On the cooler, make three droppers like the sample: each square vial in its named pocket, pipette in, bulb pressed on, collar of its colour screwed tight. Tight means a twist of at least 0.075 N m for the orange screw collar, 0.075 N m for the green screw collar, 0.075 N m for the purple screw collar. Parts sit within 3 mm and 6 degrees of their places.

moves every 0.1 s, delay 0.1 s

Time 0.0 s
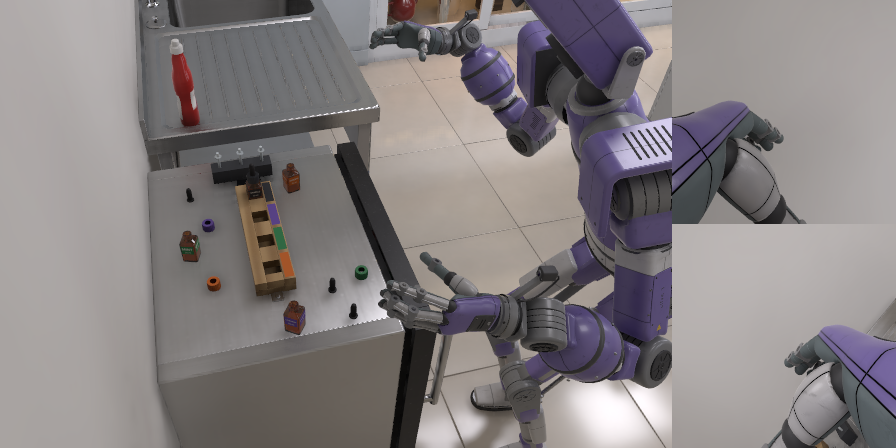C544 R536669571458493410412478543096t515488623i521606624m504606625r487607622e624729572 L529669401420483558552531580096t515512623i521394624m504394625r487393622e636732409

hold
B502498501
B507493504
B513487508
B519481513
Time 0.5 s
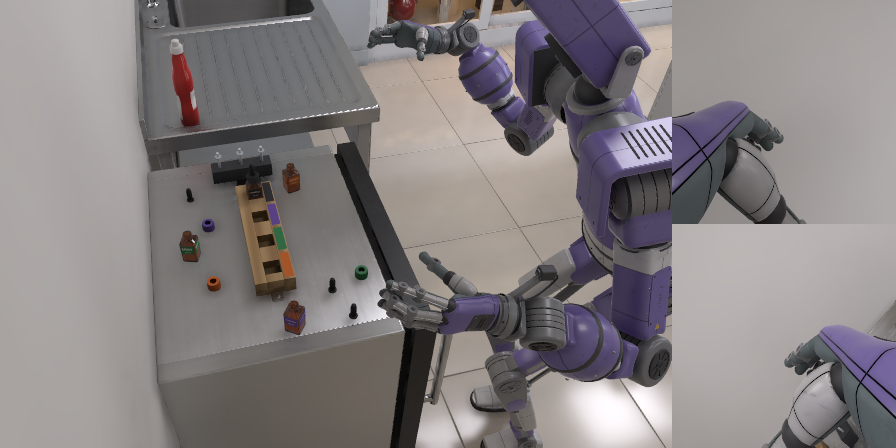C544 R534669571458493409412477542096t515488623i521606624m504606625r487607622e622729573 L528669401420482557551531580096t515512623i521394624m504394625r487393622e635732410

B525476516
B530471519
B533468521
B535466522
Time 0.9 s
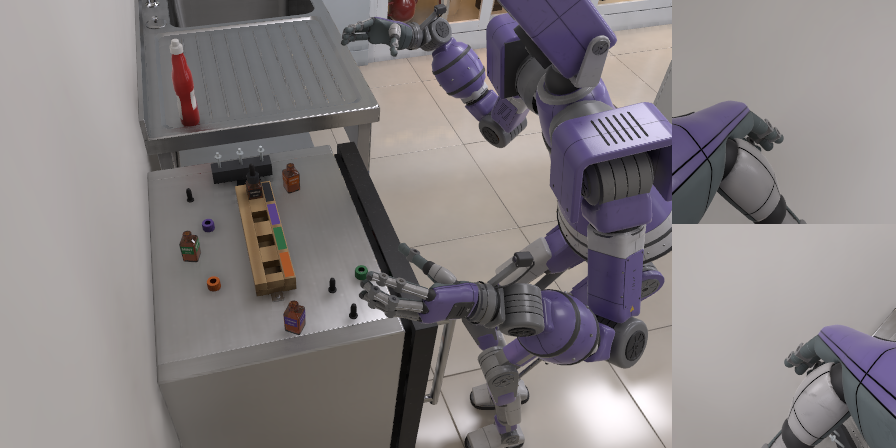C544 R518669576463493407410478538096t515488623i521606624m504606625r487607622e608729581 L520669406417482553547531583096t515512623i521394624m504394625r487393622e627732419

B535467521
B534467521
B532469521
B528473518
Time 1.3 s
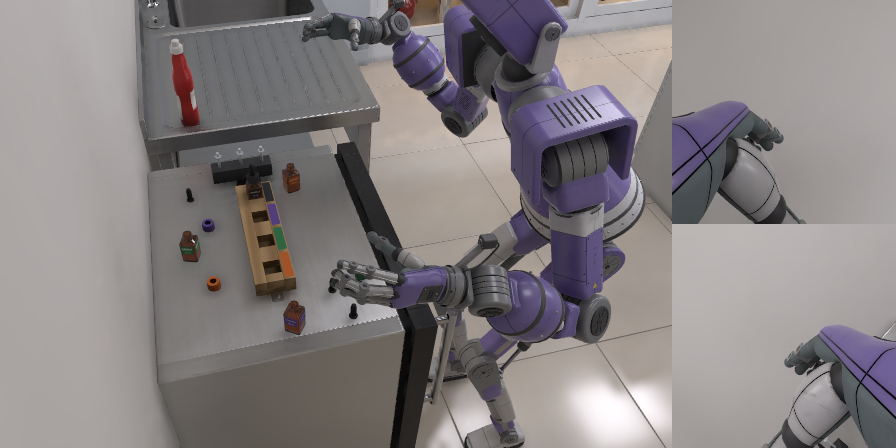C544 R495669582469493405408478532096t515488623i521606624m504606625r487607622e585729593 L509669412414483548541531586096t515512623i521394624m504394625r487393622e615732432

B523478515
B517483511
B511488508
B505495503
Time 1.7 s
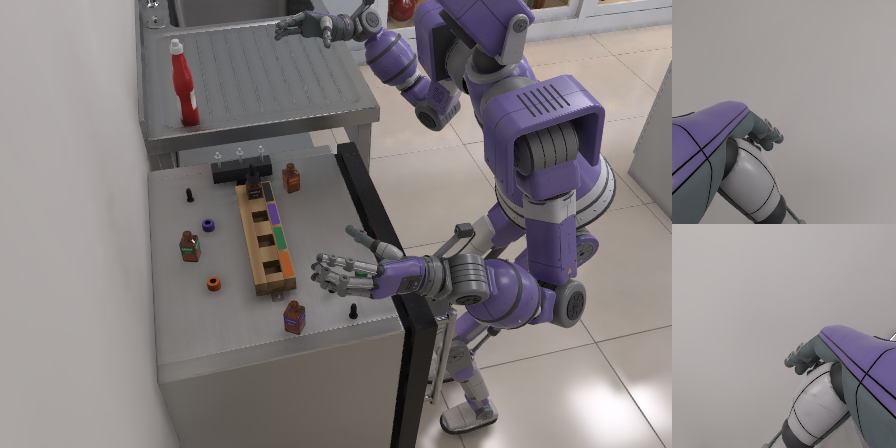C544 R481669584473493404406478528096t515488623i521606624m504606625r487607622e568729599 L502669415412483544538531587096t515512623i521394624m504394625r487393622e607732440

hold
hold
hold
hold
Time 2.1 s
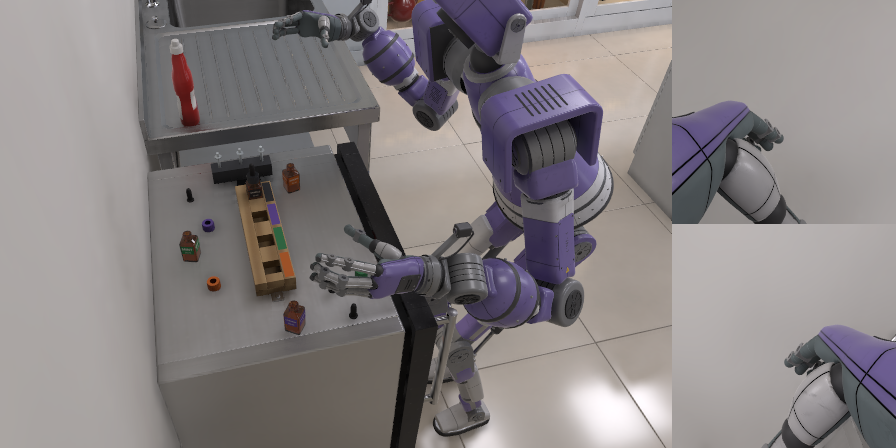C544 R481669584474493404406478527096t515488623i521606624m504606625r487607622e566729600 L502669415412482544537531588096t515512623i521394624m504394625r487393622e605732441

hold
hold
Li501500500m501500500r500516501
Li502500500r500543492
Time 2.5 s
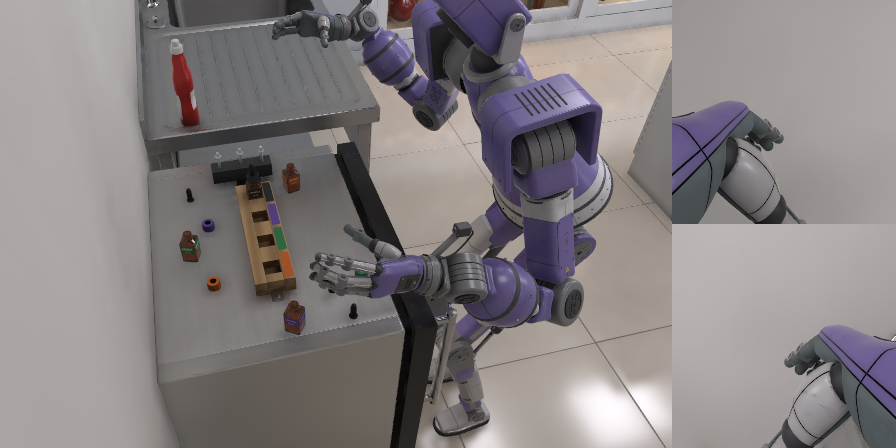C544 R480669584474493404406478527096t515488623i521606624m504606625r487607622e566729600 L502669415412483544537531588096t515512623i521394624m504394625r487394622e605732441

Li502500500m502500500r502561465
Lr503546448
hold
hold
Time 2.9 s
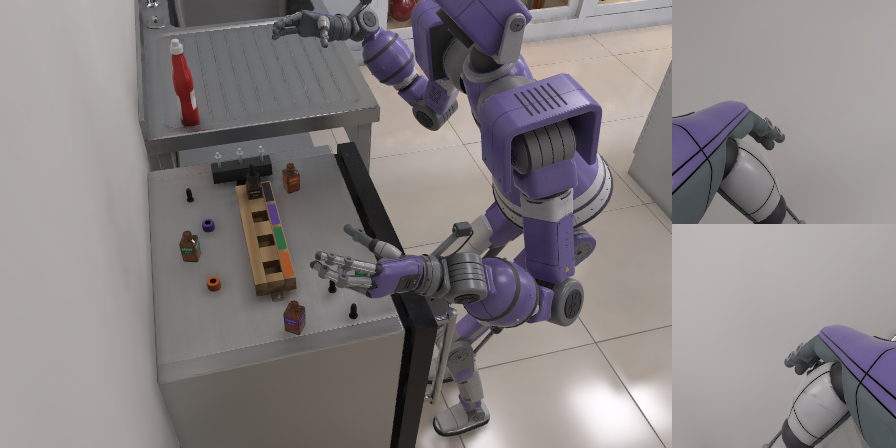C544 R480669584474493404406478527096t515488623i521606624m504606625r487607622e566729600 L501669415412483544537531588096t515512623i523395624m506394625r490460579e605732441

Lr500500494
Lt500499500i500505501m500502500r500499496
L499499500498502498500t500493501i500510501m500507500
L497498499495506496500t500489501i500514501m500512500
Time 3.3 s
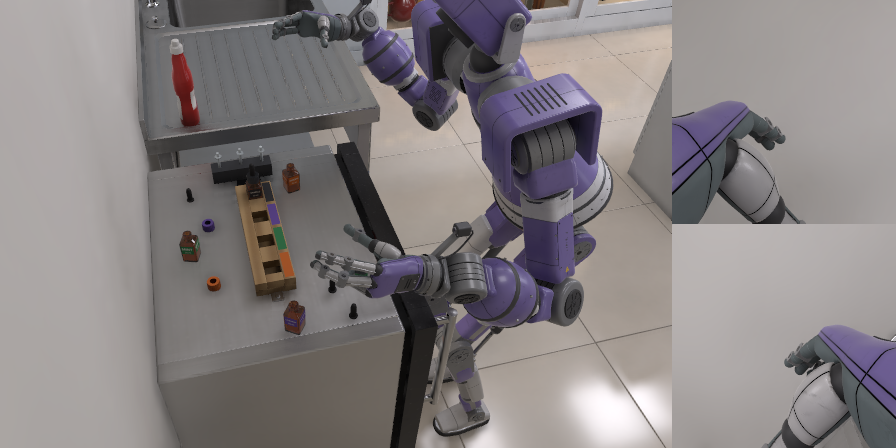C544 R480669584474493404406478527096t515488623i521606624m504606625r487607622e566729600 L501669415412483544538531587096t515511623i523398625m506395625r490460567e605732441

L494502498492509494500t500485501i501512500m500512500
L491508498490511493500t500487500i501511500m500512500
L489511499489512492500t500488500i500511500m500512500e520453449
L489512498489513491500t500488500i500510500m500512500e504467464
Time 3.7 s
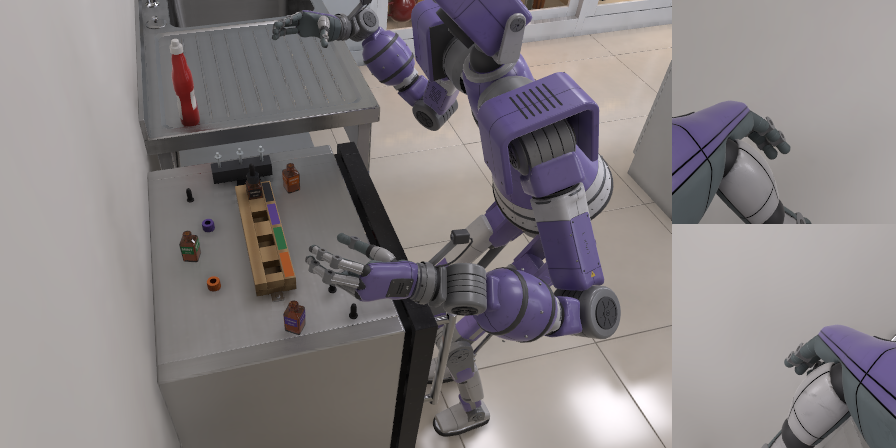C544 R480669584474493404406478527096t515488623i521606624m504606625r487607622e566729600 L499672415418497558553537576066t515494624i524415626m506411625r490460566e613721424

L489512498489513491500t500494500i500505500m500506500e489485479
L489511499488513492500t500496500i500503500m500505500
L489511500488513492500t500499500m500501500
L489511500489512492500t501485498i499509499m500508498r500500498
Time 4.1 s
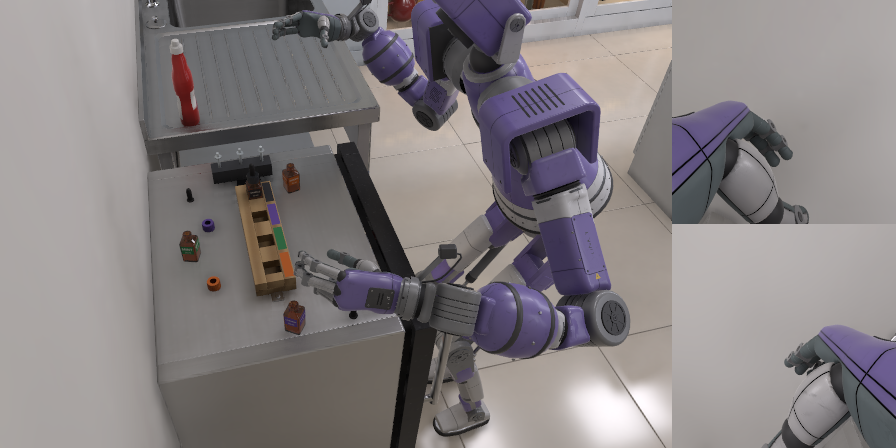C544 R480669584474493404406478527096t515488623i521606624m504606625r487607622e566729600 L494678415432518571571541557049t515486624i524422626m506421625r490460566e610712413

L489511500489512492500t500498500i500501500m500502500r500500499
L488511500488512492500i500498500
L488512500488513491500r500500501
L488512499489513491500
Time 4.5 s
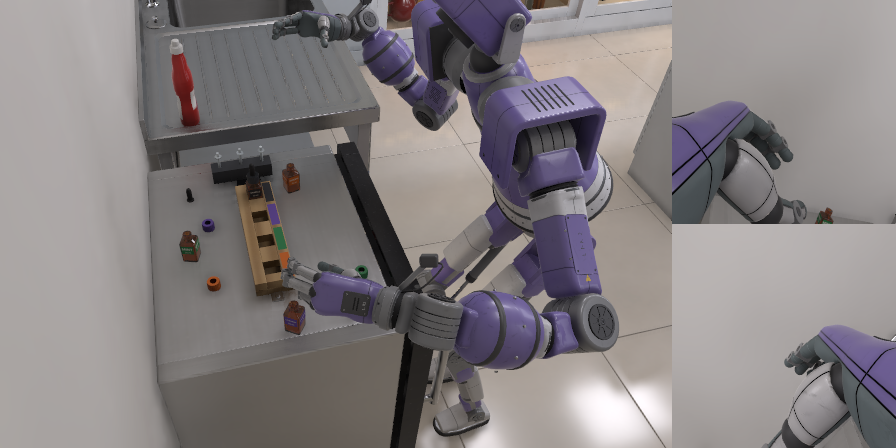C544 R480669584474493404406478528096t515488623i521606624m504606625r487607622e566729600 L490683416450539577585539535043t515482624i524424625m506423625r490460565e601706406

L488511500489512492500
L488511500488512492500
L489512500488512491500
L488512500488512491500
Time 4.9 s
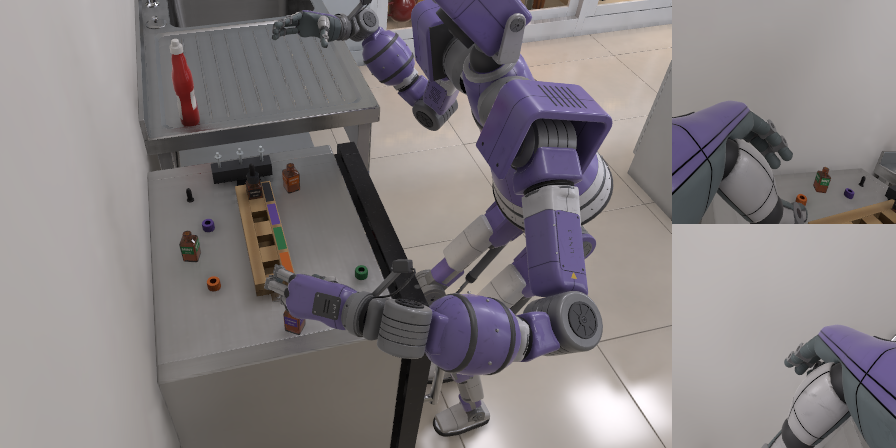C544 R480669584473493404406478528096t515488623i521606624m504606625r487607622e566729600 L485689416471557577594532512045t515484624i524423625m506423625r490460566e590697399

L488512501489512492500
L488512502489512492500
L488512502488512492500
L487511502488512492500
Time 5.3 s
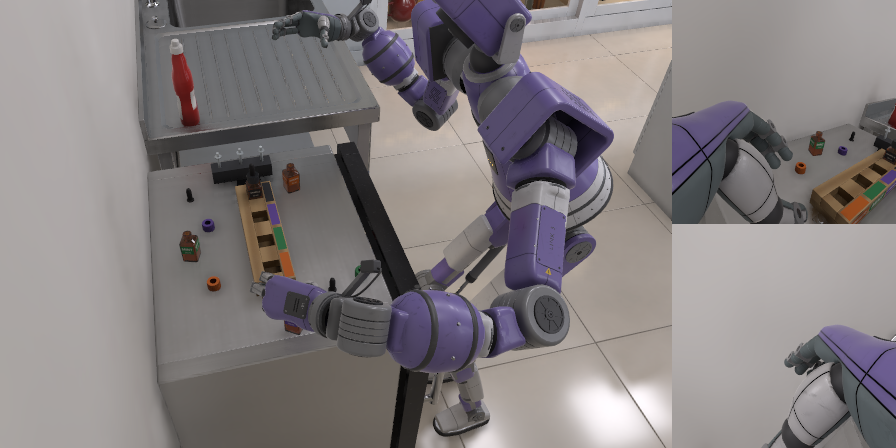C544 R480669584473493404406478528096t515488623i521606624m504606625r487607622e566729600 L481696416493572569597520489045t515484624i524423625m506423625r490460566e576692398

L487512502489512492500
L488512502489512492500
L491510501491509494500
L493507501493507496500
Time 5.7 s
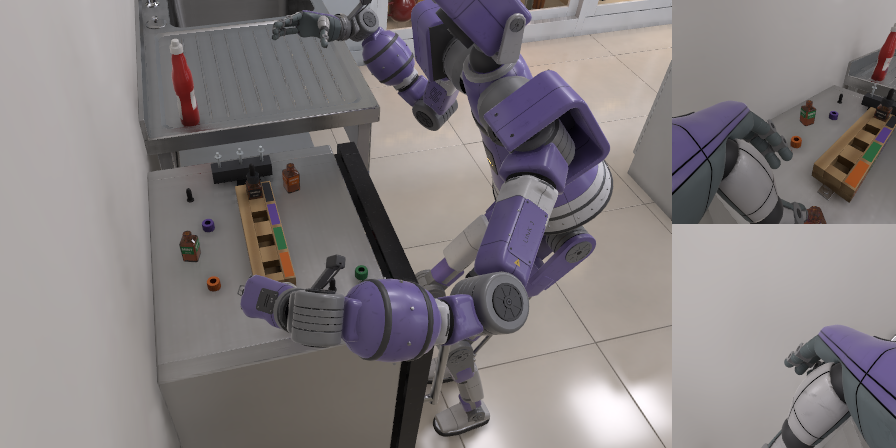C544 R480669584473493404406478528096t515488623i521606624m504606625r487607622e566729600 L477701416514582556595504469045t515484624i524423625m506423625r490460566e560687401

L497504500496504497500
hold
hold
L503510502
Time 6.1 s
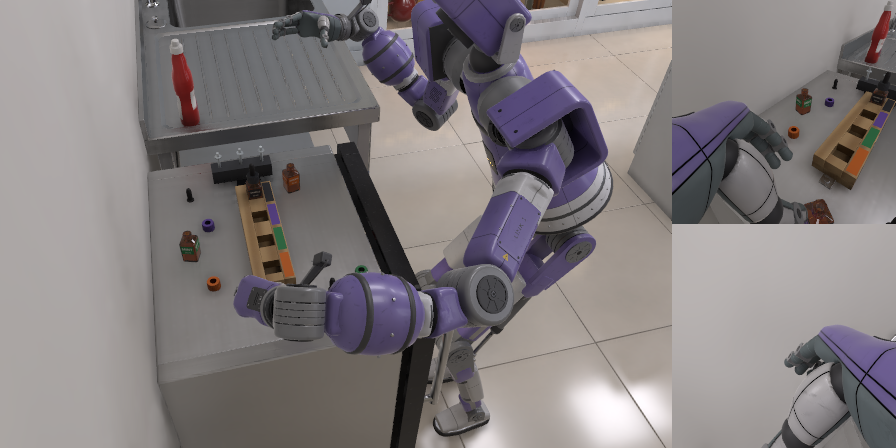C544 R480669584474493404406478527096t515488623i521606624m504606625r487607622e566729600 L476703416520583551593499464045t515484624i524423625m506423625r490460566e554685403

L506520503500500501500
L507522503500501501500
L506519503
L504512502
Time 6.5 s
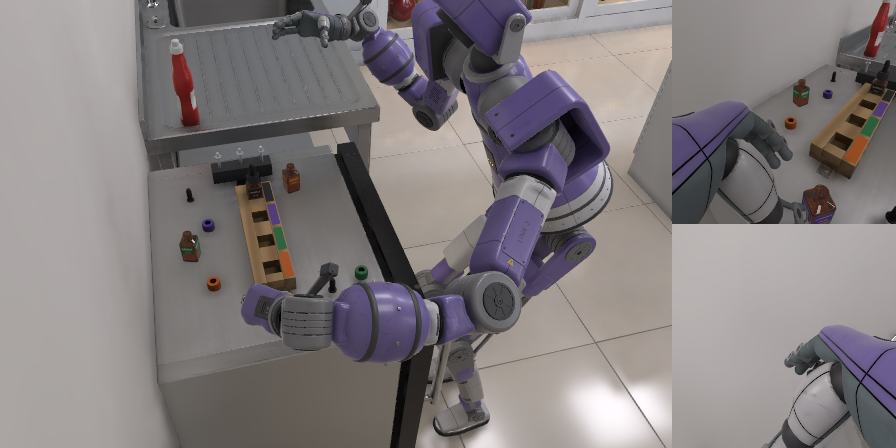C544 R480669584474493404406478527096t515488623i521606624m504606625r487607622e566729600 L478710417520584551593500464045t515484624i524423625m506423625r490460566e558689403

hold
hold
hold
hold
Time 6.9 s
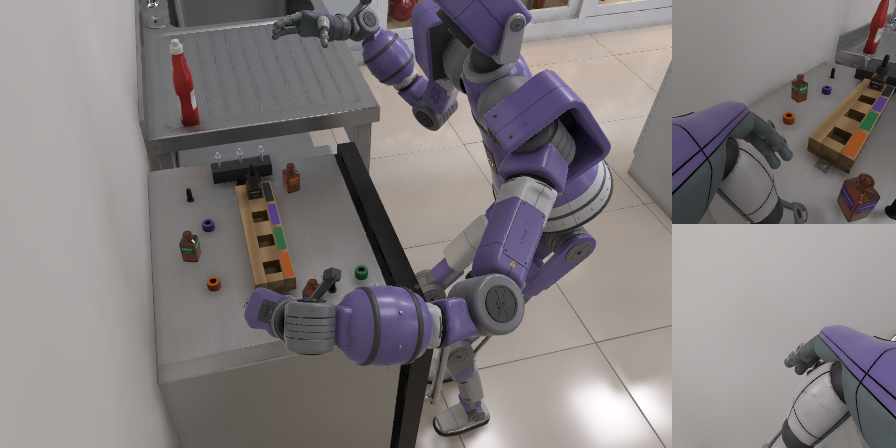C544 R480669584474493404406478527096t515488623i521606624m504606625r487607622e566729600 L479712418520584551593500464045t515484624i524423625m506423625r490460566e559690403

hold
L504498507
L509496515499501500500
L514498523
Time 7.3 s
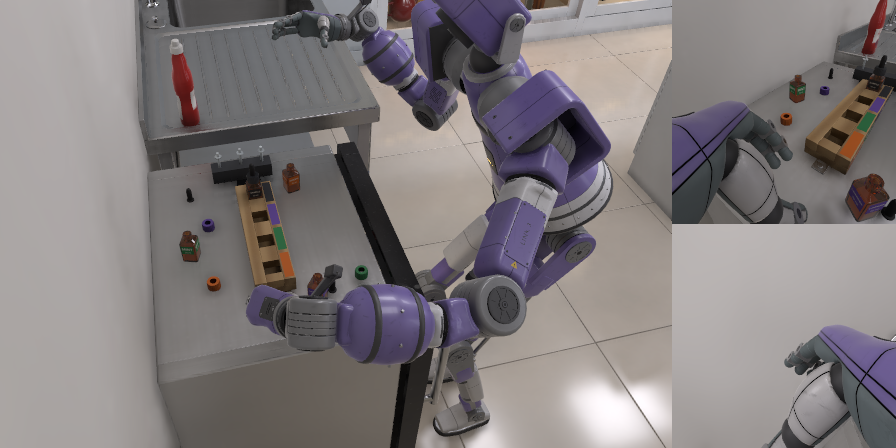C544 R480669584474493404406478527096t515488623i521606624m504606625r487607622e566729600 L480712420520584551593500463045t515484624i524423625m506423625r490460566e560691402

L517501528
L515502524500501500500
L511501517
L505501508500500500500
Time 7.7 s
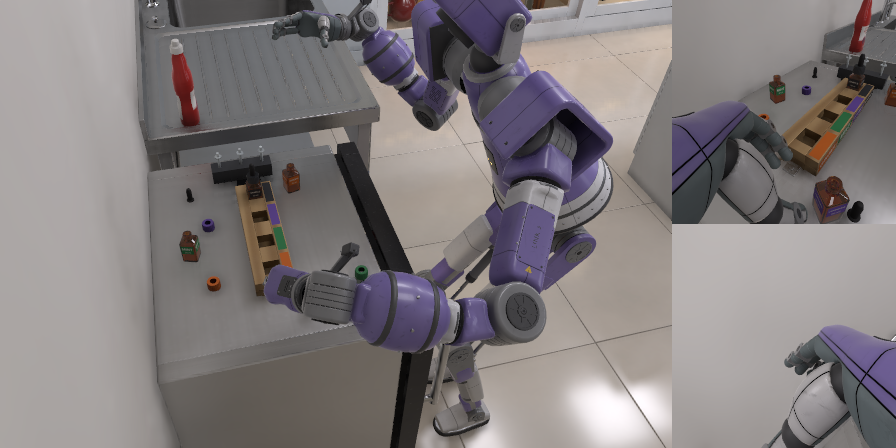C544 R480669584474493404406478527096t515488623i521606624m504606625r487607622e566729600 L486712430520585549593500462045t515484624i524423625m506423625r490460566e568693401

hold
hold
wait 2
L502499504500501500500
L504498507
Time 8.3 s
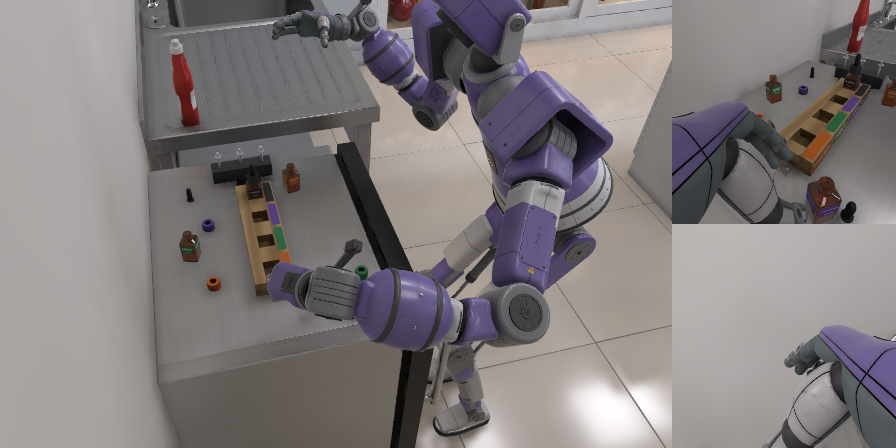C544 R480669584474493404406478527096t515488623i521606624m504606625r487607622e566729600 L487712431520585550593500462045t515484624i524423625m506423625r490460566e569693400

L504499508
L504501507500501500500
Le503497498
L501501501
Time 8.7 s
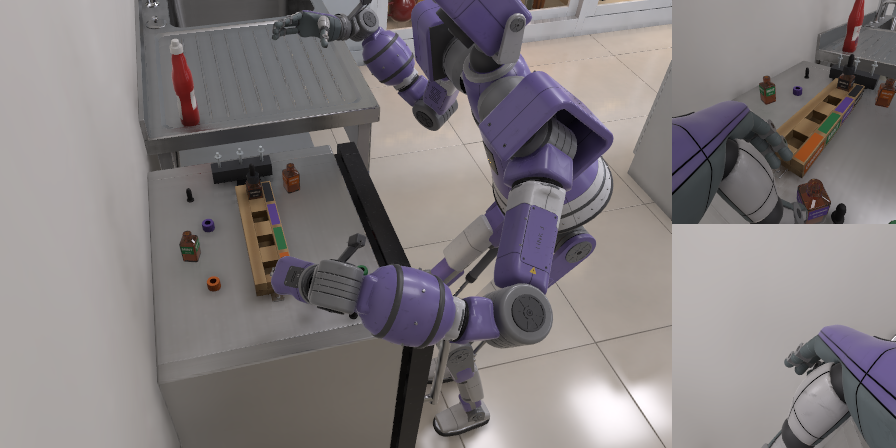C544 R480669584474493404406478527096t515488623i521606624m504606625r487607622e566729600 L489712434521585549592500461045t515484624i524423625m506423625r490460566e571694400

hold
hold
L502507504500499500500
L504516509
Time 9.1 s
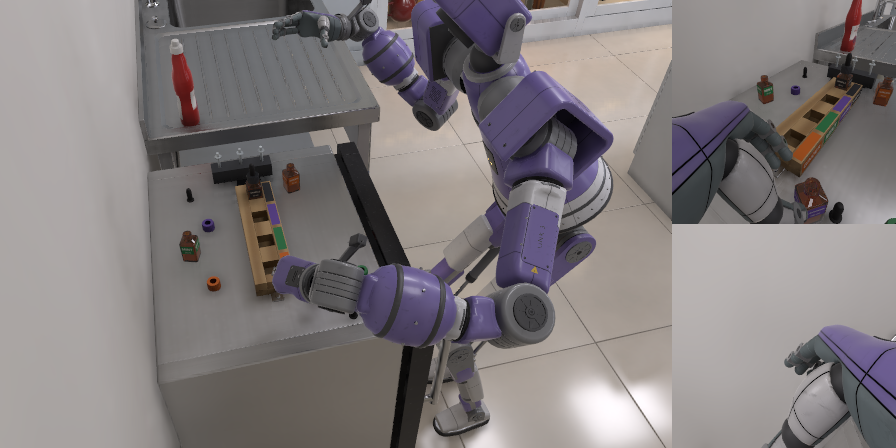C544 R480669584474493404406478527096t515488623i521606624m504606625r487607622e566729600 L489712435521585549592500461045t515484624i524423625m506423625r490460566e571693400

L505520511
L504518511
L504516510
L504514508500499500500t500496500i500503500m500503500
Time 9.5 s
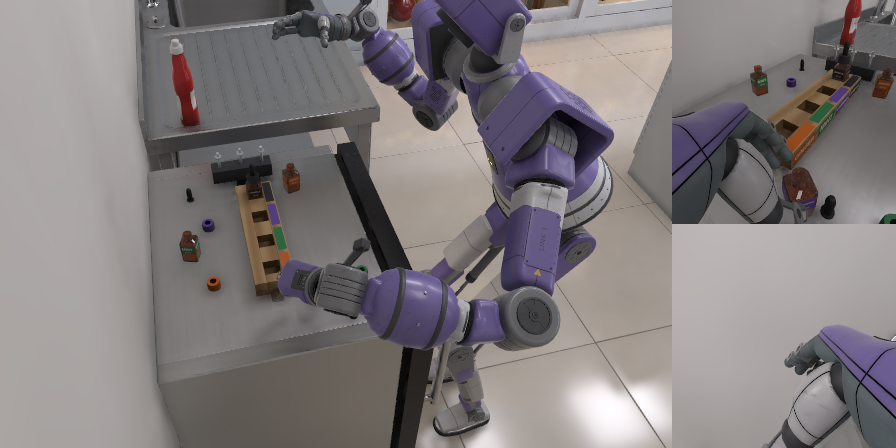C544 R480669584474493404406478527096t515488623i521606624m504606625r487607622e566729600 L491719439521585549592500462045t515484624i524423625m506423625r490460566e574696400

L502509505t500494500i500505500m500505500
L501504502t500494500i500505500m500505500
Lt500495500i500505500m500505500
Lt500496500i500505500m500505500
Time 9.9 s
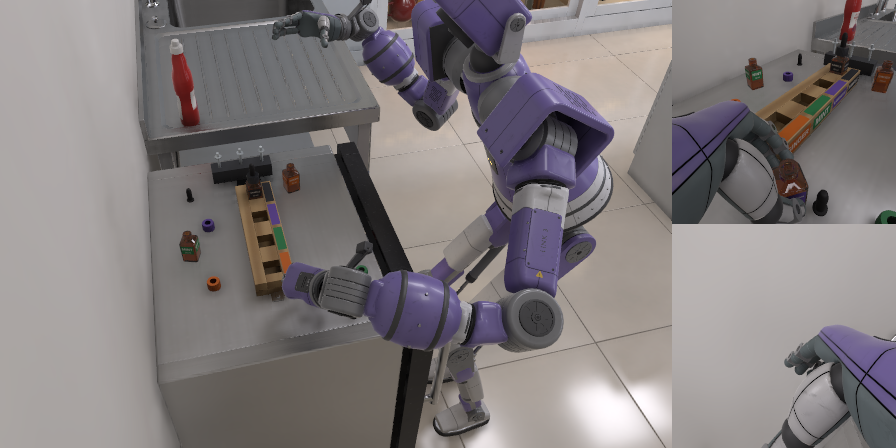C544 R480669584474493404406478527096t515488623i521606624m504606625r487607622e566729600 L492723441520585549593500462036t515478624i524427625m506427625r490460566e576698401

Lt500496500i500505500m500505500
Lt500501500i500505500m500505500
Lt500496499i500502499m500502499
Lt501488497i500503499m500503498r500500498
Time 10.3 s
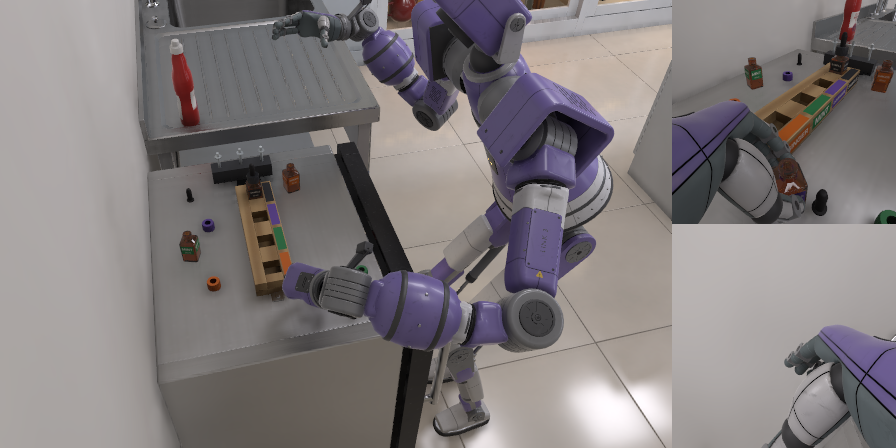C544 R480669584474493404406478527096t515488623i521606624m504606625r487607622e566729600 L492724441520585549593500462029t515477625i524432626m506432626r490460566e576698401

Lt501481495i499505498m500505497r500500497
Lt501482495i499507498m500507497r500500497
L500498500i499509498m500509497r500500497
L500488500499499500500t502484496r500500497
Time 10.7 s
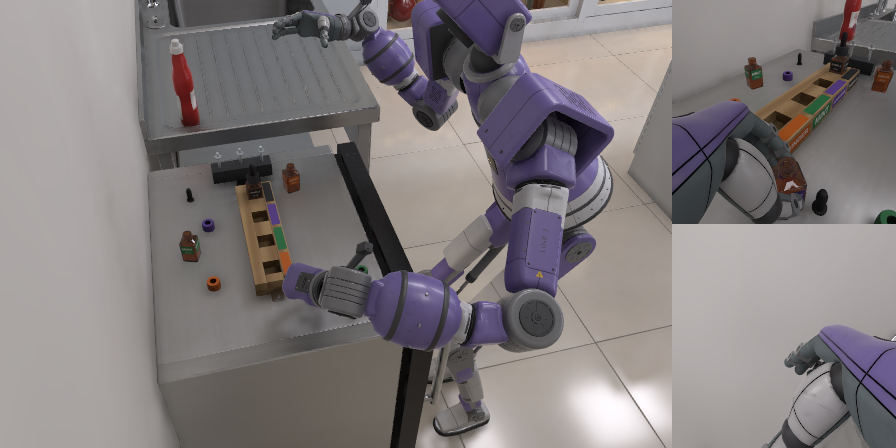C544 R480669584474493404406478527096t515488623i521606624m504606625r487607622e566729600 L492724441520585549593500462027t515474624i524432625m506432625r490460563e576698401

L499475500499498500500r500500497
L498462503499495499500r500500497
L495457509499492498500
L486469522498488498500r500499497
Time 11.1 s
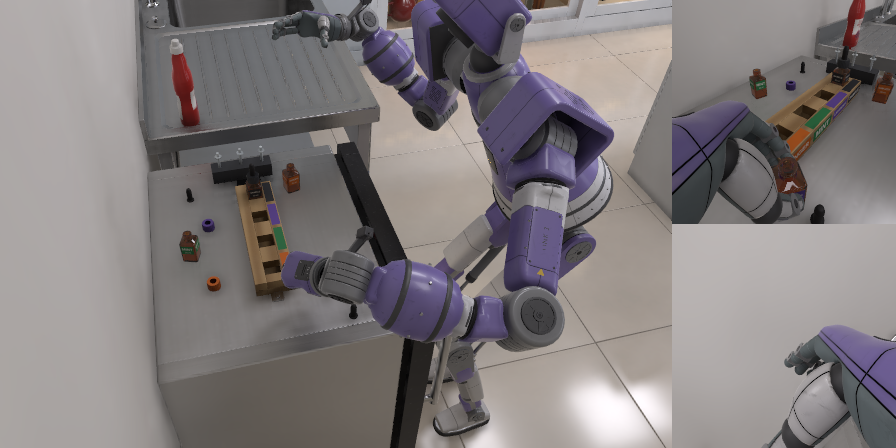C544 R480669584474493404406478527096t515488623i521606624m504606625r487607622e566729600 L491714442519585549594499466027t515474624i524432625m507432625r490460560e575694399

L477486535497486498500
L473498542497486498500
L472503544498486498500m499508498r500499499
L472504544498486498500
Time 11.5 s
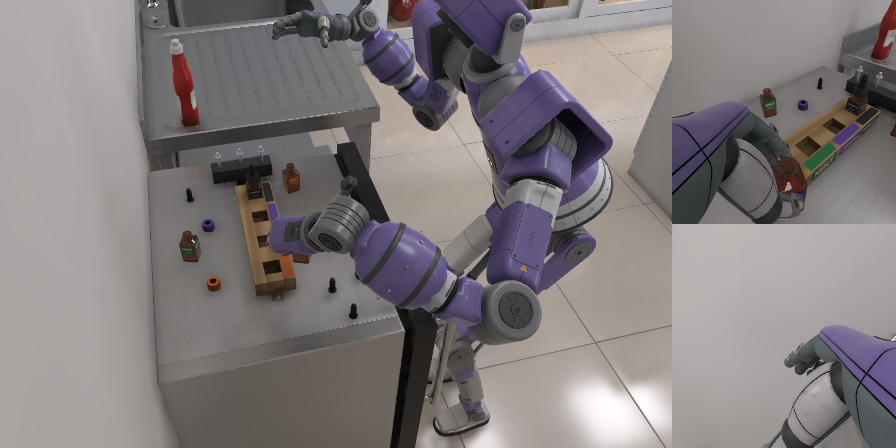C544 R480669584473493404406478528096t515488623i521606624m504606625r487607622e566729600 L483706455512587548599495484027t515474624i524432625m507432625r490459557e564693402

L473504543497487498500
L472505544497486498500
L472505544498486498500
L473505542498487498500
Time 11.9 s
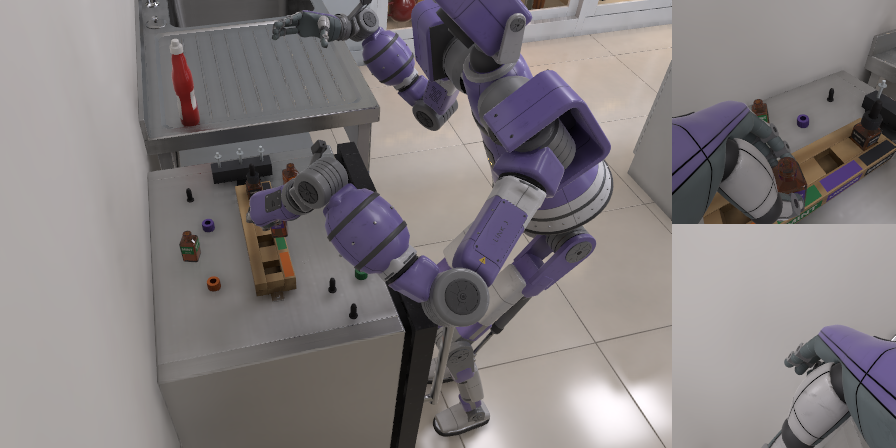C544 R480669584473493404406478528096t515488623i521606624m504606625r487607622e566729600 L470708474506588547599491505027t515474624i524432625m506432625r490458556e547697413

L476506538497487498500
L483509528498490499500
L491511515499494499500
L496509505
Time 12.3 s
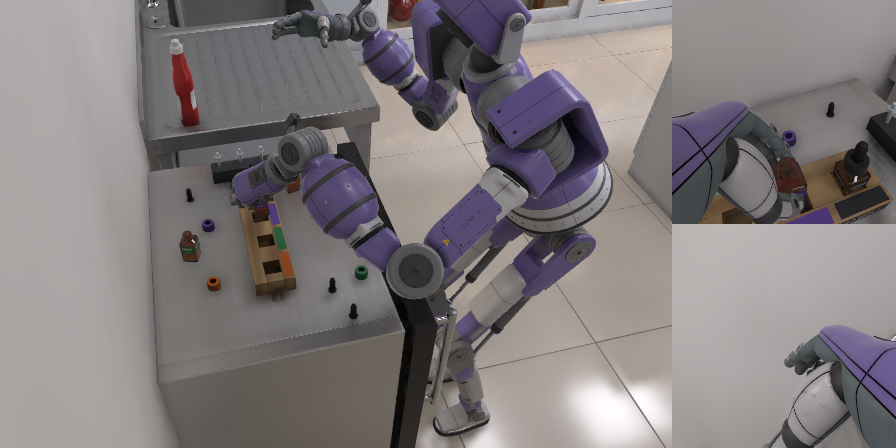C544 R480669584473493404406478528096t515488623i521606624m504606625r487607622e566729600 L460711490500590544597488523027t515474624i524432625m506432625r490458556e534698428

L499504501500499500500
hold
hold
hold
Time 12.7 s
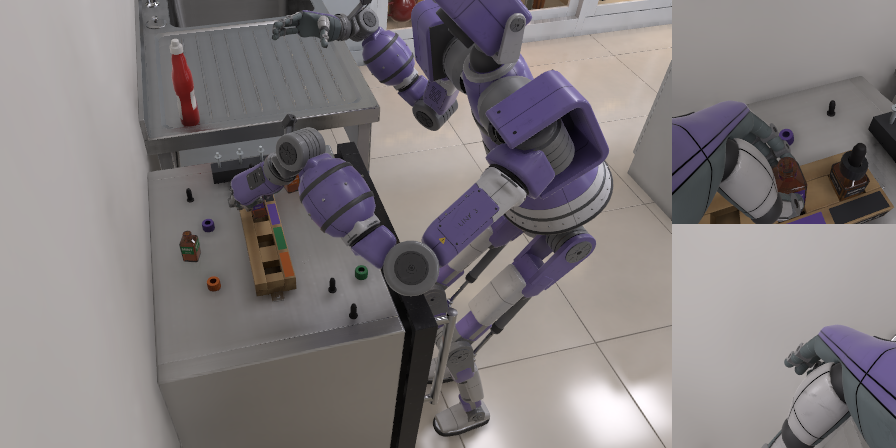C544 R480669584474493404406478527096t515488623i521606624m504606625r487607622e566729600 L459713492499590544596488526027t515474624i524432625m506432625r490458556e533699429

hold
L500500500499500501500
L501502500
L501504500
L501504499
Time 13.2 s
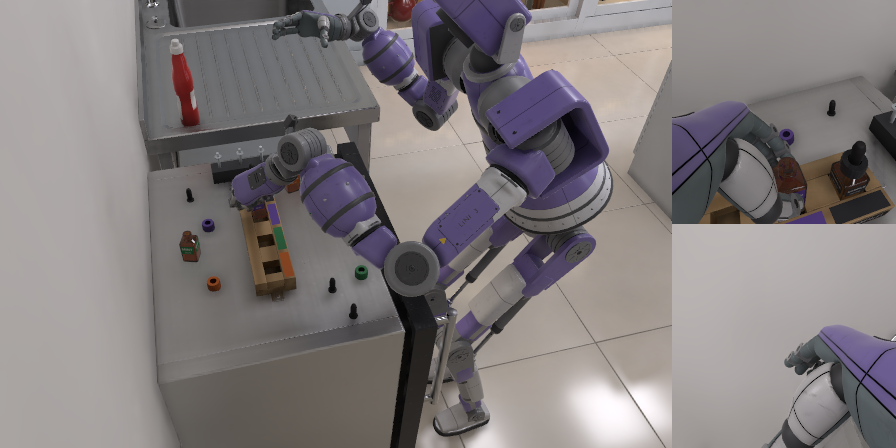C544 R480669584474493404406478527096t515488623i521606624m504606625r487607622e566729600 L459714492499590543596489526027t515474624i524432625m506432625r490458556e534699429

L499503500
L498502501
L498501502
L499501501
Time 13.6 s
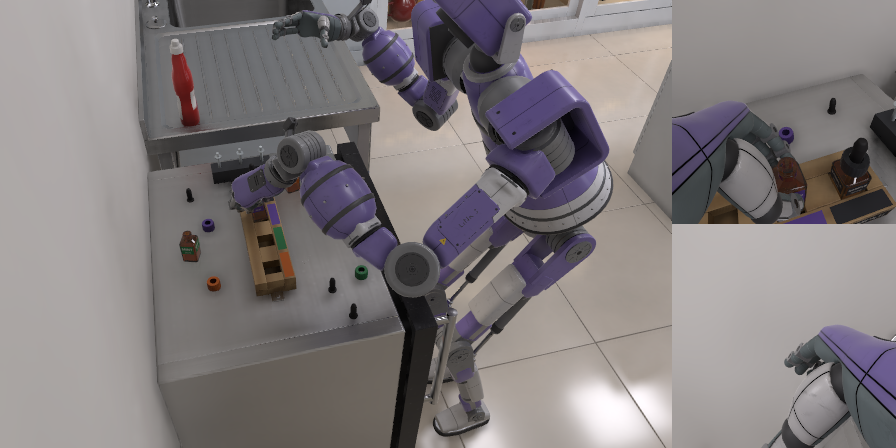C544 R480669584474493404406478527096t515488623i521606624m504606625r487607622e566729600 L459715492499590543596489526027t515474624i524432625m506432625r490458556e534700429

L500502500500500502500
L502503499501500504500
L503504498503500505500
L503505497504500505500
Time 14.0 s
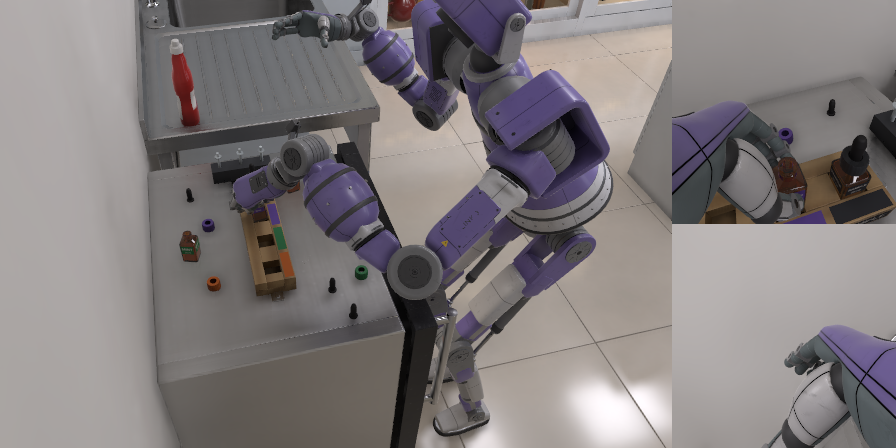C544 R480669584474493404406478527096t515488623i521606624m504606625r487607622e566729600 L459716492495590544596492526027t515474624i524432625m506432625r490458556e535701429

L503505498504500506500
L503505498503500506500e513507492
L503505499503500505500e511505493
L502505499502500503500
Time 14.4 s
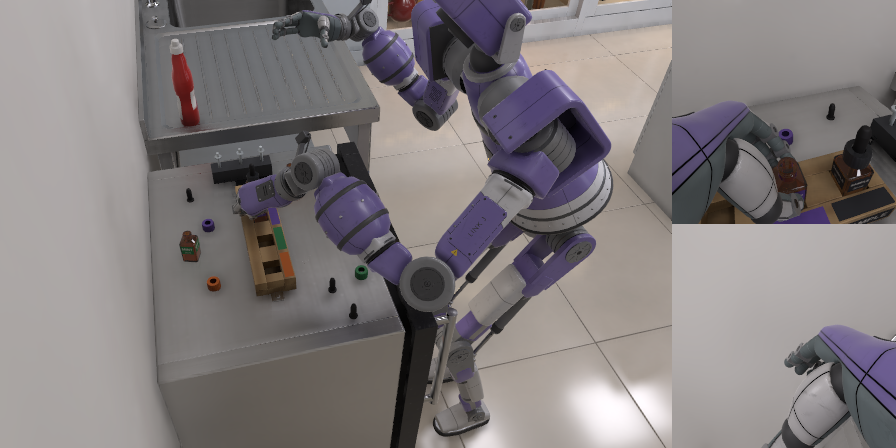C544 R480669584474493404406478527096t515488623i521606624m504606625r487607622e566729600 L460718491488586549597499526027t515474624i524432625m506432625r490458556e541705426

L501505499
L500504500501500501500
hold
L500501500
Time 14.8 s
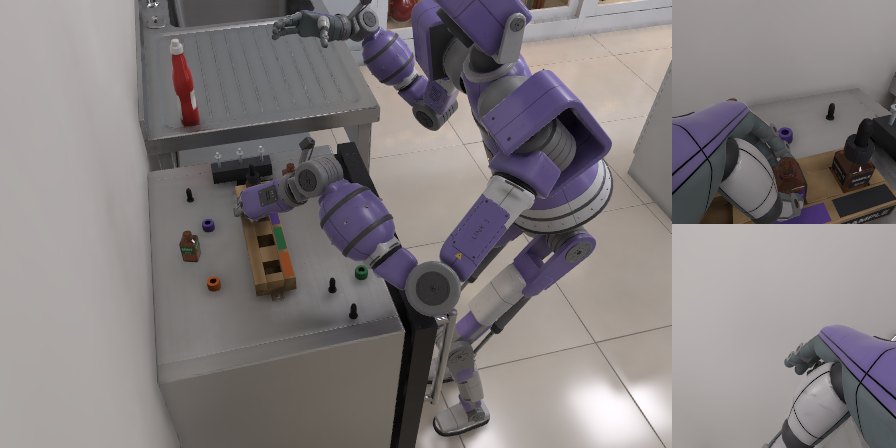C544 R480669584474493404406478527096t515488623i521606624m504606625r487607622e566729600 L460720491486585551597501526027t515474624i524432625m506432625r490458556e543706425

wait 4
L500501499
hold
hold
hold
Lt500492498i499504499m500504498
L500500500t499500500i500501500m500501500
L500499500t500501500i500499500m500499500
L500497500t500501500i500498500m500498500
L500491500t500501500i500497500m500498500
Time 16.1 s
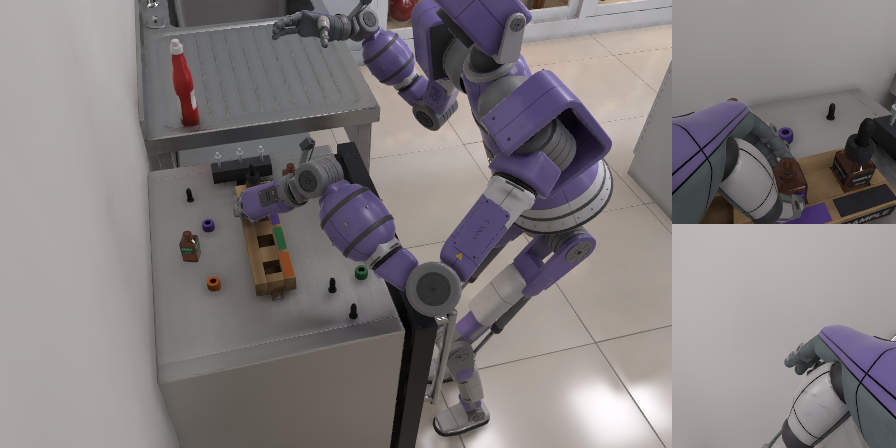C544 R480669584474493404406478527096t515488623i521606624m504606625r487607622e566729600 L460720491486585551597501526030t515476624i524432626m506432626r490458556e544706425

L500481501500499500500t500502500i500497500m500497500
L501468502499498499500t500506500i500494500m500493500r500501504
L503461504498497499500t500503500i500498500m500497500r500502506
L510470516498495499500t500505500i500496500m500496500r500502506
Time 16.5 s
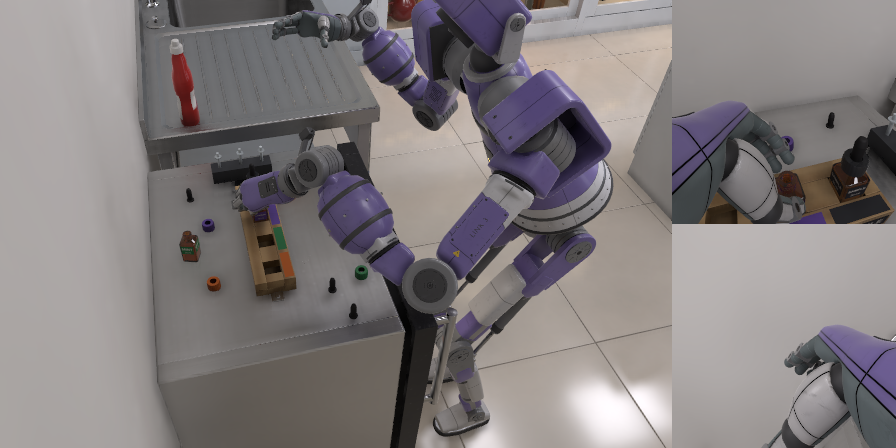C544 R480669584474493404406478527096t515488623i521606624m504606625r487607622e566729600 L460712491485585550596501527037t515479624i524427626m506427626r490458557e540703425

L518486530497493499500i500497500r500501505
L523500538497492499500r500500504e483502525
L524511540497493498500e487506528
L523515538497493498500e490509531
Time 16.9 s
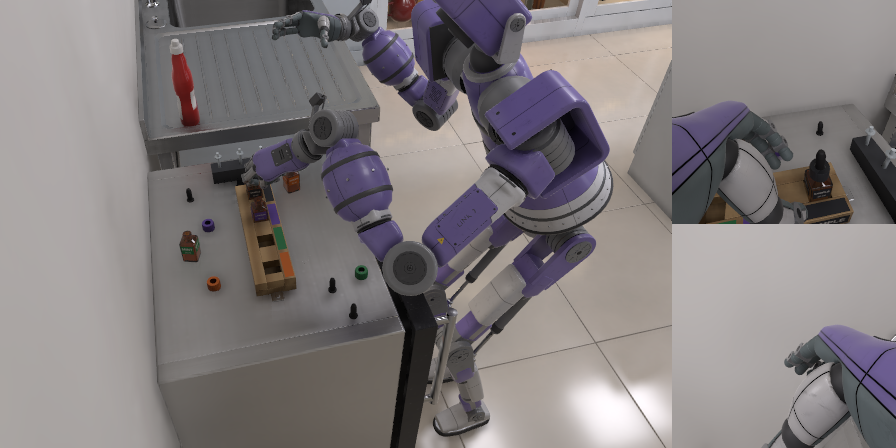C544 R480669584474493404406478527096t515488623i521606624m504606625r487607622e566729600 L467704502482587545593500537045t515483624i524423626m506423626r490460564e533701433

L522515536497494499500e489504528
L518512528498495499500e488496518
L512507518499497499500e490491510
L505503509e494493504
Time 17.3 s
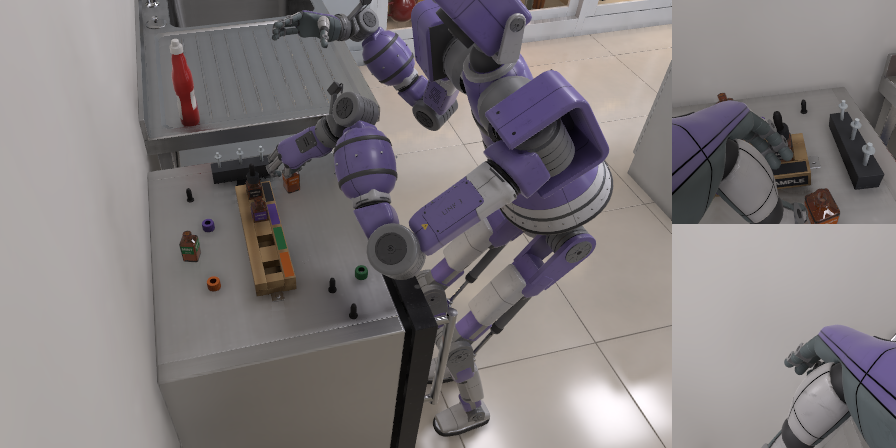C544 R480669584474493404406478527096t515488623i521606624m504606625r487607622e566729600 L476710516479589540589500545046t515484624i524423626m506423626r490460566e528702444

Le498497501
L500501500500500500500
hold
hold
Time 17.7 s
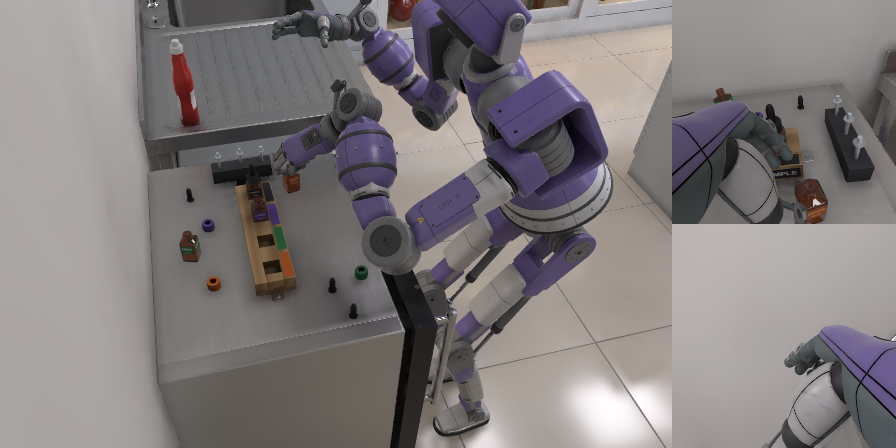C544 R480669584474493404406478527096t515488623i521606624m504606625r487607622e566729600 L478711519479590539589500546046t515484624i524423626m506423626r490460566e526701445

L498508503
L497517507
L496521509
L496520509
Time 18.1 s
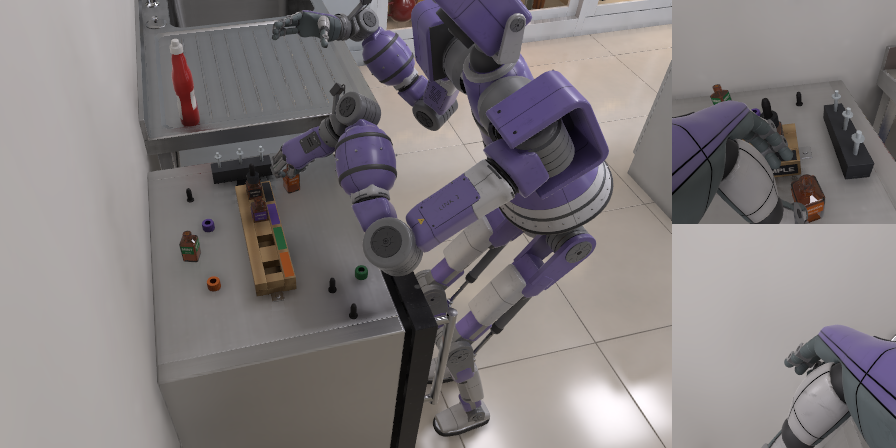C544 R480669584474493404406478527096t515488623i521606624m504606625r487607622e566729600 L477715520479590539589500546046t515484624i524423626m506423626r490460566e527702446

L496518508
L497514506t500497500i500503500m500503500e501502503
L498509504t500494500i500505500m500505500
L499504501i500506500m500505500
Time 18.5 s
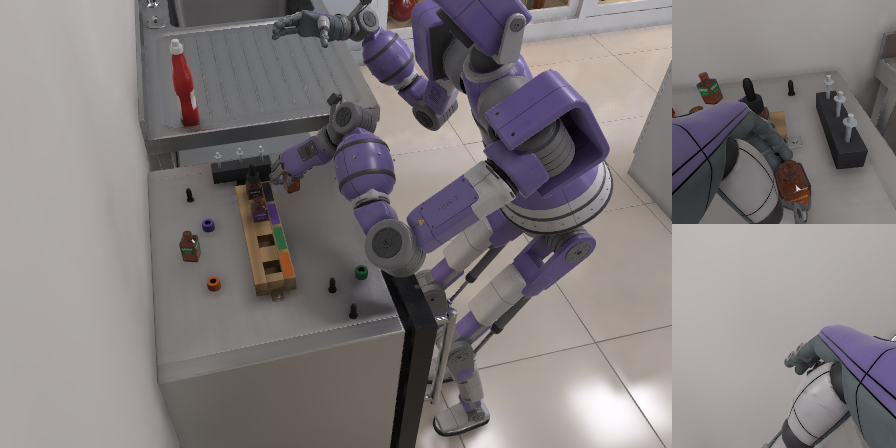C544 R480669584474493404406478527096t515488623i521606624m504606625r487607622e566729600 L476723524479590539589500546044t515483624i524423626m506424626r490460566e528705448

L500501500t500496500i500506500m500505500
L500500500t500496500i500506500m500505500
Li500506500m500505500
Lt500496500i500506500m500506500
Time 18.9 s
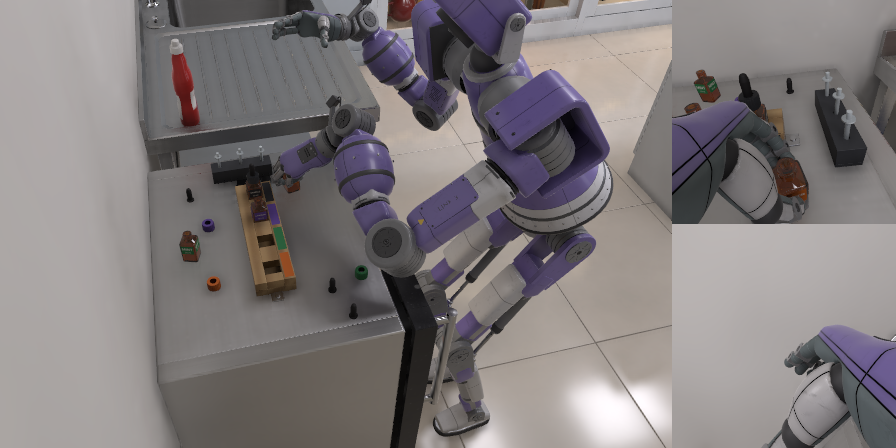C544 R480669584474493404406478527096t515488623i521606624m504606625r487607622e566729600 L475724524479590539589500546031t515477624i524431626m506431626r490460566e529705448

Lt500498499i500502499m500502499
Lt500490498i499504498m500503498r500500499
Lt501483496i499506498m500506497r500500497
Lt502482495i499508498m500507497
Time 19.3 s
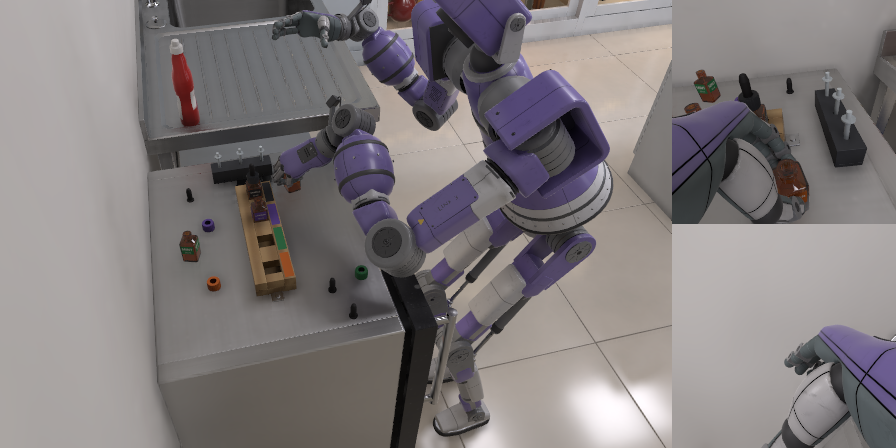C544 R480669584474493404406478527096t515488623i521606624m504606625r487607622e566729600 L475724524479590539589500546029t515477624i524434625m506433625r490460565e529705448

L500498500t502483496i499509498m500508497r500500497
L500487500r500500497
L500474499499501499500
L499462496499502498500r500500497e484475498
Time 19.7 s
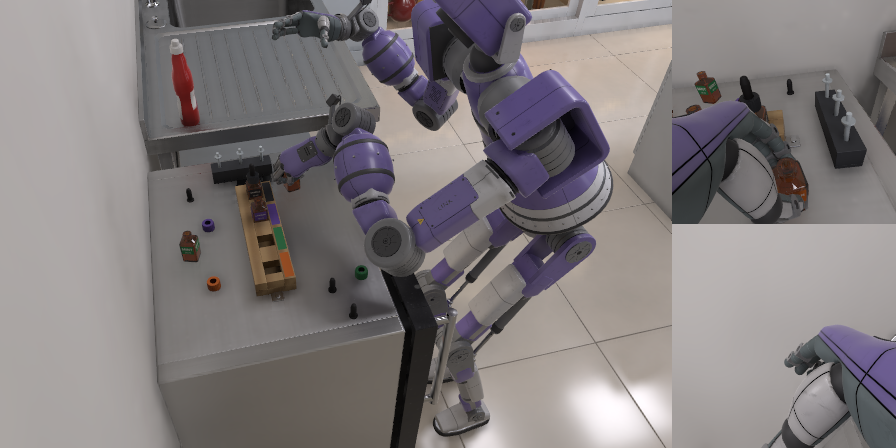C544 R480669584474493404406478527096t515488623i521606624m504606625r487607622e566729600 L475722524479590539589500546027t515475624i524434625m506433625r490460561e528705448

L498457490499503498500e481458486
L496467473499503498500r500499497e491460469
L495483457499504497500e507478458
L494494448499504497500e518491454
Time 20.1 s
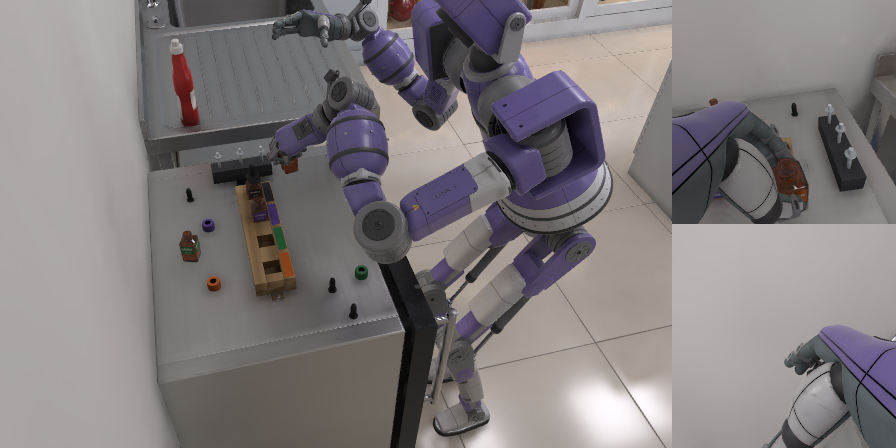C544 R480669584474492404406478528096t515488623i521606624m504606625r487607622e566729600 L475706518483591538590499543027t515475624i524434625m507433625r490459558e522691442

L494498448499504497500t502483496r500499499
L494500447499504497500
L494500447499504497500
L494500447499504497500
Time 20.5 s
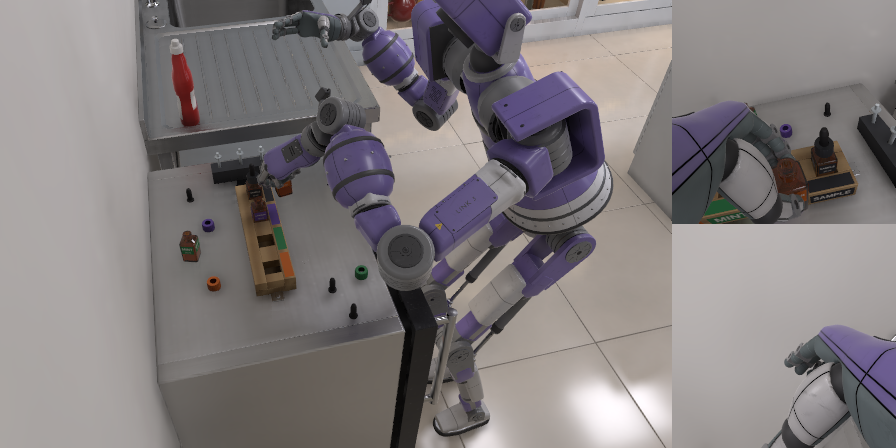C544 R480669584474492404406478527096t515488623i521606624m504606625r487607622e566729600 L472705496490592538593495537027t515475624i524434625m507433625r490458556e531688424

L495501448498504497500
L495501448498504497500
L494501449499504497500
L494507451499503497500
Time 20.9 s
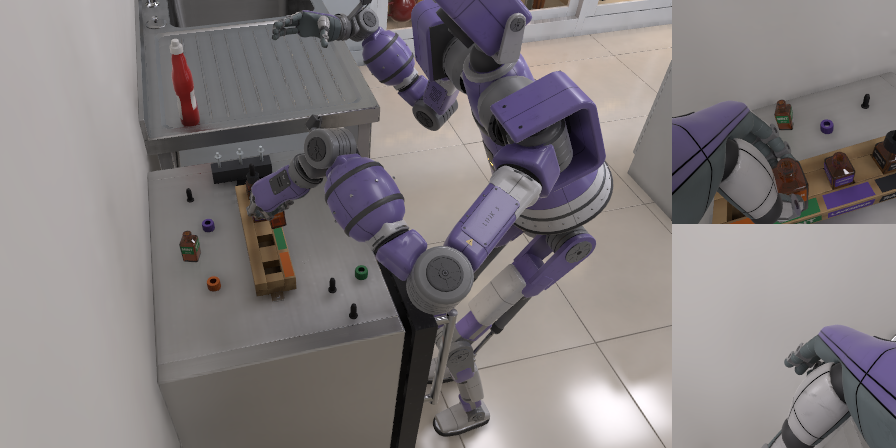C544 R480669584474493404406478527096t515488623i521606624m504606625r487607622e566729600 L470705473496593536595492531027t515475624i524434625m507433625r490458556e543685410

L495513458499503498500
L497518474499503499500
L499519490
L500513498499500499500
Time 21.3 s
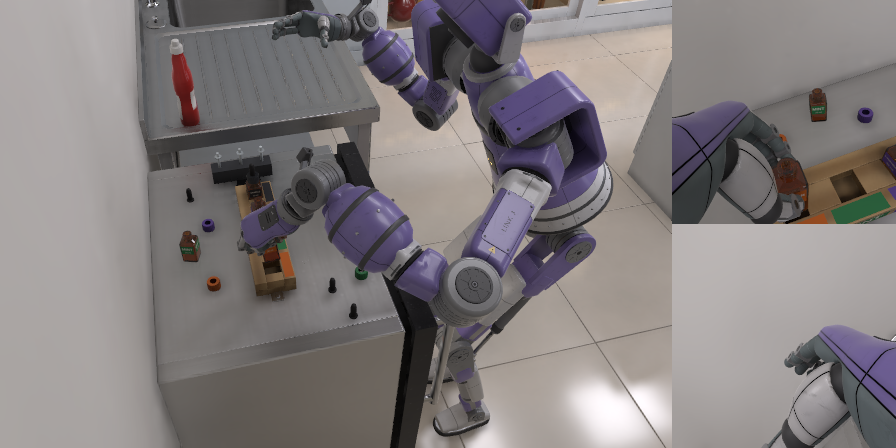C544 R480669584474493404406478527096t515488623i521606624m504606625r487607622e566729600 L468710455501594535596489526027t515475624i524434625m507433625r490458556e552685404

hold
hold
hold
hold
hold
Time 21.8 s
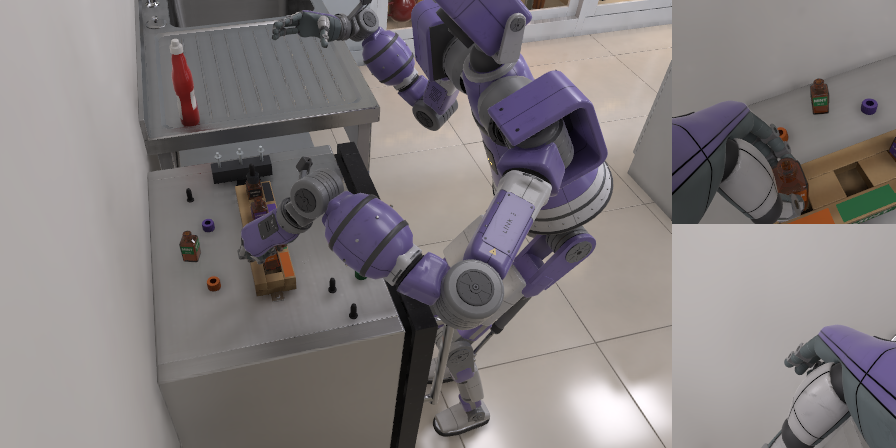C544 R480669584474493404406478527096t515488623i521606624m504606625r487607622e566729600 L468713455502594535596488527027t515475624i524434625m507433625r490458556e552686405

L500499501
hold
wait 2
L500501500501500500500
L500503499502500501500
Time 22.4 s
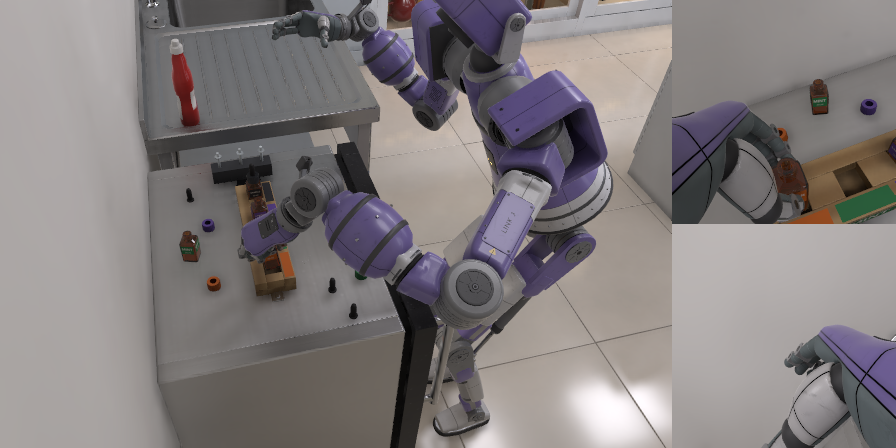C544 R480669584474493404406478527096t515488623i521606624m504606625r487607622e566729600 L468713455502594535596488527027t515475624i524434625m507433625r490458556e552686405

L500505499
L500504500
L499503501
L498502502
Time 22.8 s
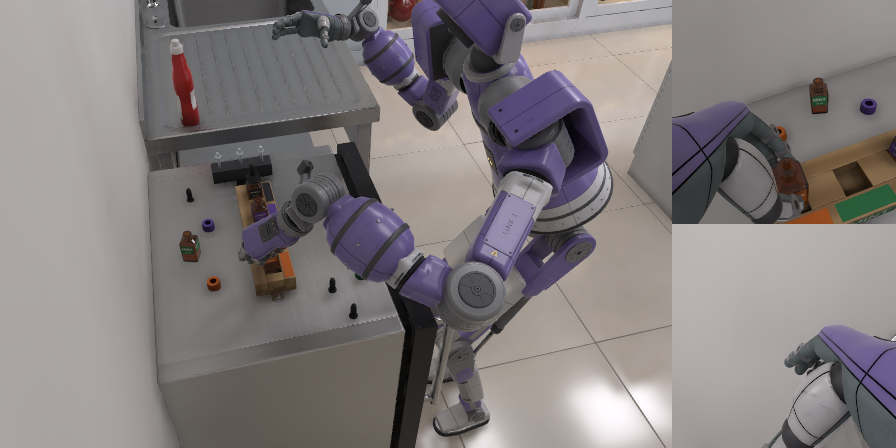C544 R480669584474493404406478527096t515488623i521606624m504606625r487607622e566729600 L468714455501593536596489526027t515475624i524434625m507433625r490458556e553687404

hold
L499501501t503483496m499508498r500499499
L500502500501500501500
L501504499502500503500
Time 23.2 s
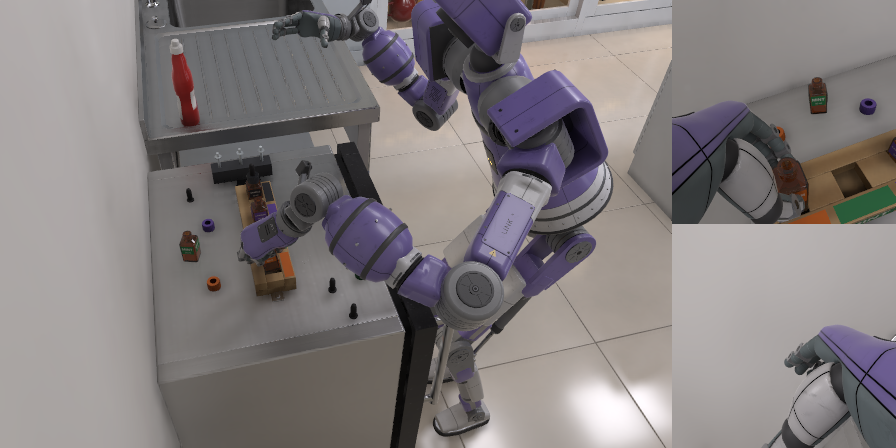C544 R480669584474493404406478527096t515488623i521606624m504606625r487607622e566729600 L468715455501593536596489526027t516475624i524434625m506433625r490457556e553687405

L503505498503500505500
L504505498504500506500
L503505498504500506500
L503505498503500506500
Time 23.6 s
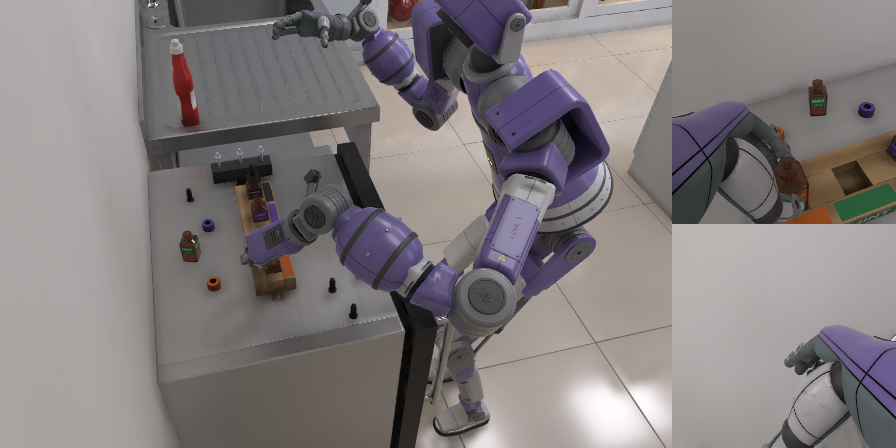C544 R480669584474493404406478527096t515488623i521606624m504606625r487607622e566729600 L469717455494591541596495526027t516475624i524434625m506433625r490457555e558689403

L502504499503500505500
L502505499502500503500
L501505499
L500504500
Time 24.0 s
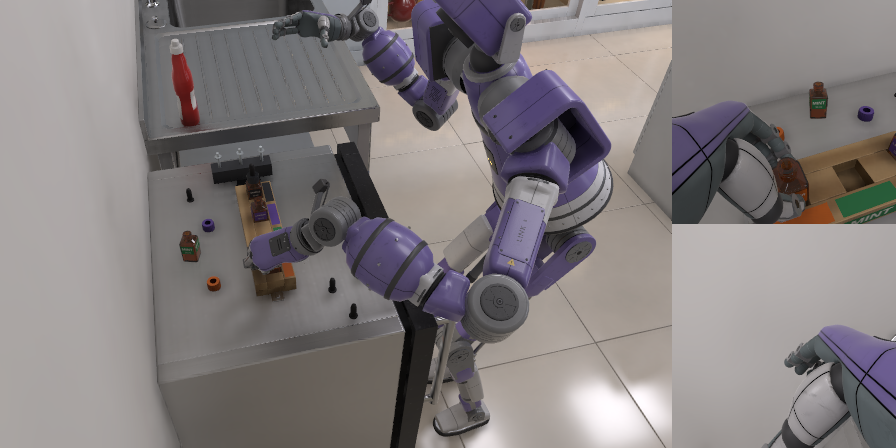C544 R480669584474493404406478527096t515488623i521606624m504606625r487607622e566729600 L469719454489589544597500526027t516475624i524433625m506433625r490457555e563691402

L500503500
hold
hold
L500500500t501487497i499507498m500505498
L500499500t500496499i500502499m500502499
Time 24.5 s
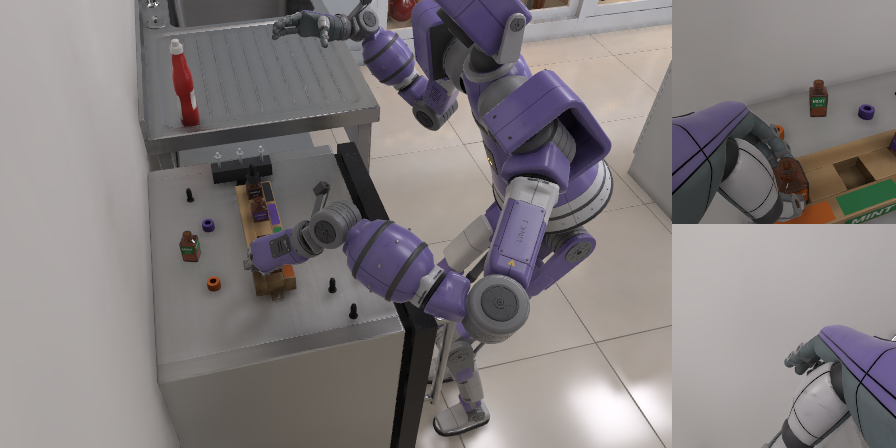C544 R480669584474493404406478527096t515488623i521606624m504606625r487607622e566729600 L469720454489589544597500526027t516476624i524433625m506433625r490457555e563691402

Lt500501500i500499500m500499500
L500497500t500501500i500499500m500499500
L500490500t500501500i500498500m500498500
L499482500501501501500i500499500m500499500
L494472501501504501500t500503500i500497500m500497500
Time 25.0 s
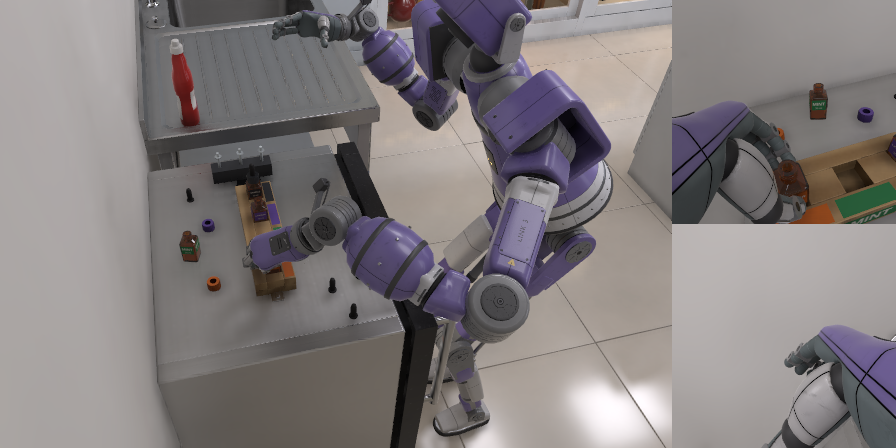C544 R480669584474493404406478527096t515488623i521606624m504606625r487607622e566729600 L469717454489589544597500525031t516478624i524431625m506431626r490457555e563691401

L487467502500506500500t500507500i500491500m500491500r500502504
L473476506500507500500t499506500m500492500r500503506
L459490508501508500500t499503500i499495500r500502508
L452499509501509500500
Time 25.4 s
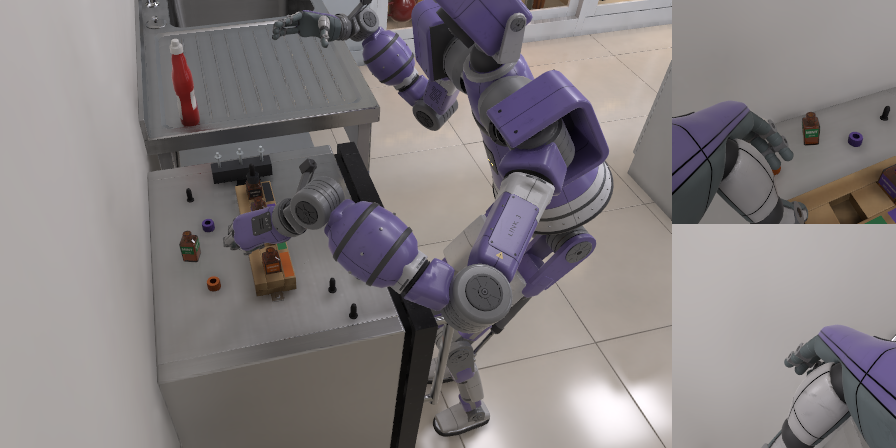C544 R480669584474493404406478528096t515488623i521606624m504606625r487607622e566729600 L461706456492589546599500517045t515484624i524423625m506423626r490460560e555687403

L451501509501509500500r500500504e458493528
L452501509501509500500
L453500509501509501500
L455502508500508501500r500500501
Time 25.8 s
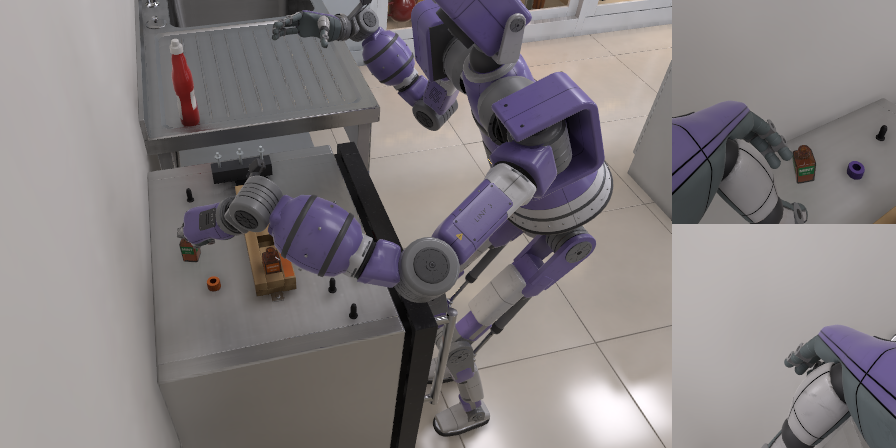C544 R480669584473493404406478528096t515488623i521606624m504606625r487607622e566729600 L440706460500588548600499502046t515484624i523422625m506423626r490460565e537685416

L459506507500507501500
L473511505500505501500
L487515503500503501500
L496512500
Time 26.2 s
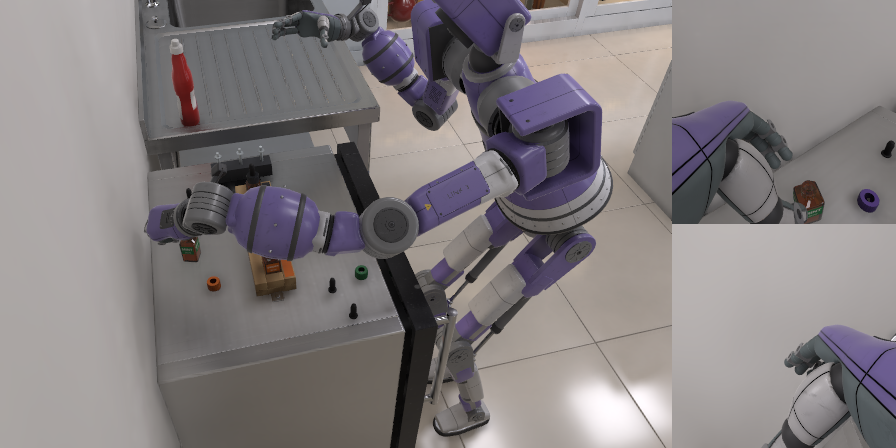C544 R480669584473493404406478528096t515488623i521606624m504606625r487607622e566729600 L426709463505587548600499492046t515484624i523422625m506422626r490460566e522678433

hold
hold
hold
hold
Ri499500500m500495500r500499500
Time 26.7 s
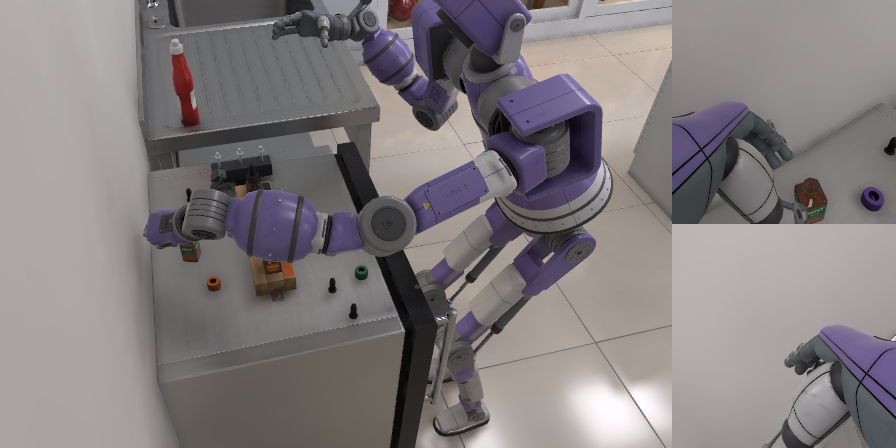C544 R480669584474493404406478527096t515488623i521606624m504606625r487607622e566729600 L425711463504587548600500491046t515484624i523422625m506422626r490460566e521679435

Ri497500500m500471496r500482501
Ri495500500m501447477r501452490
Rm502449460r502439461
Ri497500500m502471456r502458450
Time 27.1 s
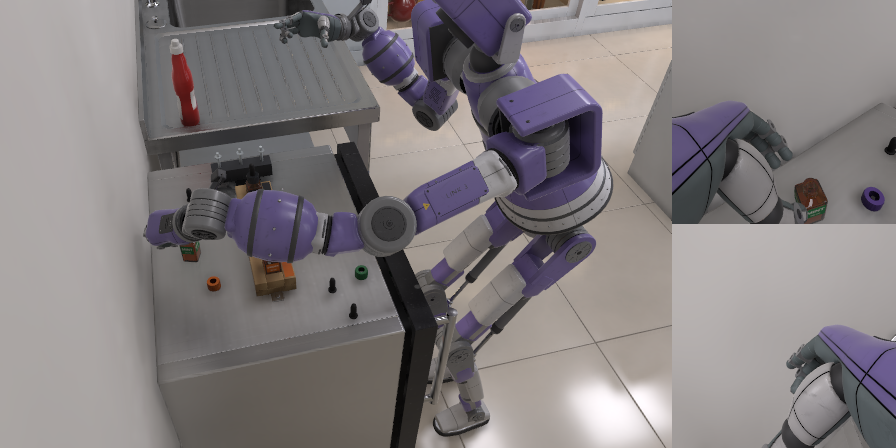C544 R480669584474493404406478527080t515488623i517605624m505561611r488569617e566729600 L425711463504587548600500491046t515484624i523422625m506422626r490460566e521679435

hold
Rm500499490r501498482
Rm500499497r500500492
Rt500502501i500494502r500500495 L500501500
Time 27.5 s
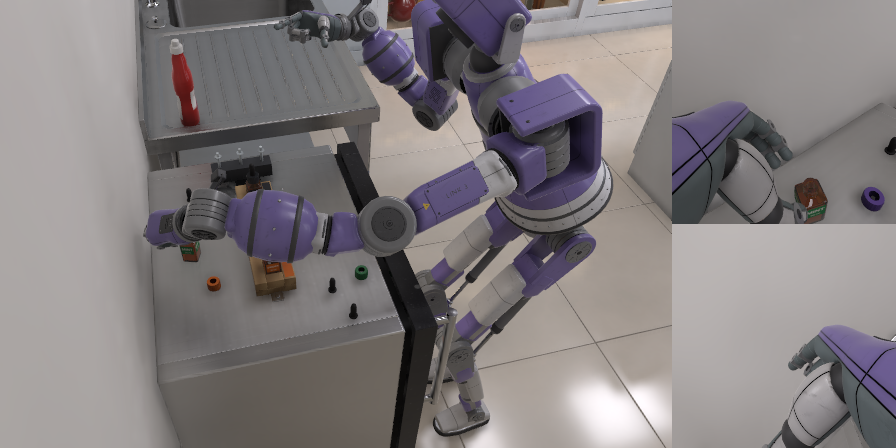C544 R480669584474493404406478527072t515488623i515605624m506544575r490540569e566729600 L425711463504587548600500491046t515484624i523422625m506422626r490460566e521679435

Rt500507501i500488501 L500507504
Rt500512501i500487501 L500515508500501500500
Rt500513501i500496500 L500520510
Rt500508501i499500500 L500521511
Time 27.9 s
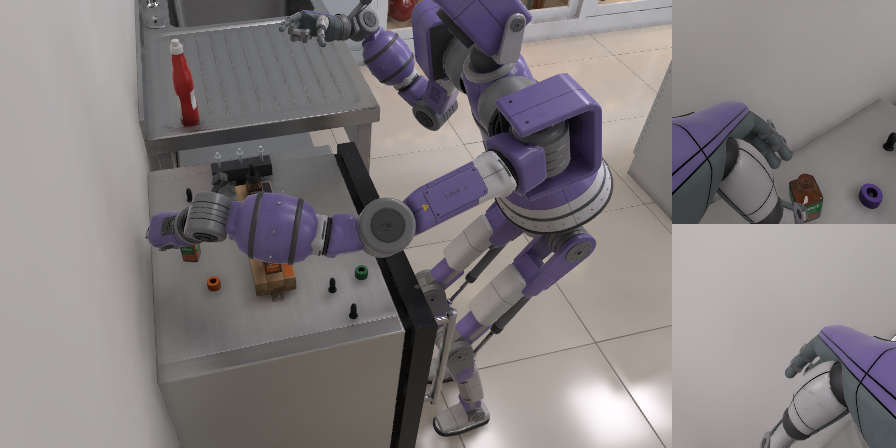C544 R480669584474493404406478527056t515496624i515592625m506543574r490540566e566729600 L425716465505587548600500491046t515484624i523422625m506422626r490460566e521680436

Rt500499500i500496501 L501518510
Rt500492499i500499500 L501515509t500498500i500502500m500503500
Rt500499499i500498500 L501509505t500495500i500505500m500506500
Ri500500499 L500504502t500495500i500505500
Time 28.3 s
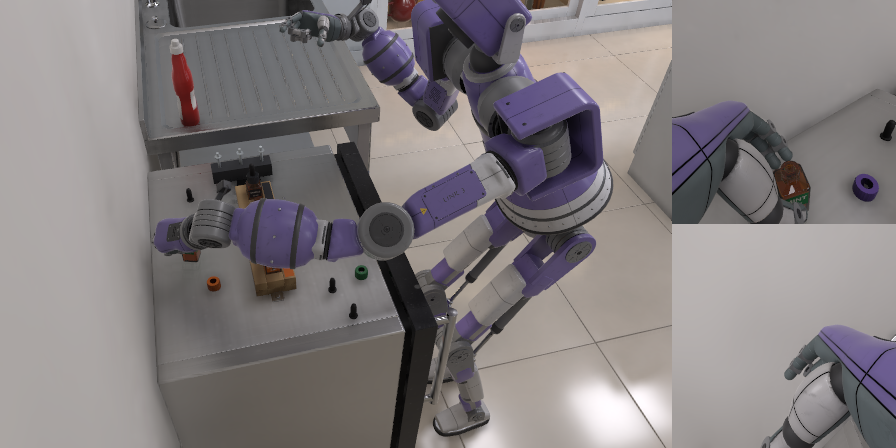C544 R480669584474493404406478527055t515497625i515591626m506543574r490540566e566729600 L426723469505587548600500491044t515483624i523424625m506424626r490460566e522685438

Rt500502500i500501500 L500502500t500495500i500505500m500506500
Rt500505500i501492500m500500499r500500499 Lt500496500i500505500m500506500
Rt500502500i500499500m500501500r501500500 Lt500496500i500505500m500506500
Rt500501499r500500501 Lt500496500i500505500m500506500
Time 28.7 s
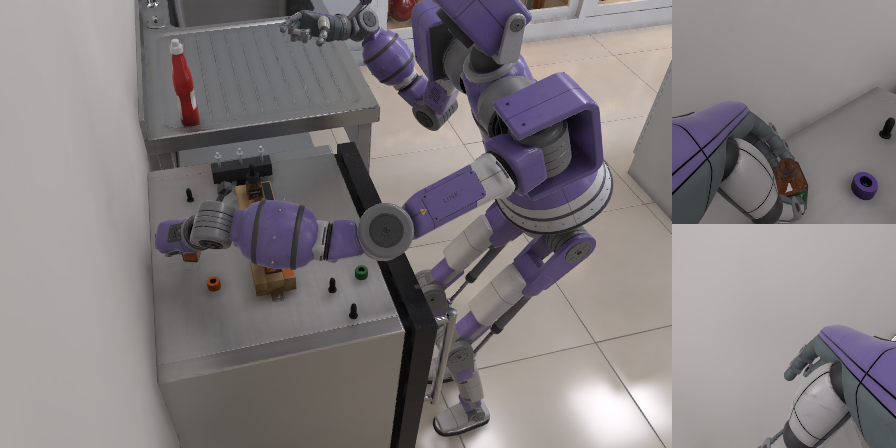C544 R480669584474493404406478527048t515502625i515587626m506543574r490540565e566729600 L426724469504587548600500491031t515477624i523431625m506432626r490460566e522685438

Rt500497500i500503500m500500501r500500501 Lt500501500i500505500m500500499
Rt500505500i500494500m500500499r500500499 Lt500497500i500501500m500502499
Rt500501500i500501500m500499500r500500499 Lt501489498i500503499m500505498r500500498
Rt500502500i500499500 Lt501482496i499506498m500508498r500500497
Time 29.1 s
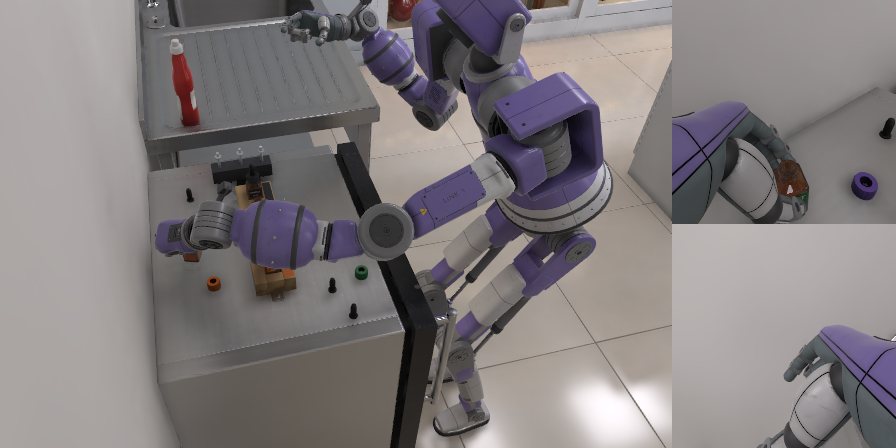C544 R480669584474493404406478527046t515504625i515586626m506544574r490540566e566729600 L426724469504587548600500491029t515478625i524433626m506433625r490460566e522685438

Rt500499500i500499500m500500501r500500501 L500498500t501481495i499508498m500509497r500500497
Rt500505500i500492500 L500488500500499499500t501481495i499509498m500510497r500500497
Rt500509500i500490500 L503476500499497499500r500500497
Rt500509500i500496500 L515476502498494498500r500500497e513498475
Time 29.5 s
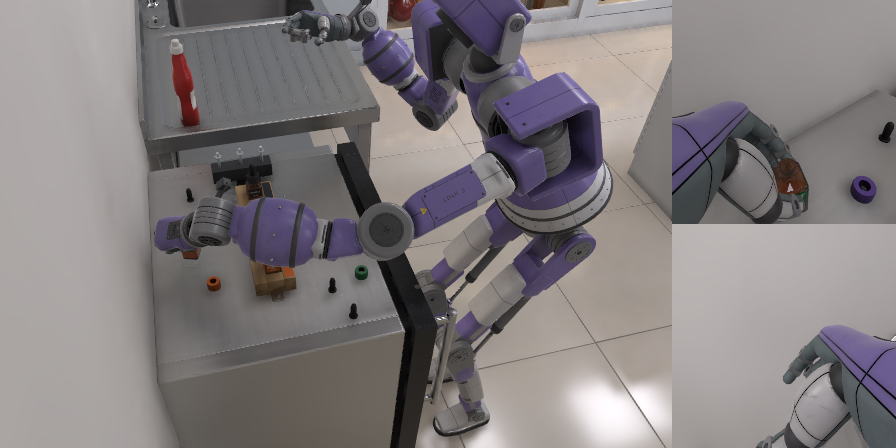C544 R480669584474493404406478527041t515506625i515582626m506544575r490540566e566729600 L426720469504587548600499492027t515476624i524433626m507434626r490460562e522684438

Rt500508500i500497500 L530484503497492497500r500500497e522504465
Rt500501499i500494499m500500499r500500499 L541489504497491496500e527507463
Ri500498500r500500499 L548491505497489496500r500499498
Rt500500499i500499500 L553492506497488495500
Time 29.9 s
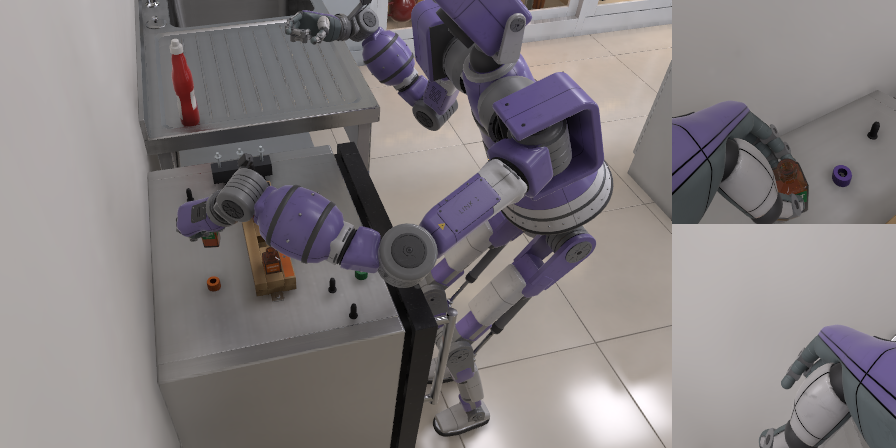C544 R480669584474493404406478527030t515514624i515575625m506544574r490540566e566729600 L440713470502590544600495505027t515476624i524434626m507434626r490460558e530685424

Rt500503500i500502500 L553491506497488495500
Rm500500501r500500501 L546495505497489495500r500499498
L531503504498492496500
L517507502498495497500
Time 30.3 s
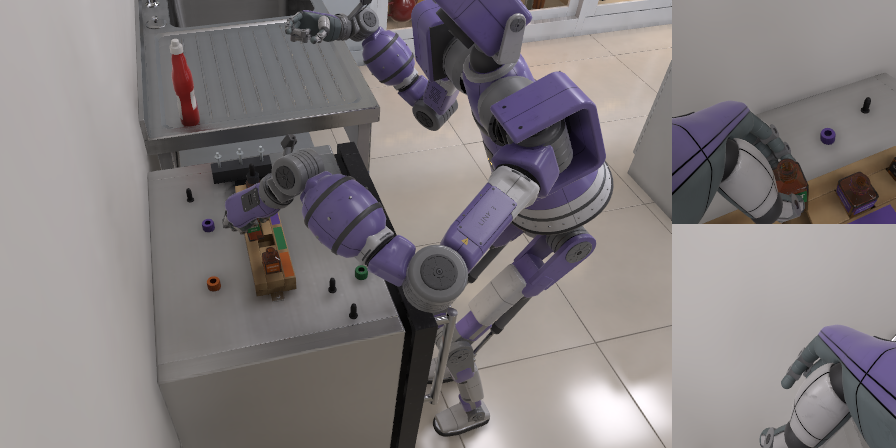C544 R480669584474492404406478527029t515516624i515577625m506543574r490540566e566729600 L460711473500592540597490523027t515476624i524434626m507434626r490458556e540687413

L507505501
hold
hold
hold
L500500500
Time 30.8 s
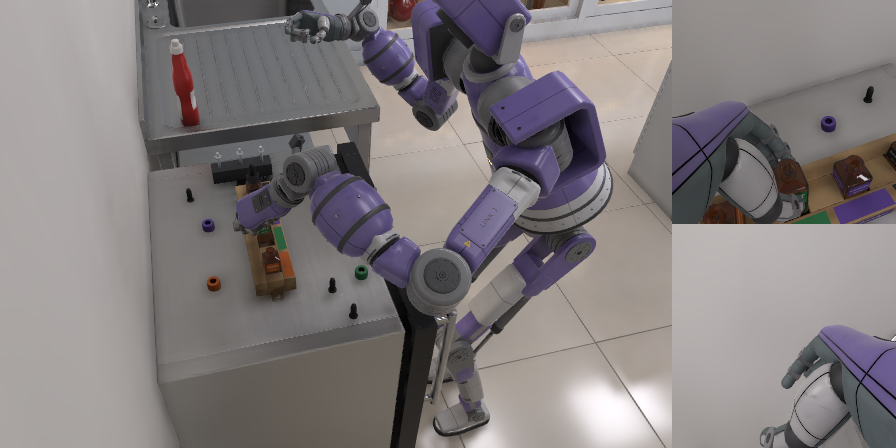C544 R480669584474493404406478527029t515516624i515577625m506544575r490540566e566729600 L463713473500592539596489526027t515476624i524434626m507434626r490458556e542688413

L500502500499501500500
L501504500
L500505500
L500504501
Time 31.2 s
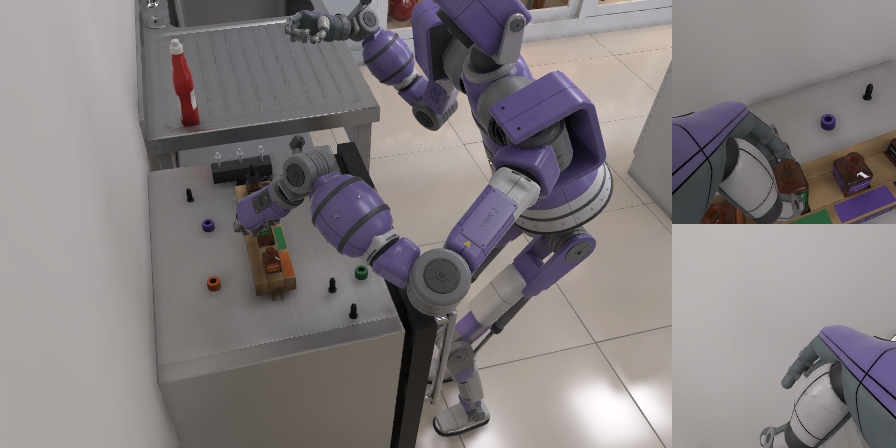C544 R480669584474493404406478527029t515516624i515577625m506544575r490540566e566729600 L464714473501592538596489525027t515476624i524434626m507434626r490458556e542688413

L499502502
L498501502
Lt502481495i499509497r499499500
L500502500500500501500
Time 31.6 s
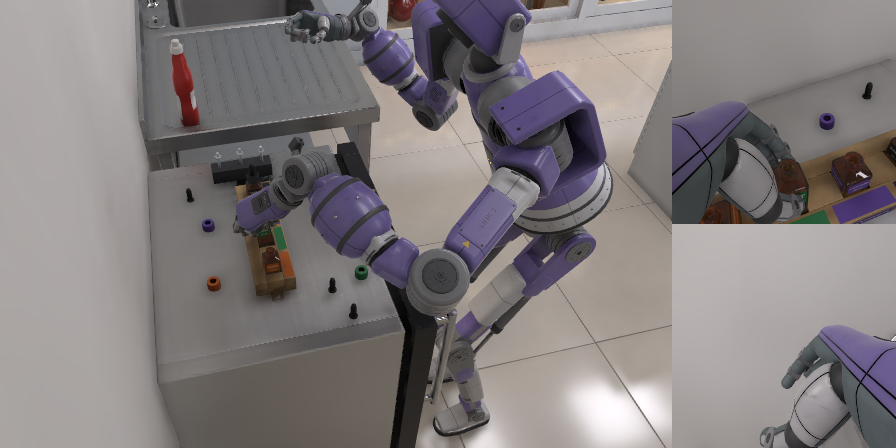C544 R480669584474493404406478527029t515516624i515577625m506544575r490540566e566729600 L463715474501592538596489525027t515476624i524434626m507434626r490458556e542689413

L501503499501500503500
L503504498503500504500
L503505498504500505500e513504492
L503505498504500506500
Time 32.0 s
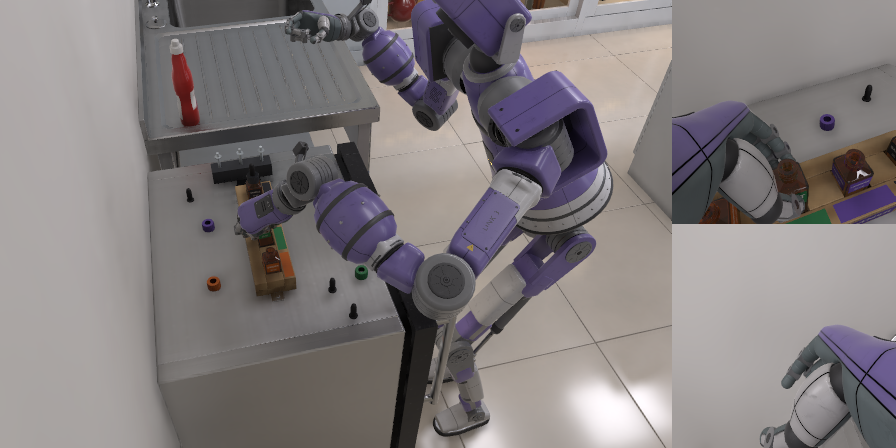C544 R480669584474493404406478527029t515516624i515577625m506544575r490540566e566729600 L464716473497591541597492525027t515476625i524434625m507434626r489457556e544690412

L503505498504500506500
L503505498503500505500
L502505499502500504500
L501505499
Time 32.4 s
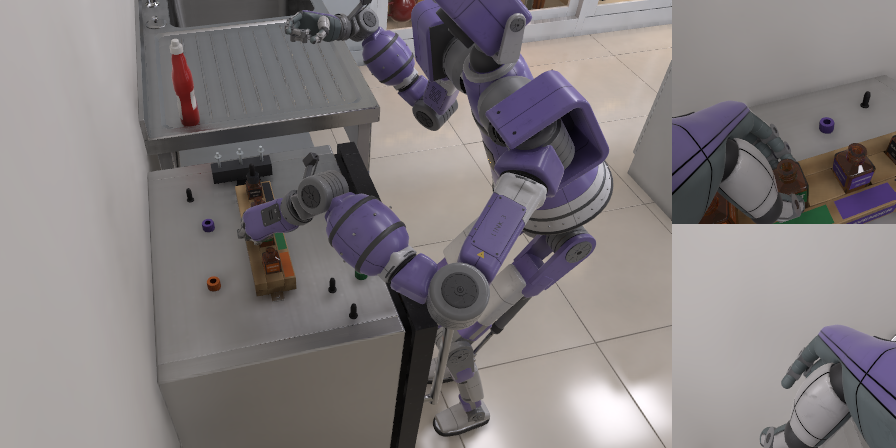C544 R480669584474493404406478527029t515516624i515577625m506544575r490540566e566729600 L465718472489589545597499524027t515476625i524434625m507434626r489457556e550693409

L501504500501500501500
L500503500
L500501500
hold
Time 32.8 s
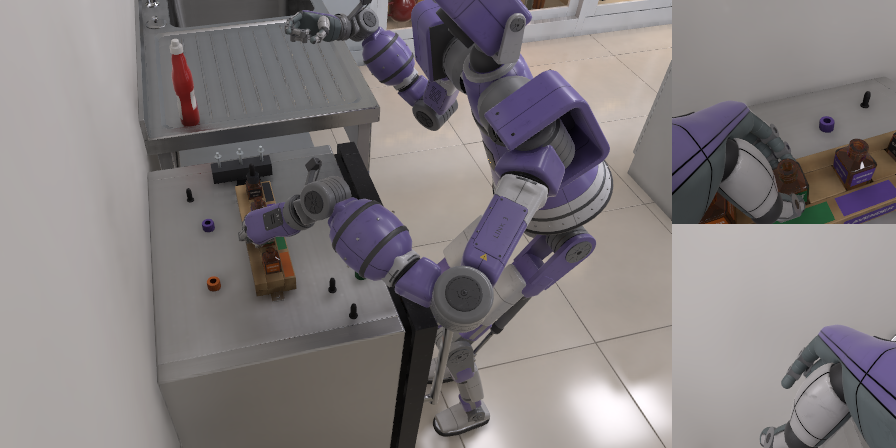C544 R480669584474493404406478527029t515516624i515577625m506544575r490540566e566729600 L465720472488588546597500524027t516476625i524434625m507434626r489457556e552694409

hold
R498500496504500498500t500501500i500498500 L500500500t502484496i499507498m499509497
R495502491508500497500t500507500i500493500 L500499500t501493499i499503499m500504499
R491509486512499495500t500512500i500488500 Lt500501500i500499500m500499500
R488515482515499494500t499511500i500488500 L500497500t500501500i500499500
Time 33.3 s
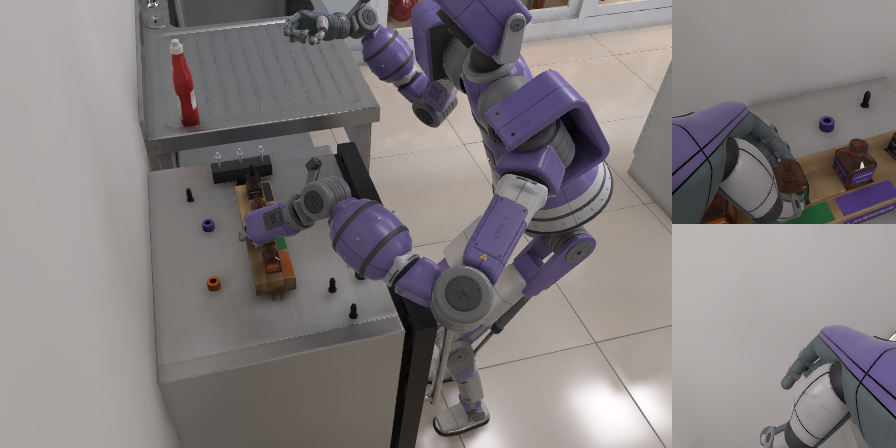C544 R479670582473499404406478526026t516518624i515575625m506543575r490540566e566727603 L465720472488588546597500524027t516476625i524433625m507434626r489457556e552694409

R486518479517499493500t500509500i500495500 L500489500500499500500t500501500i500498500m500498500
R486519479517499493500t500503500i500496500 L501479499500497500500t500502500i500498500m500498500
R487520479517500493500t500499500i500498500 L504470494500493501500t500504500i500496500m500495500
R487519479517500494500t500503499i501493499m500500499r500500499 L508466486500488501500t500506500i500493500m500491499r500502505
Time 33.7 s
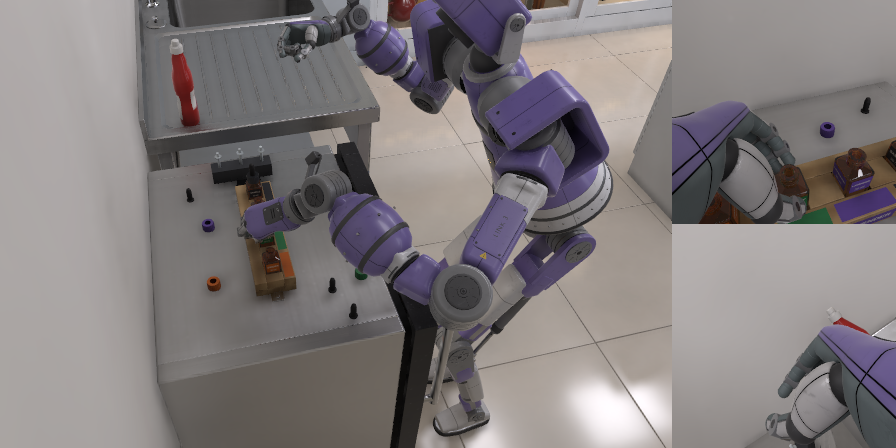C544 R474678574476524406404482520009t515530624i515565626m506544575r490540566e564722611 L465715472487588546596500526032t516478625i524431625m507431626r489457556e551692408

R487519478517499494500t500501500i500499500 L515473473501484501500t500504500m500493499r501503506
R486519478517499493500t500504499i500496499 L521484462501482501500t499501500r501502507e526487480
R486519477517500493500t500500501i500502500 L523492457501482501500r500501505
R486518477517500493500i500502500m500500501r500500501 L523492456501482501500r500500504
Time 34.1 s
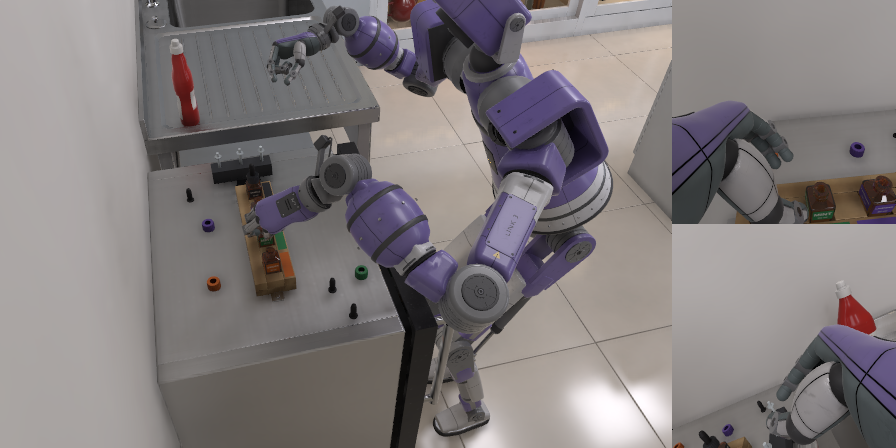C544 R468688565481549415402488514005t515531624i516560625m506544574r490540566e558714619 L471704461476587542588502547044t515483625i524424625m507423625r490460562e556687403

R486519477517499493500 L524493456501482501500
R486520478517499493500e467474509 L523492457500482501500
R486519478516499494500e464477503 L523492457500482501500
R487518480516500494500e464481497 L523492457501482501500
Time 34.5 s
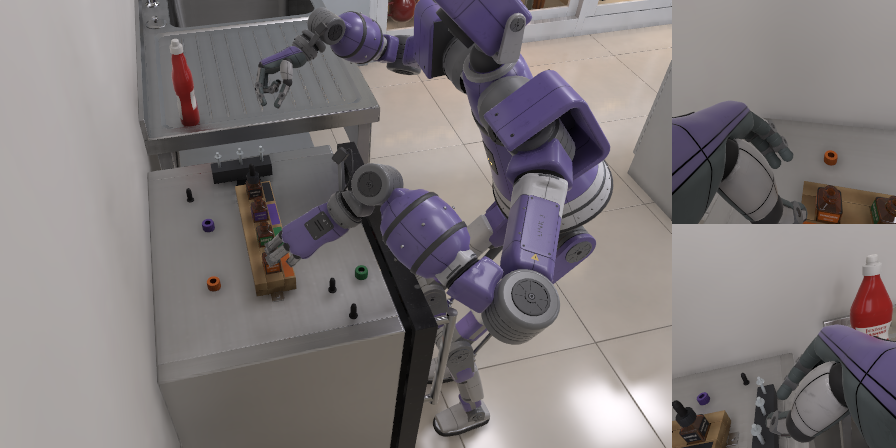C544 R462697555489571430401495511007t515531625i516562625m506544575r490540566e545703625 L480700442463586535572503569044t515483625i524424625m507423625r490460566e572682395

R490515484513500495500e470489493 L524493457501482501500
R494510489508500497500e481496493 L523492458501482501500
R497506494 L523492458501482501500
R499501498501500500500 L523491457501482501500
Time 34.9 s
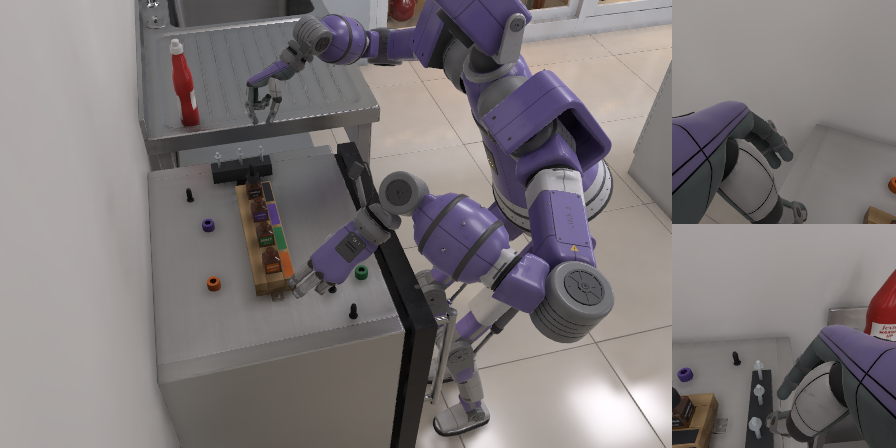C544 R458704549494583445401500510007t515531625i516562625m506544575r490540566e532697622 L490697422453585525550503586044t515483625i524424625m507423625r490460566e587672391

L524492456500482500500
R501500500 L523492457500482501500
L523492457501482501500
L523492457501481501500
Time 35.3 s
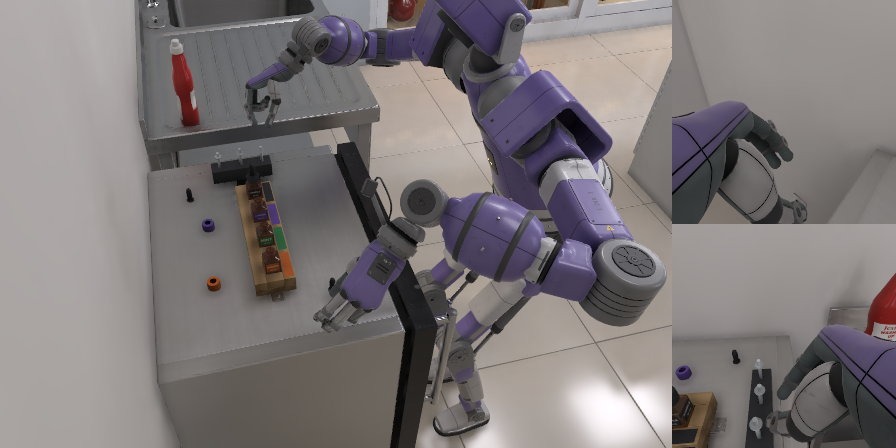C544 R457704548494584446401500510007t515531625i516562625m506544575r490540566e532697622 L500693403447584512525502597044t515483625i524424625m507423625r490460566e601661391

L523492458501482501500
L522492458500482501500e517487505
L521492459500482501500e513492504
L520493461501483501500
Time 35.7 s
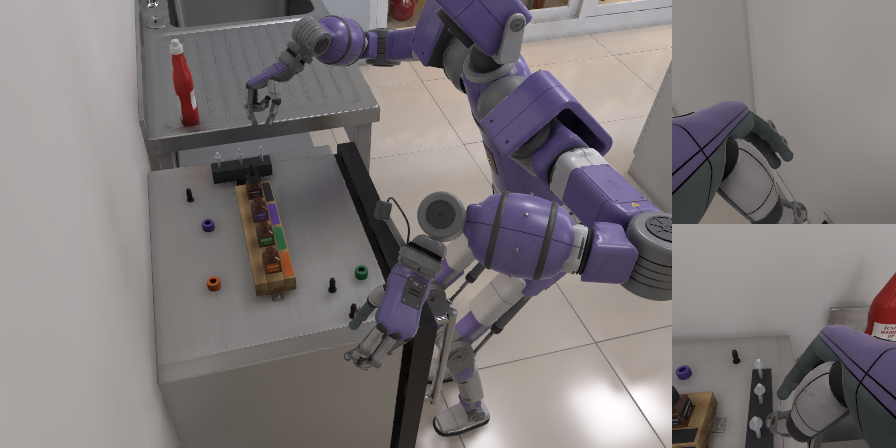C544 R457704548494584446401500510007t515531625i516562625m506544575r490540566e532697622 L510689384444583498498501600044t515483625i524424625m507423625r490460566e610651394

L516495470501487500500
L511496479500491500500
L505498490499495500500
hold
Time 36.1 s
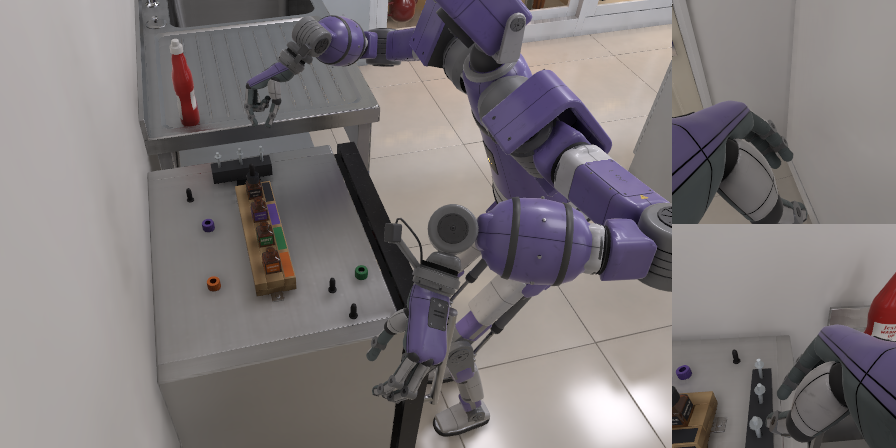C544 R457704548494584446401500510007t515531625i516562625m506544575r490540566e532697622 L517687370444582488478500598044t515483625i524424625m507423625r490460566e613648395

L500500500500500500500
hold
hold
R499507495
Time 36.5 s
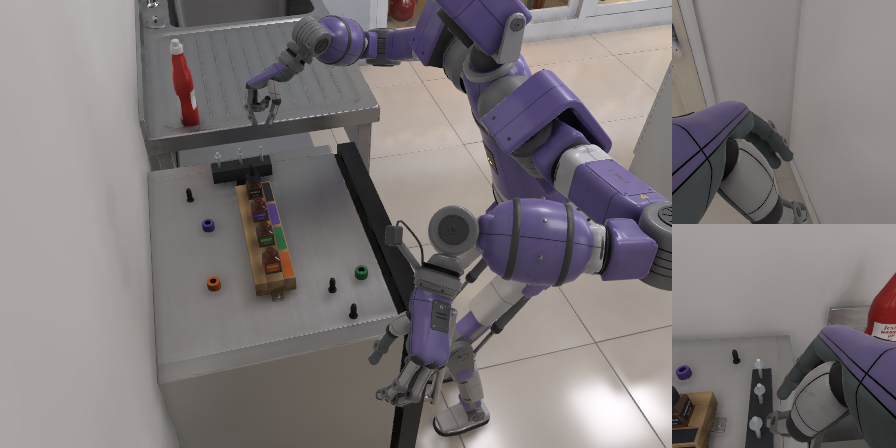C544 R457704548494584446401500510007t515531625i516562625m506544575r490540566e532697622 L517686369444582486476500597044t515483625i524424625m507423625r490460566e613648395

R498515489
R498520486
R499520487
R499518489
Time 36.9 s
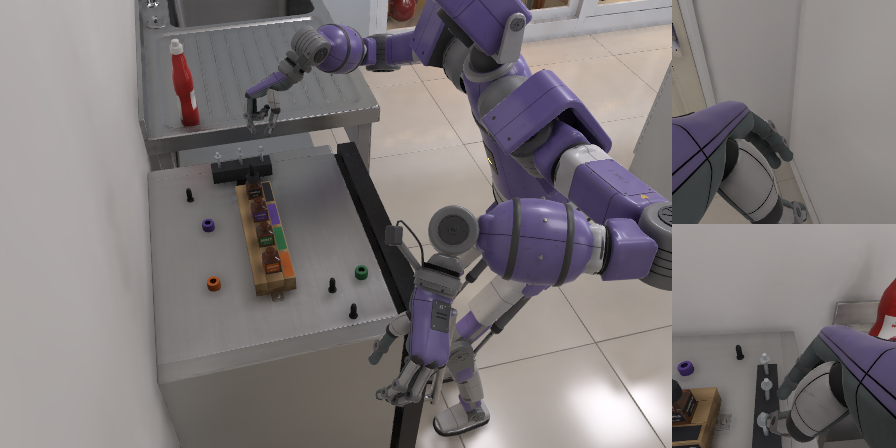C544 R457709544494584446401500510007t515531625i516562625m506544575r490540566e531701619 L517687369444582486476500597044t515483625i524424625m507423625r490460566e613648395

R499513492t500505499i500499500
R499508495t500507499i500496500
Rt500506500
R500501499t500504500i500496500
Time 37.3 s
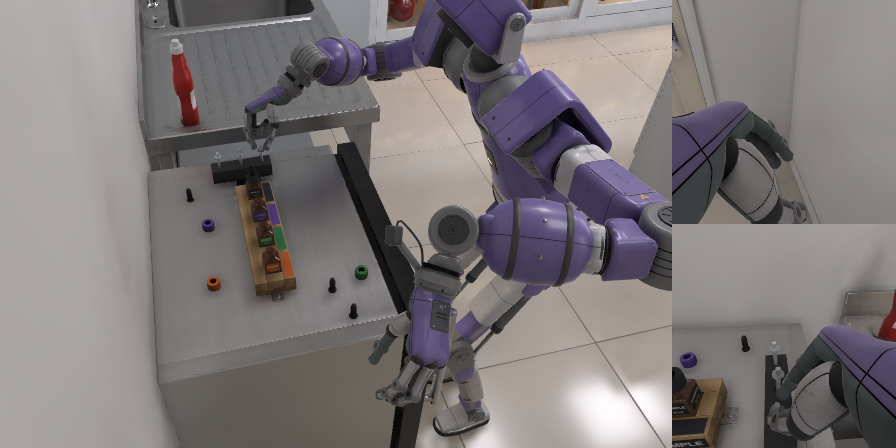C544 R457715541494584446401500510002t515535624i516561625m506544575r490540566e531705616 L517687369444582486477500597044t515483625i524424625m507423625r490460566e613648395

Rt499504500i500496500
R500500500t499505500i500496500
Ri500501500
Rt500503499i501496499m500500499r500500499
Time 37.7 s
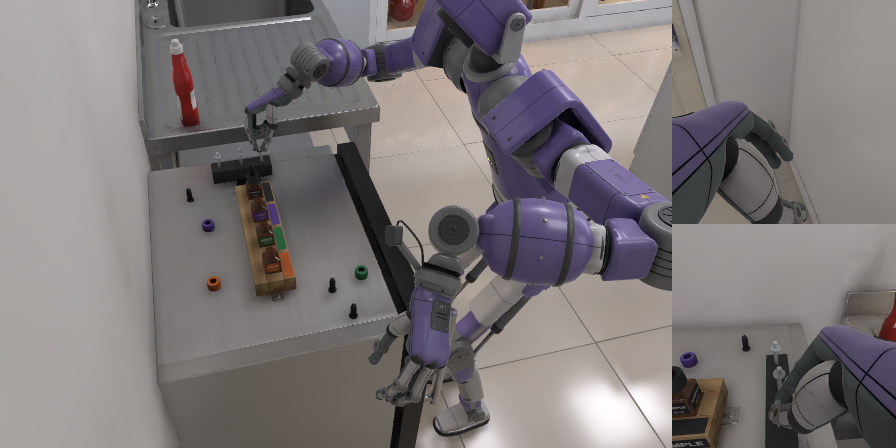C544 R457715541494584446401500510000t515538625i516557626m506544575r490540566e531705616 L517687369444582486477500597044t515483625i524424625m507423625r490460566e613648395

Rt500504498i501494498m500500497r500500497
Rt500505498i501492498
Ri501494498m500500497r500500497
R500498500m500500497r500500497
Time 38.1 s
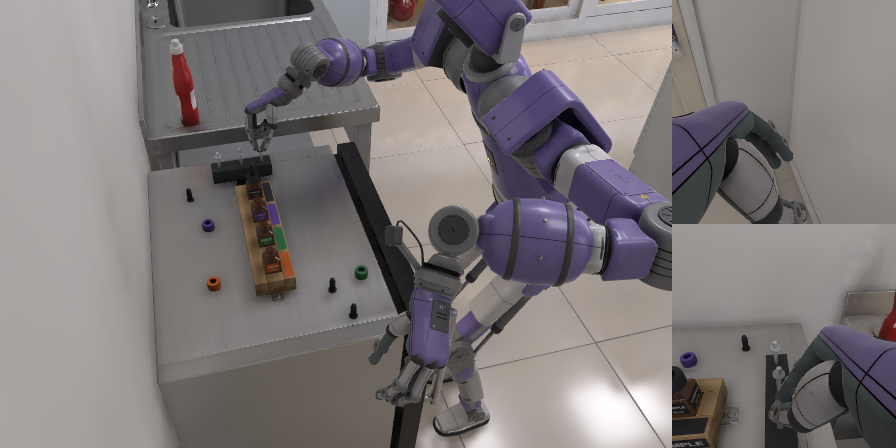C544 R457715541494584446401500510000t516539625i516556626m506544572r490540564e531705616 L517687369444582486477500597044t515483625i524424625m507423625r490460566e613648395

R500488500m500500497r500501498
R500476500500499500500
R500466500
R500459499500498500500
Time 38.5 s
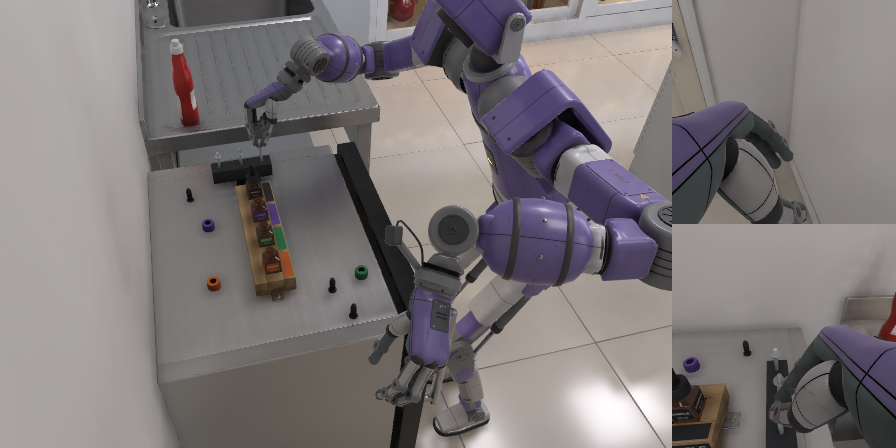C544 R457710541495584446400500510000t515539625i516556625m506544569r490541561e529703616 L517686369444582486477500597044t515483625i524424625m507423625r490460566e613648395

R500454491499495500500
R501456481499493501500
R502467466499493501500
R503479453499492501500
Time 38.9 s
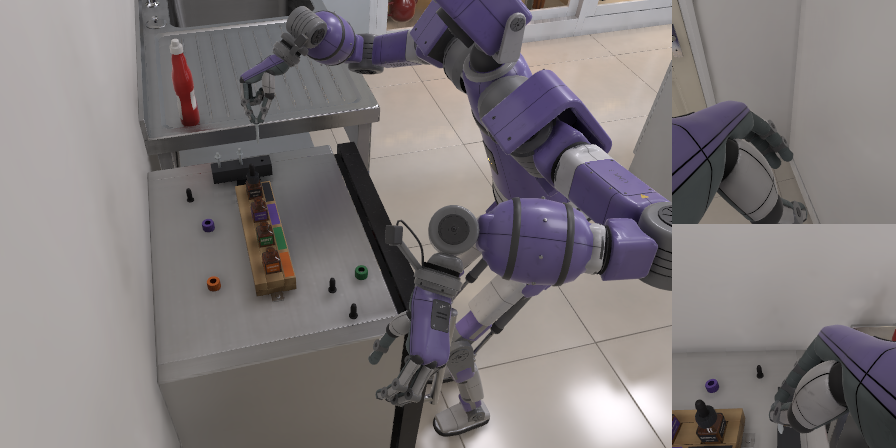C544 R457692537498583445400499504000t515539625i516556625m506544569r490541561e519697613 L517686369444582486476500597044t515483625i524424625m507423625r490460566e613648395

R503488447498491501500
R503489446498491501500
R504490446498491502500
R503494448498492502500
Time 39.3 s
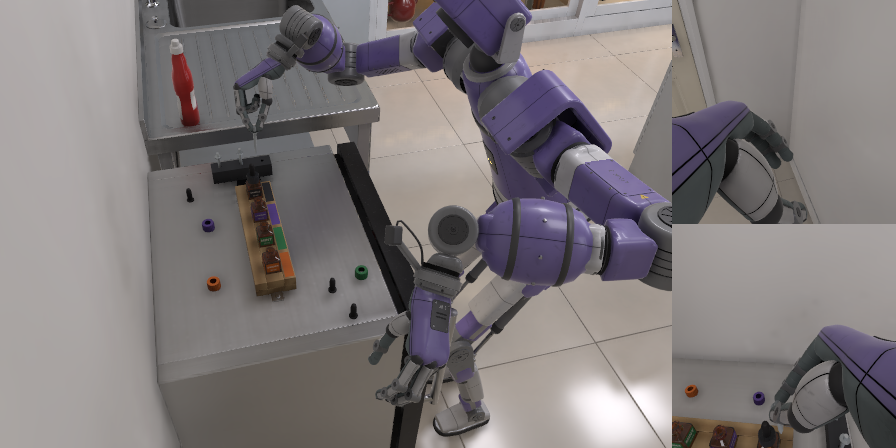C544 R459684515504582443400498491000t515539625i516556625m506544569r490541561e505696596 L517687369444582486476500597044t515483625i524424625m507423625r490460566e613648395

R503509453498492501500
R503524463498492501500
R502528480499494501500t501506498i500496499m500500499r500500499
R500524493499497501500
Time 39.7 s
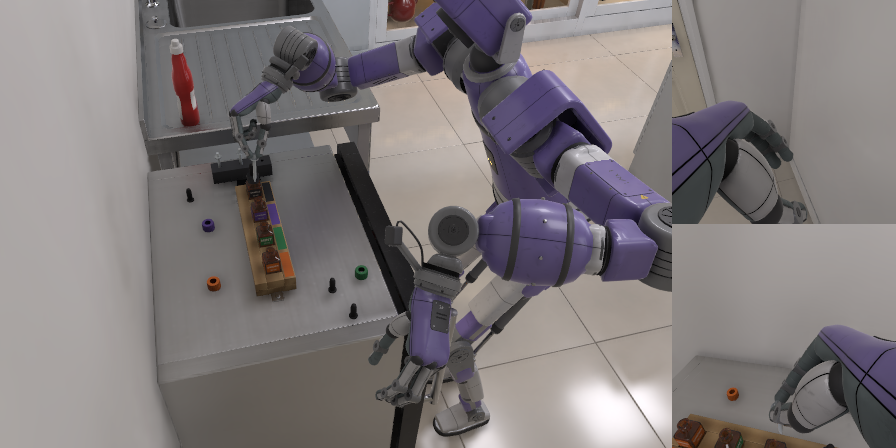C544 R460688495509581442402496478000t515539625i516556625m506544569r490541561e501699582 L517687369444582486476500597044t515483625i524424625m507423625r490460566e613648395

R500514499
hold
hold
hold
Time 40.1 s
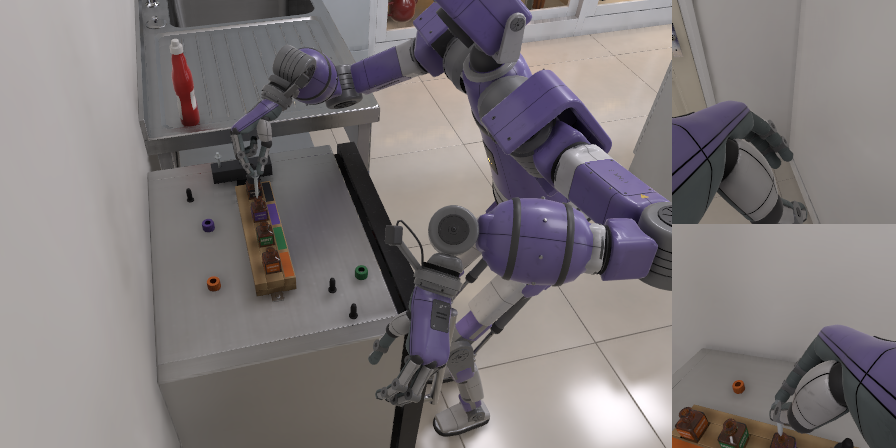C544 R460694493510581442403495476000t515540624i516557626m506544568r490541560e504702583 L517686369444582486477500597044t515483625i524424625m507423625r490460566e613648395

R499501500501500499500
R499503500502500498500
R500506499502500498500
R500508499502500498500
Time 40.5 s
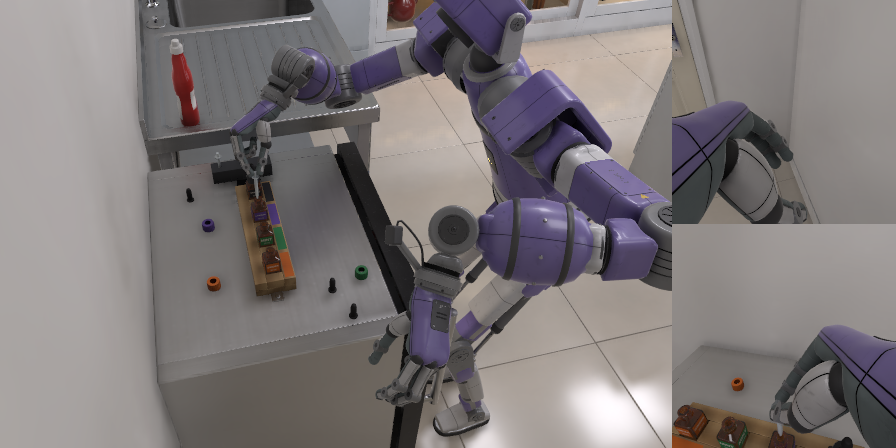C544 R460695493512582443403497476000t515540624i516557626m506544568r490541560e503702582 L517686369444582486477500597044t515483625i524424625m507423625r490460566e613648395

R500512500
R500516500
R500521500
R500523500
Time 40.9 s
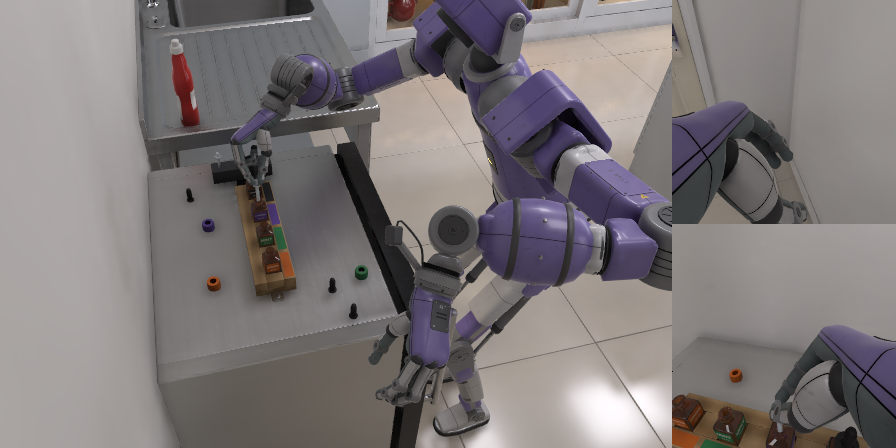C544 R460701492513582445403499475000t515540624i516557626m506544568r490541560e504704582 L517687369444582486477500597044t515483625i524424625m507423625r490460566e613648395

R500522500
R500519500t502505499i501494499
R500512500
hold
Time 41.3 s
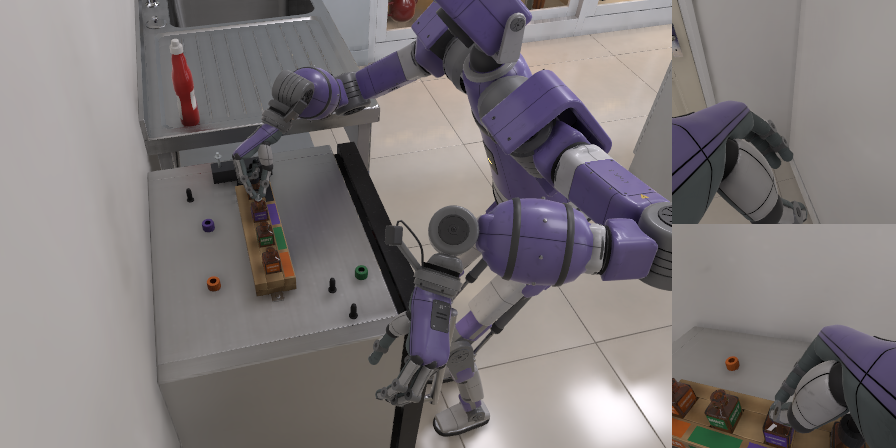C544 R460710492513582445403499475000t515539625i516556626m506544568r490541560e508708584 L517687369444582486477500597044t515483625i524424625m507423625r490460566e613648395

hold
Rt501504499i500496499
R500499500t500501500i500499500
Rt500499500i500501500
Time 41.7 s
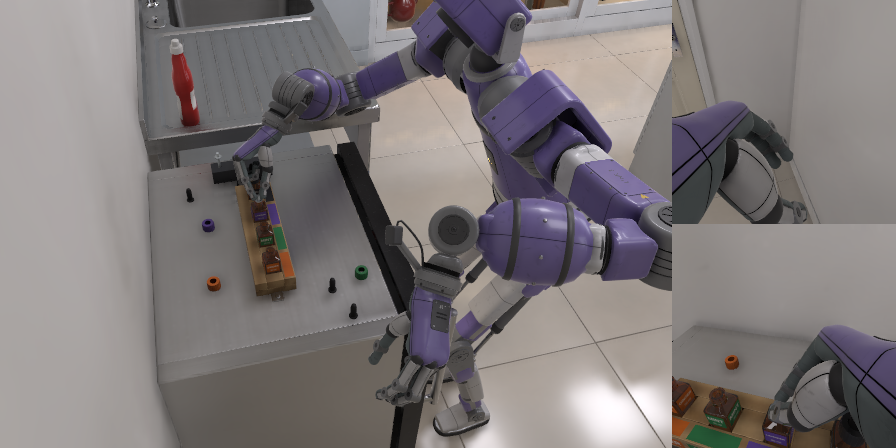C544 R460710492513582445403499476000t516539625i516556626m506544568r490541560e509709584 L517687369444582486477500597044t515483625i524424625m507423625r490460566e613648395

R500497500t500499500i500501500
R500488500t500498500i500502500e494493501
R500478502500501500500t500498500i500503500
R497471511500504500500t500495499i499505499m500500501r500500501 L500500500
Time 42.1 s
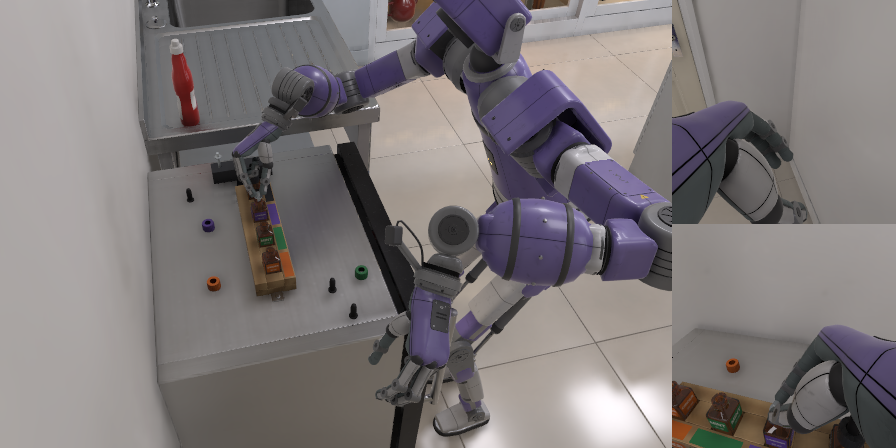C544 R460707493513582445403499476000t515537625i516558626m506544568r490541560e507707584 L517687369444582486477500597044t515483625i524424625m507423625r490460566e613648395

R494469523500506500500t500494499i499505499m500500502r500499503
R490481538500508500500t500496500m500500502r500499504
R487495548500508499500t500498500m500500502r500500504
R486502552501508499500m500500502
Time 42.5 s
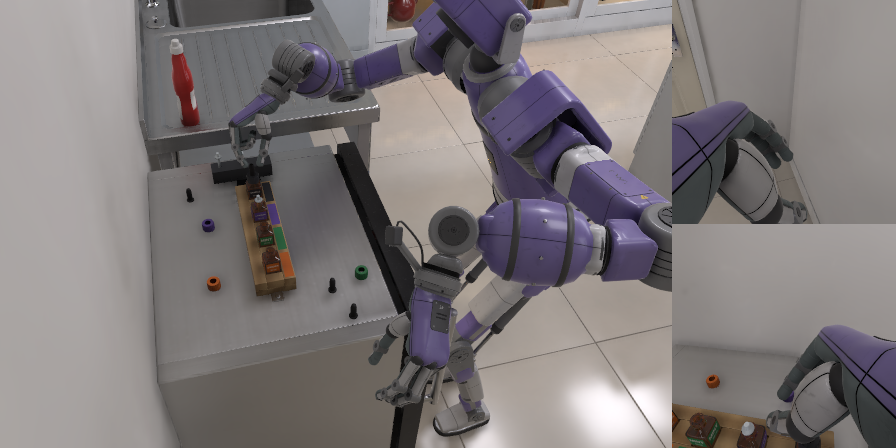C544 R457697505507582443401499486007t515531625i515562625m506544570r490540564e506702589 L517687369444582487477500597044t515483625i524424625m507423625r490460566e613648395

R486503554501509500500i500499500m500500502
R486503553500509500500m500500502r500500501
R486503554501509499500m500500502
R486504552501508499500
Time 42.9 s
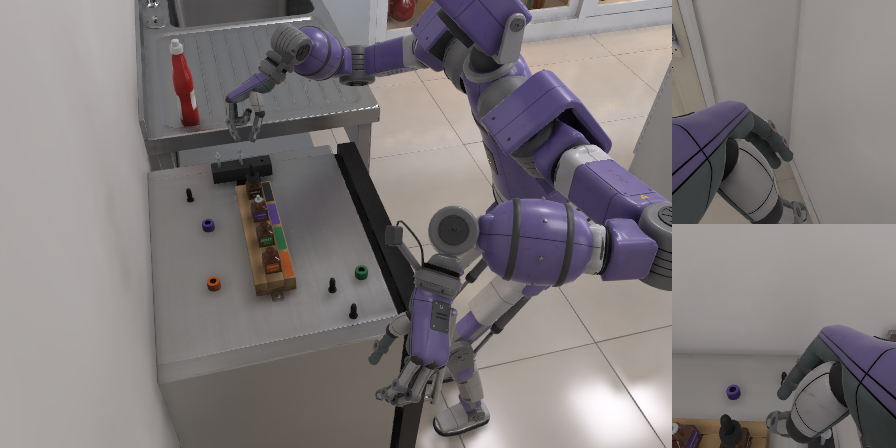C544 R450698528500582443400499499006t515531624i515562625m507544573r490541566e514700604 L517687369444582487477500597044t515483625i524424625m507423625r490460566e613648395

R488506547501508500500m500500501e520490527
R491512534501506500500i500501500e518494521
R496517515500504500500
R498512505
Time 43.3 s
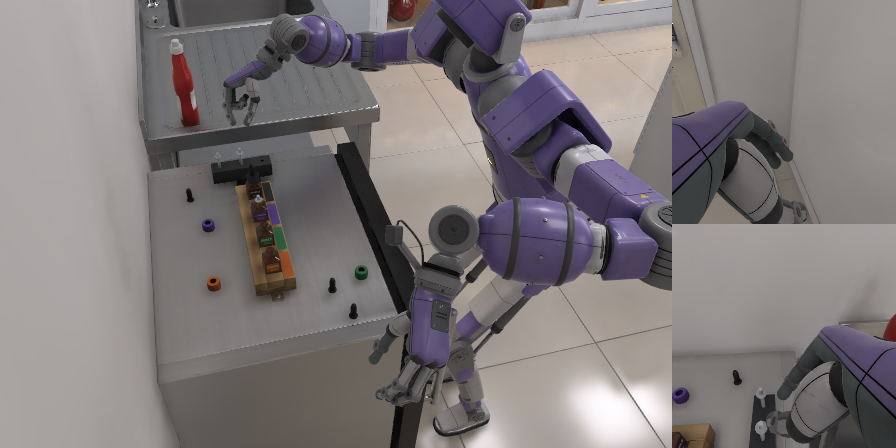C544 R446702546495583444400500509006t515531624i515562625m507544574r490541566e522697615 L517686369444582486477500597044t515483625i524424625m507423625r490460566e613648395

R500504501
hold
hold
hold
hold
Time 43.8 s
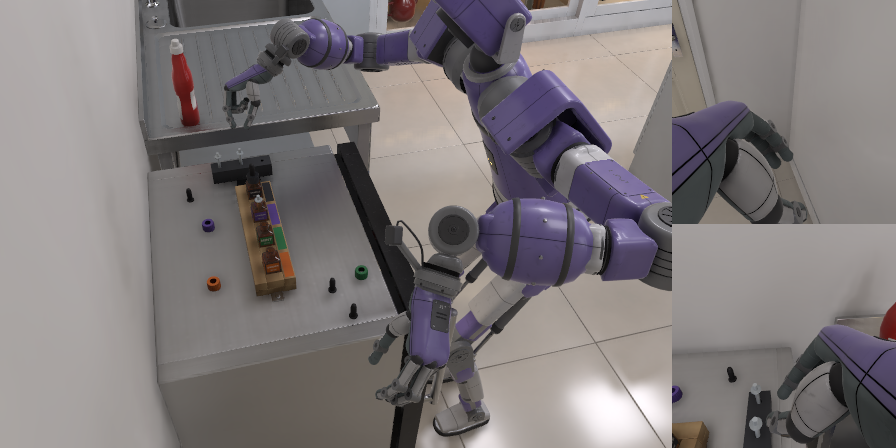C544 R445704546494583444400500510007t515531624i515563625m507544574r490541566e524698616 L517687369444582486477500597044t515483625i524424625m507423625r490460566e613648395

R500500499
hold
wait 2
R499508495
R499516489
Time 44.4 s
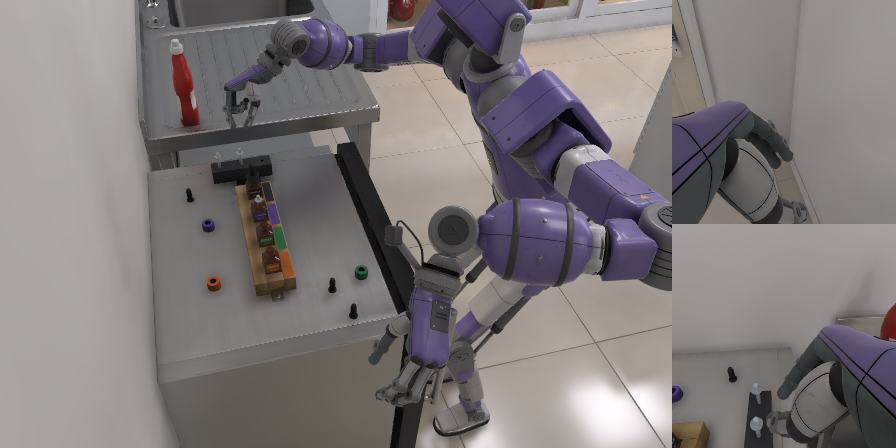C544 R445704546494583444400500510007t515531624i515563625m507544574r490541566e524698616 L517687369444582486477500597044t515483625i524424625m507423625r490460566e613648395

R499519487
R499519487
R499517489
R499514491t499503500i500497500
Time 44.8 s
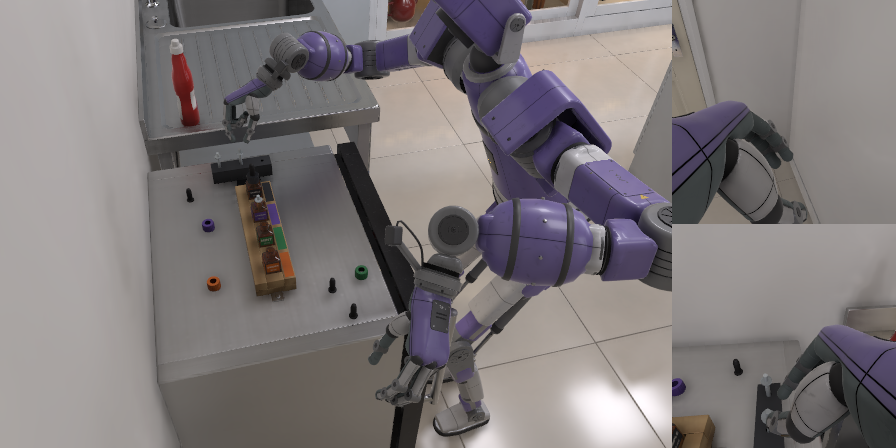C544 R445712541494583444400500510007t515531624i515563625m507544574r490541566e523702613 L517687369444582486477500597044t515483625i524424625m507423625r490460566e613648395

R499508494t499505500i500495500
R500504497t500505500
Rt500505500i500495500
R500500500t500502500i500495500
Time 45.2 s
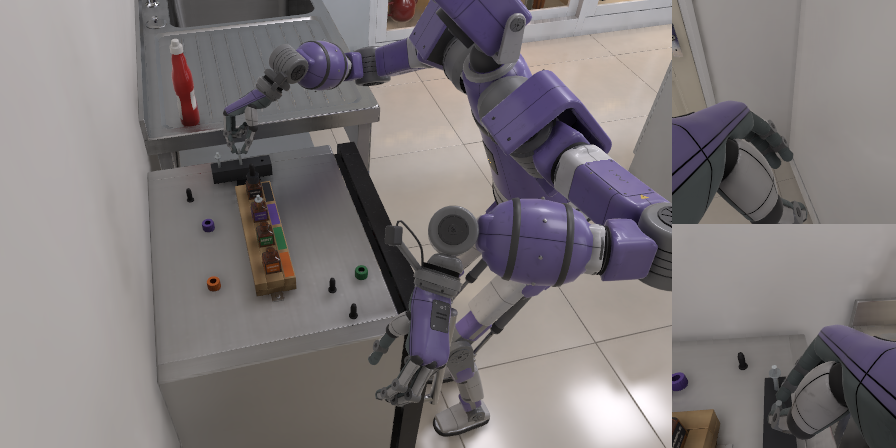C544 R445716538494583444400500510001t515535624i516559626m507544574r490541566e523704611 L517687369444582486477500597044t515483625i524424625m507423625r490460566e613648395

Rt500499500i501494500
Rt500502499
Rt500506498i501495498m500500499r500500499
Rm500500497r500500497
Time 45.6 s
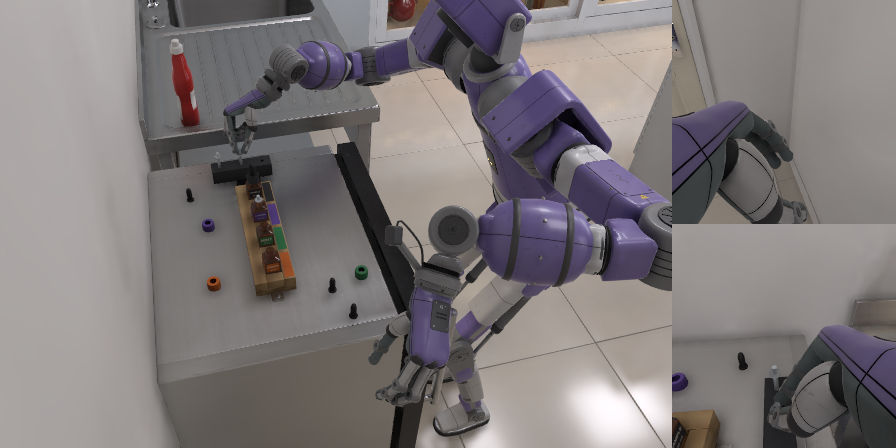C544 R445716538494583444400500510000t515535625i516554626m507544574r490541566e523704611 L517687369444582486477500597044t515483625i524424625m507423625r490460566e613648395

Rt500507499i500495498
Rm500500497r500500497
R500499500m500500497r500500497
R500489500
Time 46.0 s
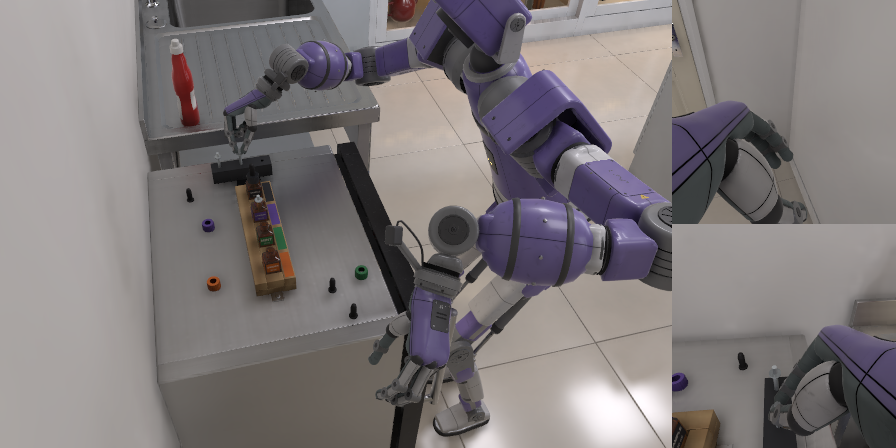C544 R445716538494583444400500510000t515537625i516555626m507544571r490541563e523704611 L517687369444582486477500597044t515483625i524424625m507423625r490460566e613648395

R500477500
R500466500500499500500
R500460500500497500500
R500454498500496500500
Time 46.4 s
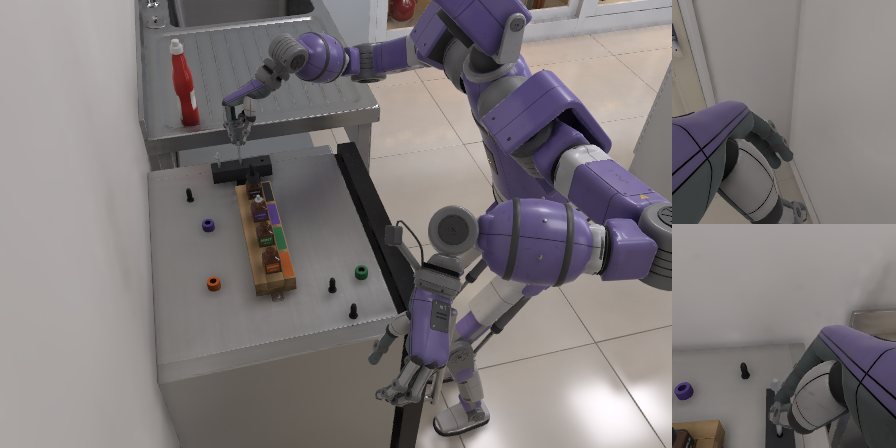C544 R445707538495583444400500509000t515538625i516555626m507544569r490541561e520701610 L517687369444582486477500597044t515483625i524424625m507423625r490460566e613648395

R501451494500495500500
R505458481500492500500
R509470466501490500500
R512485456501490500500
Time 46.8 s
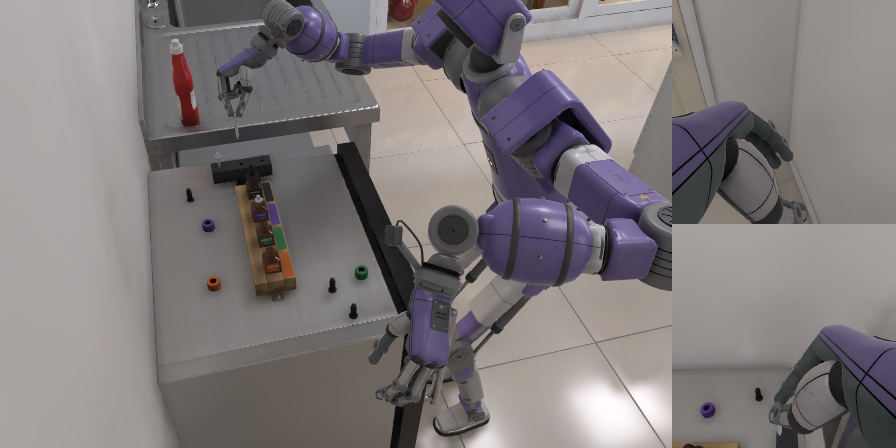C544 R446687534499583444400500501000t515538625i516555626m507544569r490541561e511693606 L517686369444582486476500597044t515483625i524424625m507423625r490460566e613648395

R514497451500490500500
R514503449500490500500
R514503449500491500500
R515503449500491500500
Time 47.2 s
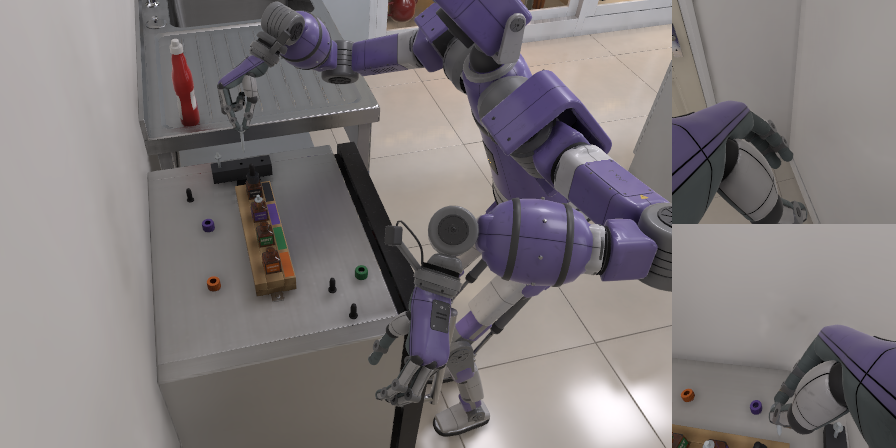C544 R452684514508584446401500486000t515538625i516555626m507544569r490541561e502693593 L517687369444582486476500597044t515483625i524424625m507423625r490460566e613648395

R515503449500490500500
R515504449500490500500
R515504448500491500500
R514509452500491500500
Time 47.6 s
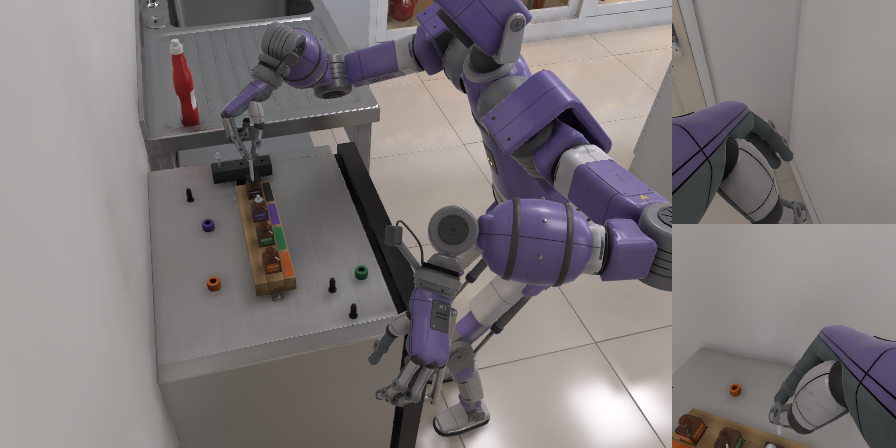C544 R459685492516584448404500471000t515538625i516555626m507544569r490541561e497694578 L517687369444582486476500597044t515483625i524424625m507423625r490460566e613648395

R511515459499491500500e499503476
R507520475499494500500
R503520490500497500500
R501512498
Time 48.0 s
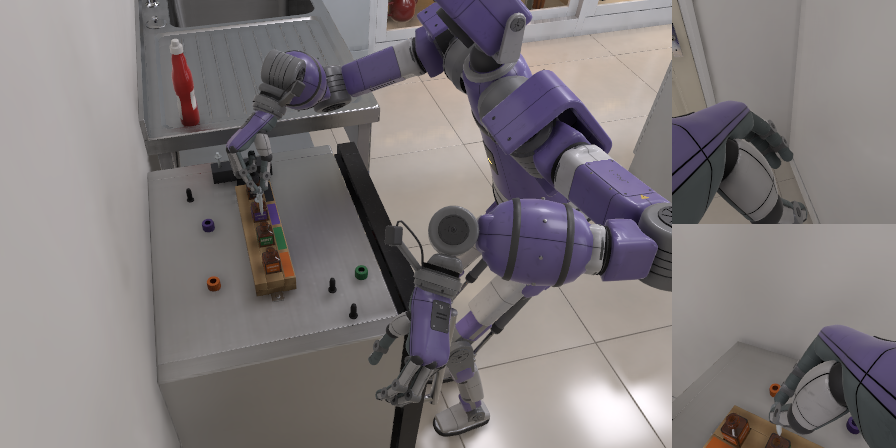C544 R464691474522584450408501460000t515538625i516555626m507544569r490541561e496695567 L517687369444582486476500597044t515483625i524424625m507423625r490460566e613648395

R500505500500499500500
hold
hold
hold
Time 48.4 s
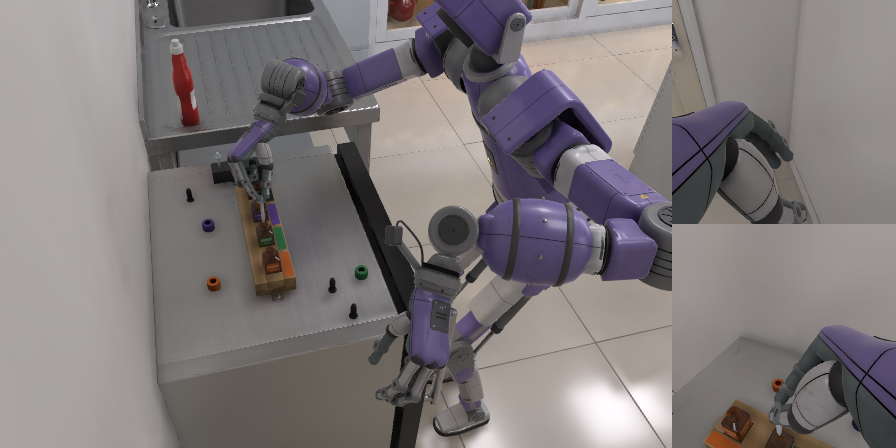C544 R464695474523584451409501458000t515538625i516555626m507544569r490541561e497697567 L517687369444582486477500597044t515483625i524424625m507423625r490460566e613648395

hold
R500503500500500499500
R500506500
R500508500500500499500
R500510500
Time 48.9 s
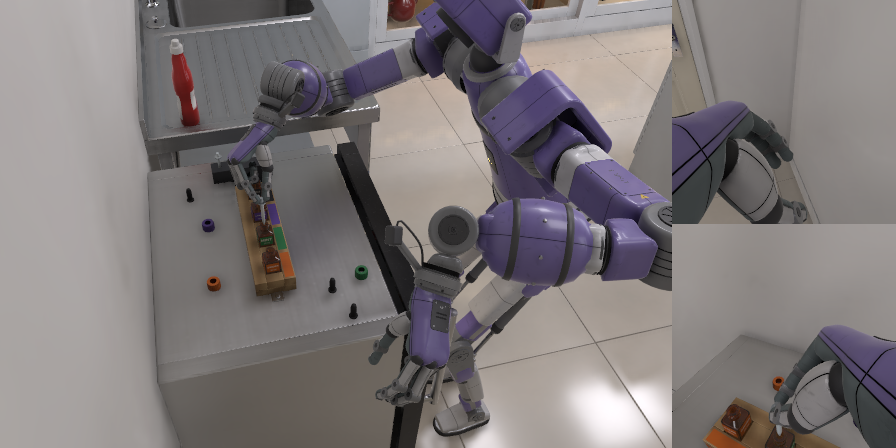C544 R464696474524584451409502458000t515538625i516555626m507544569r490541561e497697567 L517687369444582486477500597044t515483625i524424625m507423625r490460566e613648395

R500514500
R500518500
R500519500
R500519500
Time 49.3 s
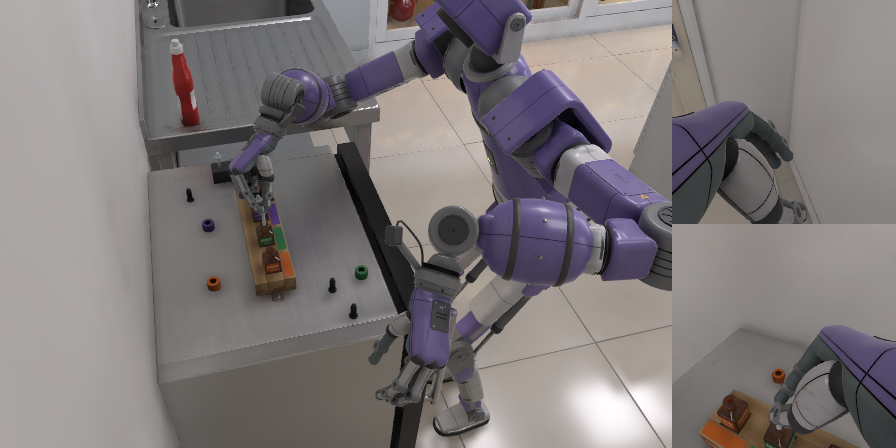C544 R464703474524584451409502458000t515538625i516555626m507544569r490541561e499700568 L517687369444582486477500597044t515483625i524424625m507423625r490460566e613648395

R500518500
R500516500
R500509500
hold
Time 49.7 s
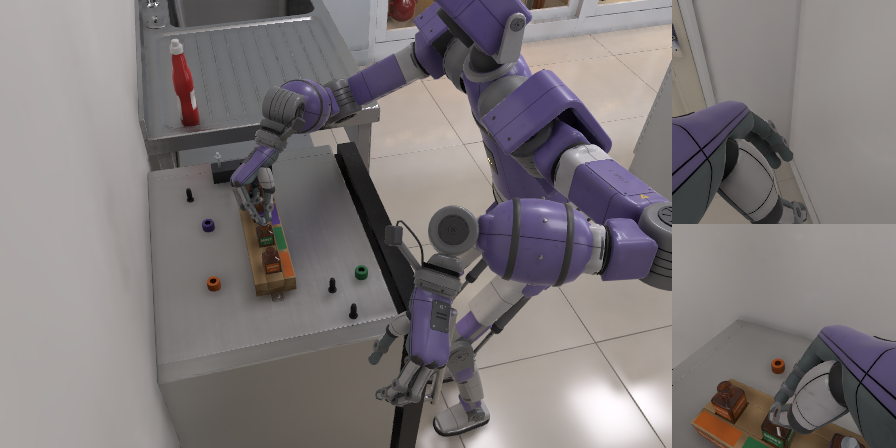C544 R464710474524584451409502458000t515538625i516555626m507544569r490541561e502704569 L517687369444582486477500597044t515483625i524424625m507423625r490460566e613648395

R500500500
hold
Rt501504499i500496499
Rt500501500i500499500
R500499500t500499500i500501500
R500498500t500499500
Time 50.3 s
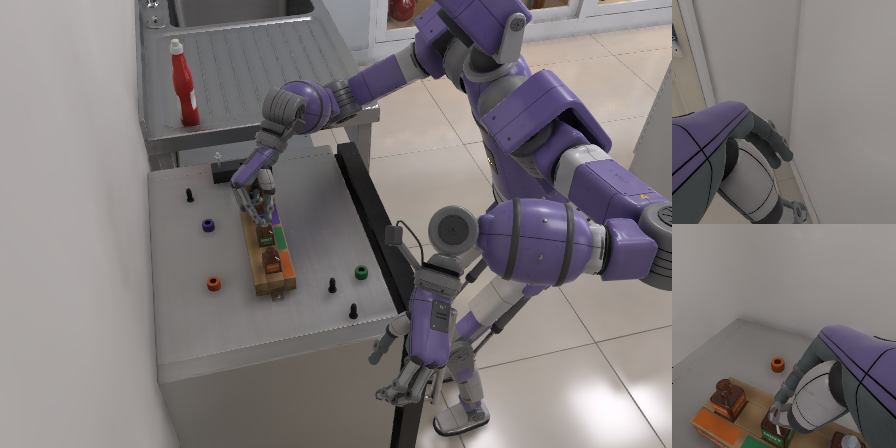C544 R464710474524584451409502459000t515537625i516556626m507544568r490541561e502705569 L517687369444582486477500597044t515483625i524424625m507423625r490460566e613648395

R500497500t500498500i500502500
R500489500500501500500t500497500i500503500
R500480502500502500500t500495500i499506500m500500501r500500501
R497471509500504500500i499506499m500500502r500500503
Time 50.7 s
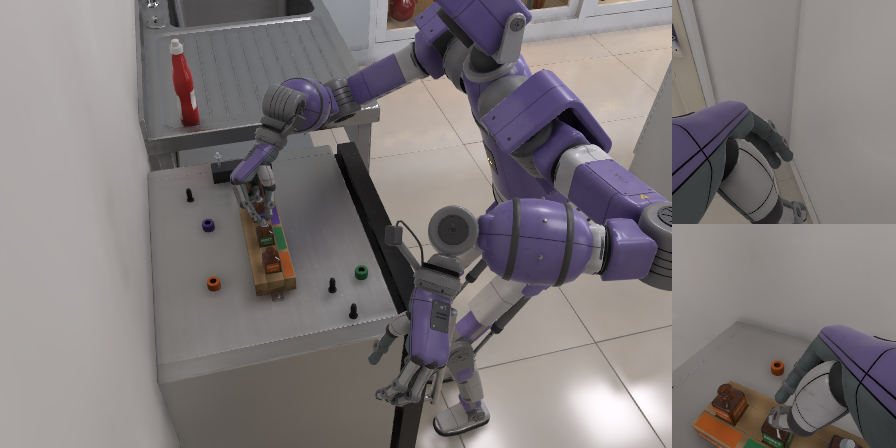C544 R464707474524584451409502459001t514534625i516558626m507544569r490541561e502704569 L517687369444582486477500597044t515483625i524424625m507423625r490460566e613648395

R492469518500506500500i499504499r500500504
R486479532499508500500m500500502
R482495543499509500500t501500499m500500502r500500502
R479502549499510500500m500500502e508500537
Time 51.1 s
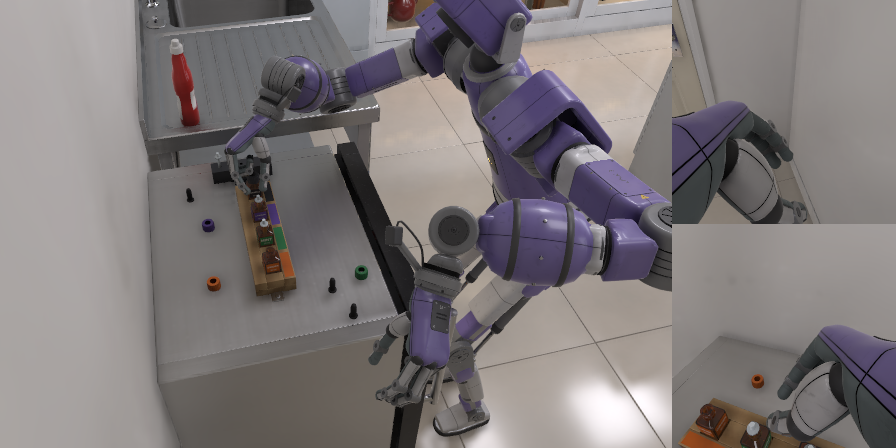C544 R459697484518583448405501469007t515531625i515563625m507544571r490541565e499699573 L517687369444582487477500597044t515483625i524424625m507423625r490460566e613648395

R479502548500509500500m499500502
R479502548500509500500i500499500r500500501
R479502548500510500500m500500502
R479503548500510500500m500500501
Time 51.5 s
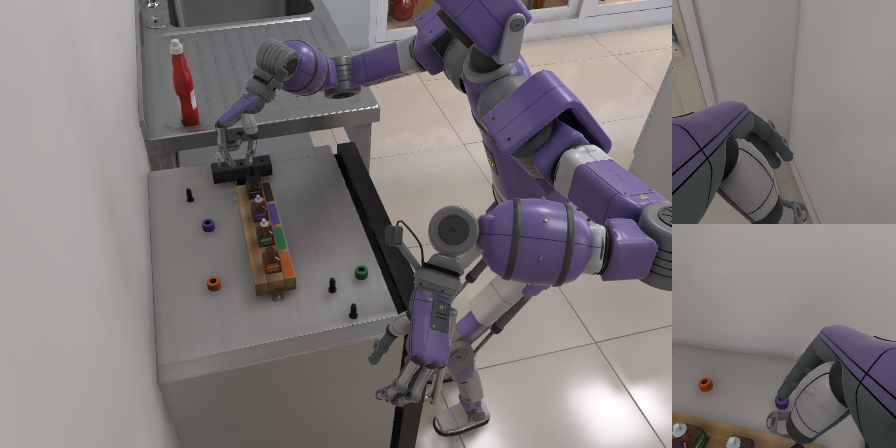C544 R450698506510583445401501483007t515531624i515563625m506544573r490541566e503699588 L517687369444582487477500597044t515483625i524424625m507423625r490460566e613648395

R479502548499509501500
R479503549499509501500
R480503547500509500500
R480504546500510500500
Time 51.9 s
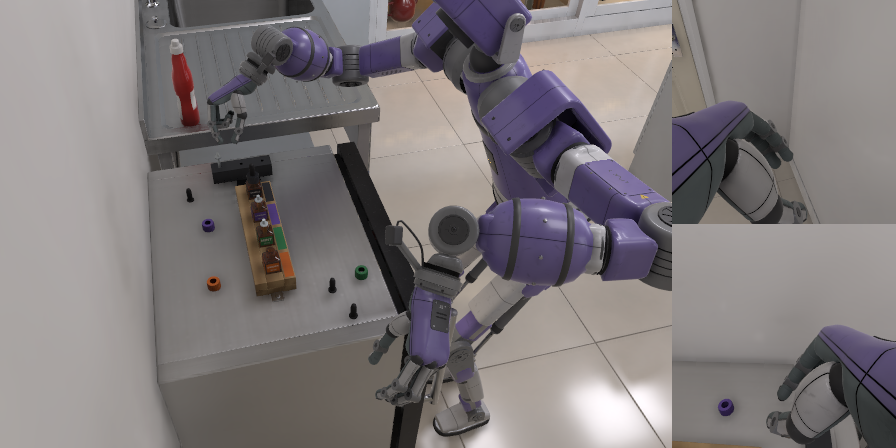C544 R440699527502582443400500497006t515531624i515562625m506544574r490541566e509698600 L517687369444582487477500597044t515483625i524424625m507423625r490460566e613648395

R481505542500509500500
R487512529500507500500
R494516514500505500500
R498511504
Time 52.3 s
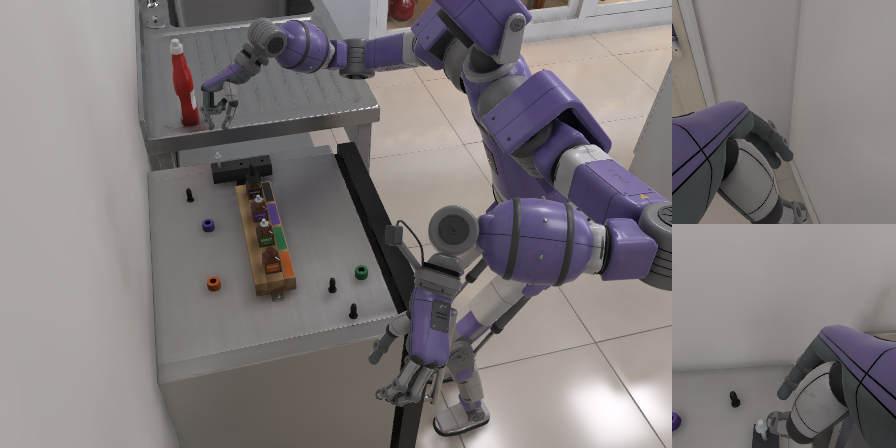C544 R433703542496582443400501509006t515531624i515562625m506544574r490541566e514697607 L517687369444582486477500597044t515483625i524424625m507423625r490460566e613648395

R500504500
hold
hold
R500507495
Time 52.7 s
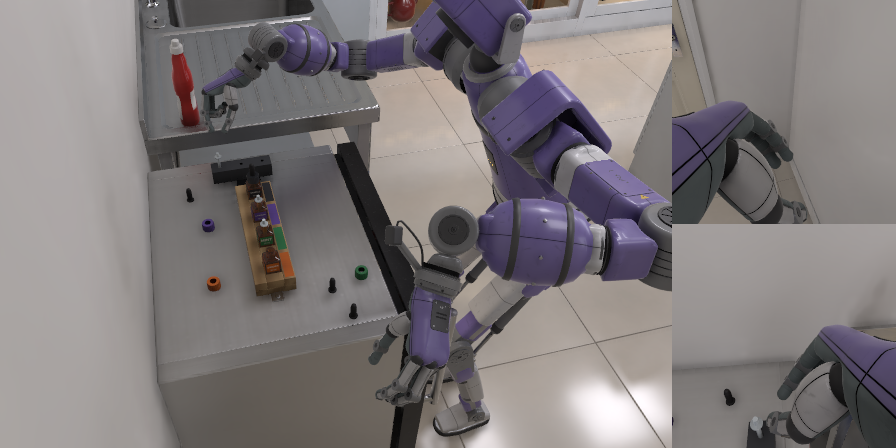C544 R433704542495582443401500510006t515531624i515562625m506544574r490541566e515698608 L517687369444582486477500597044t515483625i524424625m507423625r490460566e613648395

R499515489
R499520486
R499520487e501507494
R499517488
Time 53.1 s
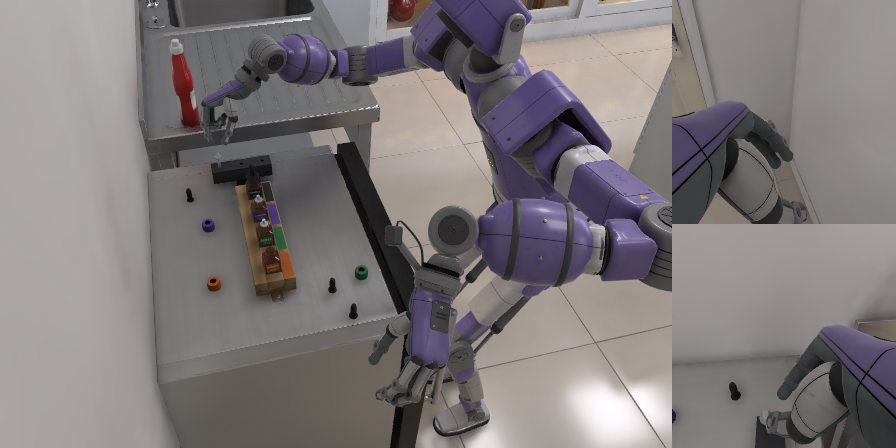C544 R433711538495582443400501510006t515531624i515562625m506544574r490541566e515701606 L517687369444582486477500597044t515483625i524424625m507423625r490460566e613648395

R499513491t500502500i500498500
R499508494t500504500i501496500
R500503498i501496500
R500501500500500501500t500504500i501496500
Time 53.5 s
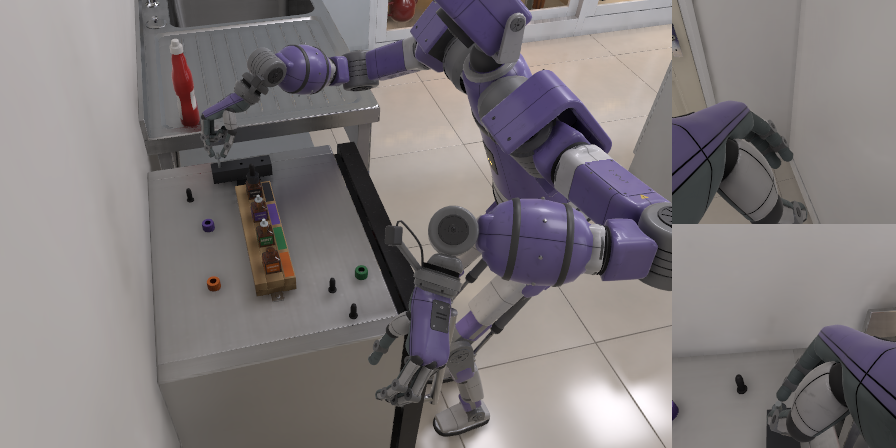C544 R432716534495582443400501510002t515534624i516559625m506544574r490541566e515703603 L517687369444582486477500597044t515483625i524424625m507423625r490460566e613648395

Rt500503500i500496500
Rt500501500i500495500
R500500500t499498500i500495500
Rt499500500i500495500
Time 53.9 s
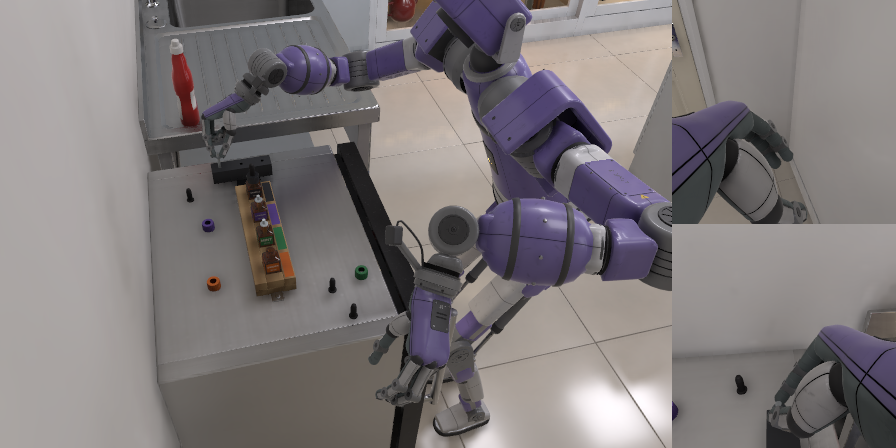C544 R433716534494582443400500510000t516535624i516556626m506544574r490541566e516704603 L517687369444582486477500597044t515483625i524424625m507423625r490460566e613648395

Rt500506499i501495498m500500499r500500499
Ri501496498m500500497r500500497
Rt501508498i501496498
R500499500t500508498i500498499m500500497r500500497
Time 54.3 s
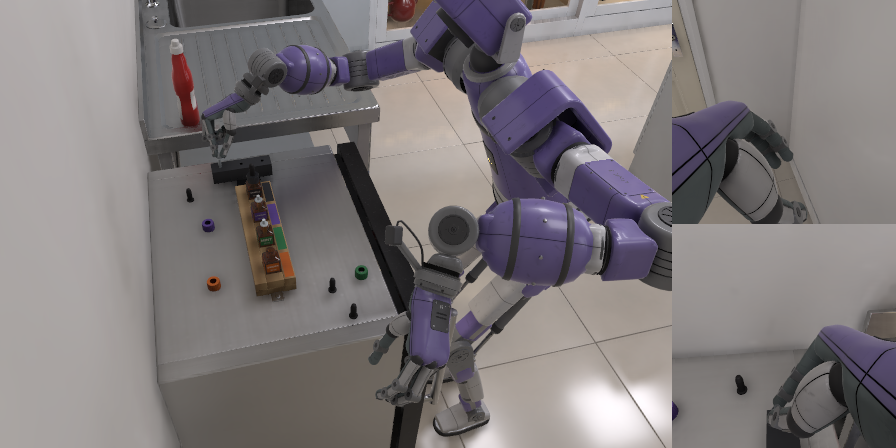C544 R433716534494582443400500510000t515534625i517551625m506544572r490541564e516704603 L517687369444582486477500597044t515483625i524424625m507423625r490460566e613648395

R500489500m500500497r500500497
R500478498r500501498
R504473491500498500500
R509476480500495499500
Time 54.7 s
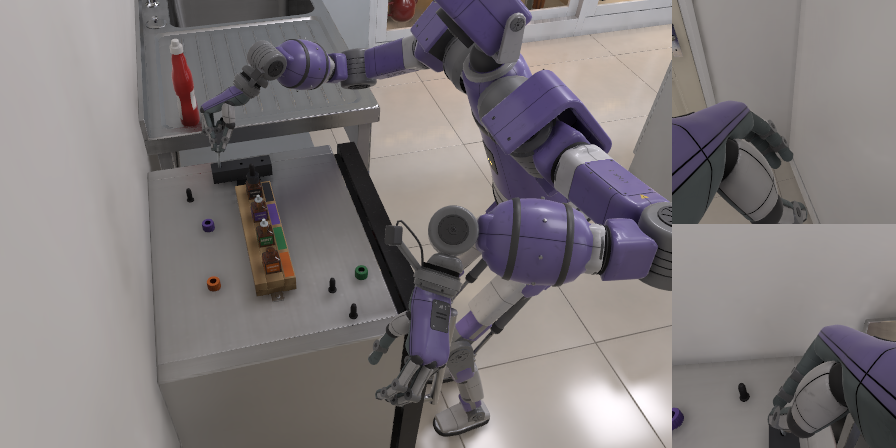C544 R433710534494582443400500510000t514534625i517551625m506544569r490541561e514702603 L517687369444582486477500597044t515483625i524424625m507423625r490460566e613648395

R515480466499493499500
R519486456499492500500
R521488452500492500500t502509498m500500499
R521488451500491499500
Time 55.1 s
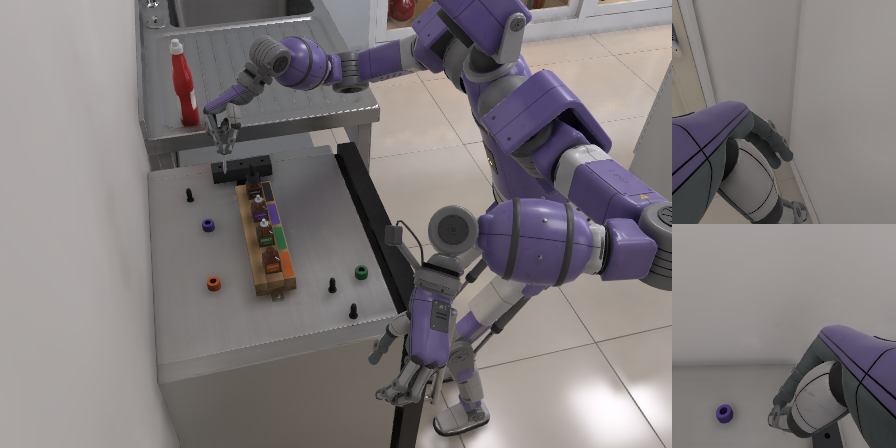C544 R440702518501582442400500499000t514534625i517551625m506544569r490541561e509701597 L517687369444582486476500597044t515483625i524424625m507423625r490460566e613648395

R521488452499491499500
R521488452499491500500
R521488453500491500500e486494470
R522488451500491499500e486493468
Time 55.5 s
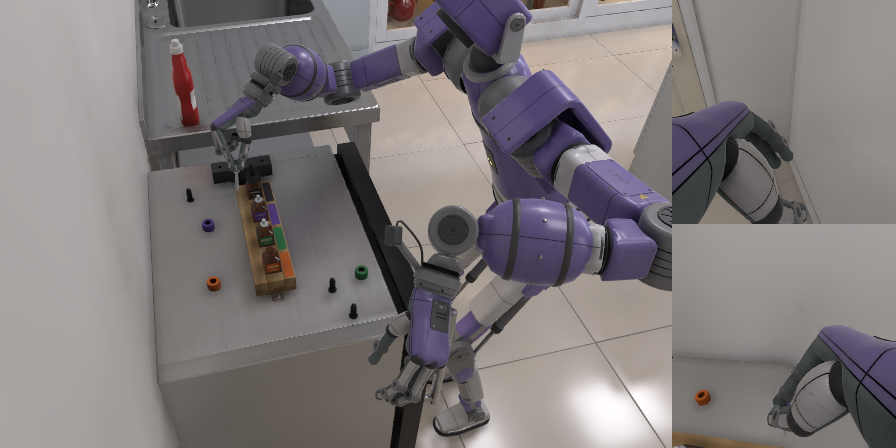C544 R450696497509581443401501486000t515535625i517551625m506544568r490541561e503701584 L517687369444582486476500597044t515483625i524424625m507423625r490460566e613648395

R521489452499492499500e489493465
R521488452499492499500e491493464
R521487452499491500500
R521490452500491500500
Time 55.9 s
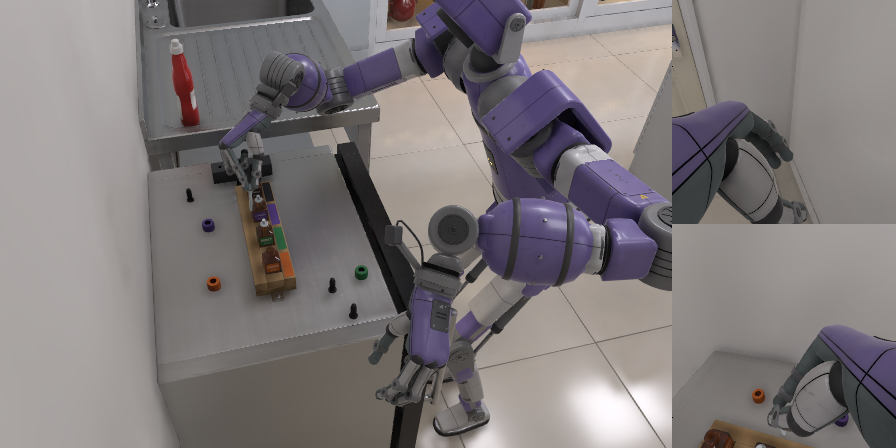C544 R459691476518581444404502473000t515535625i517551625m506544568r490541561e497697569 L517687369444582486476500597044t515483625i524424625m507423625r490460566e613648395

R520494453500491500500e494487469
R519500457499491500500e495486477
R511511474499494499500e500497489 L500500500
R504517490500497499500
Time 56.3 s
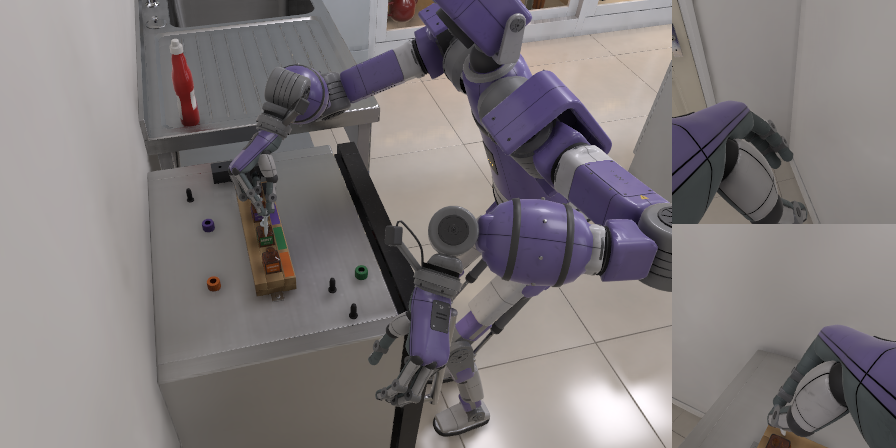C544 R468690457525581447408502460000t515535625i517551625m506544568r490541561e495692555 L517687369444582486476500597044t515483625i524424625m507423625r490460566e613648395

R501513498500499500500
hold
hold
hold
R499502501500500498500
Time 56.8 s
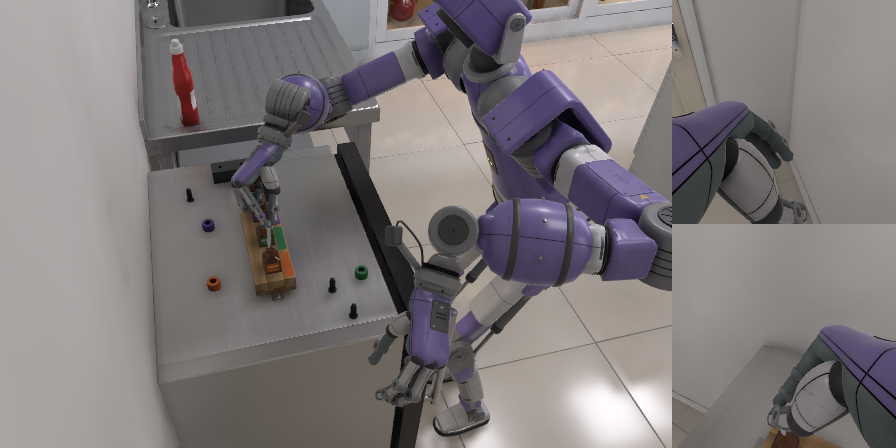C544 R469694455526581447409502459000t515535625i517551625m506544568r490541561e496694554 L517687369444582486477500597044t515483625i524424625m507423625r490460566e613648395

R498503500500500497500
R498503500500500497500
R499503500500500497500
R500506500
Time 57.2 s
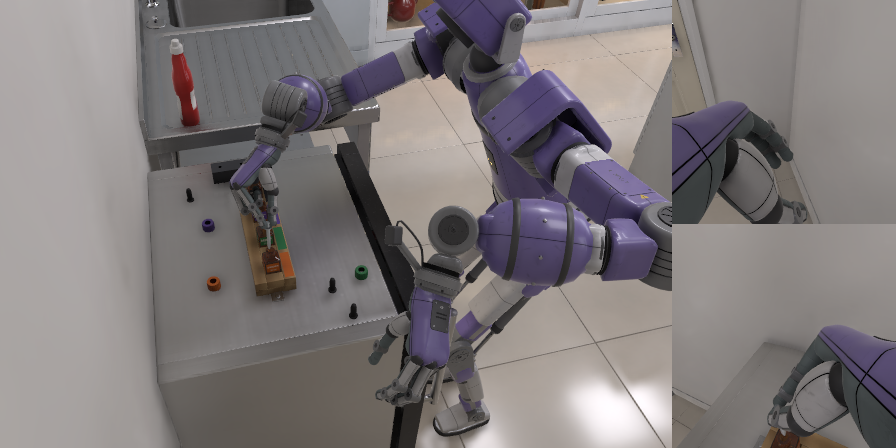C544 R468695455529580447409506459000t515535625i517551625m506544568r490541561e496694554 L517687369444582486477500597044t515483625i524424625m507423625r490460566e613648395

R500510500
R499514500
R499516500
R500520500
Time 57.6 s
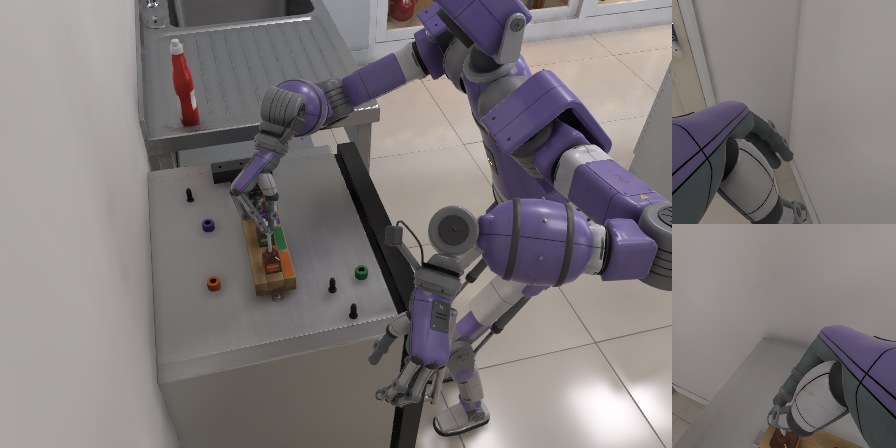C544 R468699455530579447409507459000t515535625i517551625m506544568r490541561e497696554 L517687369444582486477500597044t515483625i524424625m507423625r490460566e613648395

R501522500
R500521500
R500518500
R500510500
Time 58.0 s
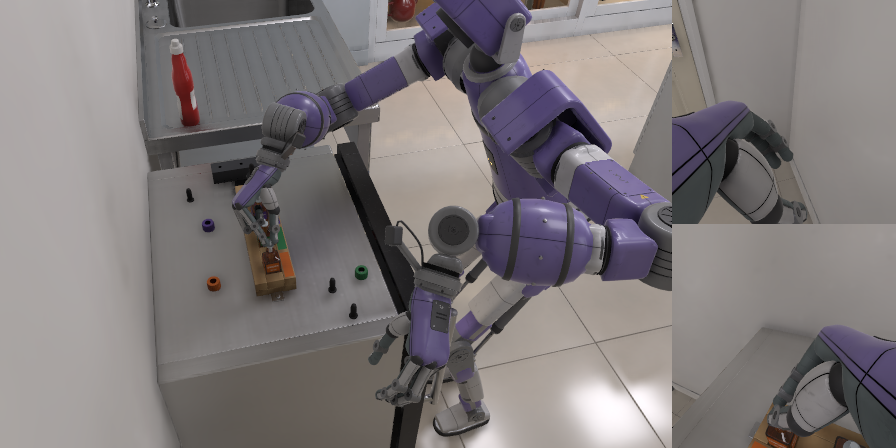C544 R468708455530579447409507459000t515535625i517552626m506544568r490541561e499701556 L517687369444582486477500597044t515483625i524424625m507423625r490460566e613648395

R500503500
hold
hold
R500499500t500506498i500499499
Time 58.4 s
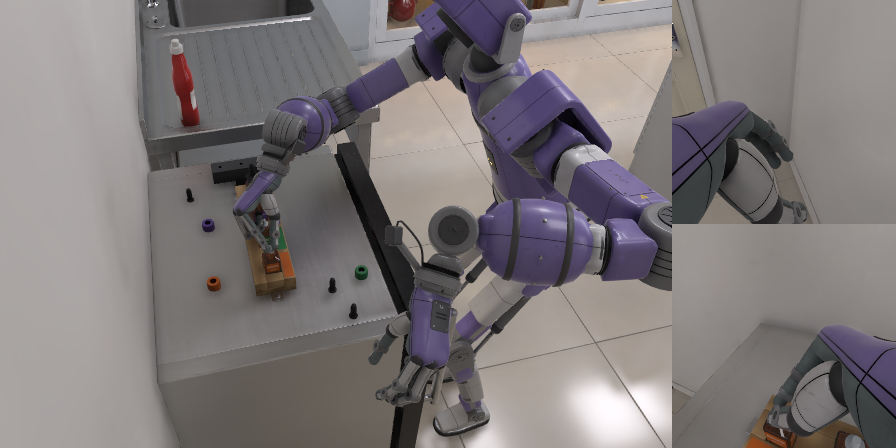C544 R468711455530579447409507459000t515535625i517552626m506544568r490541561e500702556 L517687369444582486477500597044t515483625i524424625m507423625r490460566e613648395

Rt500502499i500499500
R500498500t500499500i500501500
R500497500i500502500
R500489500499499500500t500498500i499502501
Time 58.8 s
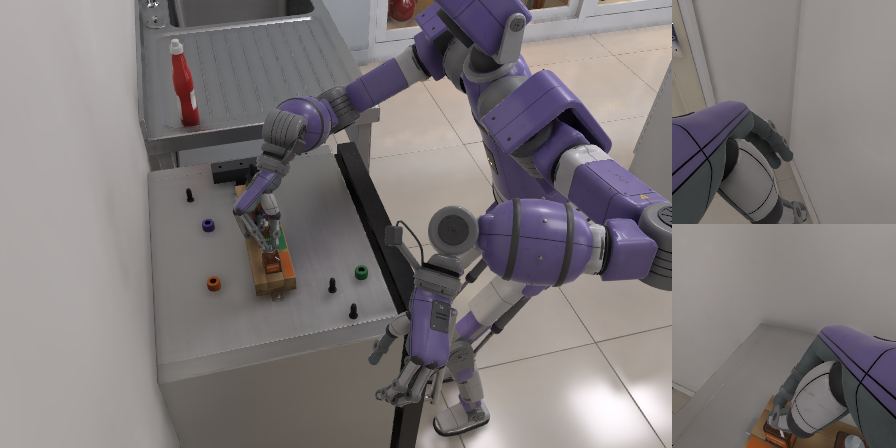C544 R468710455530579447409507459000t515534625i517552626m506544568r490541561e500702556 L517687369444582486477500597044t515483625i524424625m507423625r490460566e613648395

R501481499499497500500t501500500i499502501
R507476495500493501500t500497500i499505501
R516479490500488502500t500493499i498511500m500500503r500499502
R527497484500485502500t500491499i499514499m500500504r500499503
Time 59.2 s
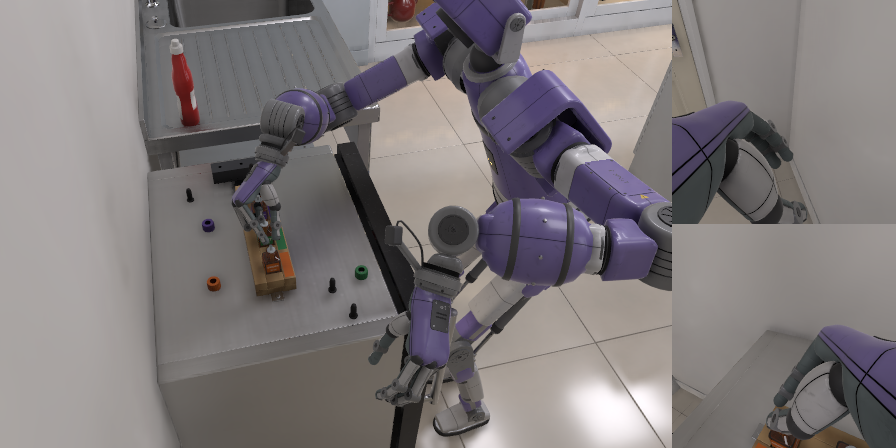C544 R469703455532579448411506455002t515532625i516553626m506544568r490541561e498699555 L517687369444582486477500597044t515483625i524424625m507423625r490460566e613648395

R535517480500485502500t500495500m500500505r500499504
R539527477499484502500t500500499m500500502e509513491
R540528477499484502500t500503500i499502500m500500502
R538527478499485502500r500500501
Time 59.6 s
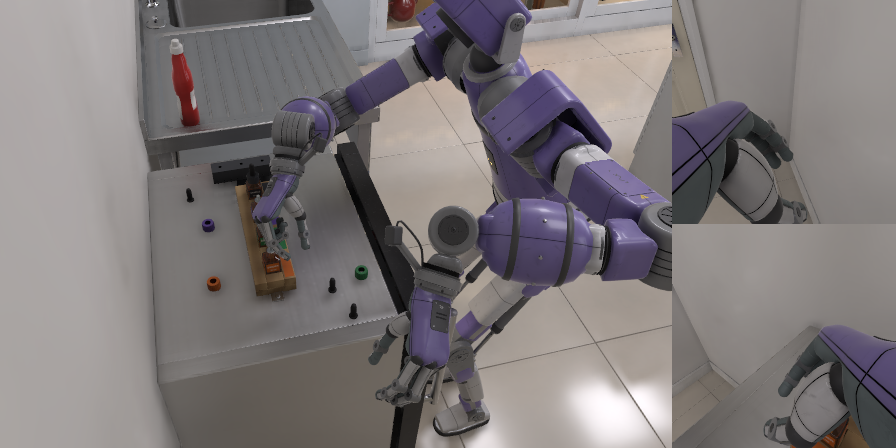C544 R484707447540580456424503435015t515525625i515566625m506544573r490540565e500701550 L517687369444582486477500597044t515483625i524424625m507423625r490460566e613648395

R536525479499486502500
R529521483499488502500
R519513489500492501500i500499500
R510507495500496500500
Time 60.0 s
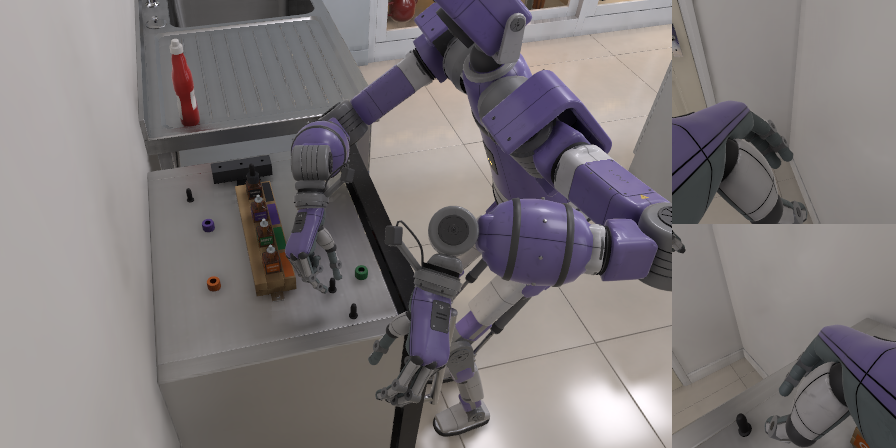C544 R499718438546581464439500421013t515527625i515567625m506544574r490540566e504705545 L517687369444582486476500597044t515483625i524424625m507423625r490460566e613648395

hold
R500500500
hold
R501501499
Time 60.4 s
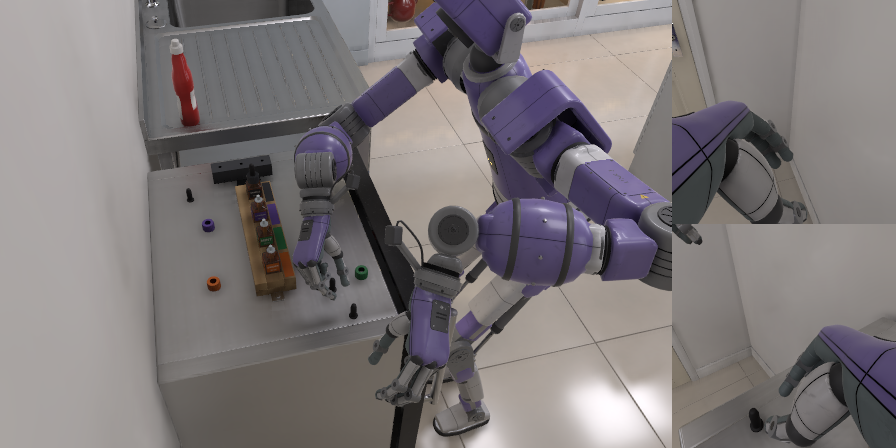C544 R502720437547581466442500419013t515527625i515566625m506544574r490540566e505706543 L517687369444582486477500597044t515483625i524424625m507423625r490460566e613648395

R504508497
R508515494
R511517493
R511518492
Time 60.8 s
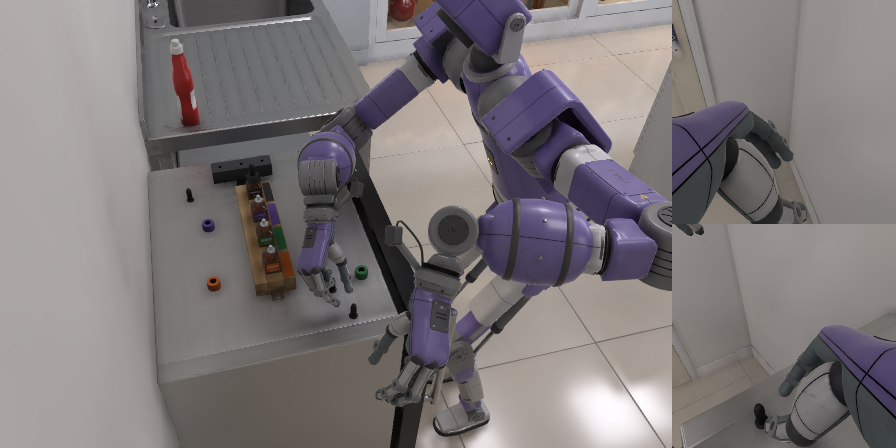C544 R504724435547581466442500419013t515527625i515566625m506544574r490540566e507707543 L517687369444582486477500597044t515483625i524424625m507423625r490460566e613648395

R509516493
R507513495t500503500i500497500
R505508497t500505500i500495500
R502504498t500505500
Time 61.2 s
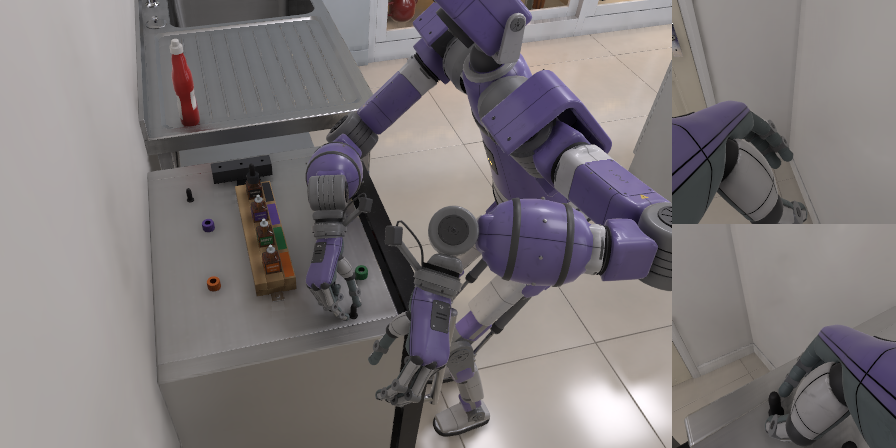C544 R508730433547581466442500419010t515529625i515565625m506544574r490540566e510711541 L517687369444582486477500597044t515483625i524424625m507423625r490460566e613648395

Rt500505500i501495500
R500500500t500505500i501495500
Rt500505500i501495500
Rt500505500i500495500
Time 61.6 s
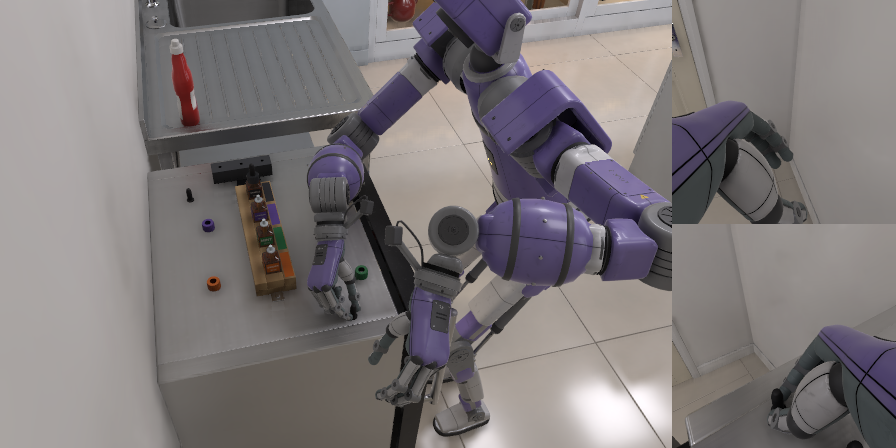C544 R508731432547581466442500419002t515535625i516559626m506544574r490540566e511711541 L517687369444582486477500597044t515483625i524424625m507423625r490460566e613648395

Rt500503499i500496499
Rt500504498i500496498m500500497r500500498
Ri501496498r500500497
Rm500500497r500500497
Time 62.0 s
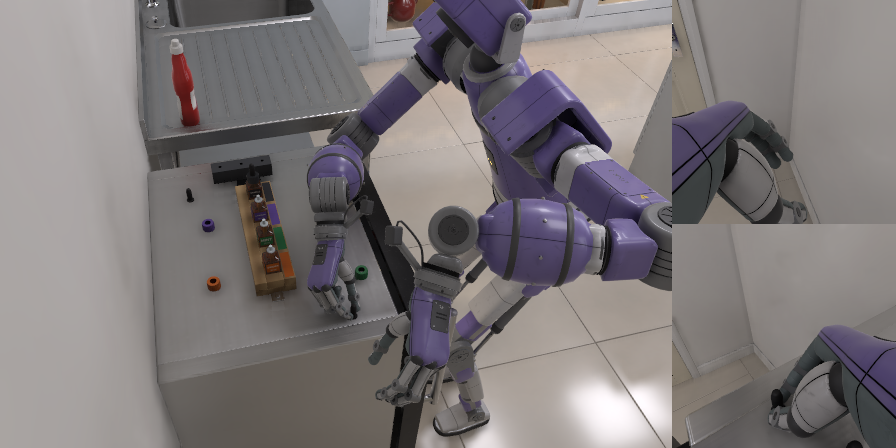C544 R508731432547581466442500419000t515535625i516558625m506544572r490540565e510711541 L517687369444582486477500597044t515483625i524424625m507423625r490460566e613648395

R500498500m500500497r500500497
R500488500500501500500
R498478502500503500500
R488472508500506500500
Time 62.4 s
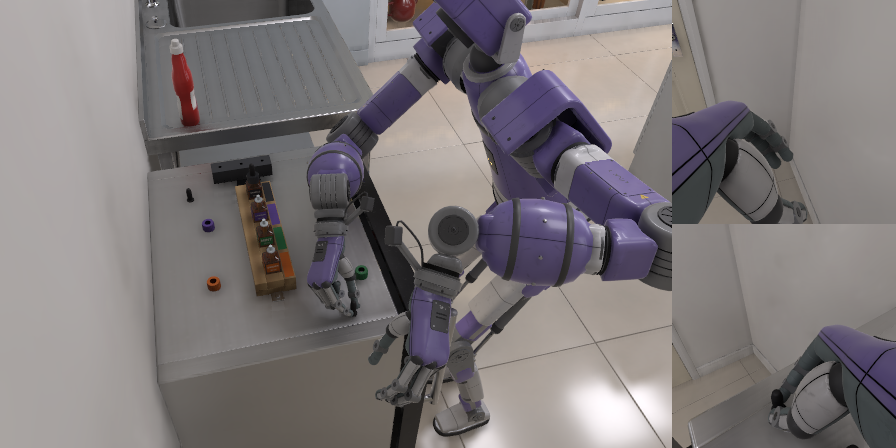C544 R508727432547581465441500419000t515536624i516558625m506544569r490540561e510711541 L517687369444582486477500597044t515483625i524424625m507423625r490460566e613648395

R476471516500510500500e487489512
R468473521500512500500
R463475523500512500500
R462476523500512500500
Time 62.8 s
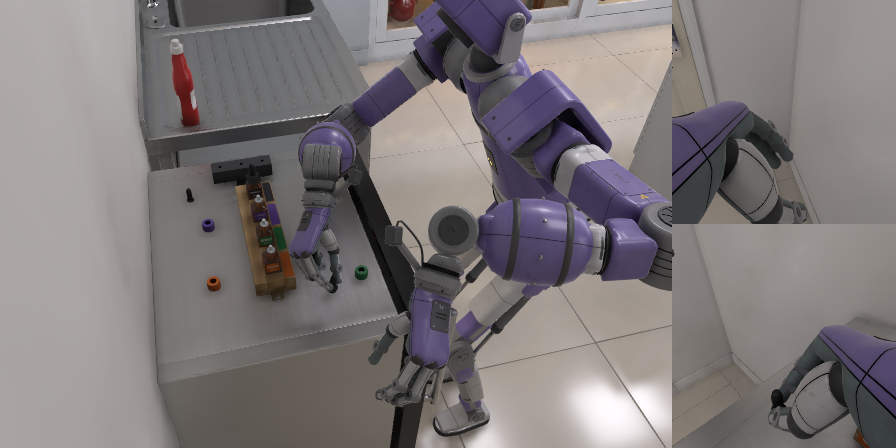C544 R497715439541581459429500429000t515536624i516558625m506544569r490540561e505707545 L517687369444582487477500597044t515483625i524424625m507423625r490460566e613648395

R463476523500512500500
R464476523500512500500
R464477523500513500500
R465484522500513500500
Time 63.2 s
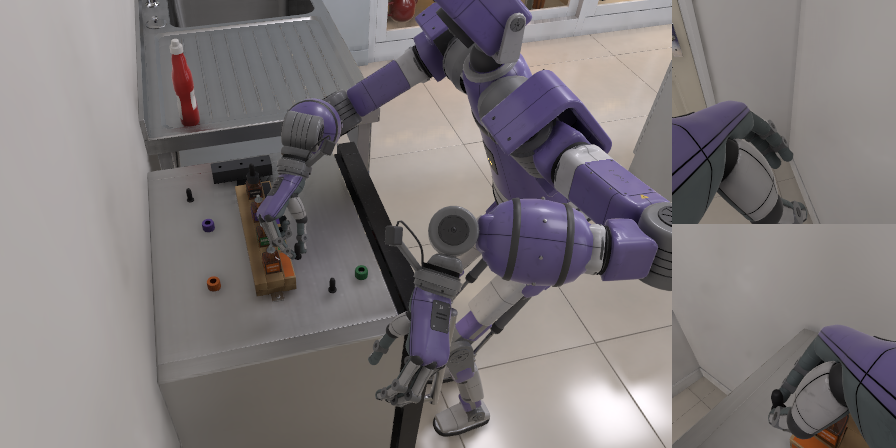C544 R480705449533581451417500444000t515536624i516558625m506544569r490540561e501702551 L517687369444582487477500597044t515483625i524424625m507423625r490460566e613648395

R469493520500512500500
R481505513500509500500
R493514505500506501500
R499512501
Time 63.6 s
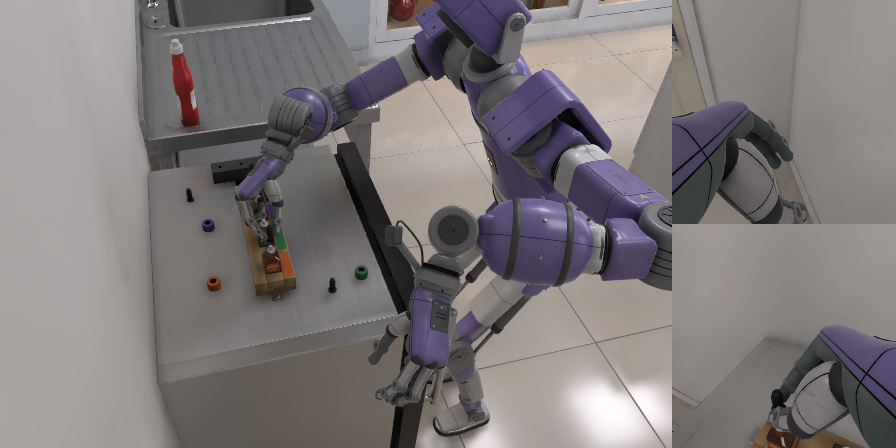C544 R469704456525581447410500457000t515535624i516558625m506544569r490540561e499700556 L517687369444582486477500597044t515483625i524424625m507423625r490460566e613648395

hold
hold
R500501499t502504499i500497499m500500499r500501499
R500501499501500499500
R500502499501500498500
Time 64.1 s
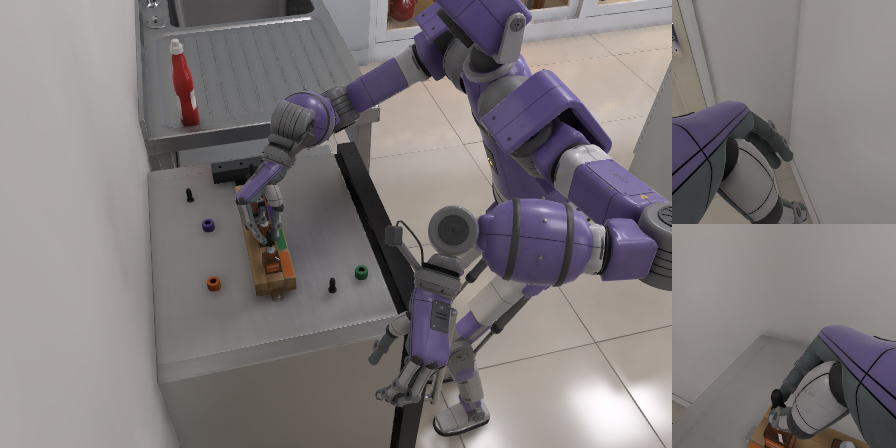C544 R469706456523581447409499459001t515535624i516558625m506544569r490541561e500702556 L517687369444582486477500597044t515483625i524424625m507423625r490460566e613648395

hold
R500502500501500499500
R500502500501500499500
R500503500501500498500
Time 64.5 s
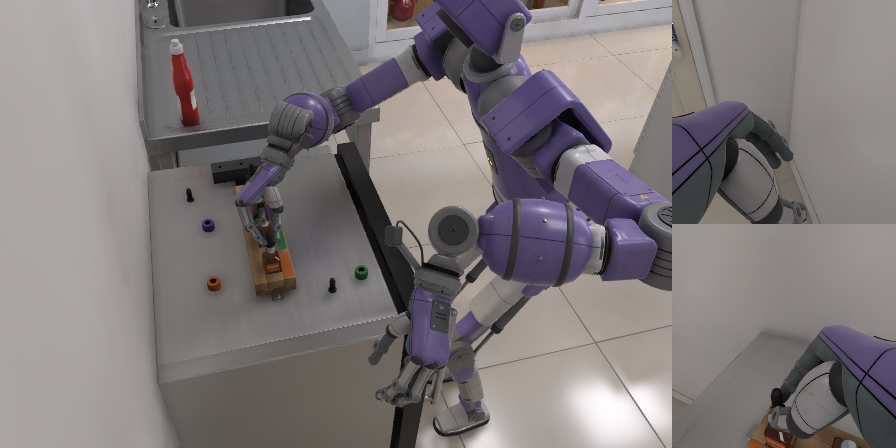C544 R469706456525581448409502459001t516535624i516558625m506544568r490541560e500702556 L517687369444582486477500597044t515483625i524424625m507423625r490460566e613648395

R500504500500500499500
R500504500
R500505500t499504499
R499505500
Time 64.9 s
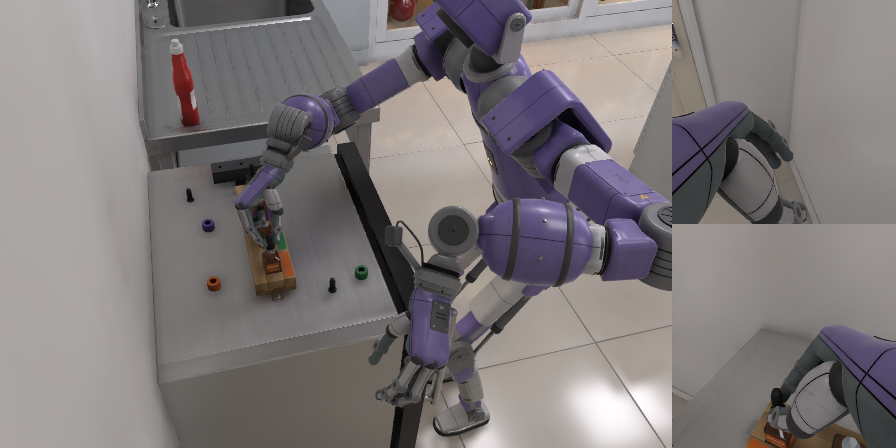C544 R469708456526581448409503459001t516535624i516558625m506544568r490541560e500702556 L517687369444582486477500597044t515483625i524424625m507423625r490460566e613648395

hold
hold
hold
R500501500t501509498i501493498
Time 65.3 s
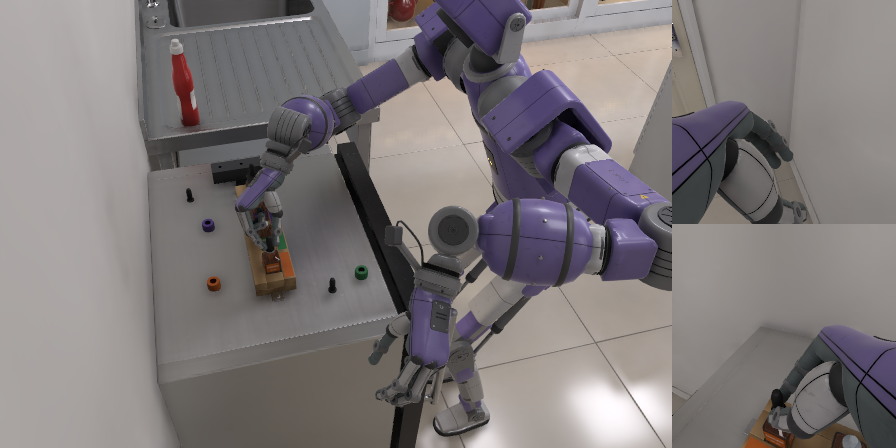C544 R469709456526581448409503459001t515535624i516558625m506544568r490541560e501703556 L517687369444582486477500597044t515483625i524424625m507423625r490460566e613648395

R500503500t502514495i502487495m500500499r500500499
R500505500t502517494i503484494m500500497r500501498
R500506500i503484494r500501497e499500502
R500507500m500500497
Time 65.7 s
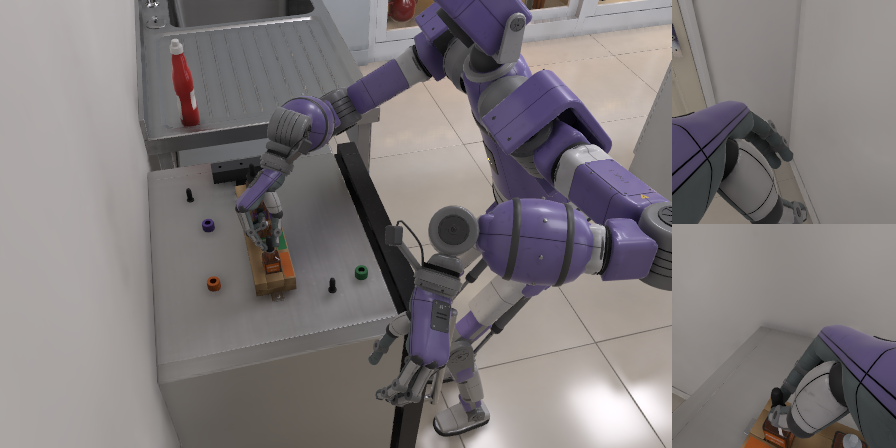C544 R469710456526581448409503459000t516537624i516557625m506544567r490542559e501703556 L517687369444582486477500597044t515483625i524424625m507423625r490460566e613648395

R499507500m500501497r500501498
R500509500
R500510500
R500512500
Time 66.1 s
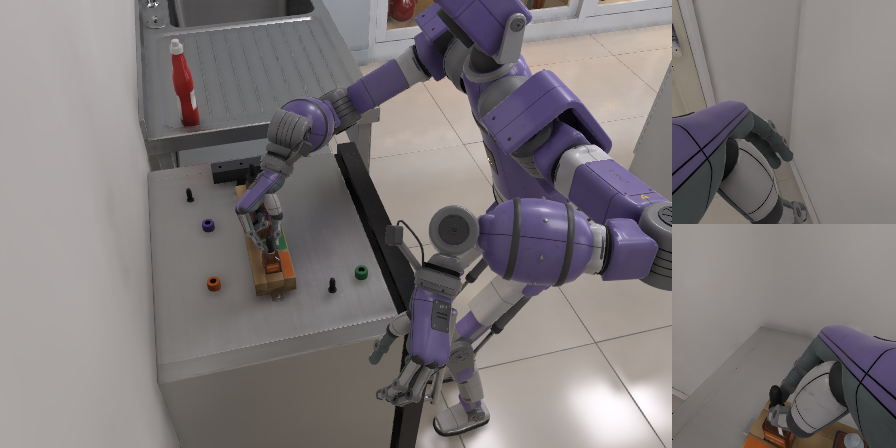C544 R469711456526581447409502459000t517537624i517556625m506545563r490543557e501703557 L517687369444582486477500597044t515483625i524424625m507423625r490460566e613648395

R500513500
R500515500
R500517500
R500518500
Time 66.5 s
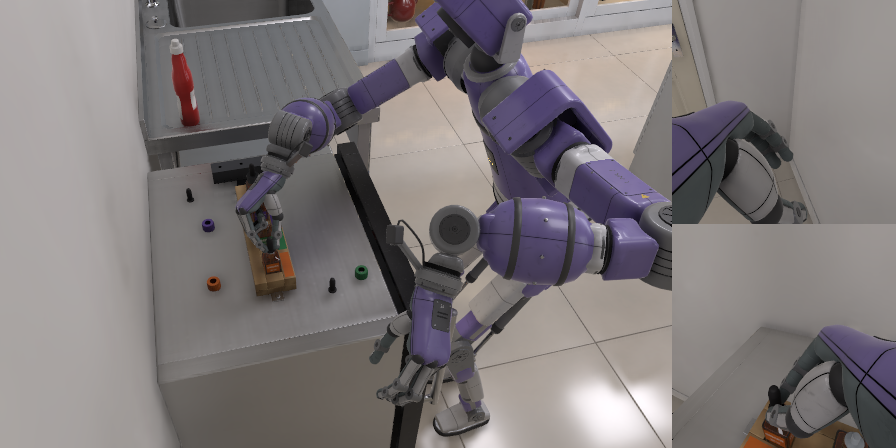C544 R469711456526580446409501459000t518536624i517556625m506545563r490543556e501704557 L518686370444582486477500597044t515483625i524424625m507423625r490460566e613648395

R499501499500500500500t498516494i501487495
R500501499502500499500t497510497i500493498m500500501
Rm500499502r500499501
Rt500511497i501491497r500499502
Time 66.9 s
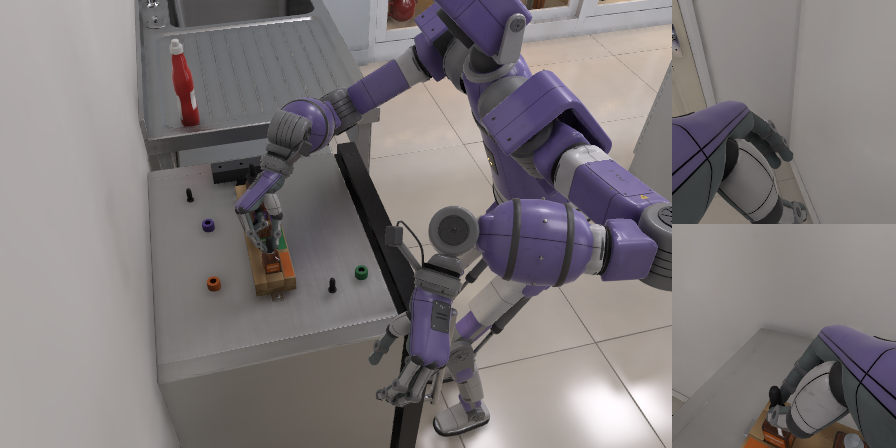C544 R468711455526580446409501459000t517536624i516556625m506545563r490543556e501704557 L517687369444582487477500597044t515483625i524424625m507423625r490460566e613648395

Rt501512496i502489496
Rt501513496i502488495
R500503500i502487495
R501502500501500499500t500506498i500494498
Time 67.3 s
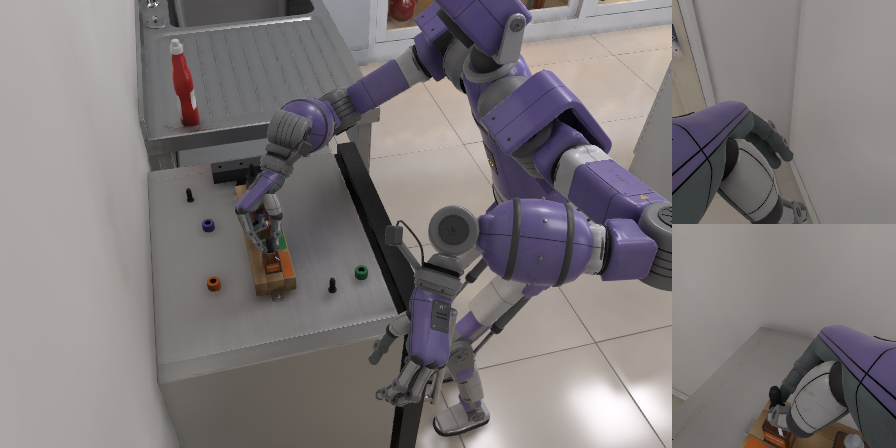C544 R469711456526581447409502459000t517536624i517557625m506544565r490542558e501704556 L517687369444582486477500597044t515483625i524424625m507423625r490460566e613648395

Rt499500500i500501500
Rt500499500i500501500
R500501500501500500500t500499500i500502500
R500495500t500498500i500502500
R500485500501499500500t500497499i500504500
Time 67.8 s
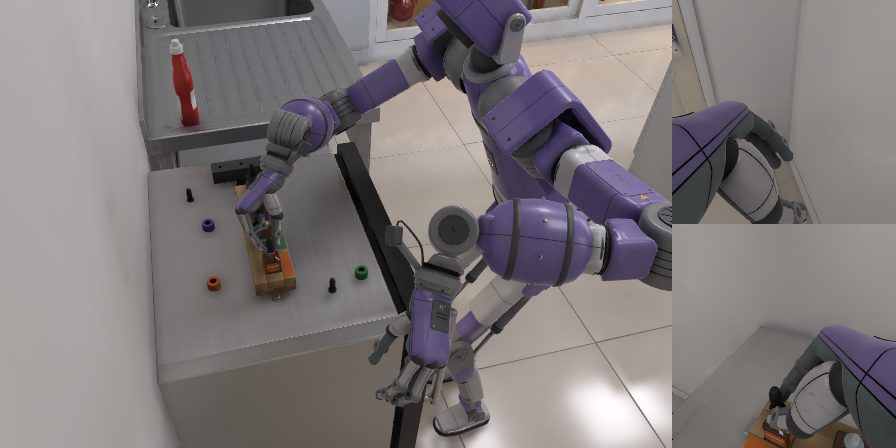C544 R469711456526581448409503459002t517534625i516558625m506544565r490542558e501703556 L517687369444582486477500597044t515483625i524424625m507423625r490460566e613648395

R501471499501497501500t499495499i499506500m500500502r500499503
R503459498502495502500t499499500i499502500r500499505
R515469497503492502500t499496500i499504500m500497505r500499505
R532495495504488503500m500498505r500499504
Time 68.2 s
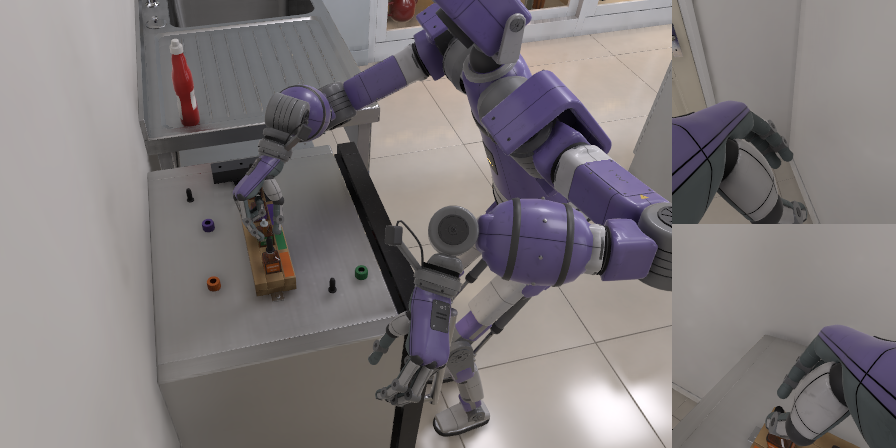C544 R469699455527582450411502455008t516530624i516563625m507544566r490541561e497697554 L517687369444582486477500597044t515483625i524424625m507423625r490460566e613648395

R541515494505487504500r500499503
R543525494505487504500m500500502e506511501
R538533495504488503500m500500502e508514503
R529539496503489503500m500501502e510517504
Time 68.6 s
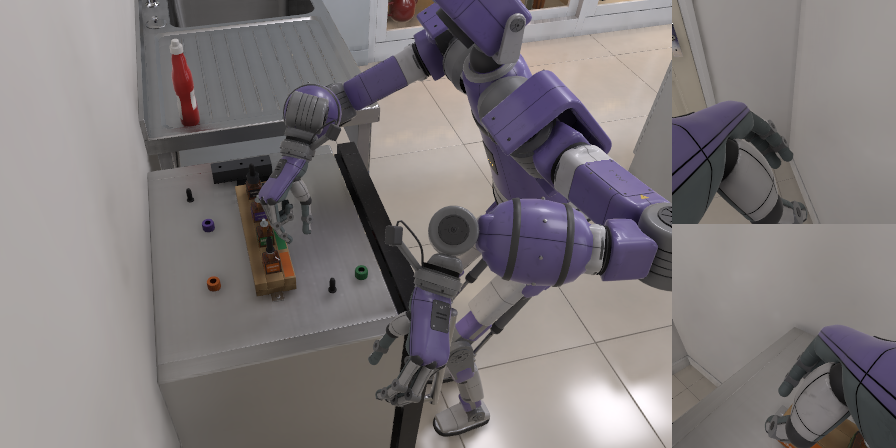C544 R485702454530587461420501440011t515527624i515566625m507542571r490540566e498698552 L517687369444582486477500597044t515483625i524424625m507423625r490460566e613648395

R519538498503492502500
R509529499502495501500
R502517500m500501501
R500507500
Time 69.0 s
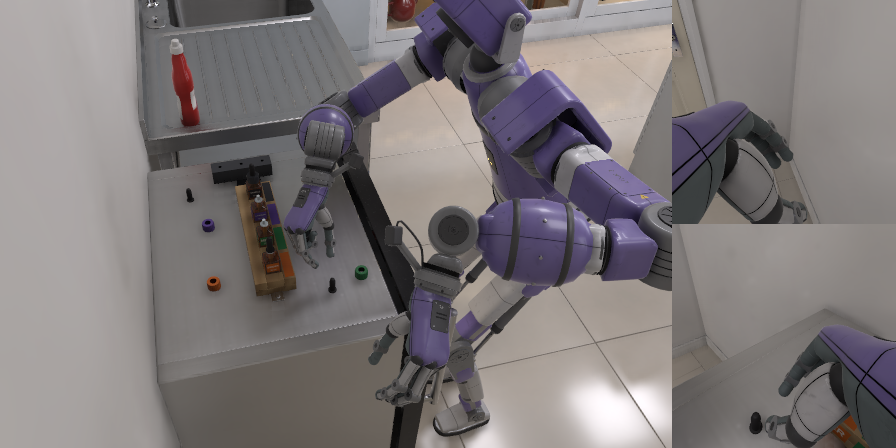C544 R494717453532590469428501431012t515527624i515566625m507543573r490540566e502705554 L517687369444582486477500597044t515483625i524424625m507423625r490460566e613648395

hold
R500500500
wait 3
R499500501
hold
hold
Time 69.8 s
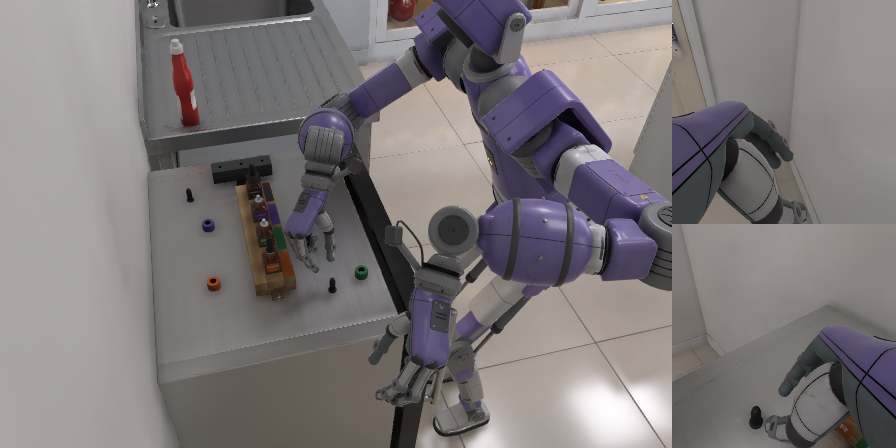C544 R494719453532590469428502430012t515527624i515566625m507543574r490540566e503705555 L517687369444582486477500597044t515483625i524424625m507423625r490460566e613648395

R500501499
R503507496
R506515493499499501500
R507519492
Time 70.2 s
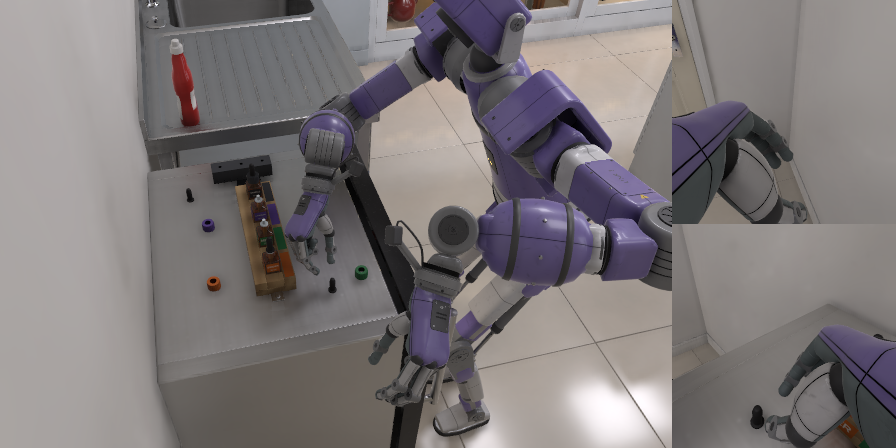C544 R495721452532590469428501430012t515527624i515566625m507543574r490540566e503706554 L517687369444582486477500597044t515483625i524424625m507423625r490460566e613648395

R507519493
R506517494
R505514495t500501500i500499500
R503509497t500503500i500497500
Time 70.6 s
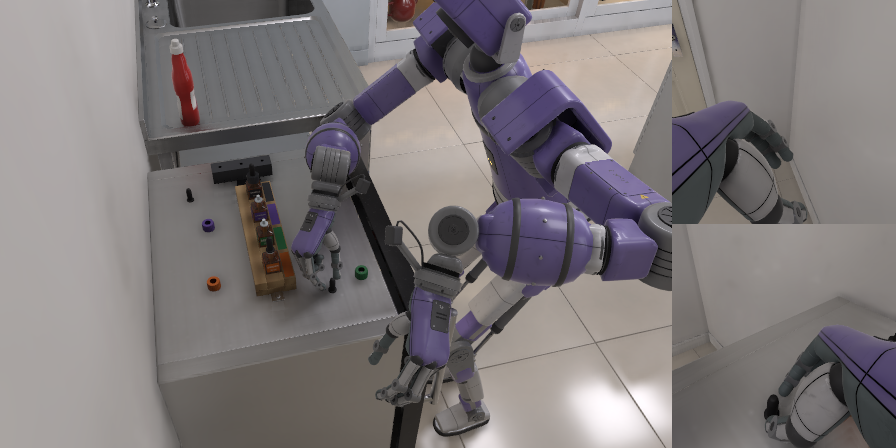C544 R498729449531590469429500430012t515527624i515566625m507543574r490540566e506710553 L517687369444582486477500597044t515483625i524424625m507423625r490460566e613648395

R501504498
R501501499t500503500i500497500
Rt500503500i500497500
Ri500496500
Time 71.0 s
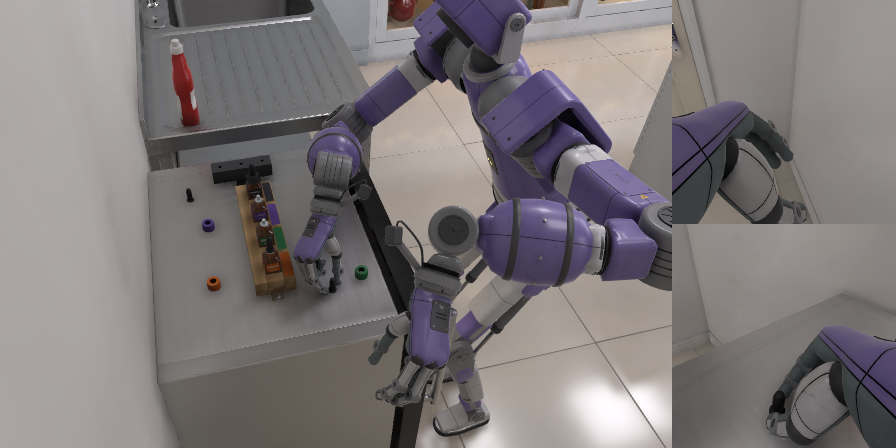C544 R498731448531590469429500430007t515531624i515563625m507543574r490540566e507711553 L517687369444582486477500597044t515483625i524424625m507423625r490460566e613648395

Rt499503500i500496500
Ri500496500
Rt500503500i501496500
Rt500503500i500496500
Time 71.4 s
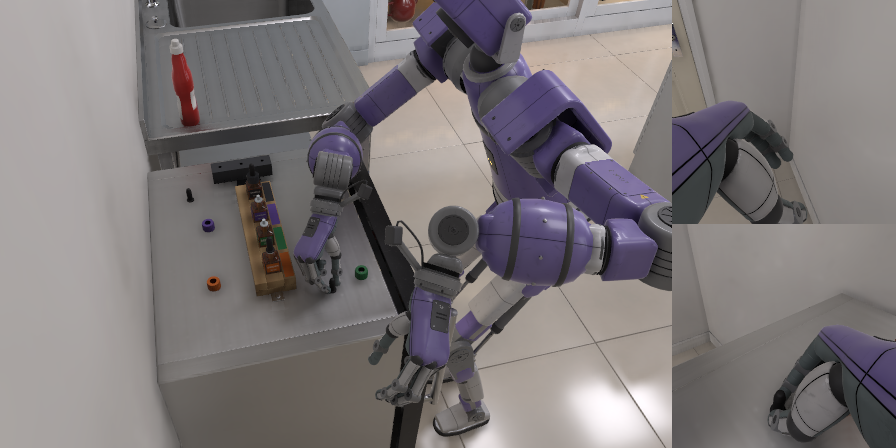C544 R498731448531590469429500430002t515534624i516559625m507543574r490540566e507711553 L517687369444582486477500597044t515483625i524424625m507423625r490460566e613648395

Rt500501500i500499500
R500498500t501503499i501497499m500500498r500501498
R500489500500501500500m500500497r500500497
R500477500500503500500t501505499i501495499m500500497r500500497
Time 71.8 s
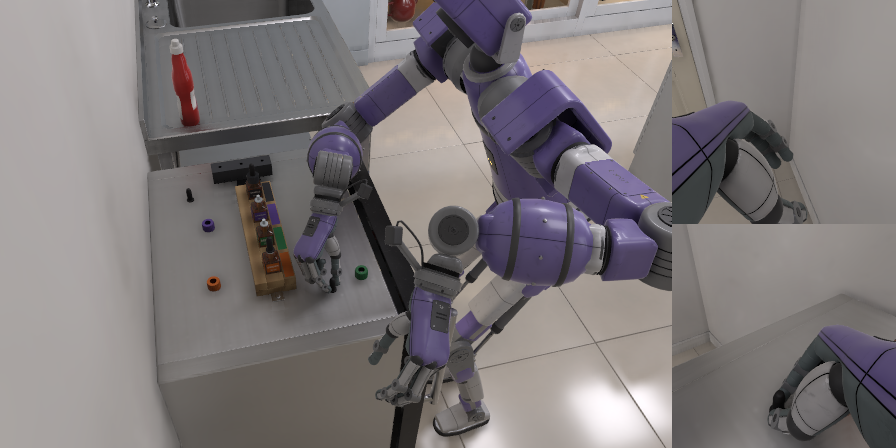C544 R498730448531590469429500430001t515534624i516557626m507544573r490540565e507711553 L517687369444582486477500597044t515483625i524424625m507423625r490460566e613648395

R498465501500505500500t500505499m500500497r500500497e489486494
R495459504500507500500t500504499m500500497r500501498e487482494
R485464512500510500500
R475472520500512500500
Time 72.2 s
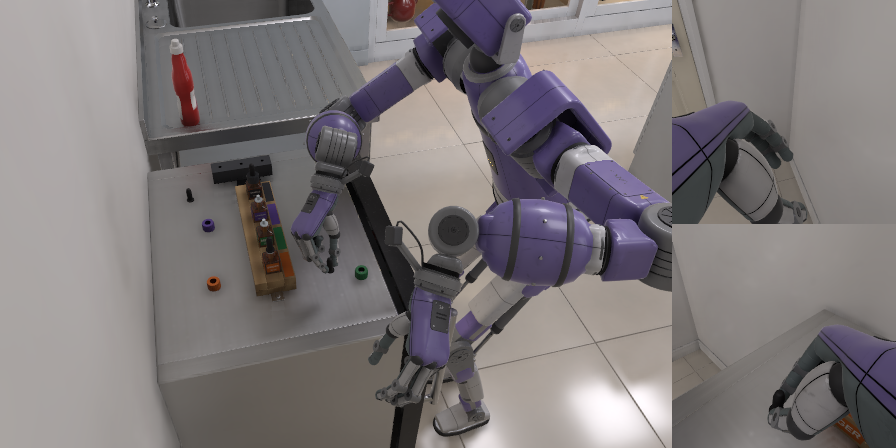C544 R496715449528589465423500437000t515535624i516557626m507544569r490541561e503706550 L517687369444582486477500597044t515483625i524424625m507423625r490460566e613648395

R467481526500513500500
R464488528500513500500
R464491529501513500500
R463490529501513500500
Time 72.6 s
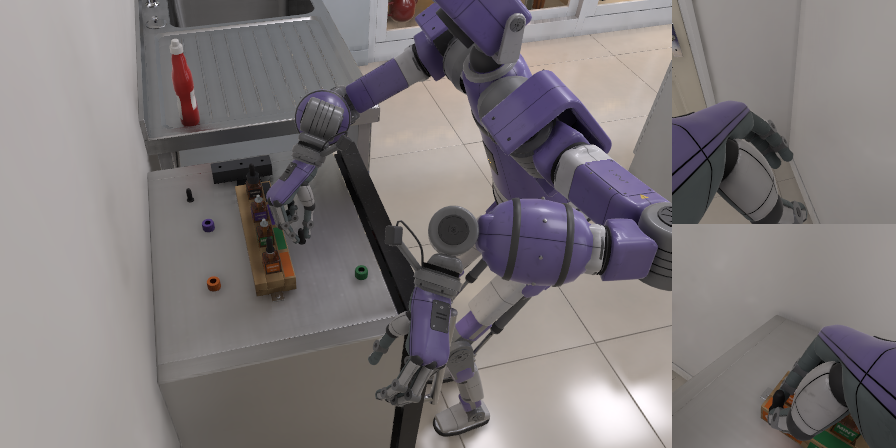C544 R482707461521589461412500453000t515535624i516557626m507544568r490541561e500702556 L517687369444582487477500597044t515483625i524424625m507423625r490460566e613648395

R464491527500513500500
R467493525500513500500
R477500518501510500500
R487507511501506500500e500500509
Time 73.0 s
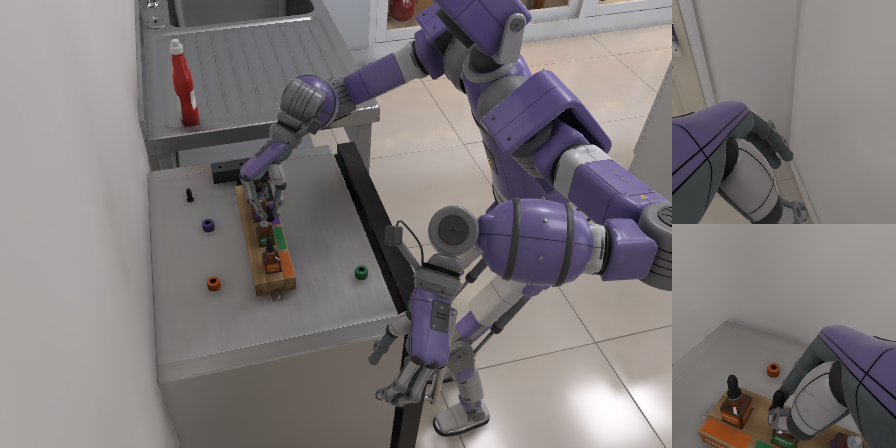C544 R467703472513590458404500471000t515535624i516557626m507544568r490541561e498700563 L517687369444582486477500597044t515483625i524424625m507423625r490460566e613648395

R495507505500503501500
hold
hold
hold
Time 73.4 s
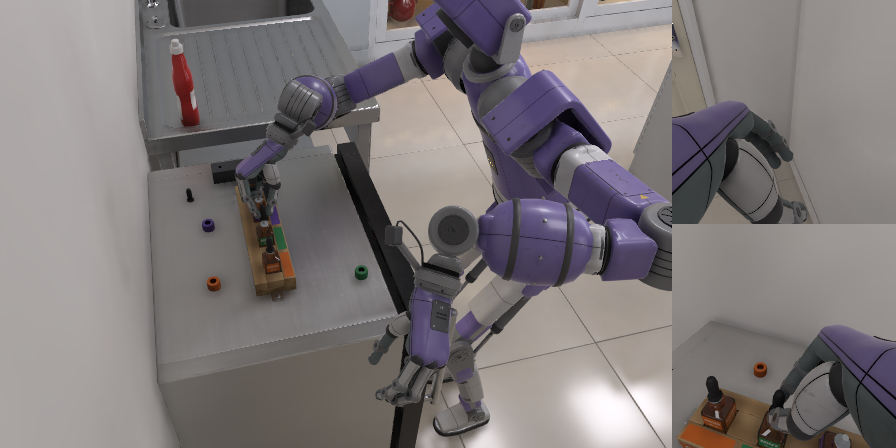C544 R465706474511590457403500475001t515534624i516557626m507544568r490541561e499700565 L517687369444582486477500597044t515483625i524424625m507423625r490460566e613648395

hold
R500501499
R500501500499500501500
R500502500499500502500
R500502500499500502500
R500501500499500502500
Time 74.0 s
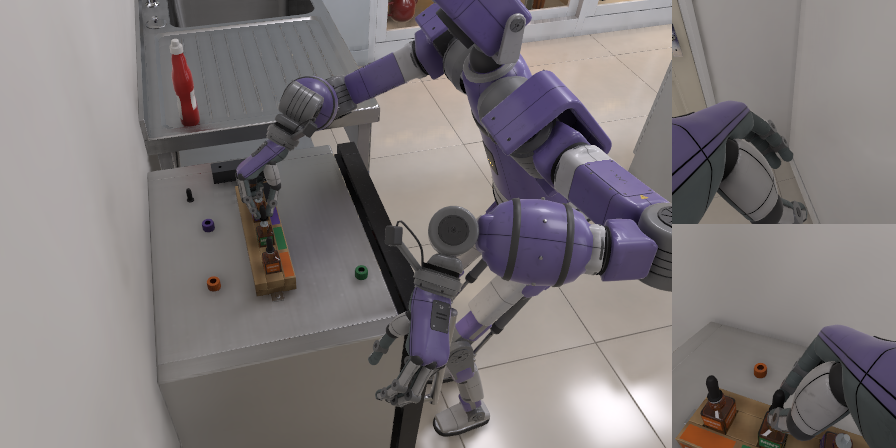C544 R464706474510590457403498475001t515534624i516557626m507544568r490541561e499701566 L517687369444582486477500597044t515483625i524424625m507423625r490460566e613648395

R500502500
R500504500
R500505500
R500505500
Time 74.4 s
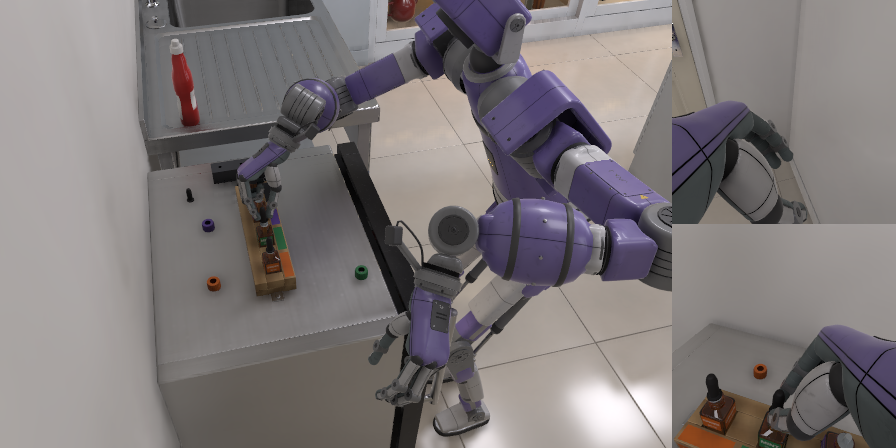C544 R464707474508589456403496475001t515534624i516557626m507544568r490541561e500702566 L517687369444582486477500597044t515483625i524424625m507423625r490460566e613648395

R500504500
hold
hold
hold
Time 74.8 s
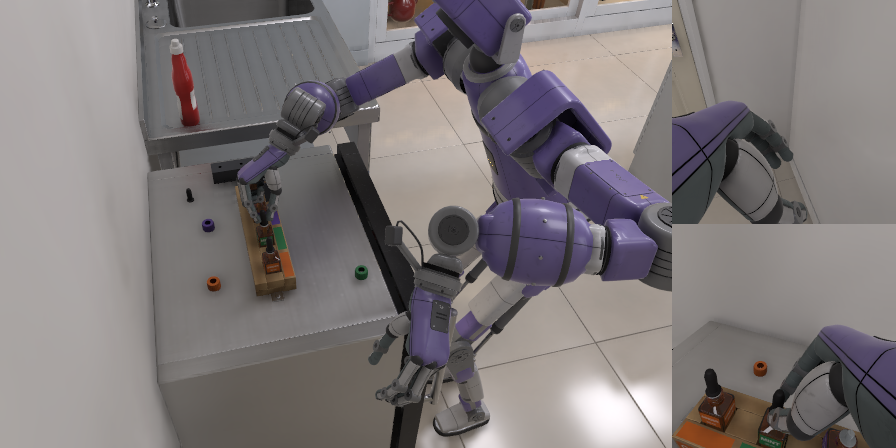C544 R464709474508589456403496475001t515534624i516557626m507544568r490541561e500702567 L517687369444582486477500597044t515483625i524424625m507423625r490460566e613648395

R500501500t501508498i501491497
R500503500t501514495i502486494m500500498r500501498
R500505500t502517494i503483493m500500497r500500497
R500506500m500500497r500501497
R500507500m500500497r500501497
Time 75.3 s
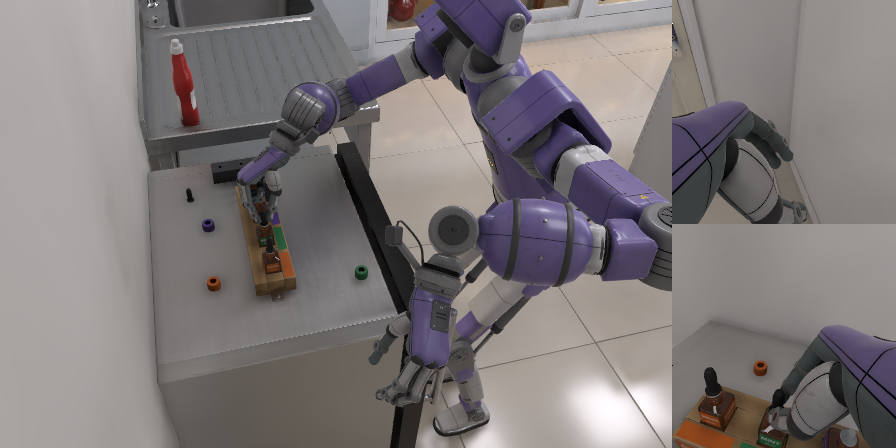C544 R464709474508589456403496475000t515535624i517556625m507544567r490542559e500703567 L517687369444582486477500597044t515483625i524424625m507423625r490460566e613648395

R500507500m500501498
R500508500m500501498
R500510500
R500511500
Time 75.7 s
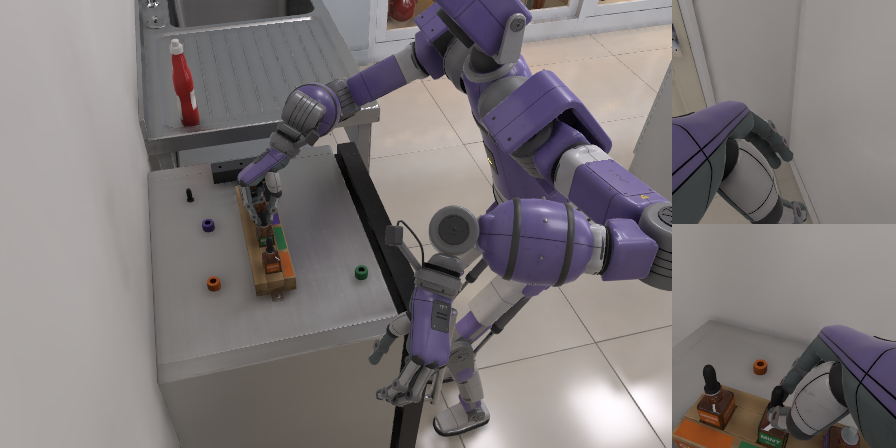C544 R464710474508589455403495475000t517536624i518556625m507545564r490543556e501703567 L517687369444582486477500597044t515483625i524424625m507423625r490460566e613648395

R501513500
R501515500
R500516500
R500517500
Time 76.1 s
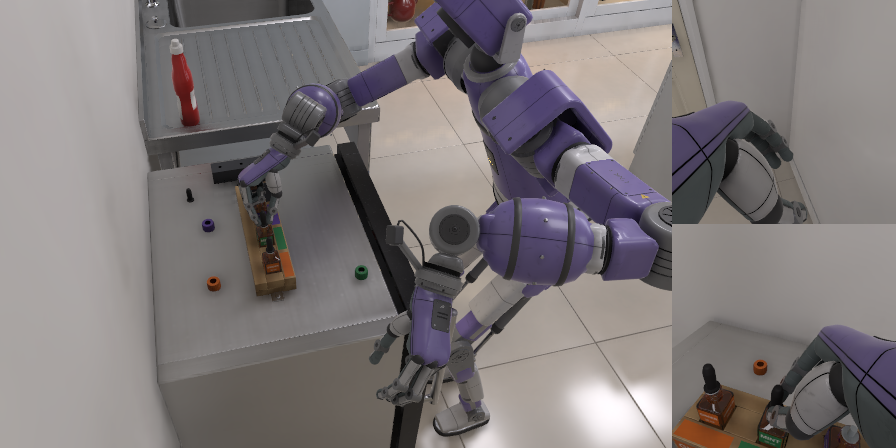C544 R464711474507589454403495475000t518536624i518556625m507545563r490543556e501704568 L518687369444582486477500597044t515483625i524424625m507423625r490460566e613648395

hold
R499501499501500500500
R500501499501500499500
hold
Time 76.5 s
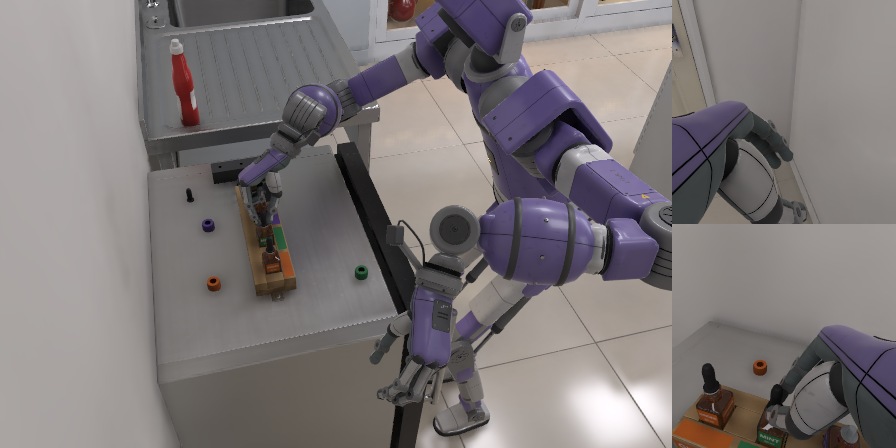C544 R464711474507589454403495475000t518536624i518556626m507545563r490543556e501704568 L518687369444582486477500597044t515483625i524424625m507423625r490460566e613648395

hold
R500503500501500500500
hold
hold
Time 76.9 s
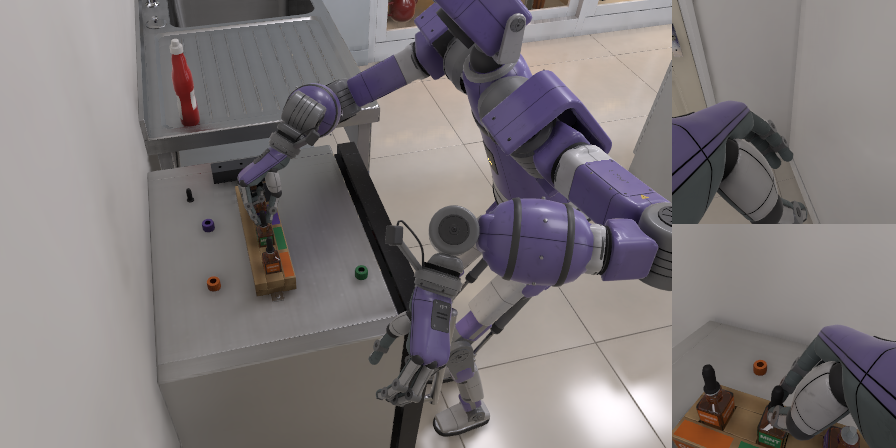C544 R464711474507589455403495475000t517536624i518556626m507545563r490543556e501704568 L517687369444582486477500597044t515483625i524424625m507423625r490460566e613648395

hold
R501502499501500499500t501514495i501485494
Rt501506498i500493497
R501501500t500499500i501500500
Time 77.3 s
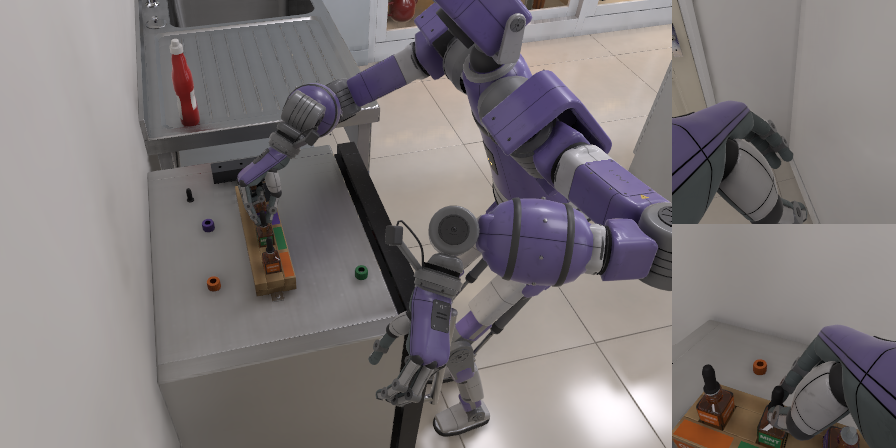C544 R464710474508589455403496475000t516536624i518556626m507545563r490543556e501704567 L517687369444582486477500597044t515483625i524424625m507423625r490460566e613648395

R501499500t500499500i500501500
R500490500t500498500i500501500
R499480501500501500500t500501500i500499500
R492474508499504500500t500499500i500501500
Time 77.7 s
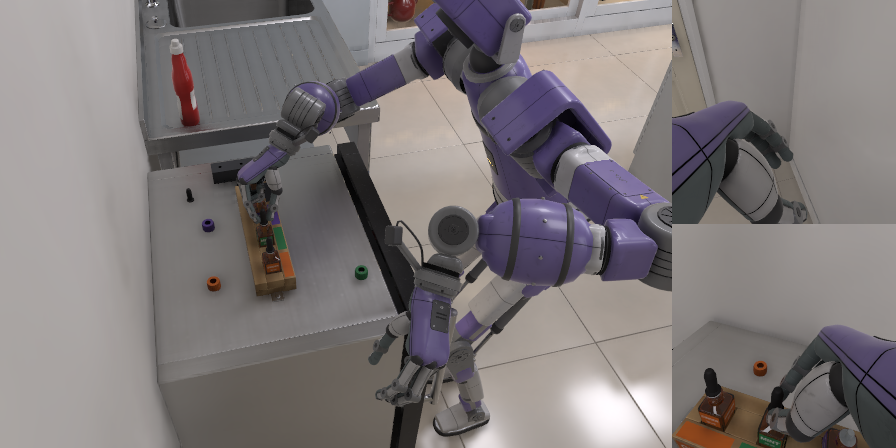C544 R464708474508589456403496475003t516534624i518558626m507545563r490543556e500703567 L517687369444582486477500597044t515483625i524424625m507423625r490460566e613648395

R484477518498506499500t500493500i499509499m500499503r500499503
R473491529497507499500t499491500i498510499m500499507r500499505
R468510535497507498500t499494501i498506500m500498507r500498506
R465518539497507498500t499499500m499500506r500499505e509505531
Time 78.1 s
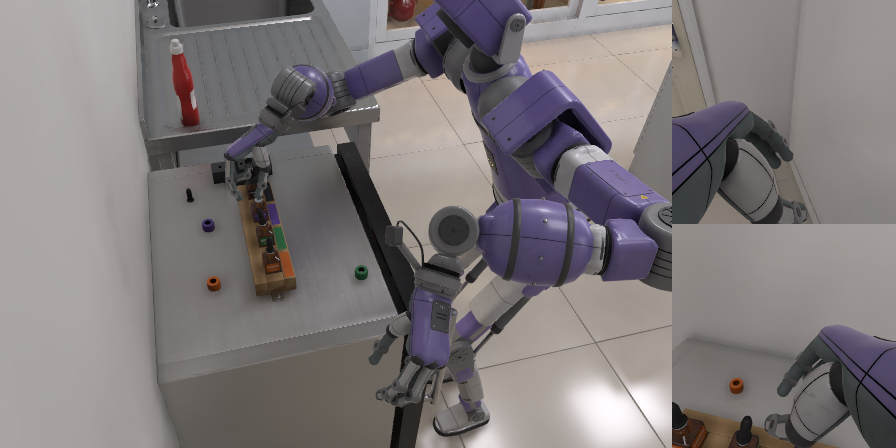C544 R456701483505588452401497484013t516527624i516567625m507543568r490541560e499699570 L517687369444582487477500597044t515483625i524424625m507423625r490460566e613648395

R465519540497507499500i499499500m499500504r500499504e509504530
R465518539496507500500m500500502r500500503e509504526
R465519539497508499500m500500502
R466518538497507499500
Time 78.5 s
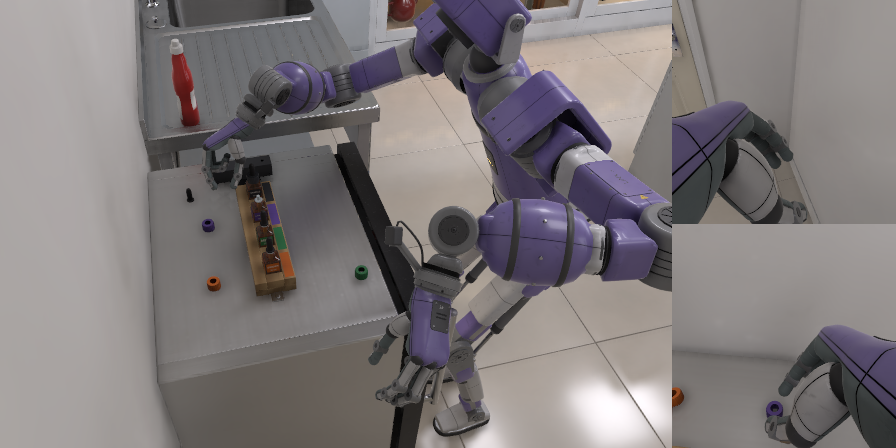C544 R440709500501585447400498494012t515527624i515567625m506543573r490540565e503702582 L517687369444582487477500597044t515483625i524424625m507423625r490460566e613648395

R465518539497507499500
R465518539497508499500m500501501
R467517537497507499500
R475514528498505500500
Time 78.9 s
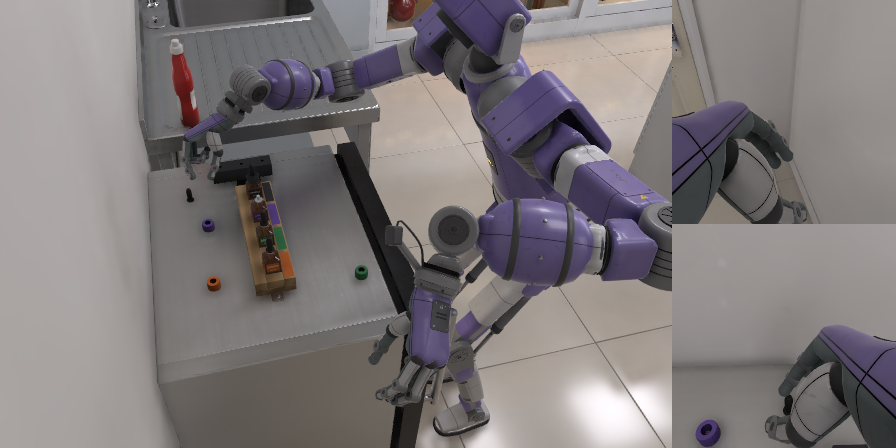C544 R425717516497583444400500505012t515527624i515566625m506543574r490541566e505702588 L517687369444582486477500597044t515483625i524424625m507423625r490460566e613648395

R483510520499504500500
R491504510499503500500
R497501503
hold
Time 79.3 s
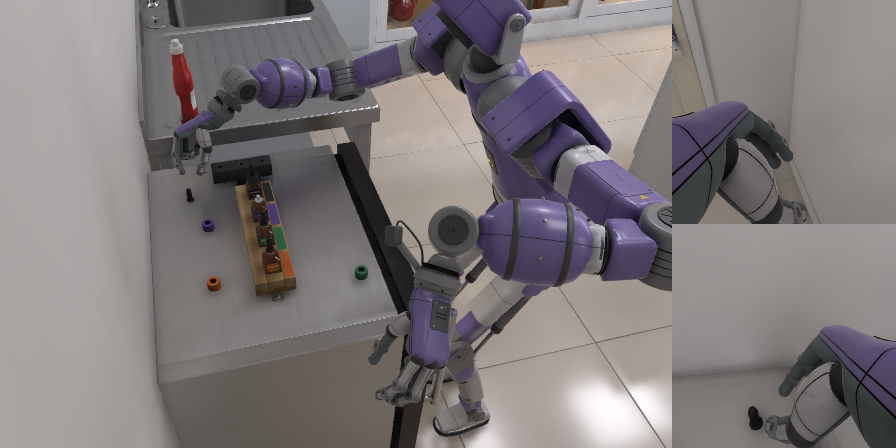C544 R418720524495581442401501510013t515527624i515566625m506544574r490541566e506702590 L517687369444582486477500597044t515483625i524424625m507423625r490460566e613648395

hold
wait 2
R500508494
R499515488
R498518486499500500500
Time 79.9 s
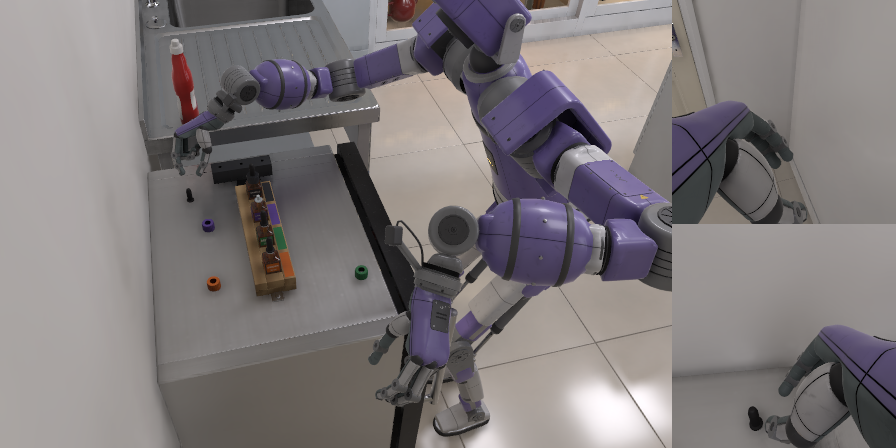C544 R418721523495581442401501510013t515527624i515566625m506544574r490541566e506703589 L517687369444582486477500597044t515483625i524424625m507423625r490460566e613648395

R498517486499500501500
R499516488
R499514491t500501500i500498500
R499509494t500503500i500496500
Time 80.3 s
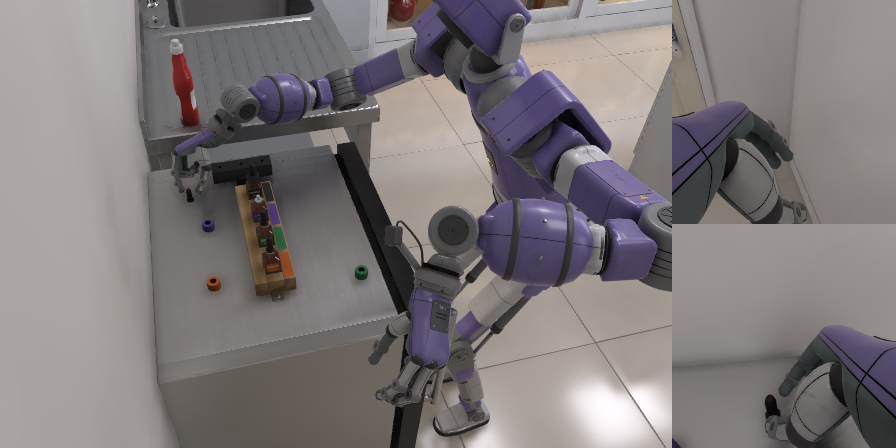C544 R418729517494581441400500510013t515527624i515566625m506544574r490541566e506706584 L517687369444582486477500597044t515483625i524424625m507423625r490460566e613648395

R500504497i500496500
Rt500503500i500495500
Rt499503500i500495500
Ri501495500
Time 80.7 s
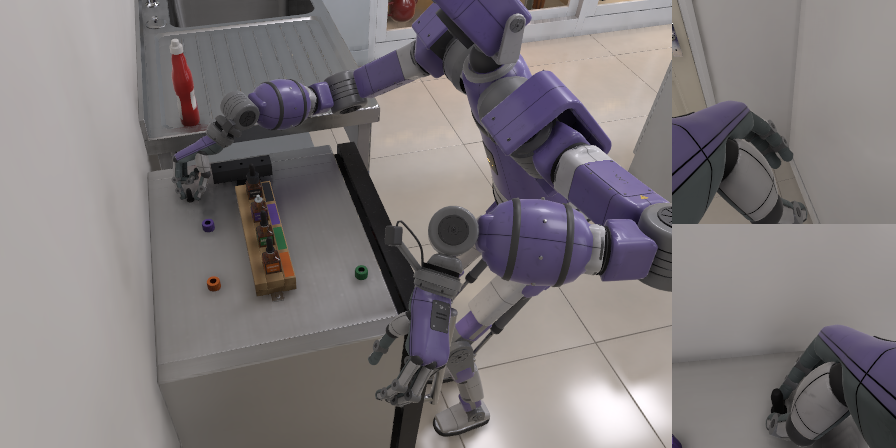C544 R417731515494581441401500510007t515530624i515562625m506544574r490541566e506707583 L517687369444582486477500597044t515483625i524424625m507423625r490460566e613648395

Rt500503500i501495500
Rt500503500i500495500
Rt500503500i500495500
Ri500497499m500500499
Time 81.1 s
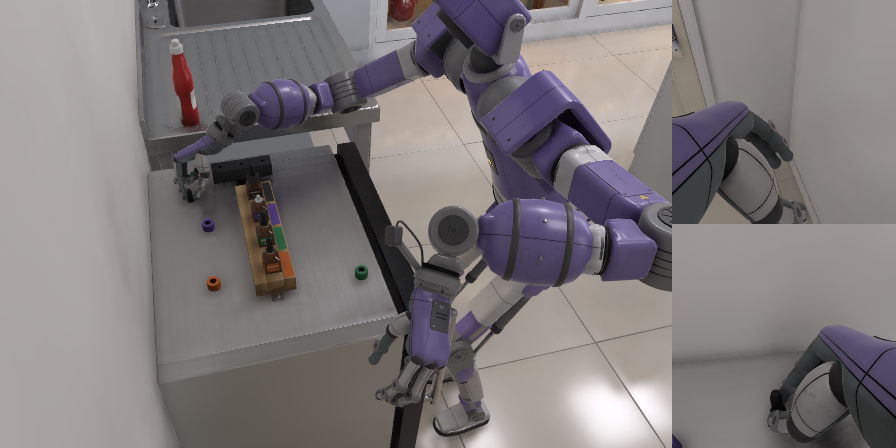C544 R417731515494581441401500510002t515533624i516557626m506544574r490541566e506707583 L517687369444582486477500597044t515483625i524424625m507423625r490460566e613648395

Rt501503499i501496498m500500497r500500498
R501499500t501506499i501494498r500500497
R504491498500498500500m500500497e498494504
R509482495500495500500m500500497r500500497e496491506
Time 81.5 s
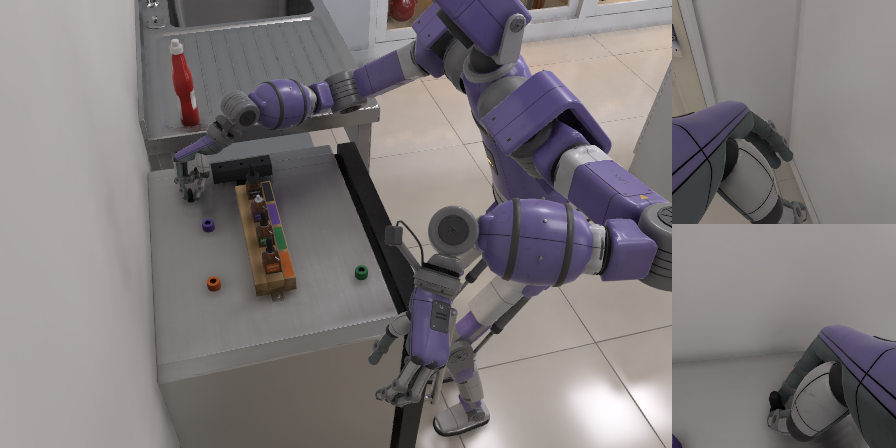C544 R418731515494581441401500510001t515533624i516555625m506544572r490541564e506707583 L517687369444582486477500597044t515483625i524424625m507423625r490460566e613648395

R519476488500490500500
R530475482500486499500 L500501500
R535472480500483499500
R536473479500483500500
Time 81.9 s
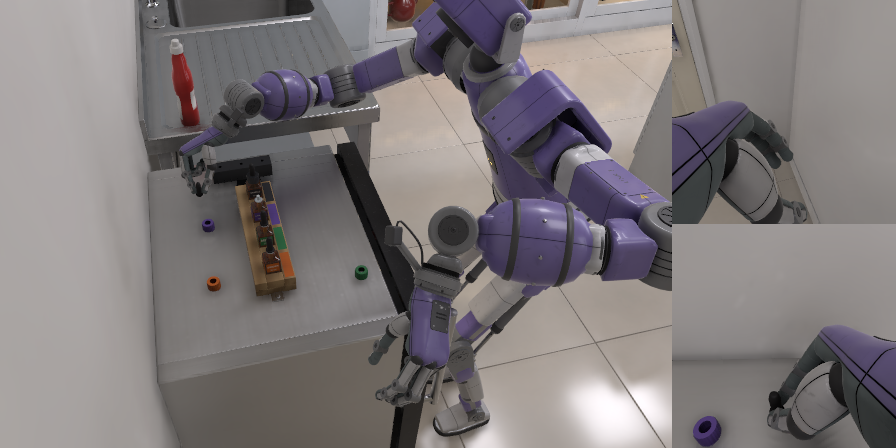C544 R426722510502581441400500497001t515534625i516555626m506544569r490541561e506704586 L517687369444582486477500597044t515483625i524424625m507423625r490460566e613648395

R537473478500483500500
R537473478500483499500
R536473479500483499500
R536475479500483499500
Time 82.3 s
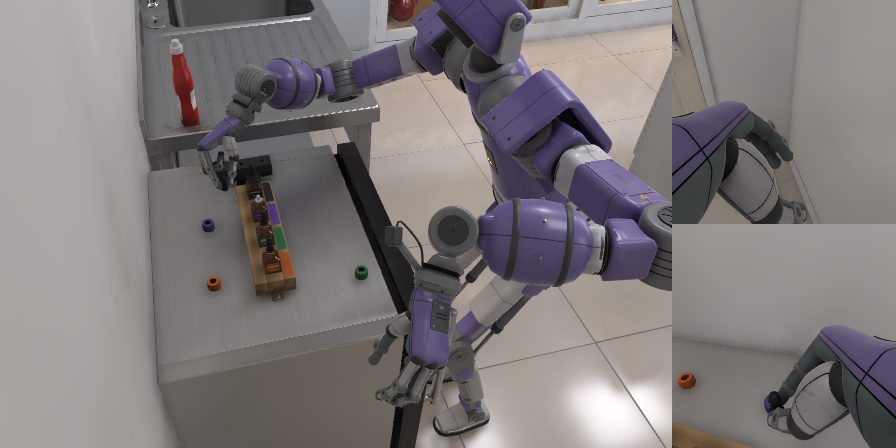C544 R442710501517581444404500472001t515534625i516555626m506544569r490541561e504701587 L517687369444582486477500597044t515483625i524424625m507423625r490460566e613648395

R533482480500483499500
R529491482500484500500
R518504489500488500500
R506513496499493499500
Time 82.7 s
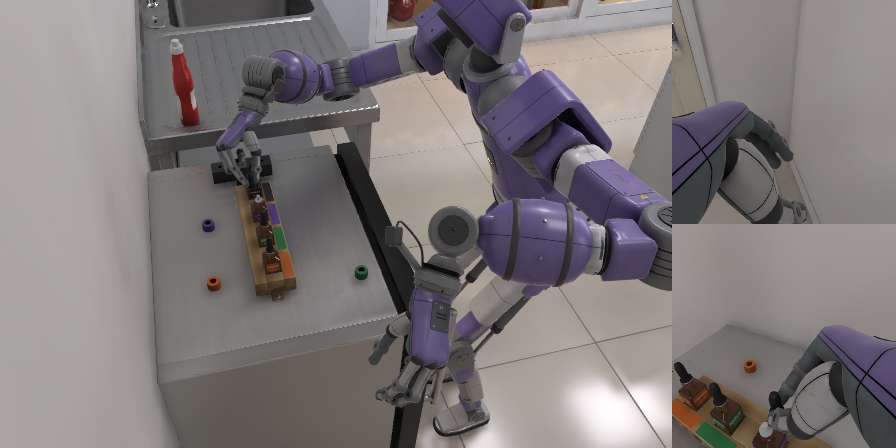C544 R457702493530581450414501449001t515534625i516555626m506544569r490541561e502699584 L517687369444582486477500597044t515483625i524424625m507423625r490460566e613648395

R501511499
R500504500500499500500
hold
hold
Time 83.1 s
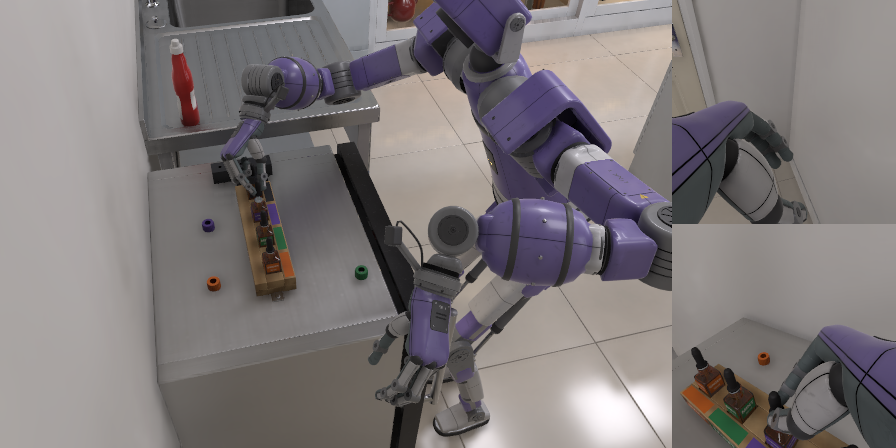C544 R459706492534581452417501444001t515533625i516555626m506544569r490541561e503701584 L517687369444582486477500597044t515483625i524424625m507423625r490460566e613648395

hold
R499501500500500499500
hold
R499501499501500499500
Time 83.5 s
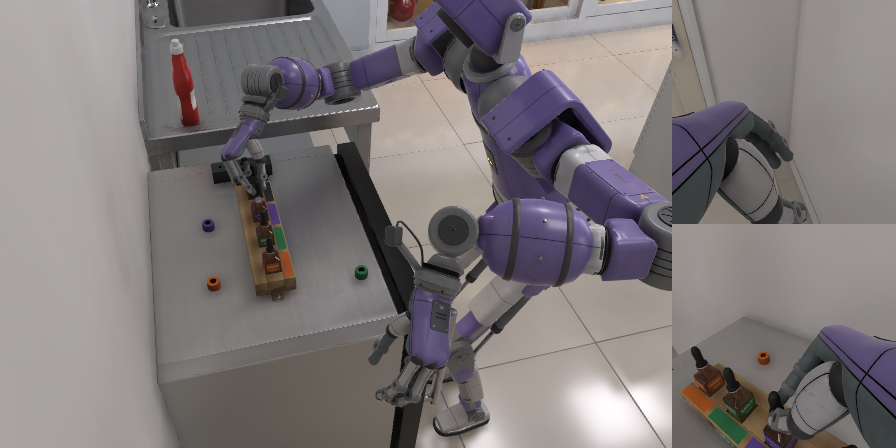C544 R459706492535581452418502443001t515533625i516555626m506544569r490541561e503700584 L517687369444582486477500597044t515483625i524424625m507423625r490460566e613648395

R499502499501500498500
hold
R500503500500500499500
R500504500
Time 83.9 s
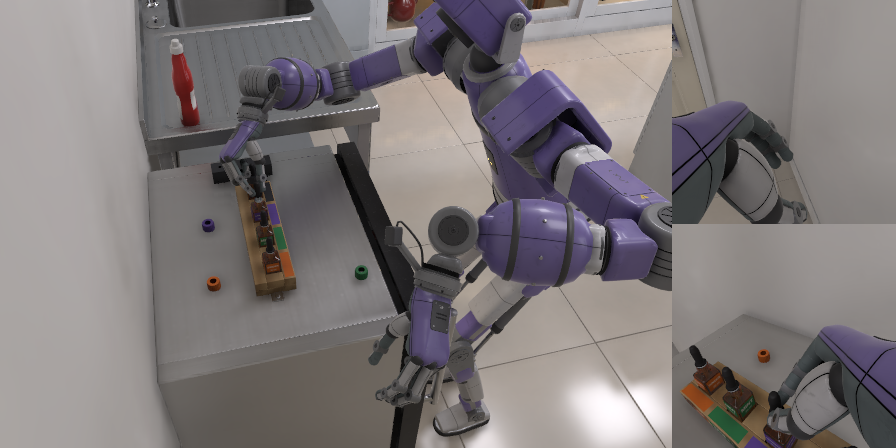C544 R459707492536580453418504444001t515533625i516555626m506544569r490541561e502700583 L517687369444582486477500597044t515483625i524424625m507423625r490460566e613648395

R500505500
R499505500
R499504500
R500503500
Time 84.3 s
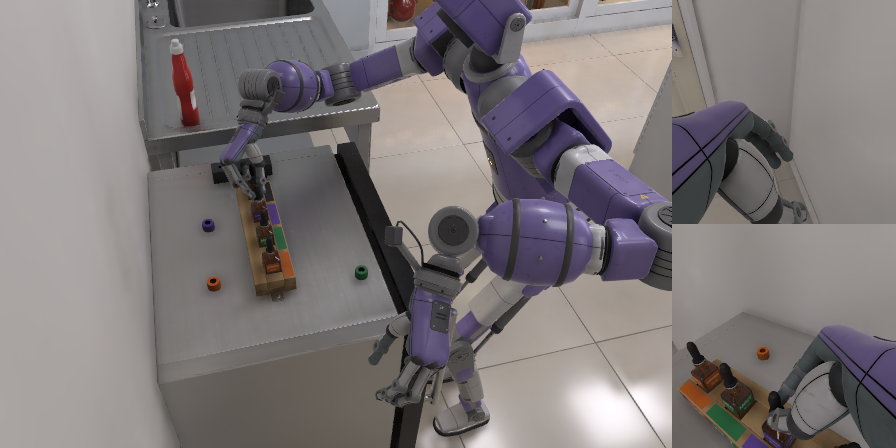C544 R459709492536580453418504443001t515533625i516555626m506544569r490541561e503701583 L517687369444582486477500597044t515483625i524424625m507423625r490460566e613648395

Rt500506498m500500499r500501499
hold
hold
R500499500t500503499i501498499
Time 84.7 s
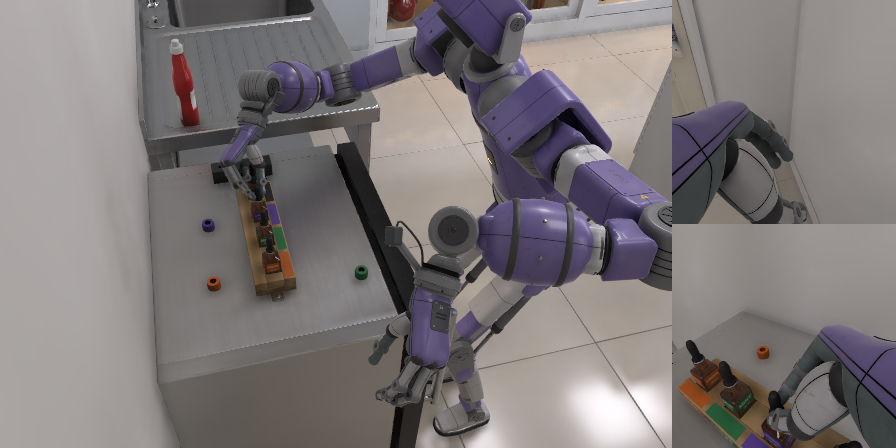C544 R459709492536580453418504443001t515533624i516555626m506544568r490541560e503701583 L517687369444582486477500597044t515483625i524424625m507423625r490460566e613648395

Rt500500501i500500501m500500501r500499501
R500498500t501499500i500501500
Rt500498500i499501499
R501500500t500498500i499502499
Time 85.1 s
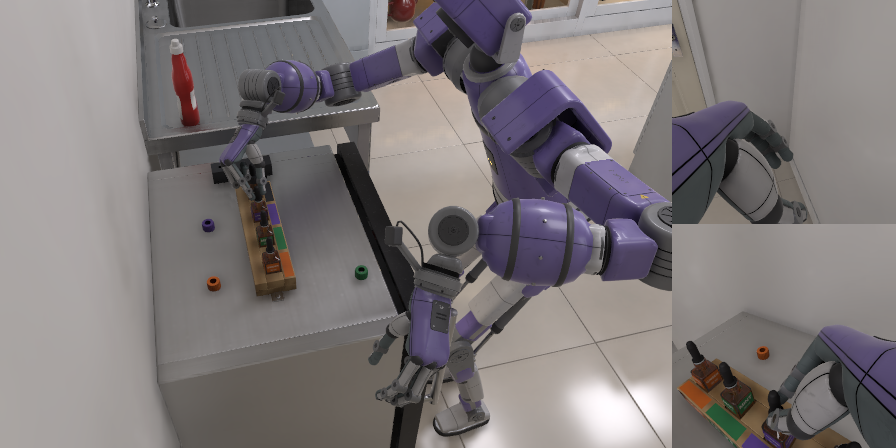C544 R459709492536580453418504444002t515532625i516555627m506544569r490541561e503701583 L517687369444582486477500597044t515483625i524424625m507423625r490460566e613648395

R502501499t500498500i499505500
Rt500495499i499512498m500500502r500500502
Rt500496500i499513498m500500503r500500503
Rt500499500i499507498m500500504r500500504
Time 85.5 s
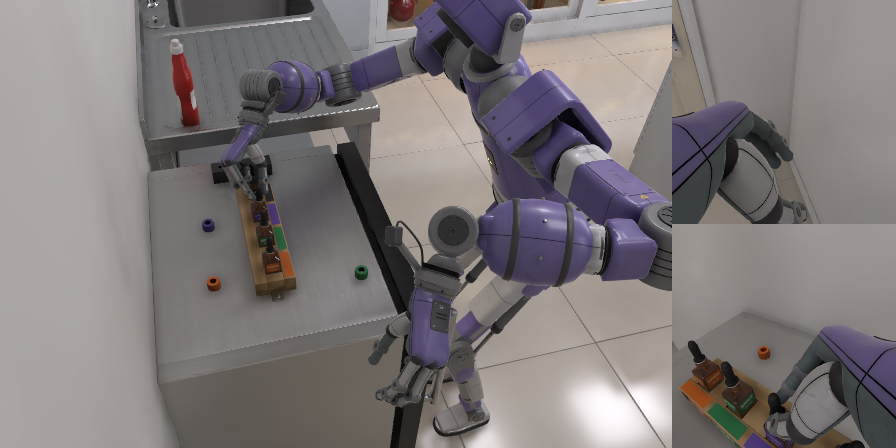C544 R459709492536580453418504444009t515528624i516560626m506544570r490540562e503701583 L517687369444582486477500597044t515483625i524424625m507423625r490460566e613648395

Rt500503500m500500502
Ri500499501m500500502
hold
Rt500504500r500500501
R501500500t500505500i500494500
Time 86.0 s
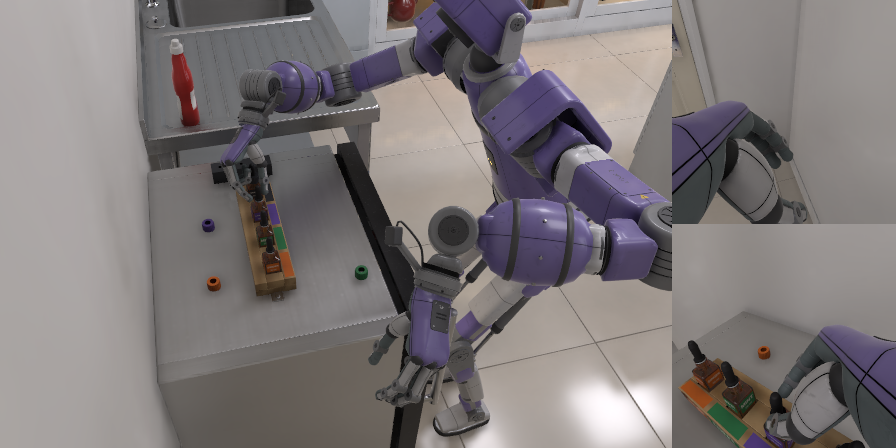C544 R459709492536580453418504444009t515530624i515564626m506544574r490540565e503701583 L517687369444582486477500597044t515483625i524424625m507423625r490460566e613648395

R502501500500501500500t500505500
R501501501t500505500i501494500
Rt500505500i501494500
Rt500501499i500497499
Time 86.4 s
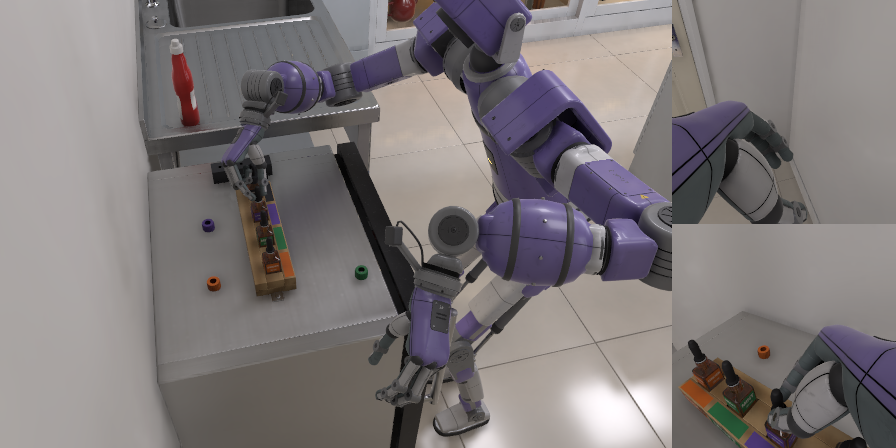C544 R460709492536580452417504444001t515535625i516559626m506544574r490540566e503702583 L517687369444582486477500597044t515483625i524424625m507423625r490460566e613648395

Rt501504498i501495498m500500498r500500498
Rm500500497r500500497
Rt501507499i501495499m500500497
Rm500500497r500500497
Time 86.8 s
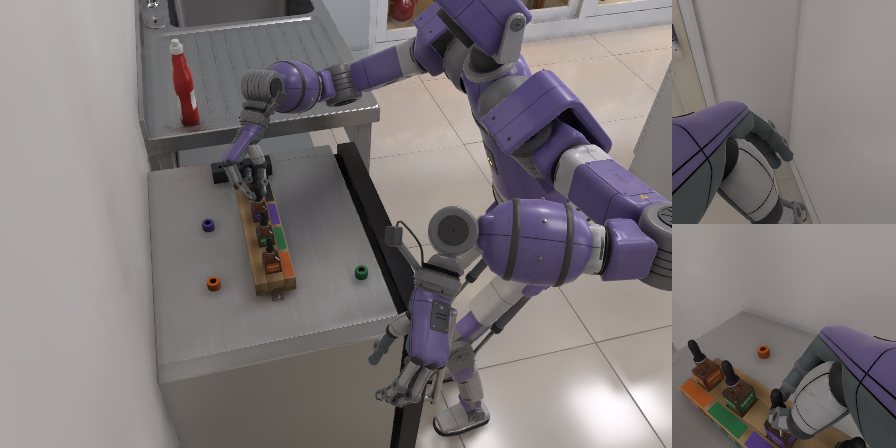C544 R460709492536580452417504444001t515535624i516558626m506544572r490541564e503702583 L517687369444582486477500597044t515483625i524424625m507423625r490460566e613648395

hold
Rt500507498i501492498m500500498r500501498
R500502500t501512496i502487495m500500498r500501498
R500504500t502518493i503481492m500500497r500501498
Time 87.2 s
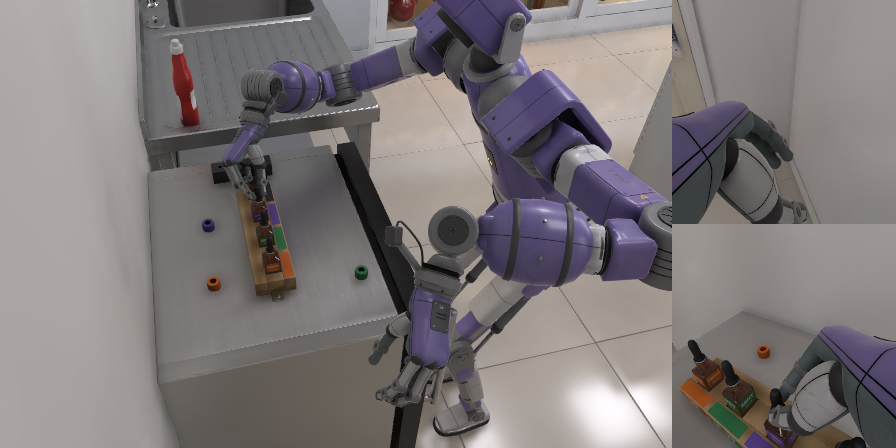C544 R460709492536580452417504444000t515536625i516558626m506544569r490541561e503702583 L517687369444582486477500597044t515483625i524424625m507423625r490460566e613648395

R500505500m500500497r500500497
R500506500i503484494m500500497r500501497
R501507500501500500500m500500497
R501509500m500500497r499501498
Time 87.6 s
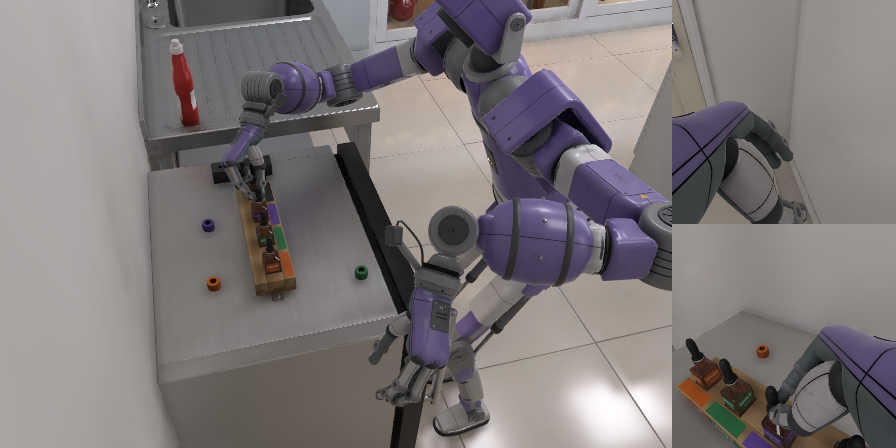C544 R459710492536580452417503444000t515538624i517555625m507544565r490542558e504702584 L517687369444582486477500597044t515483625i524424625m507423625r490460566e613648395

R501511499
R501512499
R502513499
R502515498502499500500
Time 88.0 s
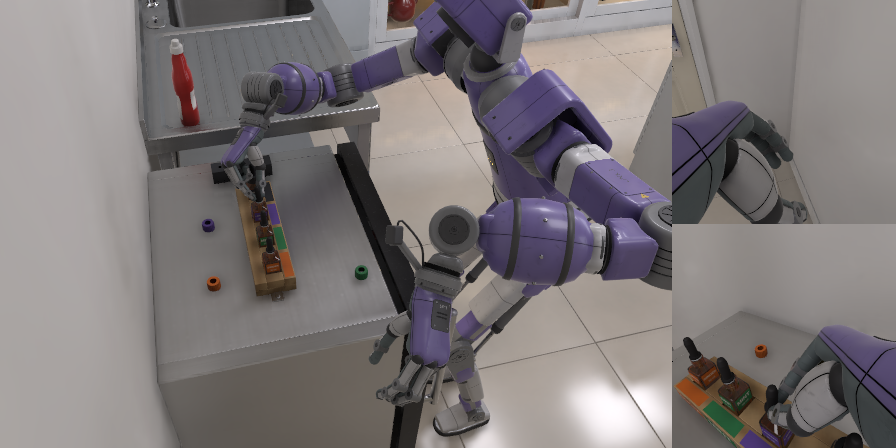C544 R459711492535580452417503445000t517538624i518555625m507544563r489543556e504702584 L518687370444582486477500597044t515483625i524424625m507423625r490460566e613648395

R502517498
R502518498
R499501499500500500500
Rt498512496i500490496m500501500
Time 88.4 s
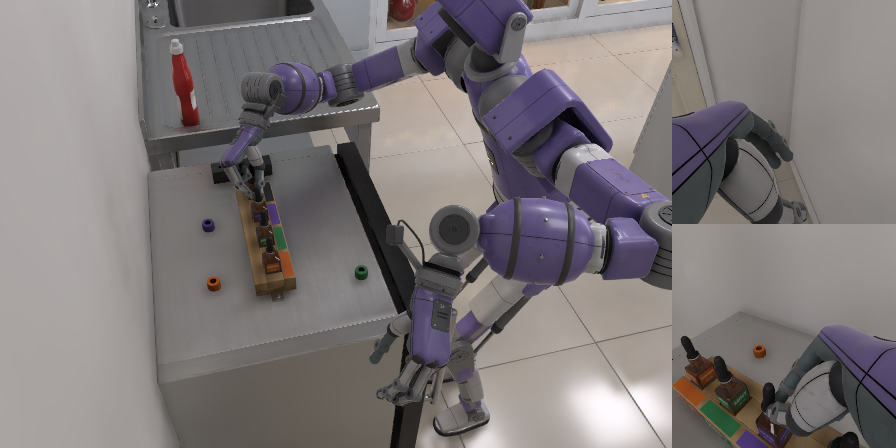C544 R458711493534581452417502444000t518540623i518552624m507544563r489543556e504702584 L518687370444582486477500597044t515483625i524424625m507423625r490460566e613648395

Rt499502500i499498499m500500501r500500501
Rt500503499i500496498m500500502r501499502
Rt501505499i501494498m500500502
Rm500500502
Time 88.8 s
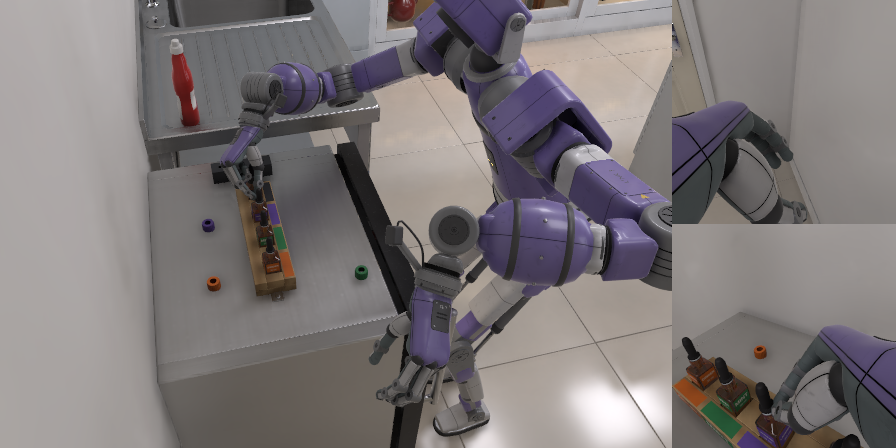C544 R458711493534581452417502444000t515542623i517552624m507544564r490542558e504702584 L517687369444582486477500597044t515483625i524424625m507423625r490460566e613648395

Rt501507498i501492497
R501501499t501508497i502490496m500500499r500501499
Rt501507498i501492497
R500501499t501501499i501498498m500500501r500500501
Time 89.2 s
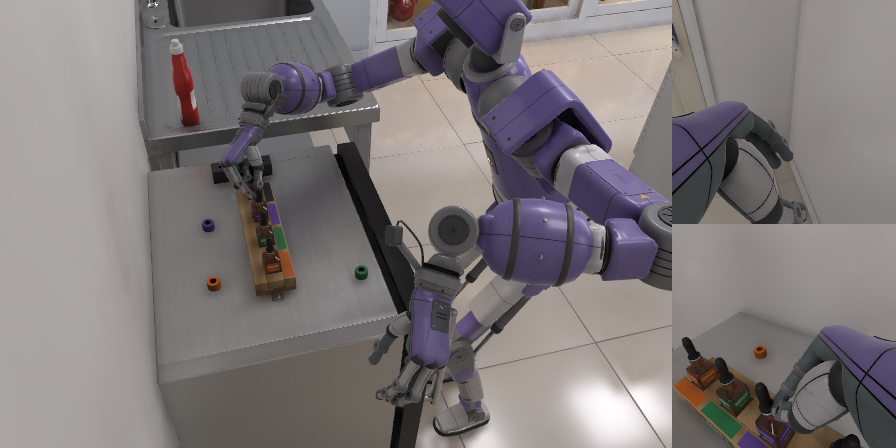C544 R458711493534581452417502444000t515542623i517552625m507545565r490542557e504702584 L517687369444582486477500597044t515483625i524424625m507423625r490460566e613648395

Rt500490501i499509500m500501504r500499505
Rt500483501i498516501m500499505r500499505
Rt500483501i498515501m500500503r500499506
Rm500500502r500499505
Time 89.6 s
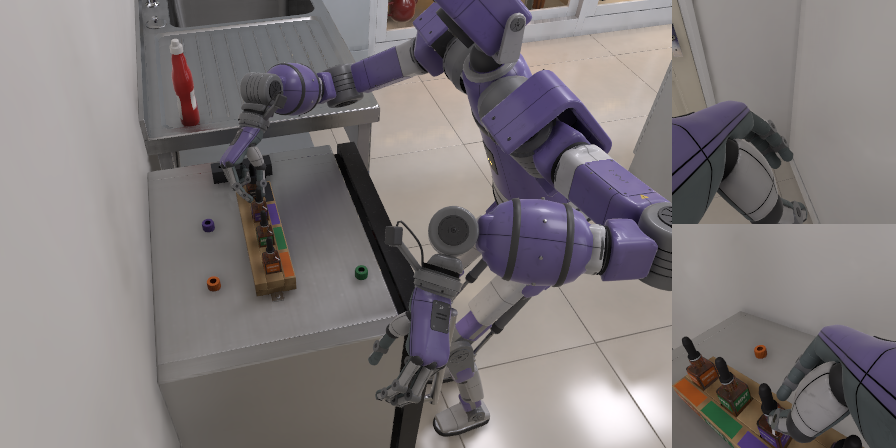C544 R458711492534581452417502444009t515530624i515564625m507544569r490542562e504703584 L517687369444582486477500597044t515483625i524424625m507423625r490460566e613648395

Rt500497500i500503500m500500502
hold
Rm499500502
Rm499500502
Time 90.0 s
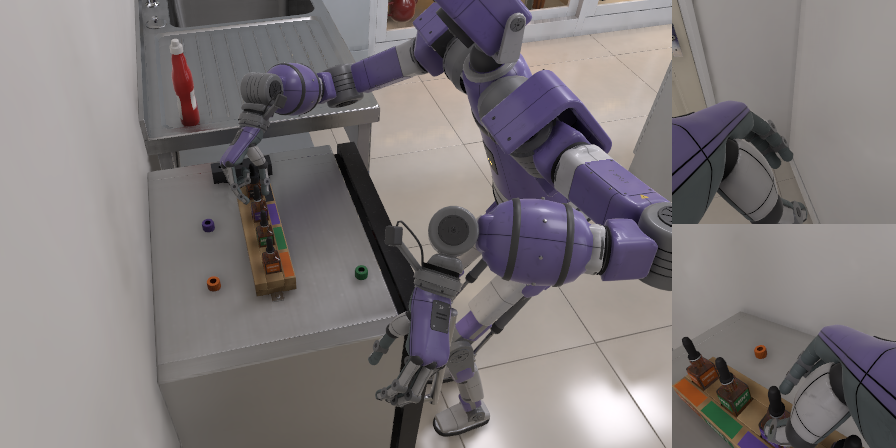C544 R458711492534581452417502444017t515524624i515569625m507544571r490541566e504703584 L517687369444582486477500597044t515483625i524424625m507423625r490460566e613648395

hold
Rm500500502
hold
R500499500m500500501
R500492500
R500485500
R500482500
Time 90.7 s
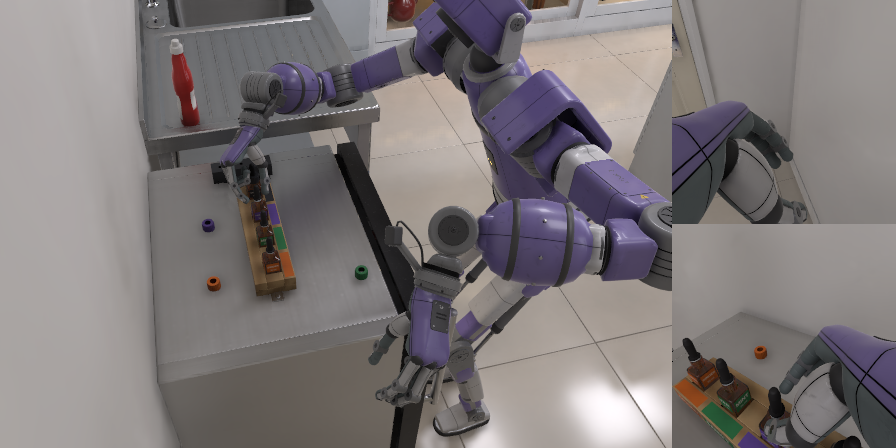C544 R458710492534581452417502444017t515524624i515570625m506544574r490541566e504702584 L517687369444582486477500597044t515483625i524424625m507423625r490460566e613648395

R500481500
R500482500
R500485500
R500491500
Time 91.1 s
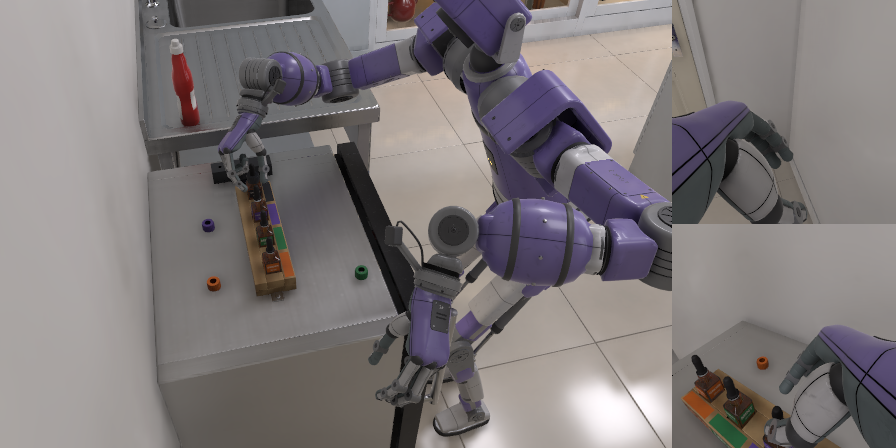C544 R458702492534581452417502444017t515524624i515570625m506544574r490541566e501698583 L517687369444582486477500597044t515483625i524424625m507423625r490460566e613648395

hold
hold
R500500500
R500499502500501500500t501496500i500503500 L499500501500501500500t500496500i500503500m500503500
R500496508500504500500i500504500 L496498508499504499500t500494500i500505500m500508500
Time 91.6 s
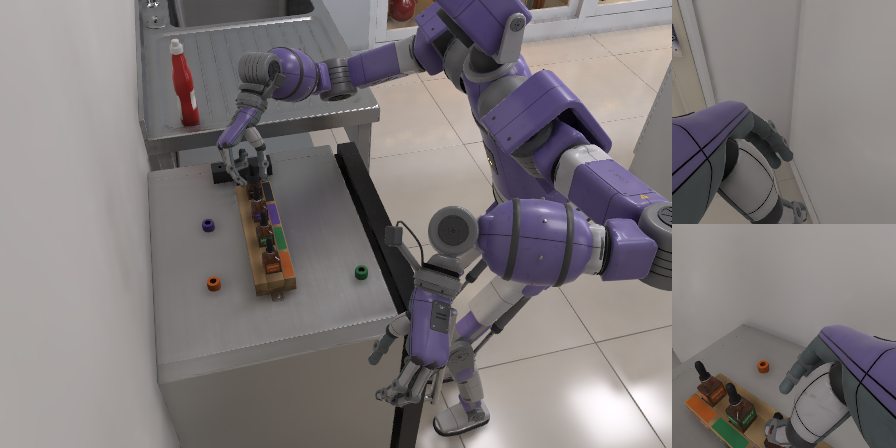C544 R458699492534581452417502444017t515524624i515570625m506544574r490541566e500697583 L517687369444582486477500597044t515483625i524424625m507423625r490460566e613648395

R499494516500509500500t500497500 L493496516498508497500t500494500i500505500
R498494527501514500500 L488498527497513496500t500495500i500505500
R497495536501517500500 L484502535496516496500t500495500i500505500m500504500
R497495539500519500500 L481504540495517495500t500495499i500502500
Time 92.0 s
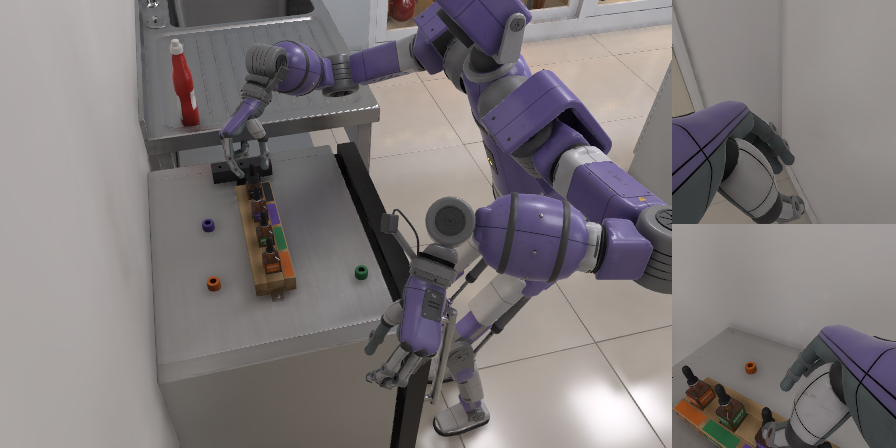C544 R458697499528581448411502455023t515521624i515573625m506544574r490541566e502697589 L514686376446584491488503599031t515476625i524430625m507431625r490460566e612649394

R497495539500519500500 L481503540495518495500t500498499i500502500
R498496539501519500500 L481504539496518495500
R498496539501518500500 L481504539496517495500
R498496538500518500500 L481503540496517495500
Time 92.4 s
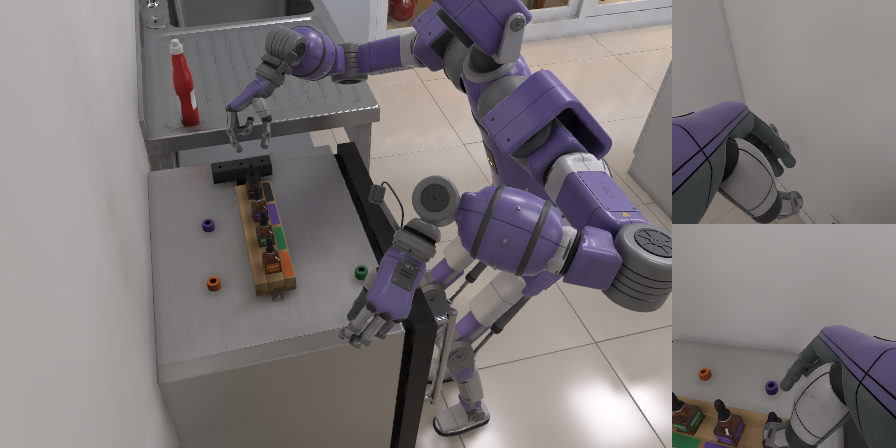C544 R456695516512581443402502483023t515521624i515573625m506544574r490541566e509696602 L506688394451587498515510598024t515472624i524433625m507434625r490460566e604657392

R497496538500519500500 L481503540496517495500
R497496538501519500500e516489524 L481504540496518495500
R497496537501518500500 L482504539496517495500
R498496538501518500500 L481503539496517495500e463518505
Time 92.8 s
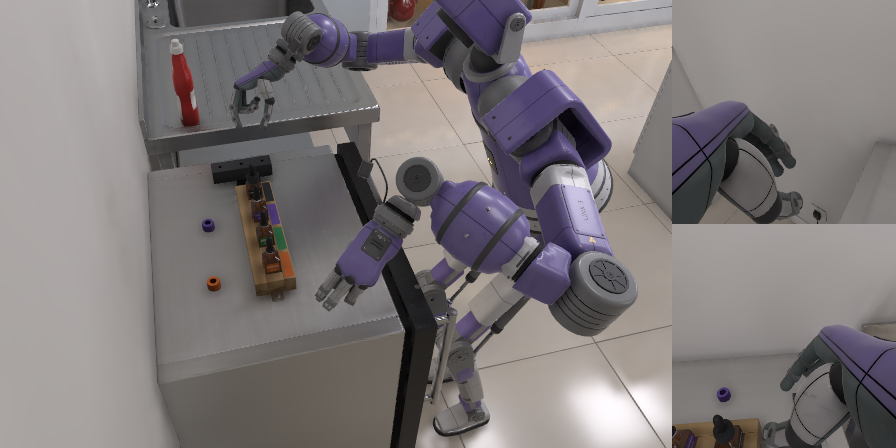C544 R454693533495581442401502511023t515521624i515573625m506544574r490541566e517693613 L498689412458591505541514590024t515473624i524434625m507434625r490460566e589669391

R498497538501518500500 L481504539496517495500
R497496538500519500500 L481504540496518495500
R497496538500519500500 L481504541496518495500
R497495537501519500500 L481503541496518495500
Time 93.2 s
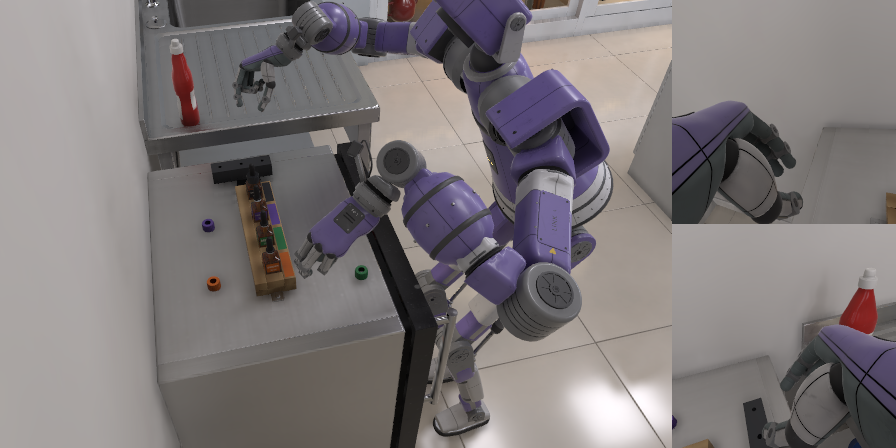C544 R452691550479582446408501538023t515521624i515573625m506544574r490541566e523689621 L491691429467594508564516575024t515473624i524434625m507434625r490460566e573677394

R497495537501519500500 L481504540495517495500
R497496537501519500500 L481504539496517495500e465504516
R497496538501519500500 L481504541496518495500e466501517
R497496537500519500500 L481503541496518495500
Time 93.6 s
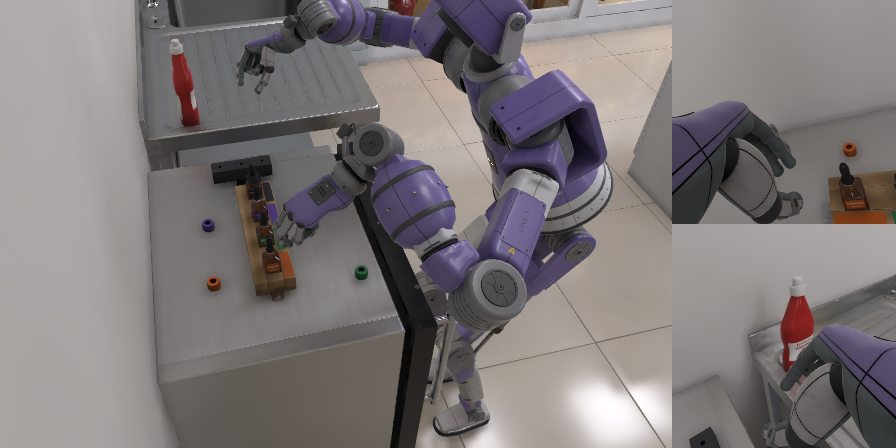C544 R450689566464582455422501563023t515521624i515573625m506544574r490541566e528684626 L483693447477597509582514555024t515473624i524434625m507434625r490460566e556681401

R497496536500518500500 L481503540496517496500
R497496536501518500500e506488507 L481504540496517496500
R497496535501518500500 L481504541496517495500
R498497528501514500500 L481504541496518495500
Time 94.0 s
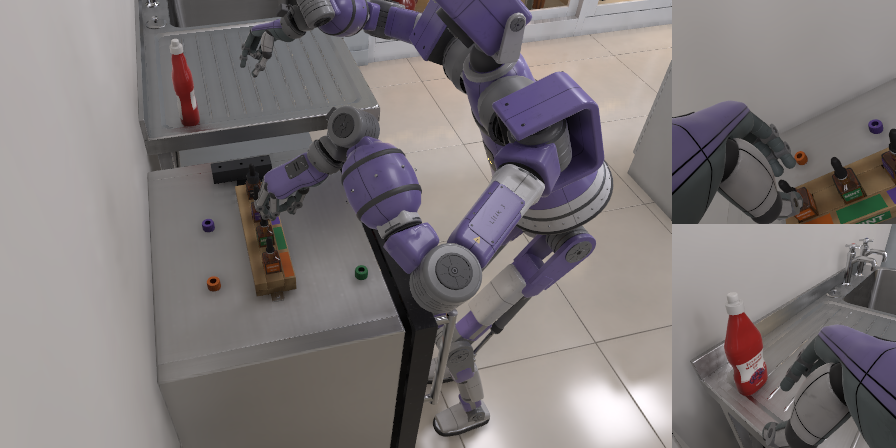C544 R449688583453582467443500582023t515521624i515573625m506544574r490541566e532680630 L475694464487599507595511530024t515473624i524434625m507434625r490460566e542681410

R499498518500509500500 L481504541496518495500
R499499509500505500500 L482504540496517495500e475493527
L483503537496516496500e478492526
L486502529497512497500e483494521
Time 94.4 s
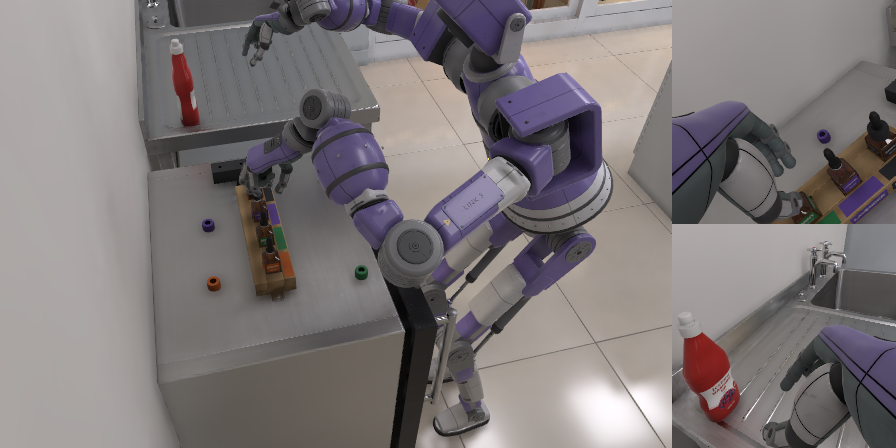C544 R448686592449582475456500590023t515521624i515573625m506544574r490541566e532678630 L467696482497600503600503504024t515473624i524434625m507434625r490460566e529679422

L491502520498508498500
L496501511500505499500
hold
hold
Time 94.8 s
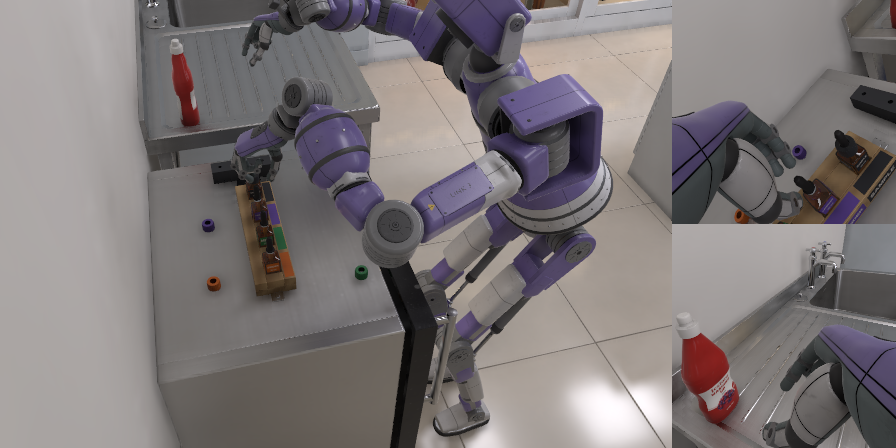C544 R448686592449582475456500590023t515521624i515573625m506544574r490541566e532678630 L463697491501600500599499489024t515473624i524434625m507434625r490460566e524677429

L500500499
hold
hold
L496508500
L493515500
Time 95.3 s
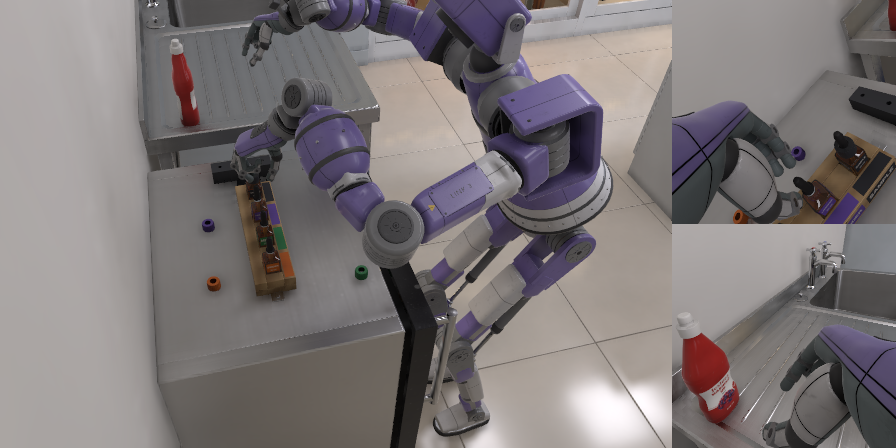C544 R448686592449582475456500590023t515521624i515573625m506544574r490541566e532678630 L463697491500600500599500489024t515473624i524434625m507434625r490460566e524678429

L494519500500499501500
L496520500
L498518500500500500500
L500515500t500499500i500503500m500503500
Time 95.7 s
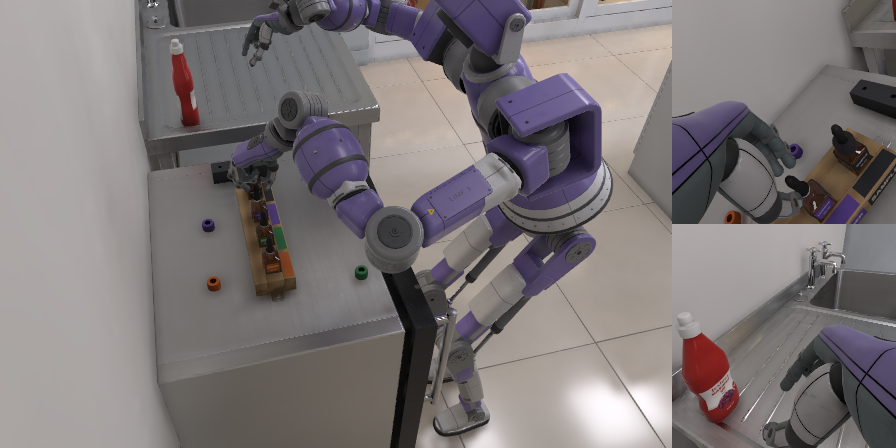C544 R448687592449582475456500590023t515521624i515573625m506544574r490541566e532678630 L460704491500600500600500490024t515473624i524434625m507434625r490460566e525682429

L500509500t500497500i500505500m500505500
L500504500i500505500m500505500
L500501500t500497500i500505500m500505500
Lt500497500i500505500m500505500
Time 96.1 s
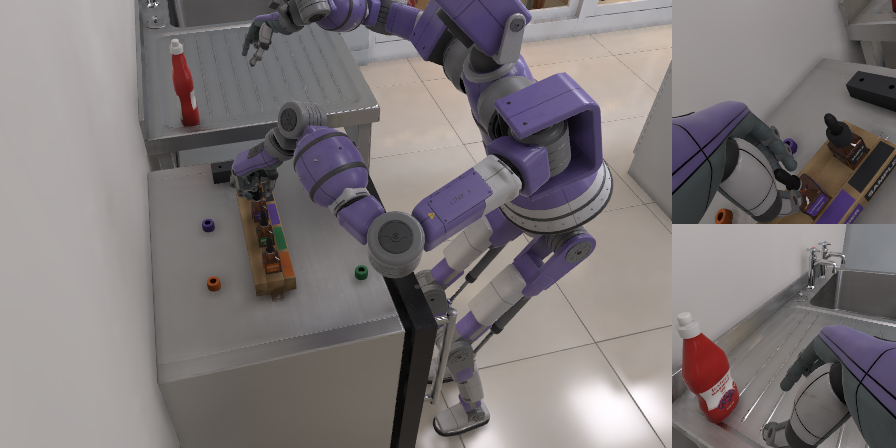C544 R448686592449582475456500590023t515521624i515573625m506544574r490541566e532678630 L460709491500600500599500490017t515471624i524438625m507438625r490460566e526684429

Lt500497501i500506500m500505500
Lt500497501i500506500m500505500
Lt500496500i500506500m500505500
Lt500494500i500505500m500505500
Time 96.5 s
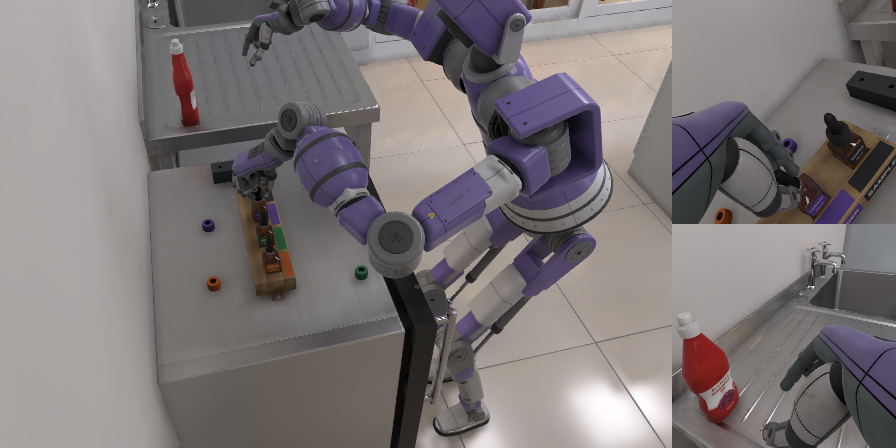C544 R448686592449582475456500590023t515521624i515573625m506544574r490541566e532678630 L460709491500600500599500490008t515467625i524445626m507444625r490460566e526684429

Lt500495499i499502499m499502499
Lt500494498m499502498r500500498
Lr500500497
Li499502499r500500497
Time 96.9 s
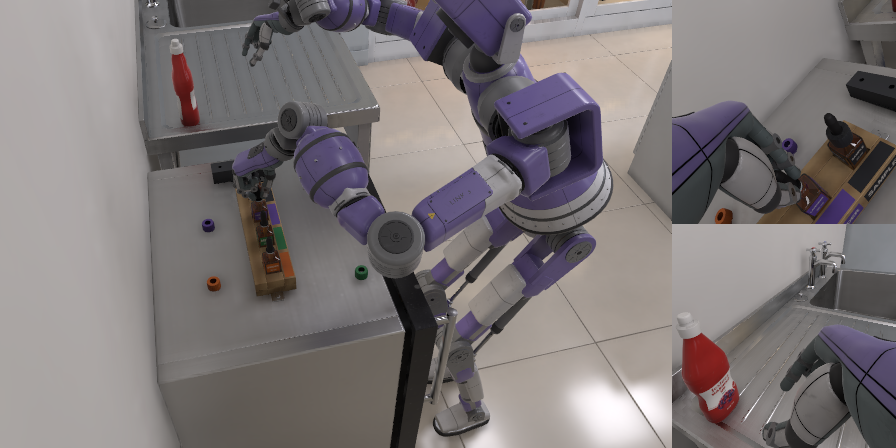C544 R448686592449582475456500590023t515521624i515573625m506544574r490541566e532678630 L460709491500600500599500490004t515466625i524447626m506445626r490460565e526684429

Lt500496499r500500497
Lt500495498i499504498m500504498r500499498
L500501500499500501500t501488496i499507497m500507496r500499498
L500503500t502481493i498509496m499509495r500499498
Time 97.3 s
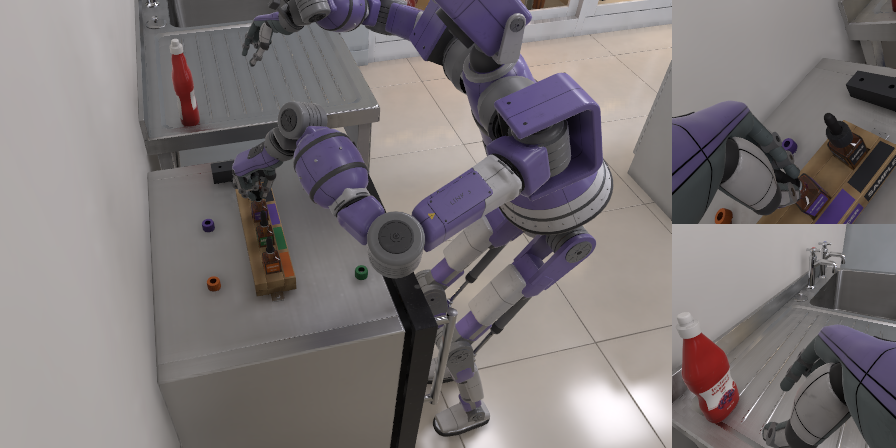C544 R448686592449582475456500590023t515521624i515573625m506544574r490541566e532678630 L460709491500600500599500490004t515465624i523446625m506445625r490459561e526684429

L500504501499500502500t502481493i498509497r500499497
L500504501t502481493
L501505500499500501500i497510496m500505498r500499497
L501506500498500501500
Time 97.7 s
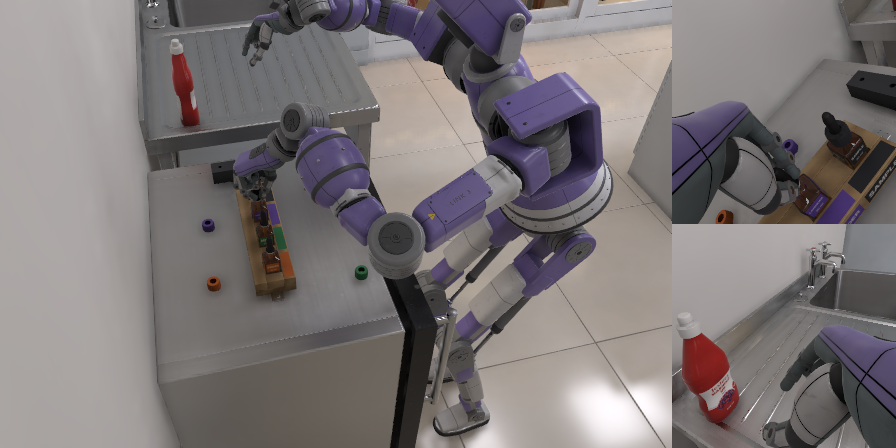C544 R448686592449582475456500590023t515521624i515573625m506544574r490541566e532678630 L460710492497600499599502490000t516462624i524447625m505449623r490458558e526685429

L500507500498500501500
L500508500499500501500
L501510500
L501511500499500500500t501483493i498511495m501503499
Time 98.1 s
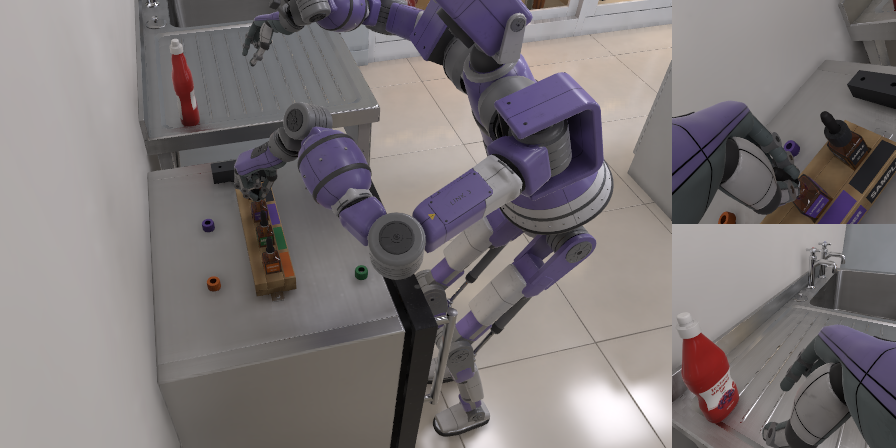C544 R448686592449582475456500590023t515521624i515573625m506544574r490541566e532678630 L460710492494600497599505490000t516463624i523447625m505450622r490457556e526685429

L500512500498500500500
L500513500498500500500
L501514501499500500500i497509497m500504499
L501515501499500500500
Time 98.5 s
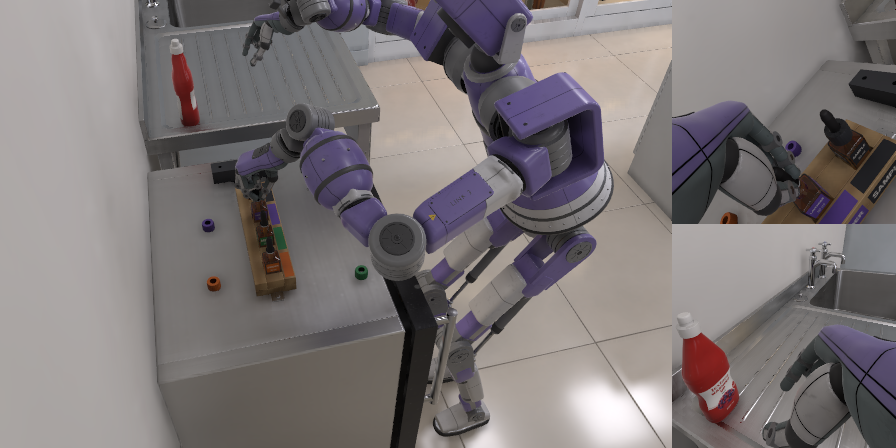C544 R448686592449582475456500590023t515521624i515573625m506544574r490541566e532678630 L460710491492600495599507490000t516463623i524447625m506450622r490457556e526685429

L501516501498500500500
L501518501498500500500
L501519501498500499500
L501521501498500499500
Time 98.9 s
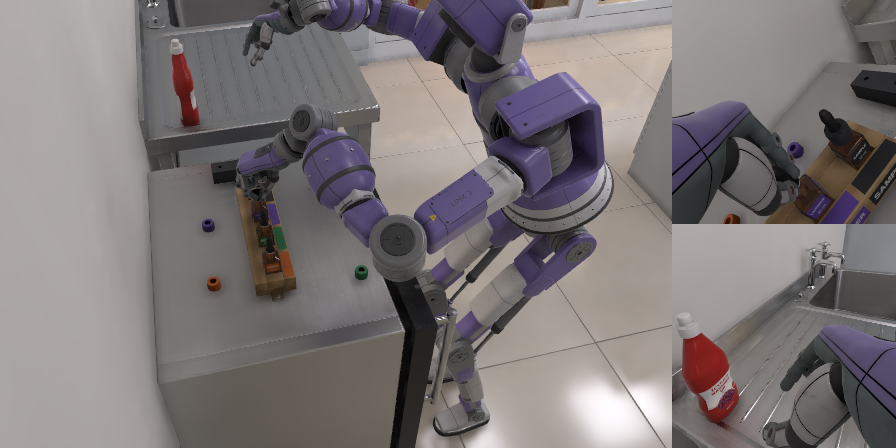C544 R448686592449582475456500590023t515521624i515573625m506544574r490541566e532678630 L460710492489599494599511490000t516463623i523447625m506451622r490457556e527686429

L500522501498500499500
L499501500500500498500
hold
hold
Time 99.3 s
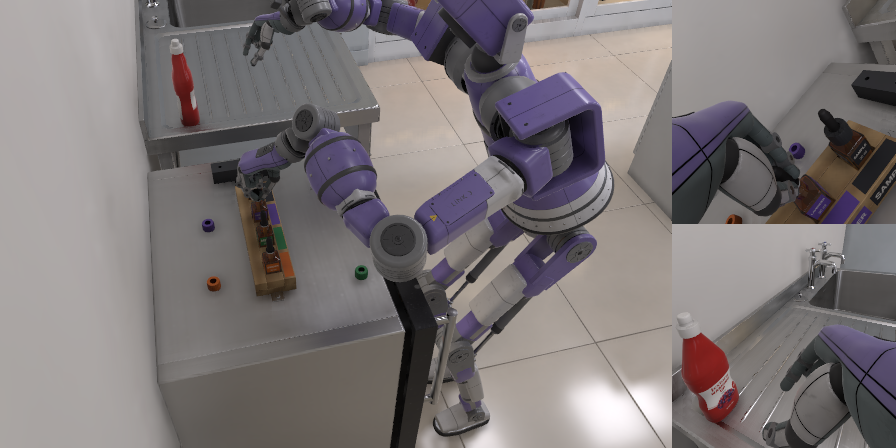C544 R448686592449582475456500590023t515521624i515573625m506544574r490541566e532678630 L460710492489599493599511490000t516462623i524446626m506450623r490457556e526686429

hold
hold
R499501500
R498501496501498499500 L501503500499500499500t500491497i499506498m500502499
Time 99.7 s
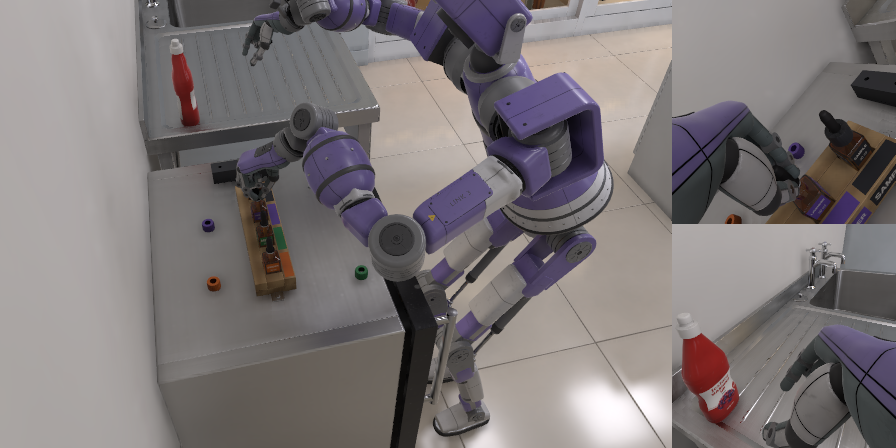C544 R448686592449582475456500590023t515521624i515573625m506544574r490541566e532678630 L460710492489599493599510490000t516462623i524446626m506450623r490457556e526686429

R498500489502495499500 L501502500t500499500i500501500m500501500
R496502479504491498500 Lt500501500i500499500m500499500
R494508467506487497500 L500501500t500501500i499498500m500498500
R493512460507485497500 L500497500t500502500i499498500m500497500
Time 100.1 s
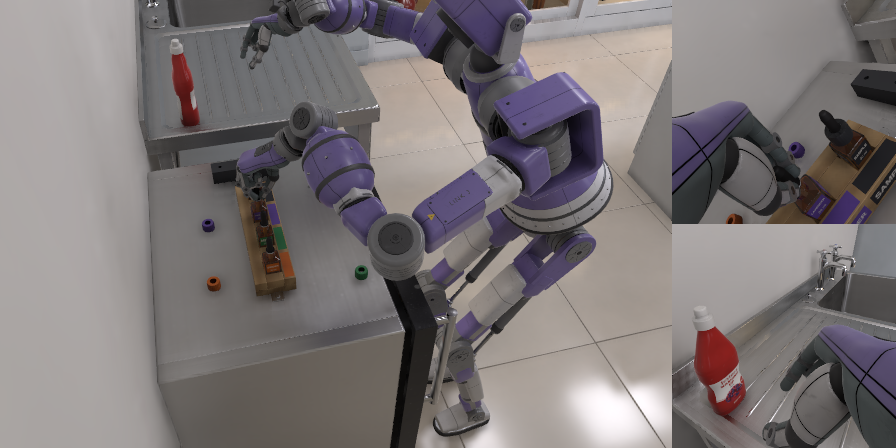C544 R447687587452584474449498586023t515521624i515573625m506544574r490541566e529680628 L460710492489599493599510490001t516464624i524445626m506450623r490457556e526686430

R492514457507484497500 L500488500500499500500t500502500i499497500m500497501
R492514457507484497500 L501476498501496502500t499509500i500490499m500487502r500501503
R493514458507484497500 L504467493503491503500t499509500i500488498m500484502r500502506
R493514458507484497500 L509469483505487504500i500493499m500489501r500502506
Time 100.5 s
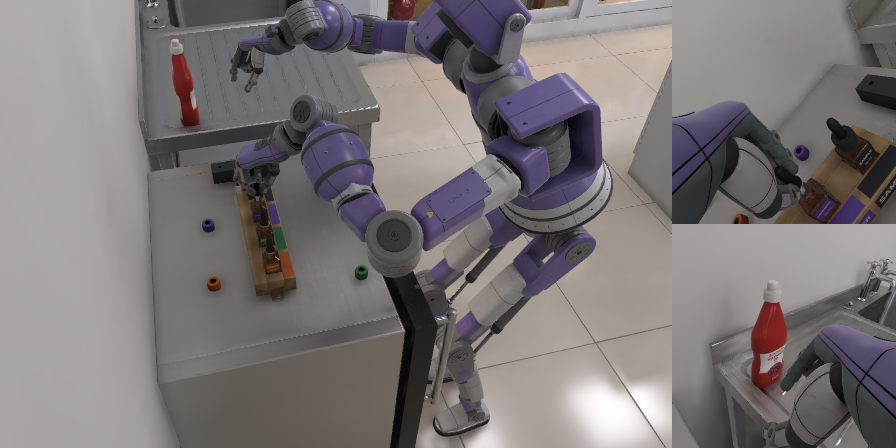C544 R444693569463589473430492571023t515521624i515573625m506544574r490541566e519687618 L460704491489599493599511493011t516468624i523440626m506444624r490458557e525683430

R493513458507484497500 L514481470505485505500t500501501m500497501r500501505e512496480
R493513457507484497500 L518493461505484505500i500501501r500500504e520502473
R493514457507484497500 L520497459505484504500e524505472
R493514457507484497500 L520497458506483504500e525506473
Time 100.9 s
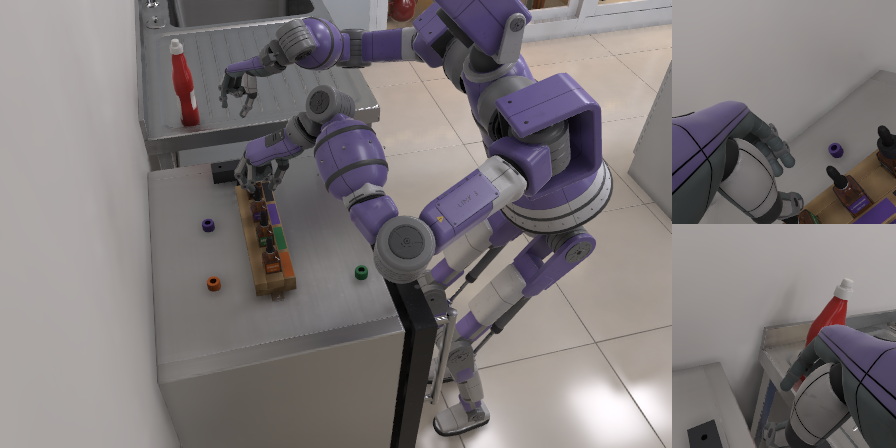C544 R442699550473593476415489551023t515521624i515573625m506544574r490541566e510691607 L466695480483598497597517515025t515473624i523433625m506434625r490460564e530682422

R493514457506484497500 L520497458506483505500i500501500e527504474
R493514458506484496500 L520498460505484504500
R493513458507484497500 L519496460505484504500
R494514457507484497500e486497471 L519497459505483504500
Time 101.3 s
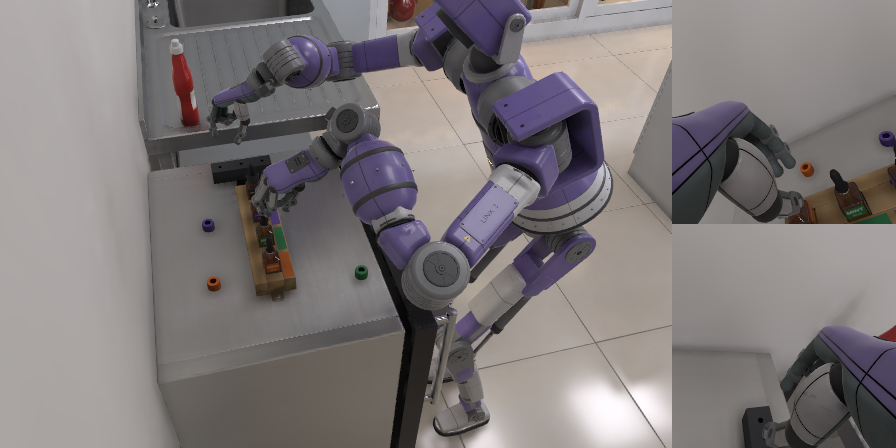C544 R439705532484597480405490528023t515521624i515573625m506544574r490541566e503693595 L474694462476597501589522540024t515473625i523434626m506434625r490459566e542684411

R493513457507484497500 L520497459505484505500m500499500
R493513457507484497500 L520497459505484505500
R494514456507484497500 L520498459505483504500
R494514458506485497500 L520498460505483504500e535492482
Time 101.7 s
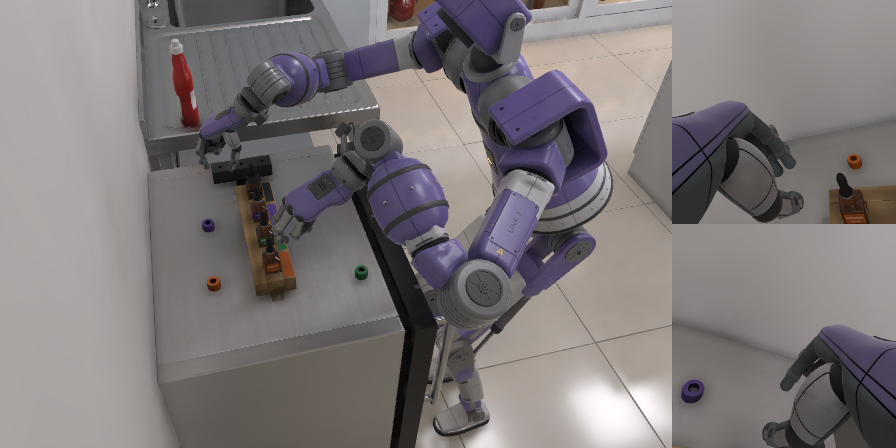C544 R436711513493599489400493503023t515521624i515573625m506544574r490541566e497692581 L483692444468595502574524563024t515473625i523434626m506433625r490459566e556684402

R493514458506485497500 L520497459505484505500
R494512464506487498500 L520496459505484505500
R496509473504490498500 L520497459506483505500
R498505484502494499500 L520497460506483505500
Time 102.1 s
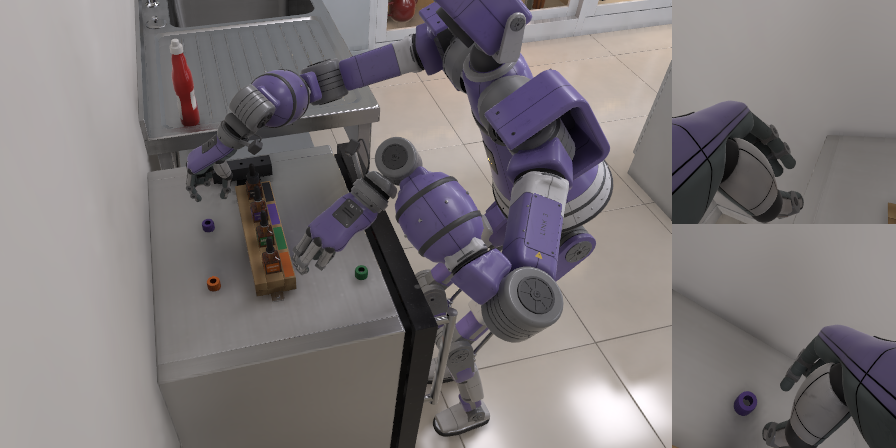C544 R434717496499600498402499481023t515521624i515573625m506544574r490541566e494689565 L491691426461592501555522581024t515473625i523434626m506433625r490459566e572680395

R499502494 L519497461505484504500
L519497461505484504500
L520496459505483505500
R500500500500500500500 L520496460505484505500
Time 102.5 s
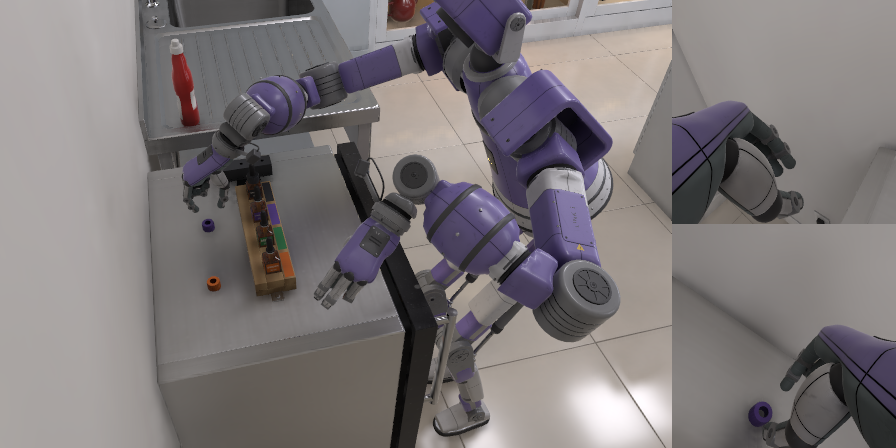C544 R433718492500600500403500475023t515521624i515573625m506544574r490541566e493689561 L499689408455589498531518593024t515473625i523434626m506433625r490459566e589672391

L520497459505484505500
L520497459505483505500
L520497461505484504500e524470507
L520497460506484504500e522476508
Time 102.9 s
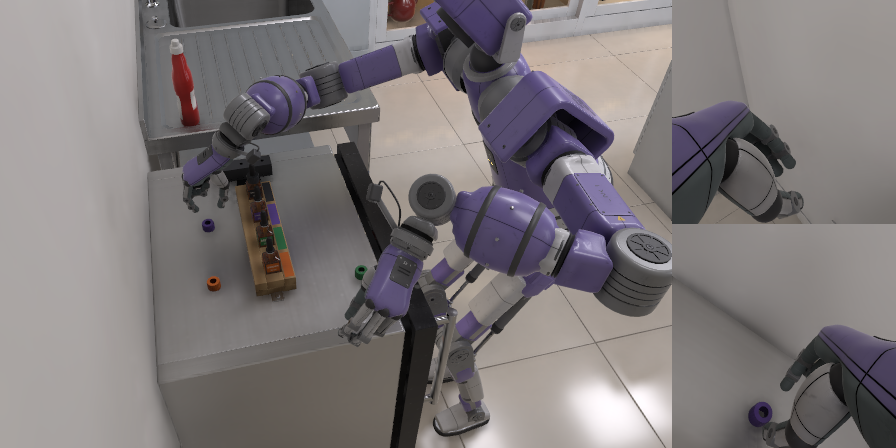C544 R433718491500600500403500475023t515521624i515573625m506544574r490541566e493689561 L508688390449585493506512599024t515473625i523434626m506433625r490459566e604655392

L519496461505484505500e519483507
L516497467504486504500e512488505
L512498476503490503500
L507500485502494501500
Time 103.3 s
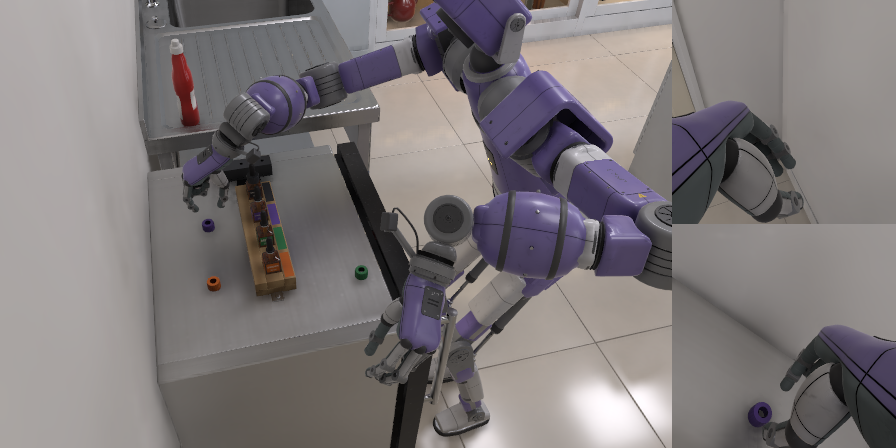C544 R433718492500600500403500475023t515521624i515573625m506544574r490541566e493689561 L516686374445583487482503598024t515473625i523434626m506433625r490459566e612647395

L503499493501497501500
hold
hold
hold
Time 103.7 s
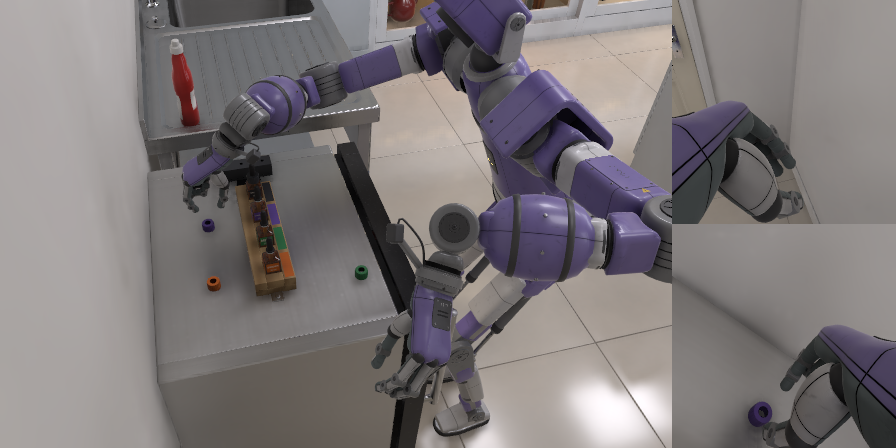C544 R433718492500600500403500475023t515521624i515573625m506544574r490541566e493689561 L518686370444582486476501597024t515473625i523434626m506433625r490459566e614645396

hold
R498508499
R496516499
R495521499
R496522499
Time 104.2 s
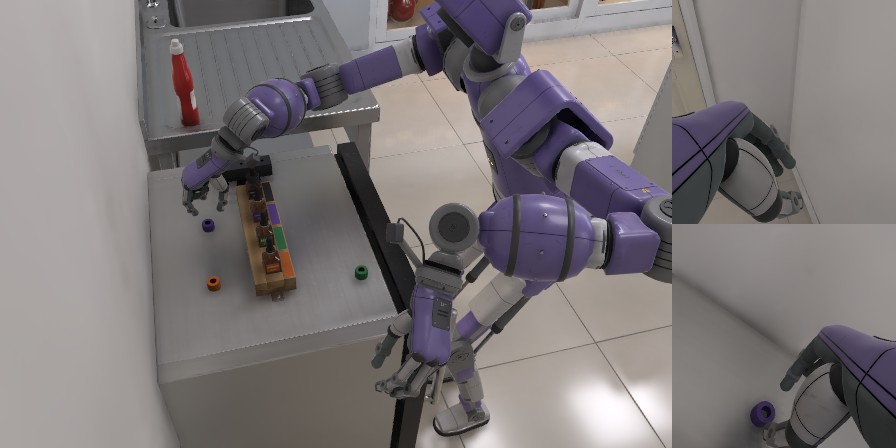C544 R432721491500600500403500475023t515521624i515573625m506544574r490541566e494690561 L518686370444582486477501597024t515473625i523434626m506433625r490459566e614645395

R498519499
R500515499t500503500i500498500e501504502
R500510500t500505500i500496500
Ri500496500
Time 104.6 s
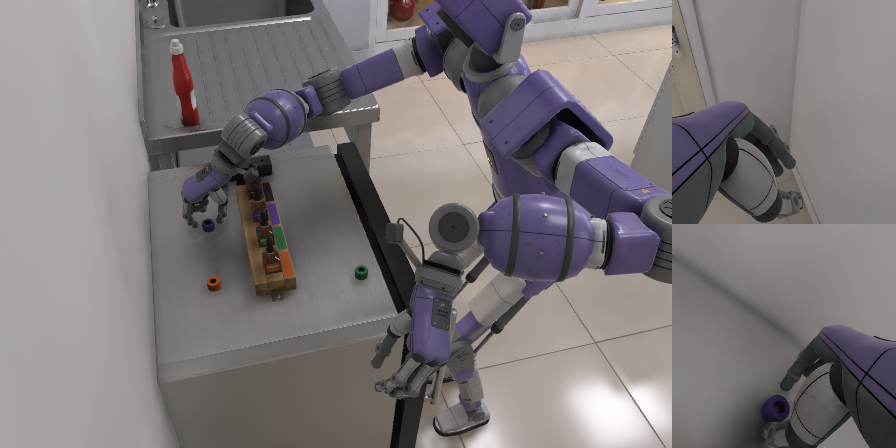C544 R431730491500600500403500475022t515521624i515573625m506544574r490541566e495693560 L518686370444582486477501597024t515473625i523434626m506433625r490459566e614646395

R500501500t500504500i500495500
Rt500503500i500495500
Rt500503500i500495500
Rt500503500i500495500
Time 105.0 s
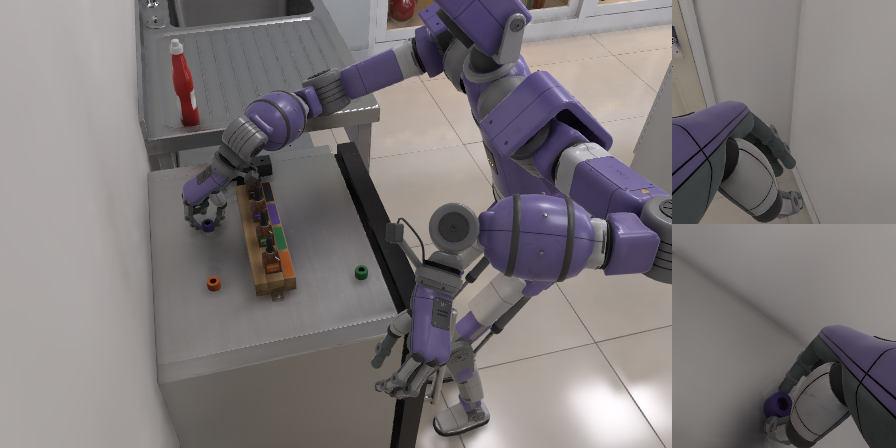C544 R431731491500600500403500475014t515527624i516568625m506544574r490541566e495693561 L518686370444582486477501597024t515473625i523434626m506433625r490459566e614646396

Rt500499500i500499500
Rt500503499i500496499m500500499r500500499
Rt501508498i501492497m500500497r500500497
Rt501512497i501490497
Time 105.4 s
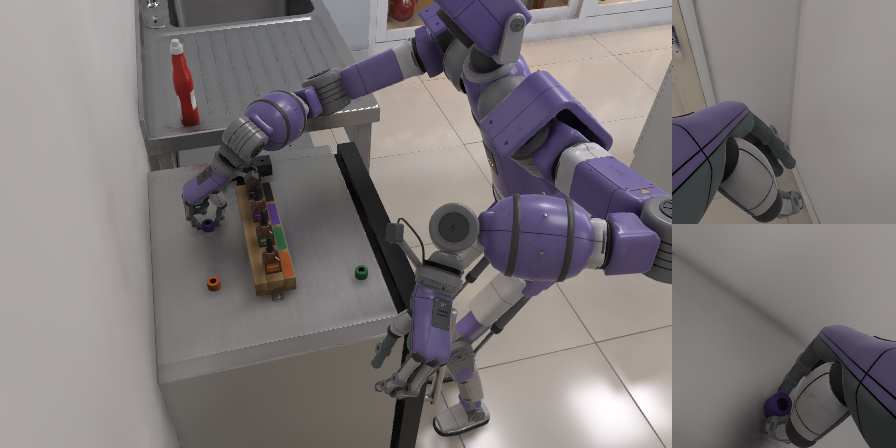C544 R431731491500600500403500475012t515527624i516565626m506544574r490541566e495693561 L518686370444582486477501597024t515473625i523434626m506433625r490459566e614646396

R500498500m500500497r500500497
R500488500500499500500m500500497r500500497
R501475500500498500500i501490498m500500497r500500497
R507464500500495500500m500500497r500500497
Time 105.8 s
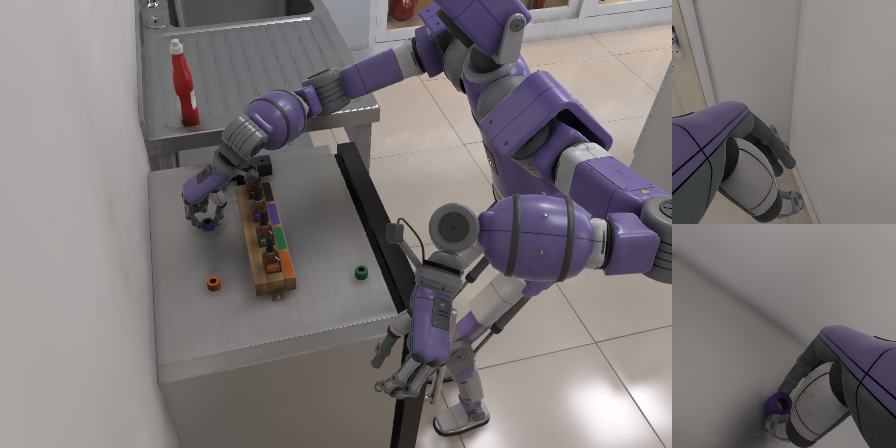C544 R431729491500600500403500475010t516529624i516564625m506544570r490541562e495692561 L518686370444582486477501597024t515473625i523434626m506433625r490459566e614646396

R514458500500493500500i501490497m500500497r500500497
R525459501500491500500
R533463500500490500500t500510498m500500497r500501497
R537466500501489499500e497489513
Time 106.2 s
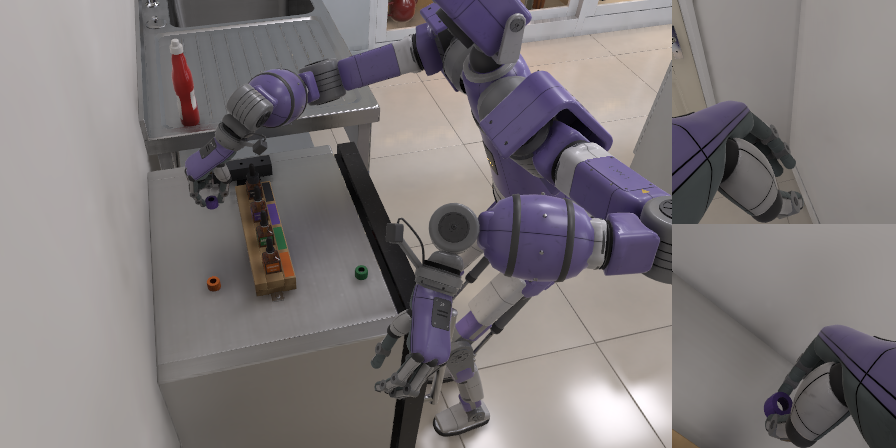C544 R438712491500600500406500465010t516529624i515564625m506544566r490541558e493687564 L518686370444582486477501597024t515473625i523434626m506433625r490459566e614646396

R538466500500489499500m500500497
R539471500500489499500m500501498r499501499
R537480500500488499500
R523496500501491499500
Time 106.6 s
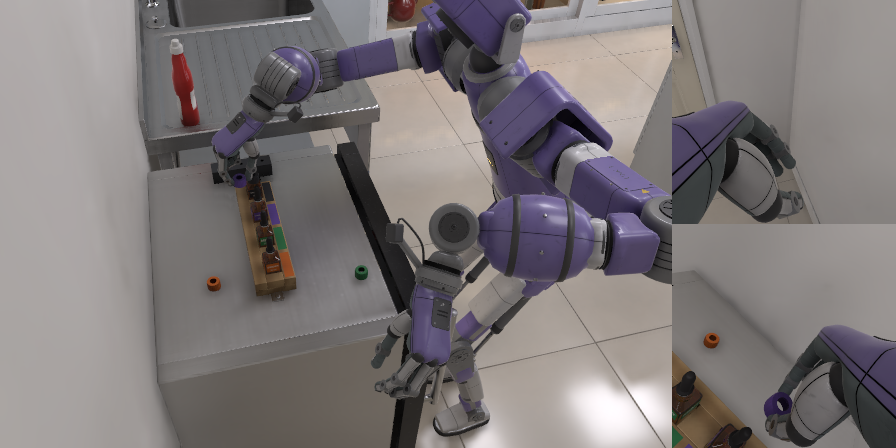C544 R454698491500600500413499451011t515529624i515564625m506545563r490542556e492683569 L518686370444582486477501597024t515473625i523434626m506433625r490459566e614646396

R510511500501495499500
R502512499
R500505500
hold
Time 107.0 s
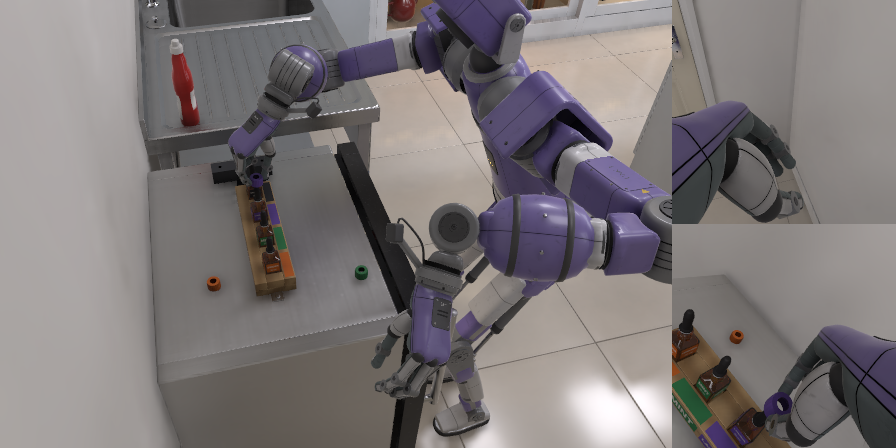C544 R460699491500600501418500443011t515529624i515564625m506545563r489543556e492685571 L518686370444582486477501597024t515473625i523434626m506433625r490459566e614646396

hold
R499507500499500499500
R499515501
R499519501
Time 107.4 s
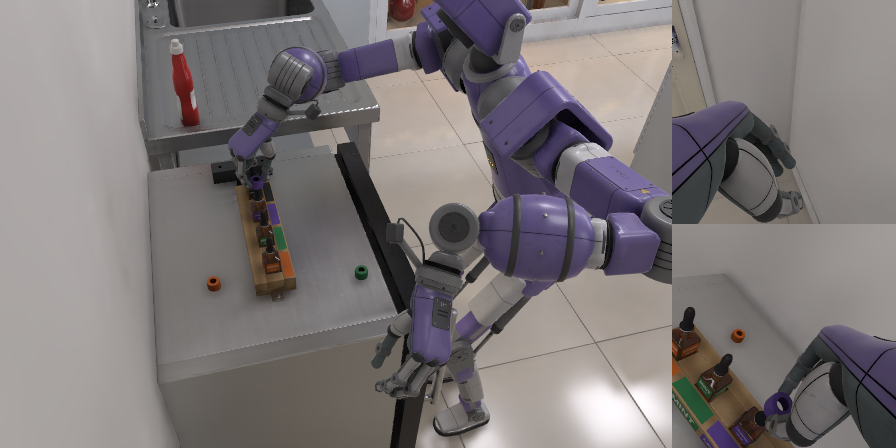C544 R460701491501600500418501443011t515529624i515564625m506545563r489543556e493686571 L518686370444582486477501597024t515473625i523434626m506433625r490459566e614646396

R500519500
R500515499
R500512500
R500510500
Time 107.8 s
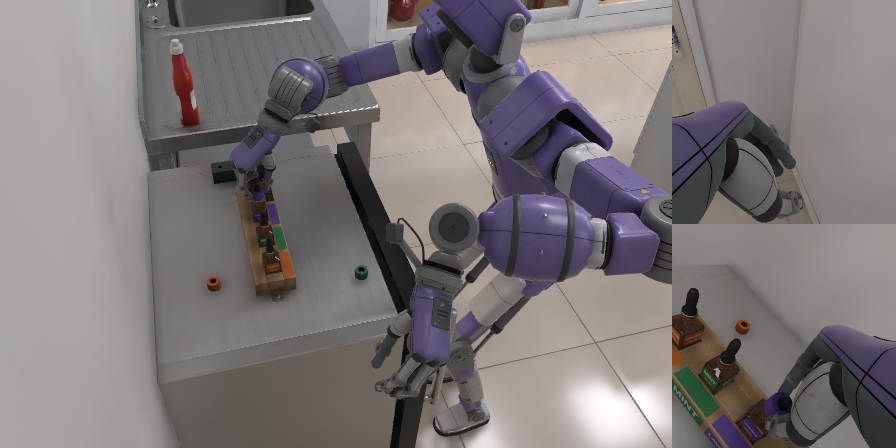C544 R460708491501600500418501443011t515529624i515564625m506545563r489543556e494690572 L518686370444582486477501597024t515473625i523434626m506433625r490459566e614646396

R500508500
R500504500
hold
hold
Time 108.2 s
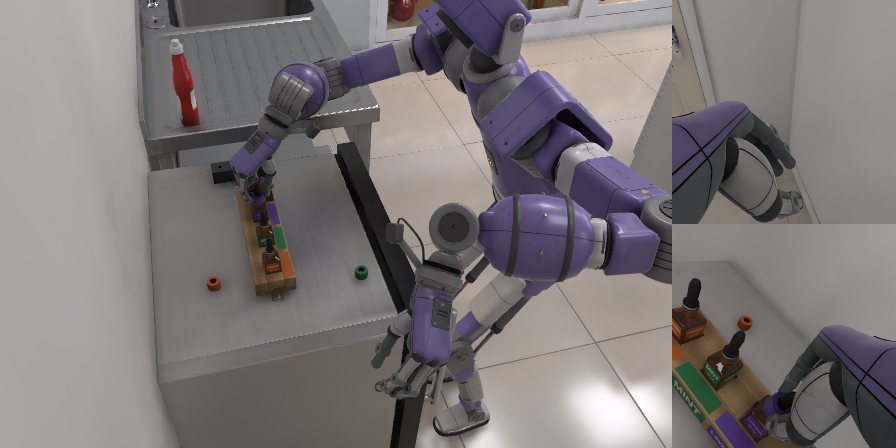C544 R460711491501600500418501443011t515529624i515564625m506545563r489543556e495692573 L518686370444582486477501597024t515473625i523434626m506433625r490459566e614646396

hold
Rt501506498i501494498m500500501r500500501
Rt500496500i500504500m500500502r500499502
Rt498495500i501504500m500500503r500499503
Rt493497500i507503500
Rt487502500i512498500m500500502r500500502
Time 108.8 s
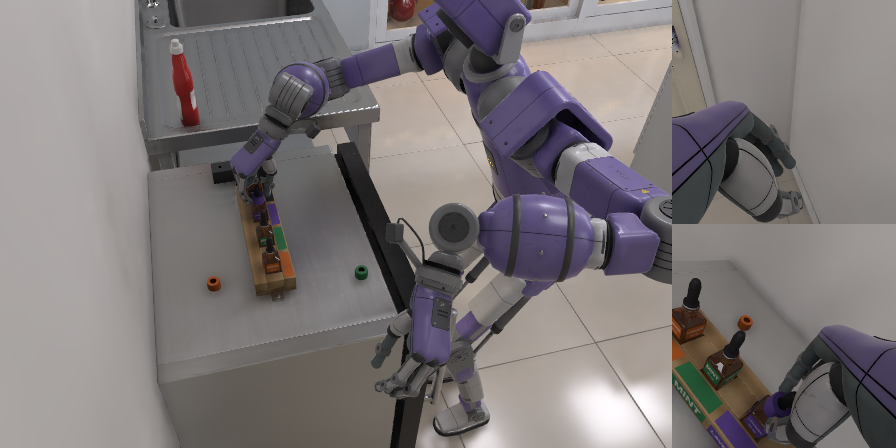C544 R460711491501600500418501443016t514525624i516568625m506545565r489542558e495692573 L518686370444582486477501597024t515473625i523434626m506433625r490459566e614646396

Rt486506500i514494500m500500502
Rt491508500i509492500r500500501
Rt499509500i501491499m500500502r500500501
Rt506512499i495489497
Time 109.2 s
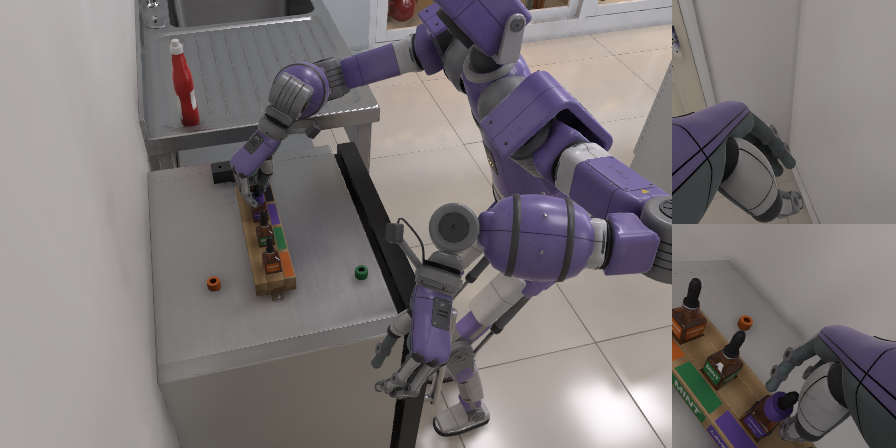C544 R460711491501600500418501443007t499531624i531561625m506545567r489542560e495692573 L518686370444582486477501597024t515473625i523434626m506433625r490459566e614646396

Rt509512499i493488497r500500501
Rt511508500i495491498
Rt511507499i495492497
Rt511507498i494492496
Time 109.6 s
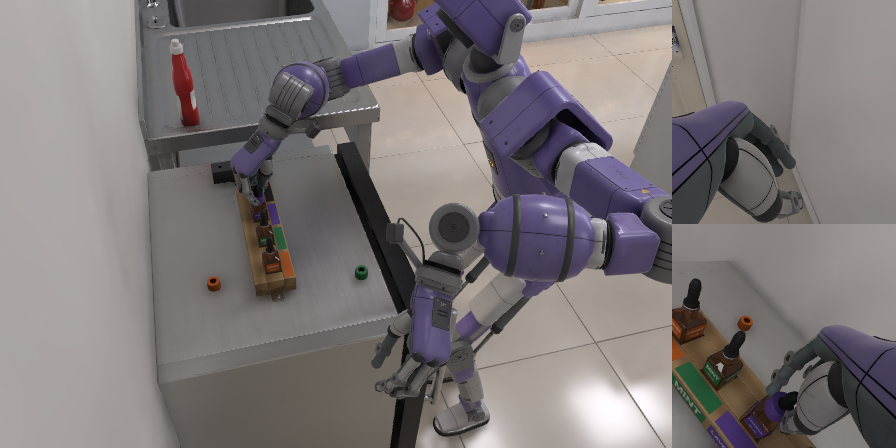C544 R460711491501600500418501443003t503534625i528558625m506545568r489542561e495692573 L518686370444582486477501597024t515473625i523434626m506433625r490459566e614646396

Rt511508498i494492496r500500501
Rt511510497i494491496
Rt511511497i494491496m500500501
Rt510512496i494490496
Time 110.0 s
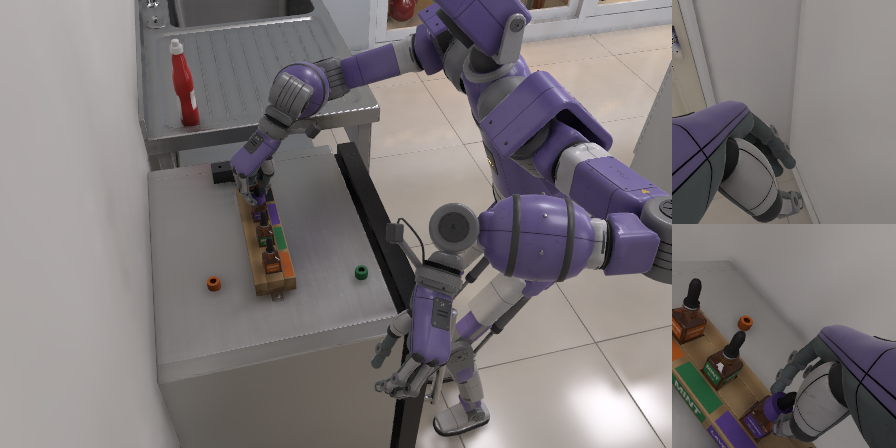C544 R460711491501600500418501443008t508530625i523562625m506545568r489542562e495692573 L518686370444582486477501597024t515473625i523434626m506433625r490459566e614646396

Rt509513496
R500500500i498488497
Rt501499499i498501500
Rt500496500i499504500
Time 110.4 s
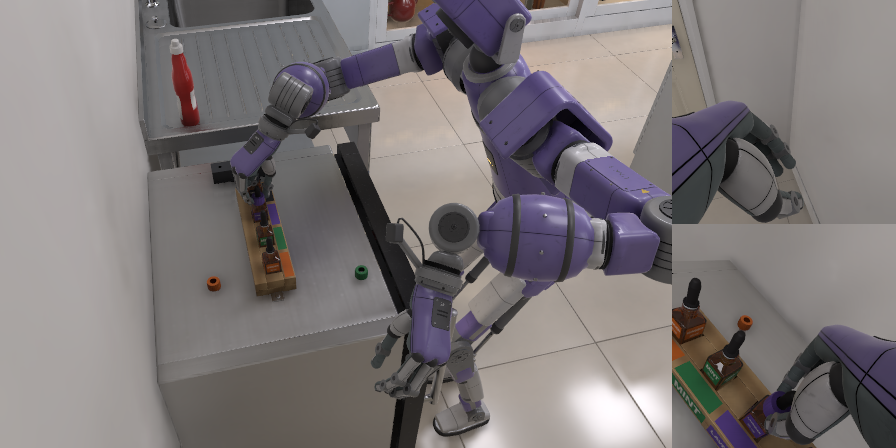C544 R460711491501600500418501443010t516529625i516564626m506545569r489542562e495692573 L518686370444582486477501597024t515473625i523434626m506433625r490459566e614646396

Rt499496499i500505499
Rt495498500i504503500
Rt489501500i510499500
Rt485505500i513495500
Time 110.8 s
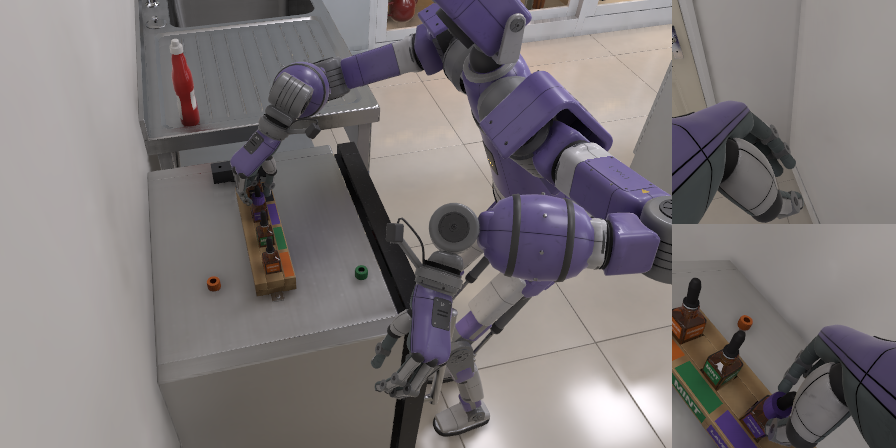C544 R460711491501600500418501443017t512525624i518569625m506545569r489542562e495692573 L518686370444582486477501597024t515473625i523434626m506433625r490459566e614646396

Rt487507500i511493500
Rt495508500i504492500
Rt504511499i497490498
Rt510513498i493488496
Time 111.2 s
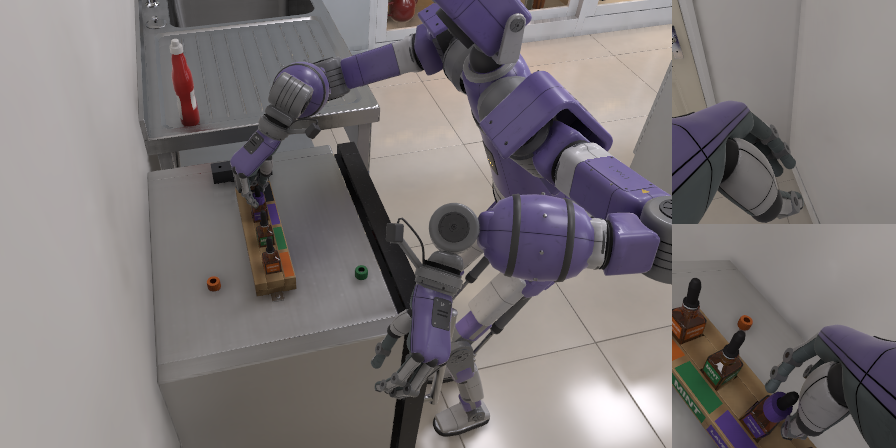C544 R460711491501600500418501443005t499533625i530560625m506545569r489542562e495692573 L518686370444582486477501597024t515473625i523434626m506433625r490459566e614646396

Rt512508499
Ri495491497
Rt511507499i495491497
Rt511508498
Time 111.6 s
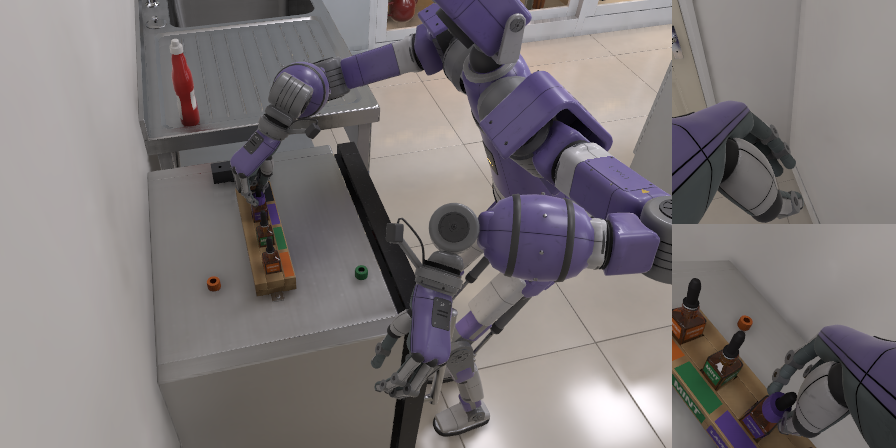C544 R460711491501600500418501443004t504534625i527559625m506545569r489542562e495692573 L518686370444582486477501597024t515473625i523434626m506433625r490459566e614646396

R500501500t511509497i494491496
Rt511510497i494491496
Rt511511497i494490496
Rt510512496i495489496
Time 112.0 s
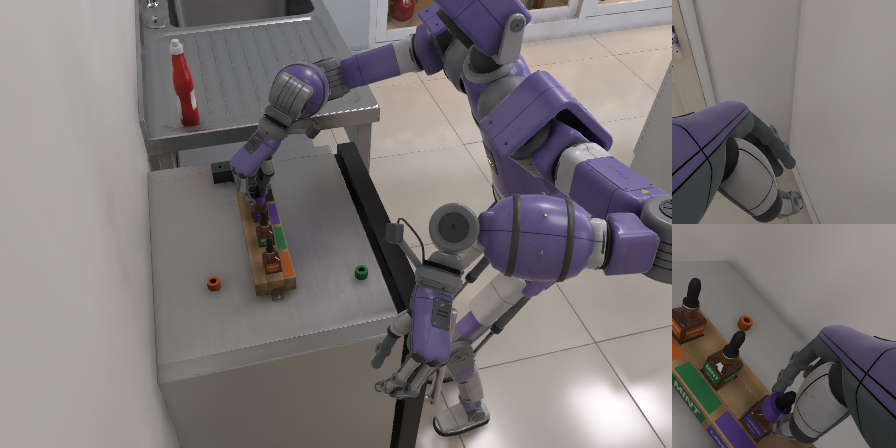C544 R460711491501600500418501443009t509530625i521563625m506545569r489542562e495692573 L518686370444582486477501597024t515473625i523434626m506433625r490459566e614646396

Rt509513496
Rt503500500i497501500
Rt501498500i499504500
Rt499496500i499505500
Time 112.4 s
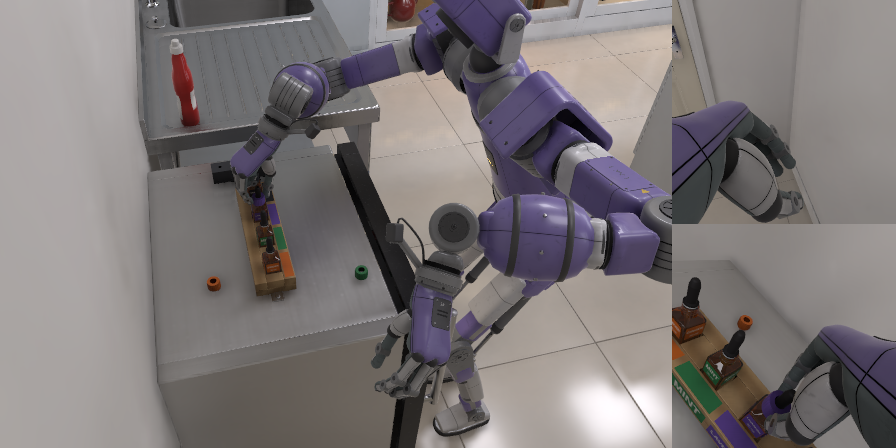C544 R460711491501600500418501443012t516528625i515565625m506545569r489542562e495692573 L518686370444582486477501597024t515473625i523434626m506433625r490459566e614646396

Rt497497499i502503499
Rt492499500i508501500
Rt487503500i513496500
Rt486507500i513493500
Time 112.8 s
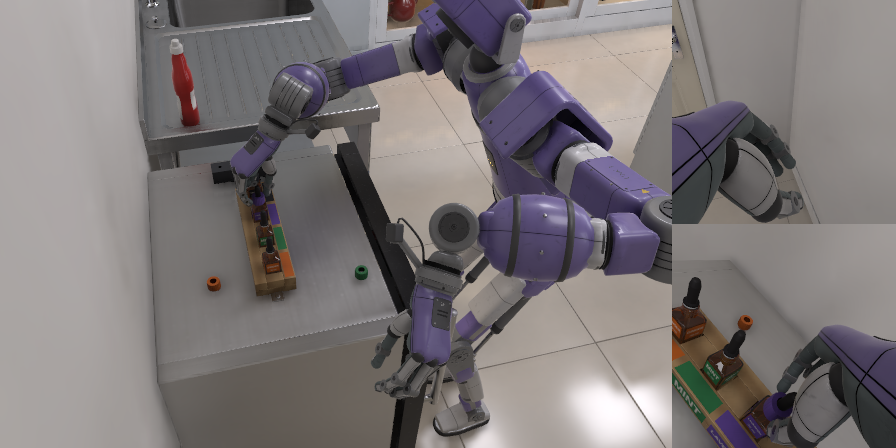C544 R460711491501600500418501443017t510525625i521568625m506545569r489542562e495692573 L518686370444582486477501597024t515473625i523434626m506433625r490459566e614646396

Rt492508500i507492500
Rt501510499i500491499
Rt508512499i494489498
Rt510512498i493488496
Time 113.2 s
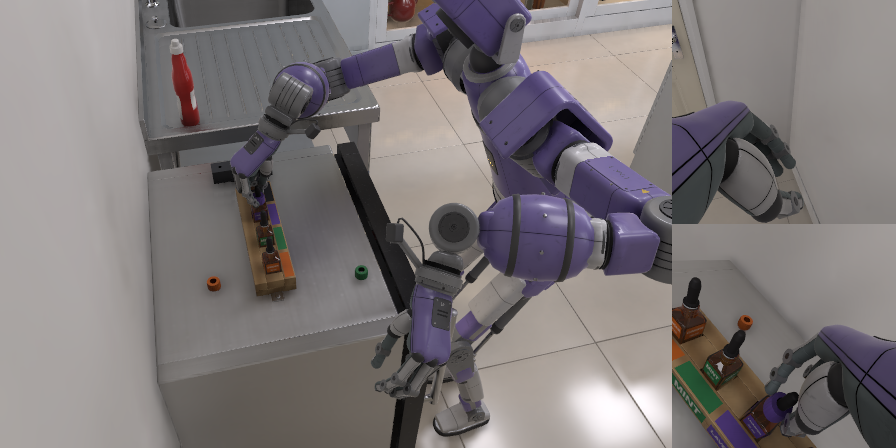C544 R460711491501600500418501443002t501534624i530558625m506545569r489542562e495692573 L518686370444582486477501597024t515473625i523434626m506433625r490459566e614646396

Rt510507499i494491497
Rt511507499
Ri495491496
Rt511509498i494491496
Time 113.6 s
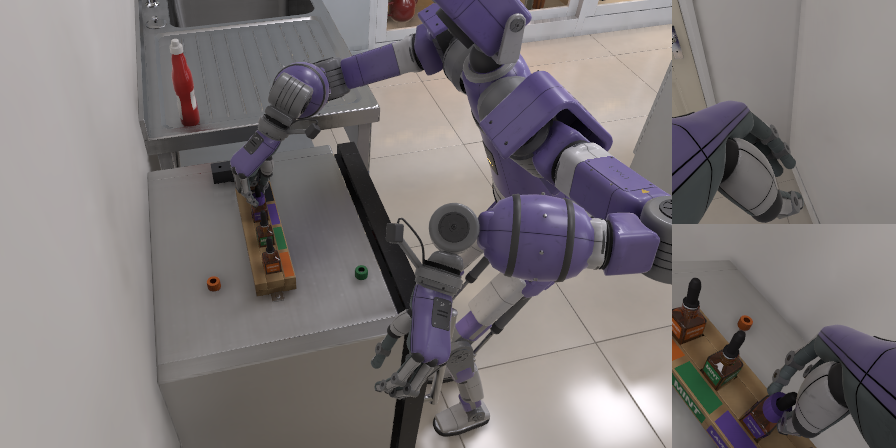C544 R460711491501600500418501443004t504533625i527559626m506545569r489542562e495692573 L518686370444582486477501597024t515473625i523434626m506433625r490459566e614646396

Rt511509497i494491496
Rt511510496i494490496
Rt511512496i495489496
Ri496489496
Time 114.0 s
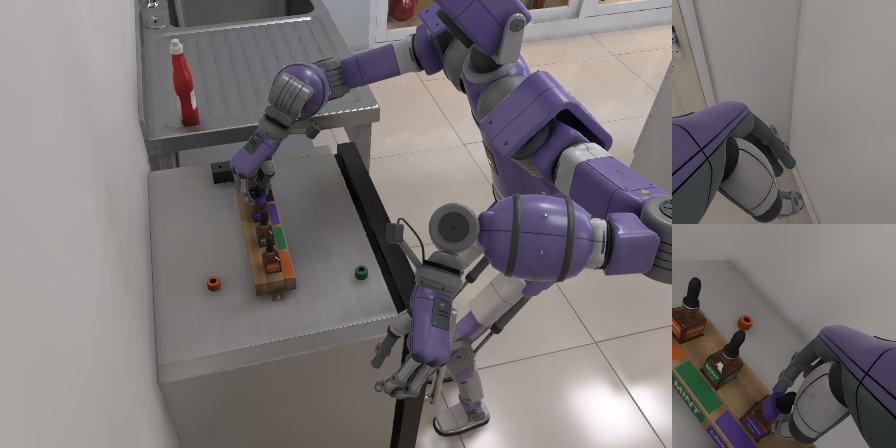C544 R460711491501600500418501443010t511529625i520562625m506545569r489542562e495692573 L518686370444582486477501597024t515473625i523434626m506433625r490459566e614646396

Rt507514496
Rt501499500i498502500
Rt500496500i499505500
R500500500t498496500i500505500
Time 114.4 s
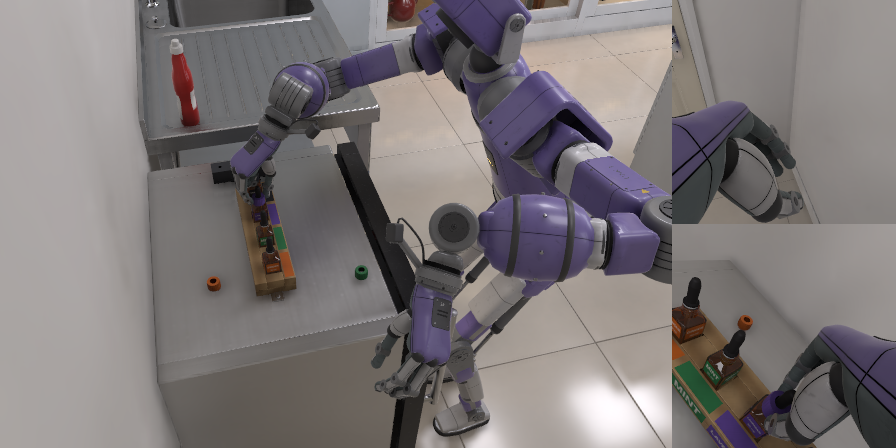C544 R460711491501600500418501443012t516527625i515565625m506545569r489542562e495692573 L518686370444582486477501597024t515473625i523434626m506433625r490459566e614646396

Rt494498499i505502499
R500501500t488502499i511498500
Rt486506500i514494500
Rt489508500i510493500
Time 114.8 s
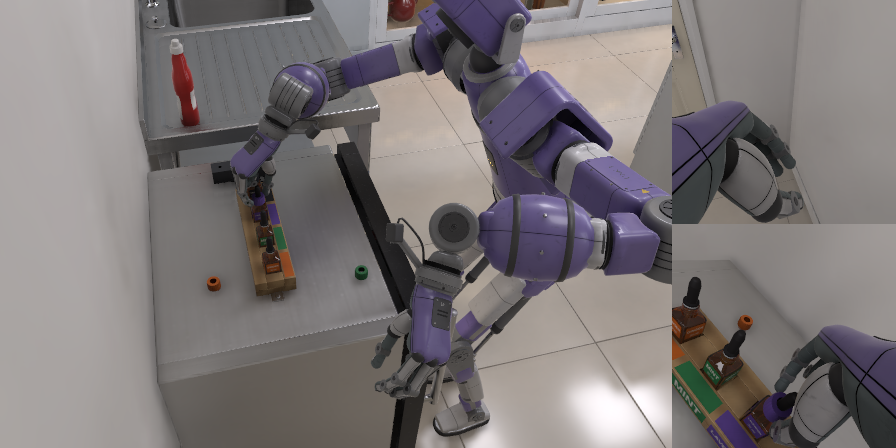C544 R460711491501600500418501443015t506526624i524567625m506545569r489542562e495692573 L518686370444582486477501597024t515473625i523434626m506433625r490459566e614646396

Rt497509500i503492499
Rt505511499i496490498
Rt510512499i494488497
Rt511507499i494491497
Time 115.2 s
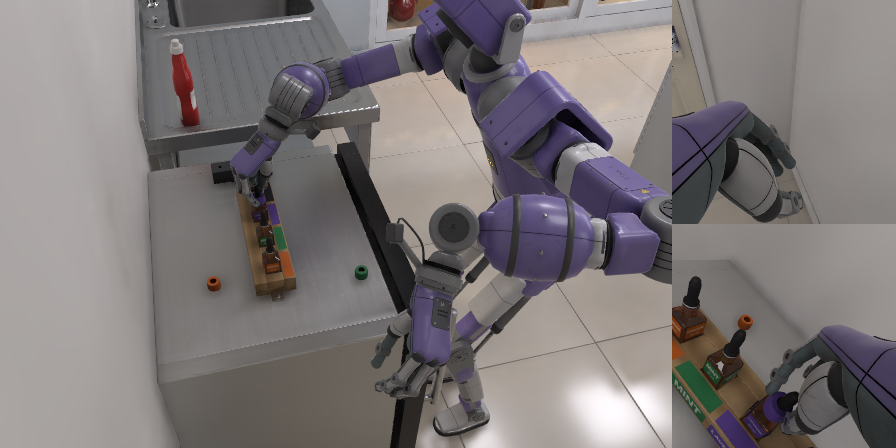C544 R460711491501600500418501443001t501535624i529558625m506545569r489542562e495692573 L518686370444582486477501597024t515473625i523434626m506433625r490459566e614646396

hold
Rt510507499i494492497
Rt510508498i494491496
Rt511509497i494491496
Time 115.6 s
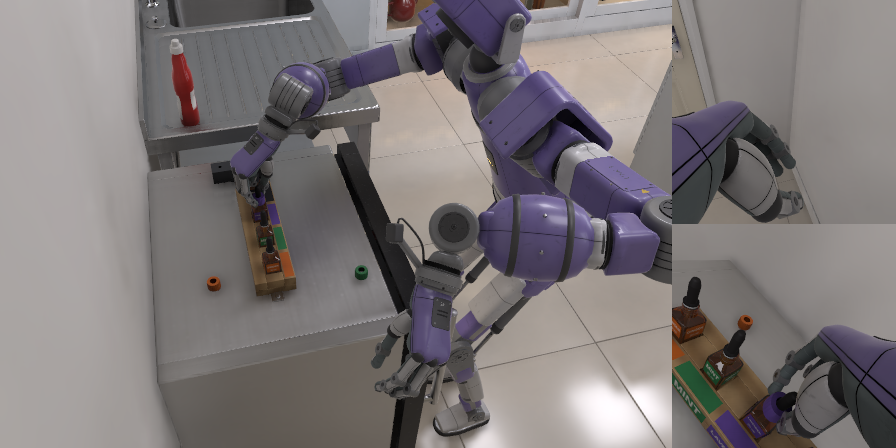C544 R460711491501600500418501443005t505532625i526560625m506545569r489542562e495692573 L518686370444582486477501597024t515473625i523434626m506433625r490459566e614646396

Rt511510497i494491496
Rt511512496i495490496
Rt510513496i496489496
hold
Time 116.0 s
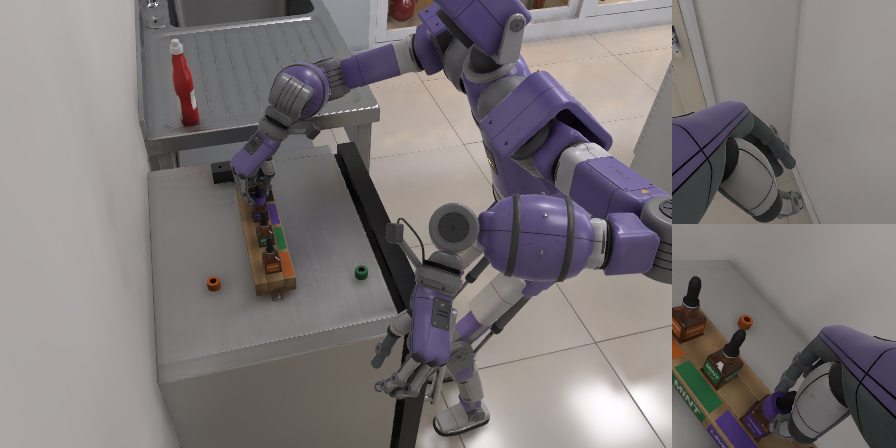C544 R460711491501600500418501443010t512529625i518563625m506545569r489542562e495692573 L518686370444582486477501597024t515473625i523434626m506433625r490459566e614646396

Rt502500499i498501500
Rt500497499i499504500
Rt499496500i499505500
Rt496497500i503503500
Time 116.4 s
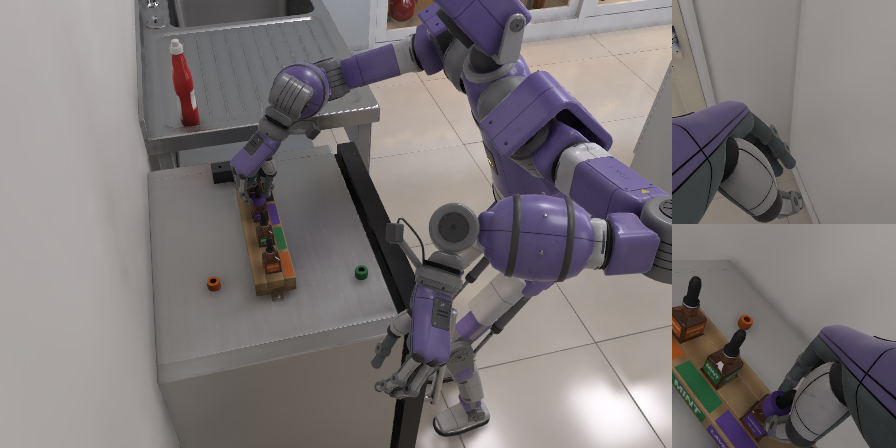C544 R460712491501600500418501443014t515526624i515566625m506545569r489542562e495692573 L518686370444582486477501597024t515473625i523434626m506433625r490459566e614646396

Rt491500500i509500500
Rt486504500i513496500
Rt487507500i513493500
Rt493508500i506492500
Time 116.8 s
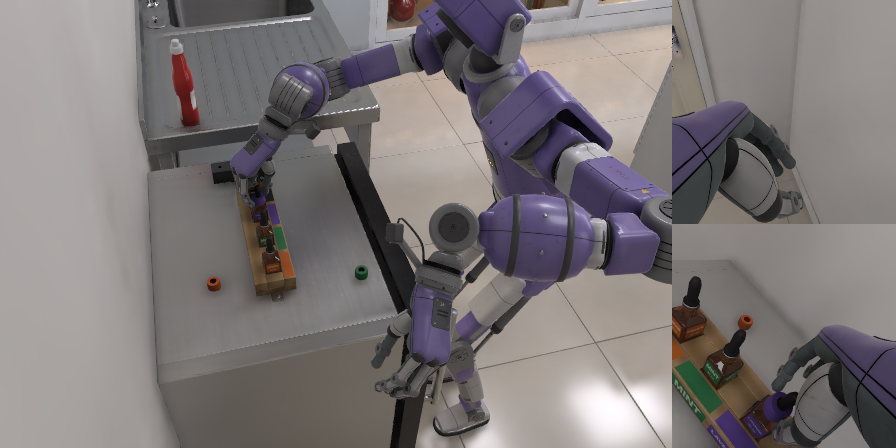C544 R460711491501600500418501443014t503527625i527566625m506545569r489542562e495692573 L518686370444582486477501597024t515473625i523434626m506433625r490459566e614646396

Rt502510499i498490498
Rt509513499i493488497
Rt510512498i494489496
Rt511507499i495492497
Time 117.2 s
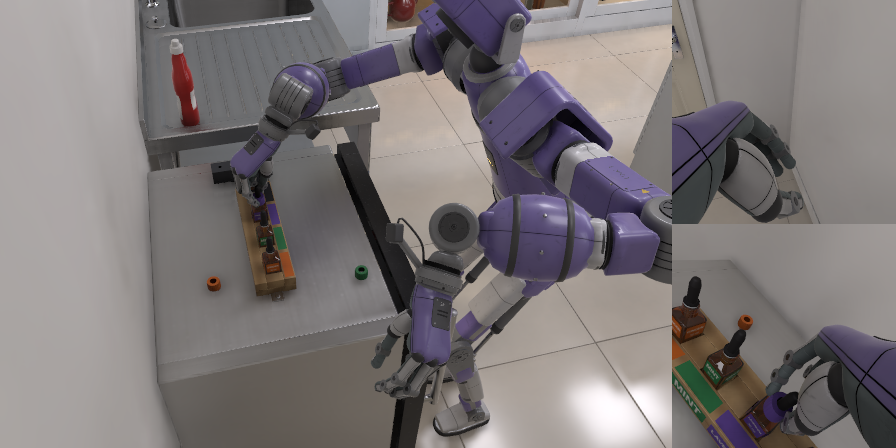C544 R460711491501600500418501443001t501535624i528558625m506545569r489542562e495692573 L518686370444582486477501597024t515473625i523434626m506433625r490459566e614646396

Ri495492497
Rt511507498i494492496
Rt511508498i494491496
Rt511509497i494491496
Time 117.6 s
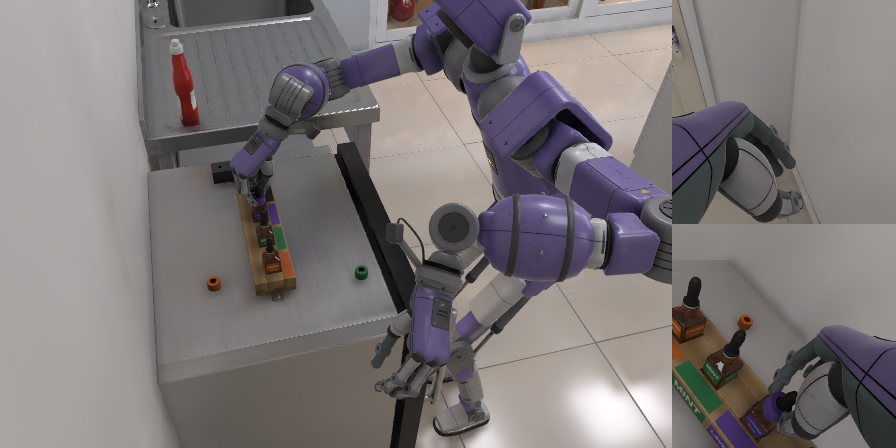C544 R460711491501600500418501443006t505532624i525561625m506545569r489542562e495692573 L518686370444582486477501597024t515473625i523434626m506433625r490459566e614646396

Rt511511497i494490496
Rt510512496i495489496
Rt509513496i496489496
hold
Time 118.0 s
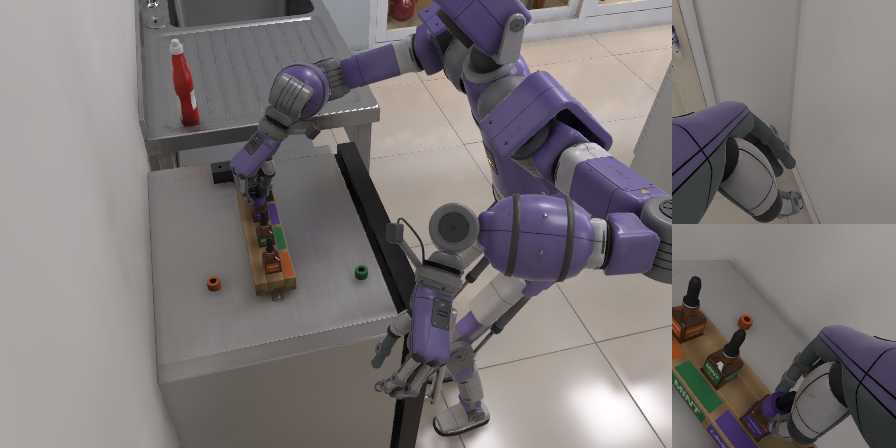C544 R460712491501600500418501443010t513528625i518563625m506545569r489542562e495692573 L518686370444582486477501597024t515473625i523434626m506433625r490459566e614646396

Rt501498499i498503500
Rt500495499i500505500
Rt498496500i502505500
R500500500t493499500i507502500
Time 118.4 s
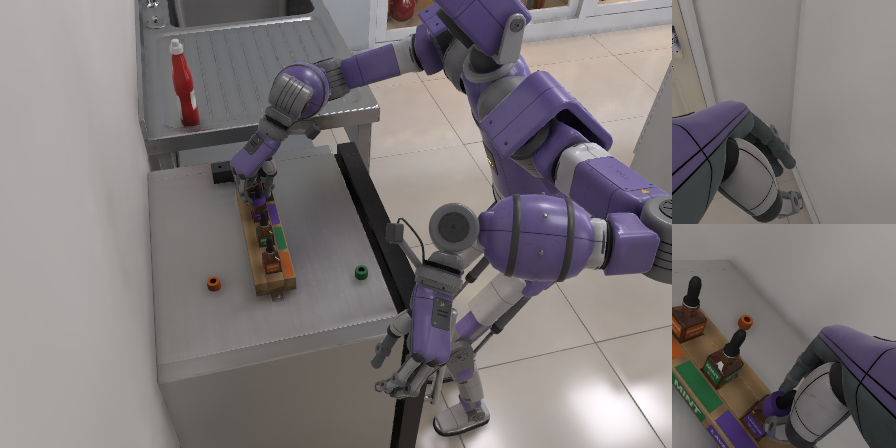C544 R460712491501600500418501443015t516525624i515567625m506545569r489542562e495692573 L518686370444582486477501597024t515473625i523434626m506433625r490459566e614646396

Rt487503500i512498500
Rt485507500i513494500
Rt490508500i509492500
Rt499509500i501491499
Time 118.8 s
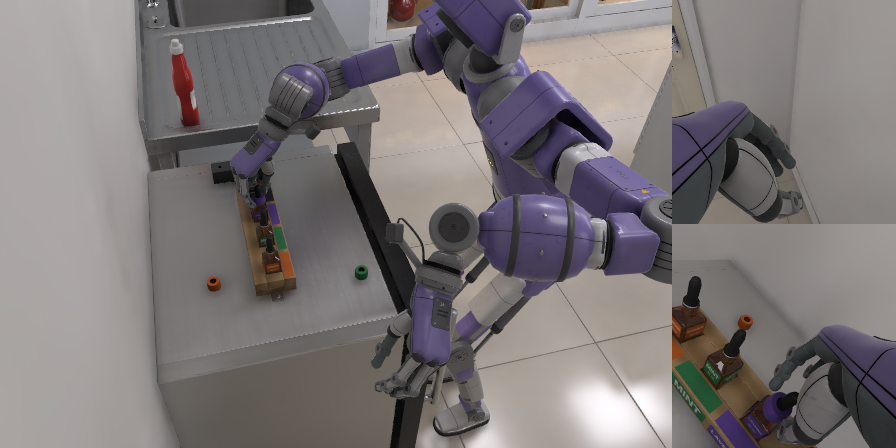C544 R460712491501600500418501443011t501529624i530564625m506545569r489542562e495692573 L518686370444582486477501597024t515473625i523434626m506433625r490459566e614646396

Rt507511499i495489497
Rt510512498i493488496
Rt510507500i494491498
Rt510506499i495492497
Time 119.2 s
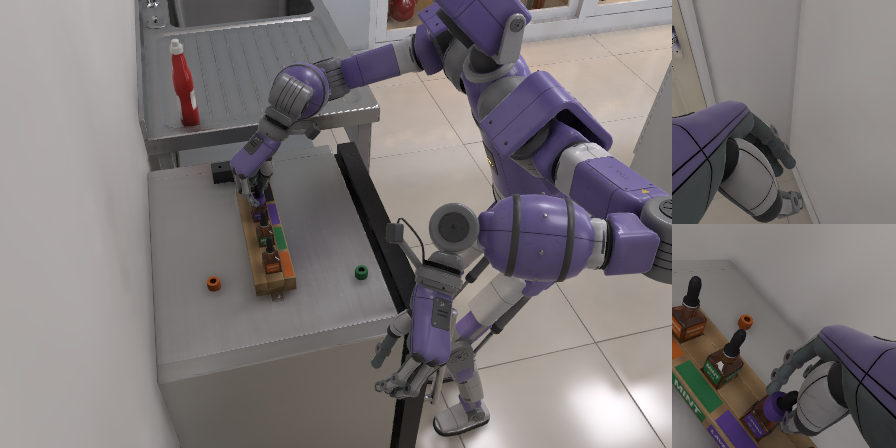C544 R460712491501600500418501443001t502535624i528558625m506545569r489542562e495692573 L518686370444582486477501597024t515473625i523434626m506433625r490459566e614646396

Rt511507499i495491497
Rt511508498i495491496
Rt511509497i494491496
Rt511510497i493491496
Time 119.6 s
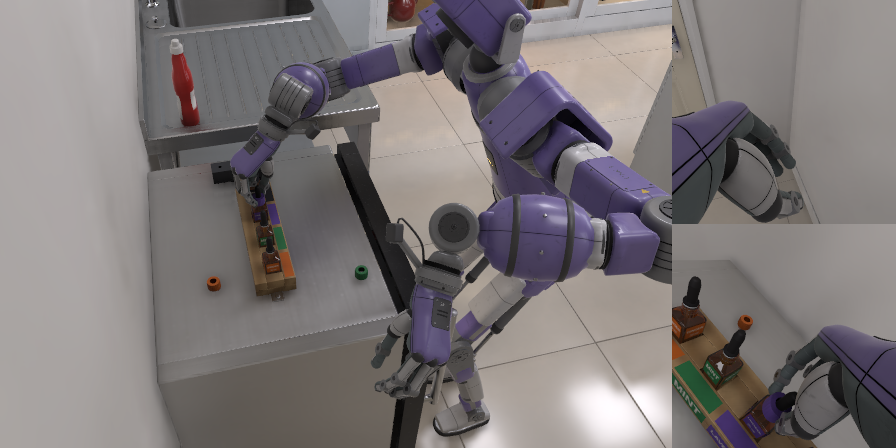C544 R460711491501600500418501443006t506531625i525560625m506545569r489542562e495692573 L518686370444582486477501597024t515473625i523434626m506433625r490459566e614646396

Rt511511496i494490496
Rt510513496i496489496
Ri498489496
Rt502500500i498502500
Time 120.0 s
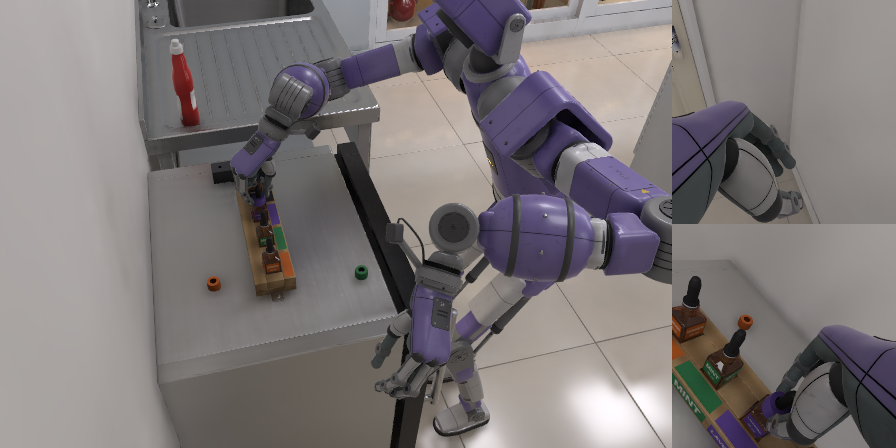C544 R460712491501600500418501443011t515528625i517563625m506545569r489542562e495692573 L518686370444582486477501597024t515473625i523434626m506433625r490459566e614646396

Rt500496499i499505500
Ri500505500
R500501500t495497500i504503500
Rt489501500i510499500
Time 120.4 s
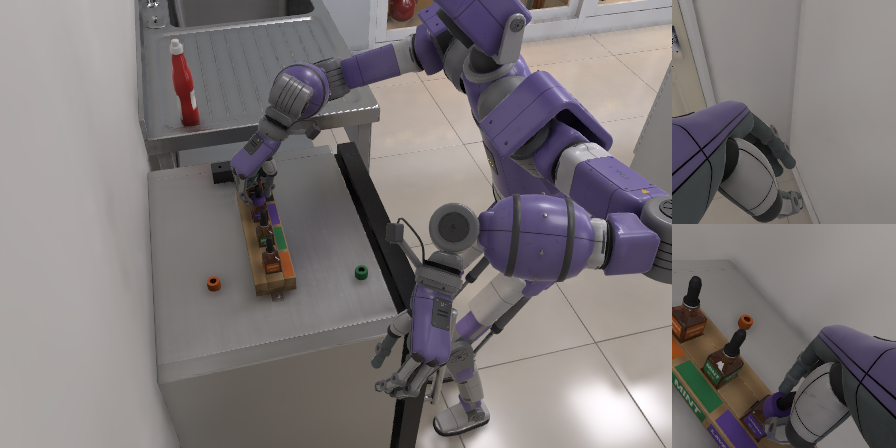C544 R460712491501600500418501443016t515525624i516568625m506545569r489542562e495692573 L518686370444582486477501597024t515473625i523434626m506433625r490459566e614646396

Rt485505500i513494500
Rt487508500i511493500
Rt495509500i504492499
Rt504511499i497490498
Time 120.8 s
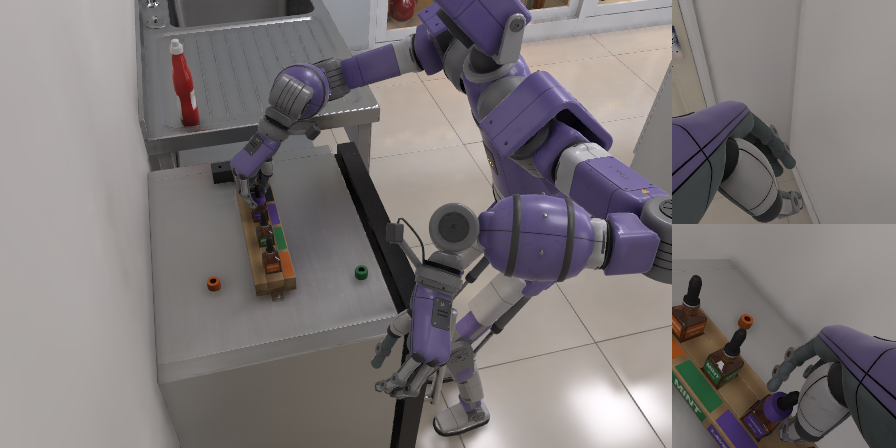C544 R460712491501600500418501443009t499530624i530562625m506545569r489542562e495692573 L518686370444582486477501597024t515473625i523434626m506433625r490459566e614646396

Rt510512499i494488497
Rt512508500
Rt511506499i495492497
Ri494492497
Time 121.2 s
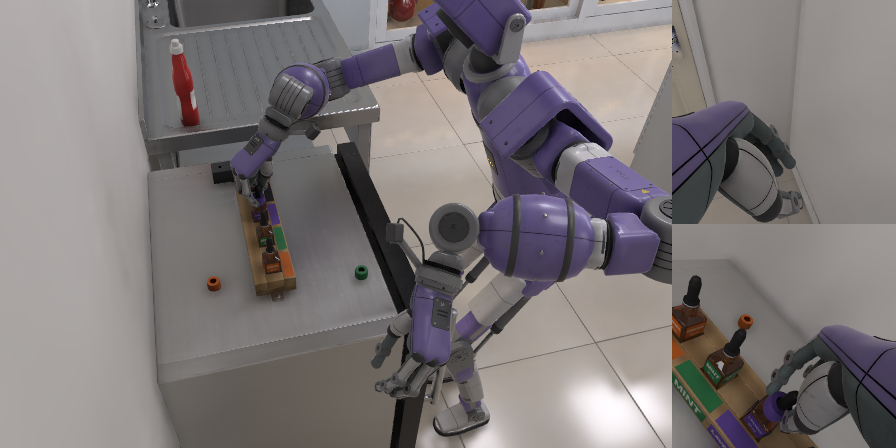C544 R460712491501600500418501443002t503535625i529559625m506545569r489542562e495692573 L518686370444582486477501597024t515473625i523434626m506433625r490459566e614646396

Rt510508498i494491496
Rt510509497i494491496
Rt511510497i494491496
Rt511511496i494490496
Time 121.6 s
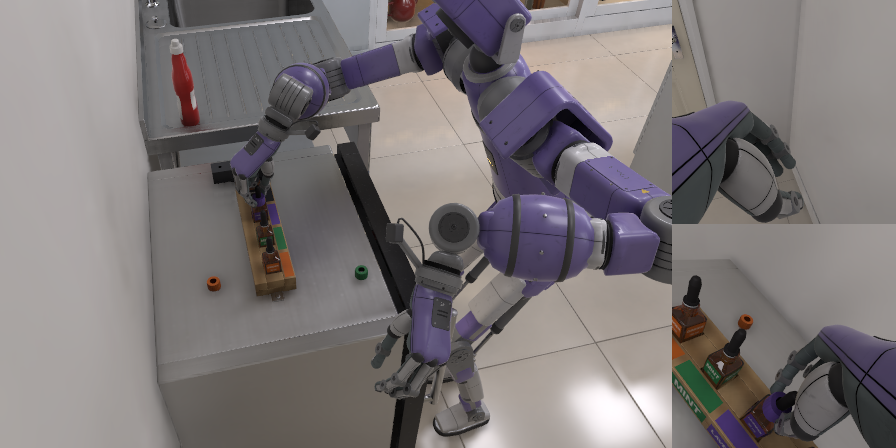C544 R460712491501600500418501443007t507531625i523562625m506545569r489542562e495692573 L518686370444582486477501597024t515473625i523434626m506433625r490459566e614646396

Rt510512496
Rt508513496i497489496
Rt502500500i497501500
Rt501498500i498503500
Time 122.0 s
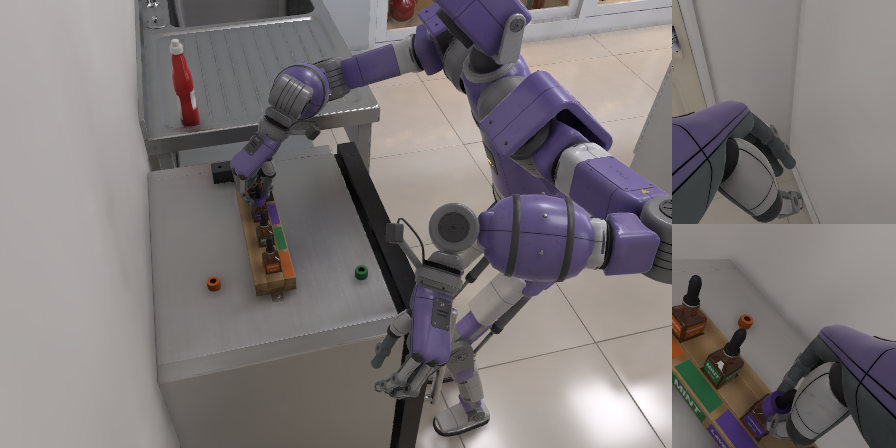C544 R460712491501600500418501443011t515528625i516564625m506545569r489542562e495692573 L518686370444582486477501597024t515473625i523434626m506433625r490459566e614646396

Rt500496500i499505500
Rt498497500i502503500
Rt492499500i508501500
Rt487504500i513496500
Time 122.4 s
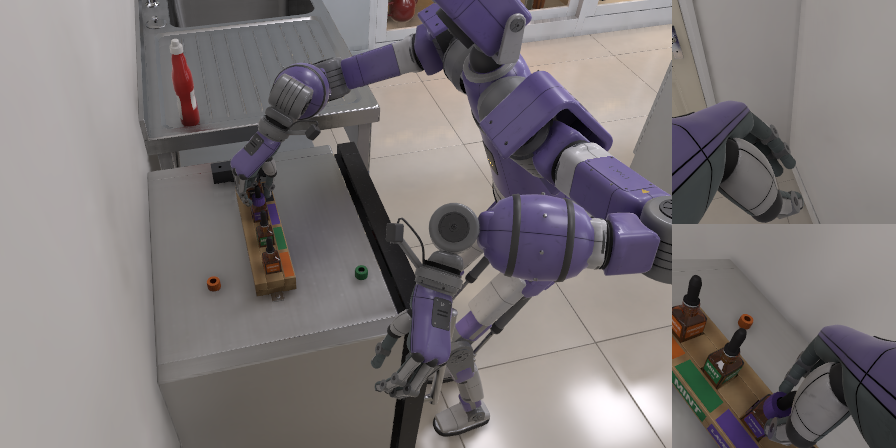C544 R460712491501600500418501443017t514525625i516568625m506545569r489542562e495692573 L518686370444582486477501597024t515473625i523434626m506433625r490459566e614646396

Rt486507500i513493500
Rt492508499i508493499
Rt501510499i500491499
Rt508512498i495489497
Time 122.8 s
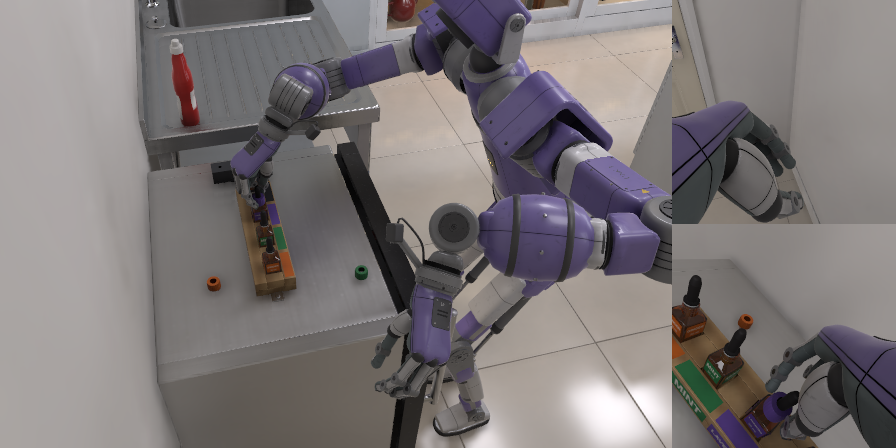C544 R460712491501600500418501443006t499532624i531561625m506545569r489542562e495692573 L518686370444582486477501597024t515473625i523434626m506433625r490459566e614646396

Rt510512499i493488497
Rt510507499i494491497
Rt510506499i494492497
Rt511507498
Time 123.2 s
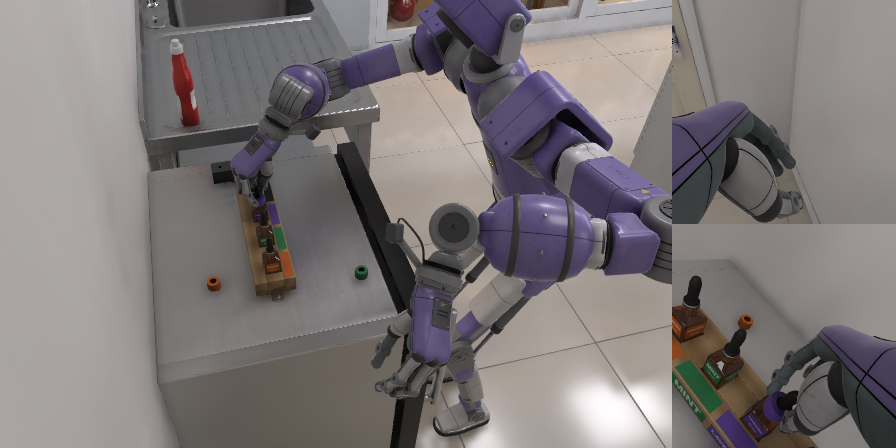C544 R460712491501600500418501443002t503534624i527559625m506545569r489542562e495692573 L518686370444582486477501597024t515473625i523434626m506433625r490459566e614646396

Rt511508498i495491496
Rt511509497i494491496
Rt511510497i494491496
Rt510512496i494490496
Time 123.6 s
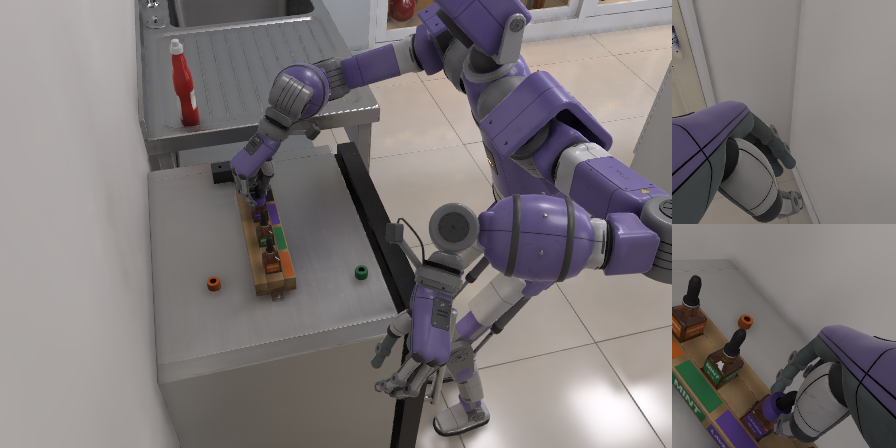C544 R460712491501600500418501443008t508530625i522562625m506545569r489542562e495692573 L518686370444582486477501597024t515473625i523434626m506433625r490459566e614646396

Rt509513496i496489496
Rt508513496
Rt502499500i498502500
Rt500496500i499505500
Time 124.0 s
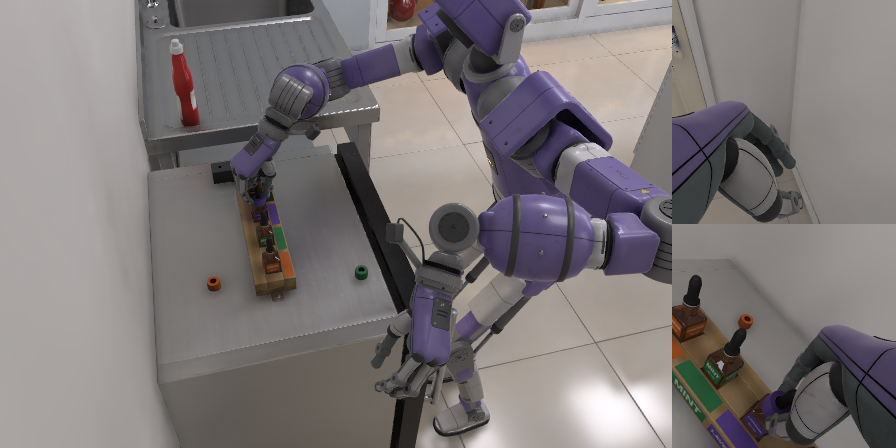C544 R460712491501600500418501443011t516528625i516564625m506545569r489542562e496692573 L518686370444582486477501597024t515473625i523434626m506433625r490459566e614646396

Rt498496500i500505500
Rt494498500i506502500
Rt488502500i511498500
Rt486506500i514494500
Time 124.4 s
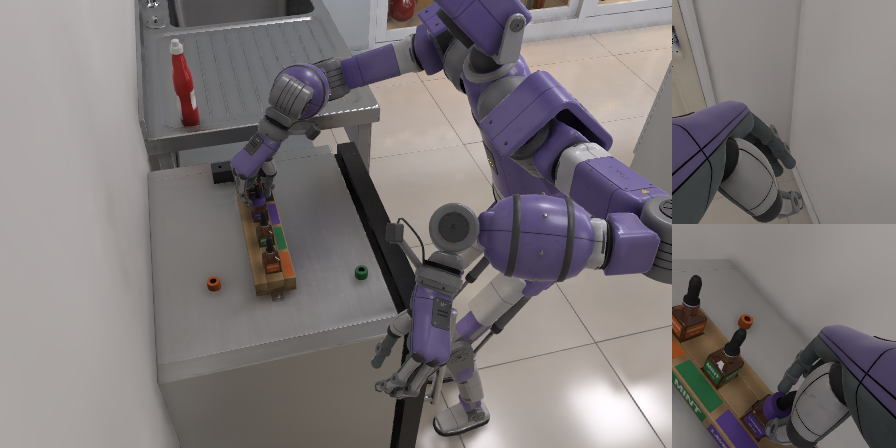C544 R460712491501600500418501443017t512525625i519568625m506545569r489542562e496692573 L518686370444582486477501597024t515473625i523434626m506433625r490459566e614646396

Rt489508500i510493500
Rt497509499i503492499
Rt505511499i496489498
Rt510512498i493488496
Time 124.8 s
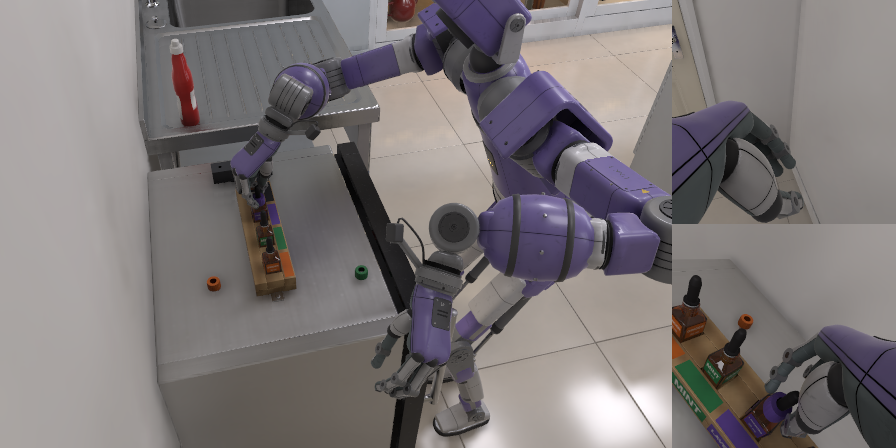C544 R460712491501600500418501443003t500534624i530559625m506545569r489542562e495692573 L518686370444582486477501597024t515473625i523434626m506433625r490459566e614646396

Rt511507499i494491497
hold
Rt511507499i495492497
Rt510508498i494492496
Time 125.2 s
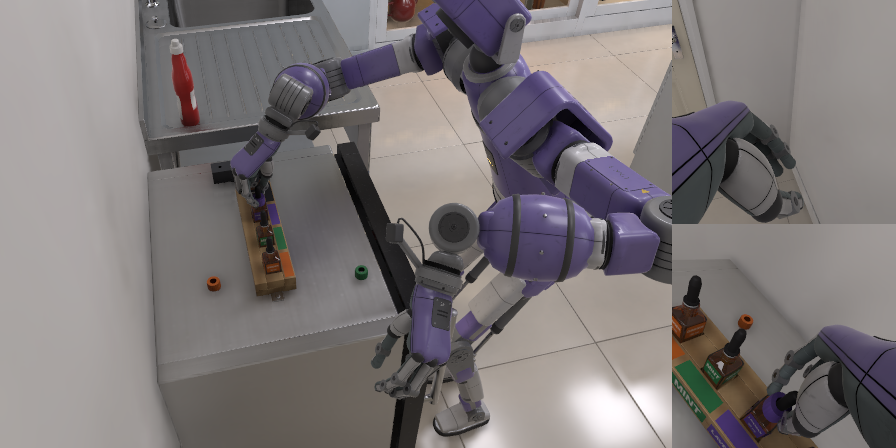C544 R460712491501600500418501443003t504533625i527559625m506545569r489542562e495692573 L518686370444582486477501597024t515473625i523434626m506433625r490459566e614646396

Rt511509497i494492496
Rt511510497i494491496
Rt511511496i495490496
Rt511512496i495489496
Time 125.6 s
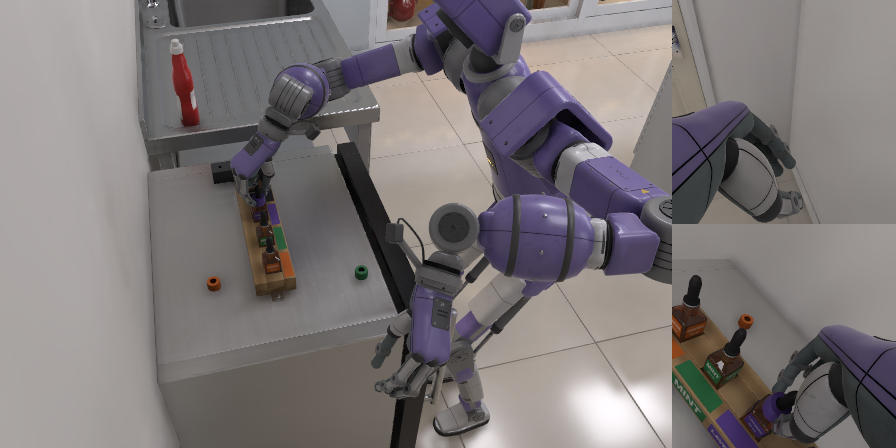C544 R460712491501600500418501443008t508530624i521562625m506545569r489542562e496692573 L518686370444582486477501597024t515473625i523434626m506433625r490459566e614646396

R500500500
Rt506499500i497502500
Rt505497500i499505500
Rt504496500i499506500
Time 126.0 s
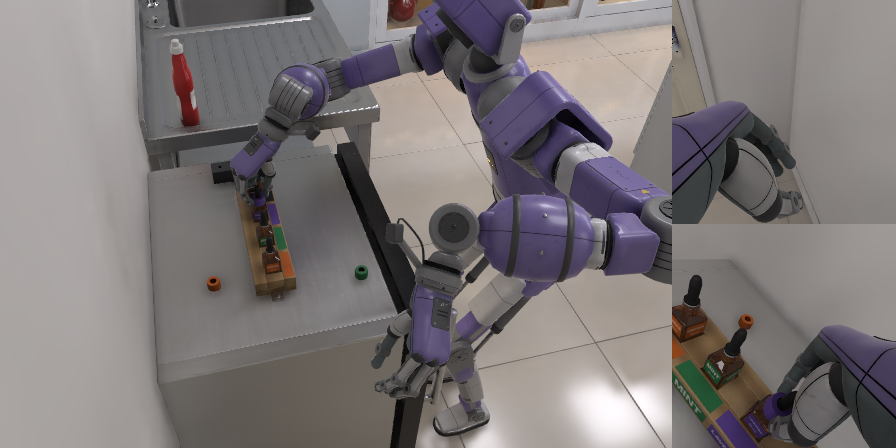C544 R460712491501600500418501443012t513527624i516565625m506545569r489542562e496692573 L518686370444582486477501597024t515473625i523434626m506433625r490459566e614646395

R500500500t498497500i503503500
Rt491500500i509500500
Rt486505500i513495500
Rt486508500i512493500
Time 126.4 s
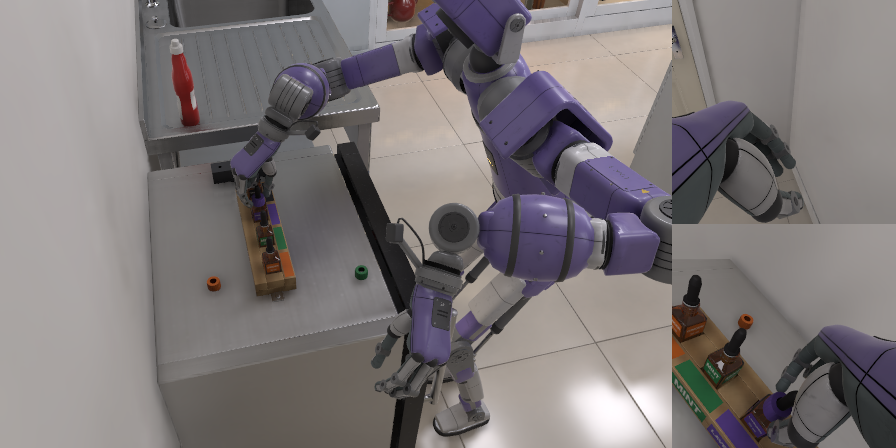C544 R460712491501600500418501443016t509525624i522568625m506545569r489542562e496692573 L518686370444582486477501597024t515473625i523434626m506433625r490459566e614646396

Rt494508500i506492500
Rt503510499i499491498
Rt509512499i494488497
Rt509511498i493488496
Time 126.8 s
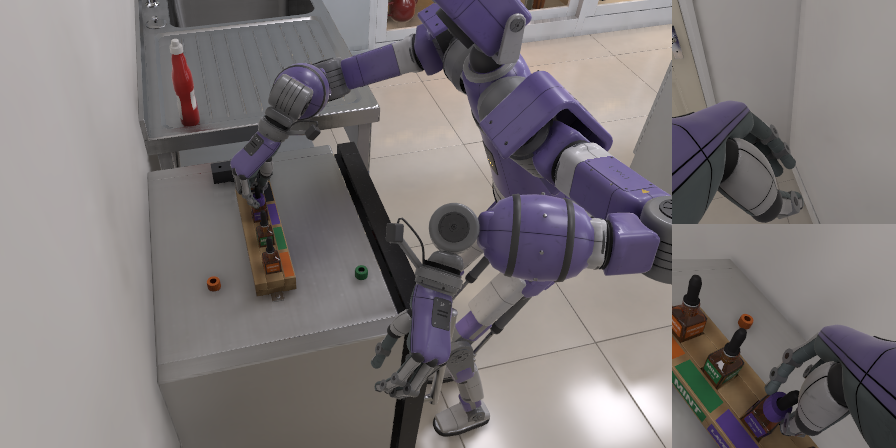C544 R460712491501600500418501443002t501535624i530558624m506545569r489542562e496692573 L518686370444582486477501597024t515473625i523434626m506433625r490459566e614646396

Rt510507500i494491498
Rt511506499
Rt511507498i494492496
R500501500t512508498i494492496
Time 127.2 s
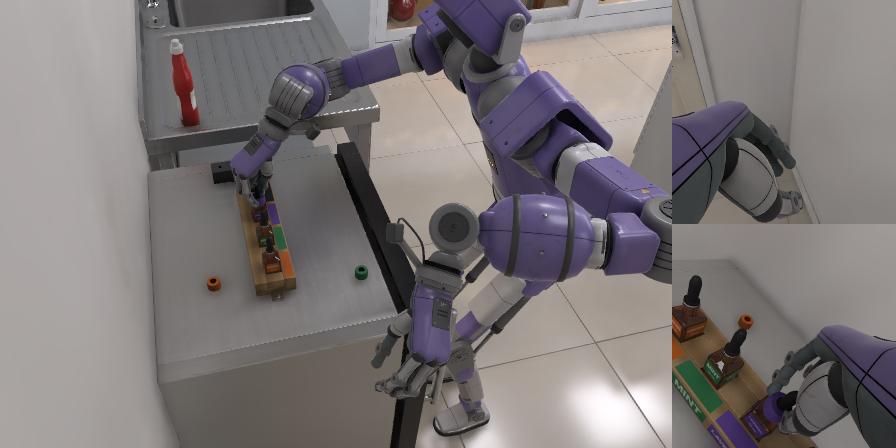C544 R460712491501600500418501443003t503534624i527559626m506545569r489542562e496692573 L518686370444582486477501597024t515473625i523434626m506433625r490459566e614646396

Rt513509498i494492496
Rt514509497i494491496
Rt514510497i494491496
Rt514511497
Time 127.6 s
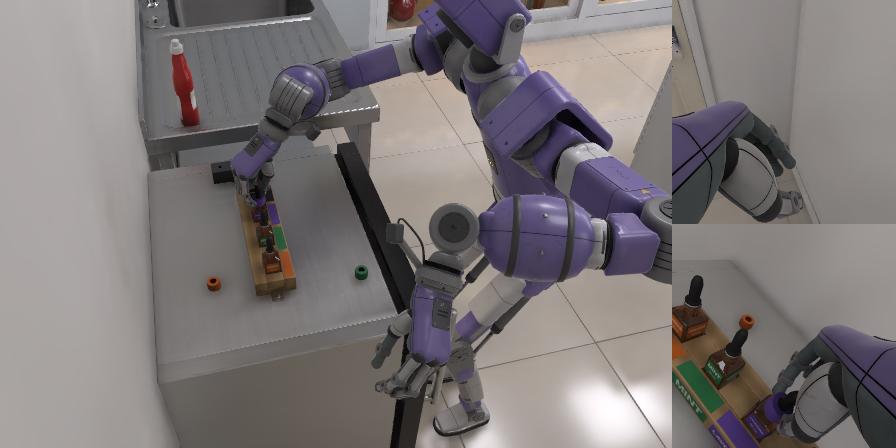C544 R460712491501600500418501443007t505531624i521562625m506545569r489542562e496692573 L518686370444582486477501597024t515473625i523434626m506433625r490459566e614646395

hold
Rt507507498i499494498
Rt505497500i499503500
Rt504492501i499508501
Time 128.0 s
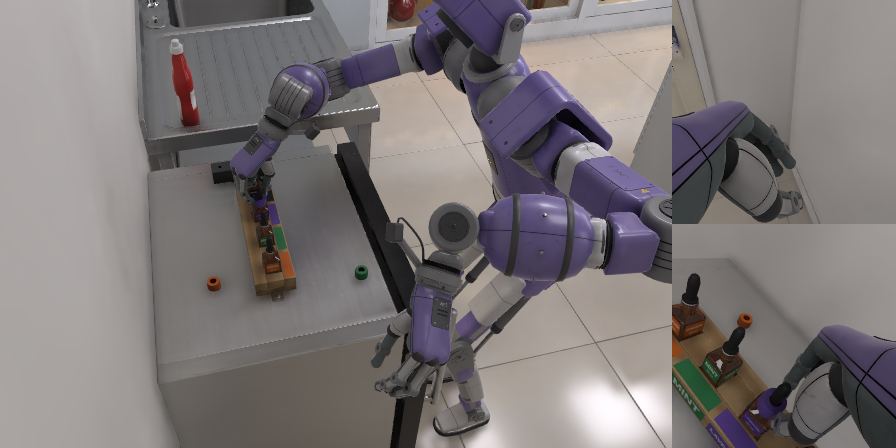C544 R460712492501600500418501443007t511531623i516562624m506545569r489542562e496692573 L518686370444582486477501597024t515473625i523434626m506433625r490459566e614646396

hold
hold
hold
hold
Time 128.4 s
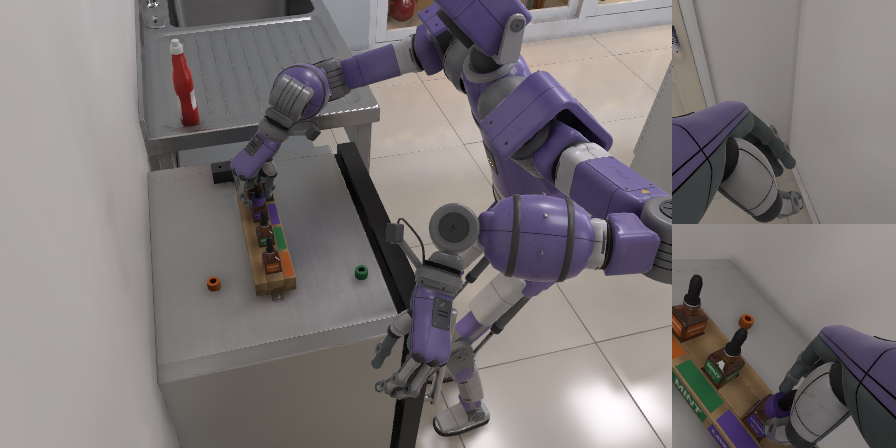C544 R460712491501600500418501443018t515524625i515569625m506545569r489542562e496692573 L518686370444582486477501597024t515473625i523434626m506433625r490459566e614646395

hold
Rm500500502r500499502
Rr501499504
Rm500500502
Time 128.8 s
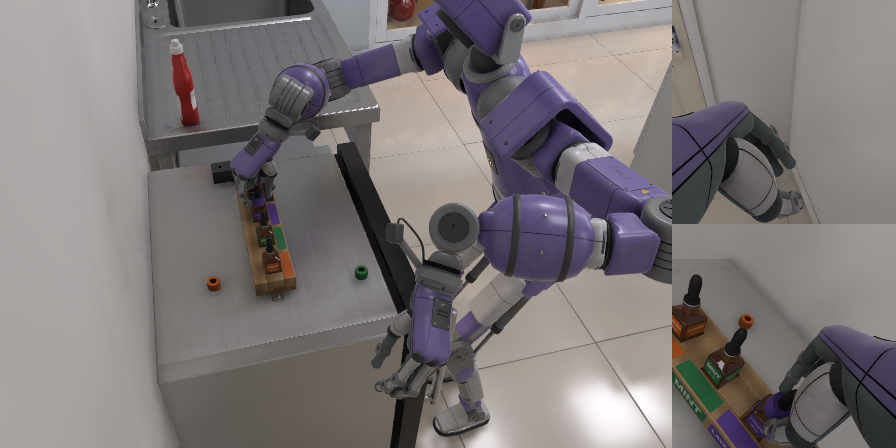C544 R460712491501600500418501443018t515524625i515569625m506545570r489541563e496692573 L518686370444582486477501597024t515473625i523434626m506433625r490459566e614646396

Rm500500502
R500494500
R500484500m500499501
R500471499m500499501e492482495
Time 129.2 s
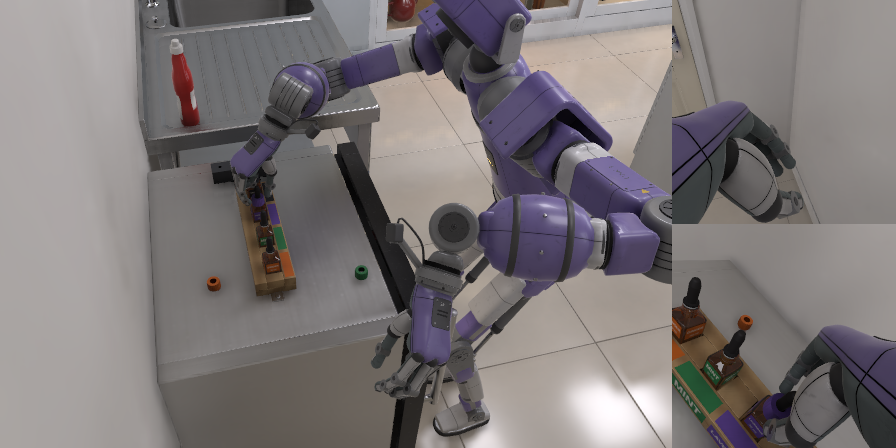C544 R460710491501600500418501443018t515524625i515569625m506545572r490541566e495692573 L518686370444582486477501597024t515473625i523434626m506433625r490459566e614646396

R498460497499500499500
R493466488496500497500t500497500i500504500m500499501
R487489474490500493500
R482510463488500492500
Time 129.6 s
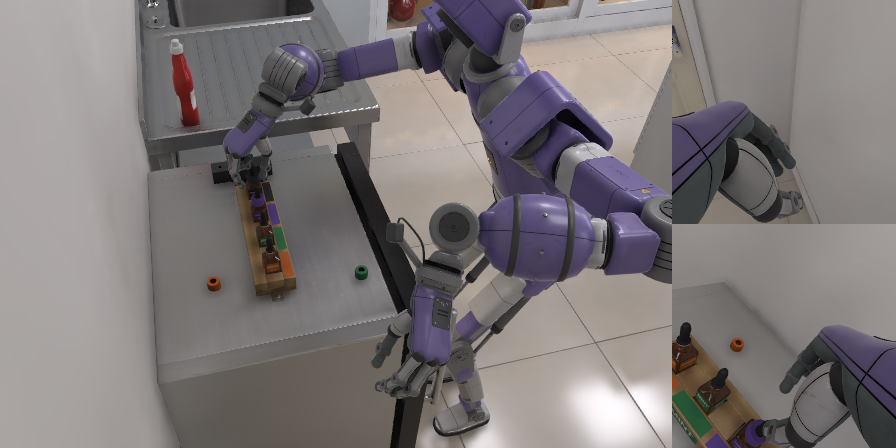C544 R458697487504600495418501443020t515522625i515571625m506544574r490541566e492684569 L518686370444582486477501597024t515473625i523434626m506433625r490459566e614646396

R480523461490500493500
R480527459494500496500t500499500
R482527459499501501500
R483528457505501505500
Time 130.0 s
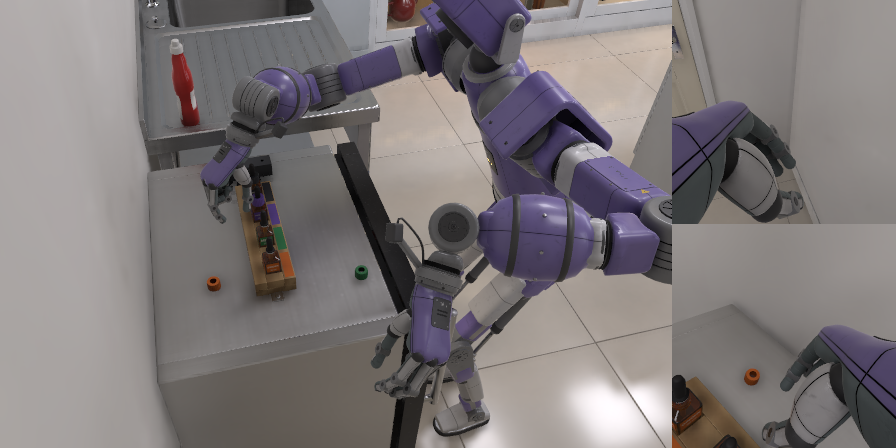C544 R450706469514598484418502443022t515521625i515573625m506543574r490541566e493687557 L518686370445582486477501597024t515473625i523434626m506433625r490459566e614646395

R483527458510500509500
R486523463511500510500e508482454
R490516474509500508500e507481466
R493509485505500505500e504486478
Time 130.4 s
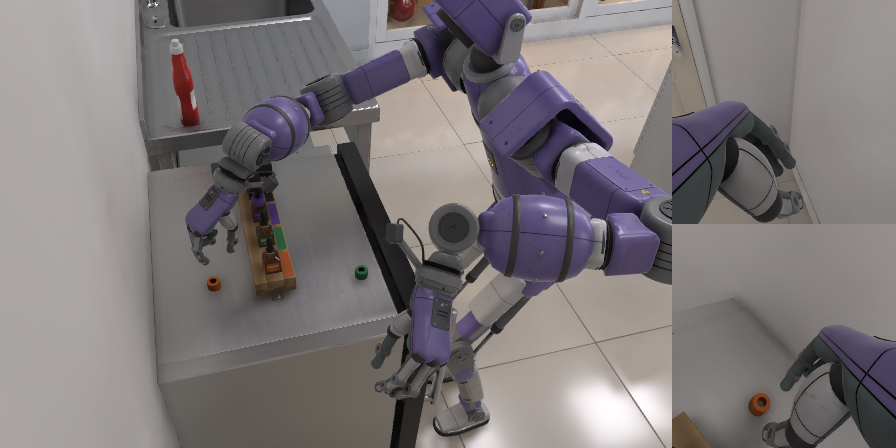C544 R443716453504600497418501443023t515520625i515573625m506543574r490541566e496682536 L518686370444582486476501597024t515473625i523434626m506433625r490459566e614646395

hold
R499501499
R500500500500500501500
hold
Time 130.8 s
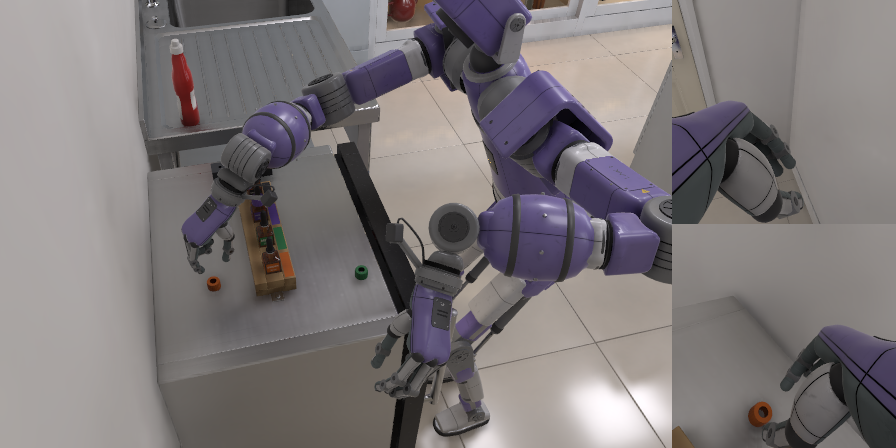C544 R442718451501600500418501443023t515520625i515573625m506543574r490541566e497679531 L518686370444582486477501597024t515473625i523434626m506433625r490459566e614646395

R499505499
R497512498e501498497
R496518497e501497496
R496521497e501499496
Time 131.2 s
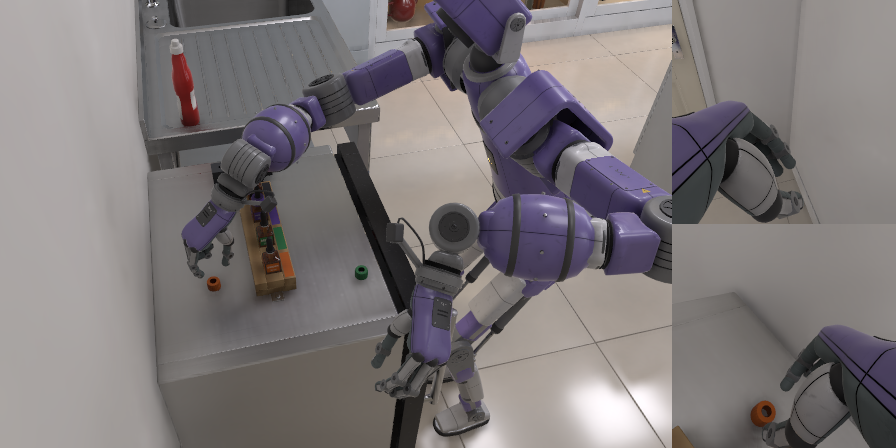C544 R441721450500600500418500443023t515520625i515573625m506543574r490541566e497678530 L518686370444582486477501597024t515473625i523434626m506433625r490459566e614646395

R498521498500501500500e502502497
R499516499e502502498
R499511500t500506500i500496500e502501499
R500506500e500499501
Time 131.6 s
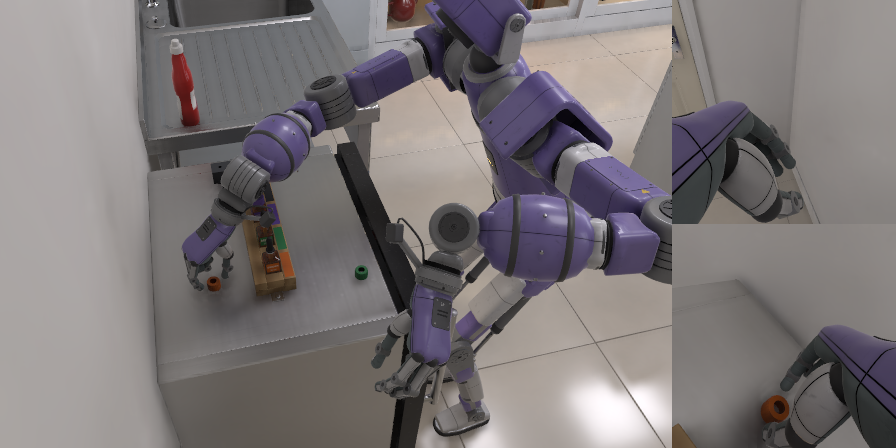C544 R440729449500600500417500444022t515521625i515573625m506543574r490541566e498679529 L518686370444582486477501597024t515473625i523434626m506433625r490459566e614646396

R500503500t500505500i500496500e500498501
Rt500505500i500495500
Rt500505500
Rt500505500i500495500
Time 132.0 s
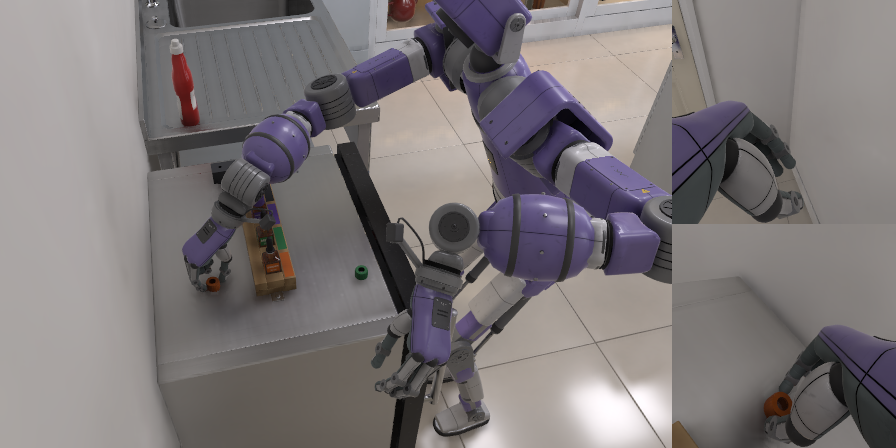C544 R440731449500600500417500444012t515528625i515568625m506543574r490541566e498678528 L518686370444582486477501597024t515473625i523434626m506433625r490459566e614646396

Rt500500499i500499500
Rt500504499i500495499
Rt501509497i501491497m500500497r500500497
Rt501511497i502489497
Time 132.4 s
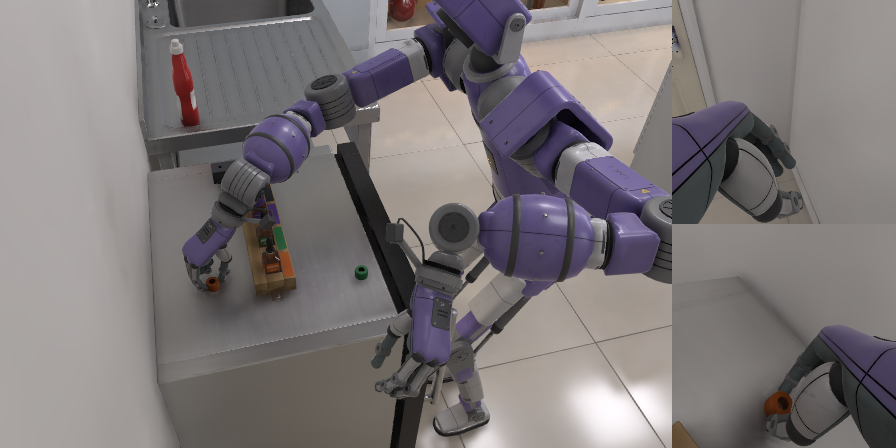C544 R440731449500600500417500444010t515529624i515566625m506543574r490541566e498678528 L518686370444582486477501597024t515473625i523434626m506433625r490459566e614646395

Rt501511497m500500497r500500497
R500493500m500500497r500500497
R500482500500499500500m500500497e495484505
R504469501500498501500m500500497r500500497e490474510
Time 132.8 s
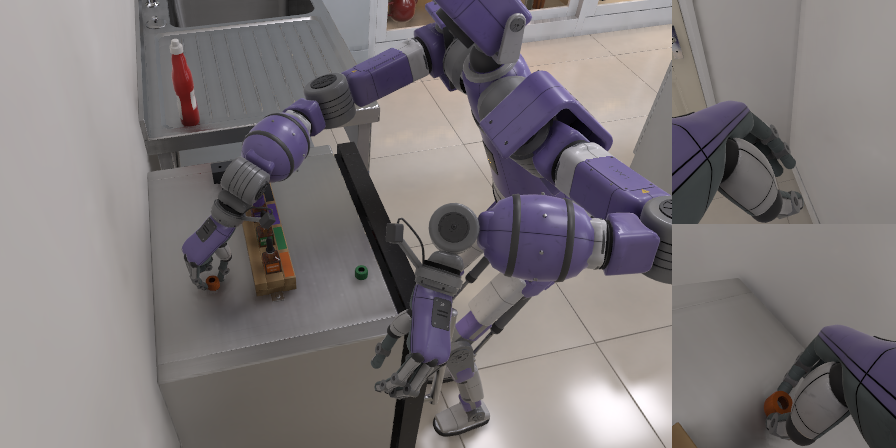C544 R440729449500600500417500444009t515530624i516565625m507543569r490541561e498678529 L518686370444582486477501597024t515473625i523434626m506433625r490459566e614646395

R510459502500497500500e490473516
R520458504500496499500i500489497m500500497r500501497e490477521
R531460505500495500500
R537464506500495500500m500500497r500501498
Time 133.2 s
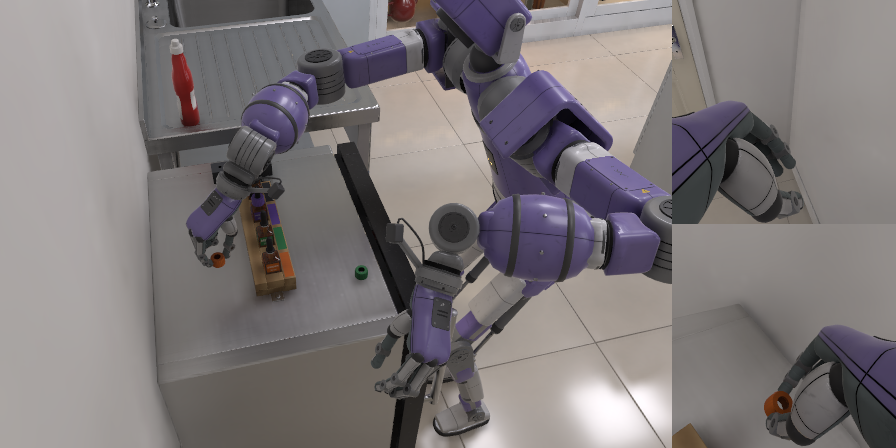C544 R446712451500600500420500440009t515530624i515565625m507543566r490541558e493667535 L518686370444582486477501597024t515473625i523434626m506433625r490459566e614646395

R539465507500495499500
R539469507500495499500m500501498r499501499
R539473507500494500500
R531486505500495500500e498491511
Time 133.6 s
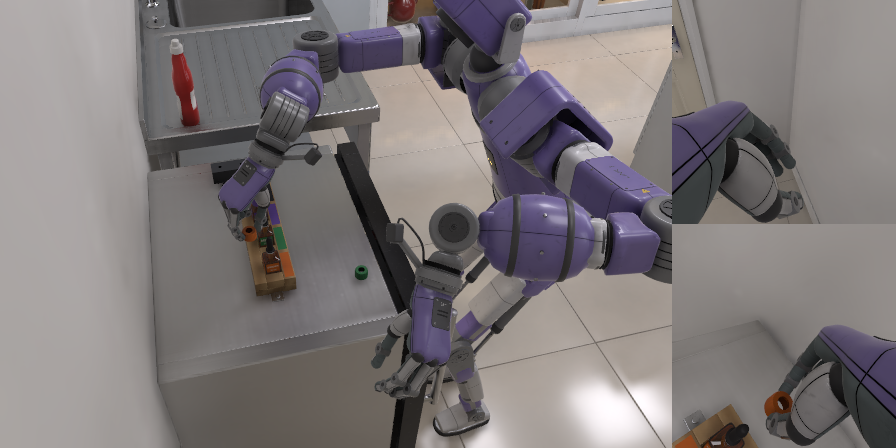C544 R463698454499600499425499434009t515530624i515565625m507544563r490542556e490661544 L518686370444582486477501597024t515473625i523434626m506433625r490459566e614646395

R516505503500497499500
R506513501
R501509500
hold
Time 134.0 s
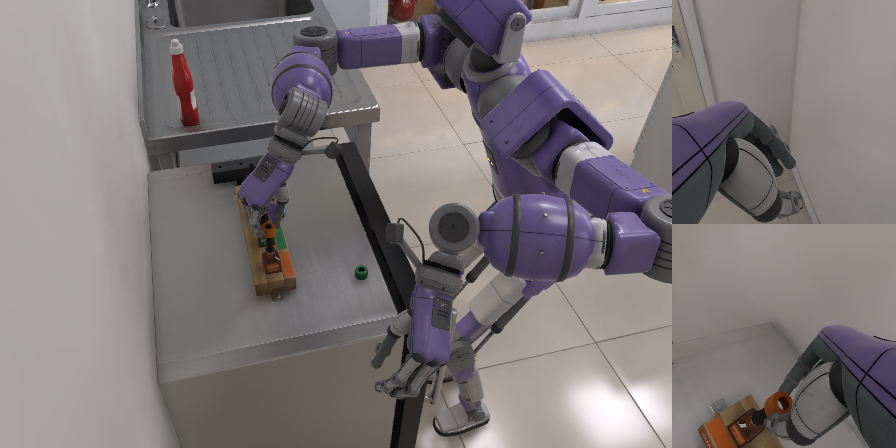C544 R470699455500600499428499431010t515530624i515565625m507544563r489543556e489660548 L518686370444582486477501597024t515473625i523434626m506433625r490459566e614645395

hold
R500507499
R500514498
R500518499
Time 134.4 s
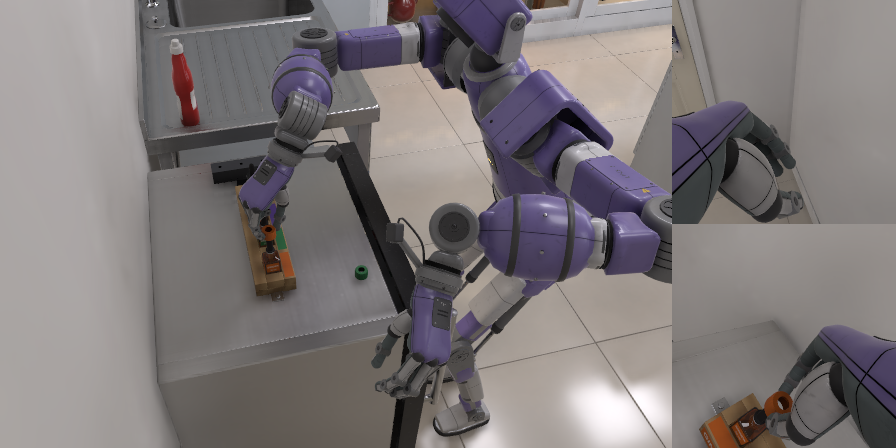C544 R470701455500600499428499431010t515530624i515565625m507544563r489543556e489661547 L518686370444582486477501597024t515473625i523434626m506433625r490459566e614645395

R500519501
R500516501
R500513500
R500510500
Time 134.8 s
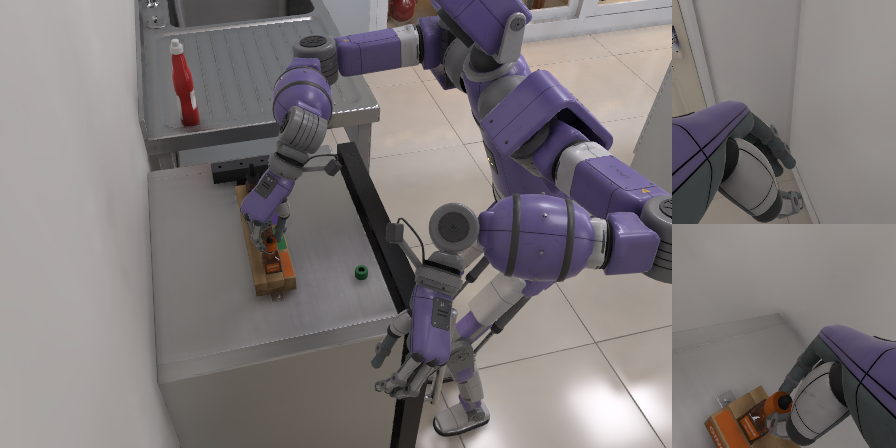C544 R470708455500600499428499431010t515530624i515565625m507544563r489543556e490666548 L518686370444582486477501597024t515473625i523434626m506433625r490459566e614645395

R500508500
hold
hold
R500500500
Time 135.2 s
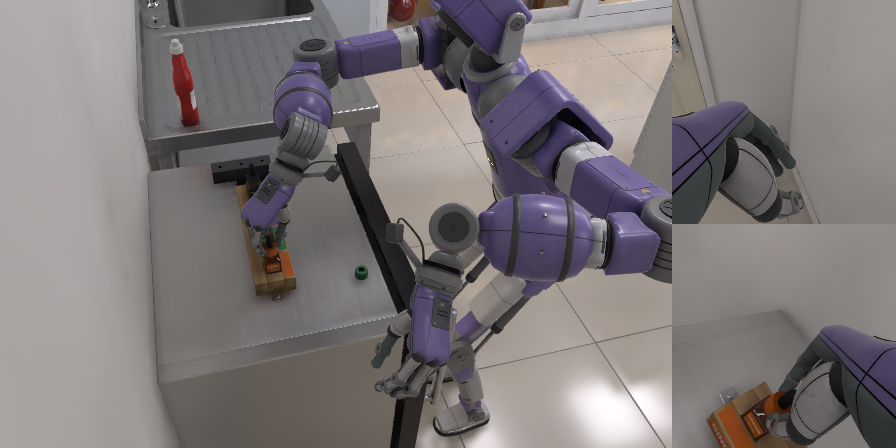C544 R470711455500600499428499431010t515530624i515565625m507544563r489543556e490668548 L518686370444582486477501597024t515473625i523434626m506433625r490459566e614645395

hold
Rt501511497m500500501
Rt500500499i500500499m500500502r500500502
Rt500495500i500505500m500500503r500499502
Rt496496500i504504500r500499503
Rt490499500i510501500m500500502
Rt486504500i514496500m500500502r500500502
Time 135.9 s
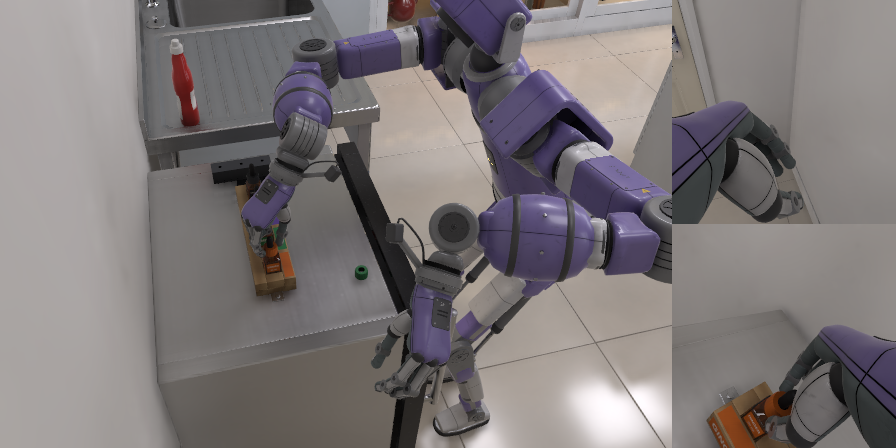C544 R470711455500600499428499431015t514526624i516569625m507544566r489542558e490668548 L518686370444582486477501597024t515473625i523434626m506433625r490459566e614645395

Rt487507500i512493500
Rt494508500i505492500m500500502r500500501
Rt503511500i498490499r500500501
Rt509513499i493488497
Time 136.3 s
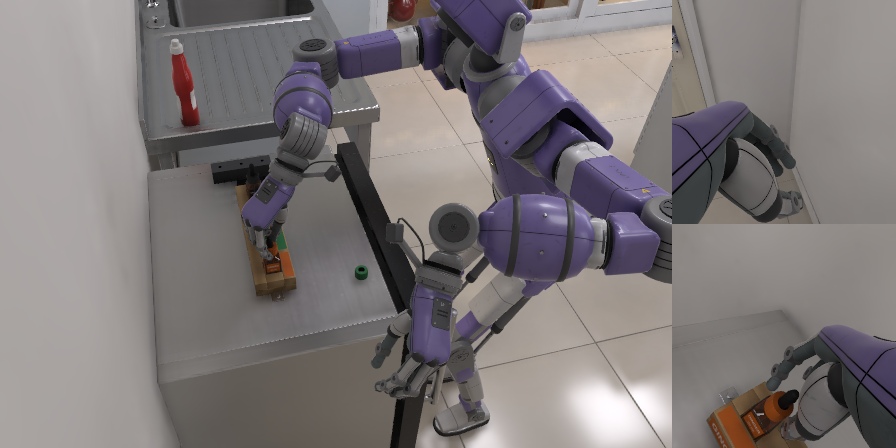C544 R470711455500600499428499431006t499532624i531563625m507544568r489542560e490668548 L518686370444582486477501597024t515473625i523434626m506433625r490459566e614645395

Rt511508499r500500501
Rt511507499
Ri496492497
Rt511508498i495492497m500500501
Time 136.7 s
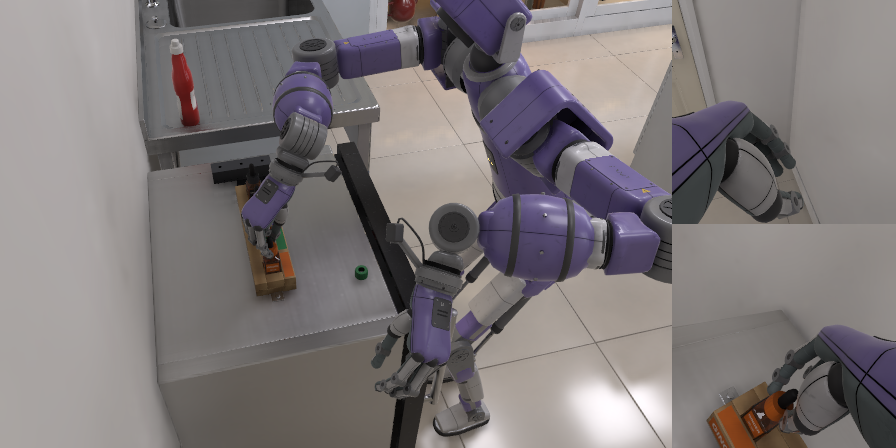C544 R470711455500600499428499431002t503535624i527560625m507544569r489542561e490668548 L518686370444582486477501597024t515473625i523434626m506433625r490459566e614645395

Rt511509497i494492496
Rt511509497i493491496
Rt511511496i494490496r500500501
Rt510512496i495489496
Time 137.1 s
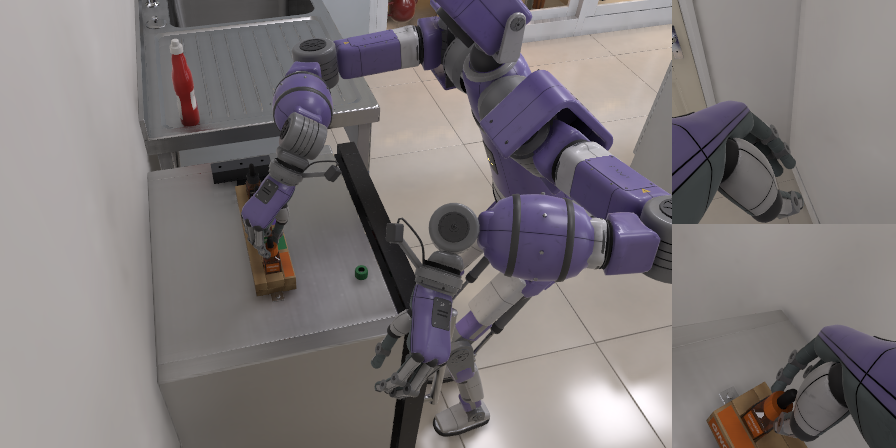C544 R470711455500600499428499431007t508531625i522563625m507544569r489542561e490668548 L518686370444582486477501597024t515473625i523434626m506433625r490459566e614645395

Rt509513496
Rt503500500i497501500
Rt501498499i498503500
Rt500496499i499505500
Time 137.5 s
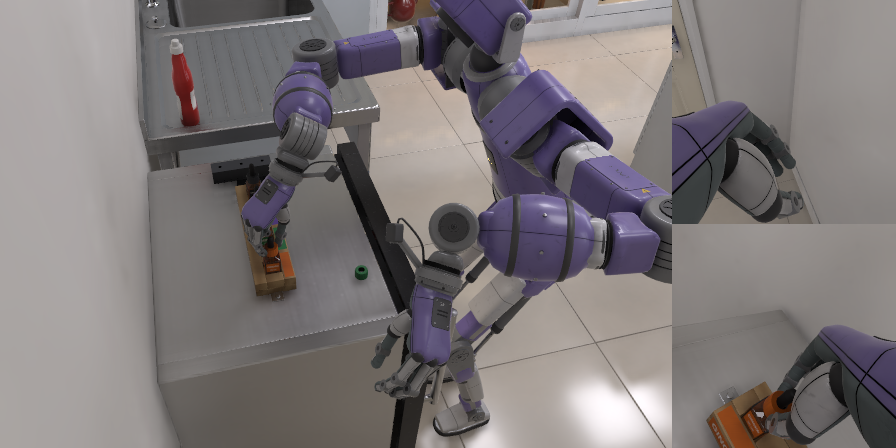C544 R470711455500600499428499431010t515529625i516565625m507544569r489542562e490668548 L518686370444582486477501597024t515473625i523434626m506433625r490459566e614645395

Rt498497500i502504500
R500501500t492499500i507501500
Rt487503500i512497500
Rt486507500i513493500
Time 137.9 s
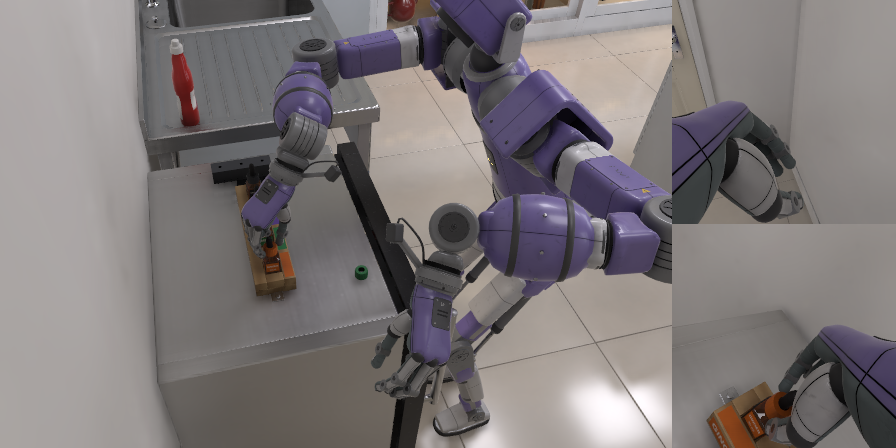C544 R470711455500600499428499431016t512525624i518570625m507544569r489542562e490668548 L518686370444582486477501597024t515473625i523434626m506433625r490459566e614645395

Rt492508500i509493500
Rt500510500i501491499
Rt507512499i495489497
Rt510512498i493488496
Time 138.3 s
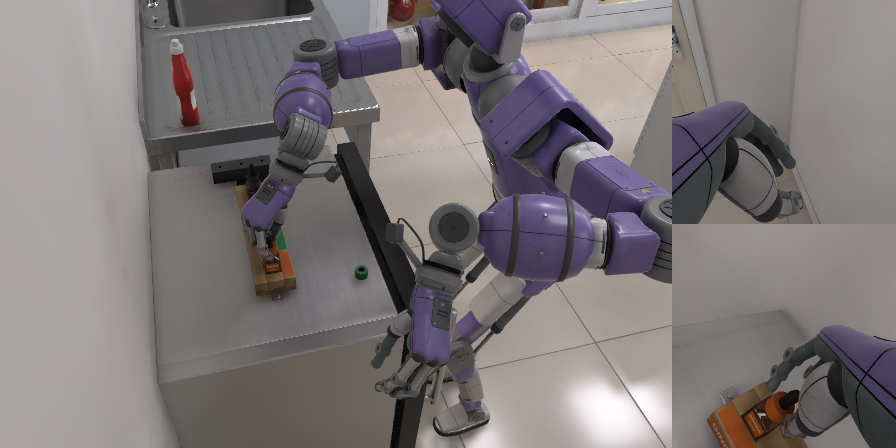C544 R470711455500600499428499431003t500534624i531561625m507544569r489542562e490668548 L518686370444582486477501597024t515473625i523434626m506433625r490459566e614645395

Rt511507499i495491497
Ri495492497
Rt511507499i495492497
Rt511508498i494492497
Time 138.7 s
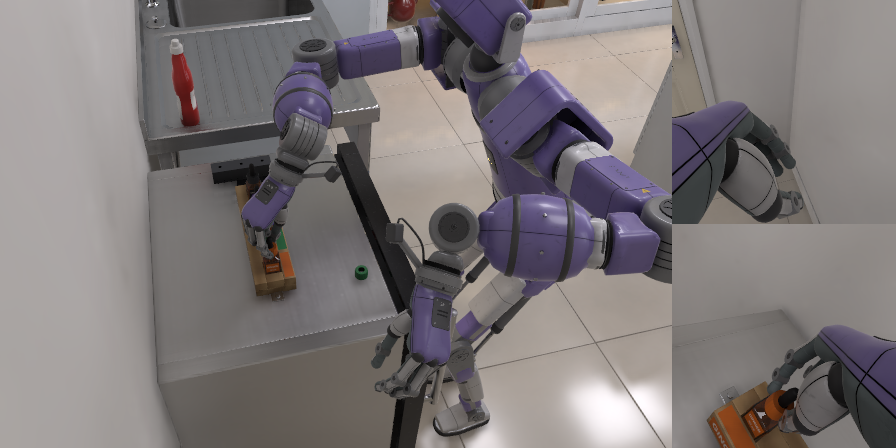C544 R470711455500600499428499431002t504535625i528560625m507544569r489542562e490668548 L518686370444582486477501597024t515473625i523434626m506433625r490459566e614645395

Rt511509497i494491496
Rt511511496i494490496
Rt510512496i494490496
Rt509513496
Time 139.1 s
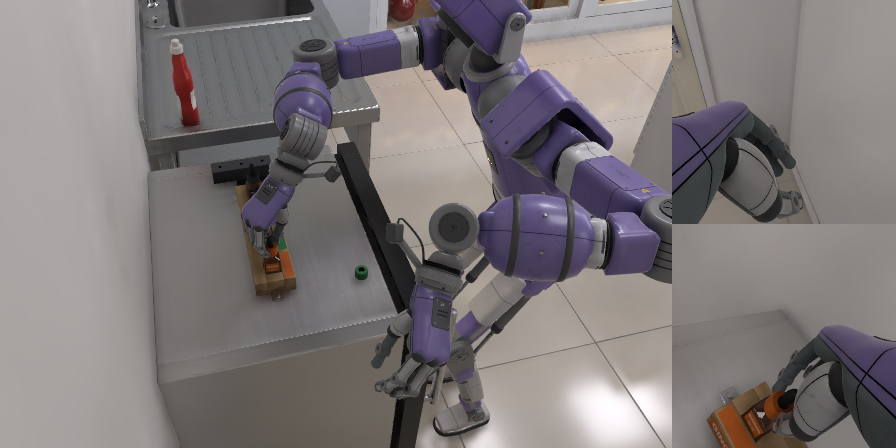C544 R470711455500600499428499431008t510531625i521563625m507544569r489542562e490668548 L518686370444582486477501597024t515473625i523434626m506433625r490459566e614645395

hold
Rt501499499i498502500
Rt500496499i499505500
Rt499496499
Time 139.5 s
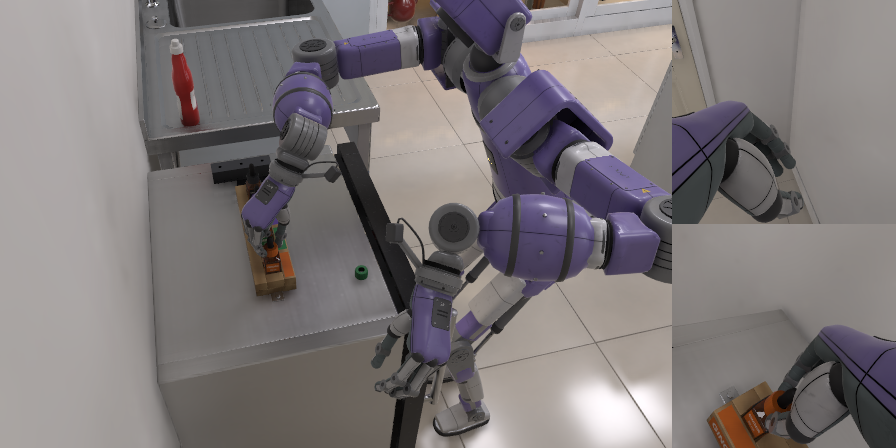C544 R470711455500600499428499431010t515529625i516565625m507544569r489542562e490668548 L518686370444582486477501597024t515473625i523434626m506433625r490459566e614645395

Rt495498500i505502500
Rt489501500i511499500
Rt486506500i514495500
Rt488507500i511493500
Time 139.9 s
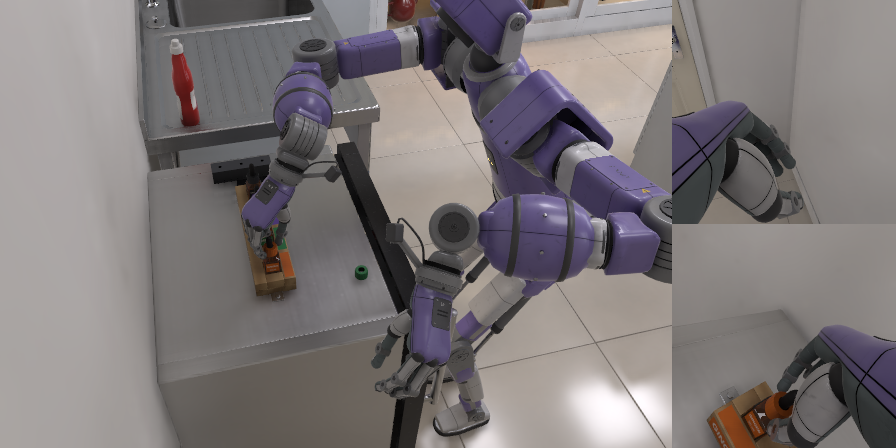C544 R470711455500600499428499431015t510526624i521569625m507544569r489542562e490668548 L518686370444582486477501597024t515473625i523434626m506433625r490459566e614645395

Rt496509500i503492499
Rt505511499i497490498
Rt510513499i494488497
Rt511508500i495491498
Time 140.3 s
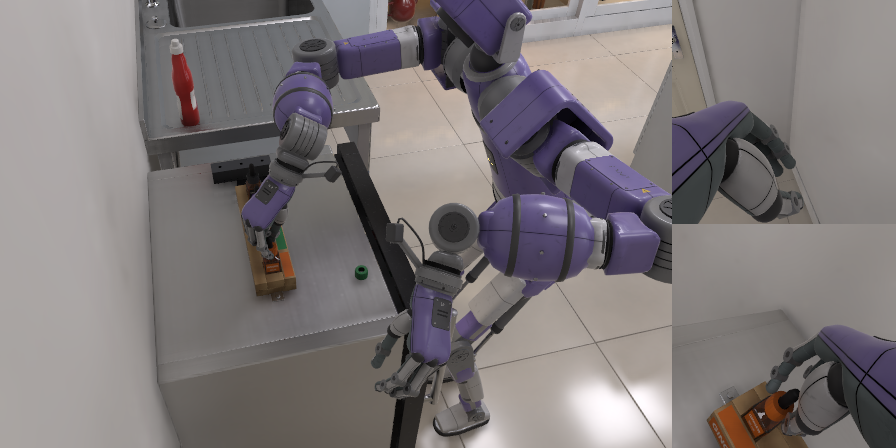C544 R470711455500600499428499431001t501536624i529560624m507544569r489542562e490668548 L518686370444582486477501597024t515473625i523434626m506433625r490459566e614645395

Rt510507499i494492497
Rt510507499
Rt510508497i494491496
Rt511509497i494491496
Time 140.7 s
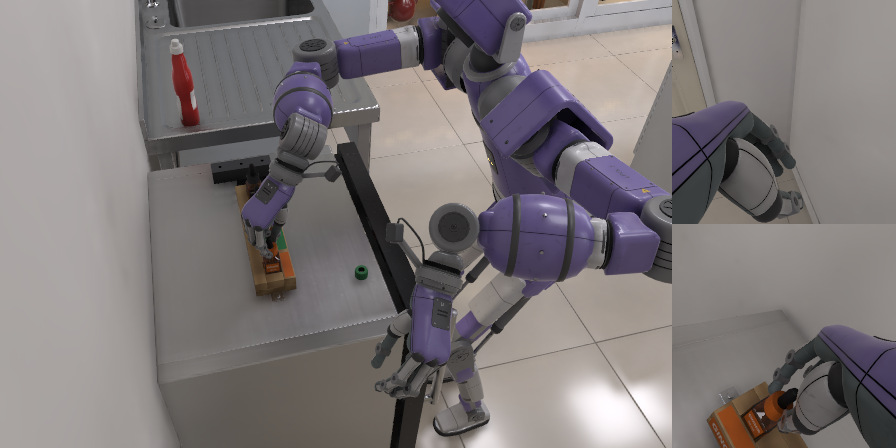C544 R470711455500600499428499431003t504534625i526561625m507544569r489542562e490668548 L518686370444582486477501597024t515473625i523434626m506433625r490459566e614645395

Rt511510496i494491496
Rt511511496i495490496
Rt510513496i496489497
Ri497489497
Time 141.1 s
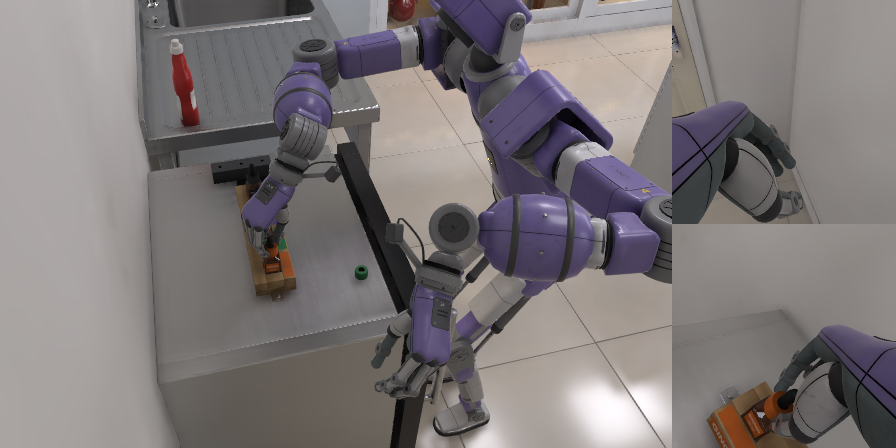C544 R470711455500600499428499431009t511530624i520564625m507544569r489542562e490668548 L518686370444582486477501597024t515473625i523434626m506433625r490459566e614645395

Rt502500499i497501500
Rt501497500i499503500
Rt500496500i500505500
Rt498497500i503503500
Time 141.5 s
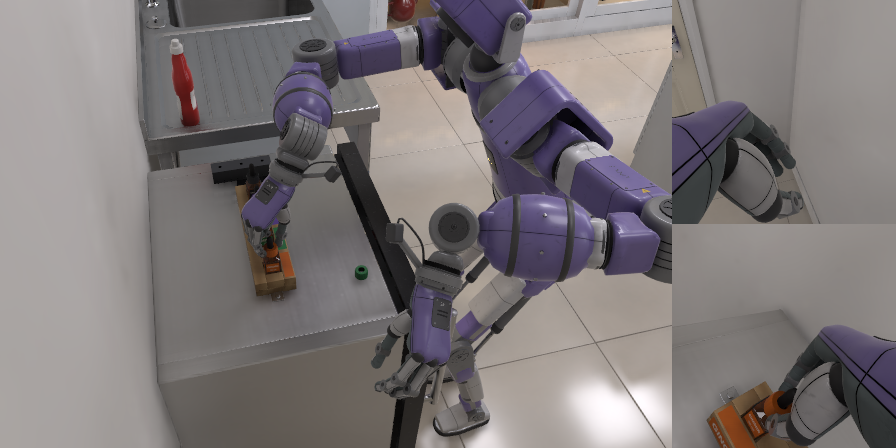C544 R470711455500600499428499431012t515528624i515567625m507544569r489542562e490668548 L518686370444582486477501597024t515473625i523434626m506433625r490459566e614645395

Rt491500500i508500500
Rt486504500i513496500
Rt486507500i513493500
Rt493508499i507493499
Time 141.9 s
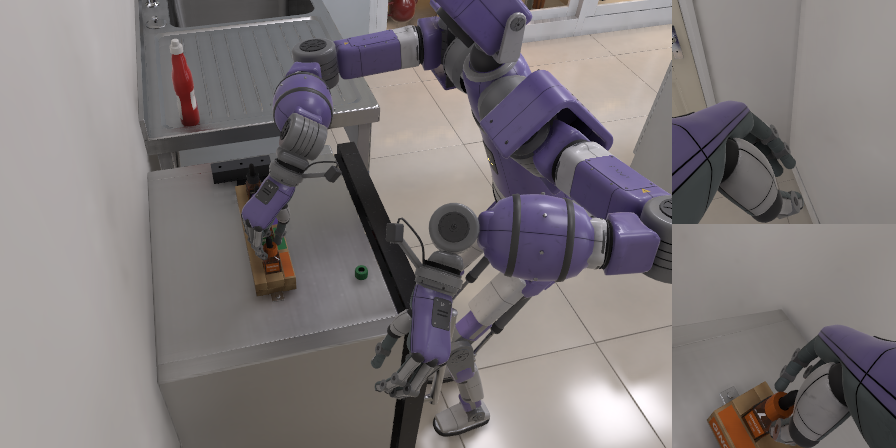C544 R470711455500600499428499431014t506527625i524568625m507544569r489542562e490668548 L518686370444582486477501597024t515473625i523434626m506433625r490459566e614645395

Rt502510499i499491498
Rt508512498i494488497
Rt510512498i494488497
Rt511507500i495492498
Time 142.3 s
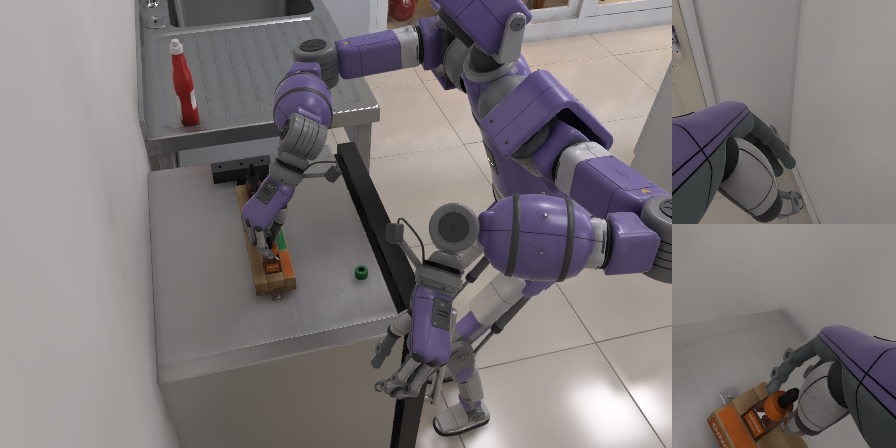C544 R470711455500600499428499431001t501536624i529559624m507544569r489542562e490668548 L518686370444582486477501597024t515473625i523434626m506433625r490459566e614645395

R500501500t511506499i495492497
Rt511507499i494492497
R500501500t511508497i494491496
Rt511509497i493491496
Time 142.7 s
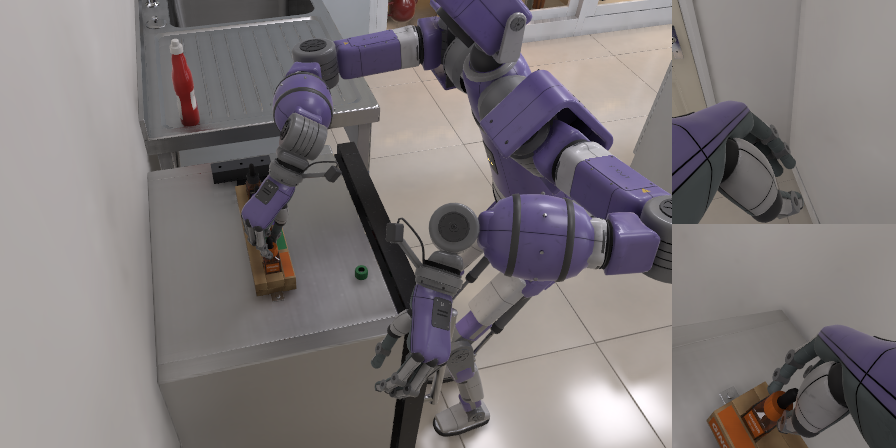C544 R470711455500600499428499431003t504534624i527561625m507544569r489542562e490668548 L518686370444582486477501597024t515473625i523434626m506433625r490459566e614645395

Rt512511496i494491496
Ri495490496
Rt509513496i496489496
hold
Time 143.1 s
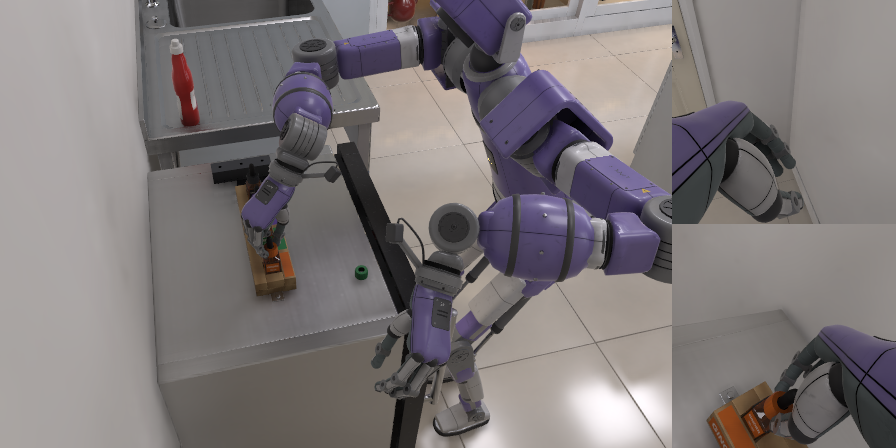C544 R470711455500600499428499431009t512530624i519564625m507544569r489542562e490668548 L518686370444582486477501597024t515473625i523434626m506433625r490459566e614645395

Rt501498499i498502500
Rt500496499i500505500
Rt498496500i501505500
Rt494498500i506502500
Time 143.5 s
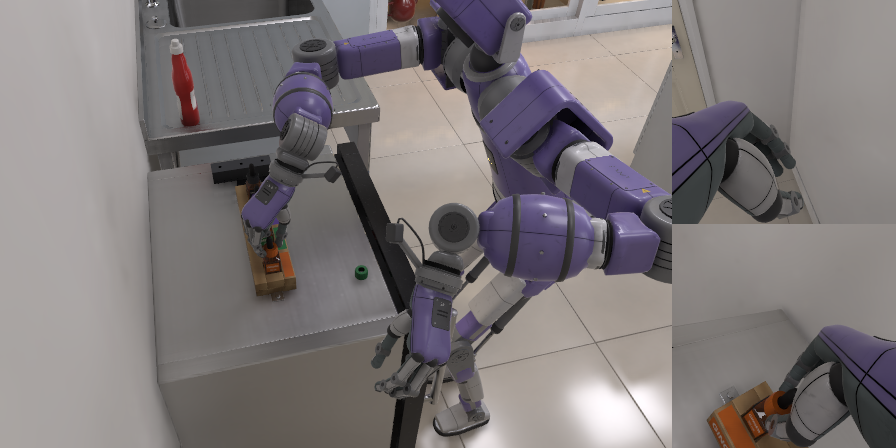C544 R470711455500600499428499431013t515528624i515567625m507544569r489542562e490668548 L518686370444582486477501597024t515473625i523434626m506433625r490459566e614645395

Rt488502500i511498500
Rt486506500i514494500
Rt490508500i510492500
Rt498509500i503492499
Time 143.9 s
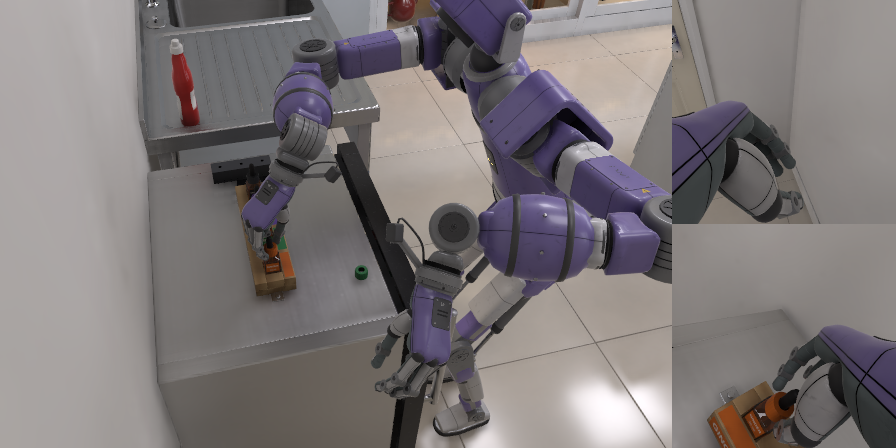C544 R470711455500600499428499431012t503528624i527567625m507544569r489542562e490668548 L518686370444582486477501597024t515473625i523434626m506433625r490459566e614645395

Rt506511499i496489498
Rt510513499i493488497
Rt510508500i494491498
Rt510507499
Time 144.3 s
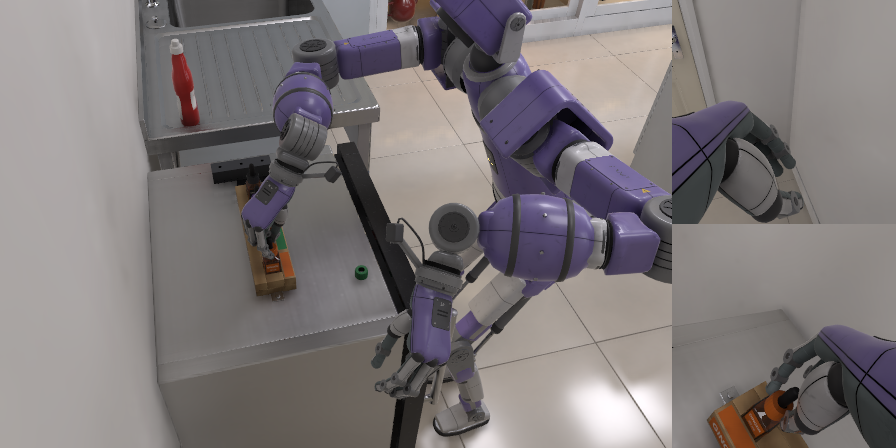C544 R470711455500600499428499431000t502536624i529559625m507544569r489542562e490668548 L518686370444582486477501597024t515473625i523434626m506433625r490459566e614645395

Rt511507498i495492496
R500501500t511508497i494492496
Rt511509497i494491496
Rt511510496i494491496
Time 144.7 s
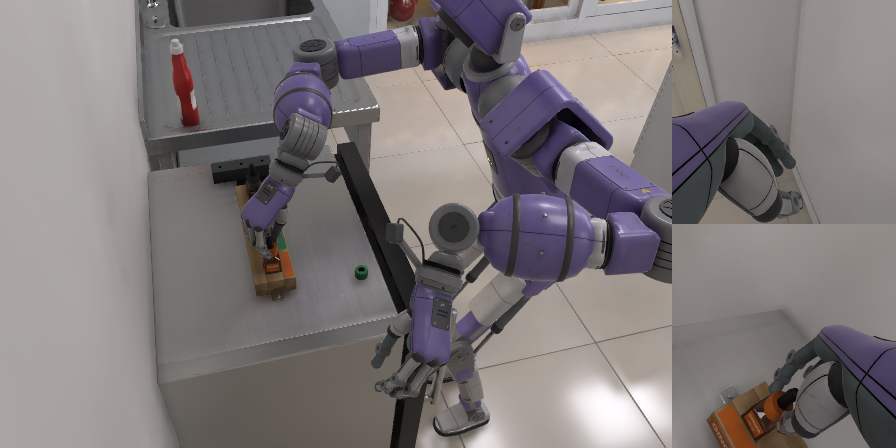C544 R470711455500600499428499431005t506533625i525562625m507544569r489542562e490668548 L518686370444582486477501597024t515473625i523434626m506433625r490459566e614645395

Rt511512496i495490496
Ri495489496
Rt507513496
Rt502500499i498501500
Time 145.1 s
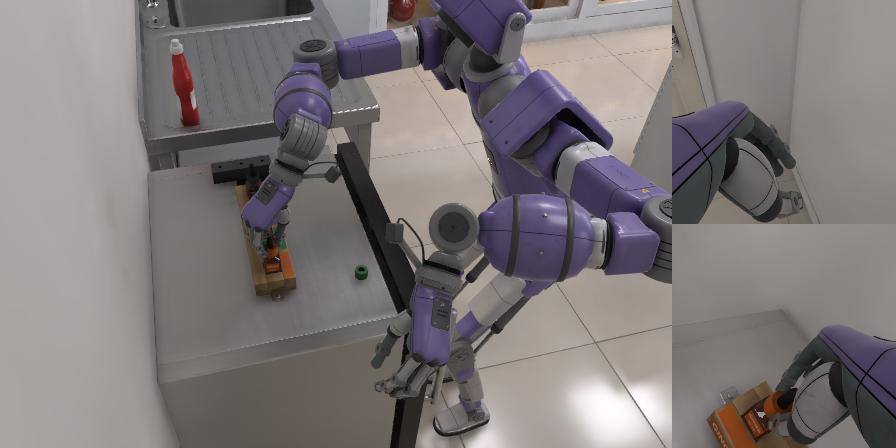C544 R470711455500600499428499431009t514530625i517564625m507544569r489542562e490668548 L518686370444582486477501597024t515473625i523434626m506433625r490459566e614645395

Rt500497499i499504500
Rt500496499i500505500
R500500500t496497500i504503500
Rt490500500i510500500
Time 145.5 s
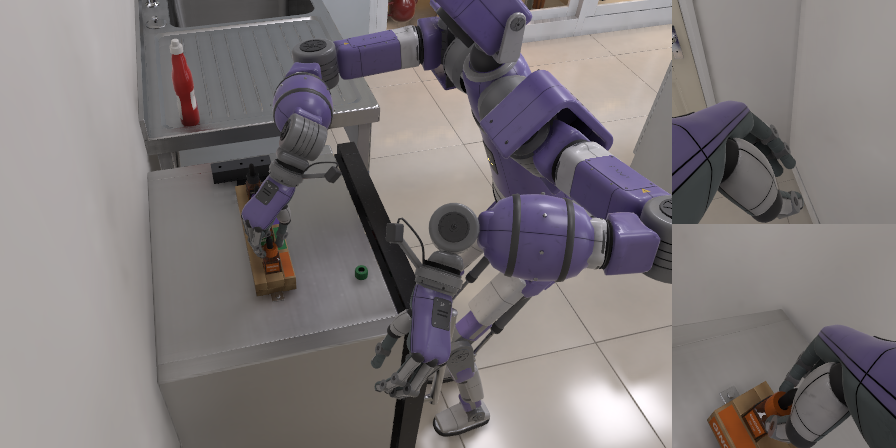C544 R470711455500600499428499431014t515527624i515568625m507544569r489542562e490668548 L518686370444582486477501597024t515473625i523434626m506433625r490459566e614645395

Rt485505500i513495500
Rt487508500i512493500
Rt494509500i505492500
Rt503510500i498490499
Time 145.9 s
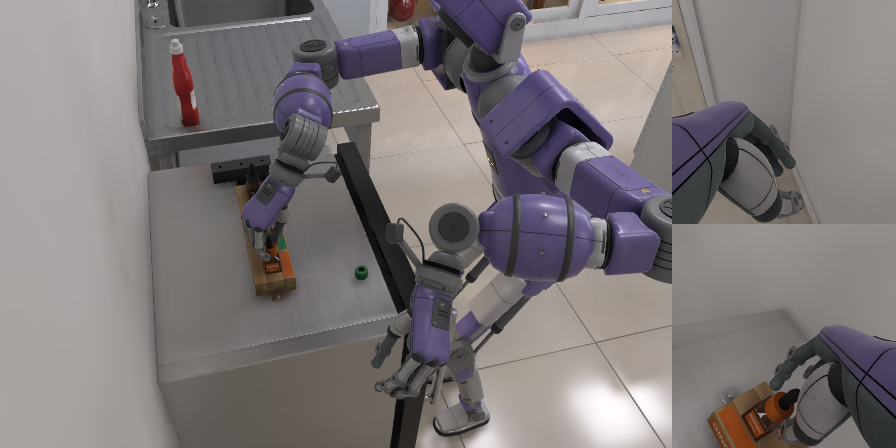C544 R470711455500600499428499431010t500530624i529565625m507544569r489542562e490668548 L518686370444582486477501597024t515473625i523434626m506433625r490459566e614645395

Rt510512499i494488497
Rt511508499i494491497
Rt511507499
Ri495492497
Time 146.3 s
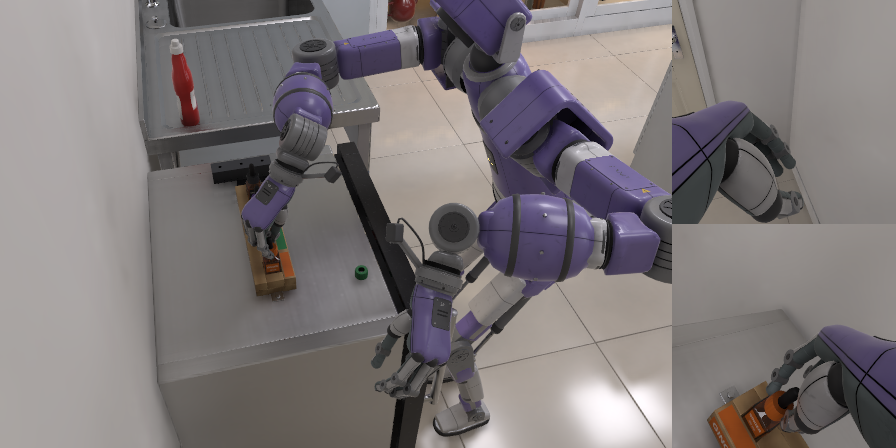C544 R470711455500600499428499431001t502536624i528559625m507544569r489542562e490668548 L518686370444582486477501597024t515473625i523434626m506433625r490459566e614645395

Rt511508498i495492496
Rt511509497i494492496
Rt511510497i494491496
Rt511511496i494490496
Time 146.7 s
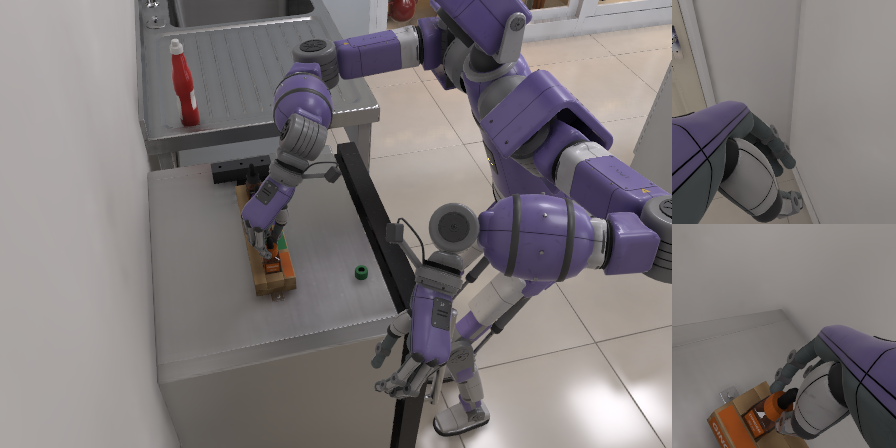C544 R470711455500600499428499431006t506532625i524562625m507544569r489542562e490668548 L518686370444582486477501597024t515473625i523434626m506433625r490459566e614645395

R500500500t510512496i495489496
Rt509513496
Rt503500499i498501500
Rt501498499i499503500
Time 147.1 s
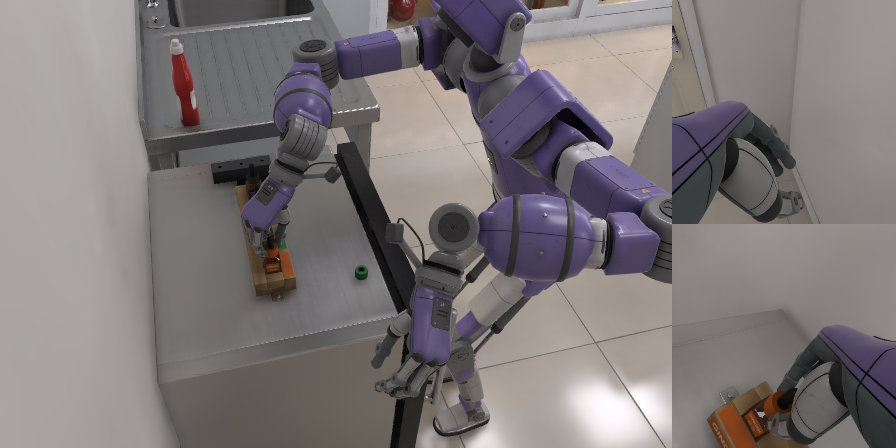C544 R470712455500600499428499431010t515529625i516564625m507544569r489542562e490668548 L518686370444582486477501597024t515473625i523434626m506433625r490459566e614645395

Rt500496499i499505500
Rt498497500i501504500
Rt492499500i507501500
Rt487504500i512497500
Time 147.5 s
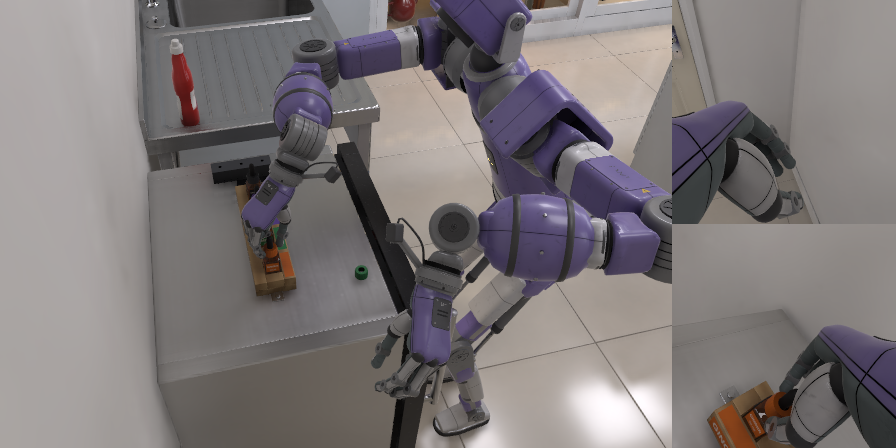C544 R470711455500600499428499431016t515526624i515569625m507544569r489542562e490668548 L518686370444582486477501597024t515473625i523434626m506433625r490459566e614645395

Rt486507500i514493500
Rt491508500i508493500
Rt500509500i501491499
Rt507512499i495489497
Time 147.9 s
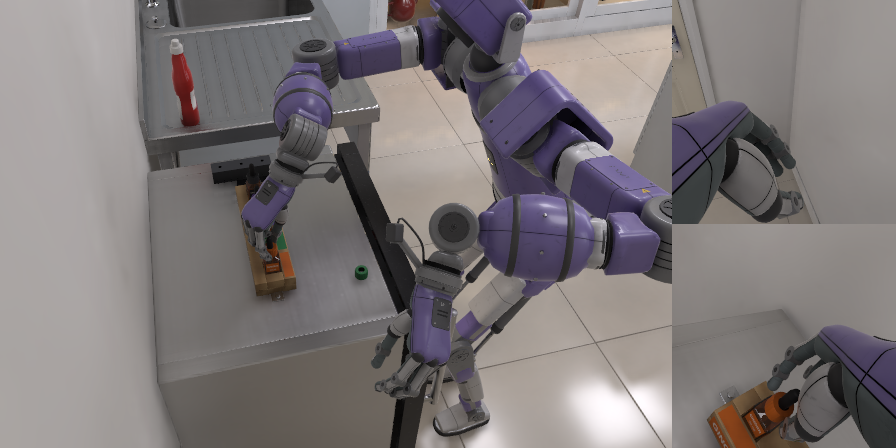C544 R470711455500600499428499431007t499531624i531564625m507544569r489542562e490668548 L518686370444582486477501597024t515473625i523434626m506433625r490459566e614645395

Rt510512499i493488497
Rt511507500i495492498
Rt511507499i495492497
R500501500t511508498
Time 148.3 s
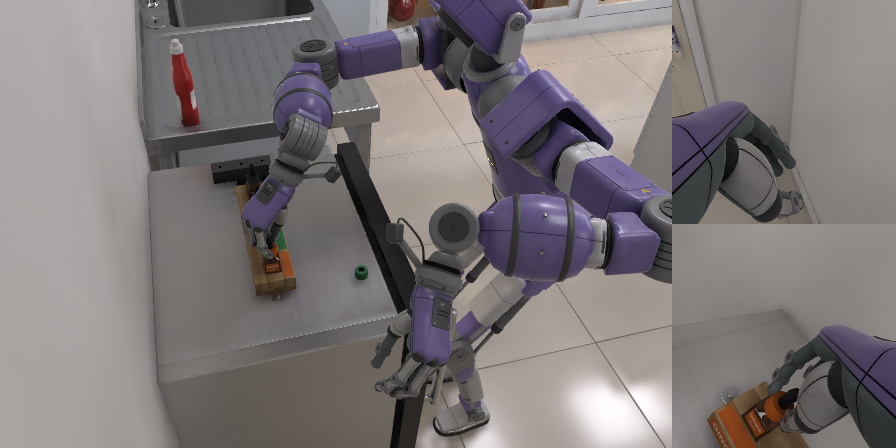C544 R470711455500600499428499431001t502535625i527560625m507544569r489542562e490668548 L518686370444582486477501597024t515473625i523434626m506433625r490459566e614645395

Rt511509497i495492496
Rt511509497i494491496
Rt512510496i494491496
Ri494490496
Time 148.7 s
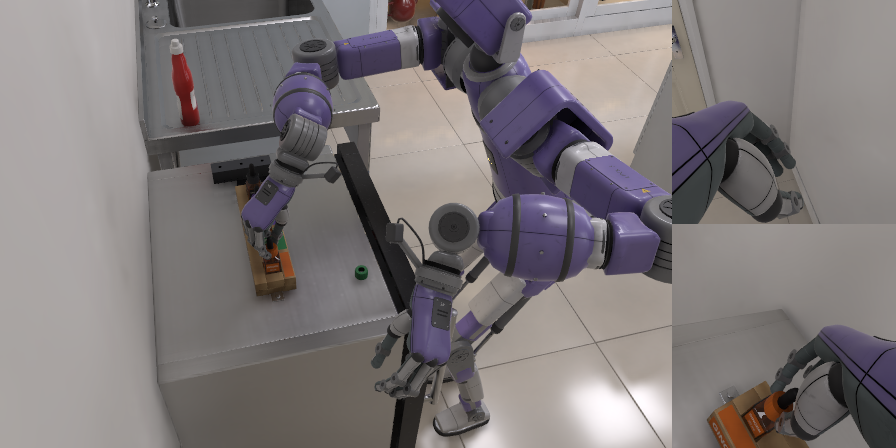C544 R470712455500600499428499431006t507532624i524563625m507544569r489542562e490668548 L518686370444582486477501597024t515473625i523434626m506433625r490459566e614645395

Rt510513496
Ri498489497
Rt502499499i498502500
Rt500496499i499505500
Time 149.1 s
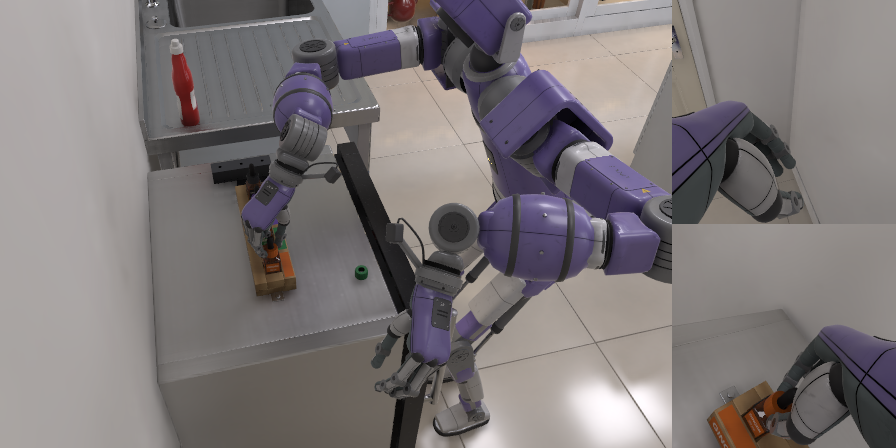C544 R470712455500600499428499431009t515530625i516565625m507544569r489542562e490668548 L518686370444582486477501597024t515473625i523434626m506433625r490459566e614645395

hold
Rt495498500i505502500
Rt489501500i511499500
Rt485505500i513495500
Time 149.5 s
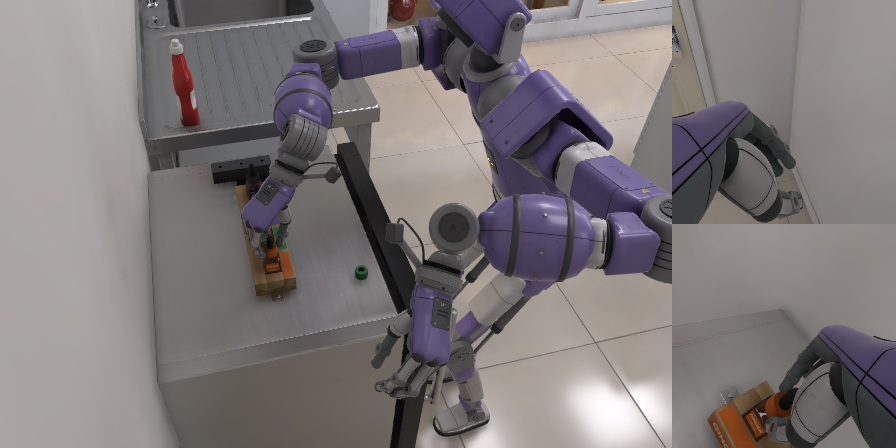C544 R470712455500600499428499431015t514526624i517569625m507544569r489542562e490668548 L518686370444582486477501597024t515473625i523434626m506433625r490459566e614645395

Rt488507500i511493500
Rt496509500i504492499
Rt505511499i497490498
Rt510513499i493488497
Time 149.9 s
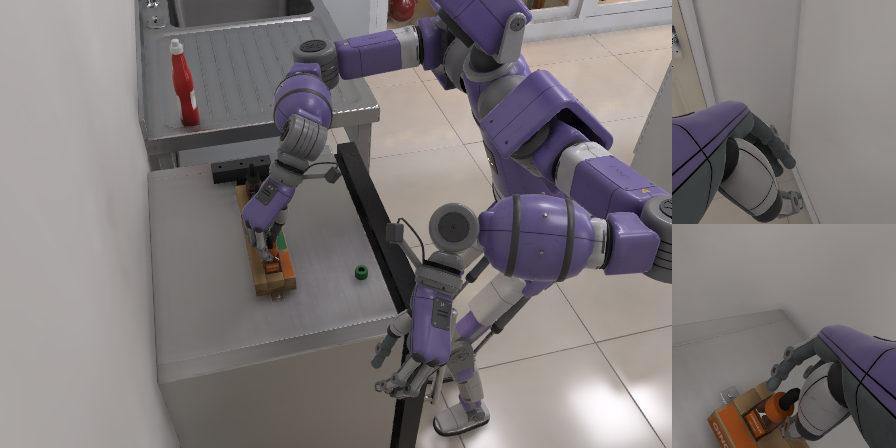C544 R470712455500600499428499431005t499533624i531562625m507544569r489542562e490668548 L518686370444582486477501597024t515473625i523434626m506433625r490459566e614645395

Rt511508500i494491498
hold
Rt510507499i495492497
Rt511508497i495491496
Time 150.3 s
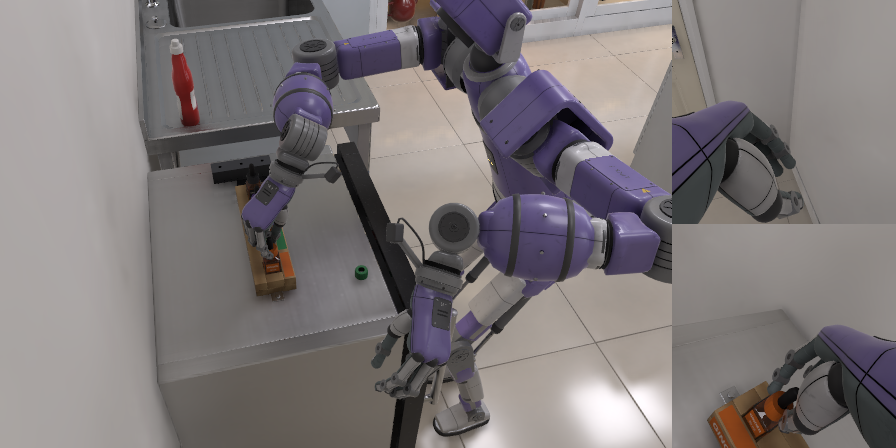C544 R470712455500600499428499431002t503535625i527560625m507544569r489542562e490668548 L518686370444582486477501597024t515473625i523434626m506433625r490459566e614645395

Rt511509497i494491496
Rt511510496i494491496
Rt511511496i495490496
Rt510513496i496489496
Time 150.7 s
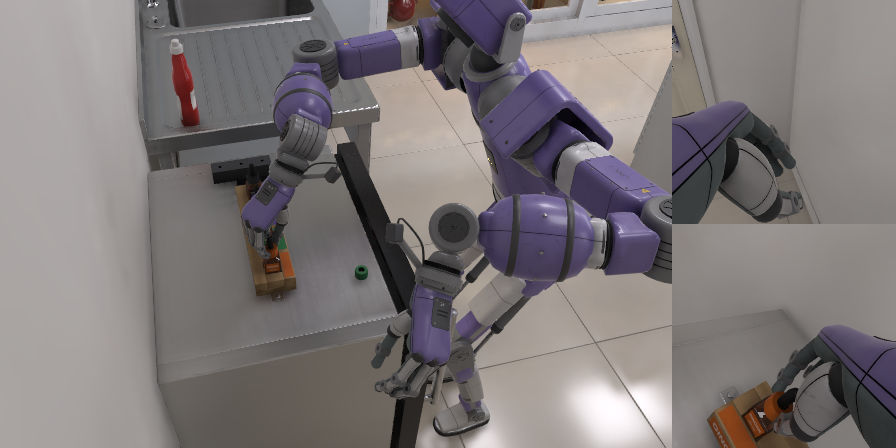C544 R470712455500600499428499431007t508531625i522563625m507544569r489542562e490668548 L518686370444582486477501597024t515473625i523434626m506433625r490459566e614645395

Ri497489497
Rt502500500i496501500
Rt501497499i498504500
Rt500496500i499505500
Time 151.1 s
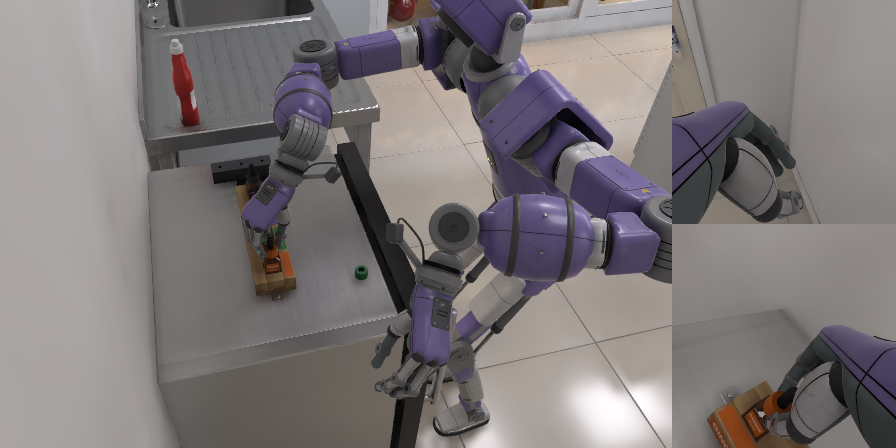C544 R470712455500600499428499431010t515529625i515565625m507544569r489542562e490668548 L518686370444582486477501597024t515473625i523434626m506433625r490459566e614645395

Rt497497500i503503500
R500501500t492500500i509500500
Rt486504500i513496500
Rt487507500i513493500
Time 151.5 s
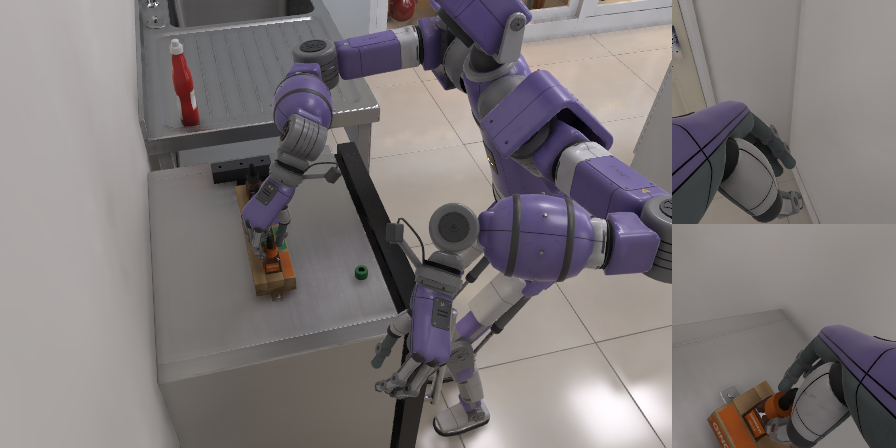C544 R470712455500600499428499431016t511526624i519569625m507544569r489542562e490668548 L518686370444582486477501597024t515473625i523434626m506433625r490459566e614645395

Rt493508500i507493500
Rt501510499i499491498
Rt508512499i494488497
Rt510512498i494488496
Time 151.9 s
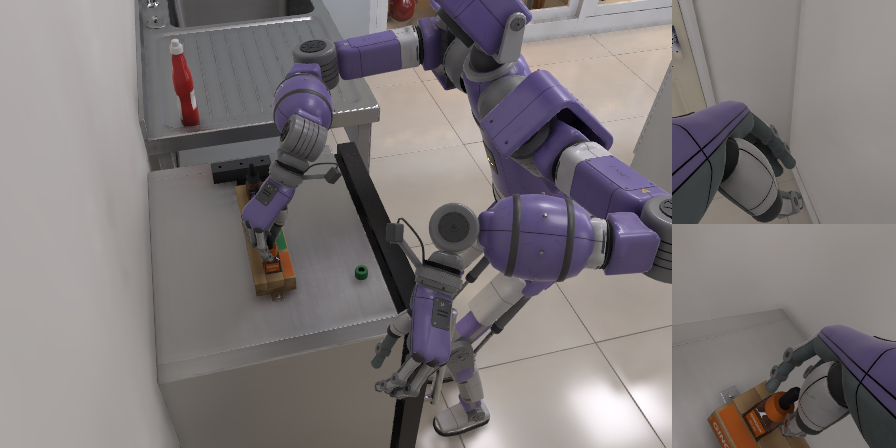C544 R470712455500600499428499431003t500535624i530560625m507544569r489542562e490668548 L518686370444582486477501597024t515473625i523434626m506433625r490459566e614645395

Rt511507499i495492497
Ri495492497
Rt511507498i494492497
Rt511508498i494491497
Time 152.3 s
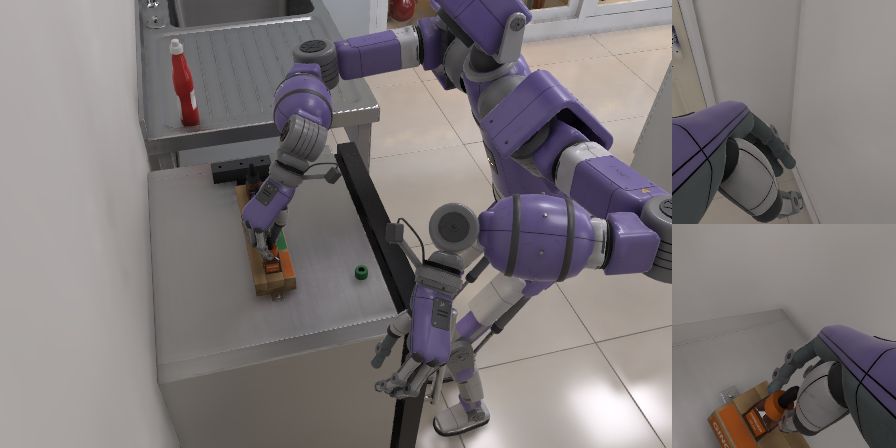C544 R470712455500600499428499431002t504535624i527560625m507544569r489542562e490668548 L518686370444582486477501597024t515473625i523434626m506433625r490459566e614645395

Rt511510497i494491496
Rt511511496i494491496
Rt510512496i495490496
Rt509513496i496489497
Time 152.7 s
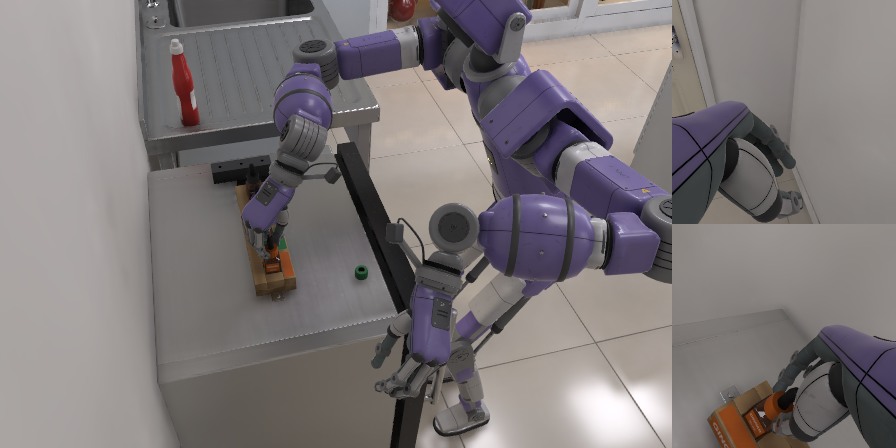C544 R470712455500600499428499431008t510530625i521563625m507544569r489542562e490668548 L518686370444582486477501597024t515473625i523434626m506433625r490459566e614645395

hold
Rt504499500i498503500
Rt503496500i499505500
Rt502496500i501505500
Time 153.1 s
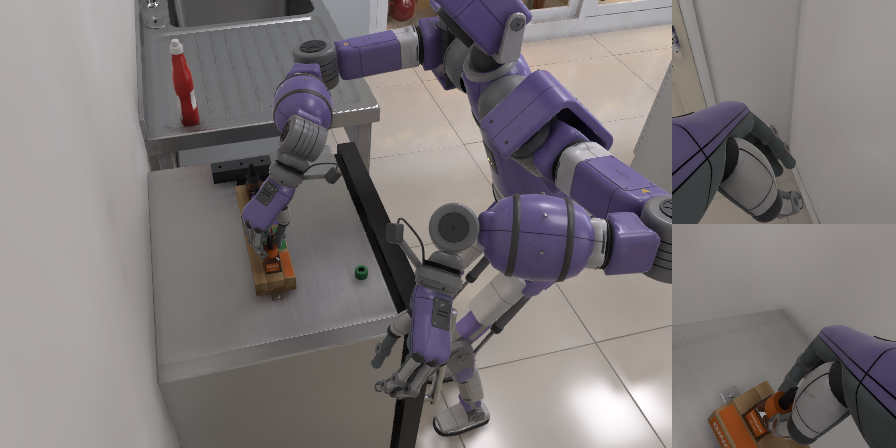C544 R470712455500600499428499431010t513529625i515565625m507544569r489542562e490668548 L518686370444582486477501597024t515473625i523434626m506433625r490459566e614645395

Rt495498500i506502500
Rt488502500i511498500
Rt485506500i513494500
Rt490508499i510493499
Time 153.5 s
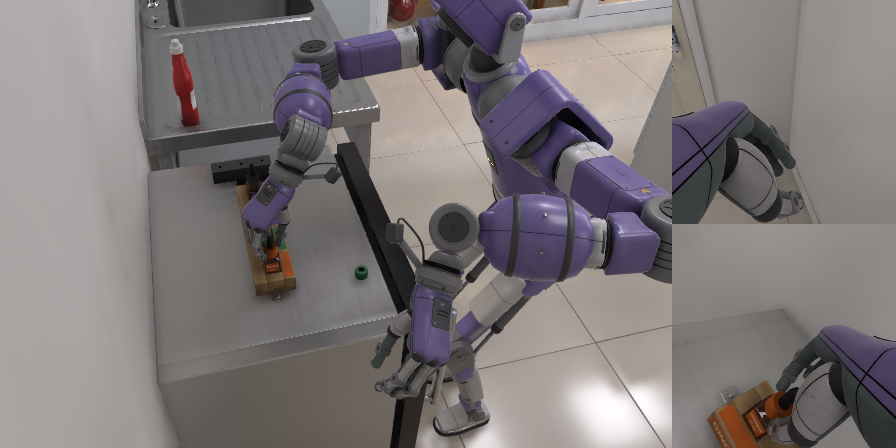C544 R470712455500600499428499431015t509526625i522569625m507544569r489542562e490668548 L518686370444582486477501597024t515473625i523434626m506433625r490459566e614645395

Rt498509499i503492499
Rt506511499i496489498
Rt509512499i493487497
Rt510508499i494491497
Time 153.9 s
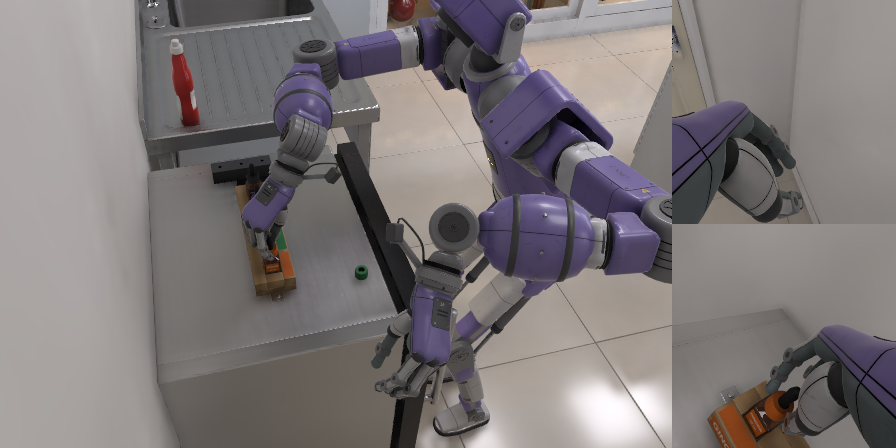C544 R470712455500600499428499431001t501536624i530560625m507544569r489542562e490668548 L518686370444582486477501597024t515473625i523434626m506433625r490459566e614645395

Rt511507499i495492497
Ri495492497
Rt512508498i495492497
Rt512509497i494492496
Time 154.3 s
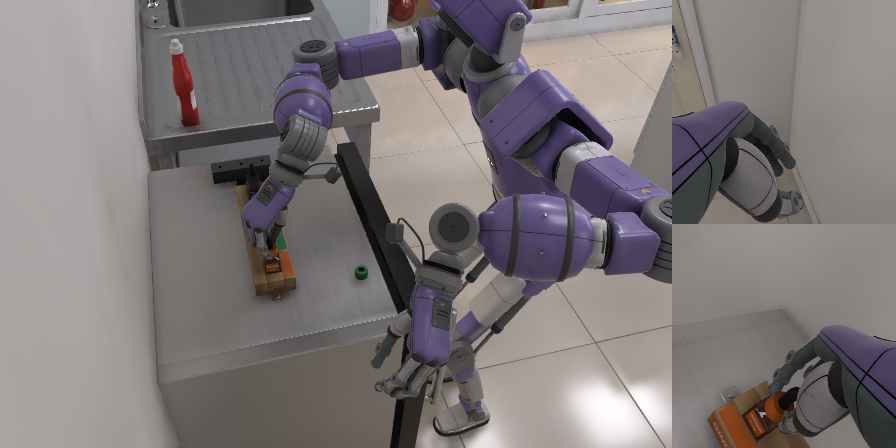C544 R470712455500600499428499431003t503534624i526560625m507544569r489542562e490668548 L518686370444582486477501597024t515473625i523434626m506433625r490459566e614645395

Rt514509497i494492496
Rt514510497i494491496
Rt514511497i495490497
Rt514512497
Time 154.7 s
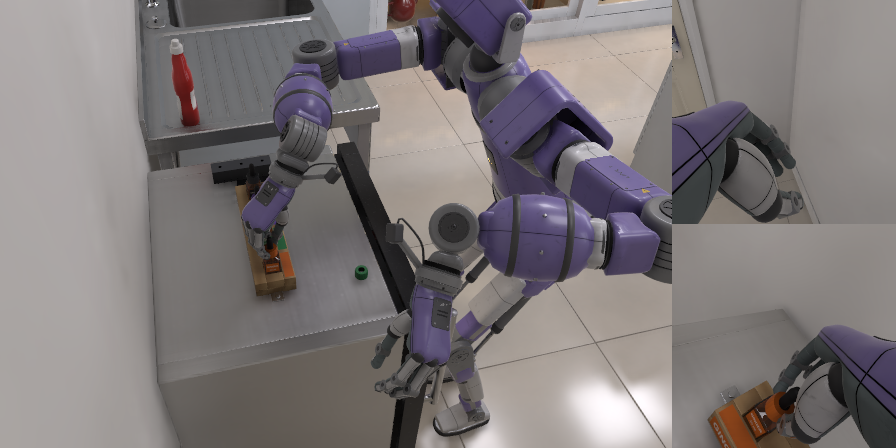C544 R470712455500600499428499431006t505532624i520563625m507544569r489542562e490668548 L518686370444582486477501597024t515473625i523434626m506433625r490459566e614645395

Rt510511497i499490497
Rt508504499i499497499
Rt508496500i498504499
Rt507495501i498505500
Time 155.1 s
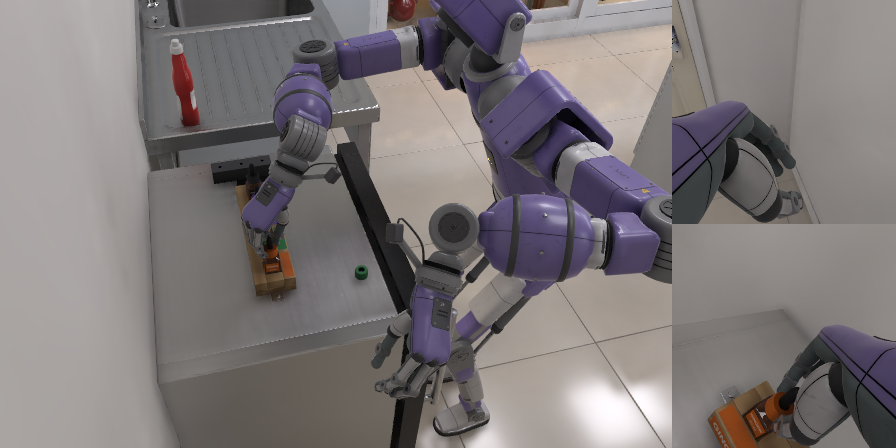C544 R470712455500600499428499430009t508530624i517565625m507544569r489542562e490668548 L518686370444582486477501597024t515473625i523434626m506433625r490459566e614645395

hold
hold
hold
hold
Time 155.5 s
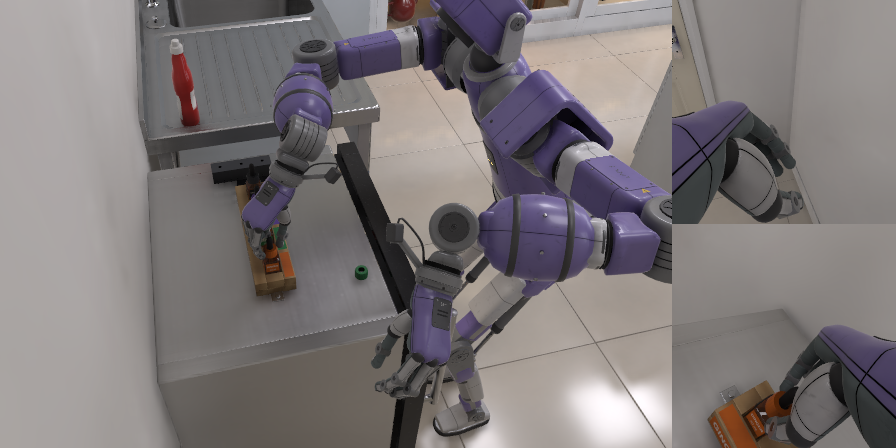C544 R470712455500600499428499431016t515526625i515570625m507544569r489542562e490668548 L518686370444582486477501597024t515473625i523434626m506433625r490459566e614645395

Rm500500501r500500501
Rt500499500m500499503r501499503
Rm500499504r501498503
Ri500499500
Rm499500502
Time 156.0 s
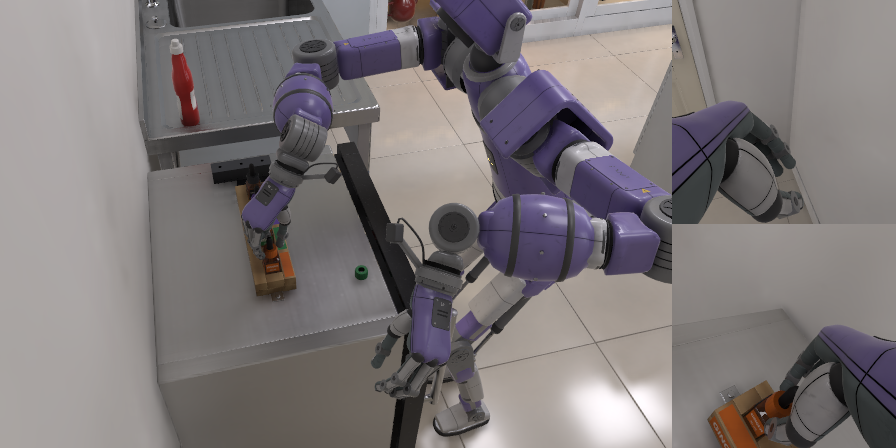C544 R470712455500600499428499431016t515525625i515570625m507543572r490541565e490668548 L518686370444582486477501597024t515473625i523434626m506433625r490459566e614645395

R500499500
R500491500500499500500i500499500
R501481500t500498500i500502500e499488500
R507473501500498500500t500495500i500504500e498482501
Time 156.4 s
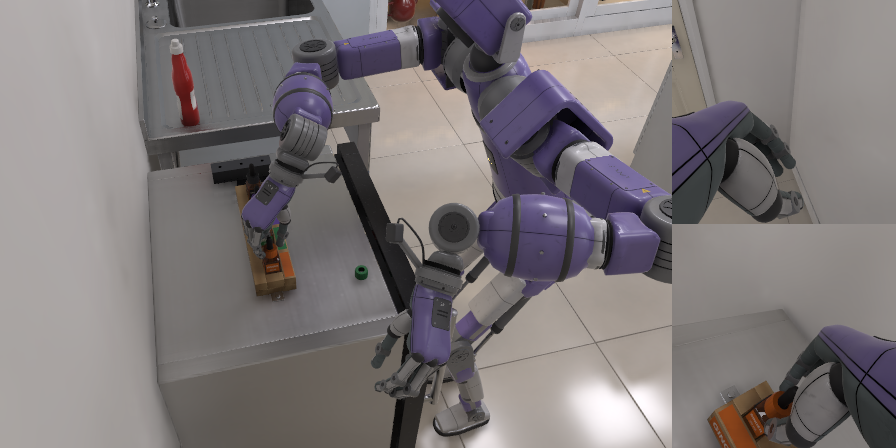C544 R470711455500600499428499430016t515525625i515569625m506543574r490540566e490668548 L518686370444582486477501597024t515473625i523434626m506433625r490459566e614645395

R515471502500497500500
R529485503501496500500
R541503504501495500500
R546515504500495500500
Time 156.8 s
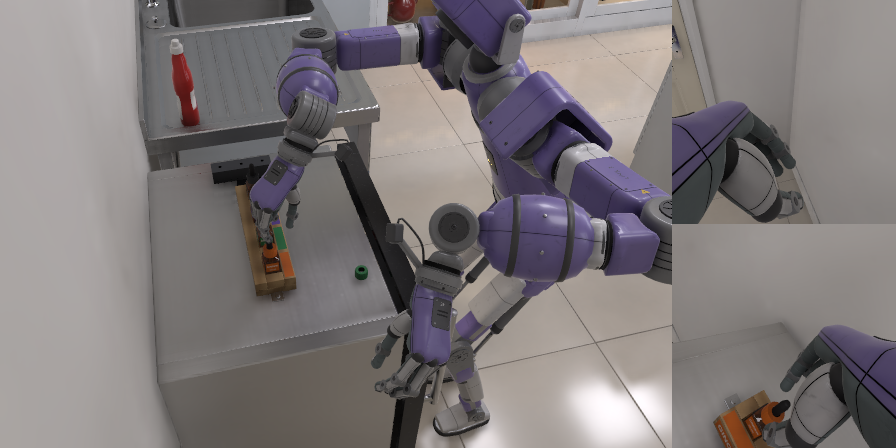C544 R477700455499600499431499427023t515520625i515573625m506543574r490540566e489662549 L518686370444582486477501597024t515473625i523434626m506433625r490459566e614646396

R547517504500495500500e501507499
R546516505501496499500e501506496
R547516505501496499500e501508495
R545518504500495499500e503512491
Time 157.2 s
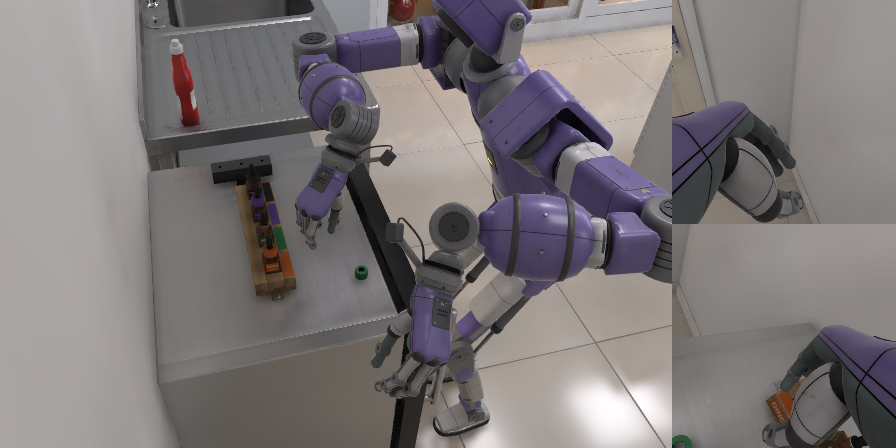C544 R497707457499600500436499423023t515520625i515573625m506543574r490540566e489665549 L518686370444582486477501597024t515473625i523434626m506433625r490459566e614646395

R540518503500495500500e503511490
R527520503e503512492
R513518501500498499500e502510497
R504511500e501506500
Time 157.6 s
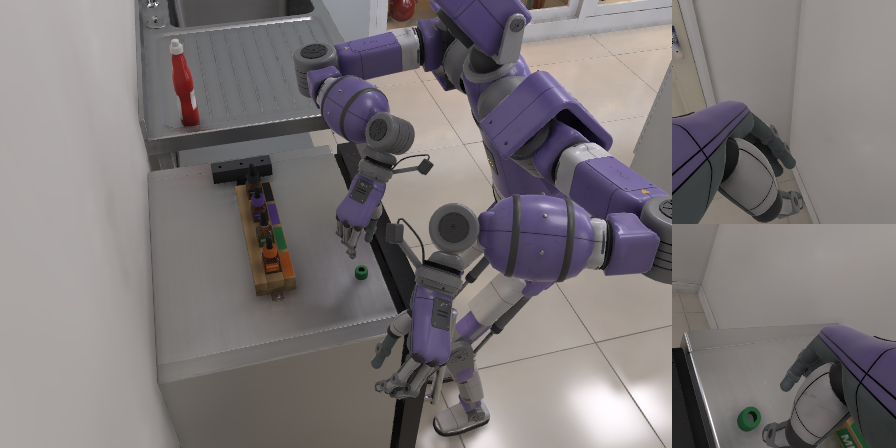C544 R514715459499600500441499419023t515520625i515573625m506543574r490540566e490670545 L518686370444582486477501597024t515473625i523434626m506433625r490459566e614646395

R500504500
hold
hold
R499508498
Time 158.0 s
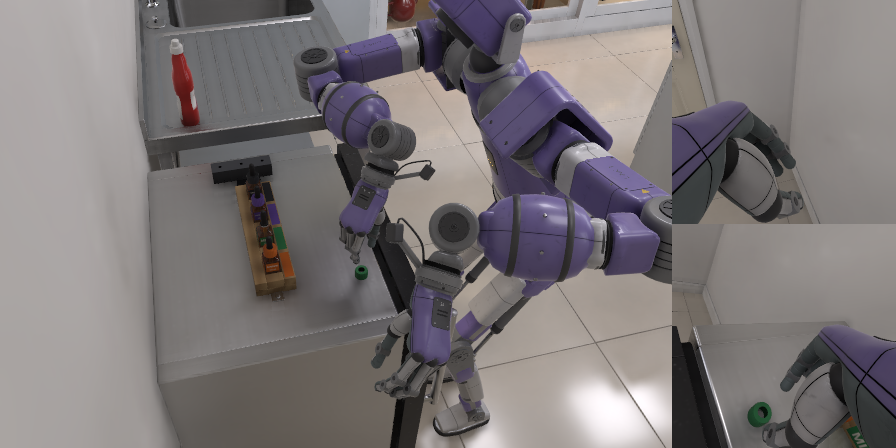C544 R515718459500600500442500418023t515520625i515573625m506543574r490540566e491672545 L518686370444582486477501597024t515473625i523434626m506433625r490459566e614646396

R497517496
R497521496
R498521497
R498518499
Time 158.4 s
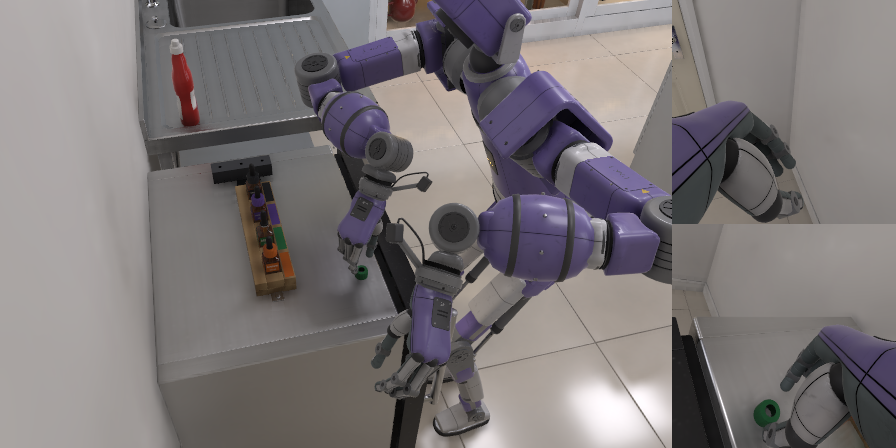C544 R514725458500600500442500418023t515520625i515573625m506543574r490540566e491675545 L518686370444582486477501597024t515473625i523434626m506433625r490459566e614646396

R499514500t501505500i500497500
R500509500t501507500i500495500
Rt500506500i500495500
R500501500t500505500i500495500
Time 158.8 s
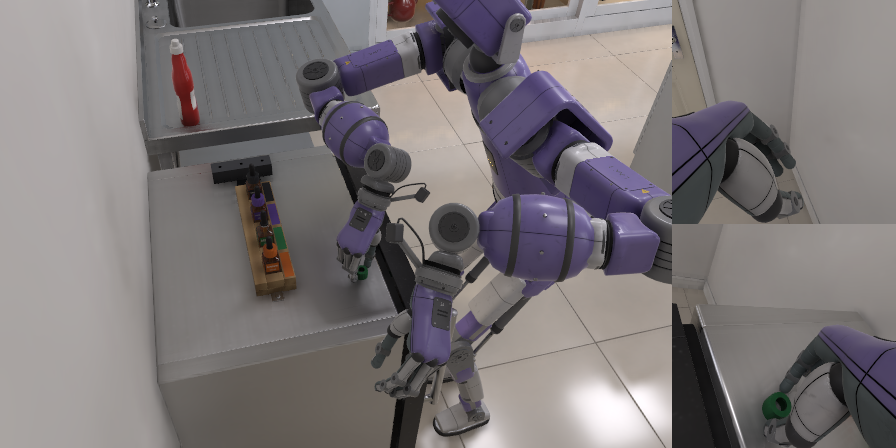C544 R513730457500600500442500418016t515525625i515570626m506543574r490540566e492679545 L518686370444582486477501597024t515473625i523434626m506433625r490459566e614646396

Rt500505500i500495500
Rt500505500i500495500
Rt500500499i500499500
Rt500504498i500495498
Rt501509497i501490497m500500497r500501498
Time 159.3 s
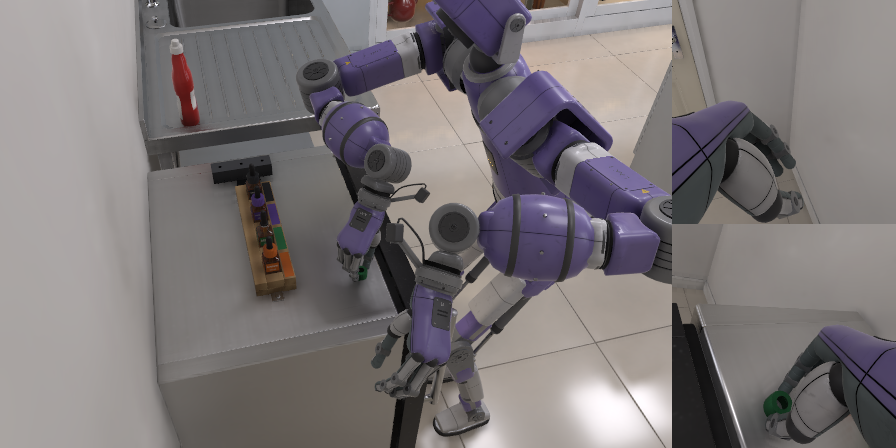C544 R513731457500600500442500418011t515529625i515567626m506543574r490540566e492680545 L518686370444582486477501597024t515473625i523434626m506433625r490459566e614646396

Rt501512497i501488497r500500497
Rm501500497r500500497
R500498500m500500497r500500497
R500486500500501500500m500500497r500500497e498489498
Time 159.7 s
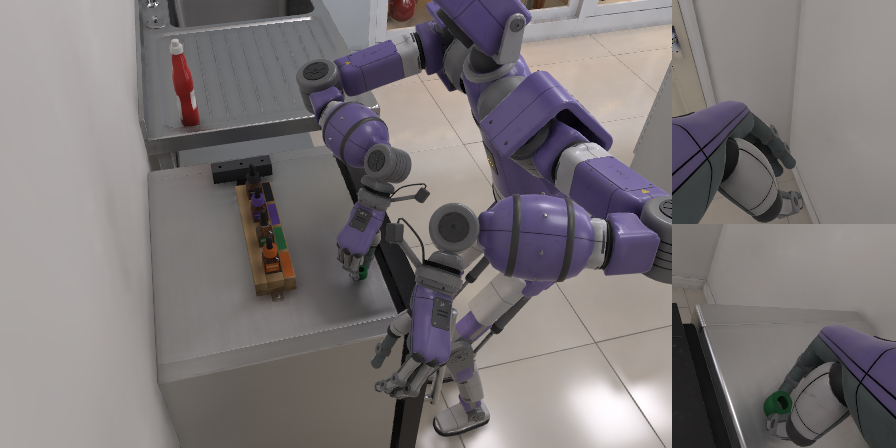C544 R513731457500600500442500418009t515530624i515565625m506543571r490540563e492680545 L518686370444582486477501597024t515473625i523434626m506433625r490459566e614646396

R499472500500502500500m500500497r500500497e497481496
R496460501500503500500e496475498
R489454503501505500500m500500497r500501497
R474460508501507500500
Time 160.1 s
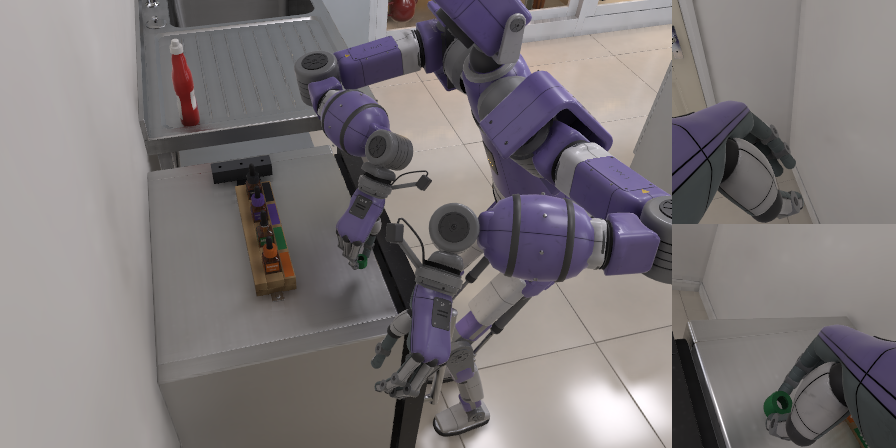C544 R513720458500600500440500420009t515530624i515565625m506543567r490540559e491673545 L518686370444582486477501597024t515473625i523434626m506433625r490459566e614646395

R460473513500508500500m500500497
R452480516500509500500m500501498r499501499
R450483517500509501500
R449483516500509501500e497489523
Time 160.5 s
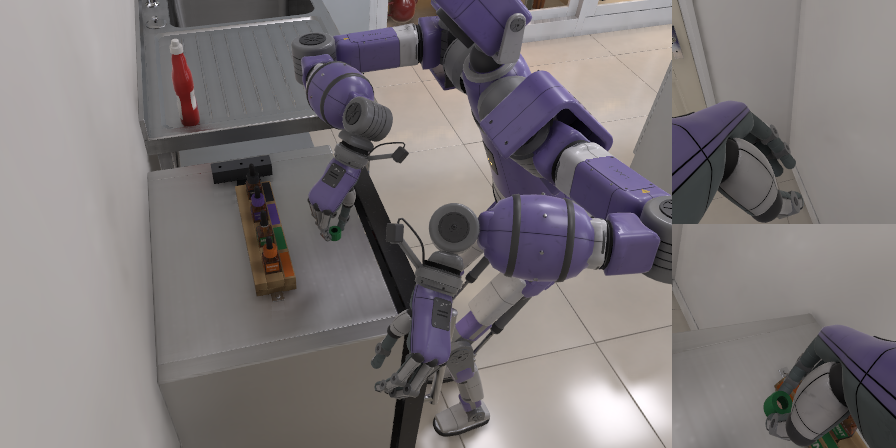C544 R497706463500600500431500428009t515530624i515565625m506544564r490542557e489665552 L518686370444582486477501597024t515473625i523434626m506433625r490459566e614646395

R450484516500508500500t500511497m500501499r500501499e498489521
R450484516500508500500e499491518 L500500500
R454487515499508501500e500493512
R465495511500507501500
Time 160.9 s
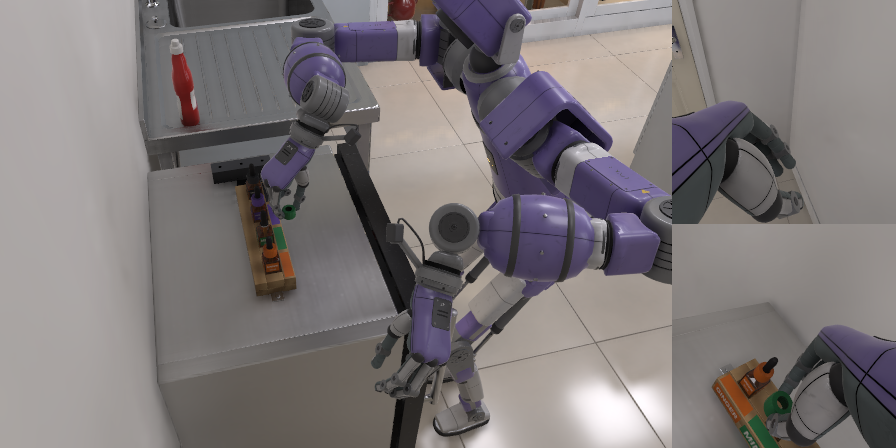C544 R476699470500600500422500437010t515530624i515565625m506545563r490543556e488661560 L518686370444582486477501597024t515473625i523434626m506433625r490459566e614646396

R480504506500504501500
R491506502500502500500
hold
hold
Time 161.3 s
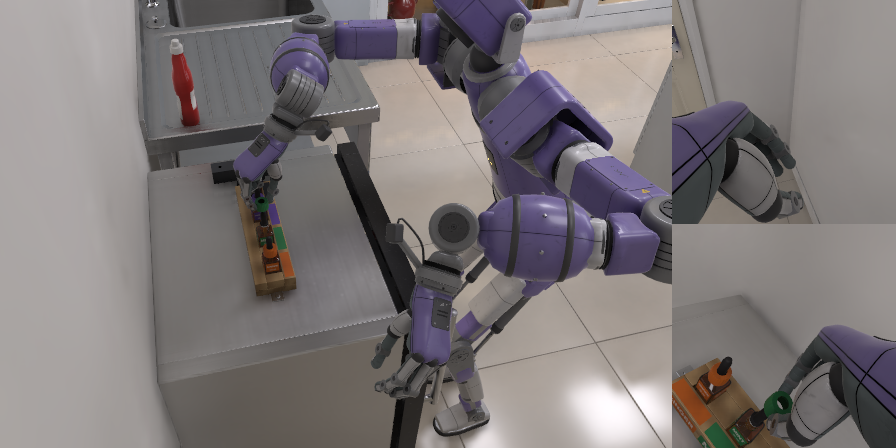C544 R465699473500600500418499443010t515530624i515565625m506545563r490543556e488661563 L518686370444582486477501597024t515473625i523434626m506433625r490459566e614646395

R501500500500500501500
hold
R500504500
R501510500498500500500
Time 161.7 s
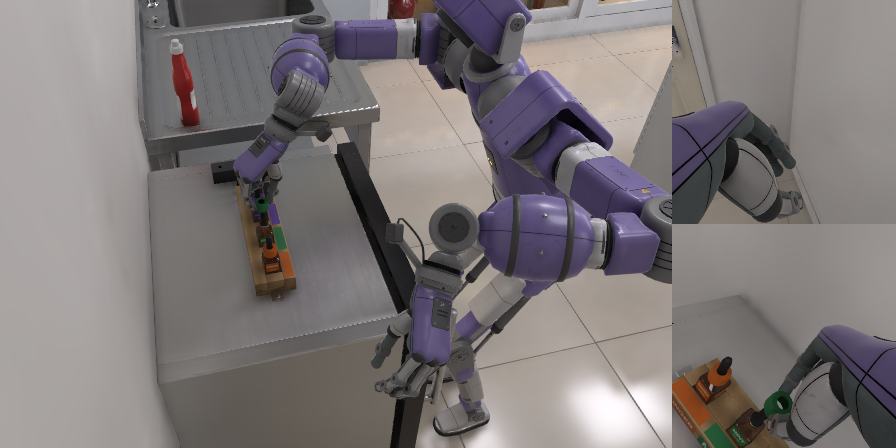C544 R465699473499600500418499443010t515530624i515565625m506545563r490543556e488661563 L518686370444582486477501597024t515473625i523434626m506433625r490459566e614646395

R501516500
R500519500
R500517500
R500515500
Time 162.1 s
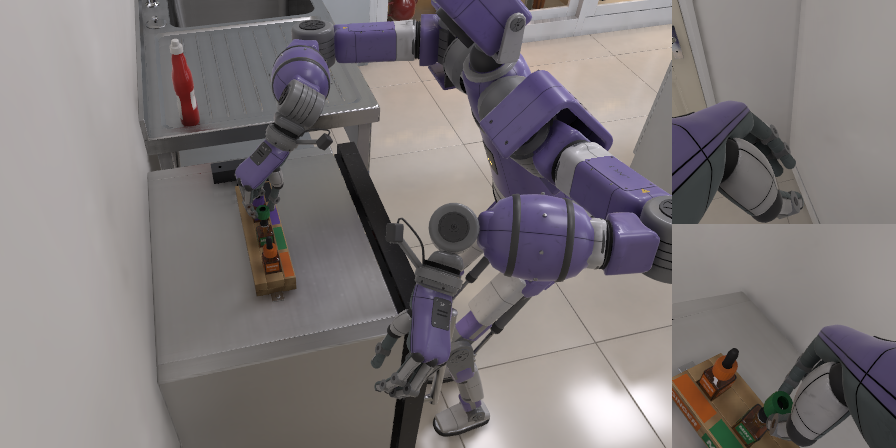C544 R465705473499600498418498443010t515530624i515565625m506545563r490543556e488665564 L518686370444582486477501597024t515473625i523434626m506433625r490459566e614646395

R500512500
R499510501
R499506501
R500502500
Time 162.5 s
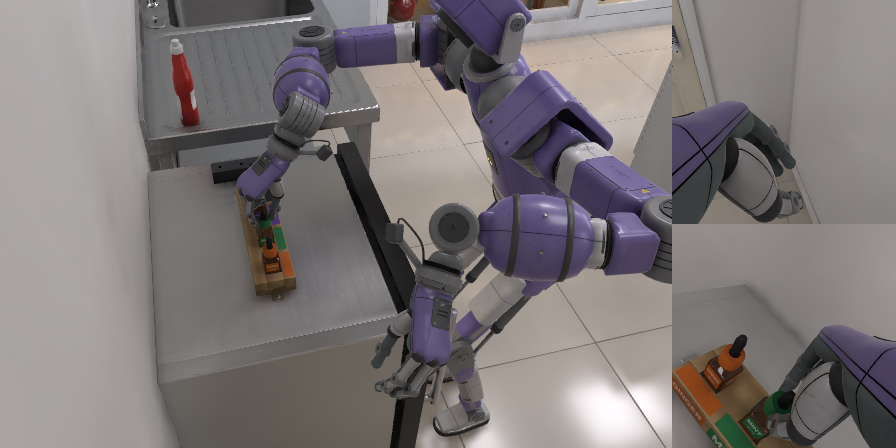C544 R465710473499600498418498443010t515530624i515565625m506545563r490543556e488668564 L518686370444582486477501597024t515473625i523434626m506433625r490459566e614646395

hold
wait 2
Rt501506498i501494498m500500501r500500501
Rt500496500i500504500m500500502r500499502
Rt498496500i501505500m500500503r500499503
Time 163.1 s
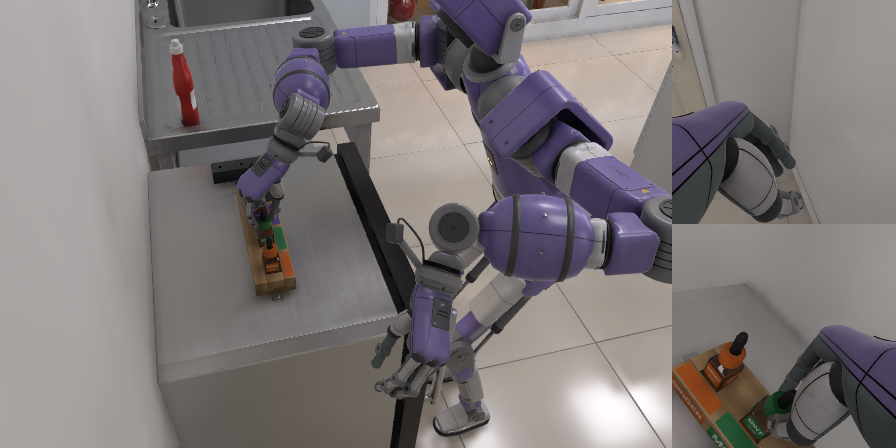C544 R465711473499600498418498443010t515529624i515565625m507545563r490543556e489669564 L518686370444582486477501597024t515473625i523434626m506433625r490459566e614646395

Rt493498500i507503500
Rt487502500i512498500m500500502r500500502
Rt486506500i514493500m500500502
Rt491508500i509492500r500500501
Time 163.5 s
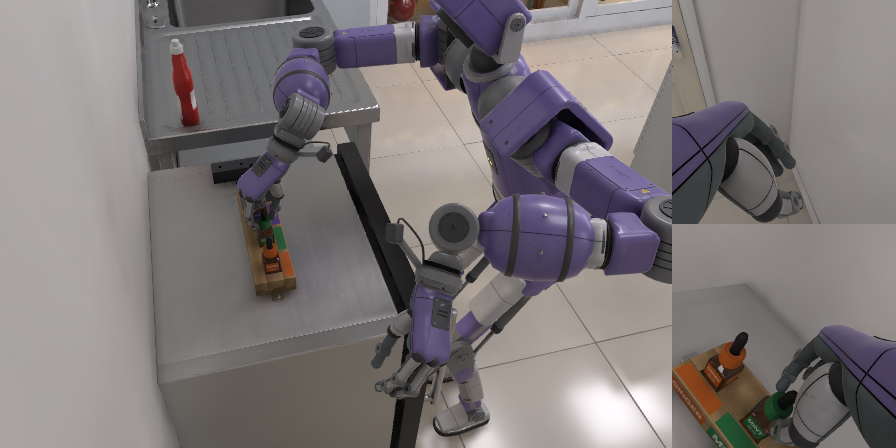C544 R465711473499600498418498443015t507527624i522568625m506545566r490542559e489669564 L518686370444582486477501597024t515473625i523434626m506433625r490459566e614646395

Rt499509500i501491499m500500502r500500501
Rt507511499i495489497
Rt510512499i493488497r500500501
Rt511507500i495492498
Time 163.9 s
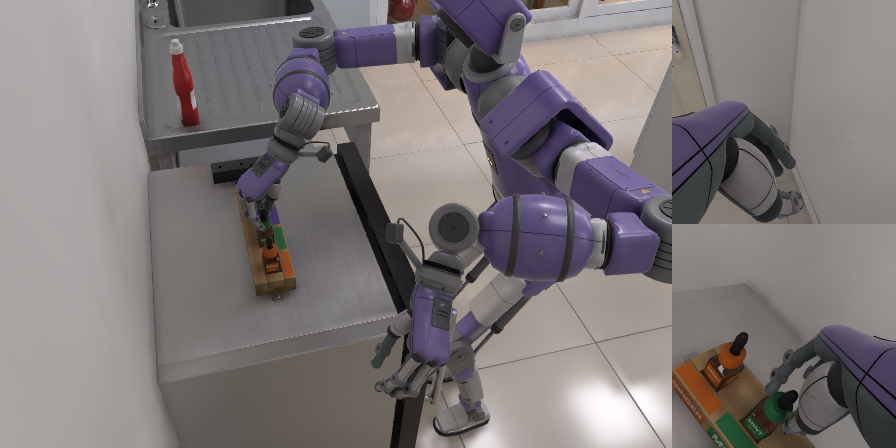C544 R465711473499600498418498443001t500536624i529558625m506545568r490542560e489669564 L518686370444582486477501597024t515473625i523434626m506433625r490459566e614646395

Rt511507499i495492497
Rt511507498i495492496
R500501500t511508497i494491496
Rt511509497i494491496m500500501r500500501
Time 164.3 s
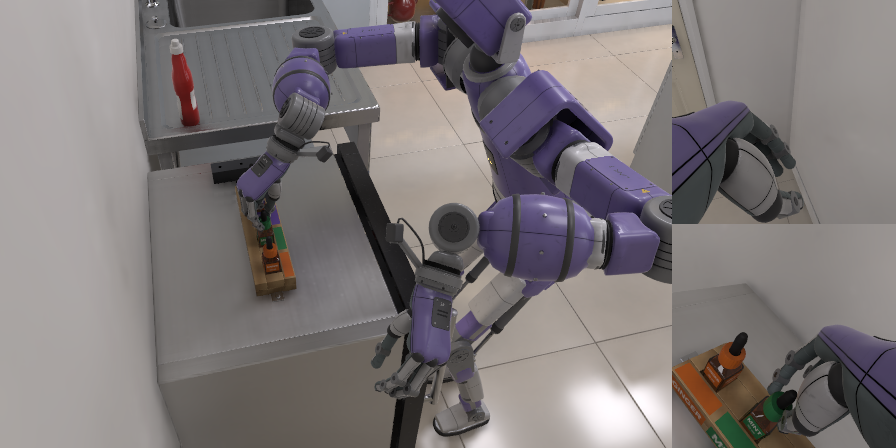C544 R465711473499600498418498443004t504534625i527560625m506545569r490542561e488669564 L518686370444582486477501597024t515473625i523434626m506433625r490459566e614646395

Rt511510497i494491497
Rt510511496i494490496
Rt510513496
hold
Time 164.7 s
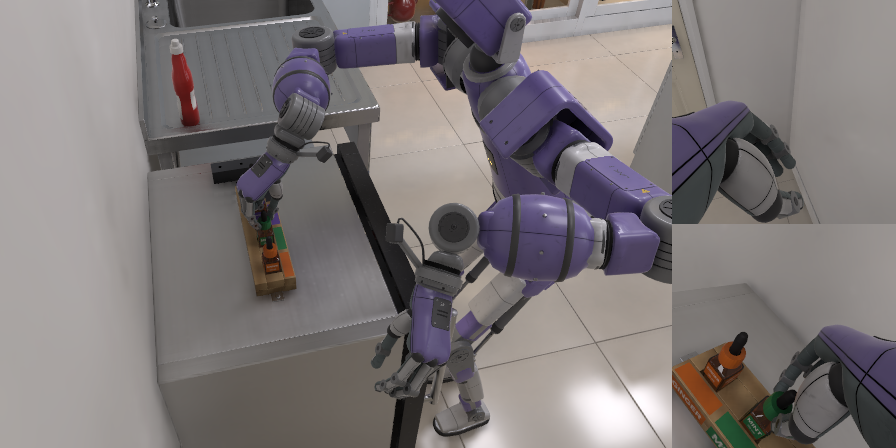C544 R465711473499600498418498443009t511530624i519564626m506545569r490542562e488669564 L518686370444582486477501597024t515473625i523434626m506433625r490459566e614646395

Rt502499500i498501500
Rt500496499i499504500
Rt499496499i500505500
Rt495498500i504503500
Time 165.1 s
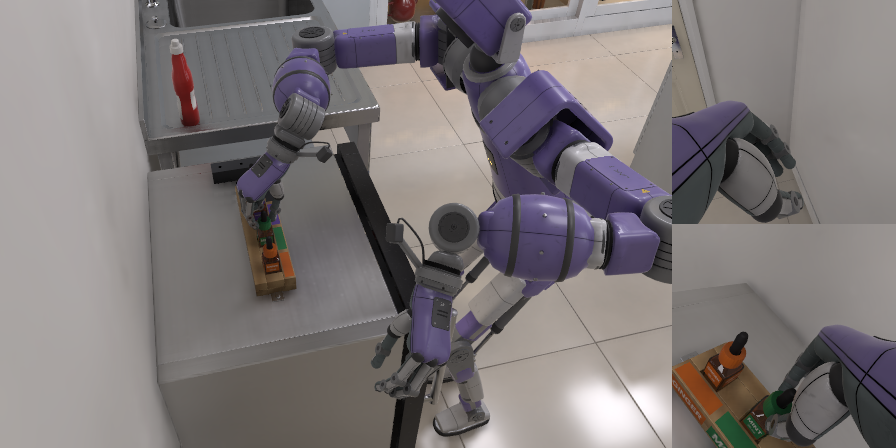C544 R465711473499600498418498443013t515528624i515566625m507545570r490542562e489669564 L518686370444582486477501597024t515473625i523434626m506433625r490459566e614646395

Rt489501500i510499500
Rt486506500i513494500
Rt488508500i512493500
Rt495508500i504492499
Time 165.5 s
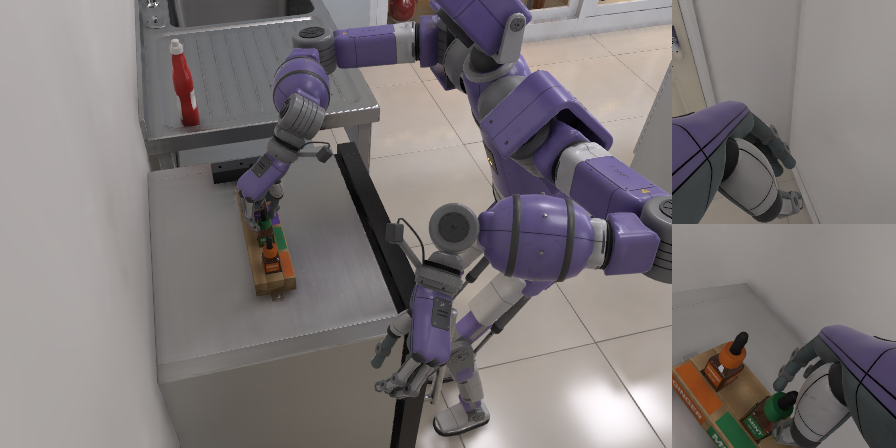C544 R465711473499600498418498443013t504527624i526567626m506545570r490542562e489669564 L518686370444582486477501597024t515473625i523434626m506433625r490459566e614646395

Rt504510499i497490498
Rt510512499i493488497
Rt511508500
Rt511507500
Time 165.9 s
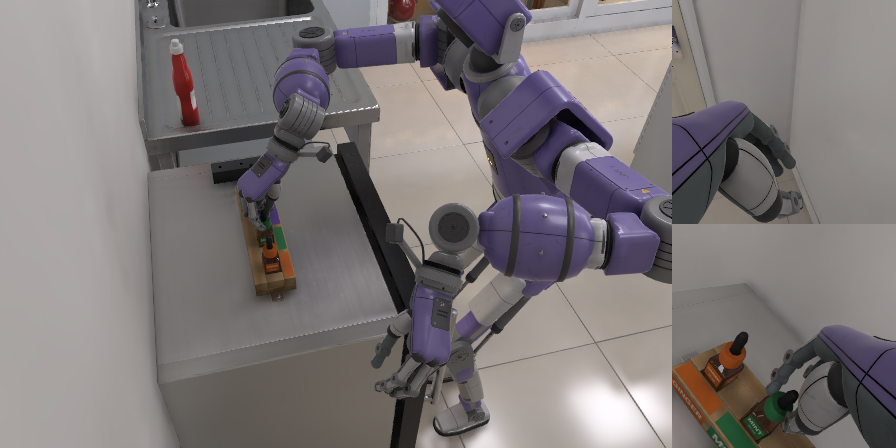C544 R465711473499600498418498443001t501536624i528559625m506545570r490542562e489669564 L518686370444582486477501597024t515473625i523434626m506433625r490459566e614646395

Rt511507499i495492497
Rt510508498i494492497
Rt511509497i494491496
Rt511510497i494491496
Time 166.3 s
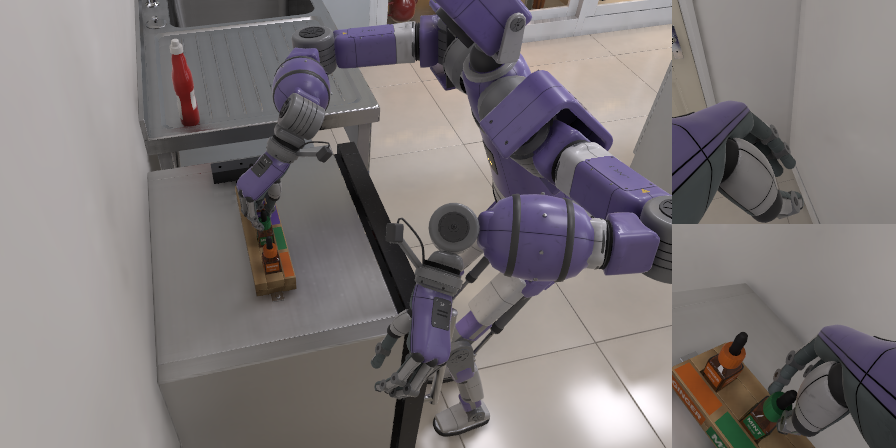C544 R465711473499600498418498443005t504533625i525561626m506545570r490542562e488669564 L518686370444582486477501597024t515473625i523434626m506433625r490459566e614646395

Rt511511496i494490496
Rt510512496i495489496
Rt509513495
Rt503500499i498501500
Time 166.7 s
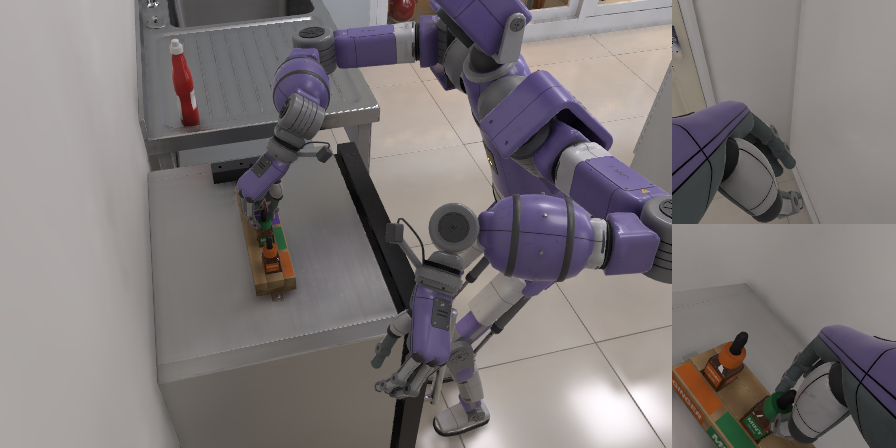C544 R465711473499600498418498443010t512530625i517564625m506545570r490542562e488669564 L518686370444582486477501597024t515473625i523434626m506433625r490459566e614646395

R500500500t501498499i499503500
Rt500496500i500505500
Rt497497500i502503500
Rt492500500i508501500
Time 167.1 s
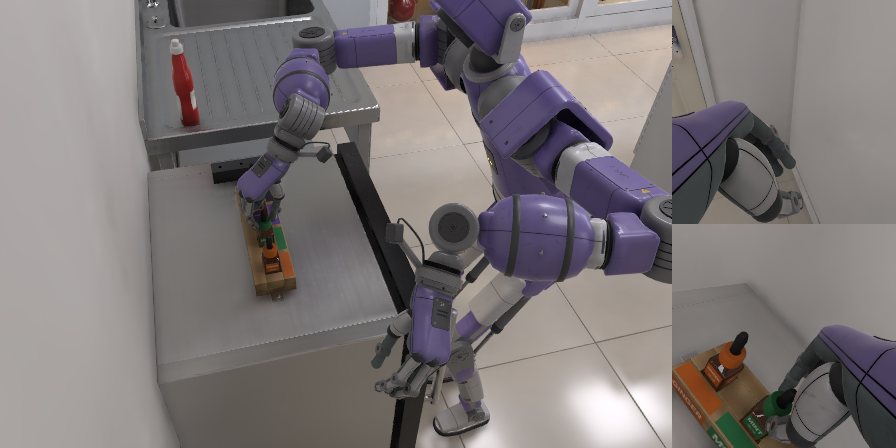C544 R465711473499600498418498443014t515527624i515567625m507545570r490542562e489669564 L518686370444582486477501597024t515473625i523434626m506433625r490459566e614646395

Rt487504500i512496500
Rt486507500i512493500
R500501500t492508500i507493500
Rt501510500i500491499
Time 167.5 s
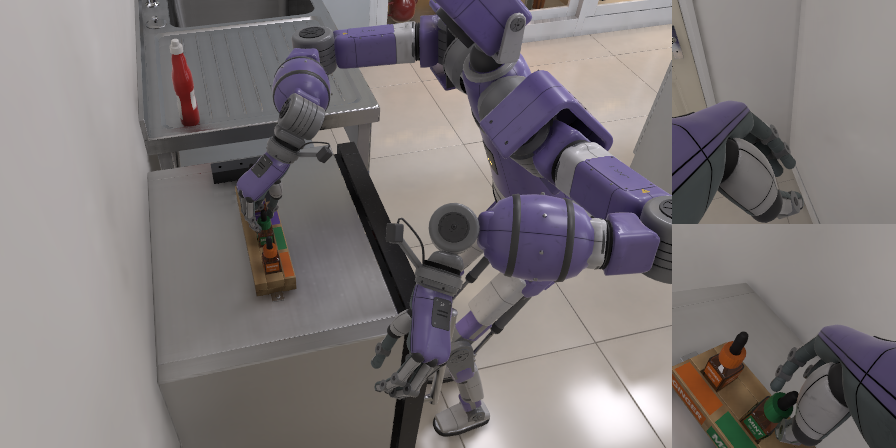C544 R465711473499600498418498443011t501529624i528565626m506545570r490542562e489669564 L518686370444582486477501597024t515473625i523434626m506433625r490459566e614646395

R500500500t508512499i495489497
Rt510512498i494488496
Rt511507499i495491497
Ri495492497
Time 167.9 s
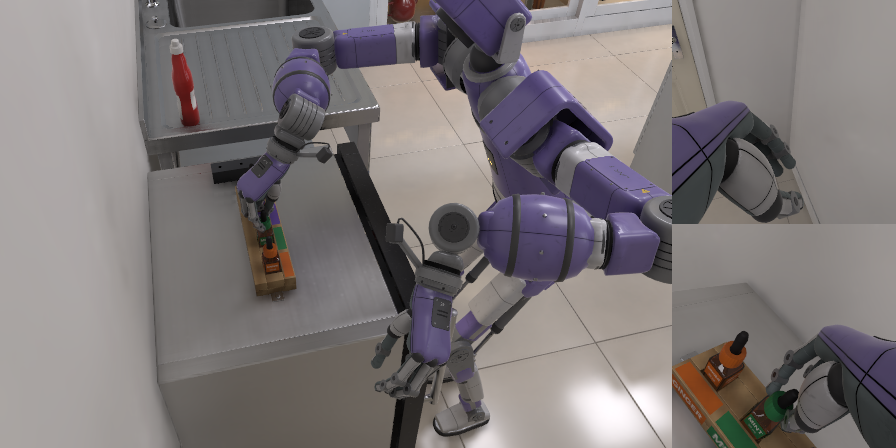C544 R465711473499600498418498443000t501537624i529559625m506545570r490542562e489669564 L518686370444582486477501597024t515473625i523434626m506433625r490459566e614646395

Rt511506499i494492497
Rt511508497i494491496
Rt511509497i494491496
Rt511511496i494490496
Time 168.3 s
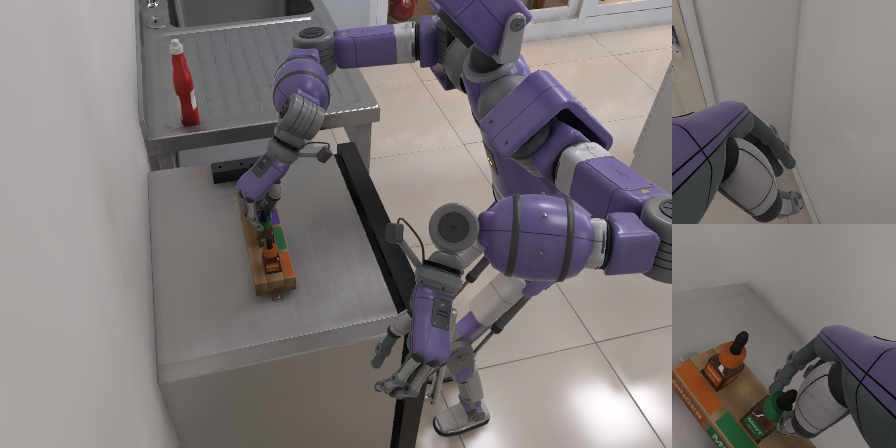C544 R465711473499600498418498443006t505532625i525561626m506545570r490542562e489669564 L518686370444582486477501597024t515473625i523434626m506433625r490459566e614646395

Rt510512496i494490496
Rt509513496
hold
Rt501499499i498502500
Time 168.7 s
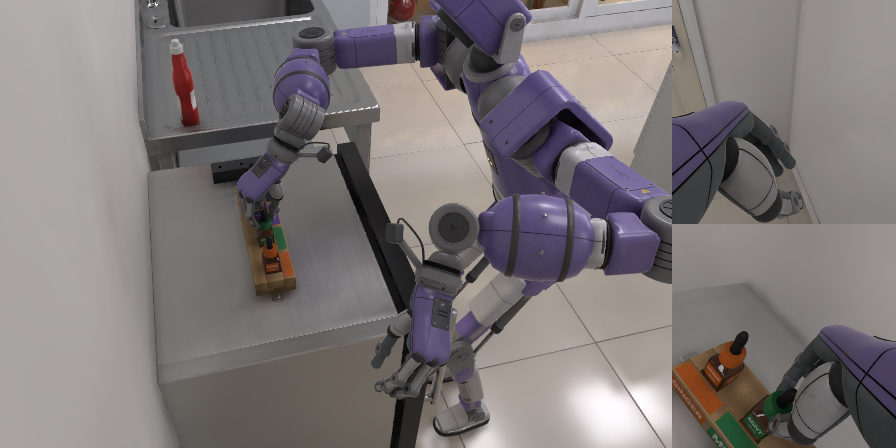C544 R465711473499600498418498443010t513530624i516564625m506545570r490542562e489669564 L518686370444582486477501597024t515473625i523434626m506433625r490459566e614646395

Rt500496499i499505500
R500500500t499496500i501504500
Rt494498500i505502500
Rt489502500i511498500
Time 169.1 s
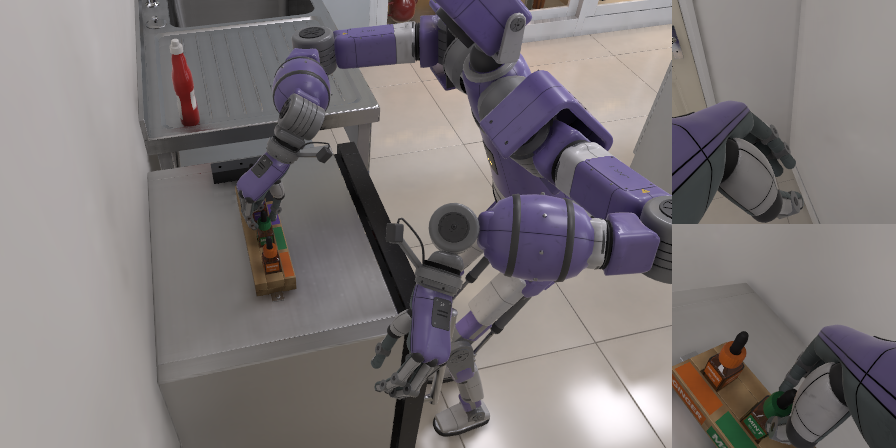C544 R465711473499600498418498443015t514526624i515568625m507545570r490542562e489669564 L518686370444582486477501597024t515473625i523434626m506433625r490459566e614646395

Rt486506500i513494500
Rt489508500i510492500
Rt497509500i503492499
Rt505511499i496490498
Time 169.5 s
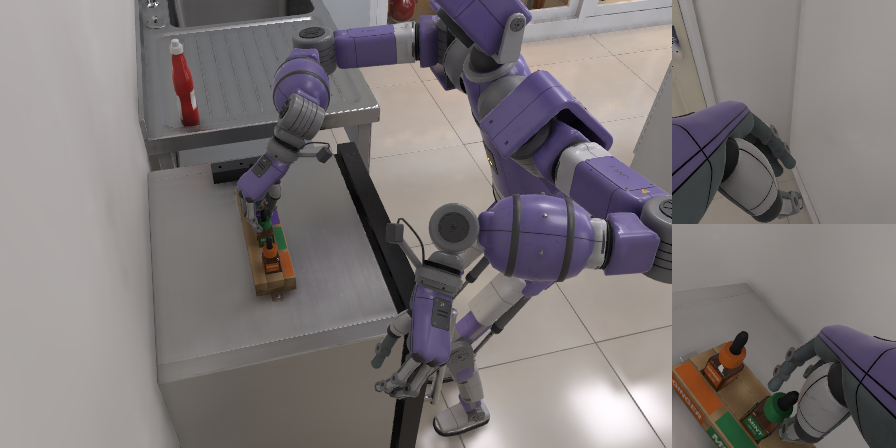C544 R465711473499600498418498443009t499530624i530563626m506545570r490542562e489669564 L518686370444582486477501597024t515473625i523434626m506433625r490459566e614646395

Rt510512499i493488497
Rt511507500i495491498
Rt511507499
Rt511507498i495492496
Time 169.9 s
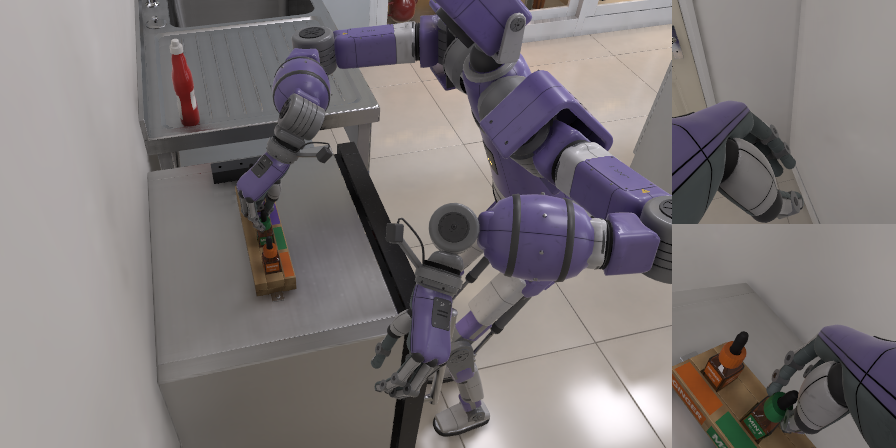C544 R465711473499600498418498443001t501535624i528559626m506545570r490542562e489669564 L518686370444582486477501597024t515473625i523434626m506433625r490459566e614646395

R500501500t511508498i494491496
Rt511509497i494491496
Rt511510497i494491496
Rt511511496i494490496
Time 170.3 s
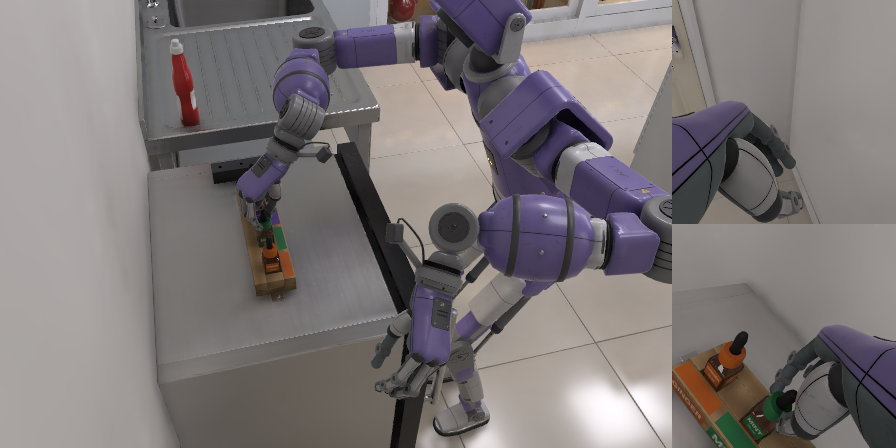C544 R465711473499600498418498443006t506532625i524562626m506545570r490542562e489669564 L518686370444582486477501597024t515473625i523434626m506433625r490459566e614646395

Rt510512496i495489496
Rt508513496
Rt502500499i498501500
Rt500497499i499504500
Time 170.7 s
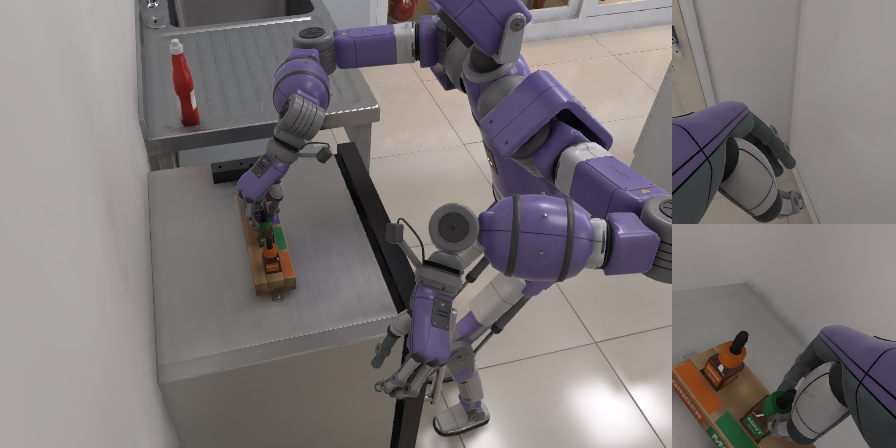C544 R465711473499600498418498443010t514529625i516564625m506545570r490542562e489669564 L518686370444582486477501597024t515473625i523434626m506433625r490459566e614646395

Rt500496500i500505500
Rt497498500i503503500
Rt491501500i509500500
Rt486505500i513495500
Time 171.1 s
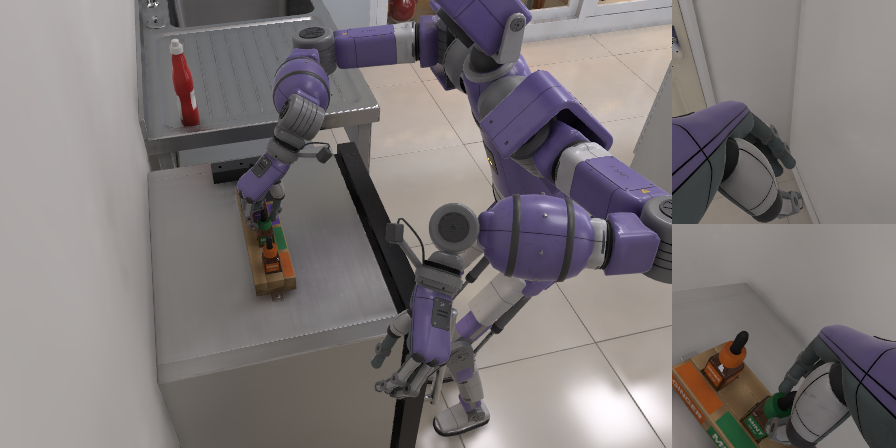C544 R465711473499600498418498443016t514526624i516569625m507545570r490542562e489669564 L518686370444582486477501597024t515473625i523434626m506433625r490459566e614646395

Rt487507500i512493500
Rt494508500i506492500
Rt502510499i498491498
Rt509512499i494488497
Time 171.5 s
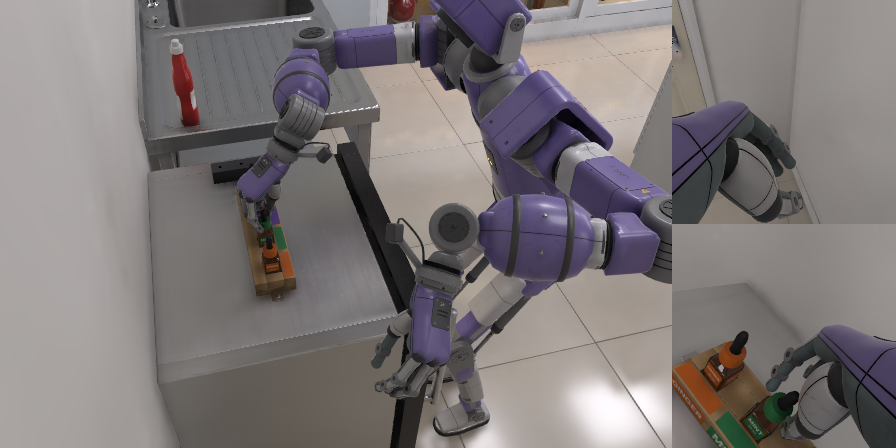C544 R465711473499600498418498443006t499532624i531562626m506545570r490542562e489669564 L518686370444582486477501597024t515473625i523434626m506433625r490459566e614646395

Rt510512498i494489496
Rt511507500i495492498
Rt511506499i495492497
Ri494492497
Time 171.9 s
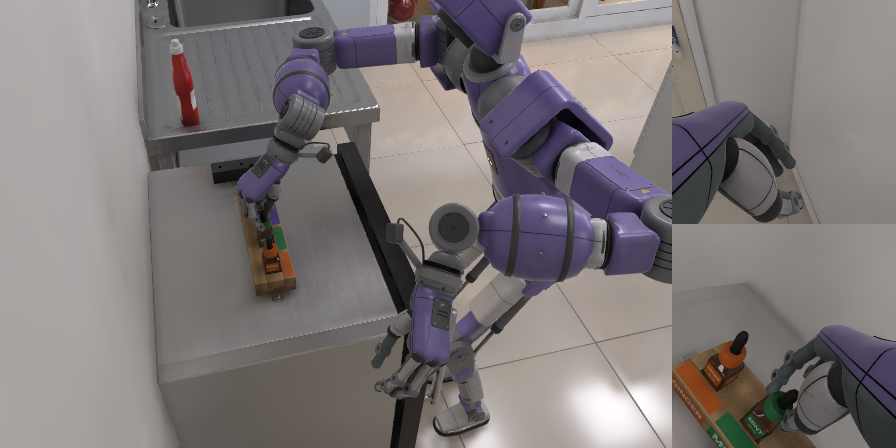C544 R465711473499600498418498443001t502536624i528559625m506545570r490542562e489669564 L518686370444582486477501597024t515473625i523434626m506433625r490459566e614646395

R500501500t511508497i494491496
Rt511509497i493491496
Rt512510496i494490496
Rt511512496i495490496
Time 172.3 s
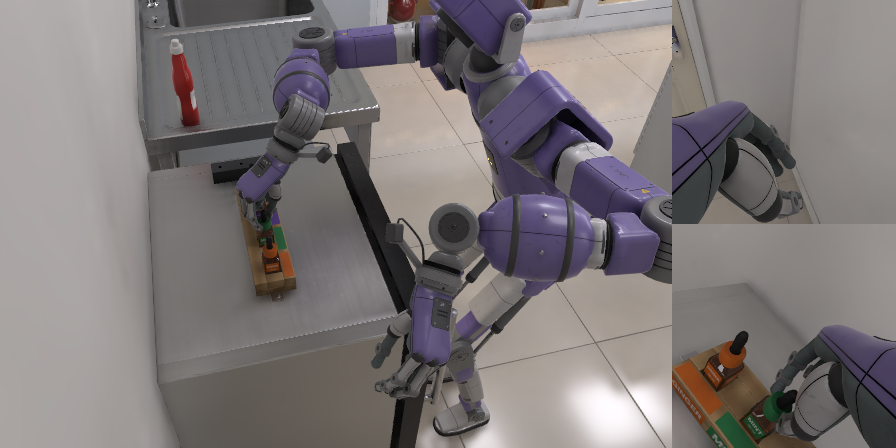C544 R465711473499600498418498443007t507531624i523562626m506545570r490542562e489669564 L518686370444582486477501597024t515473625i523434626m506433625r490459566e614646395

Rt509513496i497489496
hold
Rt501498500i498503500
Rt500495500i499505500
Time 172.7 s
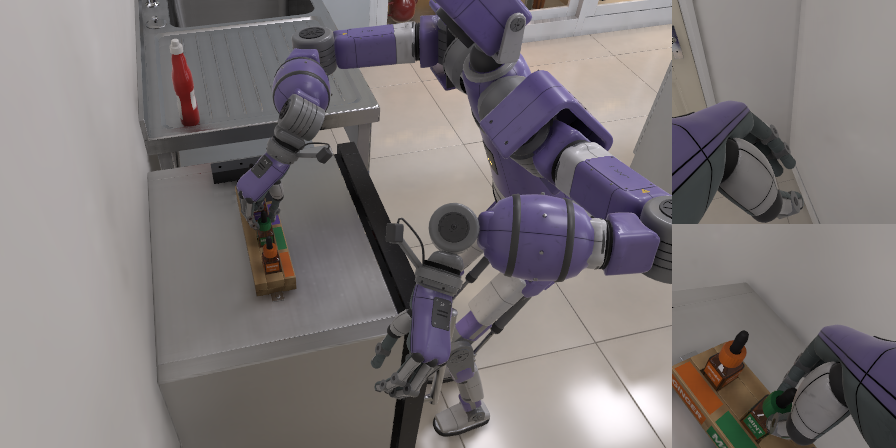C544 R465711473499600498418498443010t515530624i516564625m506545570r490542562e489669564 L518686370444582486477501597024t515473625i523434626m506433625r490459566e614646395

Rt498496500i501504500
Rt493499500i507502500
Rt487503500i512497500
Rt486507500i513494500
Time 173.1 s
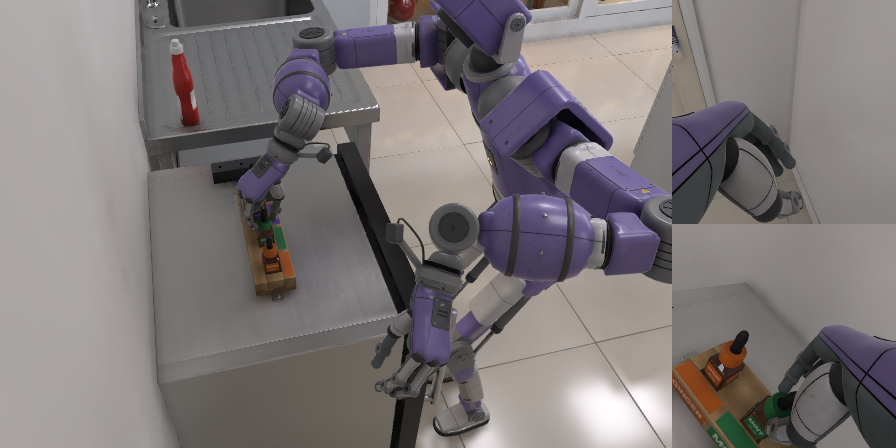C544 R465711473499600498418498443016t512525624i518569625m507545570r490542562e489669564 L518686370444582486477501597024t515473625i523434626m506433625r490459566e614646395

Rt490508500i508492500
Rt499509499i501491499
Rt507512499i495489498
Rt510512498i493488497
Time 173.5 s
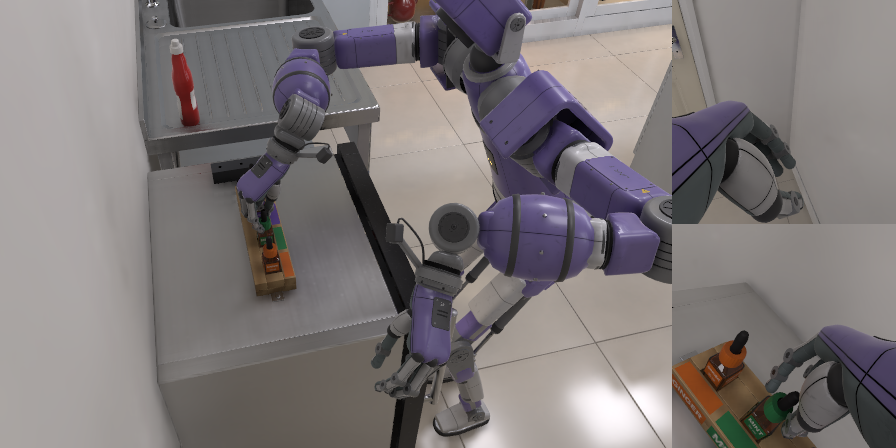C544 R465711473499600498418498443004t499534625i530560625m506545570r490542562e489669564 L518686370444582486477501597024t515473625i523434626m506433625r490459566e614646395

Rt511507499i495491497
Ri496492497
Rt511507498i495492496
Rt511508498i494491496
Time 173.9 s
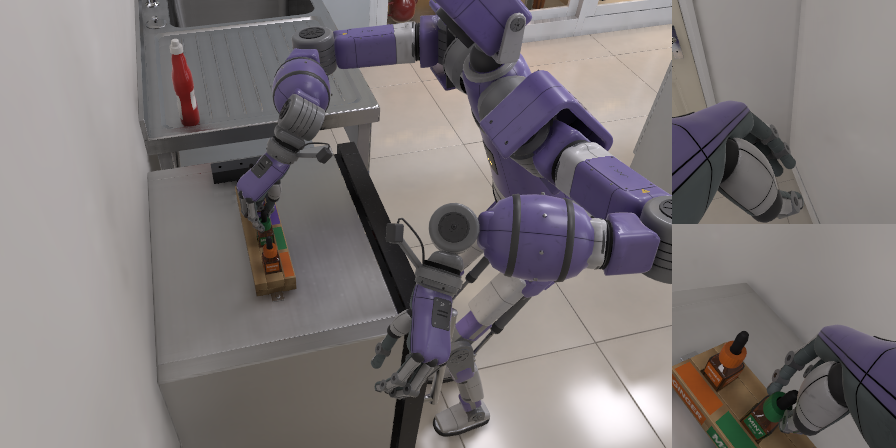C544 R465711473499600498418498443002t503535624i527560626m506545570r490542562e489669564 L518686370444582486477501597024t515473625i523434626m506433625r490459566e614646395

Rt511509497i494491496
Rt511510496i494490496
Rt511511496i495490496
Ri496489496
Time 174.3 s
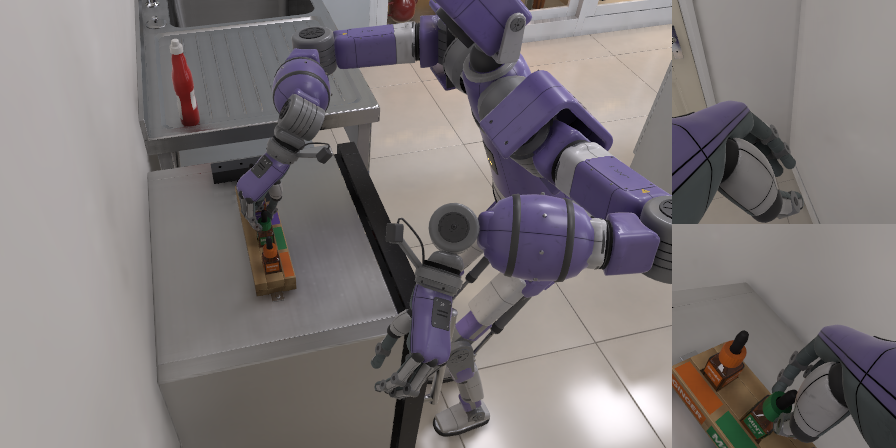C544 R465711473499600498418498443008t508531624i521563626m506545570r490542562e489669564 L518686370444582486477501597024t515473625i523434626m506433625r490459566e614646395

Rt508513496
Rt502500500i498502500
Rt500497499i499505500
R500500500t499496500i500505500
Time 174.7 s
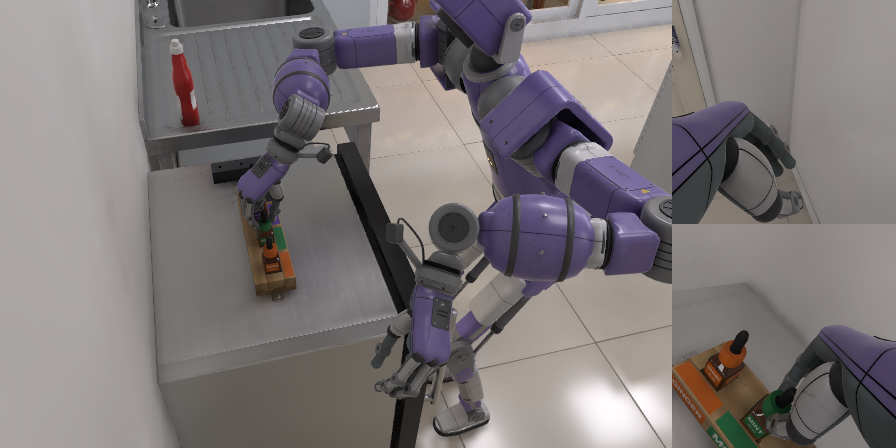C544 R465712473499600498418498443011t515529624i516565625m507545570r490542562e489669564 L518686370444582486477501597024t515473625i523434626m506433625r490459566e614646395

Rt495497500i504502500
R500501500t489501500i509499500
Rt486506500i513494500
Rt488508500i512493500
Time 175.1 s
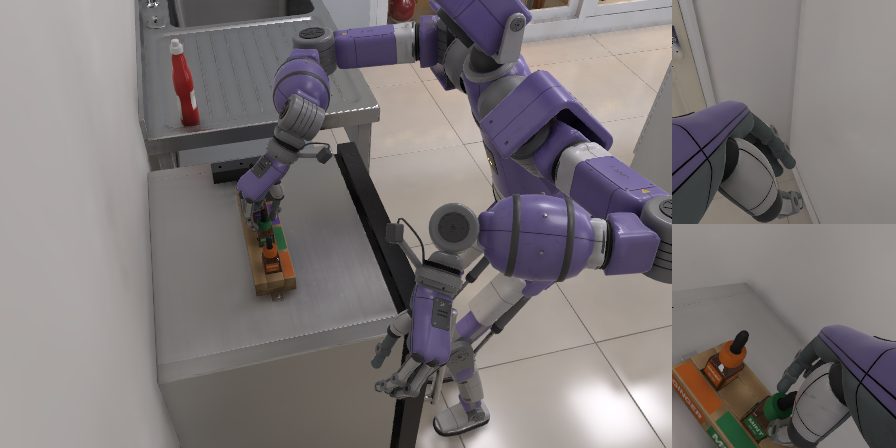C544 R465712473499600498418498443016t509525624i520569625m506545570r490542562e489669564 L518686370444582486477501597024t515473625i523434626m506433625r490459566e614646395

Rt496509500i505492500
Rt504511499i497490498
Rt510512498i493488496
Rt511507499i494491497
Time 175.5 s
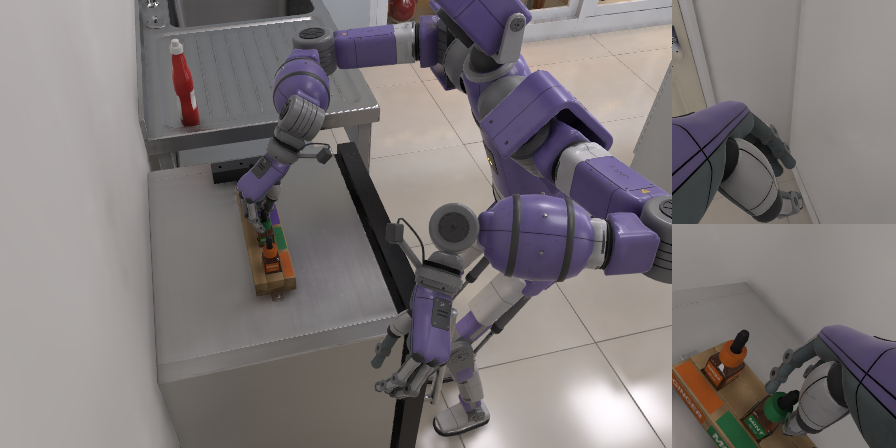C544 R465712473499600498418498443001t500536624i530559625m506545570r490542562e489669564 L518686370444582486477501597024t515473625i523434626m506433625r490459566e614646395

hold
Rt510507499i495492497
Rt510508498i494491496
Rt511509497i494491496
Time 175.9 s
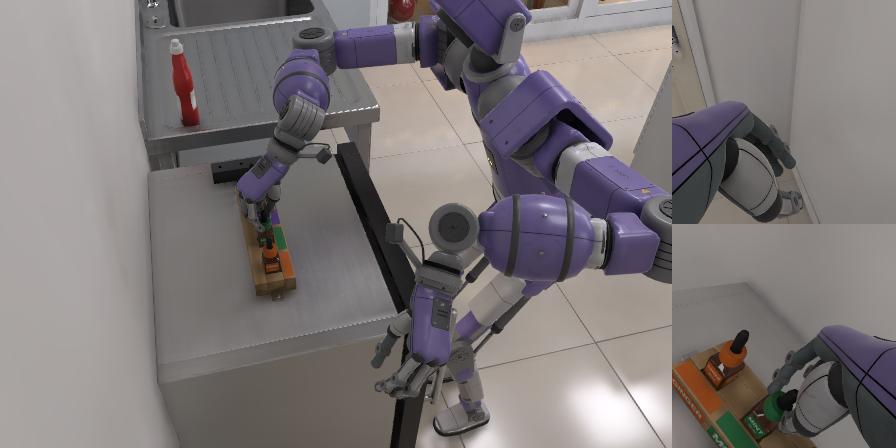C544 R465712473499600498418498443003t503534624i527560626m506545570r490542562e489669564 L518686370444582486477501597024t515473625i523434626m506433625r490459566e614646395

Rt511510497i494491496
Rt511511496i495490496
Rt511512496i496489496
Rt509513496i497489497
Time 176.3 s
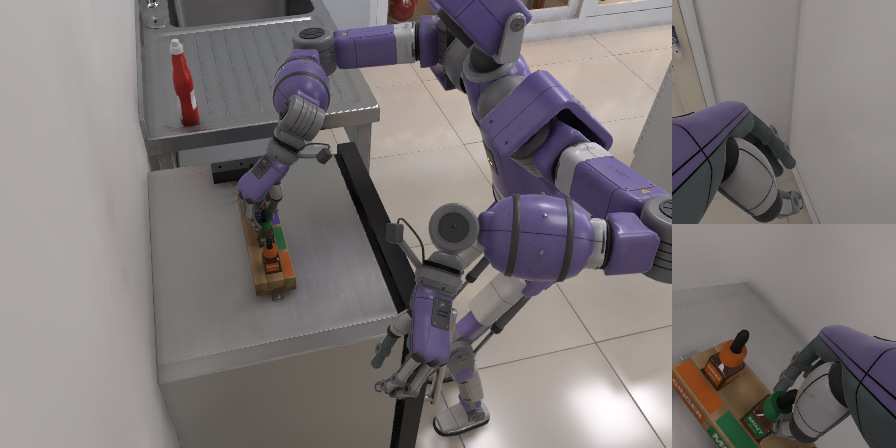C544 R465712473499600498418498443009t509530625i520563625m506545570r490542562e489669564 L518686370444582486477501597024t515473625i523434626m506433625r490459566e614646395

Rt503500499i497501500
Rt500498499i498503500
Rt500496500i500505500
Rt497497500i502503500
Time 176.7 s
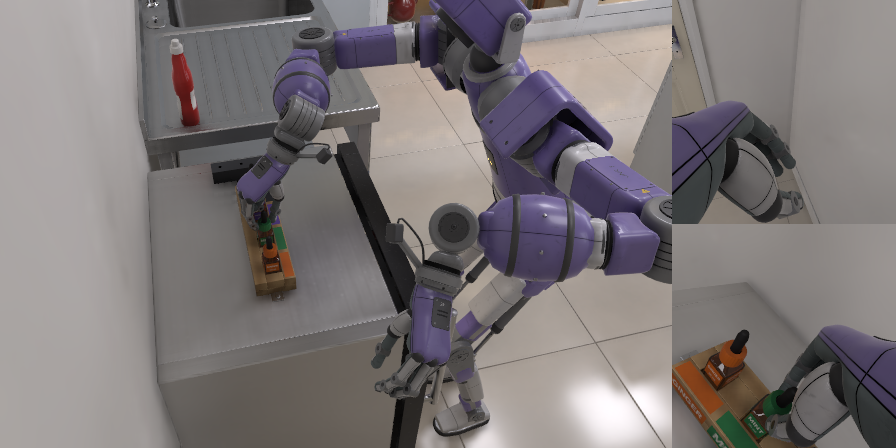C544 R465712473499600498418498443013t515528624i515566626m507545570r490542562e489669564 L518686370444582486477501597024t515473625i523434626m506433625r490459566e614646395

Rt492500500i508501500
Rt487504500i513496500
Rt486507500i513493500
Rt492508500i507492500
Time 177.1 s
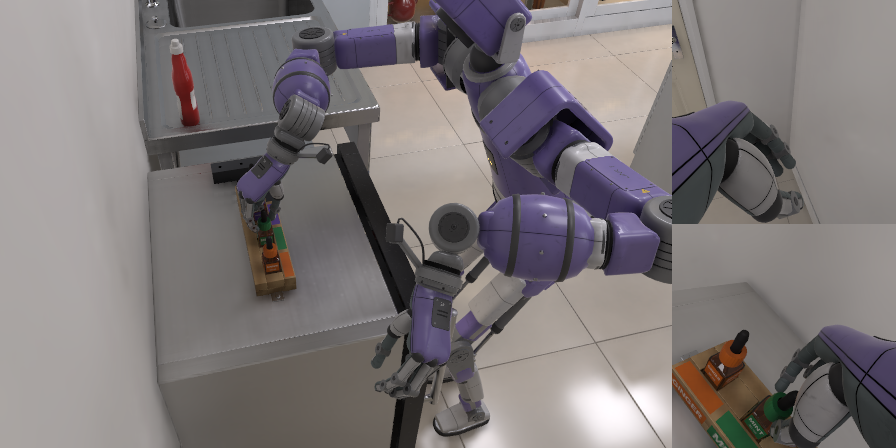C544 R465712473499600498418498443015t506527624i523568626m506545570r490542562e489669564 L518686370444582486477501597024t515473625i523434626m506433625r490459566e614646395

Rt501510500i500491499
Rt508512499i494489497
Rt510512498i493488496
Rt511507499i495492497
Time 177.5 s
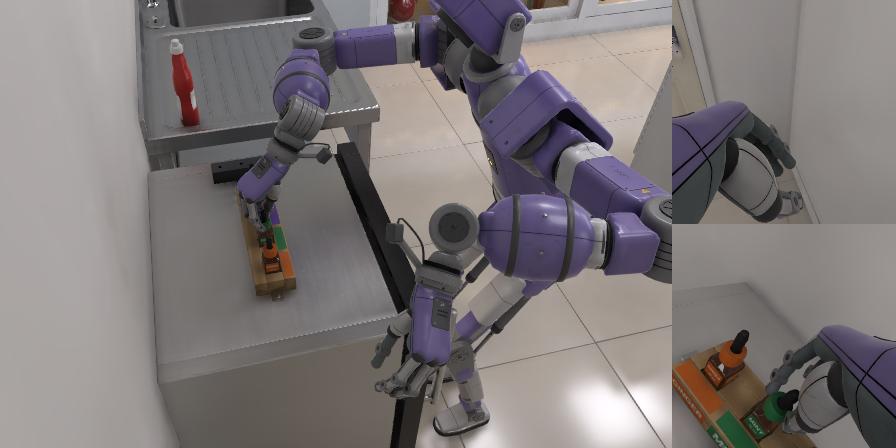C544 R465712473499600498418498443001t501536624i529559625m506545570r490542562e489669564 L518686370444582486477501597024t515473625i523434626m506433625r490459566e614646395

hold
Rt511507499i495492497
Rt511508497i494491496
Rt511509497i493491496
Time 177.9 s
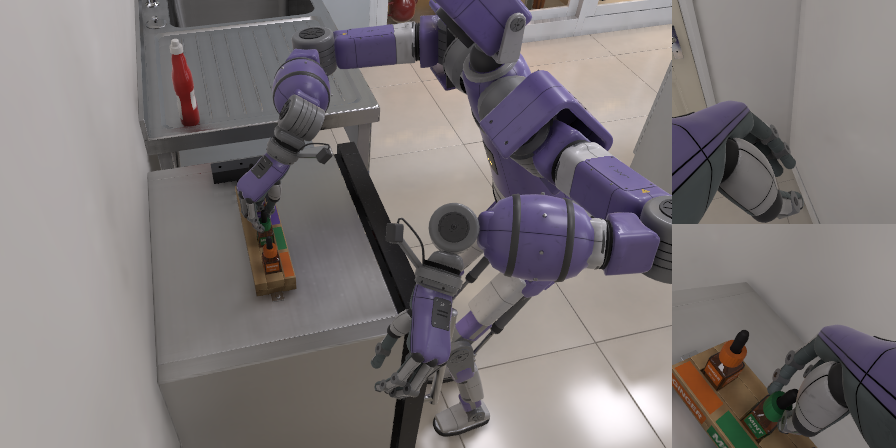C544 R465712473499600498418498443003t504534625i527561626m506545570r490542562e489669564 L518686370444582486477501597024t515473625i523434626m506433625r490459566e614646395

Rt511510496i494490496
Rt510512496i495490496
Rt510513496i497489496
hold
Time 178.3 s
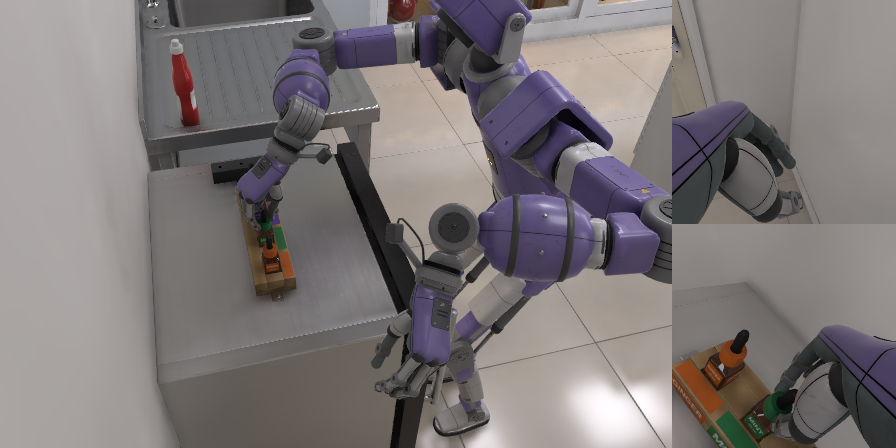C544 R465712473499600498418498443009t511530624i518564626m506545570r490542562e489669564 L518686370444582486477501597024t515473625i523434626m506433625r490459566e614646395

Rt501499500i498502500
Rt500496499i499505500
Rt498496500i500504500
Rt494498500i505502500
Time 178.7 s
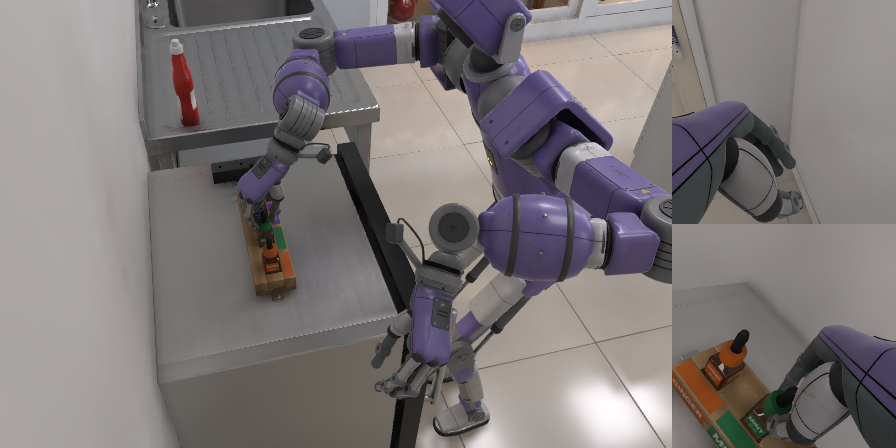C544 R465712473499600498418498443013t514528624i515567626m507545570r490542562e489669564 L518686370444582486477501597024t515473625i523434626m506433625r490459566e614646395

R500501500t488502500i511498500
Rt486506500i514494500
Rt490508500i510492500
Rt498509499i503492499
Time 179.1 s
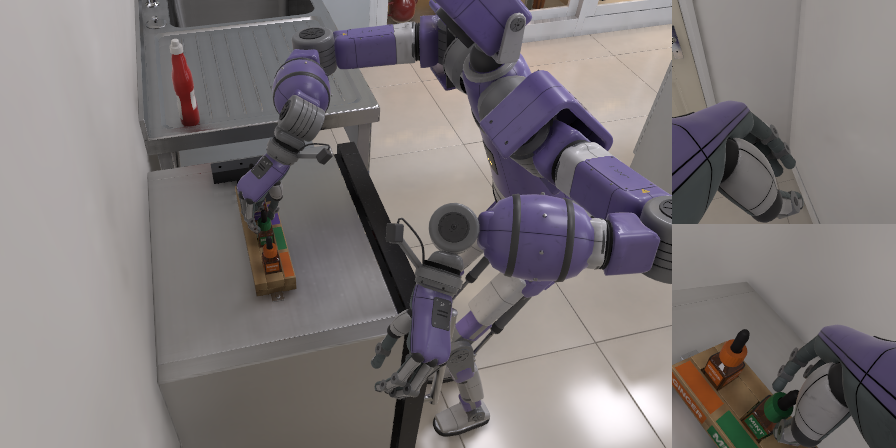C544 R465712473499600498418498443013t503528624i526567626m506545570r490542562e489669564 L518686370444582486477501597024t515473625i523434626m506433625r490459566e614646395

Rt506511499i496489498
Rt510512499i494488497
Rt510507500i494491498
Rt511507499i495492497
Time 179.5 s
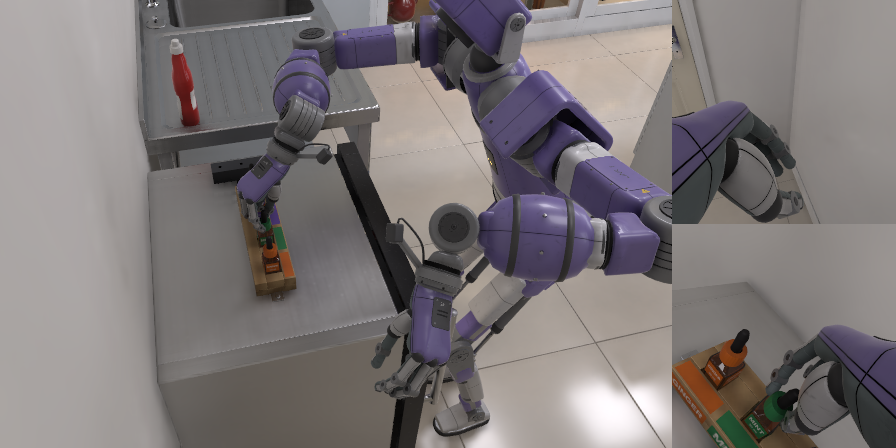C544 R465712473499600498418498443001t501536624i529558625m506545570r490542562e489669564 L518686370444582486477501597024t515473625i523434626m506433625r490459566e614646395

R500500500i495492496
Rt511508498i495491496
Rt511509497i494491496
Rt511510496i493491496
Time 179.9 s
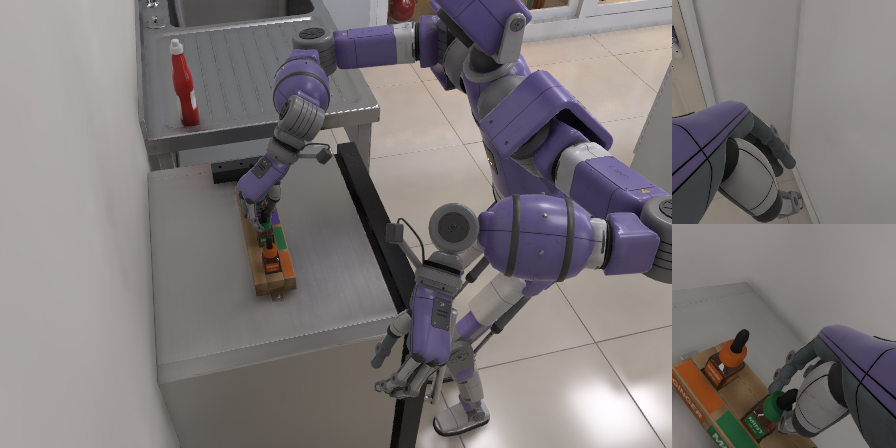C544 R465712473499600498418498443004t505533625i526561626m506545570r490542562e489669564 L518686370444582486477501597024t515473625i523434626m506433625r490459566e614646395

Rt511511496i494490496
Rt510512496i495489496
Rt510513496
Rt505500500i498502500
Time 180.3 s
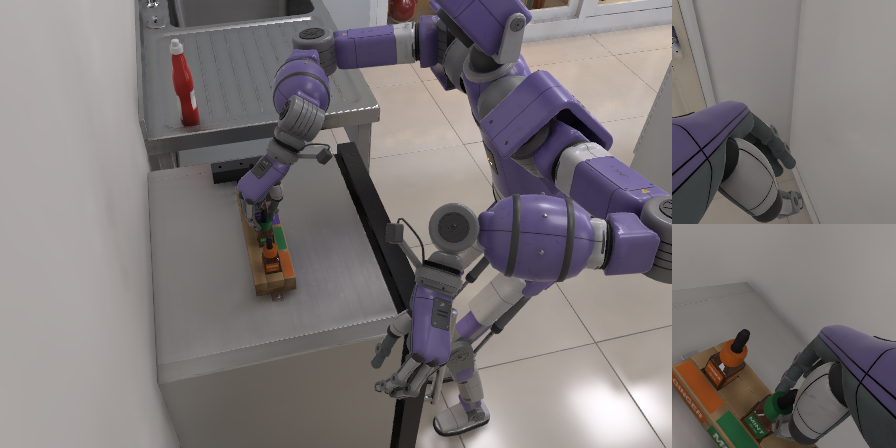C544 R465712473499600498418498443009t510530624i518563625m506545570r490542562e489669564 L518686370444582486477501597024t515473625i523434626m506433625r490459566e614646395

Rt504497500i499505500
Rt503496500i499505500
Rt498497500i503503500
Rt491500500i509500500
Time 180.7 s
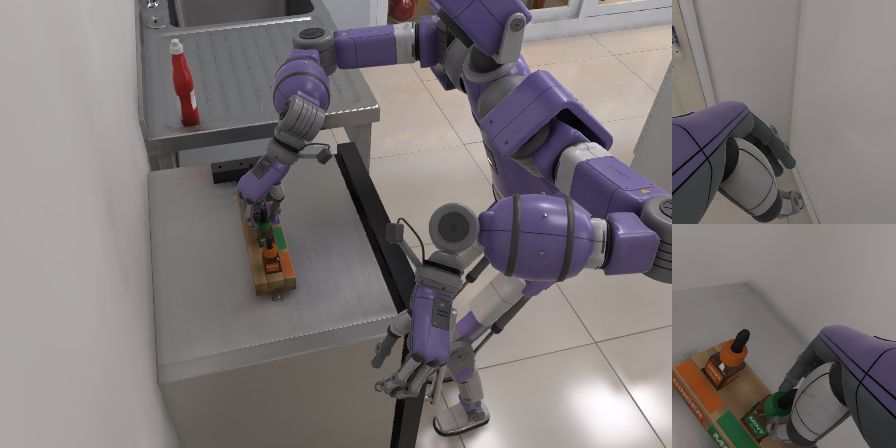C544 R465712473499600498418498443015t514526624i515568625m507545570r490542562e489669564 L518686370444582486477501597024t515473625i523434626m506433625r490459566e614646395

Rt486505500i513495500
Rt487508500i512493500
Rt494509500i506492500
Rt503510499i499491499
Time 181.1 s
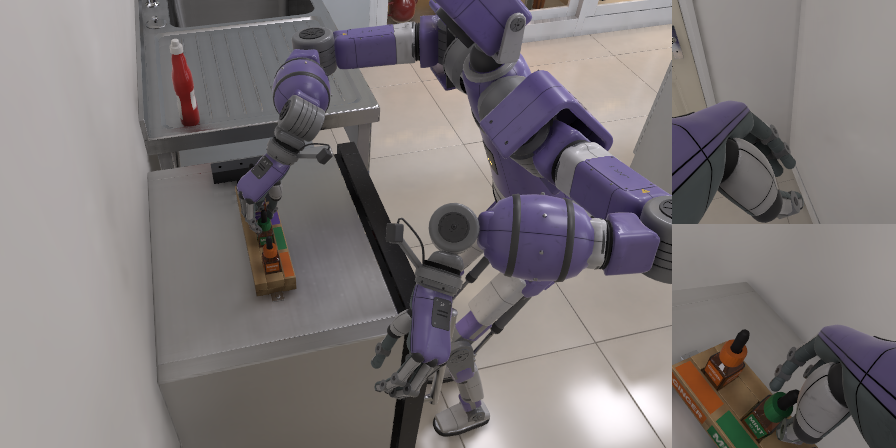C544 R465712473499600498418498443010t500529625i529565625m506545570r490542562e489669564 L518686370444582486477501597024t515473625i523434626m506433625r490459566e614646395

Rt509512498i494488497
Rt510511498i494488496
Rt511506499i495491497
Ri494492497
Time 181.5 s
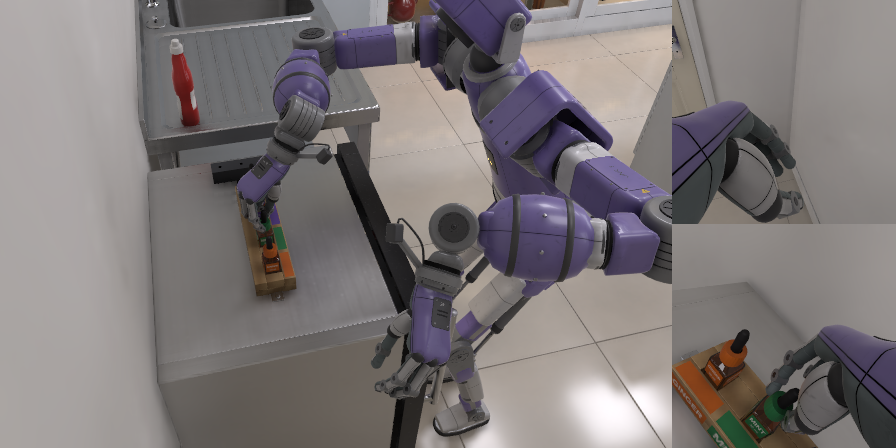C544 R465712473499600498418498443000t501537624i529558625m506545570r490542562e489669564 L518686370444582486477501597024t515473625i523434626m506433625r490459566e614646395

Rt511507499
Rt512508498i494492496
Rt513509497i494492496
Rt514509497i493492496
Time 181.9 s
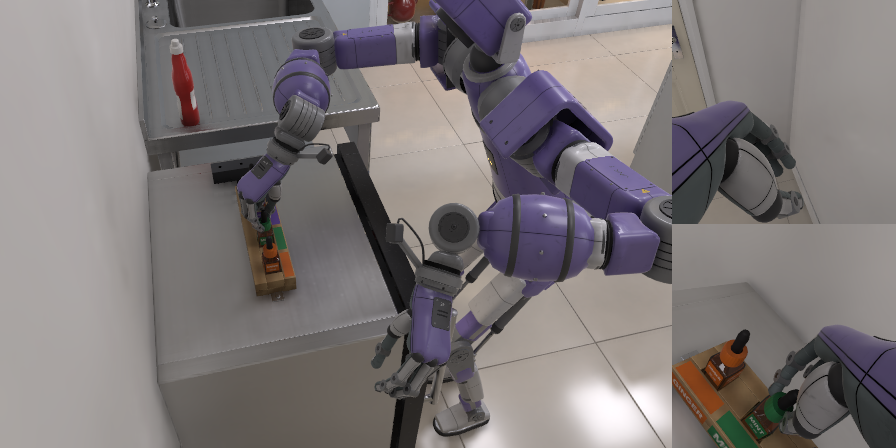C544 R465712473499600498418498443003t502534624i525560625m506545570r490542562e489669564 L518686370444582486477501597024t515473625i523434626m506433625r490459566e614646395

Rt514510497
Rt515511497i496490497
hold
Rt509507498i498493498
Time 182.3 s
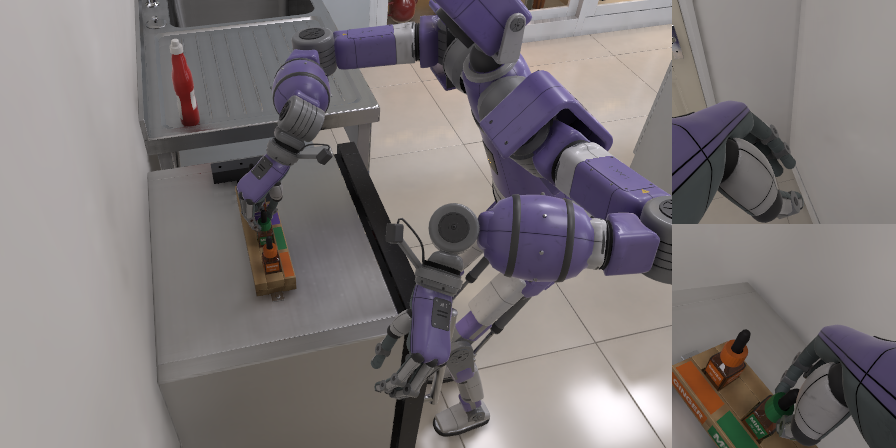C544 R465712473499600498418498442008t506531623i518563625m506545570r490542562e489669564 L518686370444582486477501597024t515473625i523434626m506433625r490459566e614646395

Rt505498500i499501500
Rt503493501i499507500
hold
hold
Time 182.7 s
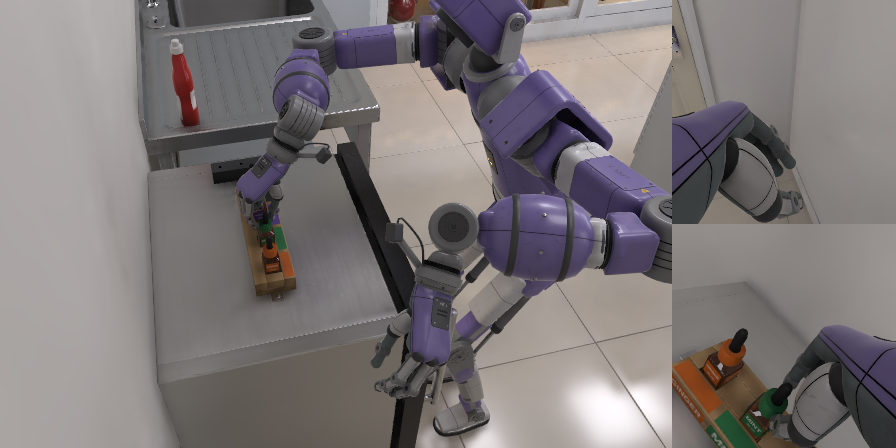C544 R465712473499600498418498443011t513529624i515565625m507545570r490542562e489669564 L518686370444582486477501597024t515473625i523434626m506433625r490459566e614646395

Ri500501500
hold
hold
Rm500500502r500499502
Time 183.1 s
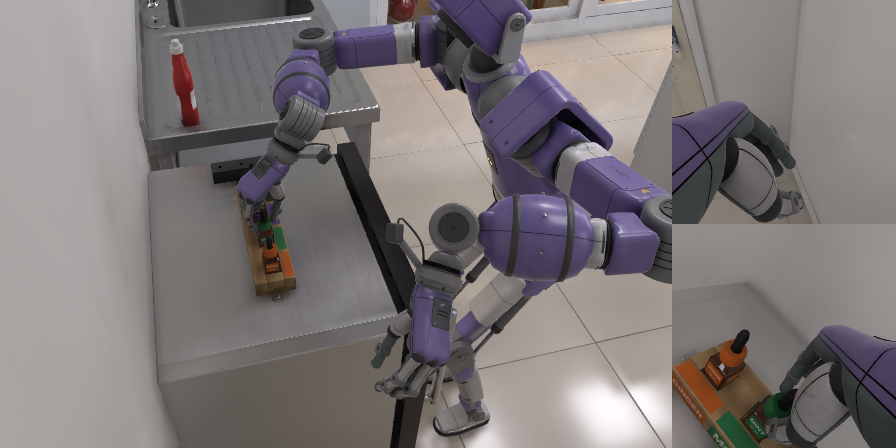C544 R465712473499600498418498443017t514525624i515570625m507545570r490542562e489669564 L518686370444582486477501597024t515473625i523434626m506433625r490459566e614646395

Rt501499500r500498504
Rm500500502
R500495501499501500500t500494500i500505500m500500502
R500486502498502500500t500490500i500510500e499491503
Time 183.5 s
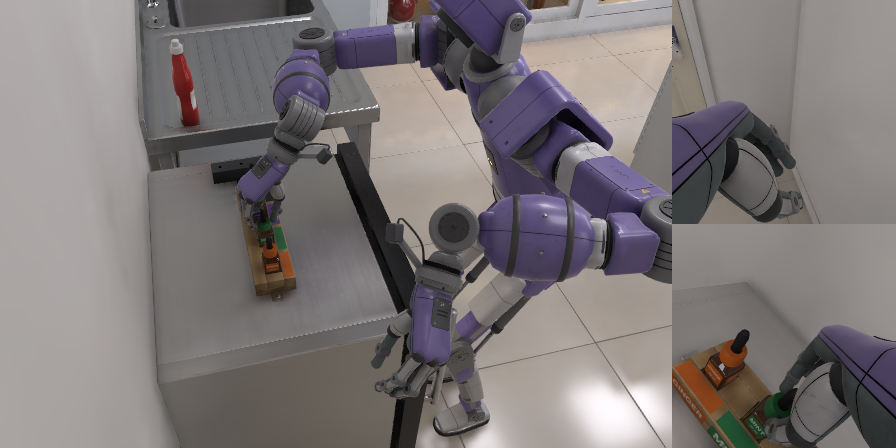C544 R465712473499600498418498443017t515525624i515570625m507545571r490540565e489669564 L518686370444582486477501597024t515473625i523434626m506433625r490459566e614646395

R500478506495505498500t500491500m500499501e499489509
R501475511491509496500m500499502
R502474515488511495500i500501500
R502473517487511495500
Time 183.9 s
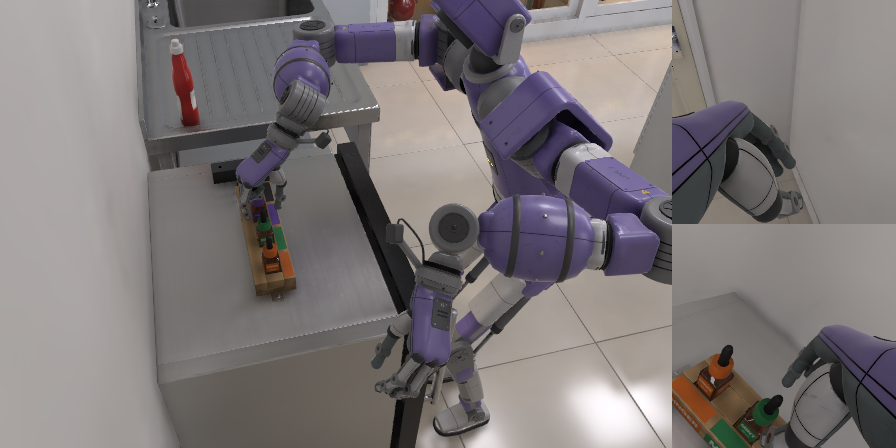C544 R465704475501599490414496450031t515515624i515579625m507544573r490540566e488666568 L518686370444582486477501597024t515473625i523434626m506433625r490459566e614646396

R502472518487512495500
R502474518487512495500
R502474517487512495500
R502474517488512495500e505495520
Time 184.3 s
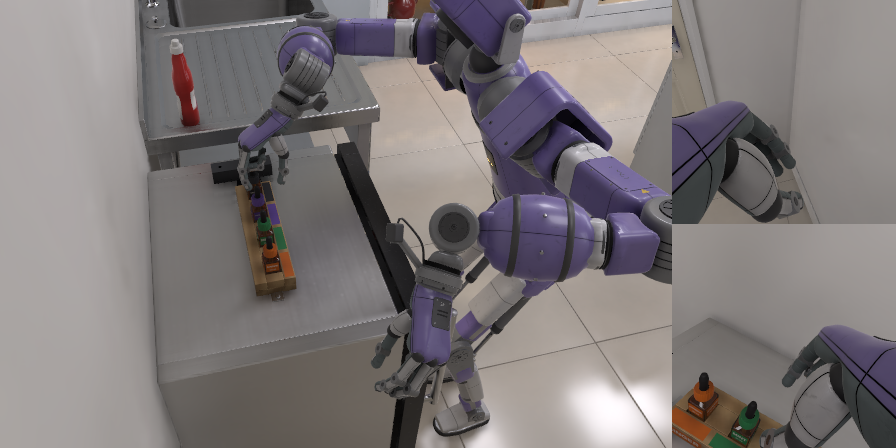C544 R466691482505595470406494467032t515514624i515579625m507544574r490540566e490666579 L518686370444582486477501597024t515473625i523434626m506433625r490459566e614646396

R501477514490510496500e505494518
R501484510492507497500
R501491506495504498500
R500497503498502499500
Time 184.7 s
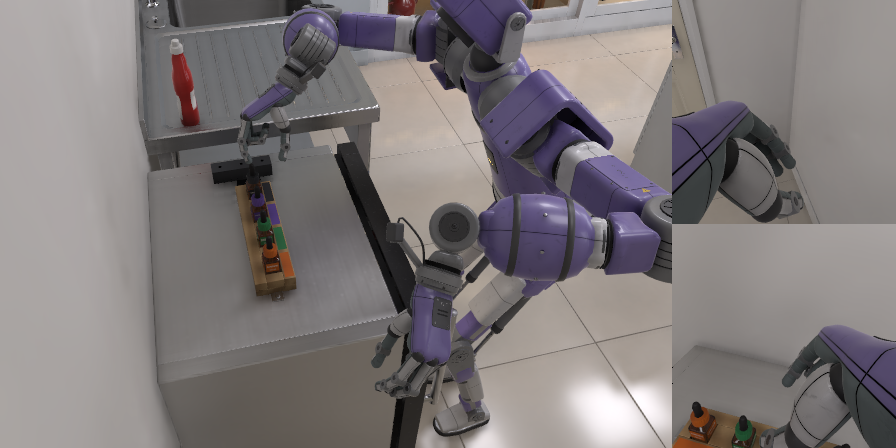C544 R467682488504589454402496482032t515514624i515579625m507544574r490540566e492665586 L518686370444582486477501597024t515473625i523434626m506433625r490459566e614645395

R500499500
hold
hold
hold
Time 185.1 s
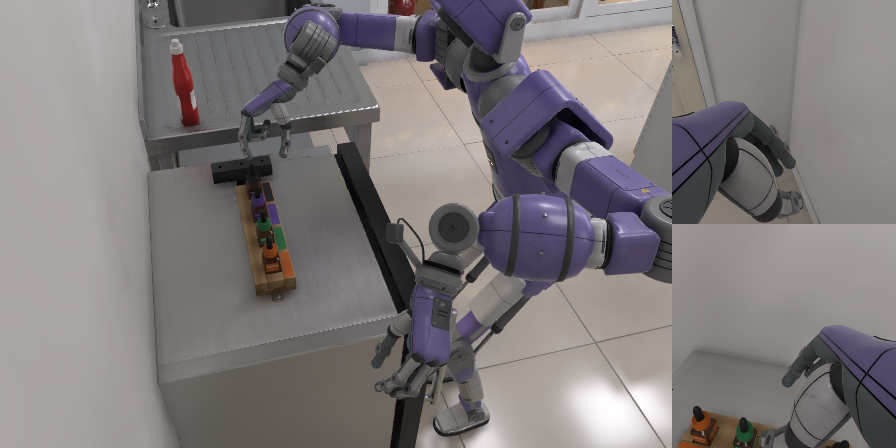C544 R467681488504588452401496484032t515514624i515579625m507544574r490540566e492665587 L518686370444582486477501597024t515473625i523434626m506433625r490459566e614645395

hold
hold
hold
hold
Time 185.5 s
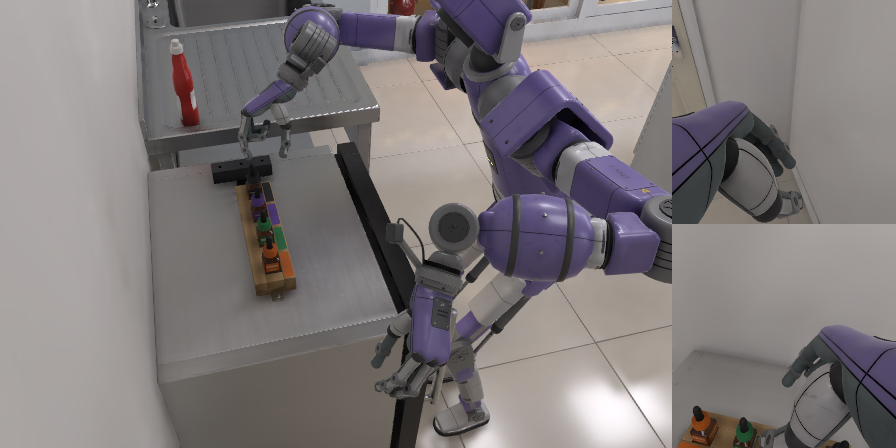C544 R467681488504588453401496484032t515514624i515579625m507544574r490540566e492665587 L518686370444582486477501597024t515473625i523434626m506433625r490459566e614645395

hold
hold
hold
hold
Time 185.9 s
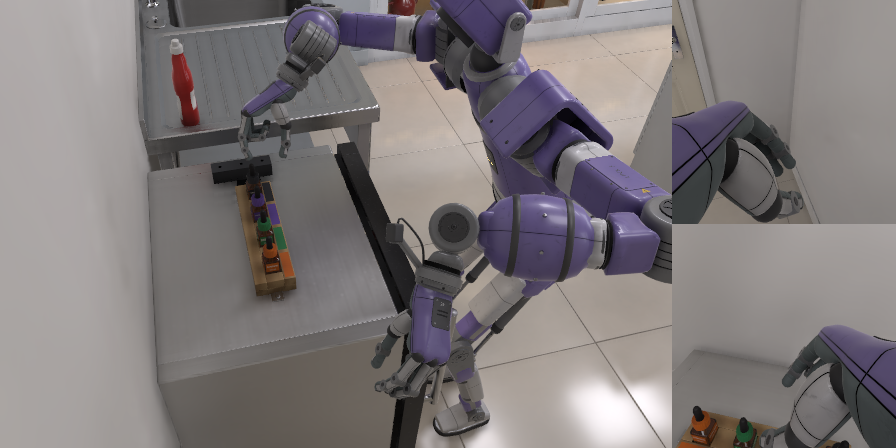C544 R467681488504588453401496484032t515514624i515579625m507544574r490540566e492665587 L518686370444582486477501597024t515473625i523434626m506433625r490459566e614645395

done
